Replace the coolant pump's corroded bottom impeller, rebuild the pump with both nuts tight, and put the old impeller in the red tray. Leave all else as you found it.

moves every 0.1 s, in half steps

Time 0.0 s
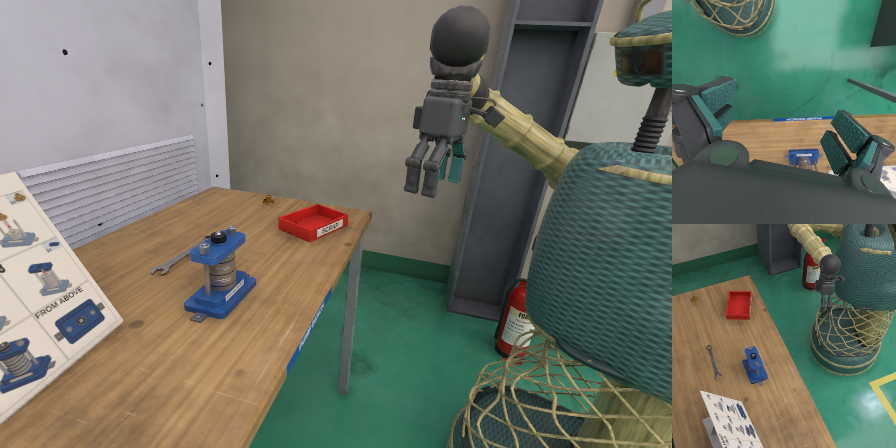C522 R547543402500600499443500418112e589507513

hold
R500496500
R500488500e500488500
R500478500e500476500
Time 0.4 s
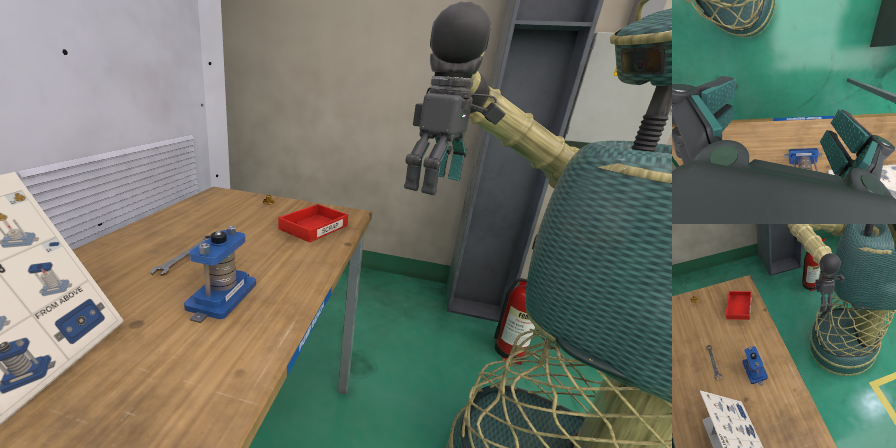C522 R547542402501600499443500418112e589506512

R502468500e500466502
R502458500e500460500
R500448500e502456498
R500452500e502458498
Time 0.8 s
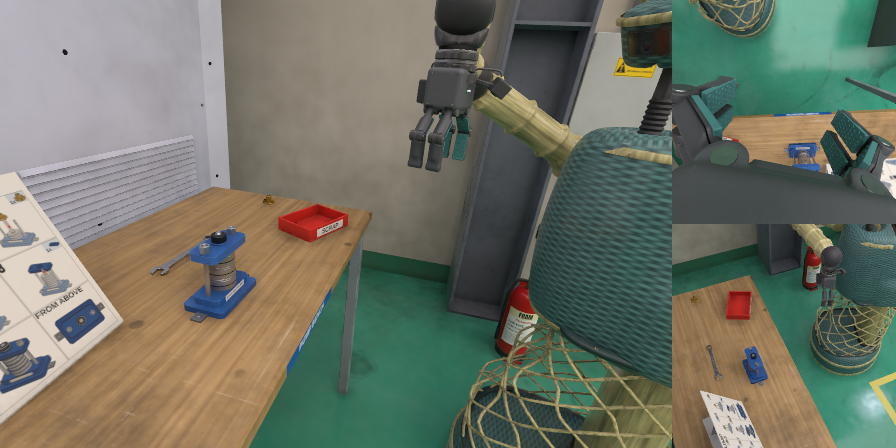C522 R547531402500600499443500418112e589497512

R500458500e500460498
R500460500e500460500
R500460500e500460500
R500462500e500462500
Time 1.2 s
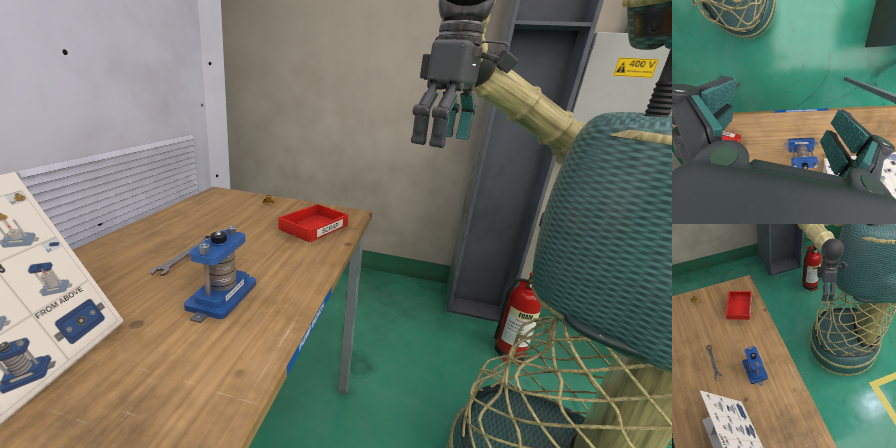C522 R547522402500600499443500418112e590488512

R500464500e500462500
R500462500e500462500
R500460500e500462500
R500460500e500462500
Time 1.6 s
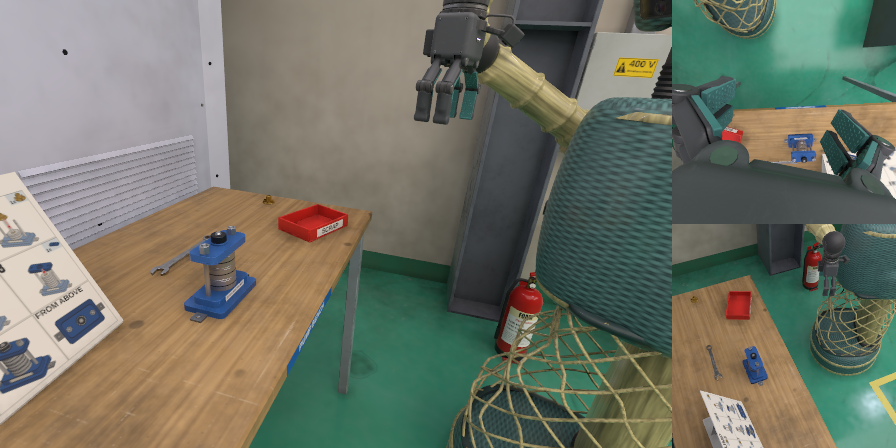C522 R547514402500600499443500418112e590480512

R500462500e500462500
R502462500e500462500
R502466500e500464502
R500462500e500462500
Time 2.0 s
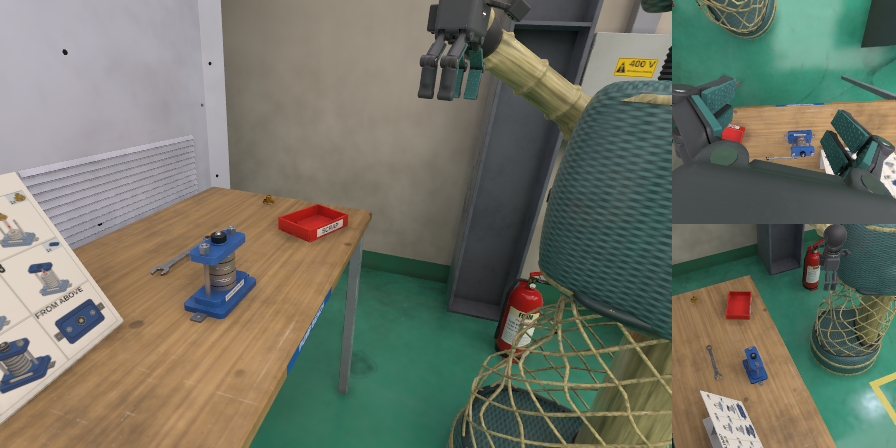C522 R547506402500600500443500418112e590472512

R500460500e500462500
R500462498e500462500
R500464500e500462500
R500464500e500462500
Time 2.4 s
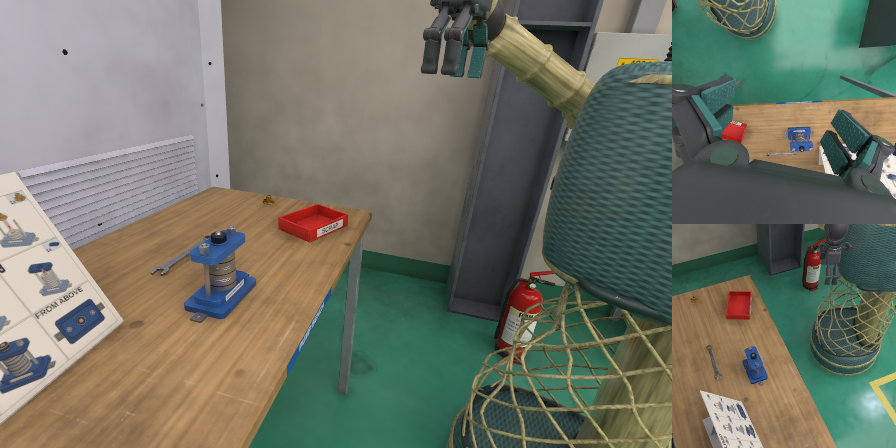C522 R547497402500600500443500418112e590463512

R500468500e498466502
R500480500e497474504
R500492500
hold
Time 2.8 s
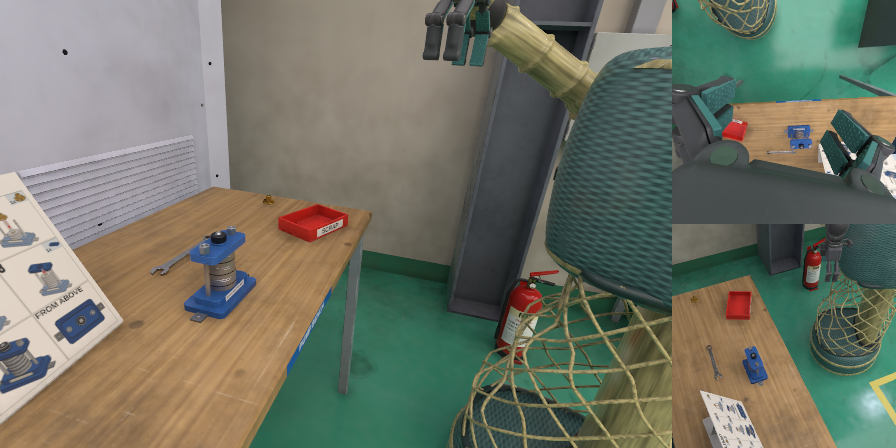C522 R547494402500600500443500418112e589458512

hold
hold
hold
hold
B500500503
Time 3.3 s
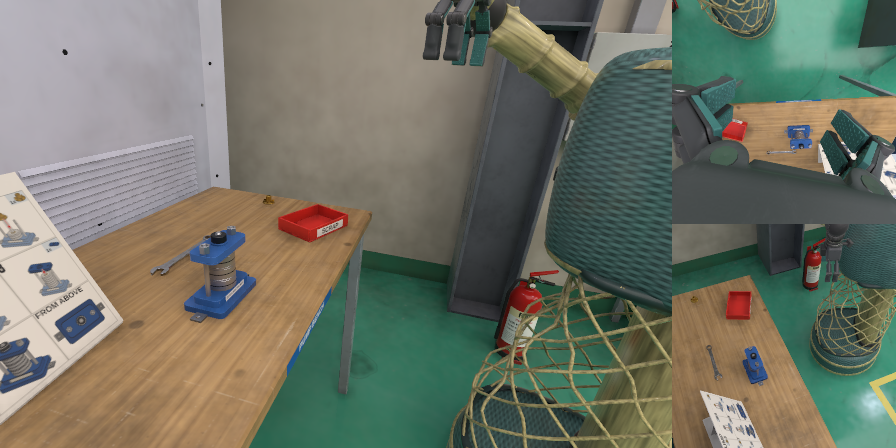C522 R547494402500600499443500418112e589458512

B500500510
B499500518
B499500526
R503500497 B499500534
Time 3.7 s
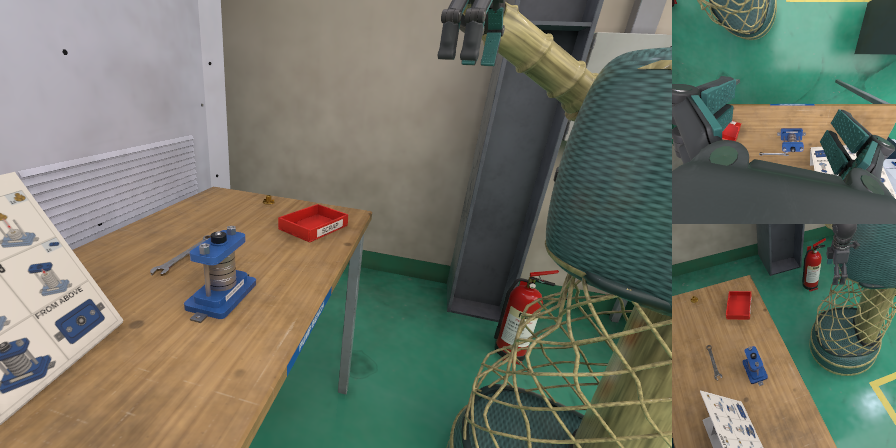C522 R550494393500600499448500415112e586458507

B499500541
B498500547
B498500553
B498500559
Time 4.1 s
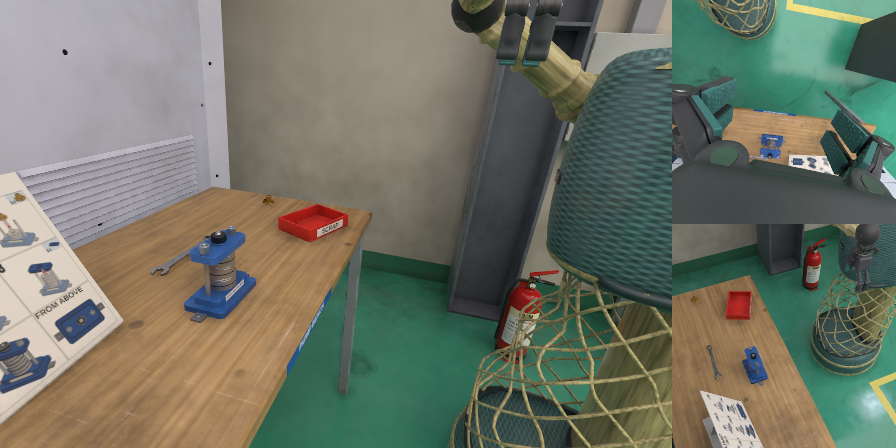C522 R561494372501600500462500408112e579458492

R501500498 B498500564
B498500569
R501498498 B497500573
B497500576
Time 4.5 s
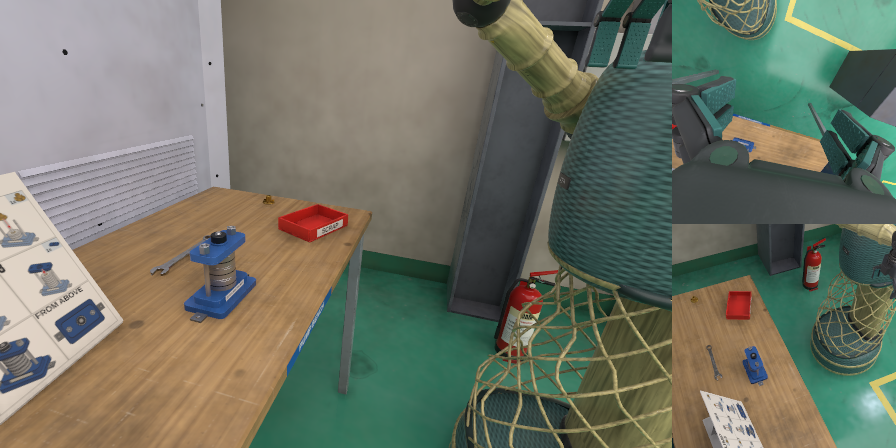C522 R578494350501600500479500402112e573458468

B497500579
B497500581
B497500582
B497500582
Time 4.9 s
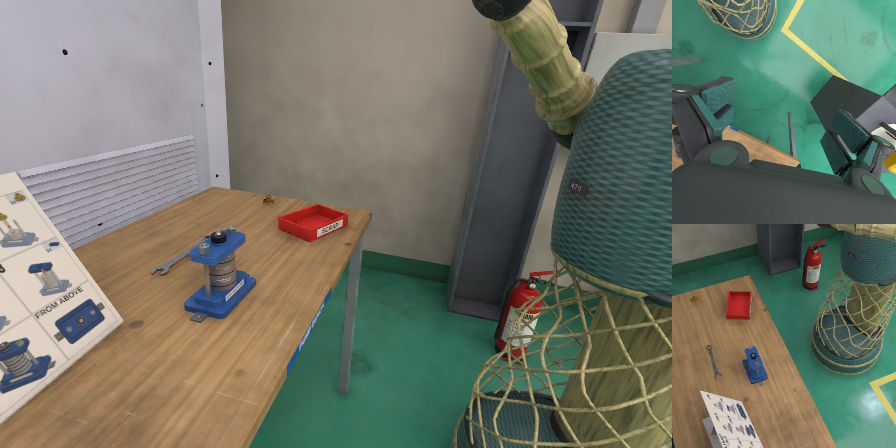C522 R610494323501600500507500400112e573458440

R503500500 B497500582
B497500581
B497500578
B498500575
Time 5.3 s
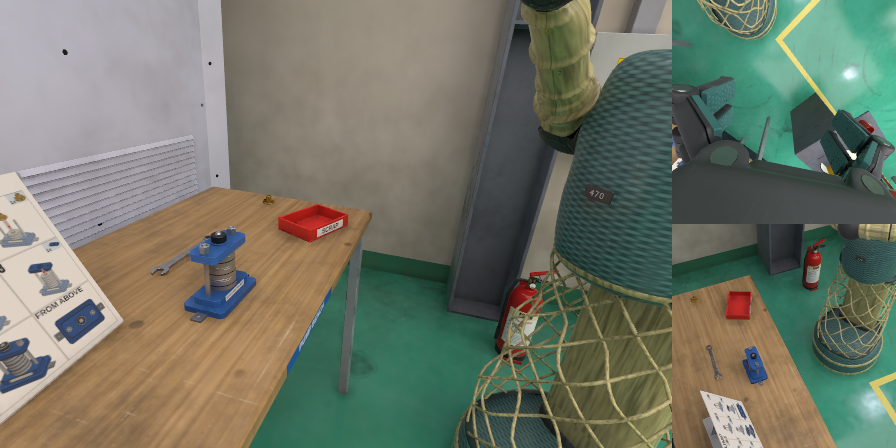C522 R640494309501600500528500404112e580458411

B498500572
B497500569
B497500564
R501498502 B498500558
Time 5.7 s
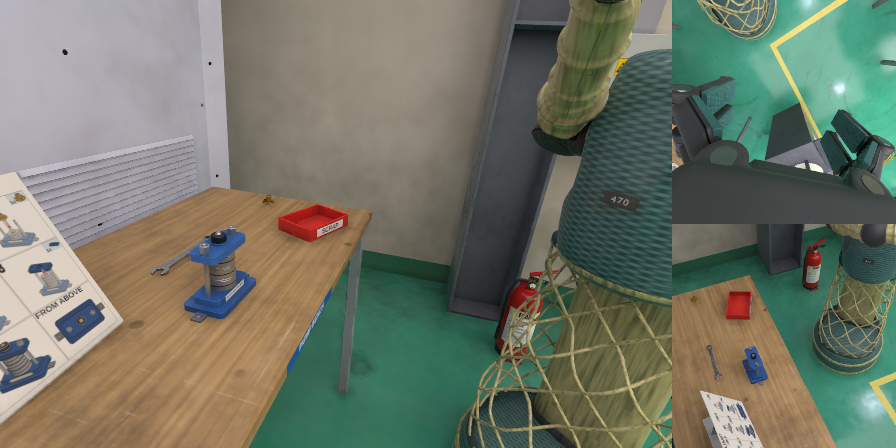C522 R671494302501600500548500412112e591458389

B498500553
R496500501 B498500546
B499500539
B499500532
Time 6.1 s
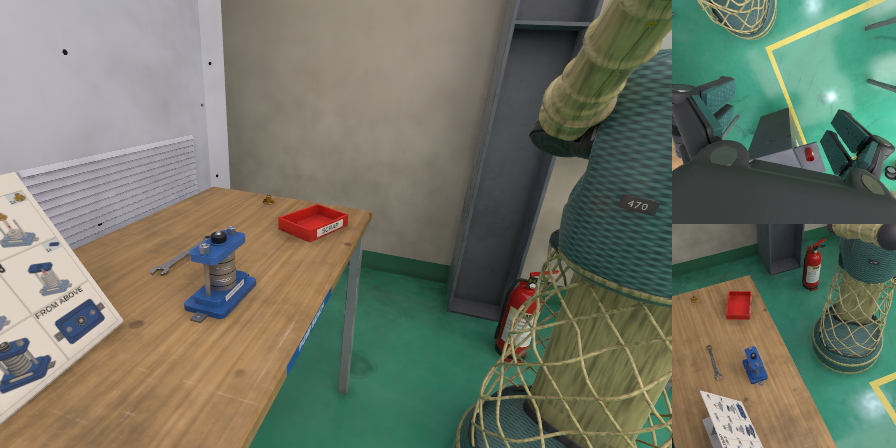C522 R693494301500600500560500420112e600458376

R498500500 B499500525
B499500518
R496498500 B500500510
B502500500
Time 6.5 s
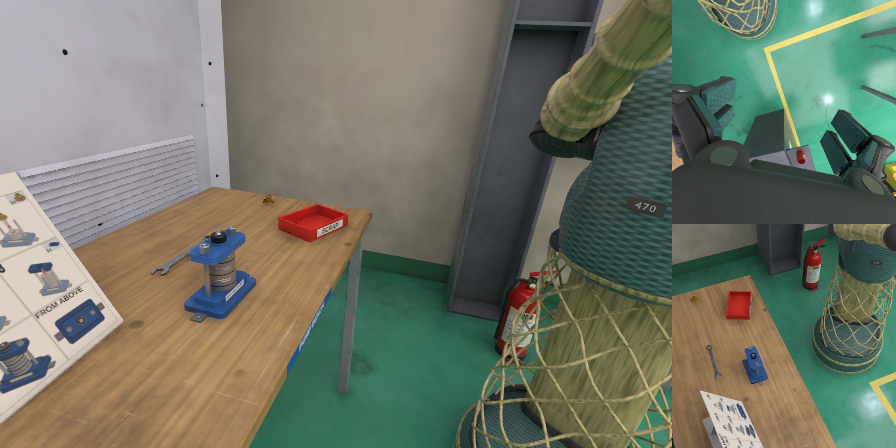C522 R701493302500600500565500424112e605458371

B508500488
B518499474
B527499461
R490502497 B535498450
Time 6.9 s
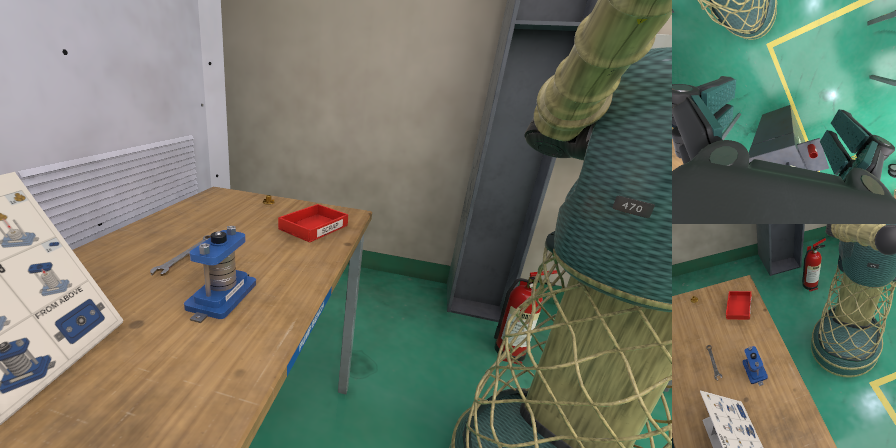C522 R681494296500600500558500418112e594458373

B542497440
R496498503 B548497434
B551497430
B552496427
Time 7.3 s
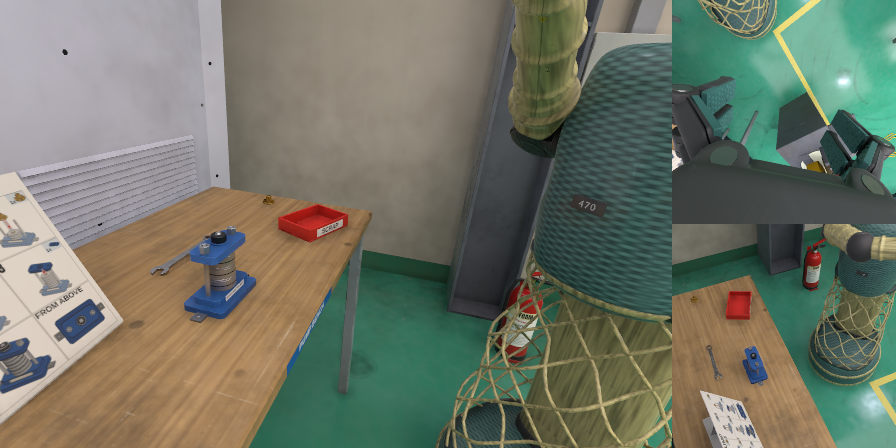C522 R631494289501600500539500408112e564458382

B552496428
B550497434
B545497441
B538498448
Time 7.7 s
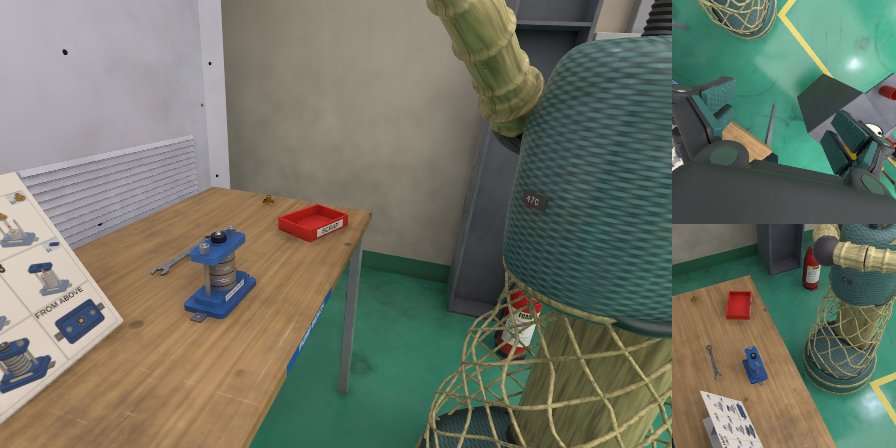C522 R583494293501600500520500402112e535458398

B529498460
B520499472
R507498500 B511499487
R509500496
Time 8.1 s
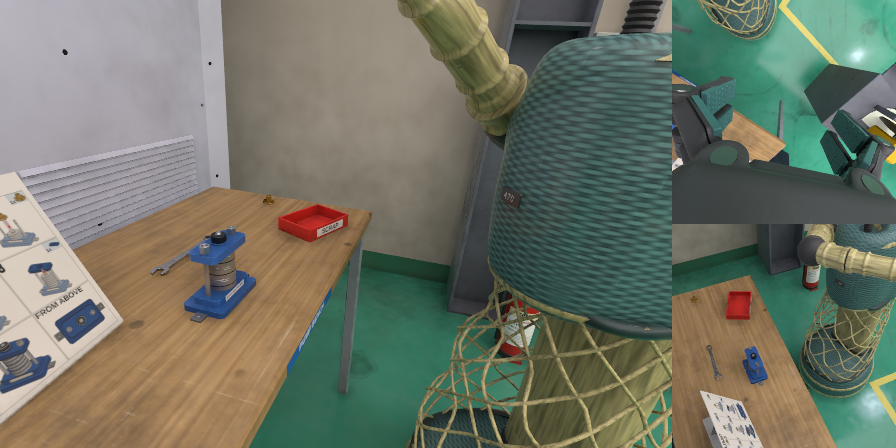C522 R567493296501600500513500401112e524458407

hold
hold
hold
hold
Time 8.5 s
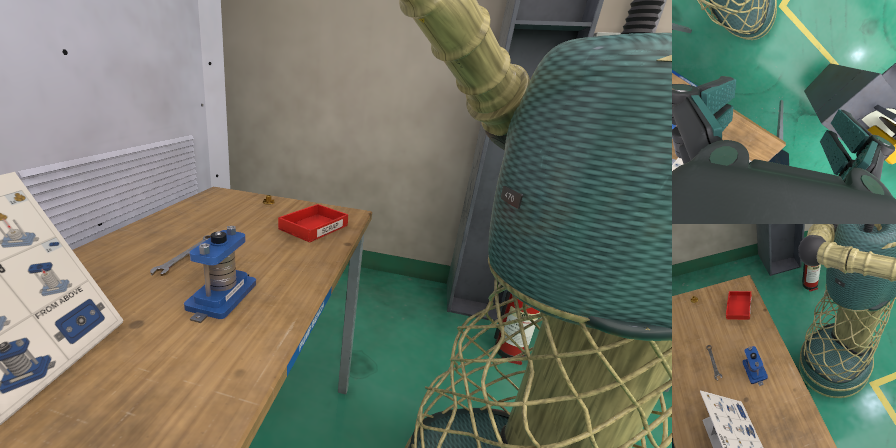C522 R568494296501600500513500401112e524458406

R500500500
hold
hold
hold
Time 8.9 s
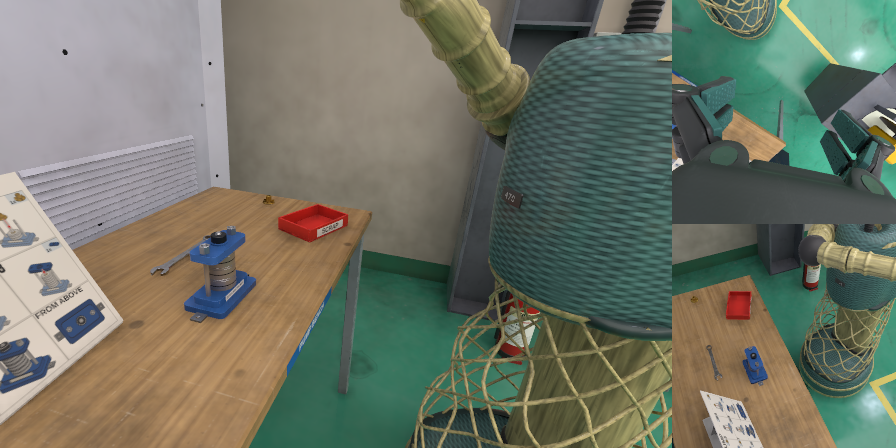C522 R568494296501600500513500401112e524458406

B500500500
E491502
E469506
E437512
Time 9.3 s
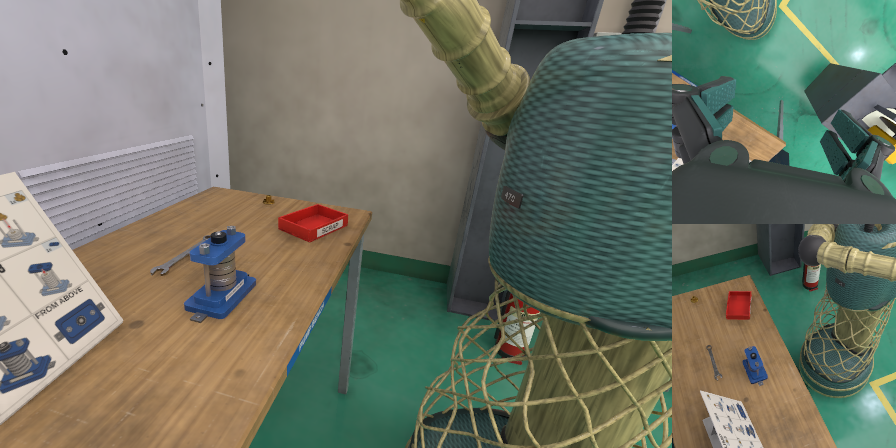C522 R568494296501600500513500401112e524458406

E404518
E378523
E363526
E361527
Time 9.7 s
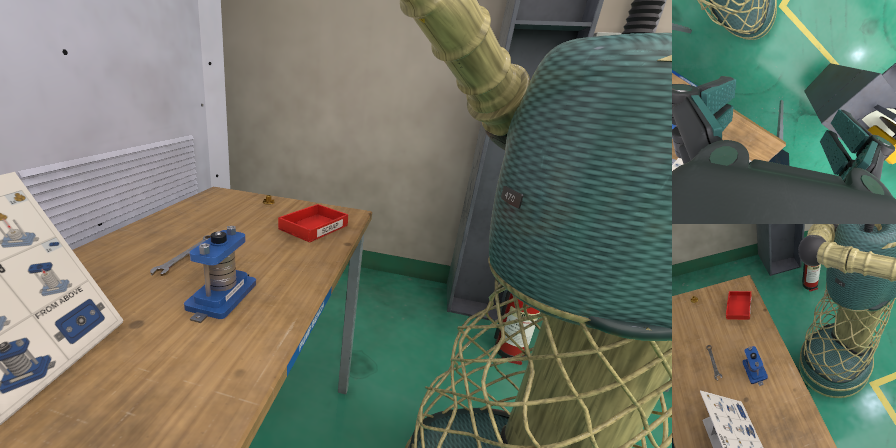C522 R568494296501600500513500401112e524458406

E373525
E396520
E430514
hold
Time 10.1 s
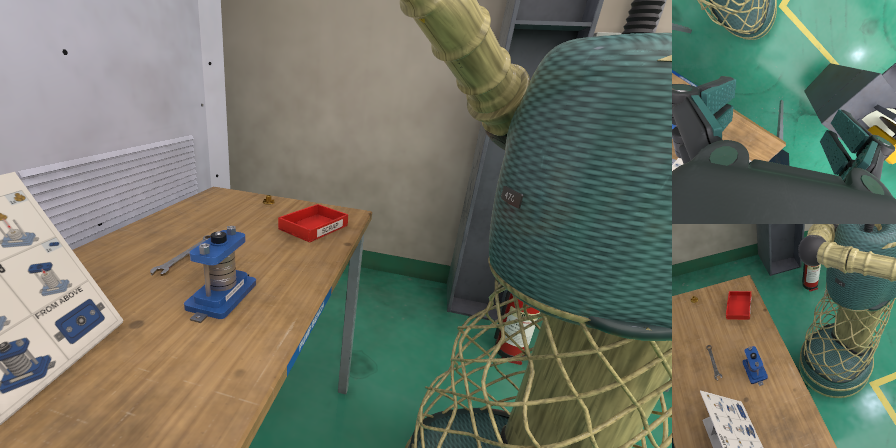C522 R568494296501600500513500401112e524458406

hold
hold
hold
hold
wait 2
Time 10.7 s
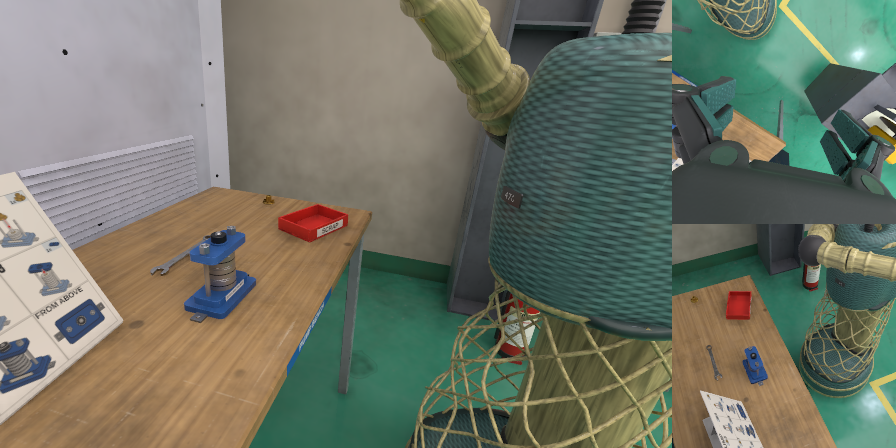C522 R568494296501600500513500401112e524458406

R477500525500526500460e500458540
R451504550500556500460e490442574
R433508568500572500460e475458585
R427518570500576500460e469472586
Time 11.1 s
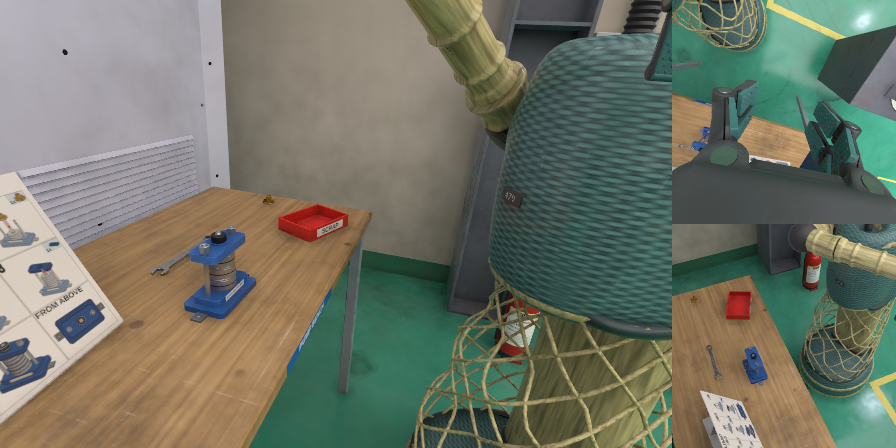C522 R557495307500600500471500404061e521449419

R425524567500578500470
R429526568500580500500
R429526572500580500500
R427528572500580500500
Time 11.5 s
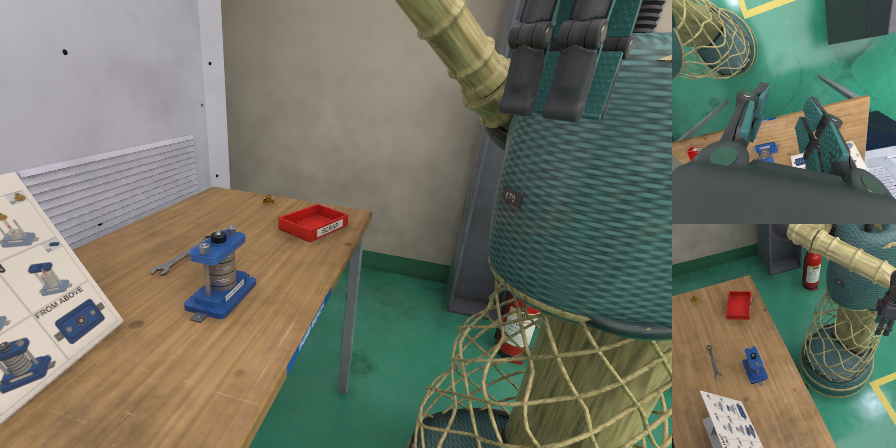C522 R541502322500600500421500439046e516444438

R429530568500580500500
R429532566500580500500e486492574
R431532568500580500500
R429534568502580500500
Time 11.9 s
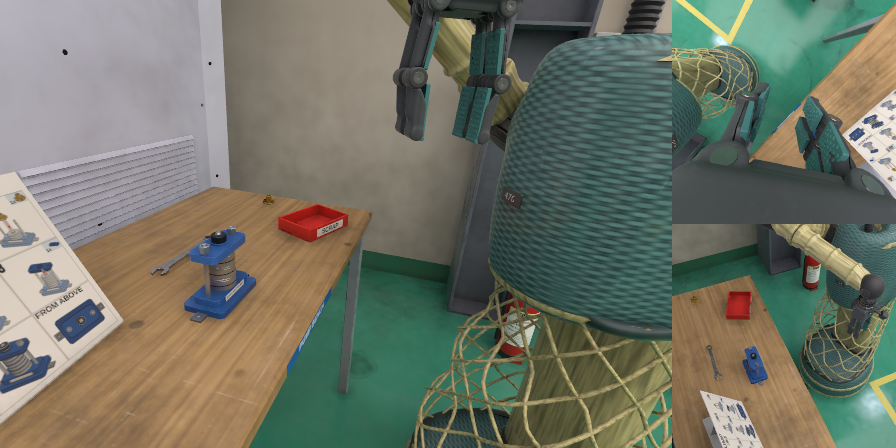C522 R525509337500600499400500496046e513441455

R429532568502580500500
R431534566500580500500
R431534568500578500500
R429534568500578500500
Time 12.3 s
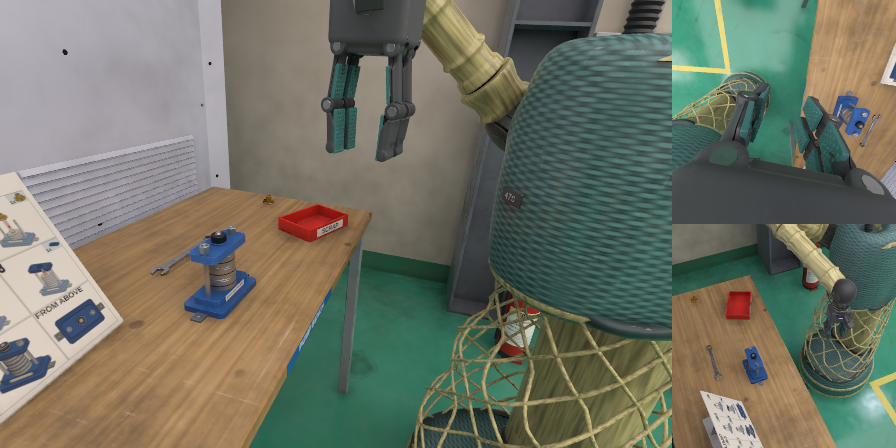C522 R509517352501600500416501554046e514438469

R429534568500580502500
R433536566500580502500
R433538566500580502500
R431538566502580500500
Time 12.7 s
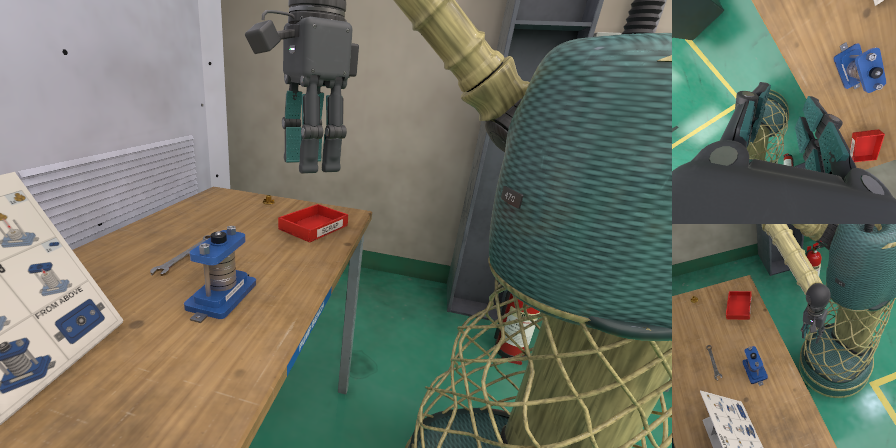C522 R493525367500600500463501593046e517434480

R431540566502580500500
R431540566500580502500
R433540566500578502500
R435542565500578502500e513488511
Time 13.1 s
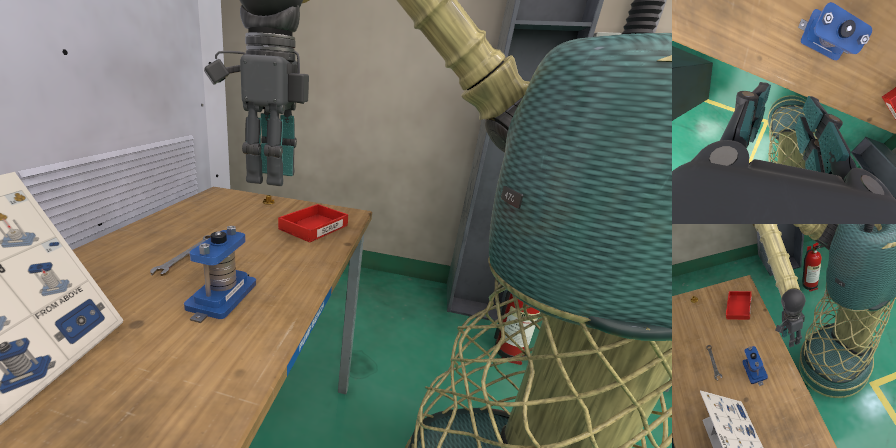C522 R478535382501600500524500597046e519433486

R433544564500580502500e510488503
R432544562500580502500e506492499
R434548562500580500500e502496496
R436552561500578500500e499500490
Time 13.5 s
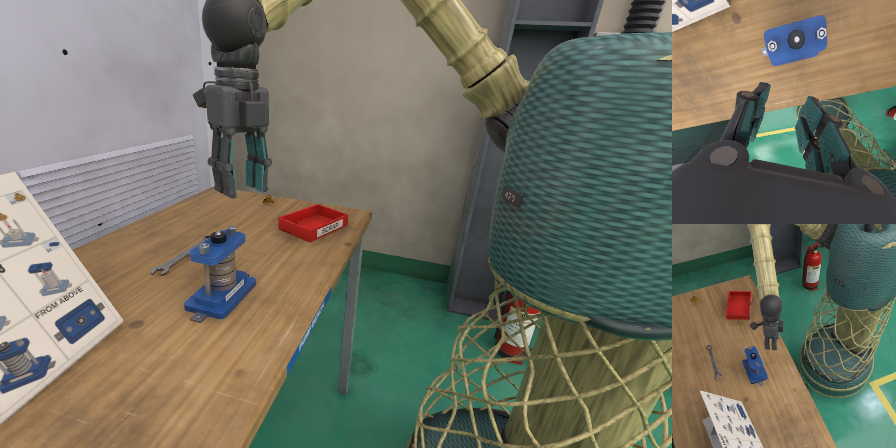C522 R463545396501600499576500565046e520431486

R438556559502578502500e496504484
R442560557502580502500e492508479
R451568548500578502500e489510471
R464570536500568502500
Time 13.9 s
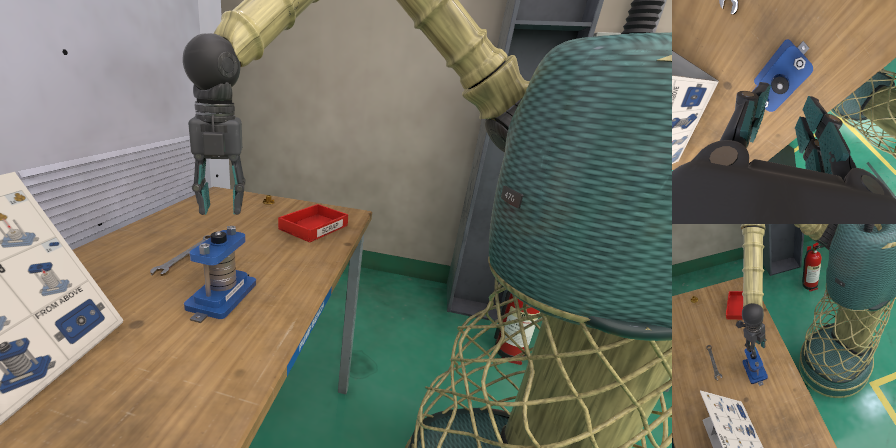C522 R451560408500600499599500511046e518433482

R480552518500540502500
R494530505500514502500
R502514500
R504508498
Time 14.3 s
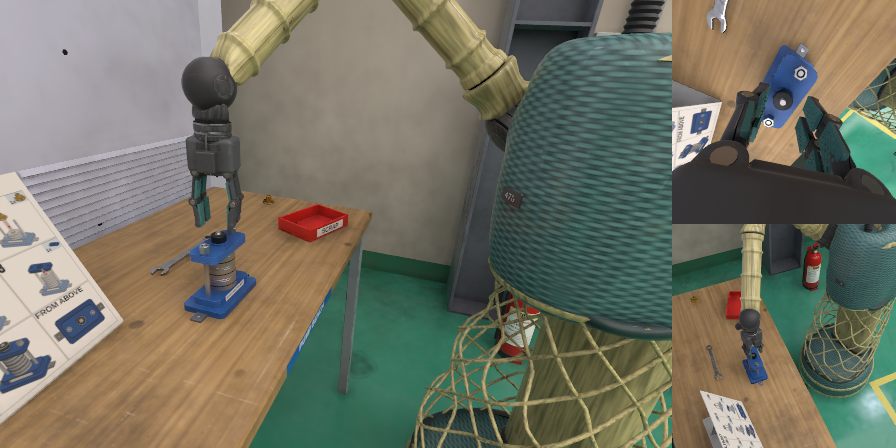C522 R449566409500600500600500499046e516435479

hold
hold
hold
hold
hold
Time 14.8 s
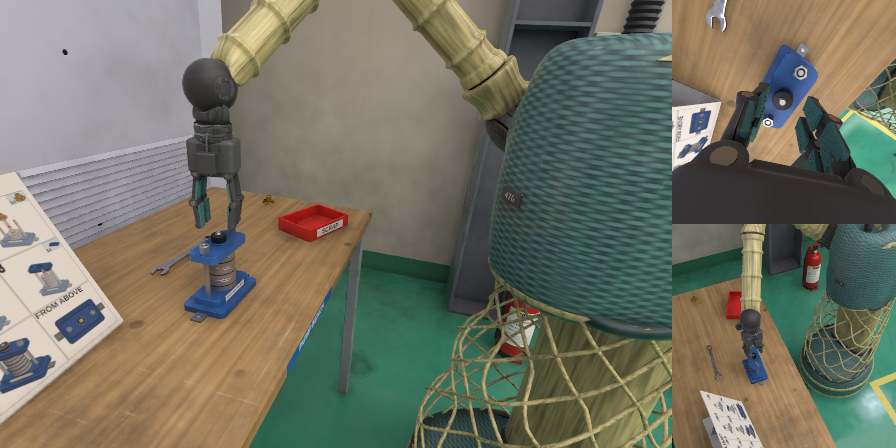C522 R449566409499600500600501499046e516435479

R498518498
R496534498502500498500
R496534500
R498522500500500500500
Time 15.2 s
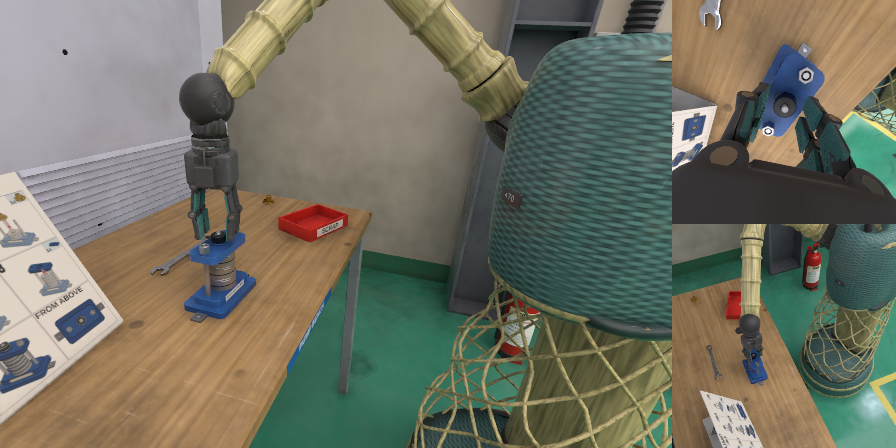C522 R448572409501600500600499499046e513438477

R502510500
R502504502
R500504500
hold
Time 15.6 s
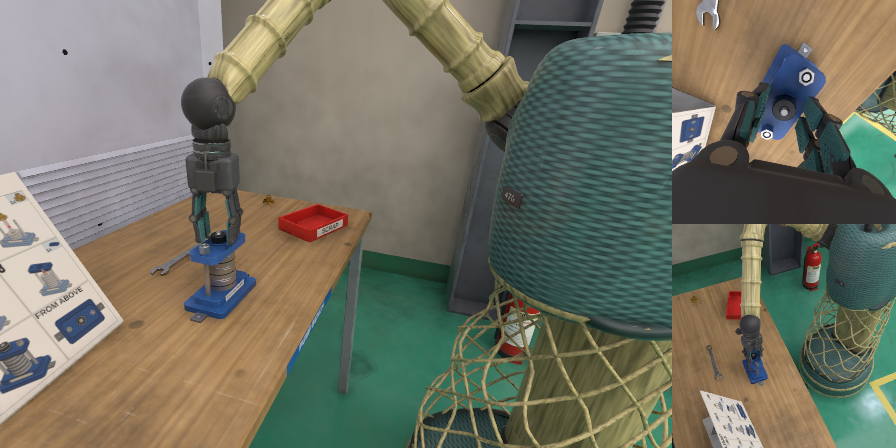C522 R449574409500600500600500499046e512439477

hold
R502498500500500500472
hold
hold
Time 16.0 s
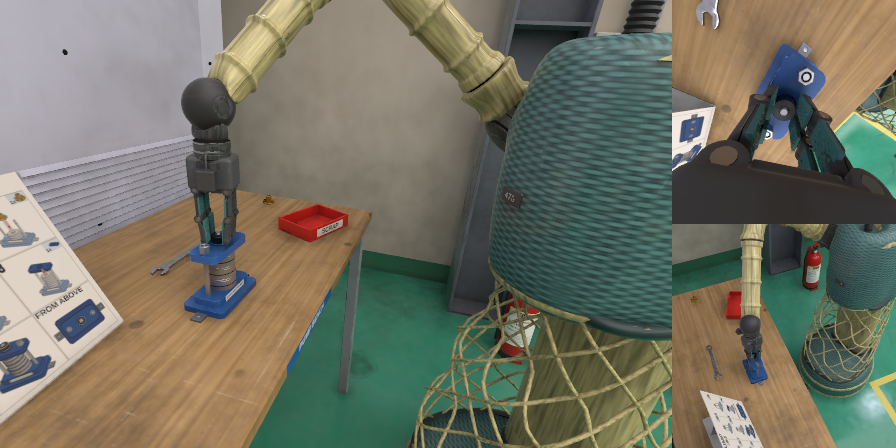C522 R449573409500600500600500499027e512439477

hold
hold
hold
R500472500
R504450504
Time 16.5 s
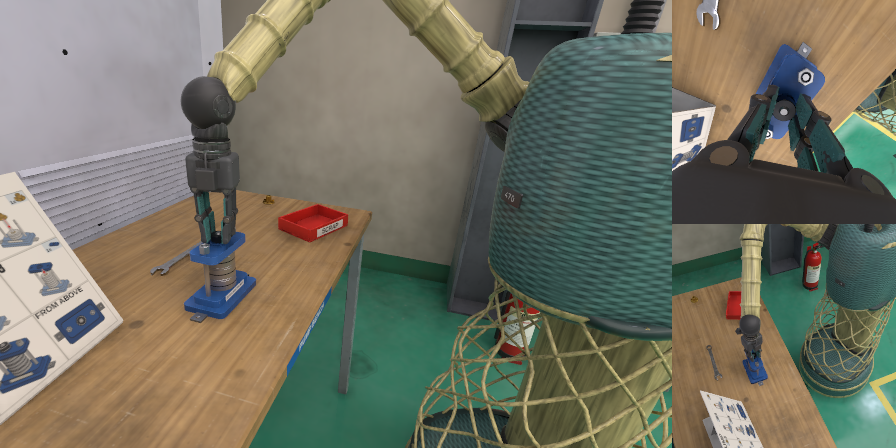C522 R449572409500600500600500499025e513438477

R529454529500498500500
R554478556500496500500
R564506571500494500500
R569530575500494500500
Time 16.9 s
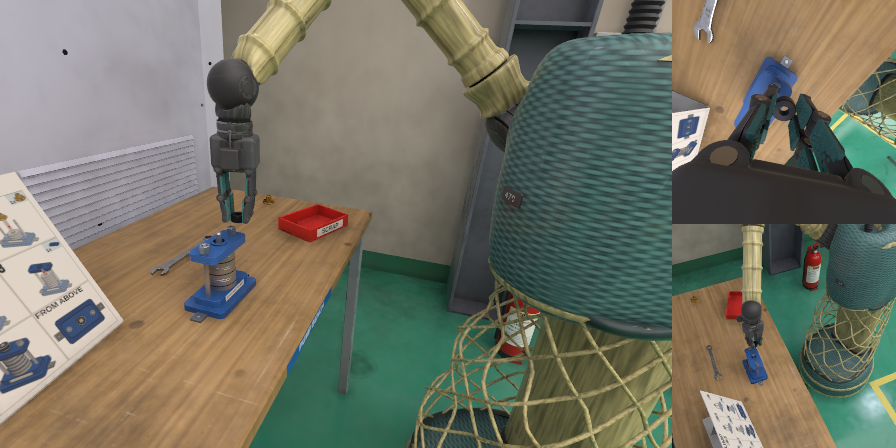C522 R458566420500600500600500502025e520431487

R568542573500494498500
R566548571502494498500
R564550569502494500500
R564554568500494500500e511492513
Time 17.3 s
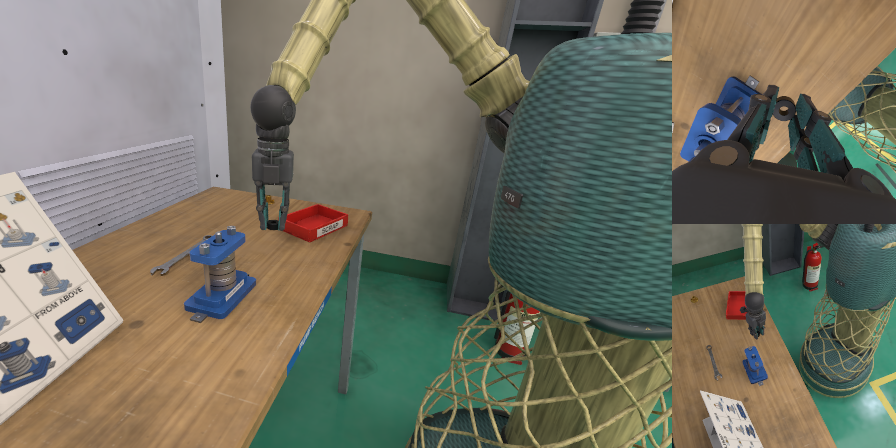C522 R471576434500600500600500506025e524428495

R563560565e505498506
R561564562502496500500
R555570558502494500500
R548574551500494498500
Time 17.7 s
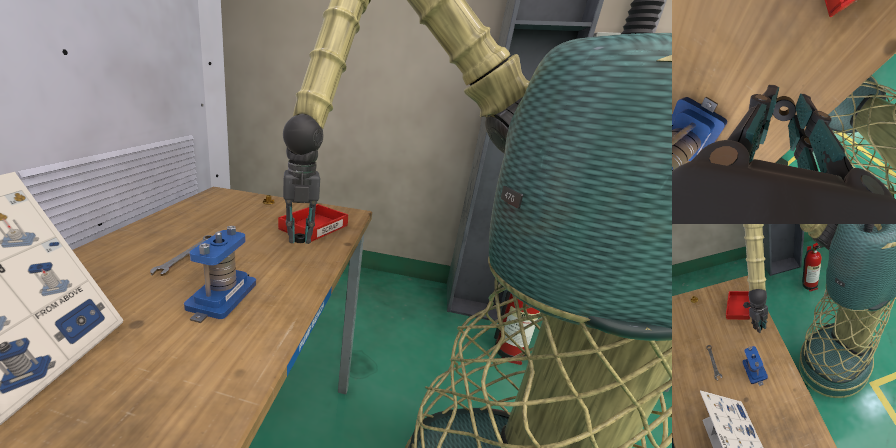C522 R486592450500600500599500510025e524429495

R532572533500496498500
R514562515502498500500
R504540504
R502516498
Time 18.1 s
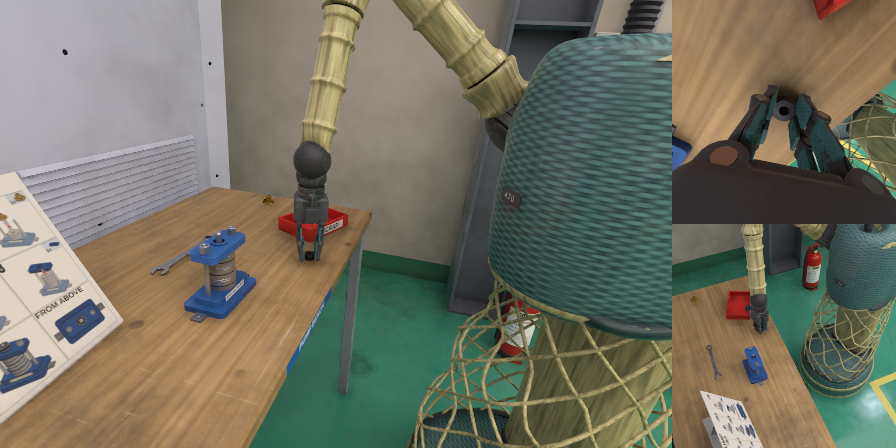C522 R490604455501600500599499512025e517435487

R502502500
hold
hold
hold
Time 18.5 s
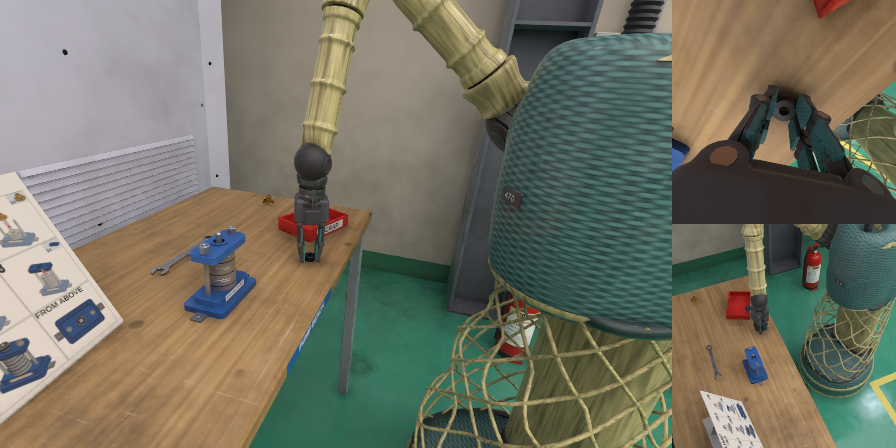C522 R491605455500600500599500512025e517435487

R500500498500498500520
hold
hold
hold
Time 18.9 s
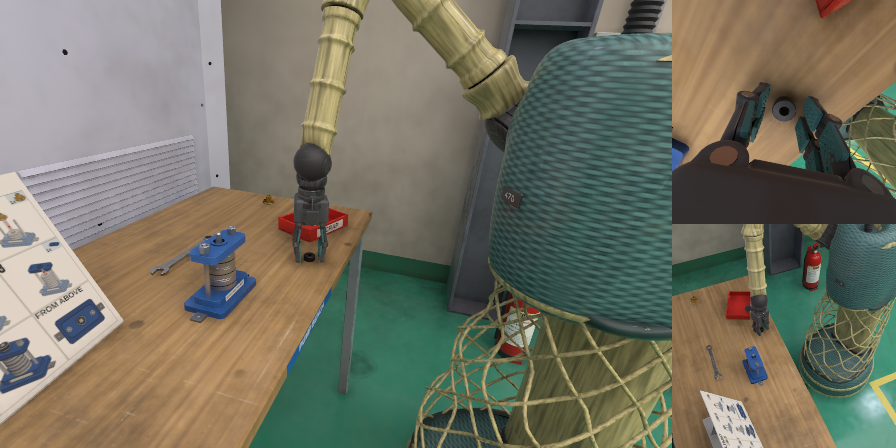C522 R490605455500600500599499513046e516435487

R500482498500502500500
R498448496500504500500
R488422485500508502500
R476412468500512500500
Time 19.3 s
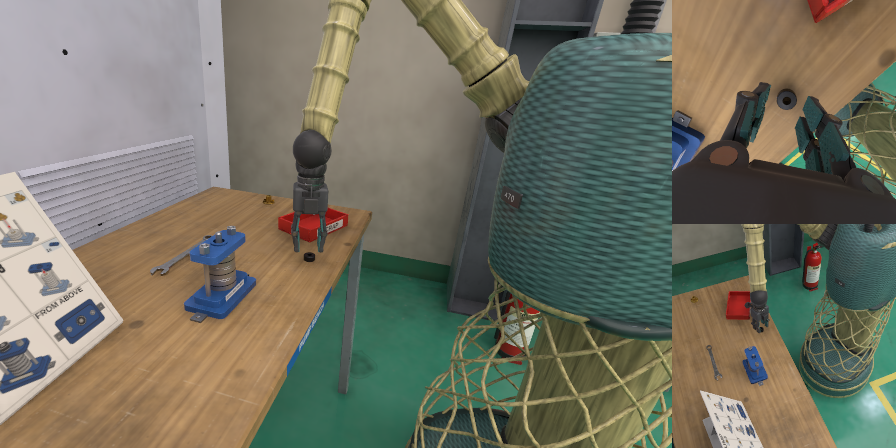C522 R489595453500600500600500510045e523429492

R462416450500514500486
R451428439500514500500
R444440432500514498500
R442446428500514498500
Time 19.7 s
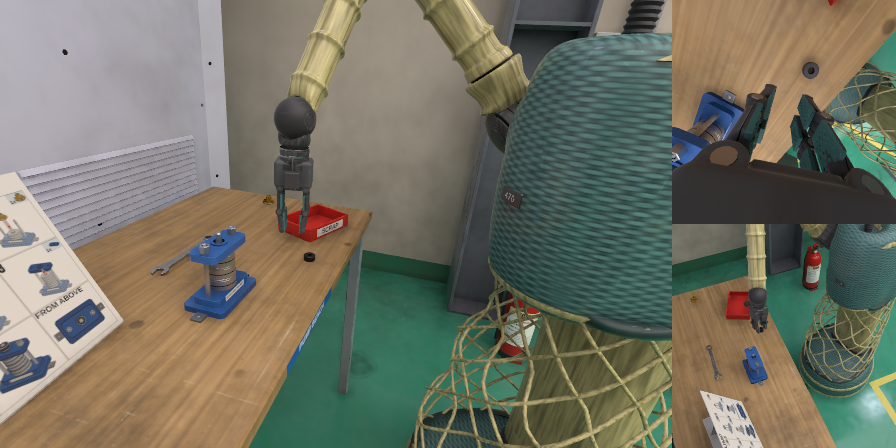C522 R481580443500600500600500500031e527425495

R439454424500514500500
R439460420500514502500
R437464420498514500500
R437468420498514500500
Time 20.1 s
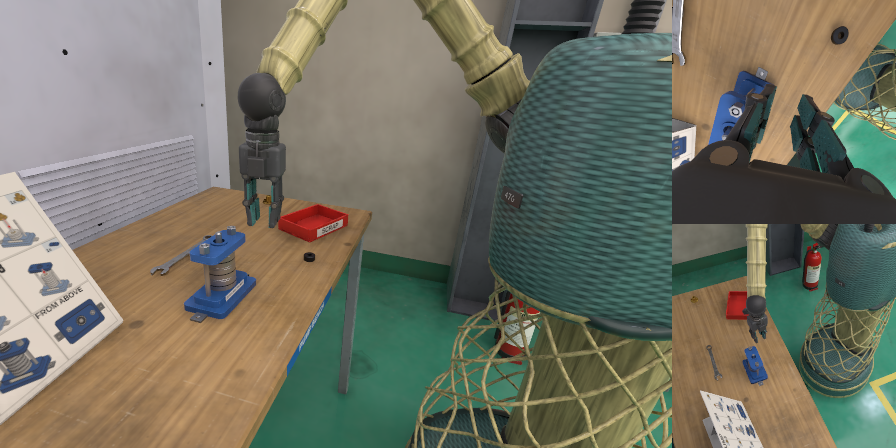C522 R466569423501600501599500488031e524427486

R435474421500514502500
R435480417500514502500
R437490416498514500500
R439504422498512500500
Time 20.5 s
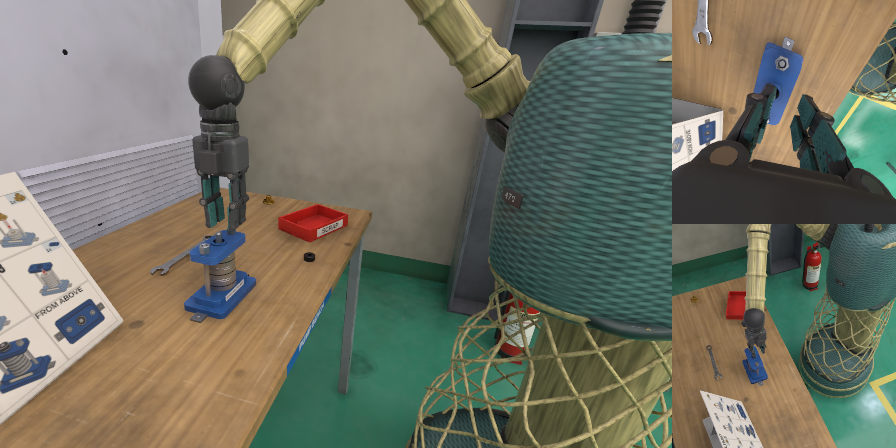C522 R452565405501600500597499478031e518433472

R454516445500510502500
R479526474
R497522494
R502514504
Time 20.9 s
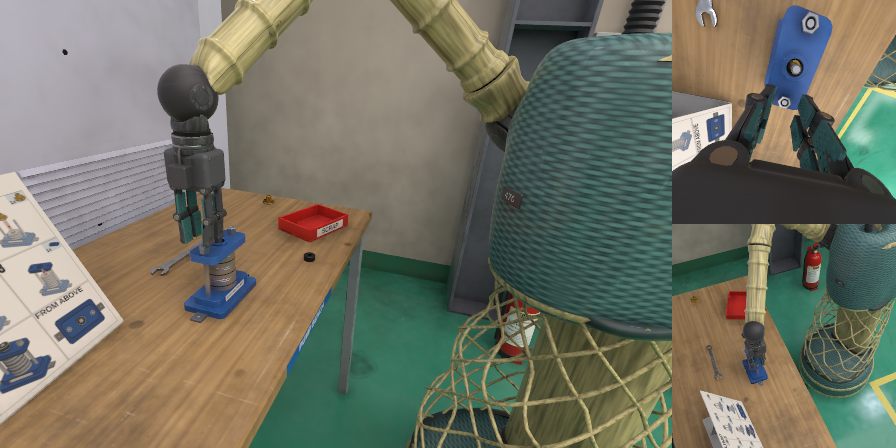C522 R445569398500600501596500473031e513439465

R500506504
hold
hold
hold
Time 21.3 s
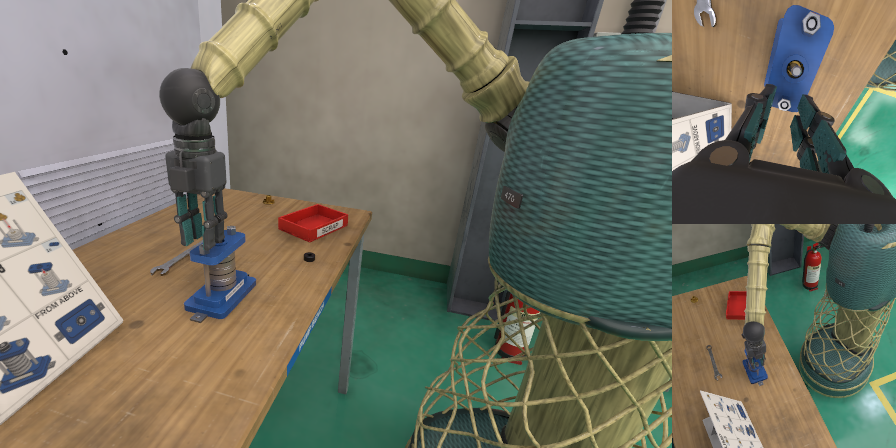C522 R445570398500600501596500473031e513439465

hold
hold
hold
R502510500
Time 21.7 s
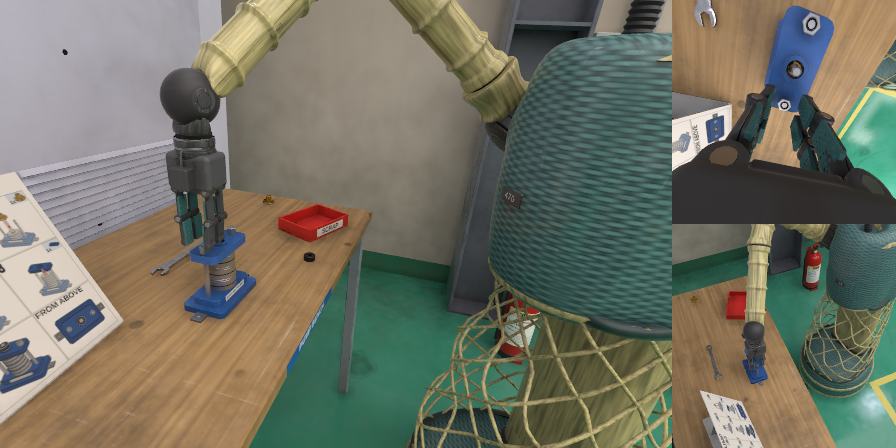C522 R445570398500600501596500473031e513439465

R502520502
R500518502
R500510500
hold
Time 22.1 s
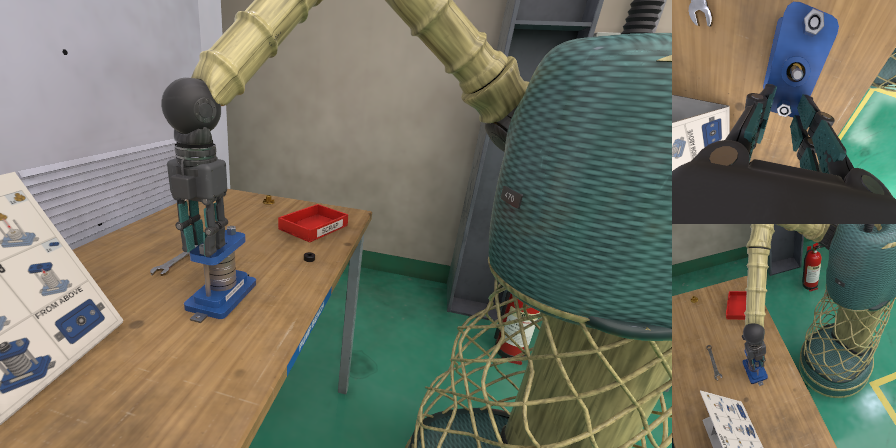C522 R446574398500600501596500473031e512440464

hold
R500500500498500500468
hold
hold
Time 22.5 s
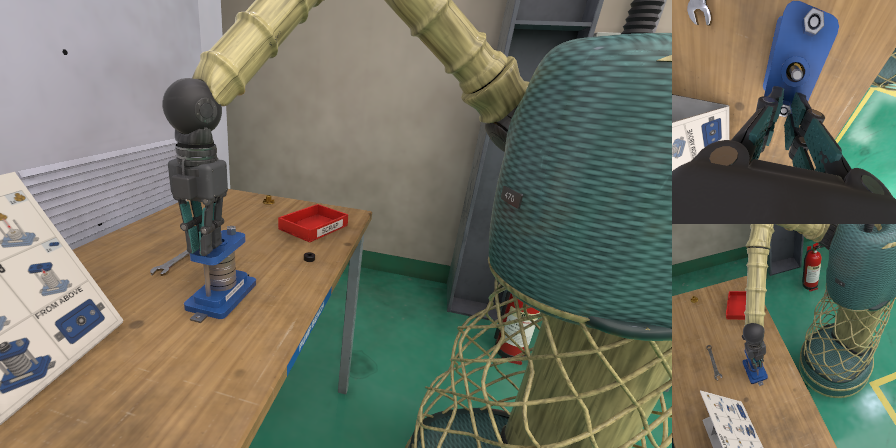C522 R446574398500600500596500473014e512440465

hold
hold
hold
R500498500502454500500
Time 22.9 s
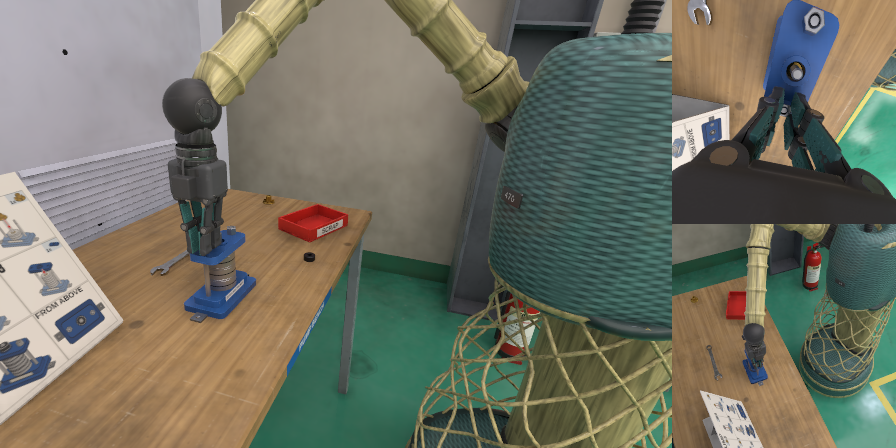C522 R446574398500600500597500478012e512441465

R500498500502408500500
R500498500500392498500e472534559
R500498500500390498500
R500498500500390498500
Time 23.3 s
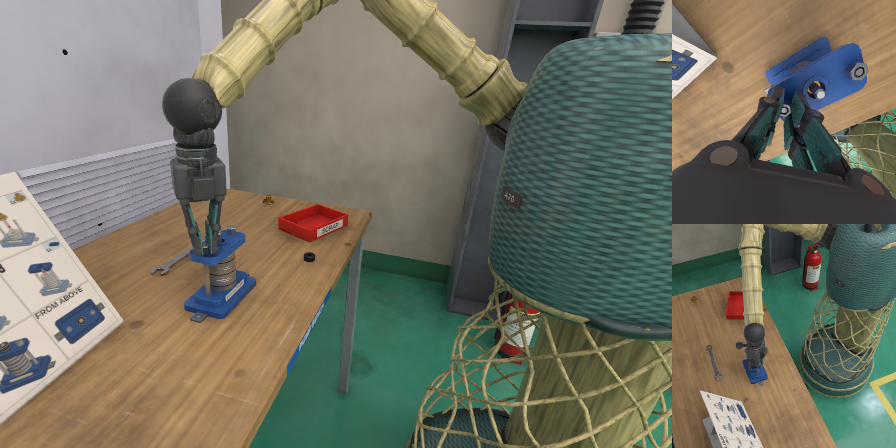C522 R446574398500600501583500556012e506447476

R500498500500392498500
R500498500500392498500
R498498500500392498500
R498498500500392498500
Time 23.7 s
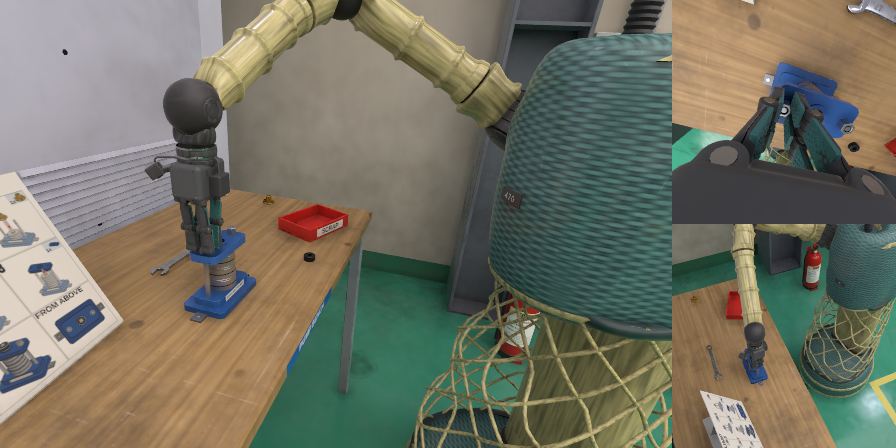C522 R446574398499600500524500597012e501457487

R498498500500392498500e482540536
R498498500500390498500
R498498500500390498500
R498498500500394498500
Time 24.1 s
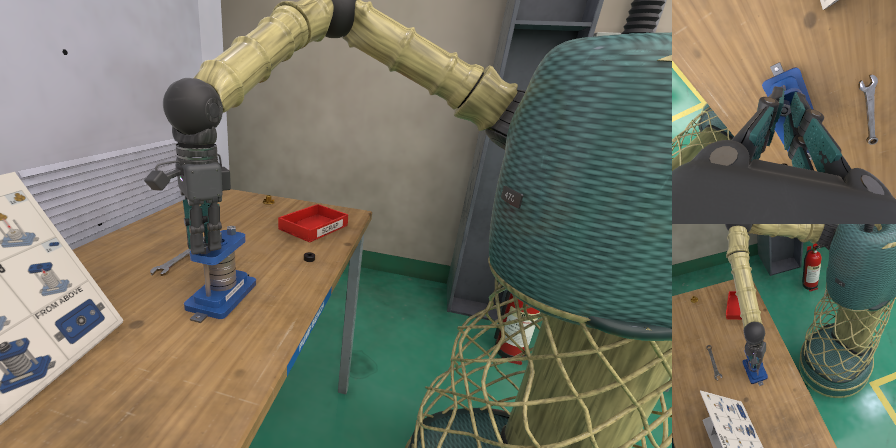C522 R446574398500600500436500577012e497466495

R498498500500396498500
R498498500502398498500
R498498500502398500500
R498498500500396500500
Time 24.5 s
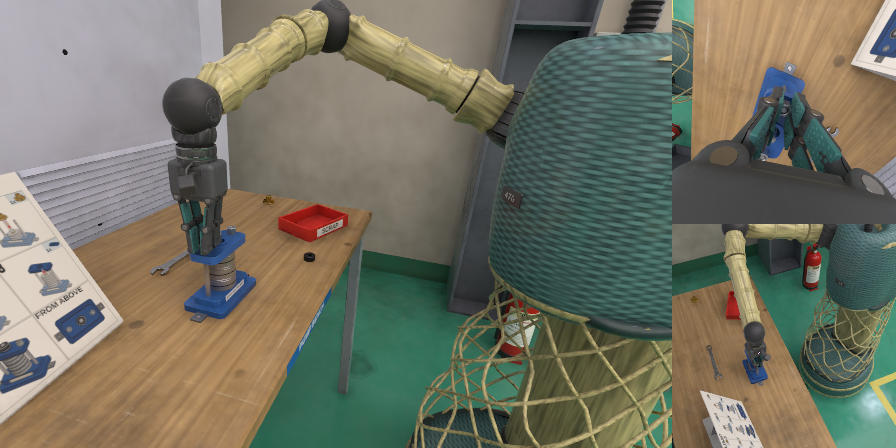C522 R446574398500600500400500508012e495474500

R498498502500396500500
R498498502500396500500
R498498500502396500500
R498498500502398500500
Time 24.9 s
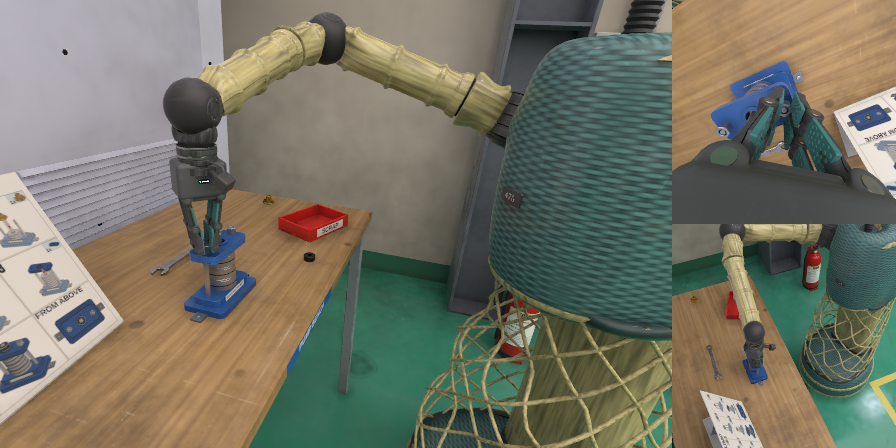C522 R446574398500600500419500442012e493480503

R498498500502398500500
R498498500502396500500
R498498500502396500500
R498498500502396500500
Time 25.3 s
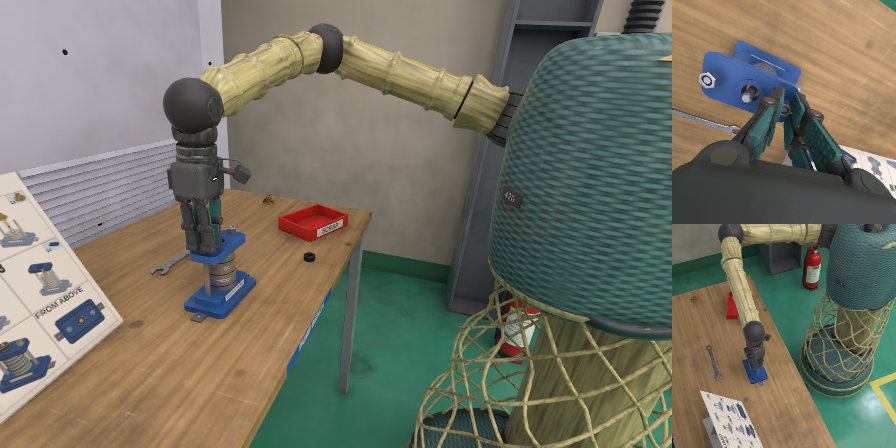C522 R446574398500600499494499400012e492486506

R498498500502396500500
R498498502502406500500
R498498502502430500500
R498498500502456500500
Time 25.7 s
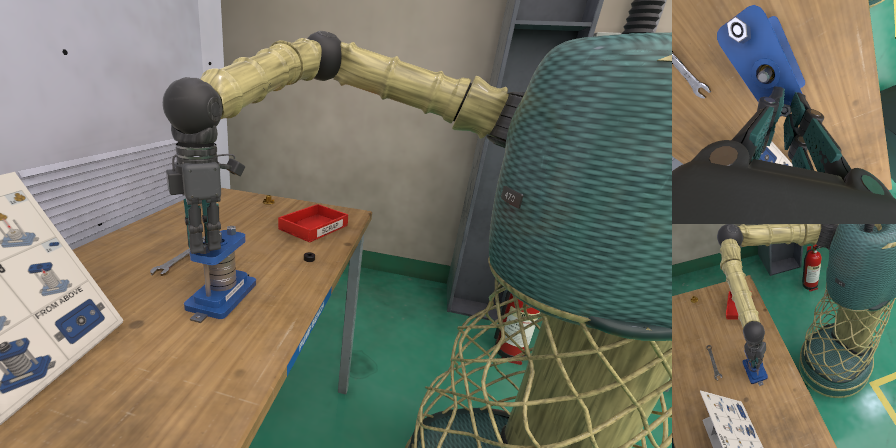C522 R446574398500600499554499416012e491490507

hold
R498498500502496500500
hold
hold
R498498500502502500516
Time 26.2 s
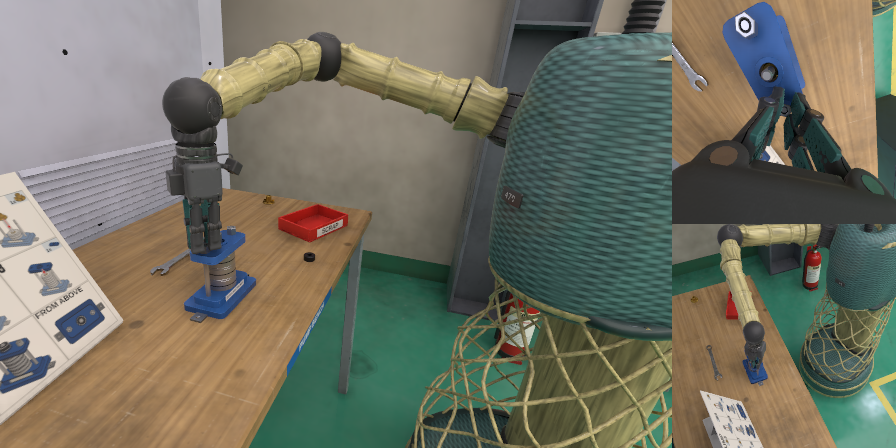C522 R446574398500600499558499418012e491491507

hold
hold
hold
R502500498500516500500
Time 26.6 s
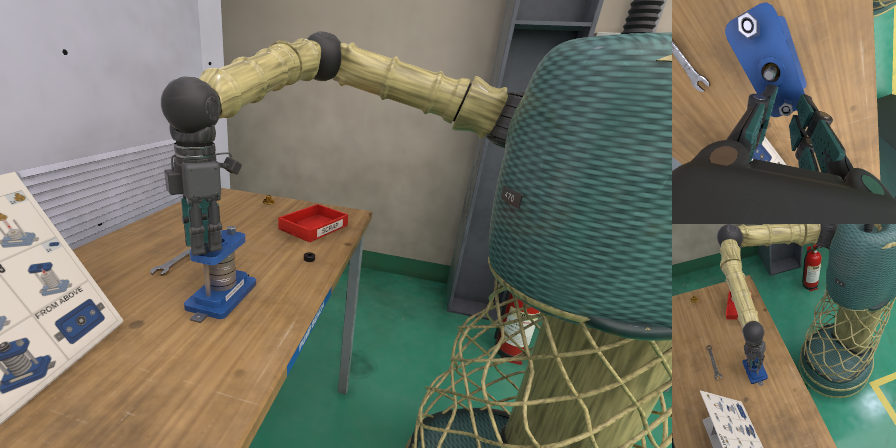C522 R445573398500600500557500418028e491490507

R502500500500556500500
R502500500500590500500
R502500500500602502500
R500500500500604502500
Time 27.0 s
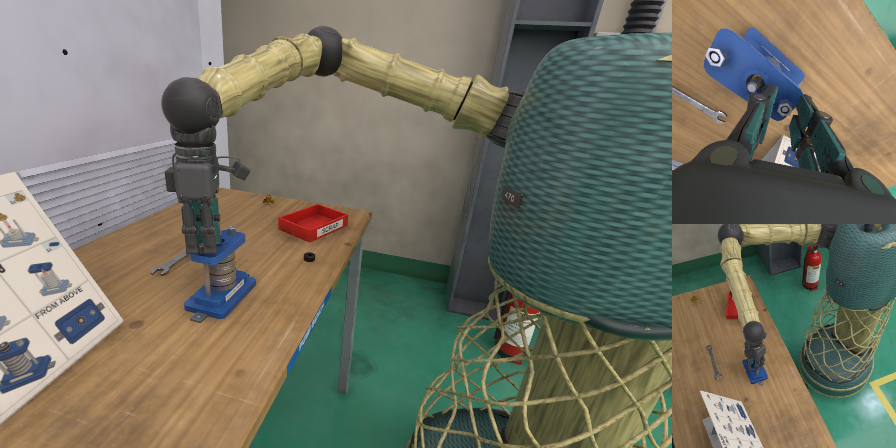C522 R446574398500600500503500400028e492487506

R500498500500604500500
R500498498498604500500
R500498498500604500500
R502500500500604500500
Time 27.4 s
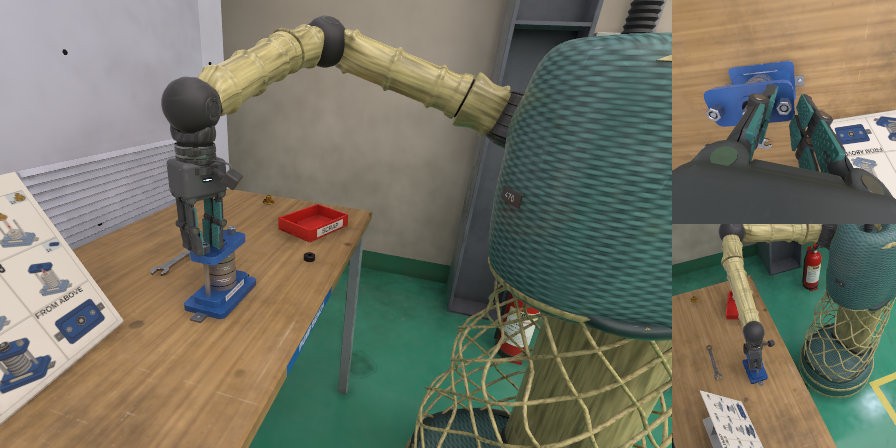C522 R445573398500600500430500428028e493481503

R502500500500604502500
R500498500500604500500
R500498498498604500500
R500500500500602502500
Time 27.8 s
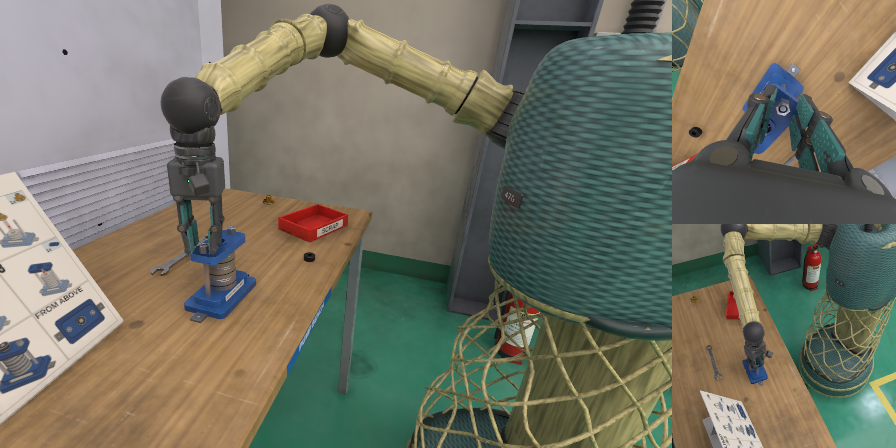C522 R445573398500600500400500500028e494475501

R502500500500602502500
R502498500500604500500
R500498500498604500500
R500500500500604500500e513460474
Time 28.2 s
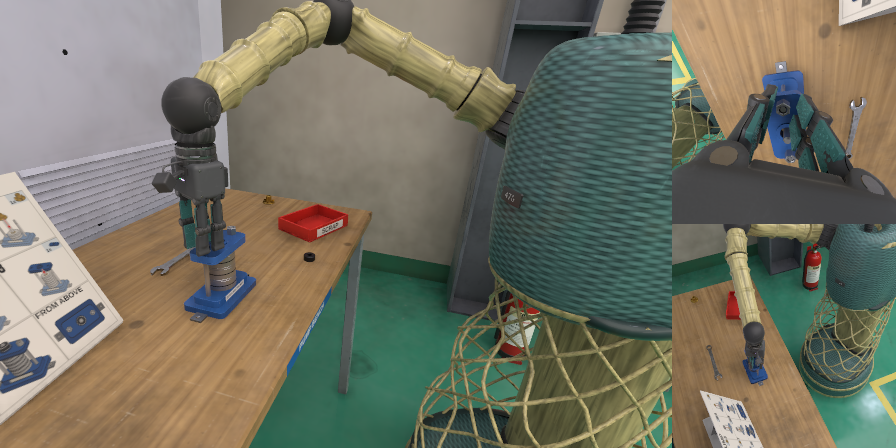C522 R446574398500600500430500571028e496469497

R502498498500604500500
R502498498500606502500
R502500500500608502500
R500498500500610500500
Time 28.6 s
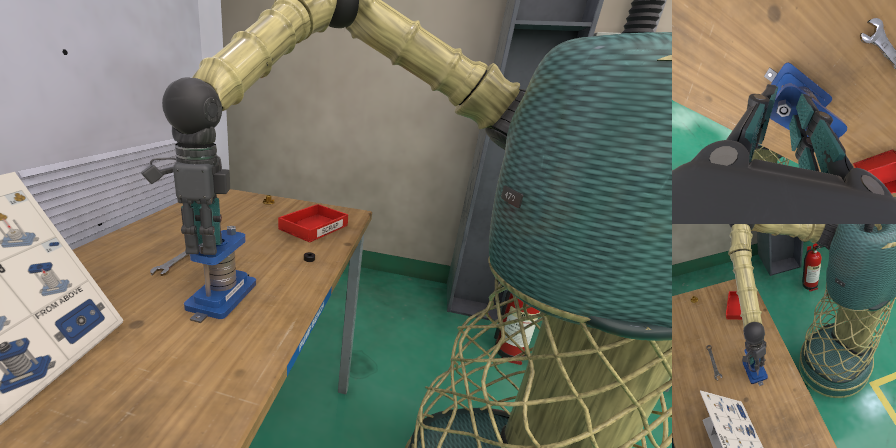C522 R446574398500600500504500600028e500460490

R500498498500608500500e521458457
R500498498500608502500
R502498498500608502500
R502498500500608500500
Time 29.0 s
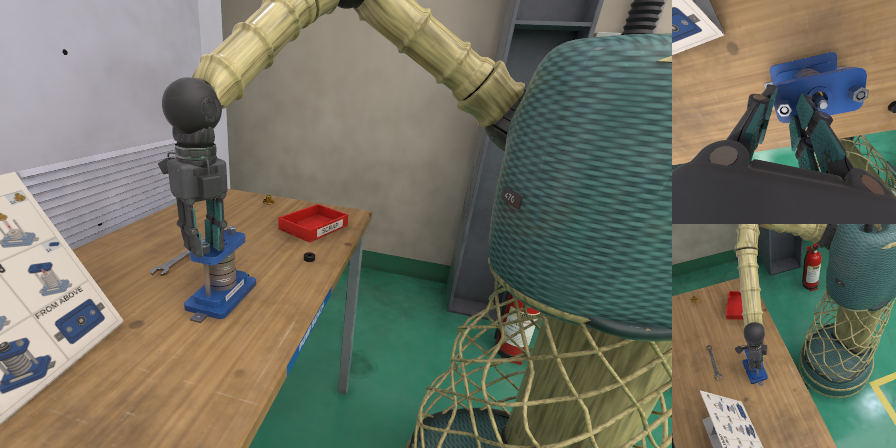C522 R446573398500600500577500564028e504450480

R500500502500598500500
R500500500500576500500e520470458
R500500500500548500500
R500498500500520500500
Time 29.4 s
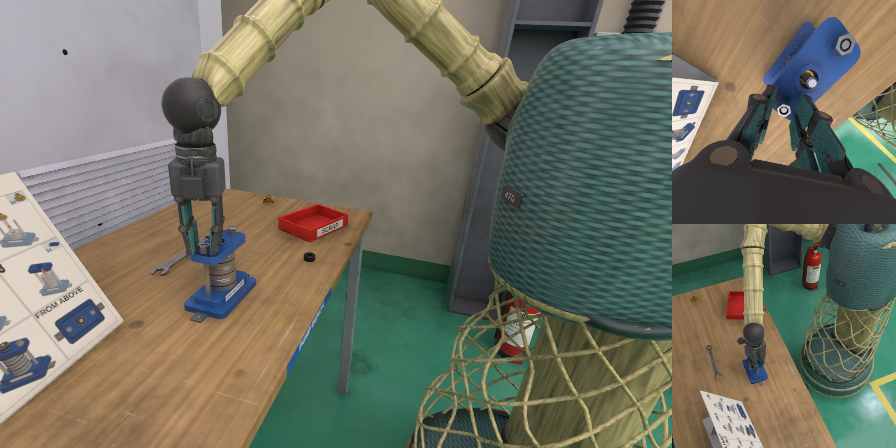C522 R446573398500600500599500511028e508444472

R500498500500504500500
hold
R500500500500500500472
hold
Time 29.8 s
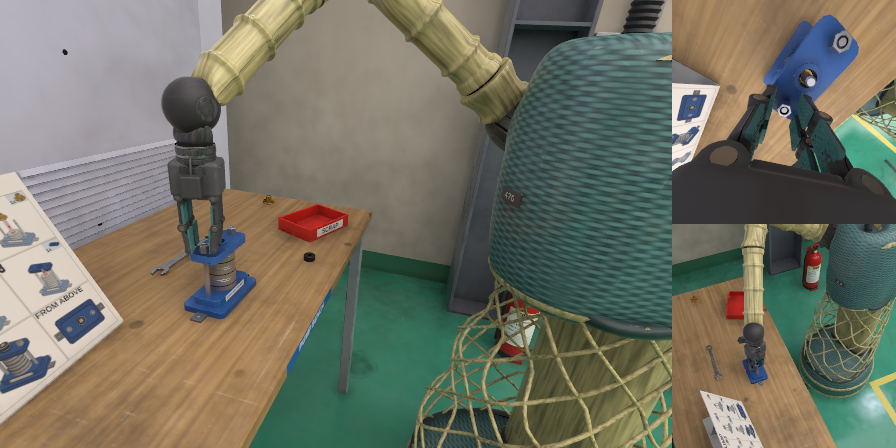C522 R445573398500600500600500508025e509444472

hold
R500500500
hold
hold
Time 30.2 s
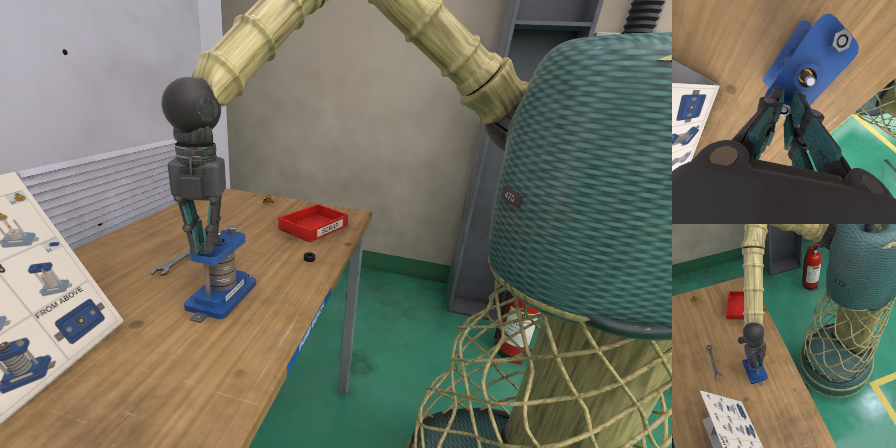C522 R446573398500600500600500508012e509444472

R500500500500474500500
R500500500500430500500
R500500500500400500500
R500500500500392500500
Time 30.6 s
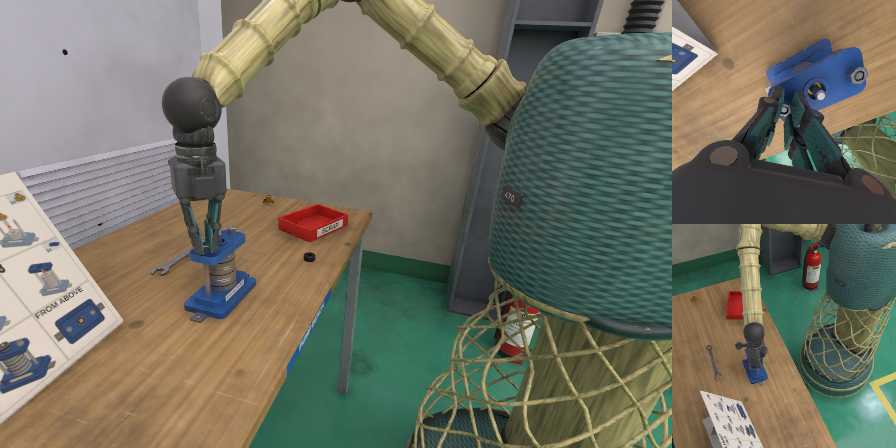C522 R446573398500600500580500560012e505449479

R500500500500392500500
R500500500500392500500
R500500500500390498500
R500500500500390498500e482540534
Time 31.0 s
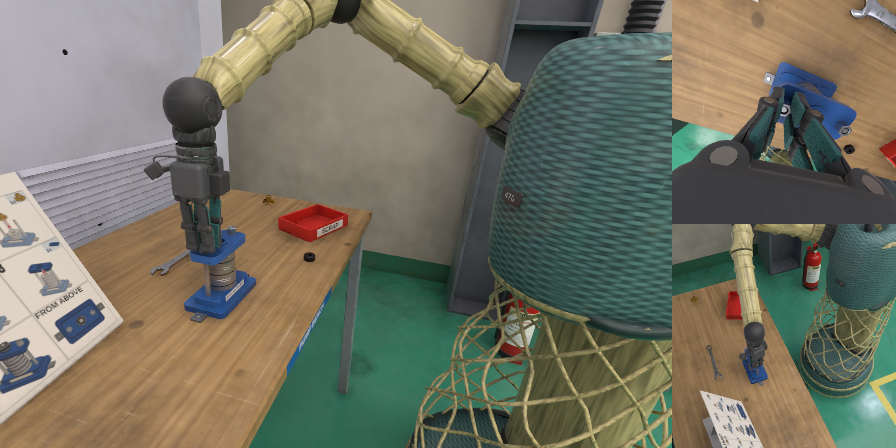C522 R446573398500600500509500600012e500458489

R500500500500392498500
R500500500500392498500
R500500500500392498500
R500500500500394498500
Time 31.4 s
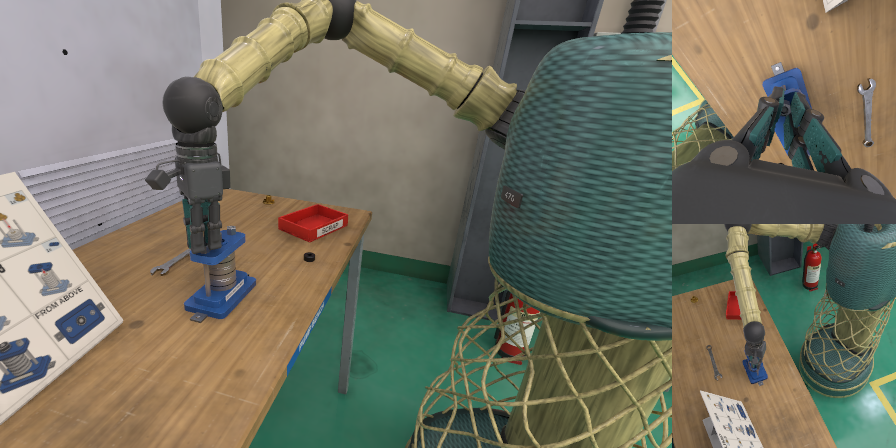C522 R446573398500600500432500574012e497467496

R500500500502396498500
R500500500502398500500
R498500500500398500500
R498500500500396498500
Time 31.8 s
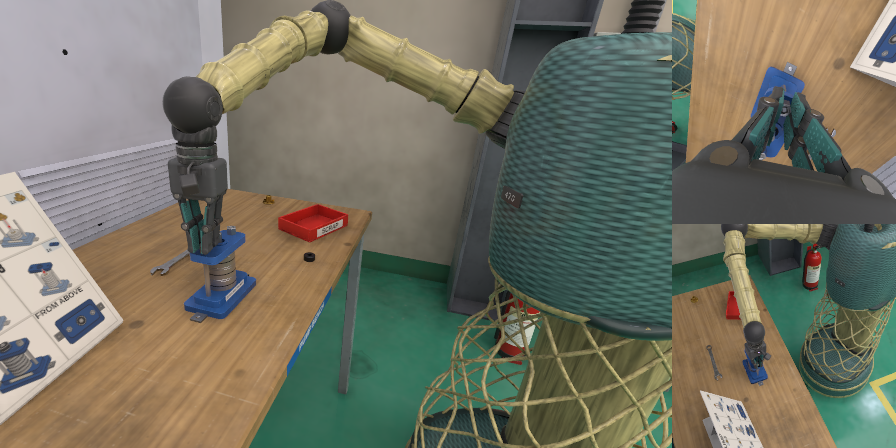C522 R446573398500600500400500504012e494474500

R498500500502396498500
R498500500502396500500
R500500500500396500500
R498500500500396500500
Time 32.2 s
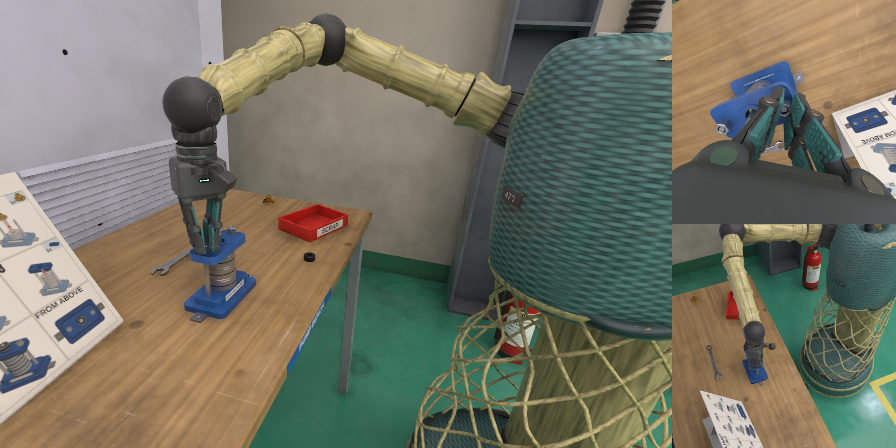C522 R446573398500600500428500431012e493481504

R498500500502396500500
R498500500502396500500
R498500500502396500500
R498500500502398500500
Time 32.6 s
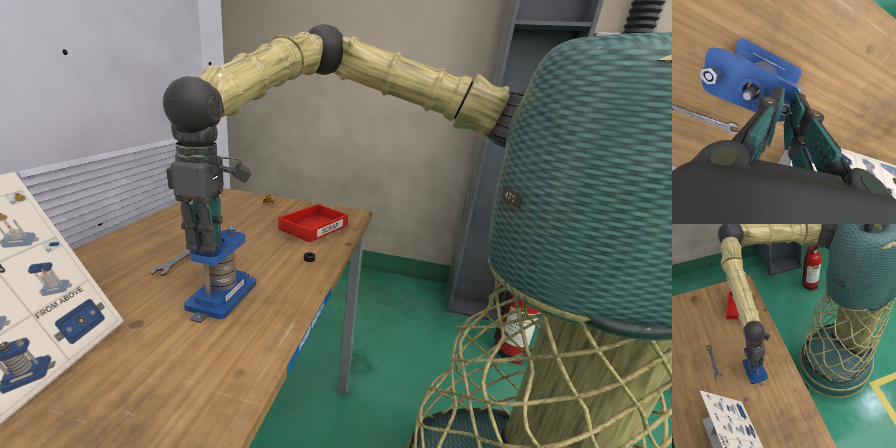C522 R446573398500600500499500400012e492486506

R498500500502398500500
R498500500502412500500
R500500500502432500500
R500500500502460500500
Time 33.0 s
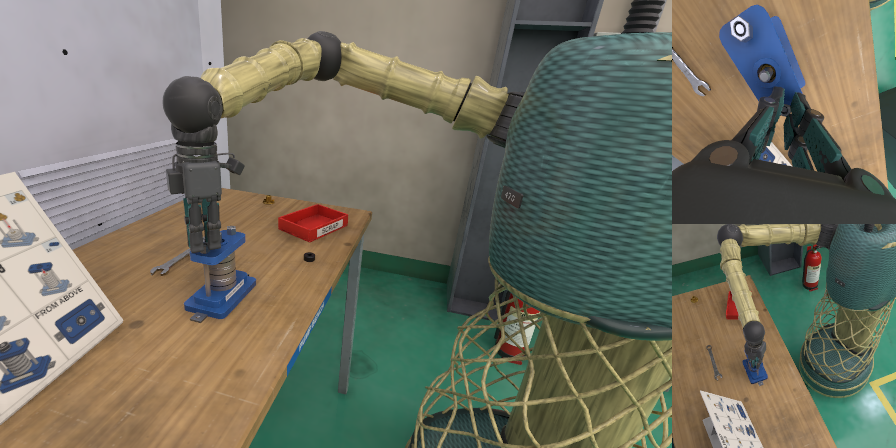C522 R446573398500600499555500417012e491490507

hold
hold
R500500500502500500516
hold
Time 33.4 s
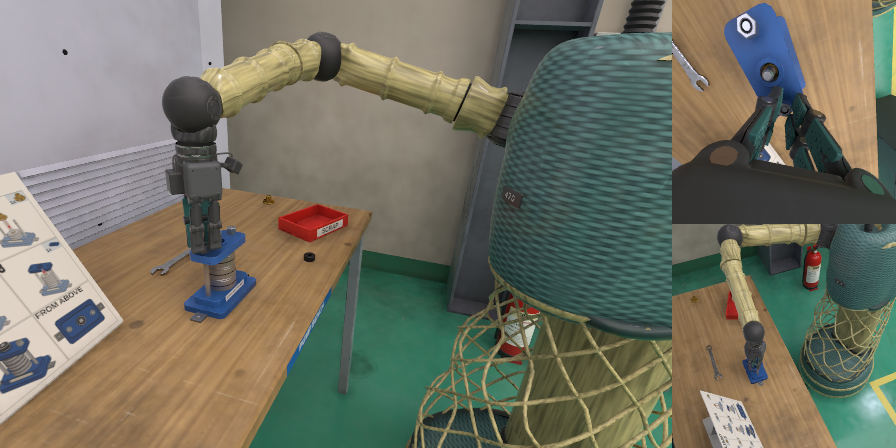C522 R446573398500600500558500418024e491491507

hold
hold
R500498498500504500500
R500498500500536500500
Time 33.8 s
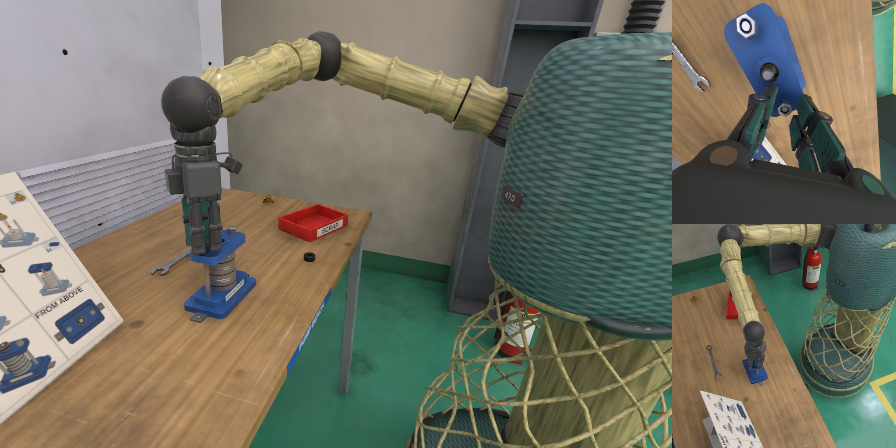C522 R446573398500600500554500416028e491490507

R500500500500578500500
R502500500500600500500
R502500498500604502500
R500498500500604502500
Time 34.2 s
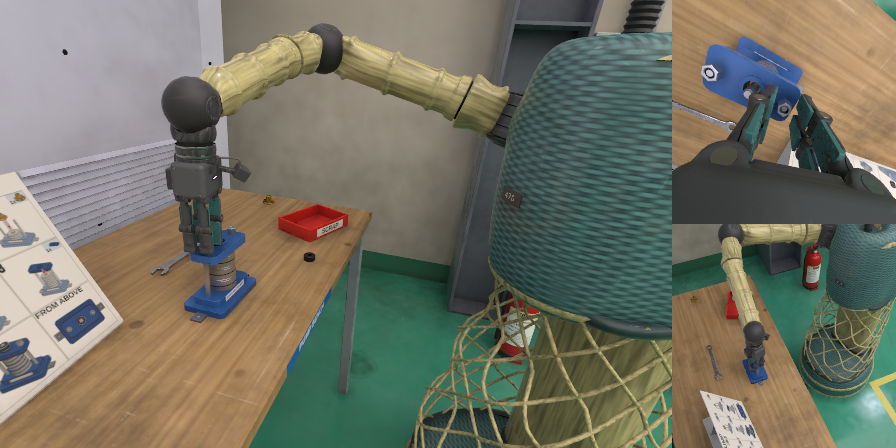C522 R446573398500600501482501402028e492486505

R500498500498604500500
R500500500498602500500
R500500500500602500500
R502500498500604500500
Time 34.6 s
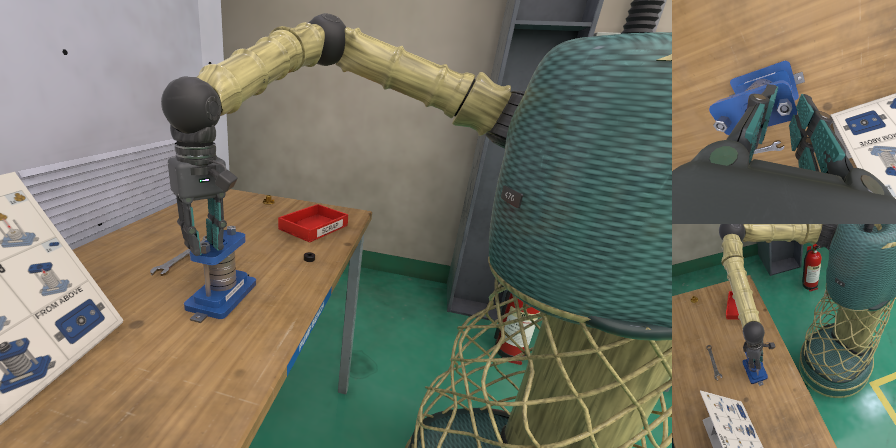C522 R446573398500600500417500444028e493481503

R502498498500604502500
R500498500500604500500
R500498500500604500500
R500500500500604500500
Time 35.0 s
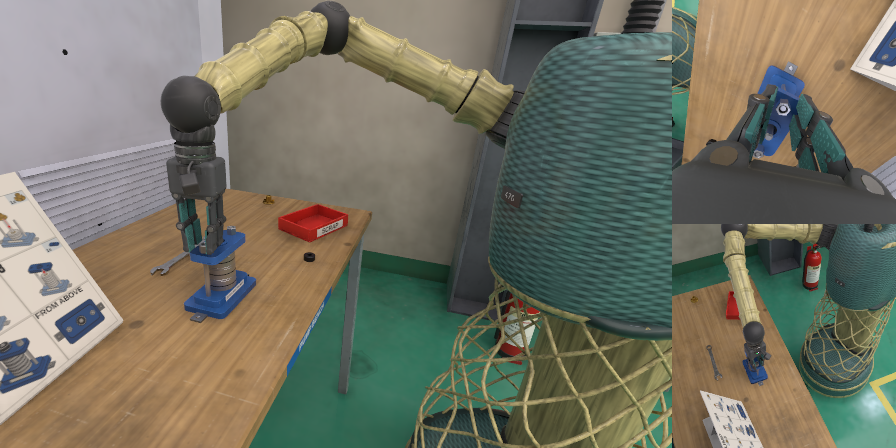C522 R446573398500600500402500520028e494475500

R502500500500602502500
R502498500500602502500
R500498500498604500500
R500498500500604500500
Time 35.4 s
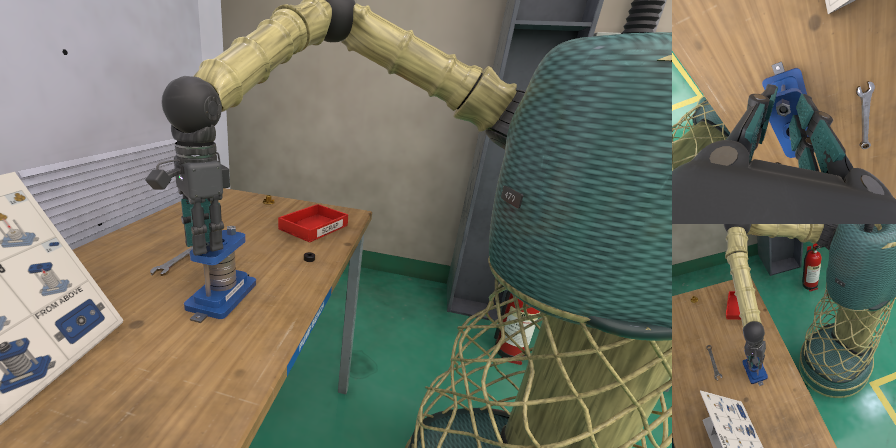C522 R446573398500600500446500584028e496468497

R500500500500606500500
R500498498500608502500
R502498498500608502500e518456462
R502498498500608500500
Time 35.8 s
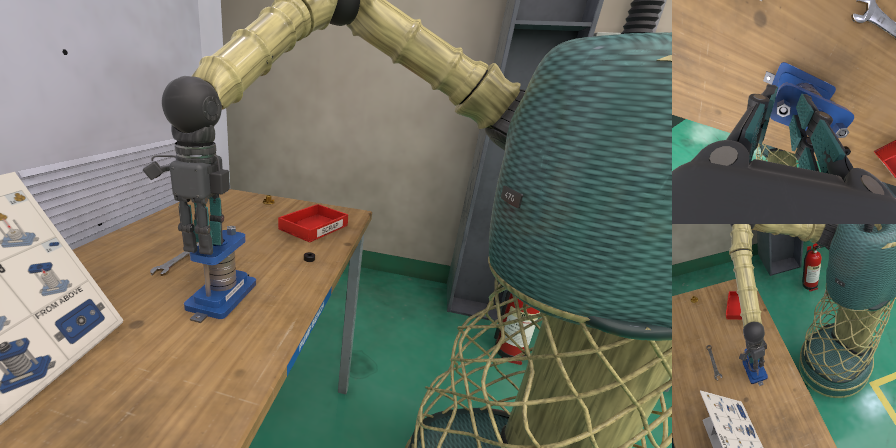C522 R446573398500600500525500597028e500459490

R502500500500608500500
R500500500500608500500
R500498500500608502500e525454449
R500498500500606502500
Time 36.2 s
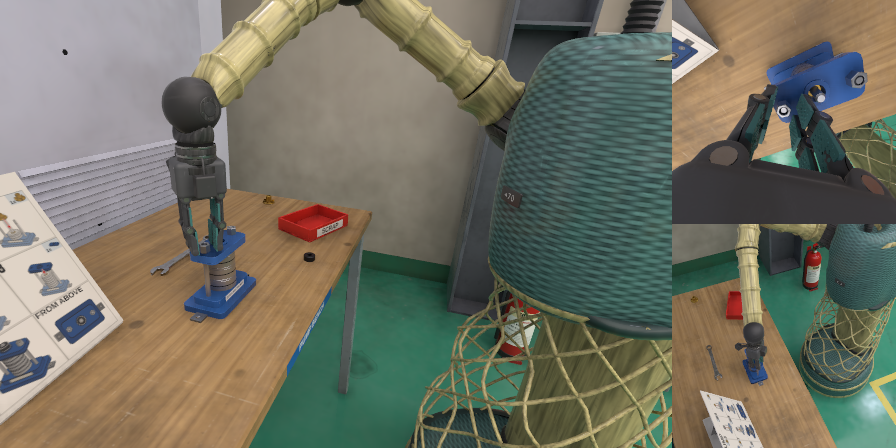C522 R445573398500600500588500547028e504450480

R502498498500588500500
R500500500500564500500
R498500502500534500500
hold
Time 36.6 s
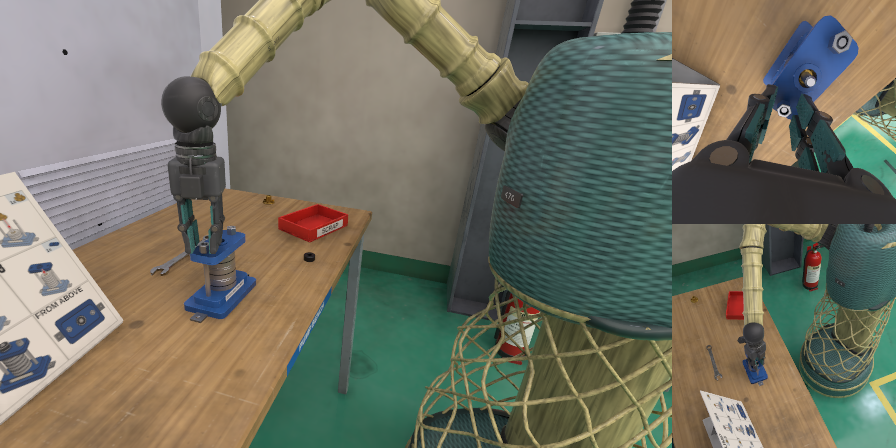C522 R445573398500600500600500508028e508445474

hold
R502500498500498500472
hold
R500500500
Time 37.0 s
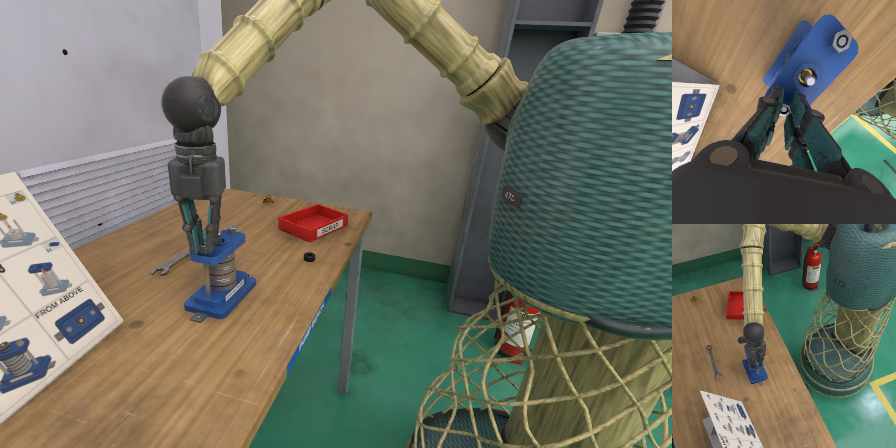C522 R446573398500600500600500509013e508445474

hold
R500498500500492500500
R500498500500454500500
R500498500500414500500
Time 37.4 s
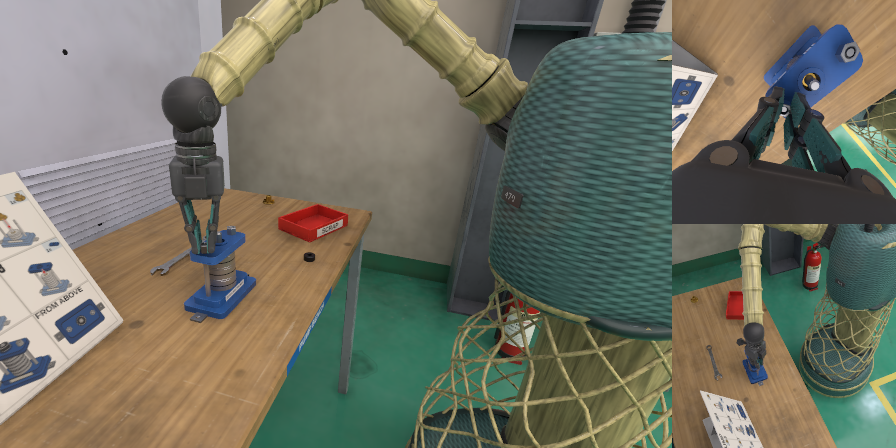C522 R446573398500600500594500533012e507447476

R500498500500394500500e479536545
R500498500500392500500
R500498500500392500500
R500498500500392500500
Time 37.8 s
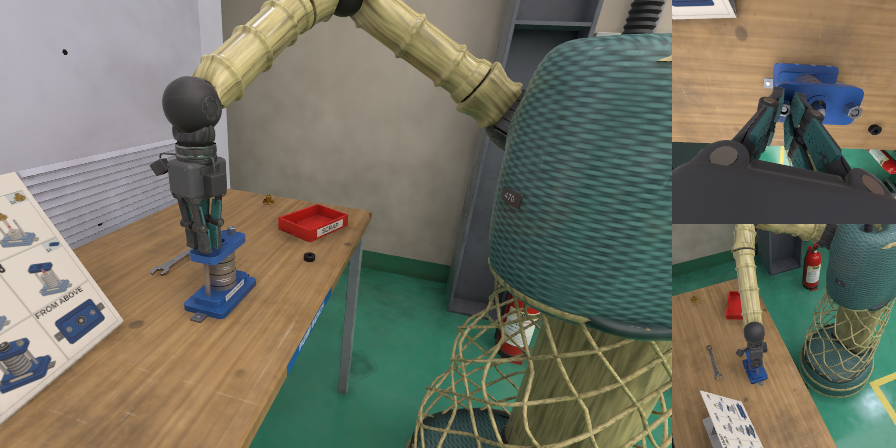C522 R446573398500600500539500592012e502455486

R500498500500390500500
R500498500500390498500
R500498500500392498500
R500498500500392500500
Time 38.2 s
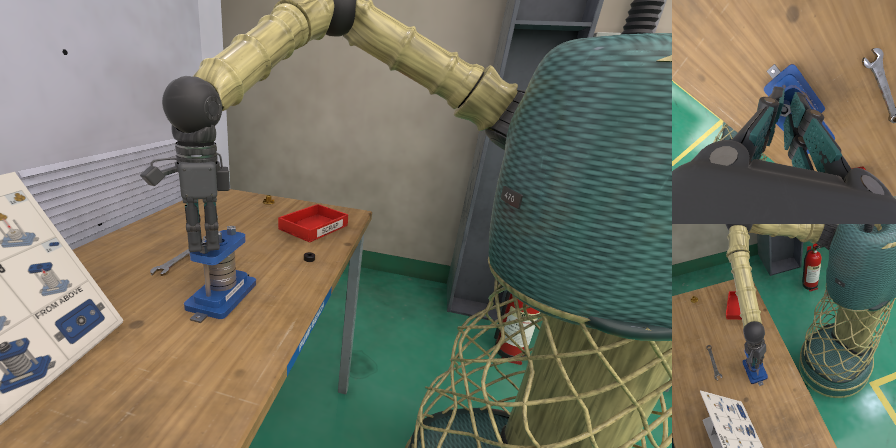C522 R446573398500600500468500595012e498465494

R500498500500394500500
R500498500502396500500
R500498500502396500500
R500498500502396498500
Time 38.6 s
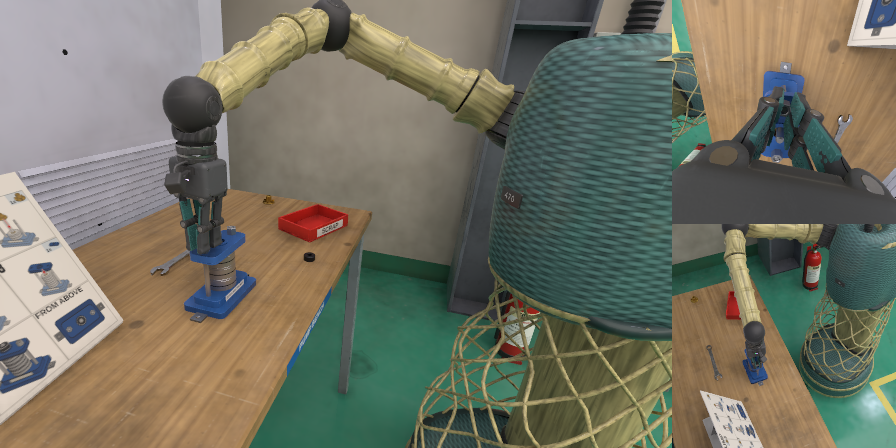C522 R446573398500600500405500533012e495473500

R500498500502396500500
R500498500500396500500
R500498500500396498500
R500498500502396500500
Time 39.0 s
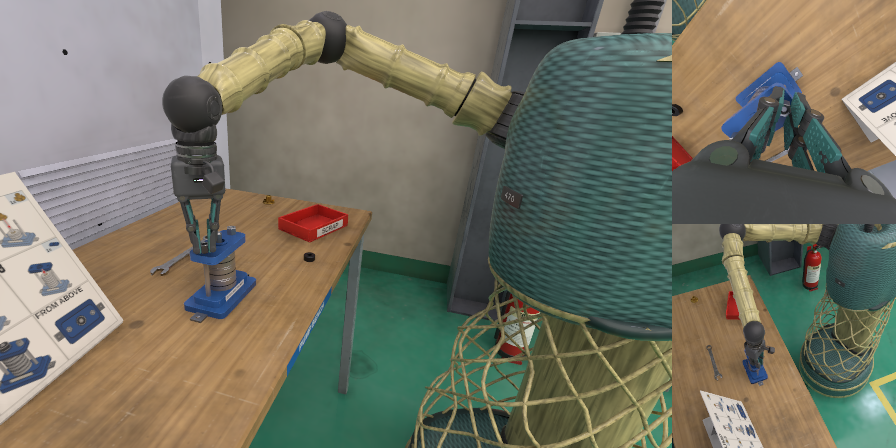C522 R446573398500600500411500455012e493480503

R500498500502398500500
R500498500502398500500
R500498500502396500500
R500498500502396500500
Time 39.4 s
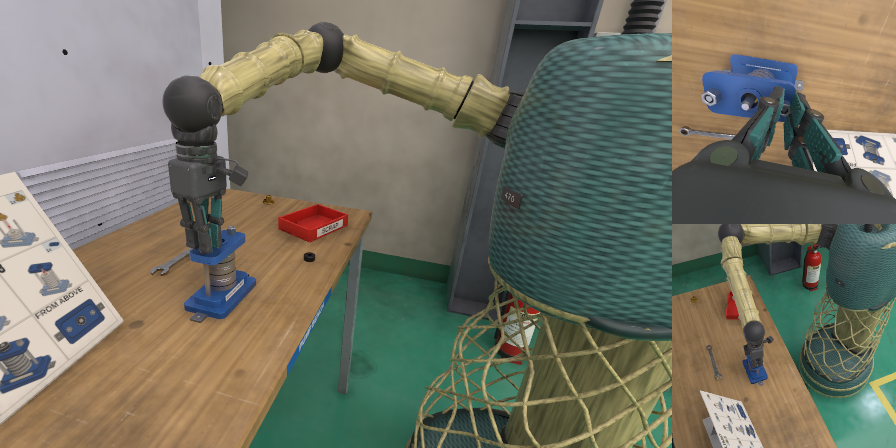C522 R446573398500600500469500405012e492485505

R500498500502396500500
R500498500502396500500
R500498500502404500500
R500498500502422500500
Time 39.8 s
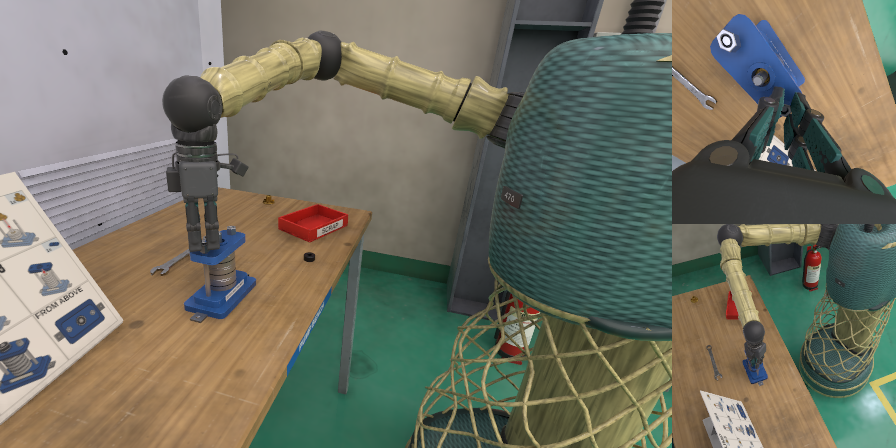C522 R446573398500600499542499409012e491490507

R500498500502446500500
R500498500502474500500
hold
hold
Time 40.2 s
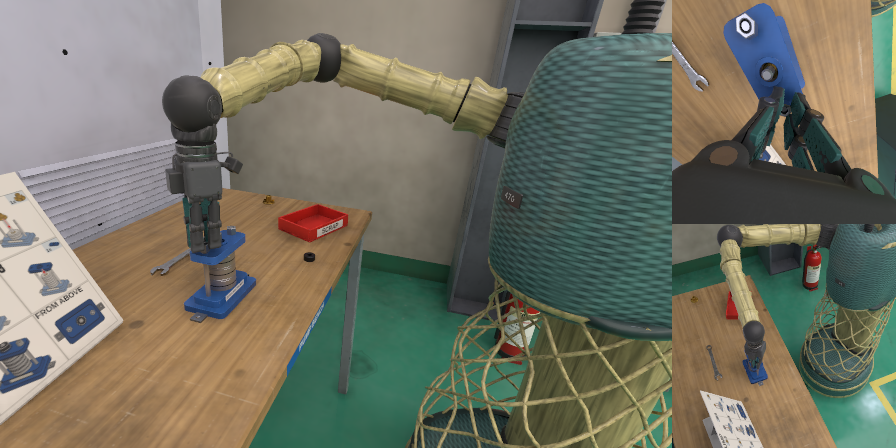C522 R446573398500600499558499418012e491491508

R500498500502500500516
hold
hold
hold
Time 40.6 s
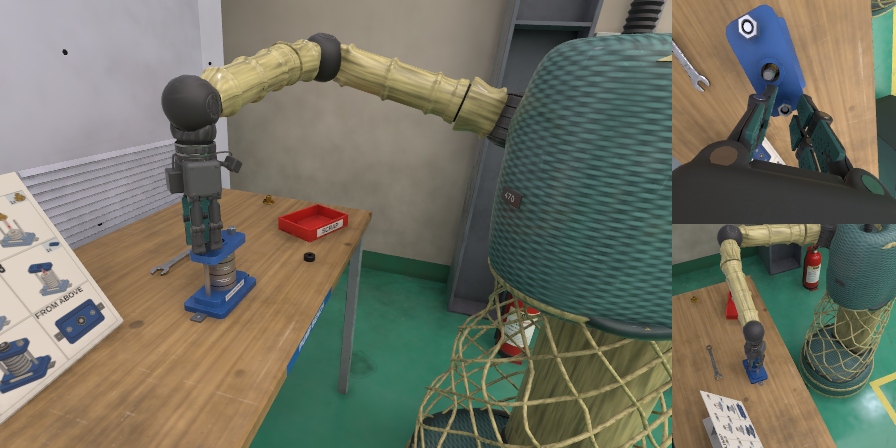C522 R446573398500600500558500418028e491491507

R502500498500504500500
R502500500500536500500
R500500500500578502500
R500500498500598502500
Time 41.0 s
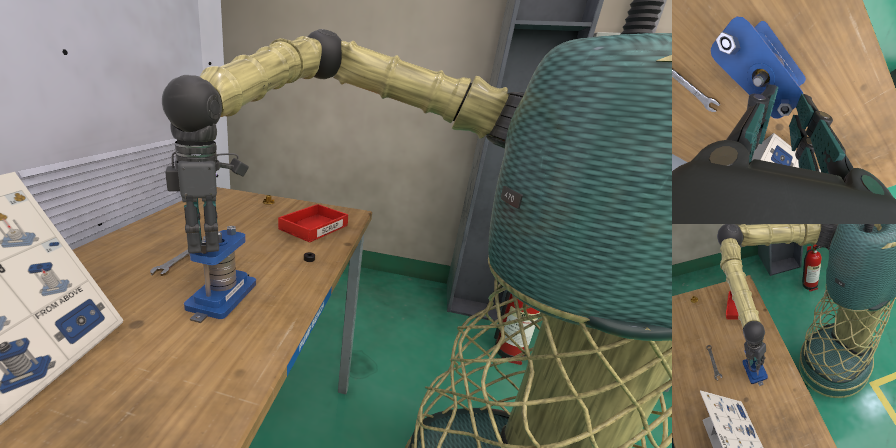C522 R446573398500600500522500402028e491489507

R502500500500602500500
R500498500498604500500
R500498500500604500500
R502500500500604500500
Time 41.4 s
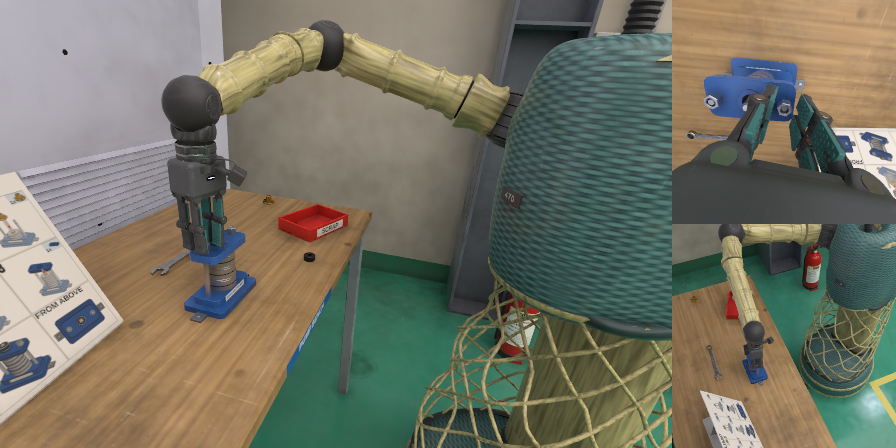C522 R446573398500600500446500416028e492484505

R500500498500604502500
R500498498500604500500
R500500500498604500500
R500498500498604502500
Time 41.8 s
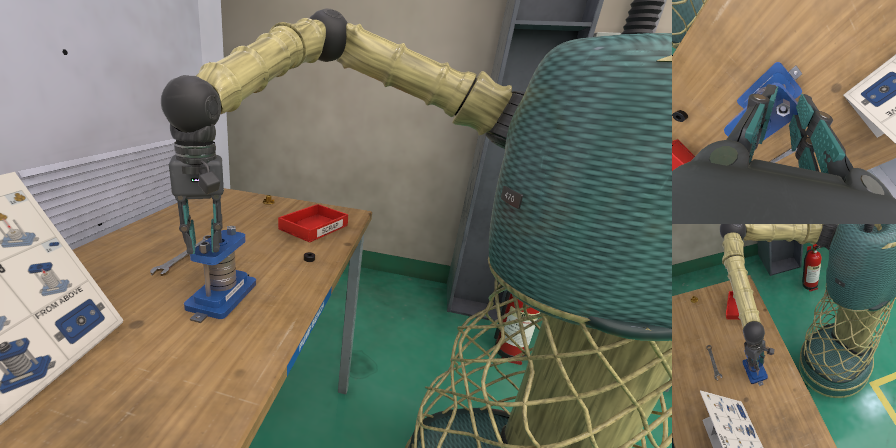C522 R446573398500600500402500480028e493479502

R502500500500604500500
R502498500500602500500
R500500500500602500500
R500498500500604500500
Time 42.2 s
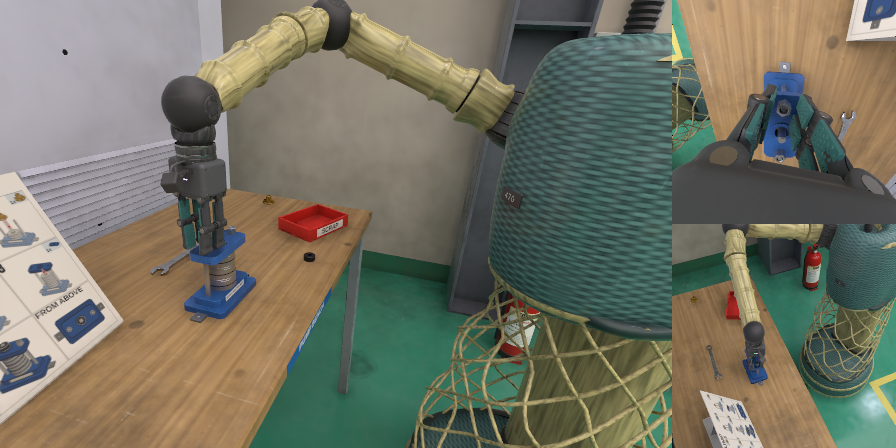C522 R446573398501600500417500556028e495472499

R500498500500604502500
R502498498500604502500
R502498498500606500500
R500500500500608500500
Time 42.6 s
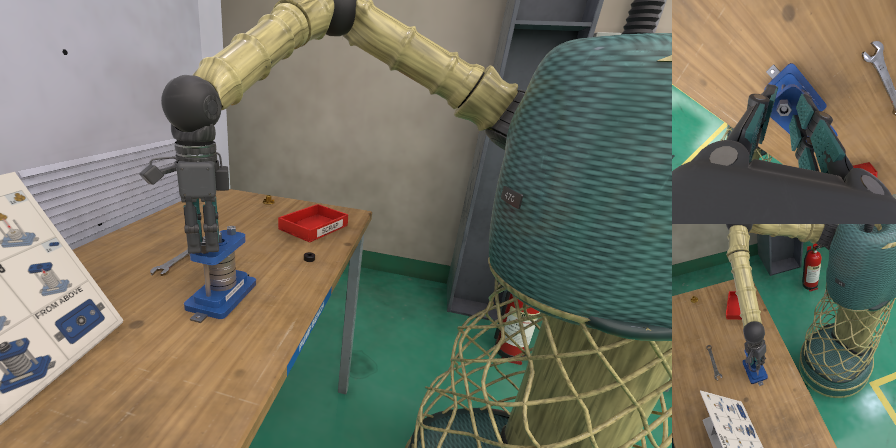C522 R446573398500600500474500596028e498465494

R500500500500608502500e516456466
R500498500500608502500
R502498500500608500500
R500500500500608500500e521458457
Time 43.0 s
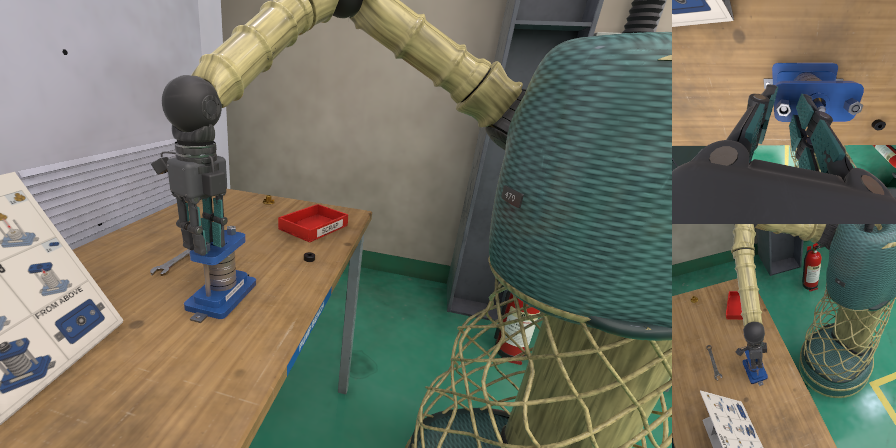C522 R446573398500600500562500578028e501456487

R500500500500608500500
R500498500500606502500
R502498500500588502500
R502498500500562500500
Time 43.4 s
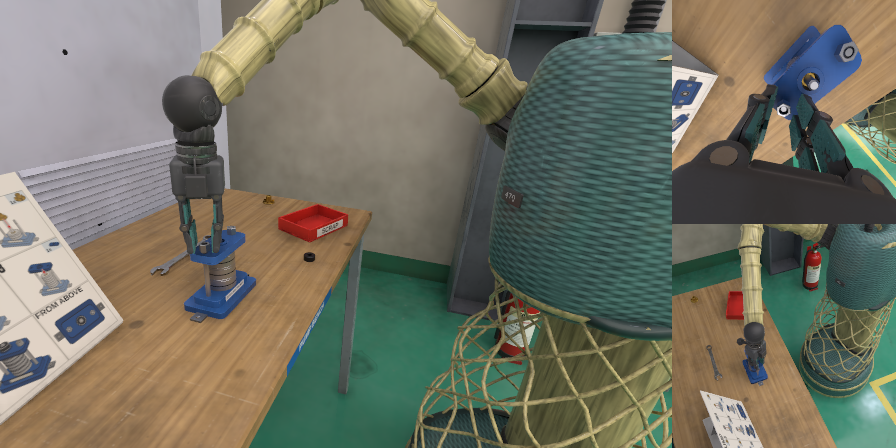C522 R446573398500600500598500518028e506447477

R500498500500532500500
R500500500500510500500
hold
R500500500500500500472
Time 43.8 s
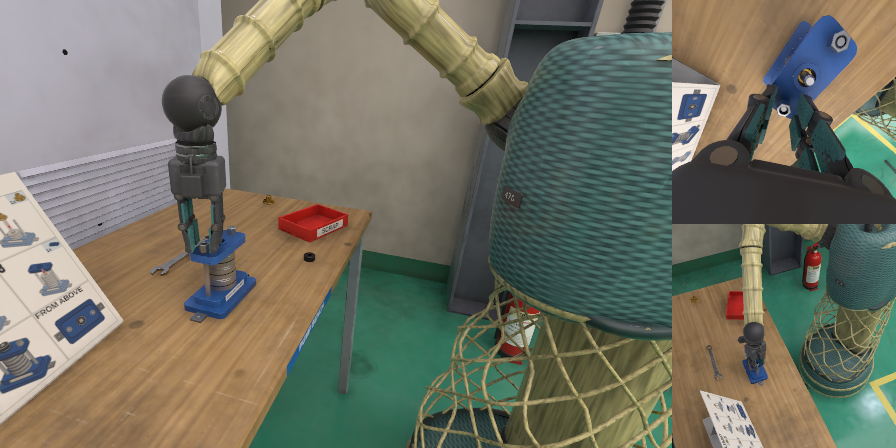C522 R446573398500600500600500509028e507446475

hold
hold
hold
R500500500500492500500
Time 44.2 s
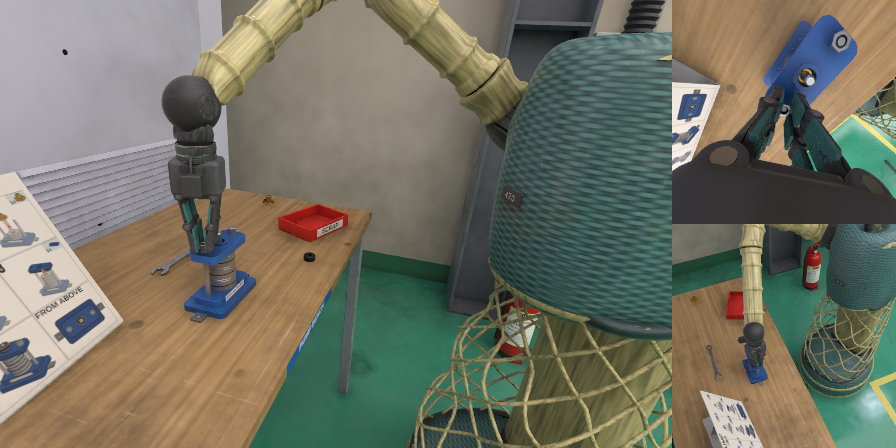C522 R446573398500600500600500510012e507446475

R500500500500454500500
R500498500500412500500
R500498500500394500500e479536545
R500498500500392500500
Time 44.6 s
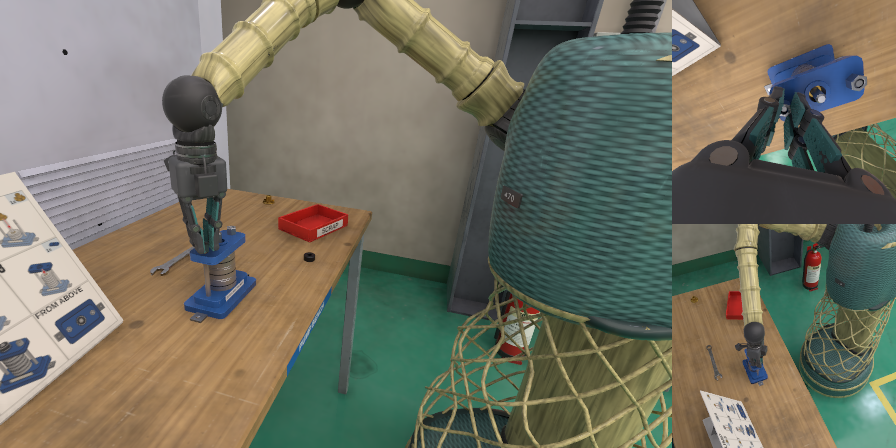C522 R446573398500600500573500568012e504451482

R500498500500392498500
R500498500500392498500
R500498500500390500500
R500498500500392500500
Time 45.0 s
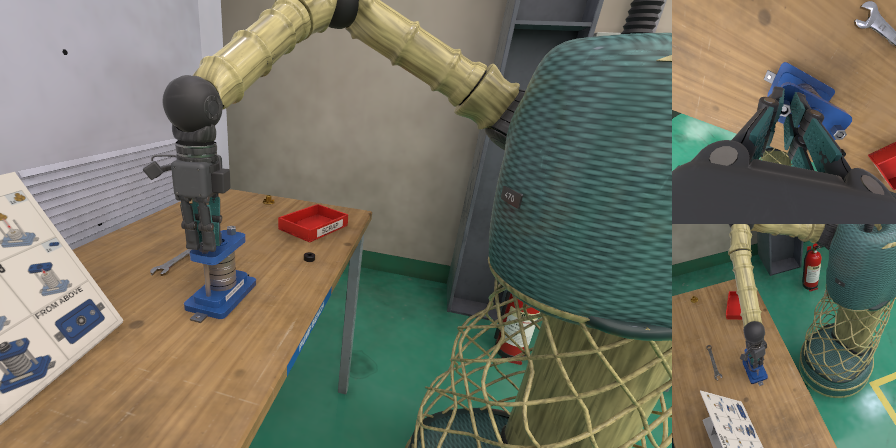C522 R446573398500600500498500600012e499461492

R500498500500394498500
R500498500502396498500
R500498500502396500500
R500498500500396500500
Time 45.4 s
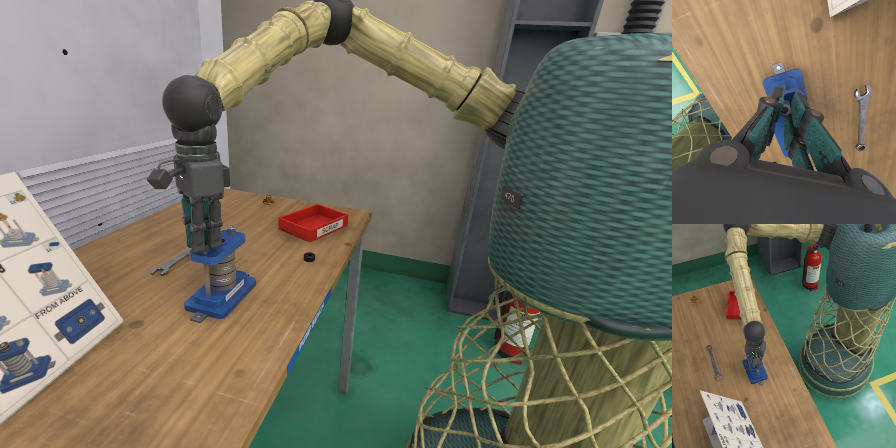C522 R446573398500600500427500568012e496469498

R500498500500396498500
R500498500502396500500
R500498500502396500500
R500498500502396498500
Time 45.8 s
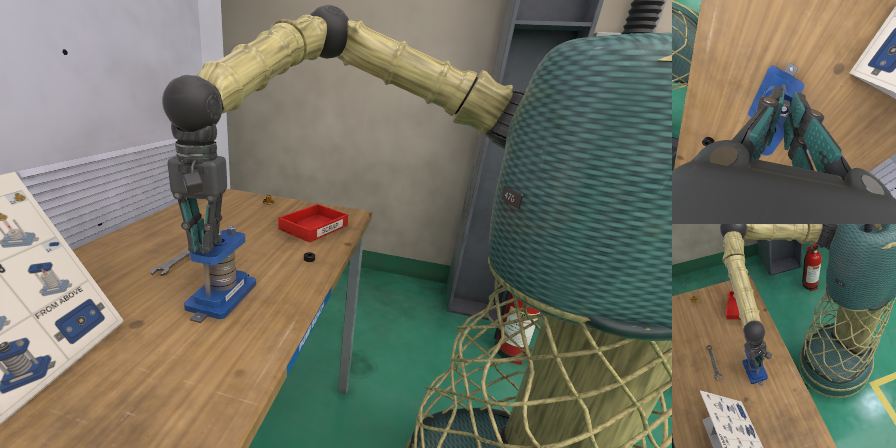C522 R446573398500600500400500495012e494477502

R500498500502396500500
R500498500500398500500
R500498500502398498500
R500498500502396500500
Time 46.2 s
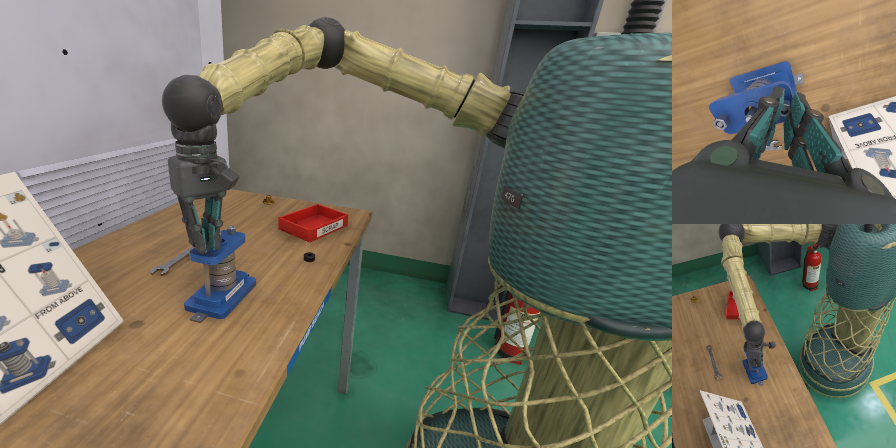C522 R446573398500600500426500433012e492483504

R500498500500396500500
R500498500502396500500
R500498500502396500500
R500498500502396500500
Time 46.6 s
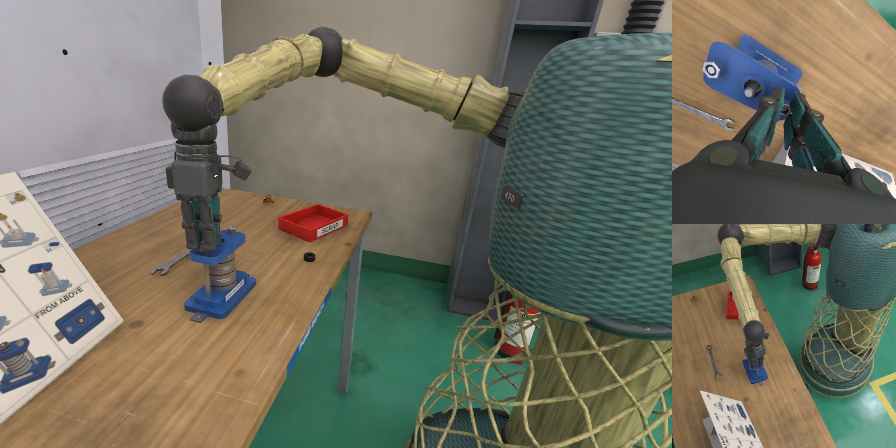C522 R446573398500600500507500400012e491488506

R500498500502402500500
R500498500502420500500
R500498500502444500500
R500498500502472500500
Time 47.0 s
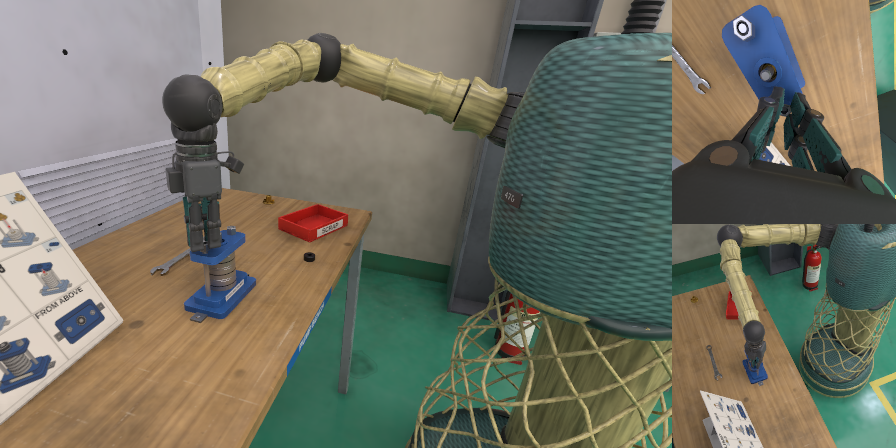C522 R446573398500600499556500417012e491491508

R500500500502492500500
hold
hold
R500500500502500500516
hold
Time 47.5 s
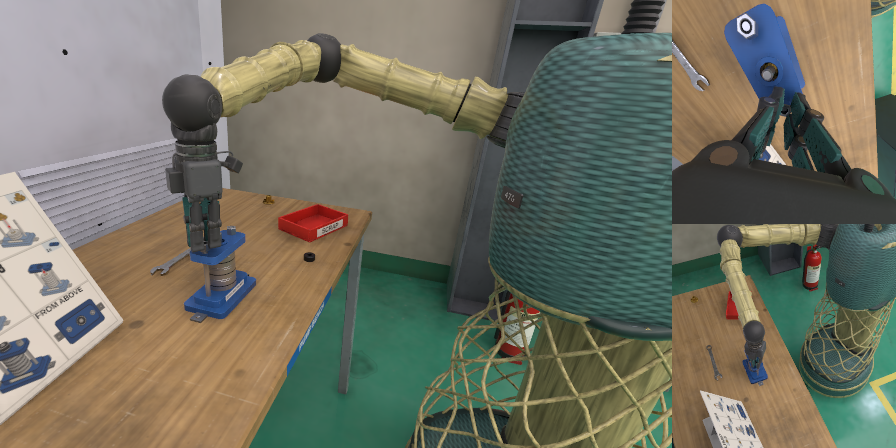C522 R446573398500600500558500418015e491491508

hold
hold
R502498498500514500500
R502498498500554500500
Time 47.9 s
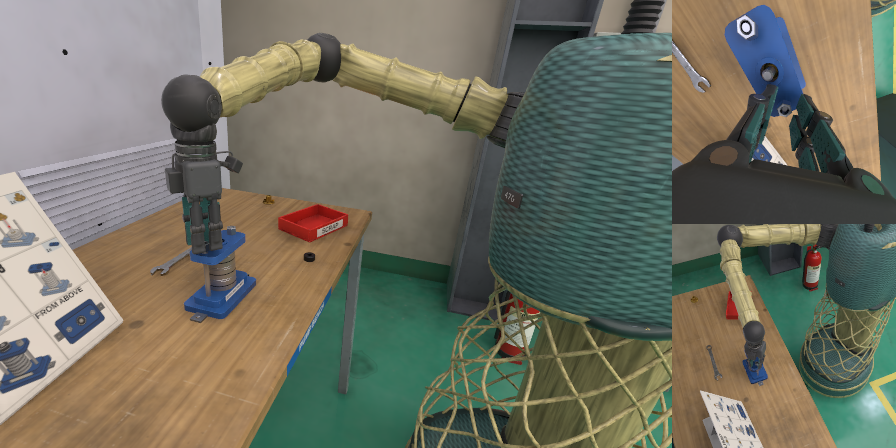C522 R446572398500600500554500416028e491491507

R500500500500588500500
R500500500500602500500
R502500500500604500500
R500498500500604502500
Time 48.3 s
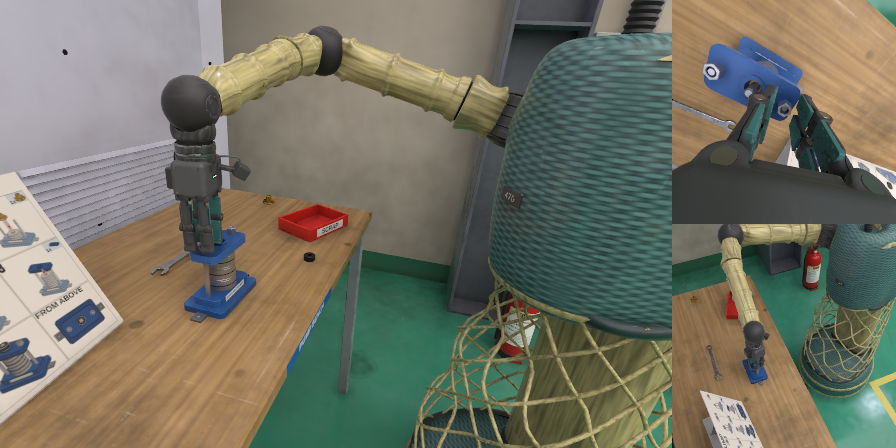C522 R446573398501600500484500401028e492487506

R500498500500604502500
R502500498498604500500
R500500498498602500500
R500498500500602500500
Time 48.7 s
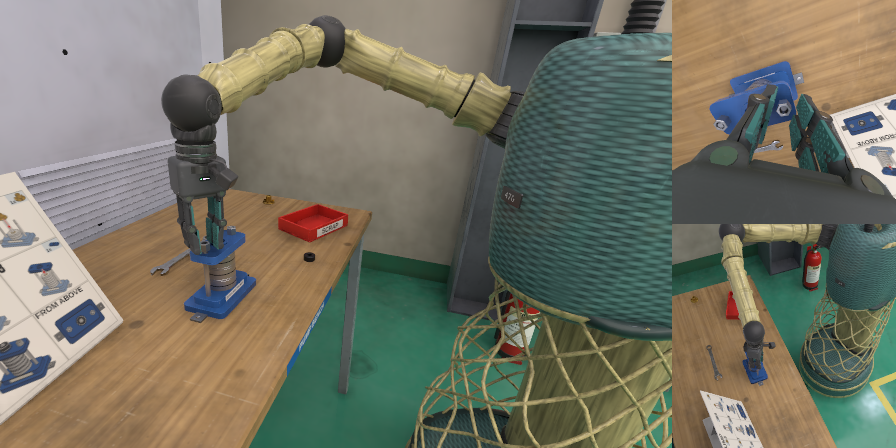C522 R446573398500600500419500442028e493481504

R500498500500604500500
R502498500500604502500
R502500500500604502500
R500498500500604500500
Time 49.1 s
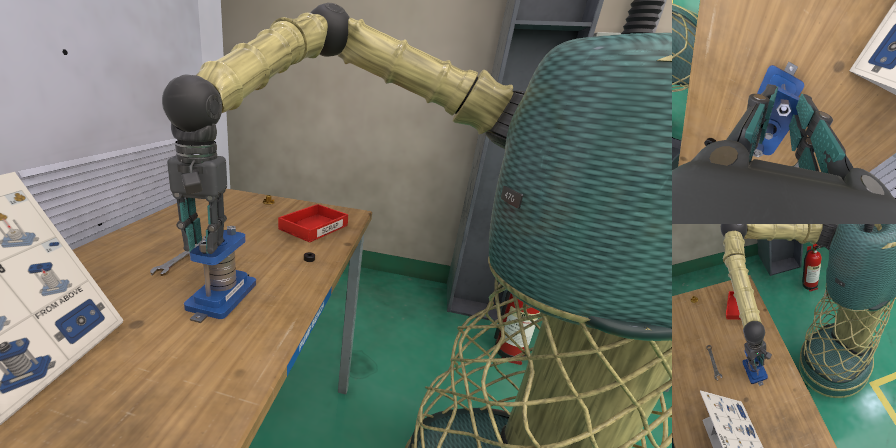C522 R446573398500600500402500518028e494475501

R500500500500604500500
R500500500500604500500
R500498500500602502500
R500498498500604502500
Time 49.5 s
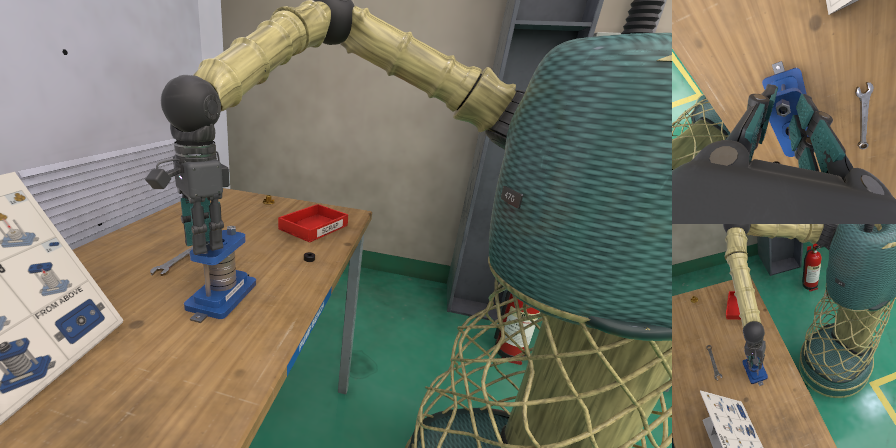C522 R446573398500600501444500583028e496468497

R502498498498606500500
R500498500498608500500
R500500500500608500500
R502500500500608500500
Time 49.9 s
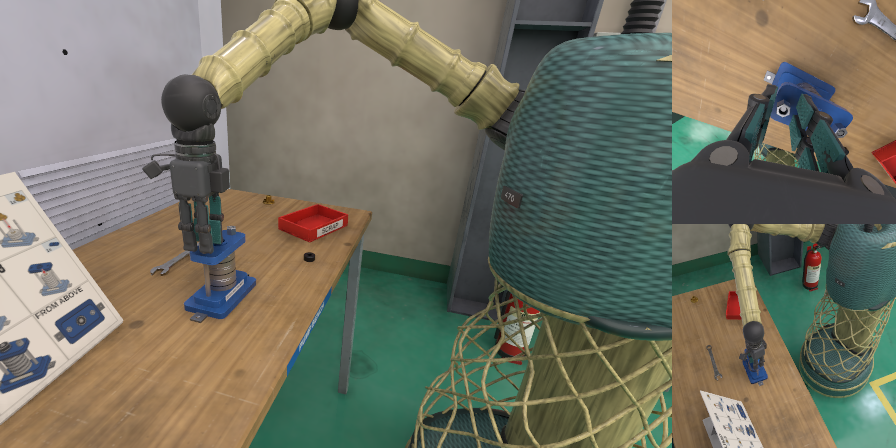C522 R445573398500600500523500597028e499460491

R502500500500610500500
R500498500500610502500e523452453
R500498500502608502500
R502498498500598500500
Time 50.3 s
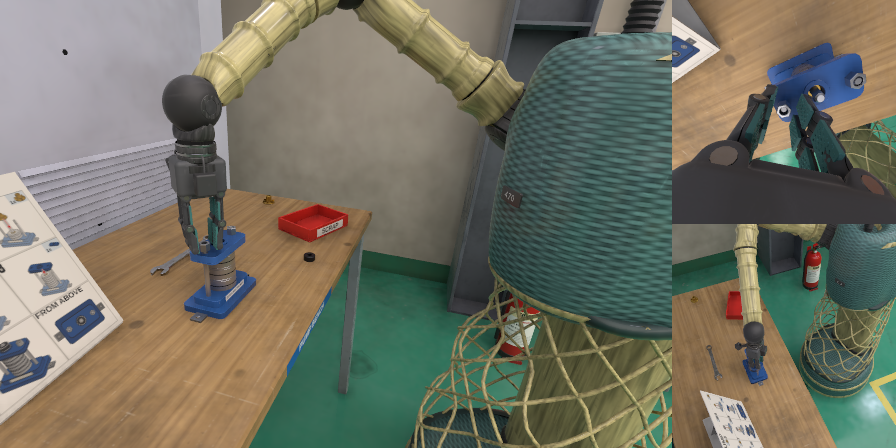C522 R446573398500600500588500548028e504451482

R500498498500578500500
R500500502500552500500
R500500502500522500500
R502500498500504500500
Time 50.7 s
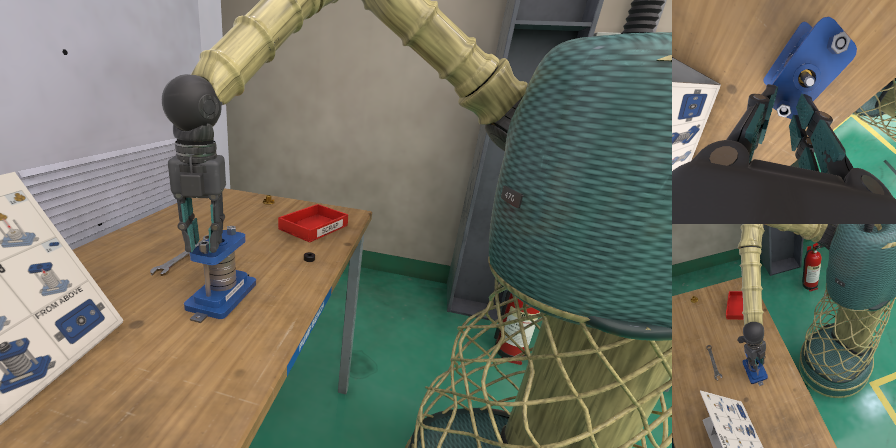C522 R446573398500600500600500509028e507447477

hold
R500500500500500500472
hold
hold
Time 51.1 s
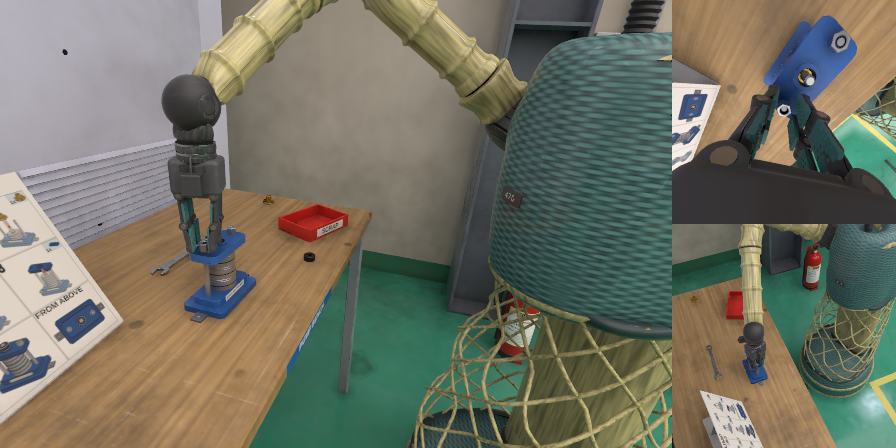C522 R446573398500600500600500508024e507447476

hold
hold
hold
R500498500500478500500
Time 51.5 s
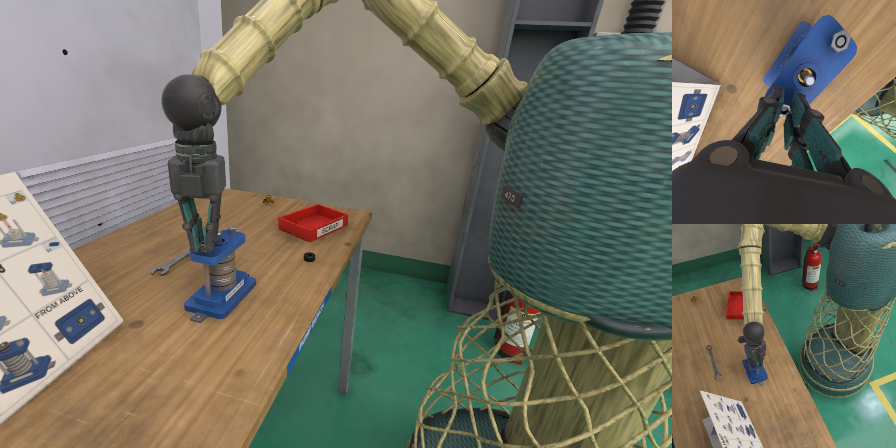C522 R446573398500600500600500509012e507447476

R500498500500436500500
R500498500500404500500
R500498500500394500500
R500498500500392500500e480538540
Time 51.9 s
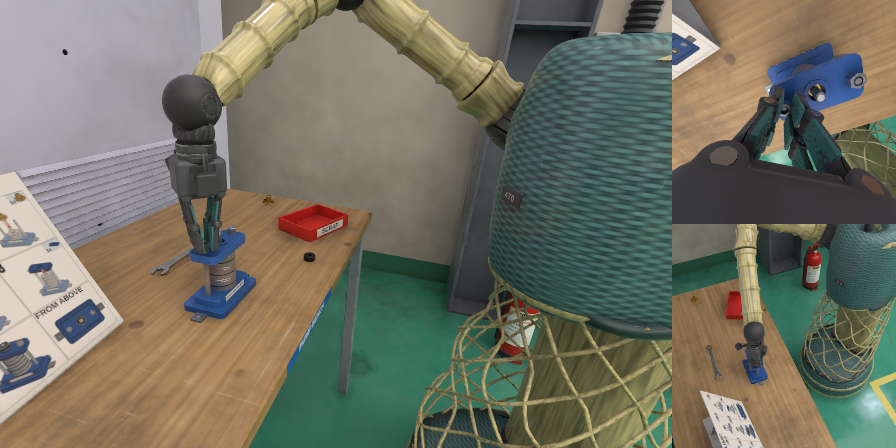C522 R446573398500600500575500566012e503453485

R500498500500392500500
R500496500500392500500
R500496500502392498500
R500496500502392500500
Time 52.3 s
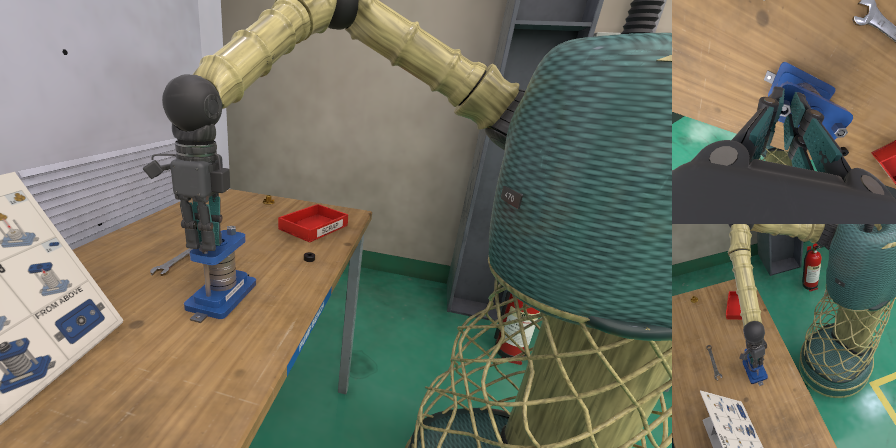C522 R446572398500600500502500600012e499462493

R500496500500394500500
R500496500500394498500
R500496500500394498500
R500496500500398500500
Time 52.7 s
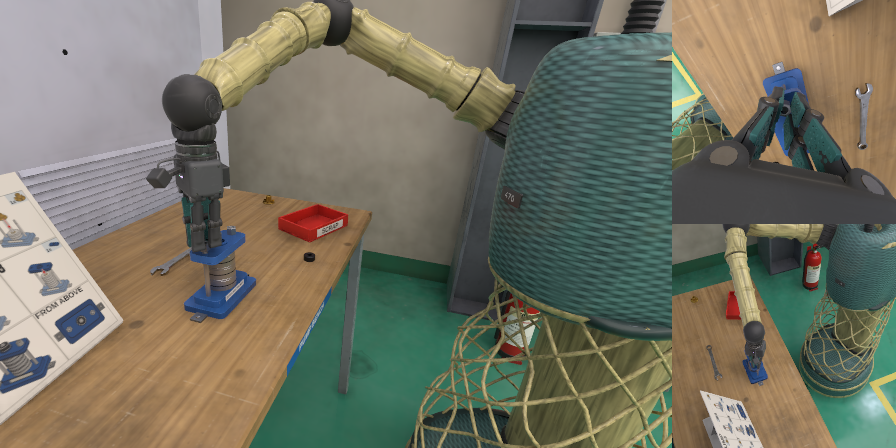C522 R446572398500600500428500570012e496471499

R500494500500398500500
R500494500502398500500
R500494500502398500500
R500494500502398498500
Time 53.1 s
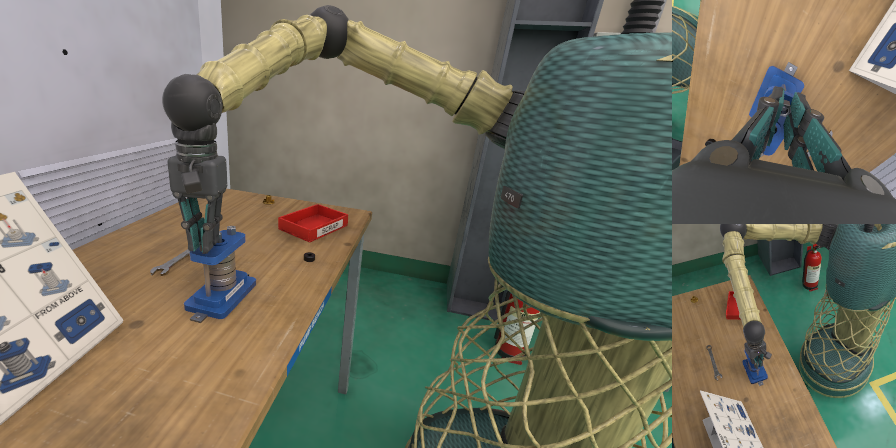C522 R446572398500600500400500499012e494478502

R500494500502396500500
R500494500502396500500
R500494500502398500500
R500492500502402500500
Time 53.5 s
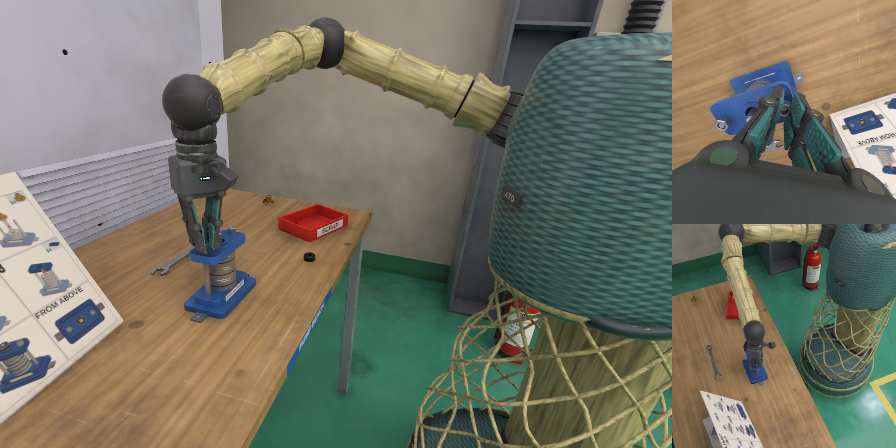C522 R446572398500600500424500435012e492483505

R500492500502424500500
R500496500500454500500
R500502500500478500500
hold
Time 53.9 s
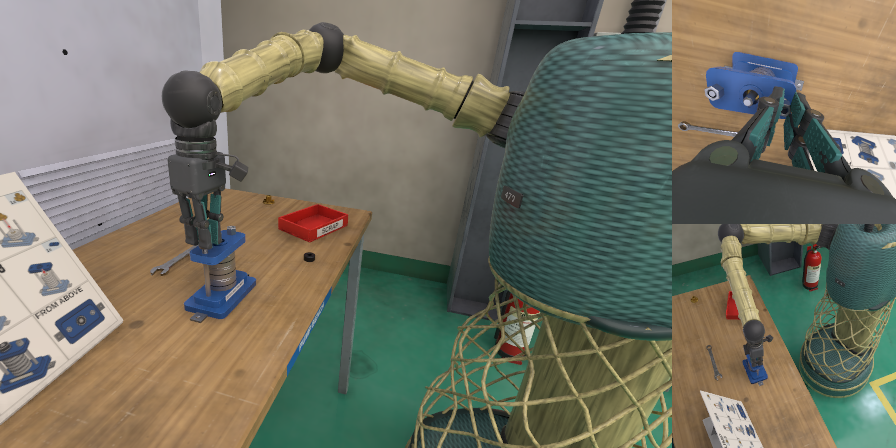C522 R446571398500600500464500407012e492486506

hold
hold
R500486500
R502472504500506500500
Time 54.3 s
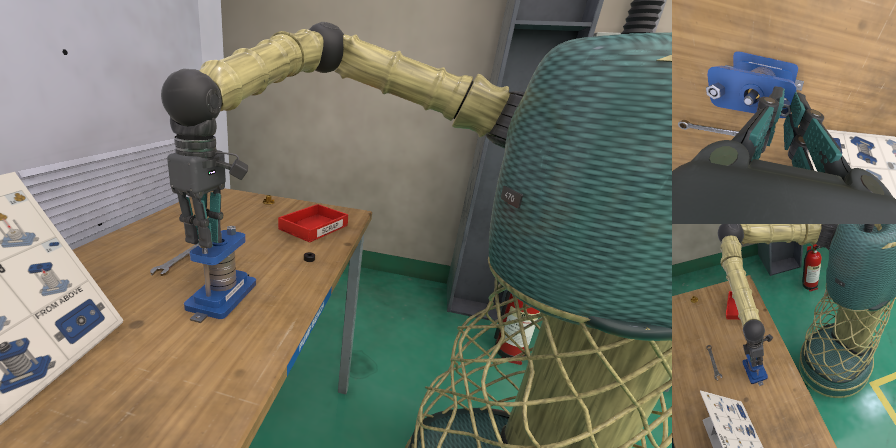C522 R446571398500600500464500407012e492485506

R511462531500534500500
R523464562500566500500
R529482583500582500500
R530504591500584500500
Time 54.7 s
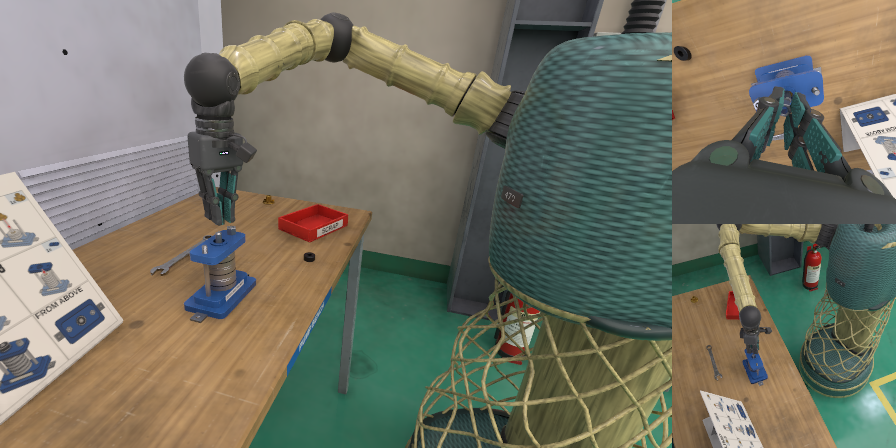C522 R451565413499600500423500436012e498478517

R530520591500584498500
R530526589500584498500
R530532589500584500500
R529540585500584500500
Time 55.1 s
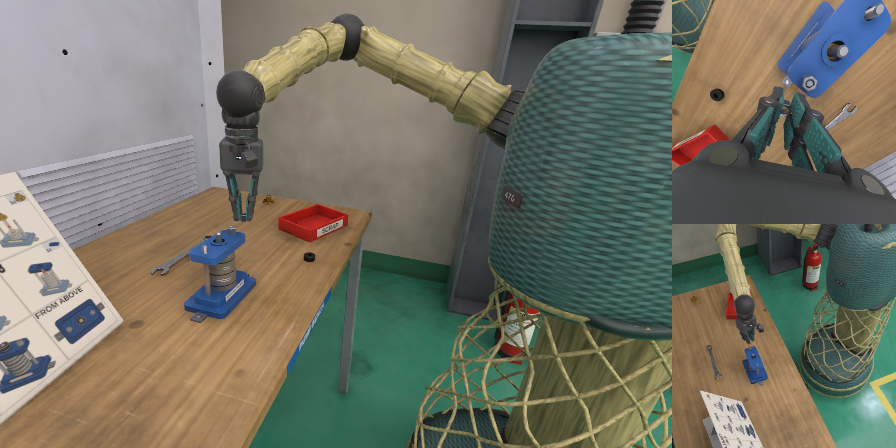C522 R457571433500600500400500495012e506476534

R529546581500584500500
R527554578500586500500
R524562572500586500500
R523570564500584500500e518524540
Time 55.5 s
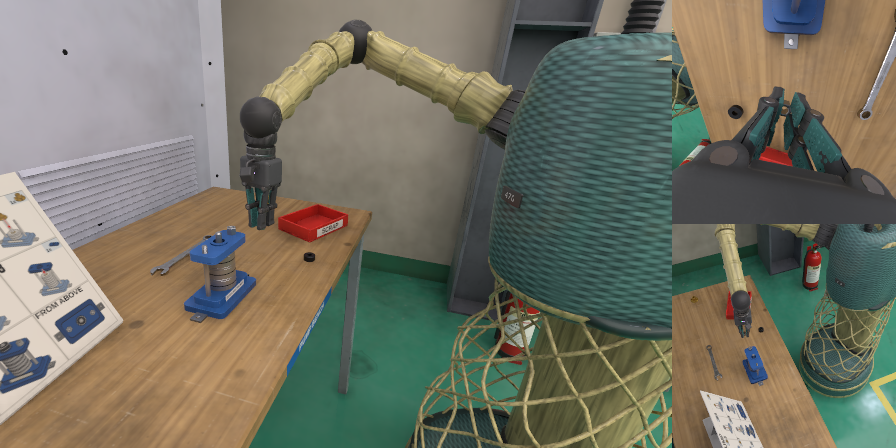C522 R463584450500600500418500557012e513478547

R518580552502584500500e509530531
R512584539500580500500e500528514
R508576519500558500500e490524499
R505558506500532500500
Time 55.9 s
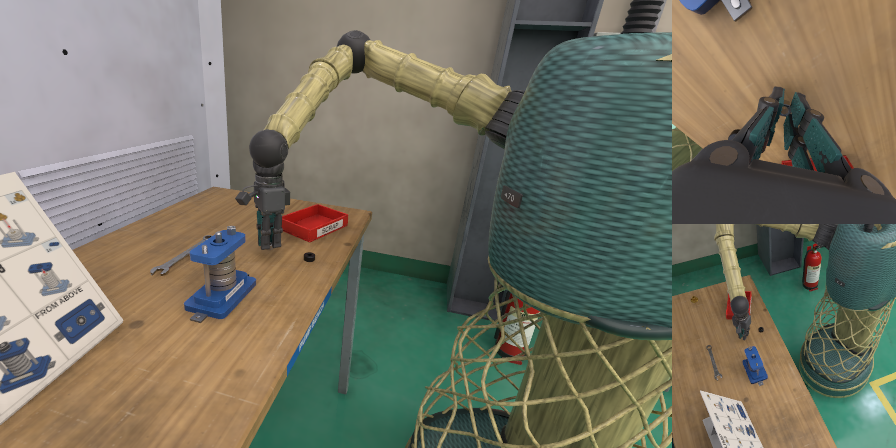C522 R465601457500600500456500590012e513484550

R500534500500514500500
R500516498
hold
hold
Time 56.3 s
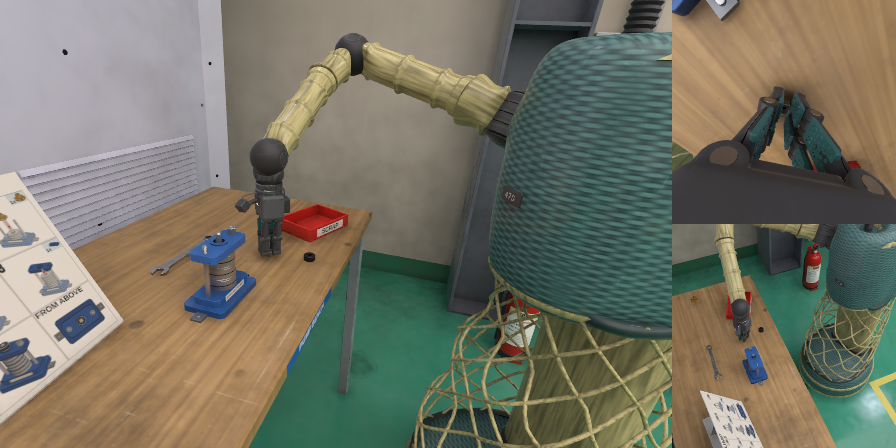C522 R465605457500600500459500591012e512486549

R502502500500500500520
hold
hold
hold
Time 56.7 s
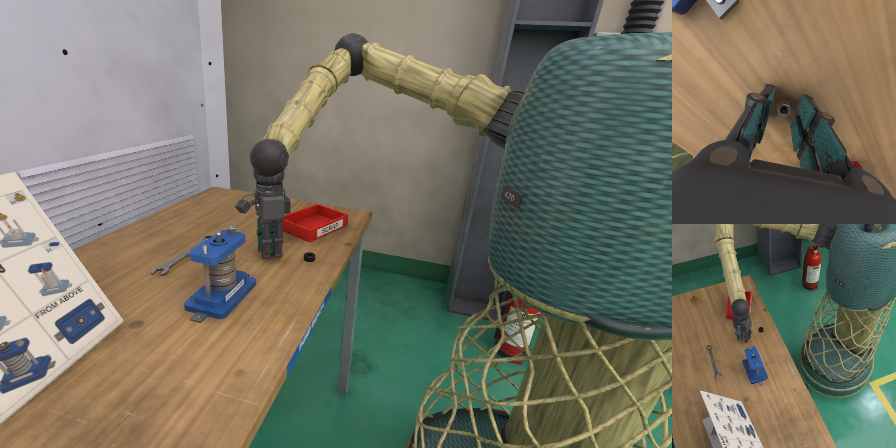C522 R465605457500600500459500591032e512486549

hold
hold
R500482498500508500500
R497456494500526500500
R496436484500548502500
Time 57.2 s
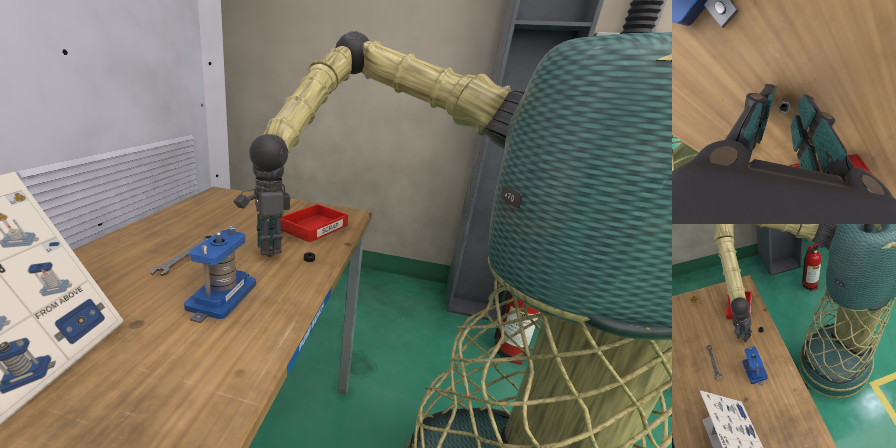C522 R465602457500600500464500593032e513484550

R493428473500572500500
R488428461500588500500
R483432454502592500500
R482438450500592500500
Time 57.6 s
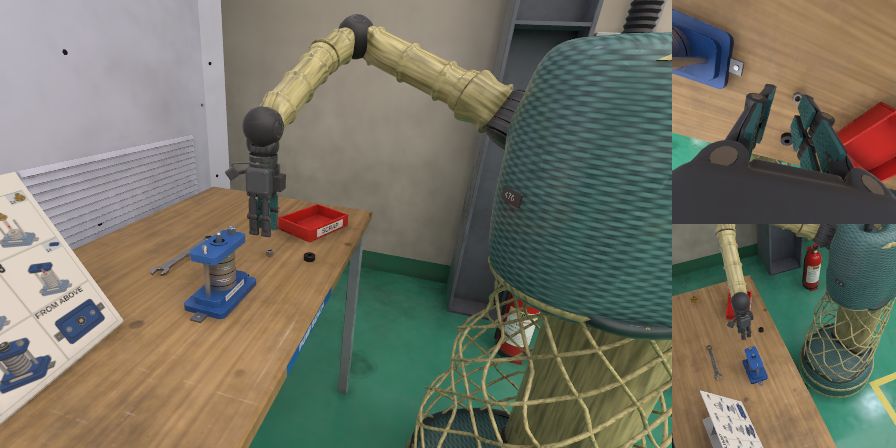C522 R462585449500600500529500596032e513473543

R482440448500592500500
R482442446500592500500e490458445
R480444442500592500500e491456441
R479448440500592500500
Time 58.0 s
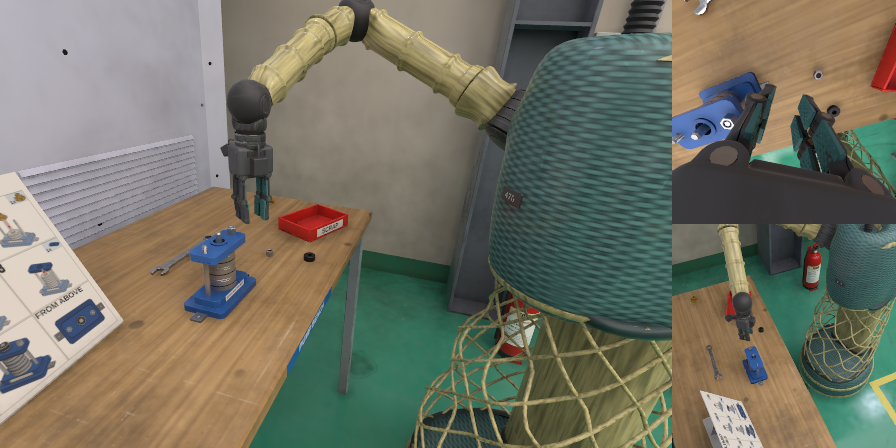C522 R459574438500600500579500561032e511462531

R477452436500592500500
R477468436500590502500
R479492438500590502500
R485512453498570500500
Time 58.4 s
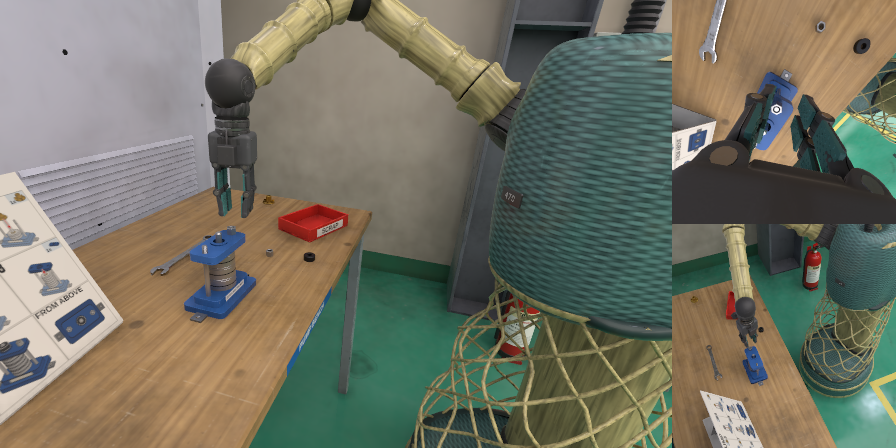C522 R453566423500600501599500487032e509453513

R494524479498532500500
R500522496
R500514502
R500506500
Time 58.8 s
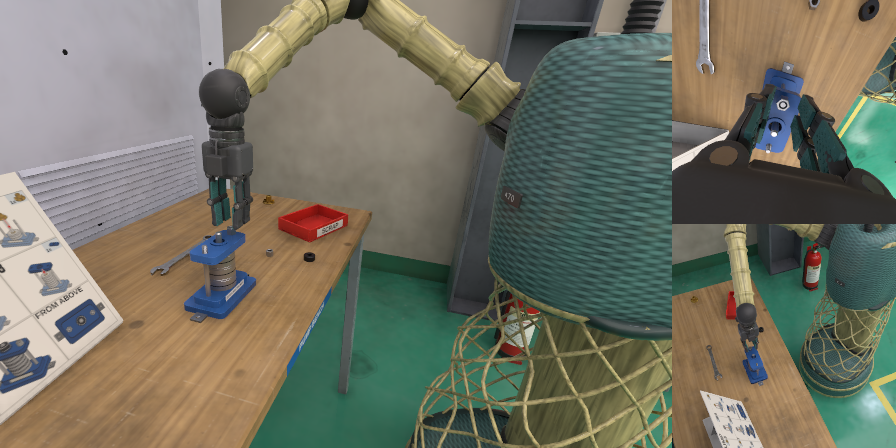C522 R452570420500600500596500473032e507453509

hold
hold
hold
R500510500
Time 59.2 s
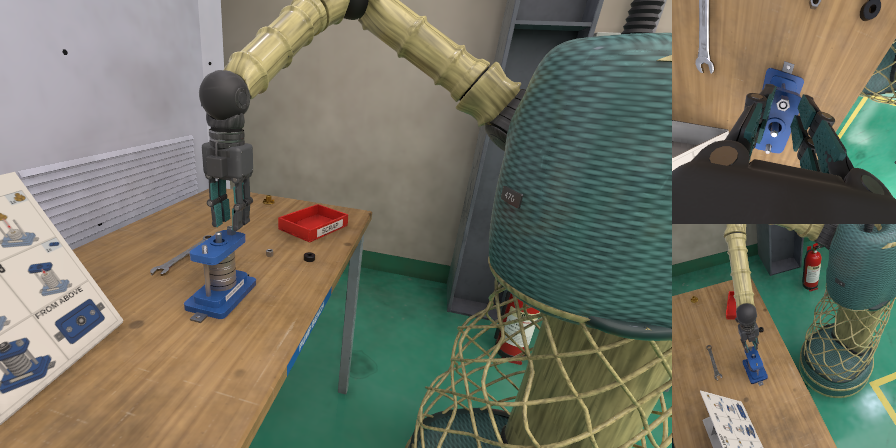C522 R452570420500600500596500473032e507453509

R498520498
R498518498
R500508500
R502502500
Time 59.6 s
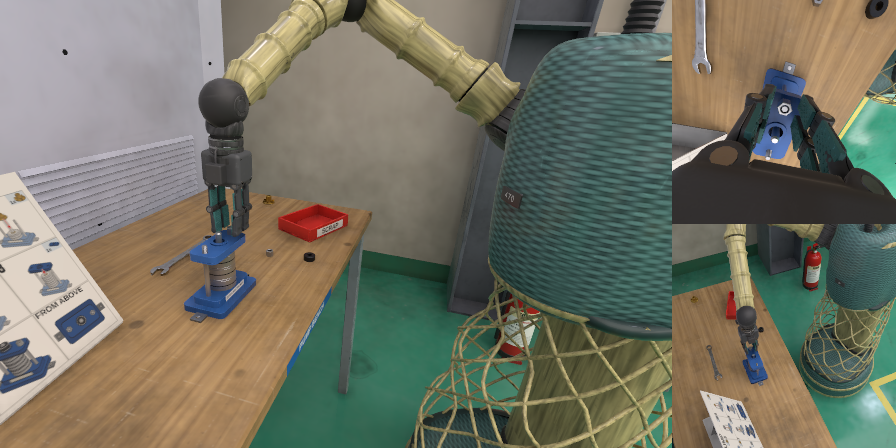C522 R452574420500600500596500473032e506455508

R502500500500500500468
hold
hold
hold
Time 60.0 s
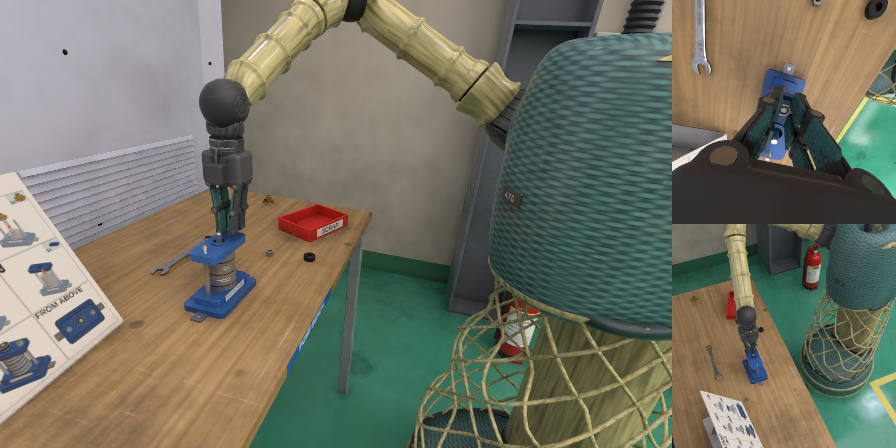C522 R452574420500600500596500473013e506455509

hold
hold
hold
hold
R500498498500454500500
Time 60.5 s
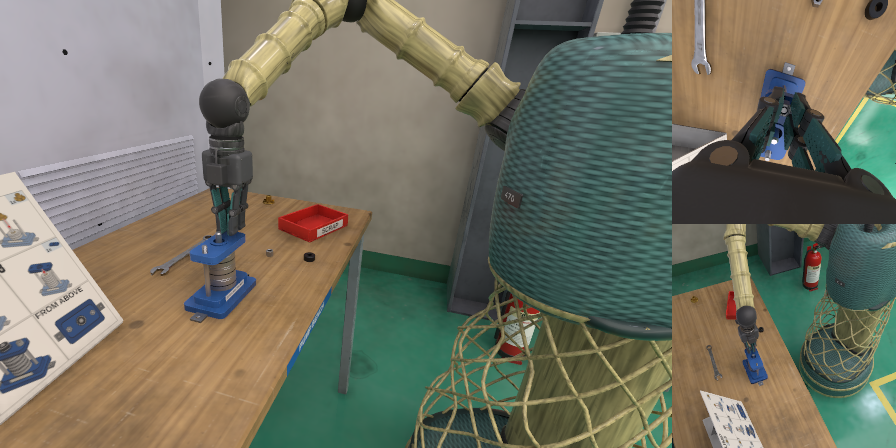C522 R452574420500600500598500478012e506455509

R500498498500408500500
R500498498500394500500
R500498498500392500500
R500498498500394500500e487544530
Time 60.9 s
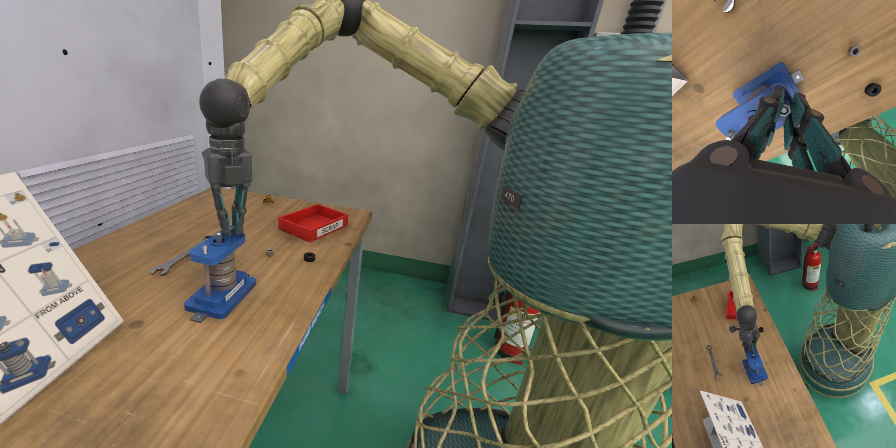C522 R452574420500600500584500555012e504462515

R500498498500396500500
R500498498500396500500
R500498498500396498500
R500498498502398498500
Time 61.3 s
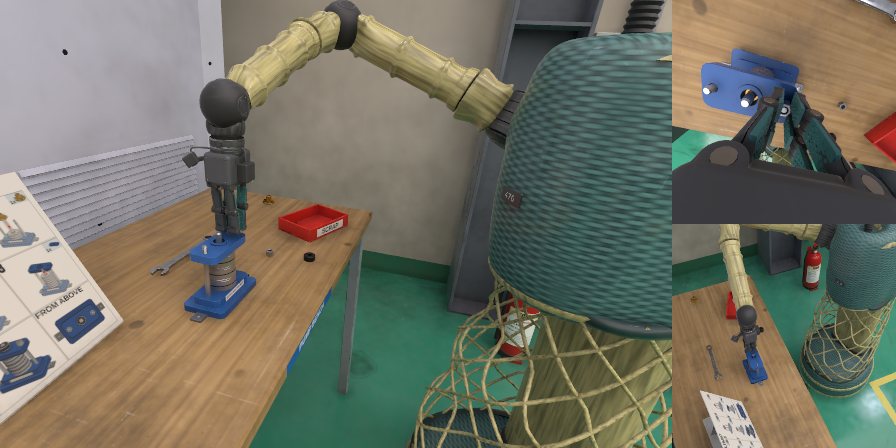C522 R452574420500600500529500596012e502470520

R500498498502398500500
R500498498500398500500
R500498498500398500500
R500498500500398498500e494532515
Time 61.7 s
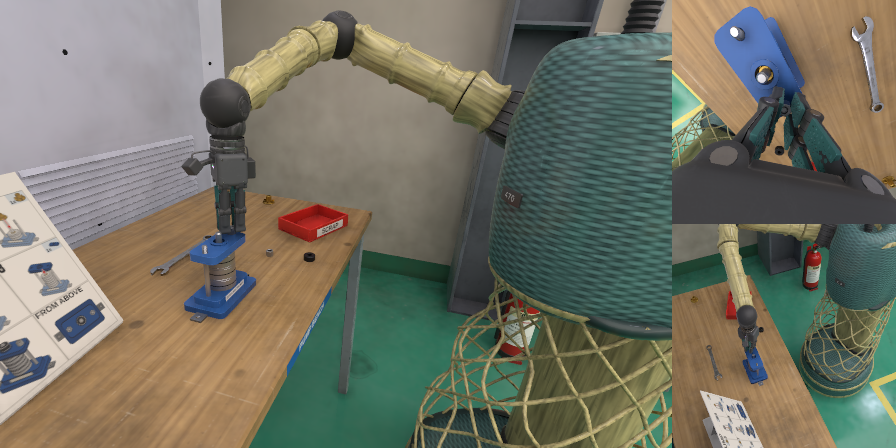C522 R452574420500600500445500583012e501476523

R500498500502398498500
R500498498502396500500
R500498498500396500500
R500498498500398500500
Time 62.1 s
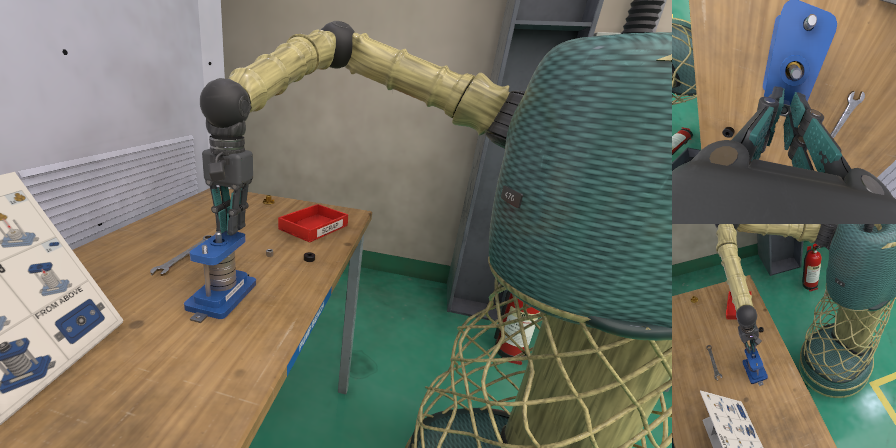C522 R452574420500600500402500519012e500482525

R500498500502398500500e495528509
R500498500502398500500
R500498500502398498500
R502498500502398498500
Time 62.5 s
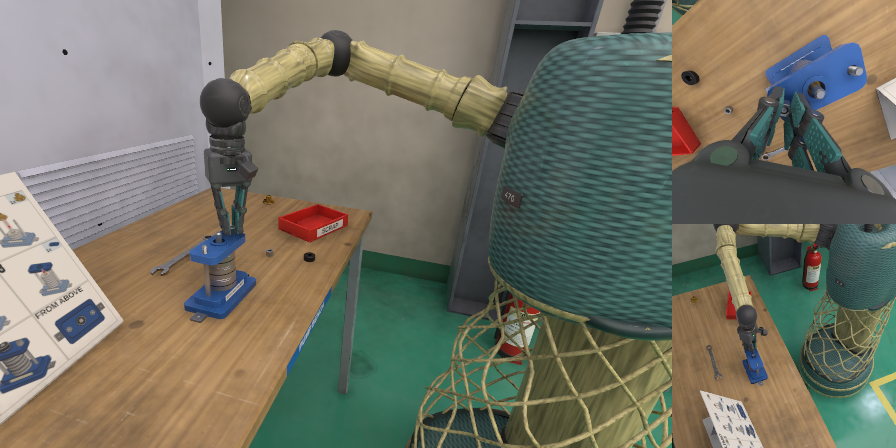C522 R452574420500600500417500444012e499487527

R502498498502398500500
R502498500502398500500
R502498500502396498500
R502498500502396498500e496520504
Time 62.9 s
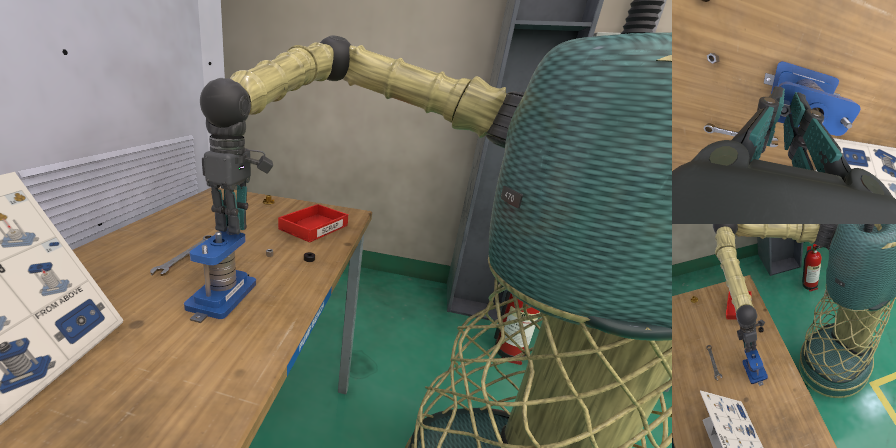C522 R452574420500600500481500402012e498490529

R502498500502398500500
R502498500502402500500
R502498500502424500500
R502498500502454500500
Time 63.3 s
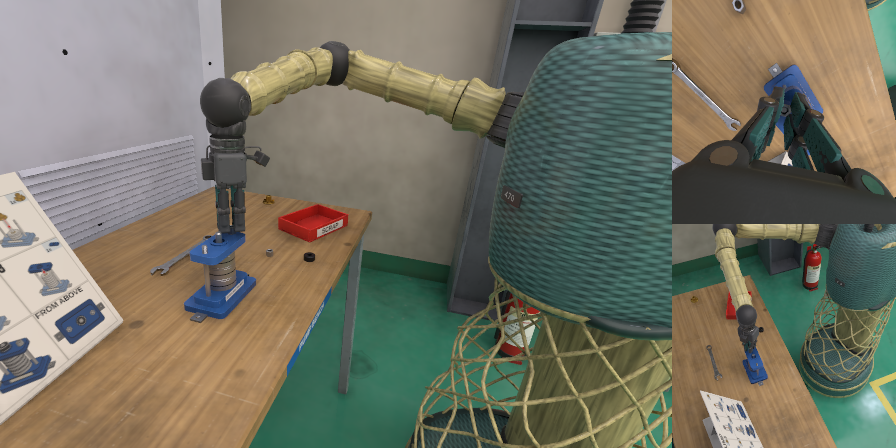C522 R452573420500600499543499410012e498493530

R502500500502478500500
hold
hold
R502500500502500500516
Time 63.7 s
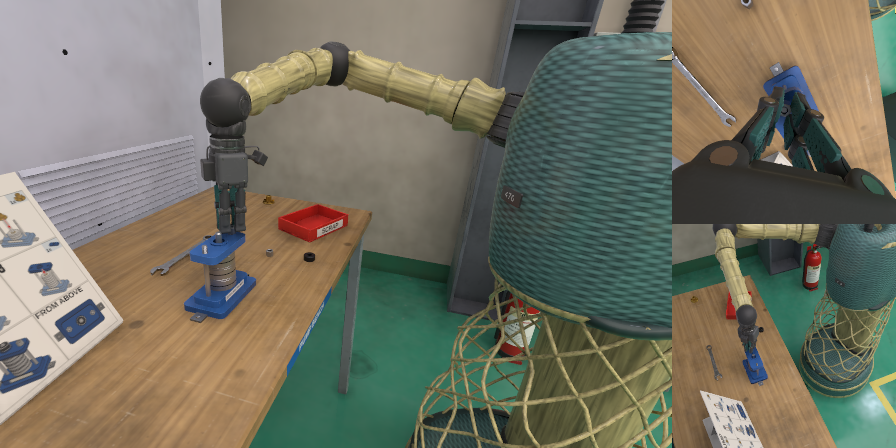C522 R452573420500600499549500413012e498494530

hold
hold
hold
R500498498500506500500
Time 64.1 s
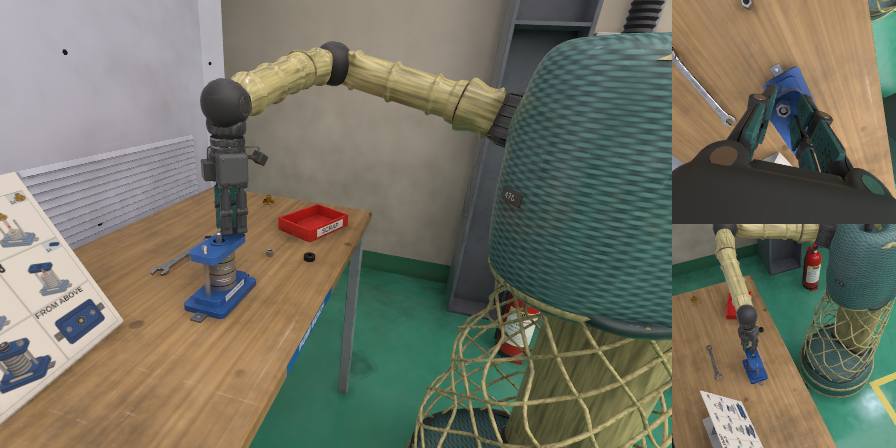C522 R452574420500600500549500413028e498494529

R500498500500538500500
R500500500500576500500e500496496
R500500498500596500500
R500500498500600500500
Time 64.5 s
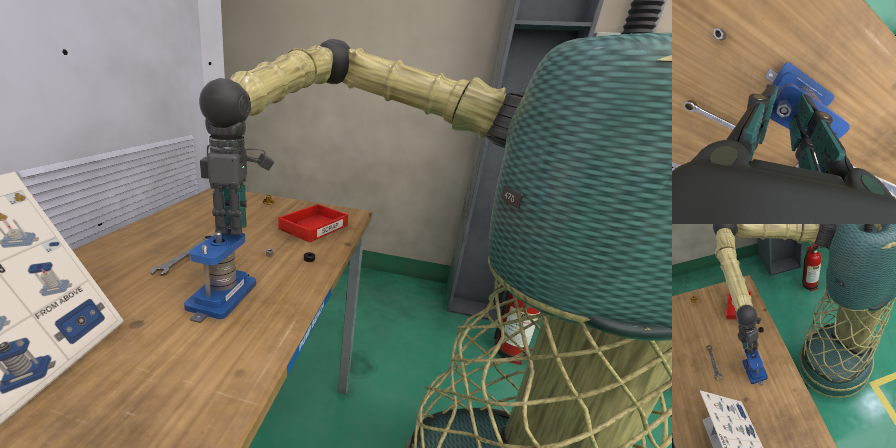C522 R452574420500600500493500400028e498492529

R500498500500598502500
R502498500500598502500
R500498500498600500500
R500500500498600500500
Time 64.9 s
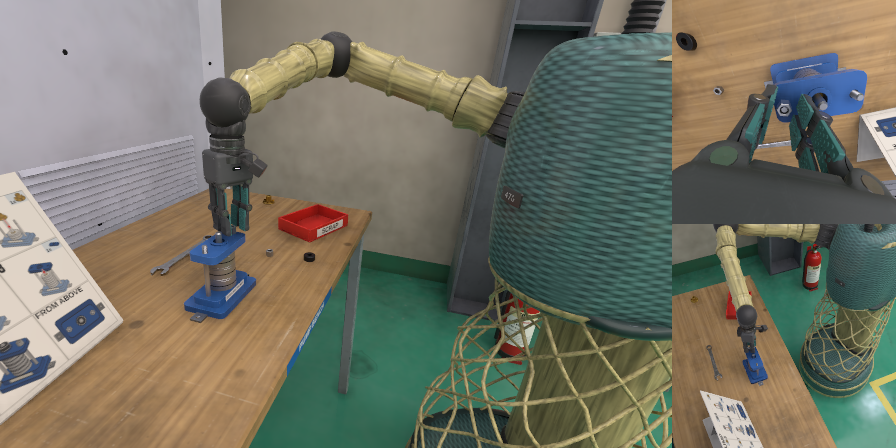C522 R452574420500600500426500433028e499488528

R500500500500598500500e502488496
R500498498500600500500
R500500498500602500500
R502500500500604502500
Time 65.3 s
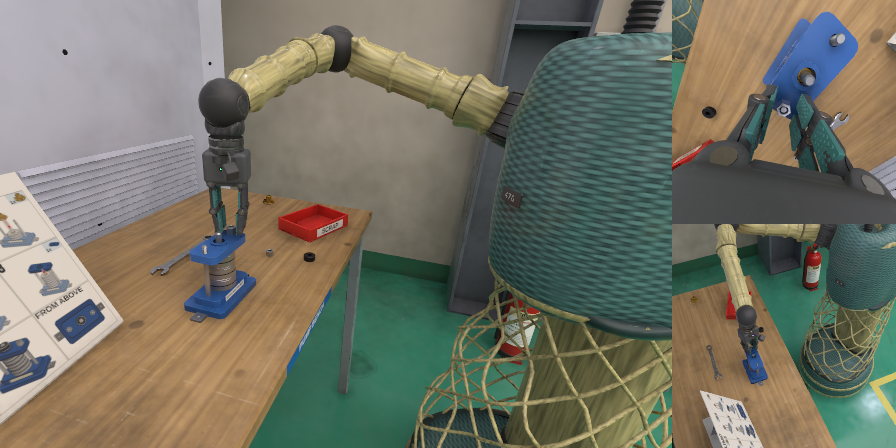C522 R452574420500600500400500494028e499484526

R502498500500604502500
R500498500498604500500
R500500500498604500500
R500498500500604500500e503482492
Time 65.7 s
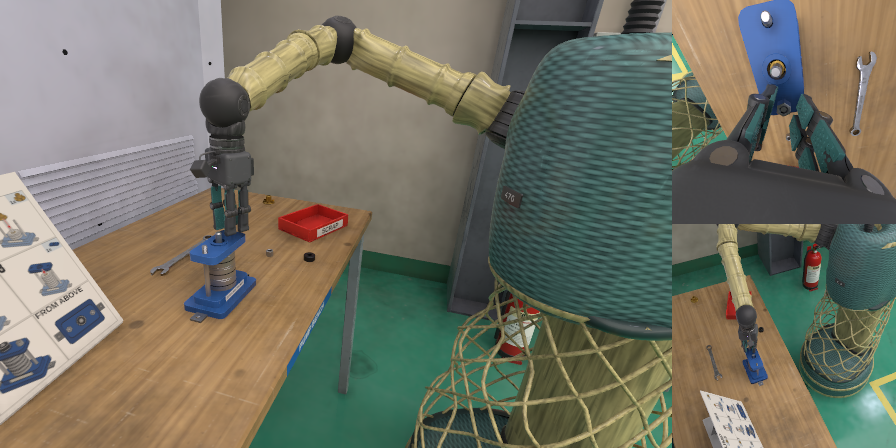C522 R452573420500600500433500574028e500479524

R500498498500604500500
R500500498500602502500
R500500500500602502500
R502498500500604500500
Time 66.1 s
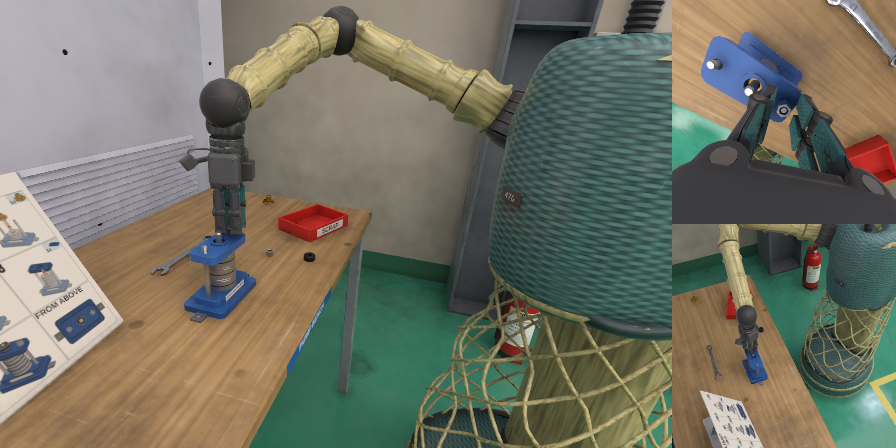C522 R452574420500600500496500600028e501474522

R502498500500604500500
R500500498500604500500
R500498498500604500500
R500498500500604502500
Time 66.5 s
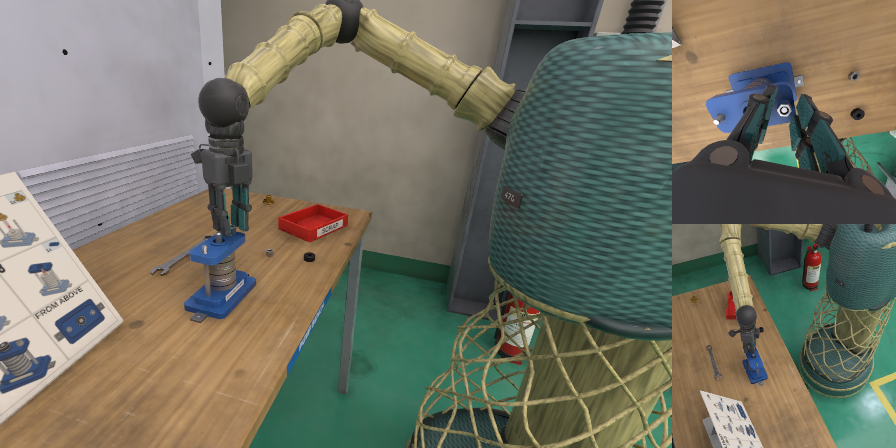C522 R452574420500600500576500565028e503467517

R500498500500602502500
R500500500500596500500e508474481
R502500500500578500500
R500500500500554500500
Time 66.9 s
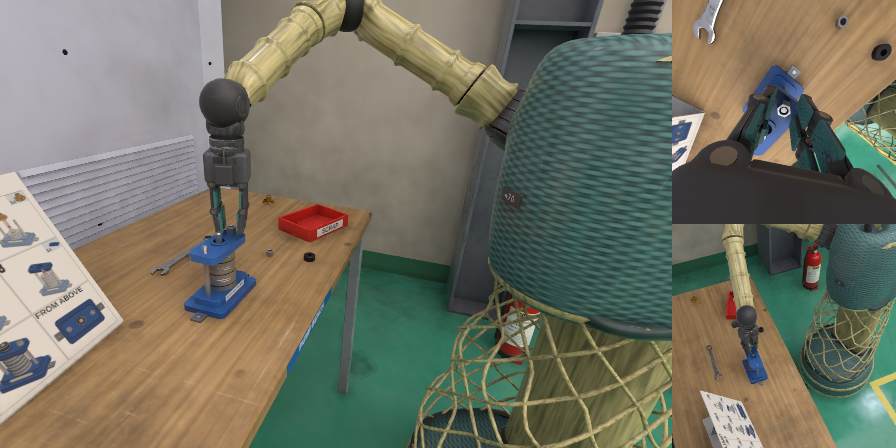C522 R452574420500600500600500505028e505460513

R500498500500526500500
hold
hold
R500500498500500500472
hold
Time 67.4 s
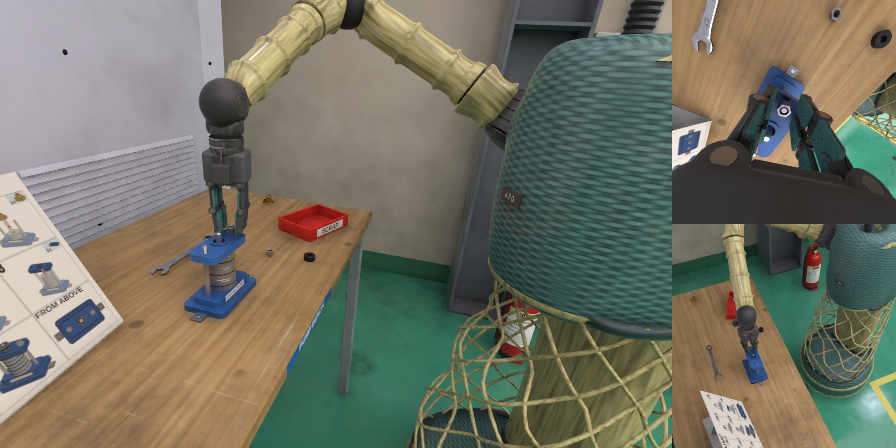C522 R452574420500600500600500498028e505459512

hold
hold
hold
hold
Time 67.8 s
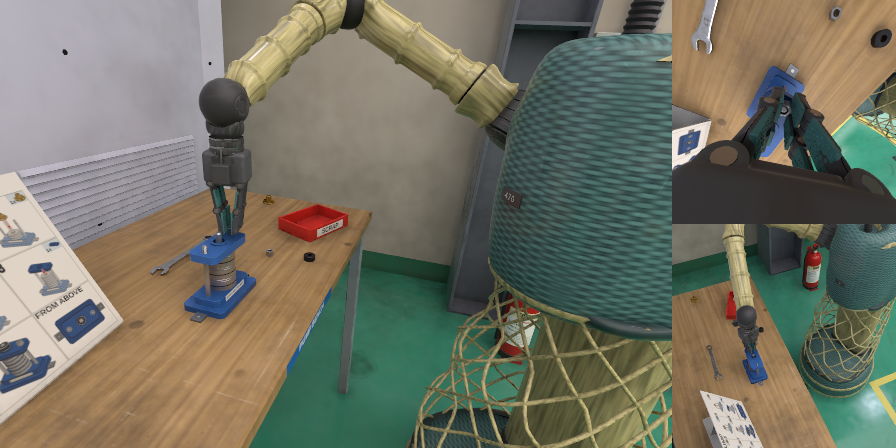C522 R452573420500600500600500498012e505459512

R500498500500482500500
R500498500500442500500
R500498500500410500500
R500498500500398500500
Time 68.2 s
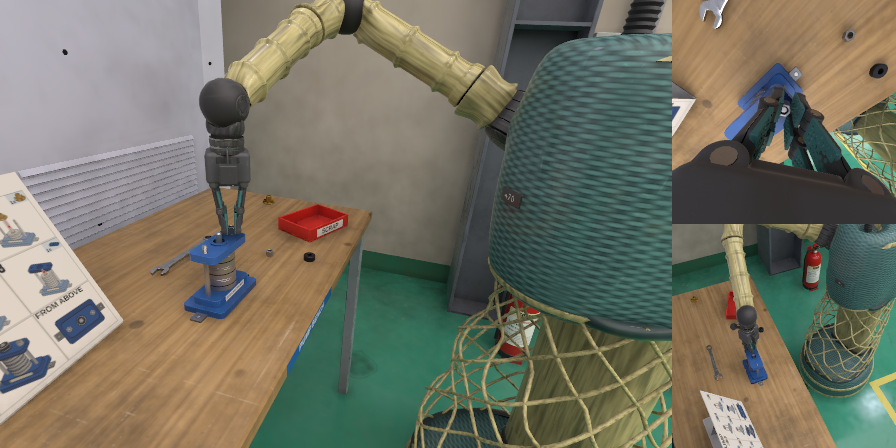C522 R452573420500600500593500537012e504463515

R500498500500396500500
R500498500500396500500
R500498500500398500500
R500498500502398498500e490536519
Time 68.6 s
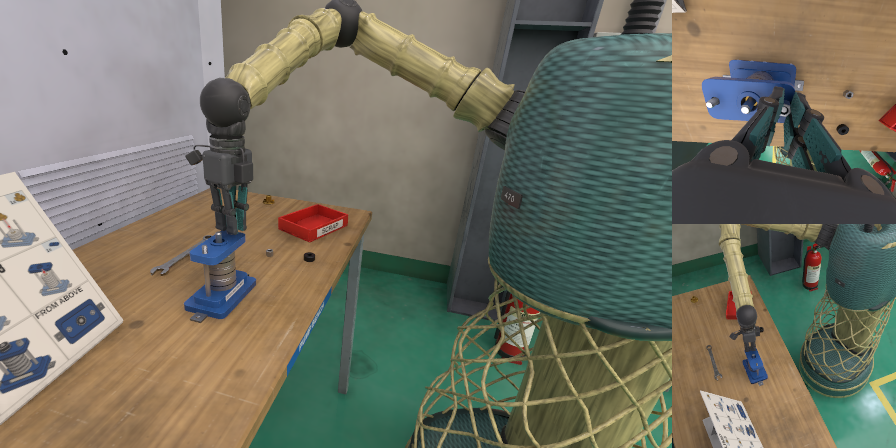C522 R452573420500600500547500588012e502470520

R500498500502396498500
R500498500500396500500
R500498500500396500500
R500498500500396498500
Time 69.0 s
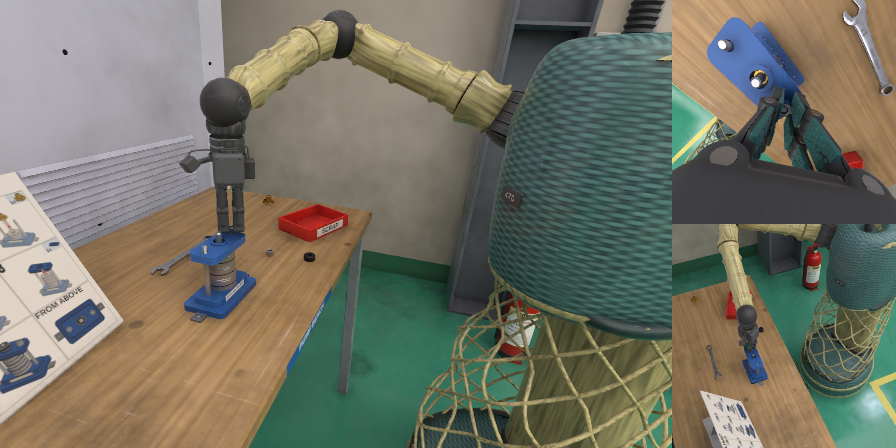C522 R452573420500600500470500596012e501476523

R500498500502396498500
R500498500502396500500
R500498500500398500500e495528511
R500498500502398500500
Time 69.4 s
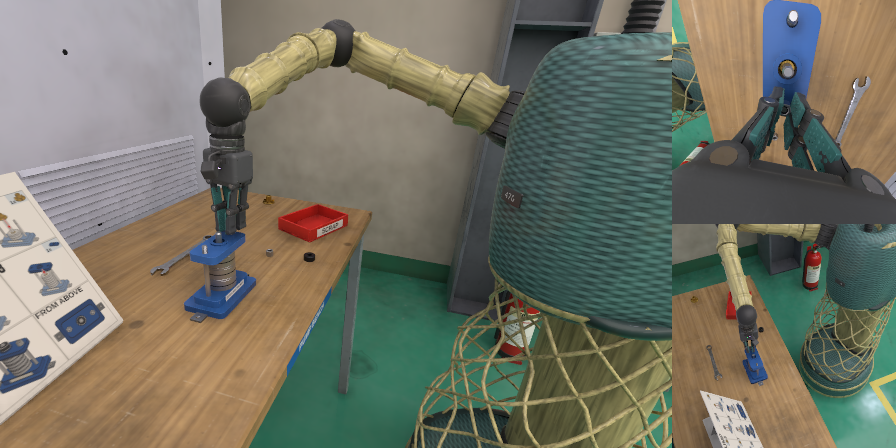C522 R452573420500600500411500546012e500482526

R500498500502396500500
R500498500502396500500
R500498500502400500500
R500498500502402500500e497520506
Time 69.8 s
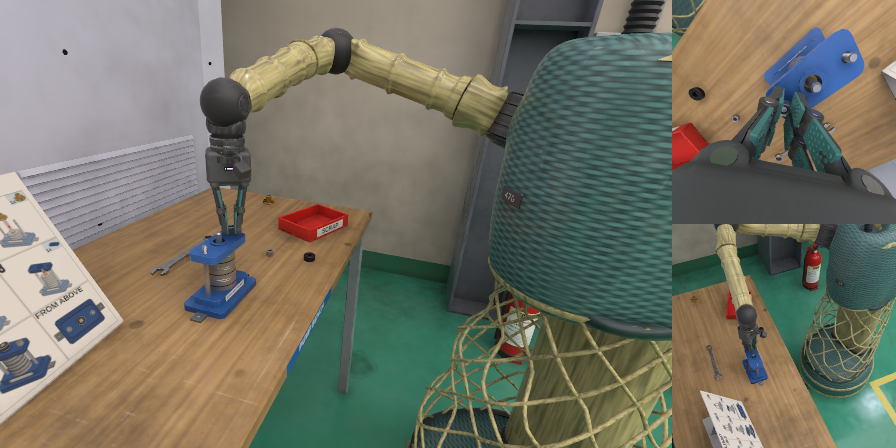C522 R452573420500600500408500460012e499486527

R500498500502400500500
R500498500502400500500
R500498500502402500500
R500498500502402500500
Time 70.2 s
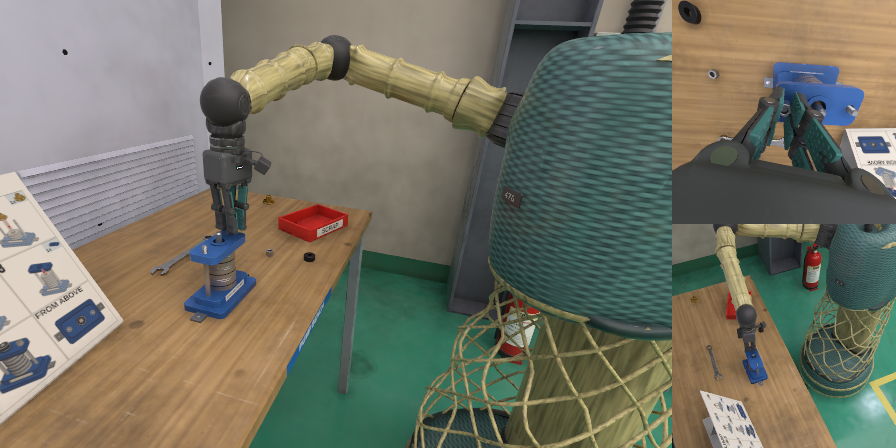C522 R452573420500600499452499412012e499490529

R500498500502400500500e496518502
R500498500502402500500
R502498500502414500500
R502498500502432500500
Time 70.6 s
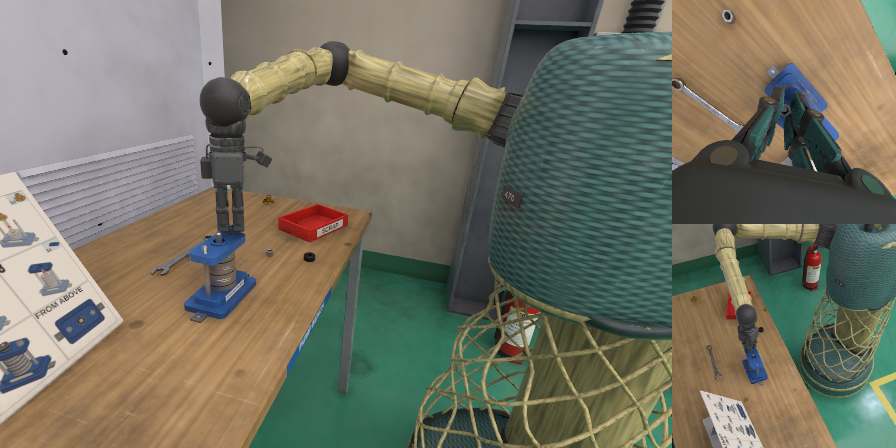C522 R452573420500600499531499405012e498494530

R502500500502458500500
hold
R502500500502496500500
hold
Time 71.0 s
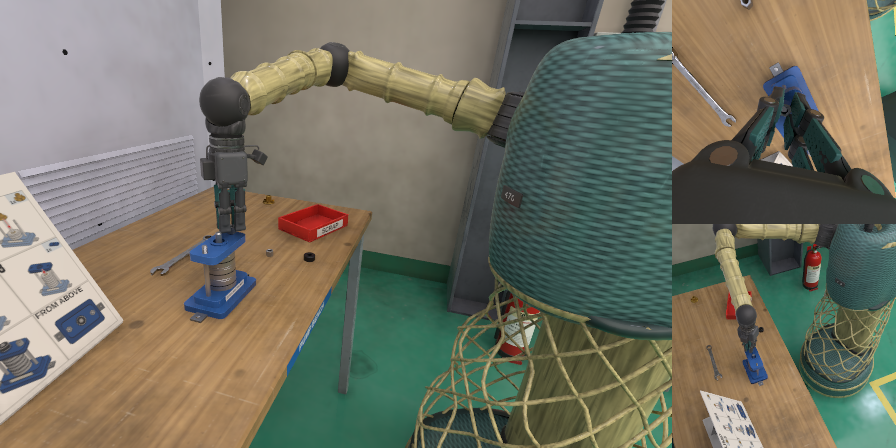C522 R452573420500600499549499413012e498494530

hold
R502500500502500502516
hold
hold
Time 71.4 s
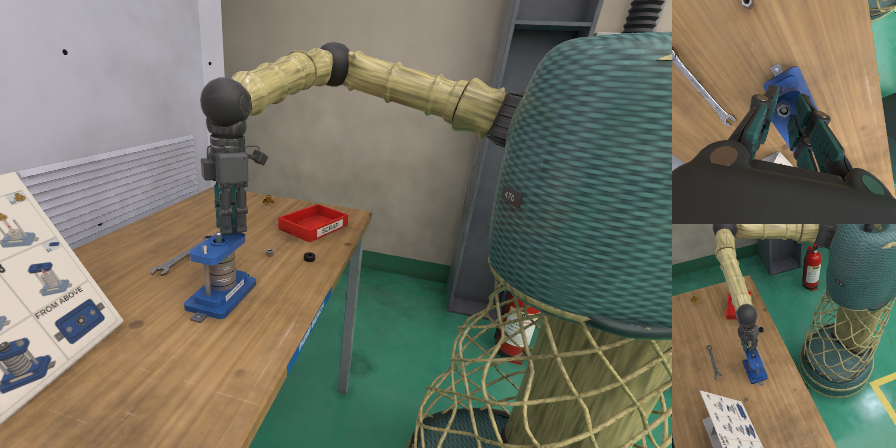C522 R452573420500600500549500413029e498494530

hold
R500498500500502500500
R500498500500532500500
R500500500500572500500e500496496
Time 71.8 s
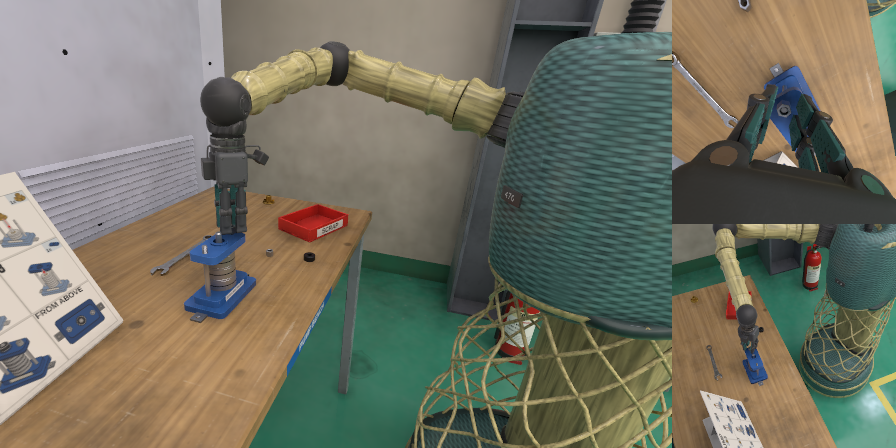C522 R452573420500600500546500411028e498493530

R500500498500592500500
R500500498500598500500
R500498500500600500500
R502498500498598500500
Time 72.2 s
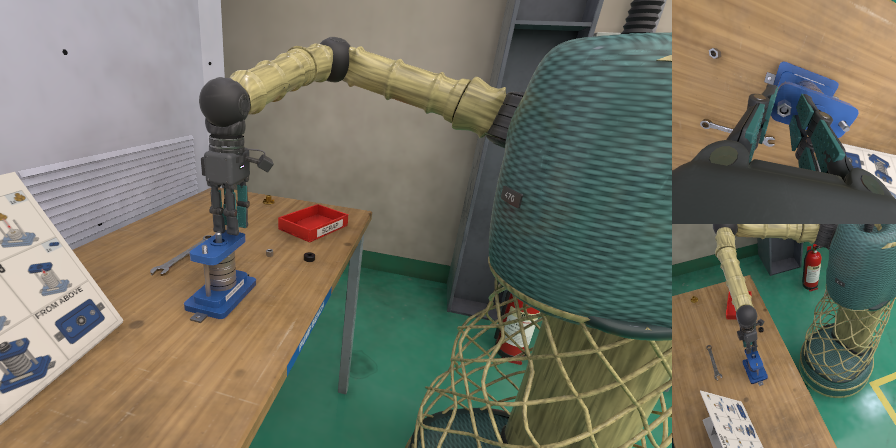C522 R452573420500600500468501405028e498491528

R500498500498598502500
R500500500500600500500e502488496
R500500498500600500500
R500500498500600500500
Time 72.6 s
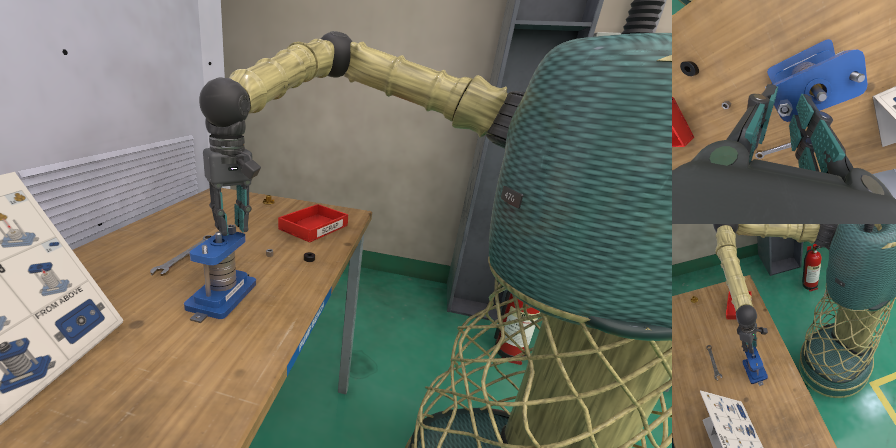C522 R452573420500600500417500445028e499487527

R502498498500602500500
R502500500500604502500
R500498500500604502500
R500498500498602500500e504484496
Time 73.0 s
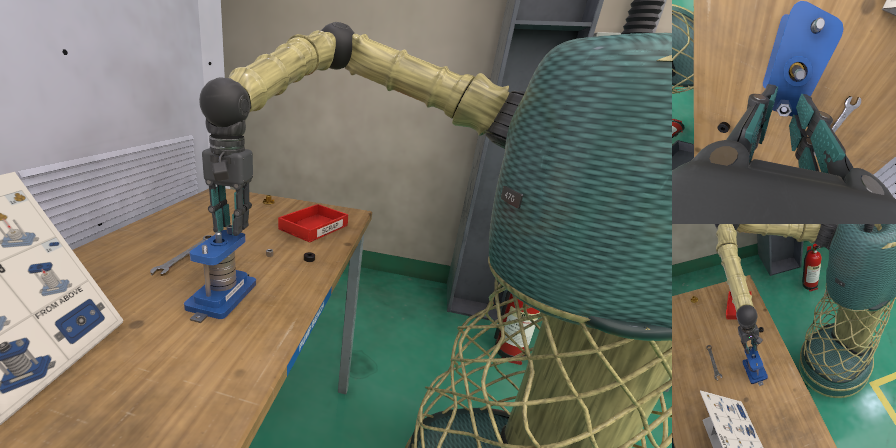C522 R452573420500600501405500530028e500482525

R500500500498602500500
R500500500500604500500
R500498498500604502500
R502498498500604502500
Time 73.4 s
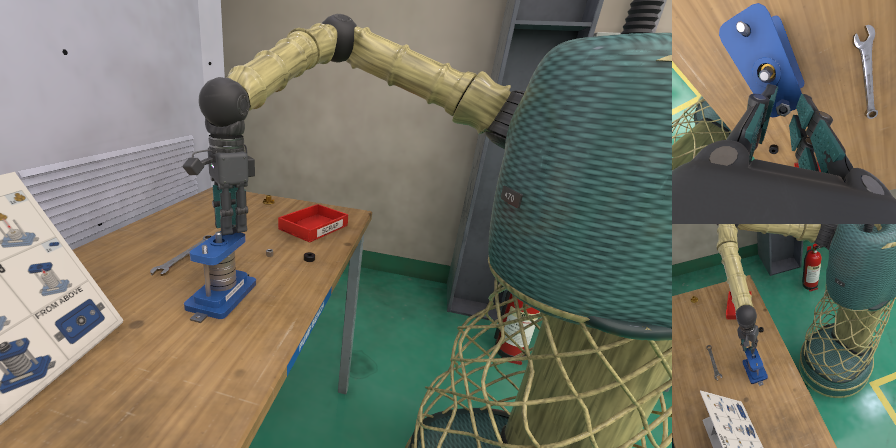C522 R452573420500600500454500589028e500477523

R502498500500604500500
R500500500500604500500e505478489
R498500500500604500500
R500498498500602500500
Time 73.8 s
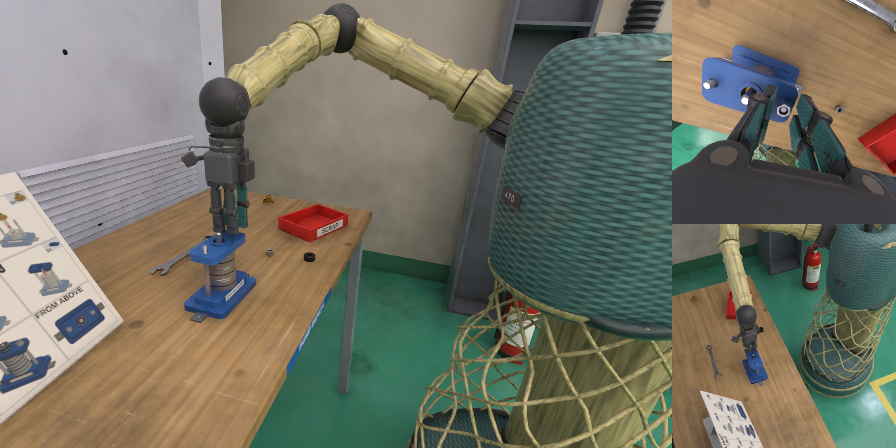C522 R452573420500600500532500595028e502471521

R502498498500602502500
R502498500500604502500
R500500500500604500500
R500500500500600500500
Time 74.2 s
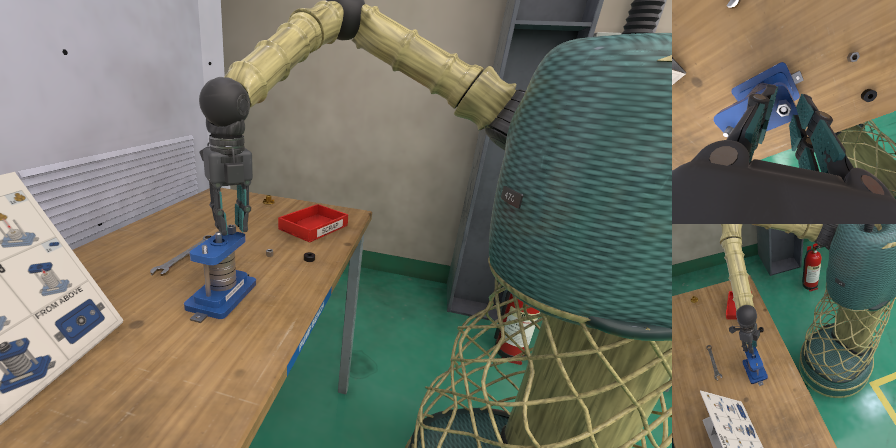C522 R452573420500600500585500552028e503464516

R500500500500582502500
R502498498500558502500
R502498500500530500500
hold
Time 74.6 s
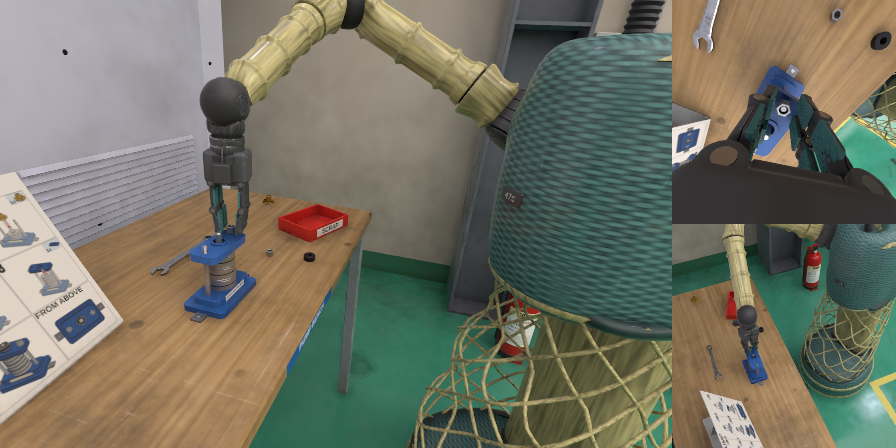C522 R452573420500600500600500499028e505459512

hold
R500500498500500500472
hold
hold
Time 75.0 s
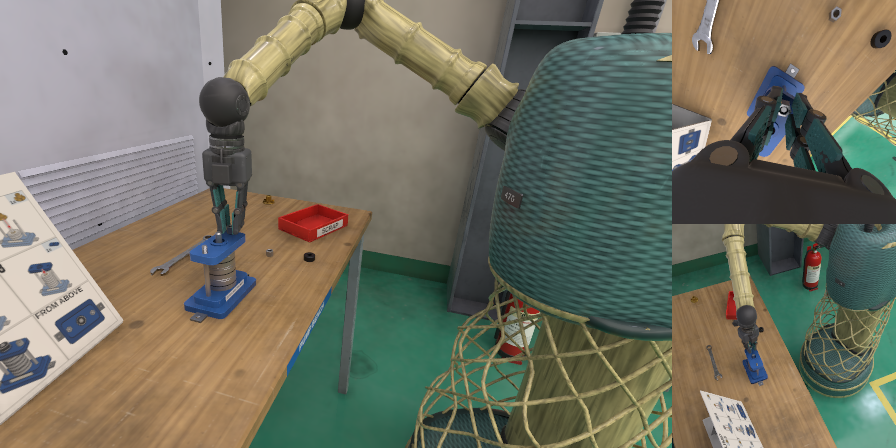C522 R452573420500600500600500499013e505459512

hold
R500498500500490500500
R500498500500452500500
R500498500500414500500e489536527
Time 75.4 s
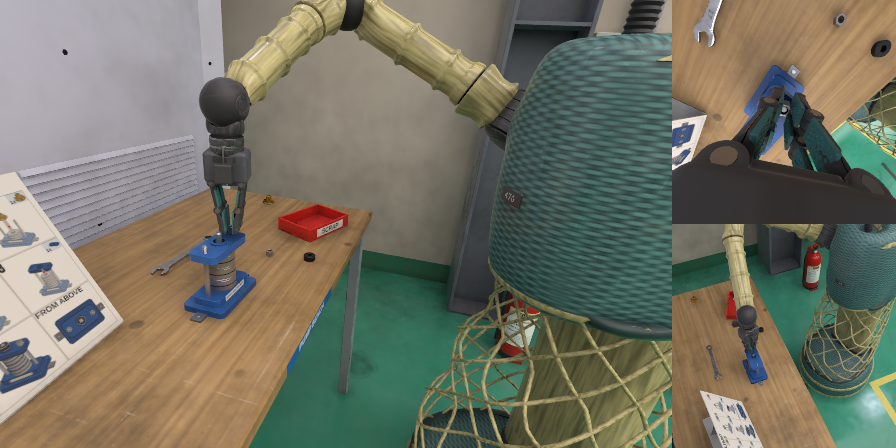C522 R452573420500600500599500515012e504460513

R500498500500398500500
R500498500500396498500
R500498500500398498500
R500498500500398500500
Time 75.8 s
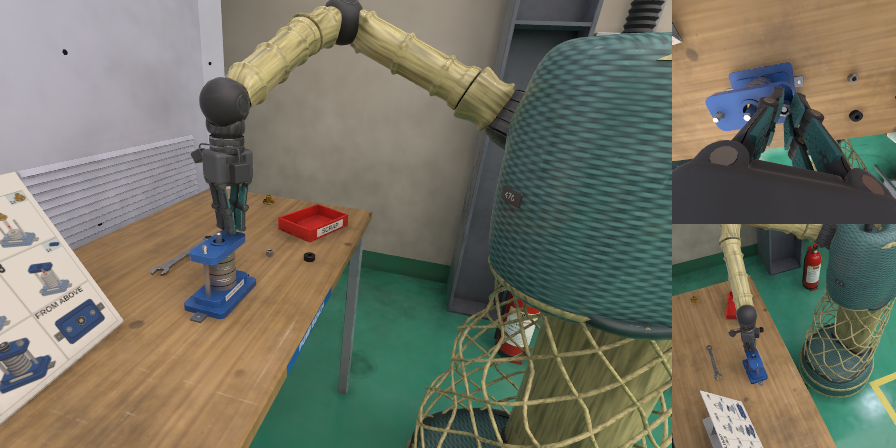C522 R452573420500600500560500580012e502468519

R500498500500396500500
R500498500502396500500
R500498500502396500500e494532515
R500498500502396500500
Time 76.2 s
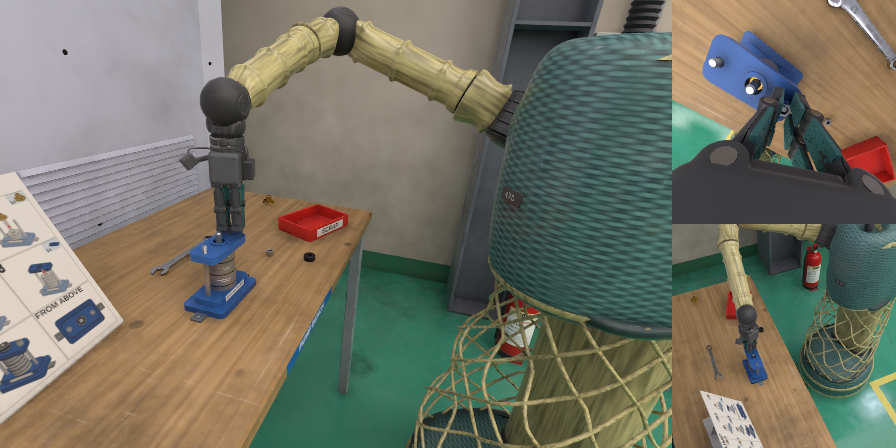C522 R452573420500600500484500599012e501475523

R500498500502396498500
R500498500502396500500
R500498500502396500500
R500498500502398500500
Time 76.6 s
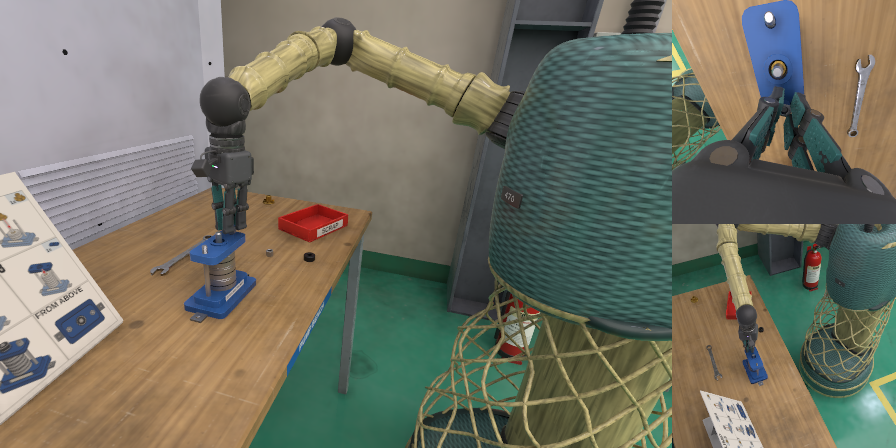C522 R452573420500600500418500557012e500480525

R500498500502398500500e495526509
R500498500502396500500
R500498500502396500500
R500498500502398500500
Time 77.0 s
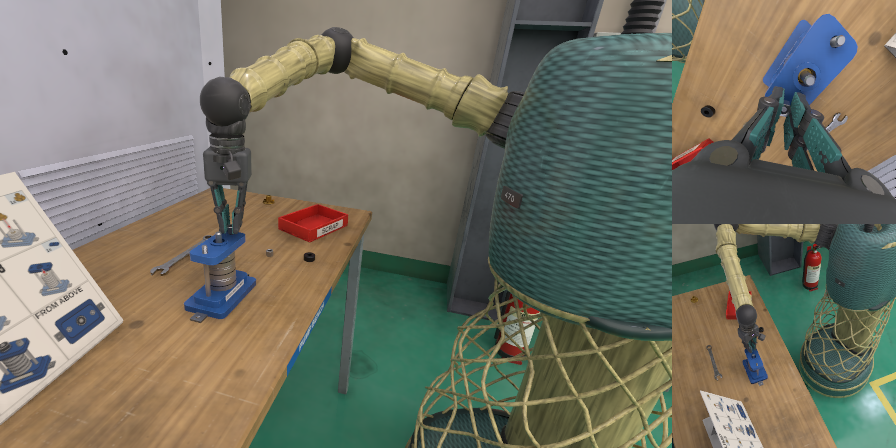C522 R452573420500600500402500482012e499486527

R500498500502400500500
R500498500502402500500
R500498500502402500500e496520504
R500498500502402500500
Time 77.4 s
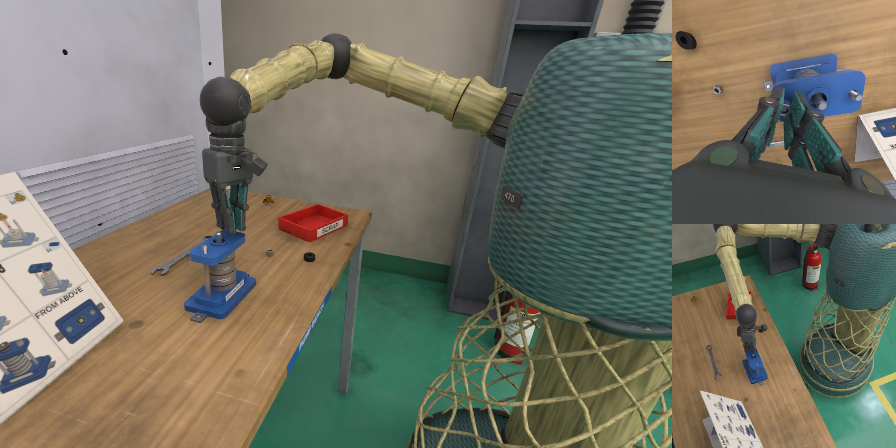C522 R452573420500600499441499419012e499490529

R500498500502400500500
R500498500502400500500
R500498500502402500500
R500498500502410500500e496516500
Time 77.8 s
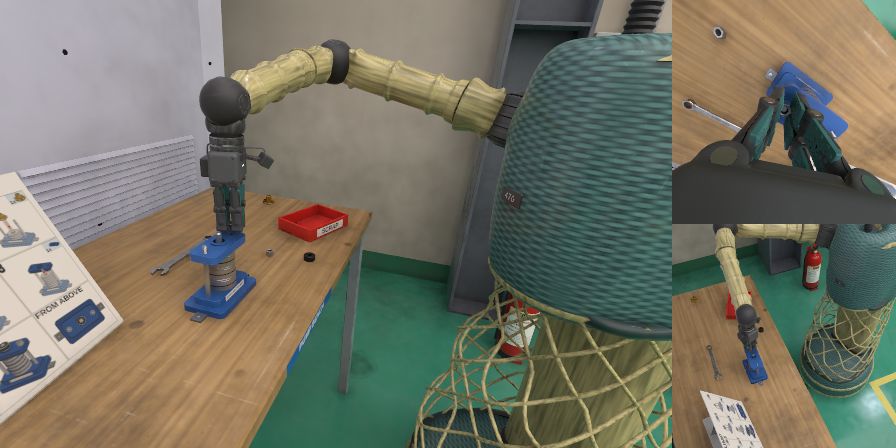C522 R452573420500600499513499401012e498493530

R500498500502428500500
R500498500502452502500
R500498500502478502500
hold
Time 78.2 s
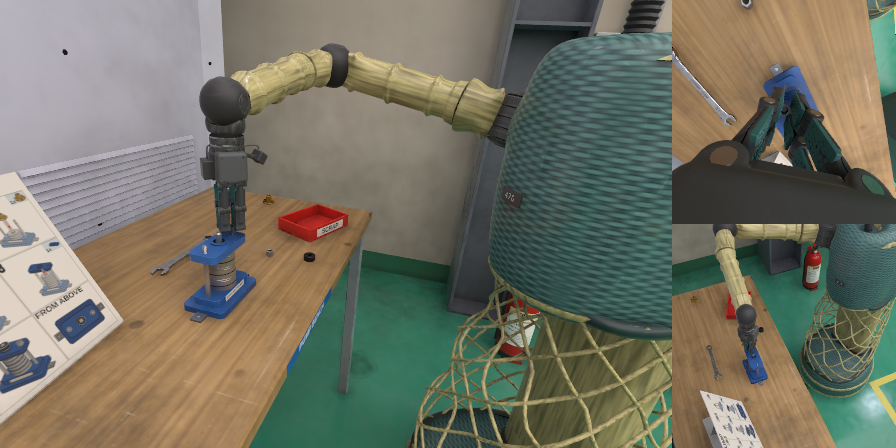C522 R452573420500600499549499413012e498495530

hold
R500498500502502500516
hold
hold
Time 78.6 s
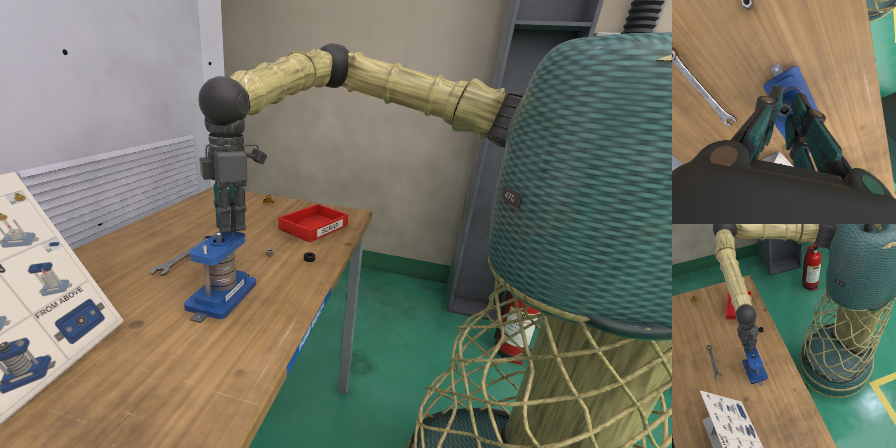C522 R452573420501600500549499413024e498495530

hold
R502500498500506502500
R502500500500542502500
R500500500500580500500
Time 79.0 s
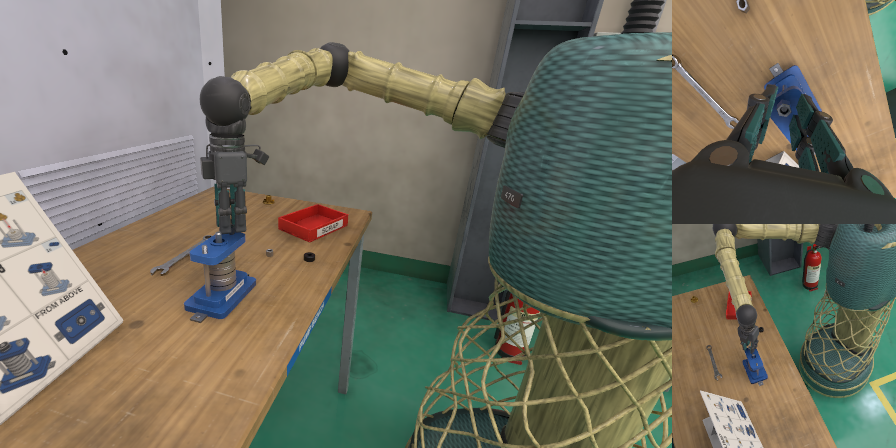C522 R452573420500600500536500407028e498494530

R500500498500596500500
R500500500500598500500
R502498500500600500500e502490498
R502498500500600500500
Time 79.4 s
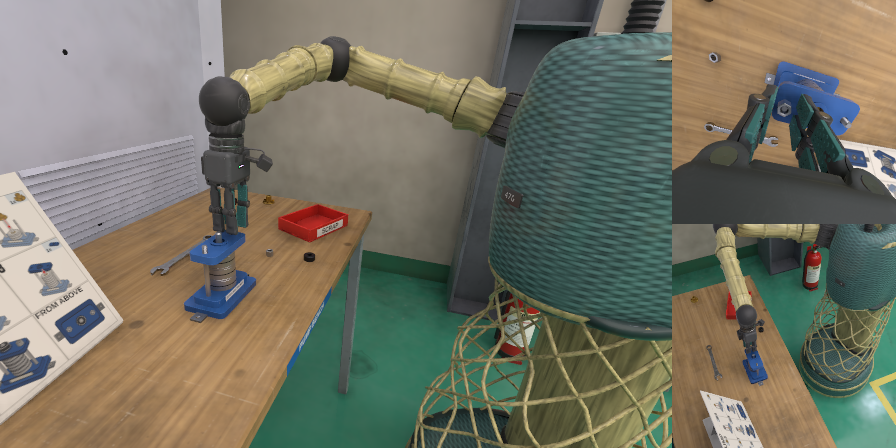C522 R452573420500600500463500407028e498491528

R500500500500598502500
R500500498498598502500
R502500498498598500500
R500498500500600500500
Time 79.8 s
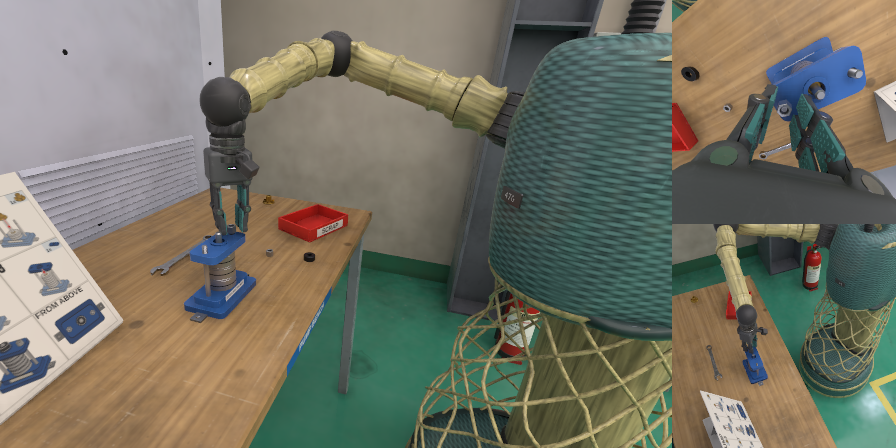C522 R452573420500600500409500458028e499487528

R500498500500600500500e501486494
R500500498500600500500
R500500500500602502500
R500498500500604502500
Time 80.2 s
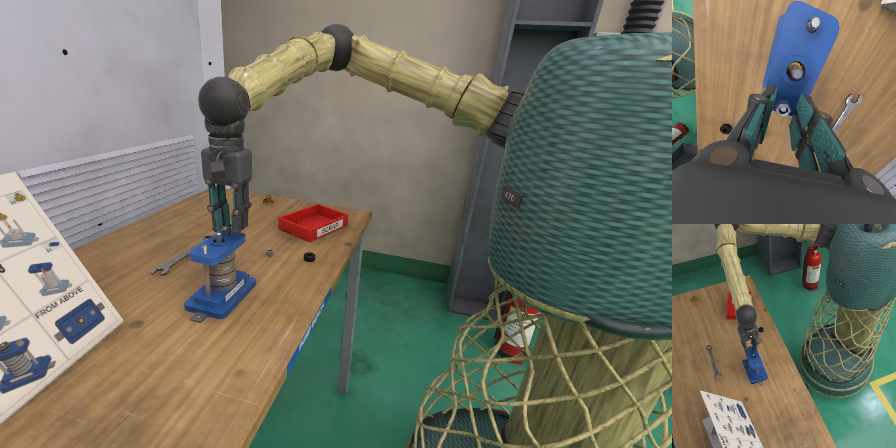C522 R452573420500600500406500533028e499483526

R502498500498604500500
R500498500498604500500
R500498500500604500500
R502500498500602500500
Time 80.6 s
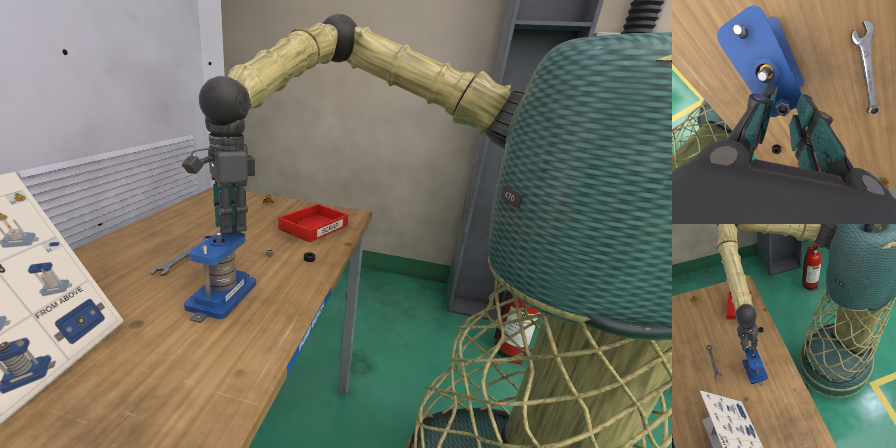C522 R452573421500600500458500591028e501477524

R502500498500602502500e505478487
R500500500500604502500
R500498500500604500500
R500498500500604500500
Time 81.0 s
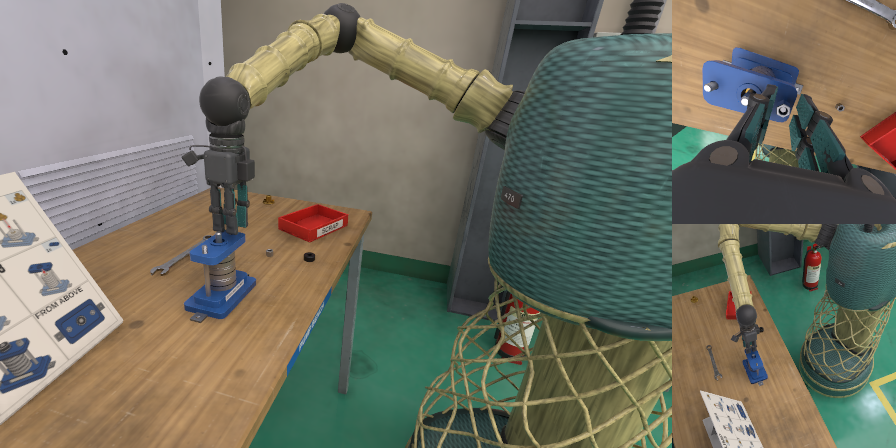C522 R452573420500600500535500594028e502471521

R500500498500604500500
R502498498500604500500
R500498500500602502500
R500498500500596502500e508470481
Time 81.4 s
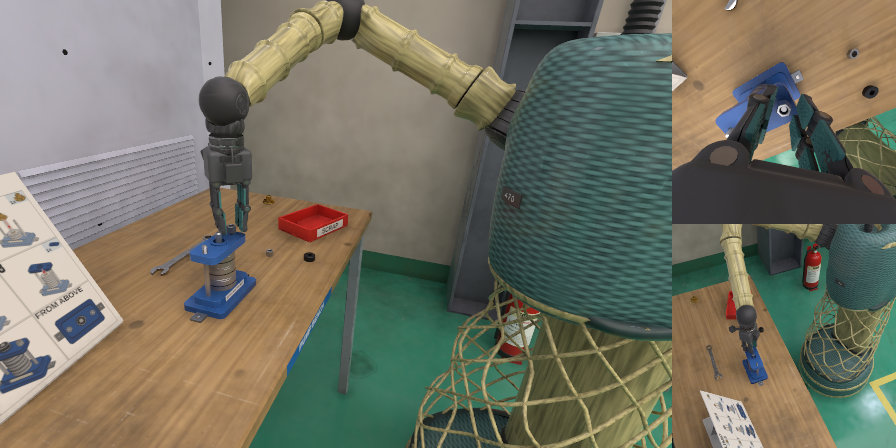C522 R452573420500600500591500540028e504464516

R502498500500578500500
R502500500500554500500
R500500500500526500500
hold
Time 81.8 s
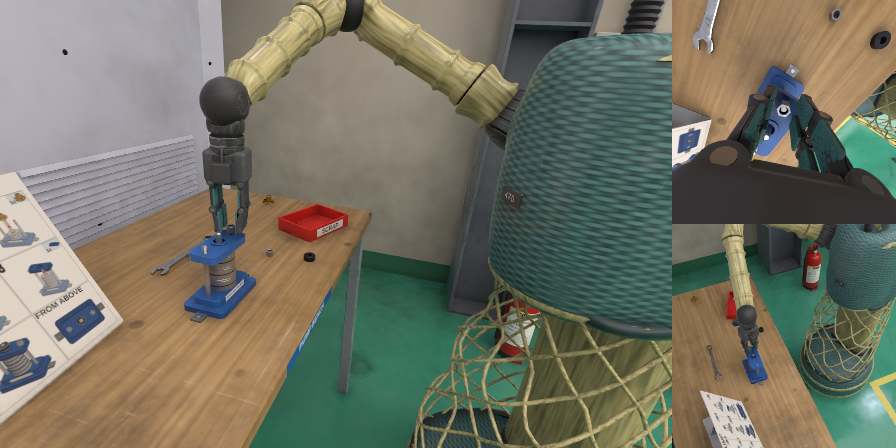C522 R452573420500600500600500499028e505460513

R500500500
R500500500500500500472
hold
hold
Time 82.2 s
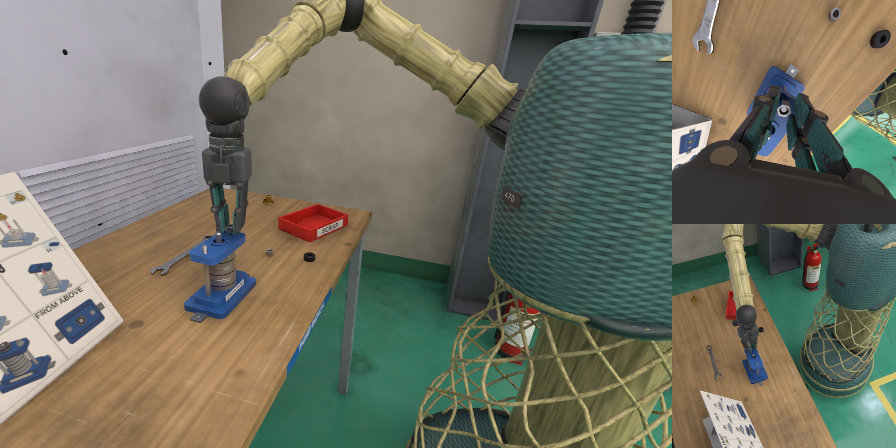C522 R452573420500600500600500498020e505460513

hold
hold
hold
R500500500500484500500
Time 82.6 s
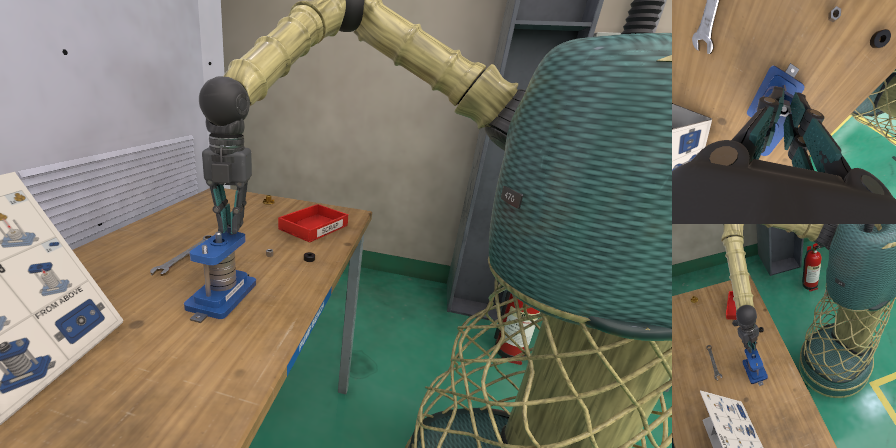C522 R452573420500600500600500499012e505460513

R500500500500442500500
R500500500500408500500
R500498500500398500500
R500498500500398500500
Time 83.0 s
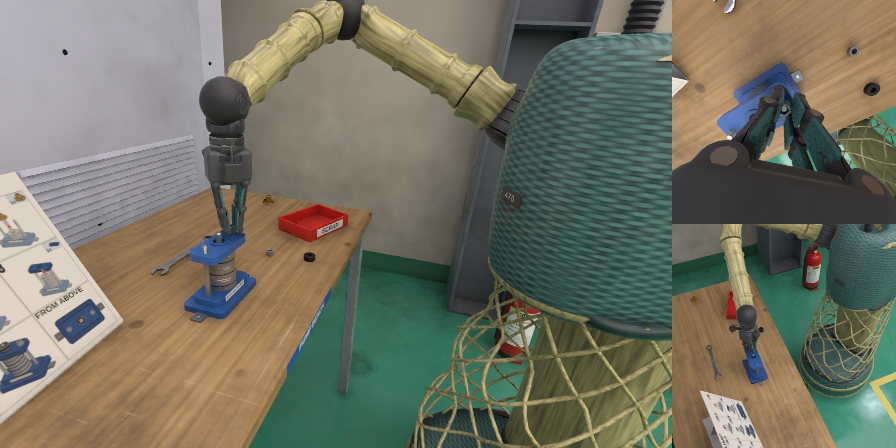C522 R452573420500600500589500546012e503466517

R500498500500396500500
R500498500502396500500e490536519
R500498500502396500500
R500498500500396498500
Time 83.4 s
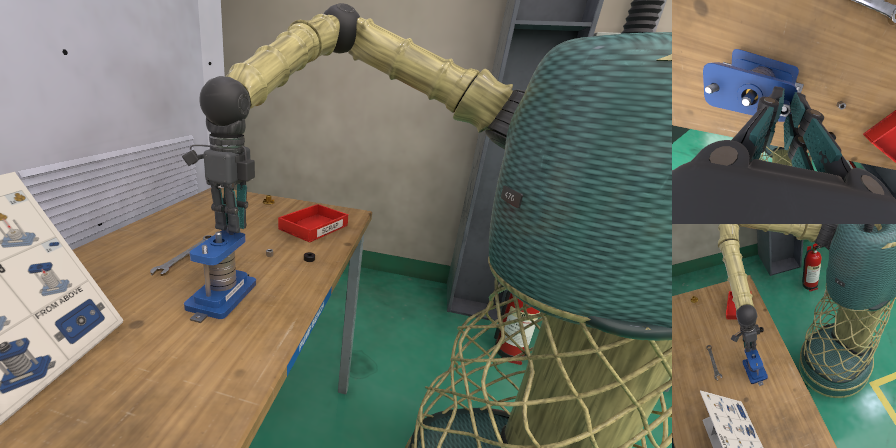C522 R452573420500600500519500598012e501473522

R500498500502396498500
R500498500502398500500
R500498500500398500500
R500498500502396500500
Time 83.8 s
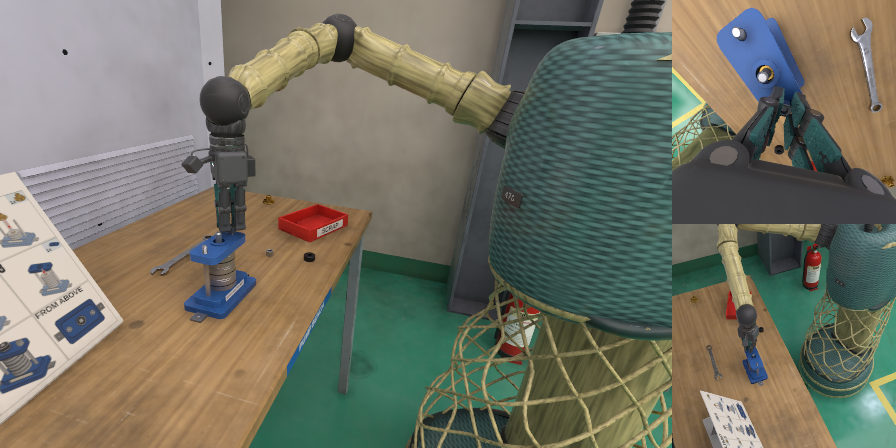C522 R452573420500600500444500583012e500478525

R500498500502396500500e495528509
R500498500502396498500
R500498500502396500500
R500498500502396500500
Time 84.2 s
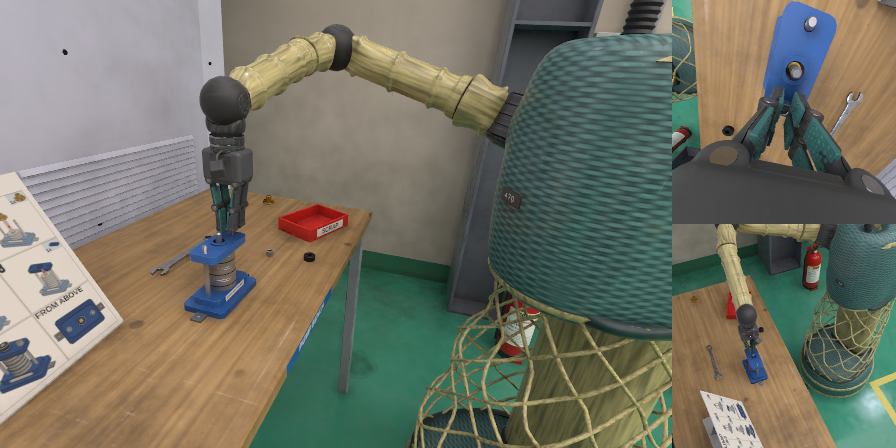C522 R452573420500600500402500517012e499484527

R500498500502398500500
R500498500502400500500
R500498500502400500500e494522503
R500498500502400500500
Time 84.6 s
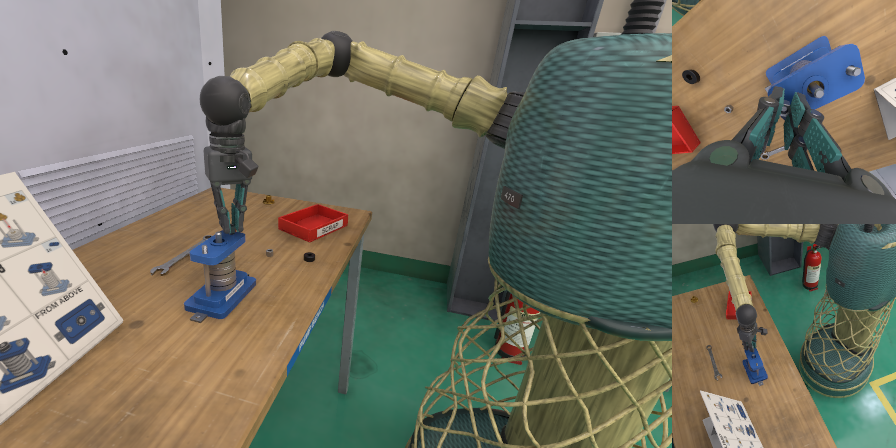C522 R452573420500600500418500443012e499488528

R500498500502402500500
R500498500502402500500
R500498500502400500500
R500498500502400500500
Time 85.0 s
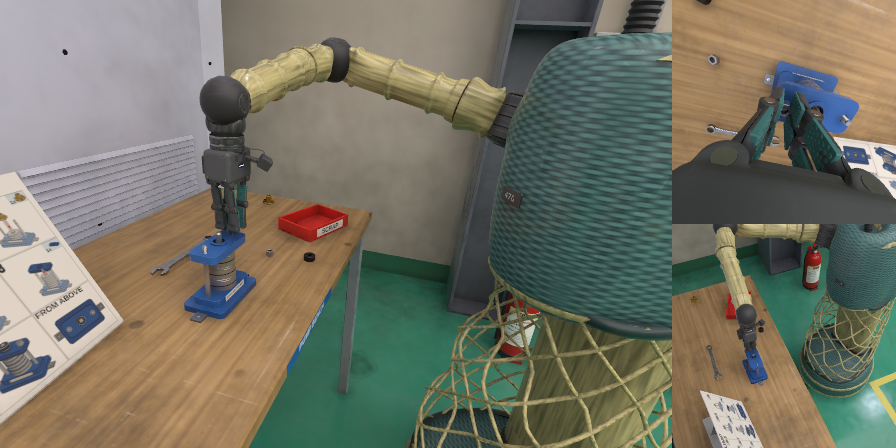C522 R452573420500600499479499402012e498492529

R500500500502402500500e496518500
R500500500502414500500
R500500500502432500500
R500500500502458500500
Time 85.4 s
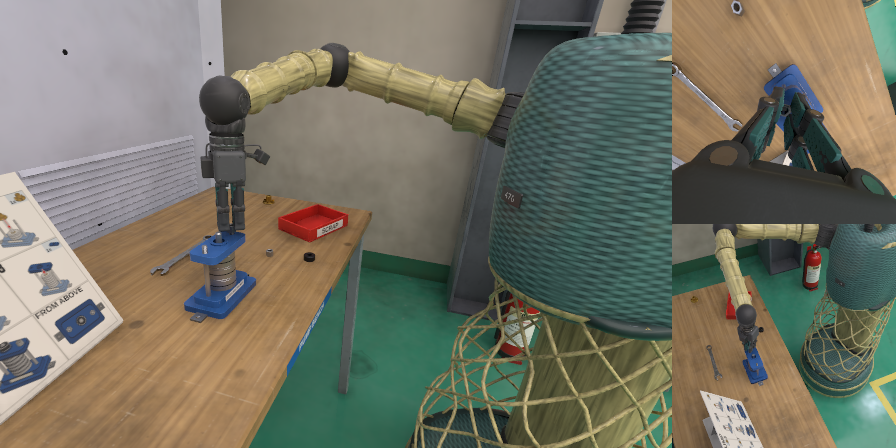C522 R452573420500600499542499409012e498495530

hold
hold
R500500500502500502516
hold
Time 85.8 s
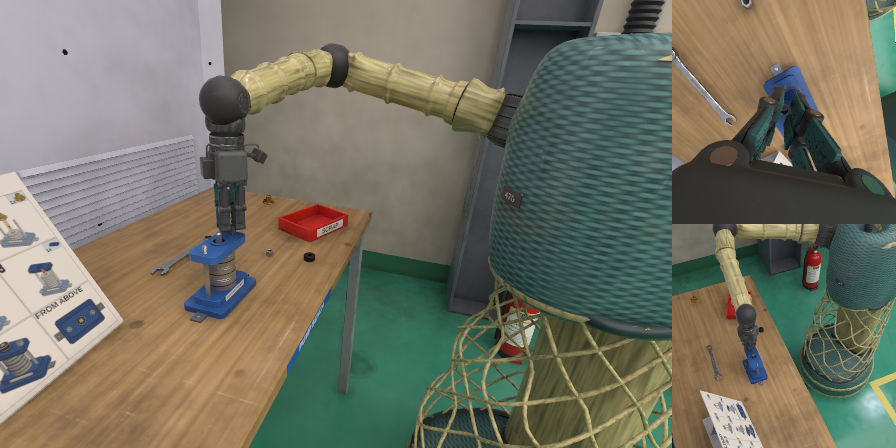C522 R452573420500600499549499413012e498495530

hold
hold
hold
R502498500500530500500
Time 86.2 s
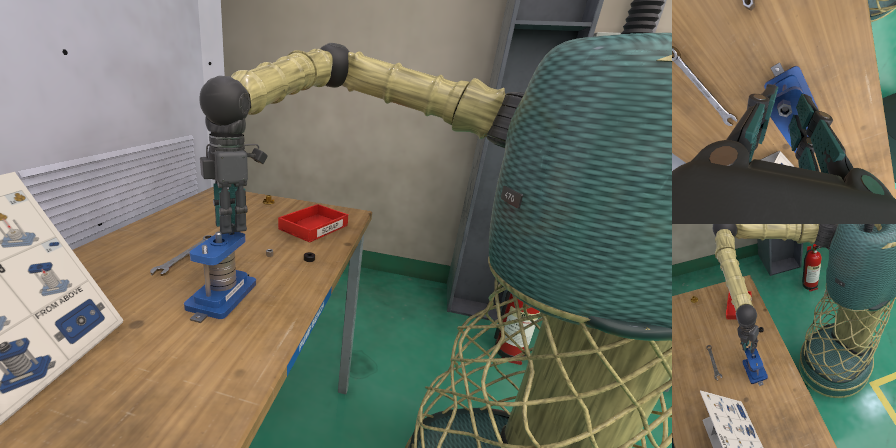C522 R452573420500600500549500413028e498495530

R502498500500572500500
R500500498500594500500e499492494
R500500498500598500500
R500500500500598500500
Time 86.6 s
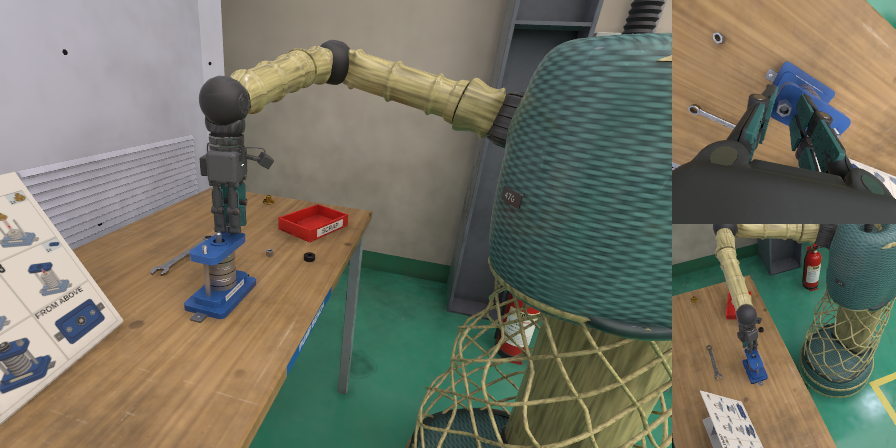C522 R452573420500600500487500401028e498492529

R502498500500600500500
R502498500498600502500
R500500500498598502500
R500500500500598500500e502488496
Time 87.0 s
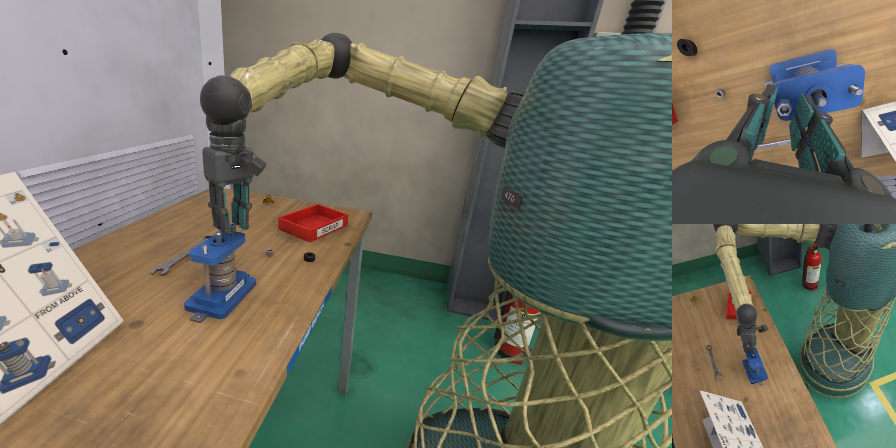C522 R452573420500600500422500437028e499488528

R500500498500600500500
R500498498500600500500
R502498500500600500500
R502500500500602502500
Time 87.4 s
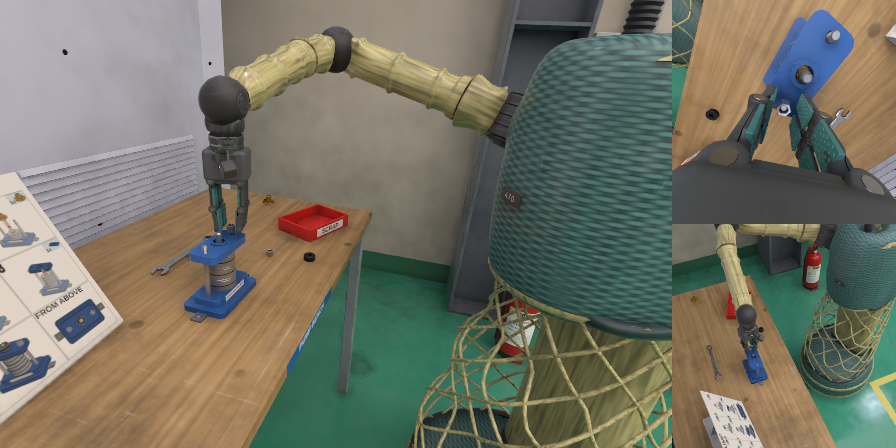C522 R452573420500600500400500508028e499484526

R500498498498602502500
R500498500498604500500e504484496
R500500500500604500500
R500500500500604500500
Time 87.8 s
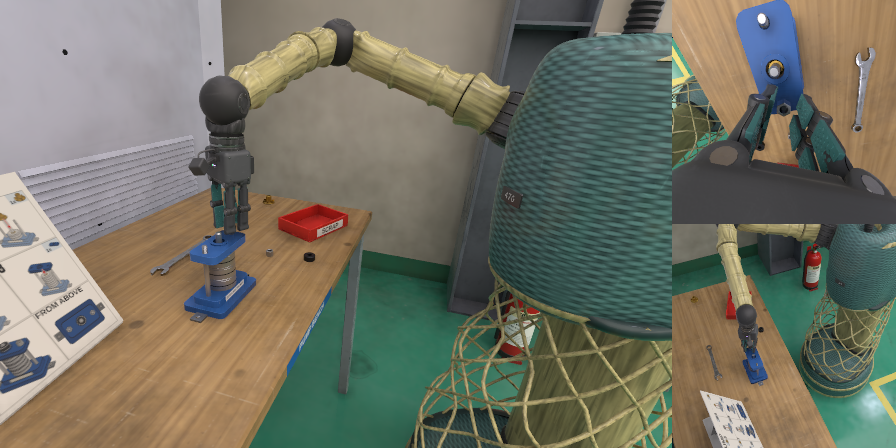C522 R452573420500600500436500577028e500480525

R500498498500604500500
R502498498500602502500
R502498500500602502500
R500500500500604500500e505478489
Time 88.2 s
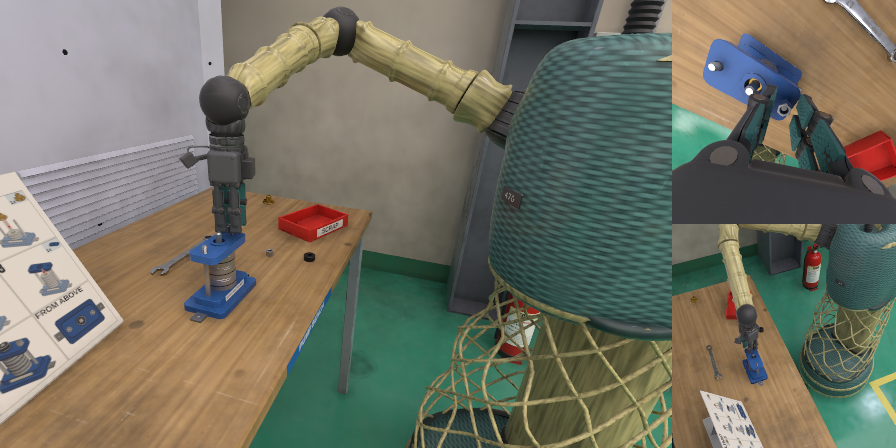C522 R452573420500600500510500600028e501473522

R500500500500604500500
R500500500500604500500
R500498498500604502500
R502498498500604502500
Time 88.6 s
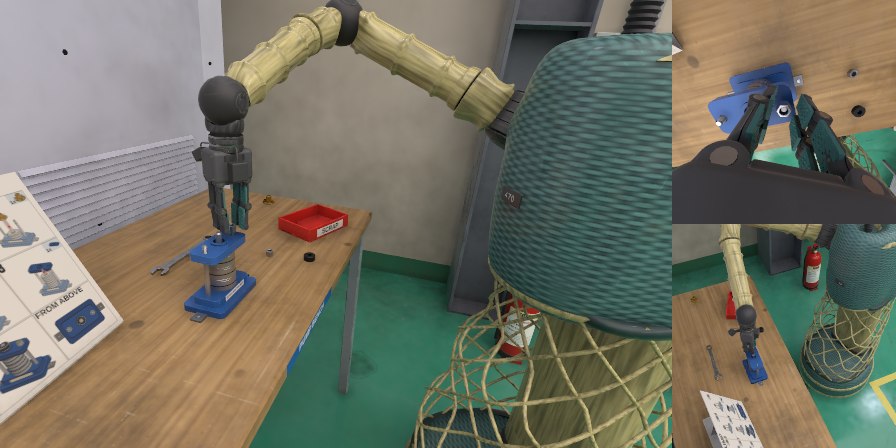C522 R452573420500600500572500570028e503467518

R502498498500600500500
R500498500500584500500
R500500500500562500500
R500500500500532500500
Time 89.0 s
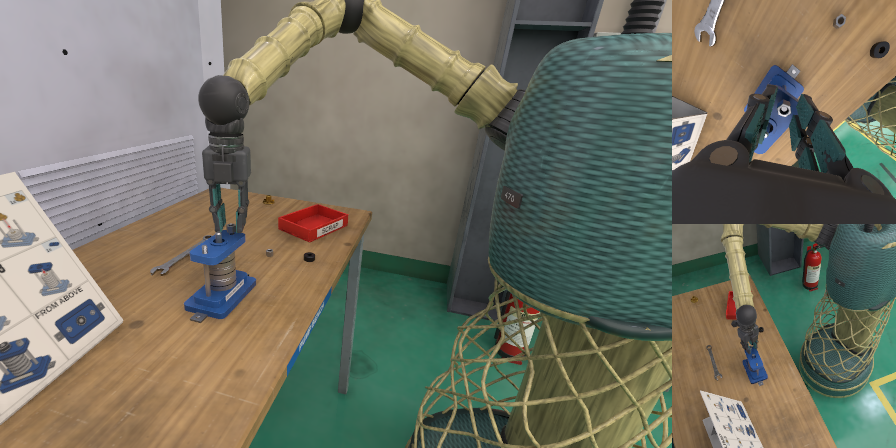C522 R452573420500600500600500503028e505461514

R500498500500510500500
hold
R500500500500500500472
hold
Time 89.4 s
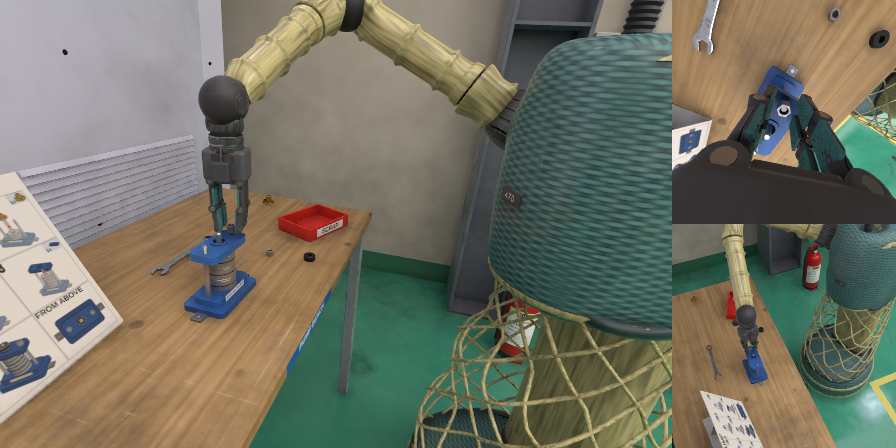C522 R452572420500600500600500498028e505460513

hold
hold
R500500500500492502500
R500498500500456500500e494520517
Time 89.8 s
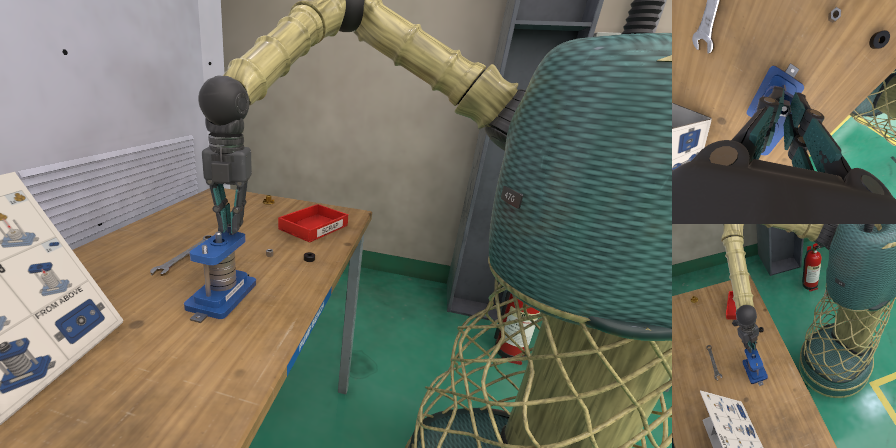C522 R452573420500600500600500501012e505460513

R500498500500416500500
R500498500500398500500
R500498500500396500500
R500498500500398500500
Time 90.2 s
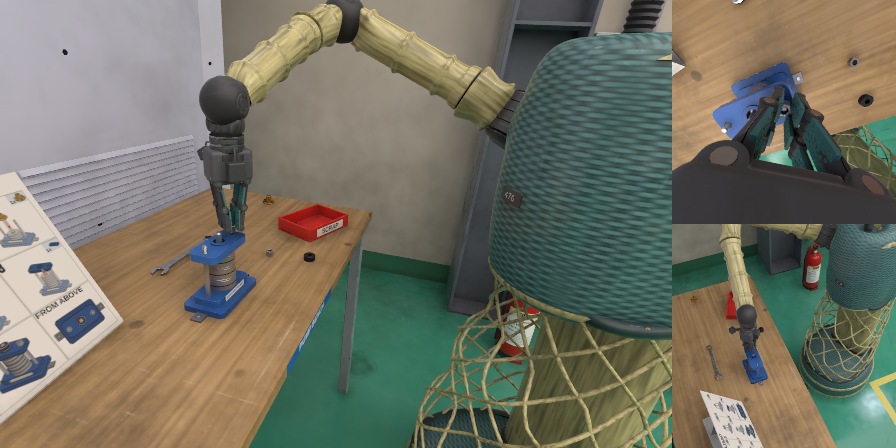C522 R452573420500600500575500566012e503467519

R500498500500398500500
R500496500502396500500e492536519
R500496500502396500500
R500496500500396498500
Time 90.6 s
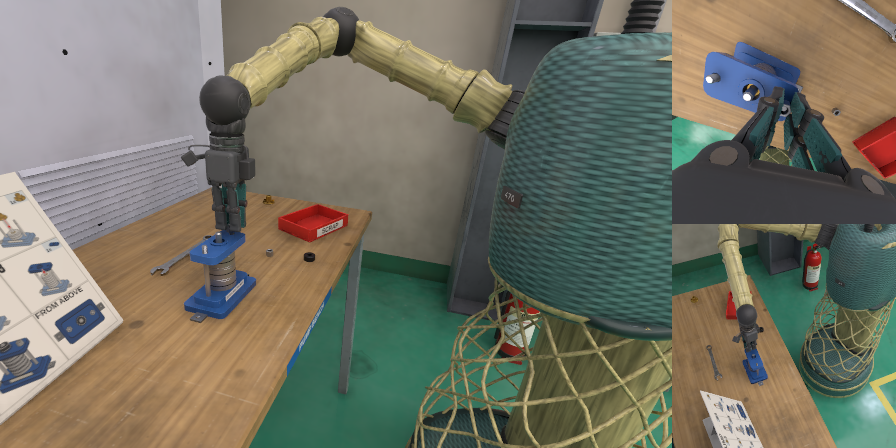C522 R452572420500600500506500600012e501475523

R500496500502396498500
R500496500502396500500
R500496500500396500500
R500496500502396500500
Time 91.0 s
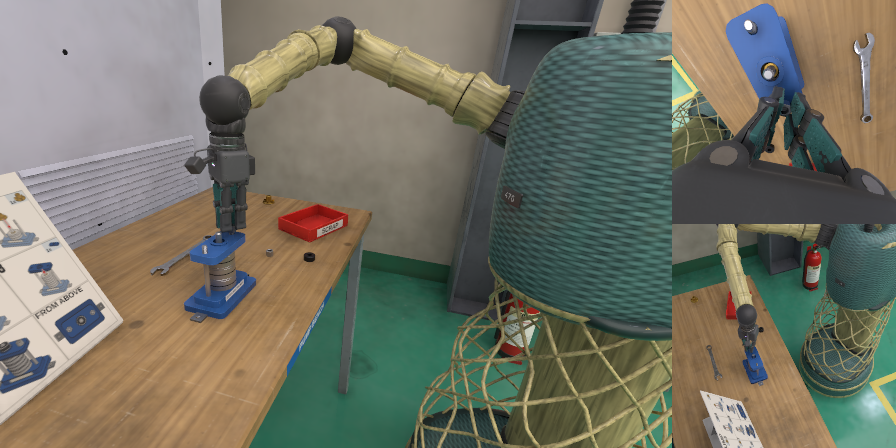C522 R452572420500600500433500574012e500480525

R500496500502396500500
R500494500502396500500e497524512
R500494500502398500500
R500494500502398498500
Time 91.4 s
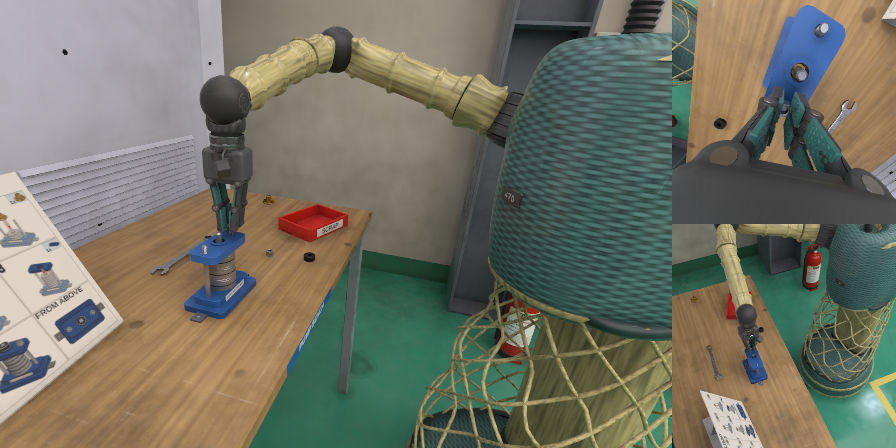C522 R452572420500600500400500504012e499485527

R500494500502398500500
R500494500502400500500
R500494500502402500500e496518504
R500494500502402500500
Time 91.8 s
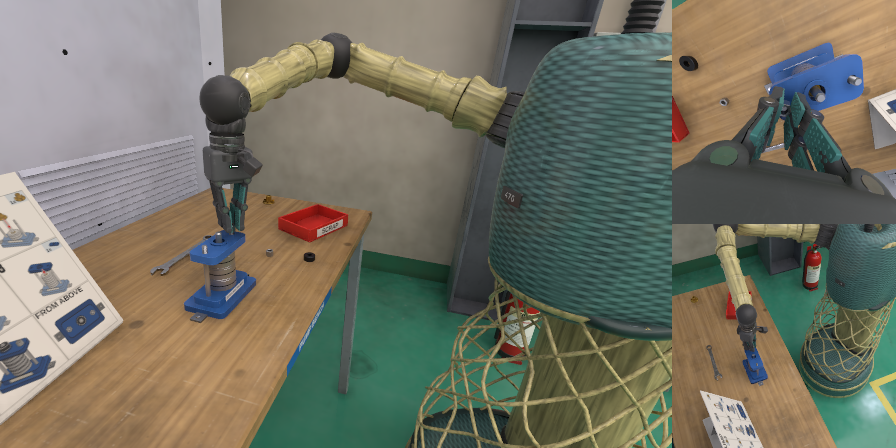C522 R452572420500600500425500433012e499489529

R500494500502418500500
R500494500502440500500
R500498500502466500500
R500500500500488500500
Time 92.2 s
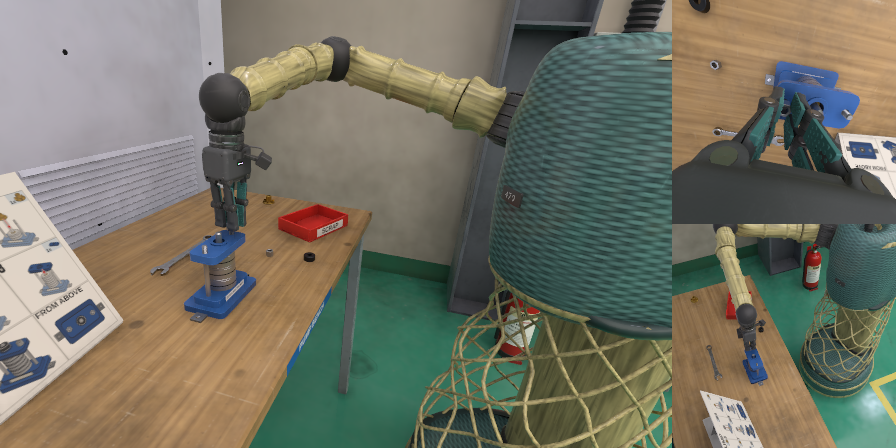C522 R452571420500600500464500407012e498491529

hold
hold
R502486500
R503476506500504500500
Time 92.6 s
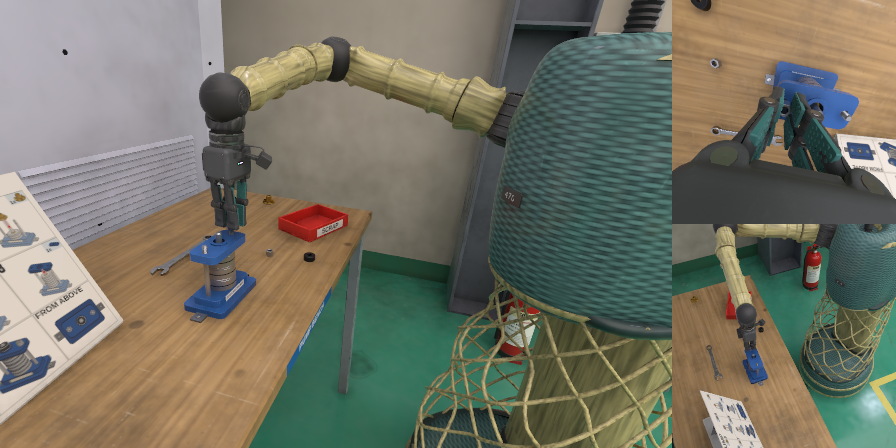C522 R452571420500600500465500406012e499490529

R514484539500526500500
R526504574500550500500
R532526593500562500500e541512578
R533542595500564500500
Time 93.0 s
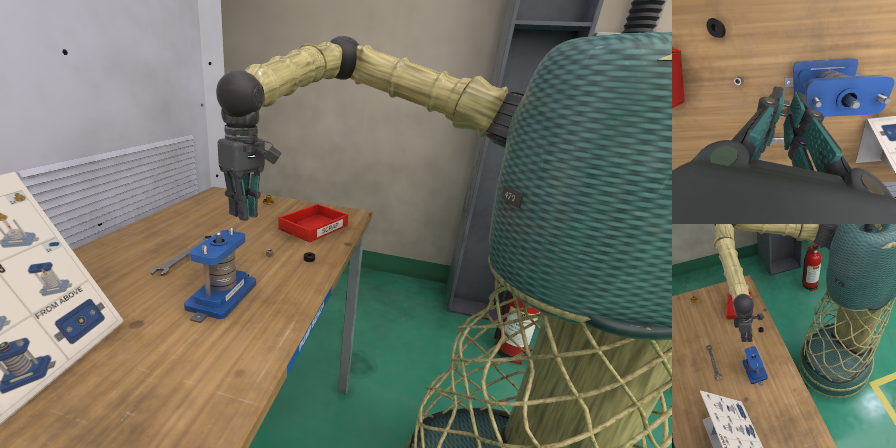C522 R456570431499600500442500419012e505490542

R532552589500564498500
R531554585500564498500
R531558583500564500500
R529564583502564500500
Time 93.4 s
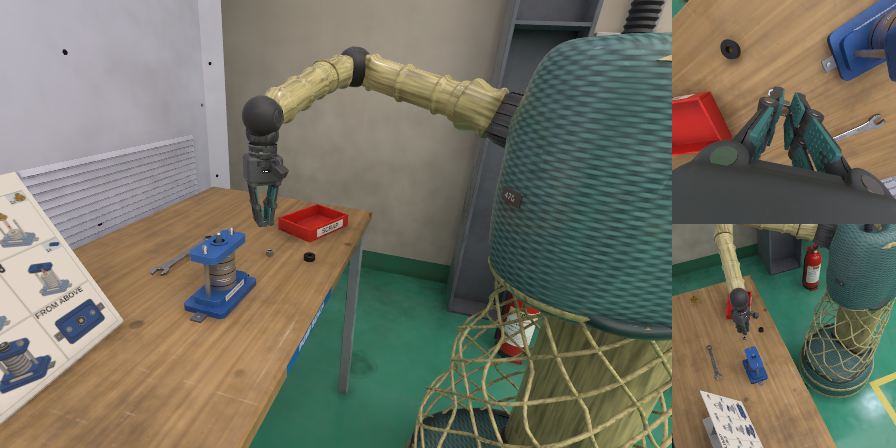C522 R463583454500600500408500462012e515495558

R527570578500564500500e543538558
R524574568500562500500
R517572542500546500500
R506562519502526500500
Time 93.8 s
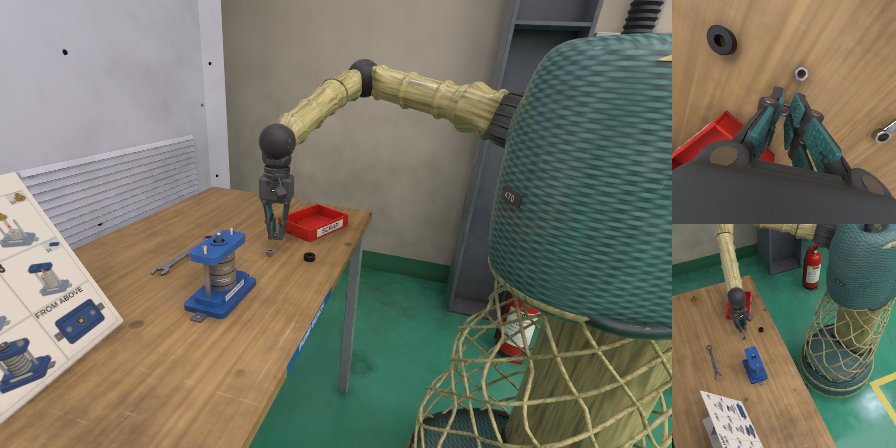C522 R468599468500600499400500505012e523503568

R500538504502512500500
R502516498
R502504500
hold
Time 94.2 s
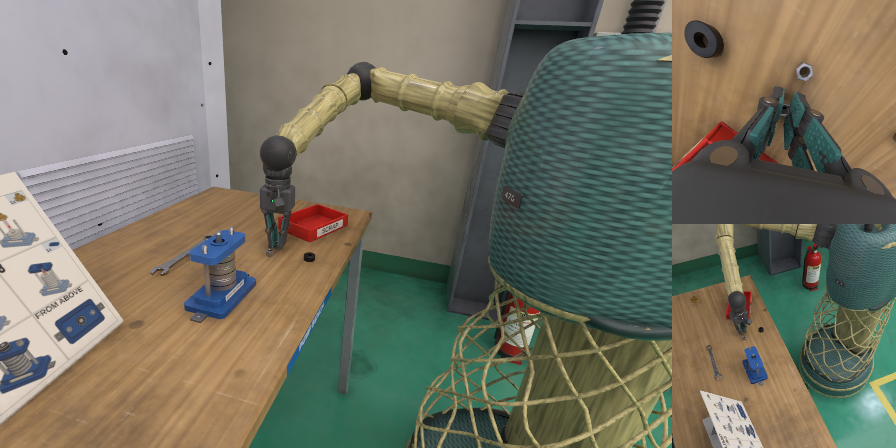C522 R468605469500600500401500510012e522504567

R500502500
hold
R500502498500500500520
hold
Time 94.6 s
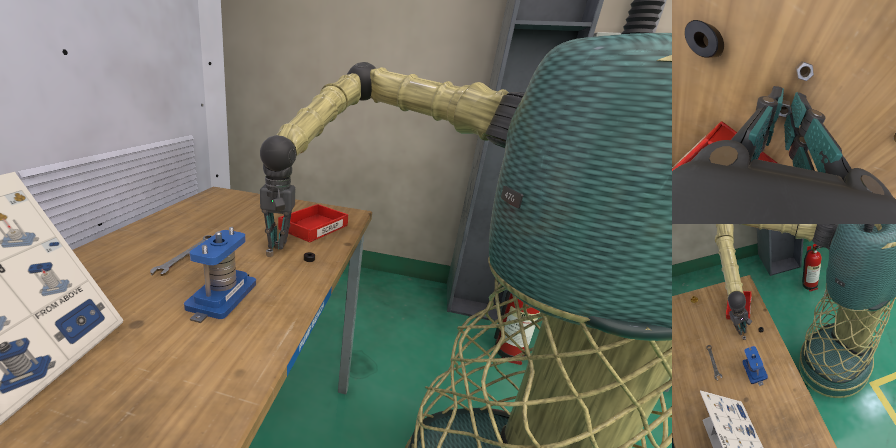C522 R468605469500600500401500510022e522504567

hold
hold
R500492498
R497466492
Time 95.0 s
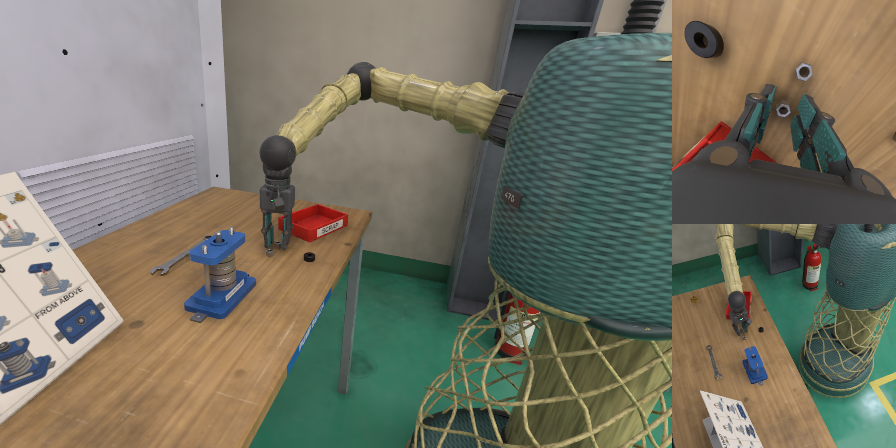C522 R468604468500600500401500510032e522504567

R494438481500502500500
R487424455500506500500e483468476
R480426432500508500540e465468454
R475434418502506500540e456468442
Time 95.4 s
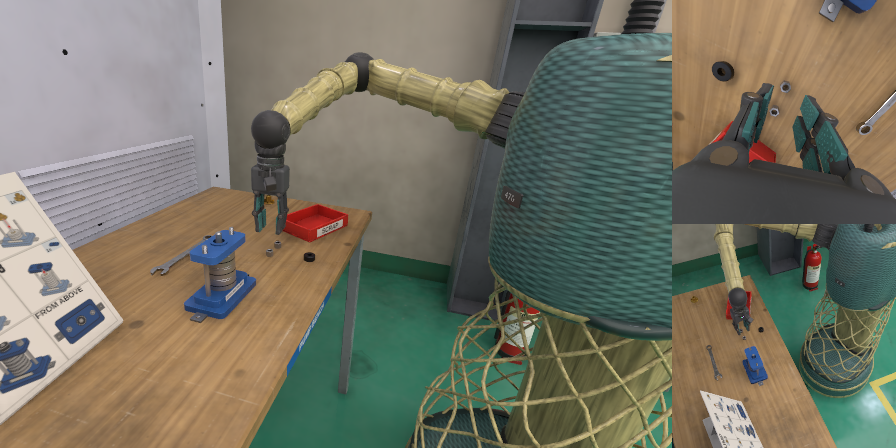C522 R465588457500600500401500514049e518498562

R473442414500506500538
R473444414500508500500
R470444413500508500500
R470450409500506500500
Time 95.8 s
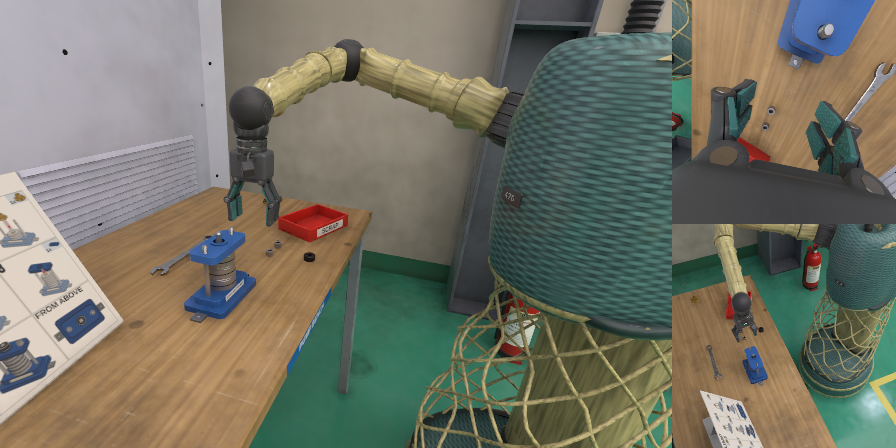C522 R458576438500600500402500520076e508490546

R472454407500506500500
R472456407500508502500
R470462407498508502500e465484419
R470476411498506500500e465498421
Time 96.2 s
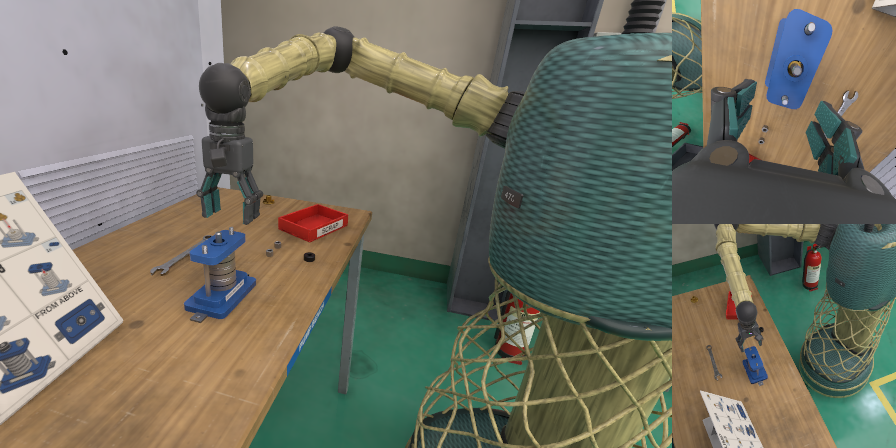C522 R452567418500600500403500525076e500485528

R475492420500506500500
R485506451
R496514484
R500512502
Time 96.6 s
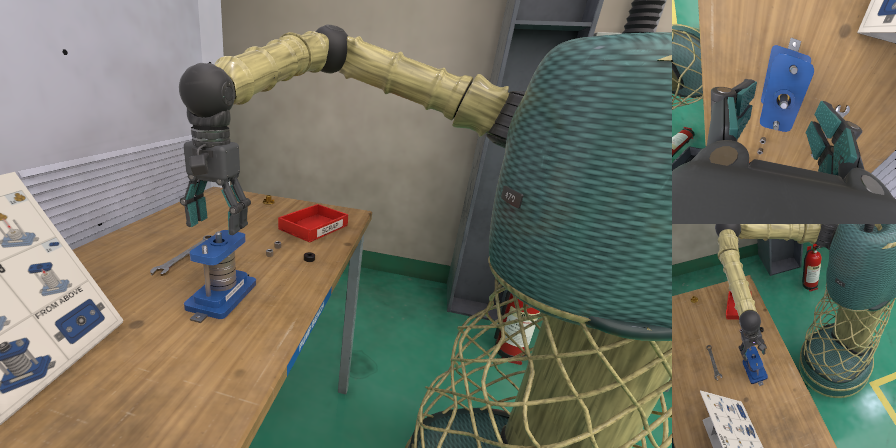C522 R449568409500600501404500527076e495485517

R500508502
hold
hold
hold
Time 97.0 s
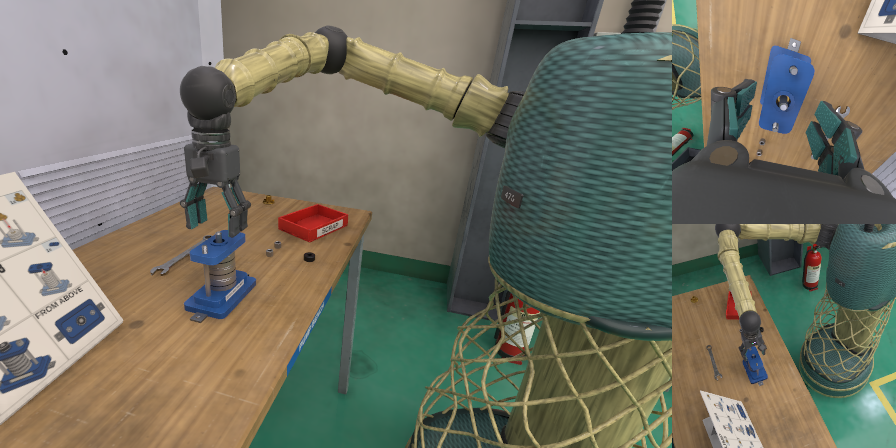C522 R449569409500600500404500527076e495486517

hold
R502506500
R504512498
R502524500
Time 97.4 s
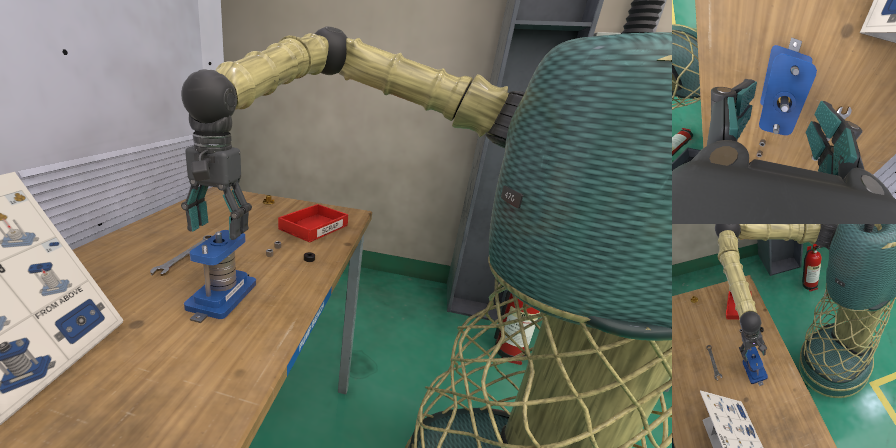C522 R449571409500600500404500527076e495486517

R500536500
R500536500
R500528500
R502516500
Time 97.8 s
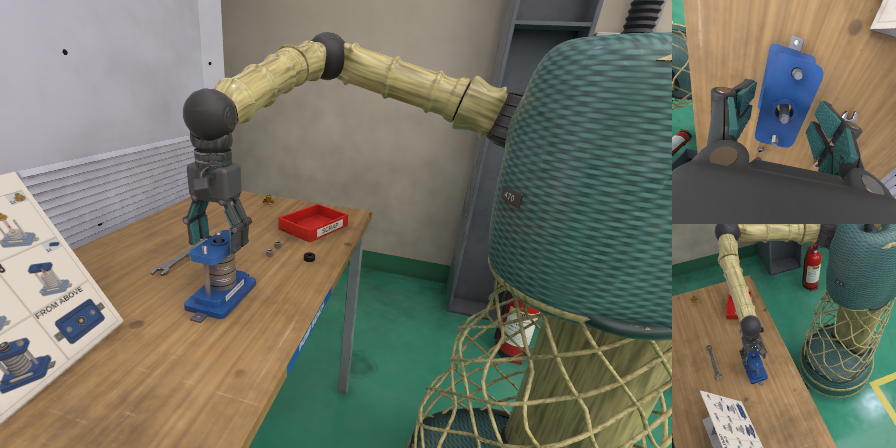C522 R449578409500600500404500527076e494490516

R502508498
hold
hold
R500500500500500500470
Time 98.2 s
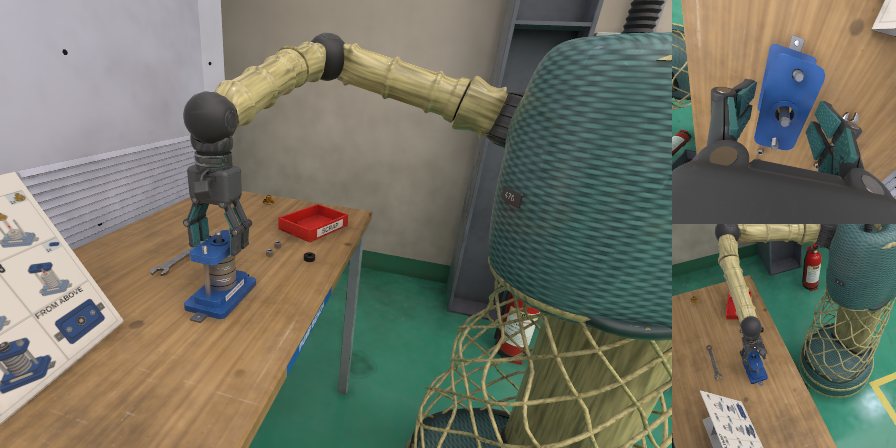C522 R449579409500600500404500527076e494490516

hold
hold
hold
hold
hold
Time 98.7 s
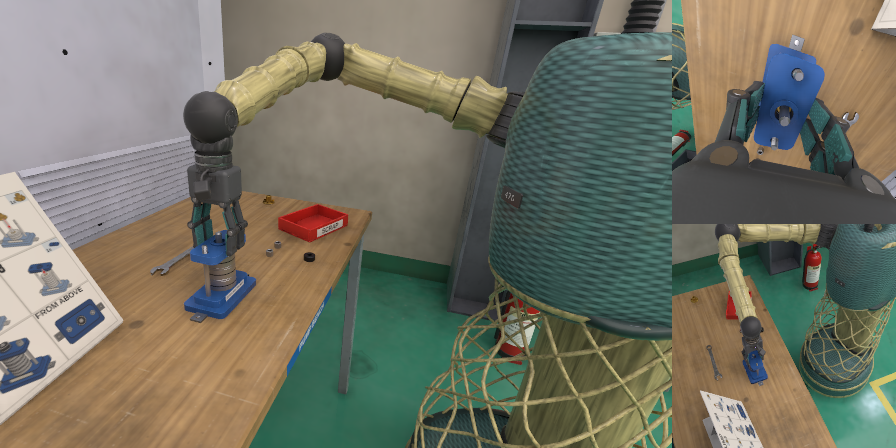C522 R449579409500600500404500527058e494490516

R502482500
R502462500
R502440498
R503430494
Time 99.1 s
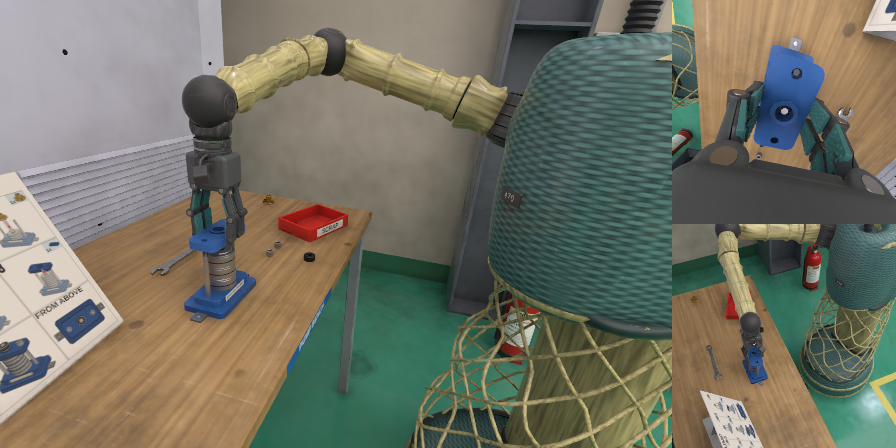C522 R449570409500600500404500527058e495487517

R511432475
R521448451
R531486430
R534524422e480514442
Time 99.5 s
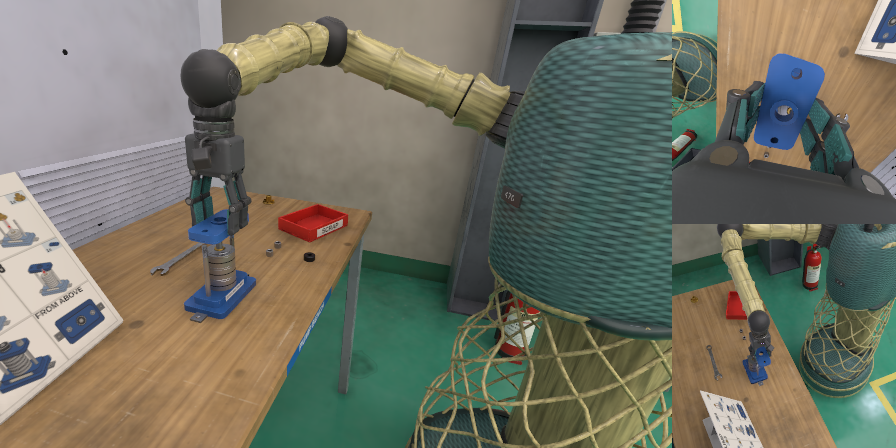C522 R454564397500600501404500527058e494481510

R532548424e477526440
R531556430498500500500
R531558434
R529562438
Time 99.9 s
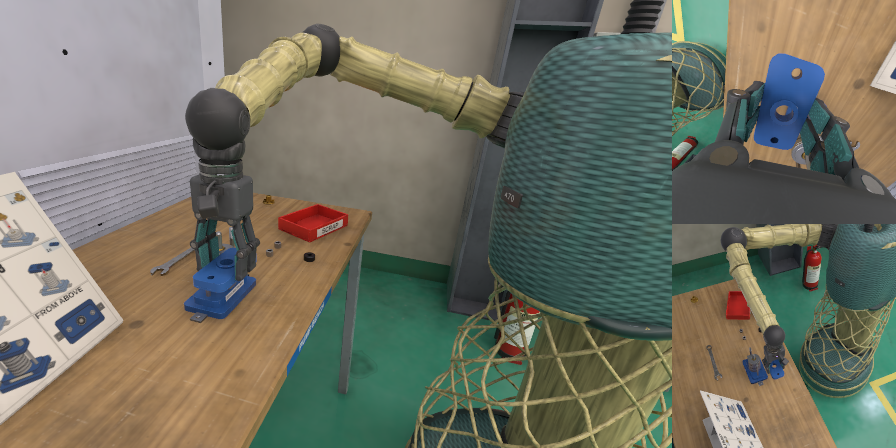C522 R460576384500600500404500527058e489487496

R526568441
R524572445
R521576453
R518580464
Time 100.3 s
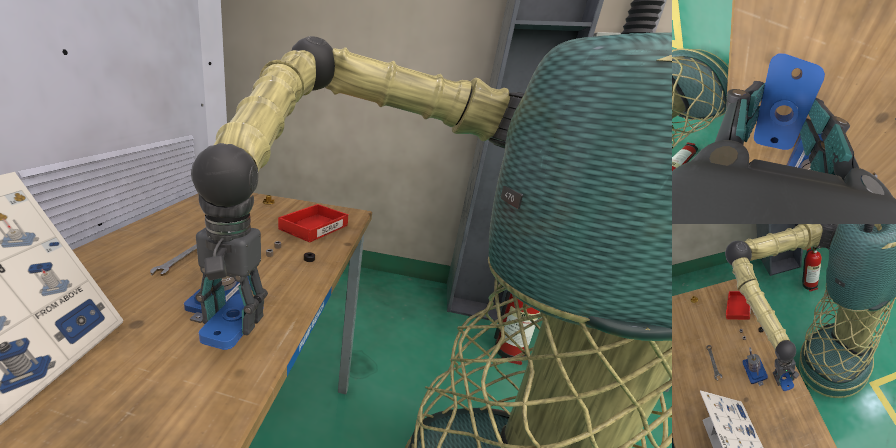C522 R466595371500600500404500527058e486496483

R510568479
R503552494
R500530502
R502512502
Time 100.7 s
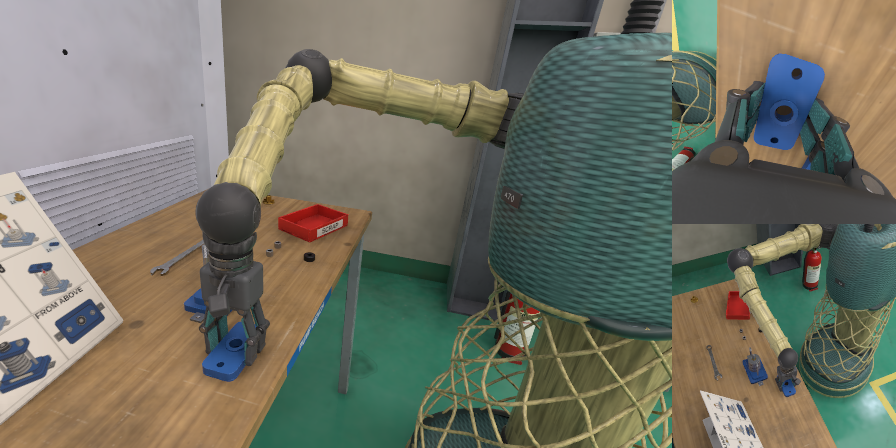C522 R467606369500600500404500527058e485503479

hold
hold
hold
R500504500500500500518
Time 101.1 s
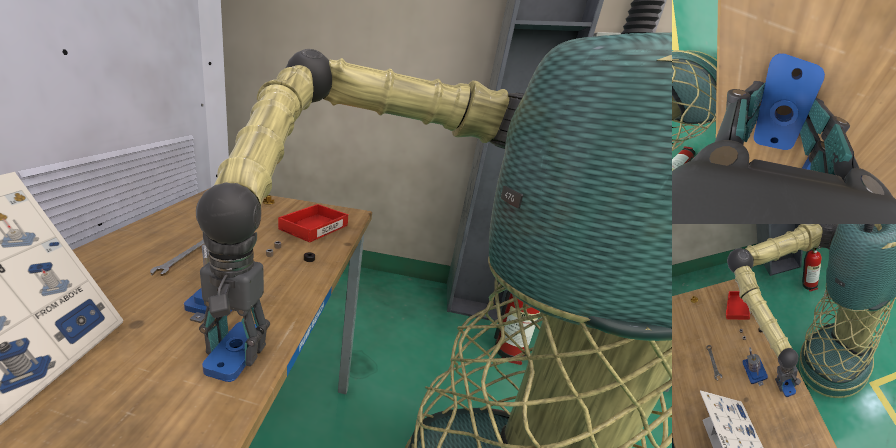C522 R467606369500600500404500527058e485503479

hold
hold
hold
R500492502
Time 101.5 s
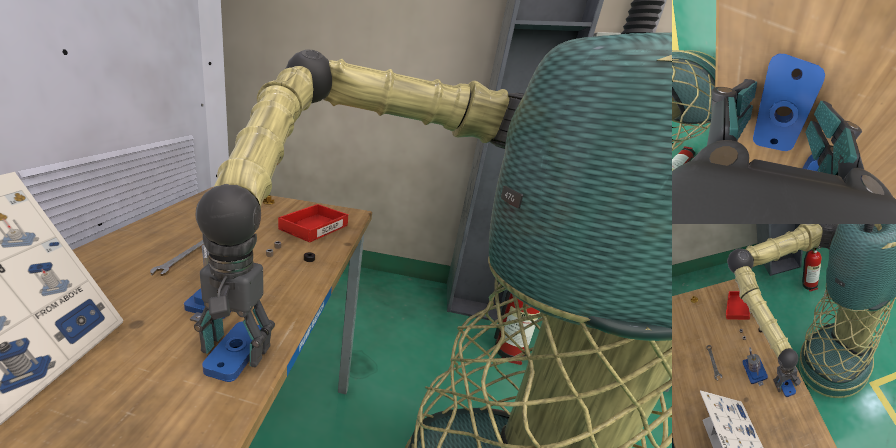C522 R467606369500600500404500527076e485503479

R500462502
R498430504
R494408517
R487402532500500500497e511456545
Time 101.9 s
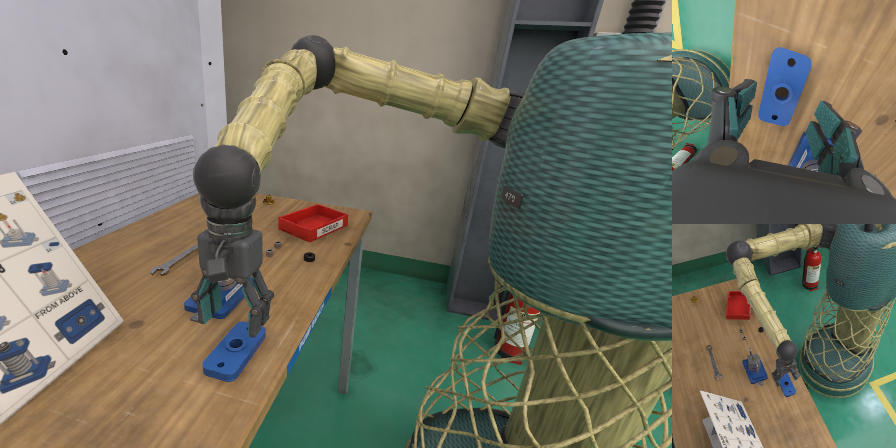C522 R466590372500600500404500527076e486495483

R479404549500500500497e514458557
R473414561
R468426572
R465436580
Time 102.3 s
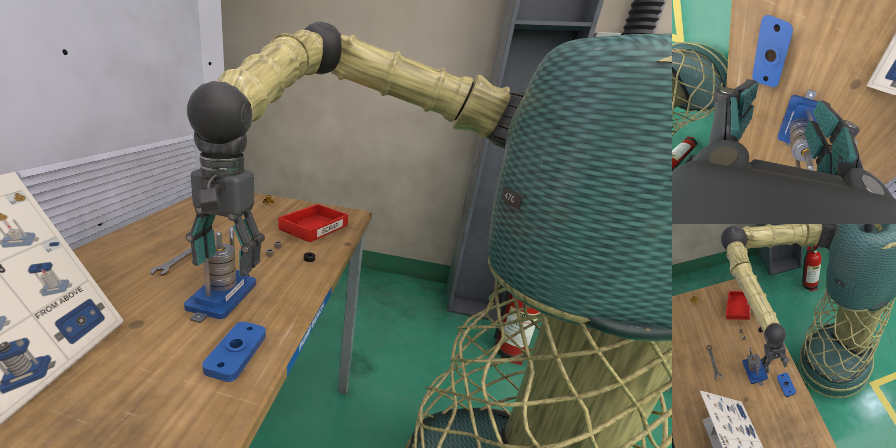C522 R459572386499600500404500527073e490486497

R461448589
R460464593
R461494589
R466526578
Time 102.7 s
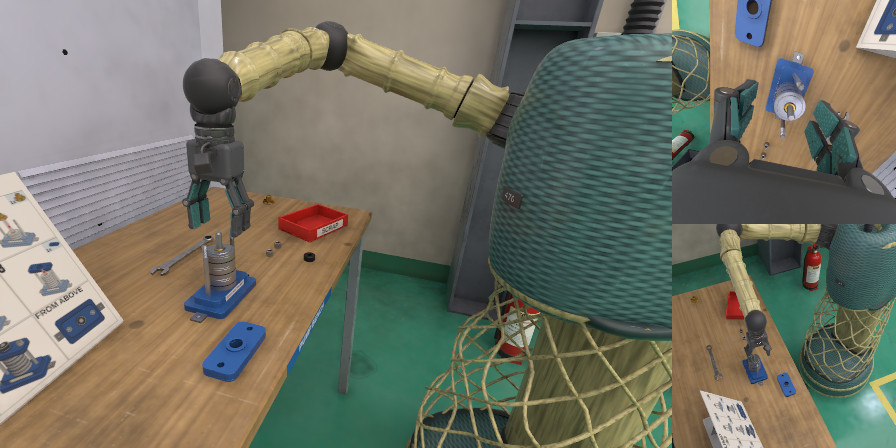C522 R452566403500600499404500527073e495484513

R479554547
R493568513
R502562498
R502546496e492528497
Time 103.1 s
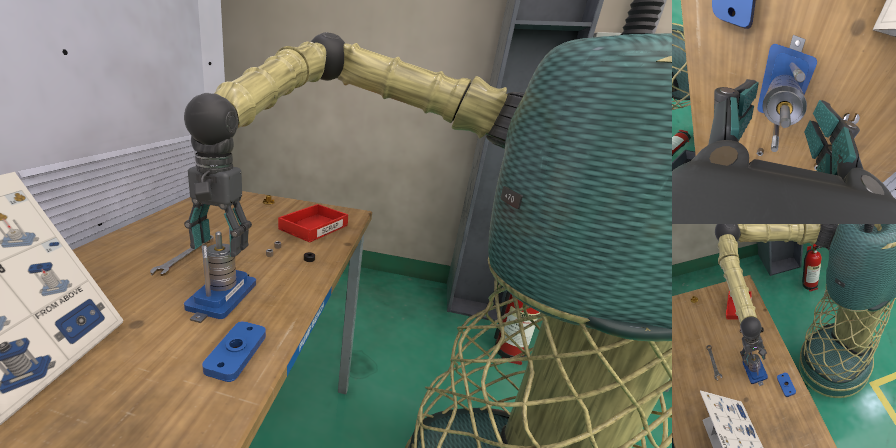C522 R449580409500600500404500527073e494490516

R500526500
R500514502
hold
hold
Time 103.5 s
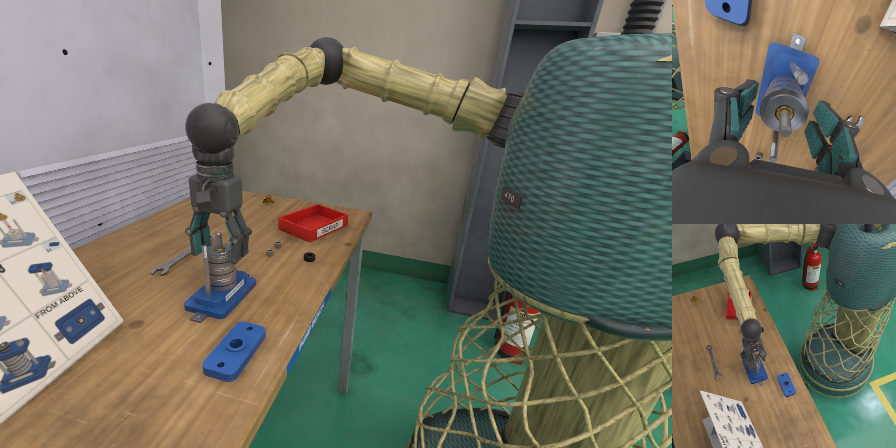C522 R449583409500600500404500527073e493493516

R502498498500500500472
hold
hold
hold
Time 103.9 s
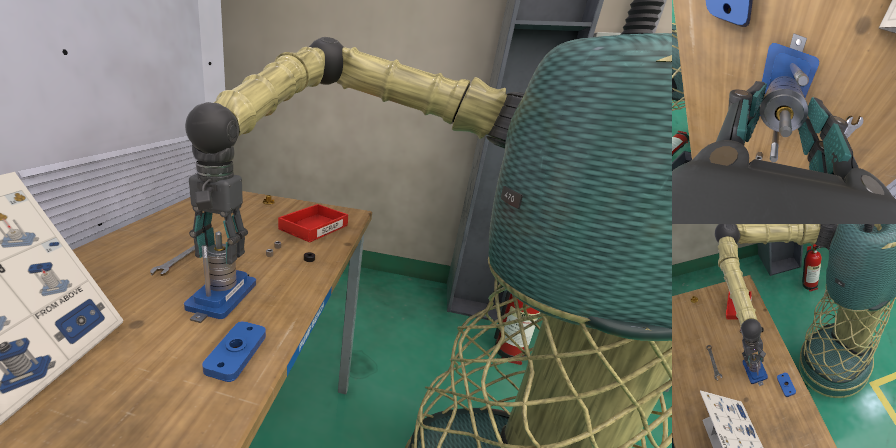C522 R449583409500600500404500527055e493493516

hold
hold
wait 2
R500468500
R500436500
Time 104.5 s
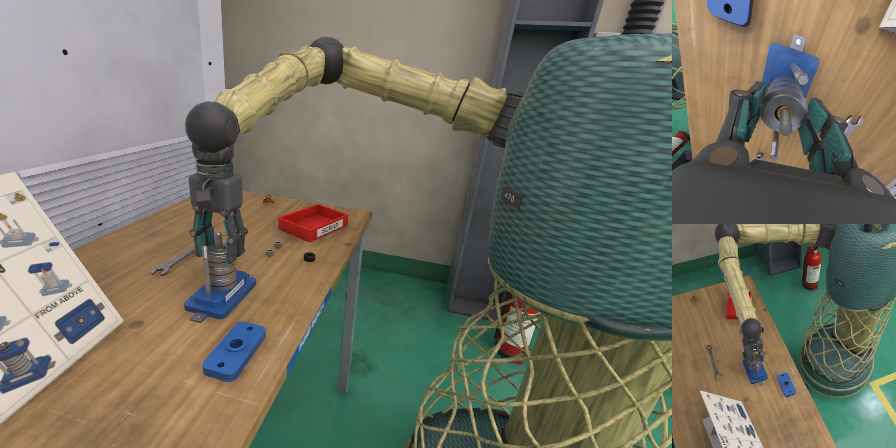C522 R449581409500600500404500527054e494491517

R502414500
R506410495
R526432481
R549464467
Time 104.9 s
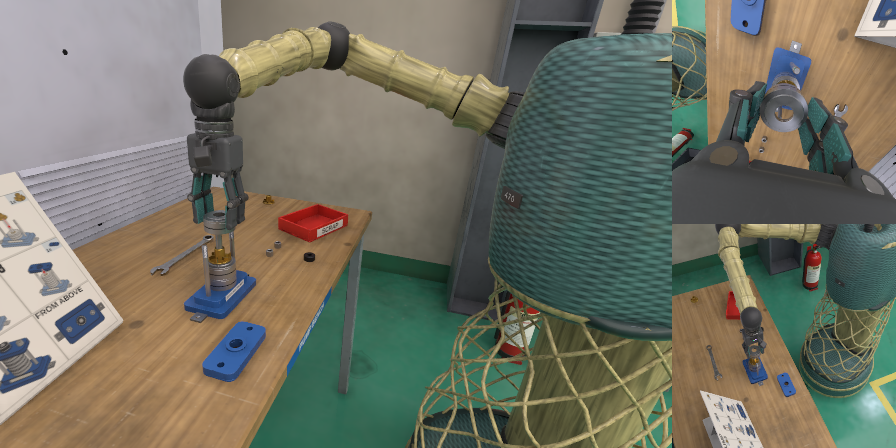C522 R452564408500600500404500527054e496483517

R562506459
R564538457
R558564459e483526474
R551574466
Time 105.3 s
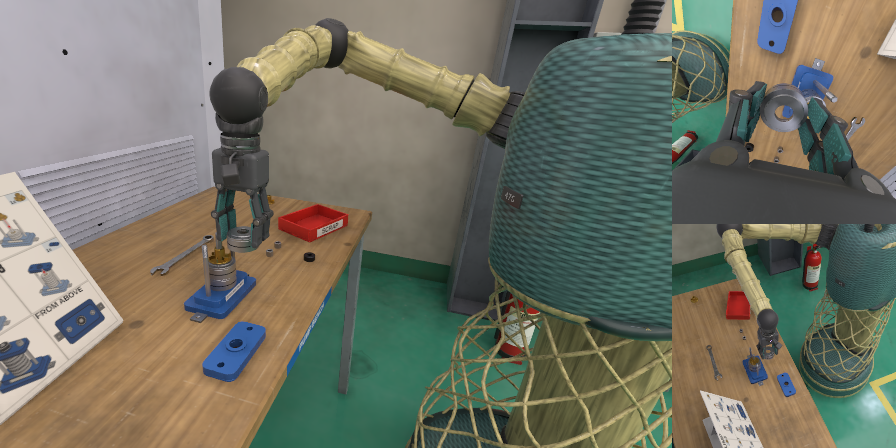C522 R465571399500600500404500527054e494483512

R543582473
R536584476
R524588483
R517588490
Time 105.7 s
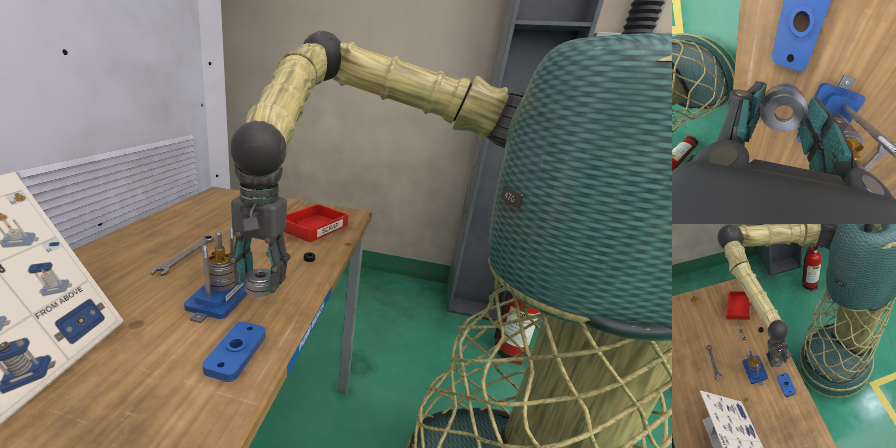C522 R472587394500600500404500527054e490491505

R510576497
R504556498
R502532500
R500514500
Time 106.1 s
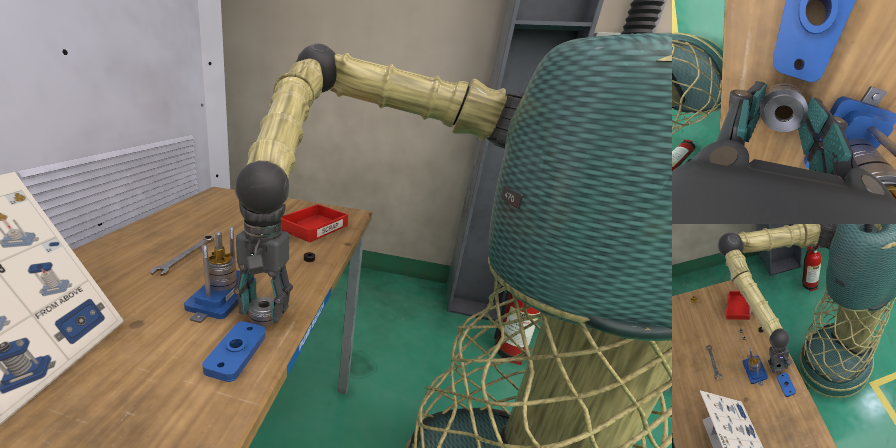C522 R474603393500600500404500527054e488498503

R500502500
hold
hold
R500502500500500500519
hold
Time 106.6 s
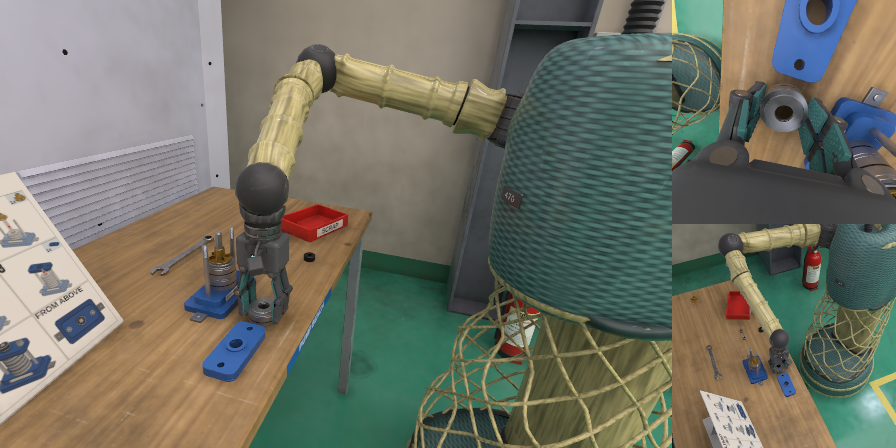C522 R474604393500600500404500527056e488498503

hold
hold
R502484500e501500506
R500456500
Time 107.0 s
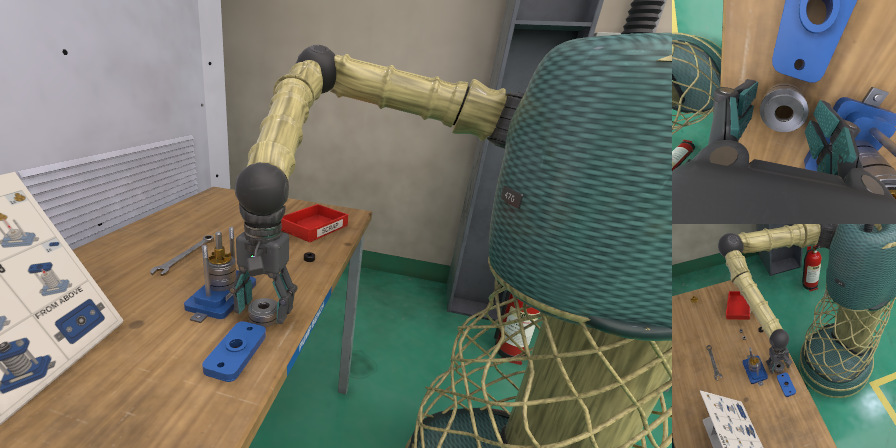C522 R474603393500600500404500527074e488499503

R496432502
R492418505
R483412510500500500462
R472414517
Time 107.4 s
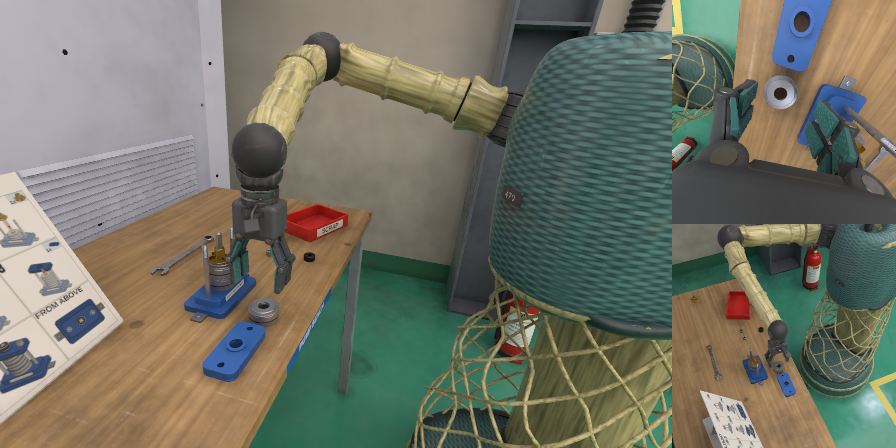C522 R472586394500600500404500527074e491490507

R462420524
R457426529
R447434534
R440444539e513490527
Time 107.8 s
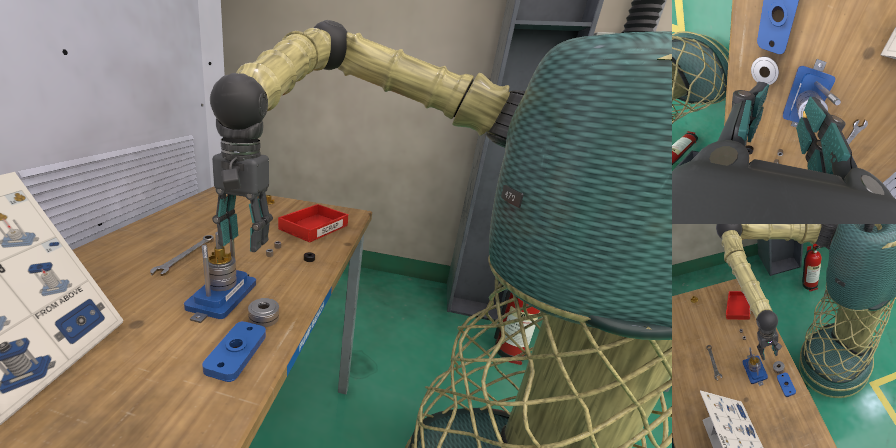C522 R462569401500600500404500527037e495483513

R438470541e509502525
R440506541e502514518
R457538529e495526509
R481560512
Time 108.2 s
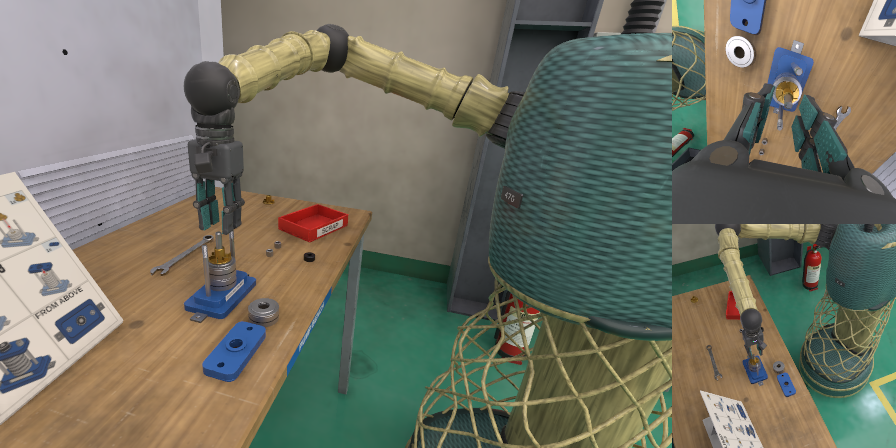C522 R450569409501600500404501527036e495486517

R496562502
R502552498
R502534500
R500516500
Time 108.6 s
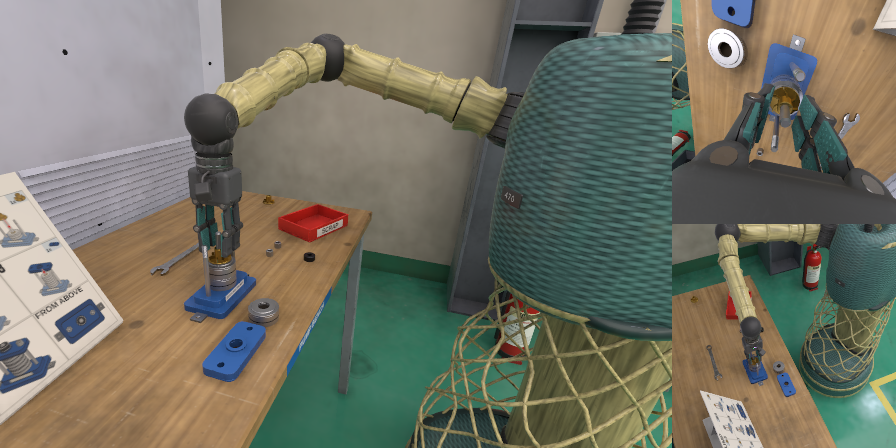C522 R449580409500600500404500527036e494491517

R502506500
R502502498
hold
R500500500500500500473
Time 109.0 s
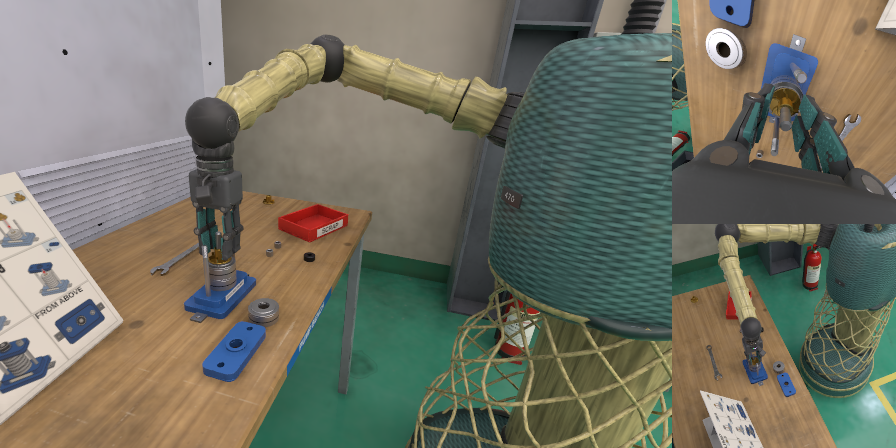C522 R449581409500600500404500527036e494491517

hold
hold
hold
hold
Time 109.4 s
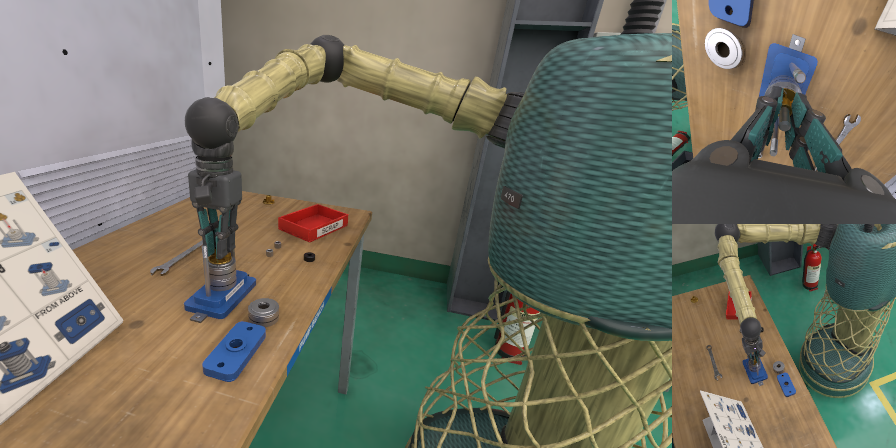C522 R449581409500600500404500527015e494491517

hold
R502470500
R502442500
R502420500
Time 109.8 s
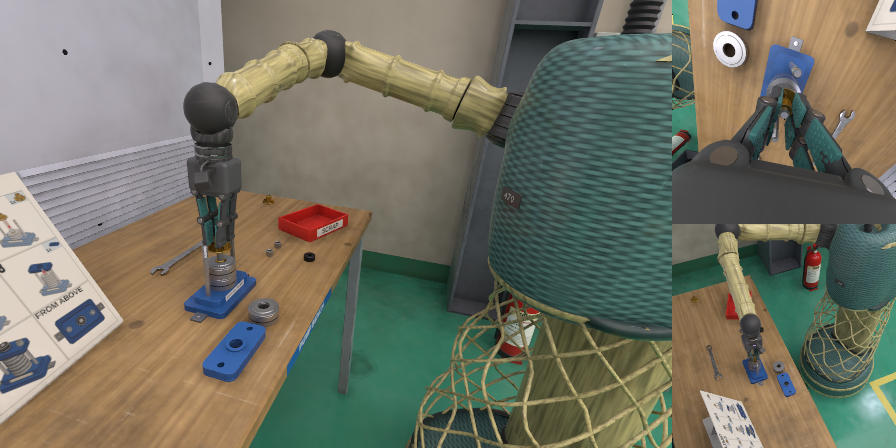C522 R449573409500600500404500527015e494488517

R508416499
R532436499
R562464499e512482517
R574504498
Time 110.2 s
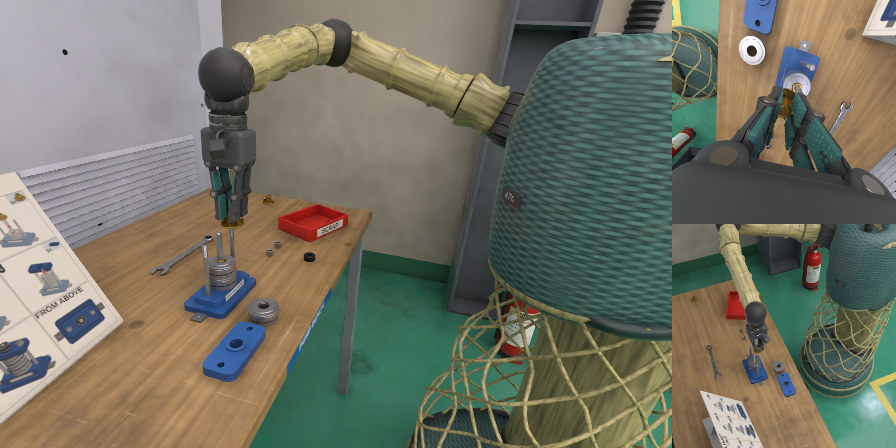C522 R458562409499600500404499527015e498481520

R574542498
R568568499
R560576497
R550580499
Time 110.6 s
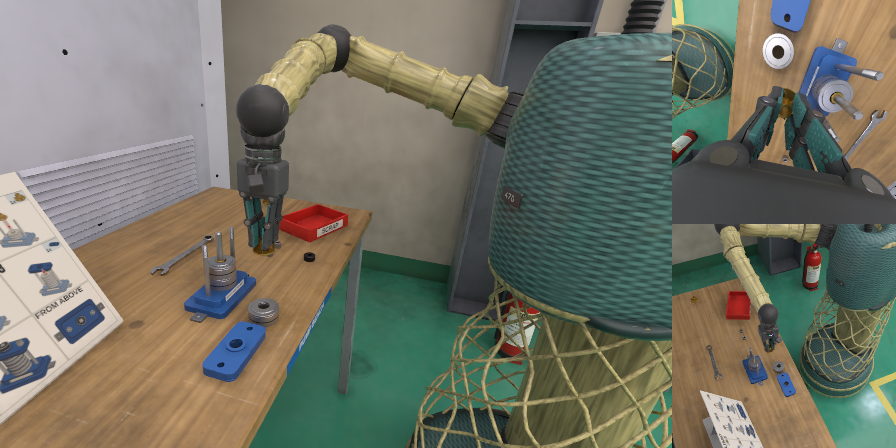C522 R472577409500600500404500527015e497484522

R540586500
R528592499
R518590500e485548490
R510576499e487544491
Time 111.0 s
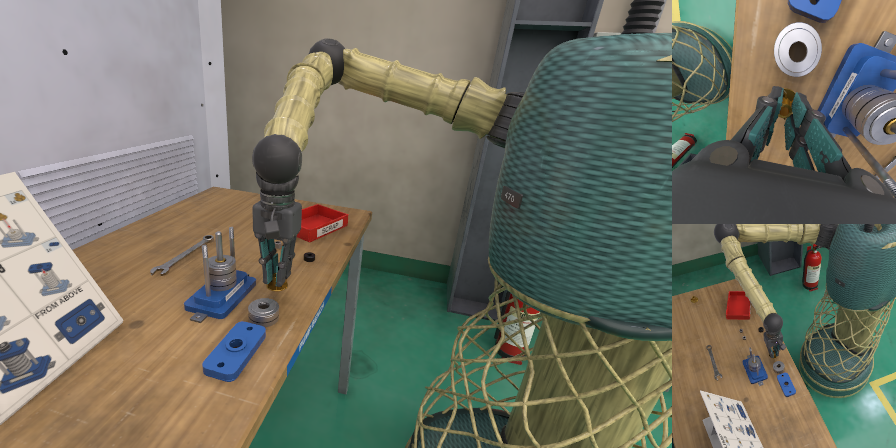C522 R478597409500600500404500527015e494493520

R504556500e491532493
R502532500e495516494
R502516500e498508500
Re498506498
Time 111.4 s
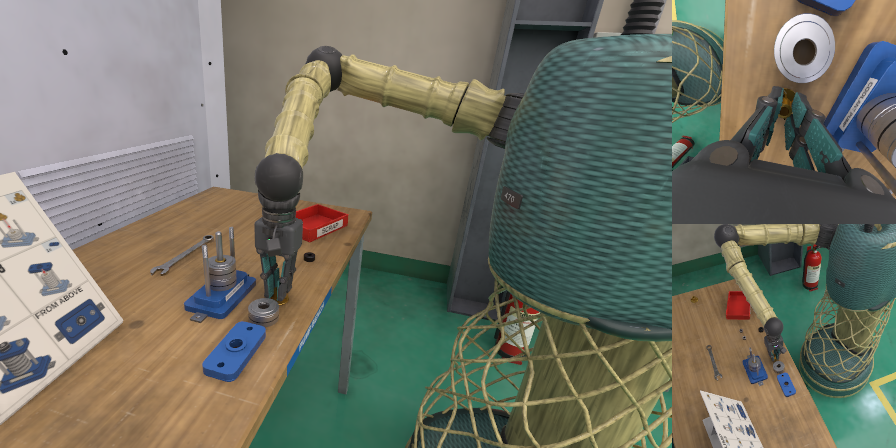C522 R478603409500600500404500527015e493498519

hold
hold
hold
R500504500500500500521
hold
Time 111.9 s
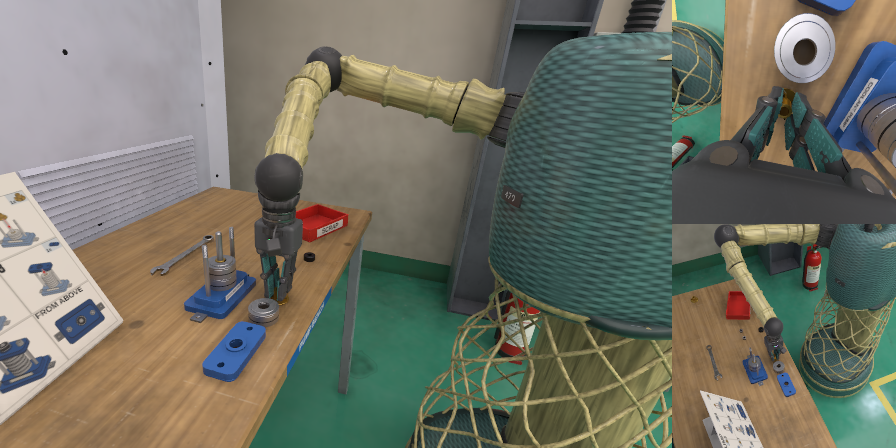C522 R478603409500600500404500527015e493498519

hold
hold
hold
hold
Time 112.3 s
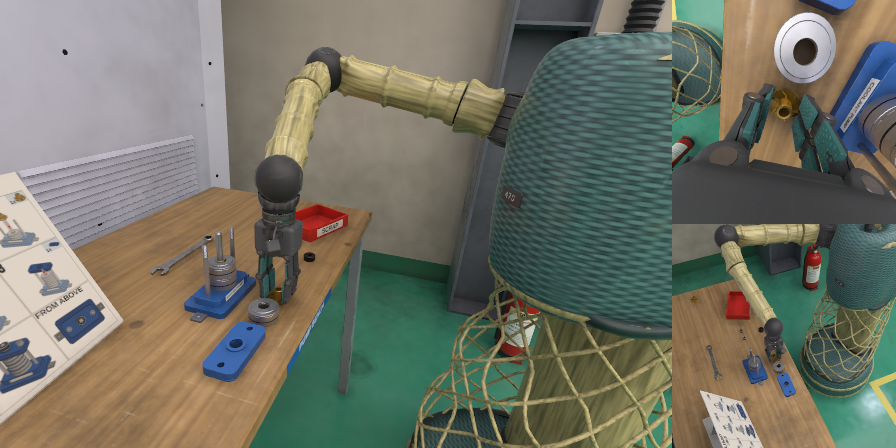C522 R478603409500600500404500527036e493498519

R500480500
R498444500
R494414499
R488398497
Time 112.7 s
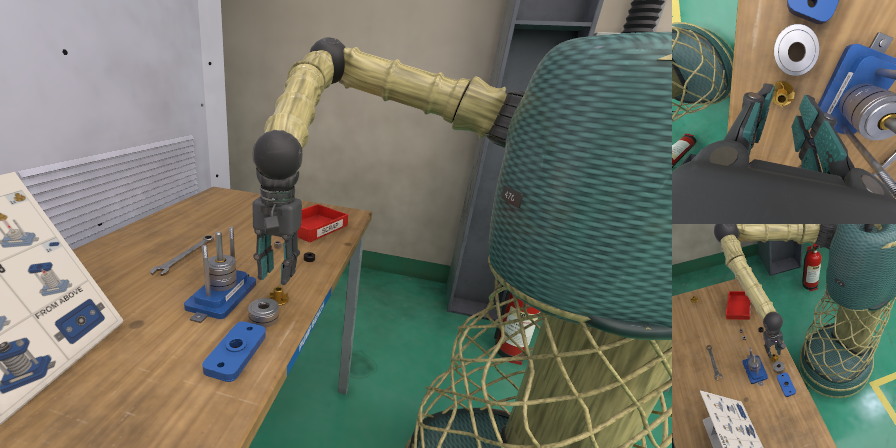C522 R477593409500600500404500527036e495492521

R474398499502500500538
R458402501e515460508
R440414501e508476503
R422432501
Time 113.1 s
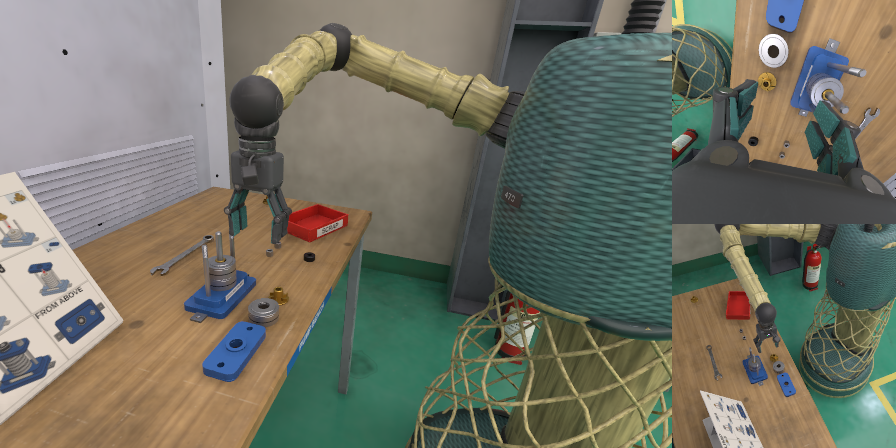C522 R466569409500600500404500527074e498484522

R409464500
R407502500
R428544502
R466584502
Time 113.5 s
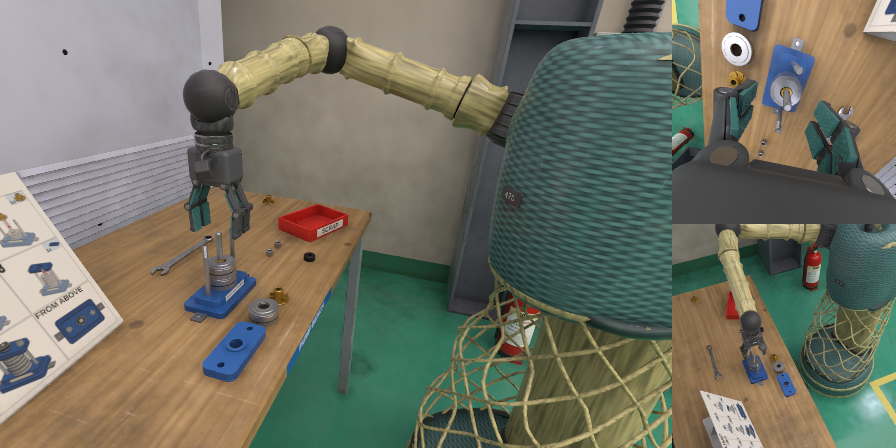C522 R449573409501600500404501527074e495486517

R494596501
R504588500
R502562498
R502532498
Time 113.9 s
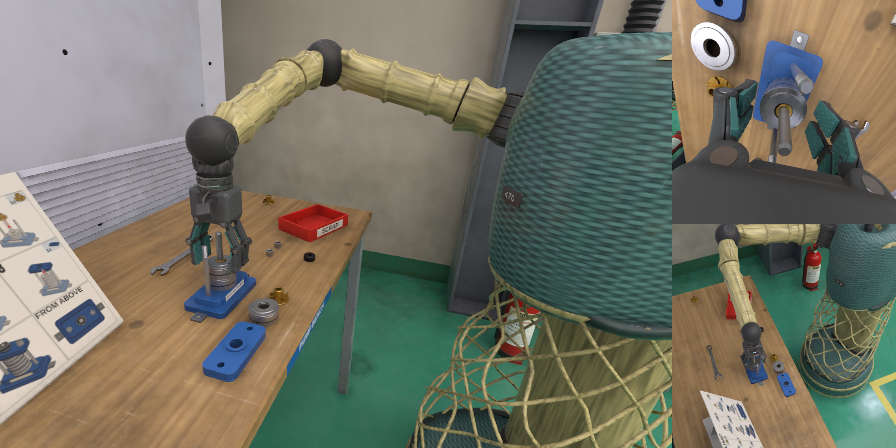C522 R449589409500600500404500527074e492494515

R502508500
R502502500
hold
R500500500500500500471
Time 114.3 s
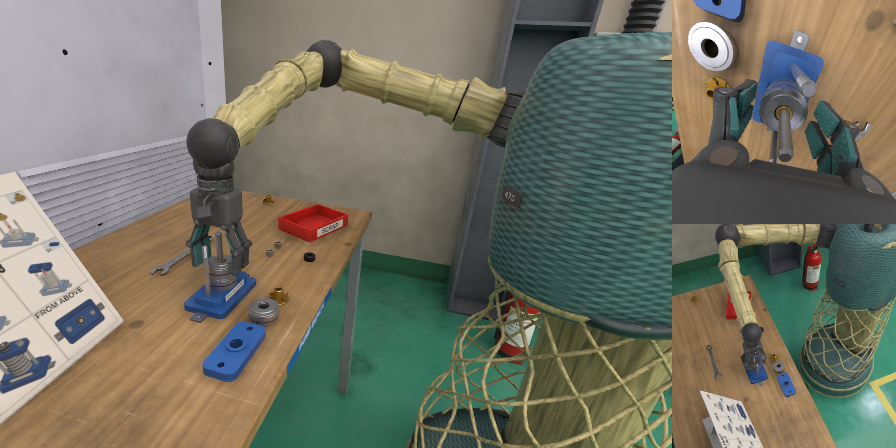C522 R449590409500600500404500527074e492494515

hold
hold
hold
hold
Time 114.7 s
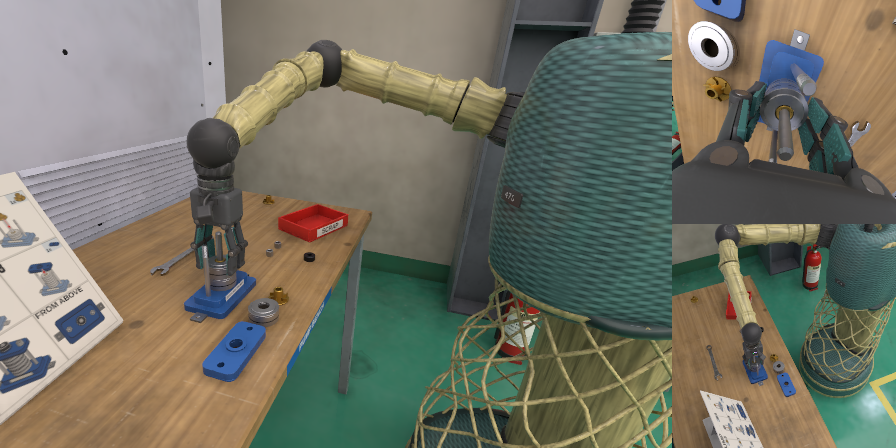C522 R449590409500600500404500527055e492494515

hold
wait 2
R502474498e502496504
R502448498
R500426500
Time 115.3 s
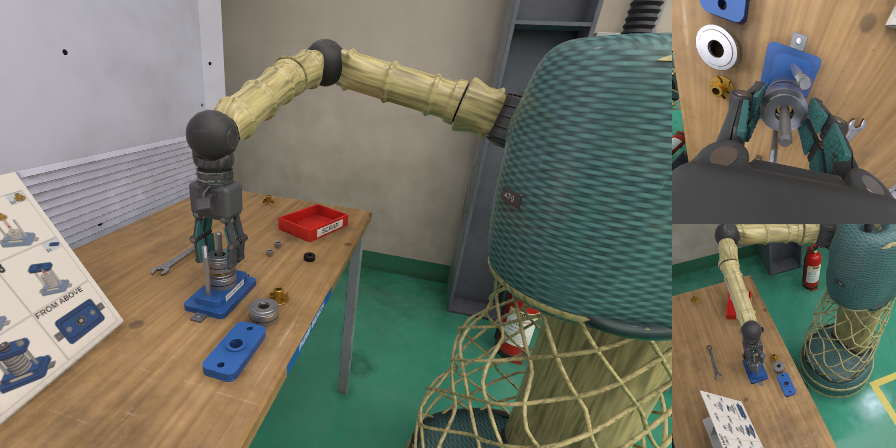C522 R449584409500600500404500527055e493493516

R500416500
R500414498
R506422501
R534452516
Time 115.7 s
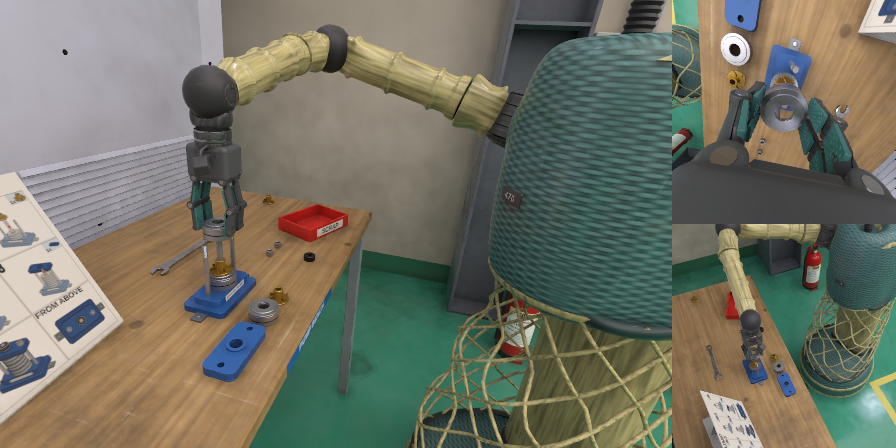C522 R449569409500600500404500527055e496484518

R566484531
R580516535
R578538536e518514550
R574556532
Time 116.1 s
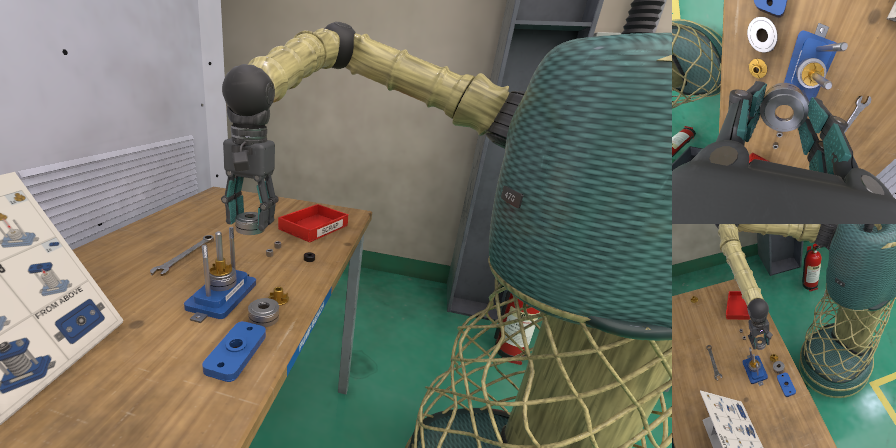C522 R465569417499600500404499527055e501483528

R568564531
R561570528
R553578522
R540586516
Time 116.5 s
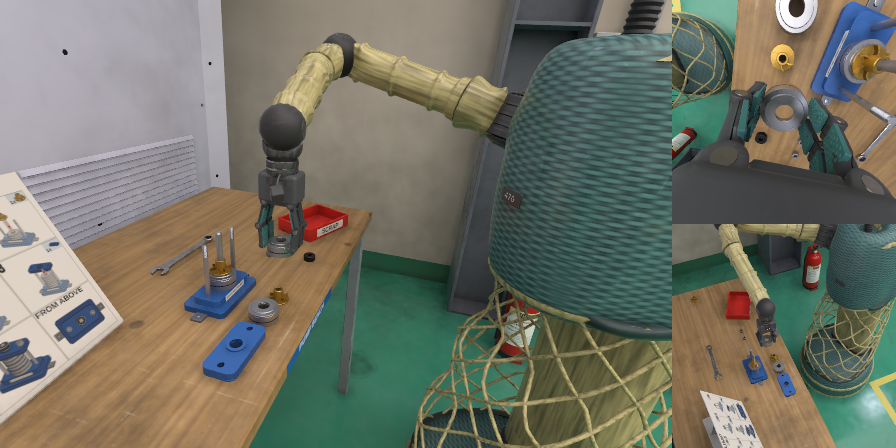C522 R479585423500600500404500527055e502489534

R527588511e491546507
R515576506
R506558501
R502532500
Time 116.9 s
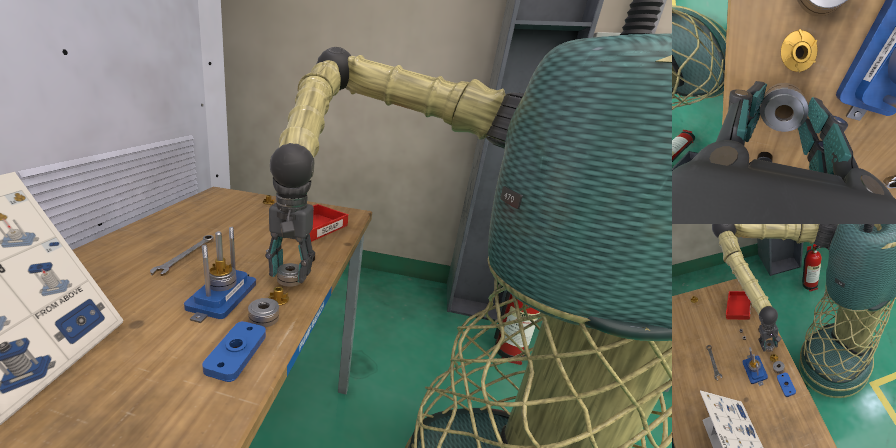C522 R482602425500600500404500527055e499497534

R502514500
hold
hold
R500502500
hold
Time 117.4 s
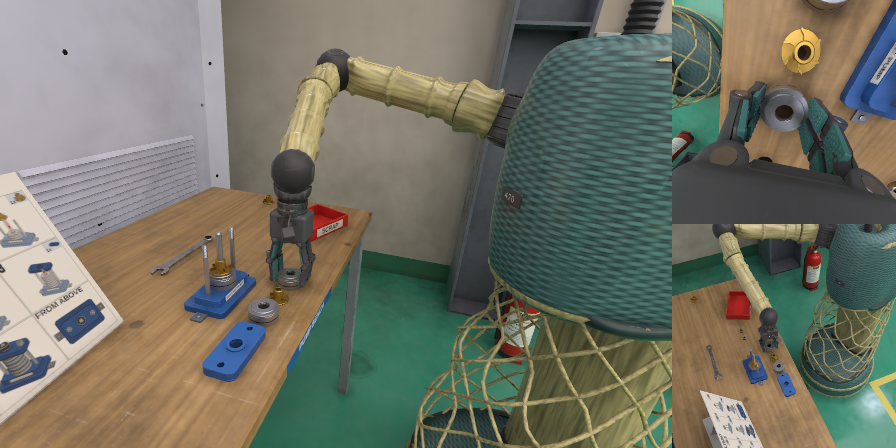C522 R483604425500600500404500527055e499498534

R500504500500500500519
hold
hold
hold
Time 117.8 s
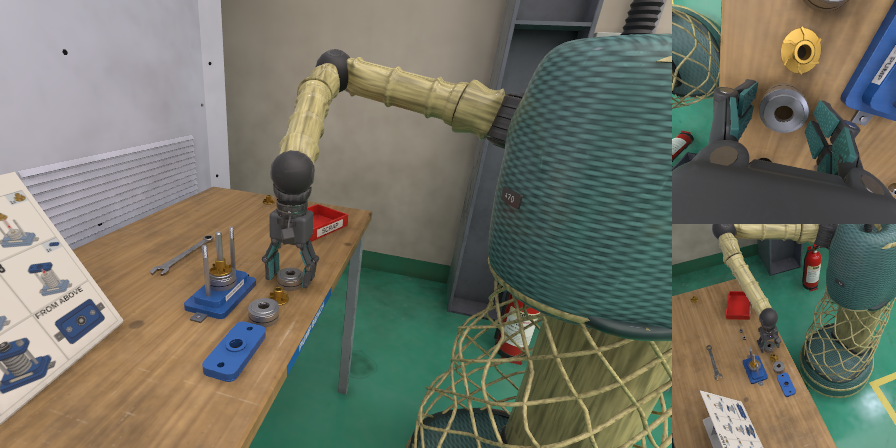C522 R482604425500600500404500527074e499498534

R500494498
R500466498
R498436498
R489416495
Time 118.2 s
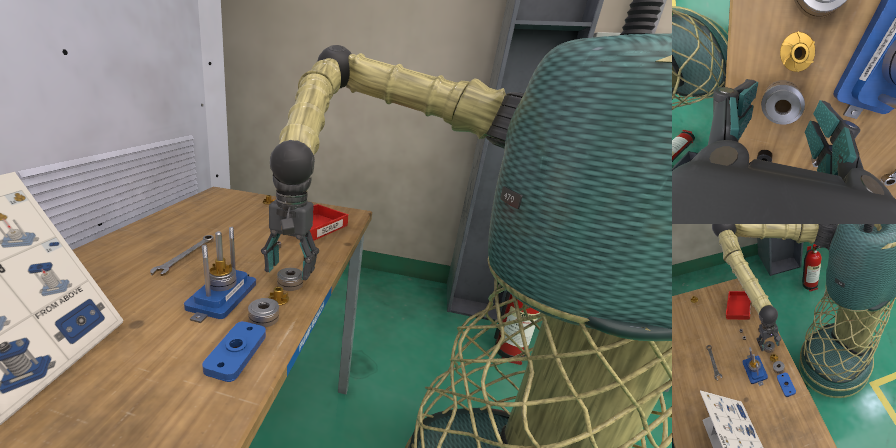C522 R482597425500600500404500527074e500494535

R479408490500500500462e510464503
R464408482
R451416477
R441424472
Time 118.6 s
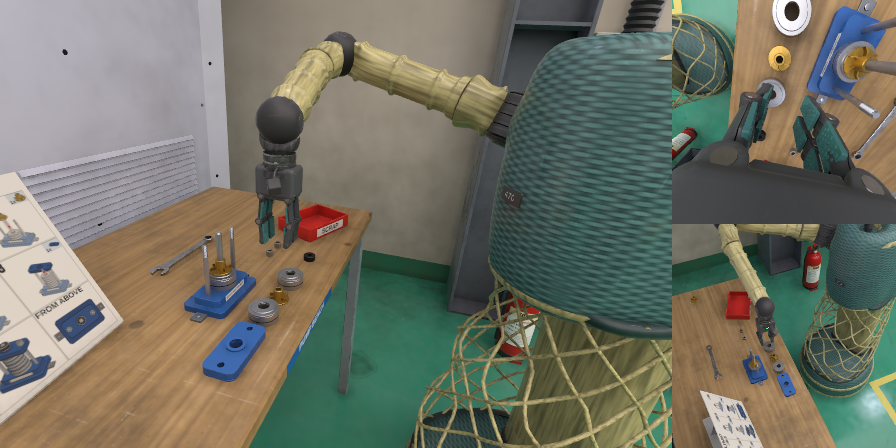C522 R475577421500600500404500527035e502486534

R434434467
R426446464
R419460463
R424492464e476512450
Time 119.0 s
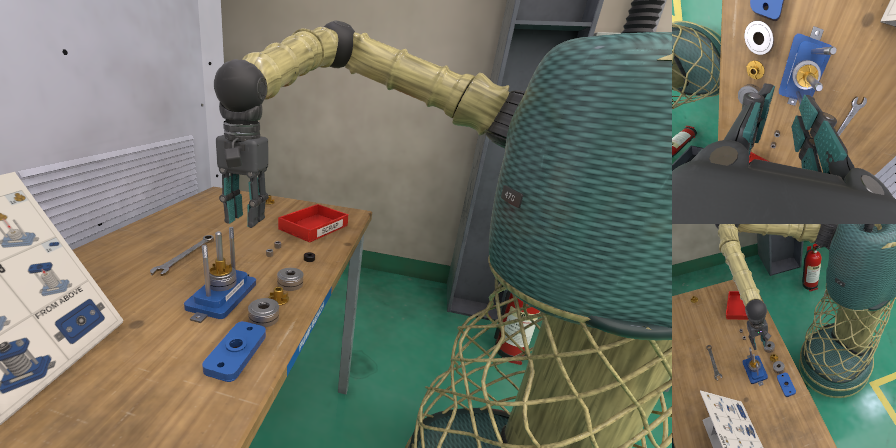C522 R461566415500600500404500527036e499481524

R432528469
R460568482
R487590495
R500588502
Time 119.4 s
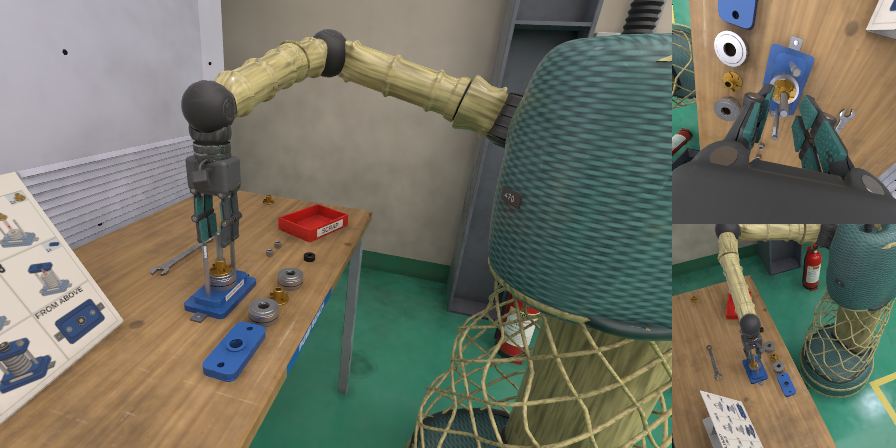C522 R449574409501600500404501527036e494489517

R502572502
R502544500
R502518498
hold
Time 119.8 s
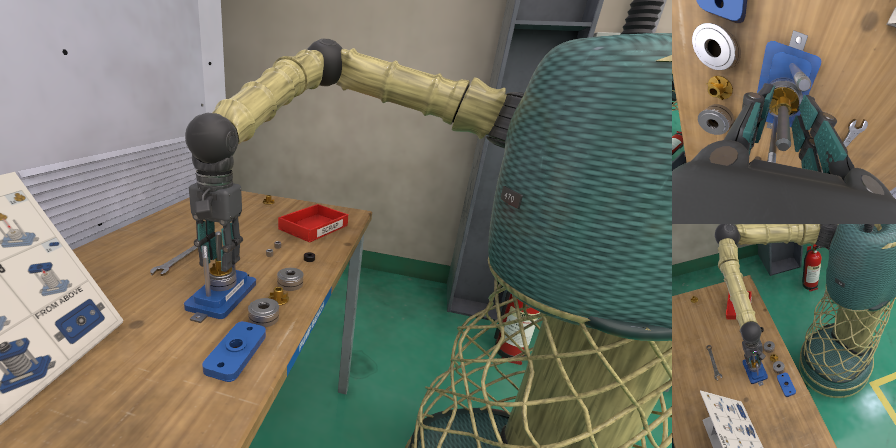C522 R449587409500600500404500527036e493494516

R502500500
R500500500500500500473
hold
R502500500
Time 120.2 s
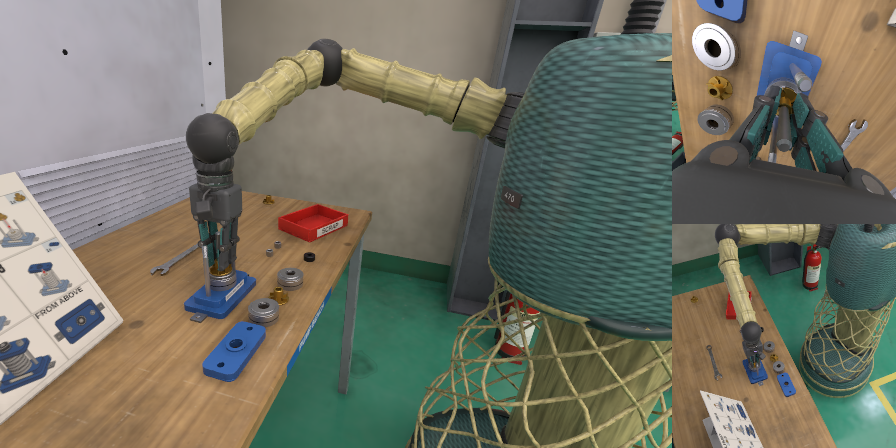C522 R449588409500600500404500527019e493494516

hold
hold
hold
R502476502
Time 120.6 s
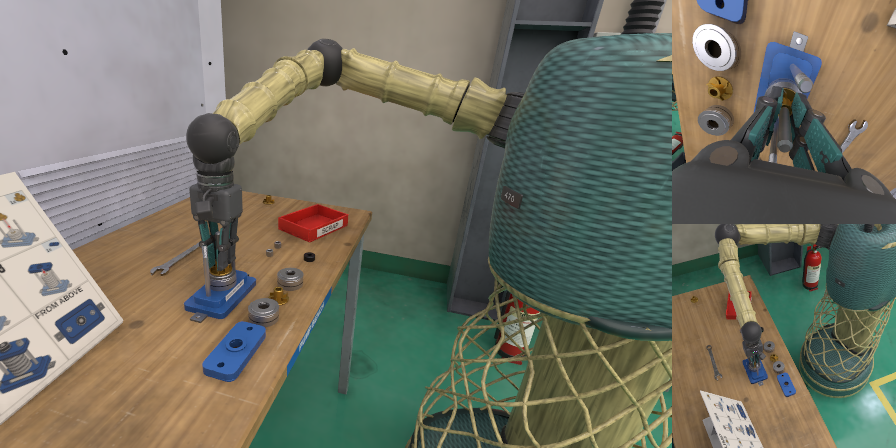C522 R449587409500600500404500527015e493494516

R502450502
R502430502
R502422502
R500420502e511470507
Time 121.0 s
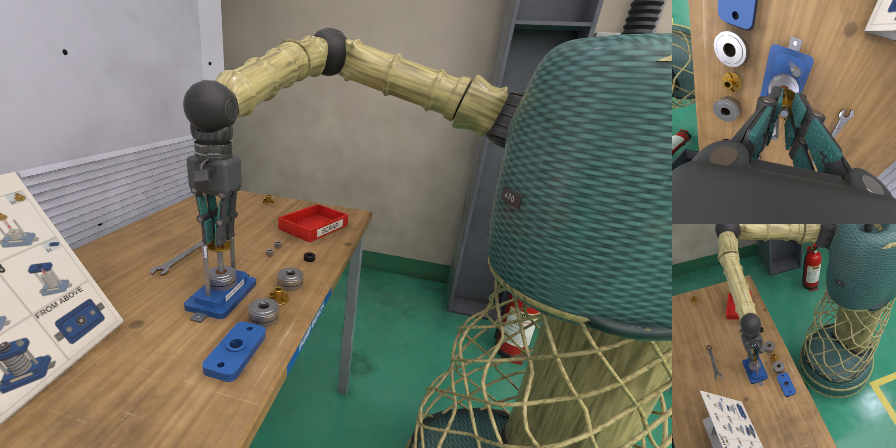C522 R449572409500600500404500527015e495487517

R505424506
R527448523
R553476542
R564508551
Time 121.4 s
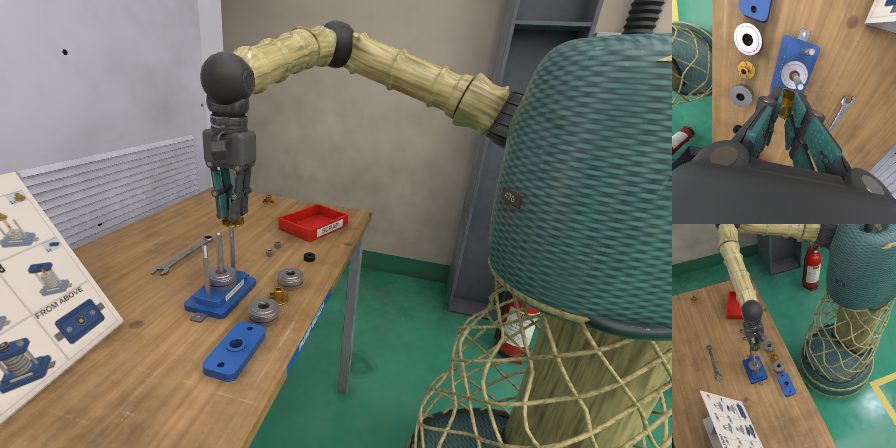C522 R457563416499600500404499527015e499482524

R566532553
R564550551
R562552550
R562554548e520528552
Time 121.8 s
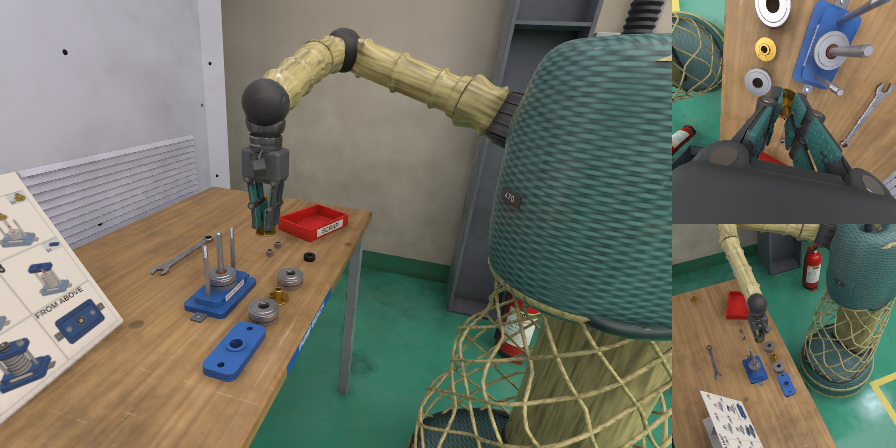C522 R471574427499600500404499527015e504484537

R559558546
R555564544
R553566542
R548572537
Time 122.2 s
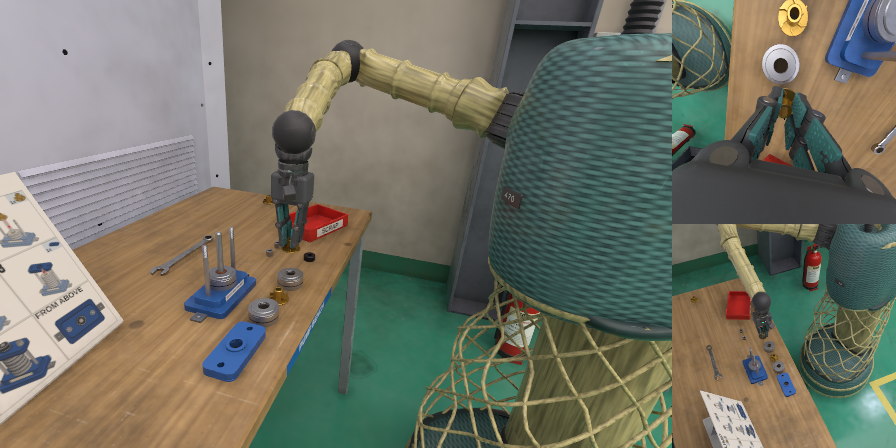C522 R481586436500600500404500527015e508491547

R539576530
R522568518e500536514
R509552505e494530505
R502532500
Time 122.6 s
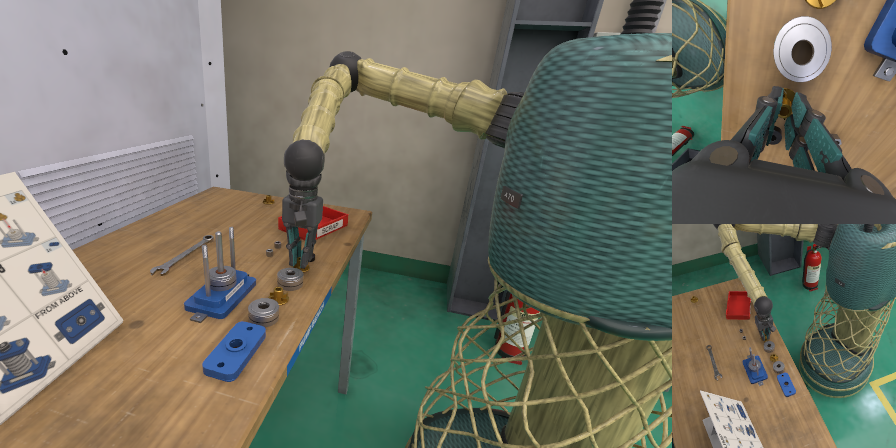C522 R487602440500600500404500527015e508498550

R502514500
R502504500
hold
hold
R500504500500500500521
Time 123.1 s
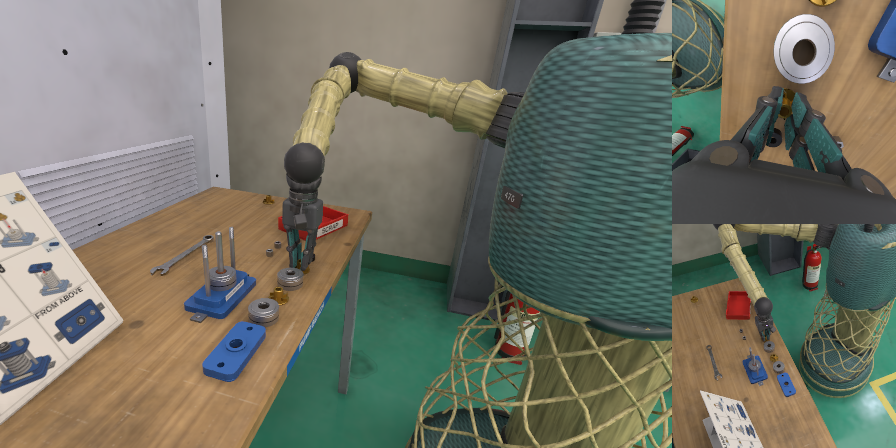C522 R487603440500600500404500527015e508499549

hold
hold
hold
R500482498
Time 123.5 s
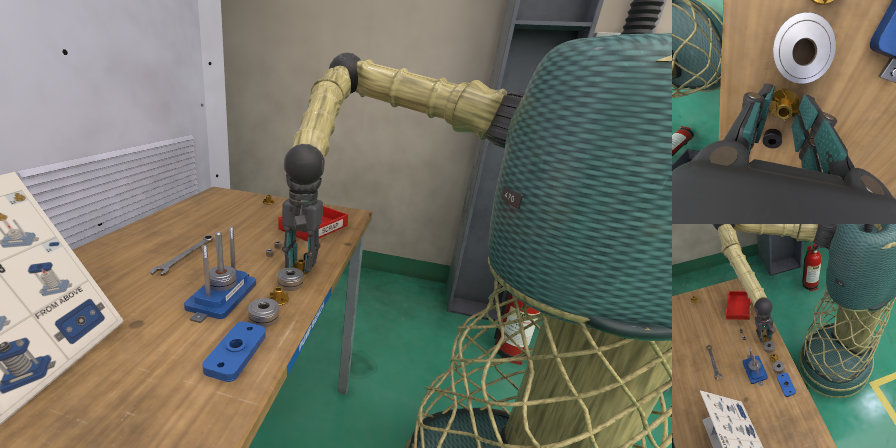C522 R487603440500600500404500527036e508499549

R500452498
R493428493
R482416484
R469414473500500500538e498466482
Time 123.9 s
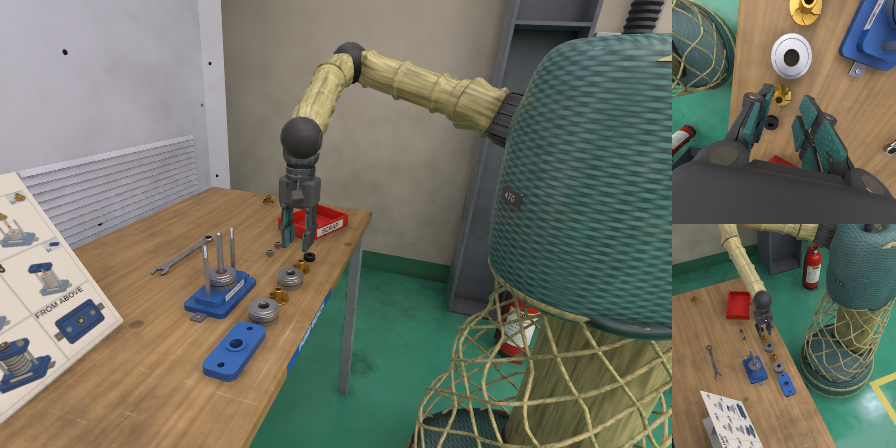C522 R484587438500600500404500527036e510492550

R458420464
R451430457
R442438452
R438448448
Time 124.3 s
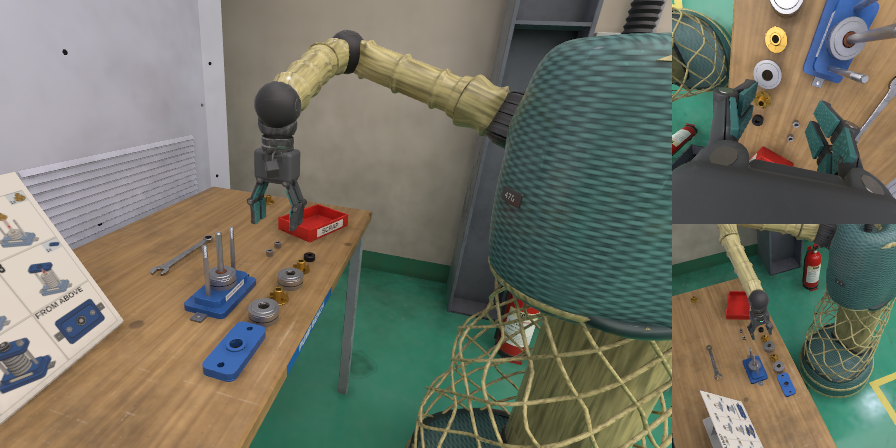C522 R472572429500600500404500527074e507485542

R434456445
R431464443
R429474441e469498433
R431494443e467510433
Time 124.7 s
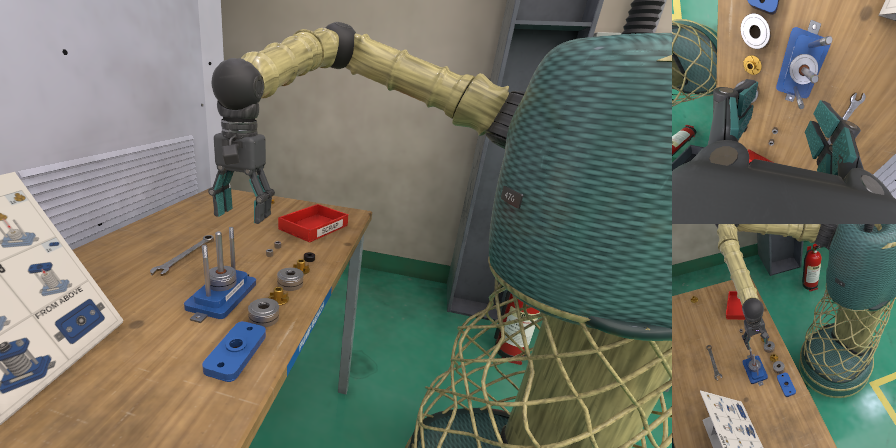C522 R457565416500600500404500527074e500482527

R436520449e467520435
R454548463
R478572482
R496586498
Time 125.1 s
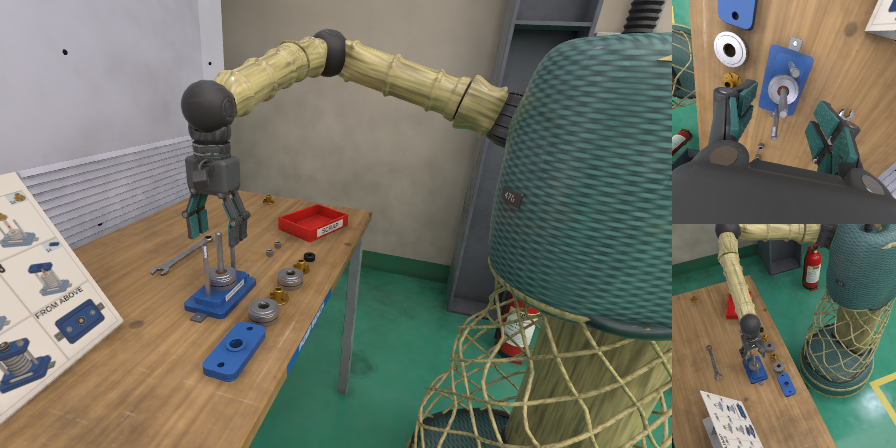C522 R449577409500600500404500527074e494488517

R502590504
R502582502
R502568500
R502544498500500500500
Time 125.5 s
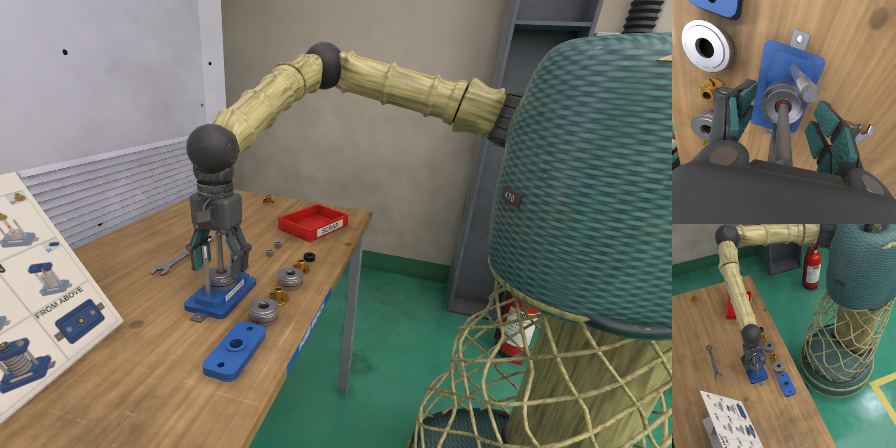C522 R449593409500600500404500527074e492496515

R502522500
hold
R502502502
R502500500500500500471
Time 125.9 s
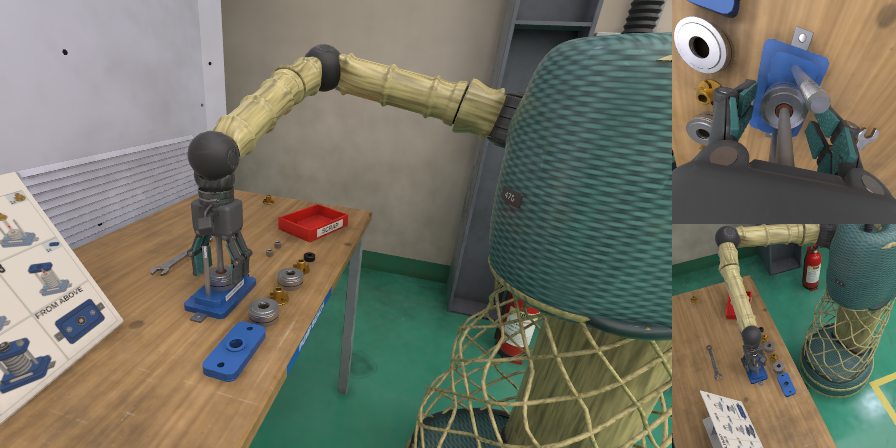C522 R449595409500600500404500527074e492497515

hold
hold
R500500500
hold
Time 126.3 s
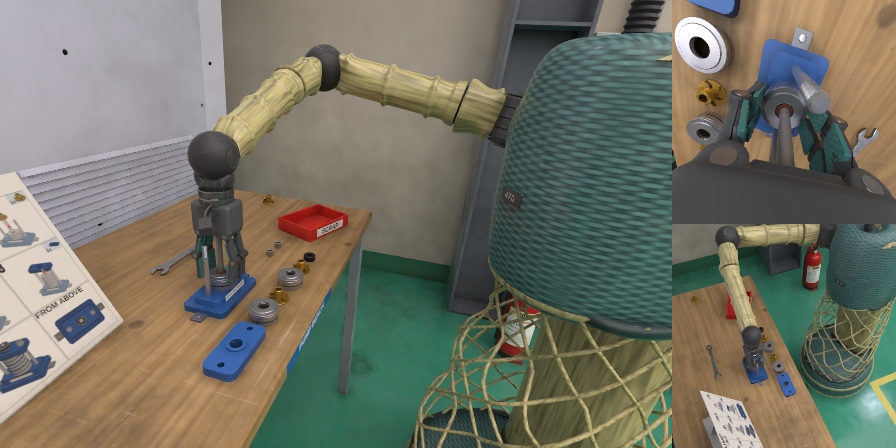C522 R449595409500600500404500527055e492497515

hold
R500466500
R500430500
R502404498e513458511
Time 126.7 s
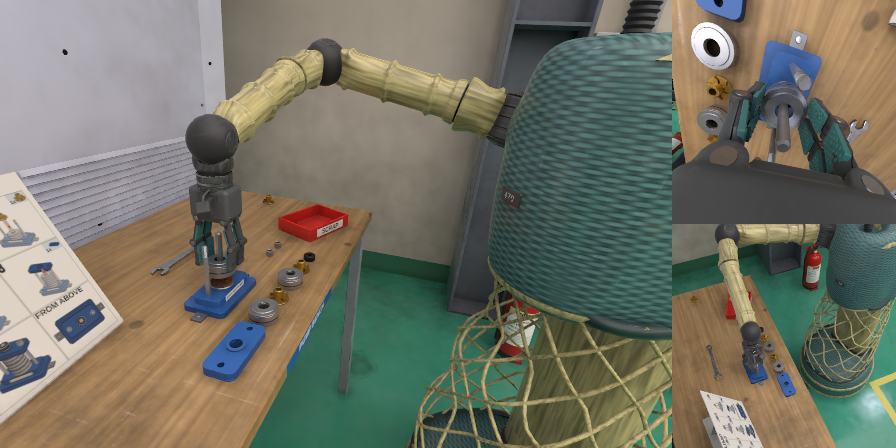C522 R449585410500600500404500527055e493493516

R504398498e513460511
R500396498
R501402506
R518426534
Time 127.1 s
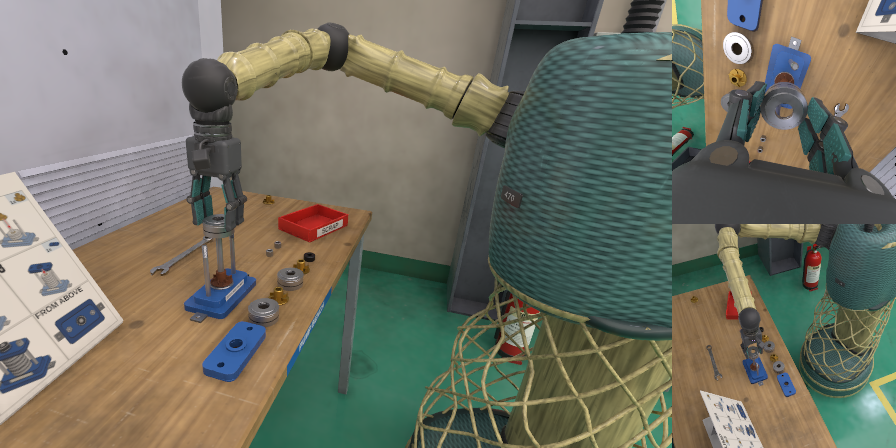C522 R449566410500600500404500527055e496484518

R533456567
R542494586
R544524590
R539552580
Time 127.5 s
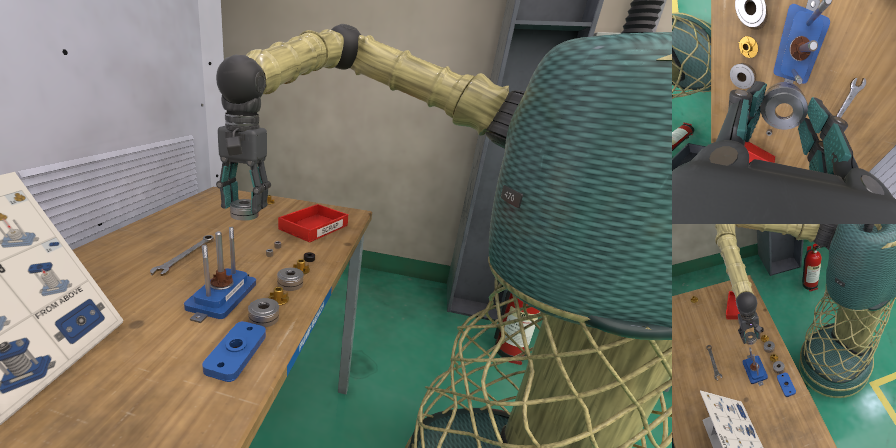C522 R458564427500600500404500527055e504482535

R536568569e525538564
R530584555e515546547
R521592542
R513598529
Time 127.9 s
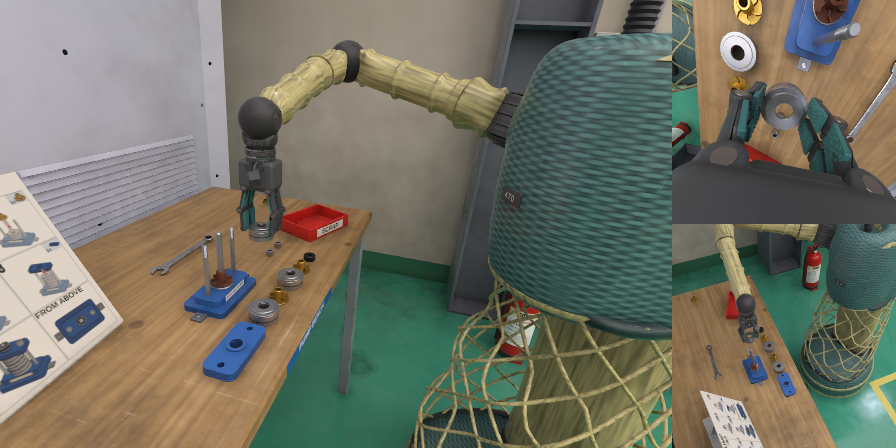C522 R464584440500600500404500527055e508491546

R512600517
R507586507
R502564502
R500538502
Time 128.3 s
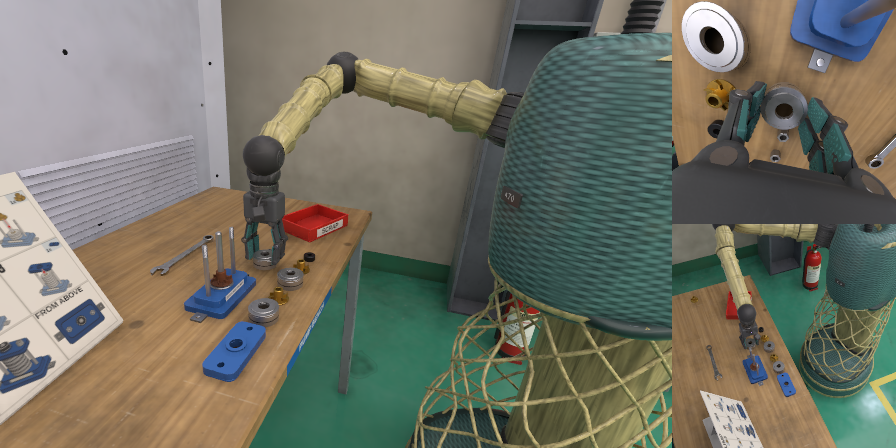C522 R465602442501600500404501527055e506499546

R502514500e498514500
R502502500
hold
hold
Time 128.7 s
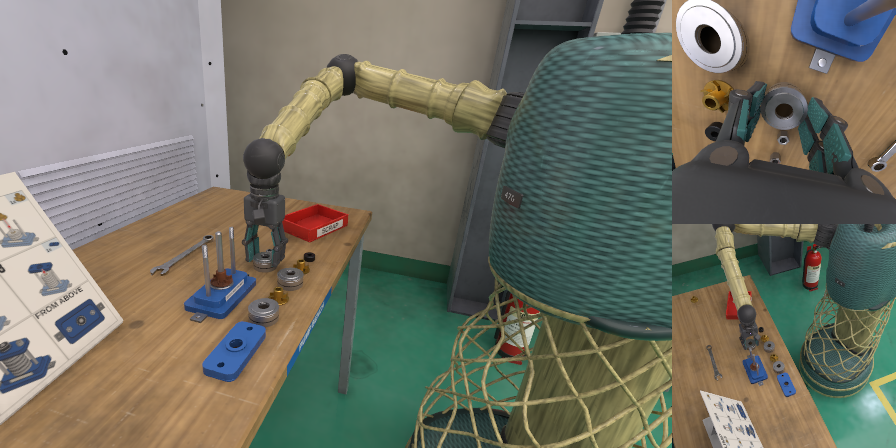C522 R465602442501600500404501527055e506500547

R500504498500500502519
hold
hold
R502500500
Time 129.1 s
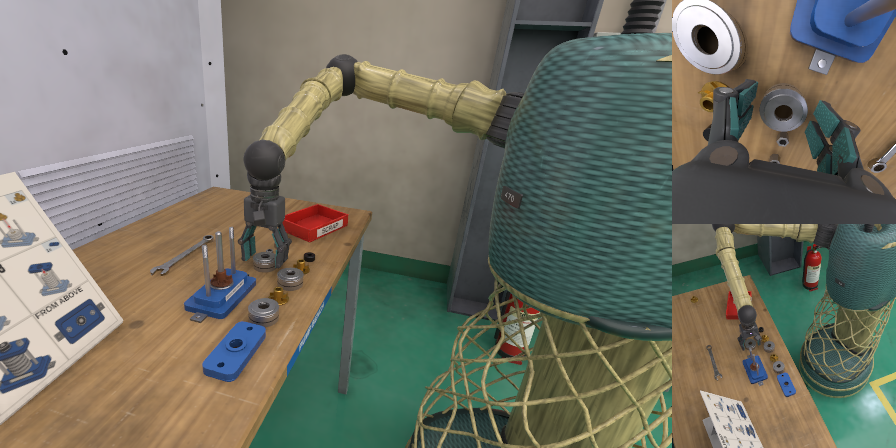C522 R465603442500600500404500527074e506501546

R502482500
R500450498
R497424490
R492412481
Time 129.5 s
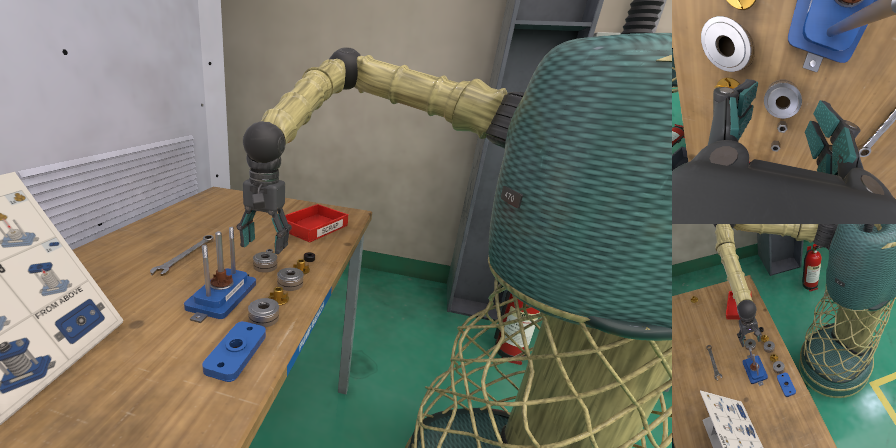C522 R465594441499600500404500527074e507496547

R485410469502500498462
R479414456e489466469
R474422445500500500500
R469432439
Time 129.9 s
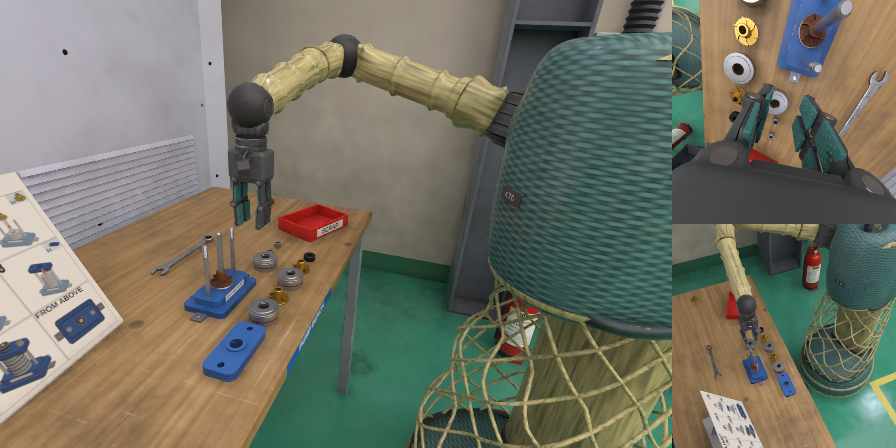C522 R459573431500600500404500527036e505488540

R468442429
R463452422
R461476422
R464510426
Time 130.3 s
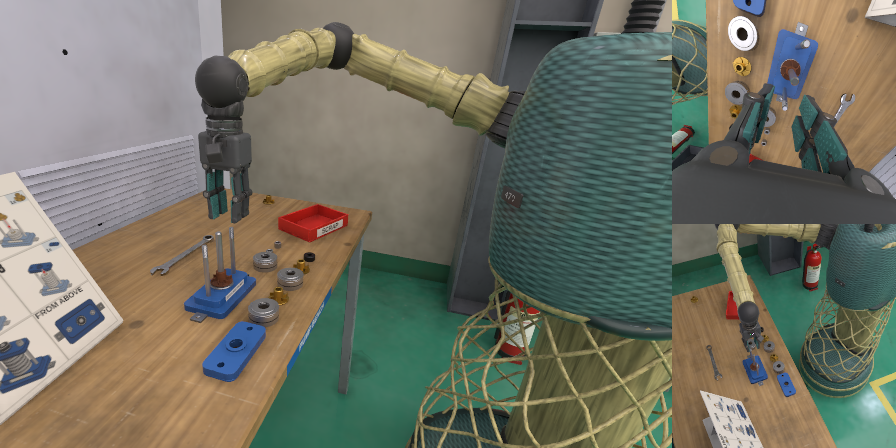C522 R452565416500600500404500527036e499483525

R474544447
R489570477
R498586498e485546494
R502590504e488548499
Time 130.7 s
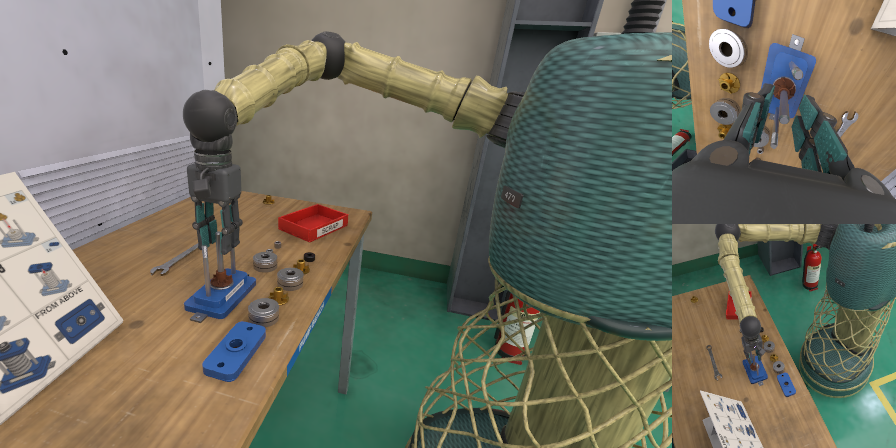C522 R449578409500600500404500527036e494489516

R502582502e490542497
R502566500
R500544498
R502522500
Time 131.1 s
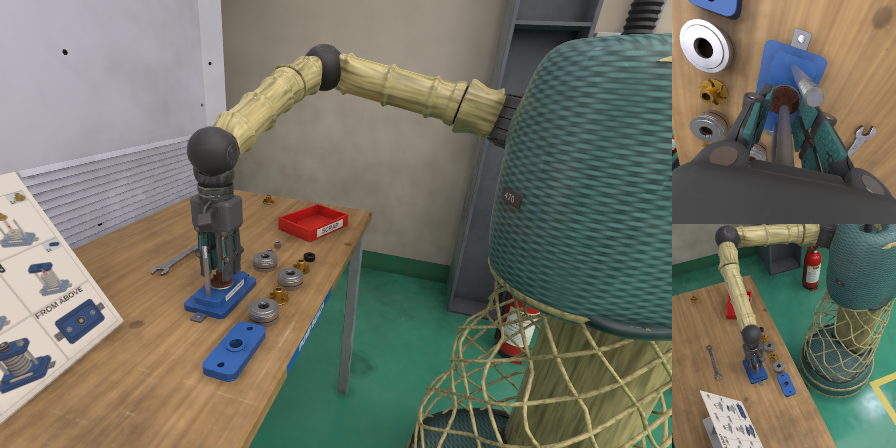C522 R449594409500600500404500527036e492497515

R500508500
hold
hold
R502498500500500500473
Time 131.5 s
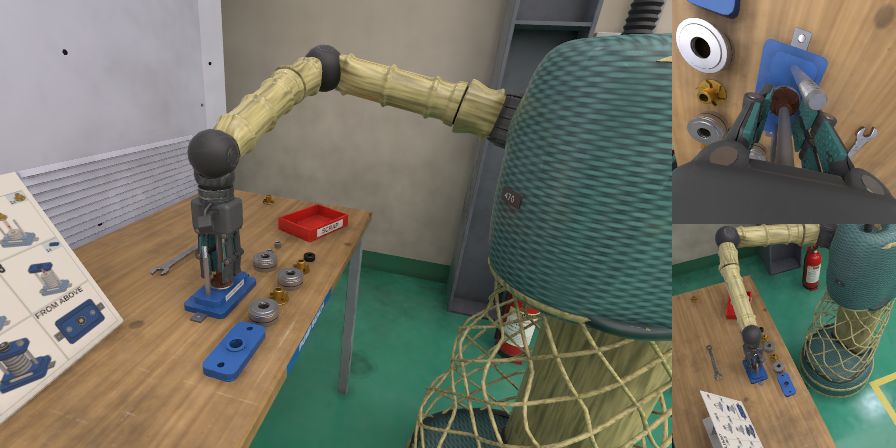C522 R449594409500600500404500527036e492497515

hold
hold
hold
hold
hold
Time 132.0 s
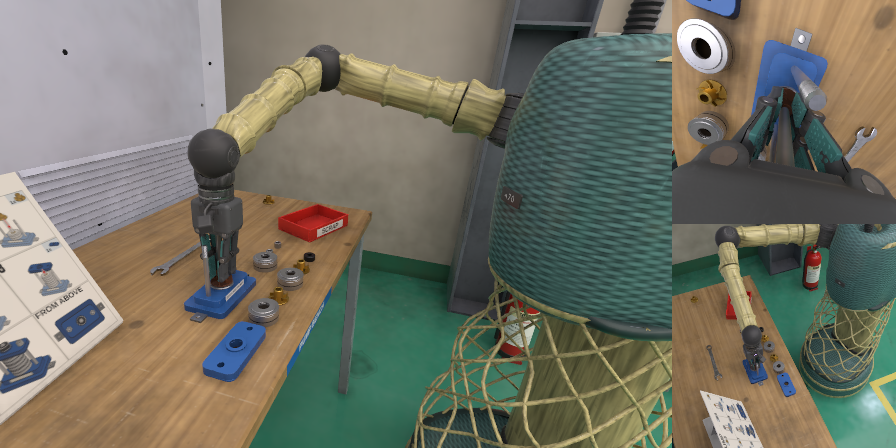C522 R449594409500600500404500527015e492497515

R500466502
R500432502
R502410502
R502404500
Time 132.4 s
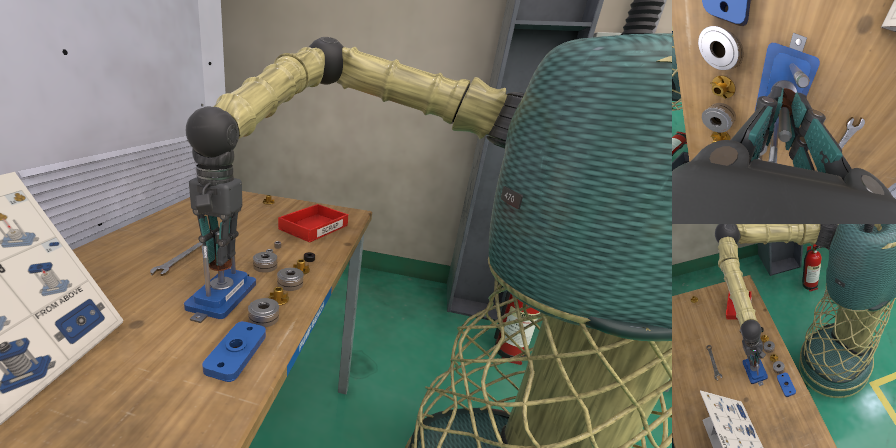C522 R449582409500600500404500527015e493491516

R500400502
R499406508
R493438543e520478538
R485478584e526502568
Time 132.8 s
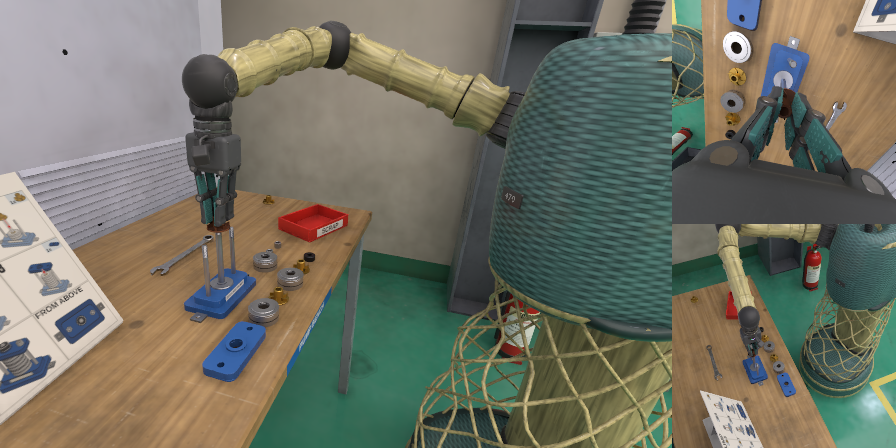C522 R448564413500600500404500527015e497483521

R481514603
R481536601
R484548592
R485556586
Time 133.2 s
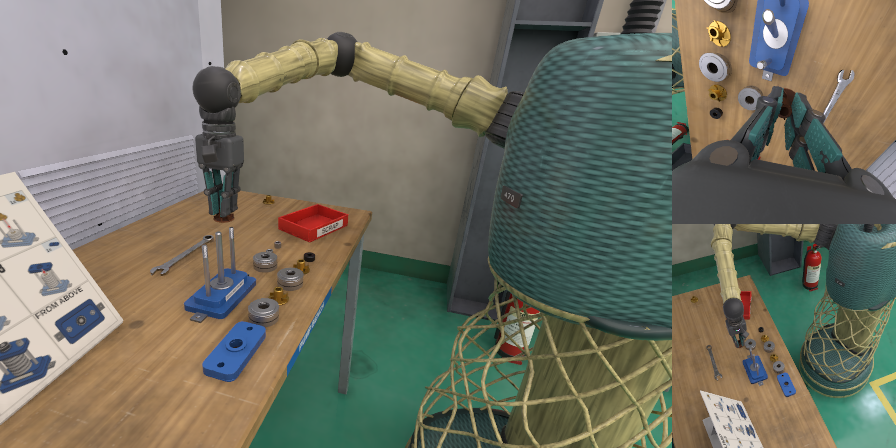C522 R444570435500600499404500527015e503488537

R487568582
R486578574
R488588560e510546533
R492592541e502548520
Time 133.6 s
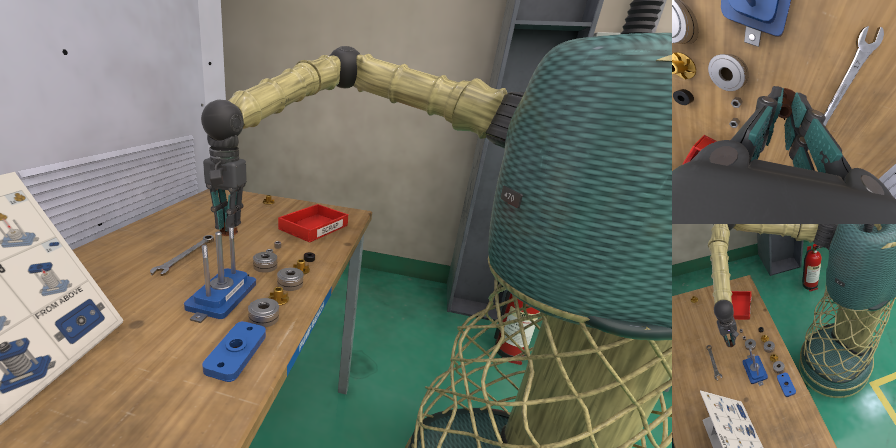C522 R441588451500600500404500527015e507497546

R496584523e497538506
R499566508e494530499
R502540500
R502516498
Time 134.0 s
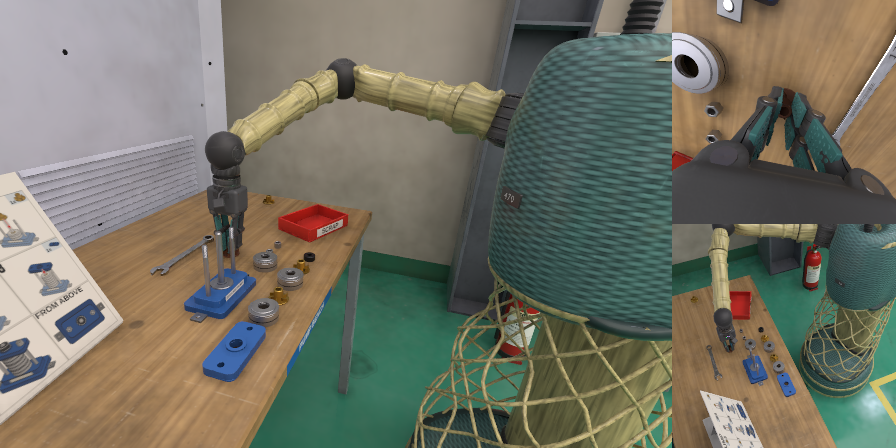C522 R441603454500600500404500527015e506503547

hold
hold
R502504500500500500521
hold
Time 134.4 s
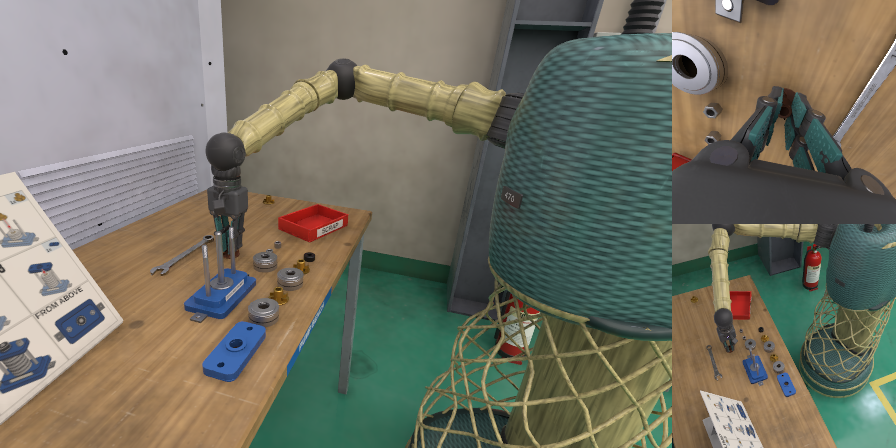C522 R441603454500600500404500527016e506504547

hold
hold
R501484506
R502462520
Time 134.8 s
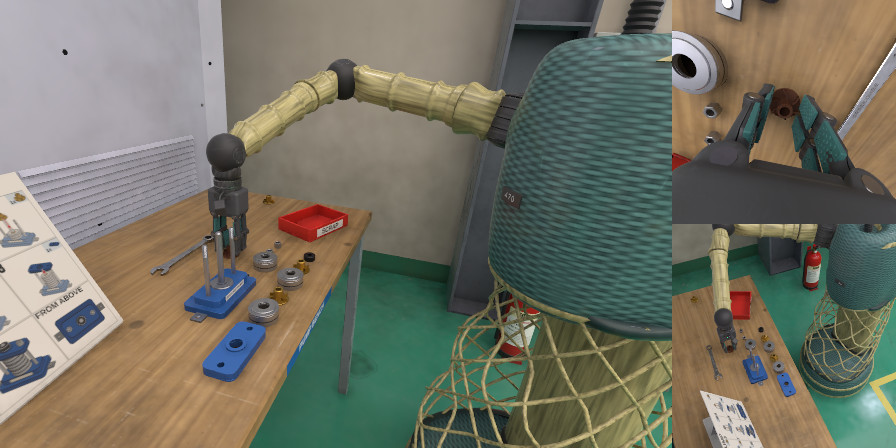C522 R441602455500600500404500527036e506503547

R503456544
R504466574
R505478596500500498508
R507484602
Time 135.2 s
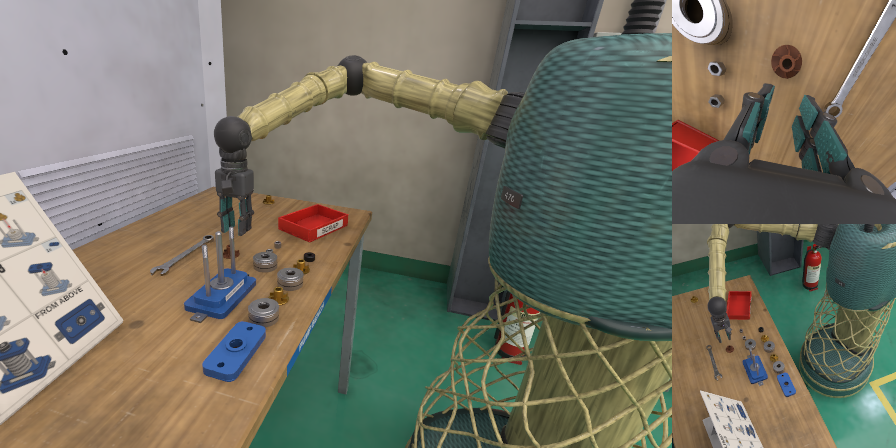C522 R441595470500600499404500527041e515500559

R507486600502500500500e553508561
R507486598
R505488600
R505490602
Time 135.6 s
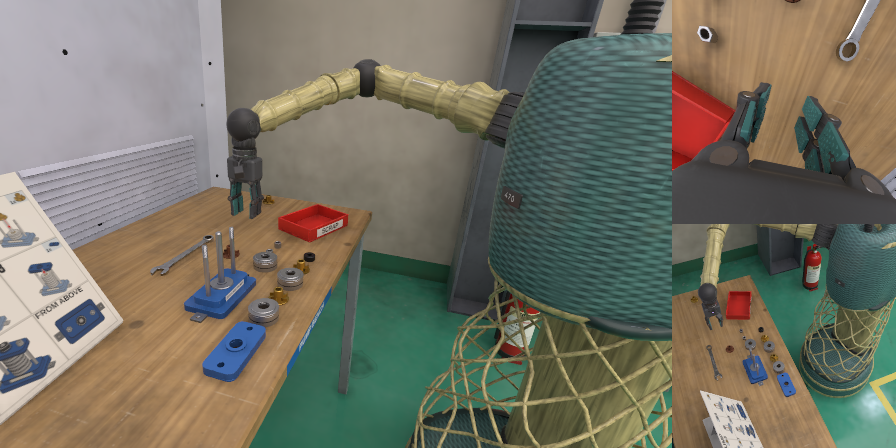C522 R443592492500600500404500527044e527502572

R507490600
R507490600
R507490600
R507492600
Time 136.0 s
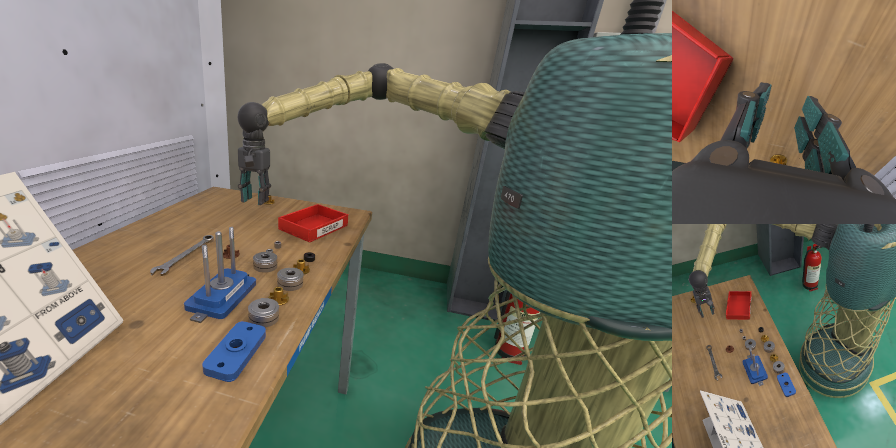C522 R444590515500600500404500527044e540504582

R505494600e548522535
R505494600
R507496600
R507498598
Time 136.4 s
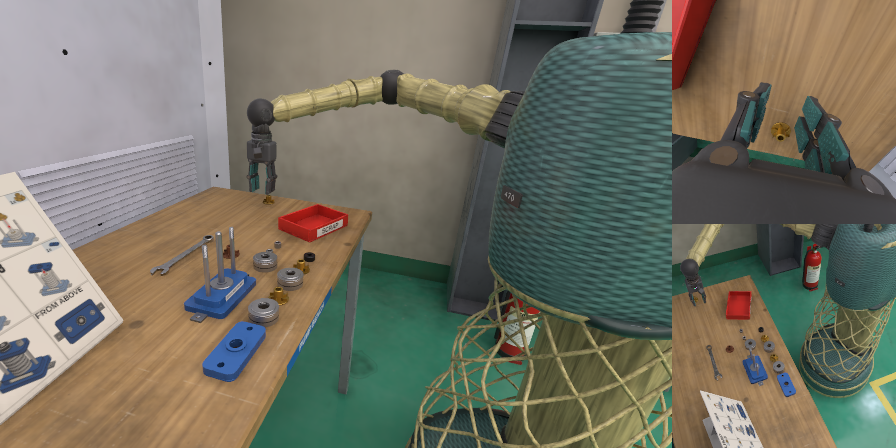C522 R445589535500600500404500527044e551508590

R506504596
R506514590
R505520566
R503522530
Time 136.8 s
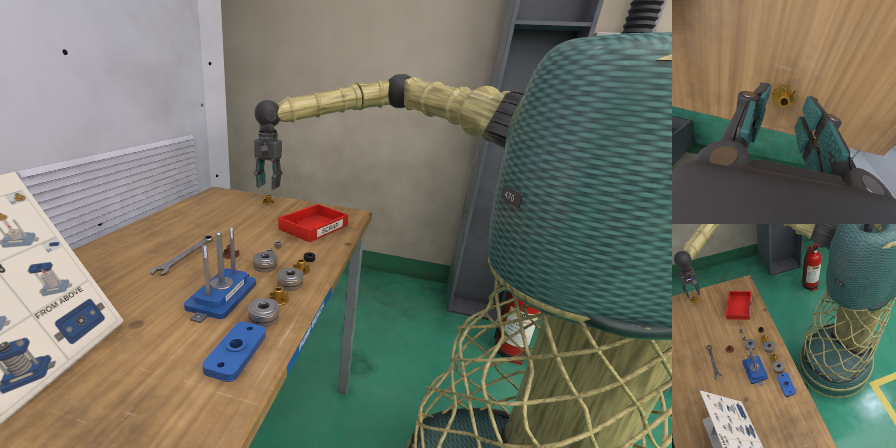C522 R446592557500600500404500527044e558511594

R500518504
R499510494
hold
R501498494
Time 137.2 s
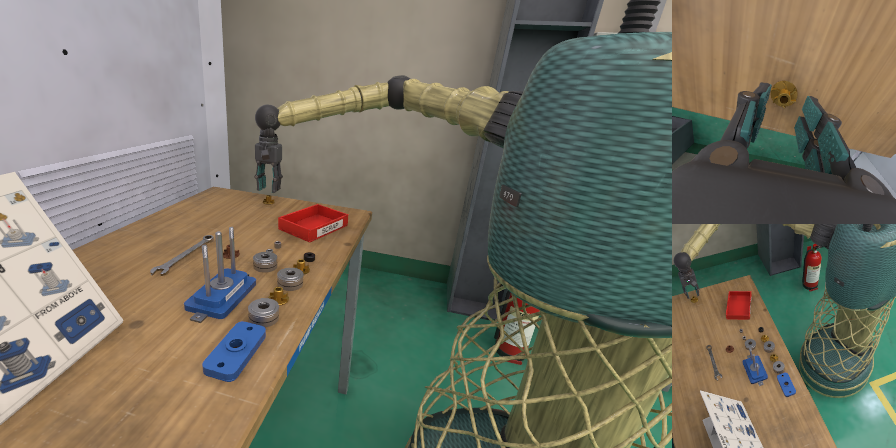C522 R446595558500600500404500527044e558511594

hold
hold
hold
hold
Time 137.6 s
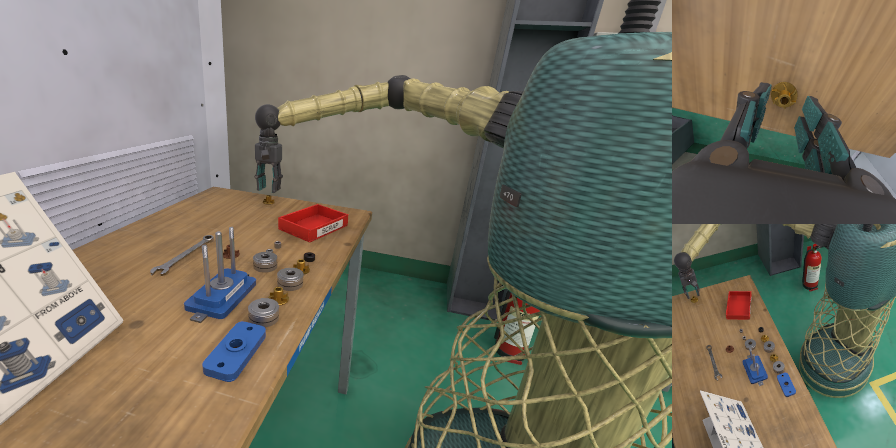C522 R446595557500600500404499527044e558511594

R502516498
R500532496
R500534498
R500526500
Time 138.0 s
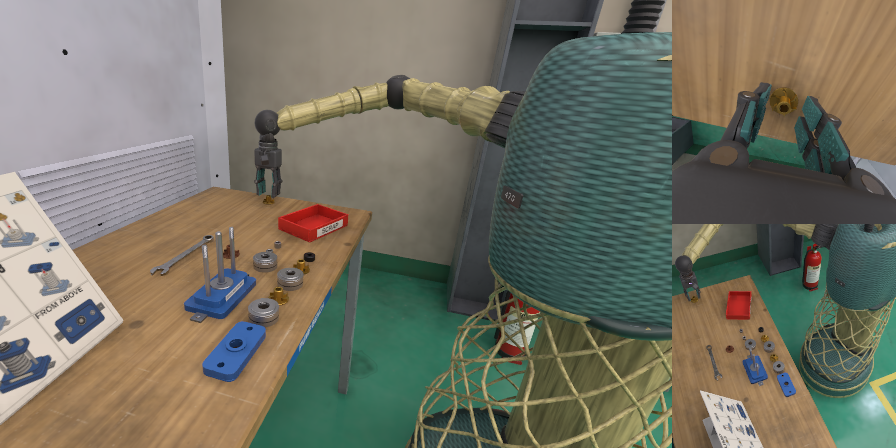C522 R446600556500600500404500527044e557512593

R500516502
R500506498500500500500
R502502496
hold
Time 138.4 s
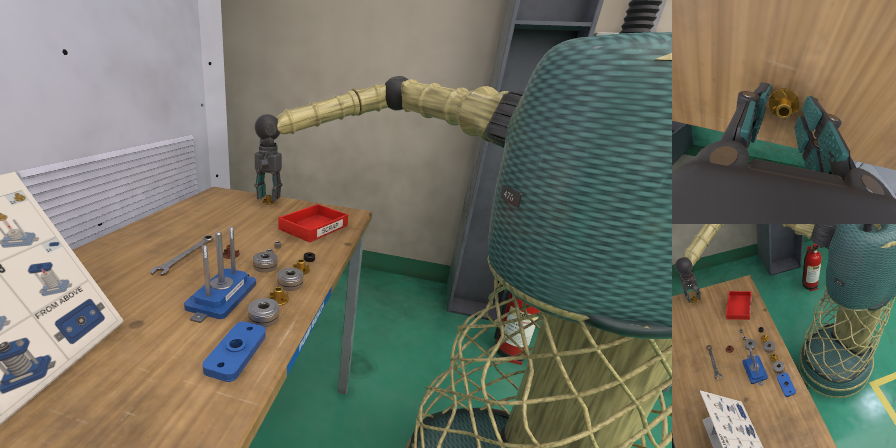C522 R446603557500600500404500527044e556512593

hold
R502496498500500500465
hold
hold
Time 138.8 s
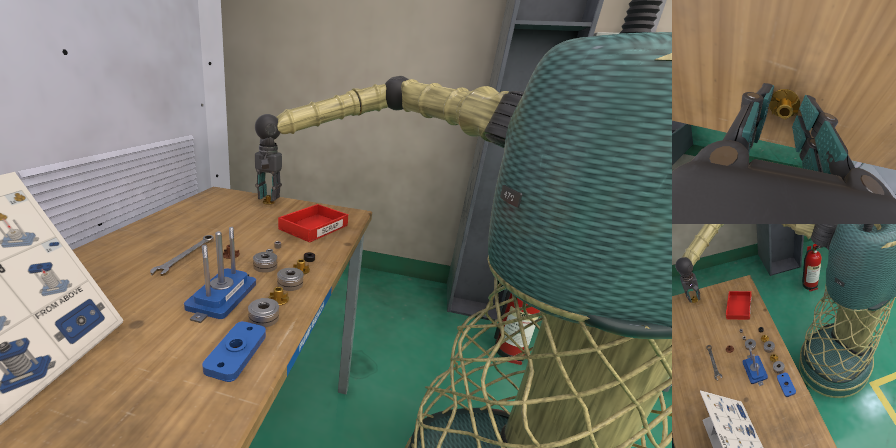C522 R446602557500600500404500527028e556512593

hold
R500500500
hold
R500500500500500500494
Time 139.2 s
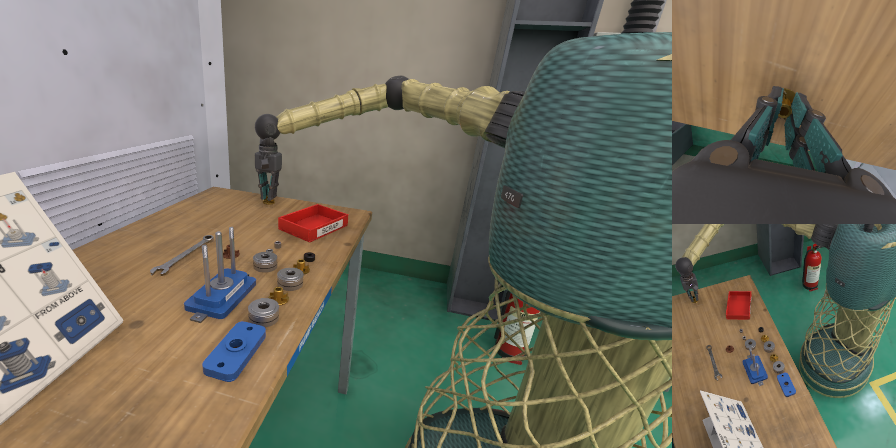C522 R446602557500600500404500527015e556512593

hold
hold
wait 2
R501472488
R501444470
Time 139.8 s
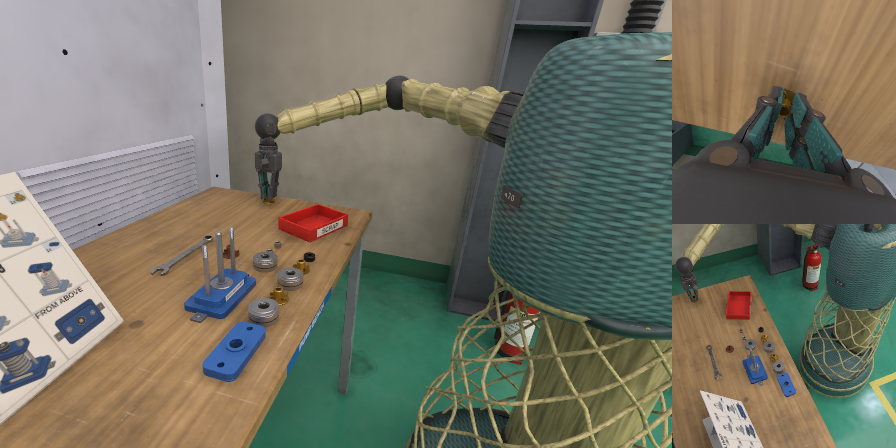C522 R446601556500600500404500527015e556512593

R501436439
R503446413
R501454399e470488483
R501460395e466486480
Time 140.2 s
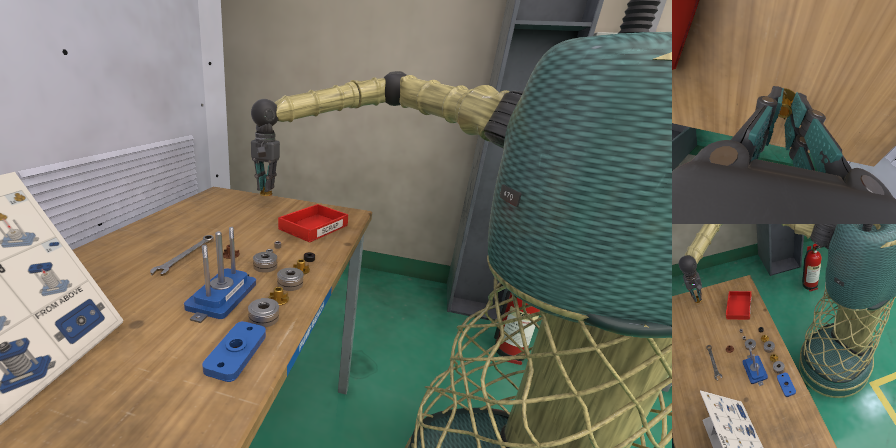C522 R446589540500600500404500527015e553508591

R503466397e461482476
R503466397
R503470397
R501472399
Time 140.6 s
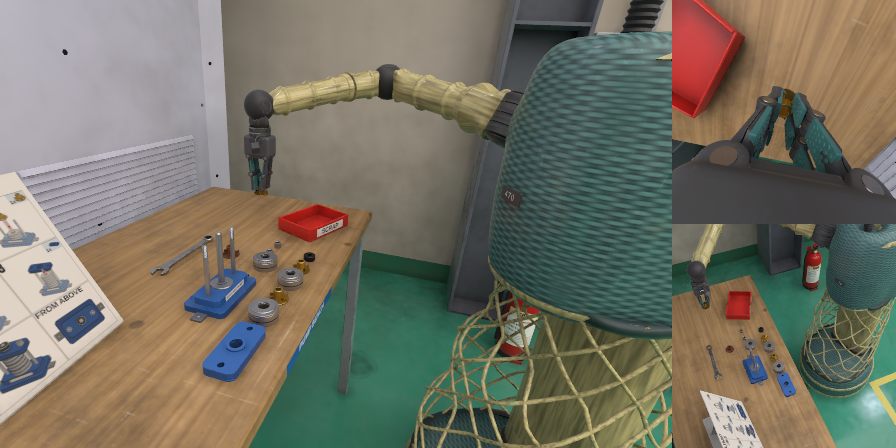C522 R447581517500600501404500527015e544503585

R499474403
R502476403
R503474397
R503472395e451480455
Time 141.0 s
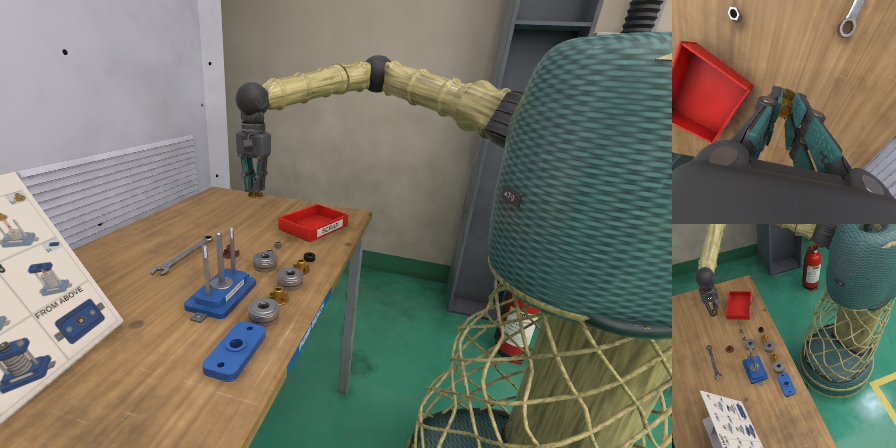C522 R447576495500600500404500527015e533497576

R503474395e450480451
R503476397e450478447
R501476397e452478447
R503478397
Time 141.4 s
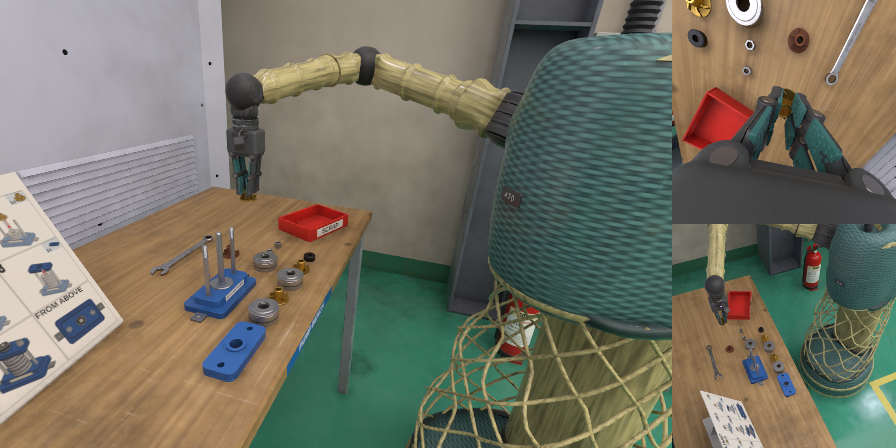C522 R448571472500600501404500527015e522492564

R503478395
R503478397
R503478397
R503480397
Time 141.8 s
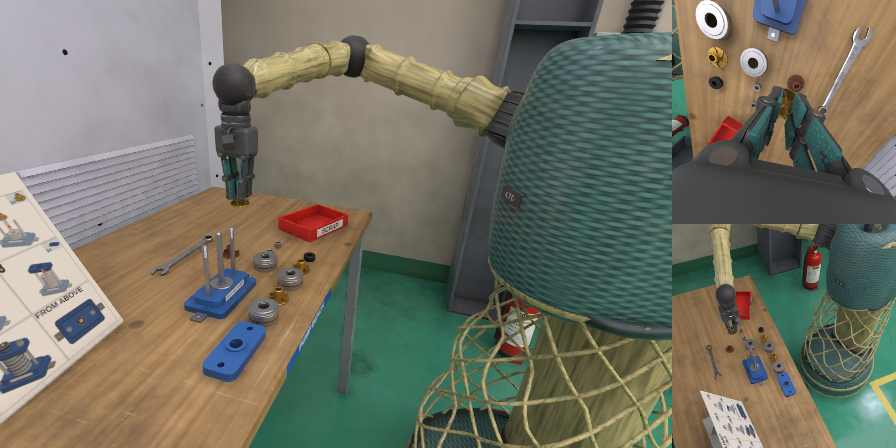C522 R448567452501600501404500527015e511486549

R501482395e458486428
R503482395e460490426
R503486397
R501488397498500502500
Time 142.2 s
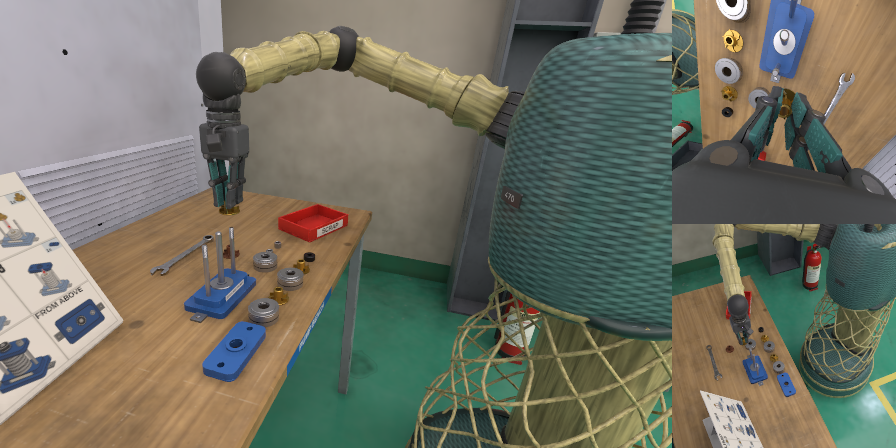C522 R449563427501600501404501527015e502483532

R503496403
R503504417
R501510452
R500512484
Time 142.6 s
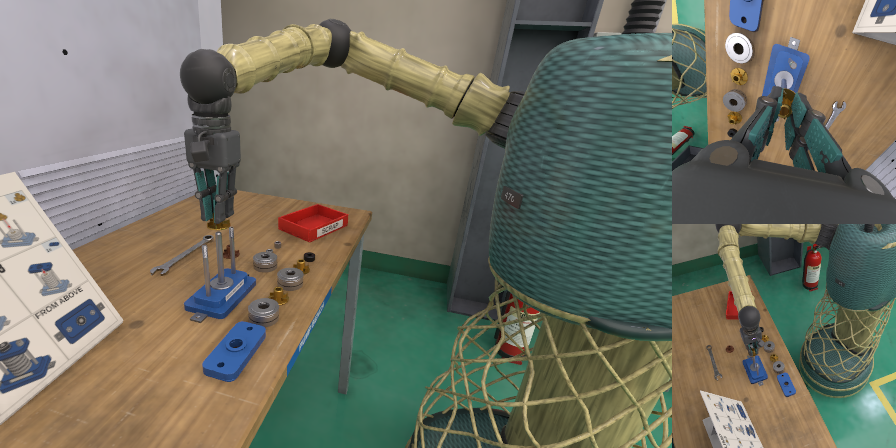C522 R449563409500600501404500527015e496482517

R500510502
R500506504
hold
R502500498
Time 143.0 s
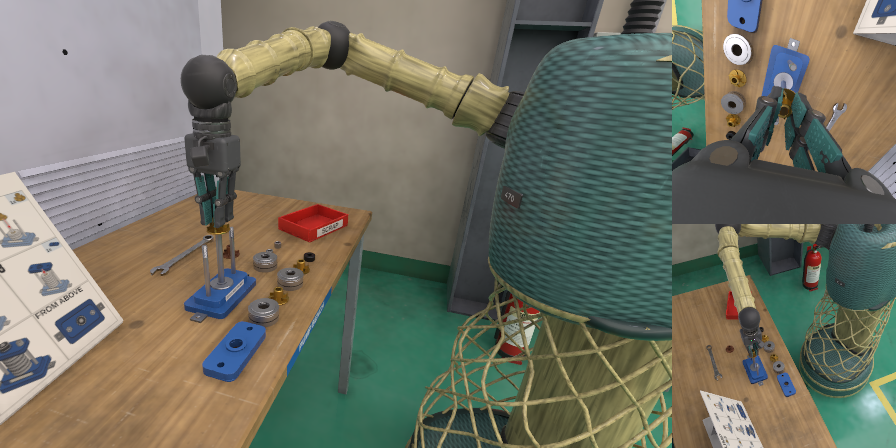C522 R449565409500600500404500527015e496483518

hold
hold
hold
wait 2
R502508500
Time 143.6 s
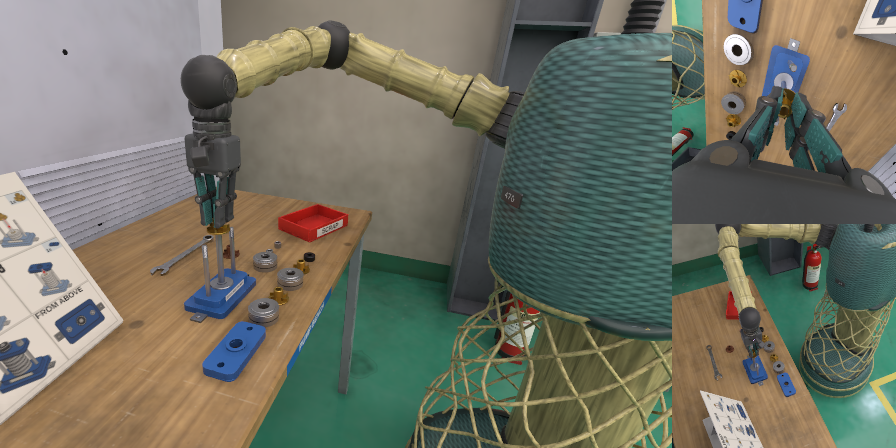C522 R449565409500600500404500527015e496483517

R502516500
R500512498
hold
hold
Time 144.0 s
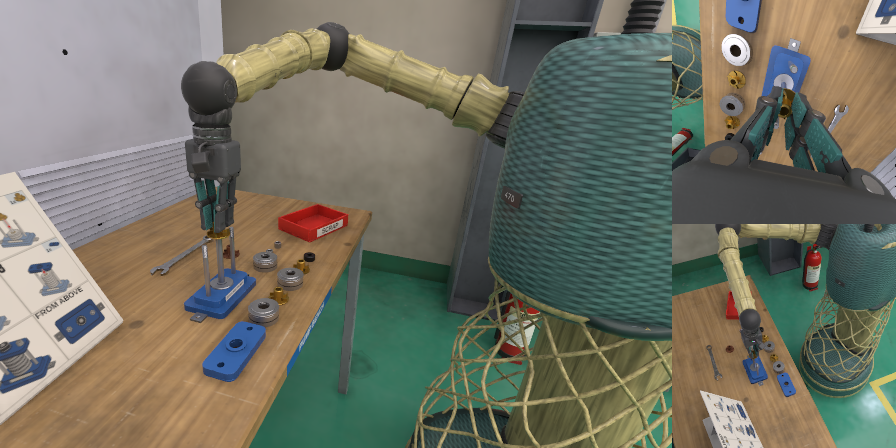C522 R449567409500600500404500527015e496484517

hold
R502532500
R500566500
R500586500e485546494
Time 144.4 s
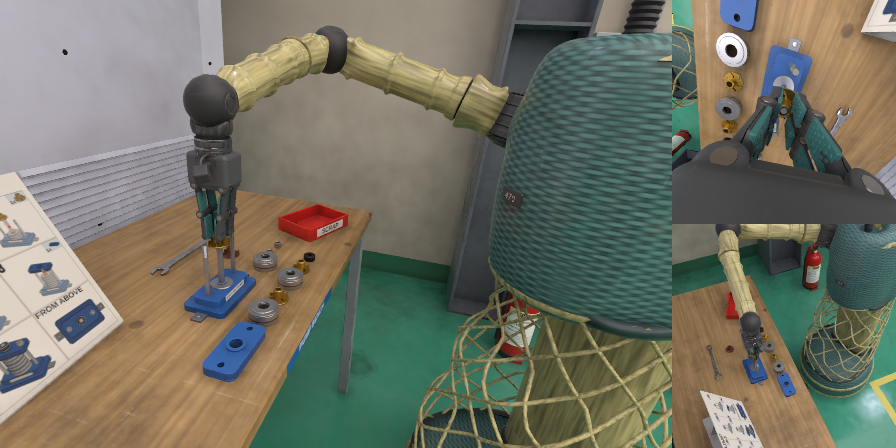C522 R449572409499600500404500527015e495487517

R500588500
R500582500
R502566500
R502538500
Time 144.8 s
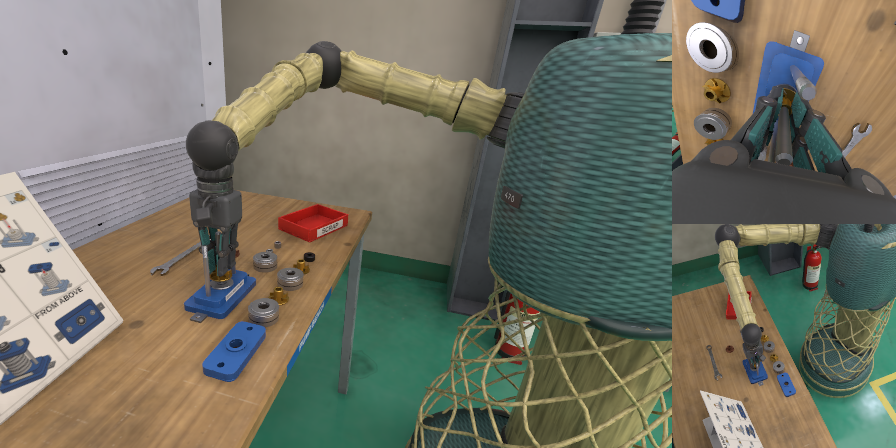C522 R449592409500600500404500527015e492496515

R500516500
hold
hold
R500506502500500500521
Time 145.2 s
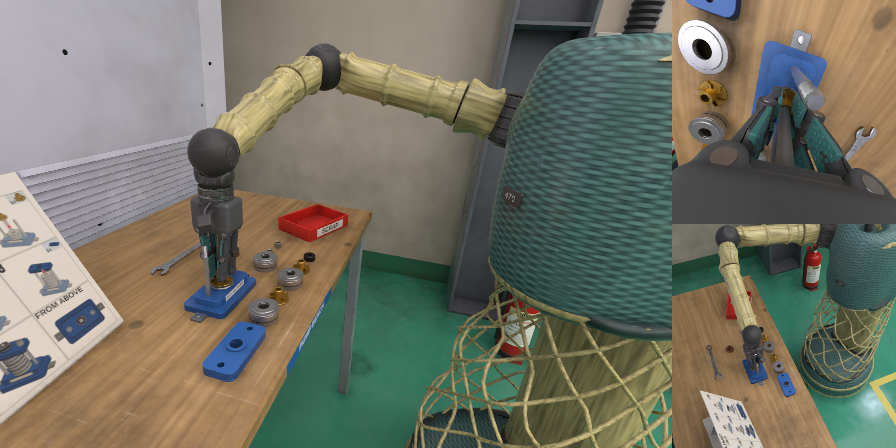C522 R449594409500600500404500527015e492497515

hold
R500504500
hold
R502482498
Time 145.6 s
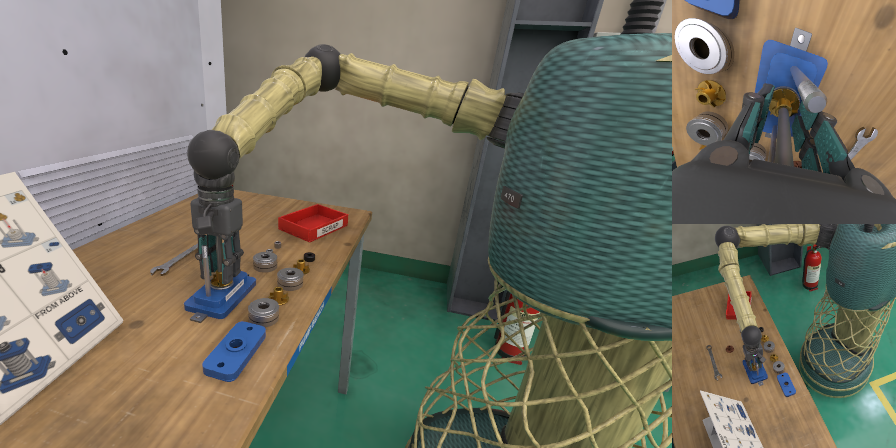C522 R449595409500600500404500527036e492497515

R502456500
R500432500
R500420500
R500414498
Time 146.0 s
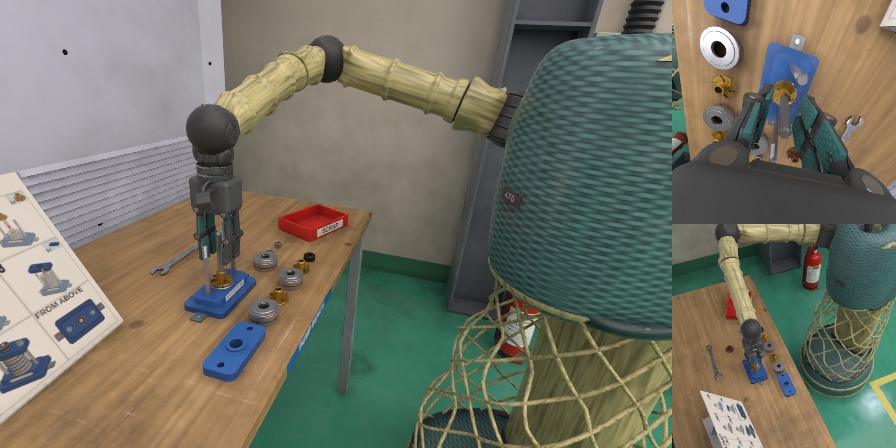C522 R449581409500600500404500527036e494490516

R500414498
R508434515e514474521
R523472544e519494548
R531510567500500498538
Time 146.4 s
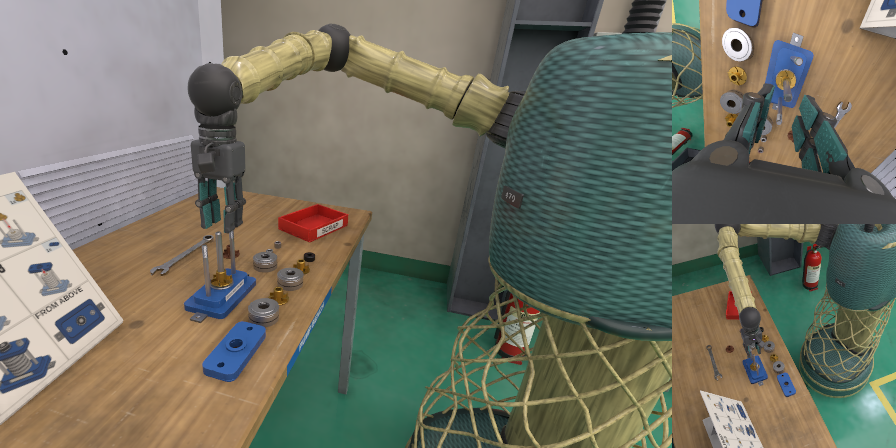C522 R451568413499600500404499527036e497484522

R534532573
R534544569
R533548565502500500500
R533554563
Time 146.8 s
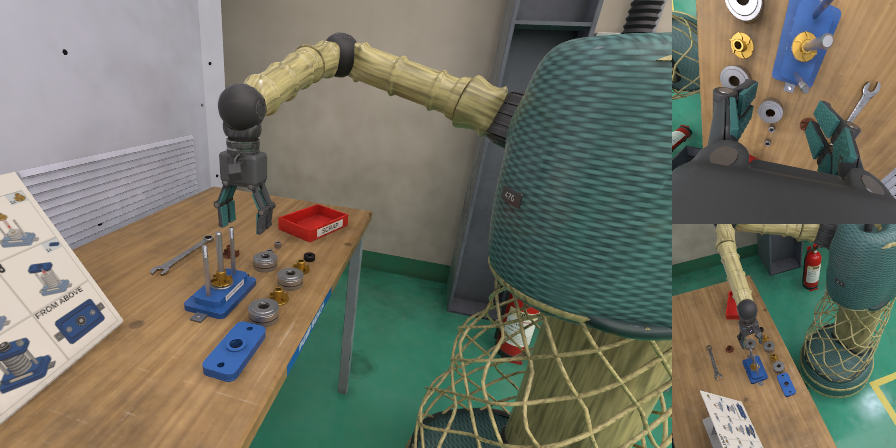C522 R459577429500600500404500527074e503488537

R531556559
R526562553
R521564542
R515556527
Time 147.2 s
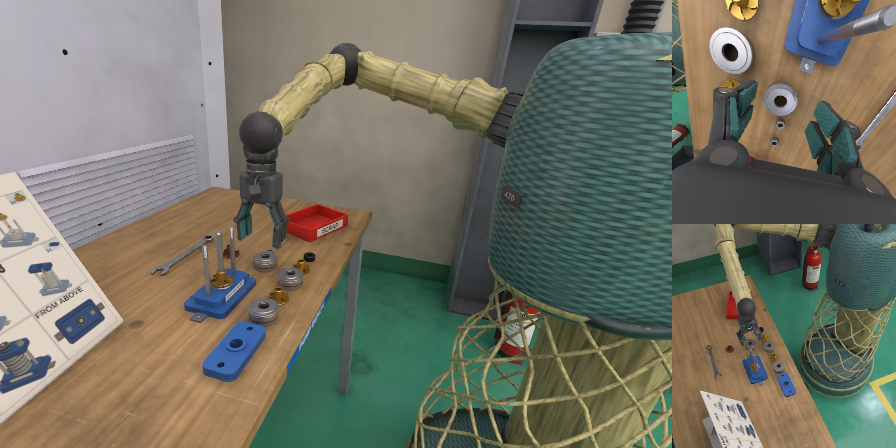C522 R464590441500600500404500527074e507494546

R507538509
R502522502
R500510498
R500504498
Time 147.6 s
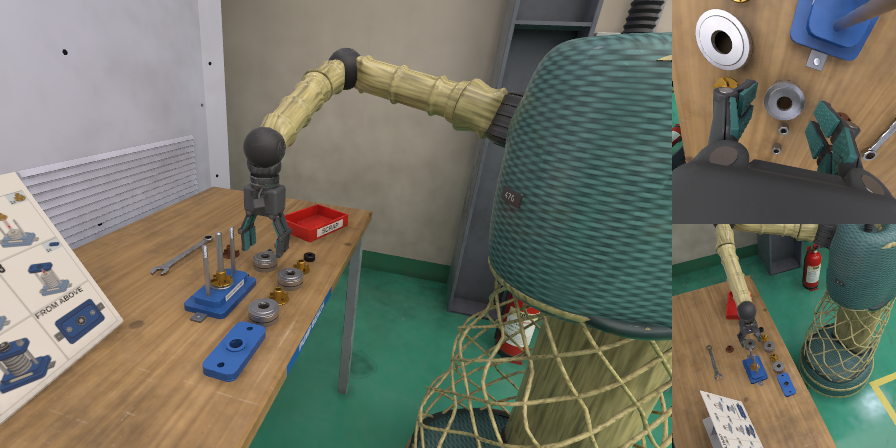C522 R465596442500600500404500527074e507496547

hold
hold
R500500500
hold
R500510500e498512500
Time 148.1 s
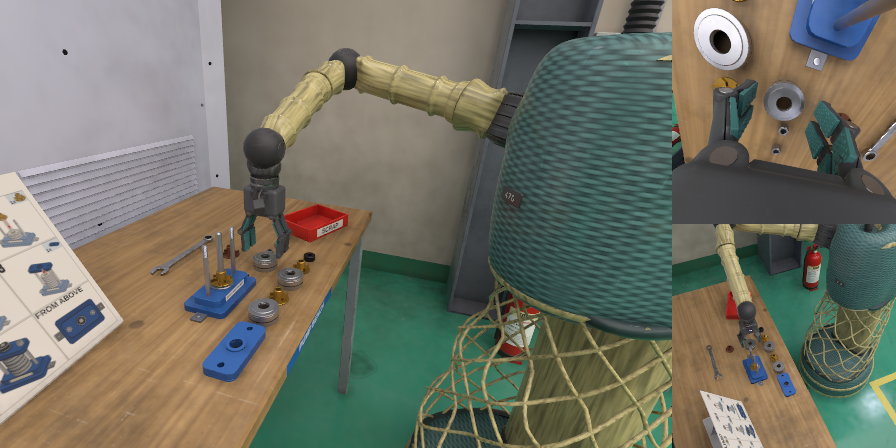C522 R465597442500600500404500527074e507496547

R500528498
R500534500
R500522500
hold
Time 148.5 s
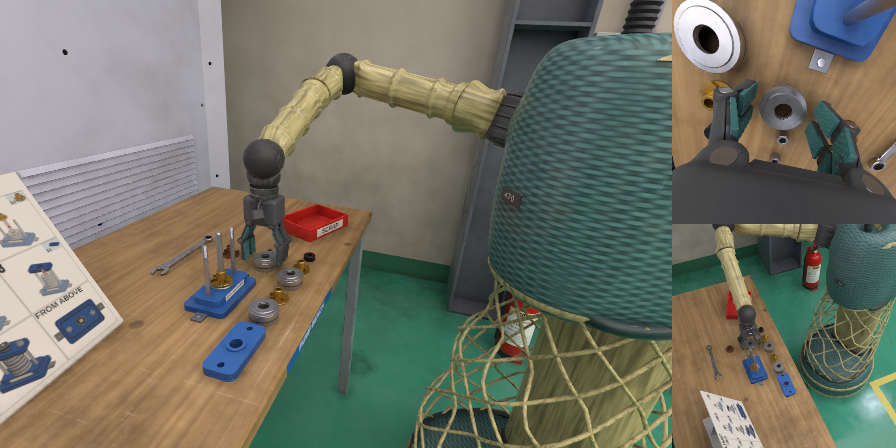C522 R465603442500600500404500527074e506500546

hold
R502500498500500500471
hold
R500500500
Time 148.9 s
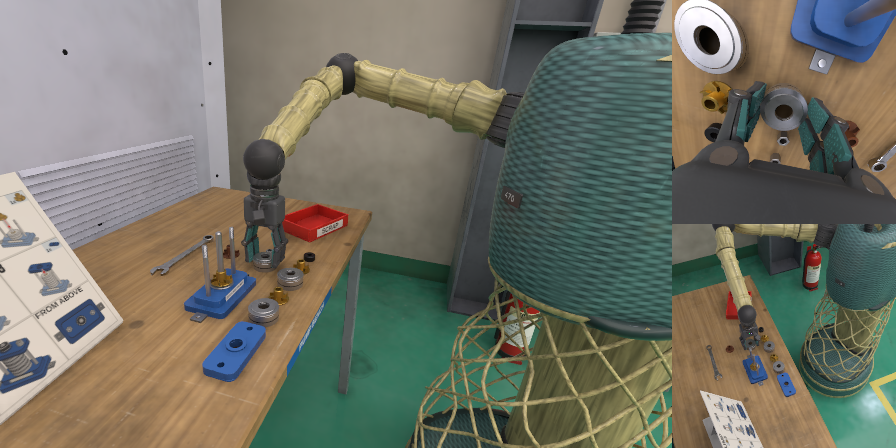C522 R465603442500600500404500527056e506500546

hold
hold
hold
R500464498
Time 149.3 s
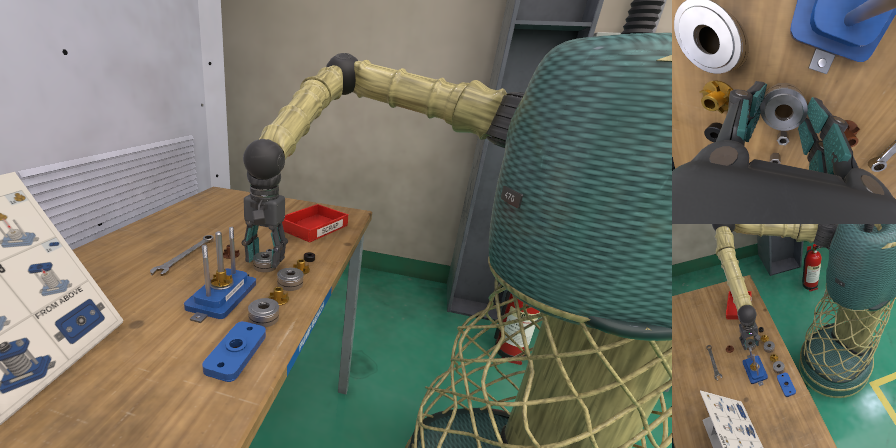C522 R465603442500600500404500527054e506500546

R500428496
R497404490
R494396483e510456499
R487396471e503460488
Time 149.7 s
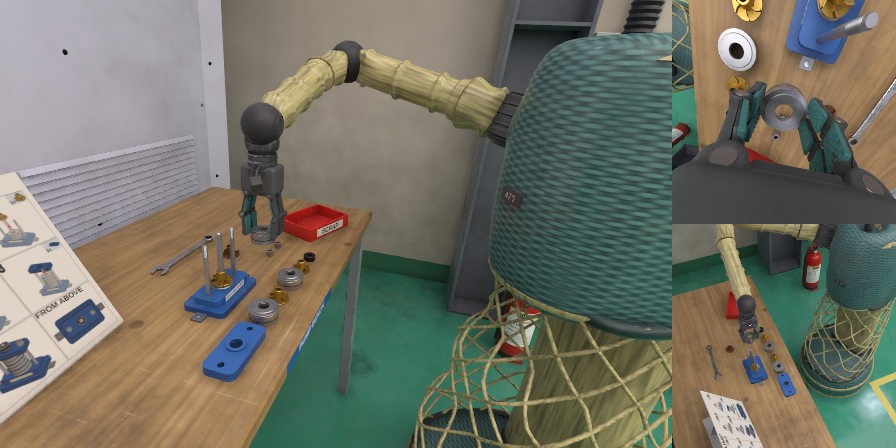C522 R464581440500600500404500527054e508491547

R480402460
R474414445
R469426433
R463442420
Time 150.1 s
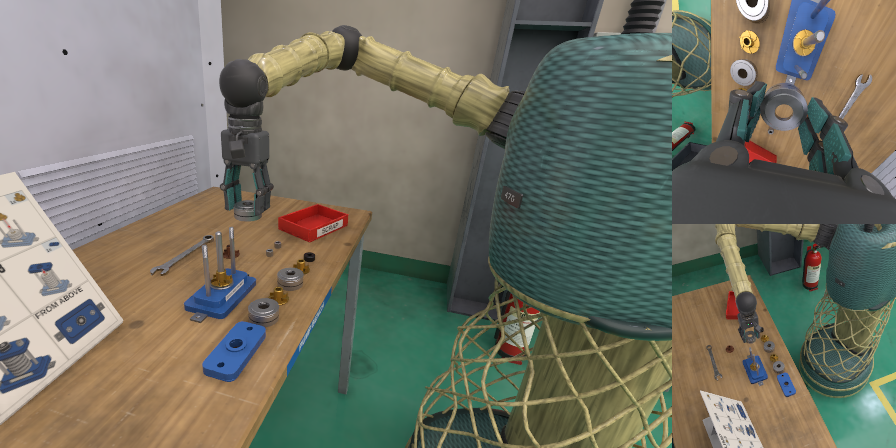C522 R458564427501600500404501527054e505483537

R458462414
R458494414
R463524422
R477558452e471534453
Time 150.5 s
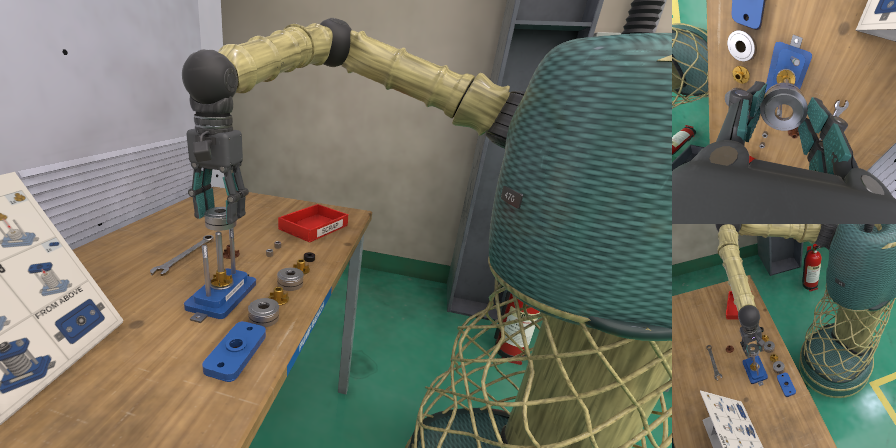C522 R450563411501600501404501527054e497481518

R492582485
R500594504
R502592504
R504580500
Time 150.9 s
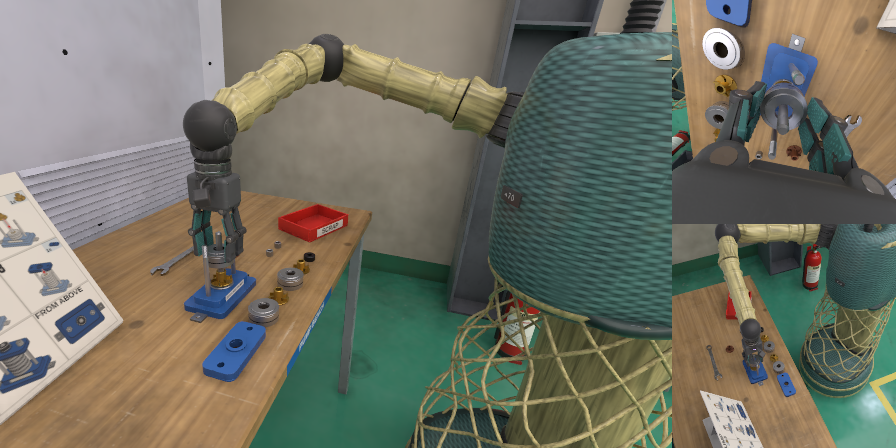C522 R449585409501600500404500527054e493491515

R502562500
R502534502
R502514502
hold
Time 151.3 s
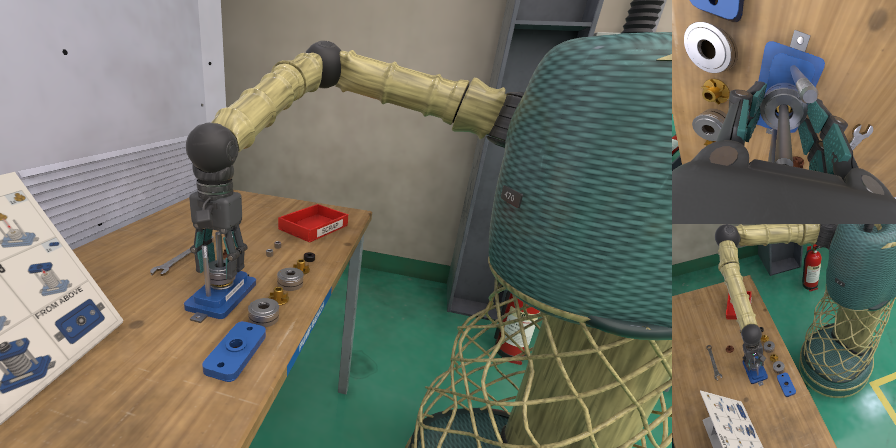C522 R449592409500600500404500527054e492495514

hold
hold
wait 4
R500500500
R500502500
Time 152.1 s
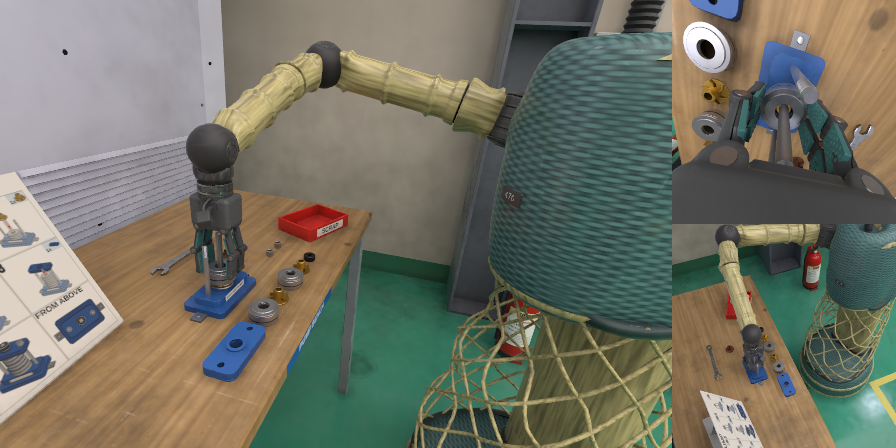C522 R449592409500600500404500527054e492495514

R502506500
R502508500
R500508500
R498506500
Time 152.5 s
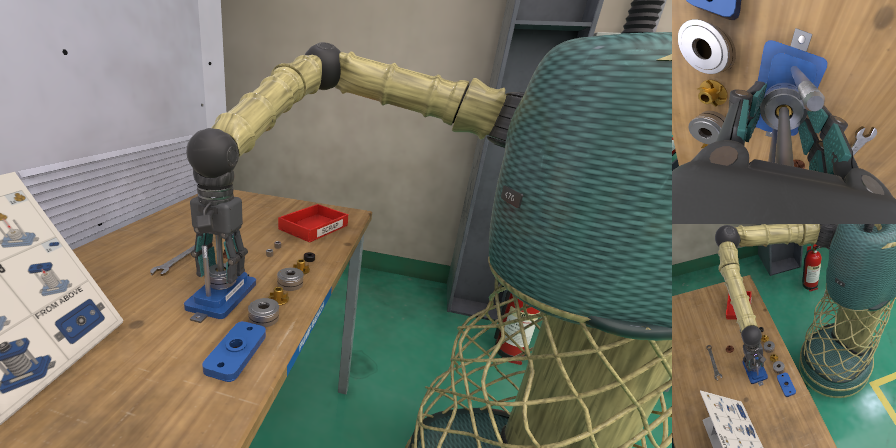C522 R449594409500600500404500527054e492496514

R500502498
hold
R504498498
R504498500
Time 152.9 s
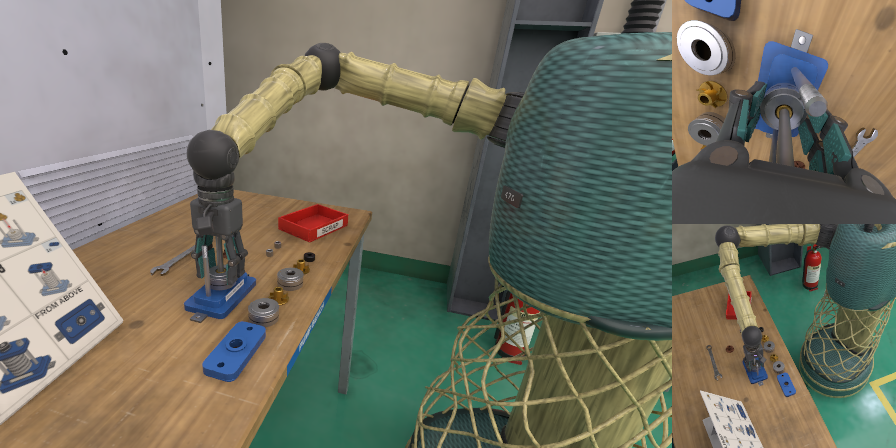C522 R449595409500600500404500527054e491496514

R502498504
R498500504
R496500500
R496498496
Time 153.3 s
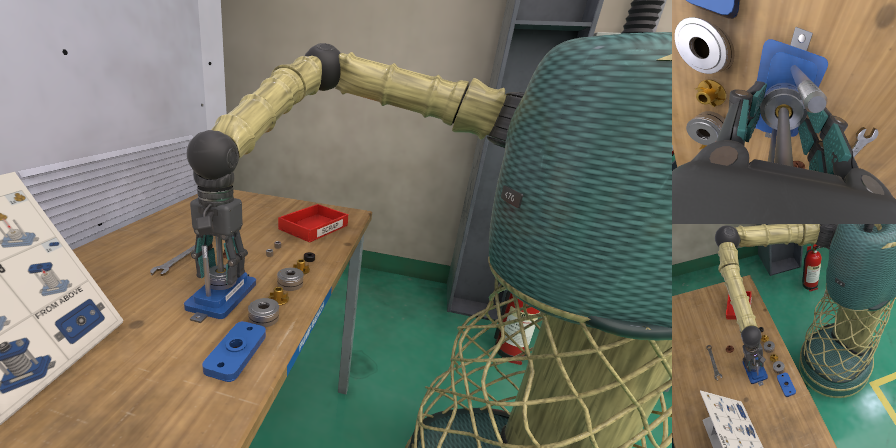C522 R449595409500600500404500527054e492497514

R500500498
R504500500
R504500500
hold
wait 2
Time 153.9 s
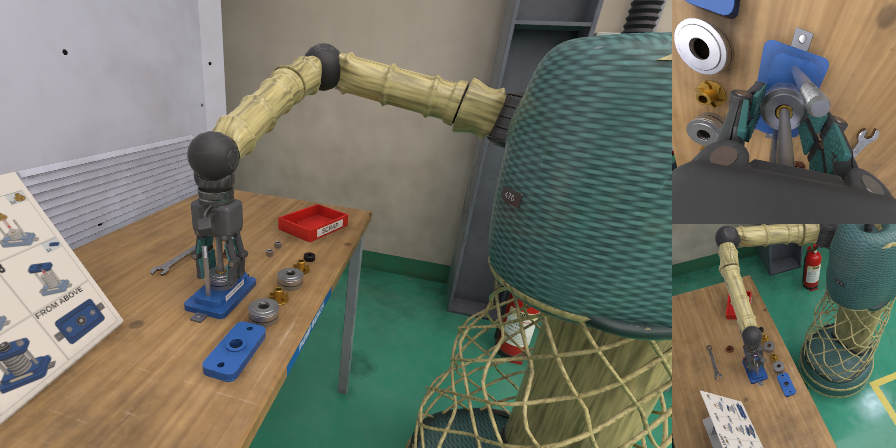C522 R449595409500600500404500527054e491497514

R500500500500500500519
hold
hold
hold
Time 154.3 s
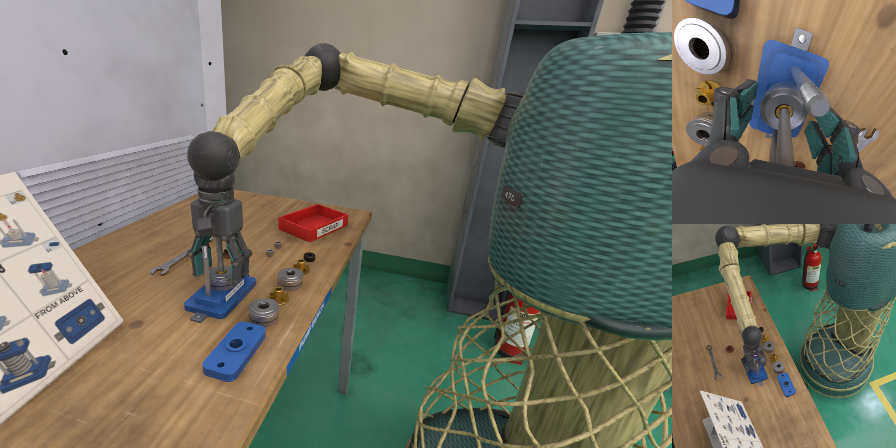C522 R449595409500600500404500527074e491497514

R502494500
R502472500
R500446498
R500426498e511468511
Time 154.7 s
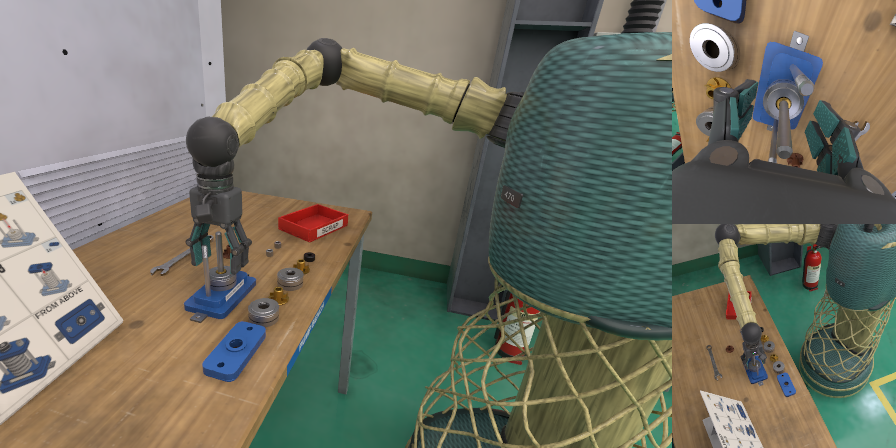C522 R449587409500600500404500527074e492493515

R502418500e511468509
R500414500
R506420503
R528444521
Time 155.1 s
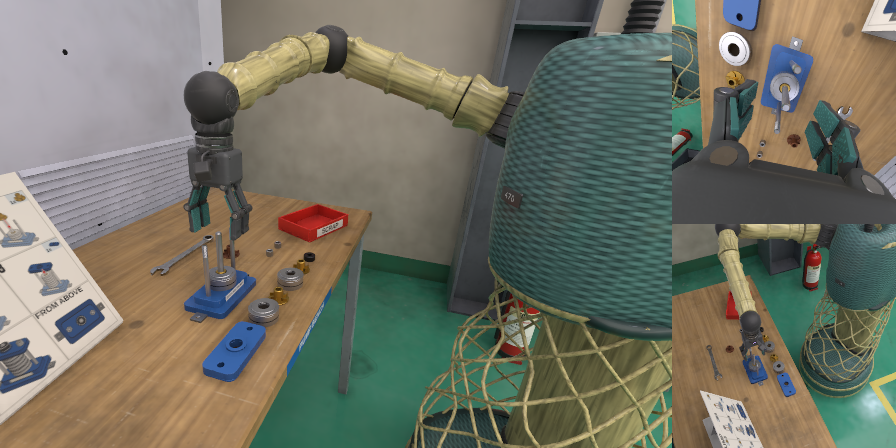C522 R450569410500600500404500527074e495485517

R553472542500500500462
R567496557
R571512559
R571526557
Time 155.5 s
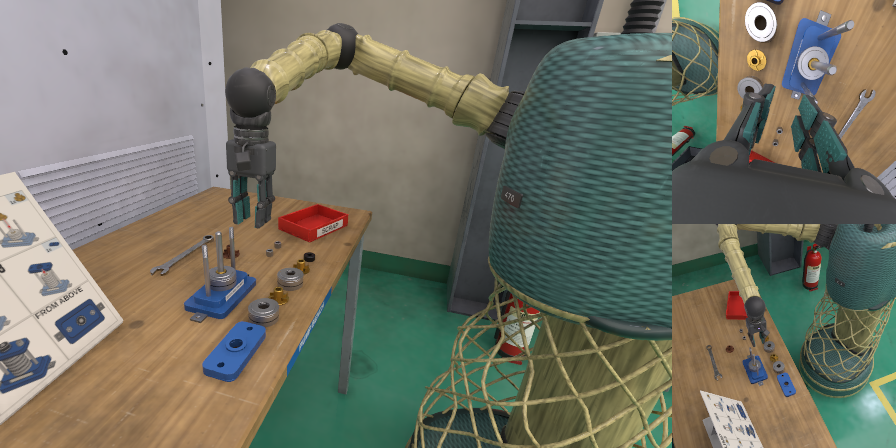C522 R465569422499600500404499527036e502482531

R568534555e527518561
R566540553
R562546552
R558554548
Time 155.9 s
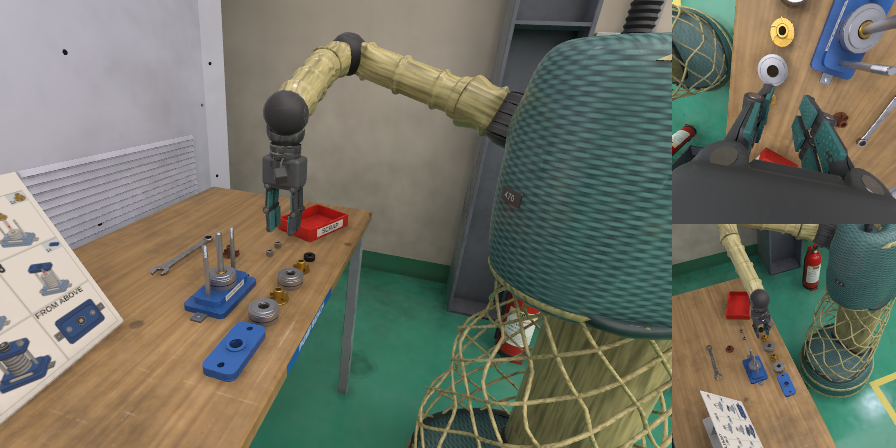C522 R479579434499600500404500527036e508486544

R553562541
R539572530
R524574521
R511554509e494532503
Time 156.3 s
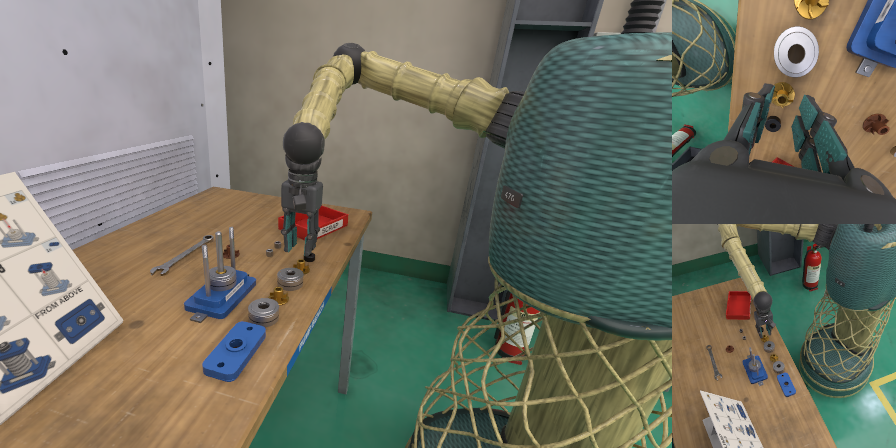C522 R486594440500600500404500527036e510492550

R504530502
R502514500
R502508500
hold
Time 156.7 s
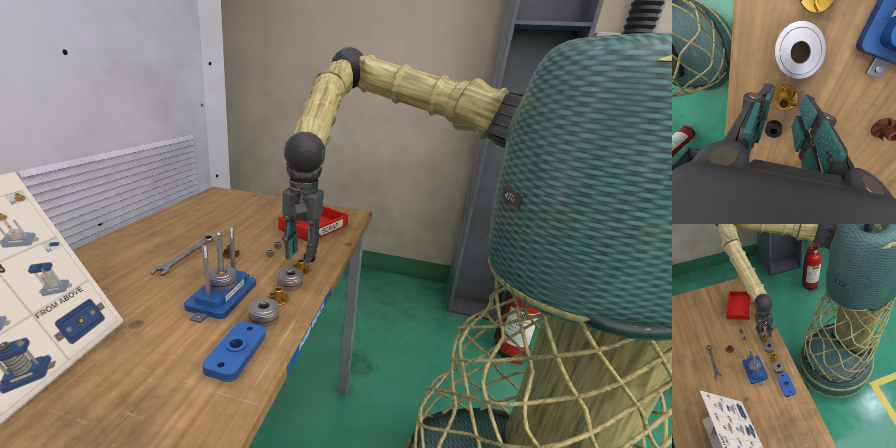C522 R487597440500600500404500527036e509496550

R500502498
hold
hold
R500518500
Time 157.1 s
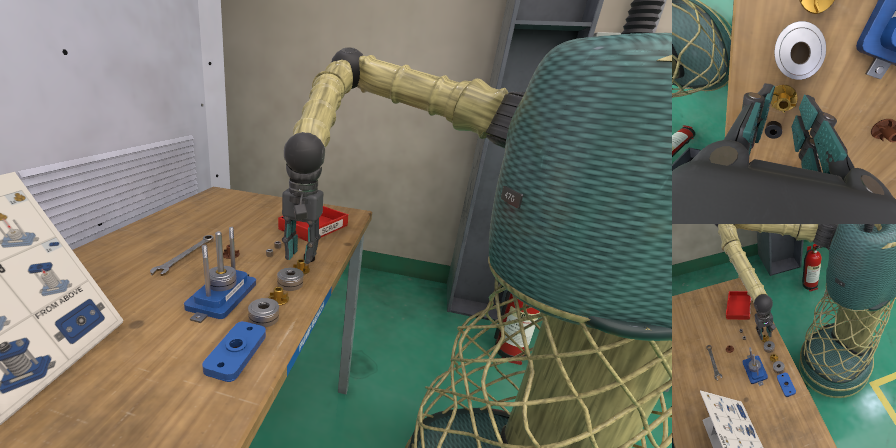C522 R487598440500600500404500527036e509496550

R500534500
R500528500
R500512500
hold
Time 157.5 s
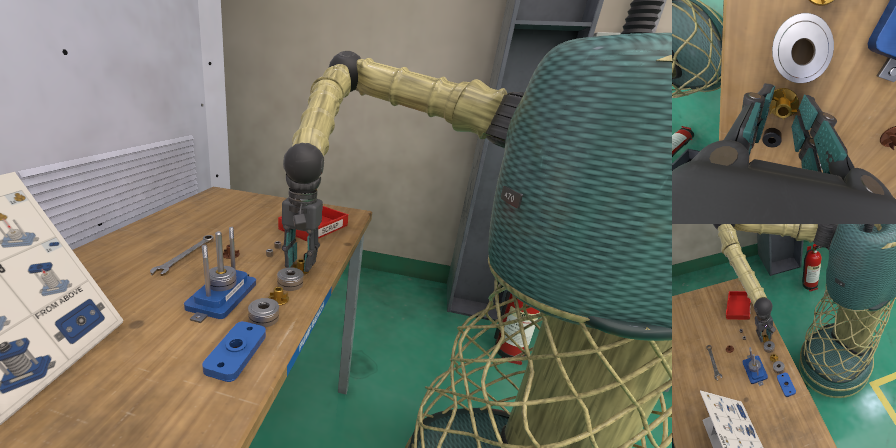C522 R487603440500600500404500527036e508498549

hold
R500500498500500500473
hold
hold
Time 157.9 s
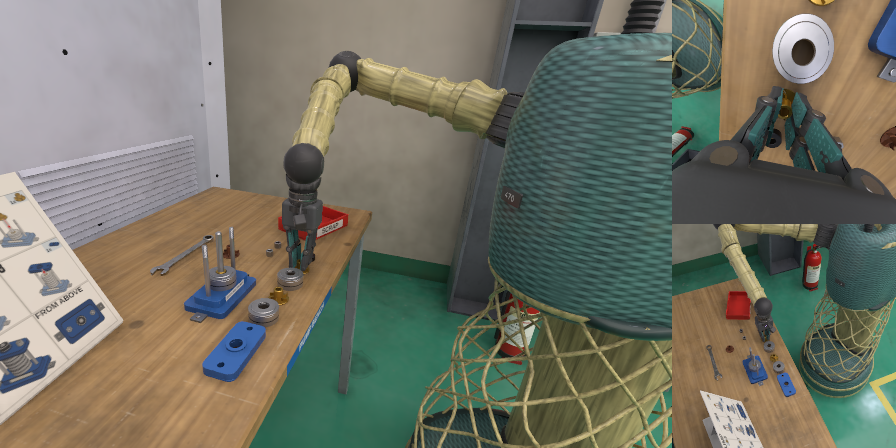C522 R487603440500600500404500527015e508498549

hold
hold
hold
R498468498
R493438493
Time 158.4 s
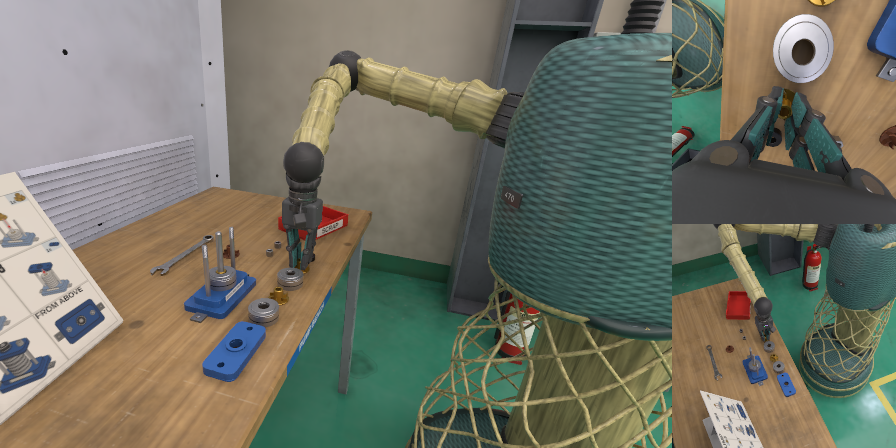C522 R486601440500600500404500527015e509497549

R480422480
R464420470e493468477
R451424459
R447430458
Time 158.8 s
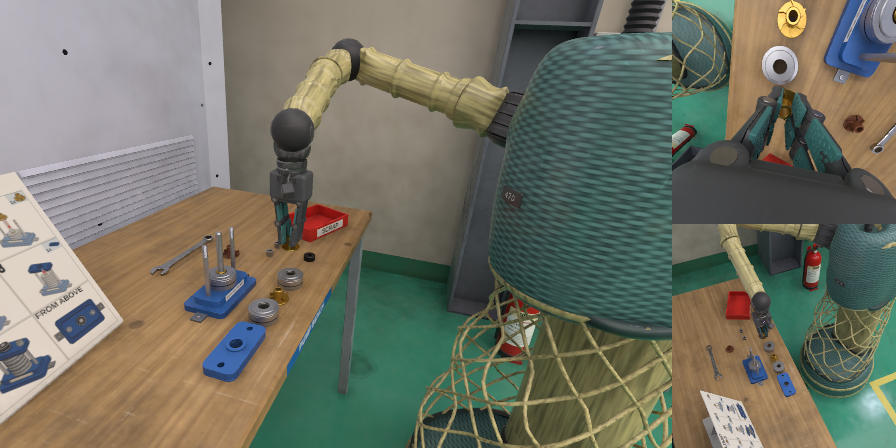C522 R479584434500600500404500527015e508489545

R447434454
R444436452
R440440450
R438444448
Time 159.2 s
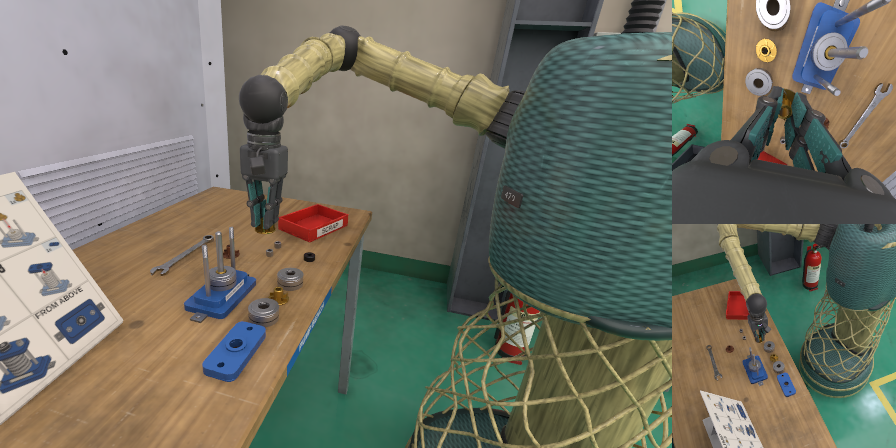C522 R467570424501600500404501527015e504482534

R436450447
R436458447e475494440
R440480450
R449506459
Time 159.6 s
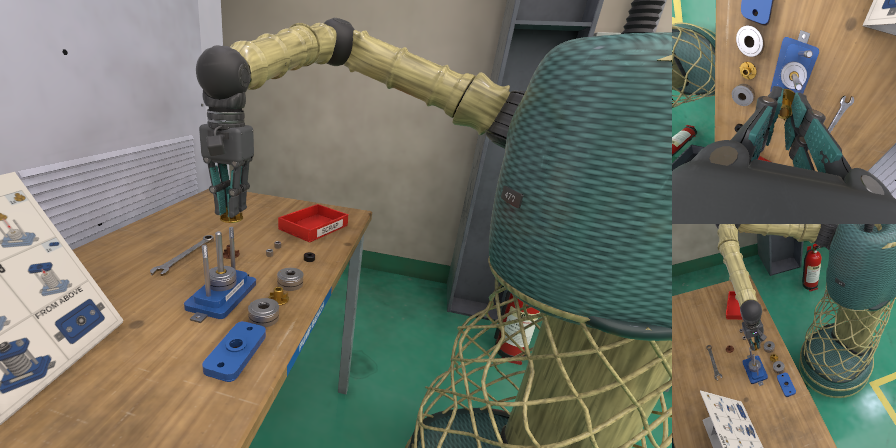C522 R453561412501600500404501527015e498481521

R471516475
R491514491
R502510502
R502506502
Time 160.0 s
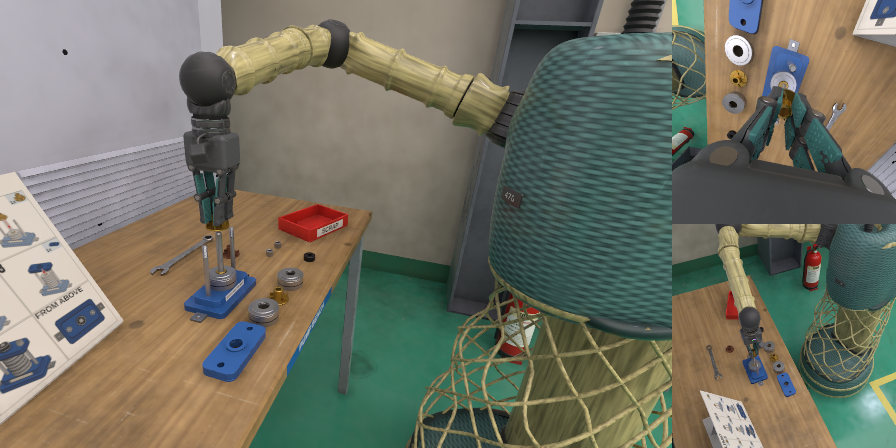C522 R449564409500600500404500527015e496482517

R500504500
hold
R502500500
hold
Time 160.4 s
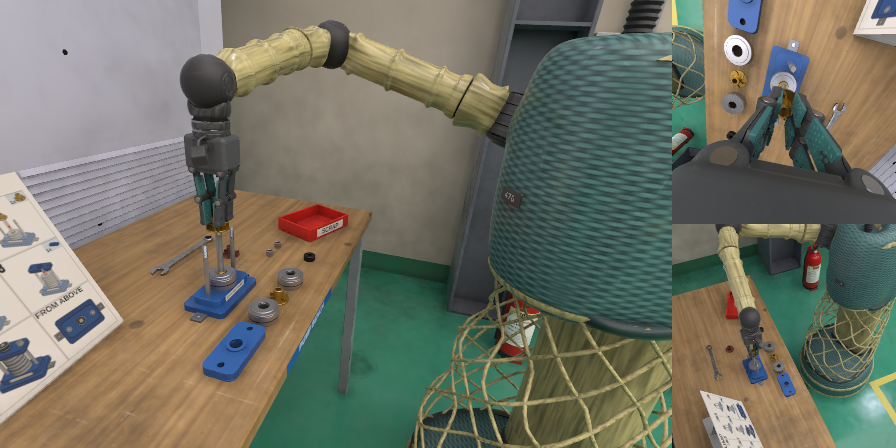C522 R449565409500600500404500527015e496483517

hold
hold
hold
R502508500
R502518500
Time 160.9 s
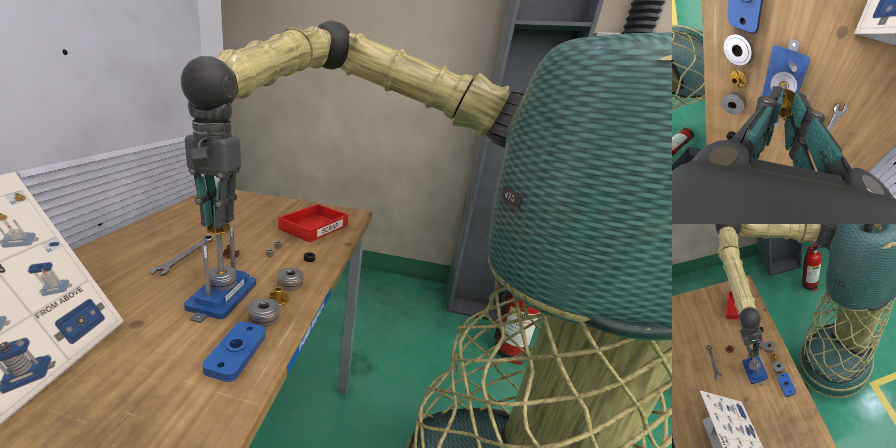C522 R449566409500600500404500527015e496483517

R502514498
hold
R502500500
hold
hold
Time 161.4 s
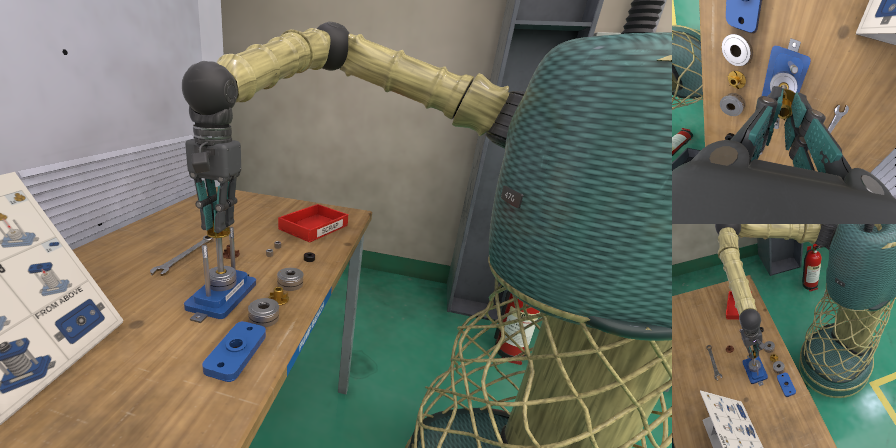C522 R449567409500600500404500527015e496483517

R502524500
R502550500
R502568500
R502570500
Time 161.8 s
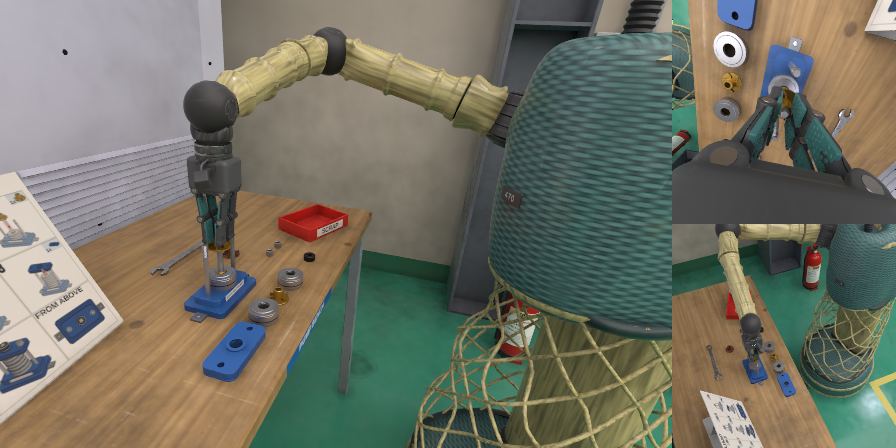C522 R449577409500600500404500527015e494487516

R502560500
R502546500
R502528500
R502514500
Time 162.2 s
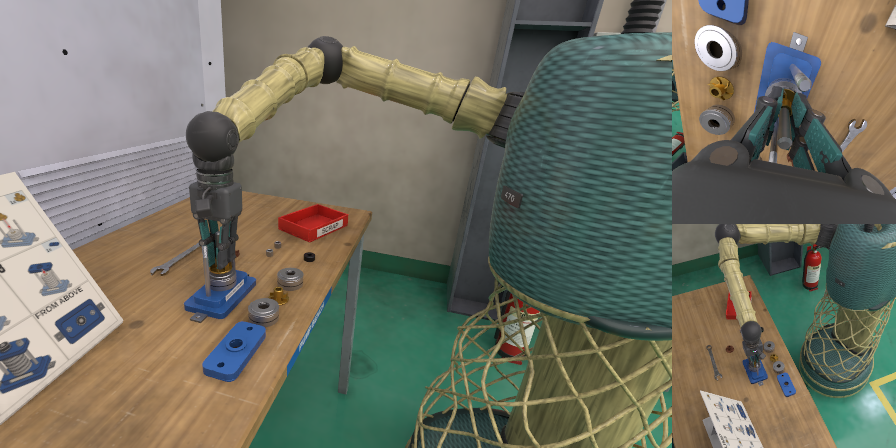C522 R449587409500600500404500527015e493492515

R502504500
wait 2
R502502500
R502504500500500500521
hold
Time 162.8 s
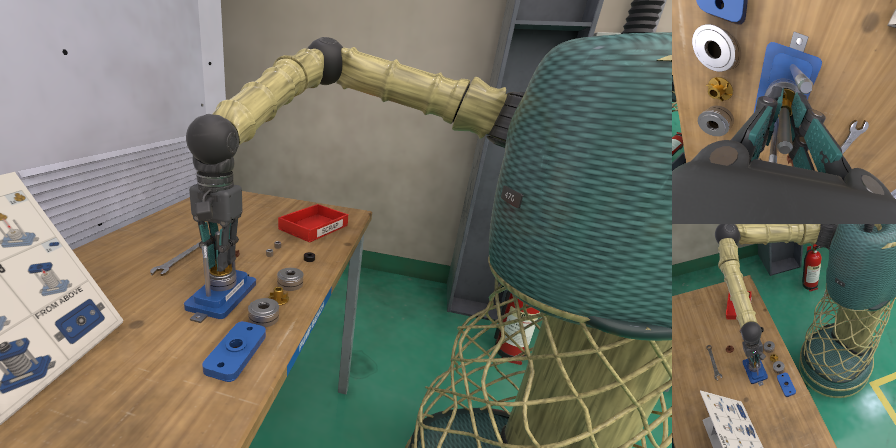C522 R449588409500600500404500527015e493493515

hold
hold
R500492498
R500464498
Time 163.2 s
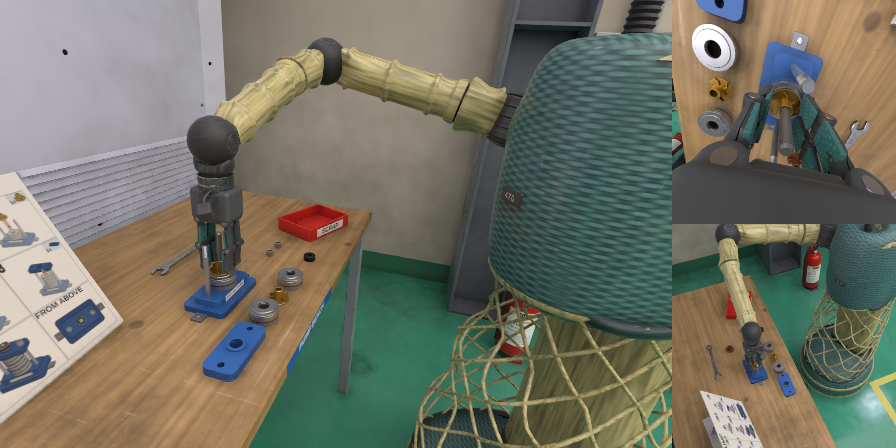C522 R449588409500600500404500527036e493493515

R500432500e509472507
R502408500e513462511
R508404501e515458510
R530422513e521460524
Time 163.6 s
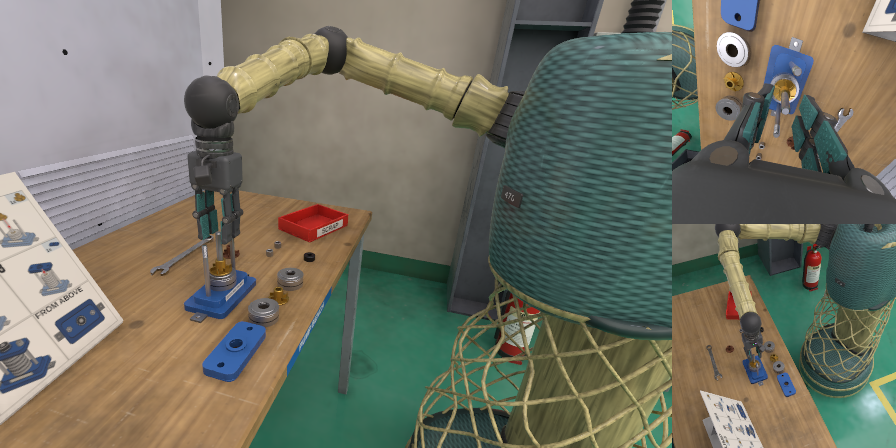C522 R450570409500600500404500527036e495485518

R557452526502500500538e527468541
R576492536e526486551
R583524539
R581548537
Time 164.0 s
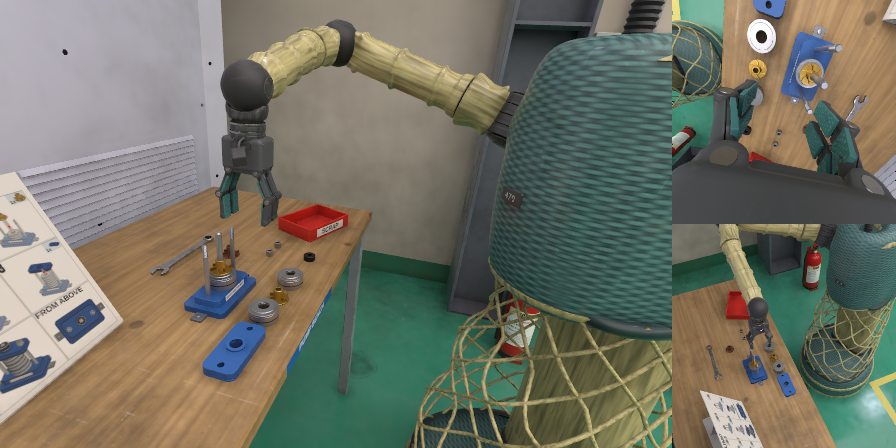C522 R465567416499600500404499527074e501481528

R574560534500500498500
R566572529
R555580524
R538588516e493542513
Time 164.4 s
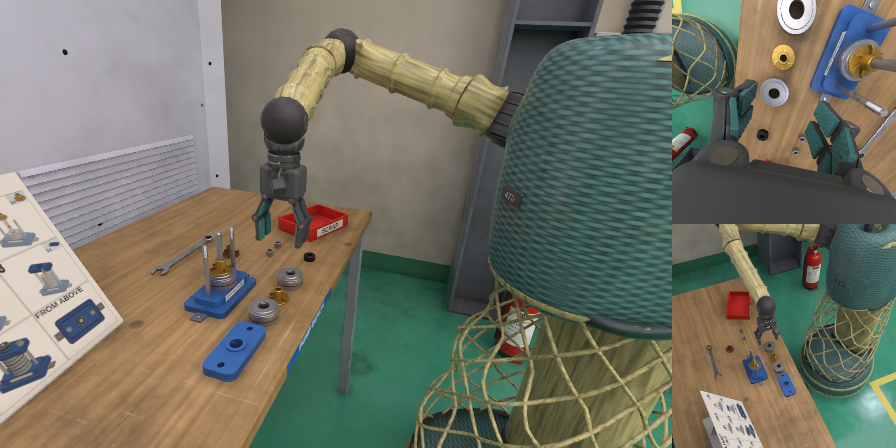C522 R479582423499600500404499527074e503486535

R523586510e488546503
R511562505
R504532500
R502514498
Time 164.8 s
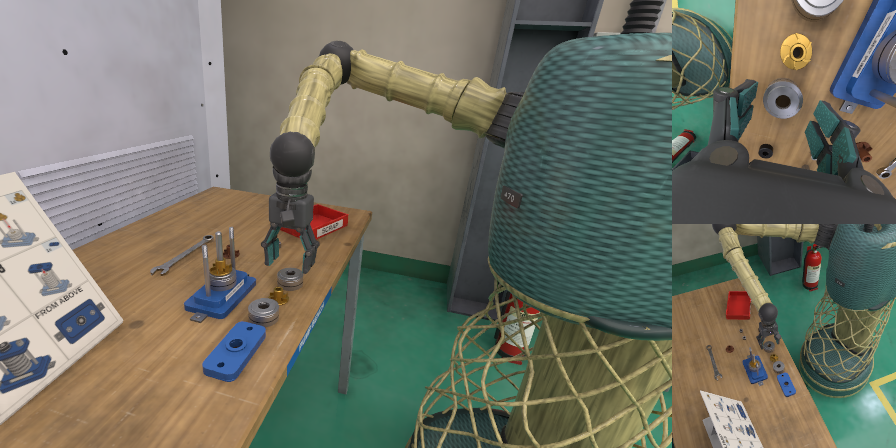C522 R482596425500600500404500527074e501493535

R500508500
R500504500
hold
hold
hold
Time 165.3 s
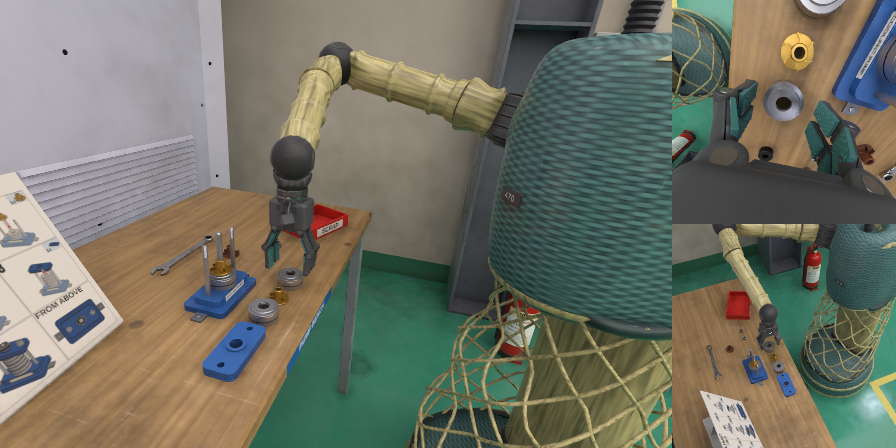C522 R482597425500600500404500527074e500494534

hold
R500514500
R502526500
R502528498
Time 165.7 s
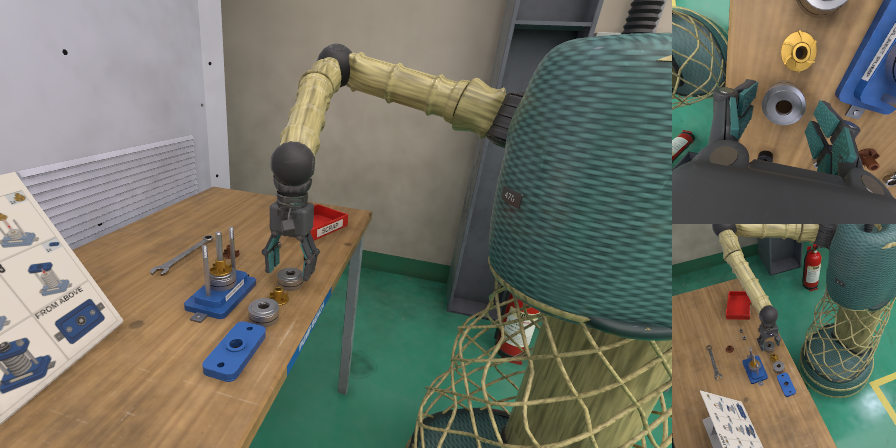C522 R483601425500600500404500527074e500495534

R500524498
R500516500
R500508500
hold
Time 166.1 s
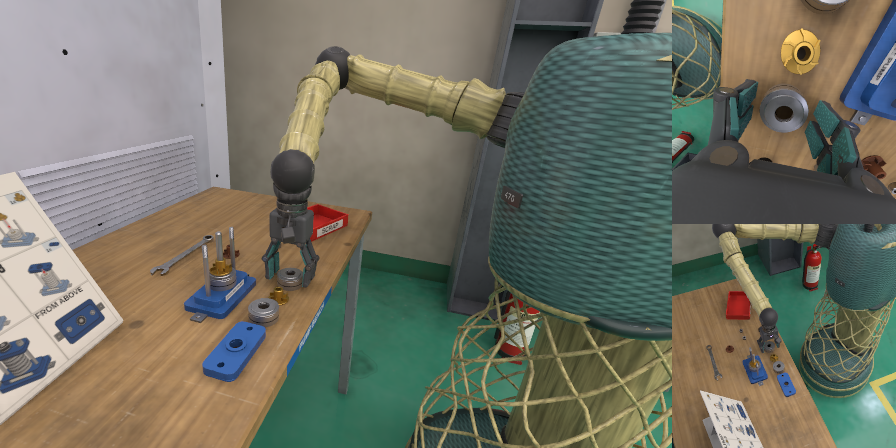C522 R483604425500600500404500527074e499497533

hold
R500500500500500500471
hold
hold
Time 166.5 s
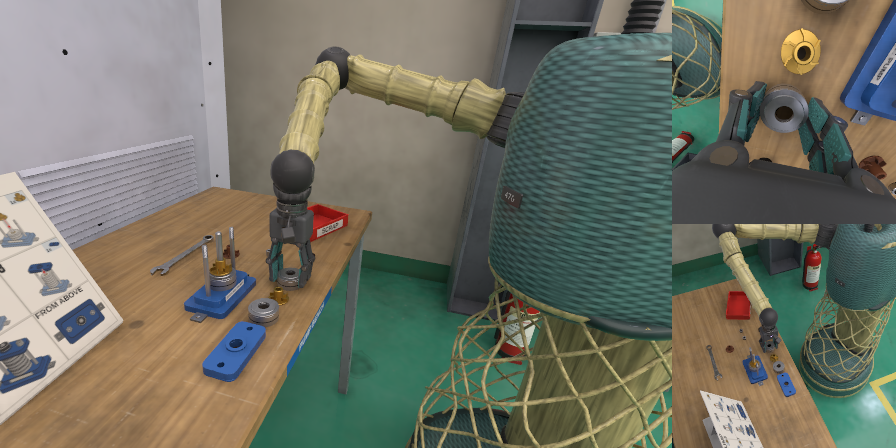C522 R483604425500600500404500527055e499497533

hold
hold
hold
R500468498
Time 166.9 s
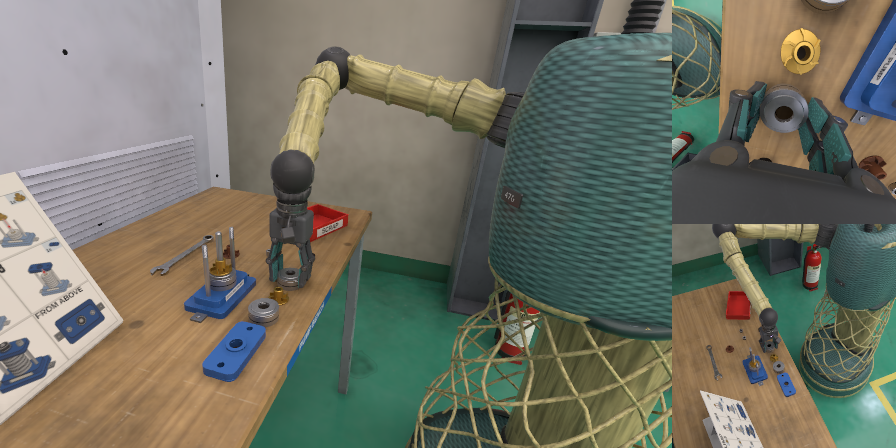C522 R483603425500600500404500527054e499497533

R498436496
R489414493e513462509
R479408488e510466501
R464410482
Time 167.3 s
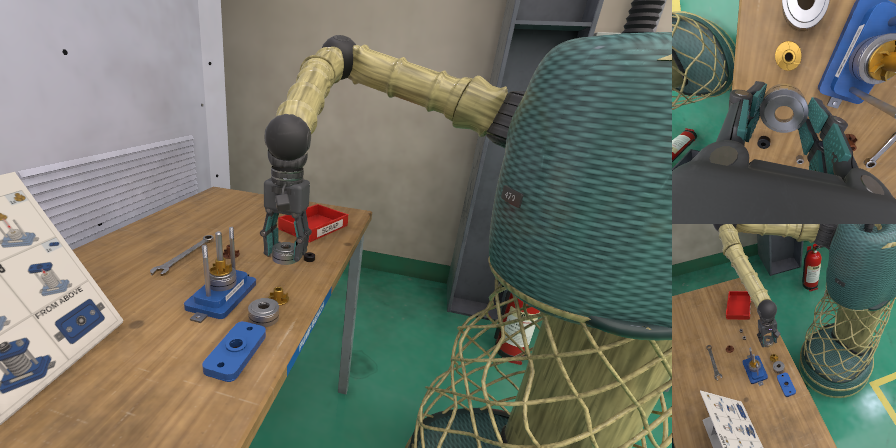C522 R479585423500600500404500527054e502489535

R451418477
R443424472
R436432469
R430442465
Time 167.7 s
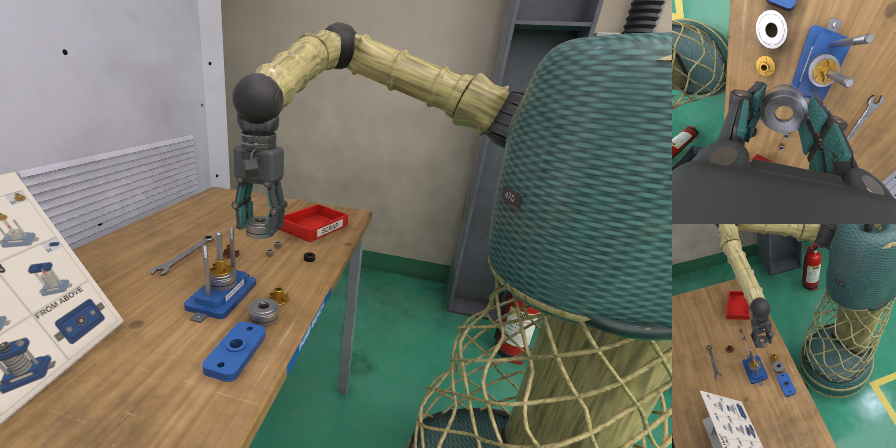C522 R466569417500600500404500527054e501482529

R426454464
R423474462
R428498466e477516452
R455534479
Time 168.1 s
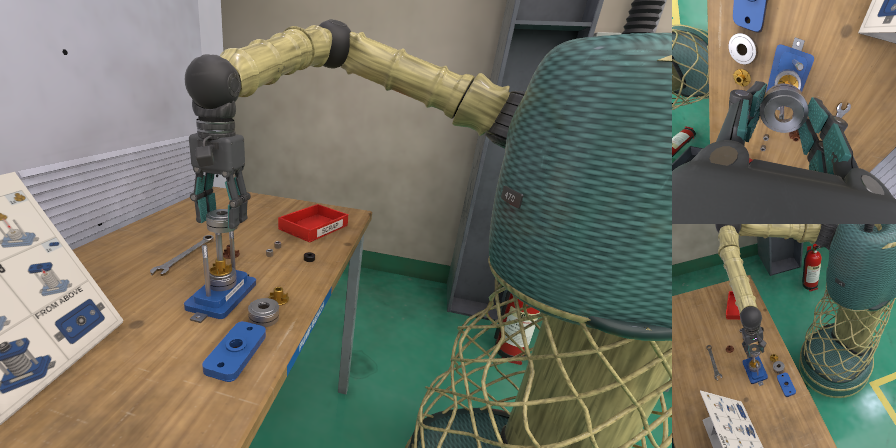C522 R450566409501600500404501527054e497482518

R485562494
R502572502
R504570502
R502558500
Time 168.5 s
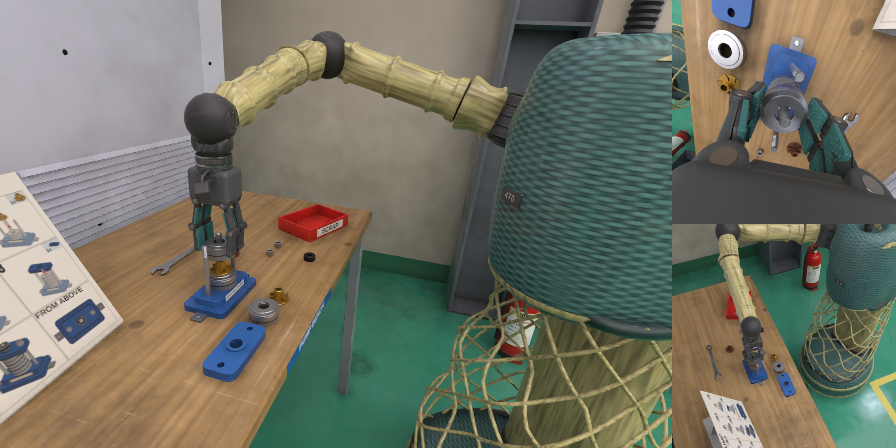C522 R449581409500600500404500527054e494489516

R502544500
R502524500
R502510500
hold
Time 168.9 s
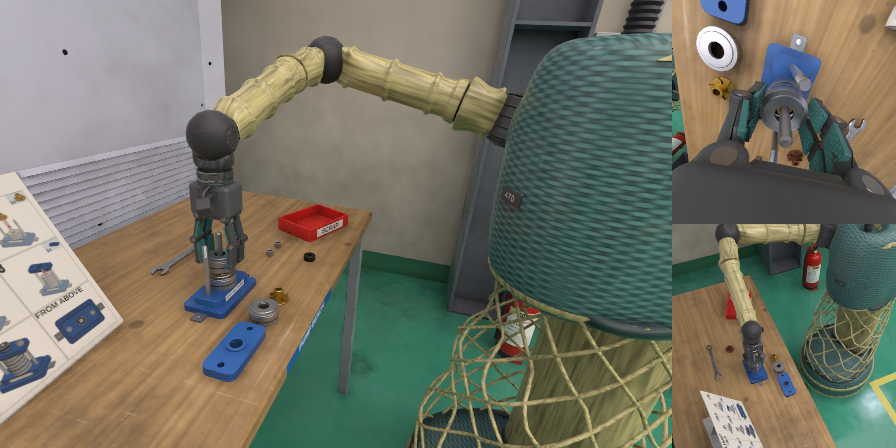C522 R449586409500600500404500527054e493492515

hold
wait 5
R500500500
R500502500
R500506500
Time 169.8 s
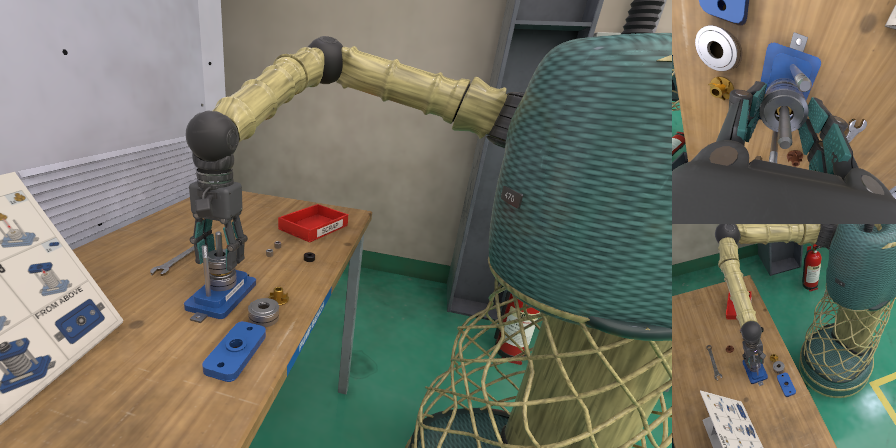C522 R449587409500600500404500527054e493492515

R500508500
R500508500
R500506500
R500504498
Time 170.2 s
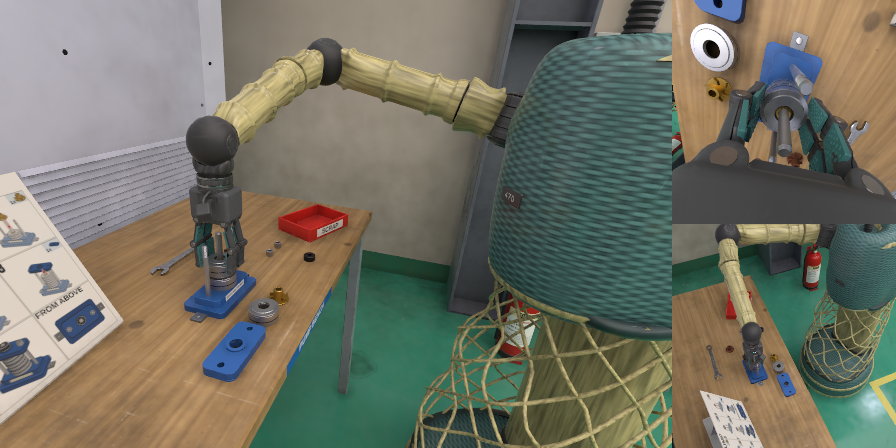C522 R449589409500600500404500527054e492493515

R502500496
R504498498
R504498500
R502498504
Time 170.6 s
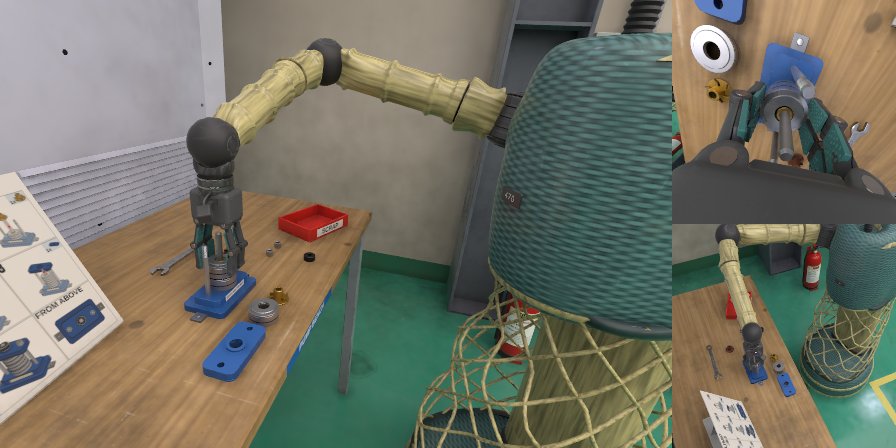C522 R449589409500600500404500527054e492493515

R498498504
R496500500
R498500496
hold
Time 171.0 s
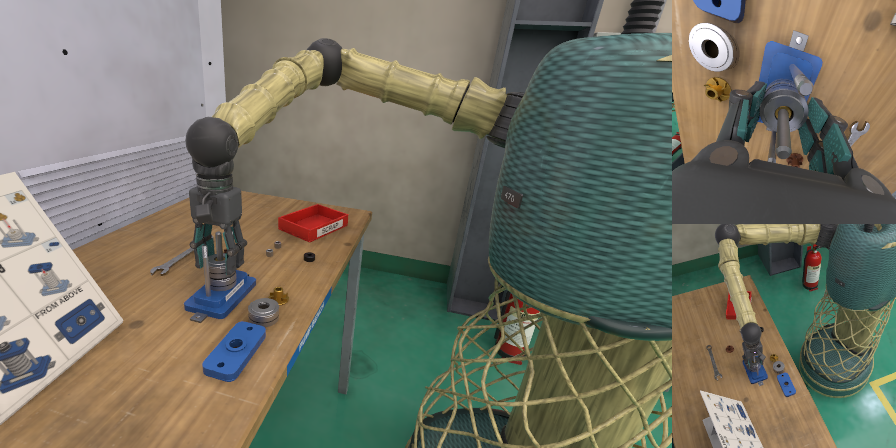C522 R449589409500600500404500527054e492494515

R504502498
R504502500
hold
hold
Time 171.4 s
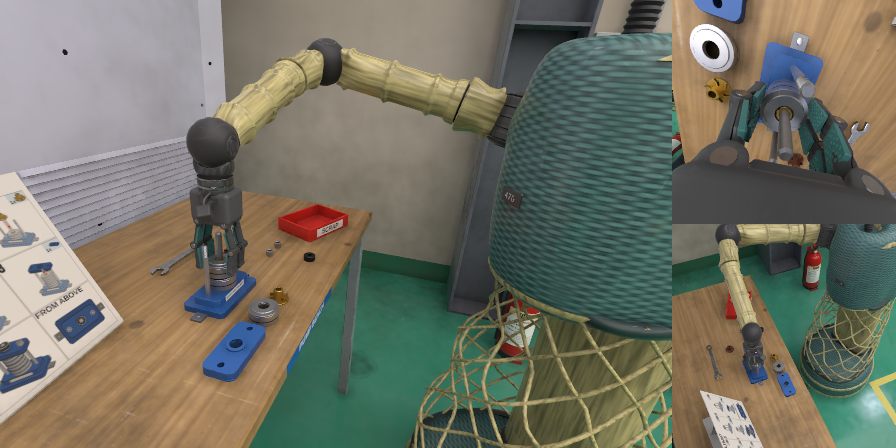C522 R449589409500600500404500527054e492493515

hold
R502500500
hold
R500500502
R498500502
R496502500
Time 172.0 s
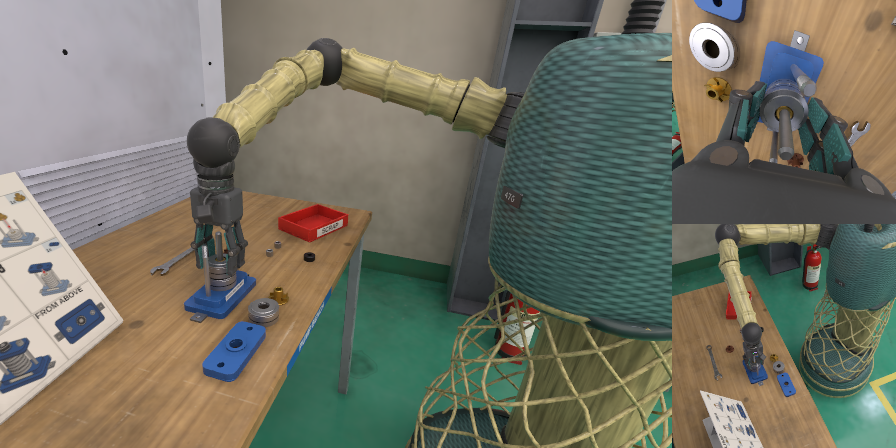C522 R449589409500600500404500527054e492494515

R498500496
R503498494
R506498497
R506498501
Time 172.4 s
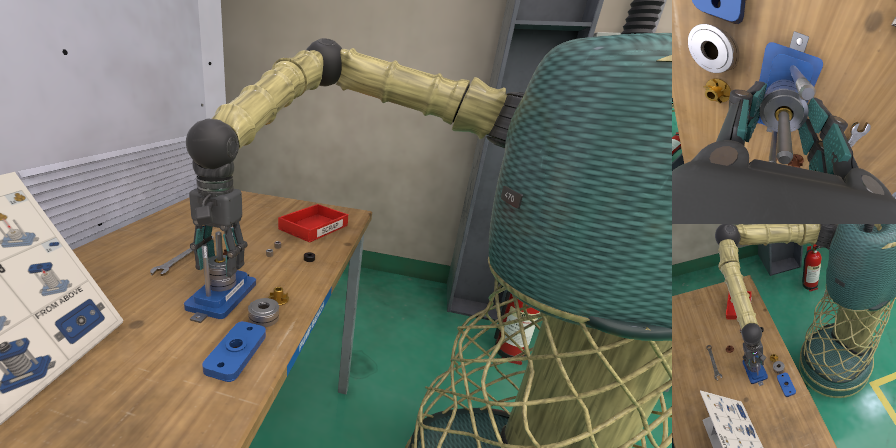C522 R449590409500600500404500527054e492494514

R502498500
R498496500
R498496498
hold
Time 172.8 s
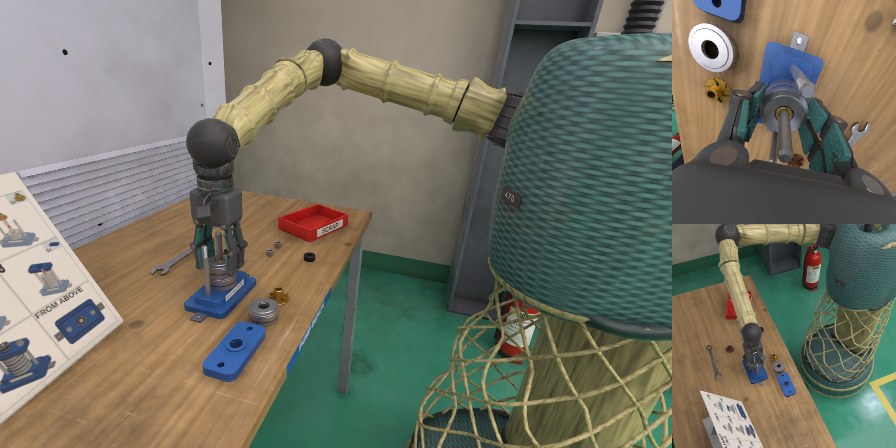C522 R449590409500600500404500527054e492494515

hold
R500498500
R500500500500500500519
hold
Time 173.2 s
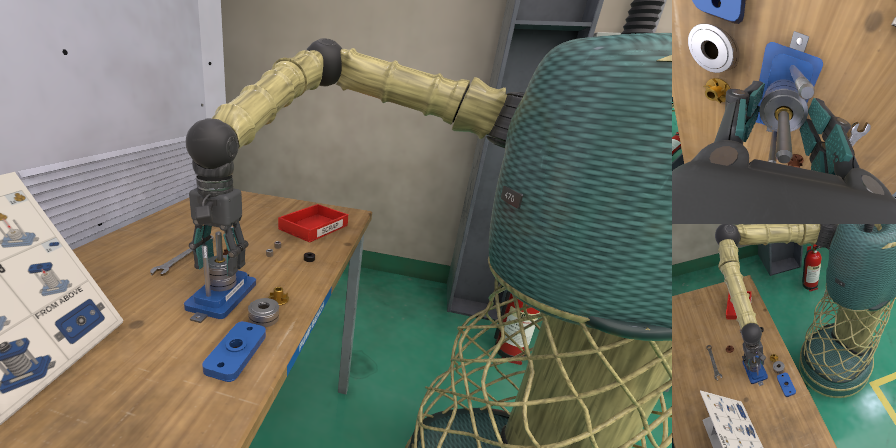C522 R449590409500600500404500527068e492494515

hold
hold
R502494500
R502464500
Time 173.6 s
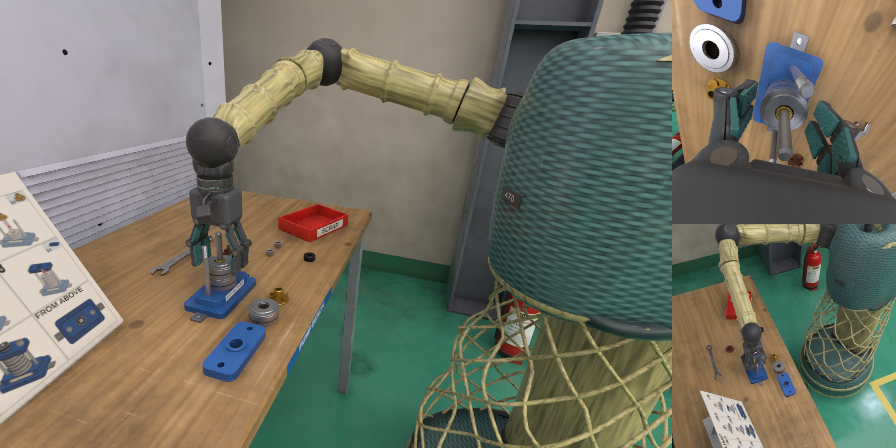C522 R449588409500600500404500527074e492493515

R500430500
R500408500e513462511
R506404499e515460512
R528424499e515462512
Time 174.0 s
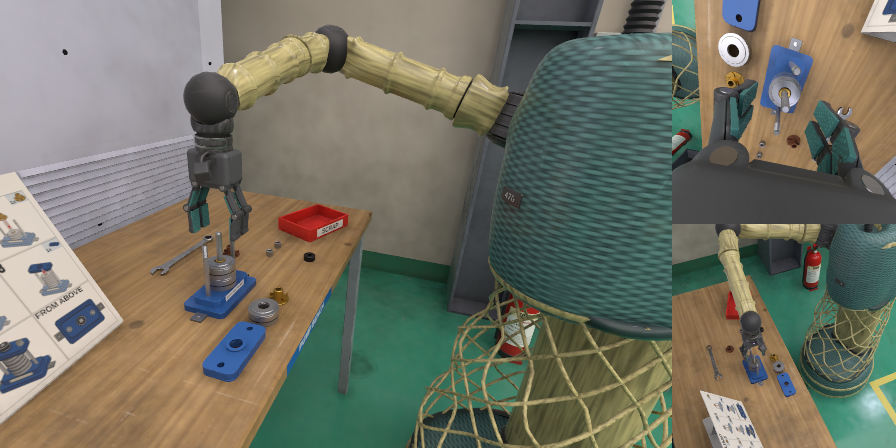C522 R450569409500600500404500527074e495485517

R554452498500500500462
R570492498
R576526500
R572552498
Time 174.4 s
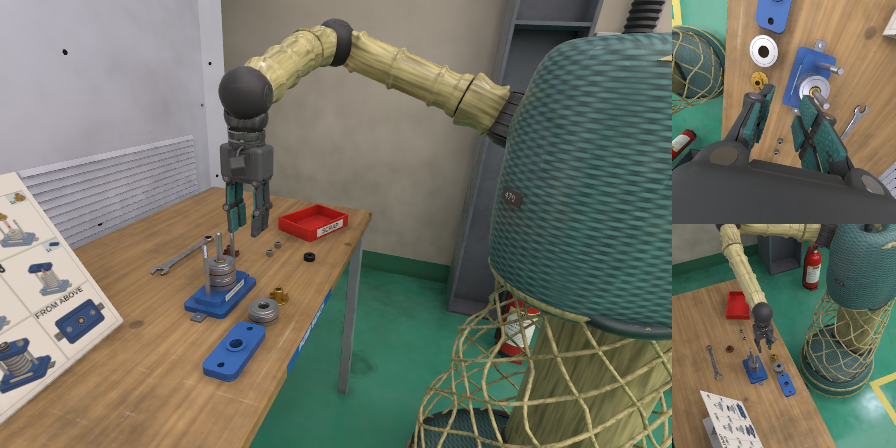C522 R466570409499600500404499527036e498481521

R564564497
R554572498
R544578499e488536497
R530580501e485544496
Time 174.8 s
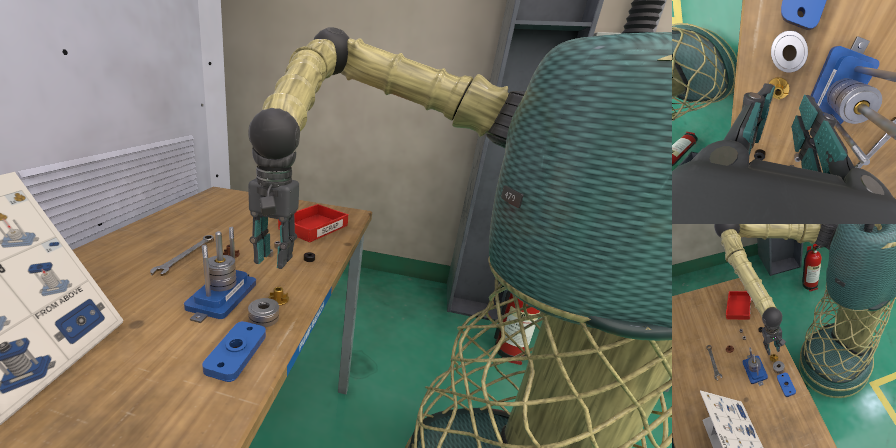C522 R477586409500600500404500527035e496486521

R516578500
R508556499
R504530500
R502514500
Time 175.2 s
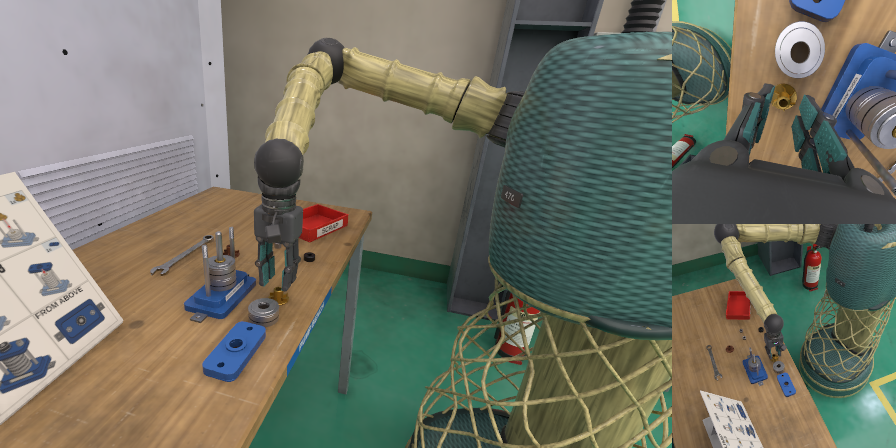C522 R478597409500600500404500527036e494493519

R500508500
hold
hold
hold
hold
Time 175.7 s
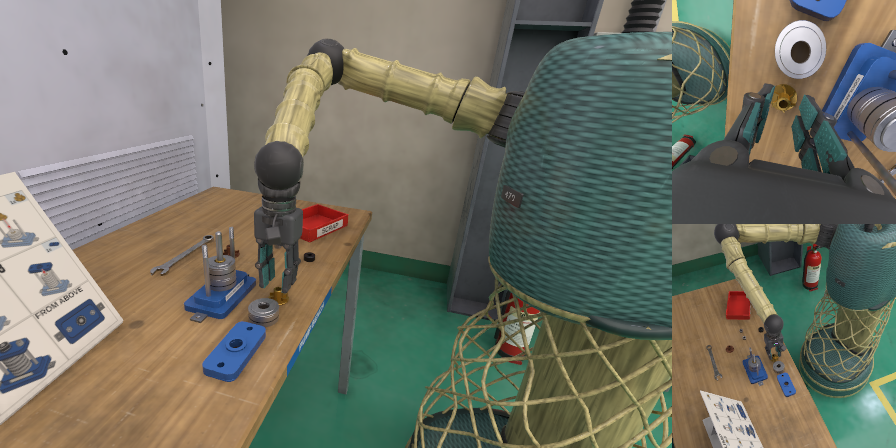C522 R478597409500600500404500527036e494493519

R500520500
R502536500
R502530500
R500512500
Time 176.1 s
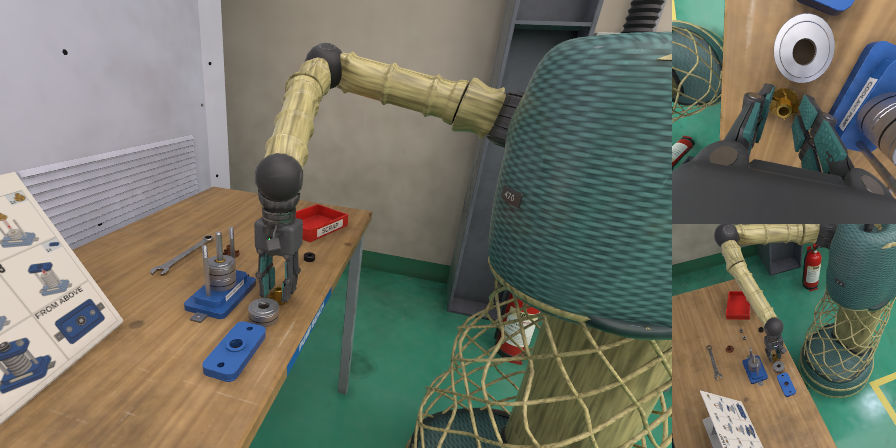C522 R478603409500600500404500527036e493496518

R500502500
hold
R500500500500500500473
hold
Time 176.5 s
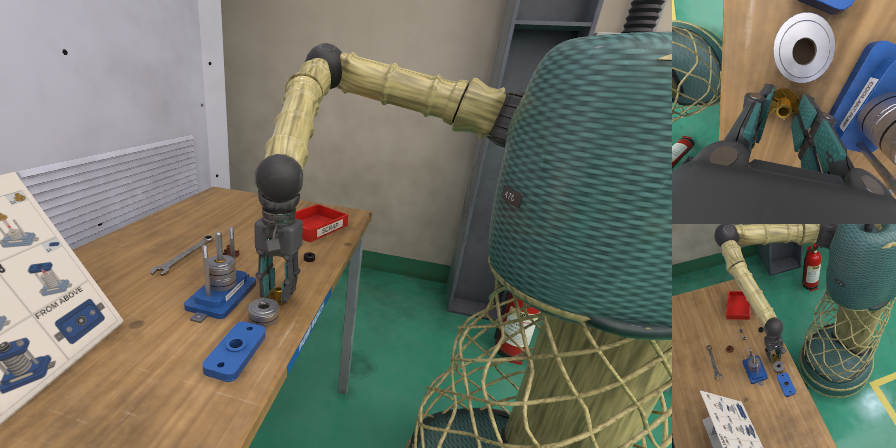C522 R478603409500600500404500527027e493496518

hold
hold
hold
hold
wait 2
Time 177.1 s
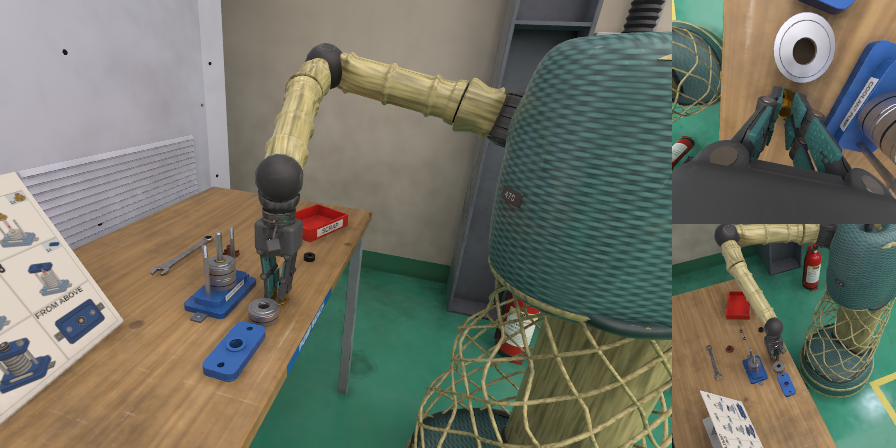C522 R478603409500600500404500527015e493496518

R498470498
R494440499
R486422500
R474416499e513466511
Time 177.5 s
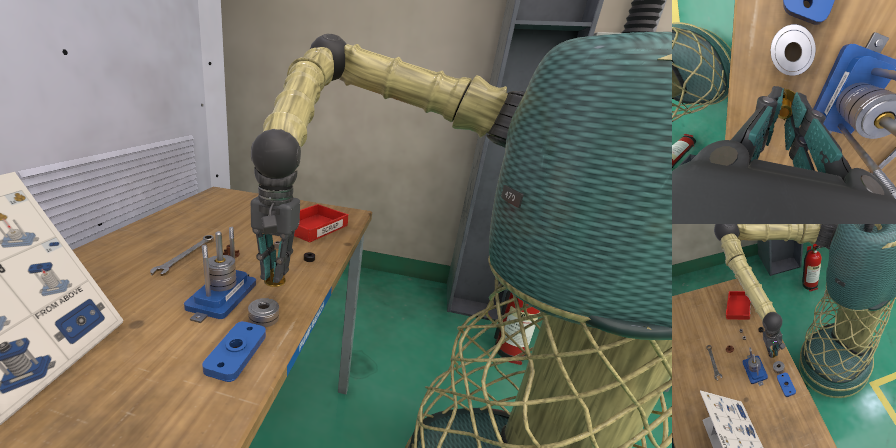C522 R476590409500600500404500527015e495490520

R460416500e511472505
R454420499
R450424499
R446426500
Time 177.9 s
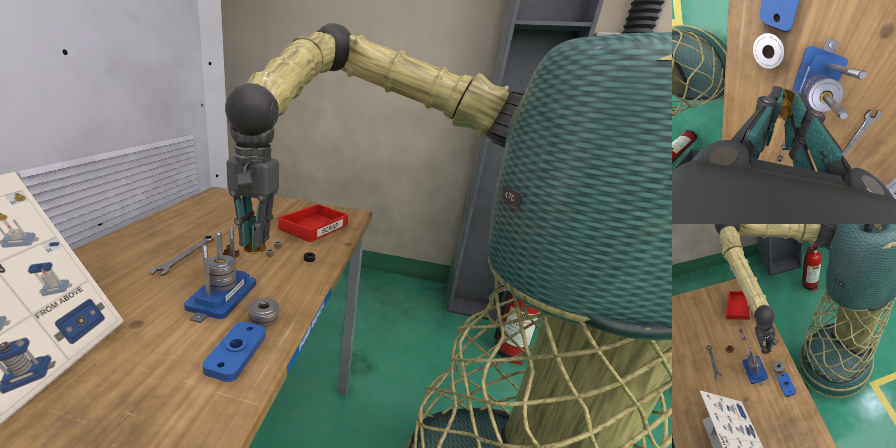C522 R465572409500600500404500527015e497484521

R440430501
R437438499
R441464498
R450494499
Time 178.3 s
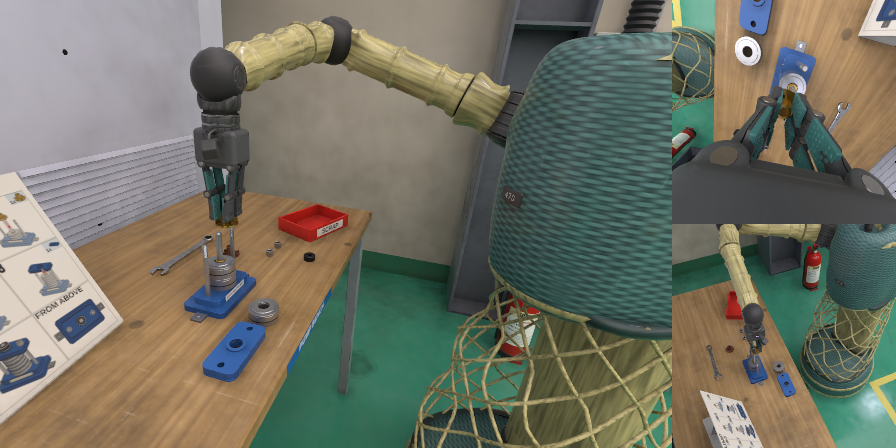C522 R452562409500600500404500527015e497480518

R468510501
R488512501
R500508500
R504506498
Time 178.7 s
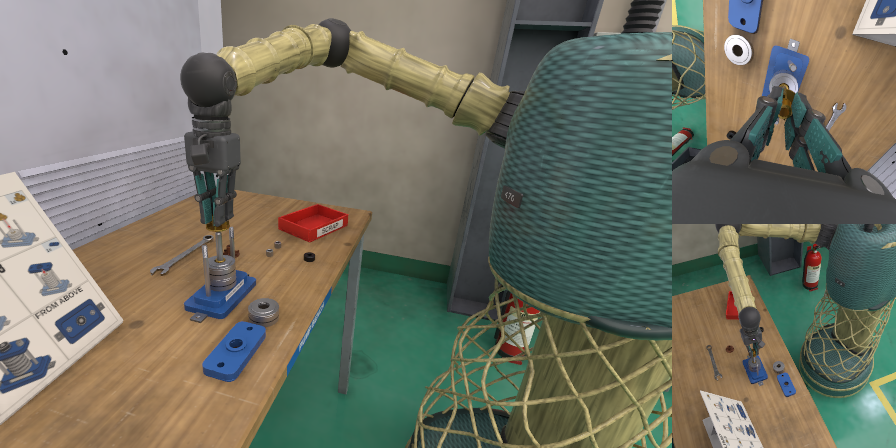C522 R449564409500600500404500527015e496482517

hold
hold
R500498500
hold
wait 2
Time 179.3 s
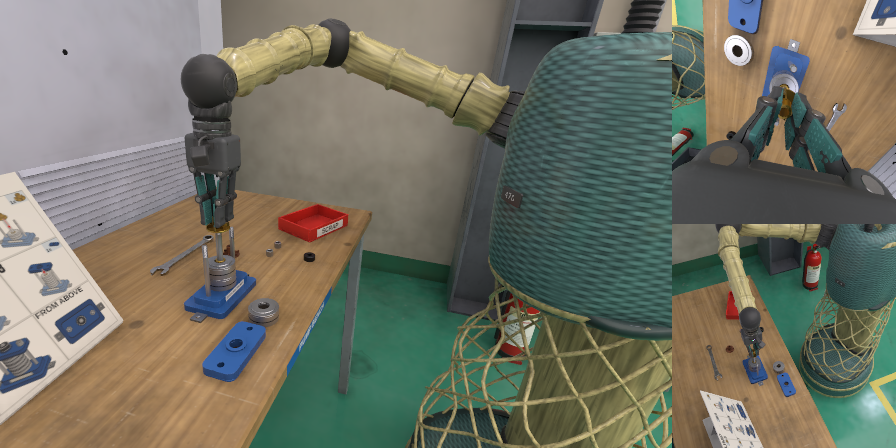C522 R449565409500600500404500527015e496482517

hold
R500510500
R500518500
R500514500
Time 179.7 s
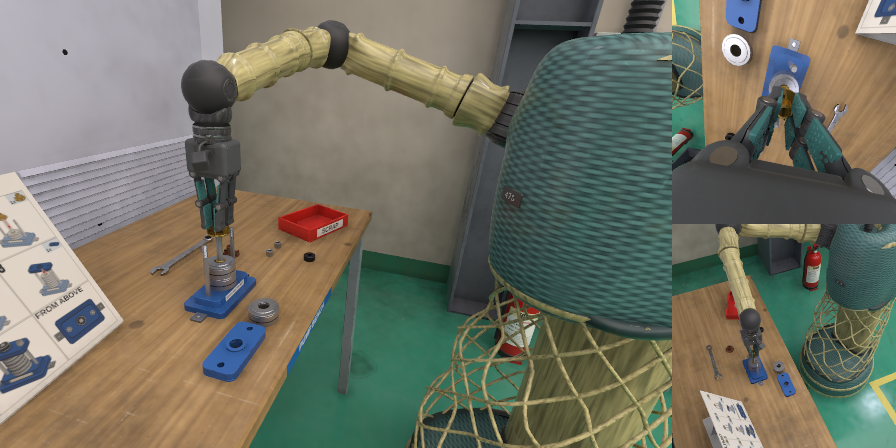C522 R449567409500600500404500527015e496483517

hold
hold
R502526500
R500554498
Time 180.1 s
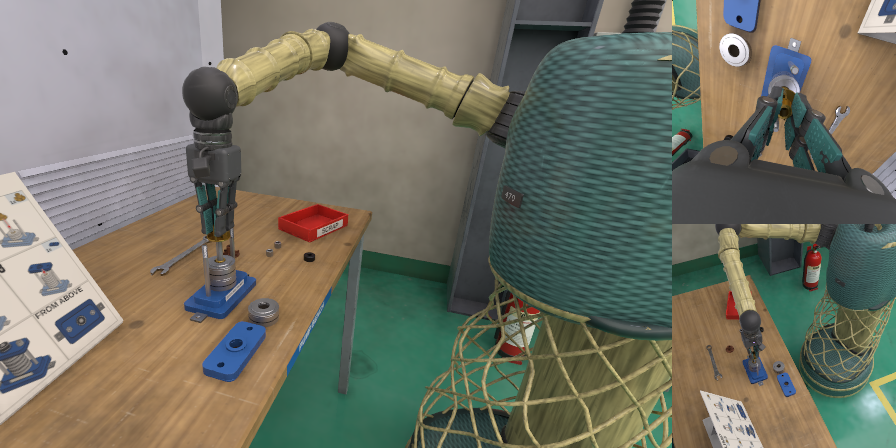C522 R449571409500600500404500527015e496484517

R500562500e490534497
R500552500e489534495
R500534500e494518497
R500516500e498504496
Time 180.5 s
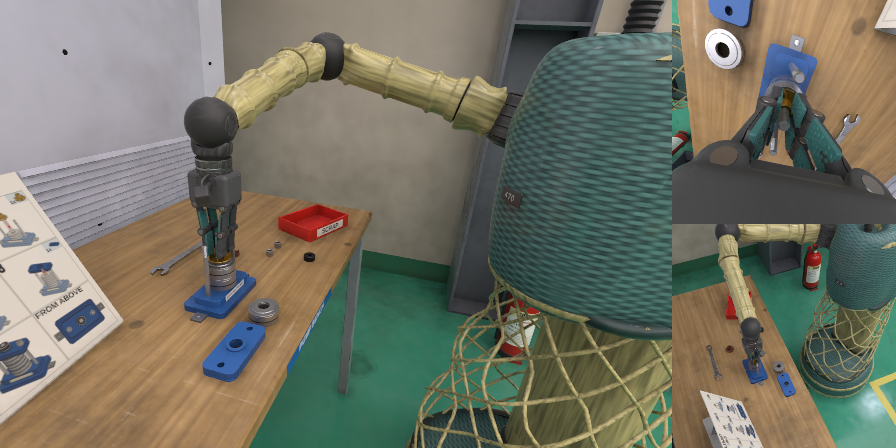C522 R449581409500600500404500527015e494490516

Re500500500
hold
hold
R500502500
R500504500502500500521
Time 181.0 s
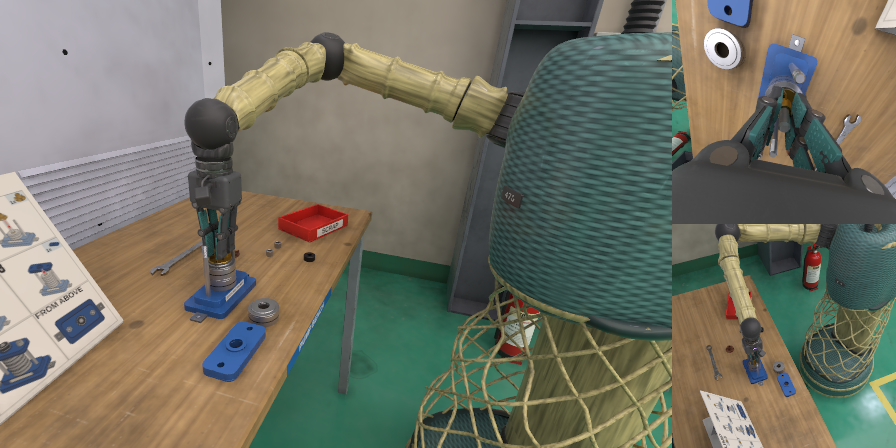C522 R449581409500600500404500527015e494490516

hold
R500504500500500500500
hold
R502494498
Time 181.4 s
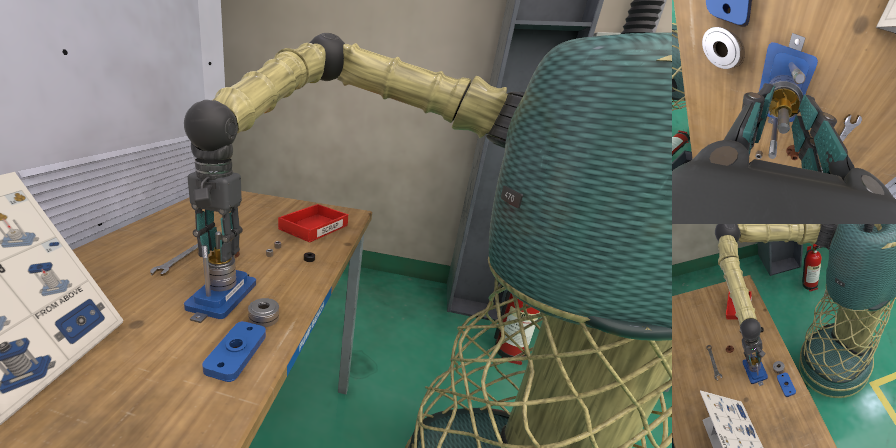C522 R449582409500600500404500527036e493490516

R502476498
R502456498
R500438500
R504430498
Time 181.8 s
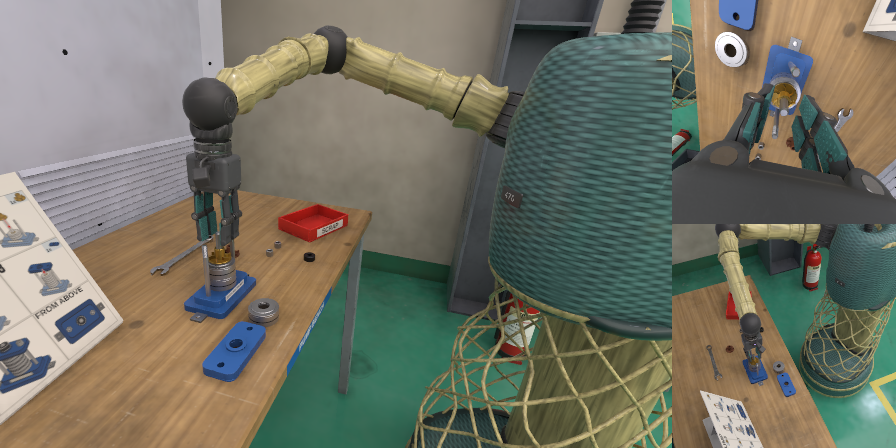C522 R449571409500600500404500527036e495486516

R525440485
R547458469500500500538
R560494459
R566528457e491504477
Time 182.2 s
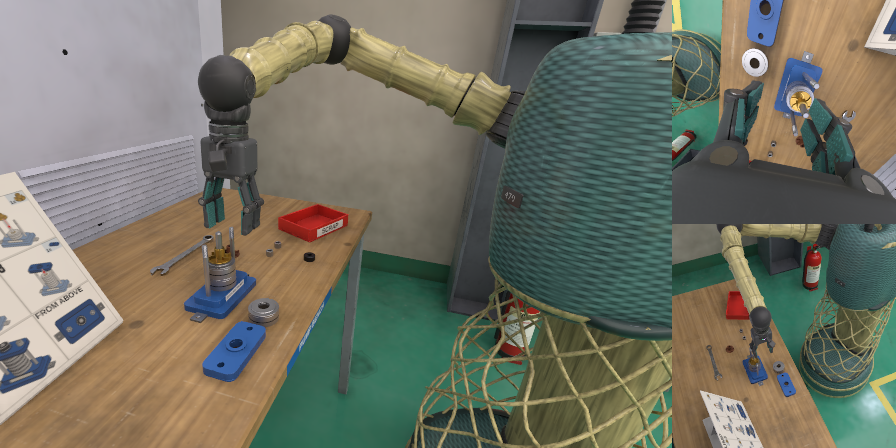C522 R458565403499600500404500527062e496480514

R562554459e485520471
R554564464
R545572471
R538578476
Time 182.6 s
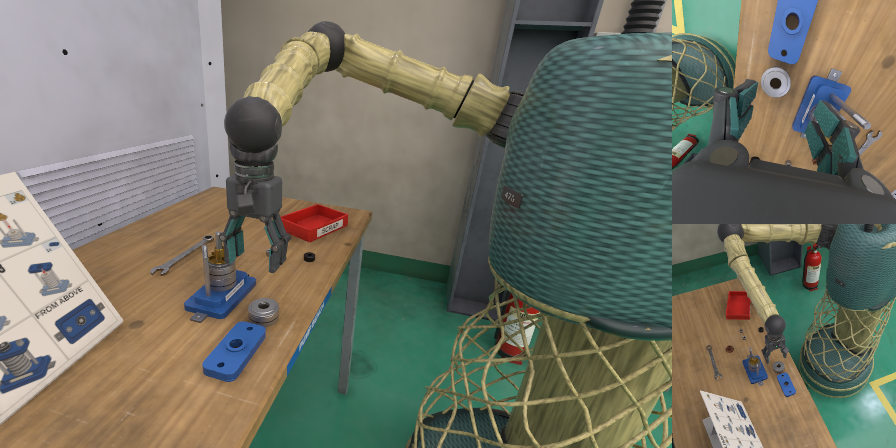C522 R471581395500600500404500527074e493485508

R524580483
R515578490
R508556497
R502532500
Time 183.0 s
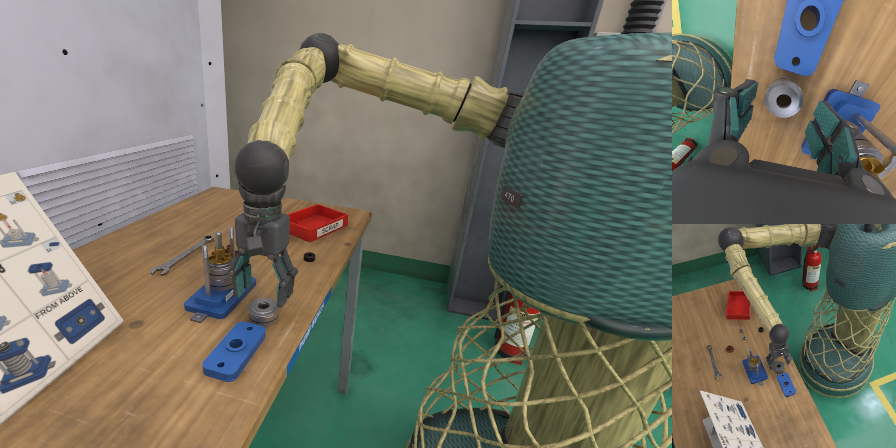C522 R474595393500600500404500527074e490492504

R500514500
R500508498
hold
hold
hold
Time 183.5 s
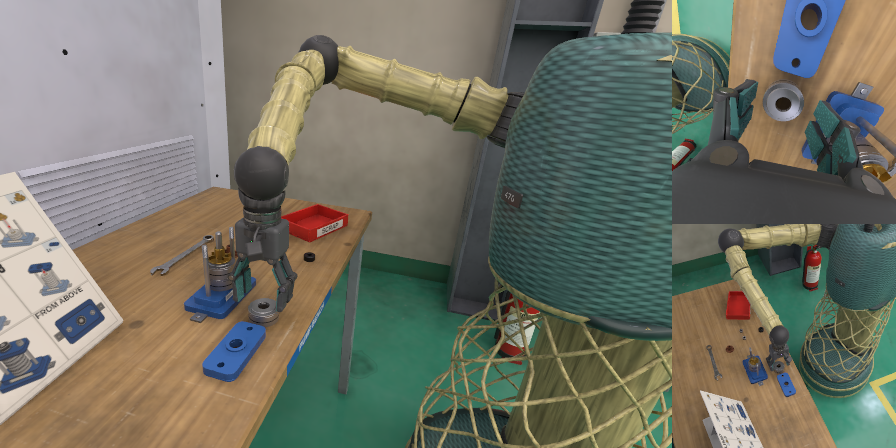C522 R474597393500600500404500527074e489493503

R502514500
R502528498
R500530498
R500524500
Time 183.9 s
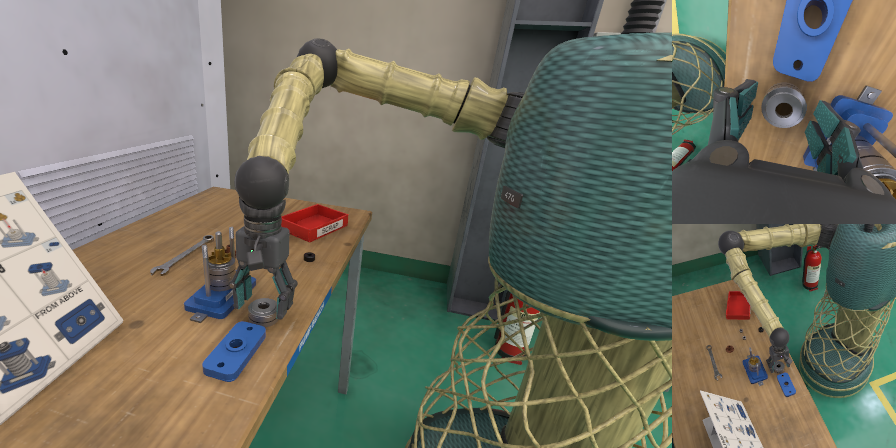C522 R474602393500600500404500527074e489495502

R500514502e498512500
R500508500e498510502
Re498508500
hold
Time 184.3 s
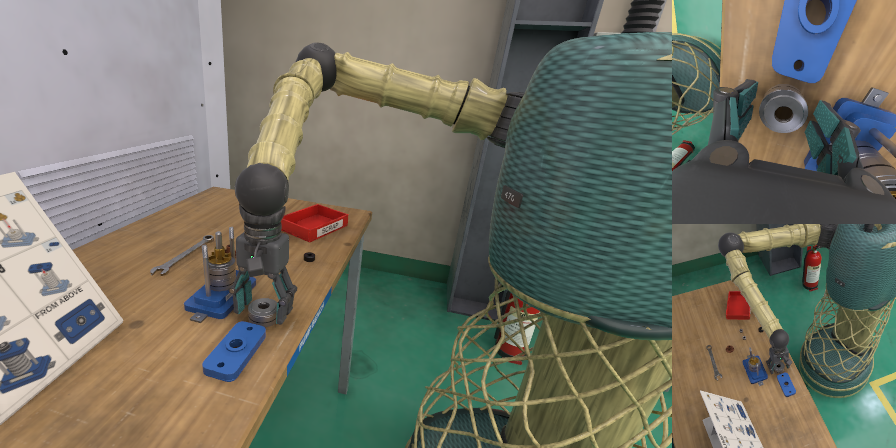C522 R474604393500600500404500527074e488497502

hold
R500500500500500500471
hold
hold
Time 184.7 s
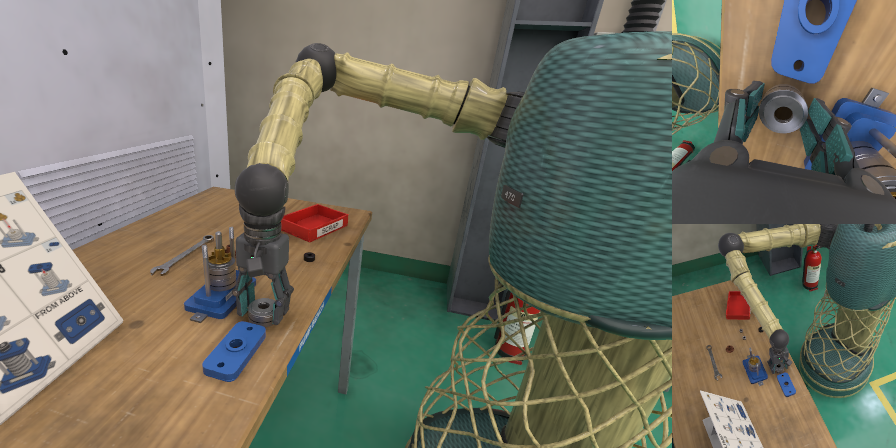C522 R474604393500600500404500527055e488498502

hold
hold
hold
R500470500
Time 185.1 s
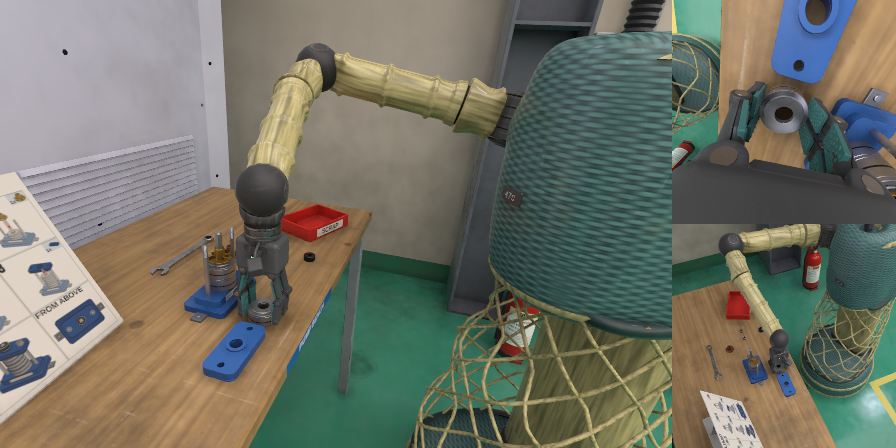C522 R474604393500600500404500527054e488498502

R500438502
R494414505
R487404507
R477406513
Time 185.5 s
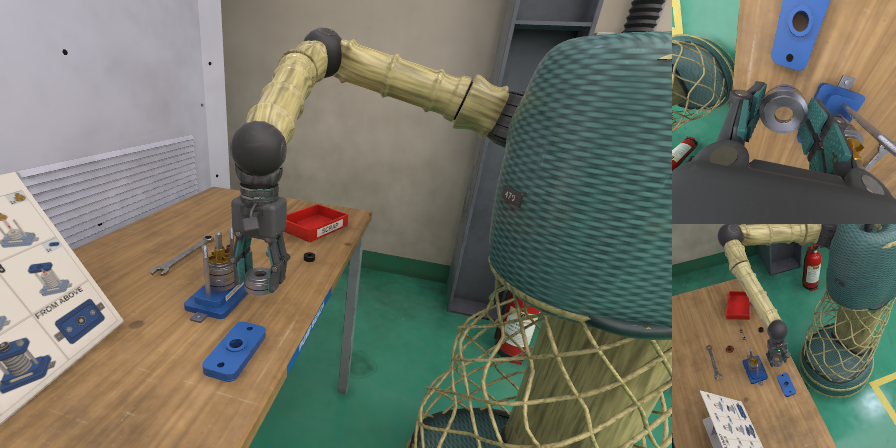C522 R471585394500600500404500527054e491488506

R470412519
R461416526
R453422529e515480527
R445432534e515484529
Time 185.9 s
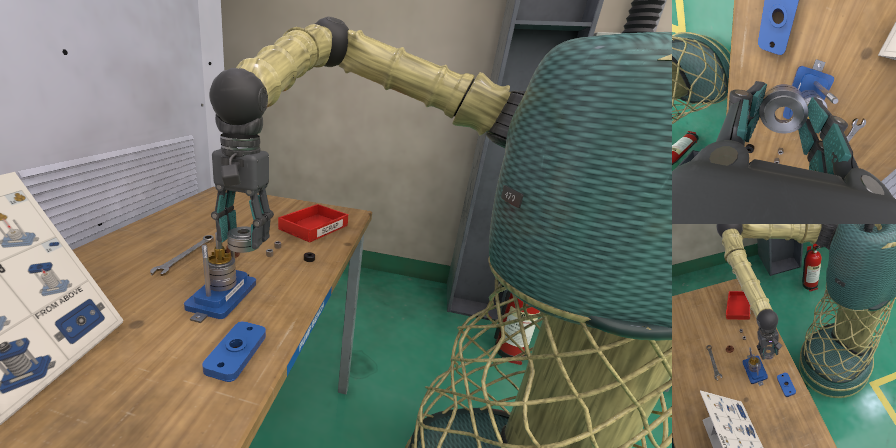C522 R462567400500600500404500527054e495481512

R438446539e513488523
R438478539
R446516536
R466552522
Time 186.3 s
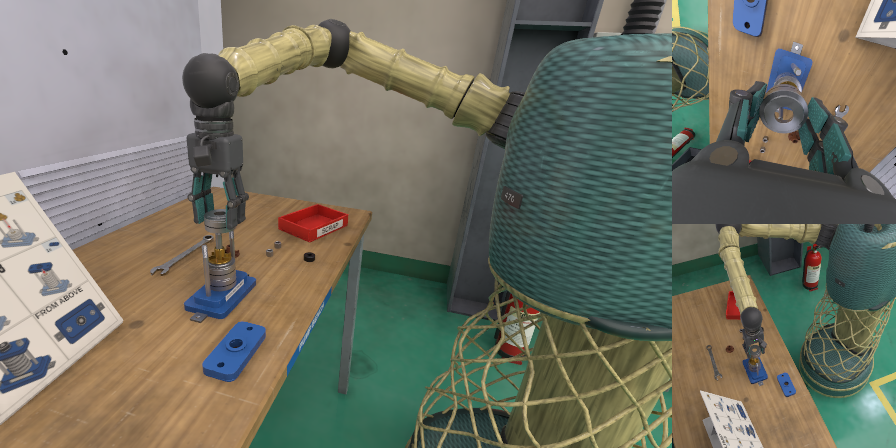C522 R449566409500600500404500527054e496482517

R489570505
R502566498
R504548498
R502528500
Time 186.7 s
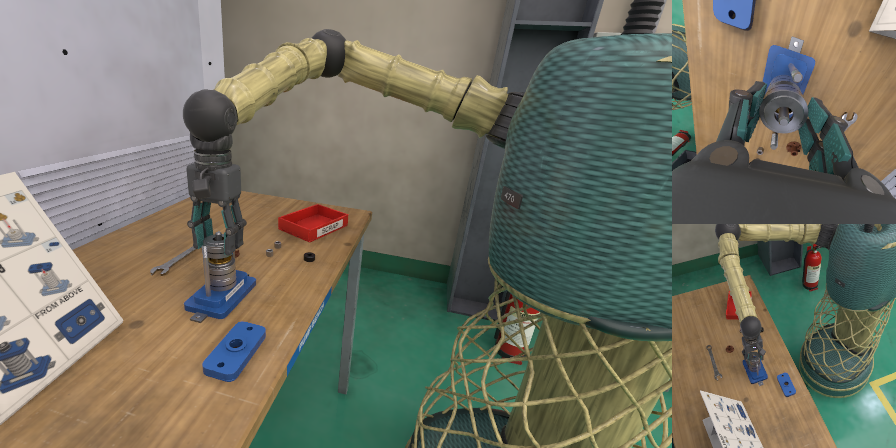C522 R449579409500600500404500527054e494488516

R502512500
R500502500
hold
hold
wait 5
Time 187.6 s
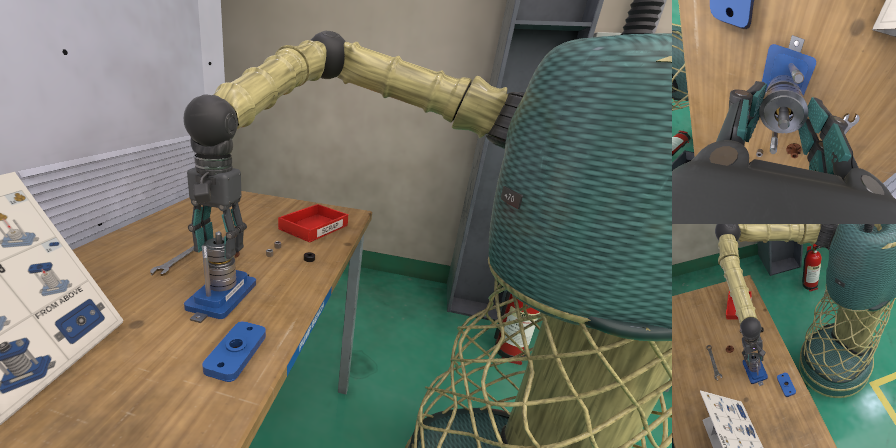C522 R449580409500600500404500527054e494489516

R502498498
R502502498
R502504498
R502508498
R500508500
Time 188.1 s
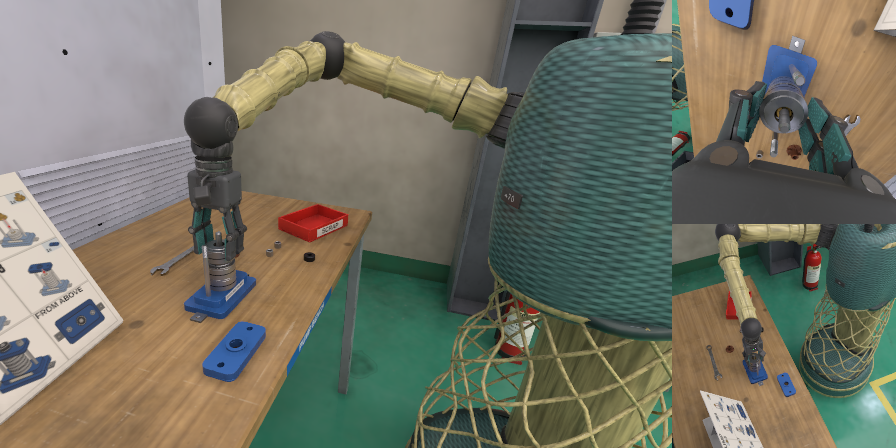C522 R449581409500600500404500527054e494490515

R500506500
R500508498
hold
R502508498
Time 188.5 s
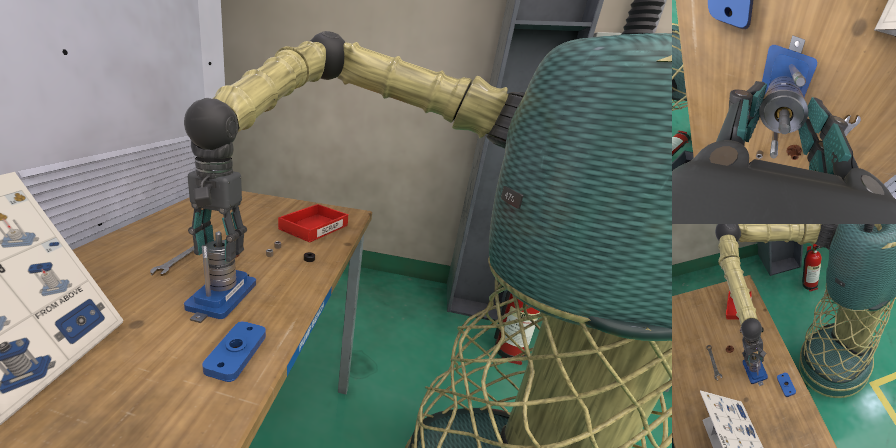C522 R449581409500600500404500527054e493489515

R504510500
R502510502
R500510504
R498510502
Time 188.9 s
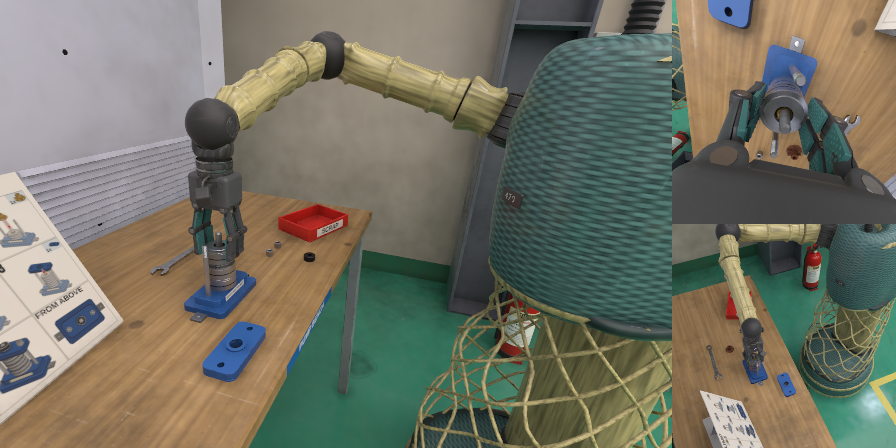C522 R449581409499600500404500527054e494489515

R498510500
R498512498
R502512500500500500500
R502514500
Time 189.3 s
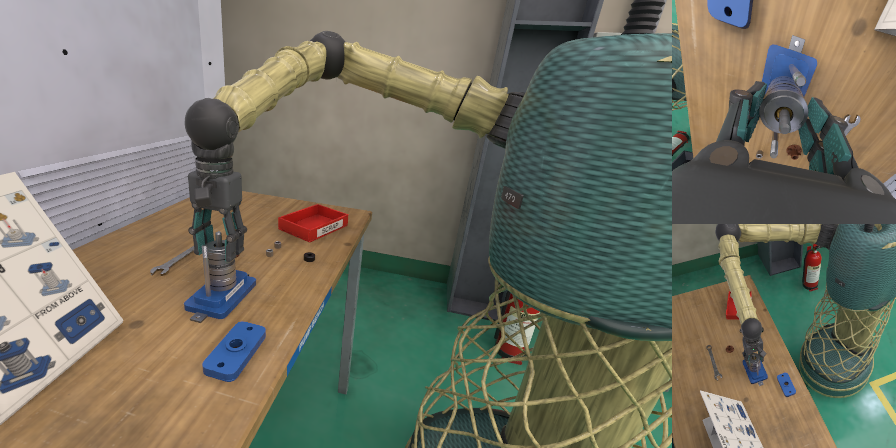C522 R449581409499600501404499527054e493489515

hold
hold
R500506500
R500500500
R502498500
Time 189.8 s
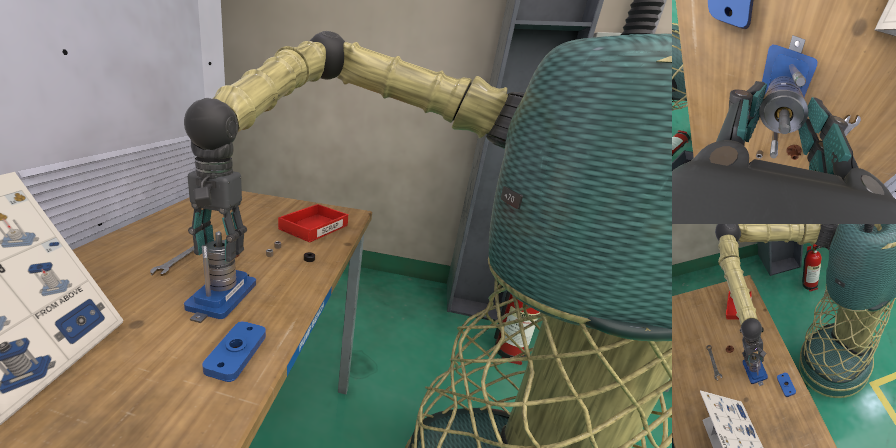C522 R449581409500600500404500527054e494489515

R502500500
hold
R500500502
R498498502
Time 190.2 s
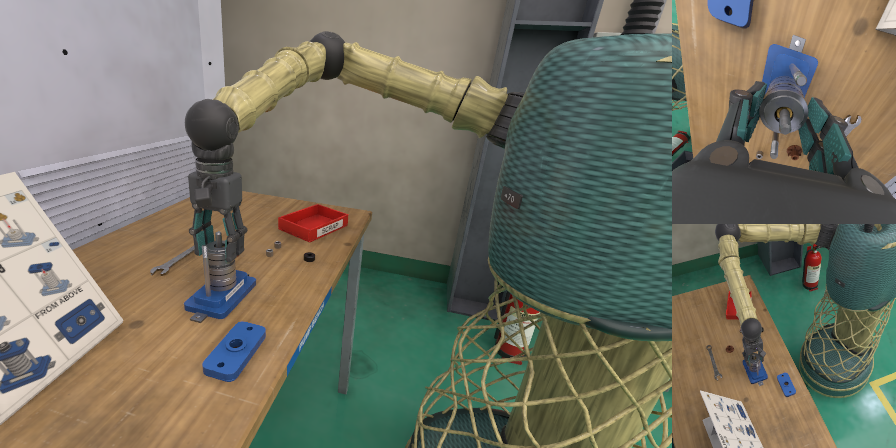C522 R449582409500600500404500527054e494489515

R496498498
R499498494
R503500494
R506498497
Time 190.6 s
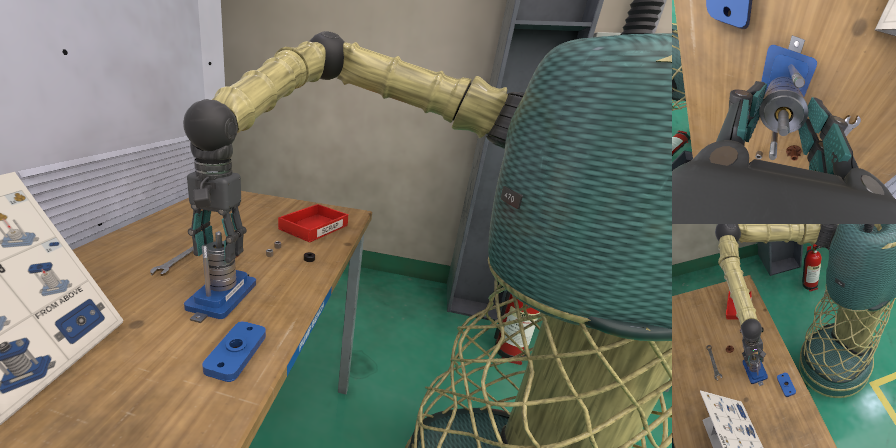C522 R449582408500600500404500527054e493489515

R506498501
R502500502
R498502500
hold
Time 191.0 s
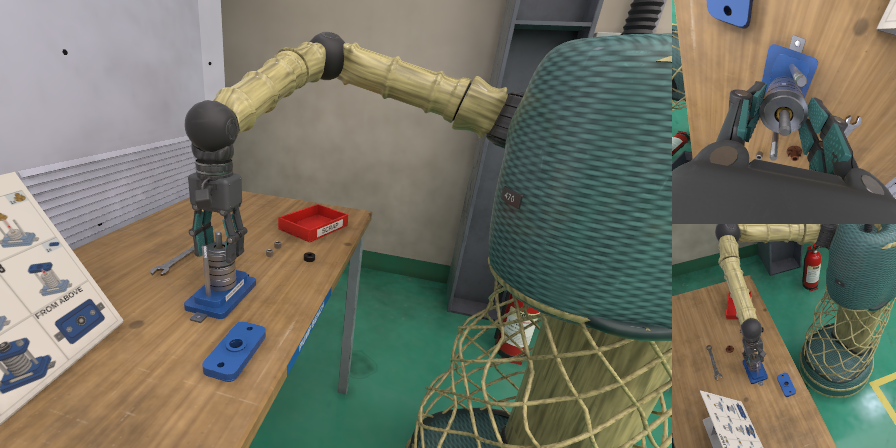C522 R449582409500600500404500527054e493490515

hold
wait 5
R500500498
R500500496
R504500498
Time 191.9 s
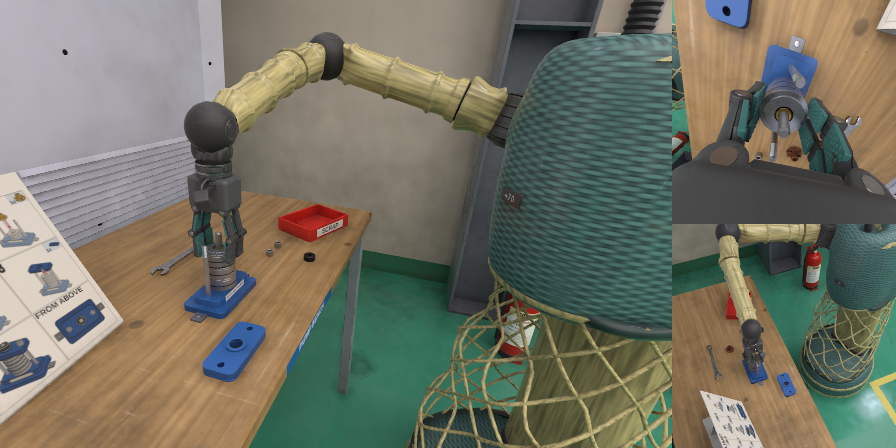C522 R449583408500600500404500527054e493490515

R506498499
R504498502
R500498504
R496498500
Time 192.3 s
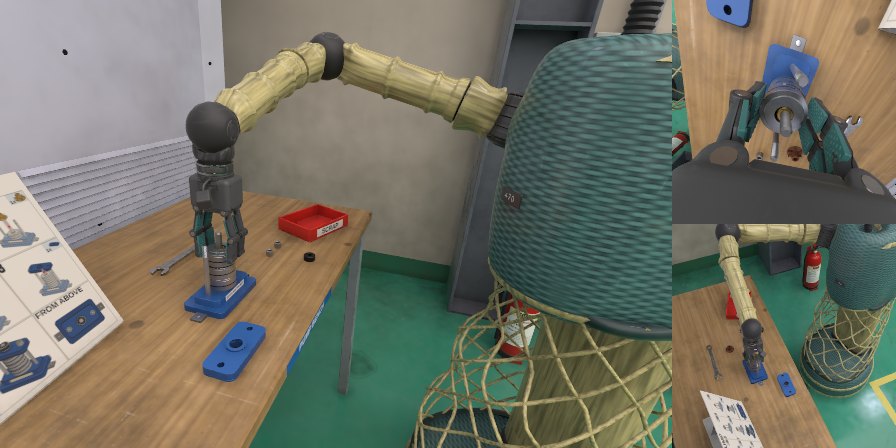C522 R449583409500600500404500527054e493490515

R496500496
R500500496
R504502500
hold
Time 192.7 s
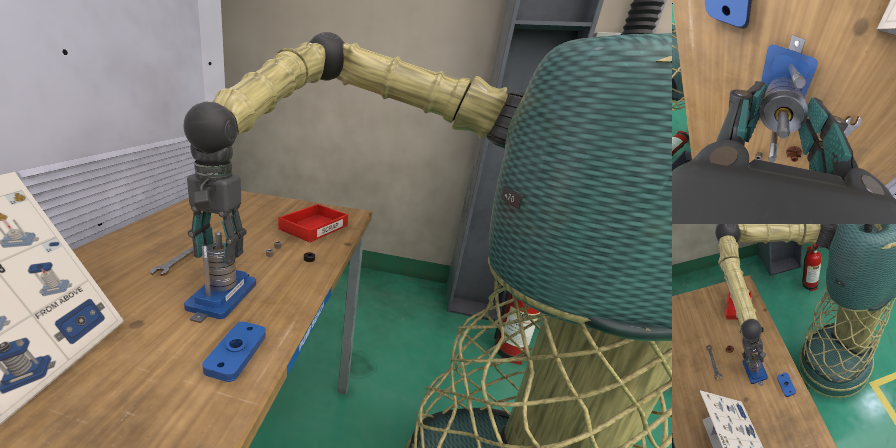C522 R449583409500600500404500527054e493490515

hold
hold
R502502500500500500519
hold
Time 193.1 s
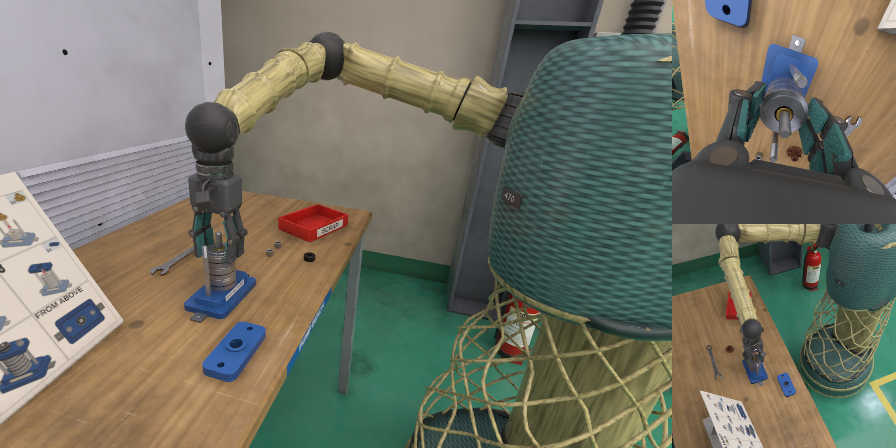C522 R449583409499600500404499527061e493490515

hold
hold
R500496498
R500478498
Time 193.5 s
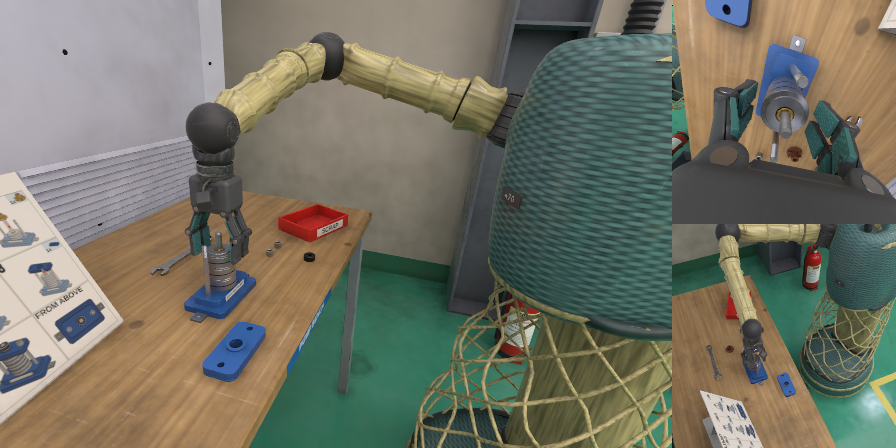C522 R449583409499600500404499527074e493490515

R500454500
R502436500e509478509
R503430494
R513440470
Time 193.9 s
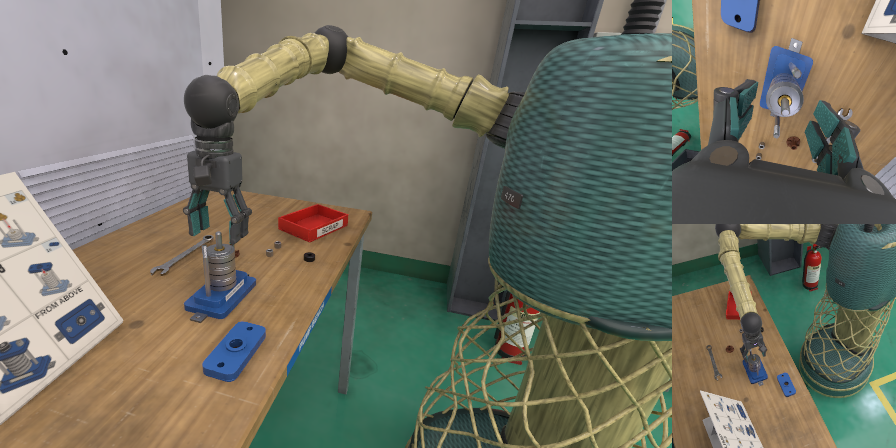C522 R449572409499600500404499527074e495485516

R524456443500500498503
R532486424
R535510418
R535530420
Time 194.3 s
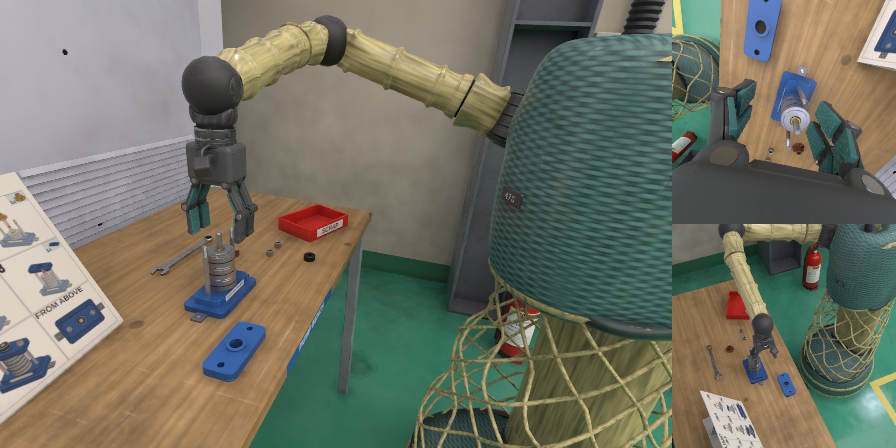C522 R456566393500600500404500527077e493481505

R534540424
R532550428
R531558432
R528566441
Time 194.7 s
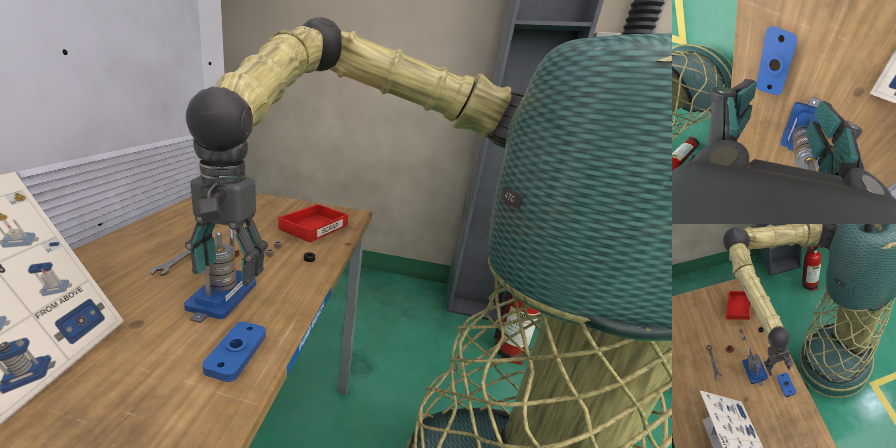C522 R463577377500600500404500527077e489485490

R523574451
R514580466
R510578479e487550475
R505556491
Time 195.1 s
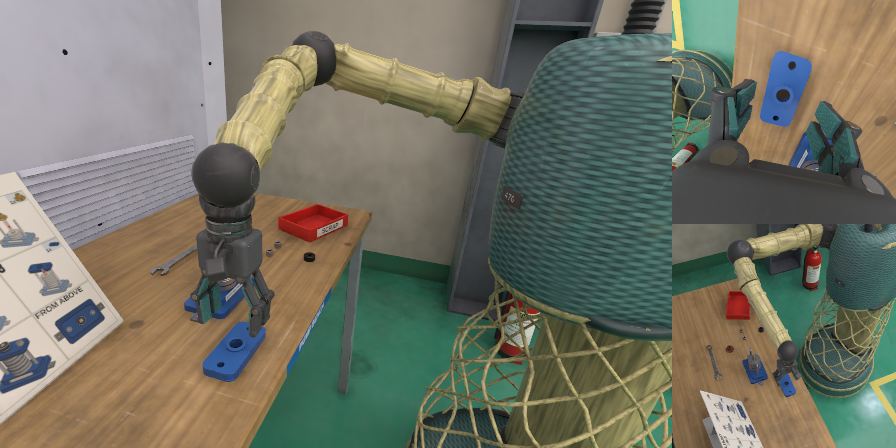C522 R467594369500600501404500527077e486495480

R502532500
R500516500
R500508500
hold
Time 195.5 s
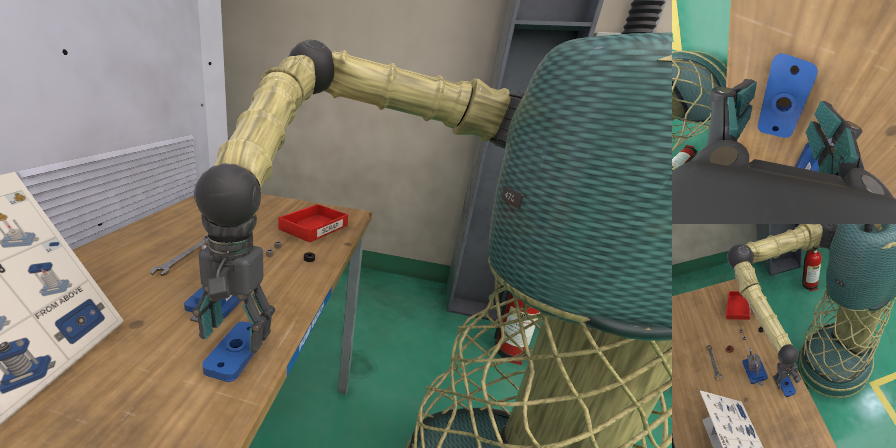C522 R467599369500600500404500527077e486498480

hold
hold
hold
R502514498
R502526498
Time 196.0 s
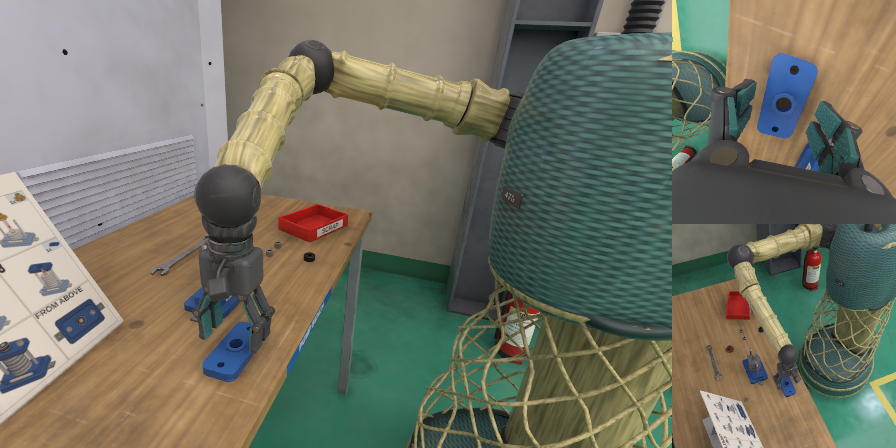C522 R467600369500600500404500527076e486498479

R502528500
R500522500
R500516500
R500510500
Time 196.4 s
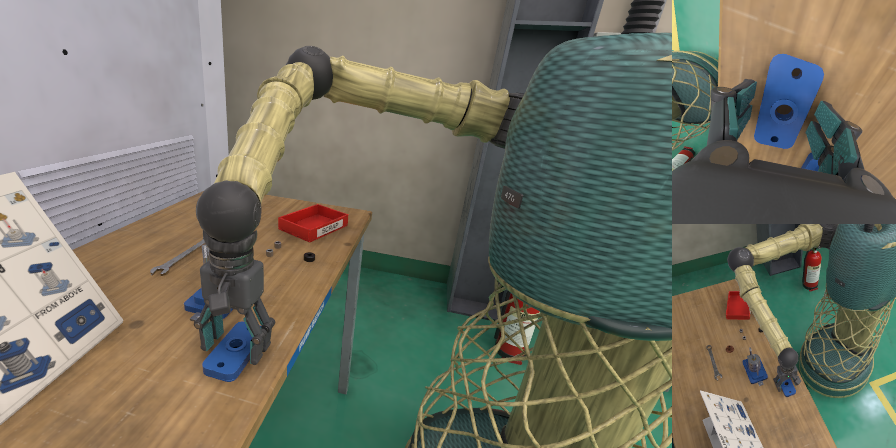C522 R467605369500600500404500527077e485501478

hold
hold
R502498500500500502469
hold
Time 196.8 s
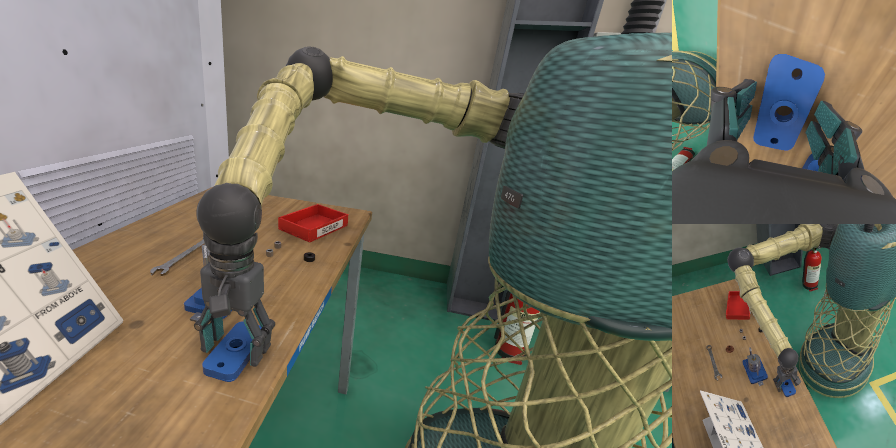C522 R467606369500600500404500527077e485501478

hold
hold
hold
hold
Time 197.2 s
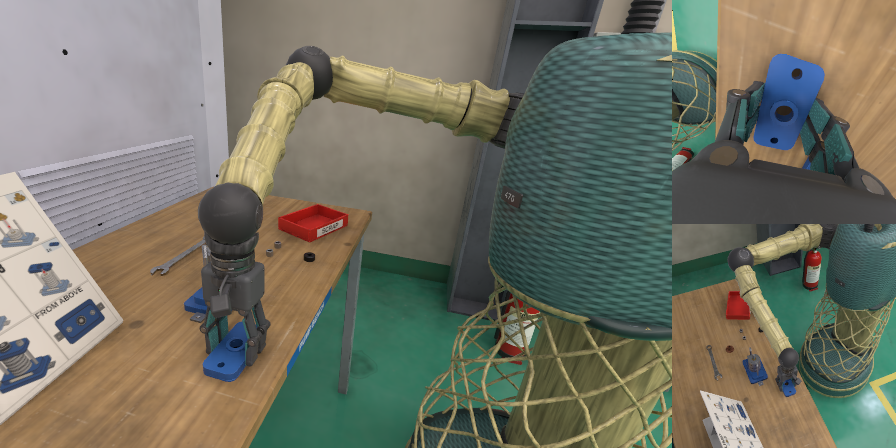C522 R467606369499600500404499527058e485501478

hold
hold
R498470502
R497438506
R492414519
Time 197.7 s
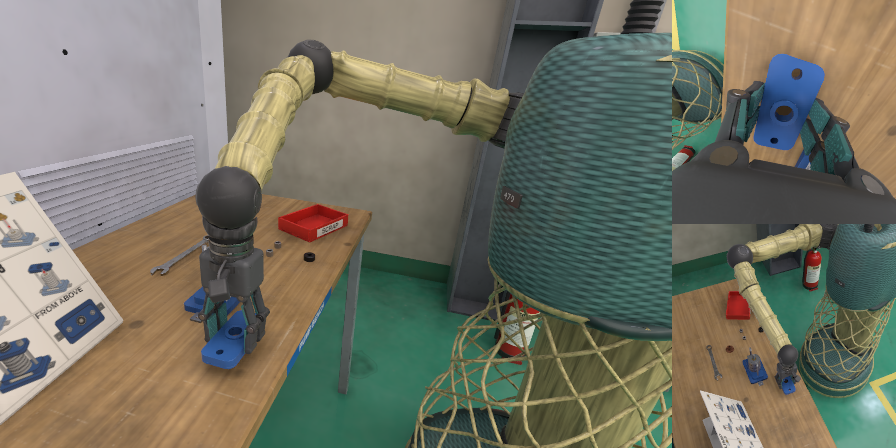C522 R467598370499600500404499527058e486497480

R486406534
R479408547
R476416553
R474422559
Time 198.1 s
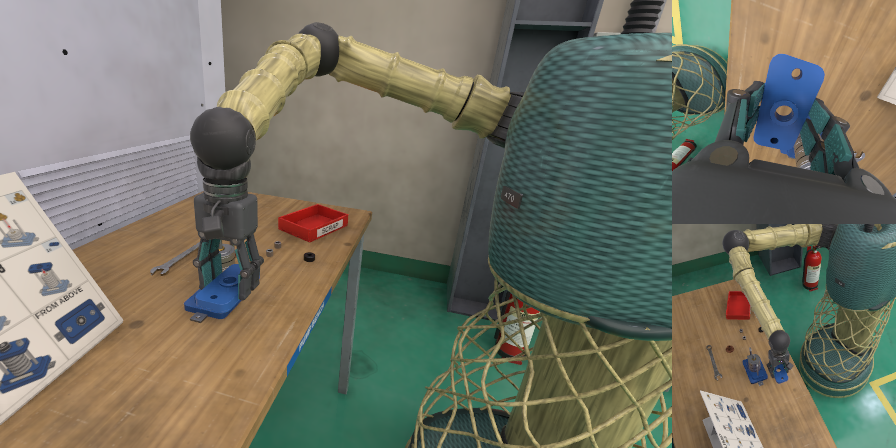C522 R462580381499600500404499527058e489487491

R473424561
R471428566
R469434570
R468442574
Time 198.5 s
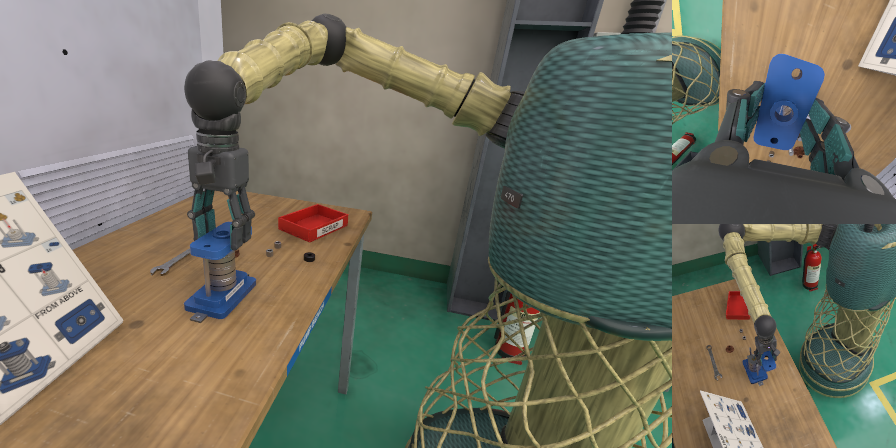C522 R455566395499600500404499527058e493481505

R468456576e519494562
R469492566
R475526551
R487532528
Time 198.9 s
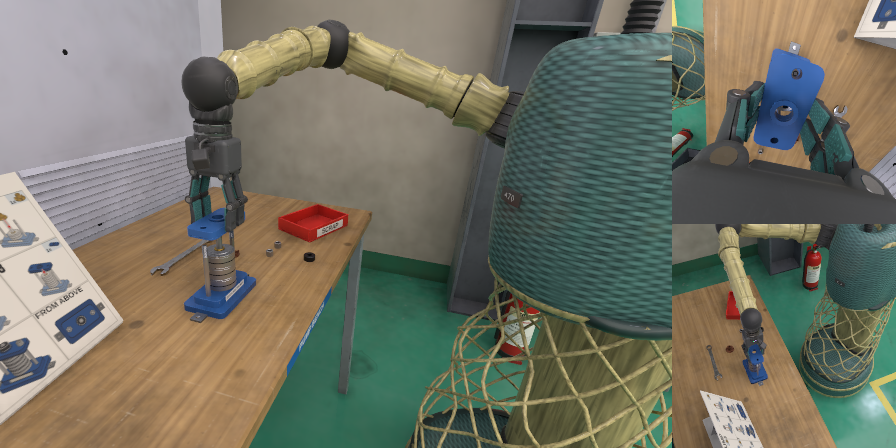C522 R449567409500600500404500527058e496482516

R497520508
R502508498
R504502498
R502500500
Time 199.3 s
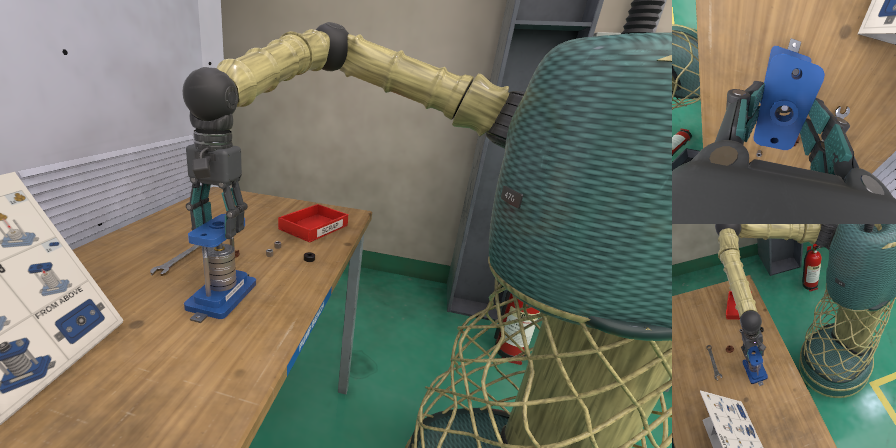C522 R449570409499600500404499527058e496484517

hold
hold
hold
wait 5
R502492498
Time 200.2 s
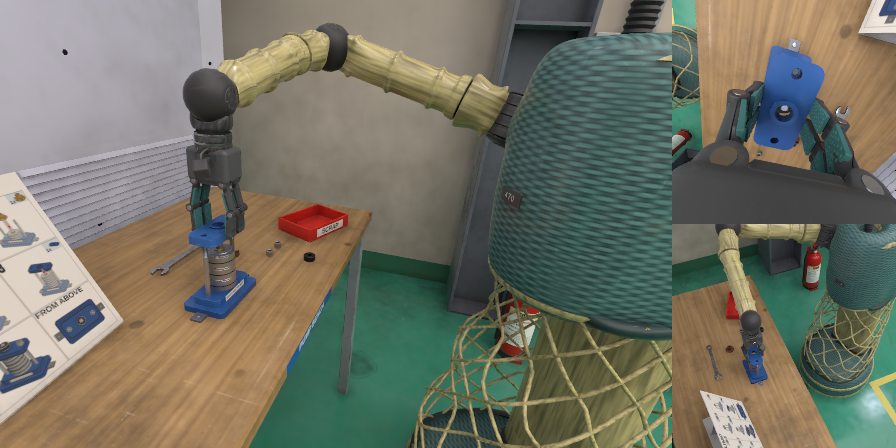C522 R449570409499600500404499527058e495484517

hold
hold
hold
R502506500
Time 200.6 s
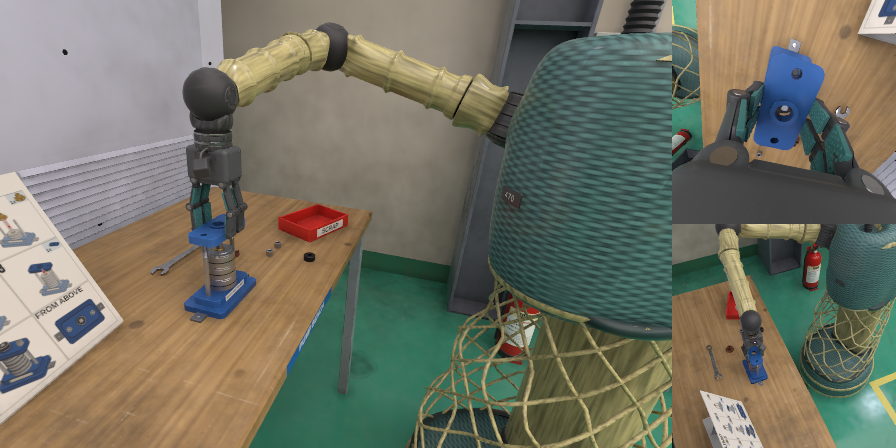C522 R449570409499600500404499527058e496484517

R500514500
R500510500
R502500498500500498500
hold
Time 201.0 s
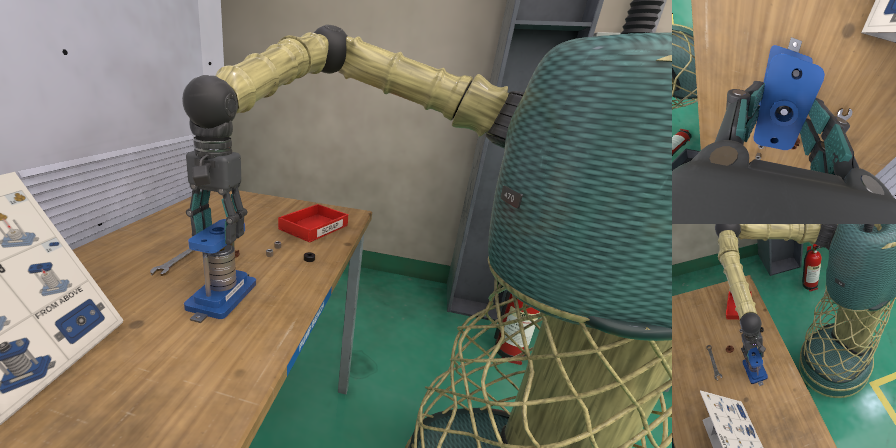C522 R449573409500600500404500527058e495485516

hold
R502512500
R502526500
R502524498
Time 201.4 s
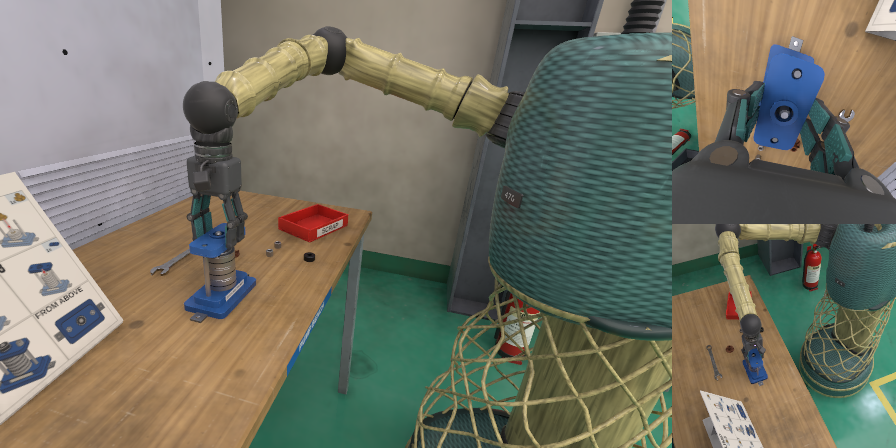C522 R449576409500600500404500527058e494487516

R500510498
R502500498
R502498496
R504496498
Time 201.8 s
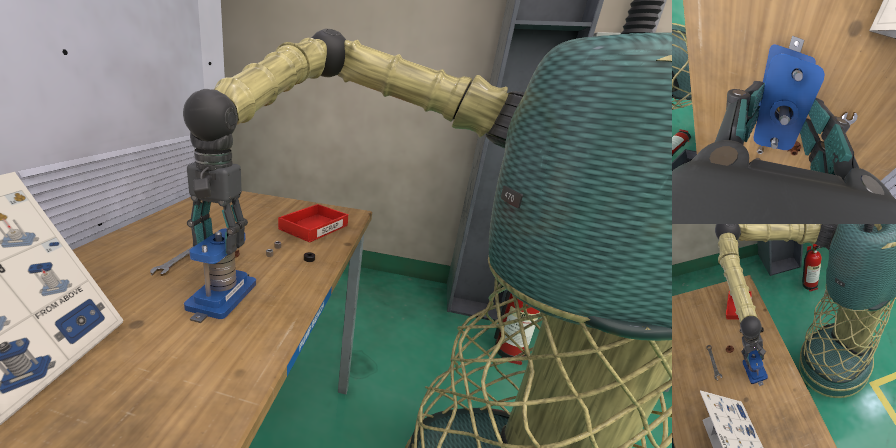C522 R449578409500600500404500527058e494488516

R506496497
R504496502
R502496502
R500496500
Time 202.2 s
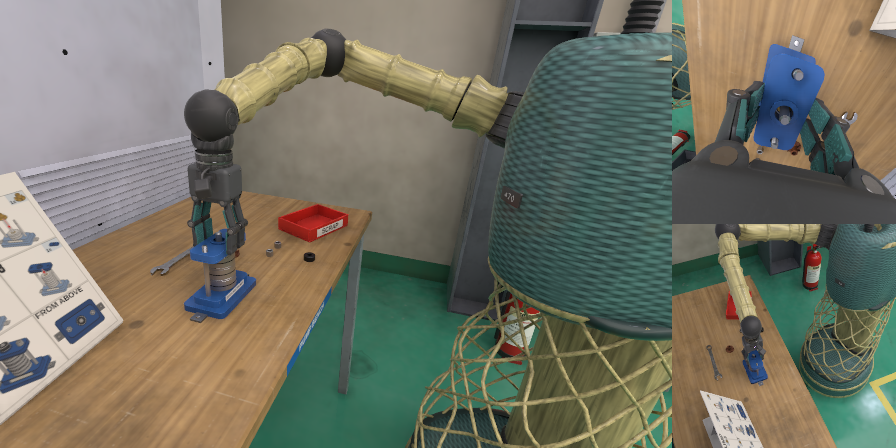C522 R449578409500600500404500527058e494488516

R498496496
R500498498
R504498498
hold
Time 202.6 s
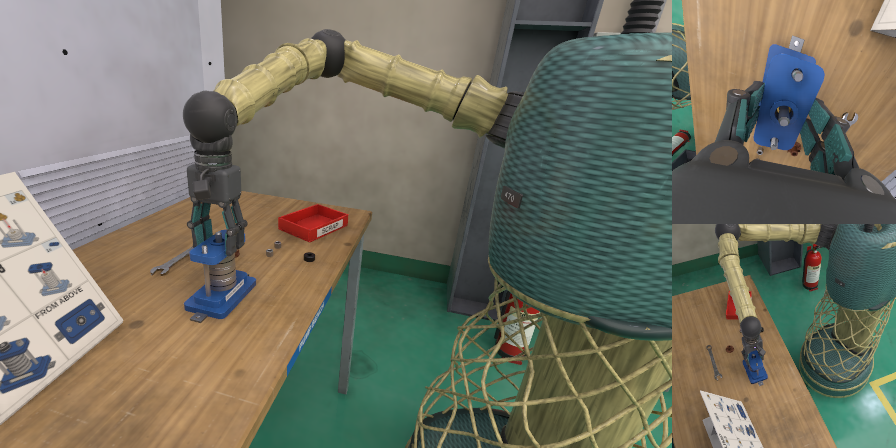C522 R449579409500600500404500527058e494488516

hold
R504498500500500500518
hold
hold
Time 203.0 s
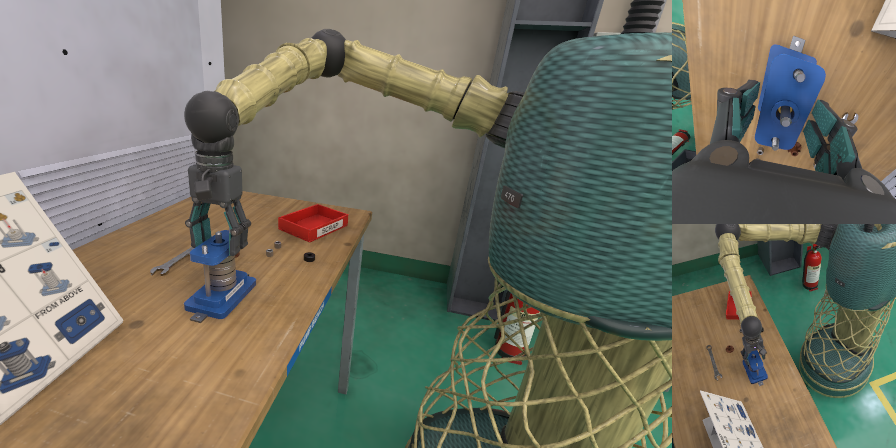C522 R450578409500600500404500527077e494488516

hold
R498500500
R500486500
R502470498
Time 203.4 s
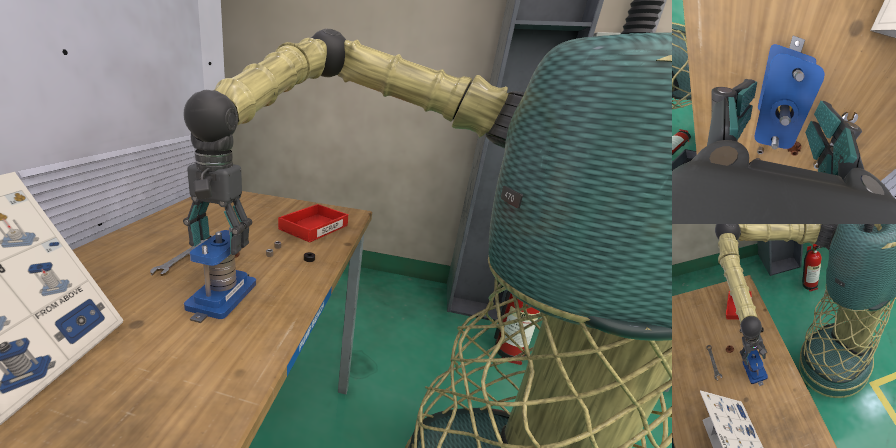C522 R449577409500600500404500527076e494487516

R502456498
R503454506
R513470541500498500500
R525492580500494500460
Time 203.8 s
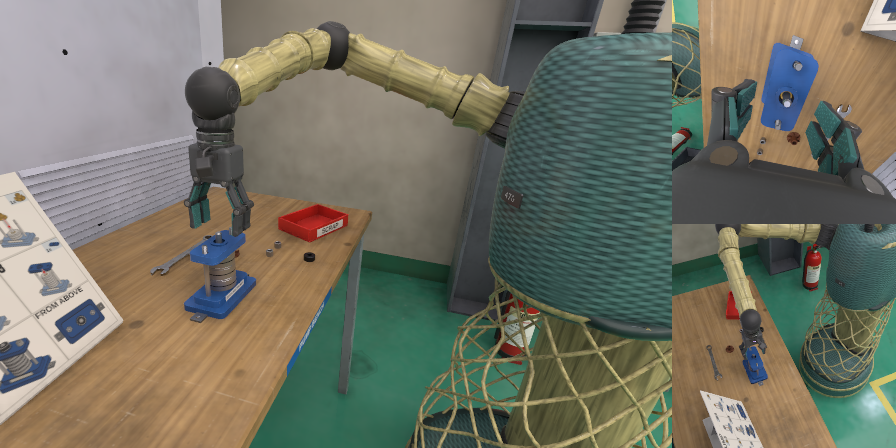C522 R451569412500600500404500526076e497483520

R531512601500492500460e537514595
R533526601500492500460
R531538597500492498467
R531540595502492498500
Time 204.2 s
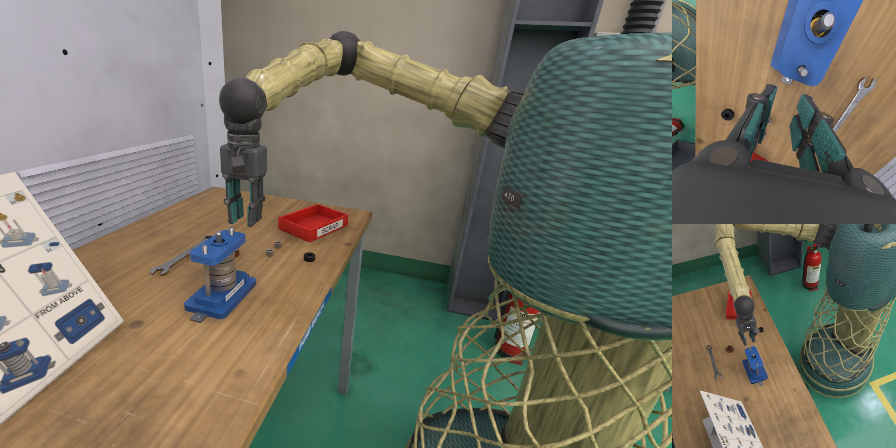C522 R457574434499600500402500520032e506487541

R533542595502492500500
R530544593500494500500
R530550591500494498500
R528554588502492498500e548538569
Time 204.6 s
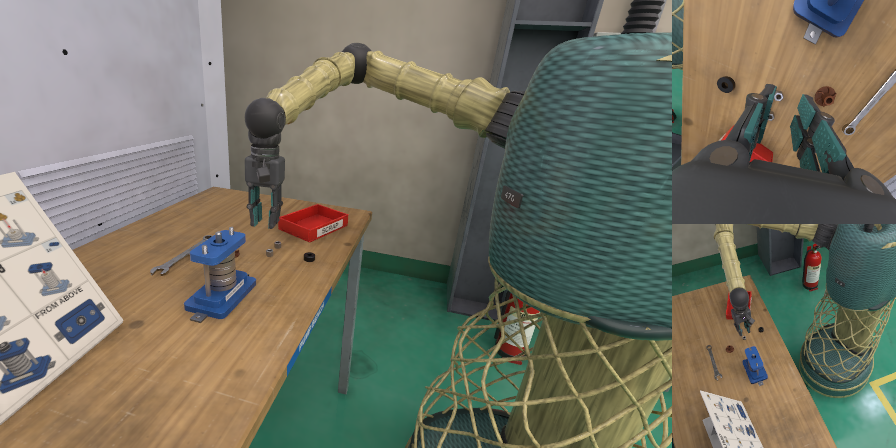C522 R464584455500600500401500515031e517492558

R524562576502492500500
R521566560502494500500
R514550533
R503528510500498500500
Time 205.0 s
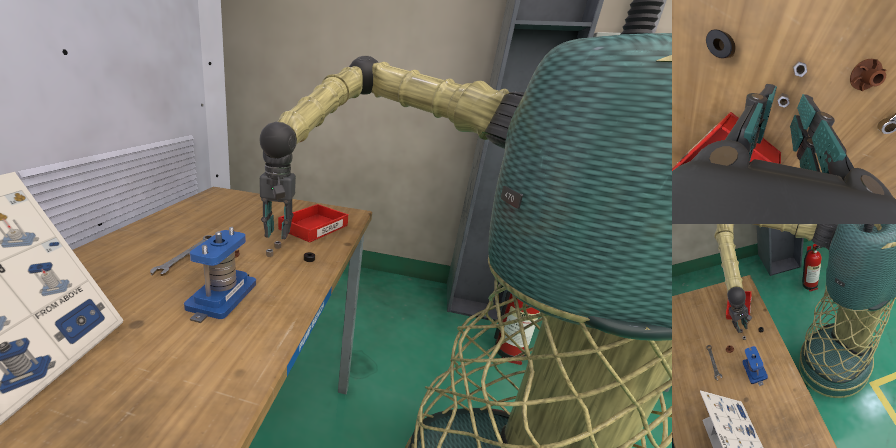C522 R468597469500600500401500510031e523500568

R500514498
R500508498
R500504500
hold
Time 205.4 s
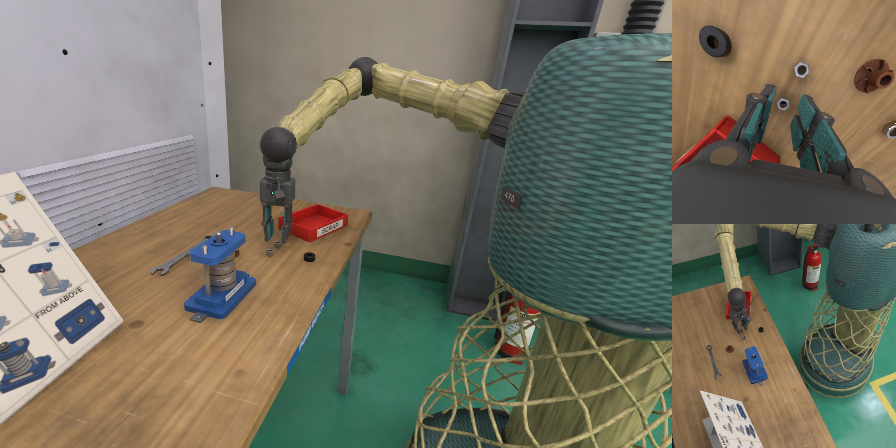C522 R468600469500600500400500510031e523501568

hold
hold
R502514500
R502528502500502500500
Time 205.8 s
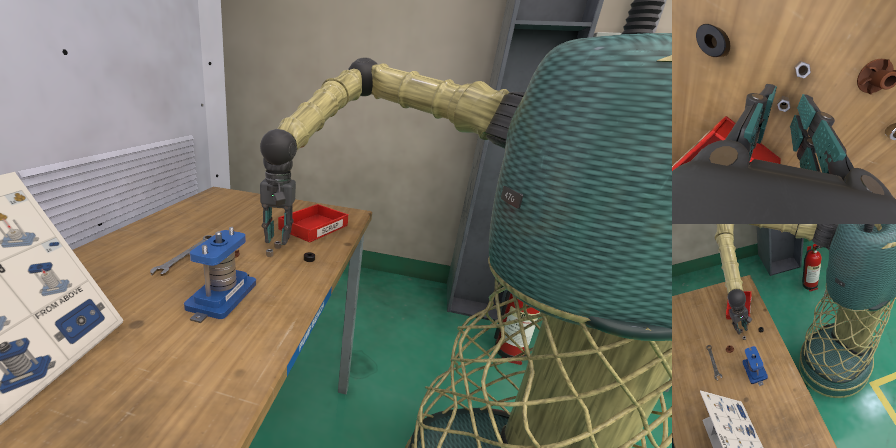C522 R468602469500600500400500510031e523501567

R500524500
R500510498
hold
hold
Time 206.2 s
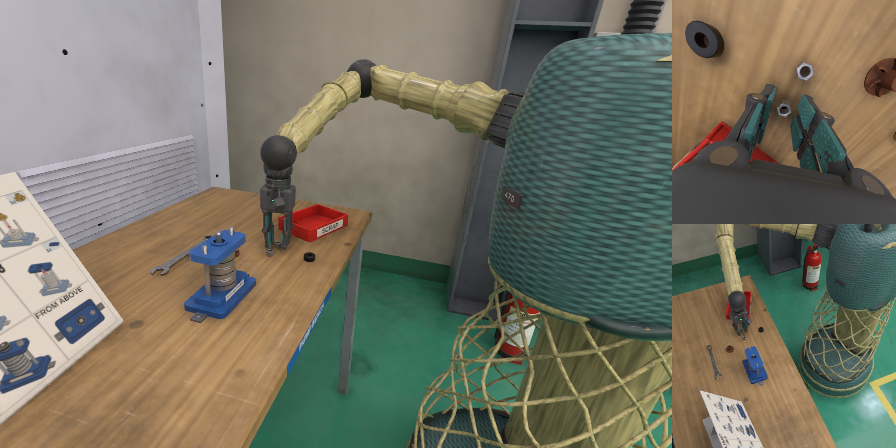C522 R468604469500600500401500511032e522502567

R500500500500500500468
hold
hold
hold
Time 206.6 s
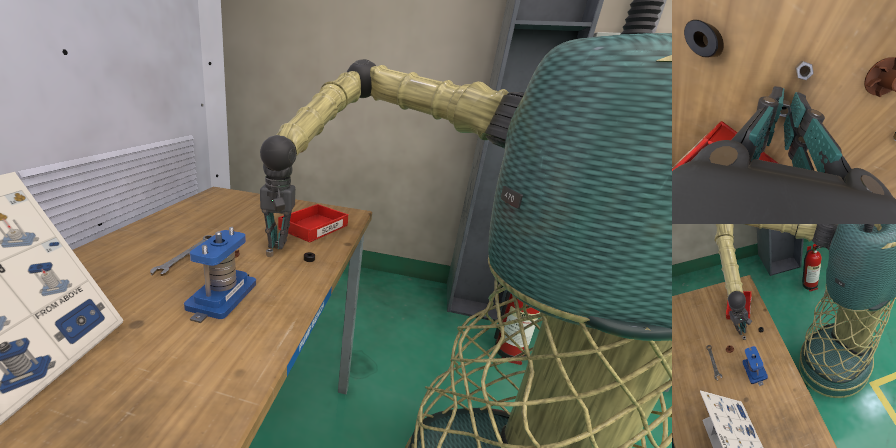C522 R468605469500600500401500511013e522502567

hold
hold
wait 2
R499468494500484500500
R496436486500464500500e504480500
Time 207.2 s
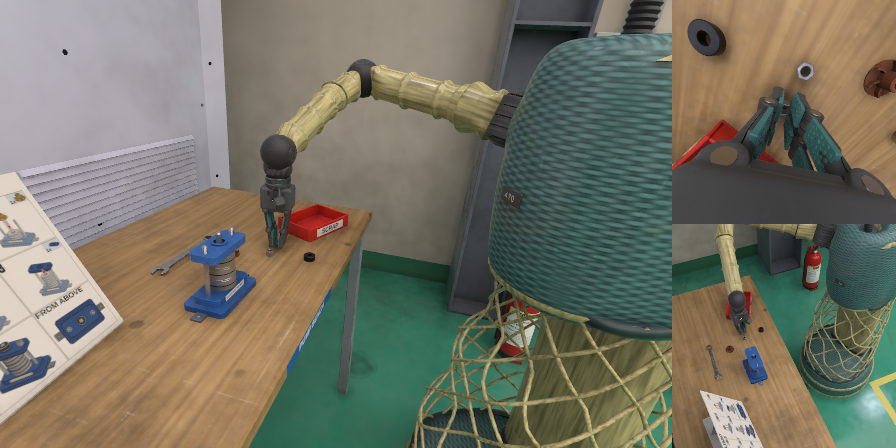C522 R468602469500600500400500506012e522501567

R488424465502440500500e490472485
R480428446502420500500e472472463
R473432433502412500500
R472436427502410498500
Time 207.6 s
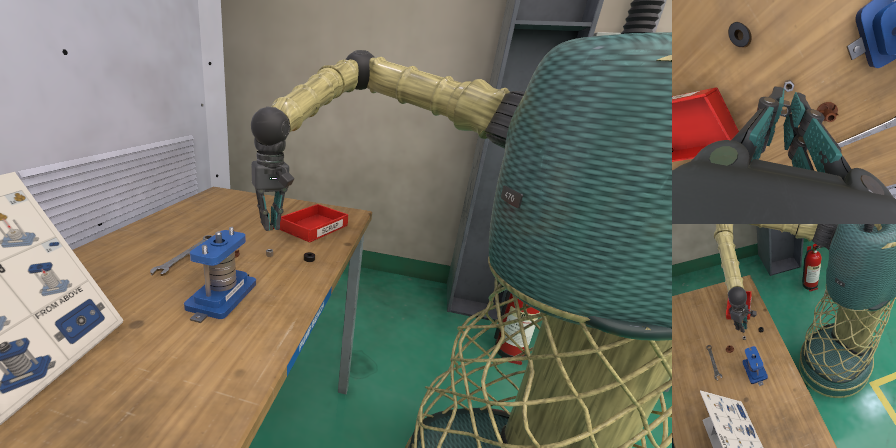C522 R465588460500600500408500460012e518495561

R474440426502408498500
R471442423500408500500
R469446421500410500500e461486440
R469450419500410500500e461492438
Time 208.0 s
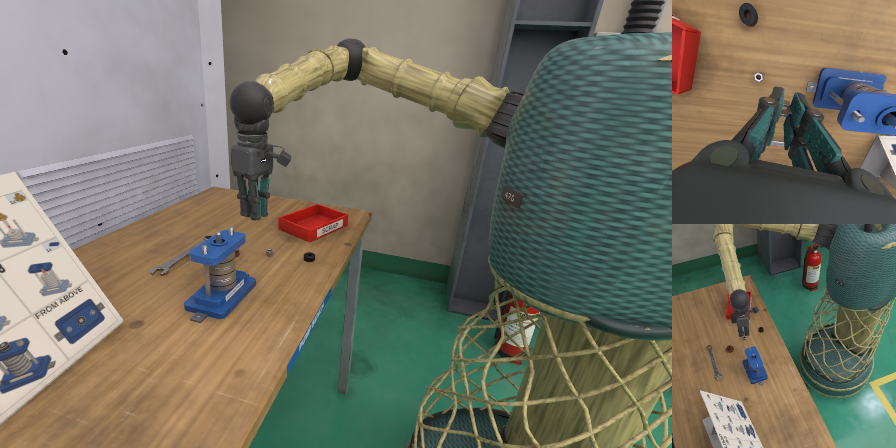C522 R459575444500600501456501410012e509489547

R469454419500408500500e460492432
R469458417500410500500e462492432
R471474423500416500500
R477490434500428500500
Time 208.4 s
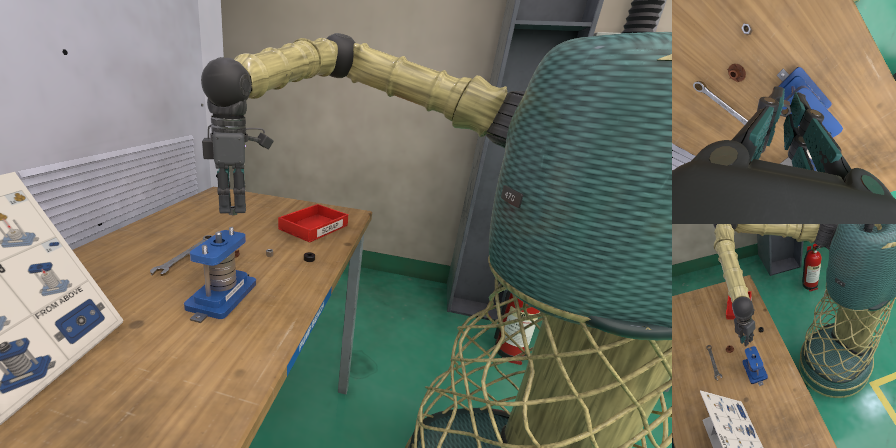C522 R451565424500600501531501405012e500488532

R486502461500458500500
R497508488
R500508502498498502500
R500506502
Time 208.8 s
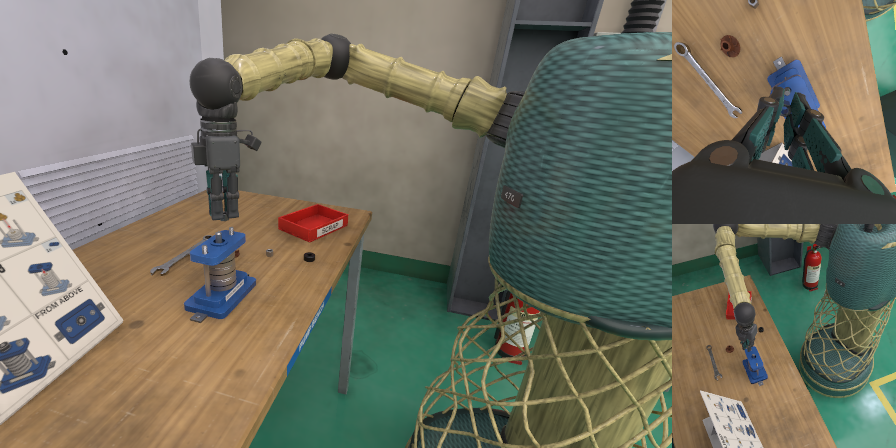C522 R449566419500600500548500412012e498489527

hold
R502502498
hold
hold
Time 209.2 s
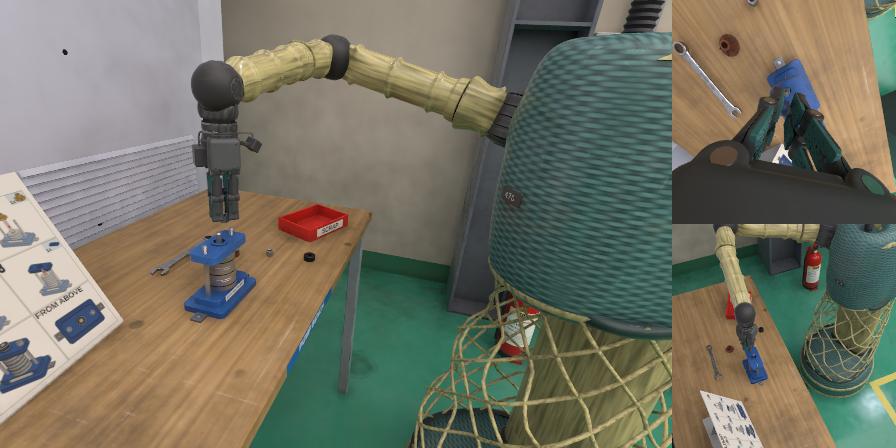C522 R449567419500600500548500412012e498490527

hold
hold
hold
R511506505
R519514510
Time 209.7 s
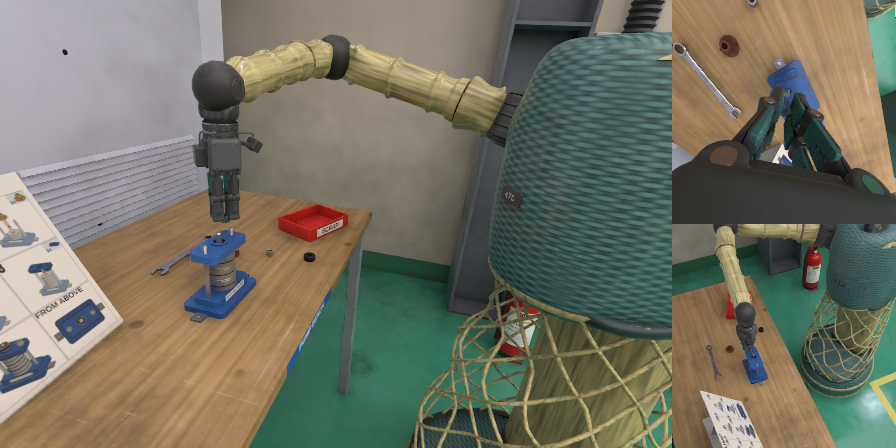C522 R450567419500600500548500412012e498490528

R515516506
R506516501
R500516500
R500514500
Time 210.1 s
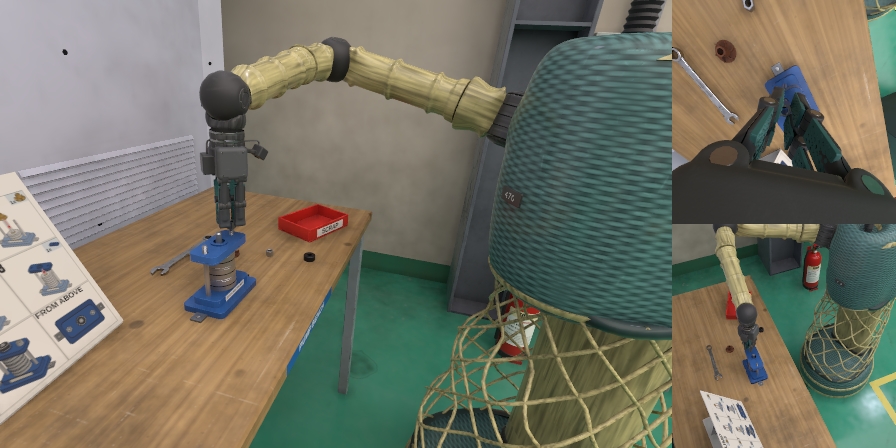C522 R452571420500600500548500412012e498491529

R502508500
R502506500
hold
R500500500
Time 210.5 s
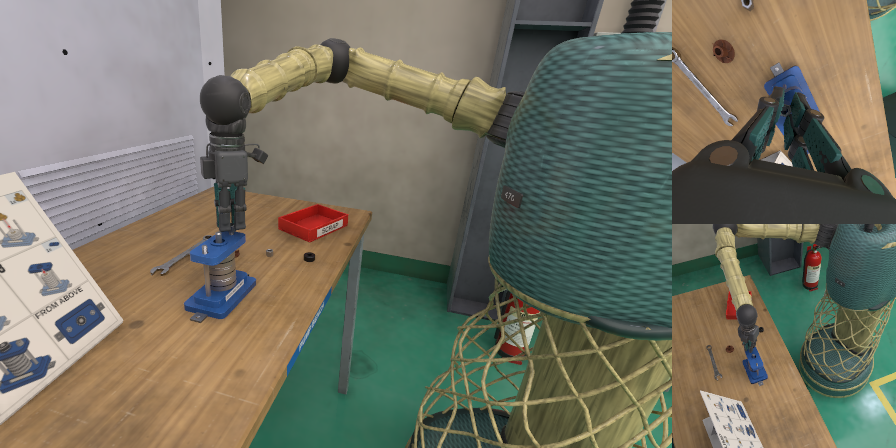C522 R452572420500600500548500412012e498492529

hold
hold
R500500500500542500500
R500500500500584500500
R500500500500598500500
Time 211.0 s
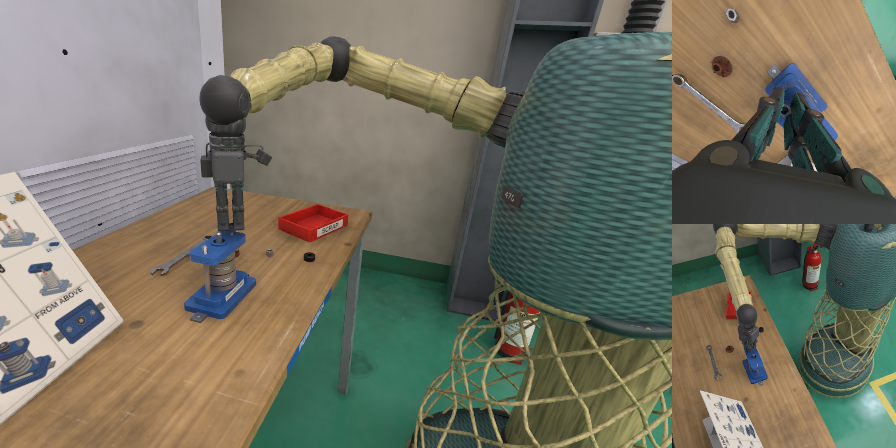C522 R452572420500600500518500402012e498490528

R500500500498598500500e502490498
R500500500498598502500
R500500500498600502500
R500500500498600502500
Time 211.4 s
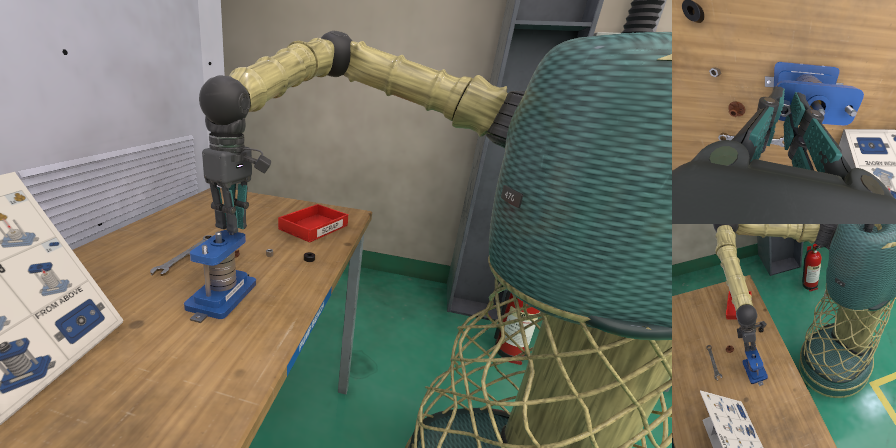C522 R452572420500600500446500416012e499487527

R500500500500598502500
R500500500500600502500
R500500500498602502500e504486496
R500500500498602502500
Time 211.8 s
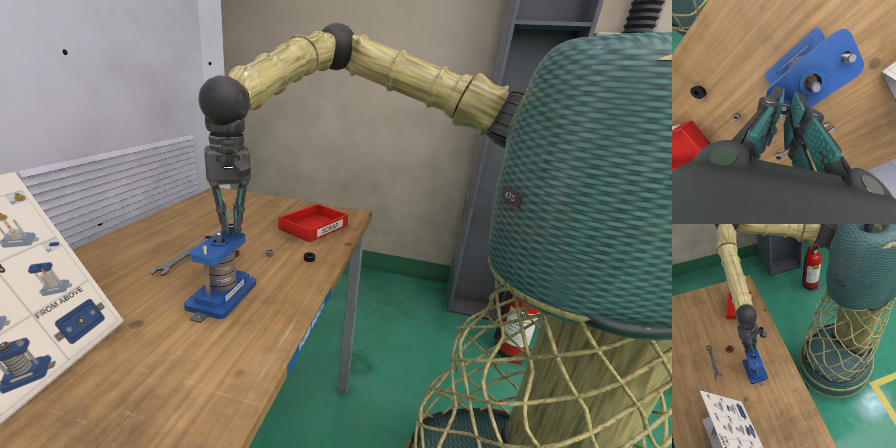C522 R452573420500600500403500478012e499483526

R500500500500604502500
R500500500500604502500
R500500500500604502500
R500500500500604502500
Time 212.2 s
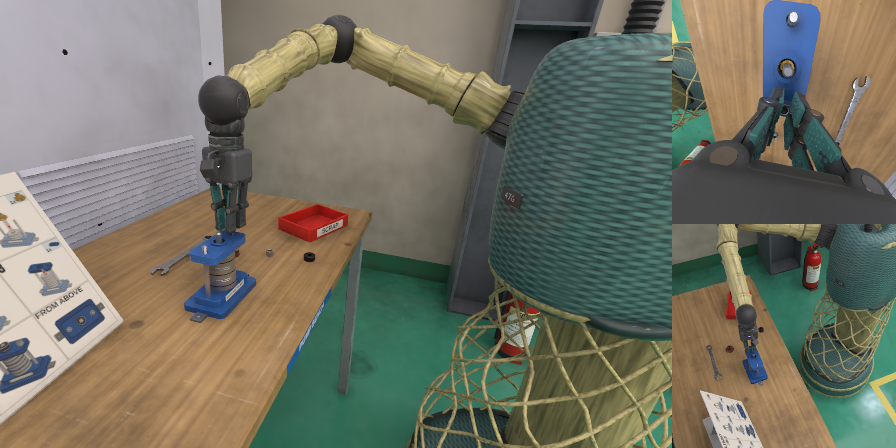C522 R452573420501600500416501554012e500478524

R500500500500604502500
R500500500500602502500
R500500500500602502500
R500500498500604502500e506472485
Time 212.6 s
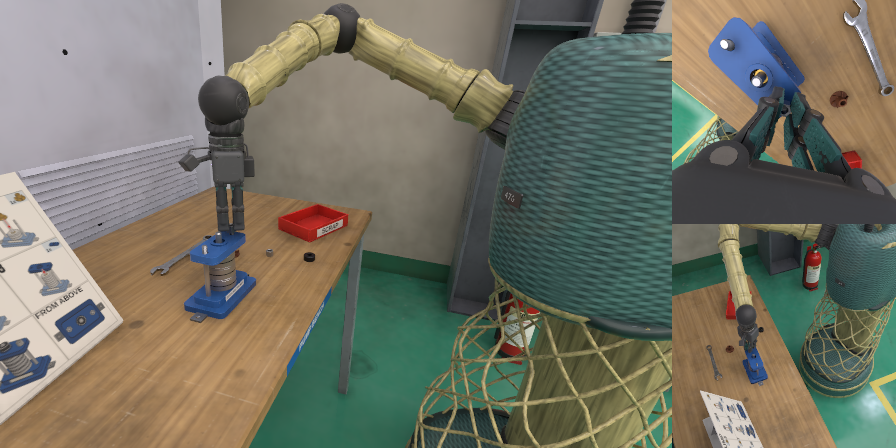C522 R452573420501600500479500598012e502472521

R502500498500604502500
R502500498502604502500
R502500498502604502500
R502500498500604502500
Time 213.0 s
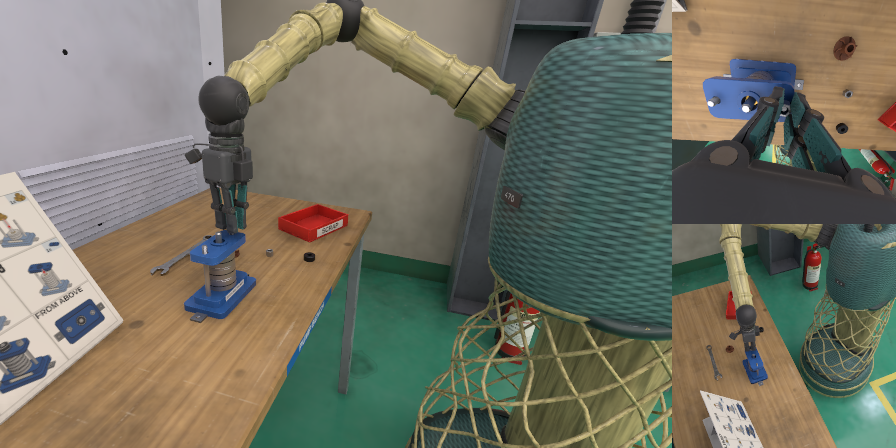C522 R452573420500600500556500583012e503465517

R502500498500604502500
R502500498502606502500
R502500498502596502500
R502500498500574502500
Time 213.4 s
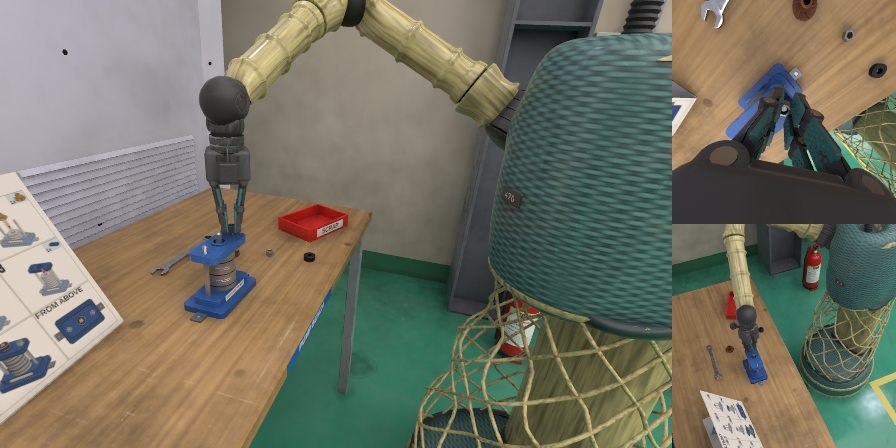C522 R452573420500600500598500520012e506456511

R502500498500546500500
R502500498500520500500
hold
hold
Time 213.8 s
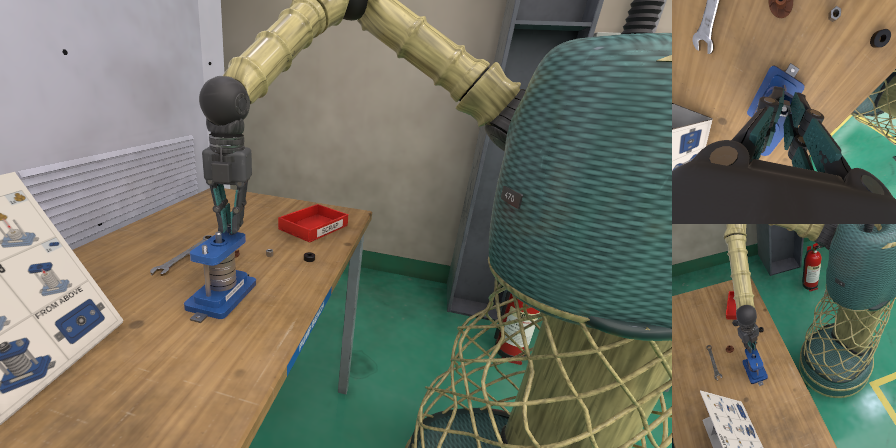C522 R452573420500600500600500498012e507454508

R502500498500498500516
hold
hold
hold
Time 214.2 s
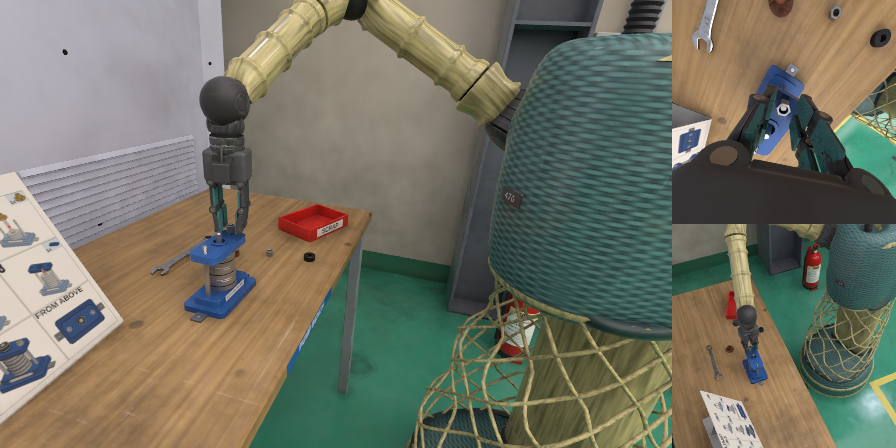C522 R452573420500600500600500499028e507454508

R500500500500492500500
R500500500500454500500
R500500500502414500500e487538532
R500500500502396500500
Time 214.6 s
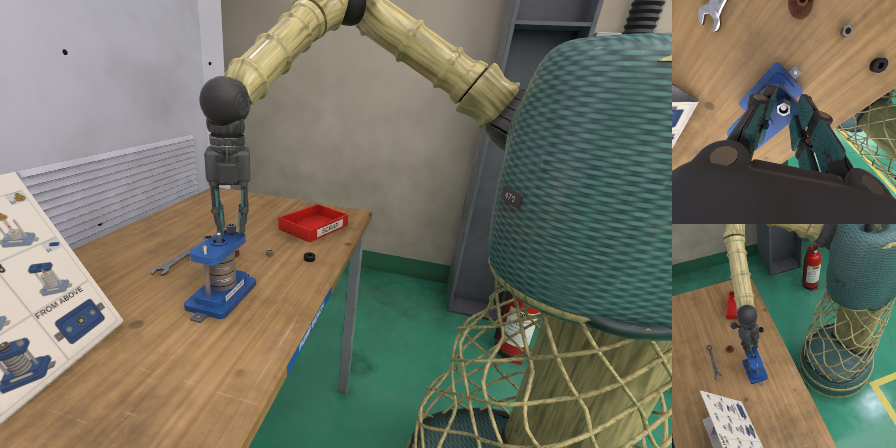C522 R452573420500600500595500533028e505458512

R498500500500396500500
R500500500500396500500
R502500500500396500500
R500500500500396498500
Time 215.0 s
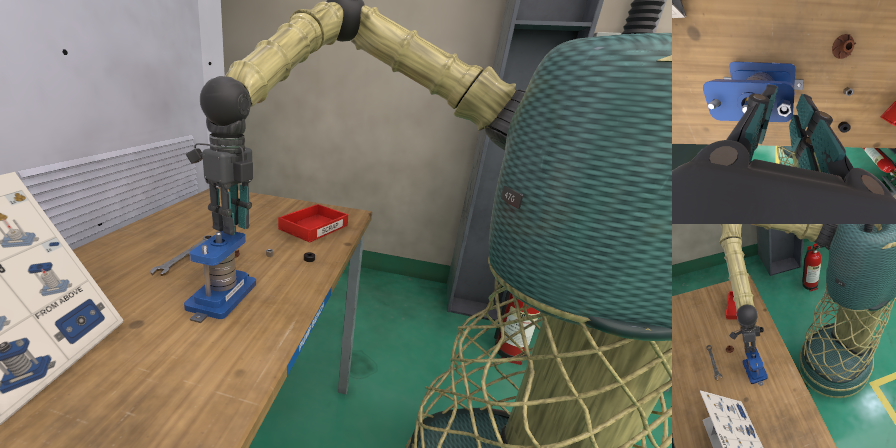C522 R452573420499600500542500591028e503466518

R500500500502396498500
R500500498500398500500
R502500498500398500500
R500500500500396500500
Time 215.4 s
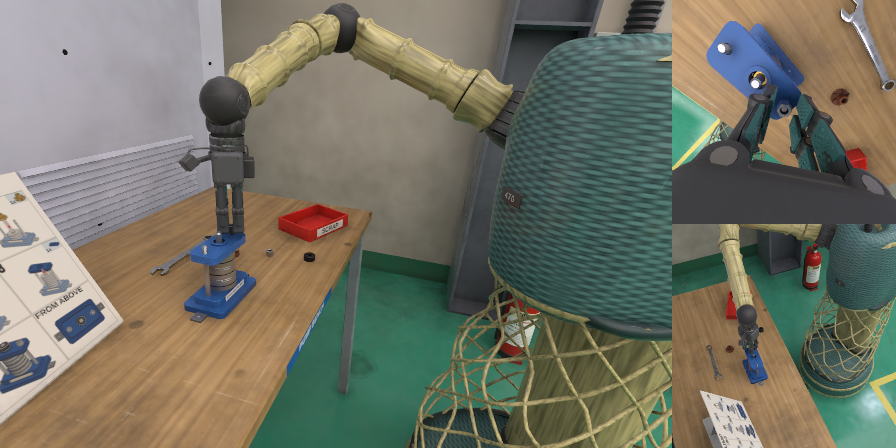C522 R452573420500600500465500594028e501473521

R500500500502396500500
R500500500502396500500e494532515
R502500498500396498500
R500502500500396498500
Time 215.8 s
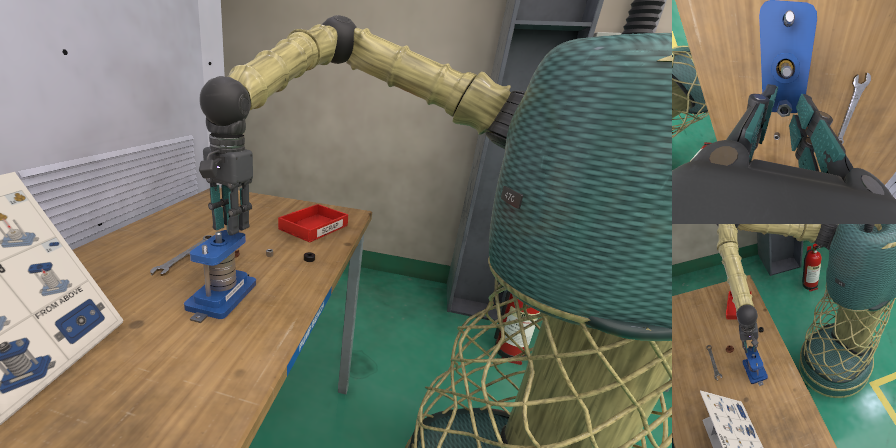C522 R452573420500600500408500540028e500480525

R500500500500398500500
R502498498500398500500
R502500500502396500500
R500500500502396500500
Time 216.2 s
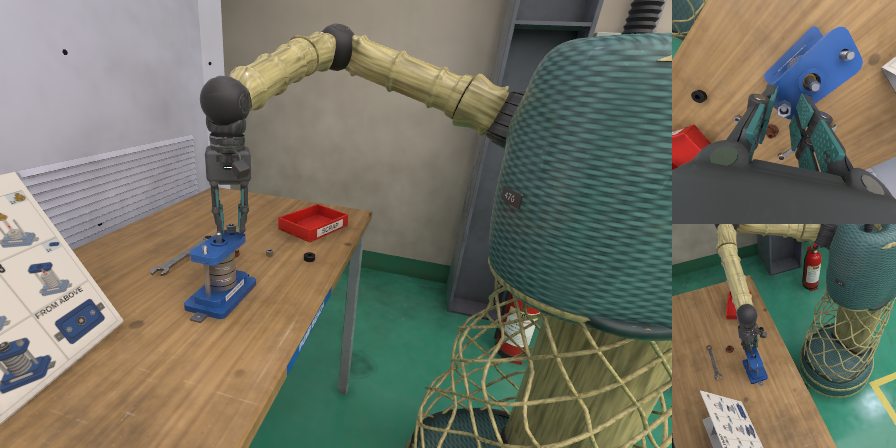C522 R452573420500600500407500463028e499484526

R500500500502398498500
R500500498500400498500e497524510
R502500498500402500500
R500500500500402500500
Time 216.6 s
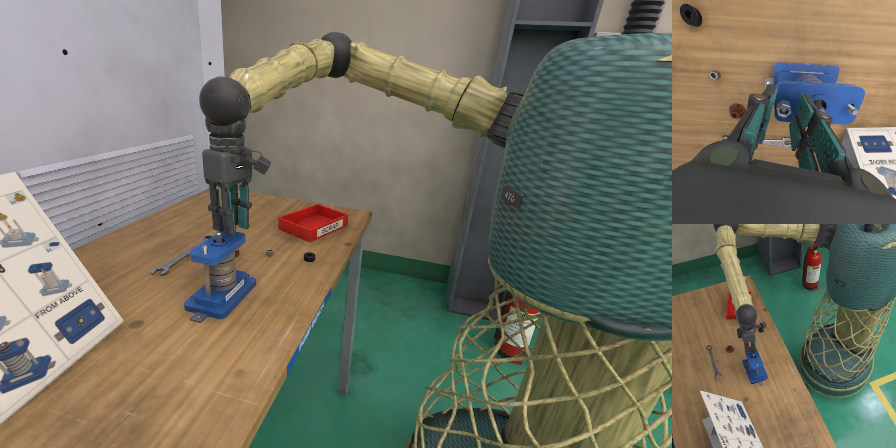C522 R452573420500600500451500413028e499488528

R500500500502402500500
R502500500502402500500
R502500498500412500500e496522504
R500500500500430500500
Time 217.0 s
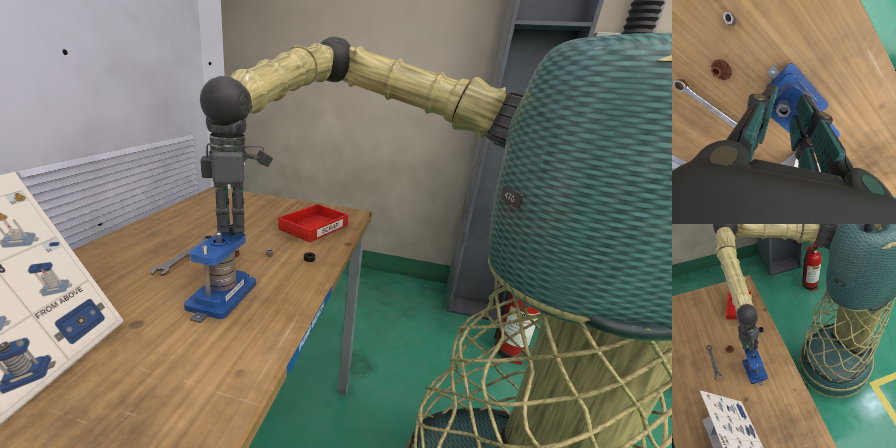C522 R452573420500600500530500405028e498492529

R500500500500454500500
hold
hold
R500500500502500500472
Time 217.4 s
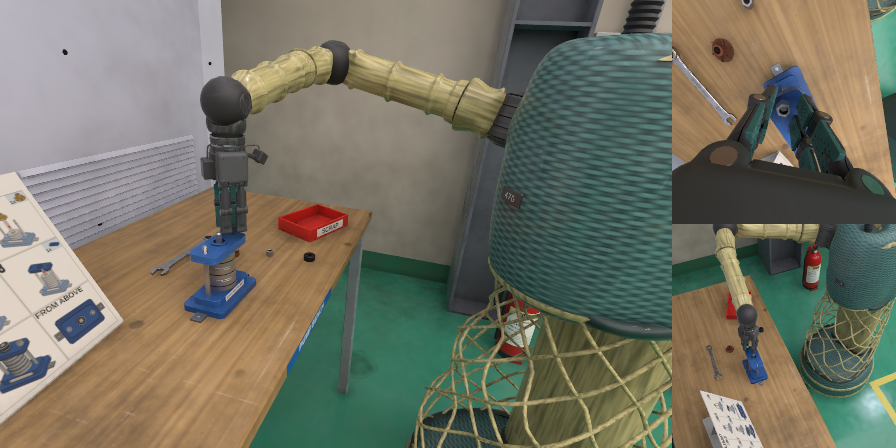C522 R452573420500600500549500413028e498493529

hold
hold
hold
hold
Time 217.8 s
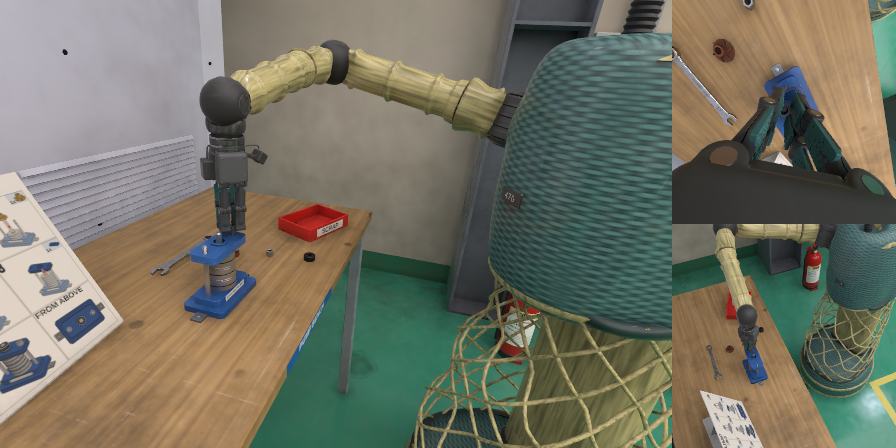C522 R452573420500600501549501413012e498493529

R502500500498526500500
R502500500498568500500
R502500500500592500500
R502498500500598500500
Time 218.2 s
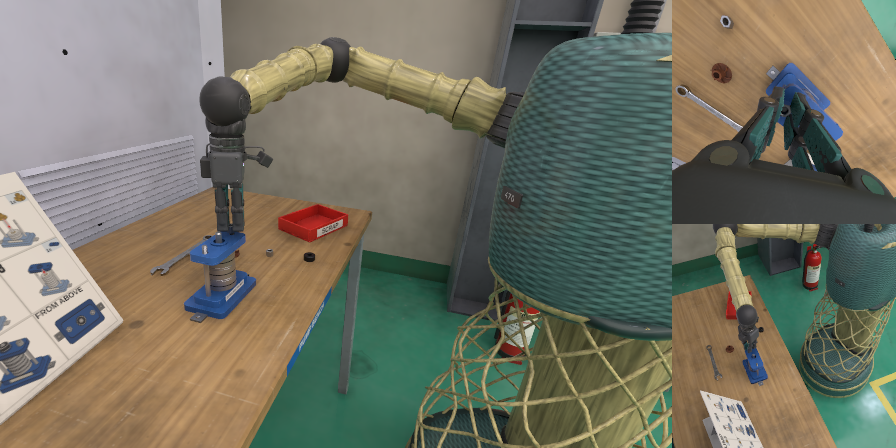C522 R452573420500600500509500400012e498491528

R502498500498600500500
R502498500498600502500
R502498500500600502500e502488496
R502498500500602500500
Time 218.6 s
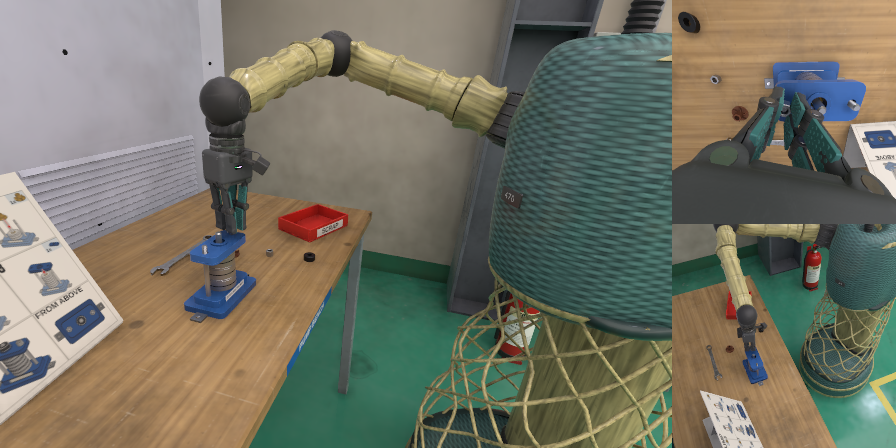C522 R452573420500600500445500416012e499487527

R502498500498604502500
R502498500500604502500
R502498500500604502500
R502498500500604502500
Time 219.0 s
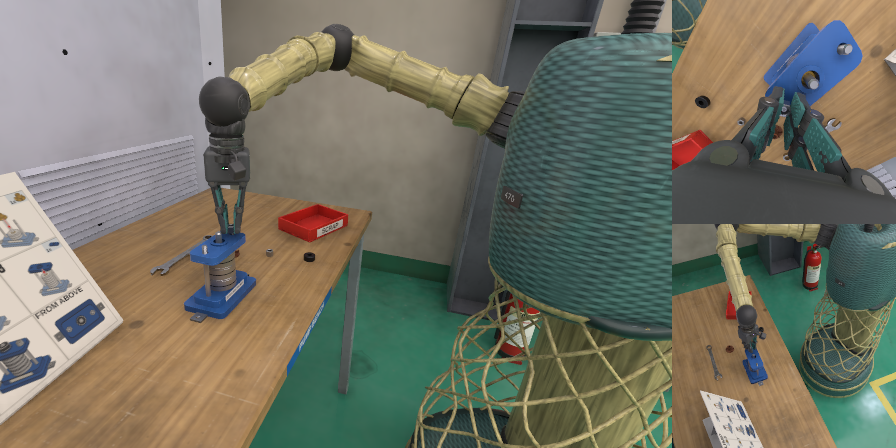C522 R452573420500600500401500489012e499483526

R502498500500606502500
R502498500500606502500
R502498500500604502500
R502498500500604502500
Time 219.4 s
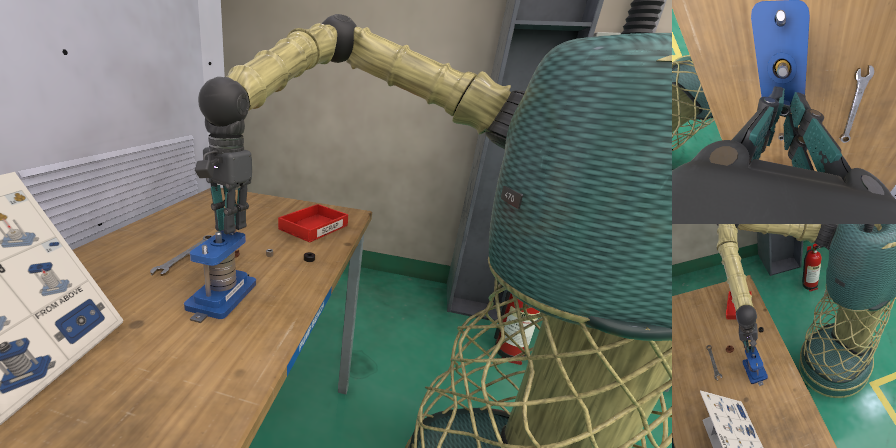C522 R452573420501600500423500564012e500477523

R502498500500604502500
R502498500500604502500e507472489
R502498500500604502500
R502498500500604502500
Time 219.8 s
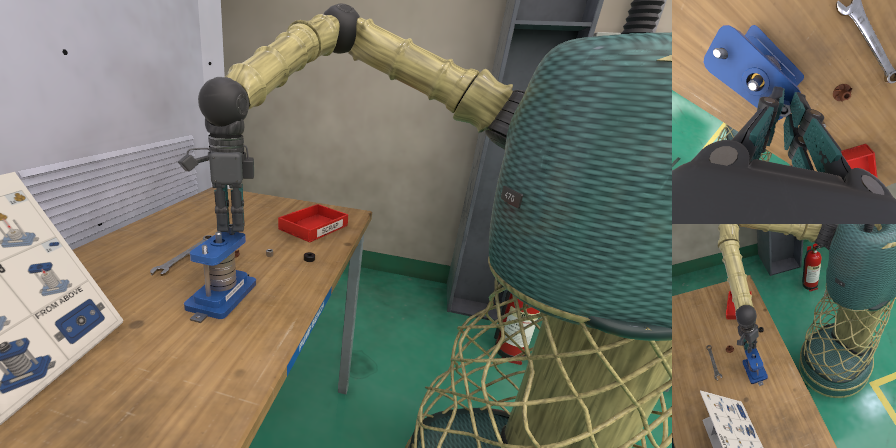C522 R452573420501600500492500600012e502472521

R502498498500606502500
R502498498500606502500
R502498498500604502500e510466479
R502498498502602502500
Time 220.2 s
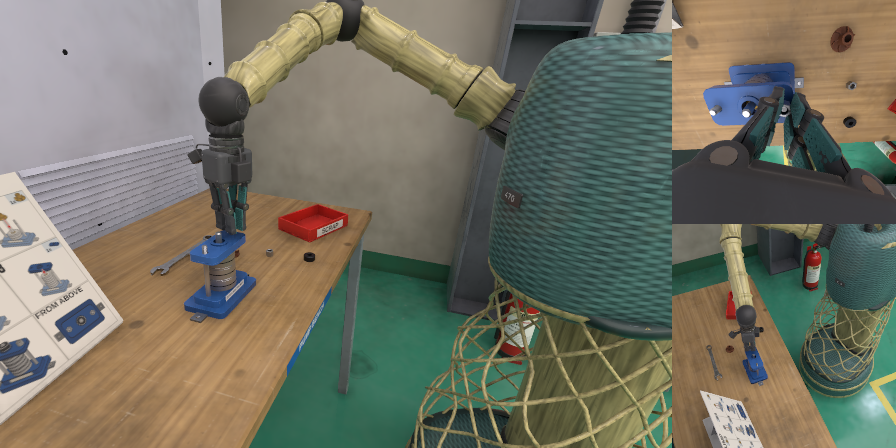C522 R452573420501600500566500575012e503465517

R502498500502604502500
R502496498502600502500
R502496498502582502500
R502496500500560502500
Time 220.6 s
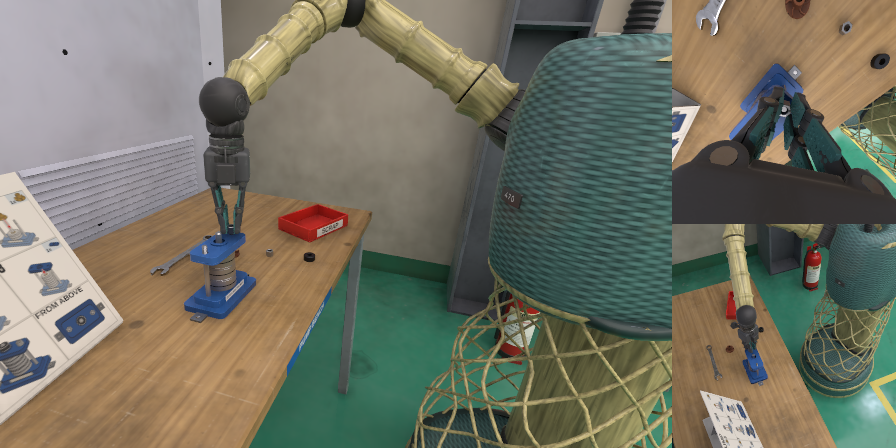C522 R452573420500600500599500513012e506457511

R502496500500530502500
R502496500502508500500
hold
hold
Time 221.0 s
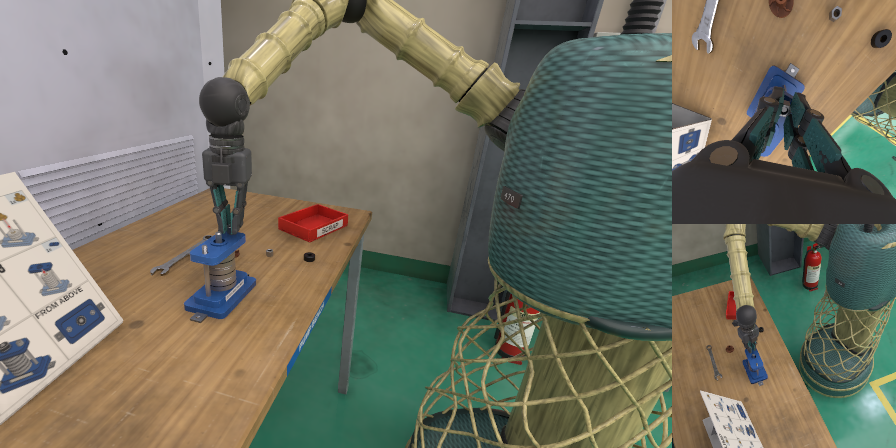C522 R452573420500600500600500499012e506455509

R502496498500500500516
hold
hold
R500500500
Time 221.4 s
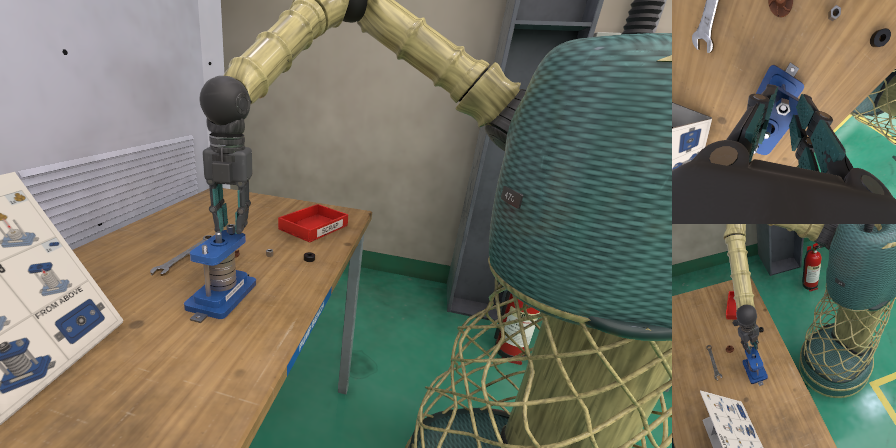C522 R452573420500600500600500499028e506455509

R500502500502488500500
R500500500502448500500
R500500500500410500500
R498500500500396500500e488542538
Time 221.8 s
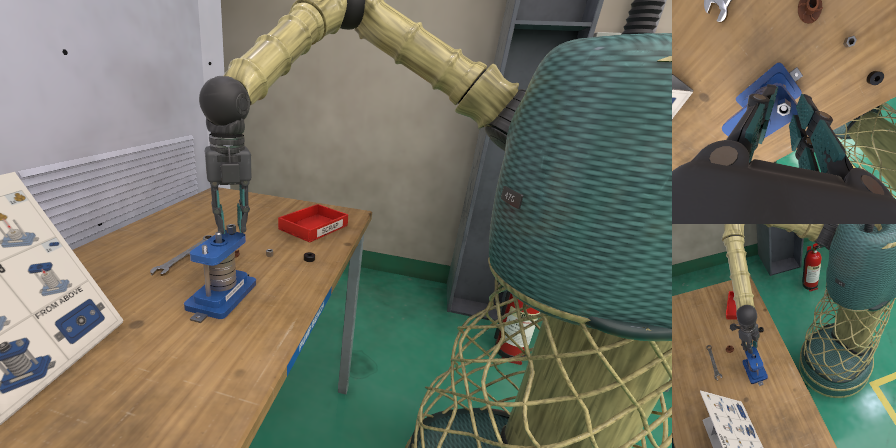C522 R452573420500600500590500544028e505459512

R500500500500396500500
R500500500500398500500
R502500498500396500500
R502500498502396500500
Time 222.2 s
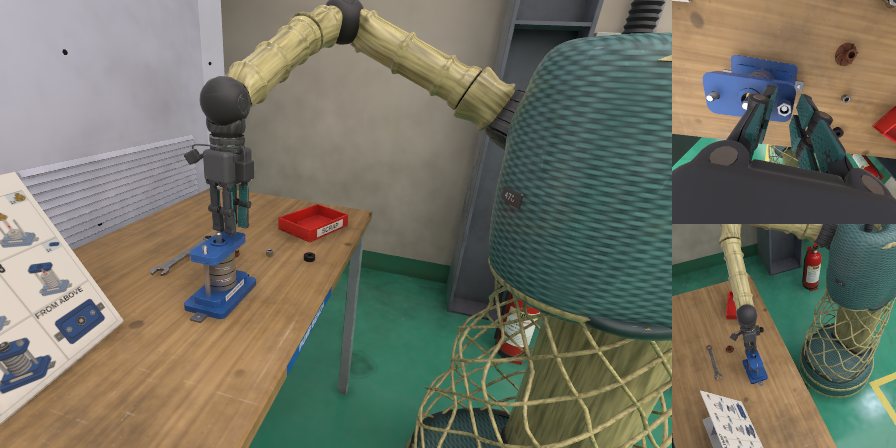C522 R452573420500600500531500595028e503467518

R500500500502396500500
R500500500500396498500
R500500500500398498500e492536519
R500500500500398500500
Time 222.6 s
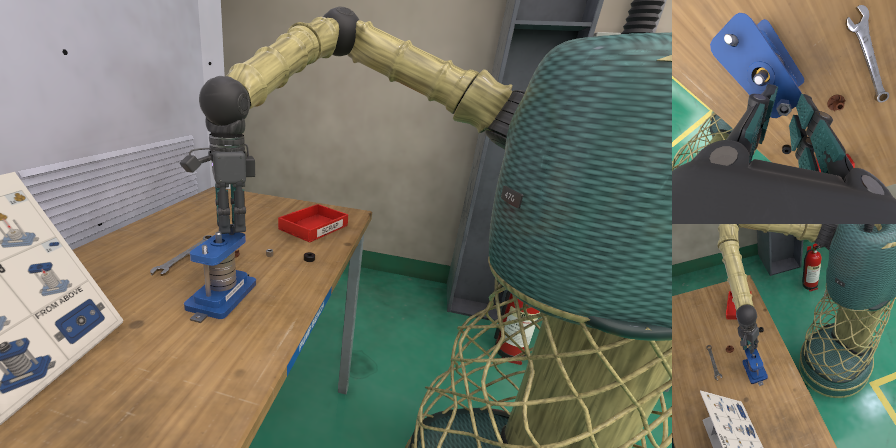C522 R452573420500600500454500589028e501474522

R500500498500396500500
R502500498502396500500
R502500500502396500500
R500498500500396500500
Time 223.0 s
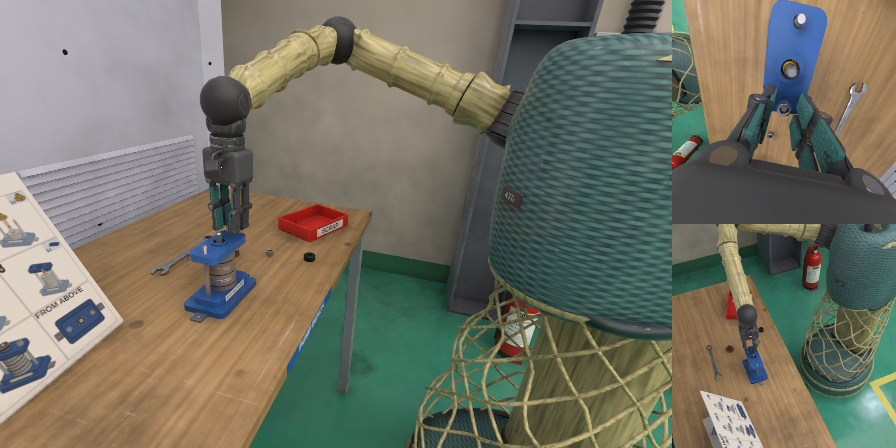C522 R452573420499600500404499529028e500479525

R500500500500396498500e495530513
R500500500502396498500
R500502500502398500500
R502500498500398500500
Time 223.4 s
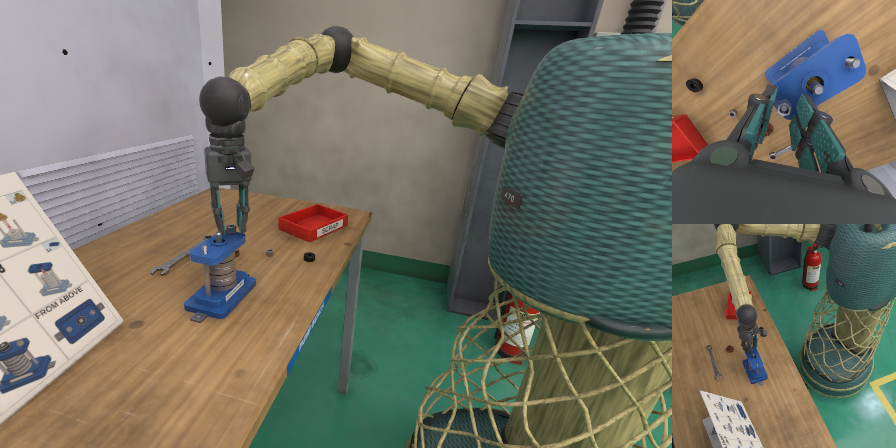C522 R452573420500600500408500461028e499485527

R502498498500398500500
R500500500502400500500
R500502500502402498500e497522508
R500500498500402498500
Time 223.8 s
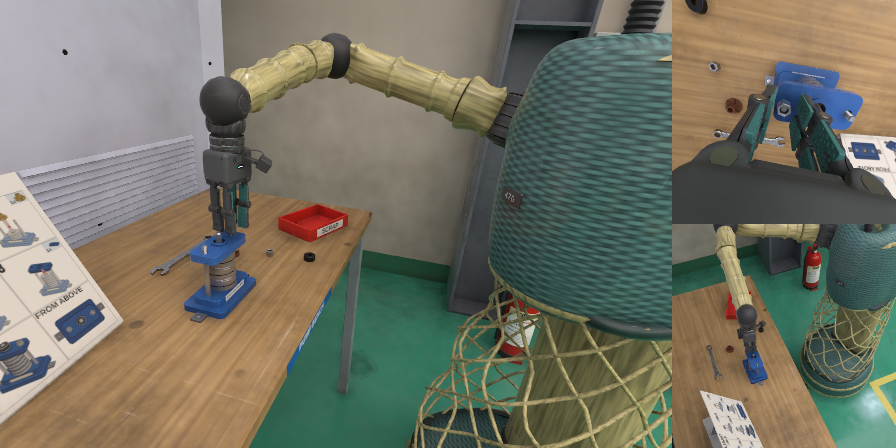C522 R452573420500600500461500408028e499489528

R500500500500402500500
R502498500502402500500
R502498500502414500500
R500500498500432500500e498516504
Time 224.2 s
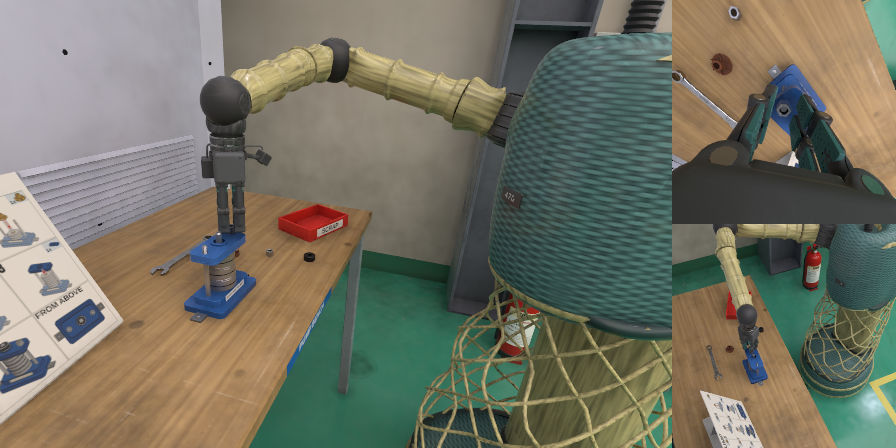C522 R452573420500600500531501405028e498491529

R500500498500458500500
R500500500500484500500
hold
R502500500500500500472
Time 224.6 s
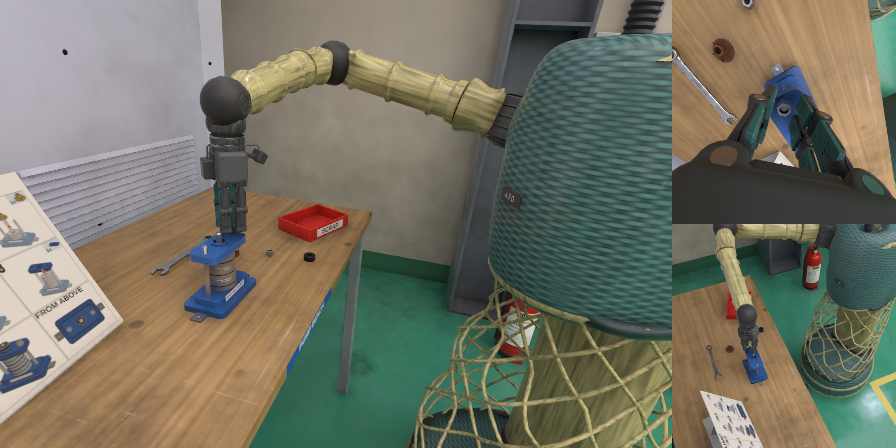C522 R452573420500600500549500413028e498493529

hold
hold
hold
R502500500500502500500
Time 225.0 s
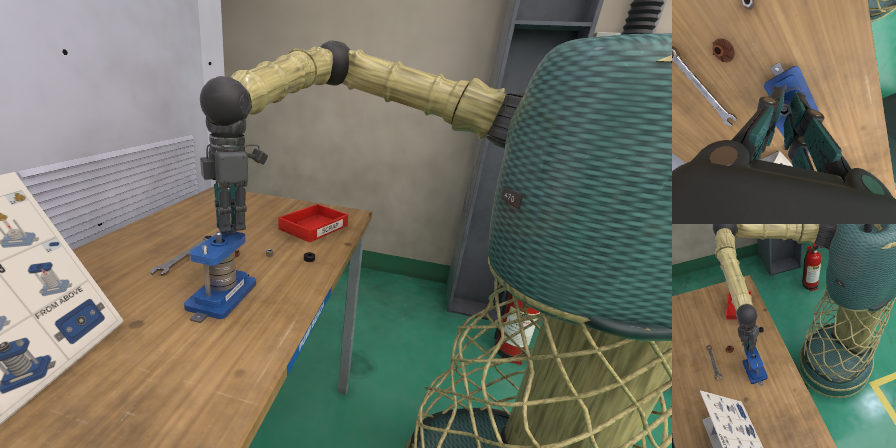C522 R452573420500600500549500413012e498493529

R502500500500530500500
R500500500500570500500
R500500500500594500500
R502500500500600500500
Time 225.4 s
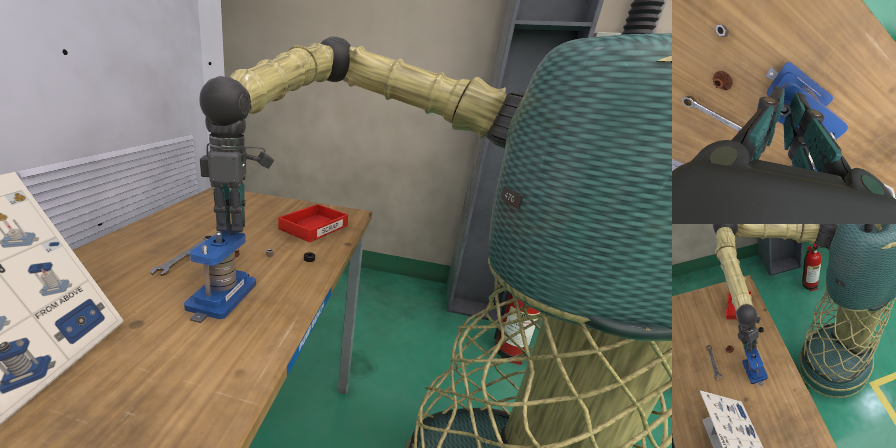C522 R452573420500600500497500400012e498491529

R502500500500600500500
R502500500500598500500e502488498
R500500500500598502500
R502500500498598502500
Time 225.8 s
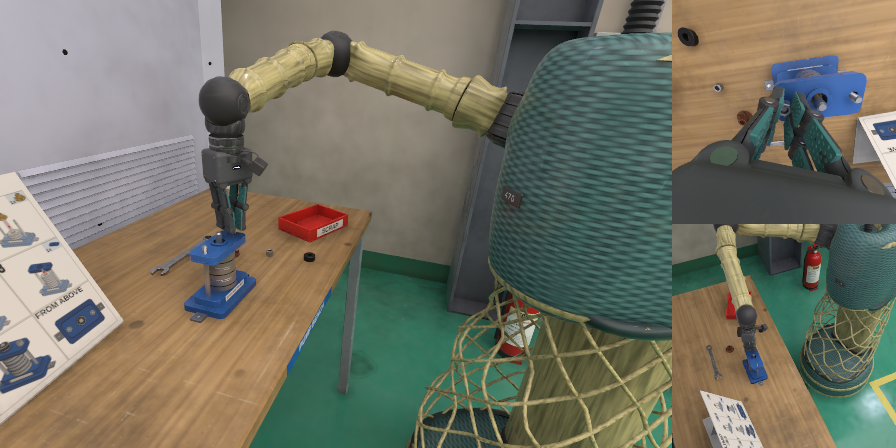C522 R452573420500600500429500430012e499487527

R502500500498600502500
R502500500500602502500
R502500500500602502500
R502500500500602502500
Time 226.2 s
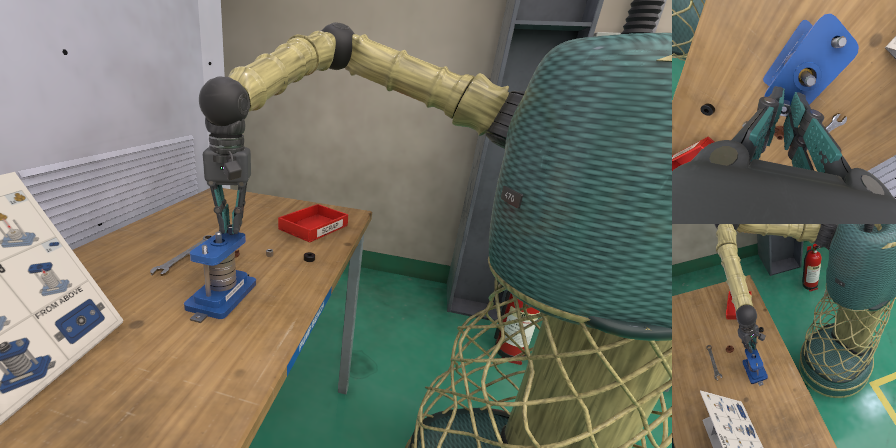C522 R452573420500600500400500500012e499483526

R502500500500604502500e503482494
R502500500500604502500
R502500500500604502500
R502500500500604502500
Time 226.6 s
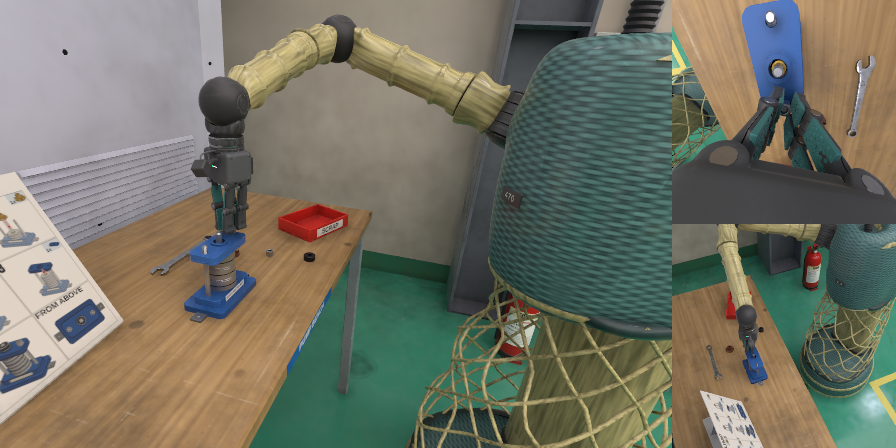C522 R452573420501600500430500572012e500478524

R502500500500604502500
R502500500500604502500
R502500500500602502500
R502500500500602502500
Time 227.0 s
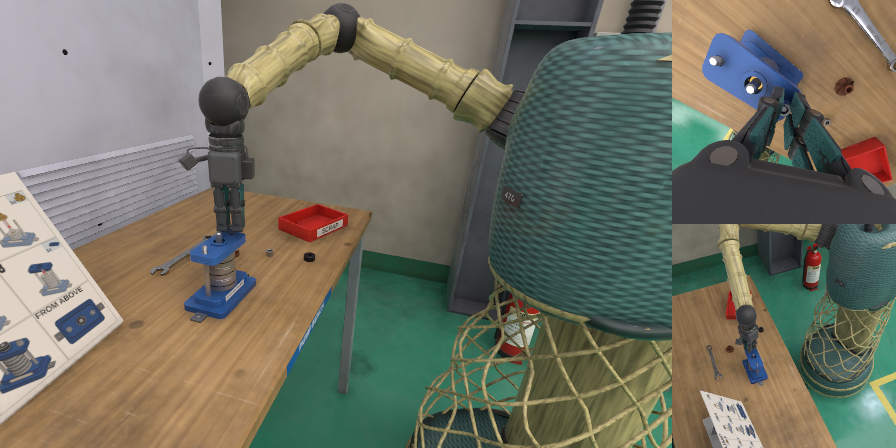C522 R452573420501600500502500600012e501472521

R502500500500604502500
R502500500500604502500e508468481
R502500500500604502500
R502500498500604502500
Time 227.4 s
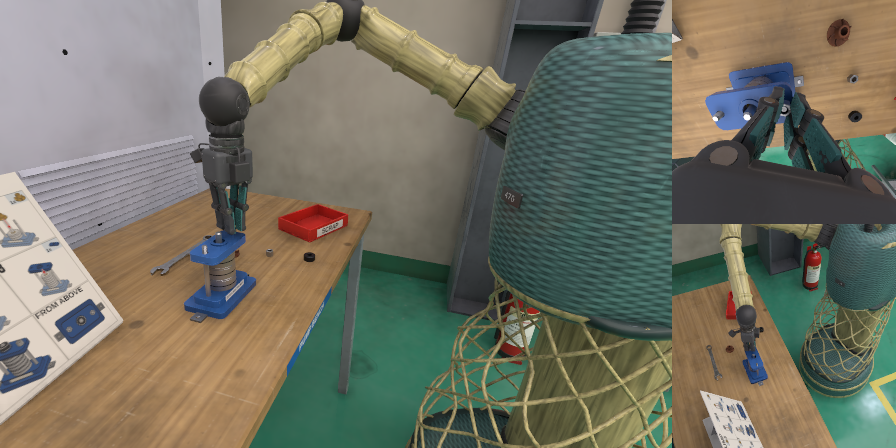C522 R452573420500600500566500575012e503465517

R502500498502604502500
R502500500500598502500
R502500500500582502500
R502500500502560500500
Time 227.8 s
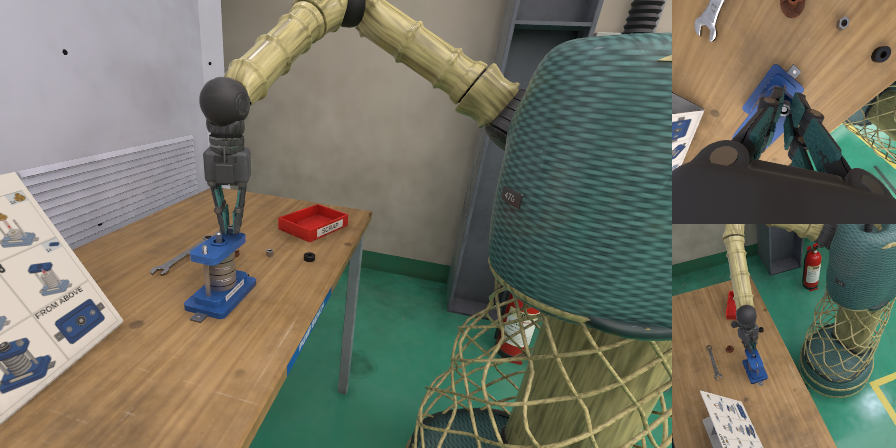C522 R452573420500600500600500507012e505458512

R502500500502530500500e501492490
hold
R502500500500500500500
hold
hold
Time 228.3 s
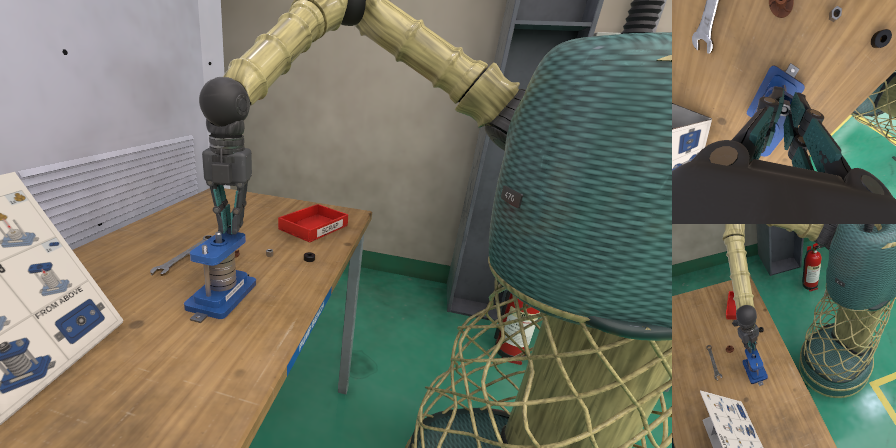C522 R452573420500600500600500499012e506457511

R502500498502500500516
hold
hold
R500498500
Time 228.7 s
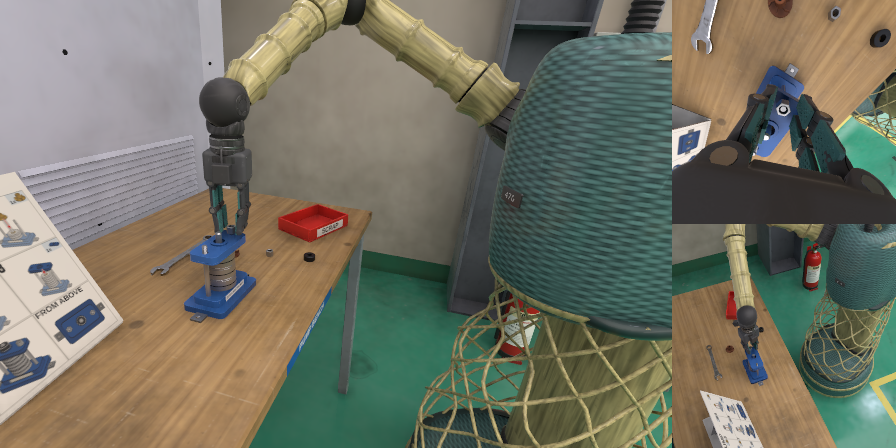C522 R452573420500600500600500498029e506457510

R500498500500488500500
R500498500500448500500
R500500500500410500500
R500502500500396500500
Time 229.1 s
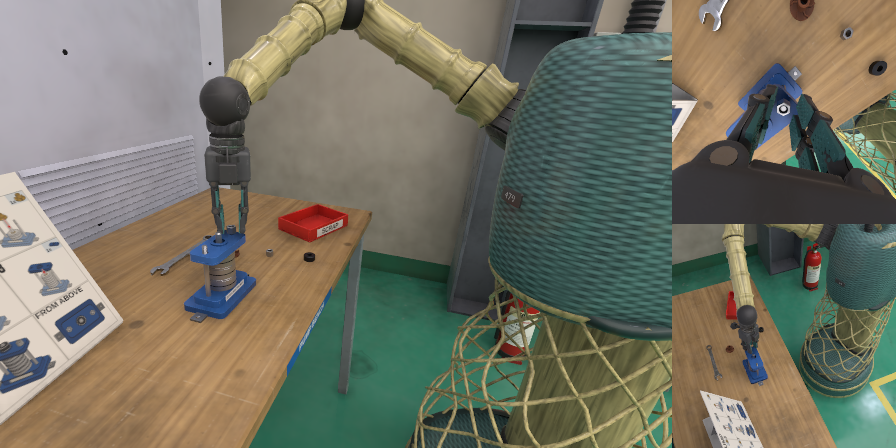C522 R452573420500600500594500535028e504460513

R500500500500396500500
R500500498500396500500
R500500498500396500500
R500500500502396498500
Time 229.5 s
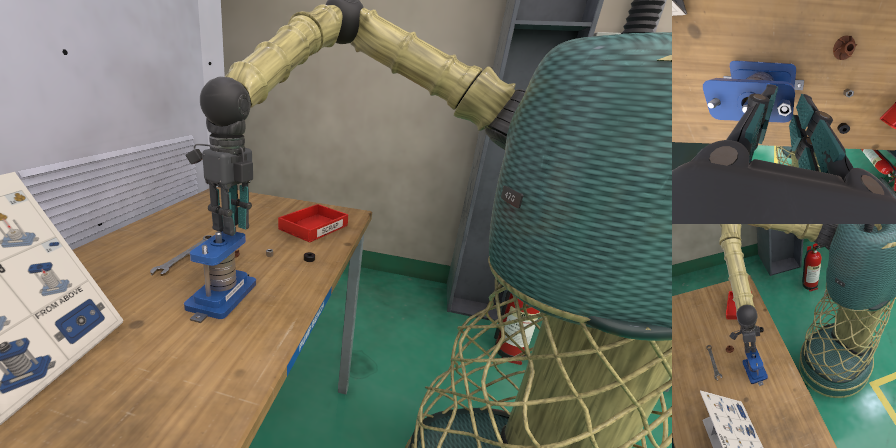C522 R452573420500600500540500592028e502468519

R500500500502396500500e492536519
R502500500500398500500
R502500500500398498500
R500500500500396498500
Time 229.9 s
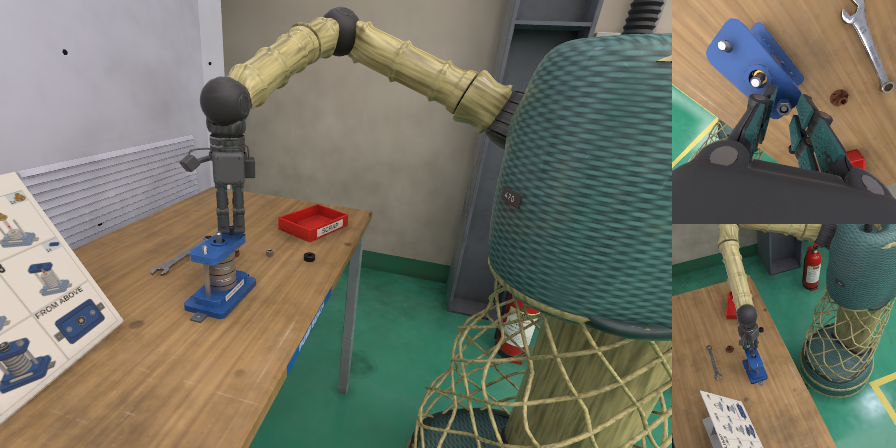C522 R452573420500600500463500593028e501475522

R500500498500396500500
R500500500502396500500
R500500500502396500500
R500500498500398500500
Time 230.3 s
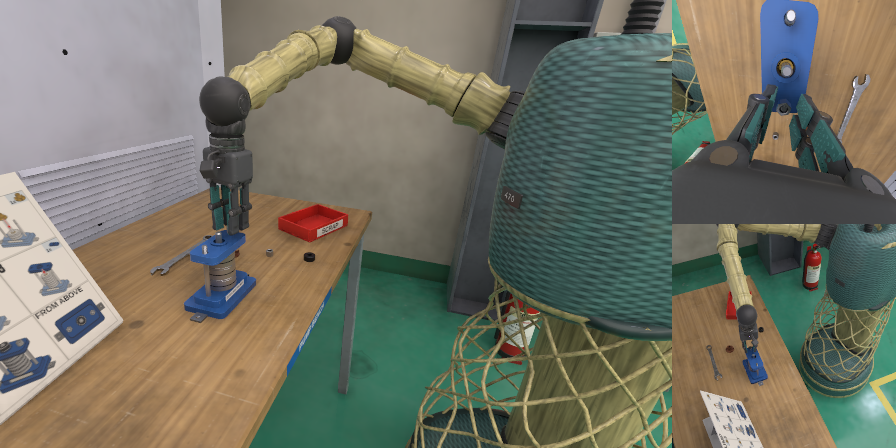C522 R452573420500600501408499538028e500480525

R502500498500398498500e495528513
R500500500500396498500
R500502500502396500500
R500500500502398500500
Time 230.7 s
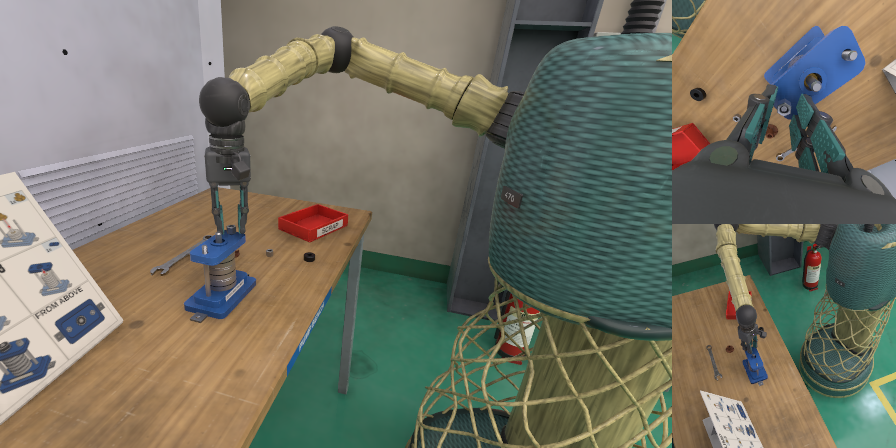C522 R452573420500600500408500461028e499485527

R502498498500398500500
R502500500500400500500e497524508
R500500500502402500500
R500500498502402498500
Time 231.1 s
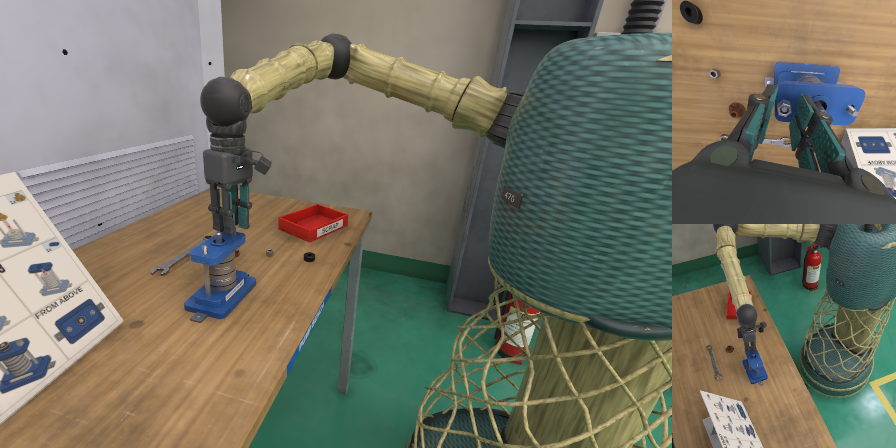C522 R452573420500600500461500408028e498489528

R502500498500400498500
R502500500500402500500
R500500502500414500500
R500500500500432500500e498514504
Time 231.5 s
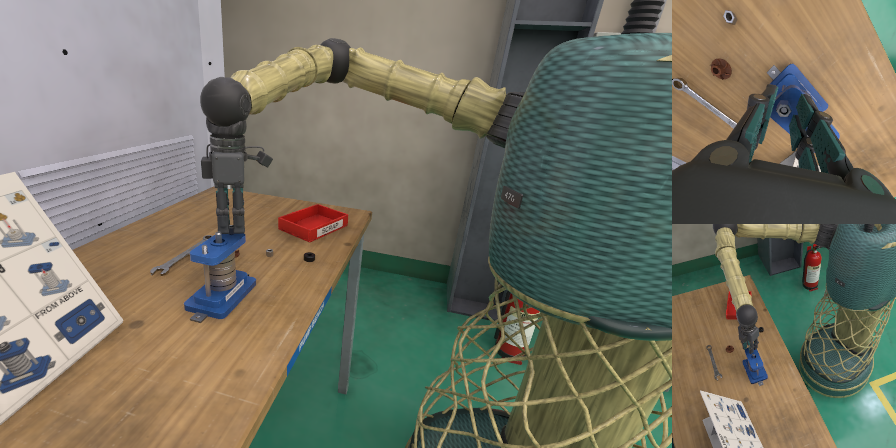C522 R452573420500600500532500405028e498492529

R500500498500458500500
R500500498502484500500
hold
R502498500500500500472
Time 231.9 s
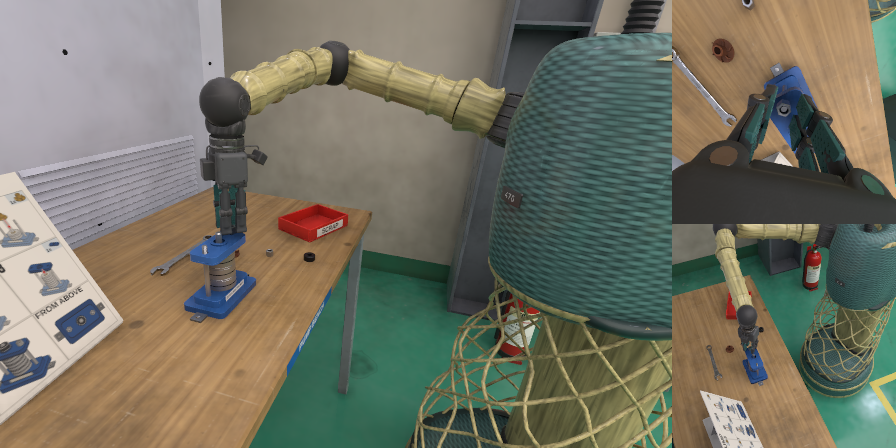C522 R452573420500600500549500413028e498493529

hold
R500500500
hold
R500500500500502500500
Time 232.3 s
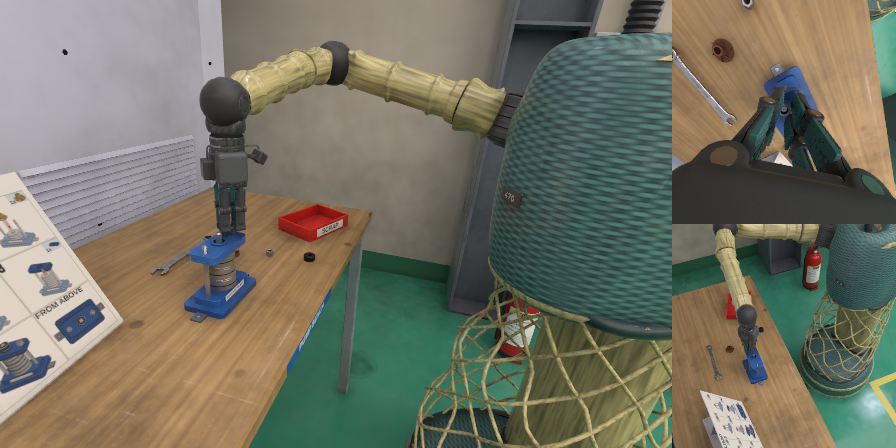C522 R452573420500600500549500413012e498493529

R502500500500530500500
R502500500500570500500
R502500500500594500500
R502500500500600502500e502490498
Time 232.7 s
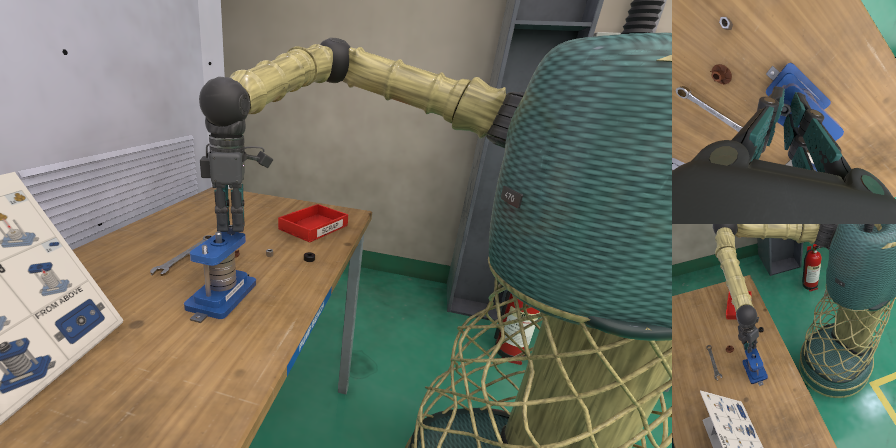C522 R452573420500600500507500400012e498491529

R502500500500600502500
R500500500498600500500
R500500500498600502500
R502500500500600502500
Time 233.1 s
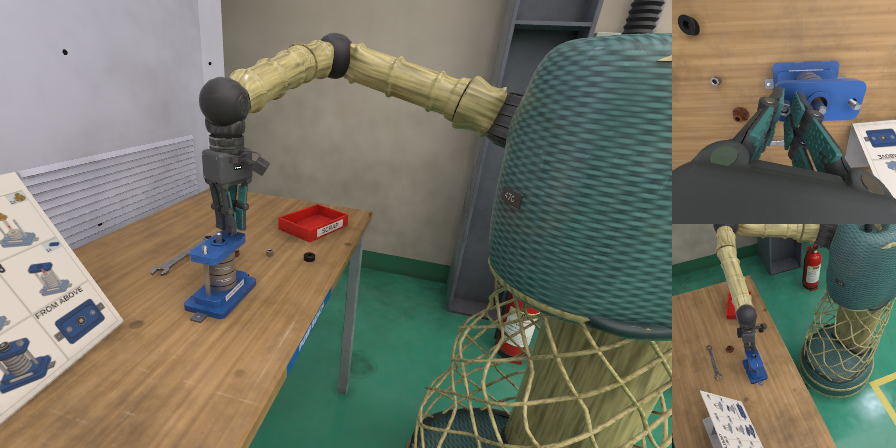C522 R452573420500600500436500423012e499488528

R502500500500600502500
R502500500500602502500
R500500500500604502500
R500500500500604502500
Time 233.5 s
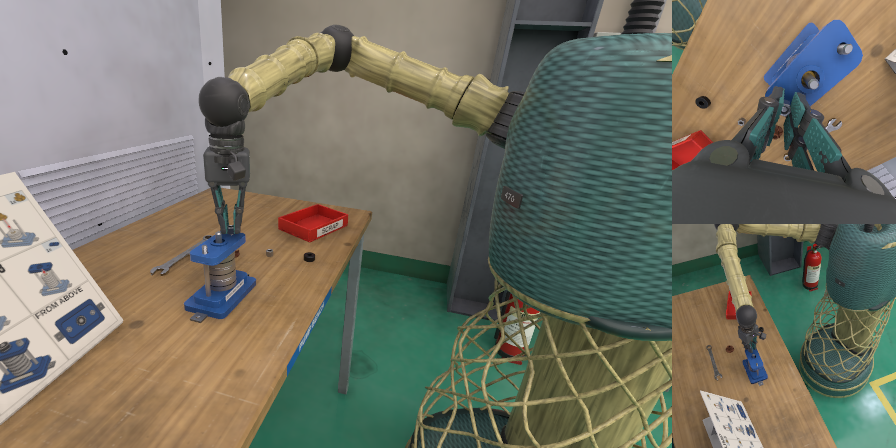C522 R452573420501600500400501490012e499483526

R502500500500604502500e504484496
R502500500500604502500
R502500500500604502500
R502500500500604502500
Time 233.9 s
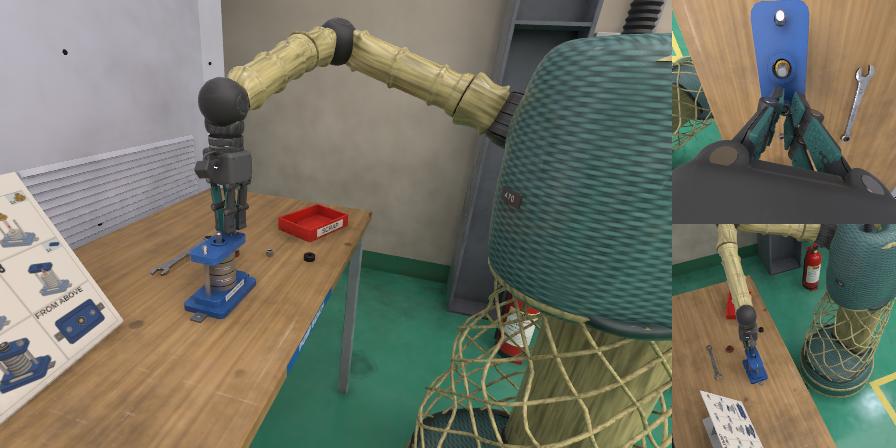C522 R452573420501600500424501564012e500479524

R502500500500602502500
R502500500500602502500
R502500500500604502500
R502500500500604502500
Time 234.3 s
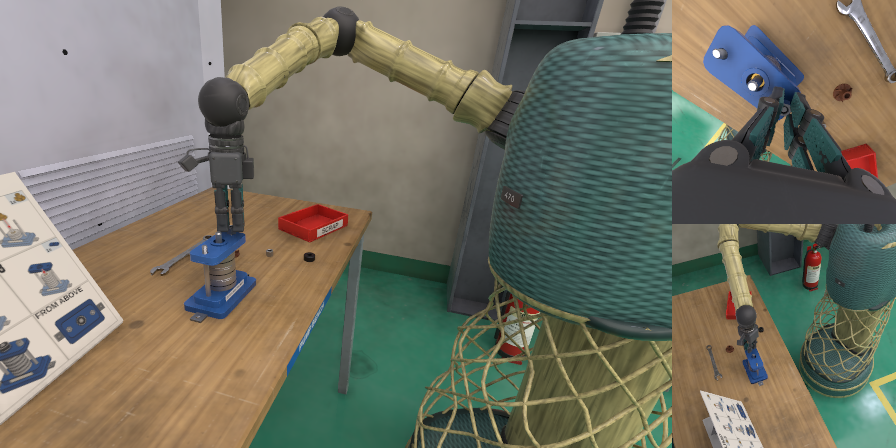C522 R452573420501600500492500600012e501473522

R502500500500604502500
R502500500502604502500e506470481
R502500500502604502500
R502500500502602502500
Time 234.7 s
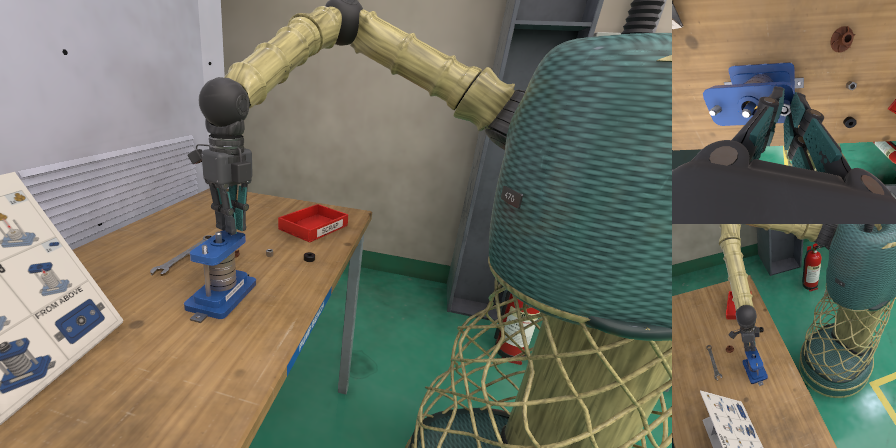C522 R452573420501600500566500575012e503467518

R502500500502602502500
R502500500500600502500
R502500500502582502500
R502500500502560502500
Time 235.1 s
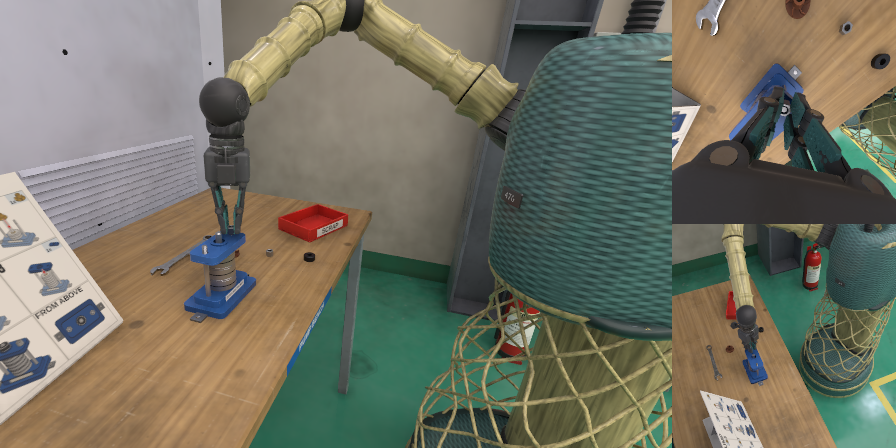C522 R452573420500600500599500513012e505459513

R502500500500532500500
hold
hold
R502500500500500500516
hold
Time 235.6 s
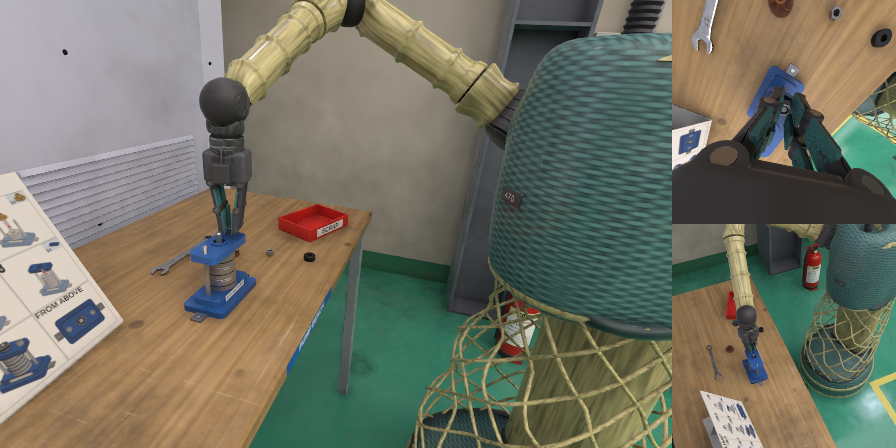C522 R452573420500600500600500498012e505458511

hold
hold
hold
hold
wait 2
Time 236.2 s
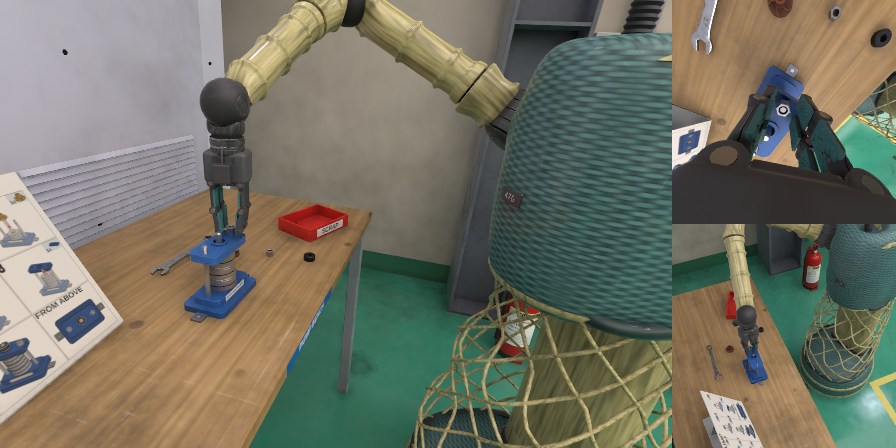C522 R452573420500600500600500498028e505458511

R500500498500488500500
R500500498502448500500
R500500500502410500500
R500500500500396500500
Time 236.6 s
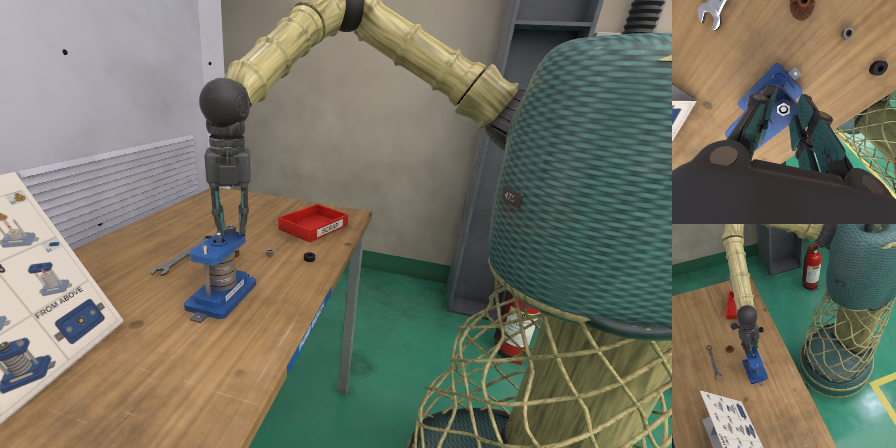C522 R452573420500600501594500535028e504461514

R500500500500396500500
R500500500500396500500
R500498498500396500500e491540525
R500500498500396500500
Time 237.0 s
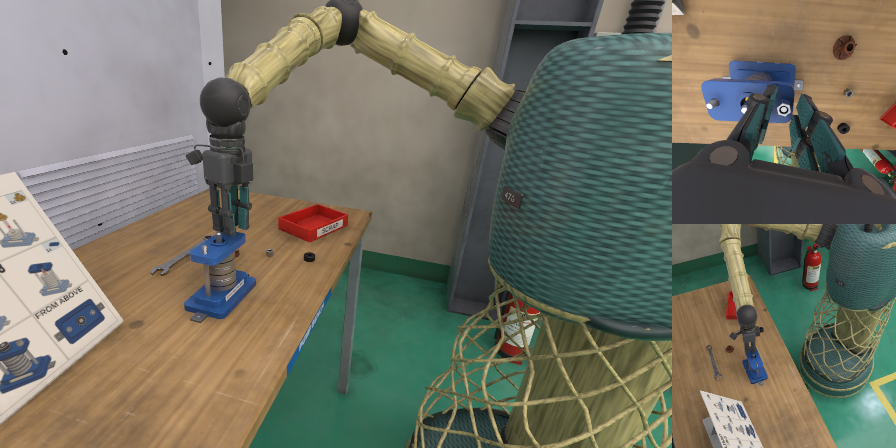C522 R452573420500600500540500592028e502469519

R500500500500396498500
R500500500502398500500
R502500498502398500500
R502500498500396500500
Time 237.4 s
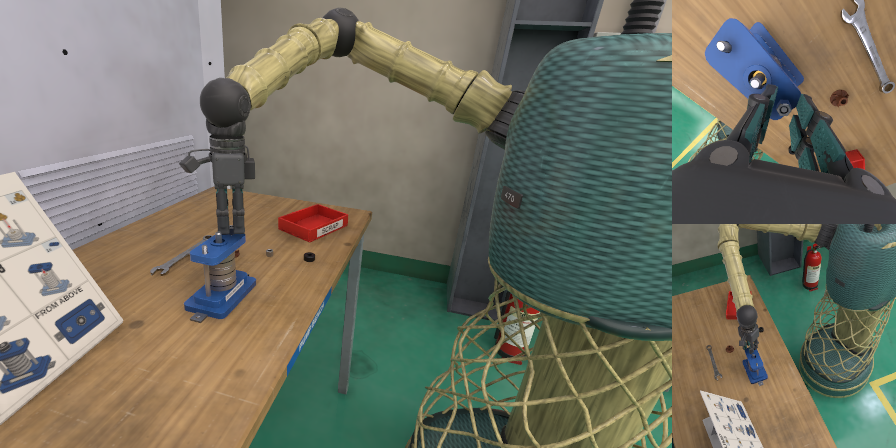C522 R452573420500600501463499593028e501475522

R500500500500396498500
R500500502502396498500
R500500500500396500500e495528513
R502500498500396500500
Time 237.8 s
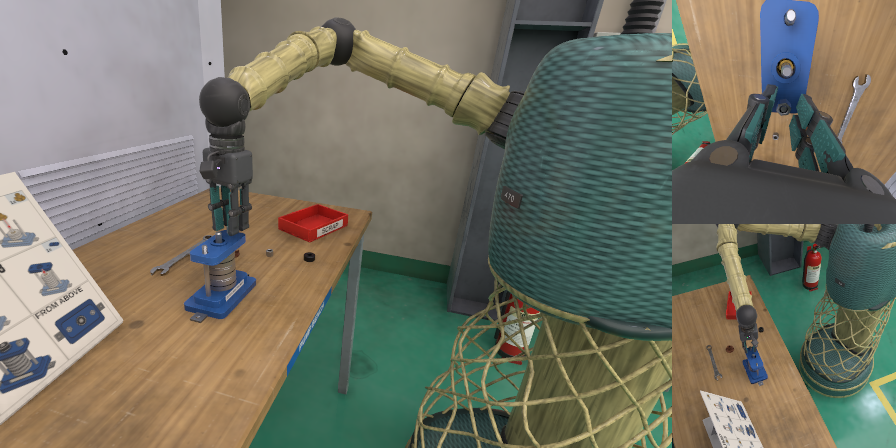C522 R452573420500600500412500547028e500481525

R500500498500396500500
R500500500502398500500
R502500500502400500500e495526507
R500500500500402498500
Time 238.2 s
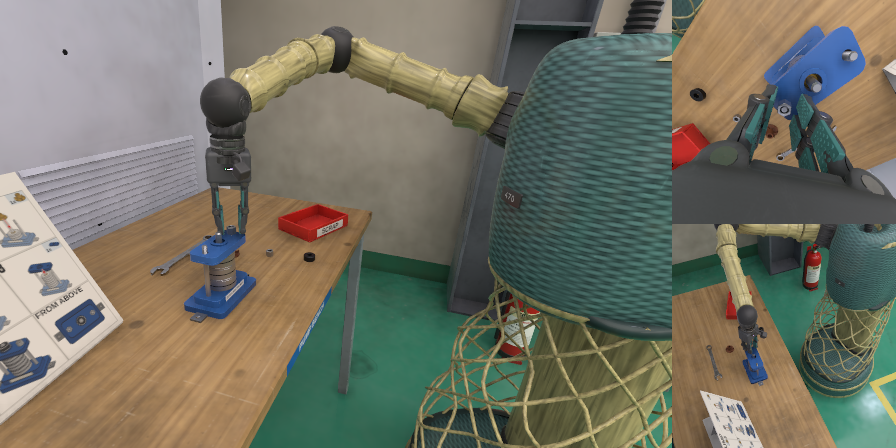C522 R452573420500600500408500462028e499486527

R500500500500402498500
R500500498502400500500
R502500498502400500500
R502500498500402500500
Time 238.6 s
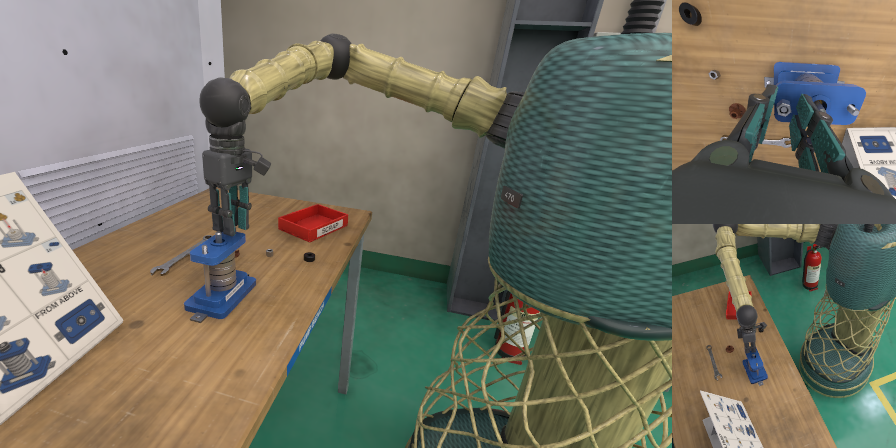C522 R452573420500600500460500409028e498489528

R500500500500402500500
R500500502502402500500e496522504
R500500500502412500500
R500500498500428498500
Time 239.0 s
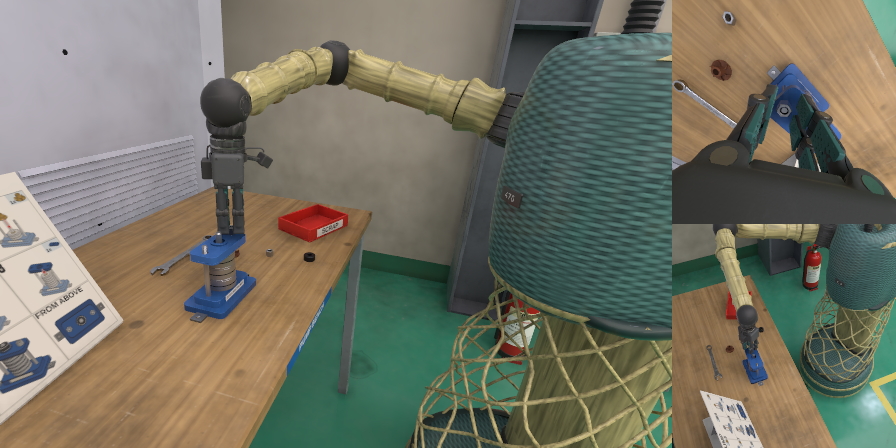C522 R452574420500600500530500405028e498493529

R500498500500456500500
R502500500500482500500
hold
R500500498500500500472
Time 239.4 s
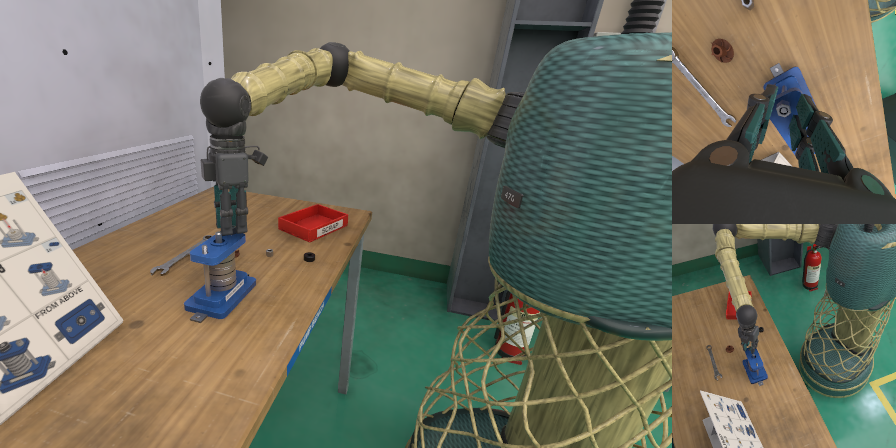C522 R452574420500600500549500413028e498494530

hold
R500498500
hold
hold
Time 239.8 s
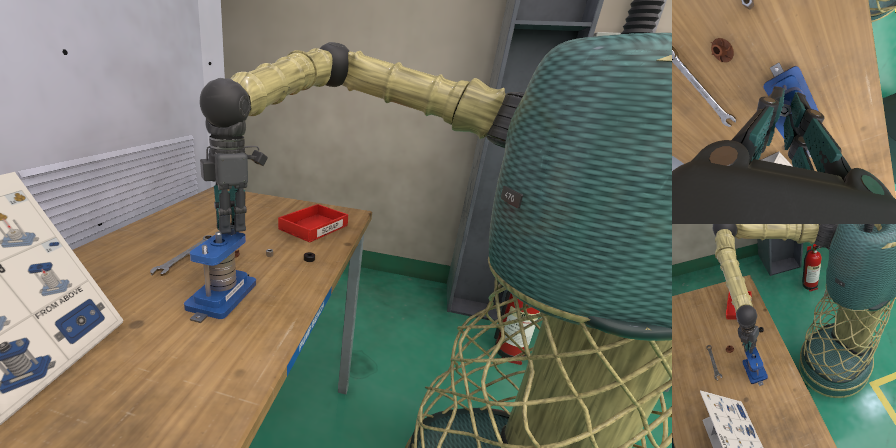C522 R452574420500600500549500413012e498494529

R502498500500528500500
R502498500500570500500
R502498500500594500500
R500498500500600502500
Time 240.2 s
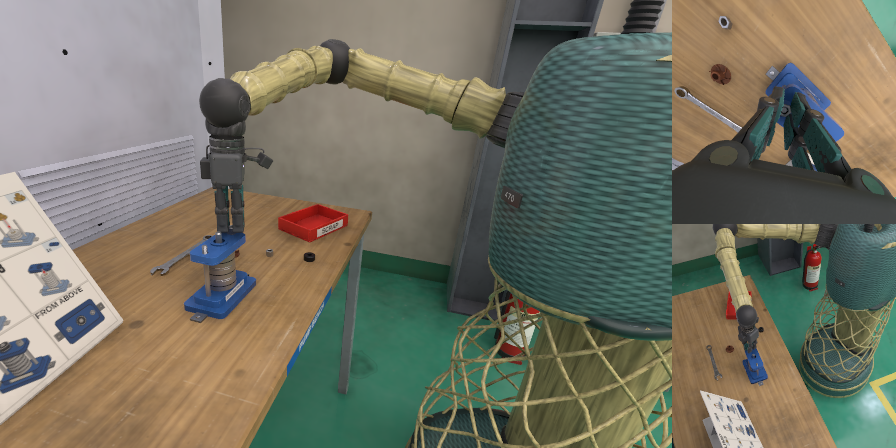C522 R452574420500600500507500400012e498492529

R500498500500600502500
R500498500500600502500e502488496
R500498500500602502500
R502498500500602502500
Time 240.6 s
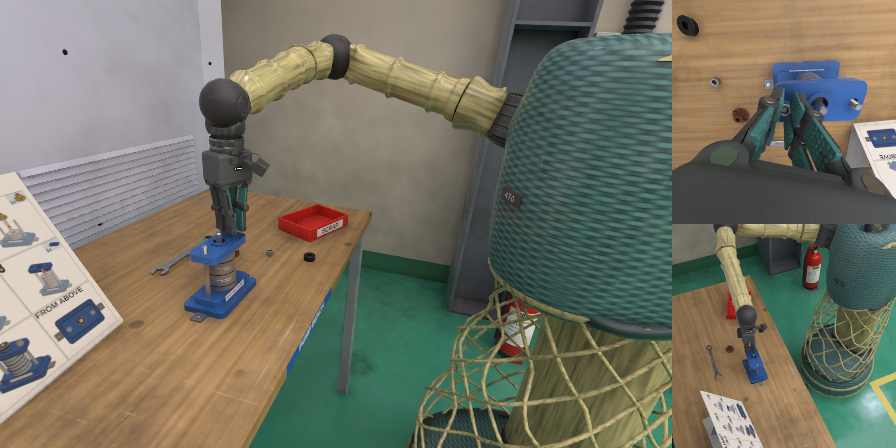C522 R452574420500600500435500424012e498489528

R502498500500602502500
R502498500500600502500
R500498500500600502500
R502498500500602502500
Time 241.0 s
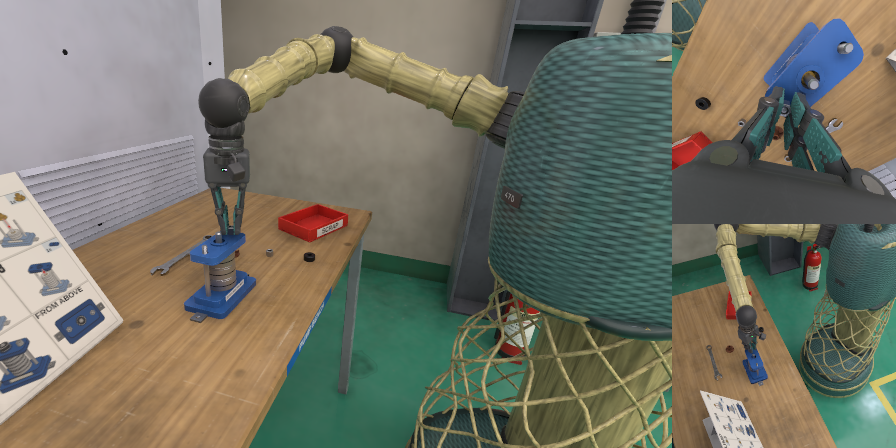C522 R452574420501600500400501491012e499484526

R502498500500602502500e504482496
R502498500500600502500
R502498500500600502500
R502498500500602502500
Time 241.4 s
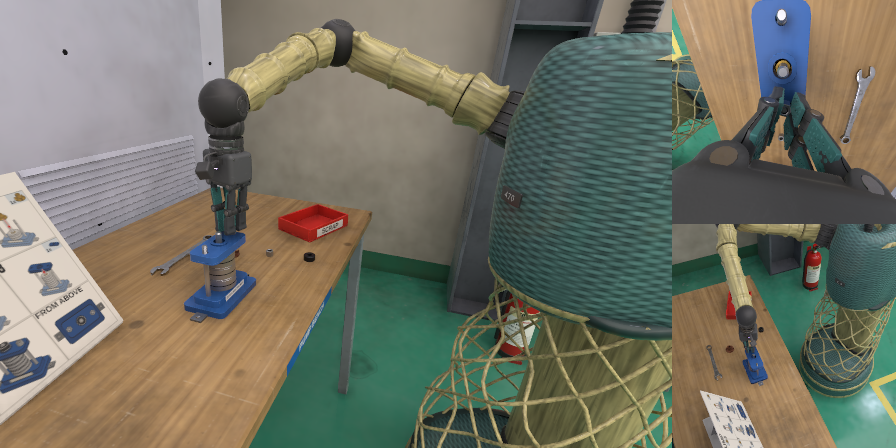C522 R452574420501600500422501563012e500480525

R502498500500602502500
R502498500500600502500
R502498500500600502500
R502498500500602502500
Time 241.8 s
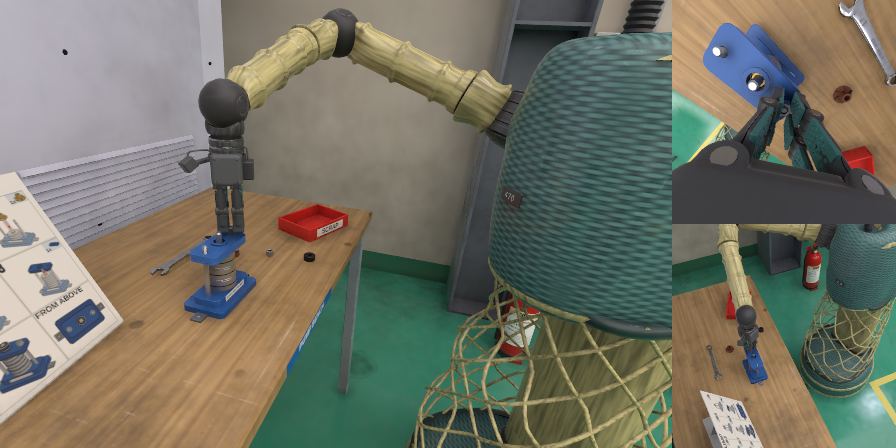C522 R452574420501600500489501599012e501474522

R502498500502602502500e506472483
R502498500502582502500
R502498500502554502500
R502498500502528502500
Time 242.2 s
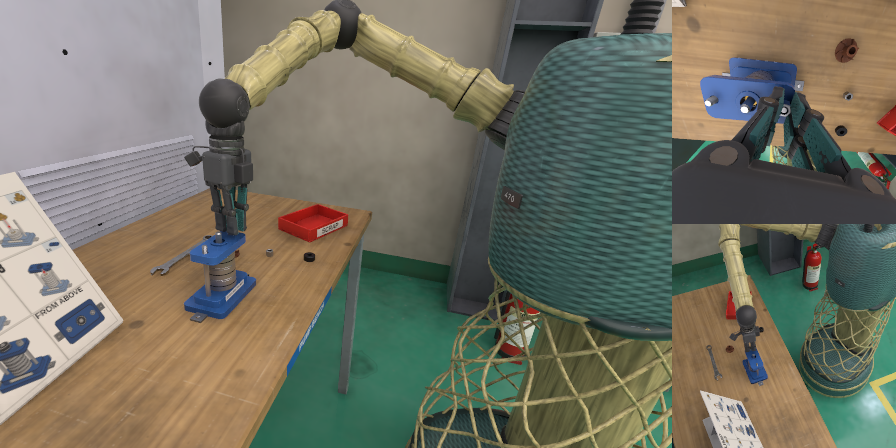C522 R452574420500600500548500588012e502469519

hold
R500498500500502502500
hold
R500498500500500500516
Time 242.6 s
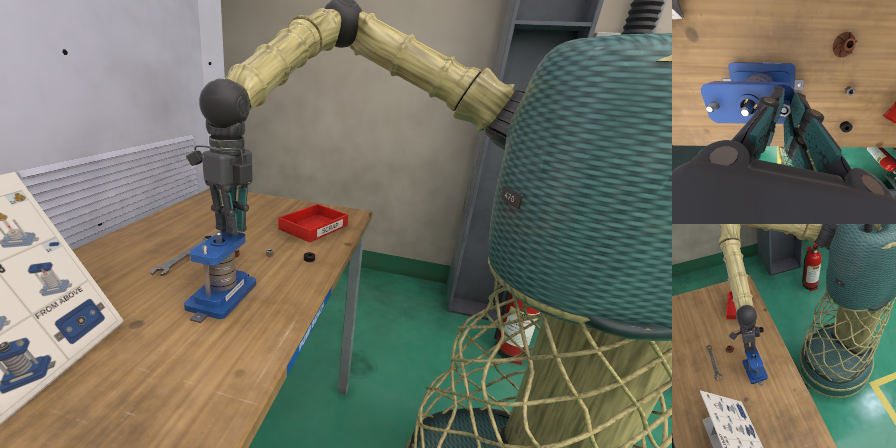C522 R452574420500600500552500585012e502469519

hold
hold
hold
R502500498
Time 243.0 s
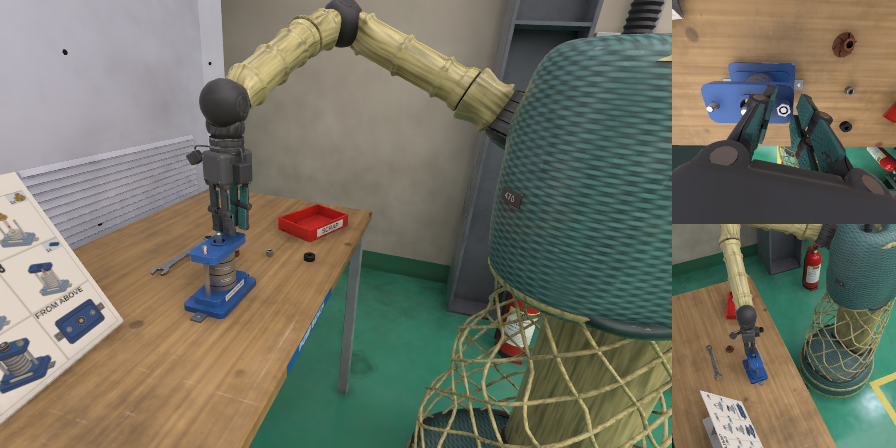C522 R452574420500600500552500585028e502469519

R502486498
R500466500
R506458513500490500500
R514466533502476500504
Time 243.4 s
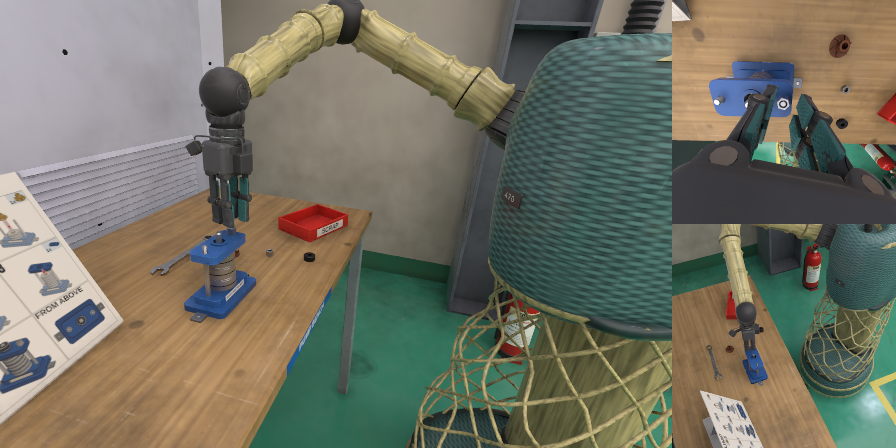C522 R452568421500600500549500587028e504466521

R520490550502466500500
R520514558500464500500
R520530558500464500500
R520536554500464500500
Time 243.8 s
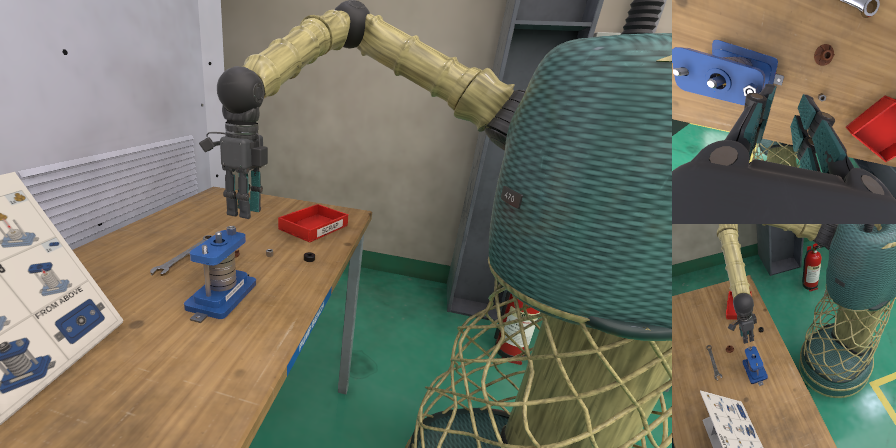C522 R456568432500600500528500596032e509469533

R520540552500464498500
R520542552502464498500
R520544550502464500500
R519546546500464500500
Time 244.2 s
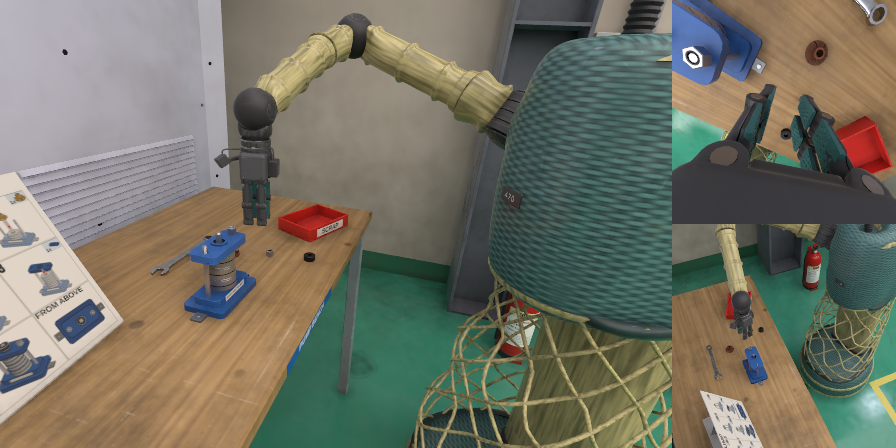C522 R461579445500600500497500600032e512475544

R517548544500466500500e513538543
R515552543500466500500
R512556537500464500500
R511560527502464500500
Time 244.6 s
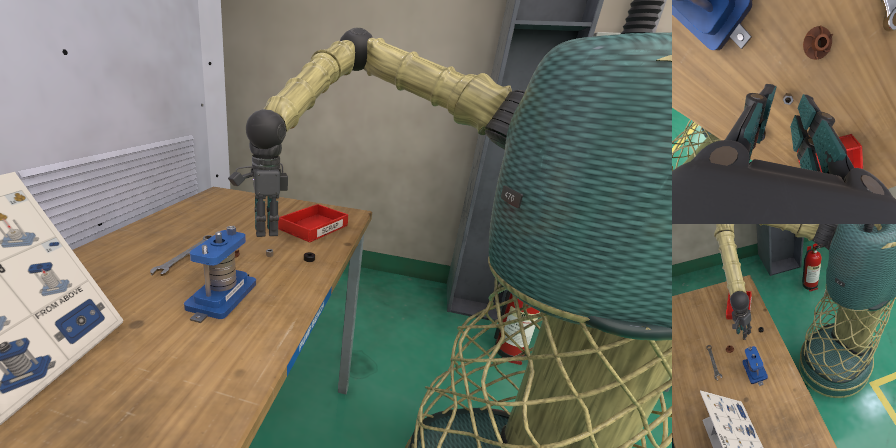C522 R464590454500600500470500595032e514483552

R508552517502474500500
R503534506
R502520500500498500500
R502510500
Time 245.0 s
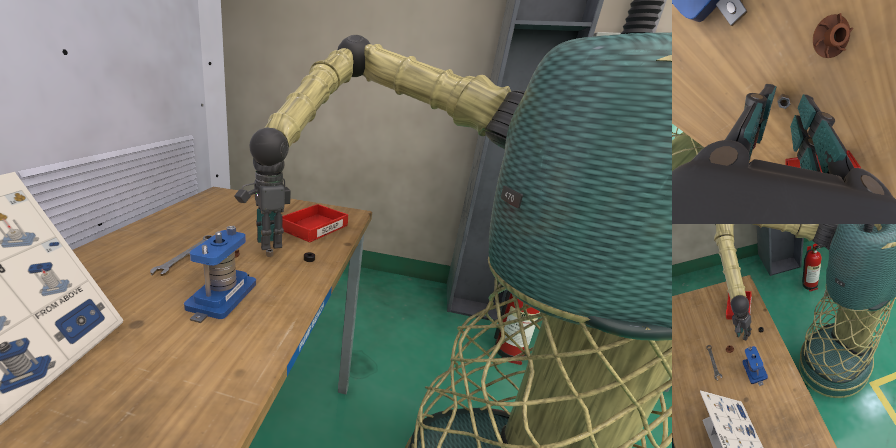C522 R465599457500600500459500591032e513487552

R500504500
hold
hold
R500502498
R500514498
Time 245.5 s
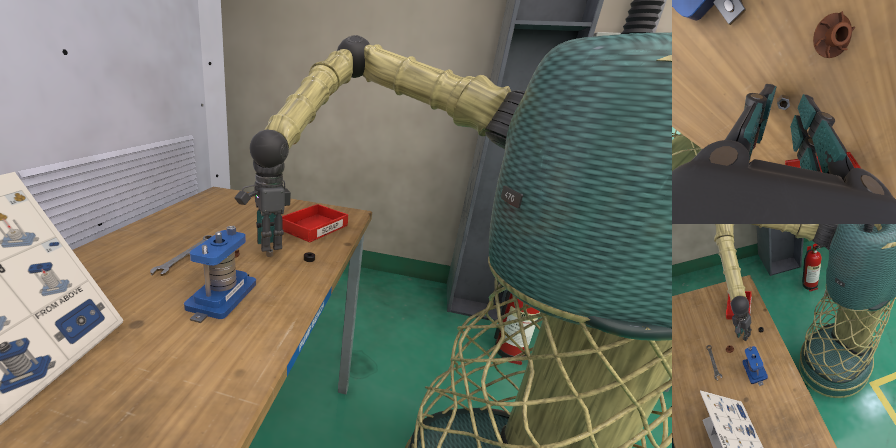C522 R465600457500600500459500591032e513487552

R500526500
R500524500
R502512498
R502502498
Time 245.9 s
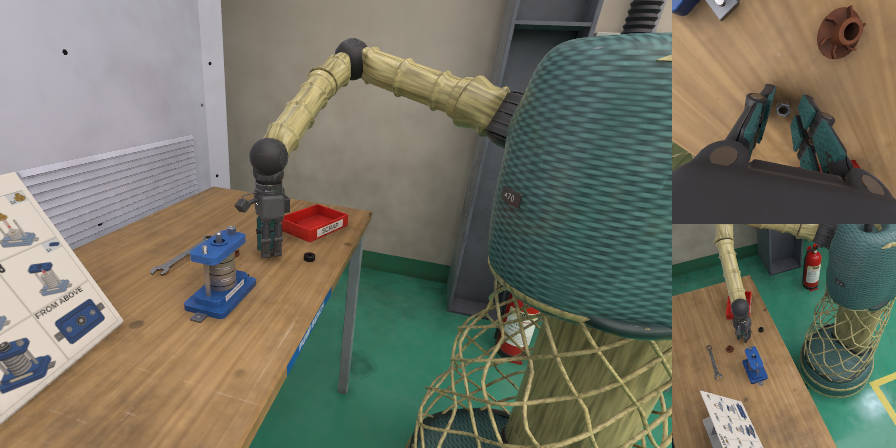C522 R465605457500600500459500591032e512489551

hold
R500500500500500500468
hold
hold
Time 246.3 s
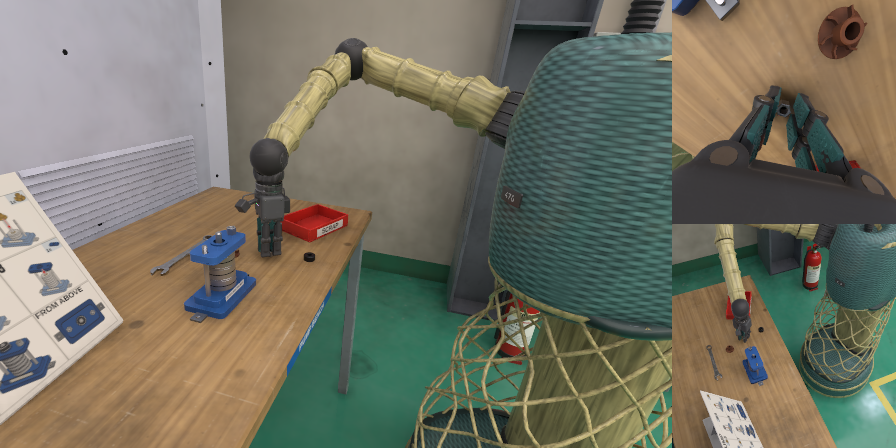C522 R465605457500600500459500591013e512489551

hold
hold
hold
R500466498500480500500
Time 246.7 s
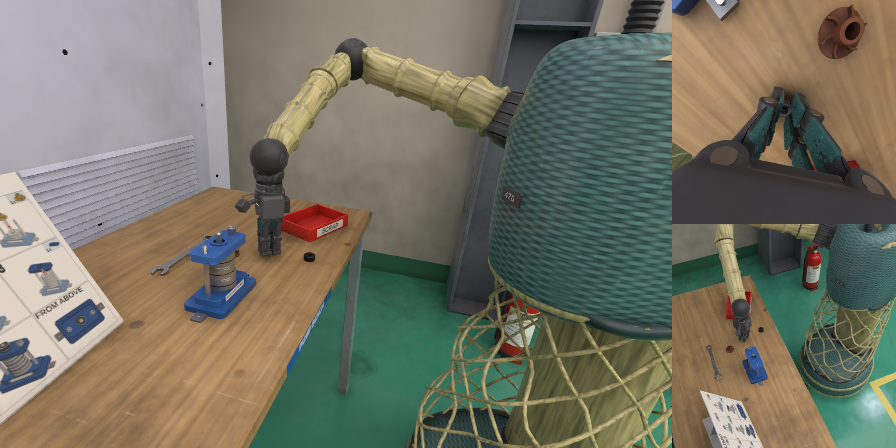C522 R465605457500600500459500591012e512489551

R499432494500458500500
R496418482500432500500e513476505
R491418469502410500500e501482492
R483424456502402498500
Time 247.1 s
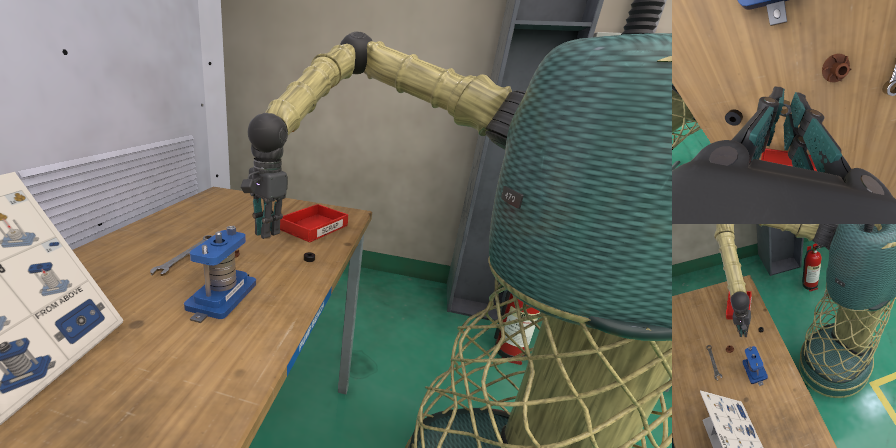C522 R464588453499600500420499560012e514484552

R478430446502400498500
R477436438502400500500
R476442432500400500500
R474448428500400498500
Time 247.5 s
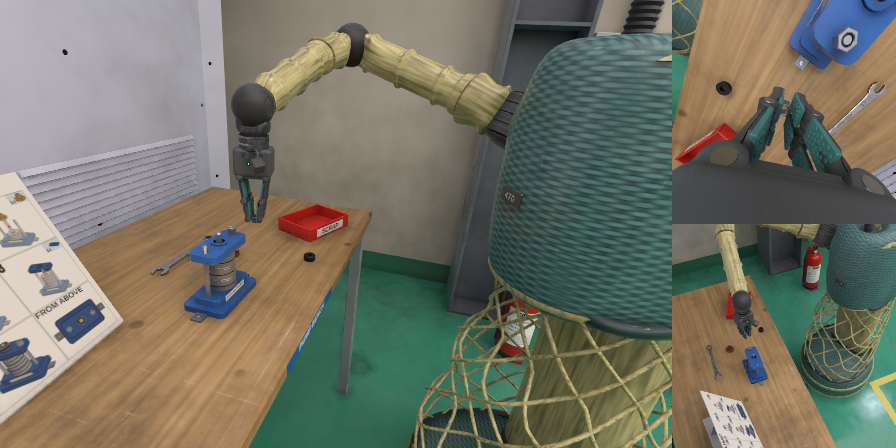C522 R459574440500600500401500488012e509480543

R472454427500400500500e466504443
R470462425500400500500
R471466423500400500500
R471470419500400500500
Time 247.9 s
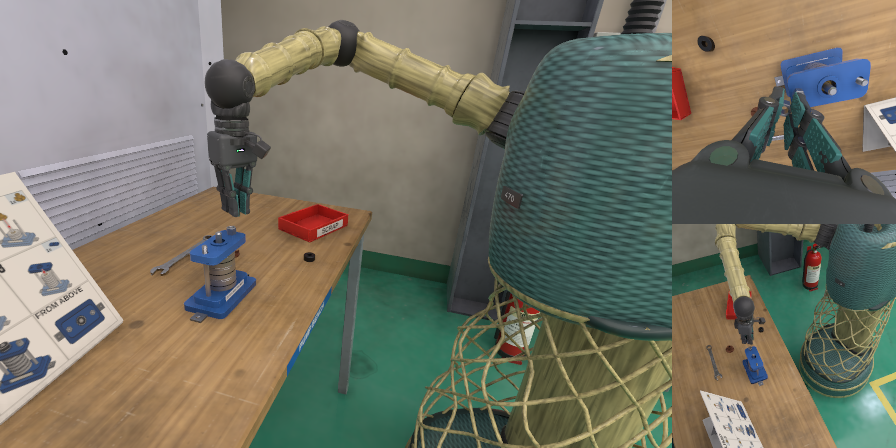C522 R452565424500600500437500423012e502480530

R471476417500400500500
R469482417500400500500
R469492417500400500500
R472512427500404502500
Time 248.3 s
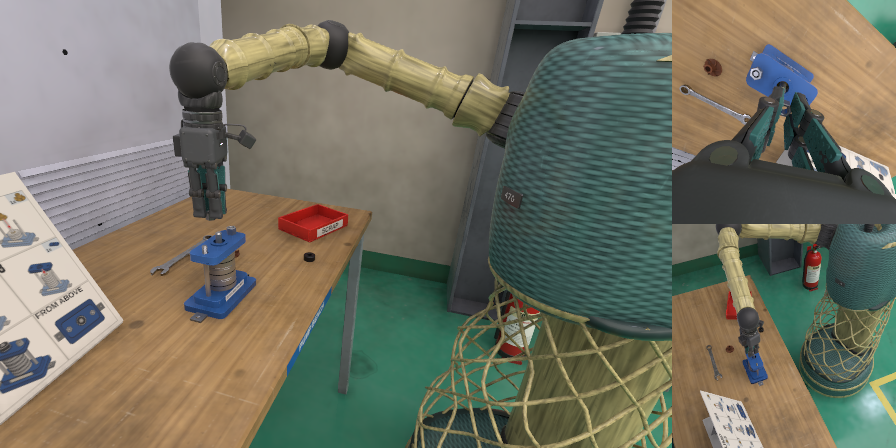C522 R446561407501600500499500400012e494483513

R477528440500414502500
R488526465500448500500
R497516490
R500508502498498502500
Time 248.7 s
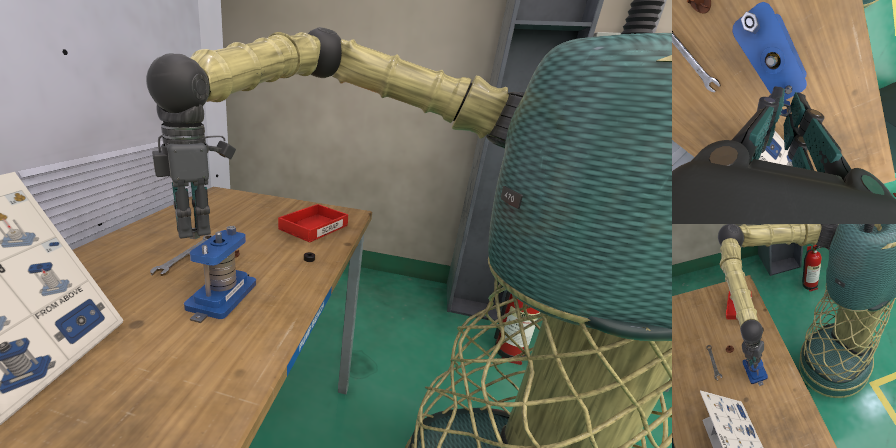C522 R442566397500600501547501412012e491488505

R502506502
hold
R500502500
hold
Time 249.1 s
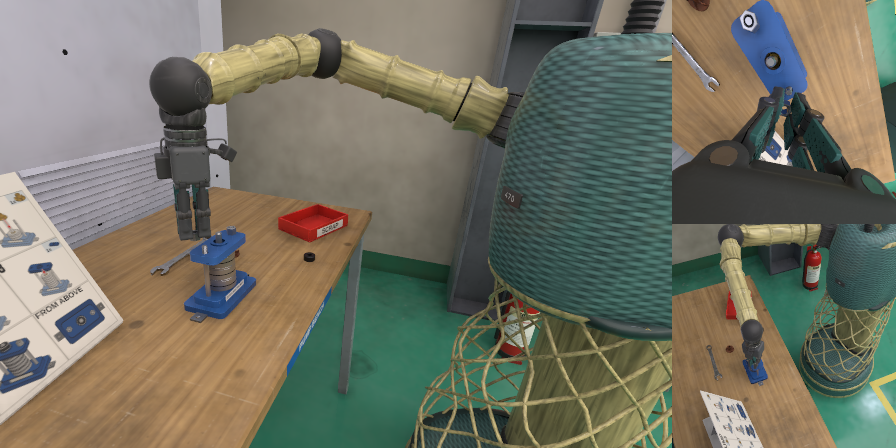C522 R442567397500600500548500412012e491489505

hold
hold
hold
hold
R514508502
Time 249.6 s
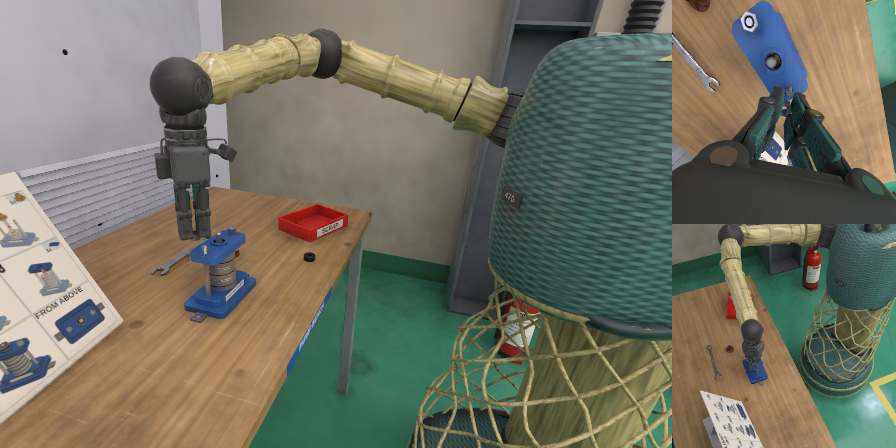C522 R443567397500600500548500412012e491489505

R527516505
R521516506
R506514503
R500516500
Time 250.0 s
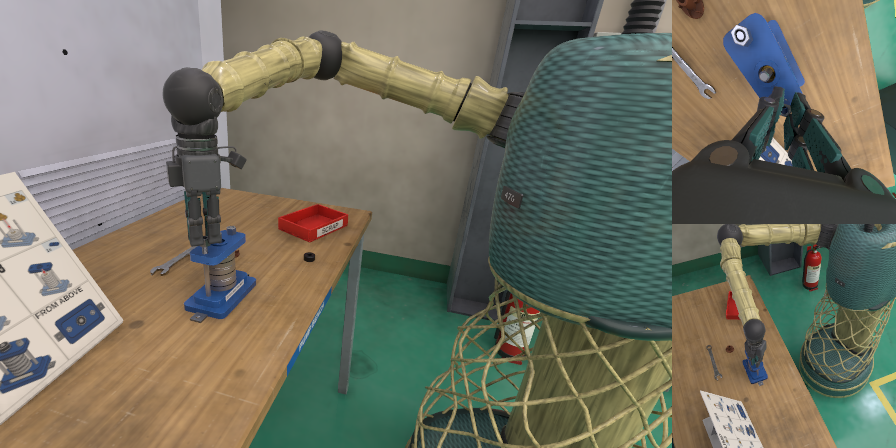C522 R446570398500600500548500412012e491490507

R500514498
R500510498
R502504500
R502502500
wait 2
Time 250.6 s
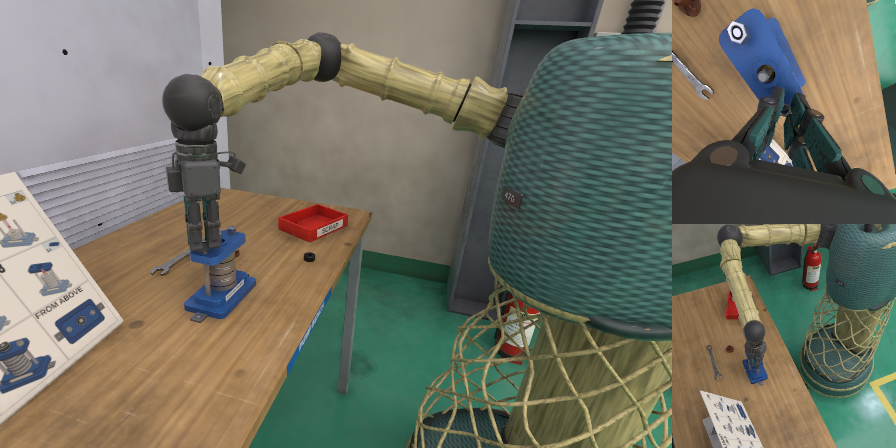C522 R446572398500600500548500412012e491491507

R502502500500544500500
R502502500500588500500e502490496
R502502500500602500500
R502502500498604500500
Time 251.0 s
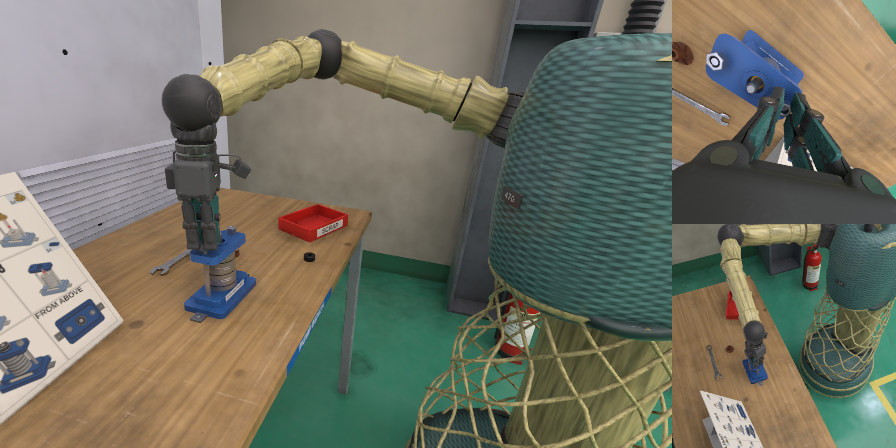C522 R446572398500600500497500400012e491489506

R502502500498604502500
R502502500500604502500
R502502500500604500500
R502502498500604500500
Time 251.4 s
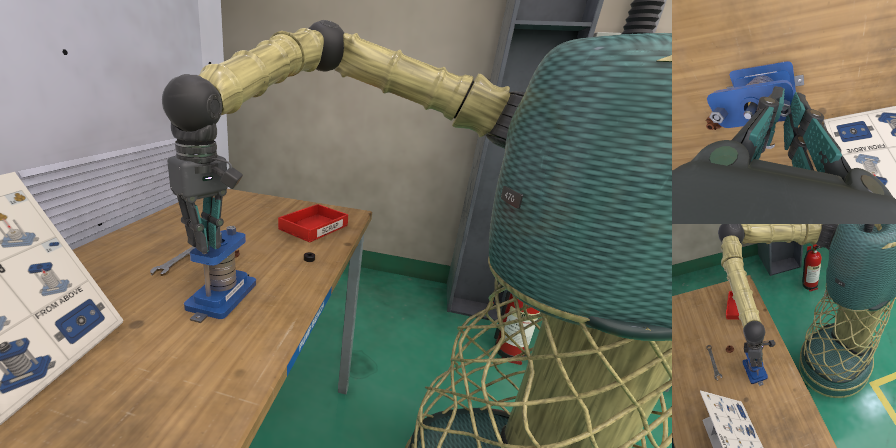C522 R446572398500600500427500432012e492484505

R502502500500604500500
R502502500498604502500
R502502500500604502500
R502502500500604500500
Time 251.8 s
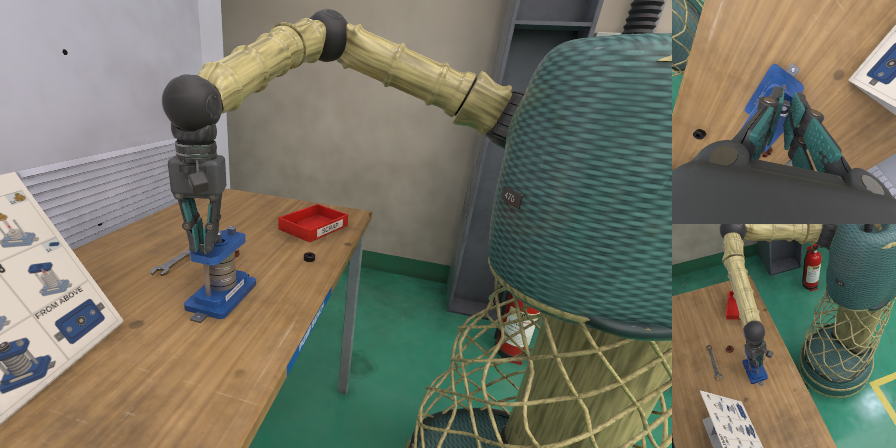C522 R446572398500600500400500494012e493478502

R502502498498604500500
R502502498500604502500
R502502498500604502500
R502502498500604502500
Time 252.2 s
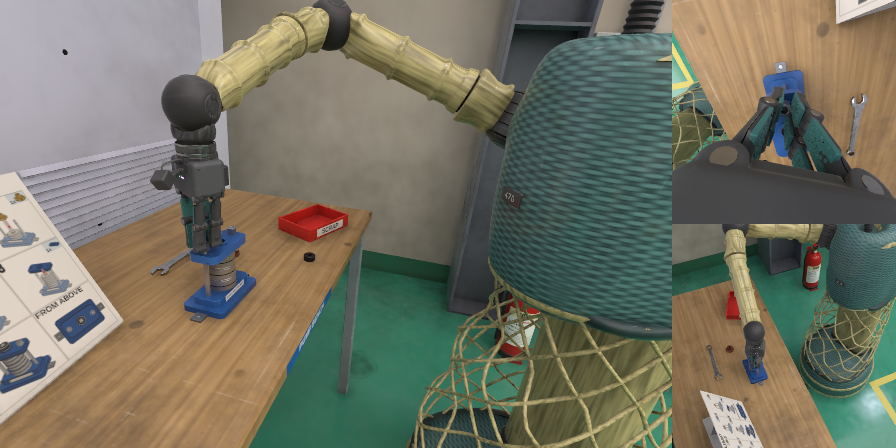C522 R446573398500600500433500574012e495472499

R502502500500604502500
R502502500500606502500
R502502498500608502500
R502502498500608502500
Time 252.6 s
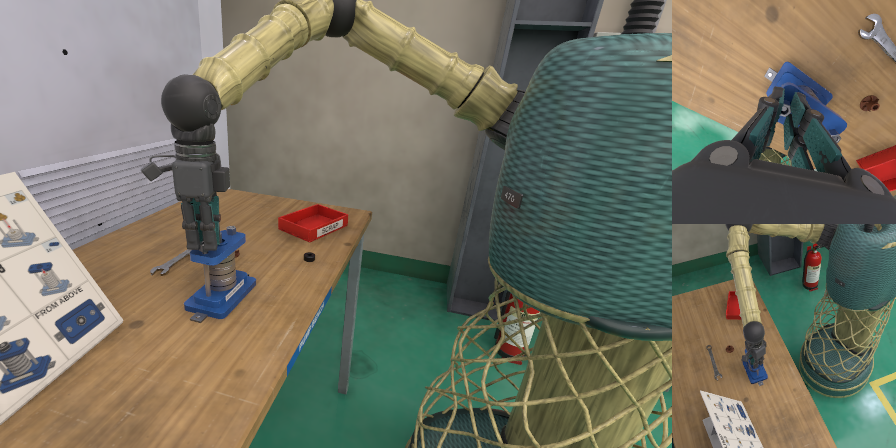C522 R446573398501600500497500600012e498464494

R502502498500608502500
R502502498500610502500
R502502498500610502500
R502502498500608502500
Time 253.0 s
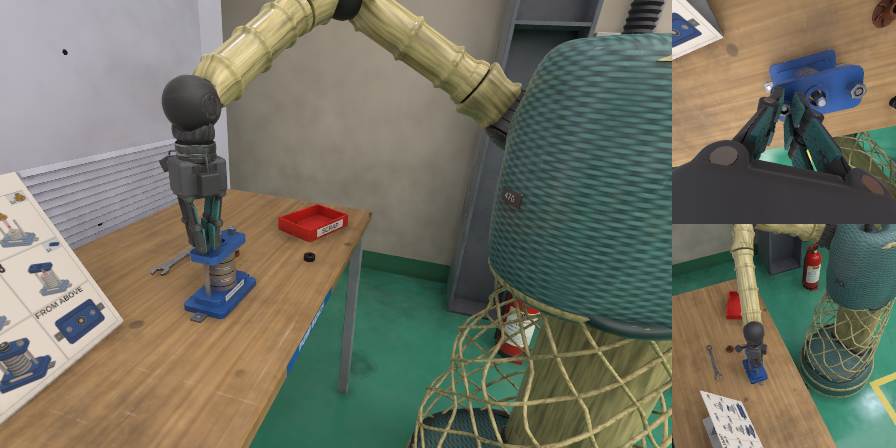C522 R446573398500600500579500561012e501456487

R502502498500598502500e523456451
R502502498500570502500
R502502498502540500500
R502502498500518500500
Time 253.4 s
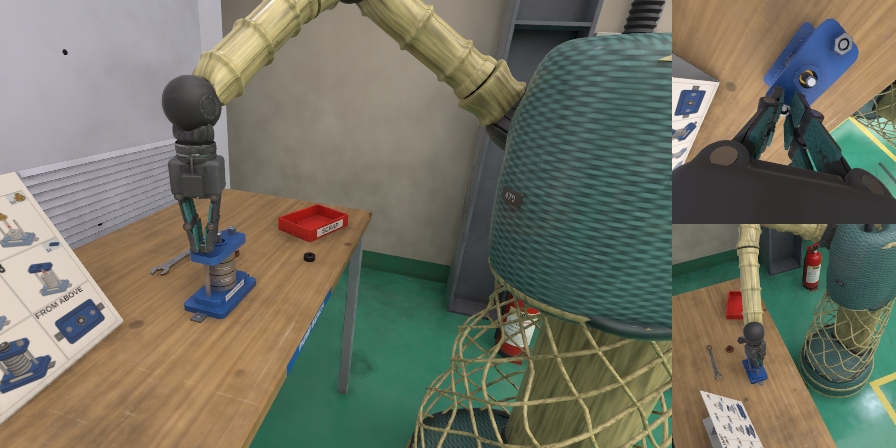C522 R446573398500600500599500510012e505449480

hold
hold
R502502498500498500516
hold
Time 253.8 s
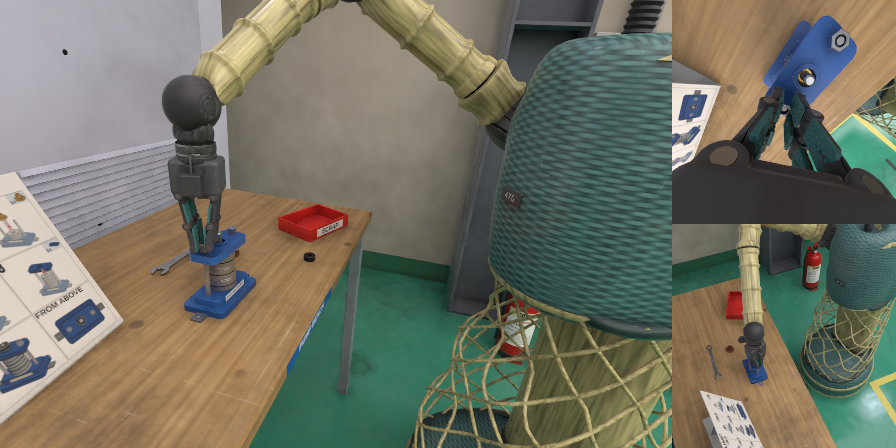C522 R446573398500600500600500508015e505449479

hold
R500498500
R500498502500486500500
R500498500500444500500
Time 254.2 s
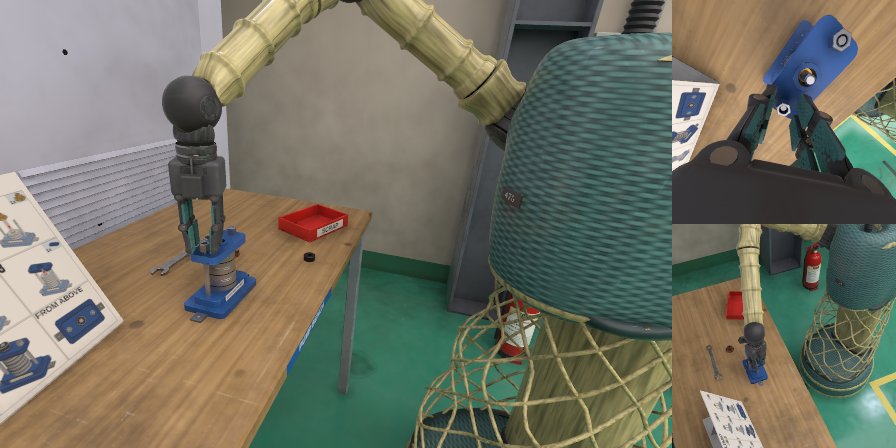C522 R446573398500600500599500513028e505449480

R500500500500406500500
R500502500500392500500
R500500500500392500500
R500500500502392500500
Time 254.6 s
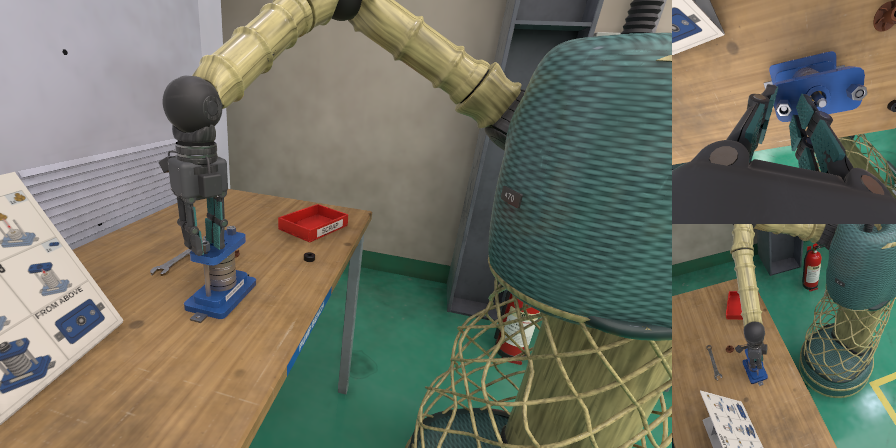C522 R446573398500600500563500578028e500458489

R500500498502392500500
R500500498500392500500
R500500500500392498500
R502500500500394498500
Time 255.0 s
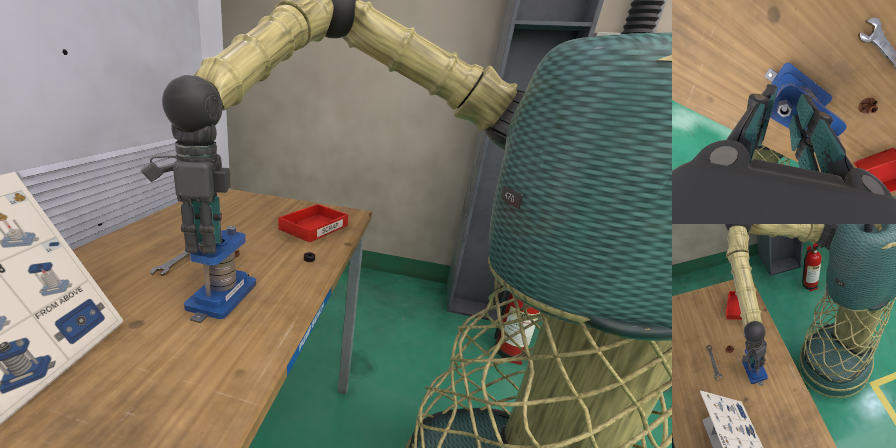C522 R446573398500600500484500599028e497467496

R502500500500396500500
R500502500500396500500
R500500500500396500500
R500500500502396498500
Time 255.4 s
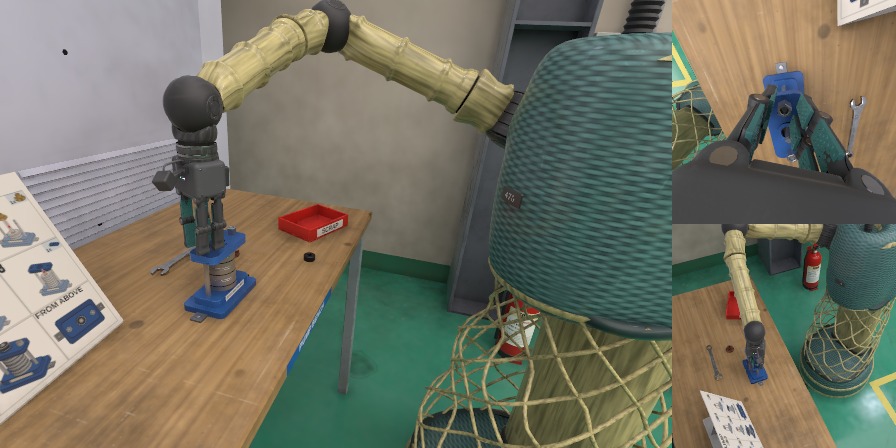C522 R446573398500600500418500557028e494475501

R500500500502396500500
R502502498500396500500
R500500498500398500500
R500500500502398498500
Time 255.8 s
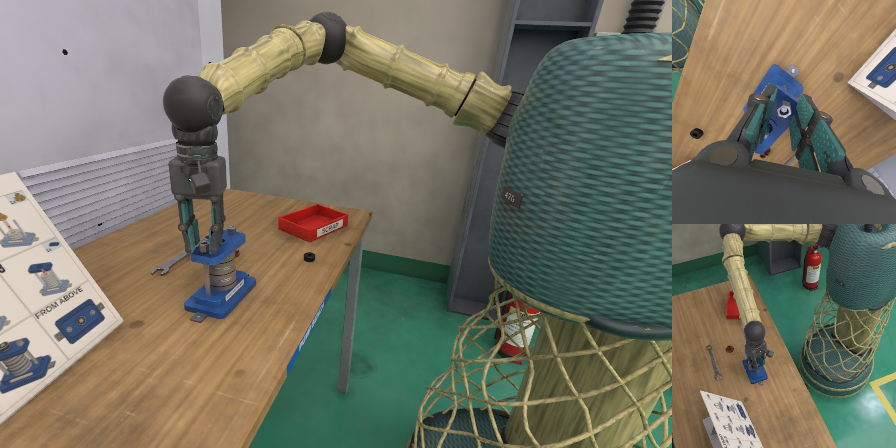C522 R446573398500600500402500482028e493481503

R500500500502396498500
R502500498500396500500
R502500500500396500500
R500500500500396500500
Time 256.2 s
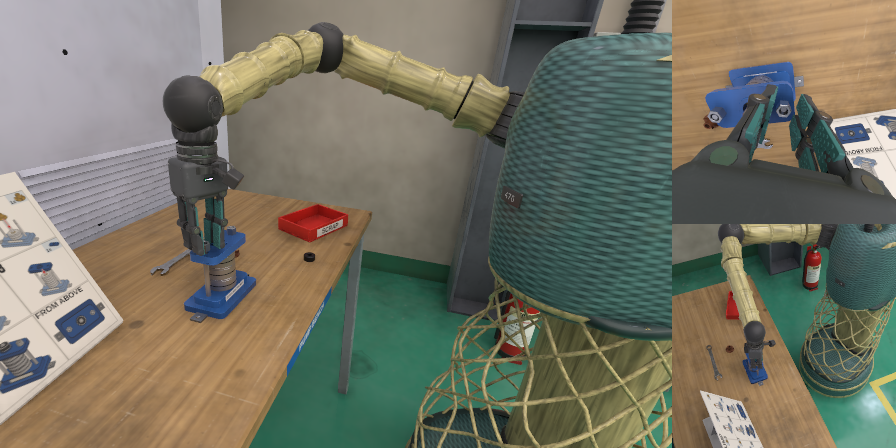C522 R446573398500600500444500417028e492486505

R500500500500396500500
R500500500502398500500
R500498500502400500500
R502500498502408500500
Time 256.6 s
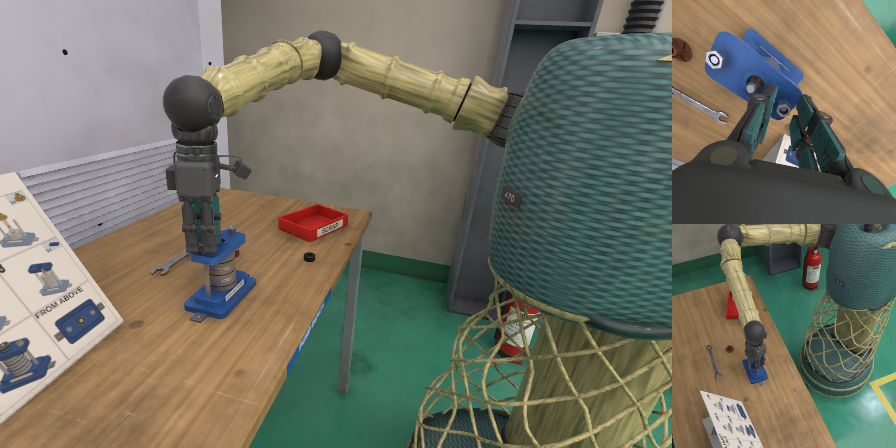C522 R446573398500600500510500401028e491490507

R502500498500424500500
R500500500500446500500
R500500500500474500500
hold
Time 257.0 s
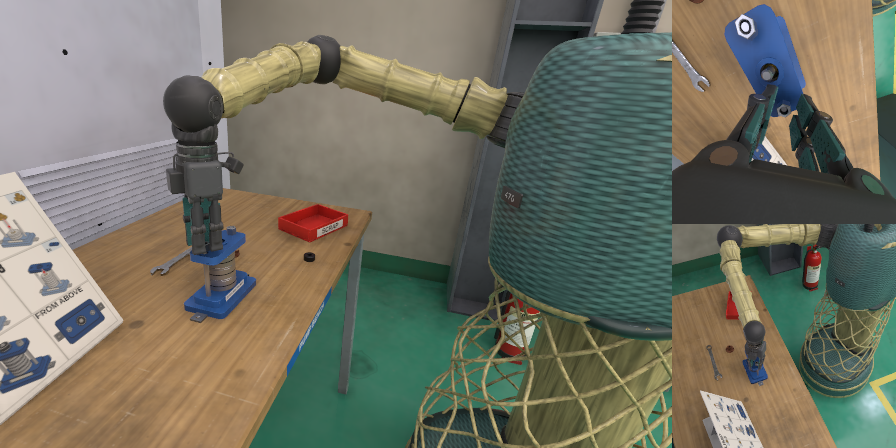C522 R446573398499600500558500418028e491492508

hold
R502500500502502500472
hold
R500500500500500500500
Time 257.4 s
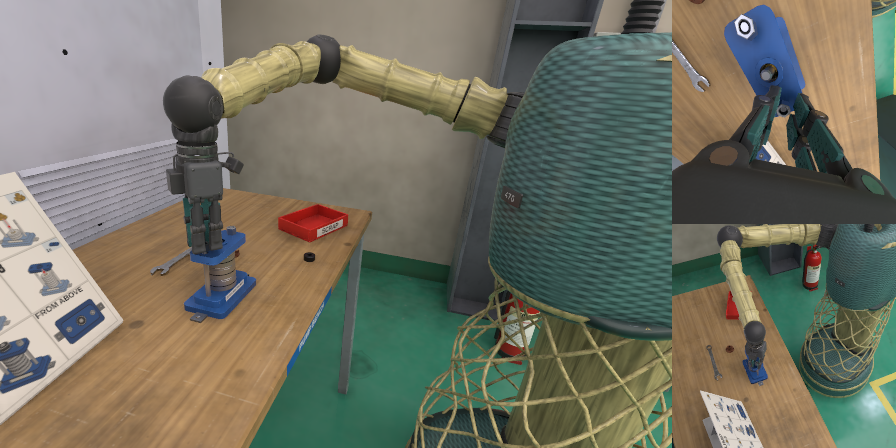C522 R446573398499600501557501418014e491492507

hold
hold
hold
R502500498500516500500
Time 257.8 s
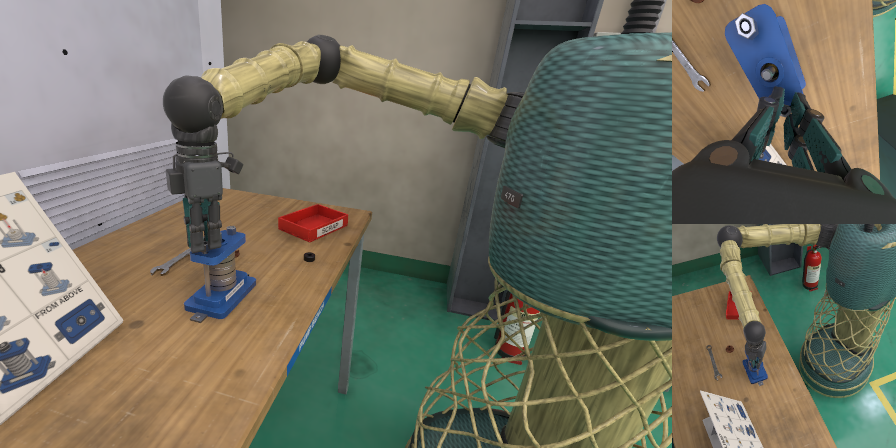C522 R446573398500600500557501418012e491492507

R502500498500554500500
R502500500498586500500
R502500500498600500500
R502500500500604500500e502490496
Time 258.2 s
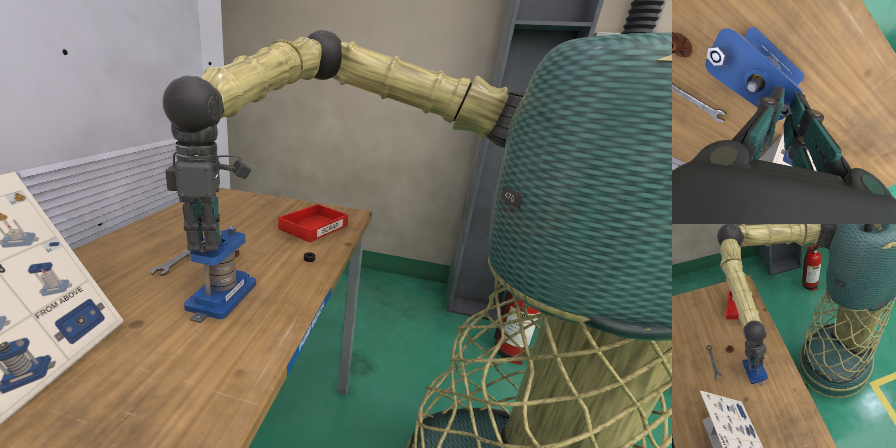C522 R446573398500600500504500400012e491489506

R502500500500604500500
R502500500498604500500
R502498500498604502500
R502498500500604502500
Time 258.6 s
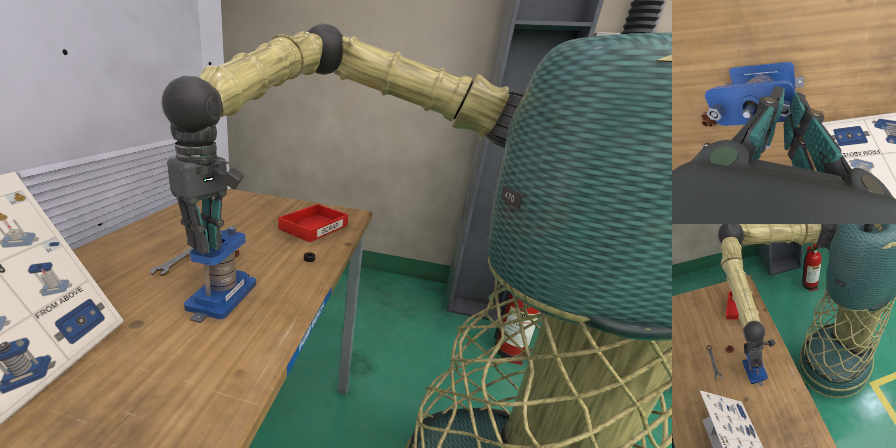C522 R446573398500600500439500421012e492486505

R502498500500604500500
R502498498498604502500
R502498498500604502500
R502498500500604502500
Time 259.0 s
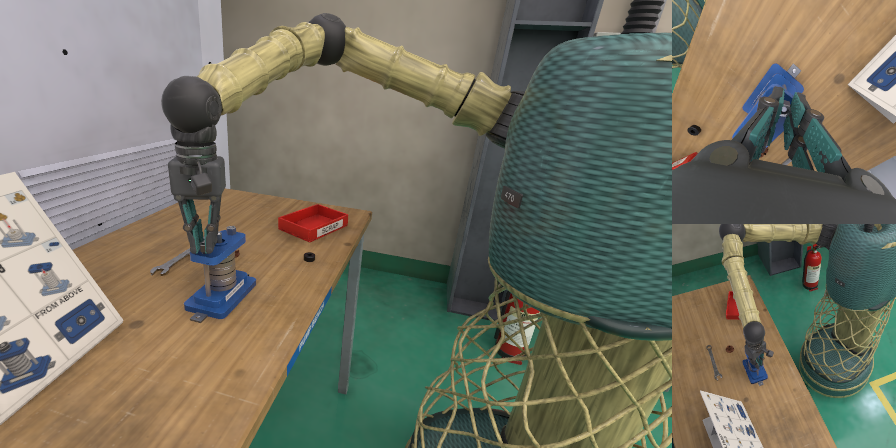C522 R446573398500600500400500498012e493480503

R502498500498604502500
R502498500500604502500
R502498500500604502500
R502498498500604502500
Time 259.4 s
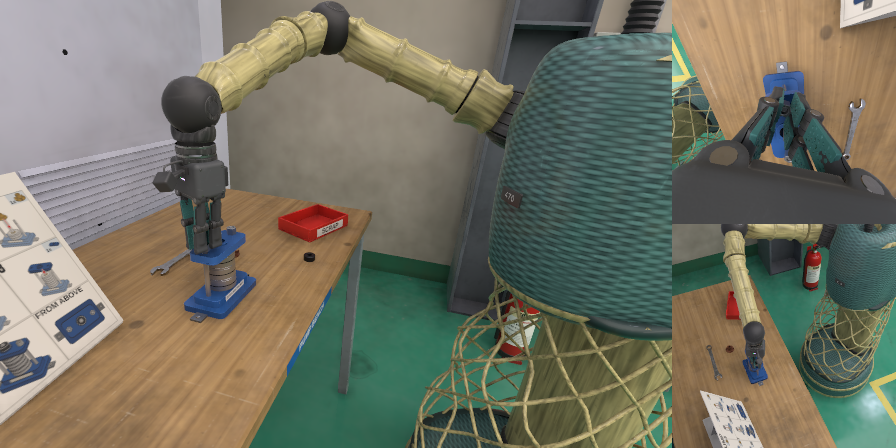C522 R446573398500600500428500570012e495474500

R502498498500604502500
R502498500500604502500
R502498500500604502500e515456472
R502498498500606502500
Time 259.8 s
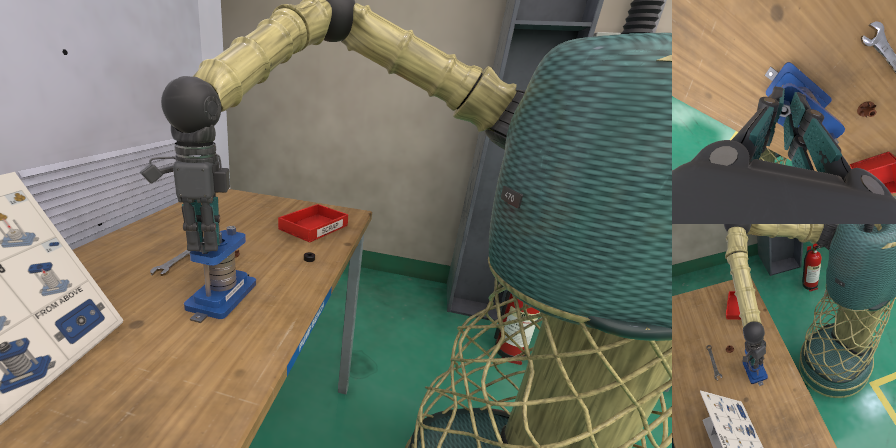C522 R446573398501600500500500600012e497466495

R502498498500608502500
R502498498500608502500
R502498498500610502500
R502498498502610502500
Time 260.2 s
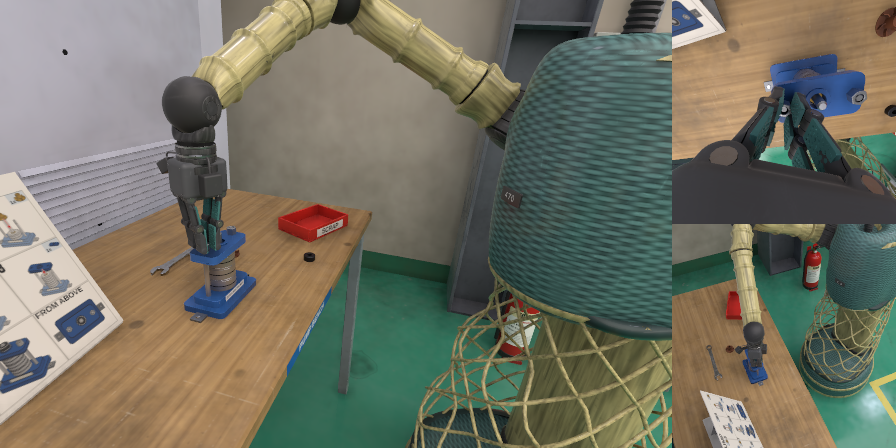C522 R446573398500600500574500567012e501457488

R502498498502600502500
R502498498500580502500
R502498498500554502500
R502498500500526500500
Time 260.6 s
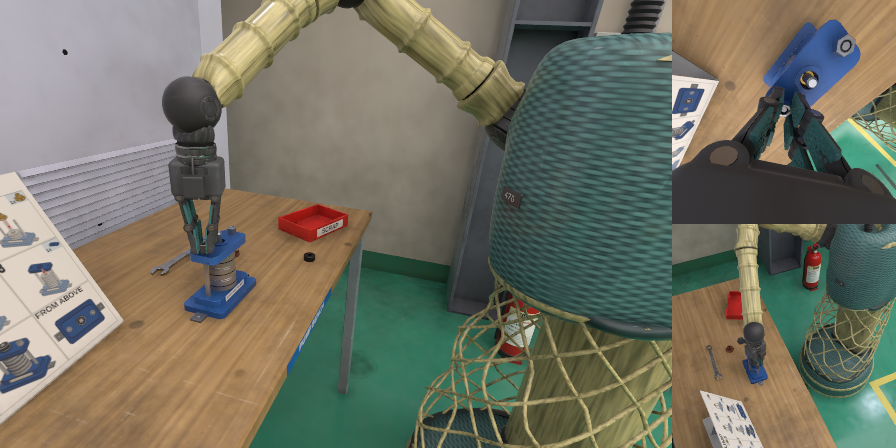C522 R446573398500600500599500512012e504451481

hold
hold
R502498498500498500516
hold
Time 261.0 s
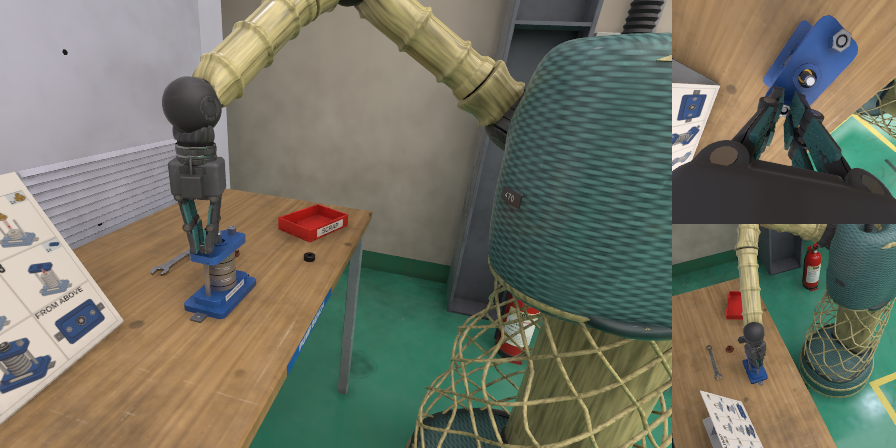C522 R446573398500600500600500508016e504450481

hold
hold
R500500500500482500500
R500498500502440500500
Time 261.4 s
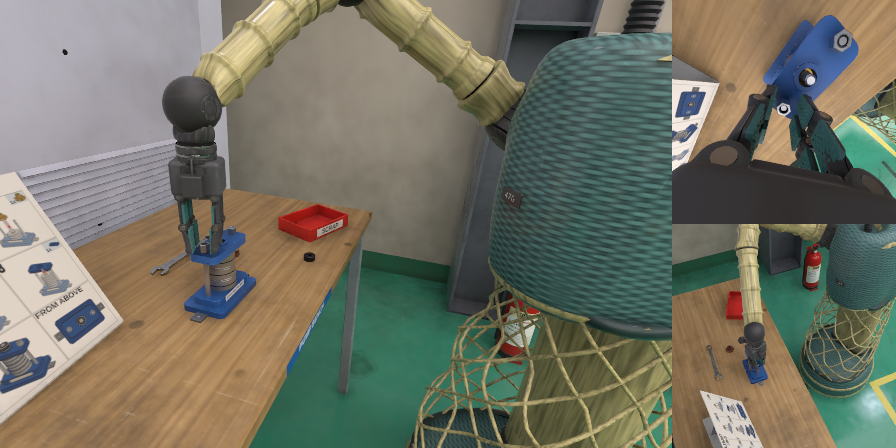C522 R446573398500600500599500514028e504451482

R500498500502406500500
R498500502500394500500
R500502502500392500500
R500500500500390500500
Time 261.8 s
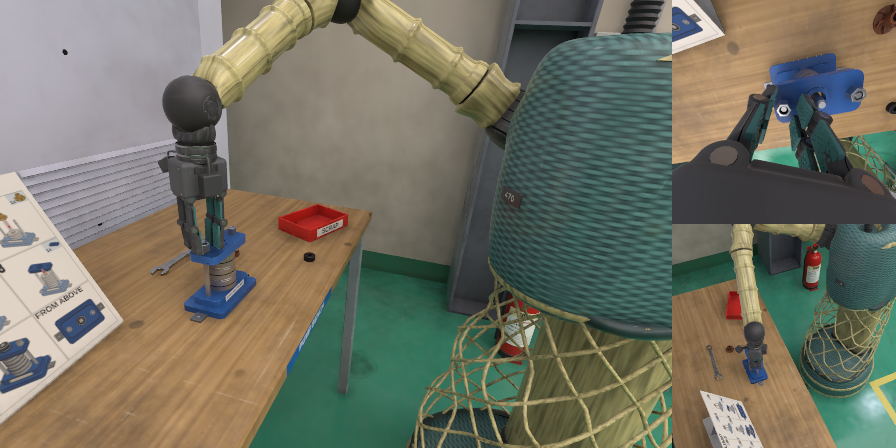C522 R446573398500600500561500579028e500459490

R500500498500392498500
R500500498500394498500
R500500500500396500500
R502500500500396500500
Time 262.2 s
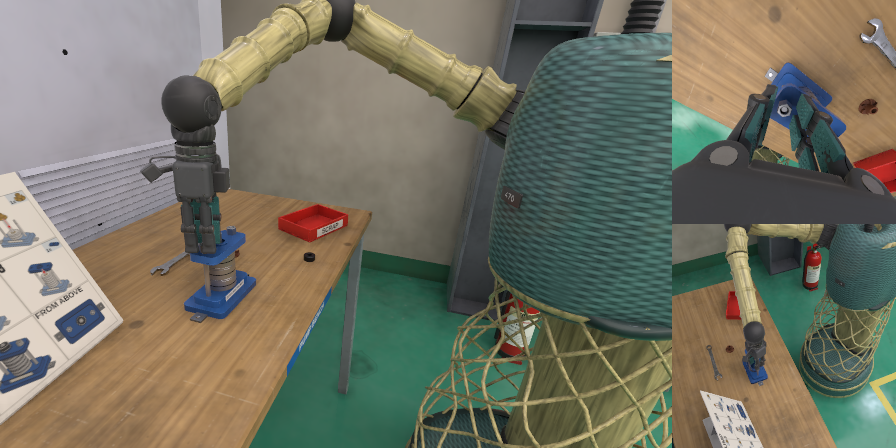C522 R446573398500600500484500599028e496468497

R502500500500396500500
R500500500502398500500
R500500500502398500500
R500500498500396500500
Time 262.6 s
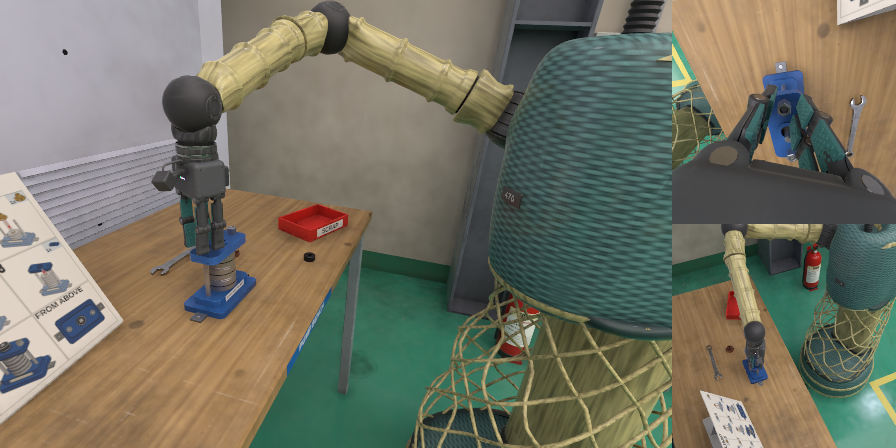C522 R446573398500600501418499558028e494475501

R502500500500396498500
R502500500502396498500
R500500498500396500500
R500502500500396500500
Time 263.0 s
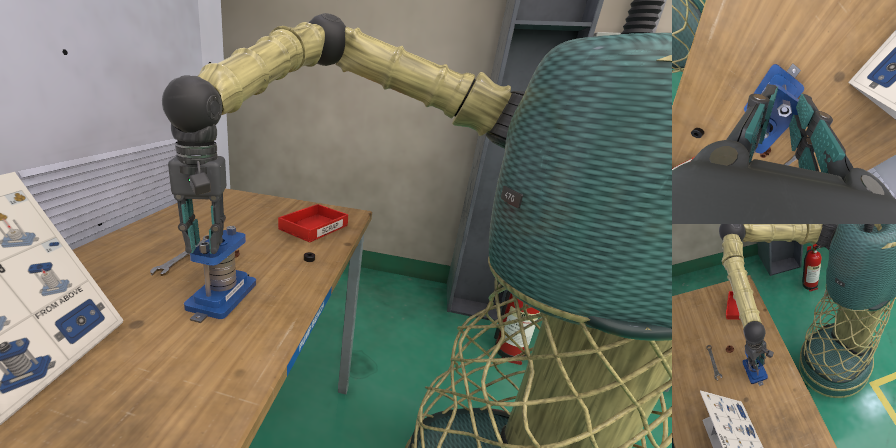C522 R446573398500600500400500491028e493482504

R500500500500398500500
R500500500502398500500
R500500498502396500500
R502500498500396498500
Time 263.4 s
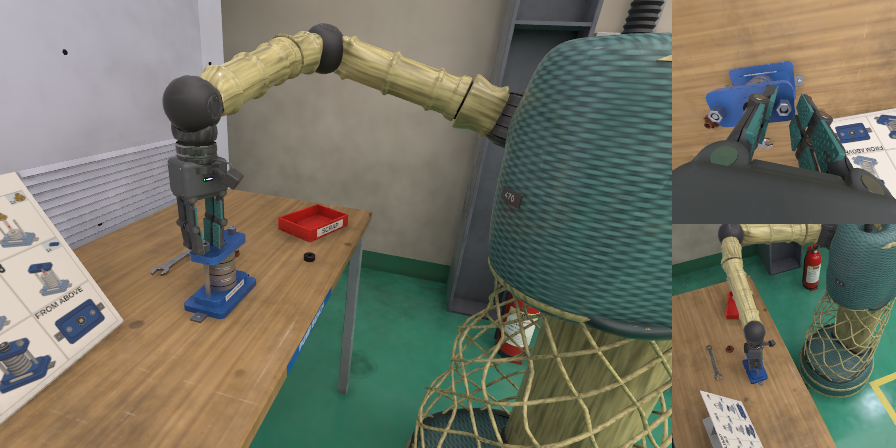C522 R446573398500600500444500417028e492487506

R502500500500396498500
R500500502502398500500
R500500500502400500500
R500500498500408500500
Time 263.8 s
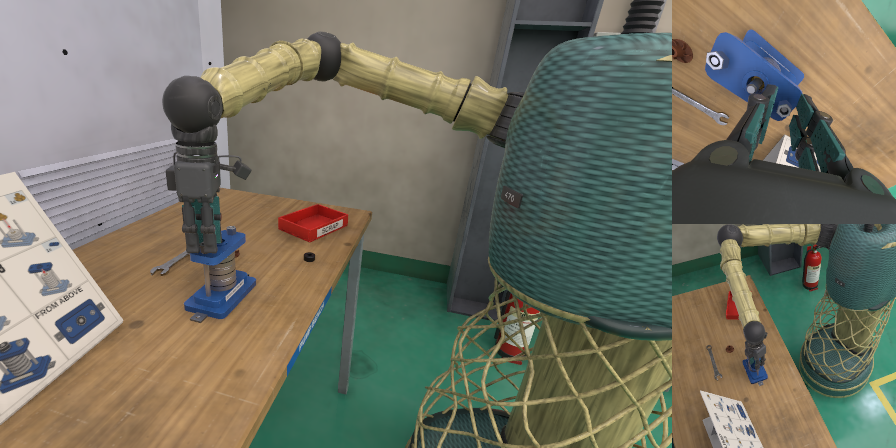C522 R446573398500600500519500402028e491491507

R500500498500424500500
R502500500500446500500
R502500500500474500500
hold
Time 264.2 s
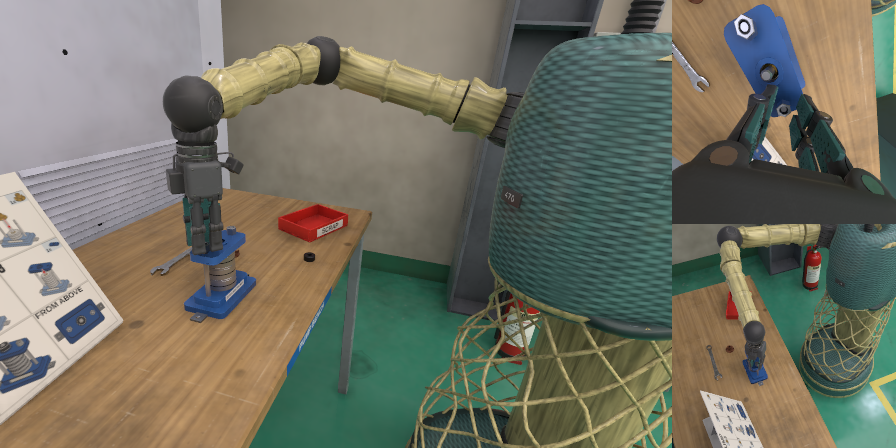C522 R446573398500600500557500418028e490493508

hold
R500500498500500500472
hold
hold
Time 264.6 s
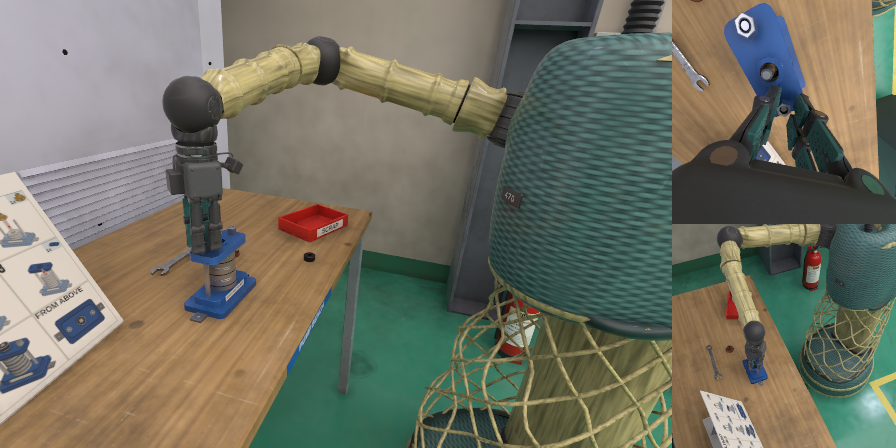C522 R446573398500600500558500418013e490493508

hold
hold
hold
R502498500500516500500
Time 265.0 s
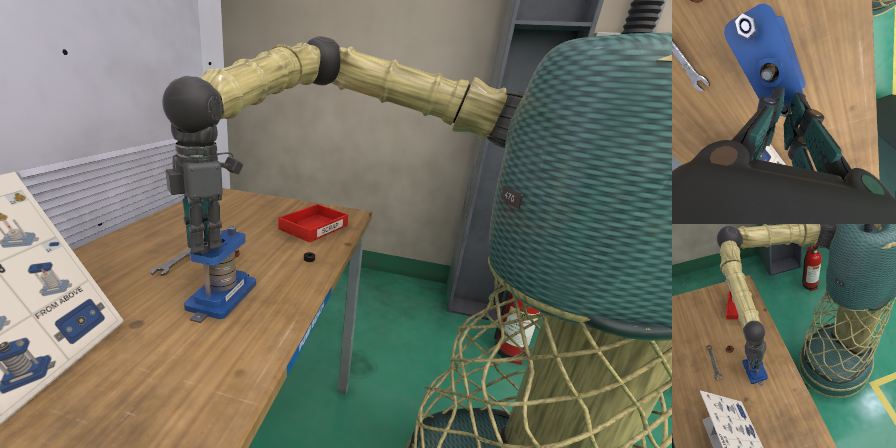C522 R446573398500600500557500418012e490493508

R502498500500554500500
R502498500500586500500
R502498498500600500500
R502498498500604500500e501488494
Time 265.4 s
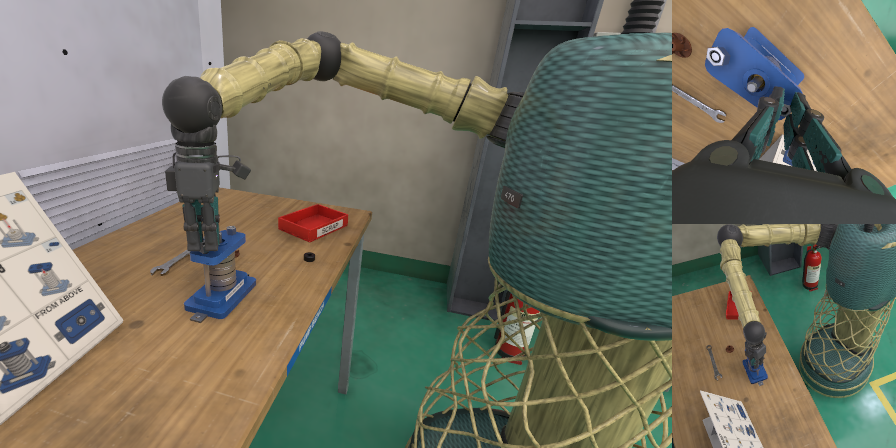C522 R446573398500600500504500400012e491490507

R502498500500604502500
R502498500500604502500
R502498500500604502500
R502498500498604502500
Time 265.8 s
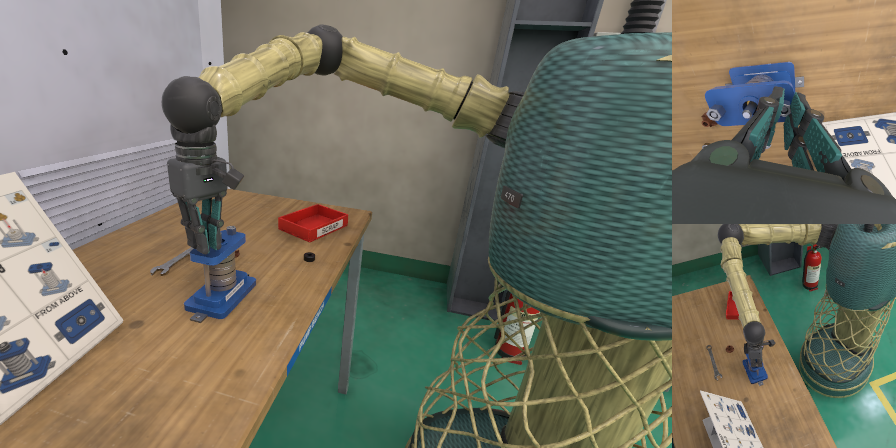C522 R446573398500600500431500427012e492486505

R502498500498604502500
R502498500500604502500
R502498498500602502500
R502498498500602502500
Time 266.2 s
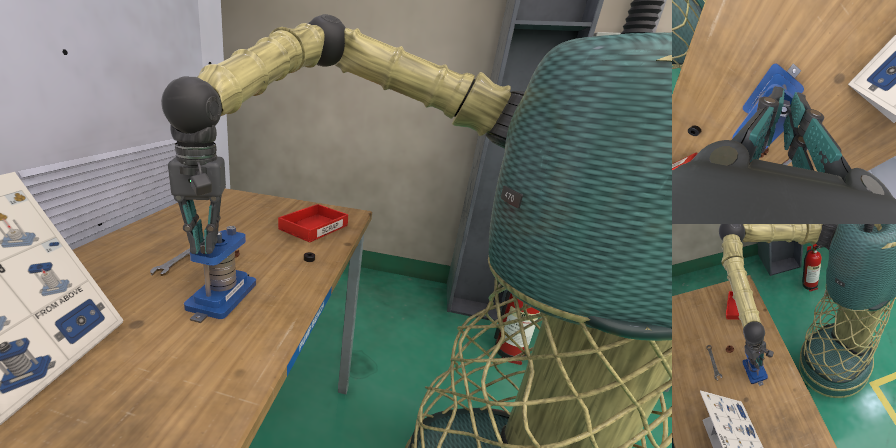C522 R446573398500600500400500498012e493481503

R502498500500604502500
R502498500500604502500
R502498500500604502500
R502498500500604502500
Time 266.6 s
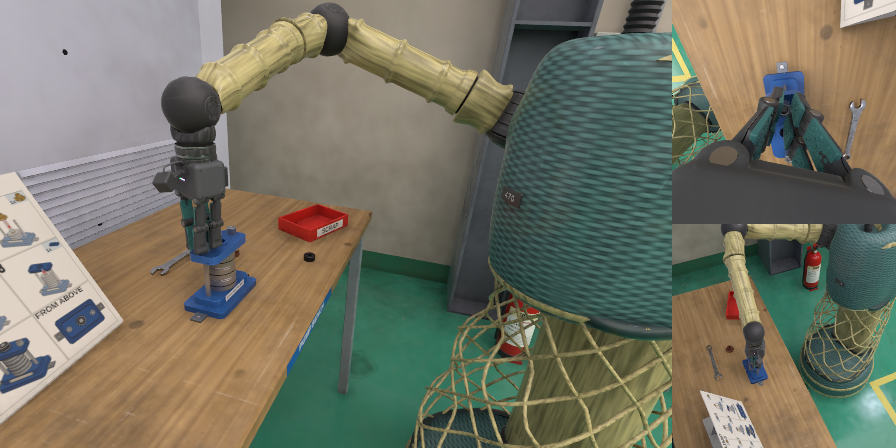C522 R446573398501600500422500562012e494475500

R502498500500604502500
R502498500500604502500
R502498498500604502500
R502498498500606502500
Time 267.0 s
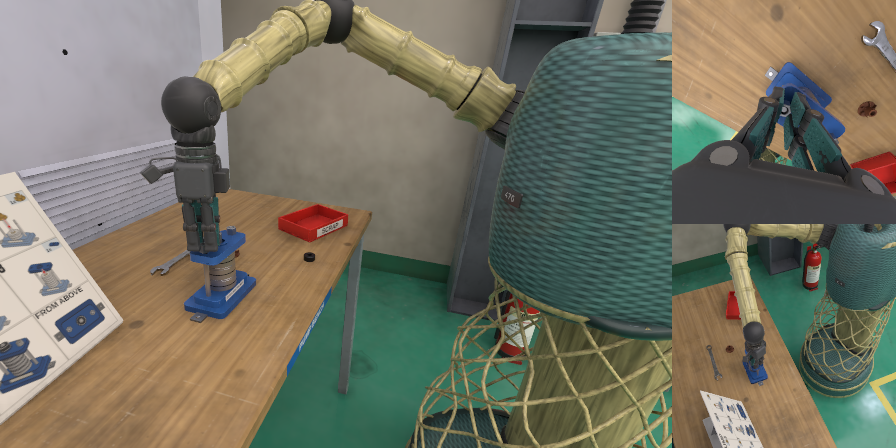C522 R446573398501600500500500600012e496468496

R502498500500608502500e518452466
R502498500502608502500
R502498498502608502500
R502498498500610502500
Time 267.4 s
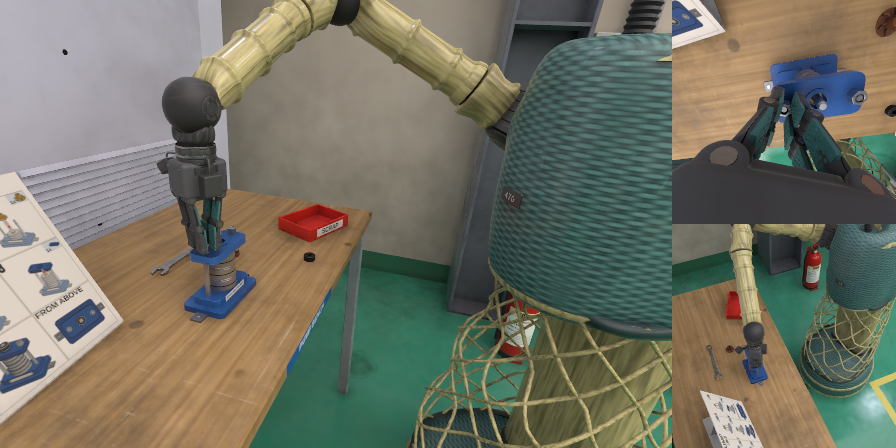C522 R446573398500600500574500567012e500458489

R502498500500602502500
R502498500502580502500
R502498500502554502500
R502498498502526500500
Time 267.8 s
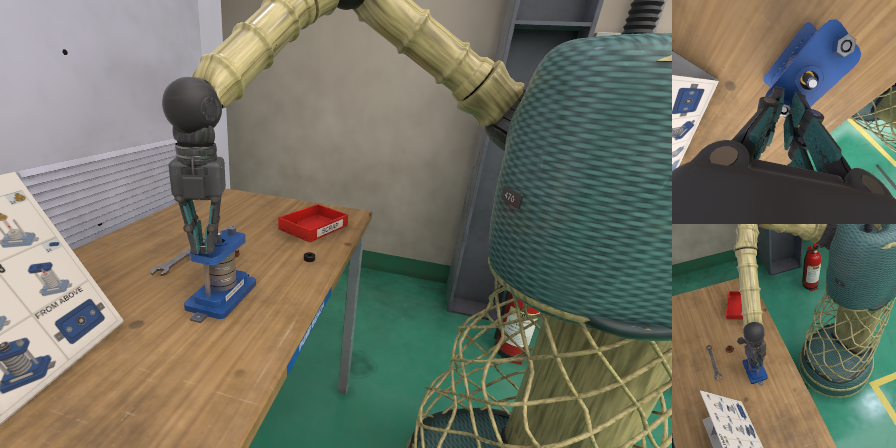C522 R446573398500600500599500512012e504452482

hold
R502498500500500500500
hold
hold
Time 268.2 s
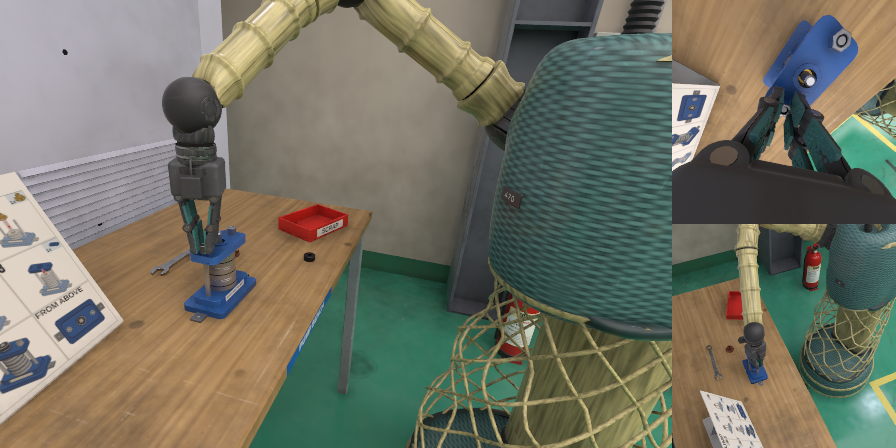C522 R446573398500600500600500508012e504451482

R502498498500498500516
hold
hold
hold
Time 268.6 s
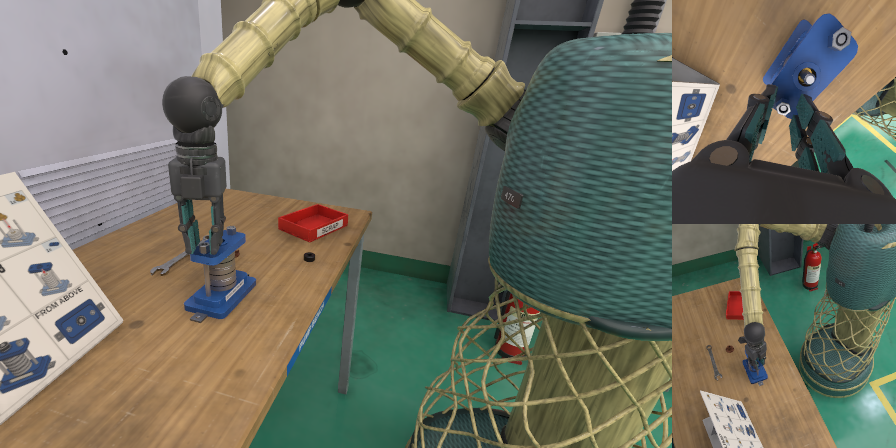C522 R446573398500600500600500509028e504451481

R500500502500482500500
R500500500500440500500
R500500500500406500500
R498500500500392500500
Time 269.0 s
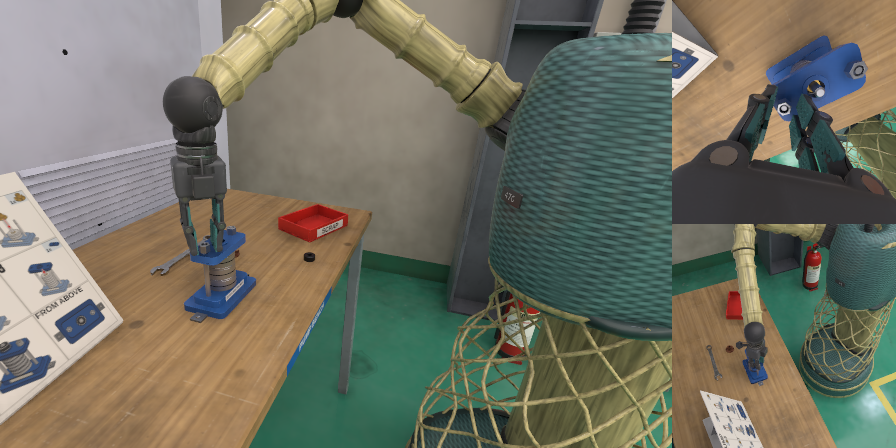C522 R446573398500600500583500556028e502456486

R500500500502390500500
R500500500502392500500
R500500500500392500500
R500500500500394498500
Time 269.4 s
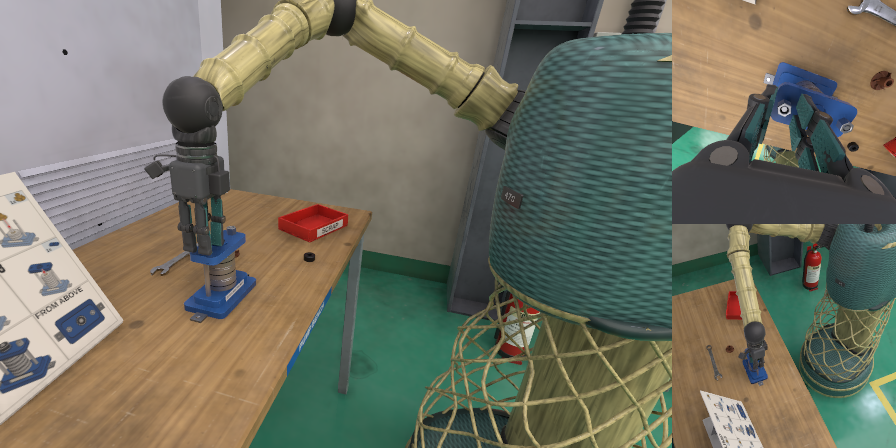C522 R446573398500600500513500599028e498465494

R500500500500396498500
R500500498500396500500
R502500498500396500500
R502500500502398500500
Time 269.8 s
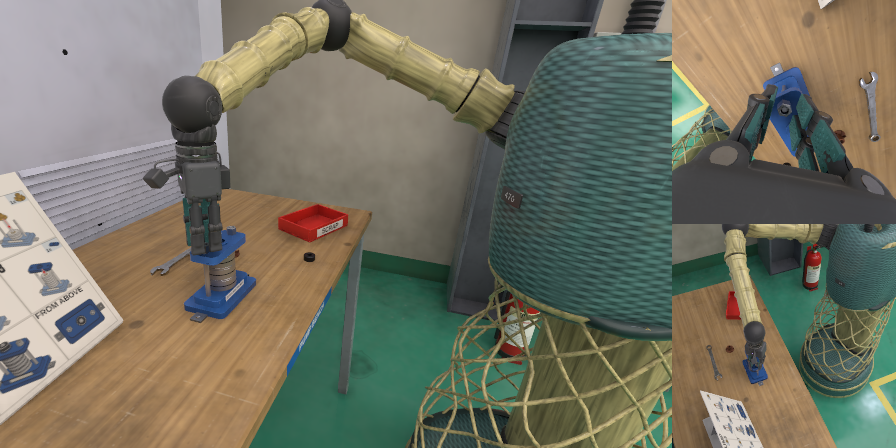C522 R446573398500600500438500579028e495473499

R500502502500398500500
R500500500500396500500
R502500500502396498500
R500500498502396500500
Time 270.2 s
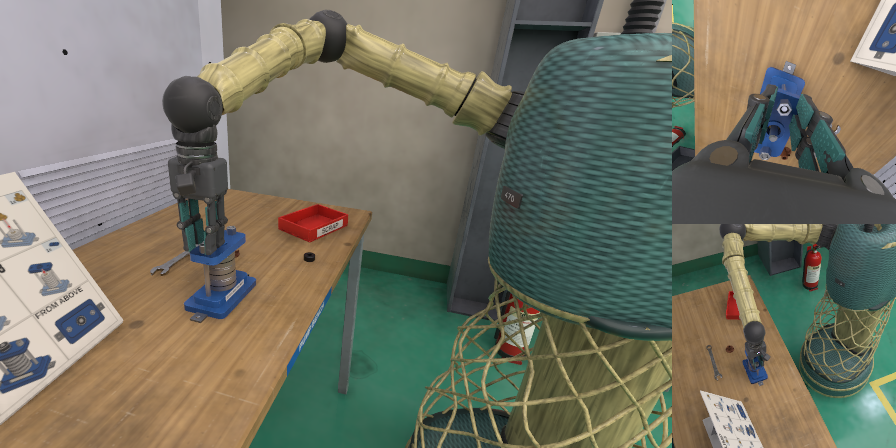C522 R446573398500600500401500511028e493479502

R500500498500396500500
R500500500500398498500
R502500500500398498500
R502502500502396500500
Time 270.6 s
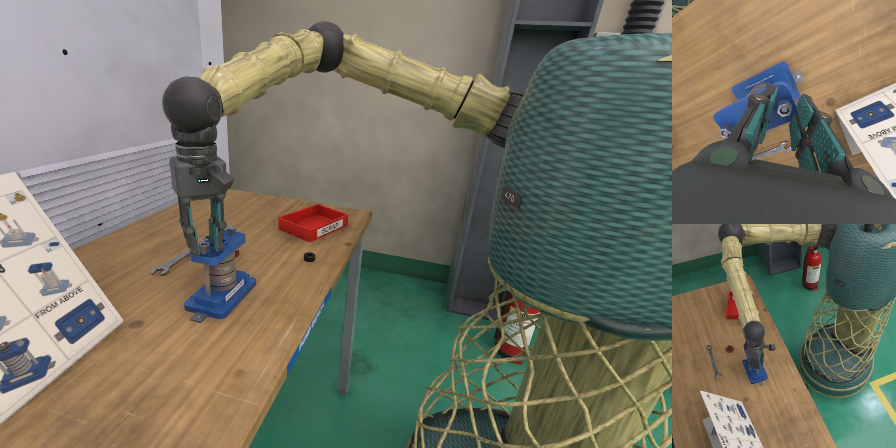C522 R446573398500600500422500437028e492485505

R500500498502396500500
R500500498500396500500
R500500500500396500500
R500498500500398500500
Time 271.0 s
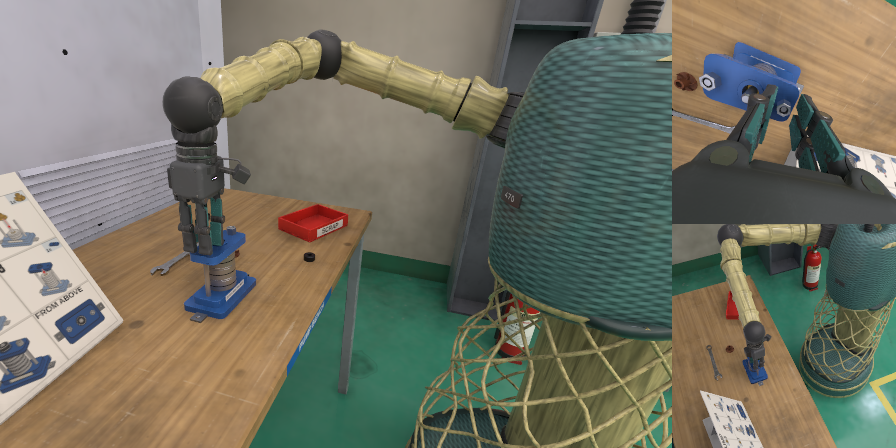C522 R446573398500600500491500400028e491489507

R502500500502400500500
R502500500502408500500
R500500498500424500500
R500500500500446500500
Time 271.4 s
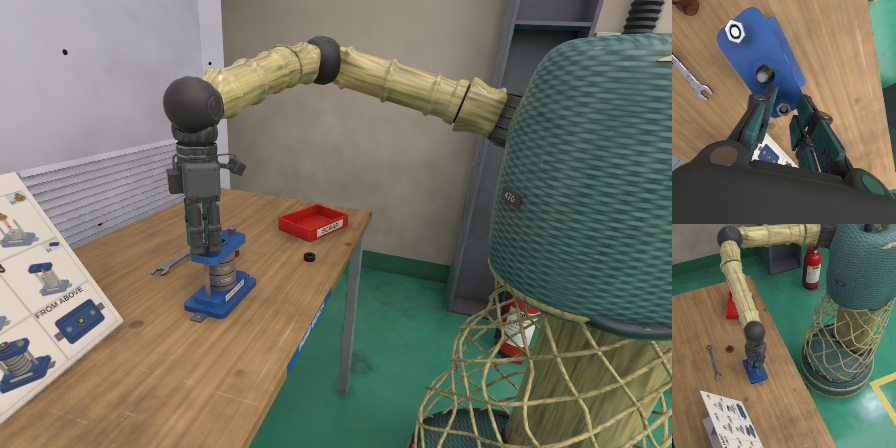C522 R446573398500600500552500414028e491493508

R502500500502474500500
hold
R500500498500500500500
R500500500500500500472
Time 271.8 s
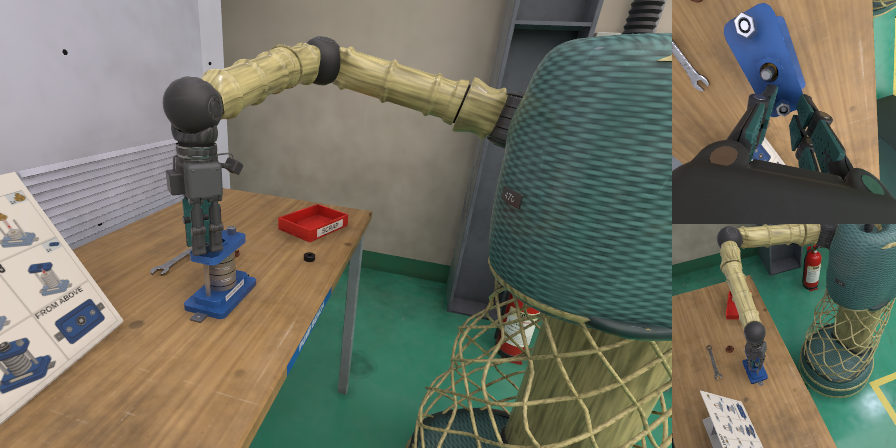C522 R446573398500600500558501418028e490493507

hold
hold
hold
hold
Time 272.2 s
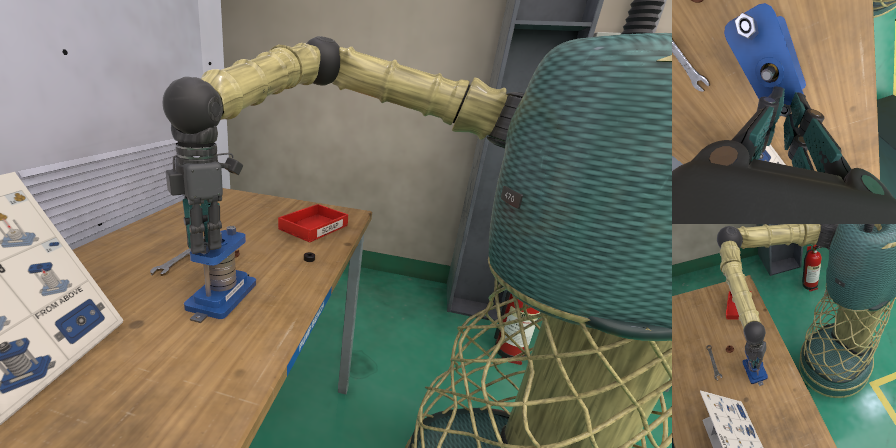C522 R446573398500600500558501418012e490493507

hold
R502498500500516500500
R502498498498554500500e500498500
R502498498498586500500
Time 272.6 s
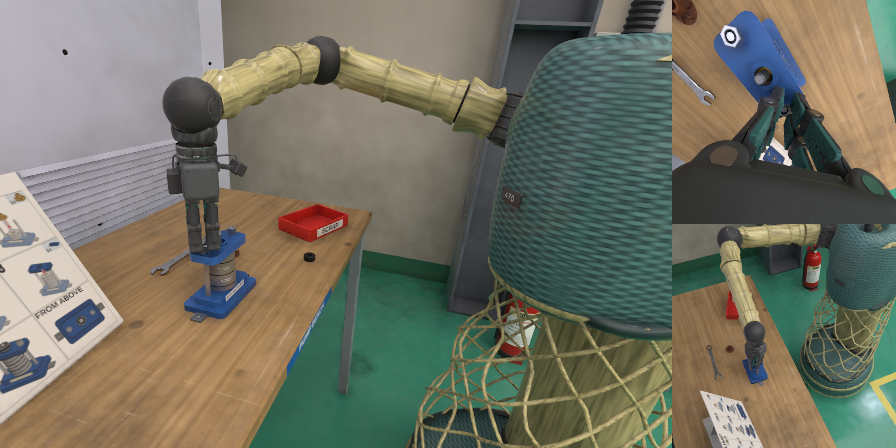C522 R446573398500600500533500406012e490493507

R502498500498598500500
R502498500498600500500
R502498500498600500500
R502498500498602502500
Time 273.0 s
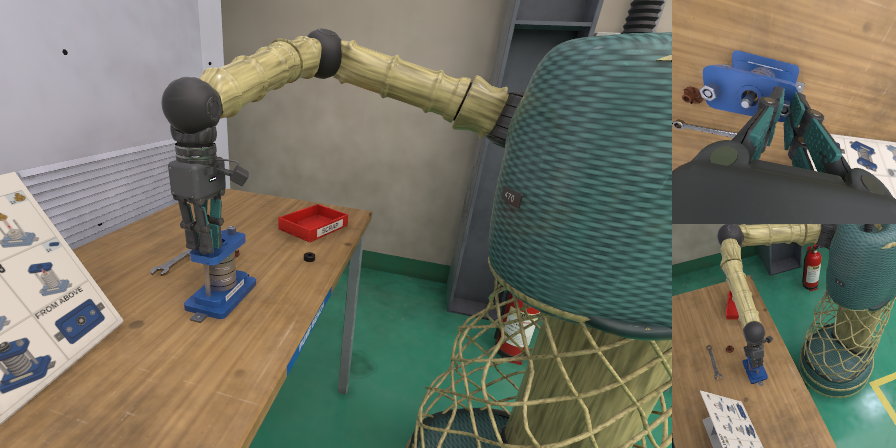C522 R446573398500600500458500409012e491489506

R502498500498604502500
R502498500498604502500
R502498500500604500500
R502498500500604502500
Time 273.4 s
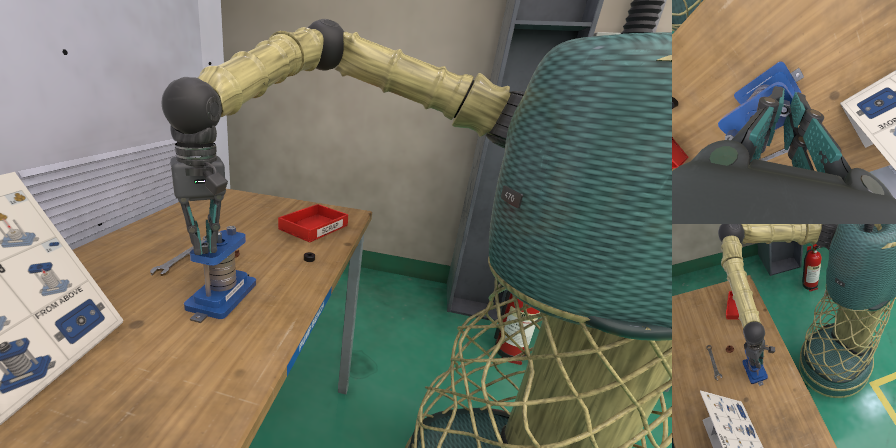C522 R446573398500600500406500467012e492484504

R502498498500604502500
R502498500498604502500
R502498500498604502500
R502498500500604502500
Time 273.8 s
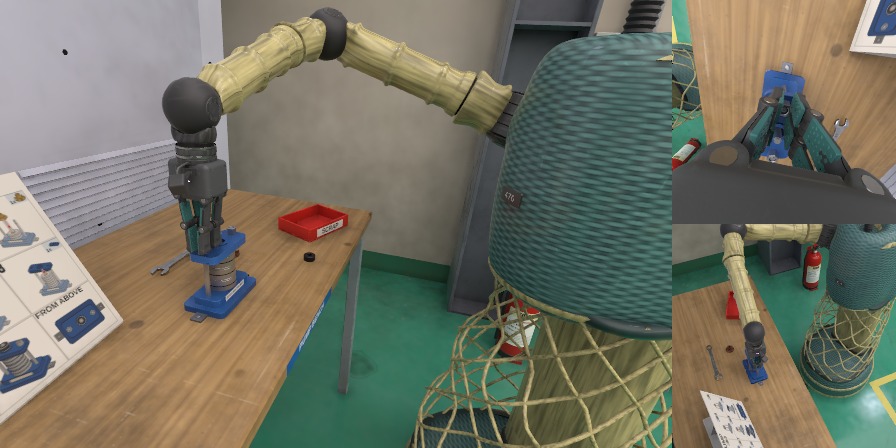C522 R446573398500600500410500544012e493478502

R502498500500604502500
R502498498500604502500
R502498500500602502500
R502498500500602502500
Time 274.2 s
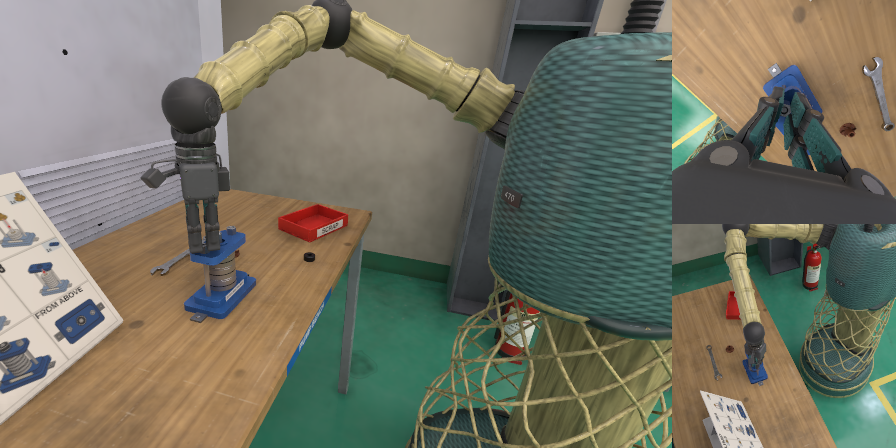C522 R446574398501600500468500595012e495471498

R502498500500604502500
R502498500500604502500
R502498498500604502500
R502498498500606502500
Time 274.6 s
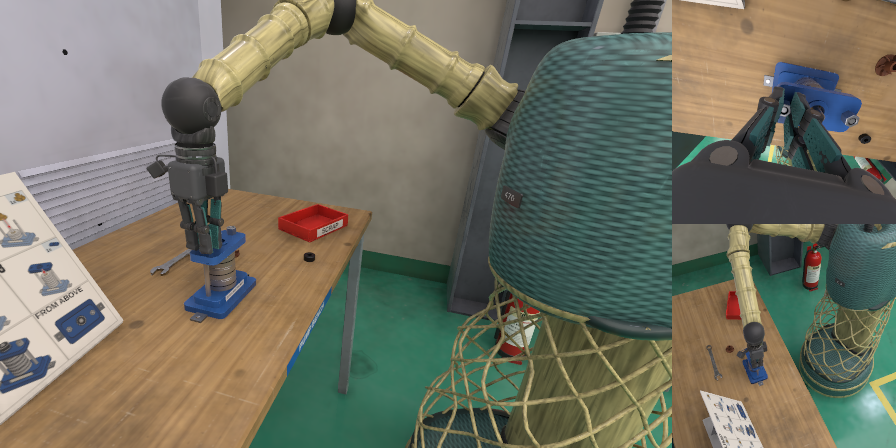C522 R446574398501600500546500589012e498464493

R502500498500608502500
R502500500500610502500
R502500500500604502500
R502498500500584502500
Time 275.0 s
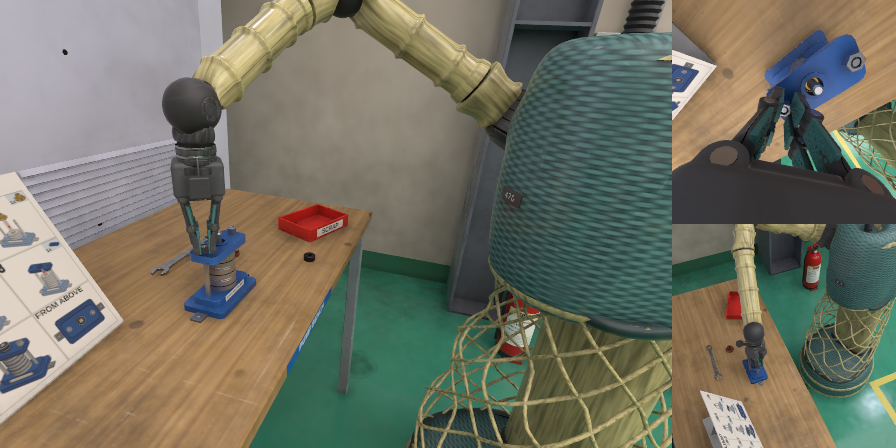C522 R446574398500600500596500529012e501456486

R502498498502560502500
R502498498502532500500
hold
R502498500500500500500
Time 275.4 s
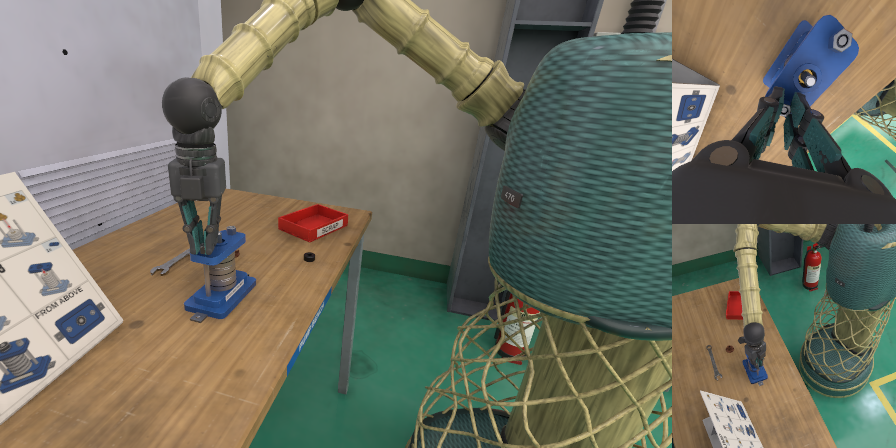C522 R446574398500600500600500508012e503452483

hold
hold
R502498498500498500516
hold
hold
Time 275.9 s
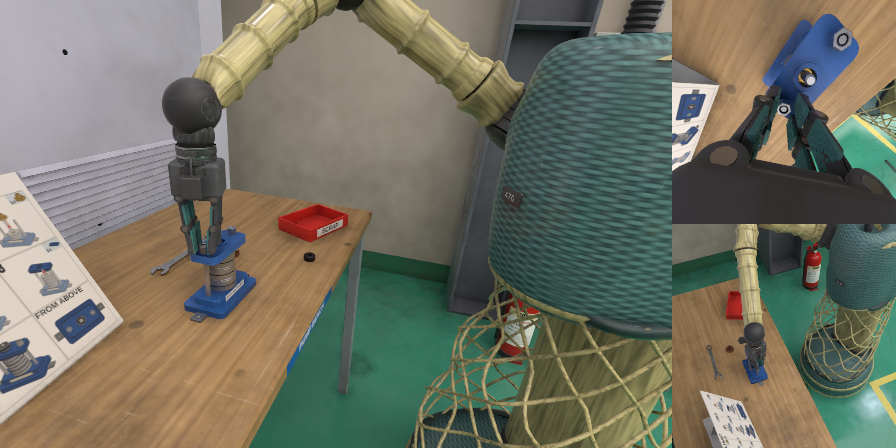C522 R446573398500600500600500509029e503452483

hold
R498500502500490500500
R500500502500450500500
R500500500500410500500
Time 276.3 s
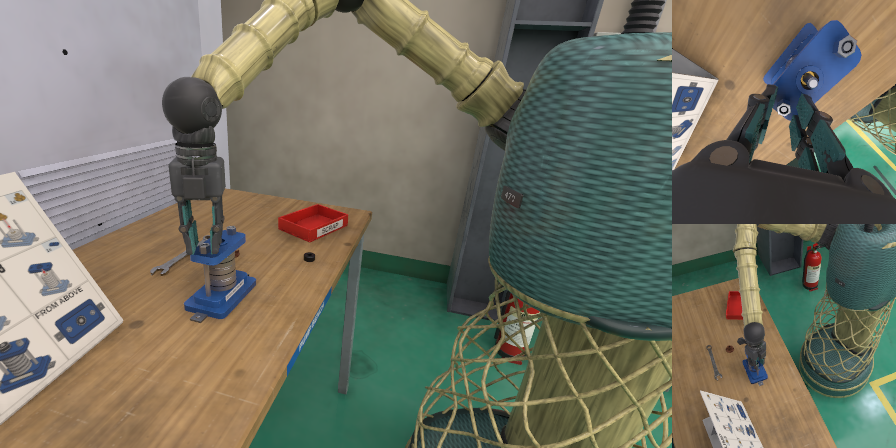C522 R446573398500600500597500525028e502454485

R500500500500394500500
R500500500500392500500
R502500498500390500500
R500500498500390500500
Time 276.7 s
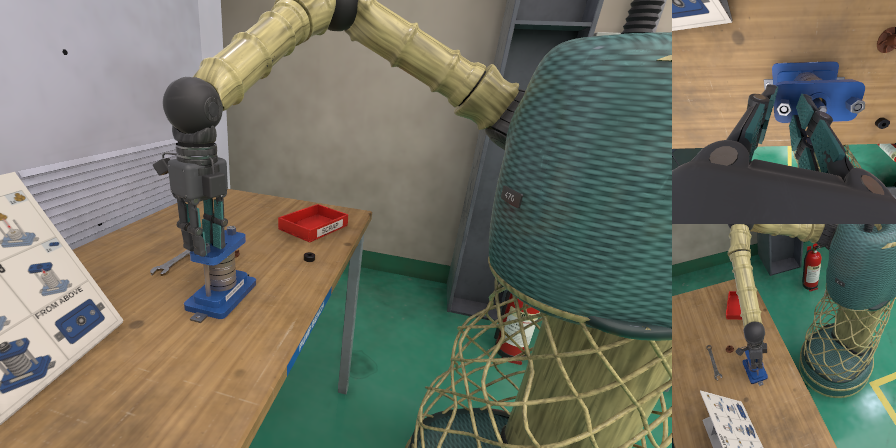C522 R446573398500600500547500588028e498463493

R500500500502394500500
R500502500502396500500
R500500498500396498500
R502500500500398498500
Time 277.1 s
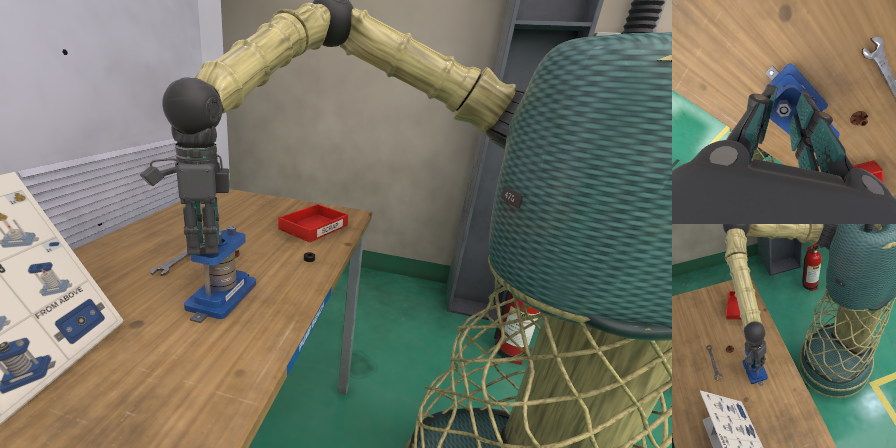C522 R446574398500600500478500597028e495471498

R500500500500398500500
R500500500500396500500
R500500498500396500500
R502500498502396500500
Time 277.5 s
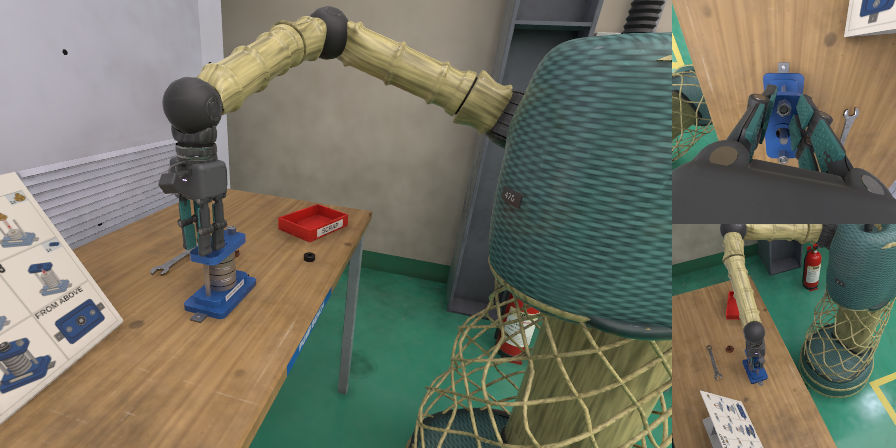C522 R446573398500600500410500544028e493478502

R502500500502396500500
R502500500500396498500
R500500500500398498500
R500500500500398500500
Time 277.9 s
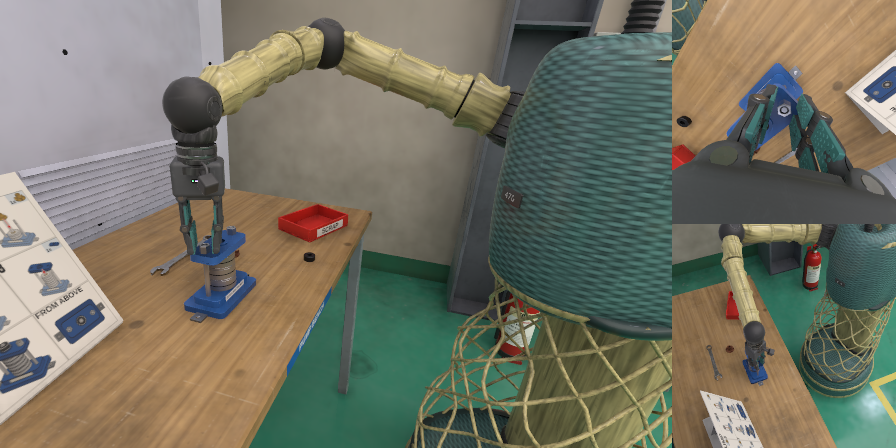C522 R446573398500600500403500476028e492484505

R500500500502396500500
R500500500502396500500
R500500498500396500500
R500500500500396500500
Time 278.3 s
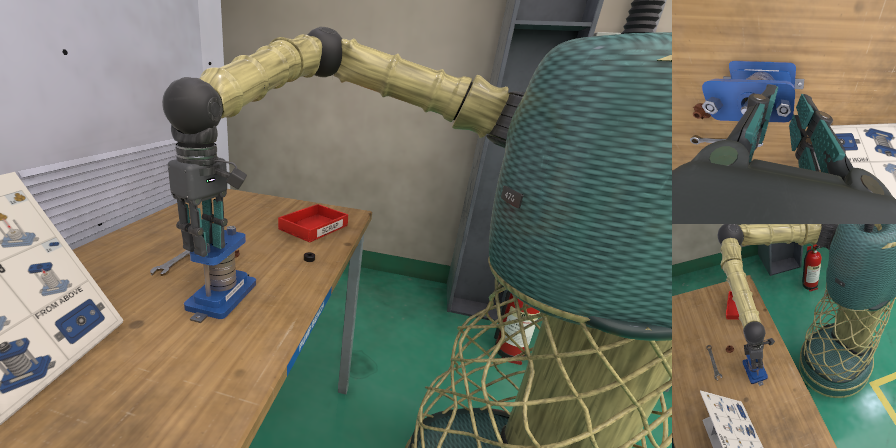C522 R446573398500600500449500414028e491489506

R502500500502398500500
R502500500502400500500
R500500498500404498500e497522506
R500500498500420498500
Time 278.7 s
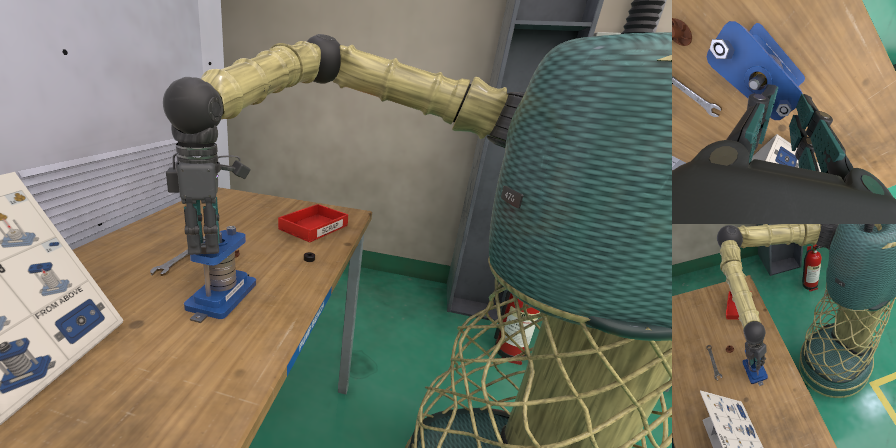C522 R446573398500600500533500406028e490493508

R502502500502442500500
R502498498500468502500
R502498498500490500500
hold
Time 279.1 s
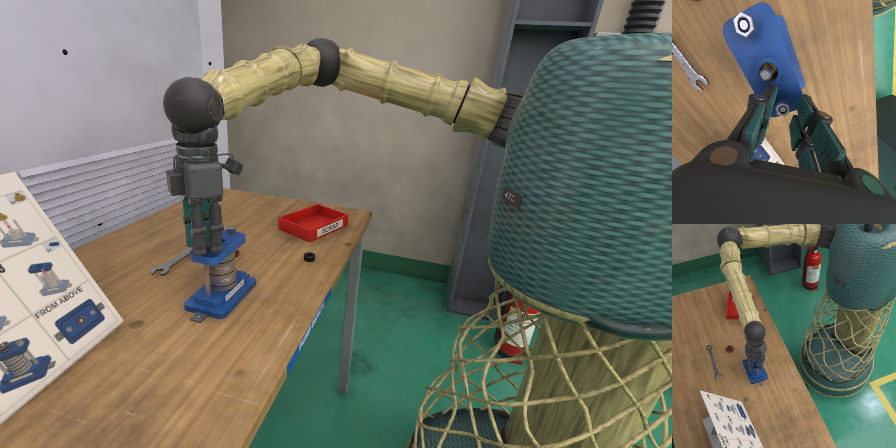C522 R446573398500600500558500418028e490494508

R500500500500502500472
R500500500
hold
hold
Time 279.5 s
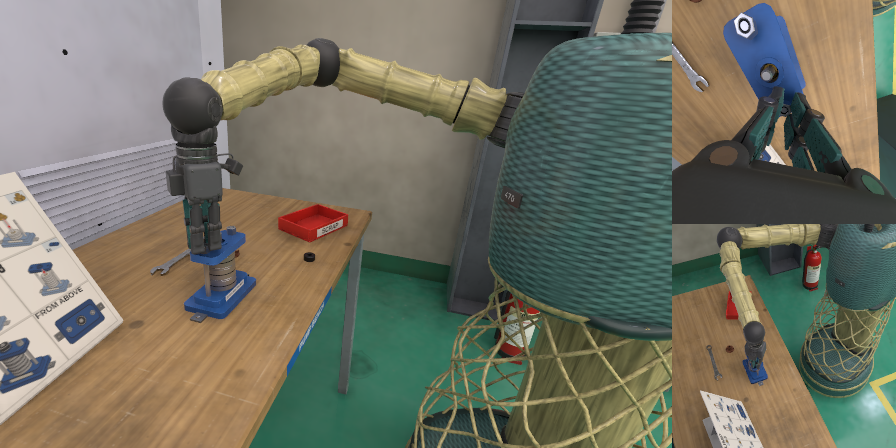C522 R446574398500600500557500418013e490494508

R502500498500510500500
R502500498500546500500
R502500498500582500500
R502500498500596500500
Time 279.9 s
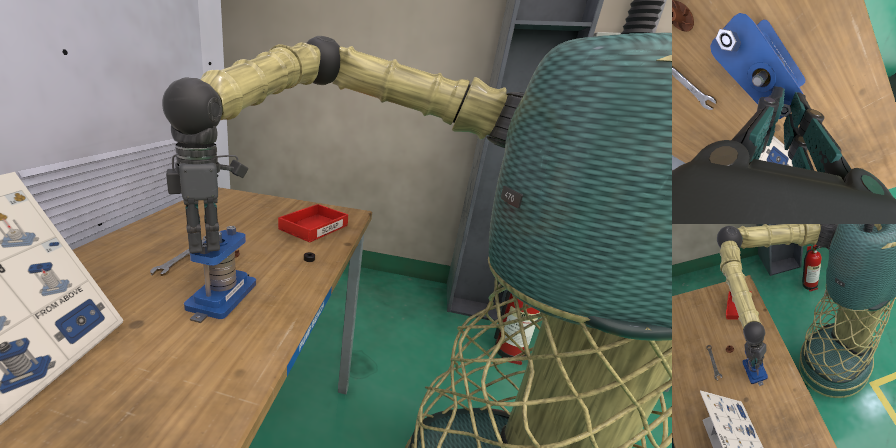C522 R446574398500600500527500404012e490492507

R502500500500598502500e502488496
R502500500500600502500
R502500500498602500500
R502500500498604502500
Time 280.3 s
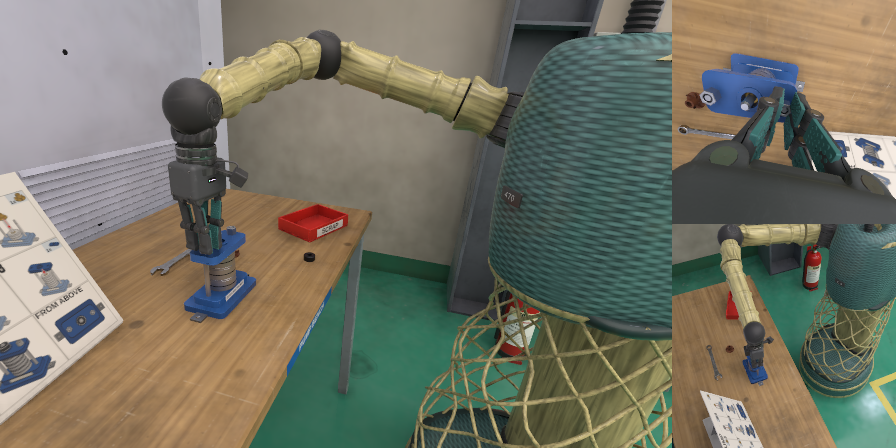C522 R446574398500600500453500412012e491489506

R502500498500604502500
R502500498500604500500
R502500498498604502500
R502500500498604502500
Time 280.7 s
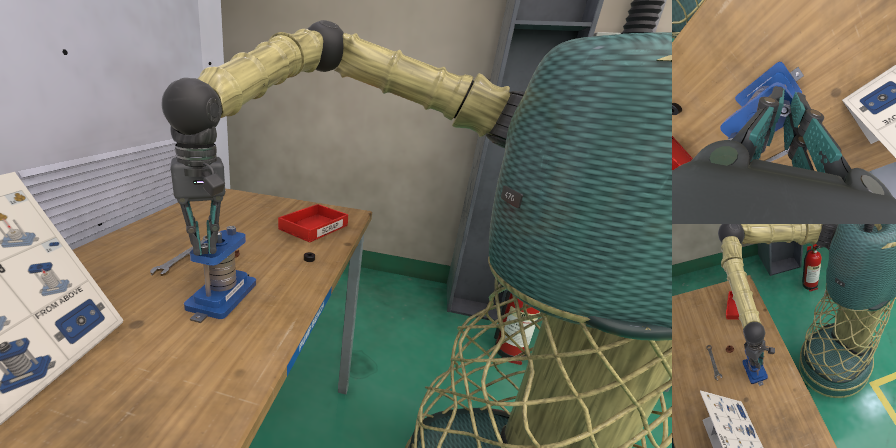C522 R446574398500600500404500472012e492484504

R502500500498604502500
R502500500500604502500
R502500498500604502500
R502500498500604502500
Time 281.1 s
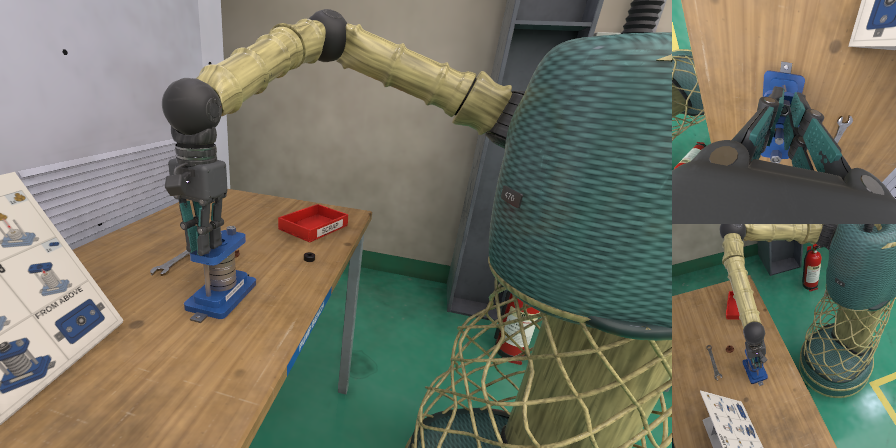C522 R446574398500600500413500550012e493478502

R502500498500604502500
R502500500500602502500
R502500500500602502500
R502500500500604502500
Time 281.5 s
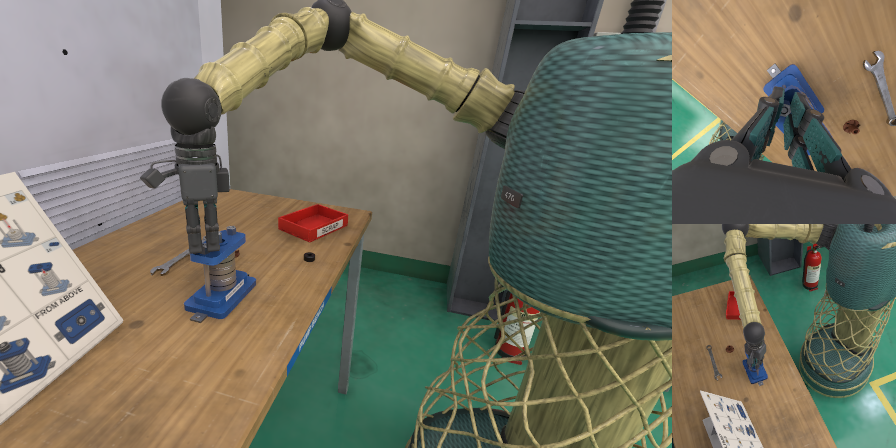C522 R446574398501600500474500597012e495472498

R502500498500604502500
R502500498500602502500
R502500498500588502500
R502500500500568502500
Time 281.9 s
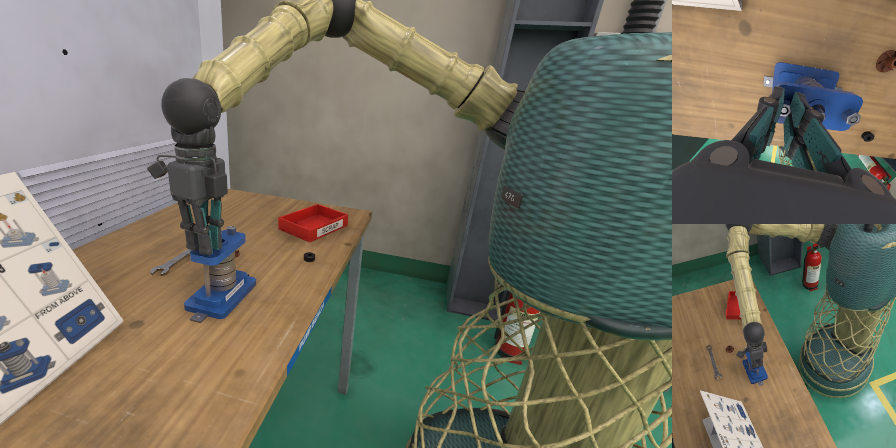C522 R446574398501600500547500589012e497465494

R502500500500538502500
hold
hold
R502500498500502502516
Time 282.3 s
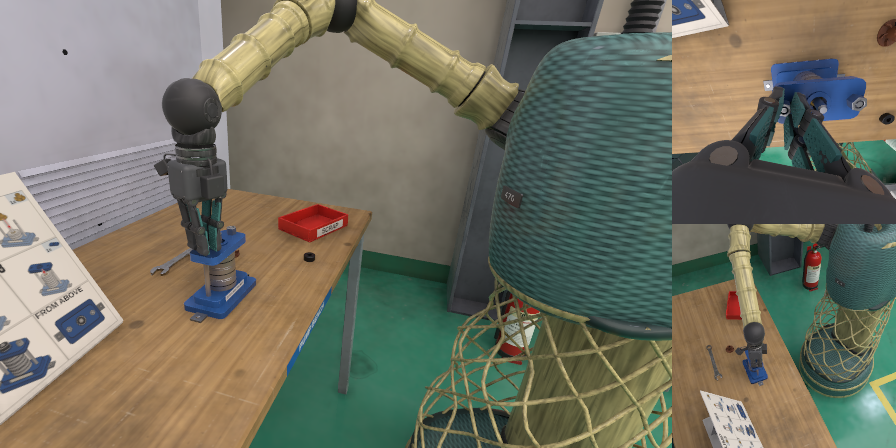C522 R446574398500600500561500580012e498463492

hold
R500498500500500500500
hold
R500496500
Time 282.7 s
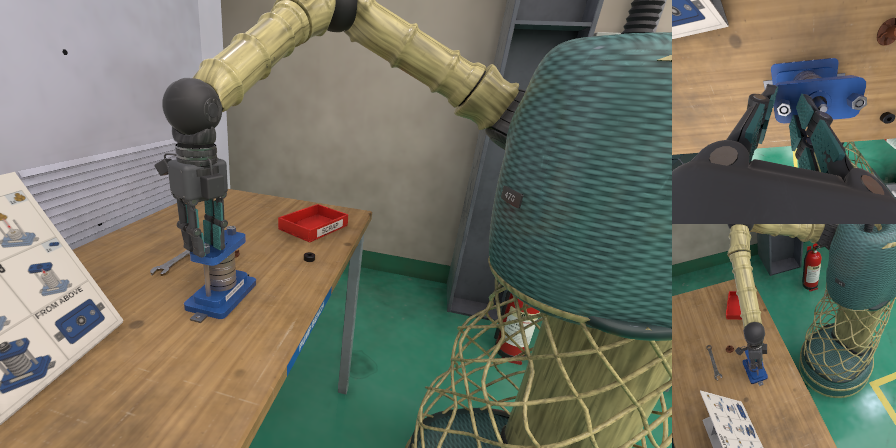C522 R446574398500600500561500579028e498463492

R500480498
R504462502
R526464531500510500500
R551478565500524500518
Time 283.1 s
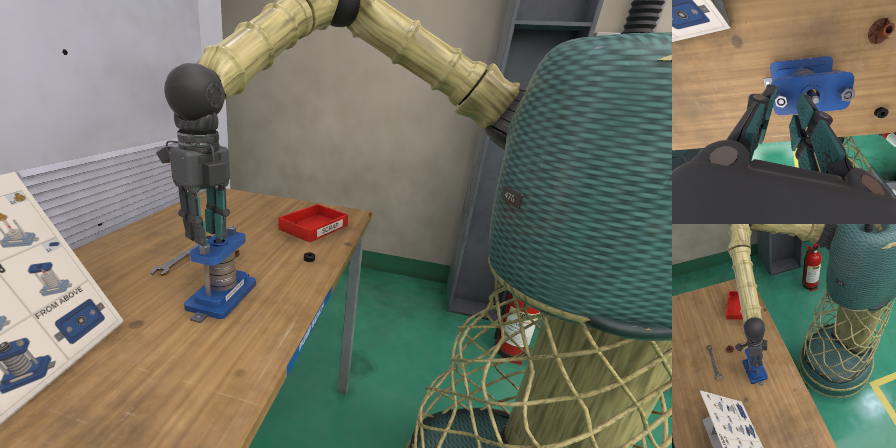C522 R448568401500600500564500577028e501459496

R565492581500530500500
R567506583500530500500
R567518581500528500500
R567524583502530498500
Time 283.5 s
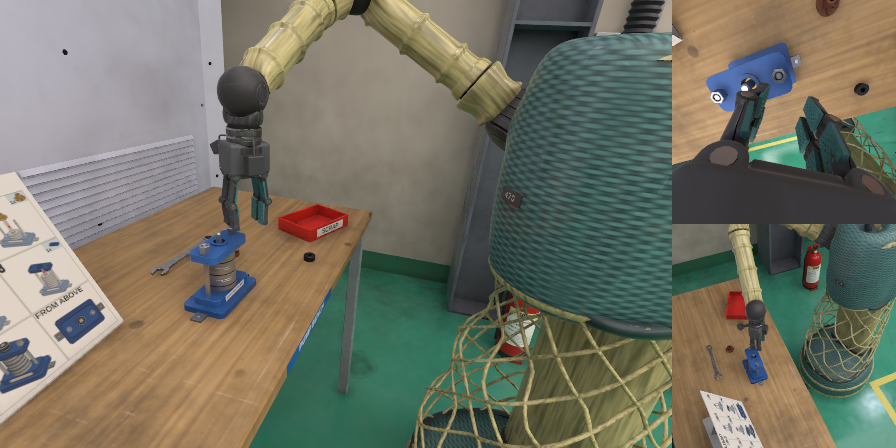C522 R462569419499600499579501561046e510450511

R568528585502530498500
R567532581500530498500
R565536577500530500500
R563542578502528500500
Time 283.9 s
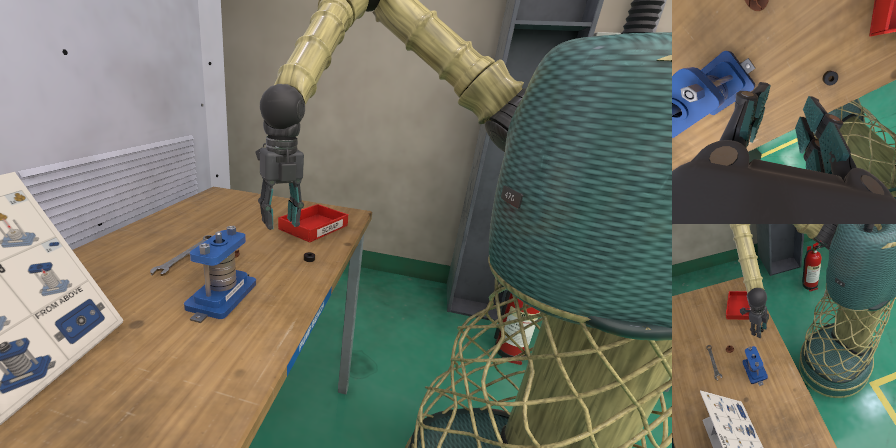C522 R477576437499600499591501541046e519446524

R560552574502528498500
R556562568500530498500
R542574554500530500500
R530580537502526500500
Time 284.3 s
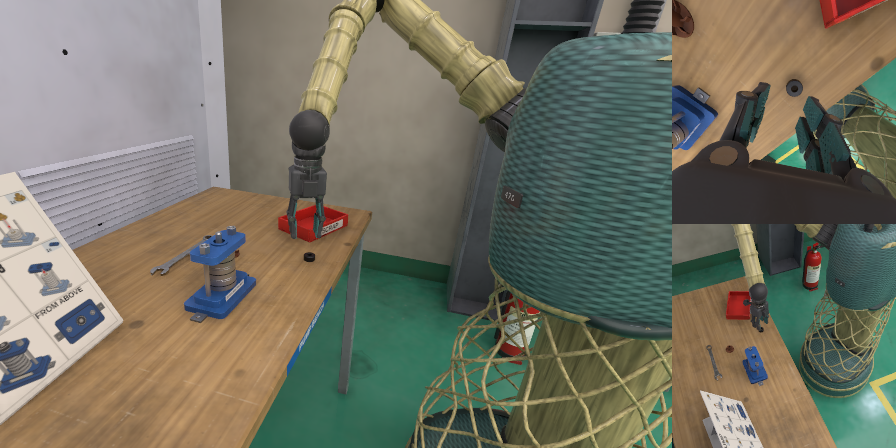C522 R489590452499600499598501519046e521446530

R516562518502516498500
R507536505
R502516502
R502508500
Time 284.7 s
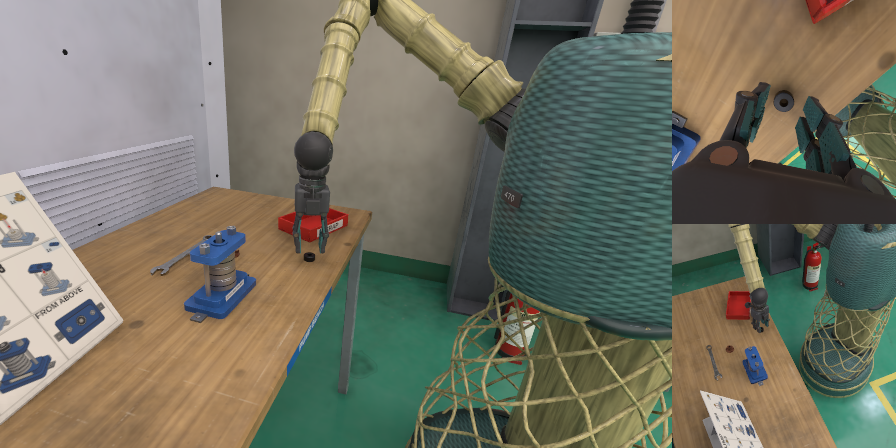C522 R491599455500600500599500512046e517449527

hold
hold
hold
hold
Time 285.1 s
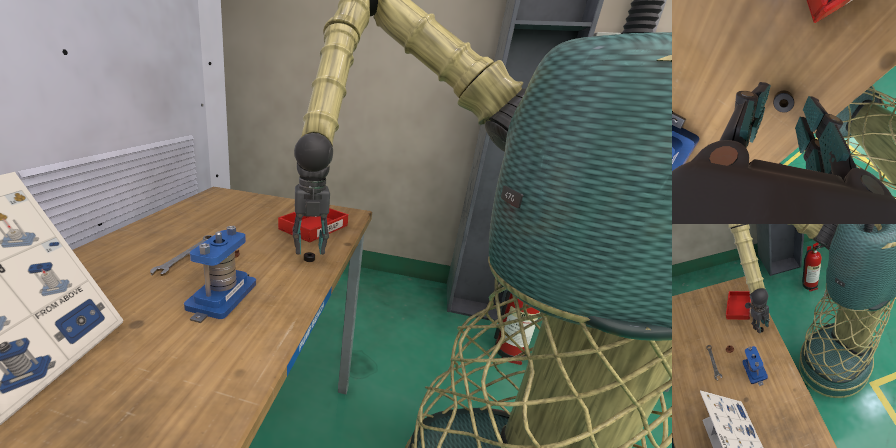C522 R491600454500600500599500512046e517449526

R500518500
R498534498
R498528498
R500514500500500502500
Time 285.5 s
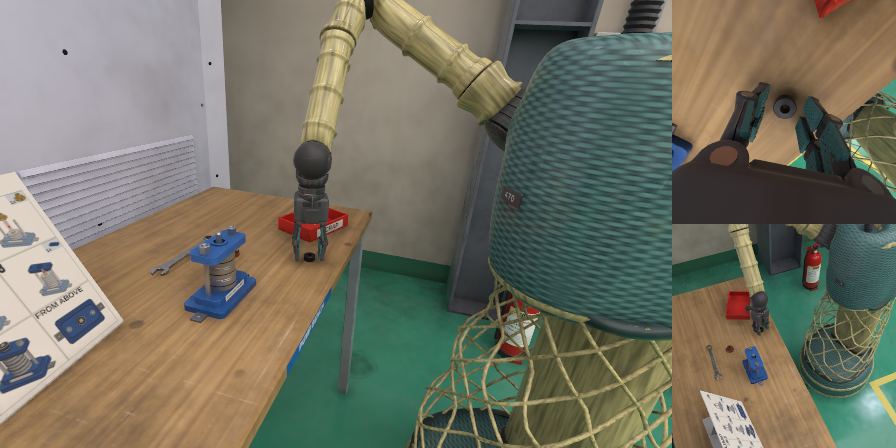C522 R490605454501600500599499512046e514452524

hold
hold
hold
R498500500500500500472
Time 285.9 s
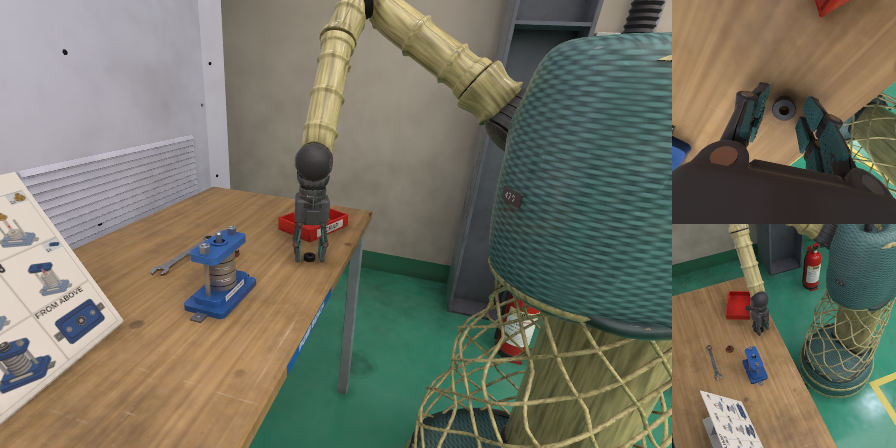C522 R491605454500600500599500512046e514452523

hold
hold
hold
hold
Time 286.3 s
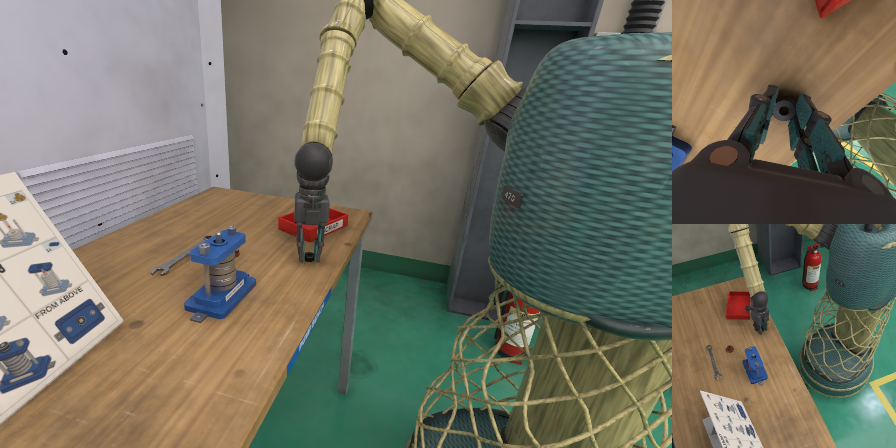C522 R491605455500600500599500512025e514452523

hold
R500500498500500500492
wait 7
R500500500
hold
hold
R495466494
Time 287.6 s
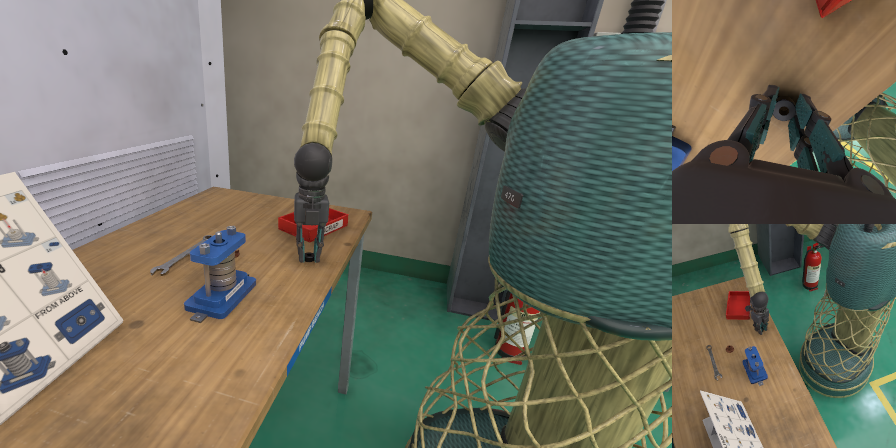C522 R490605454500600500599500512025e514452523

R486432485500502500500
R472416469500504500500
R456418450500506500500
R445426440502506498500
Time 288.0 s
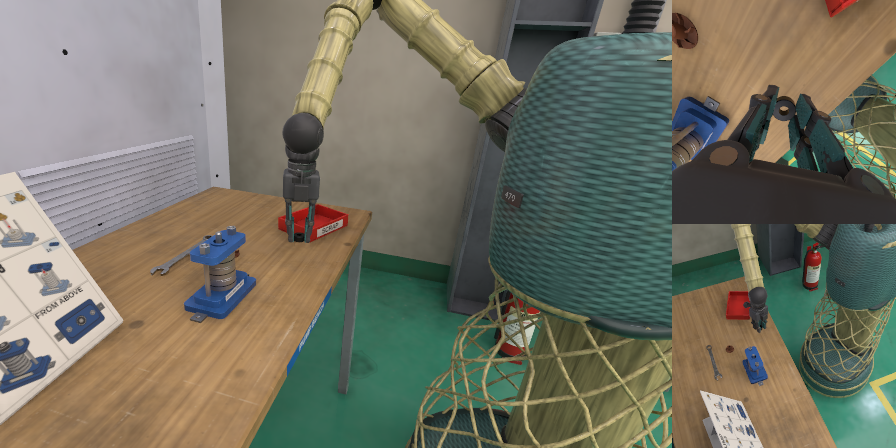C522 R483587446500600500600500509025e519445524

R440434434500506498500
R440438432500506500500
R440440432500506502500
R436444429500506502500
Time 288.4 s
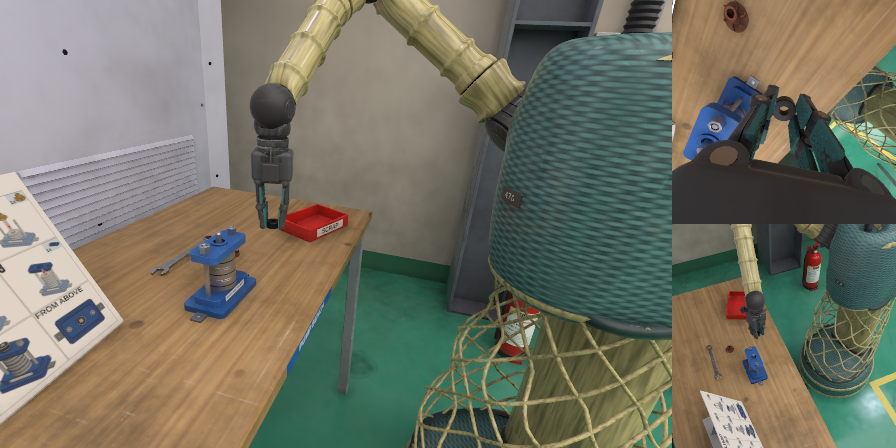C522 R471575433500600501600500505025e517443516

R434450427
R432456427498504500500
R432464427498506500500
R438484432500506502500
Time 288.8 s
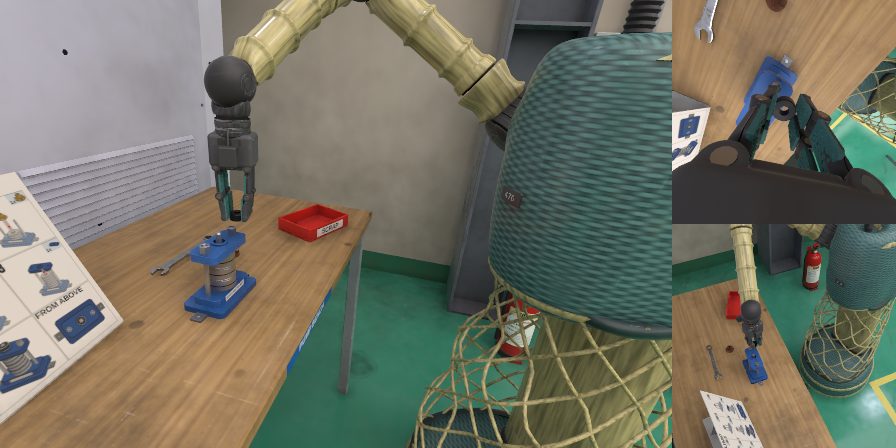C522 R454564415501600500600499501025e512444503

R449506441500504502500
R470514465
R489516491
R500510504498502502500
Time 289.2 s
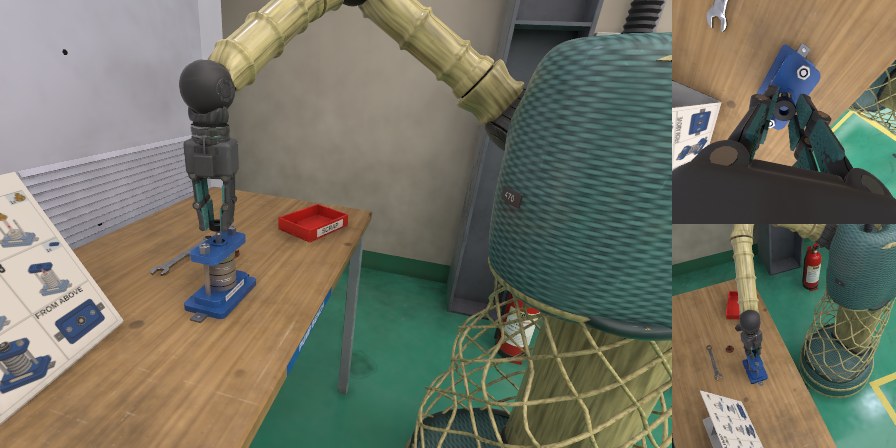C522 R449567409500600500600500499025e507448495

R502506502
R502504498
hold
hold
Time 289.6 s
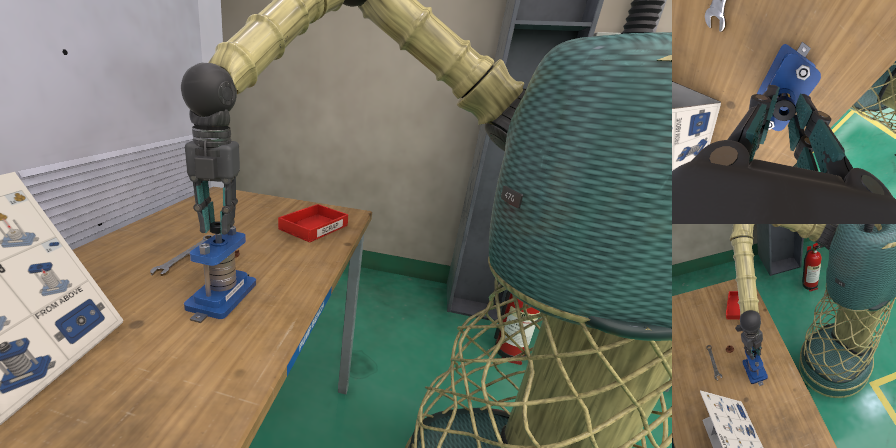C522 R449568409500600500600500498025e507448494

hold
hold
R500500500
hold
hold
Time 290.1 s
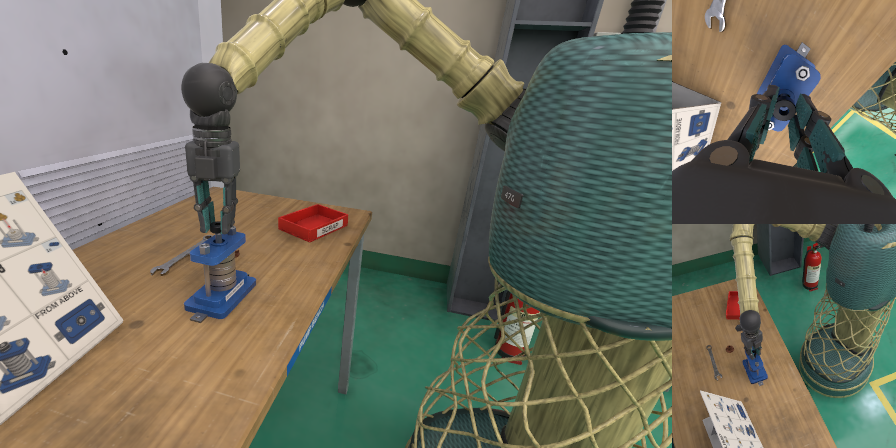C522 R449568409500600500600500498025e507448495

hold
hold
R500508500
R500516502
R500514500
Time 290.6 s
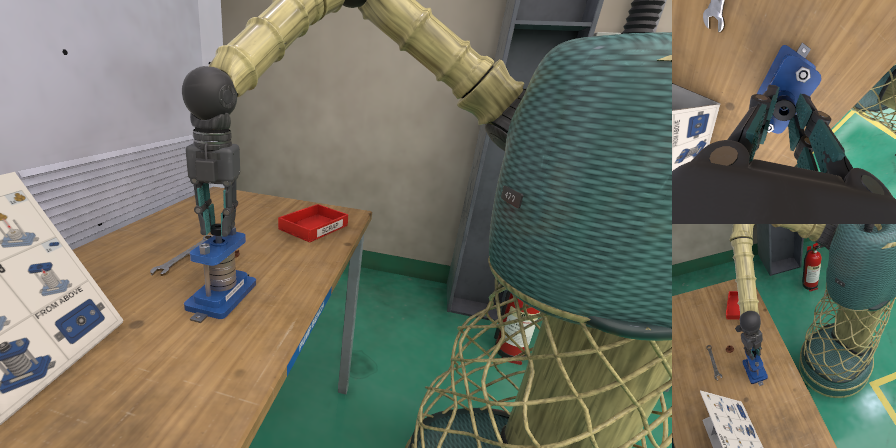C522 R449570409500600500600500498025e506449494

R500504500
hold
hold
hold
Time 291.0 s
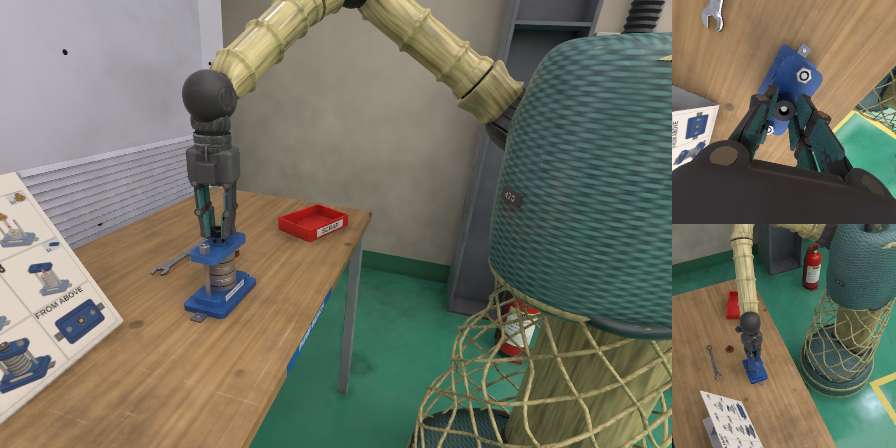C522 R449570409500600500600500498025e506449494

hold
R500510500
R500520500
R500520500
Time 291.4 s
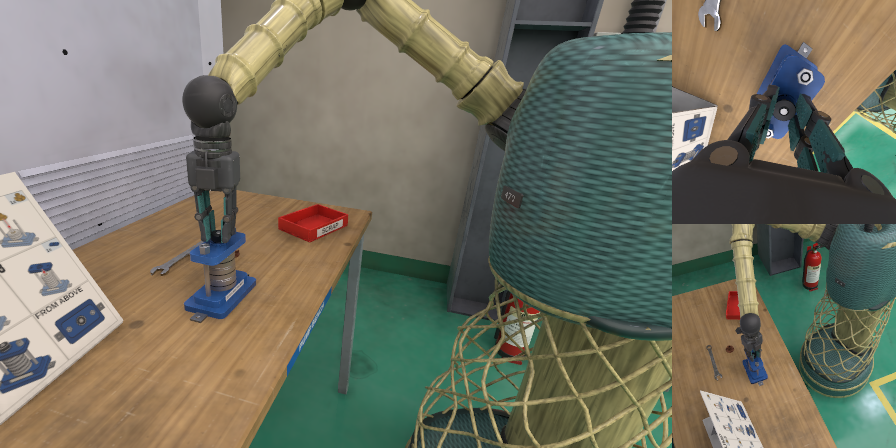C522 R449573409500600500600500498025e505451494

R500512500
hold
hold
R500506500500498500521
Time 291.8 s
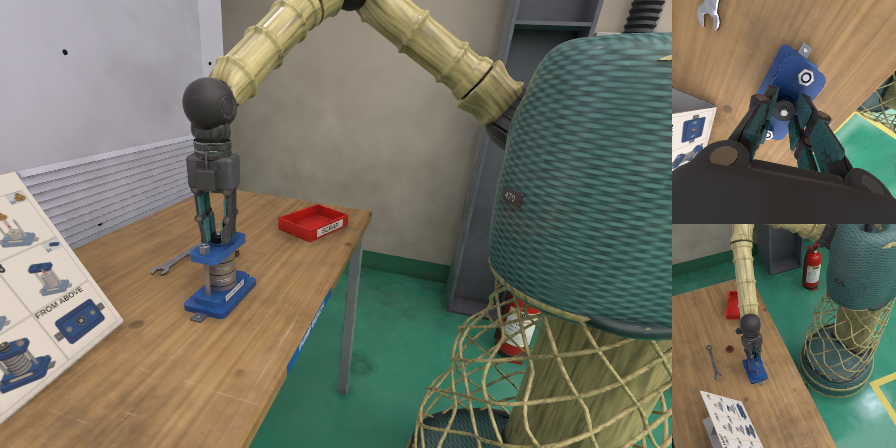C522 R449573409500600500600500498025e505451494

hold
R500504500500500500500
hold
R502486498
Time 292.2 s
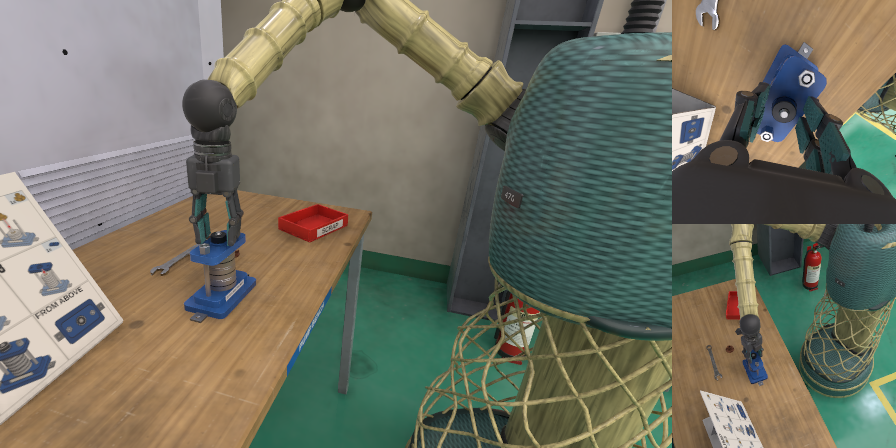C522 R449574409500600500600500499046e505451494

R502464498
R491454509500480500500
R475460525502442500500
R460482539502414500496
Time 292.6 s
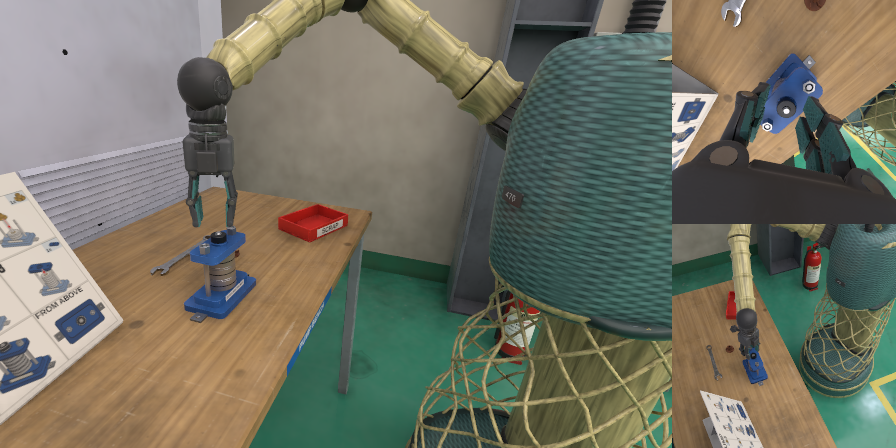C522 R445565413500600500596500528046e506451499

R451504546500406498500
R451520548500408498500
R453526547500408500500
R455530545500406500500
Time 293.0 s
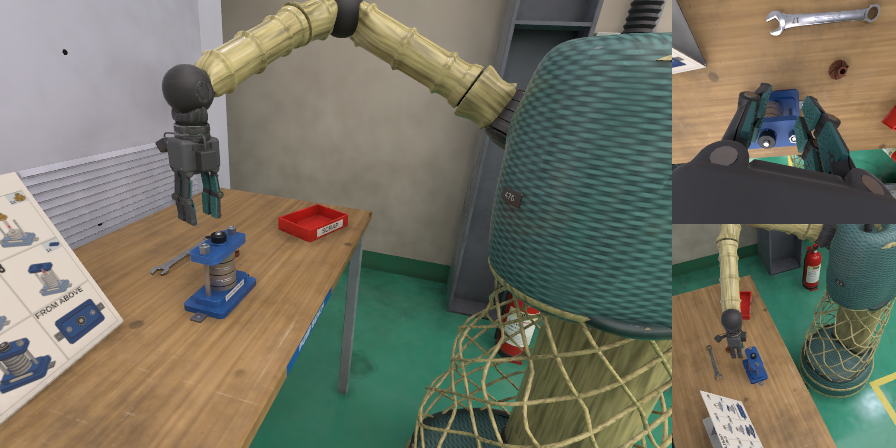C522 R434570423500600500554500584042e502464511

R454532543500406500500
R454534543500408502500
R456534541500410502500
R458534541500412500500
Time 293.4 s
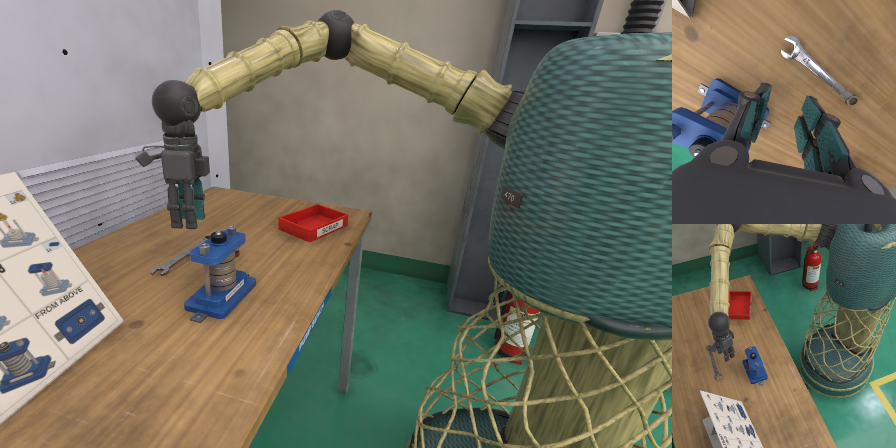C522 R425576431500600500495500600042e498477518

R460538539502412500500
R462540536502412500500
R464544536500412500500
R465546534500410500500
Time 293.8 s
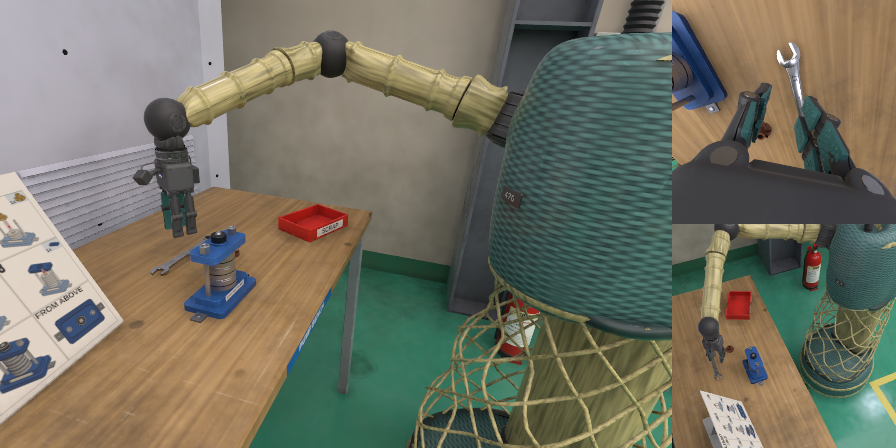C522 R416587441501600500428500569042e496488521

R471554529500410502500
R478554521500420500500
R489540511500454500500
R498524500
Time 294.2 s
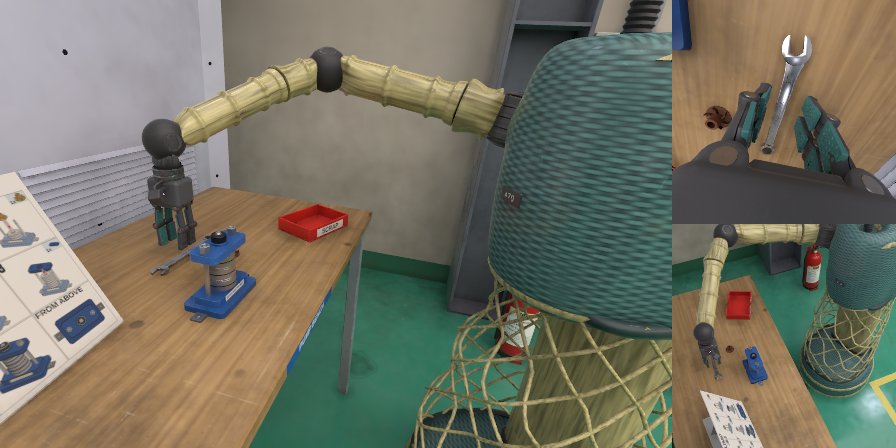C522 R412597445501600500404501529042e494498522

R502512498
R502506498
hold
hold
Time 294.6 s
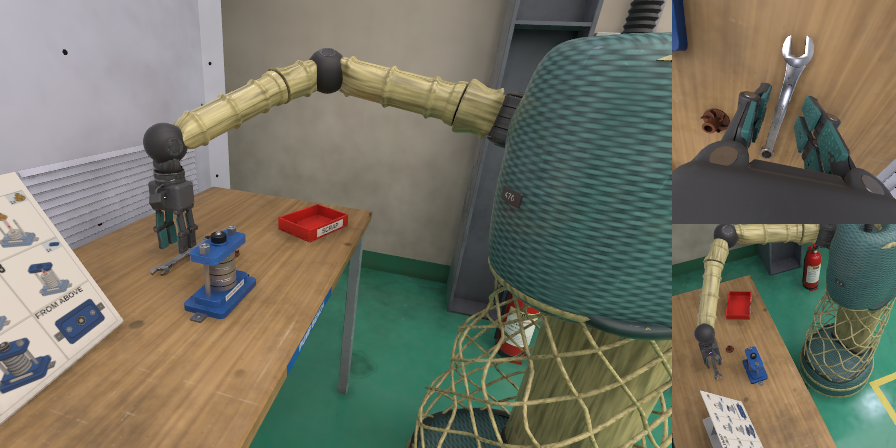C522 R412598445500600500404500529042e494499522

hold
hold
R500518498
R500536498
R500540498
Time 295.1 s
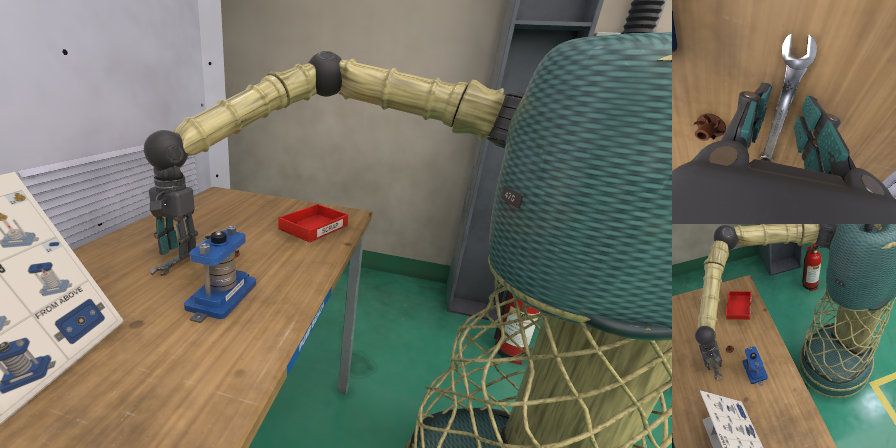C522 R412603444500600500404500530042e493501521

R502528498
R502516498
R502508500
hold
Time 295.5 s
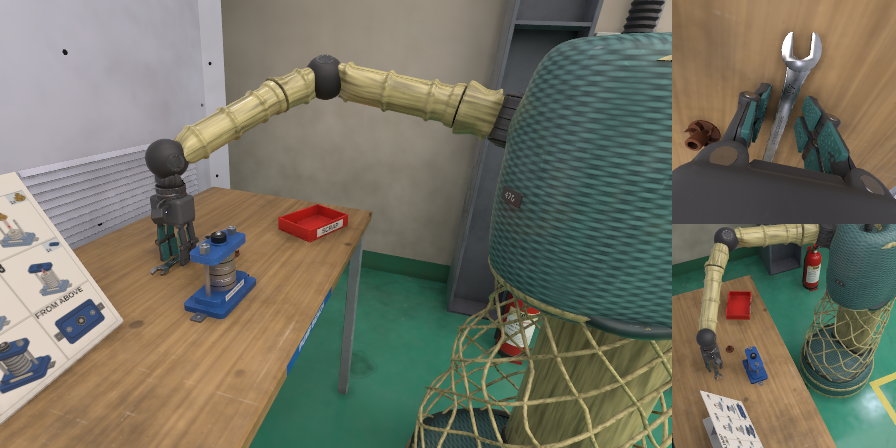C522 R412607444500600500404500530042e493503521

hold
R500500500500498500460
R500500500500498500460
R500502500500500500463
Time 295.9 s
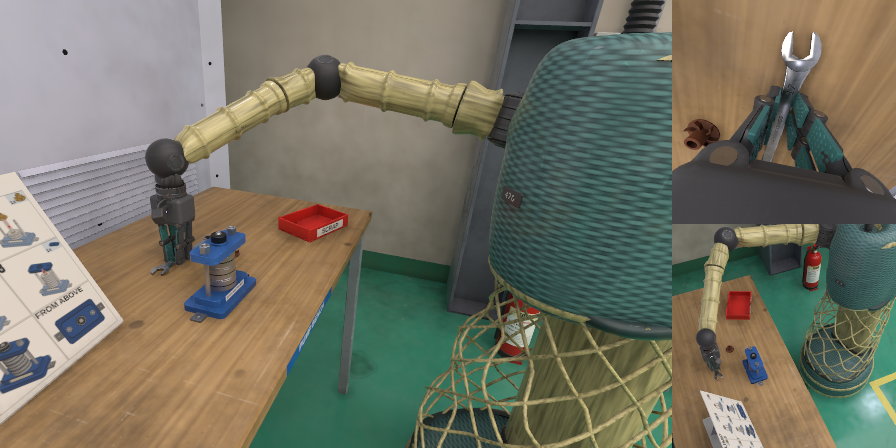C522 R412606444500600500404500529019e493503521

hold
hold
hold
R506470497502504500500
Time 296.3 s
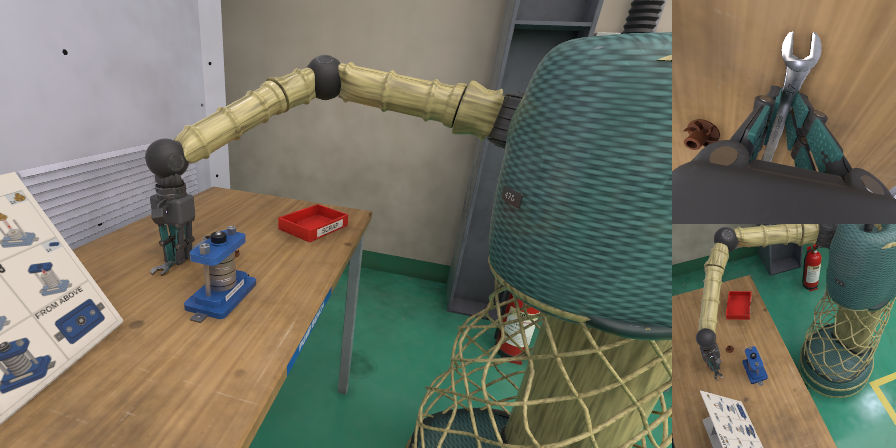C522 R412606444500600500404500529019e493503521

R516438496502510500500
R538416494500516502500
R560418493500520500500
R571424490500520500500
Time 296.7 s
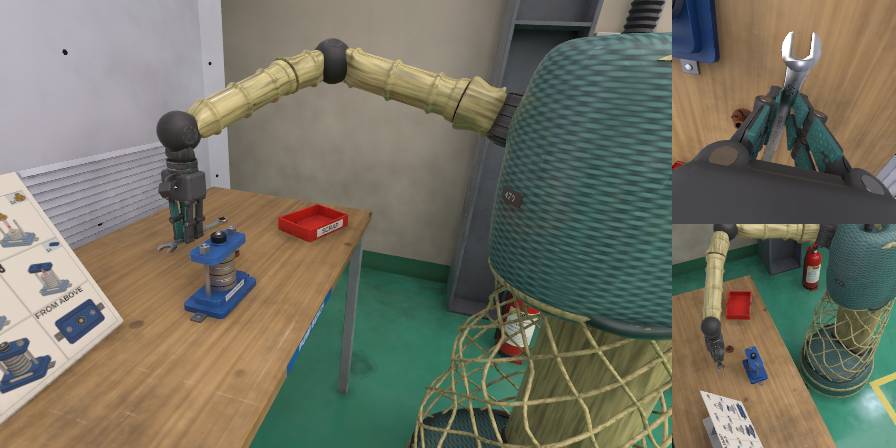C522 R422589443499600500409499541019e497492526

R575432490500520498500
R581436487500522498500
R585440487500522498500
R587444488500520498500e532462533
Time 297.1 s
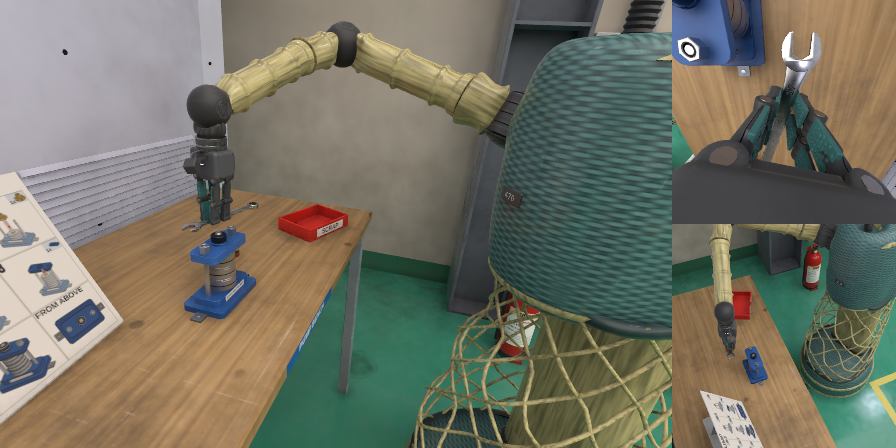C522 R439576441499600500417499555019e504481534

R589448488500520498500e532466533
R591454488500522498500
R591460488500522498500
R585484487500520498500
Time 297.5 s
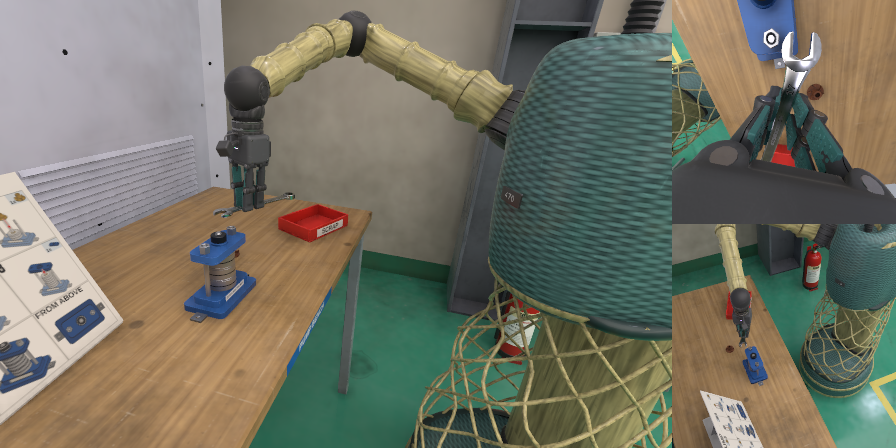C522 R459567439499600500427499568019e511473540

R573506488500518498500
R542518493
R514516498
R502510500
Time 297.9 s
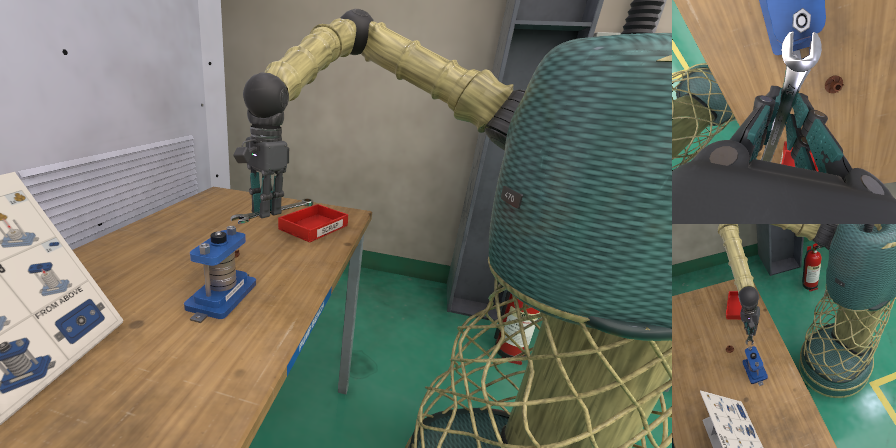C522 R467571438500600500431500572019e512472542

R500506498500502500500
hold
hold
R500500500
hold
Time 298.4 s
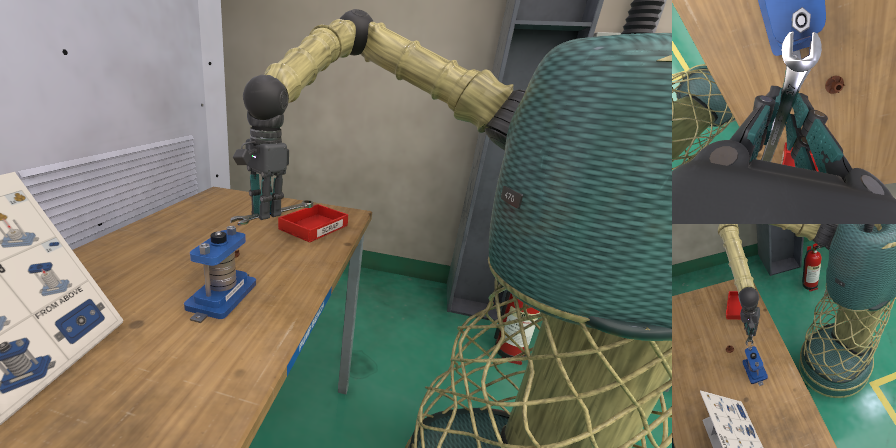C522 R467571438500600500432500573019e512472541

hold
hold
R502510496
R502522496
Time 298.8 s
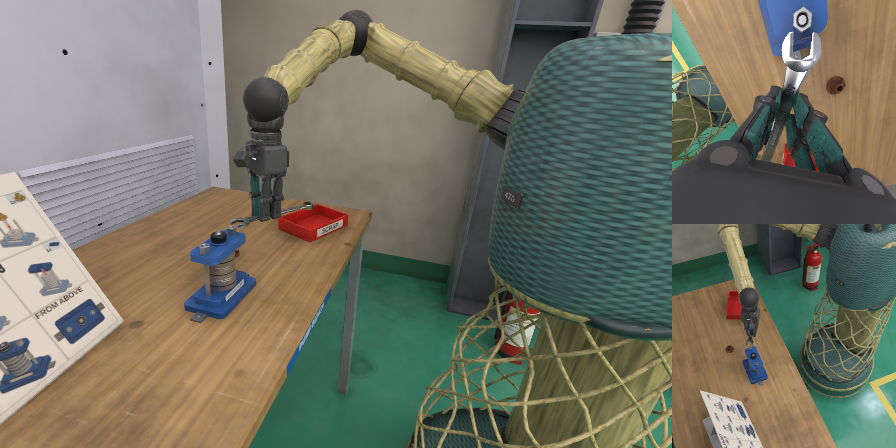C522 R467572438500600500432500573019e512472541

R499516494
R497504492
R499498492
R501498494
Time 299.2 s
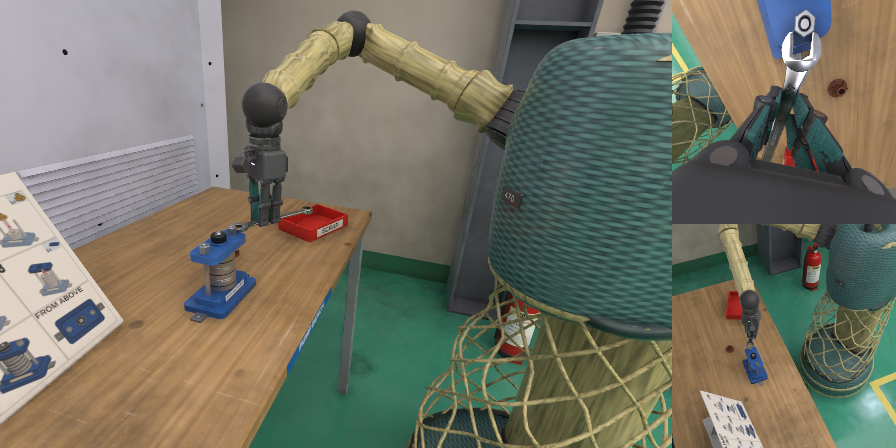C522 R467575436500600500432500573019e510473540

R498498498
R496498500500498500500
R496498496
R497498492
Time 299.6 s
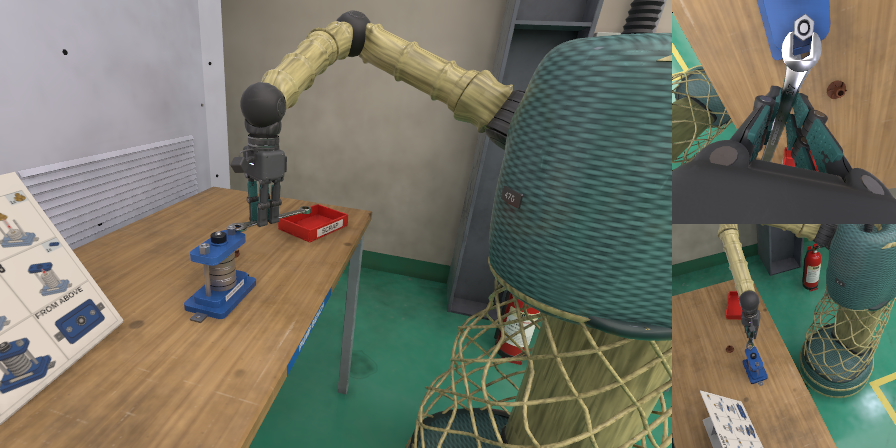C522 R466575436500600500431500573019e510473539

R499498492
hold
hold
hold
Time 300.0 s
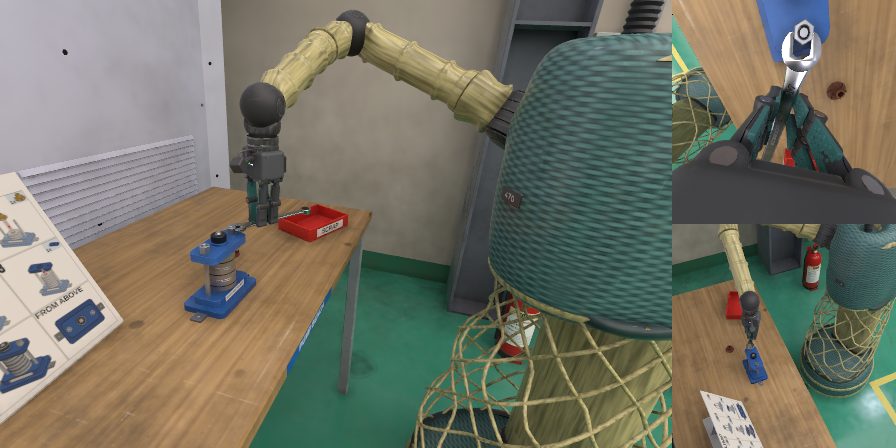C522 R466575435500600500432500573019e510473538

R495500492
R492500485
R498498482500508500500
R506498483500518500500
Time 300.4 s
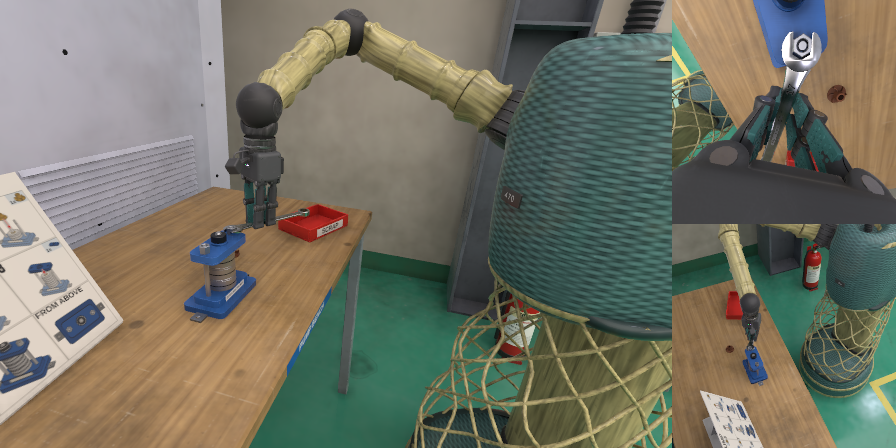C522 R465575432500600500435500576019e508473536

R510498485500528500500
R512498483500532500500
R512498481500534500500
R512498479500536502500
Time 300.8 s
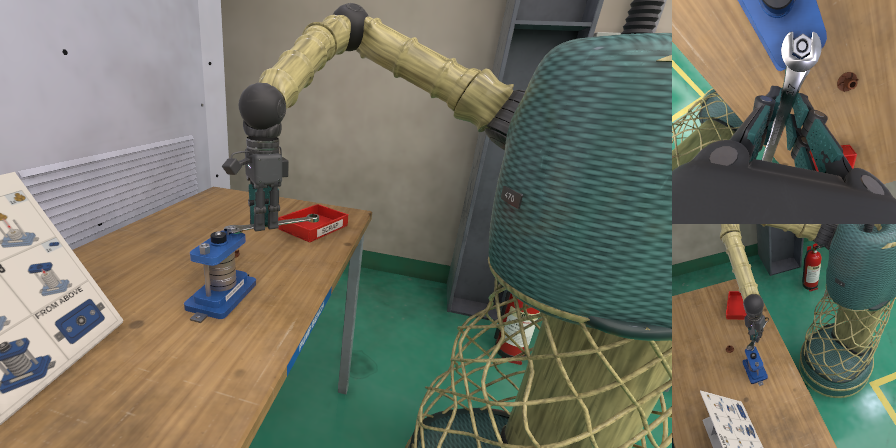C522 R467575429500600501453500588019e508470532

R510498477498536502500
R508498477498534500500e494494485
R508498477498534500500e494494483
R505498475498536500500e496490478
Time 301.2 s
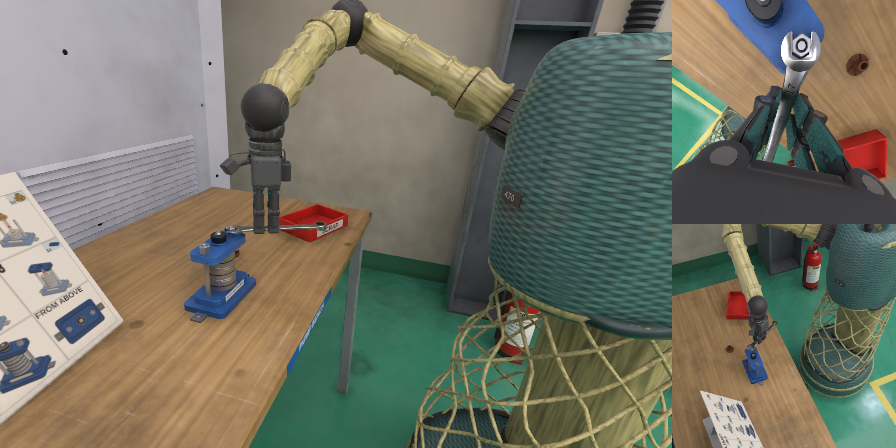C522 R469575425500600501481499598019e507467528

R503498475498536500500e495490476
R501498474498536500500e495490476
R501498474498536502500e495488476
R499498474498536502500
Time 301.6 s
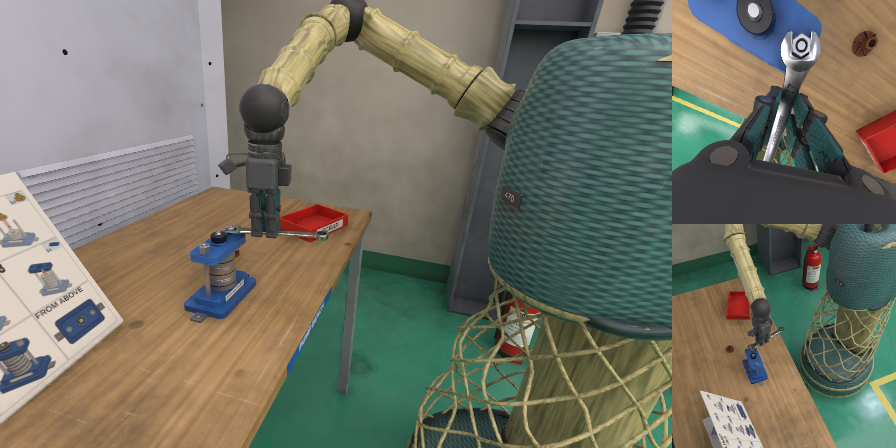C522 R470575420500600501508499600019e506465522

R497498474498538502500
R495498474498536502500
R496498478498532502500
R494498483498526502500
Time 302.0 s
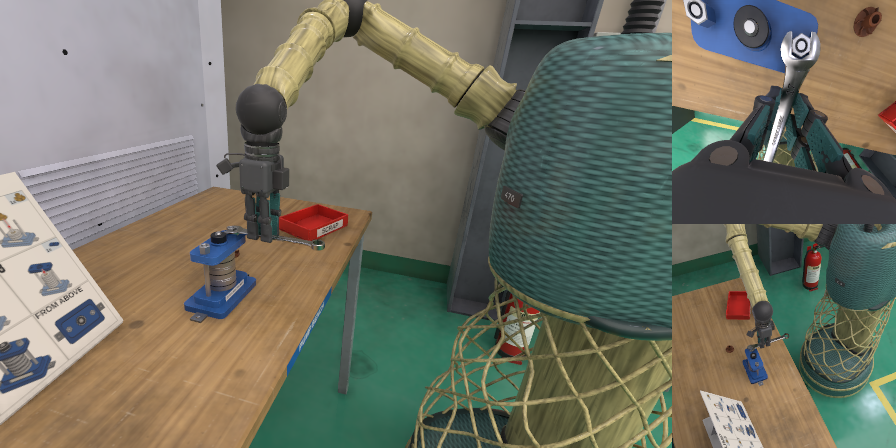C522 R469575416500600501530499595019e505463517

R497498488498516502500
R497498492
hold
hold
R500498500498496500500
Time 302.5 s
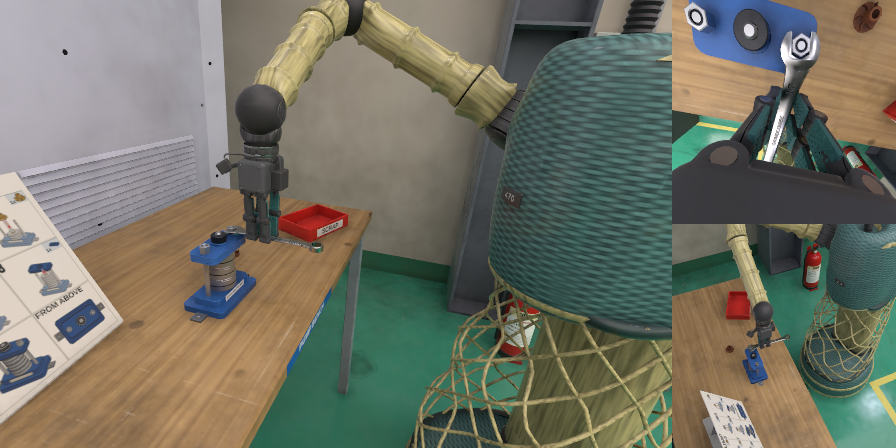C522 R469575415500600501533499594019e504462516

R506498503498490500500
R521498504500490502500
R532492499
R523470493
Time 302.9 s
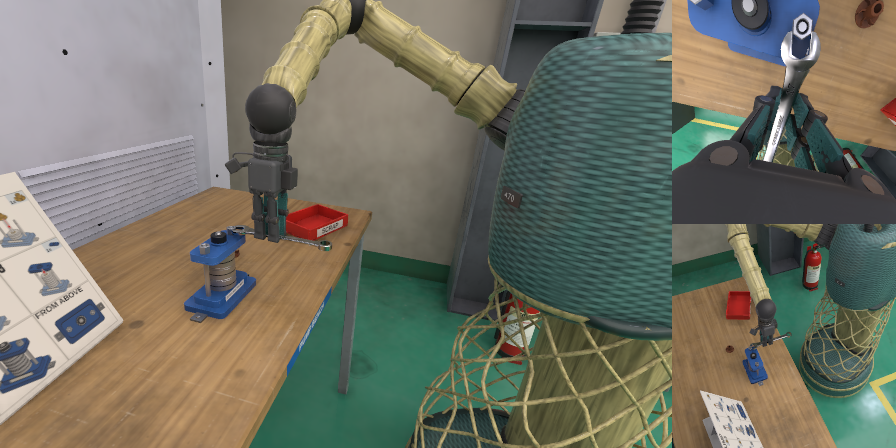C522 R474574416499600501529499596019e506461517

R506450483500500498500
R492450461500504498500
R483462437500508500500
R479480420500508500500
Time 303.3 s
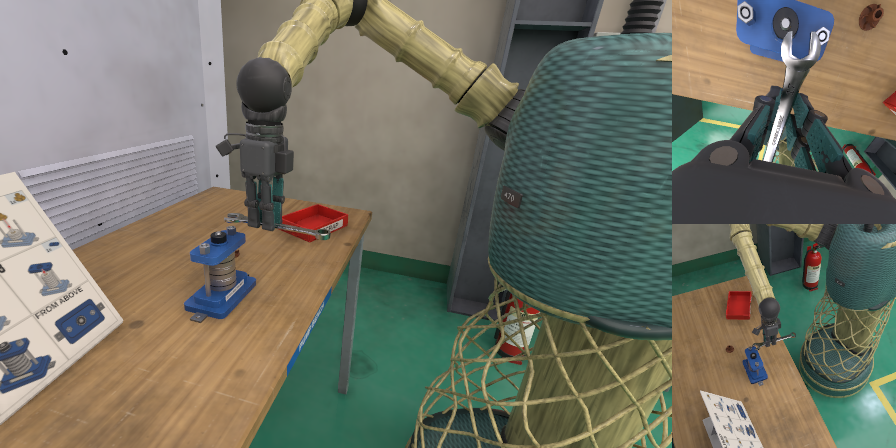C522 R471564406500600501533500594019e506457512

R479498416500508500500
R482520430498508500500
R486534447498508502500
R493530473
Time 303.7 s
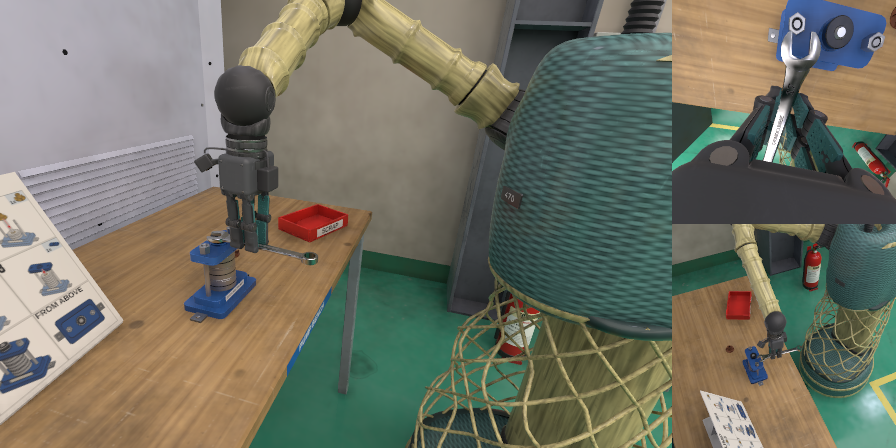C522 R468569392500600501538499592019e501459496

R499518490
R502510500
R502506502
R500504500
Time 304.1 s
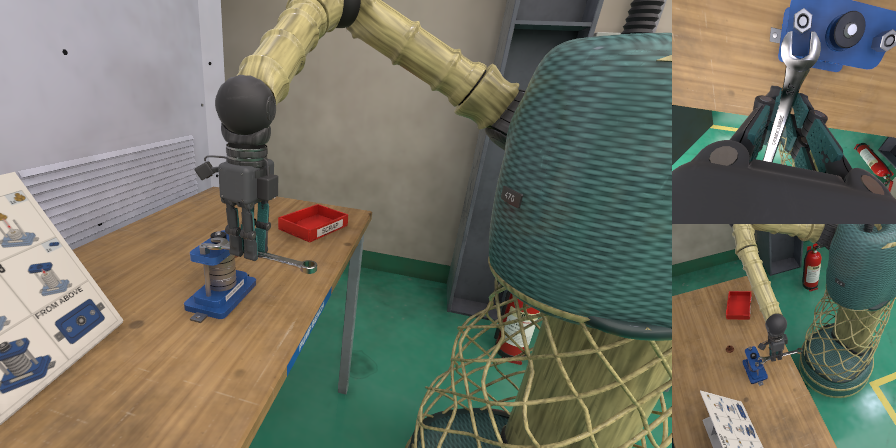C522 R468571391499600500538500592019e500460494

hold
R500498500
hold
hold
hold
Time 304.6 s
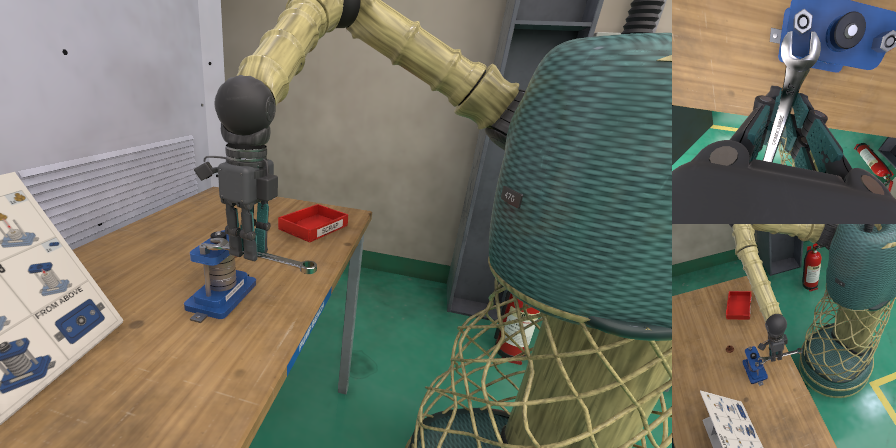C522 R468571391499600500538500592019e500460494

R500512502
R498522504
R496518502500502498500
R494506501
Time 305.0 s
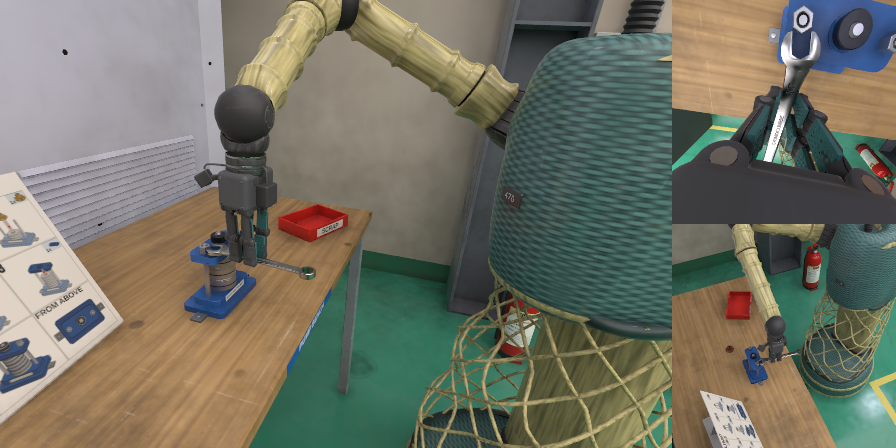C522 R467575392500600500538500592019e499462494

R496498498500500500500
R498498498
R498498502
R498498504
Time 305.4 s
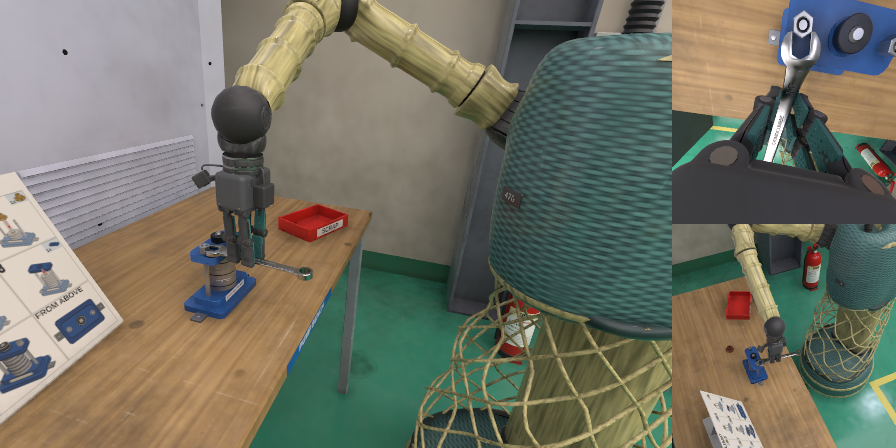C522 R466575392500600500539500592019e499462494

R496498502
R492500501
hold
hold
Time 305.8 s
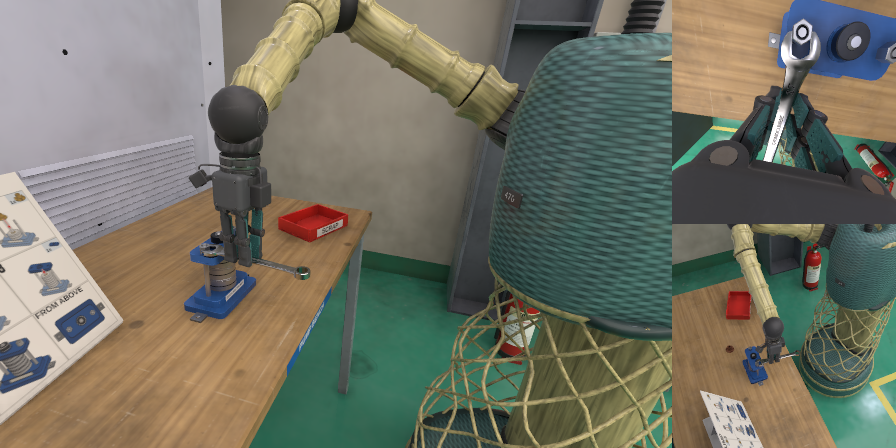C522 R465575392500600500538500592019e499463494

hold
R492498501
R484498500500502500500
R485498496500510500500
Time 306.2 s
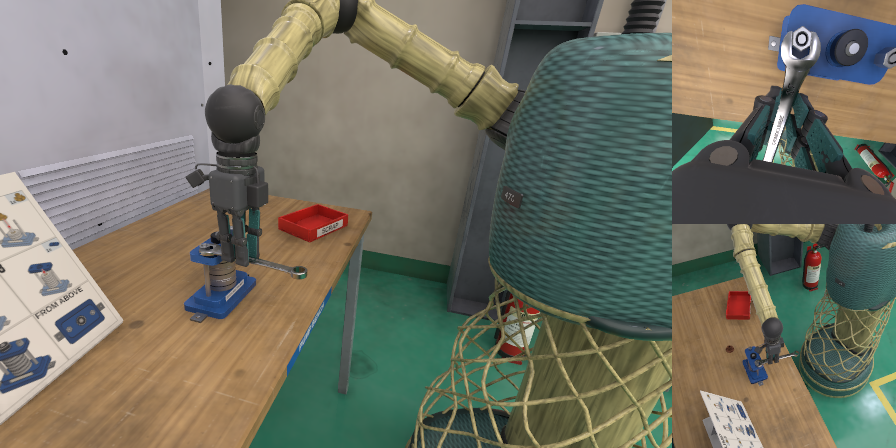C522 R463575392500600500539500592019e498463494

R489498491500518500500
R491498487500526502500e498500482
R488498483500534502500
R486498481498538502500
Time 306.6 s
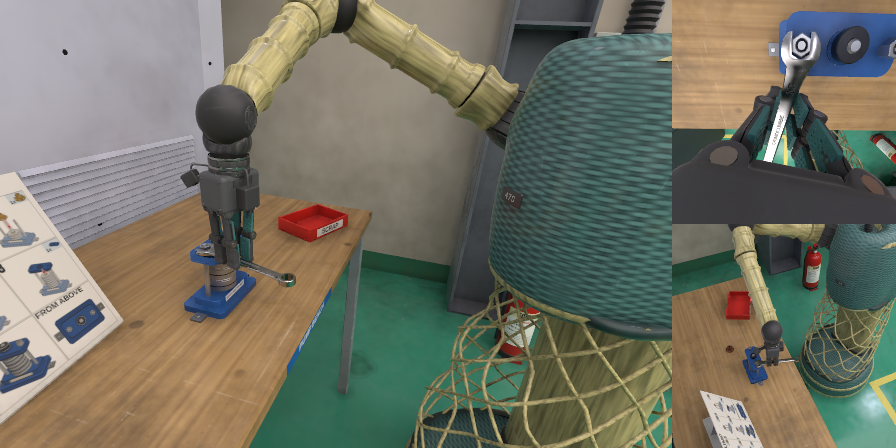C522 R461575389500600501555499584019e498463490

R486498481498538502500
R484498484498538502500
R482498484498540502500
R482498486498540502500
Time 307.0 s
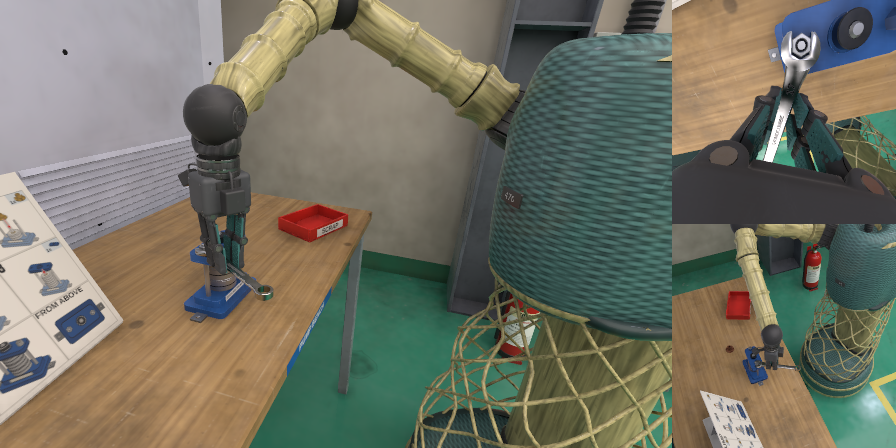C522 R458575386501600501575499566019e498462485

R480498486498540502500
R481498488500540502500
R479498490500540502500
R479498490500540502500
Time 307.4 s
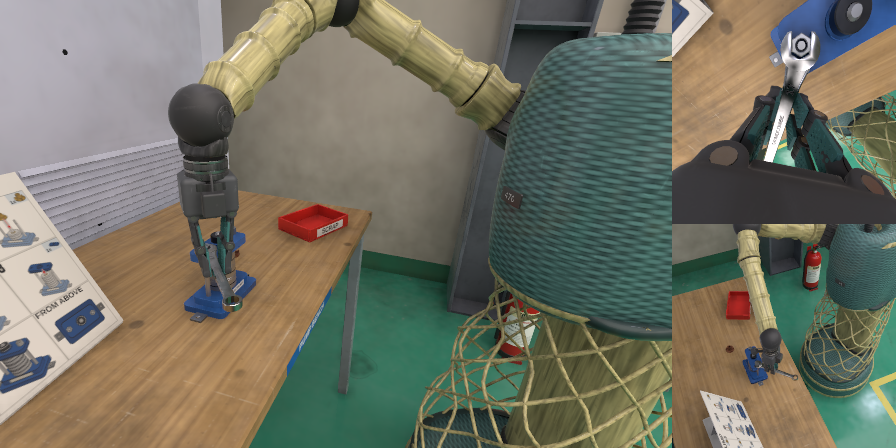C522 R455575383501600500590499544019e498461480

R477498492500542504500
R477498494500542504500
R477498494500540504500
R479498496500536504500
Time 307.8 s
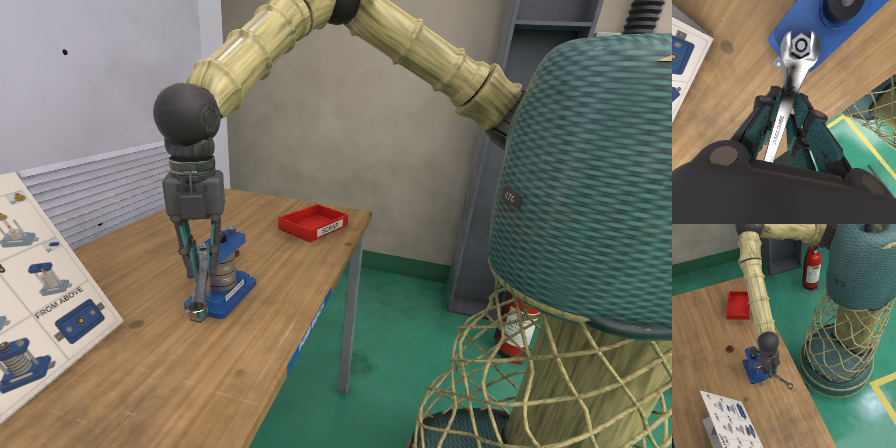C522 R450575381501600500598499520019e498461475

R482498498500530504500
R488498499500522504500
R492498501
hold
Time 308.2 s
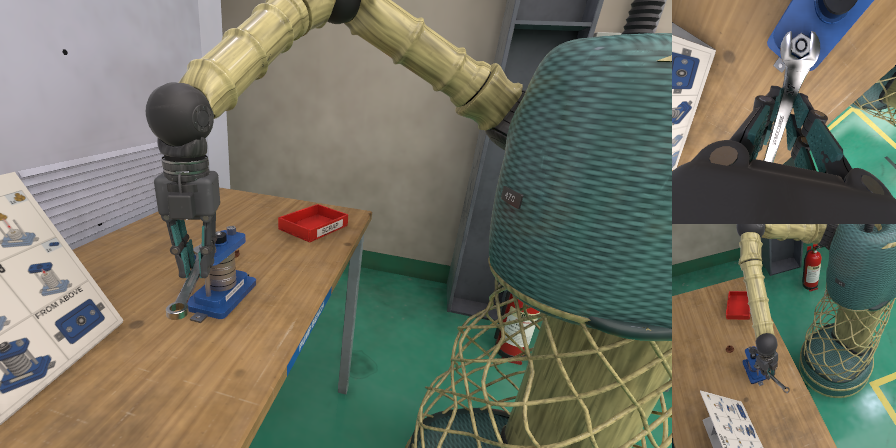C522 R449575381501600500600499510019e499460474

hold
R502498502500498504500
R510498499500490504500
R514498484500490502500
R517490472500494500500
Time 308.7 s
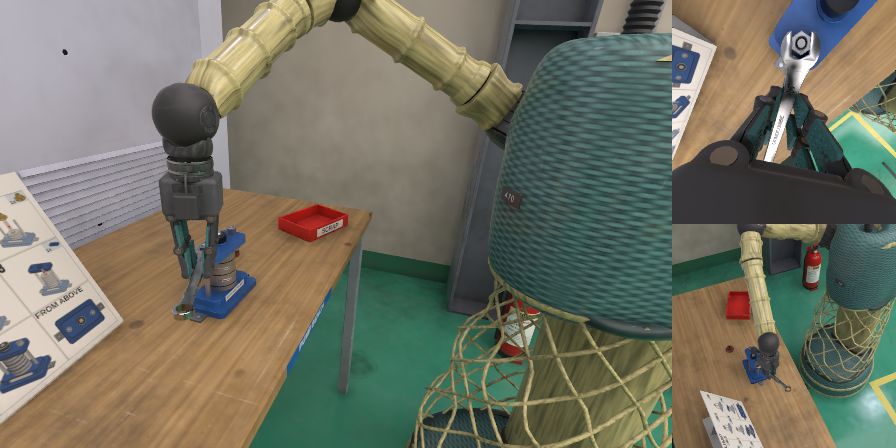C522 R450575380499600500599501514019e499459473

R506464485500484498500
R493436511500466498500
R471430547498442500500
R458444575500428500500
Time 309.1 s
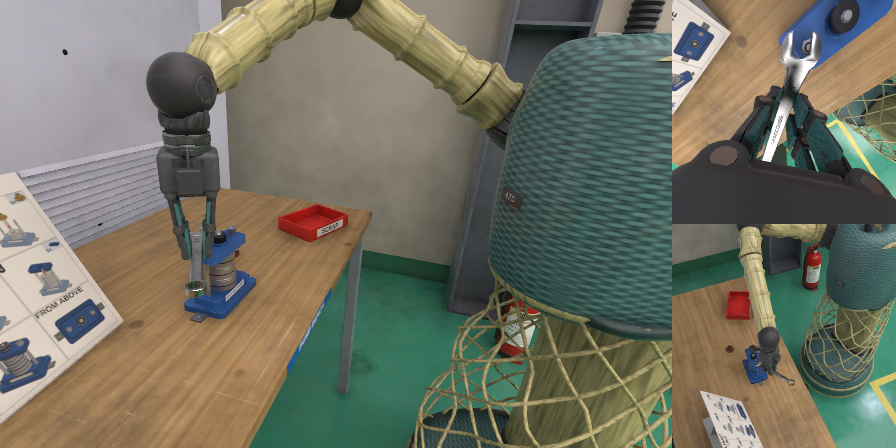C522 R449564382500600500592500540019e500458479

R447464588500422498500
R446482590502422498500
R446496594502422500500
R446504594500420500500
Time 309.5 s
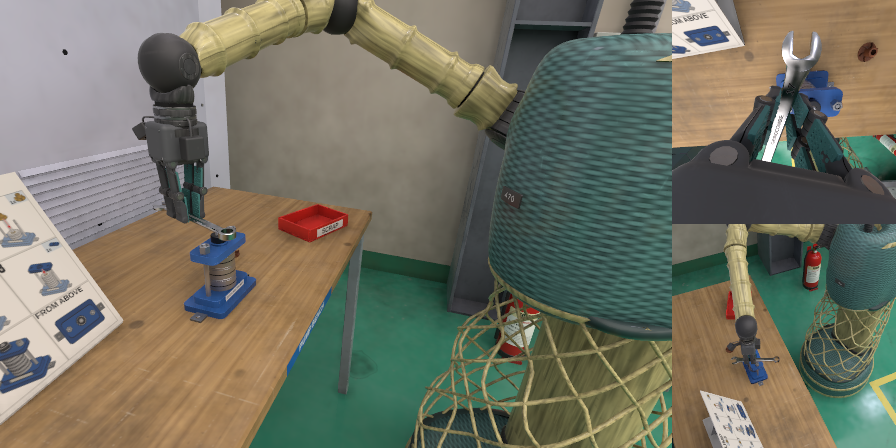C522 R437559402500600500553500585019e498465498

R446516594500420500500
R445528590500422500500
R449538586502422500500
R451546584502420500500
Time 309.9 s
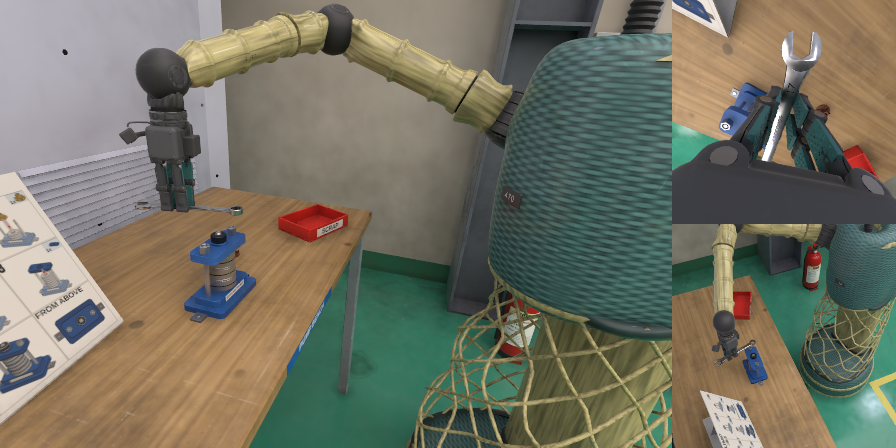C522 R425565422500600500495500600019e497476513

R456558579500420500500
R458568573500422500500
R464580560500420500500
R471588549500420500500
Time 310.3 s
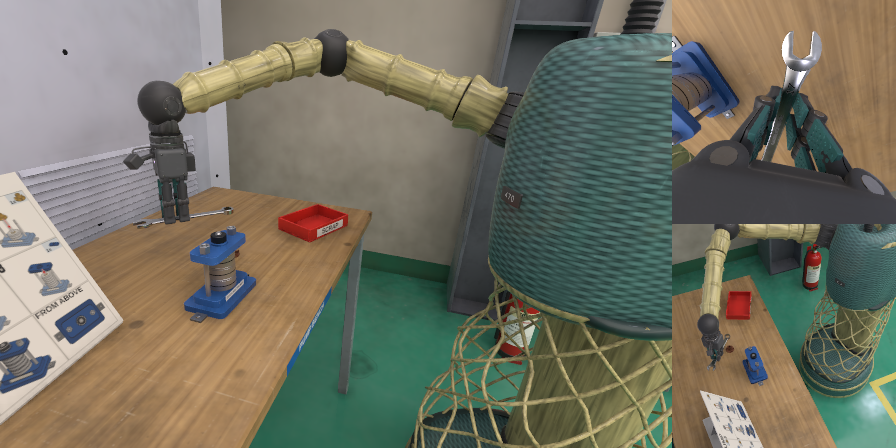C522 R415580438501600500438501579019e496489521

R480598534500422502500
R486600524500424502500
R495588511502442500500
R498568502500466500500
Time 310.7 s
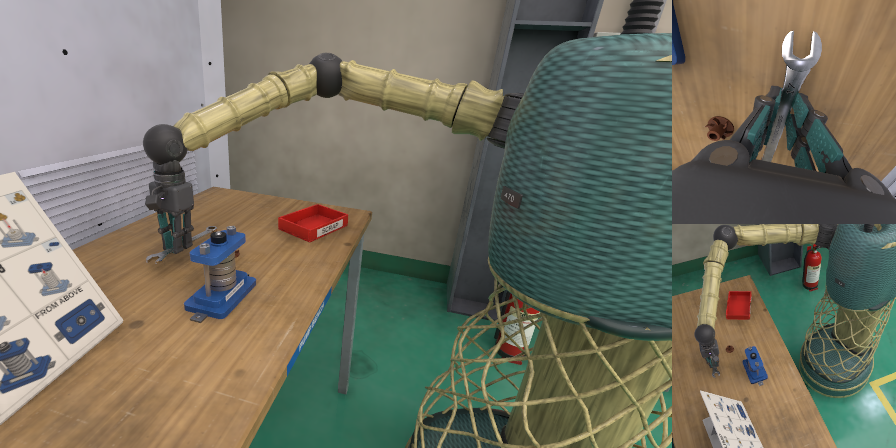C522 R412599444500600500408500540019e493503523

R502540498500484502500
R502518498
hold
hold
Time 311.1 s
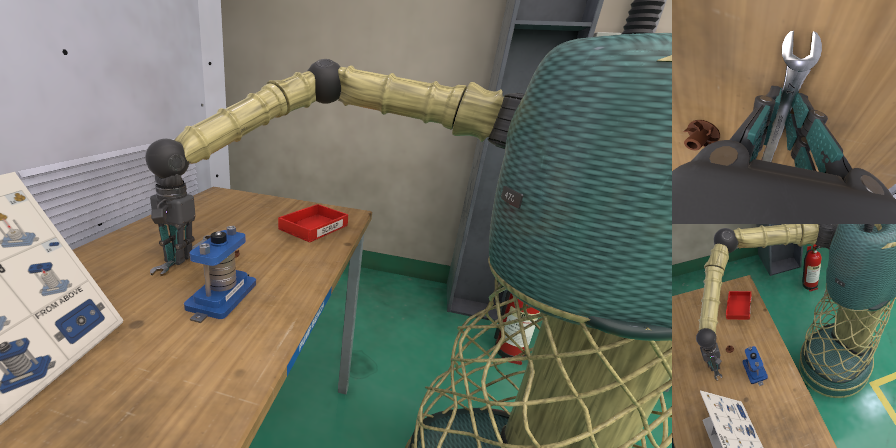C522 R412606444500600500404499529019e493506522

R502504500500500500517
hold
hold
R502504498
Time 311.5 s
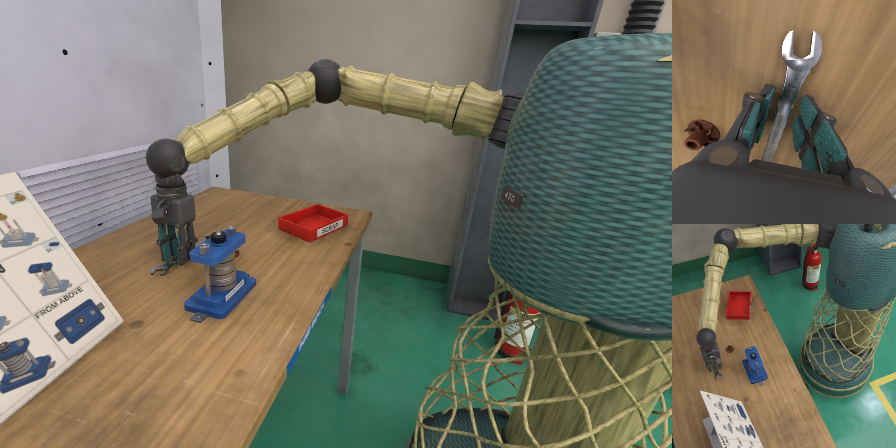C522 R412606444500600500404500529035e493506522

R502490498
R504464500500502500500
R519446504500512500500
R542448512500522500500
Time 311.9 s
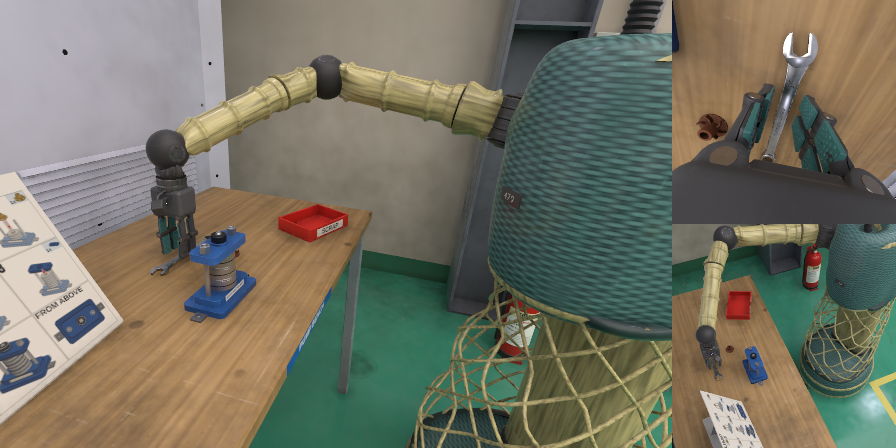C522 R413600445500600500406500533036e494502525

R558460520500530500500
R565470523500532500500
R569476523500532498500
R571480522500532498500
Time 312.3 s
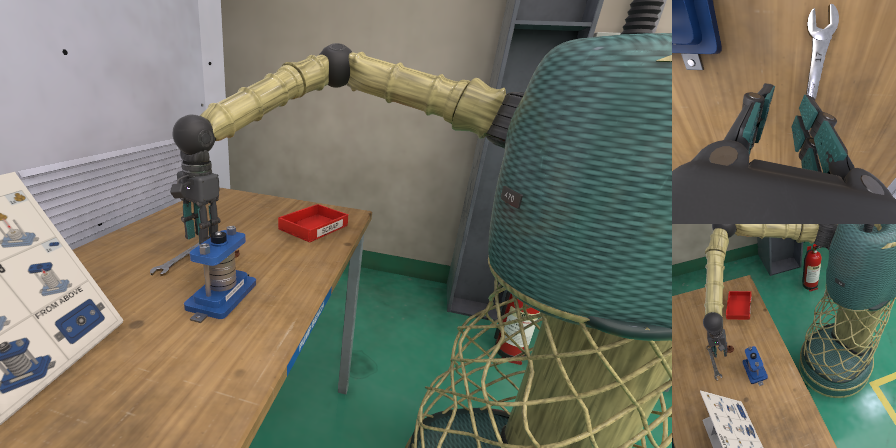C522 R425594449499600500414499551036e501494536

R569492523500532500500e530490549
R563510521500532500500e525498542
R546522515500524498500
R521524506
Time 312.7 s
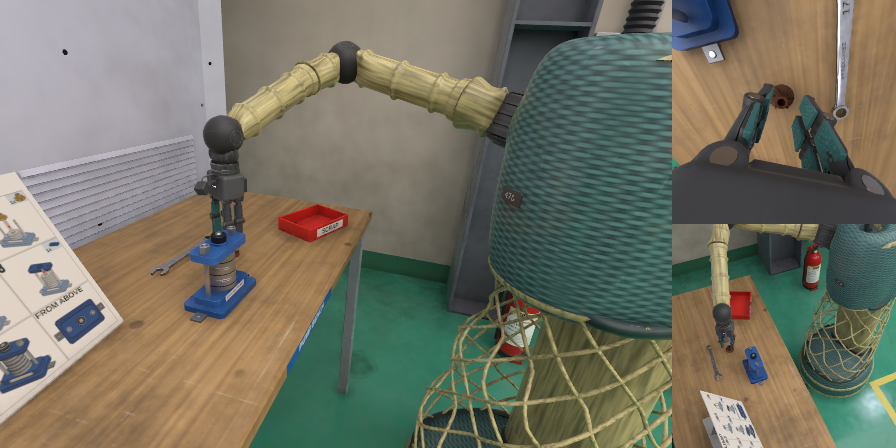C522 R440594454499600500429499571036e506492544

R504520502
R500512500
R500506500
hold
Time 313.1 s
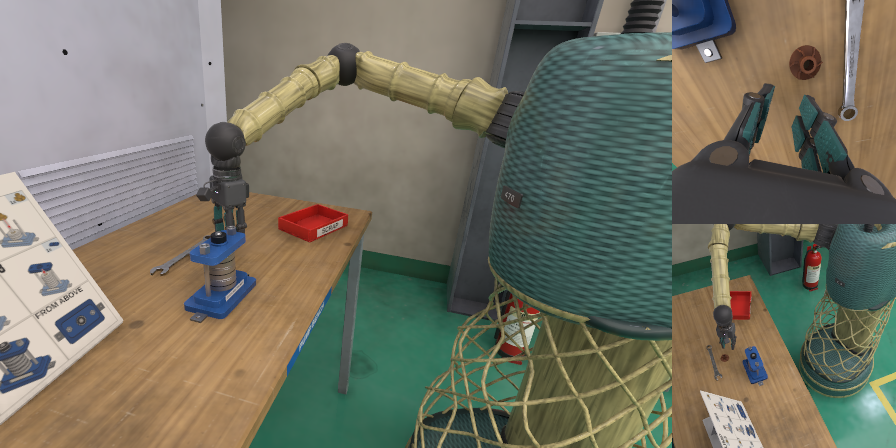C522 R441597454500600500430500571036e506493544

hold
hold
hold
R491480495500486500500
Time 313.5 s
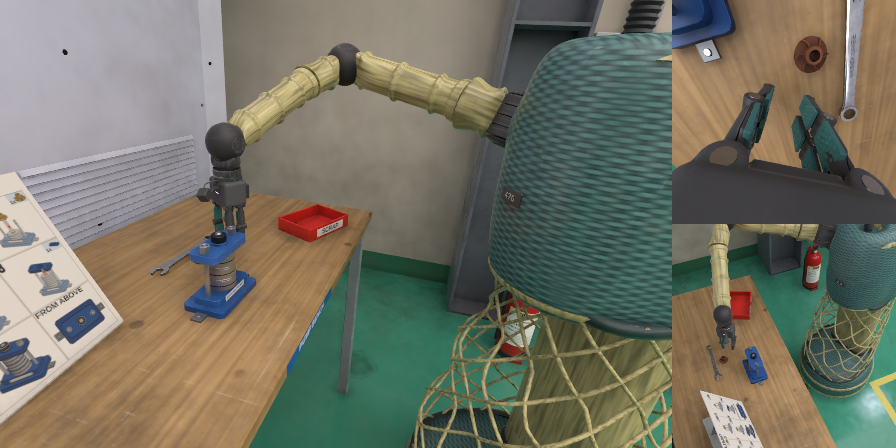C522 R441597454500600500430500571036e506493544

R483462488500472500500
R472464479500466500500
R461478474502466500500
R455494473502466500500
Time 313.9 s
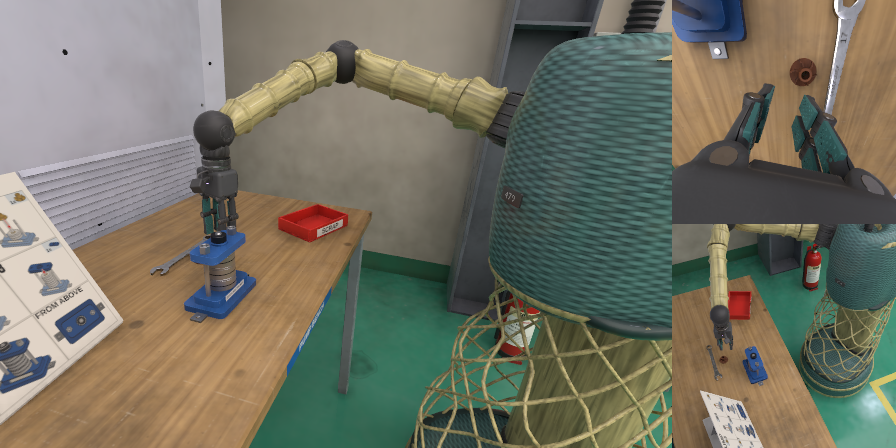C522 R435591450500600500415500553036e504492540

R455506475500466500500
R463522478500466500500
R474530485500470500500
R487526491500482500500
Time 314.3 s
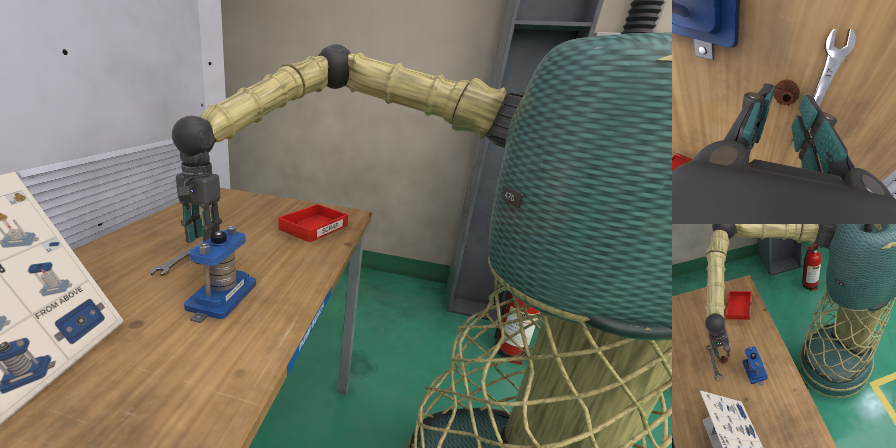C522 R427594446500600500405500532036e499496532

R496512498500494502500
R500506500
R502506498
hold
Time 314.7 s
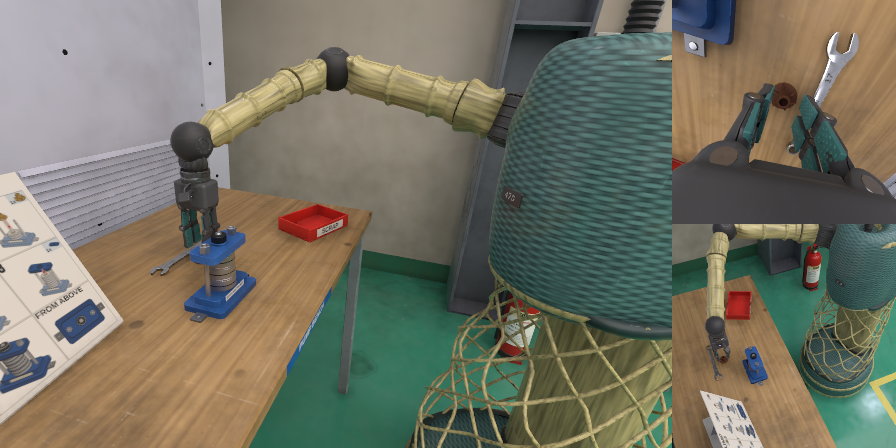C522 R426597446500600500404500527036e498497532

hold
hold
hold
hold
R500518500
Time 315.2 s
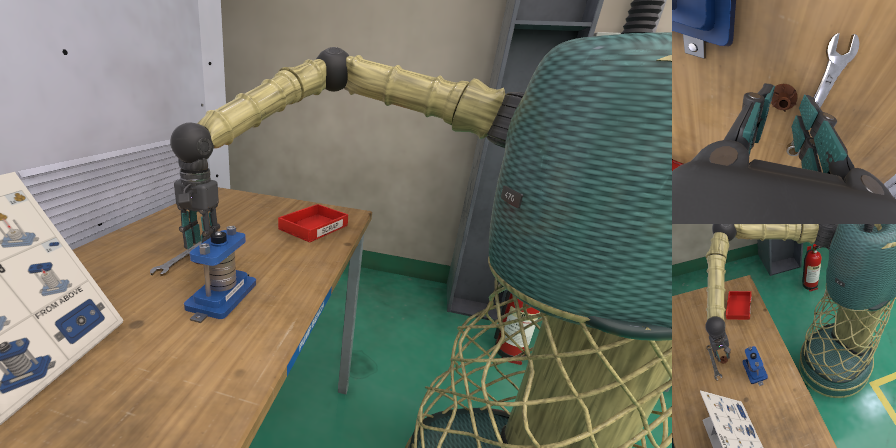C522 R426598445500600500404500527036e498497532

R502532500
R502528500
R500510500
hold
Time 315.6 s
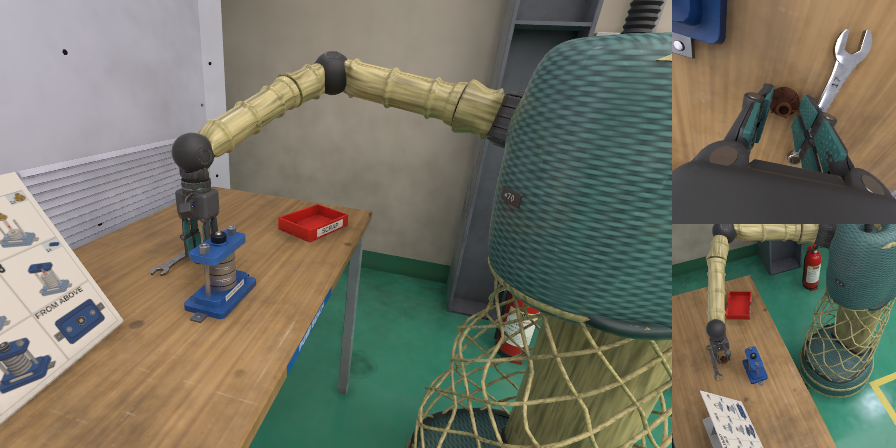C522 R426603446500600500404500527036e497500531

R502500498500500500473
R500500498
hold
hold
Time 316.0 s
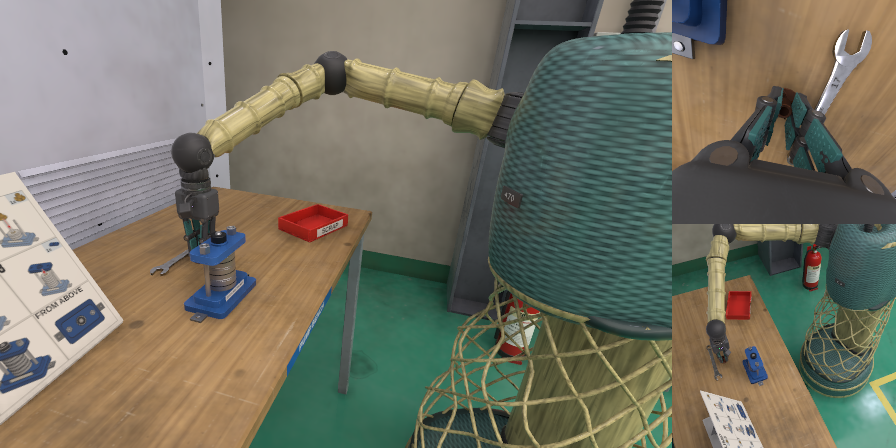C522 R426603446500600500404500527015e497500531

hold
hold
hold
hold
R513474511
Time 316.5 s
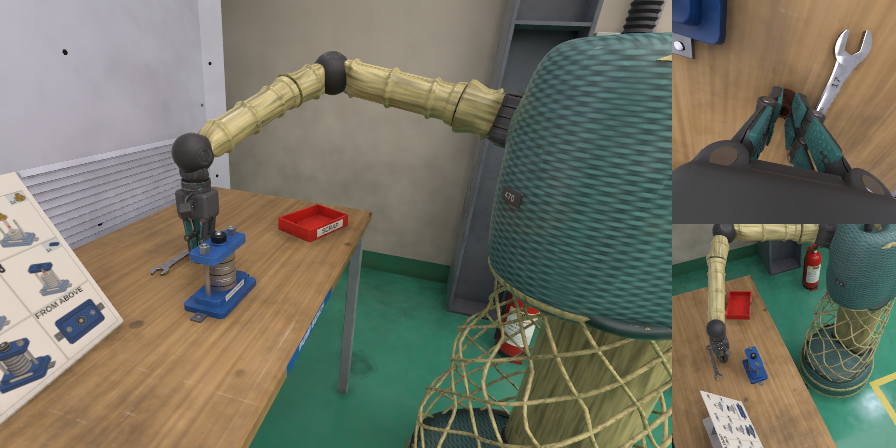C522 R426602446500600500404500527015e497500531

R527452523
R549452545
R567468561e549484579
R572476569
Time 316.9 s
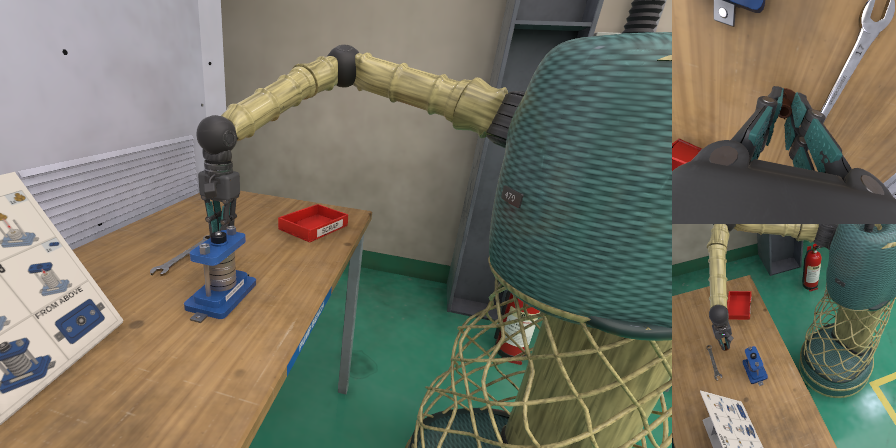C522 R438593457499600500404499527015e505495544

R574478570
R576480570
R576482570
R576484570
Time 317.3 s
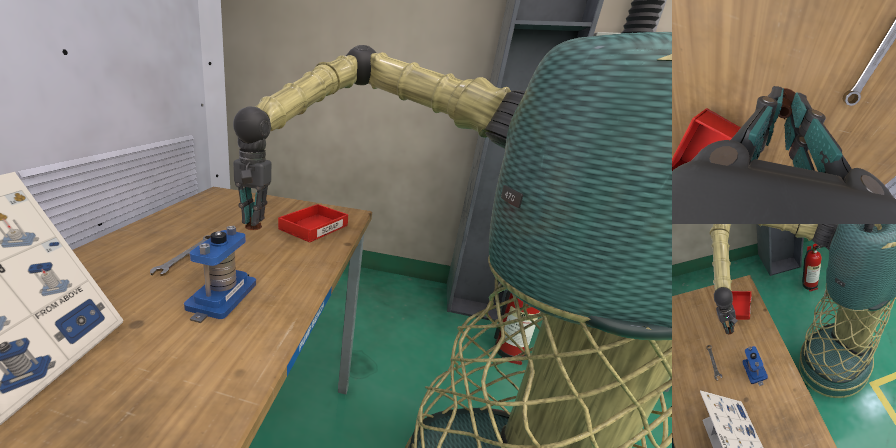C522 R454589472499600500404499527015e520492562

R576486570
R576488570e581518578
R576488570
R576490572
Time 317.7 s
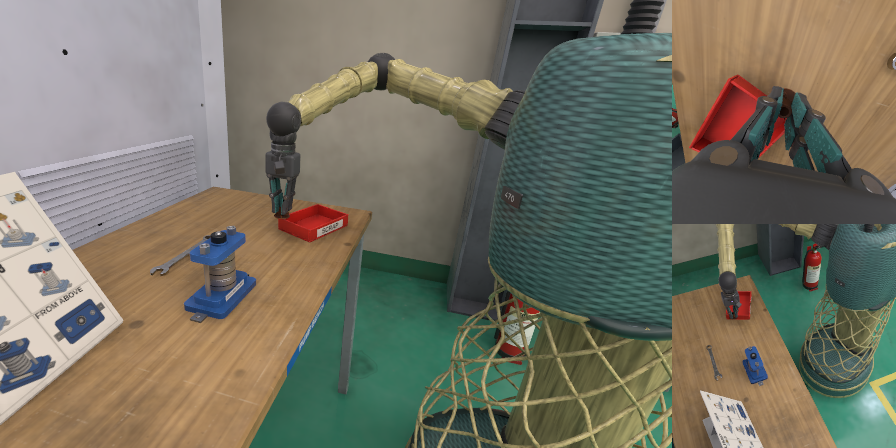C522 R471586488499600500404499527015e538496579

R576492572
R578496570
R574502568
R558514552
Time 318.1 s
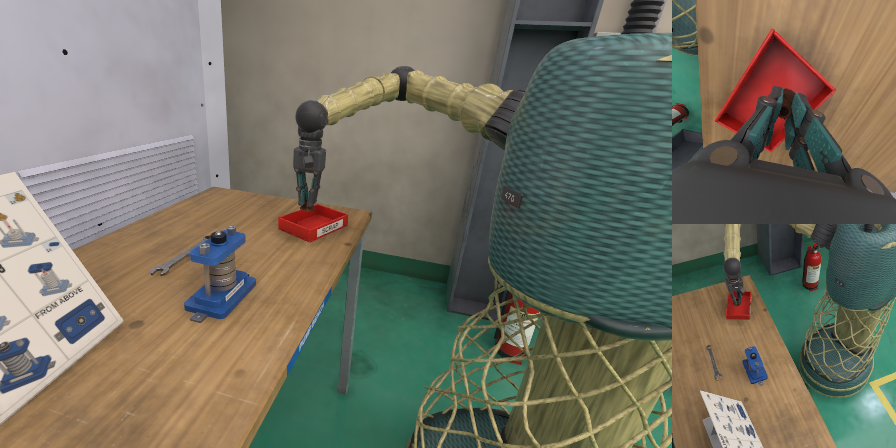C522 R487586503499600500404499527015e559504594

R538524534
R518520516
R505510506
hold
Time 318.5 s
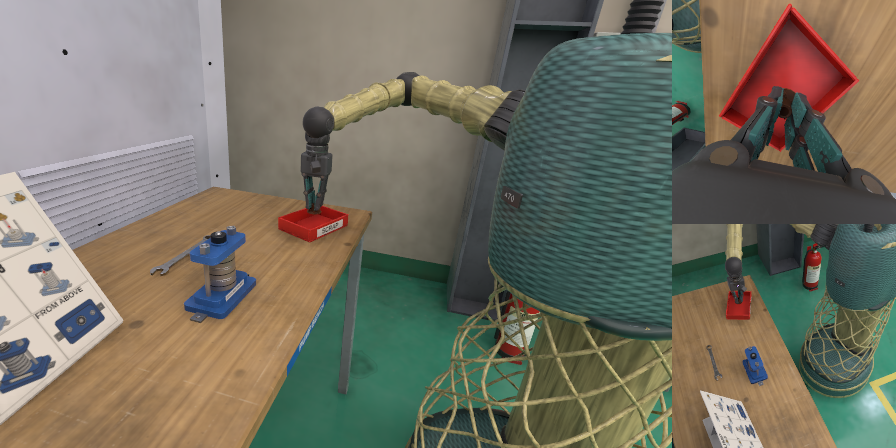C522 R490590506500600500404500527015e565508597

hold
hold
R502506500
R502516502
R502530502
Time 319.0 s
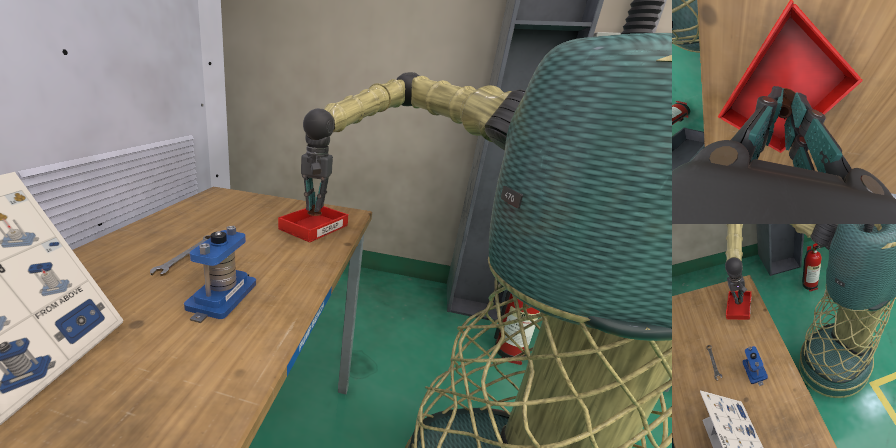C522 R490591507500600500404500527015e566509597

R500542500
R500544498
R500534498
R502520498
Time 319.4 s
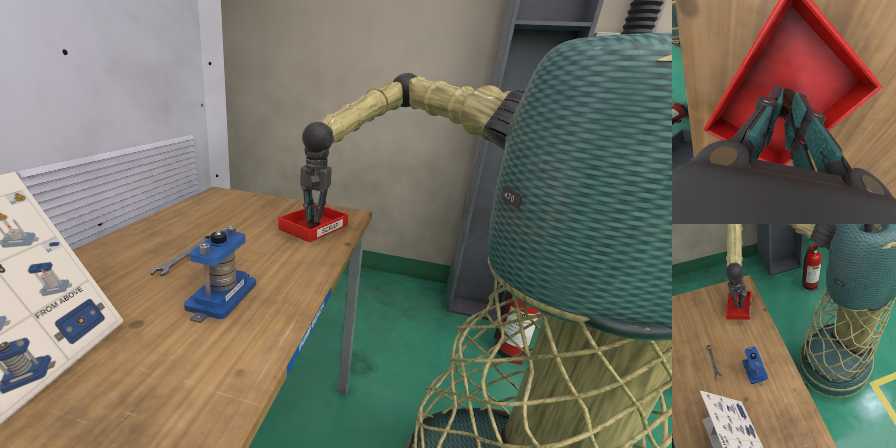C522 R490600507500600500404500527015e563509596

R502510498
R502504498
hold
hold
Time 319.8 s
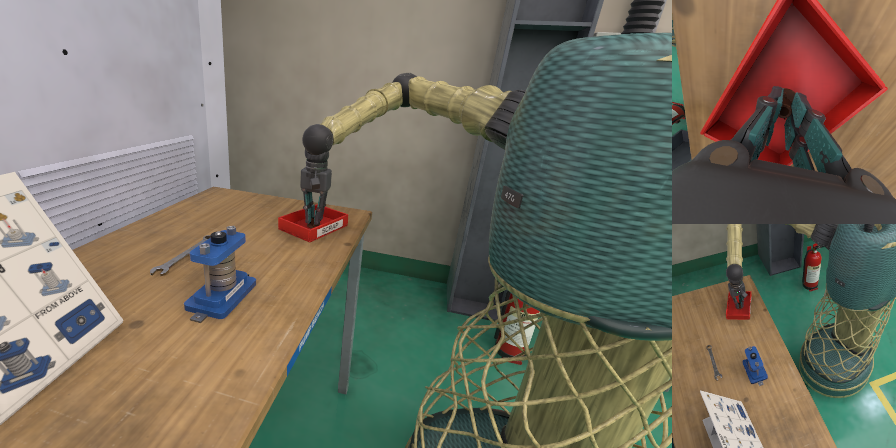C522 R490601507500600500404500527015e563509596

R502504500500500500521
hold
hold
hold
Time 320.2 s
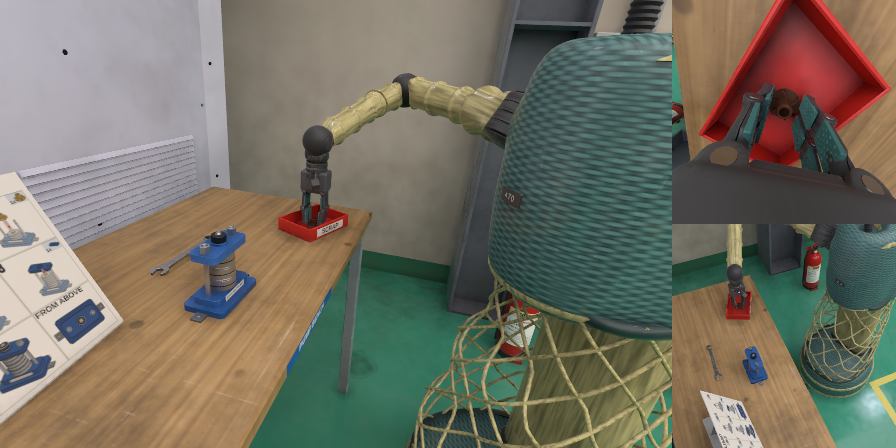C522 R490602507500600500404500527036e563510596

R500480498
R500450498
R502424498
R502406498
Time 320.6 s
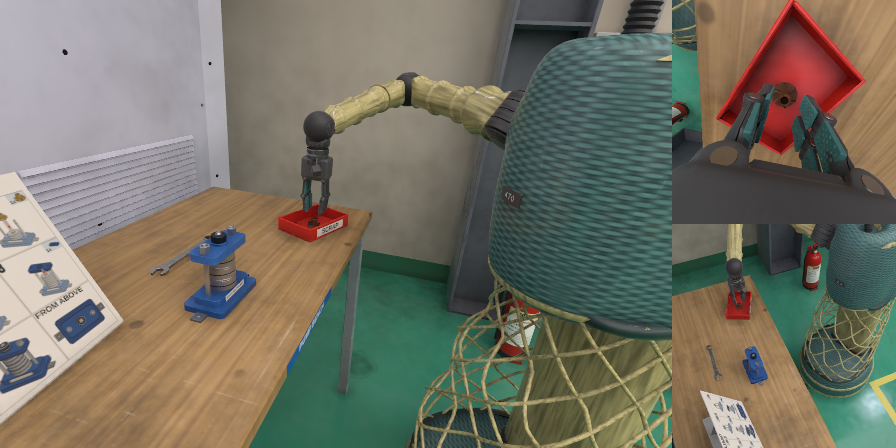C522 R491590507500600500404500527036e566509597

R500400498500500500540e519492508
R500400498500500500540e515496506
R500412500500500500540e508488501
R500430500500500498540e502484498
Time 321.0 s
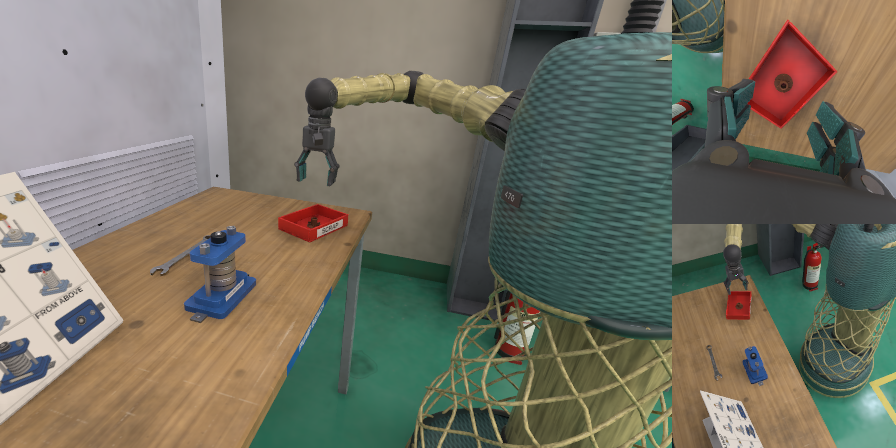C522 R490571507499600500404499527080e569507598

R500454498502500498532
hold
hold
R500500500
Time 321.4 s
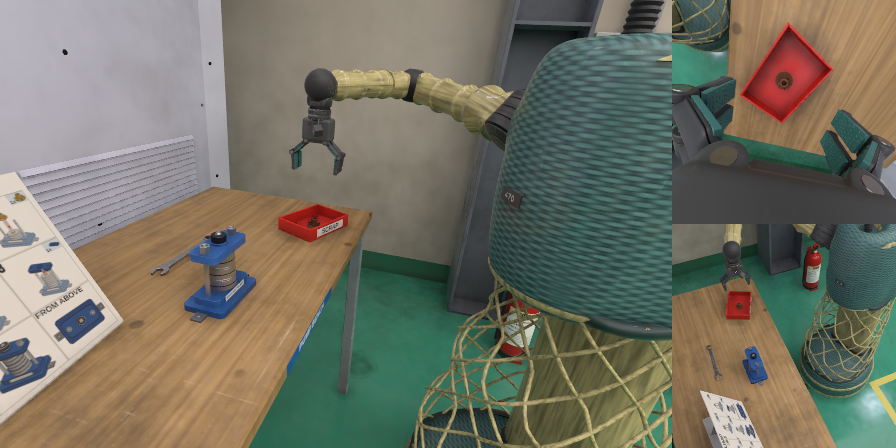C522 R490566507500600500404500527112e569505598

hold
hold
hold
hold
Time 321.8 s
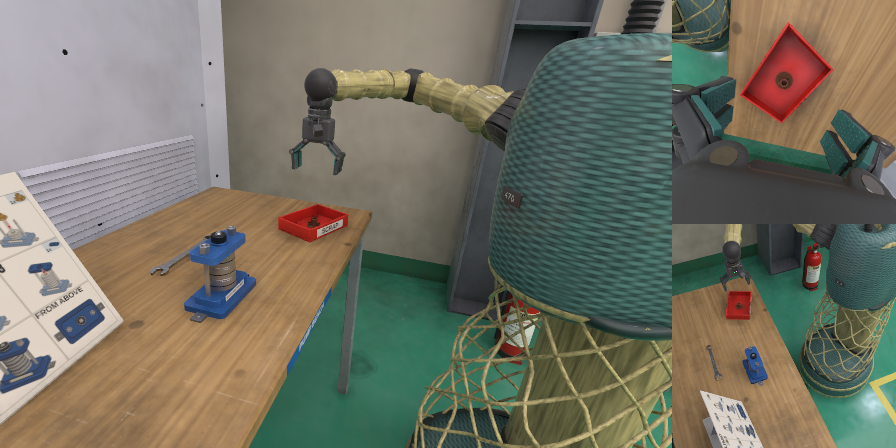C522 R490566507500600500404500527112e569505598

hold
hold
hold
hold
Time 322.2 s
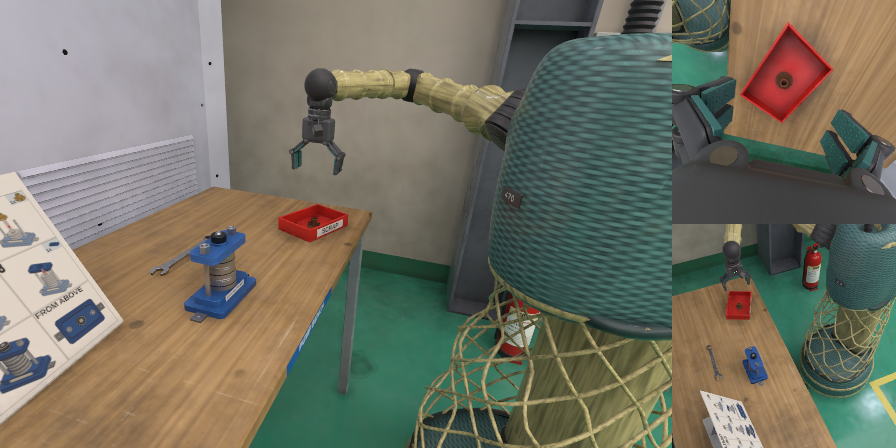C522 R490566507500600500404500527112e569505598

done
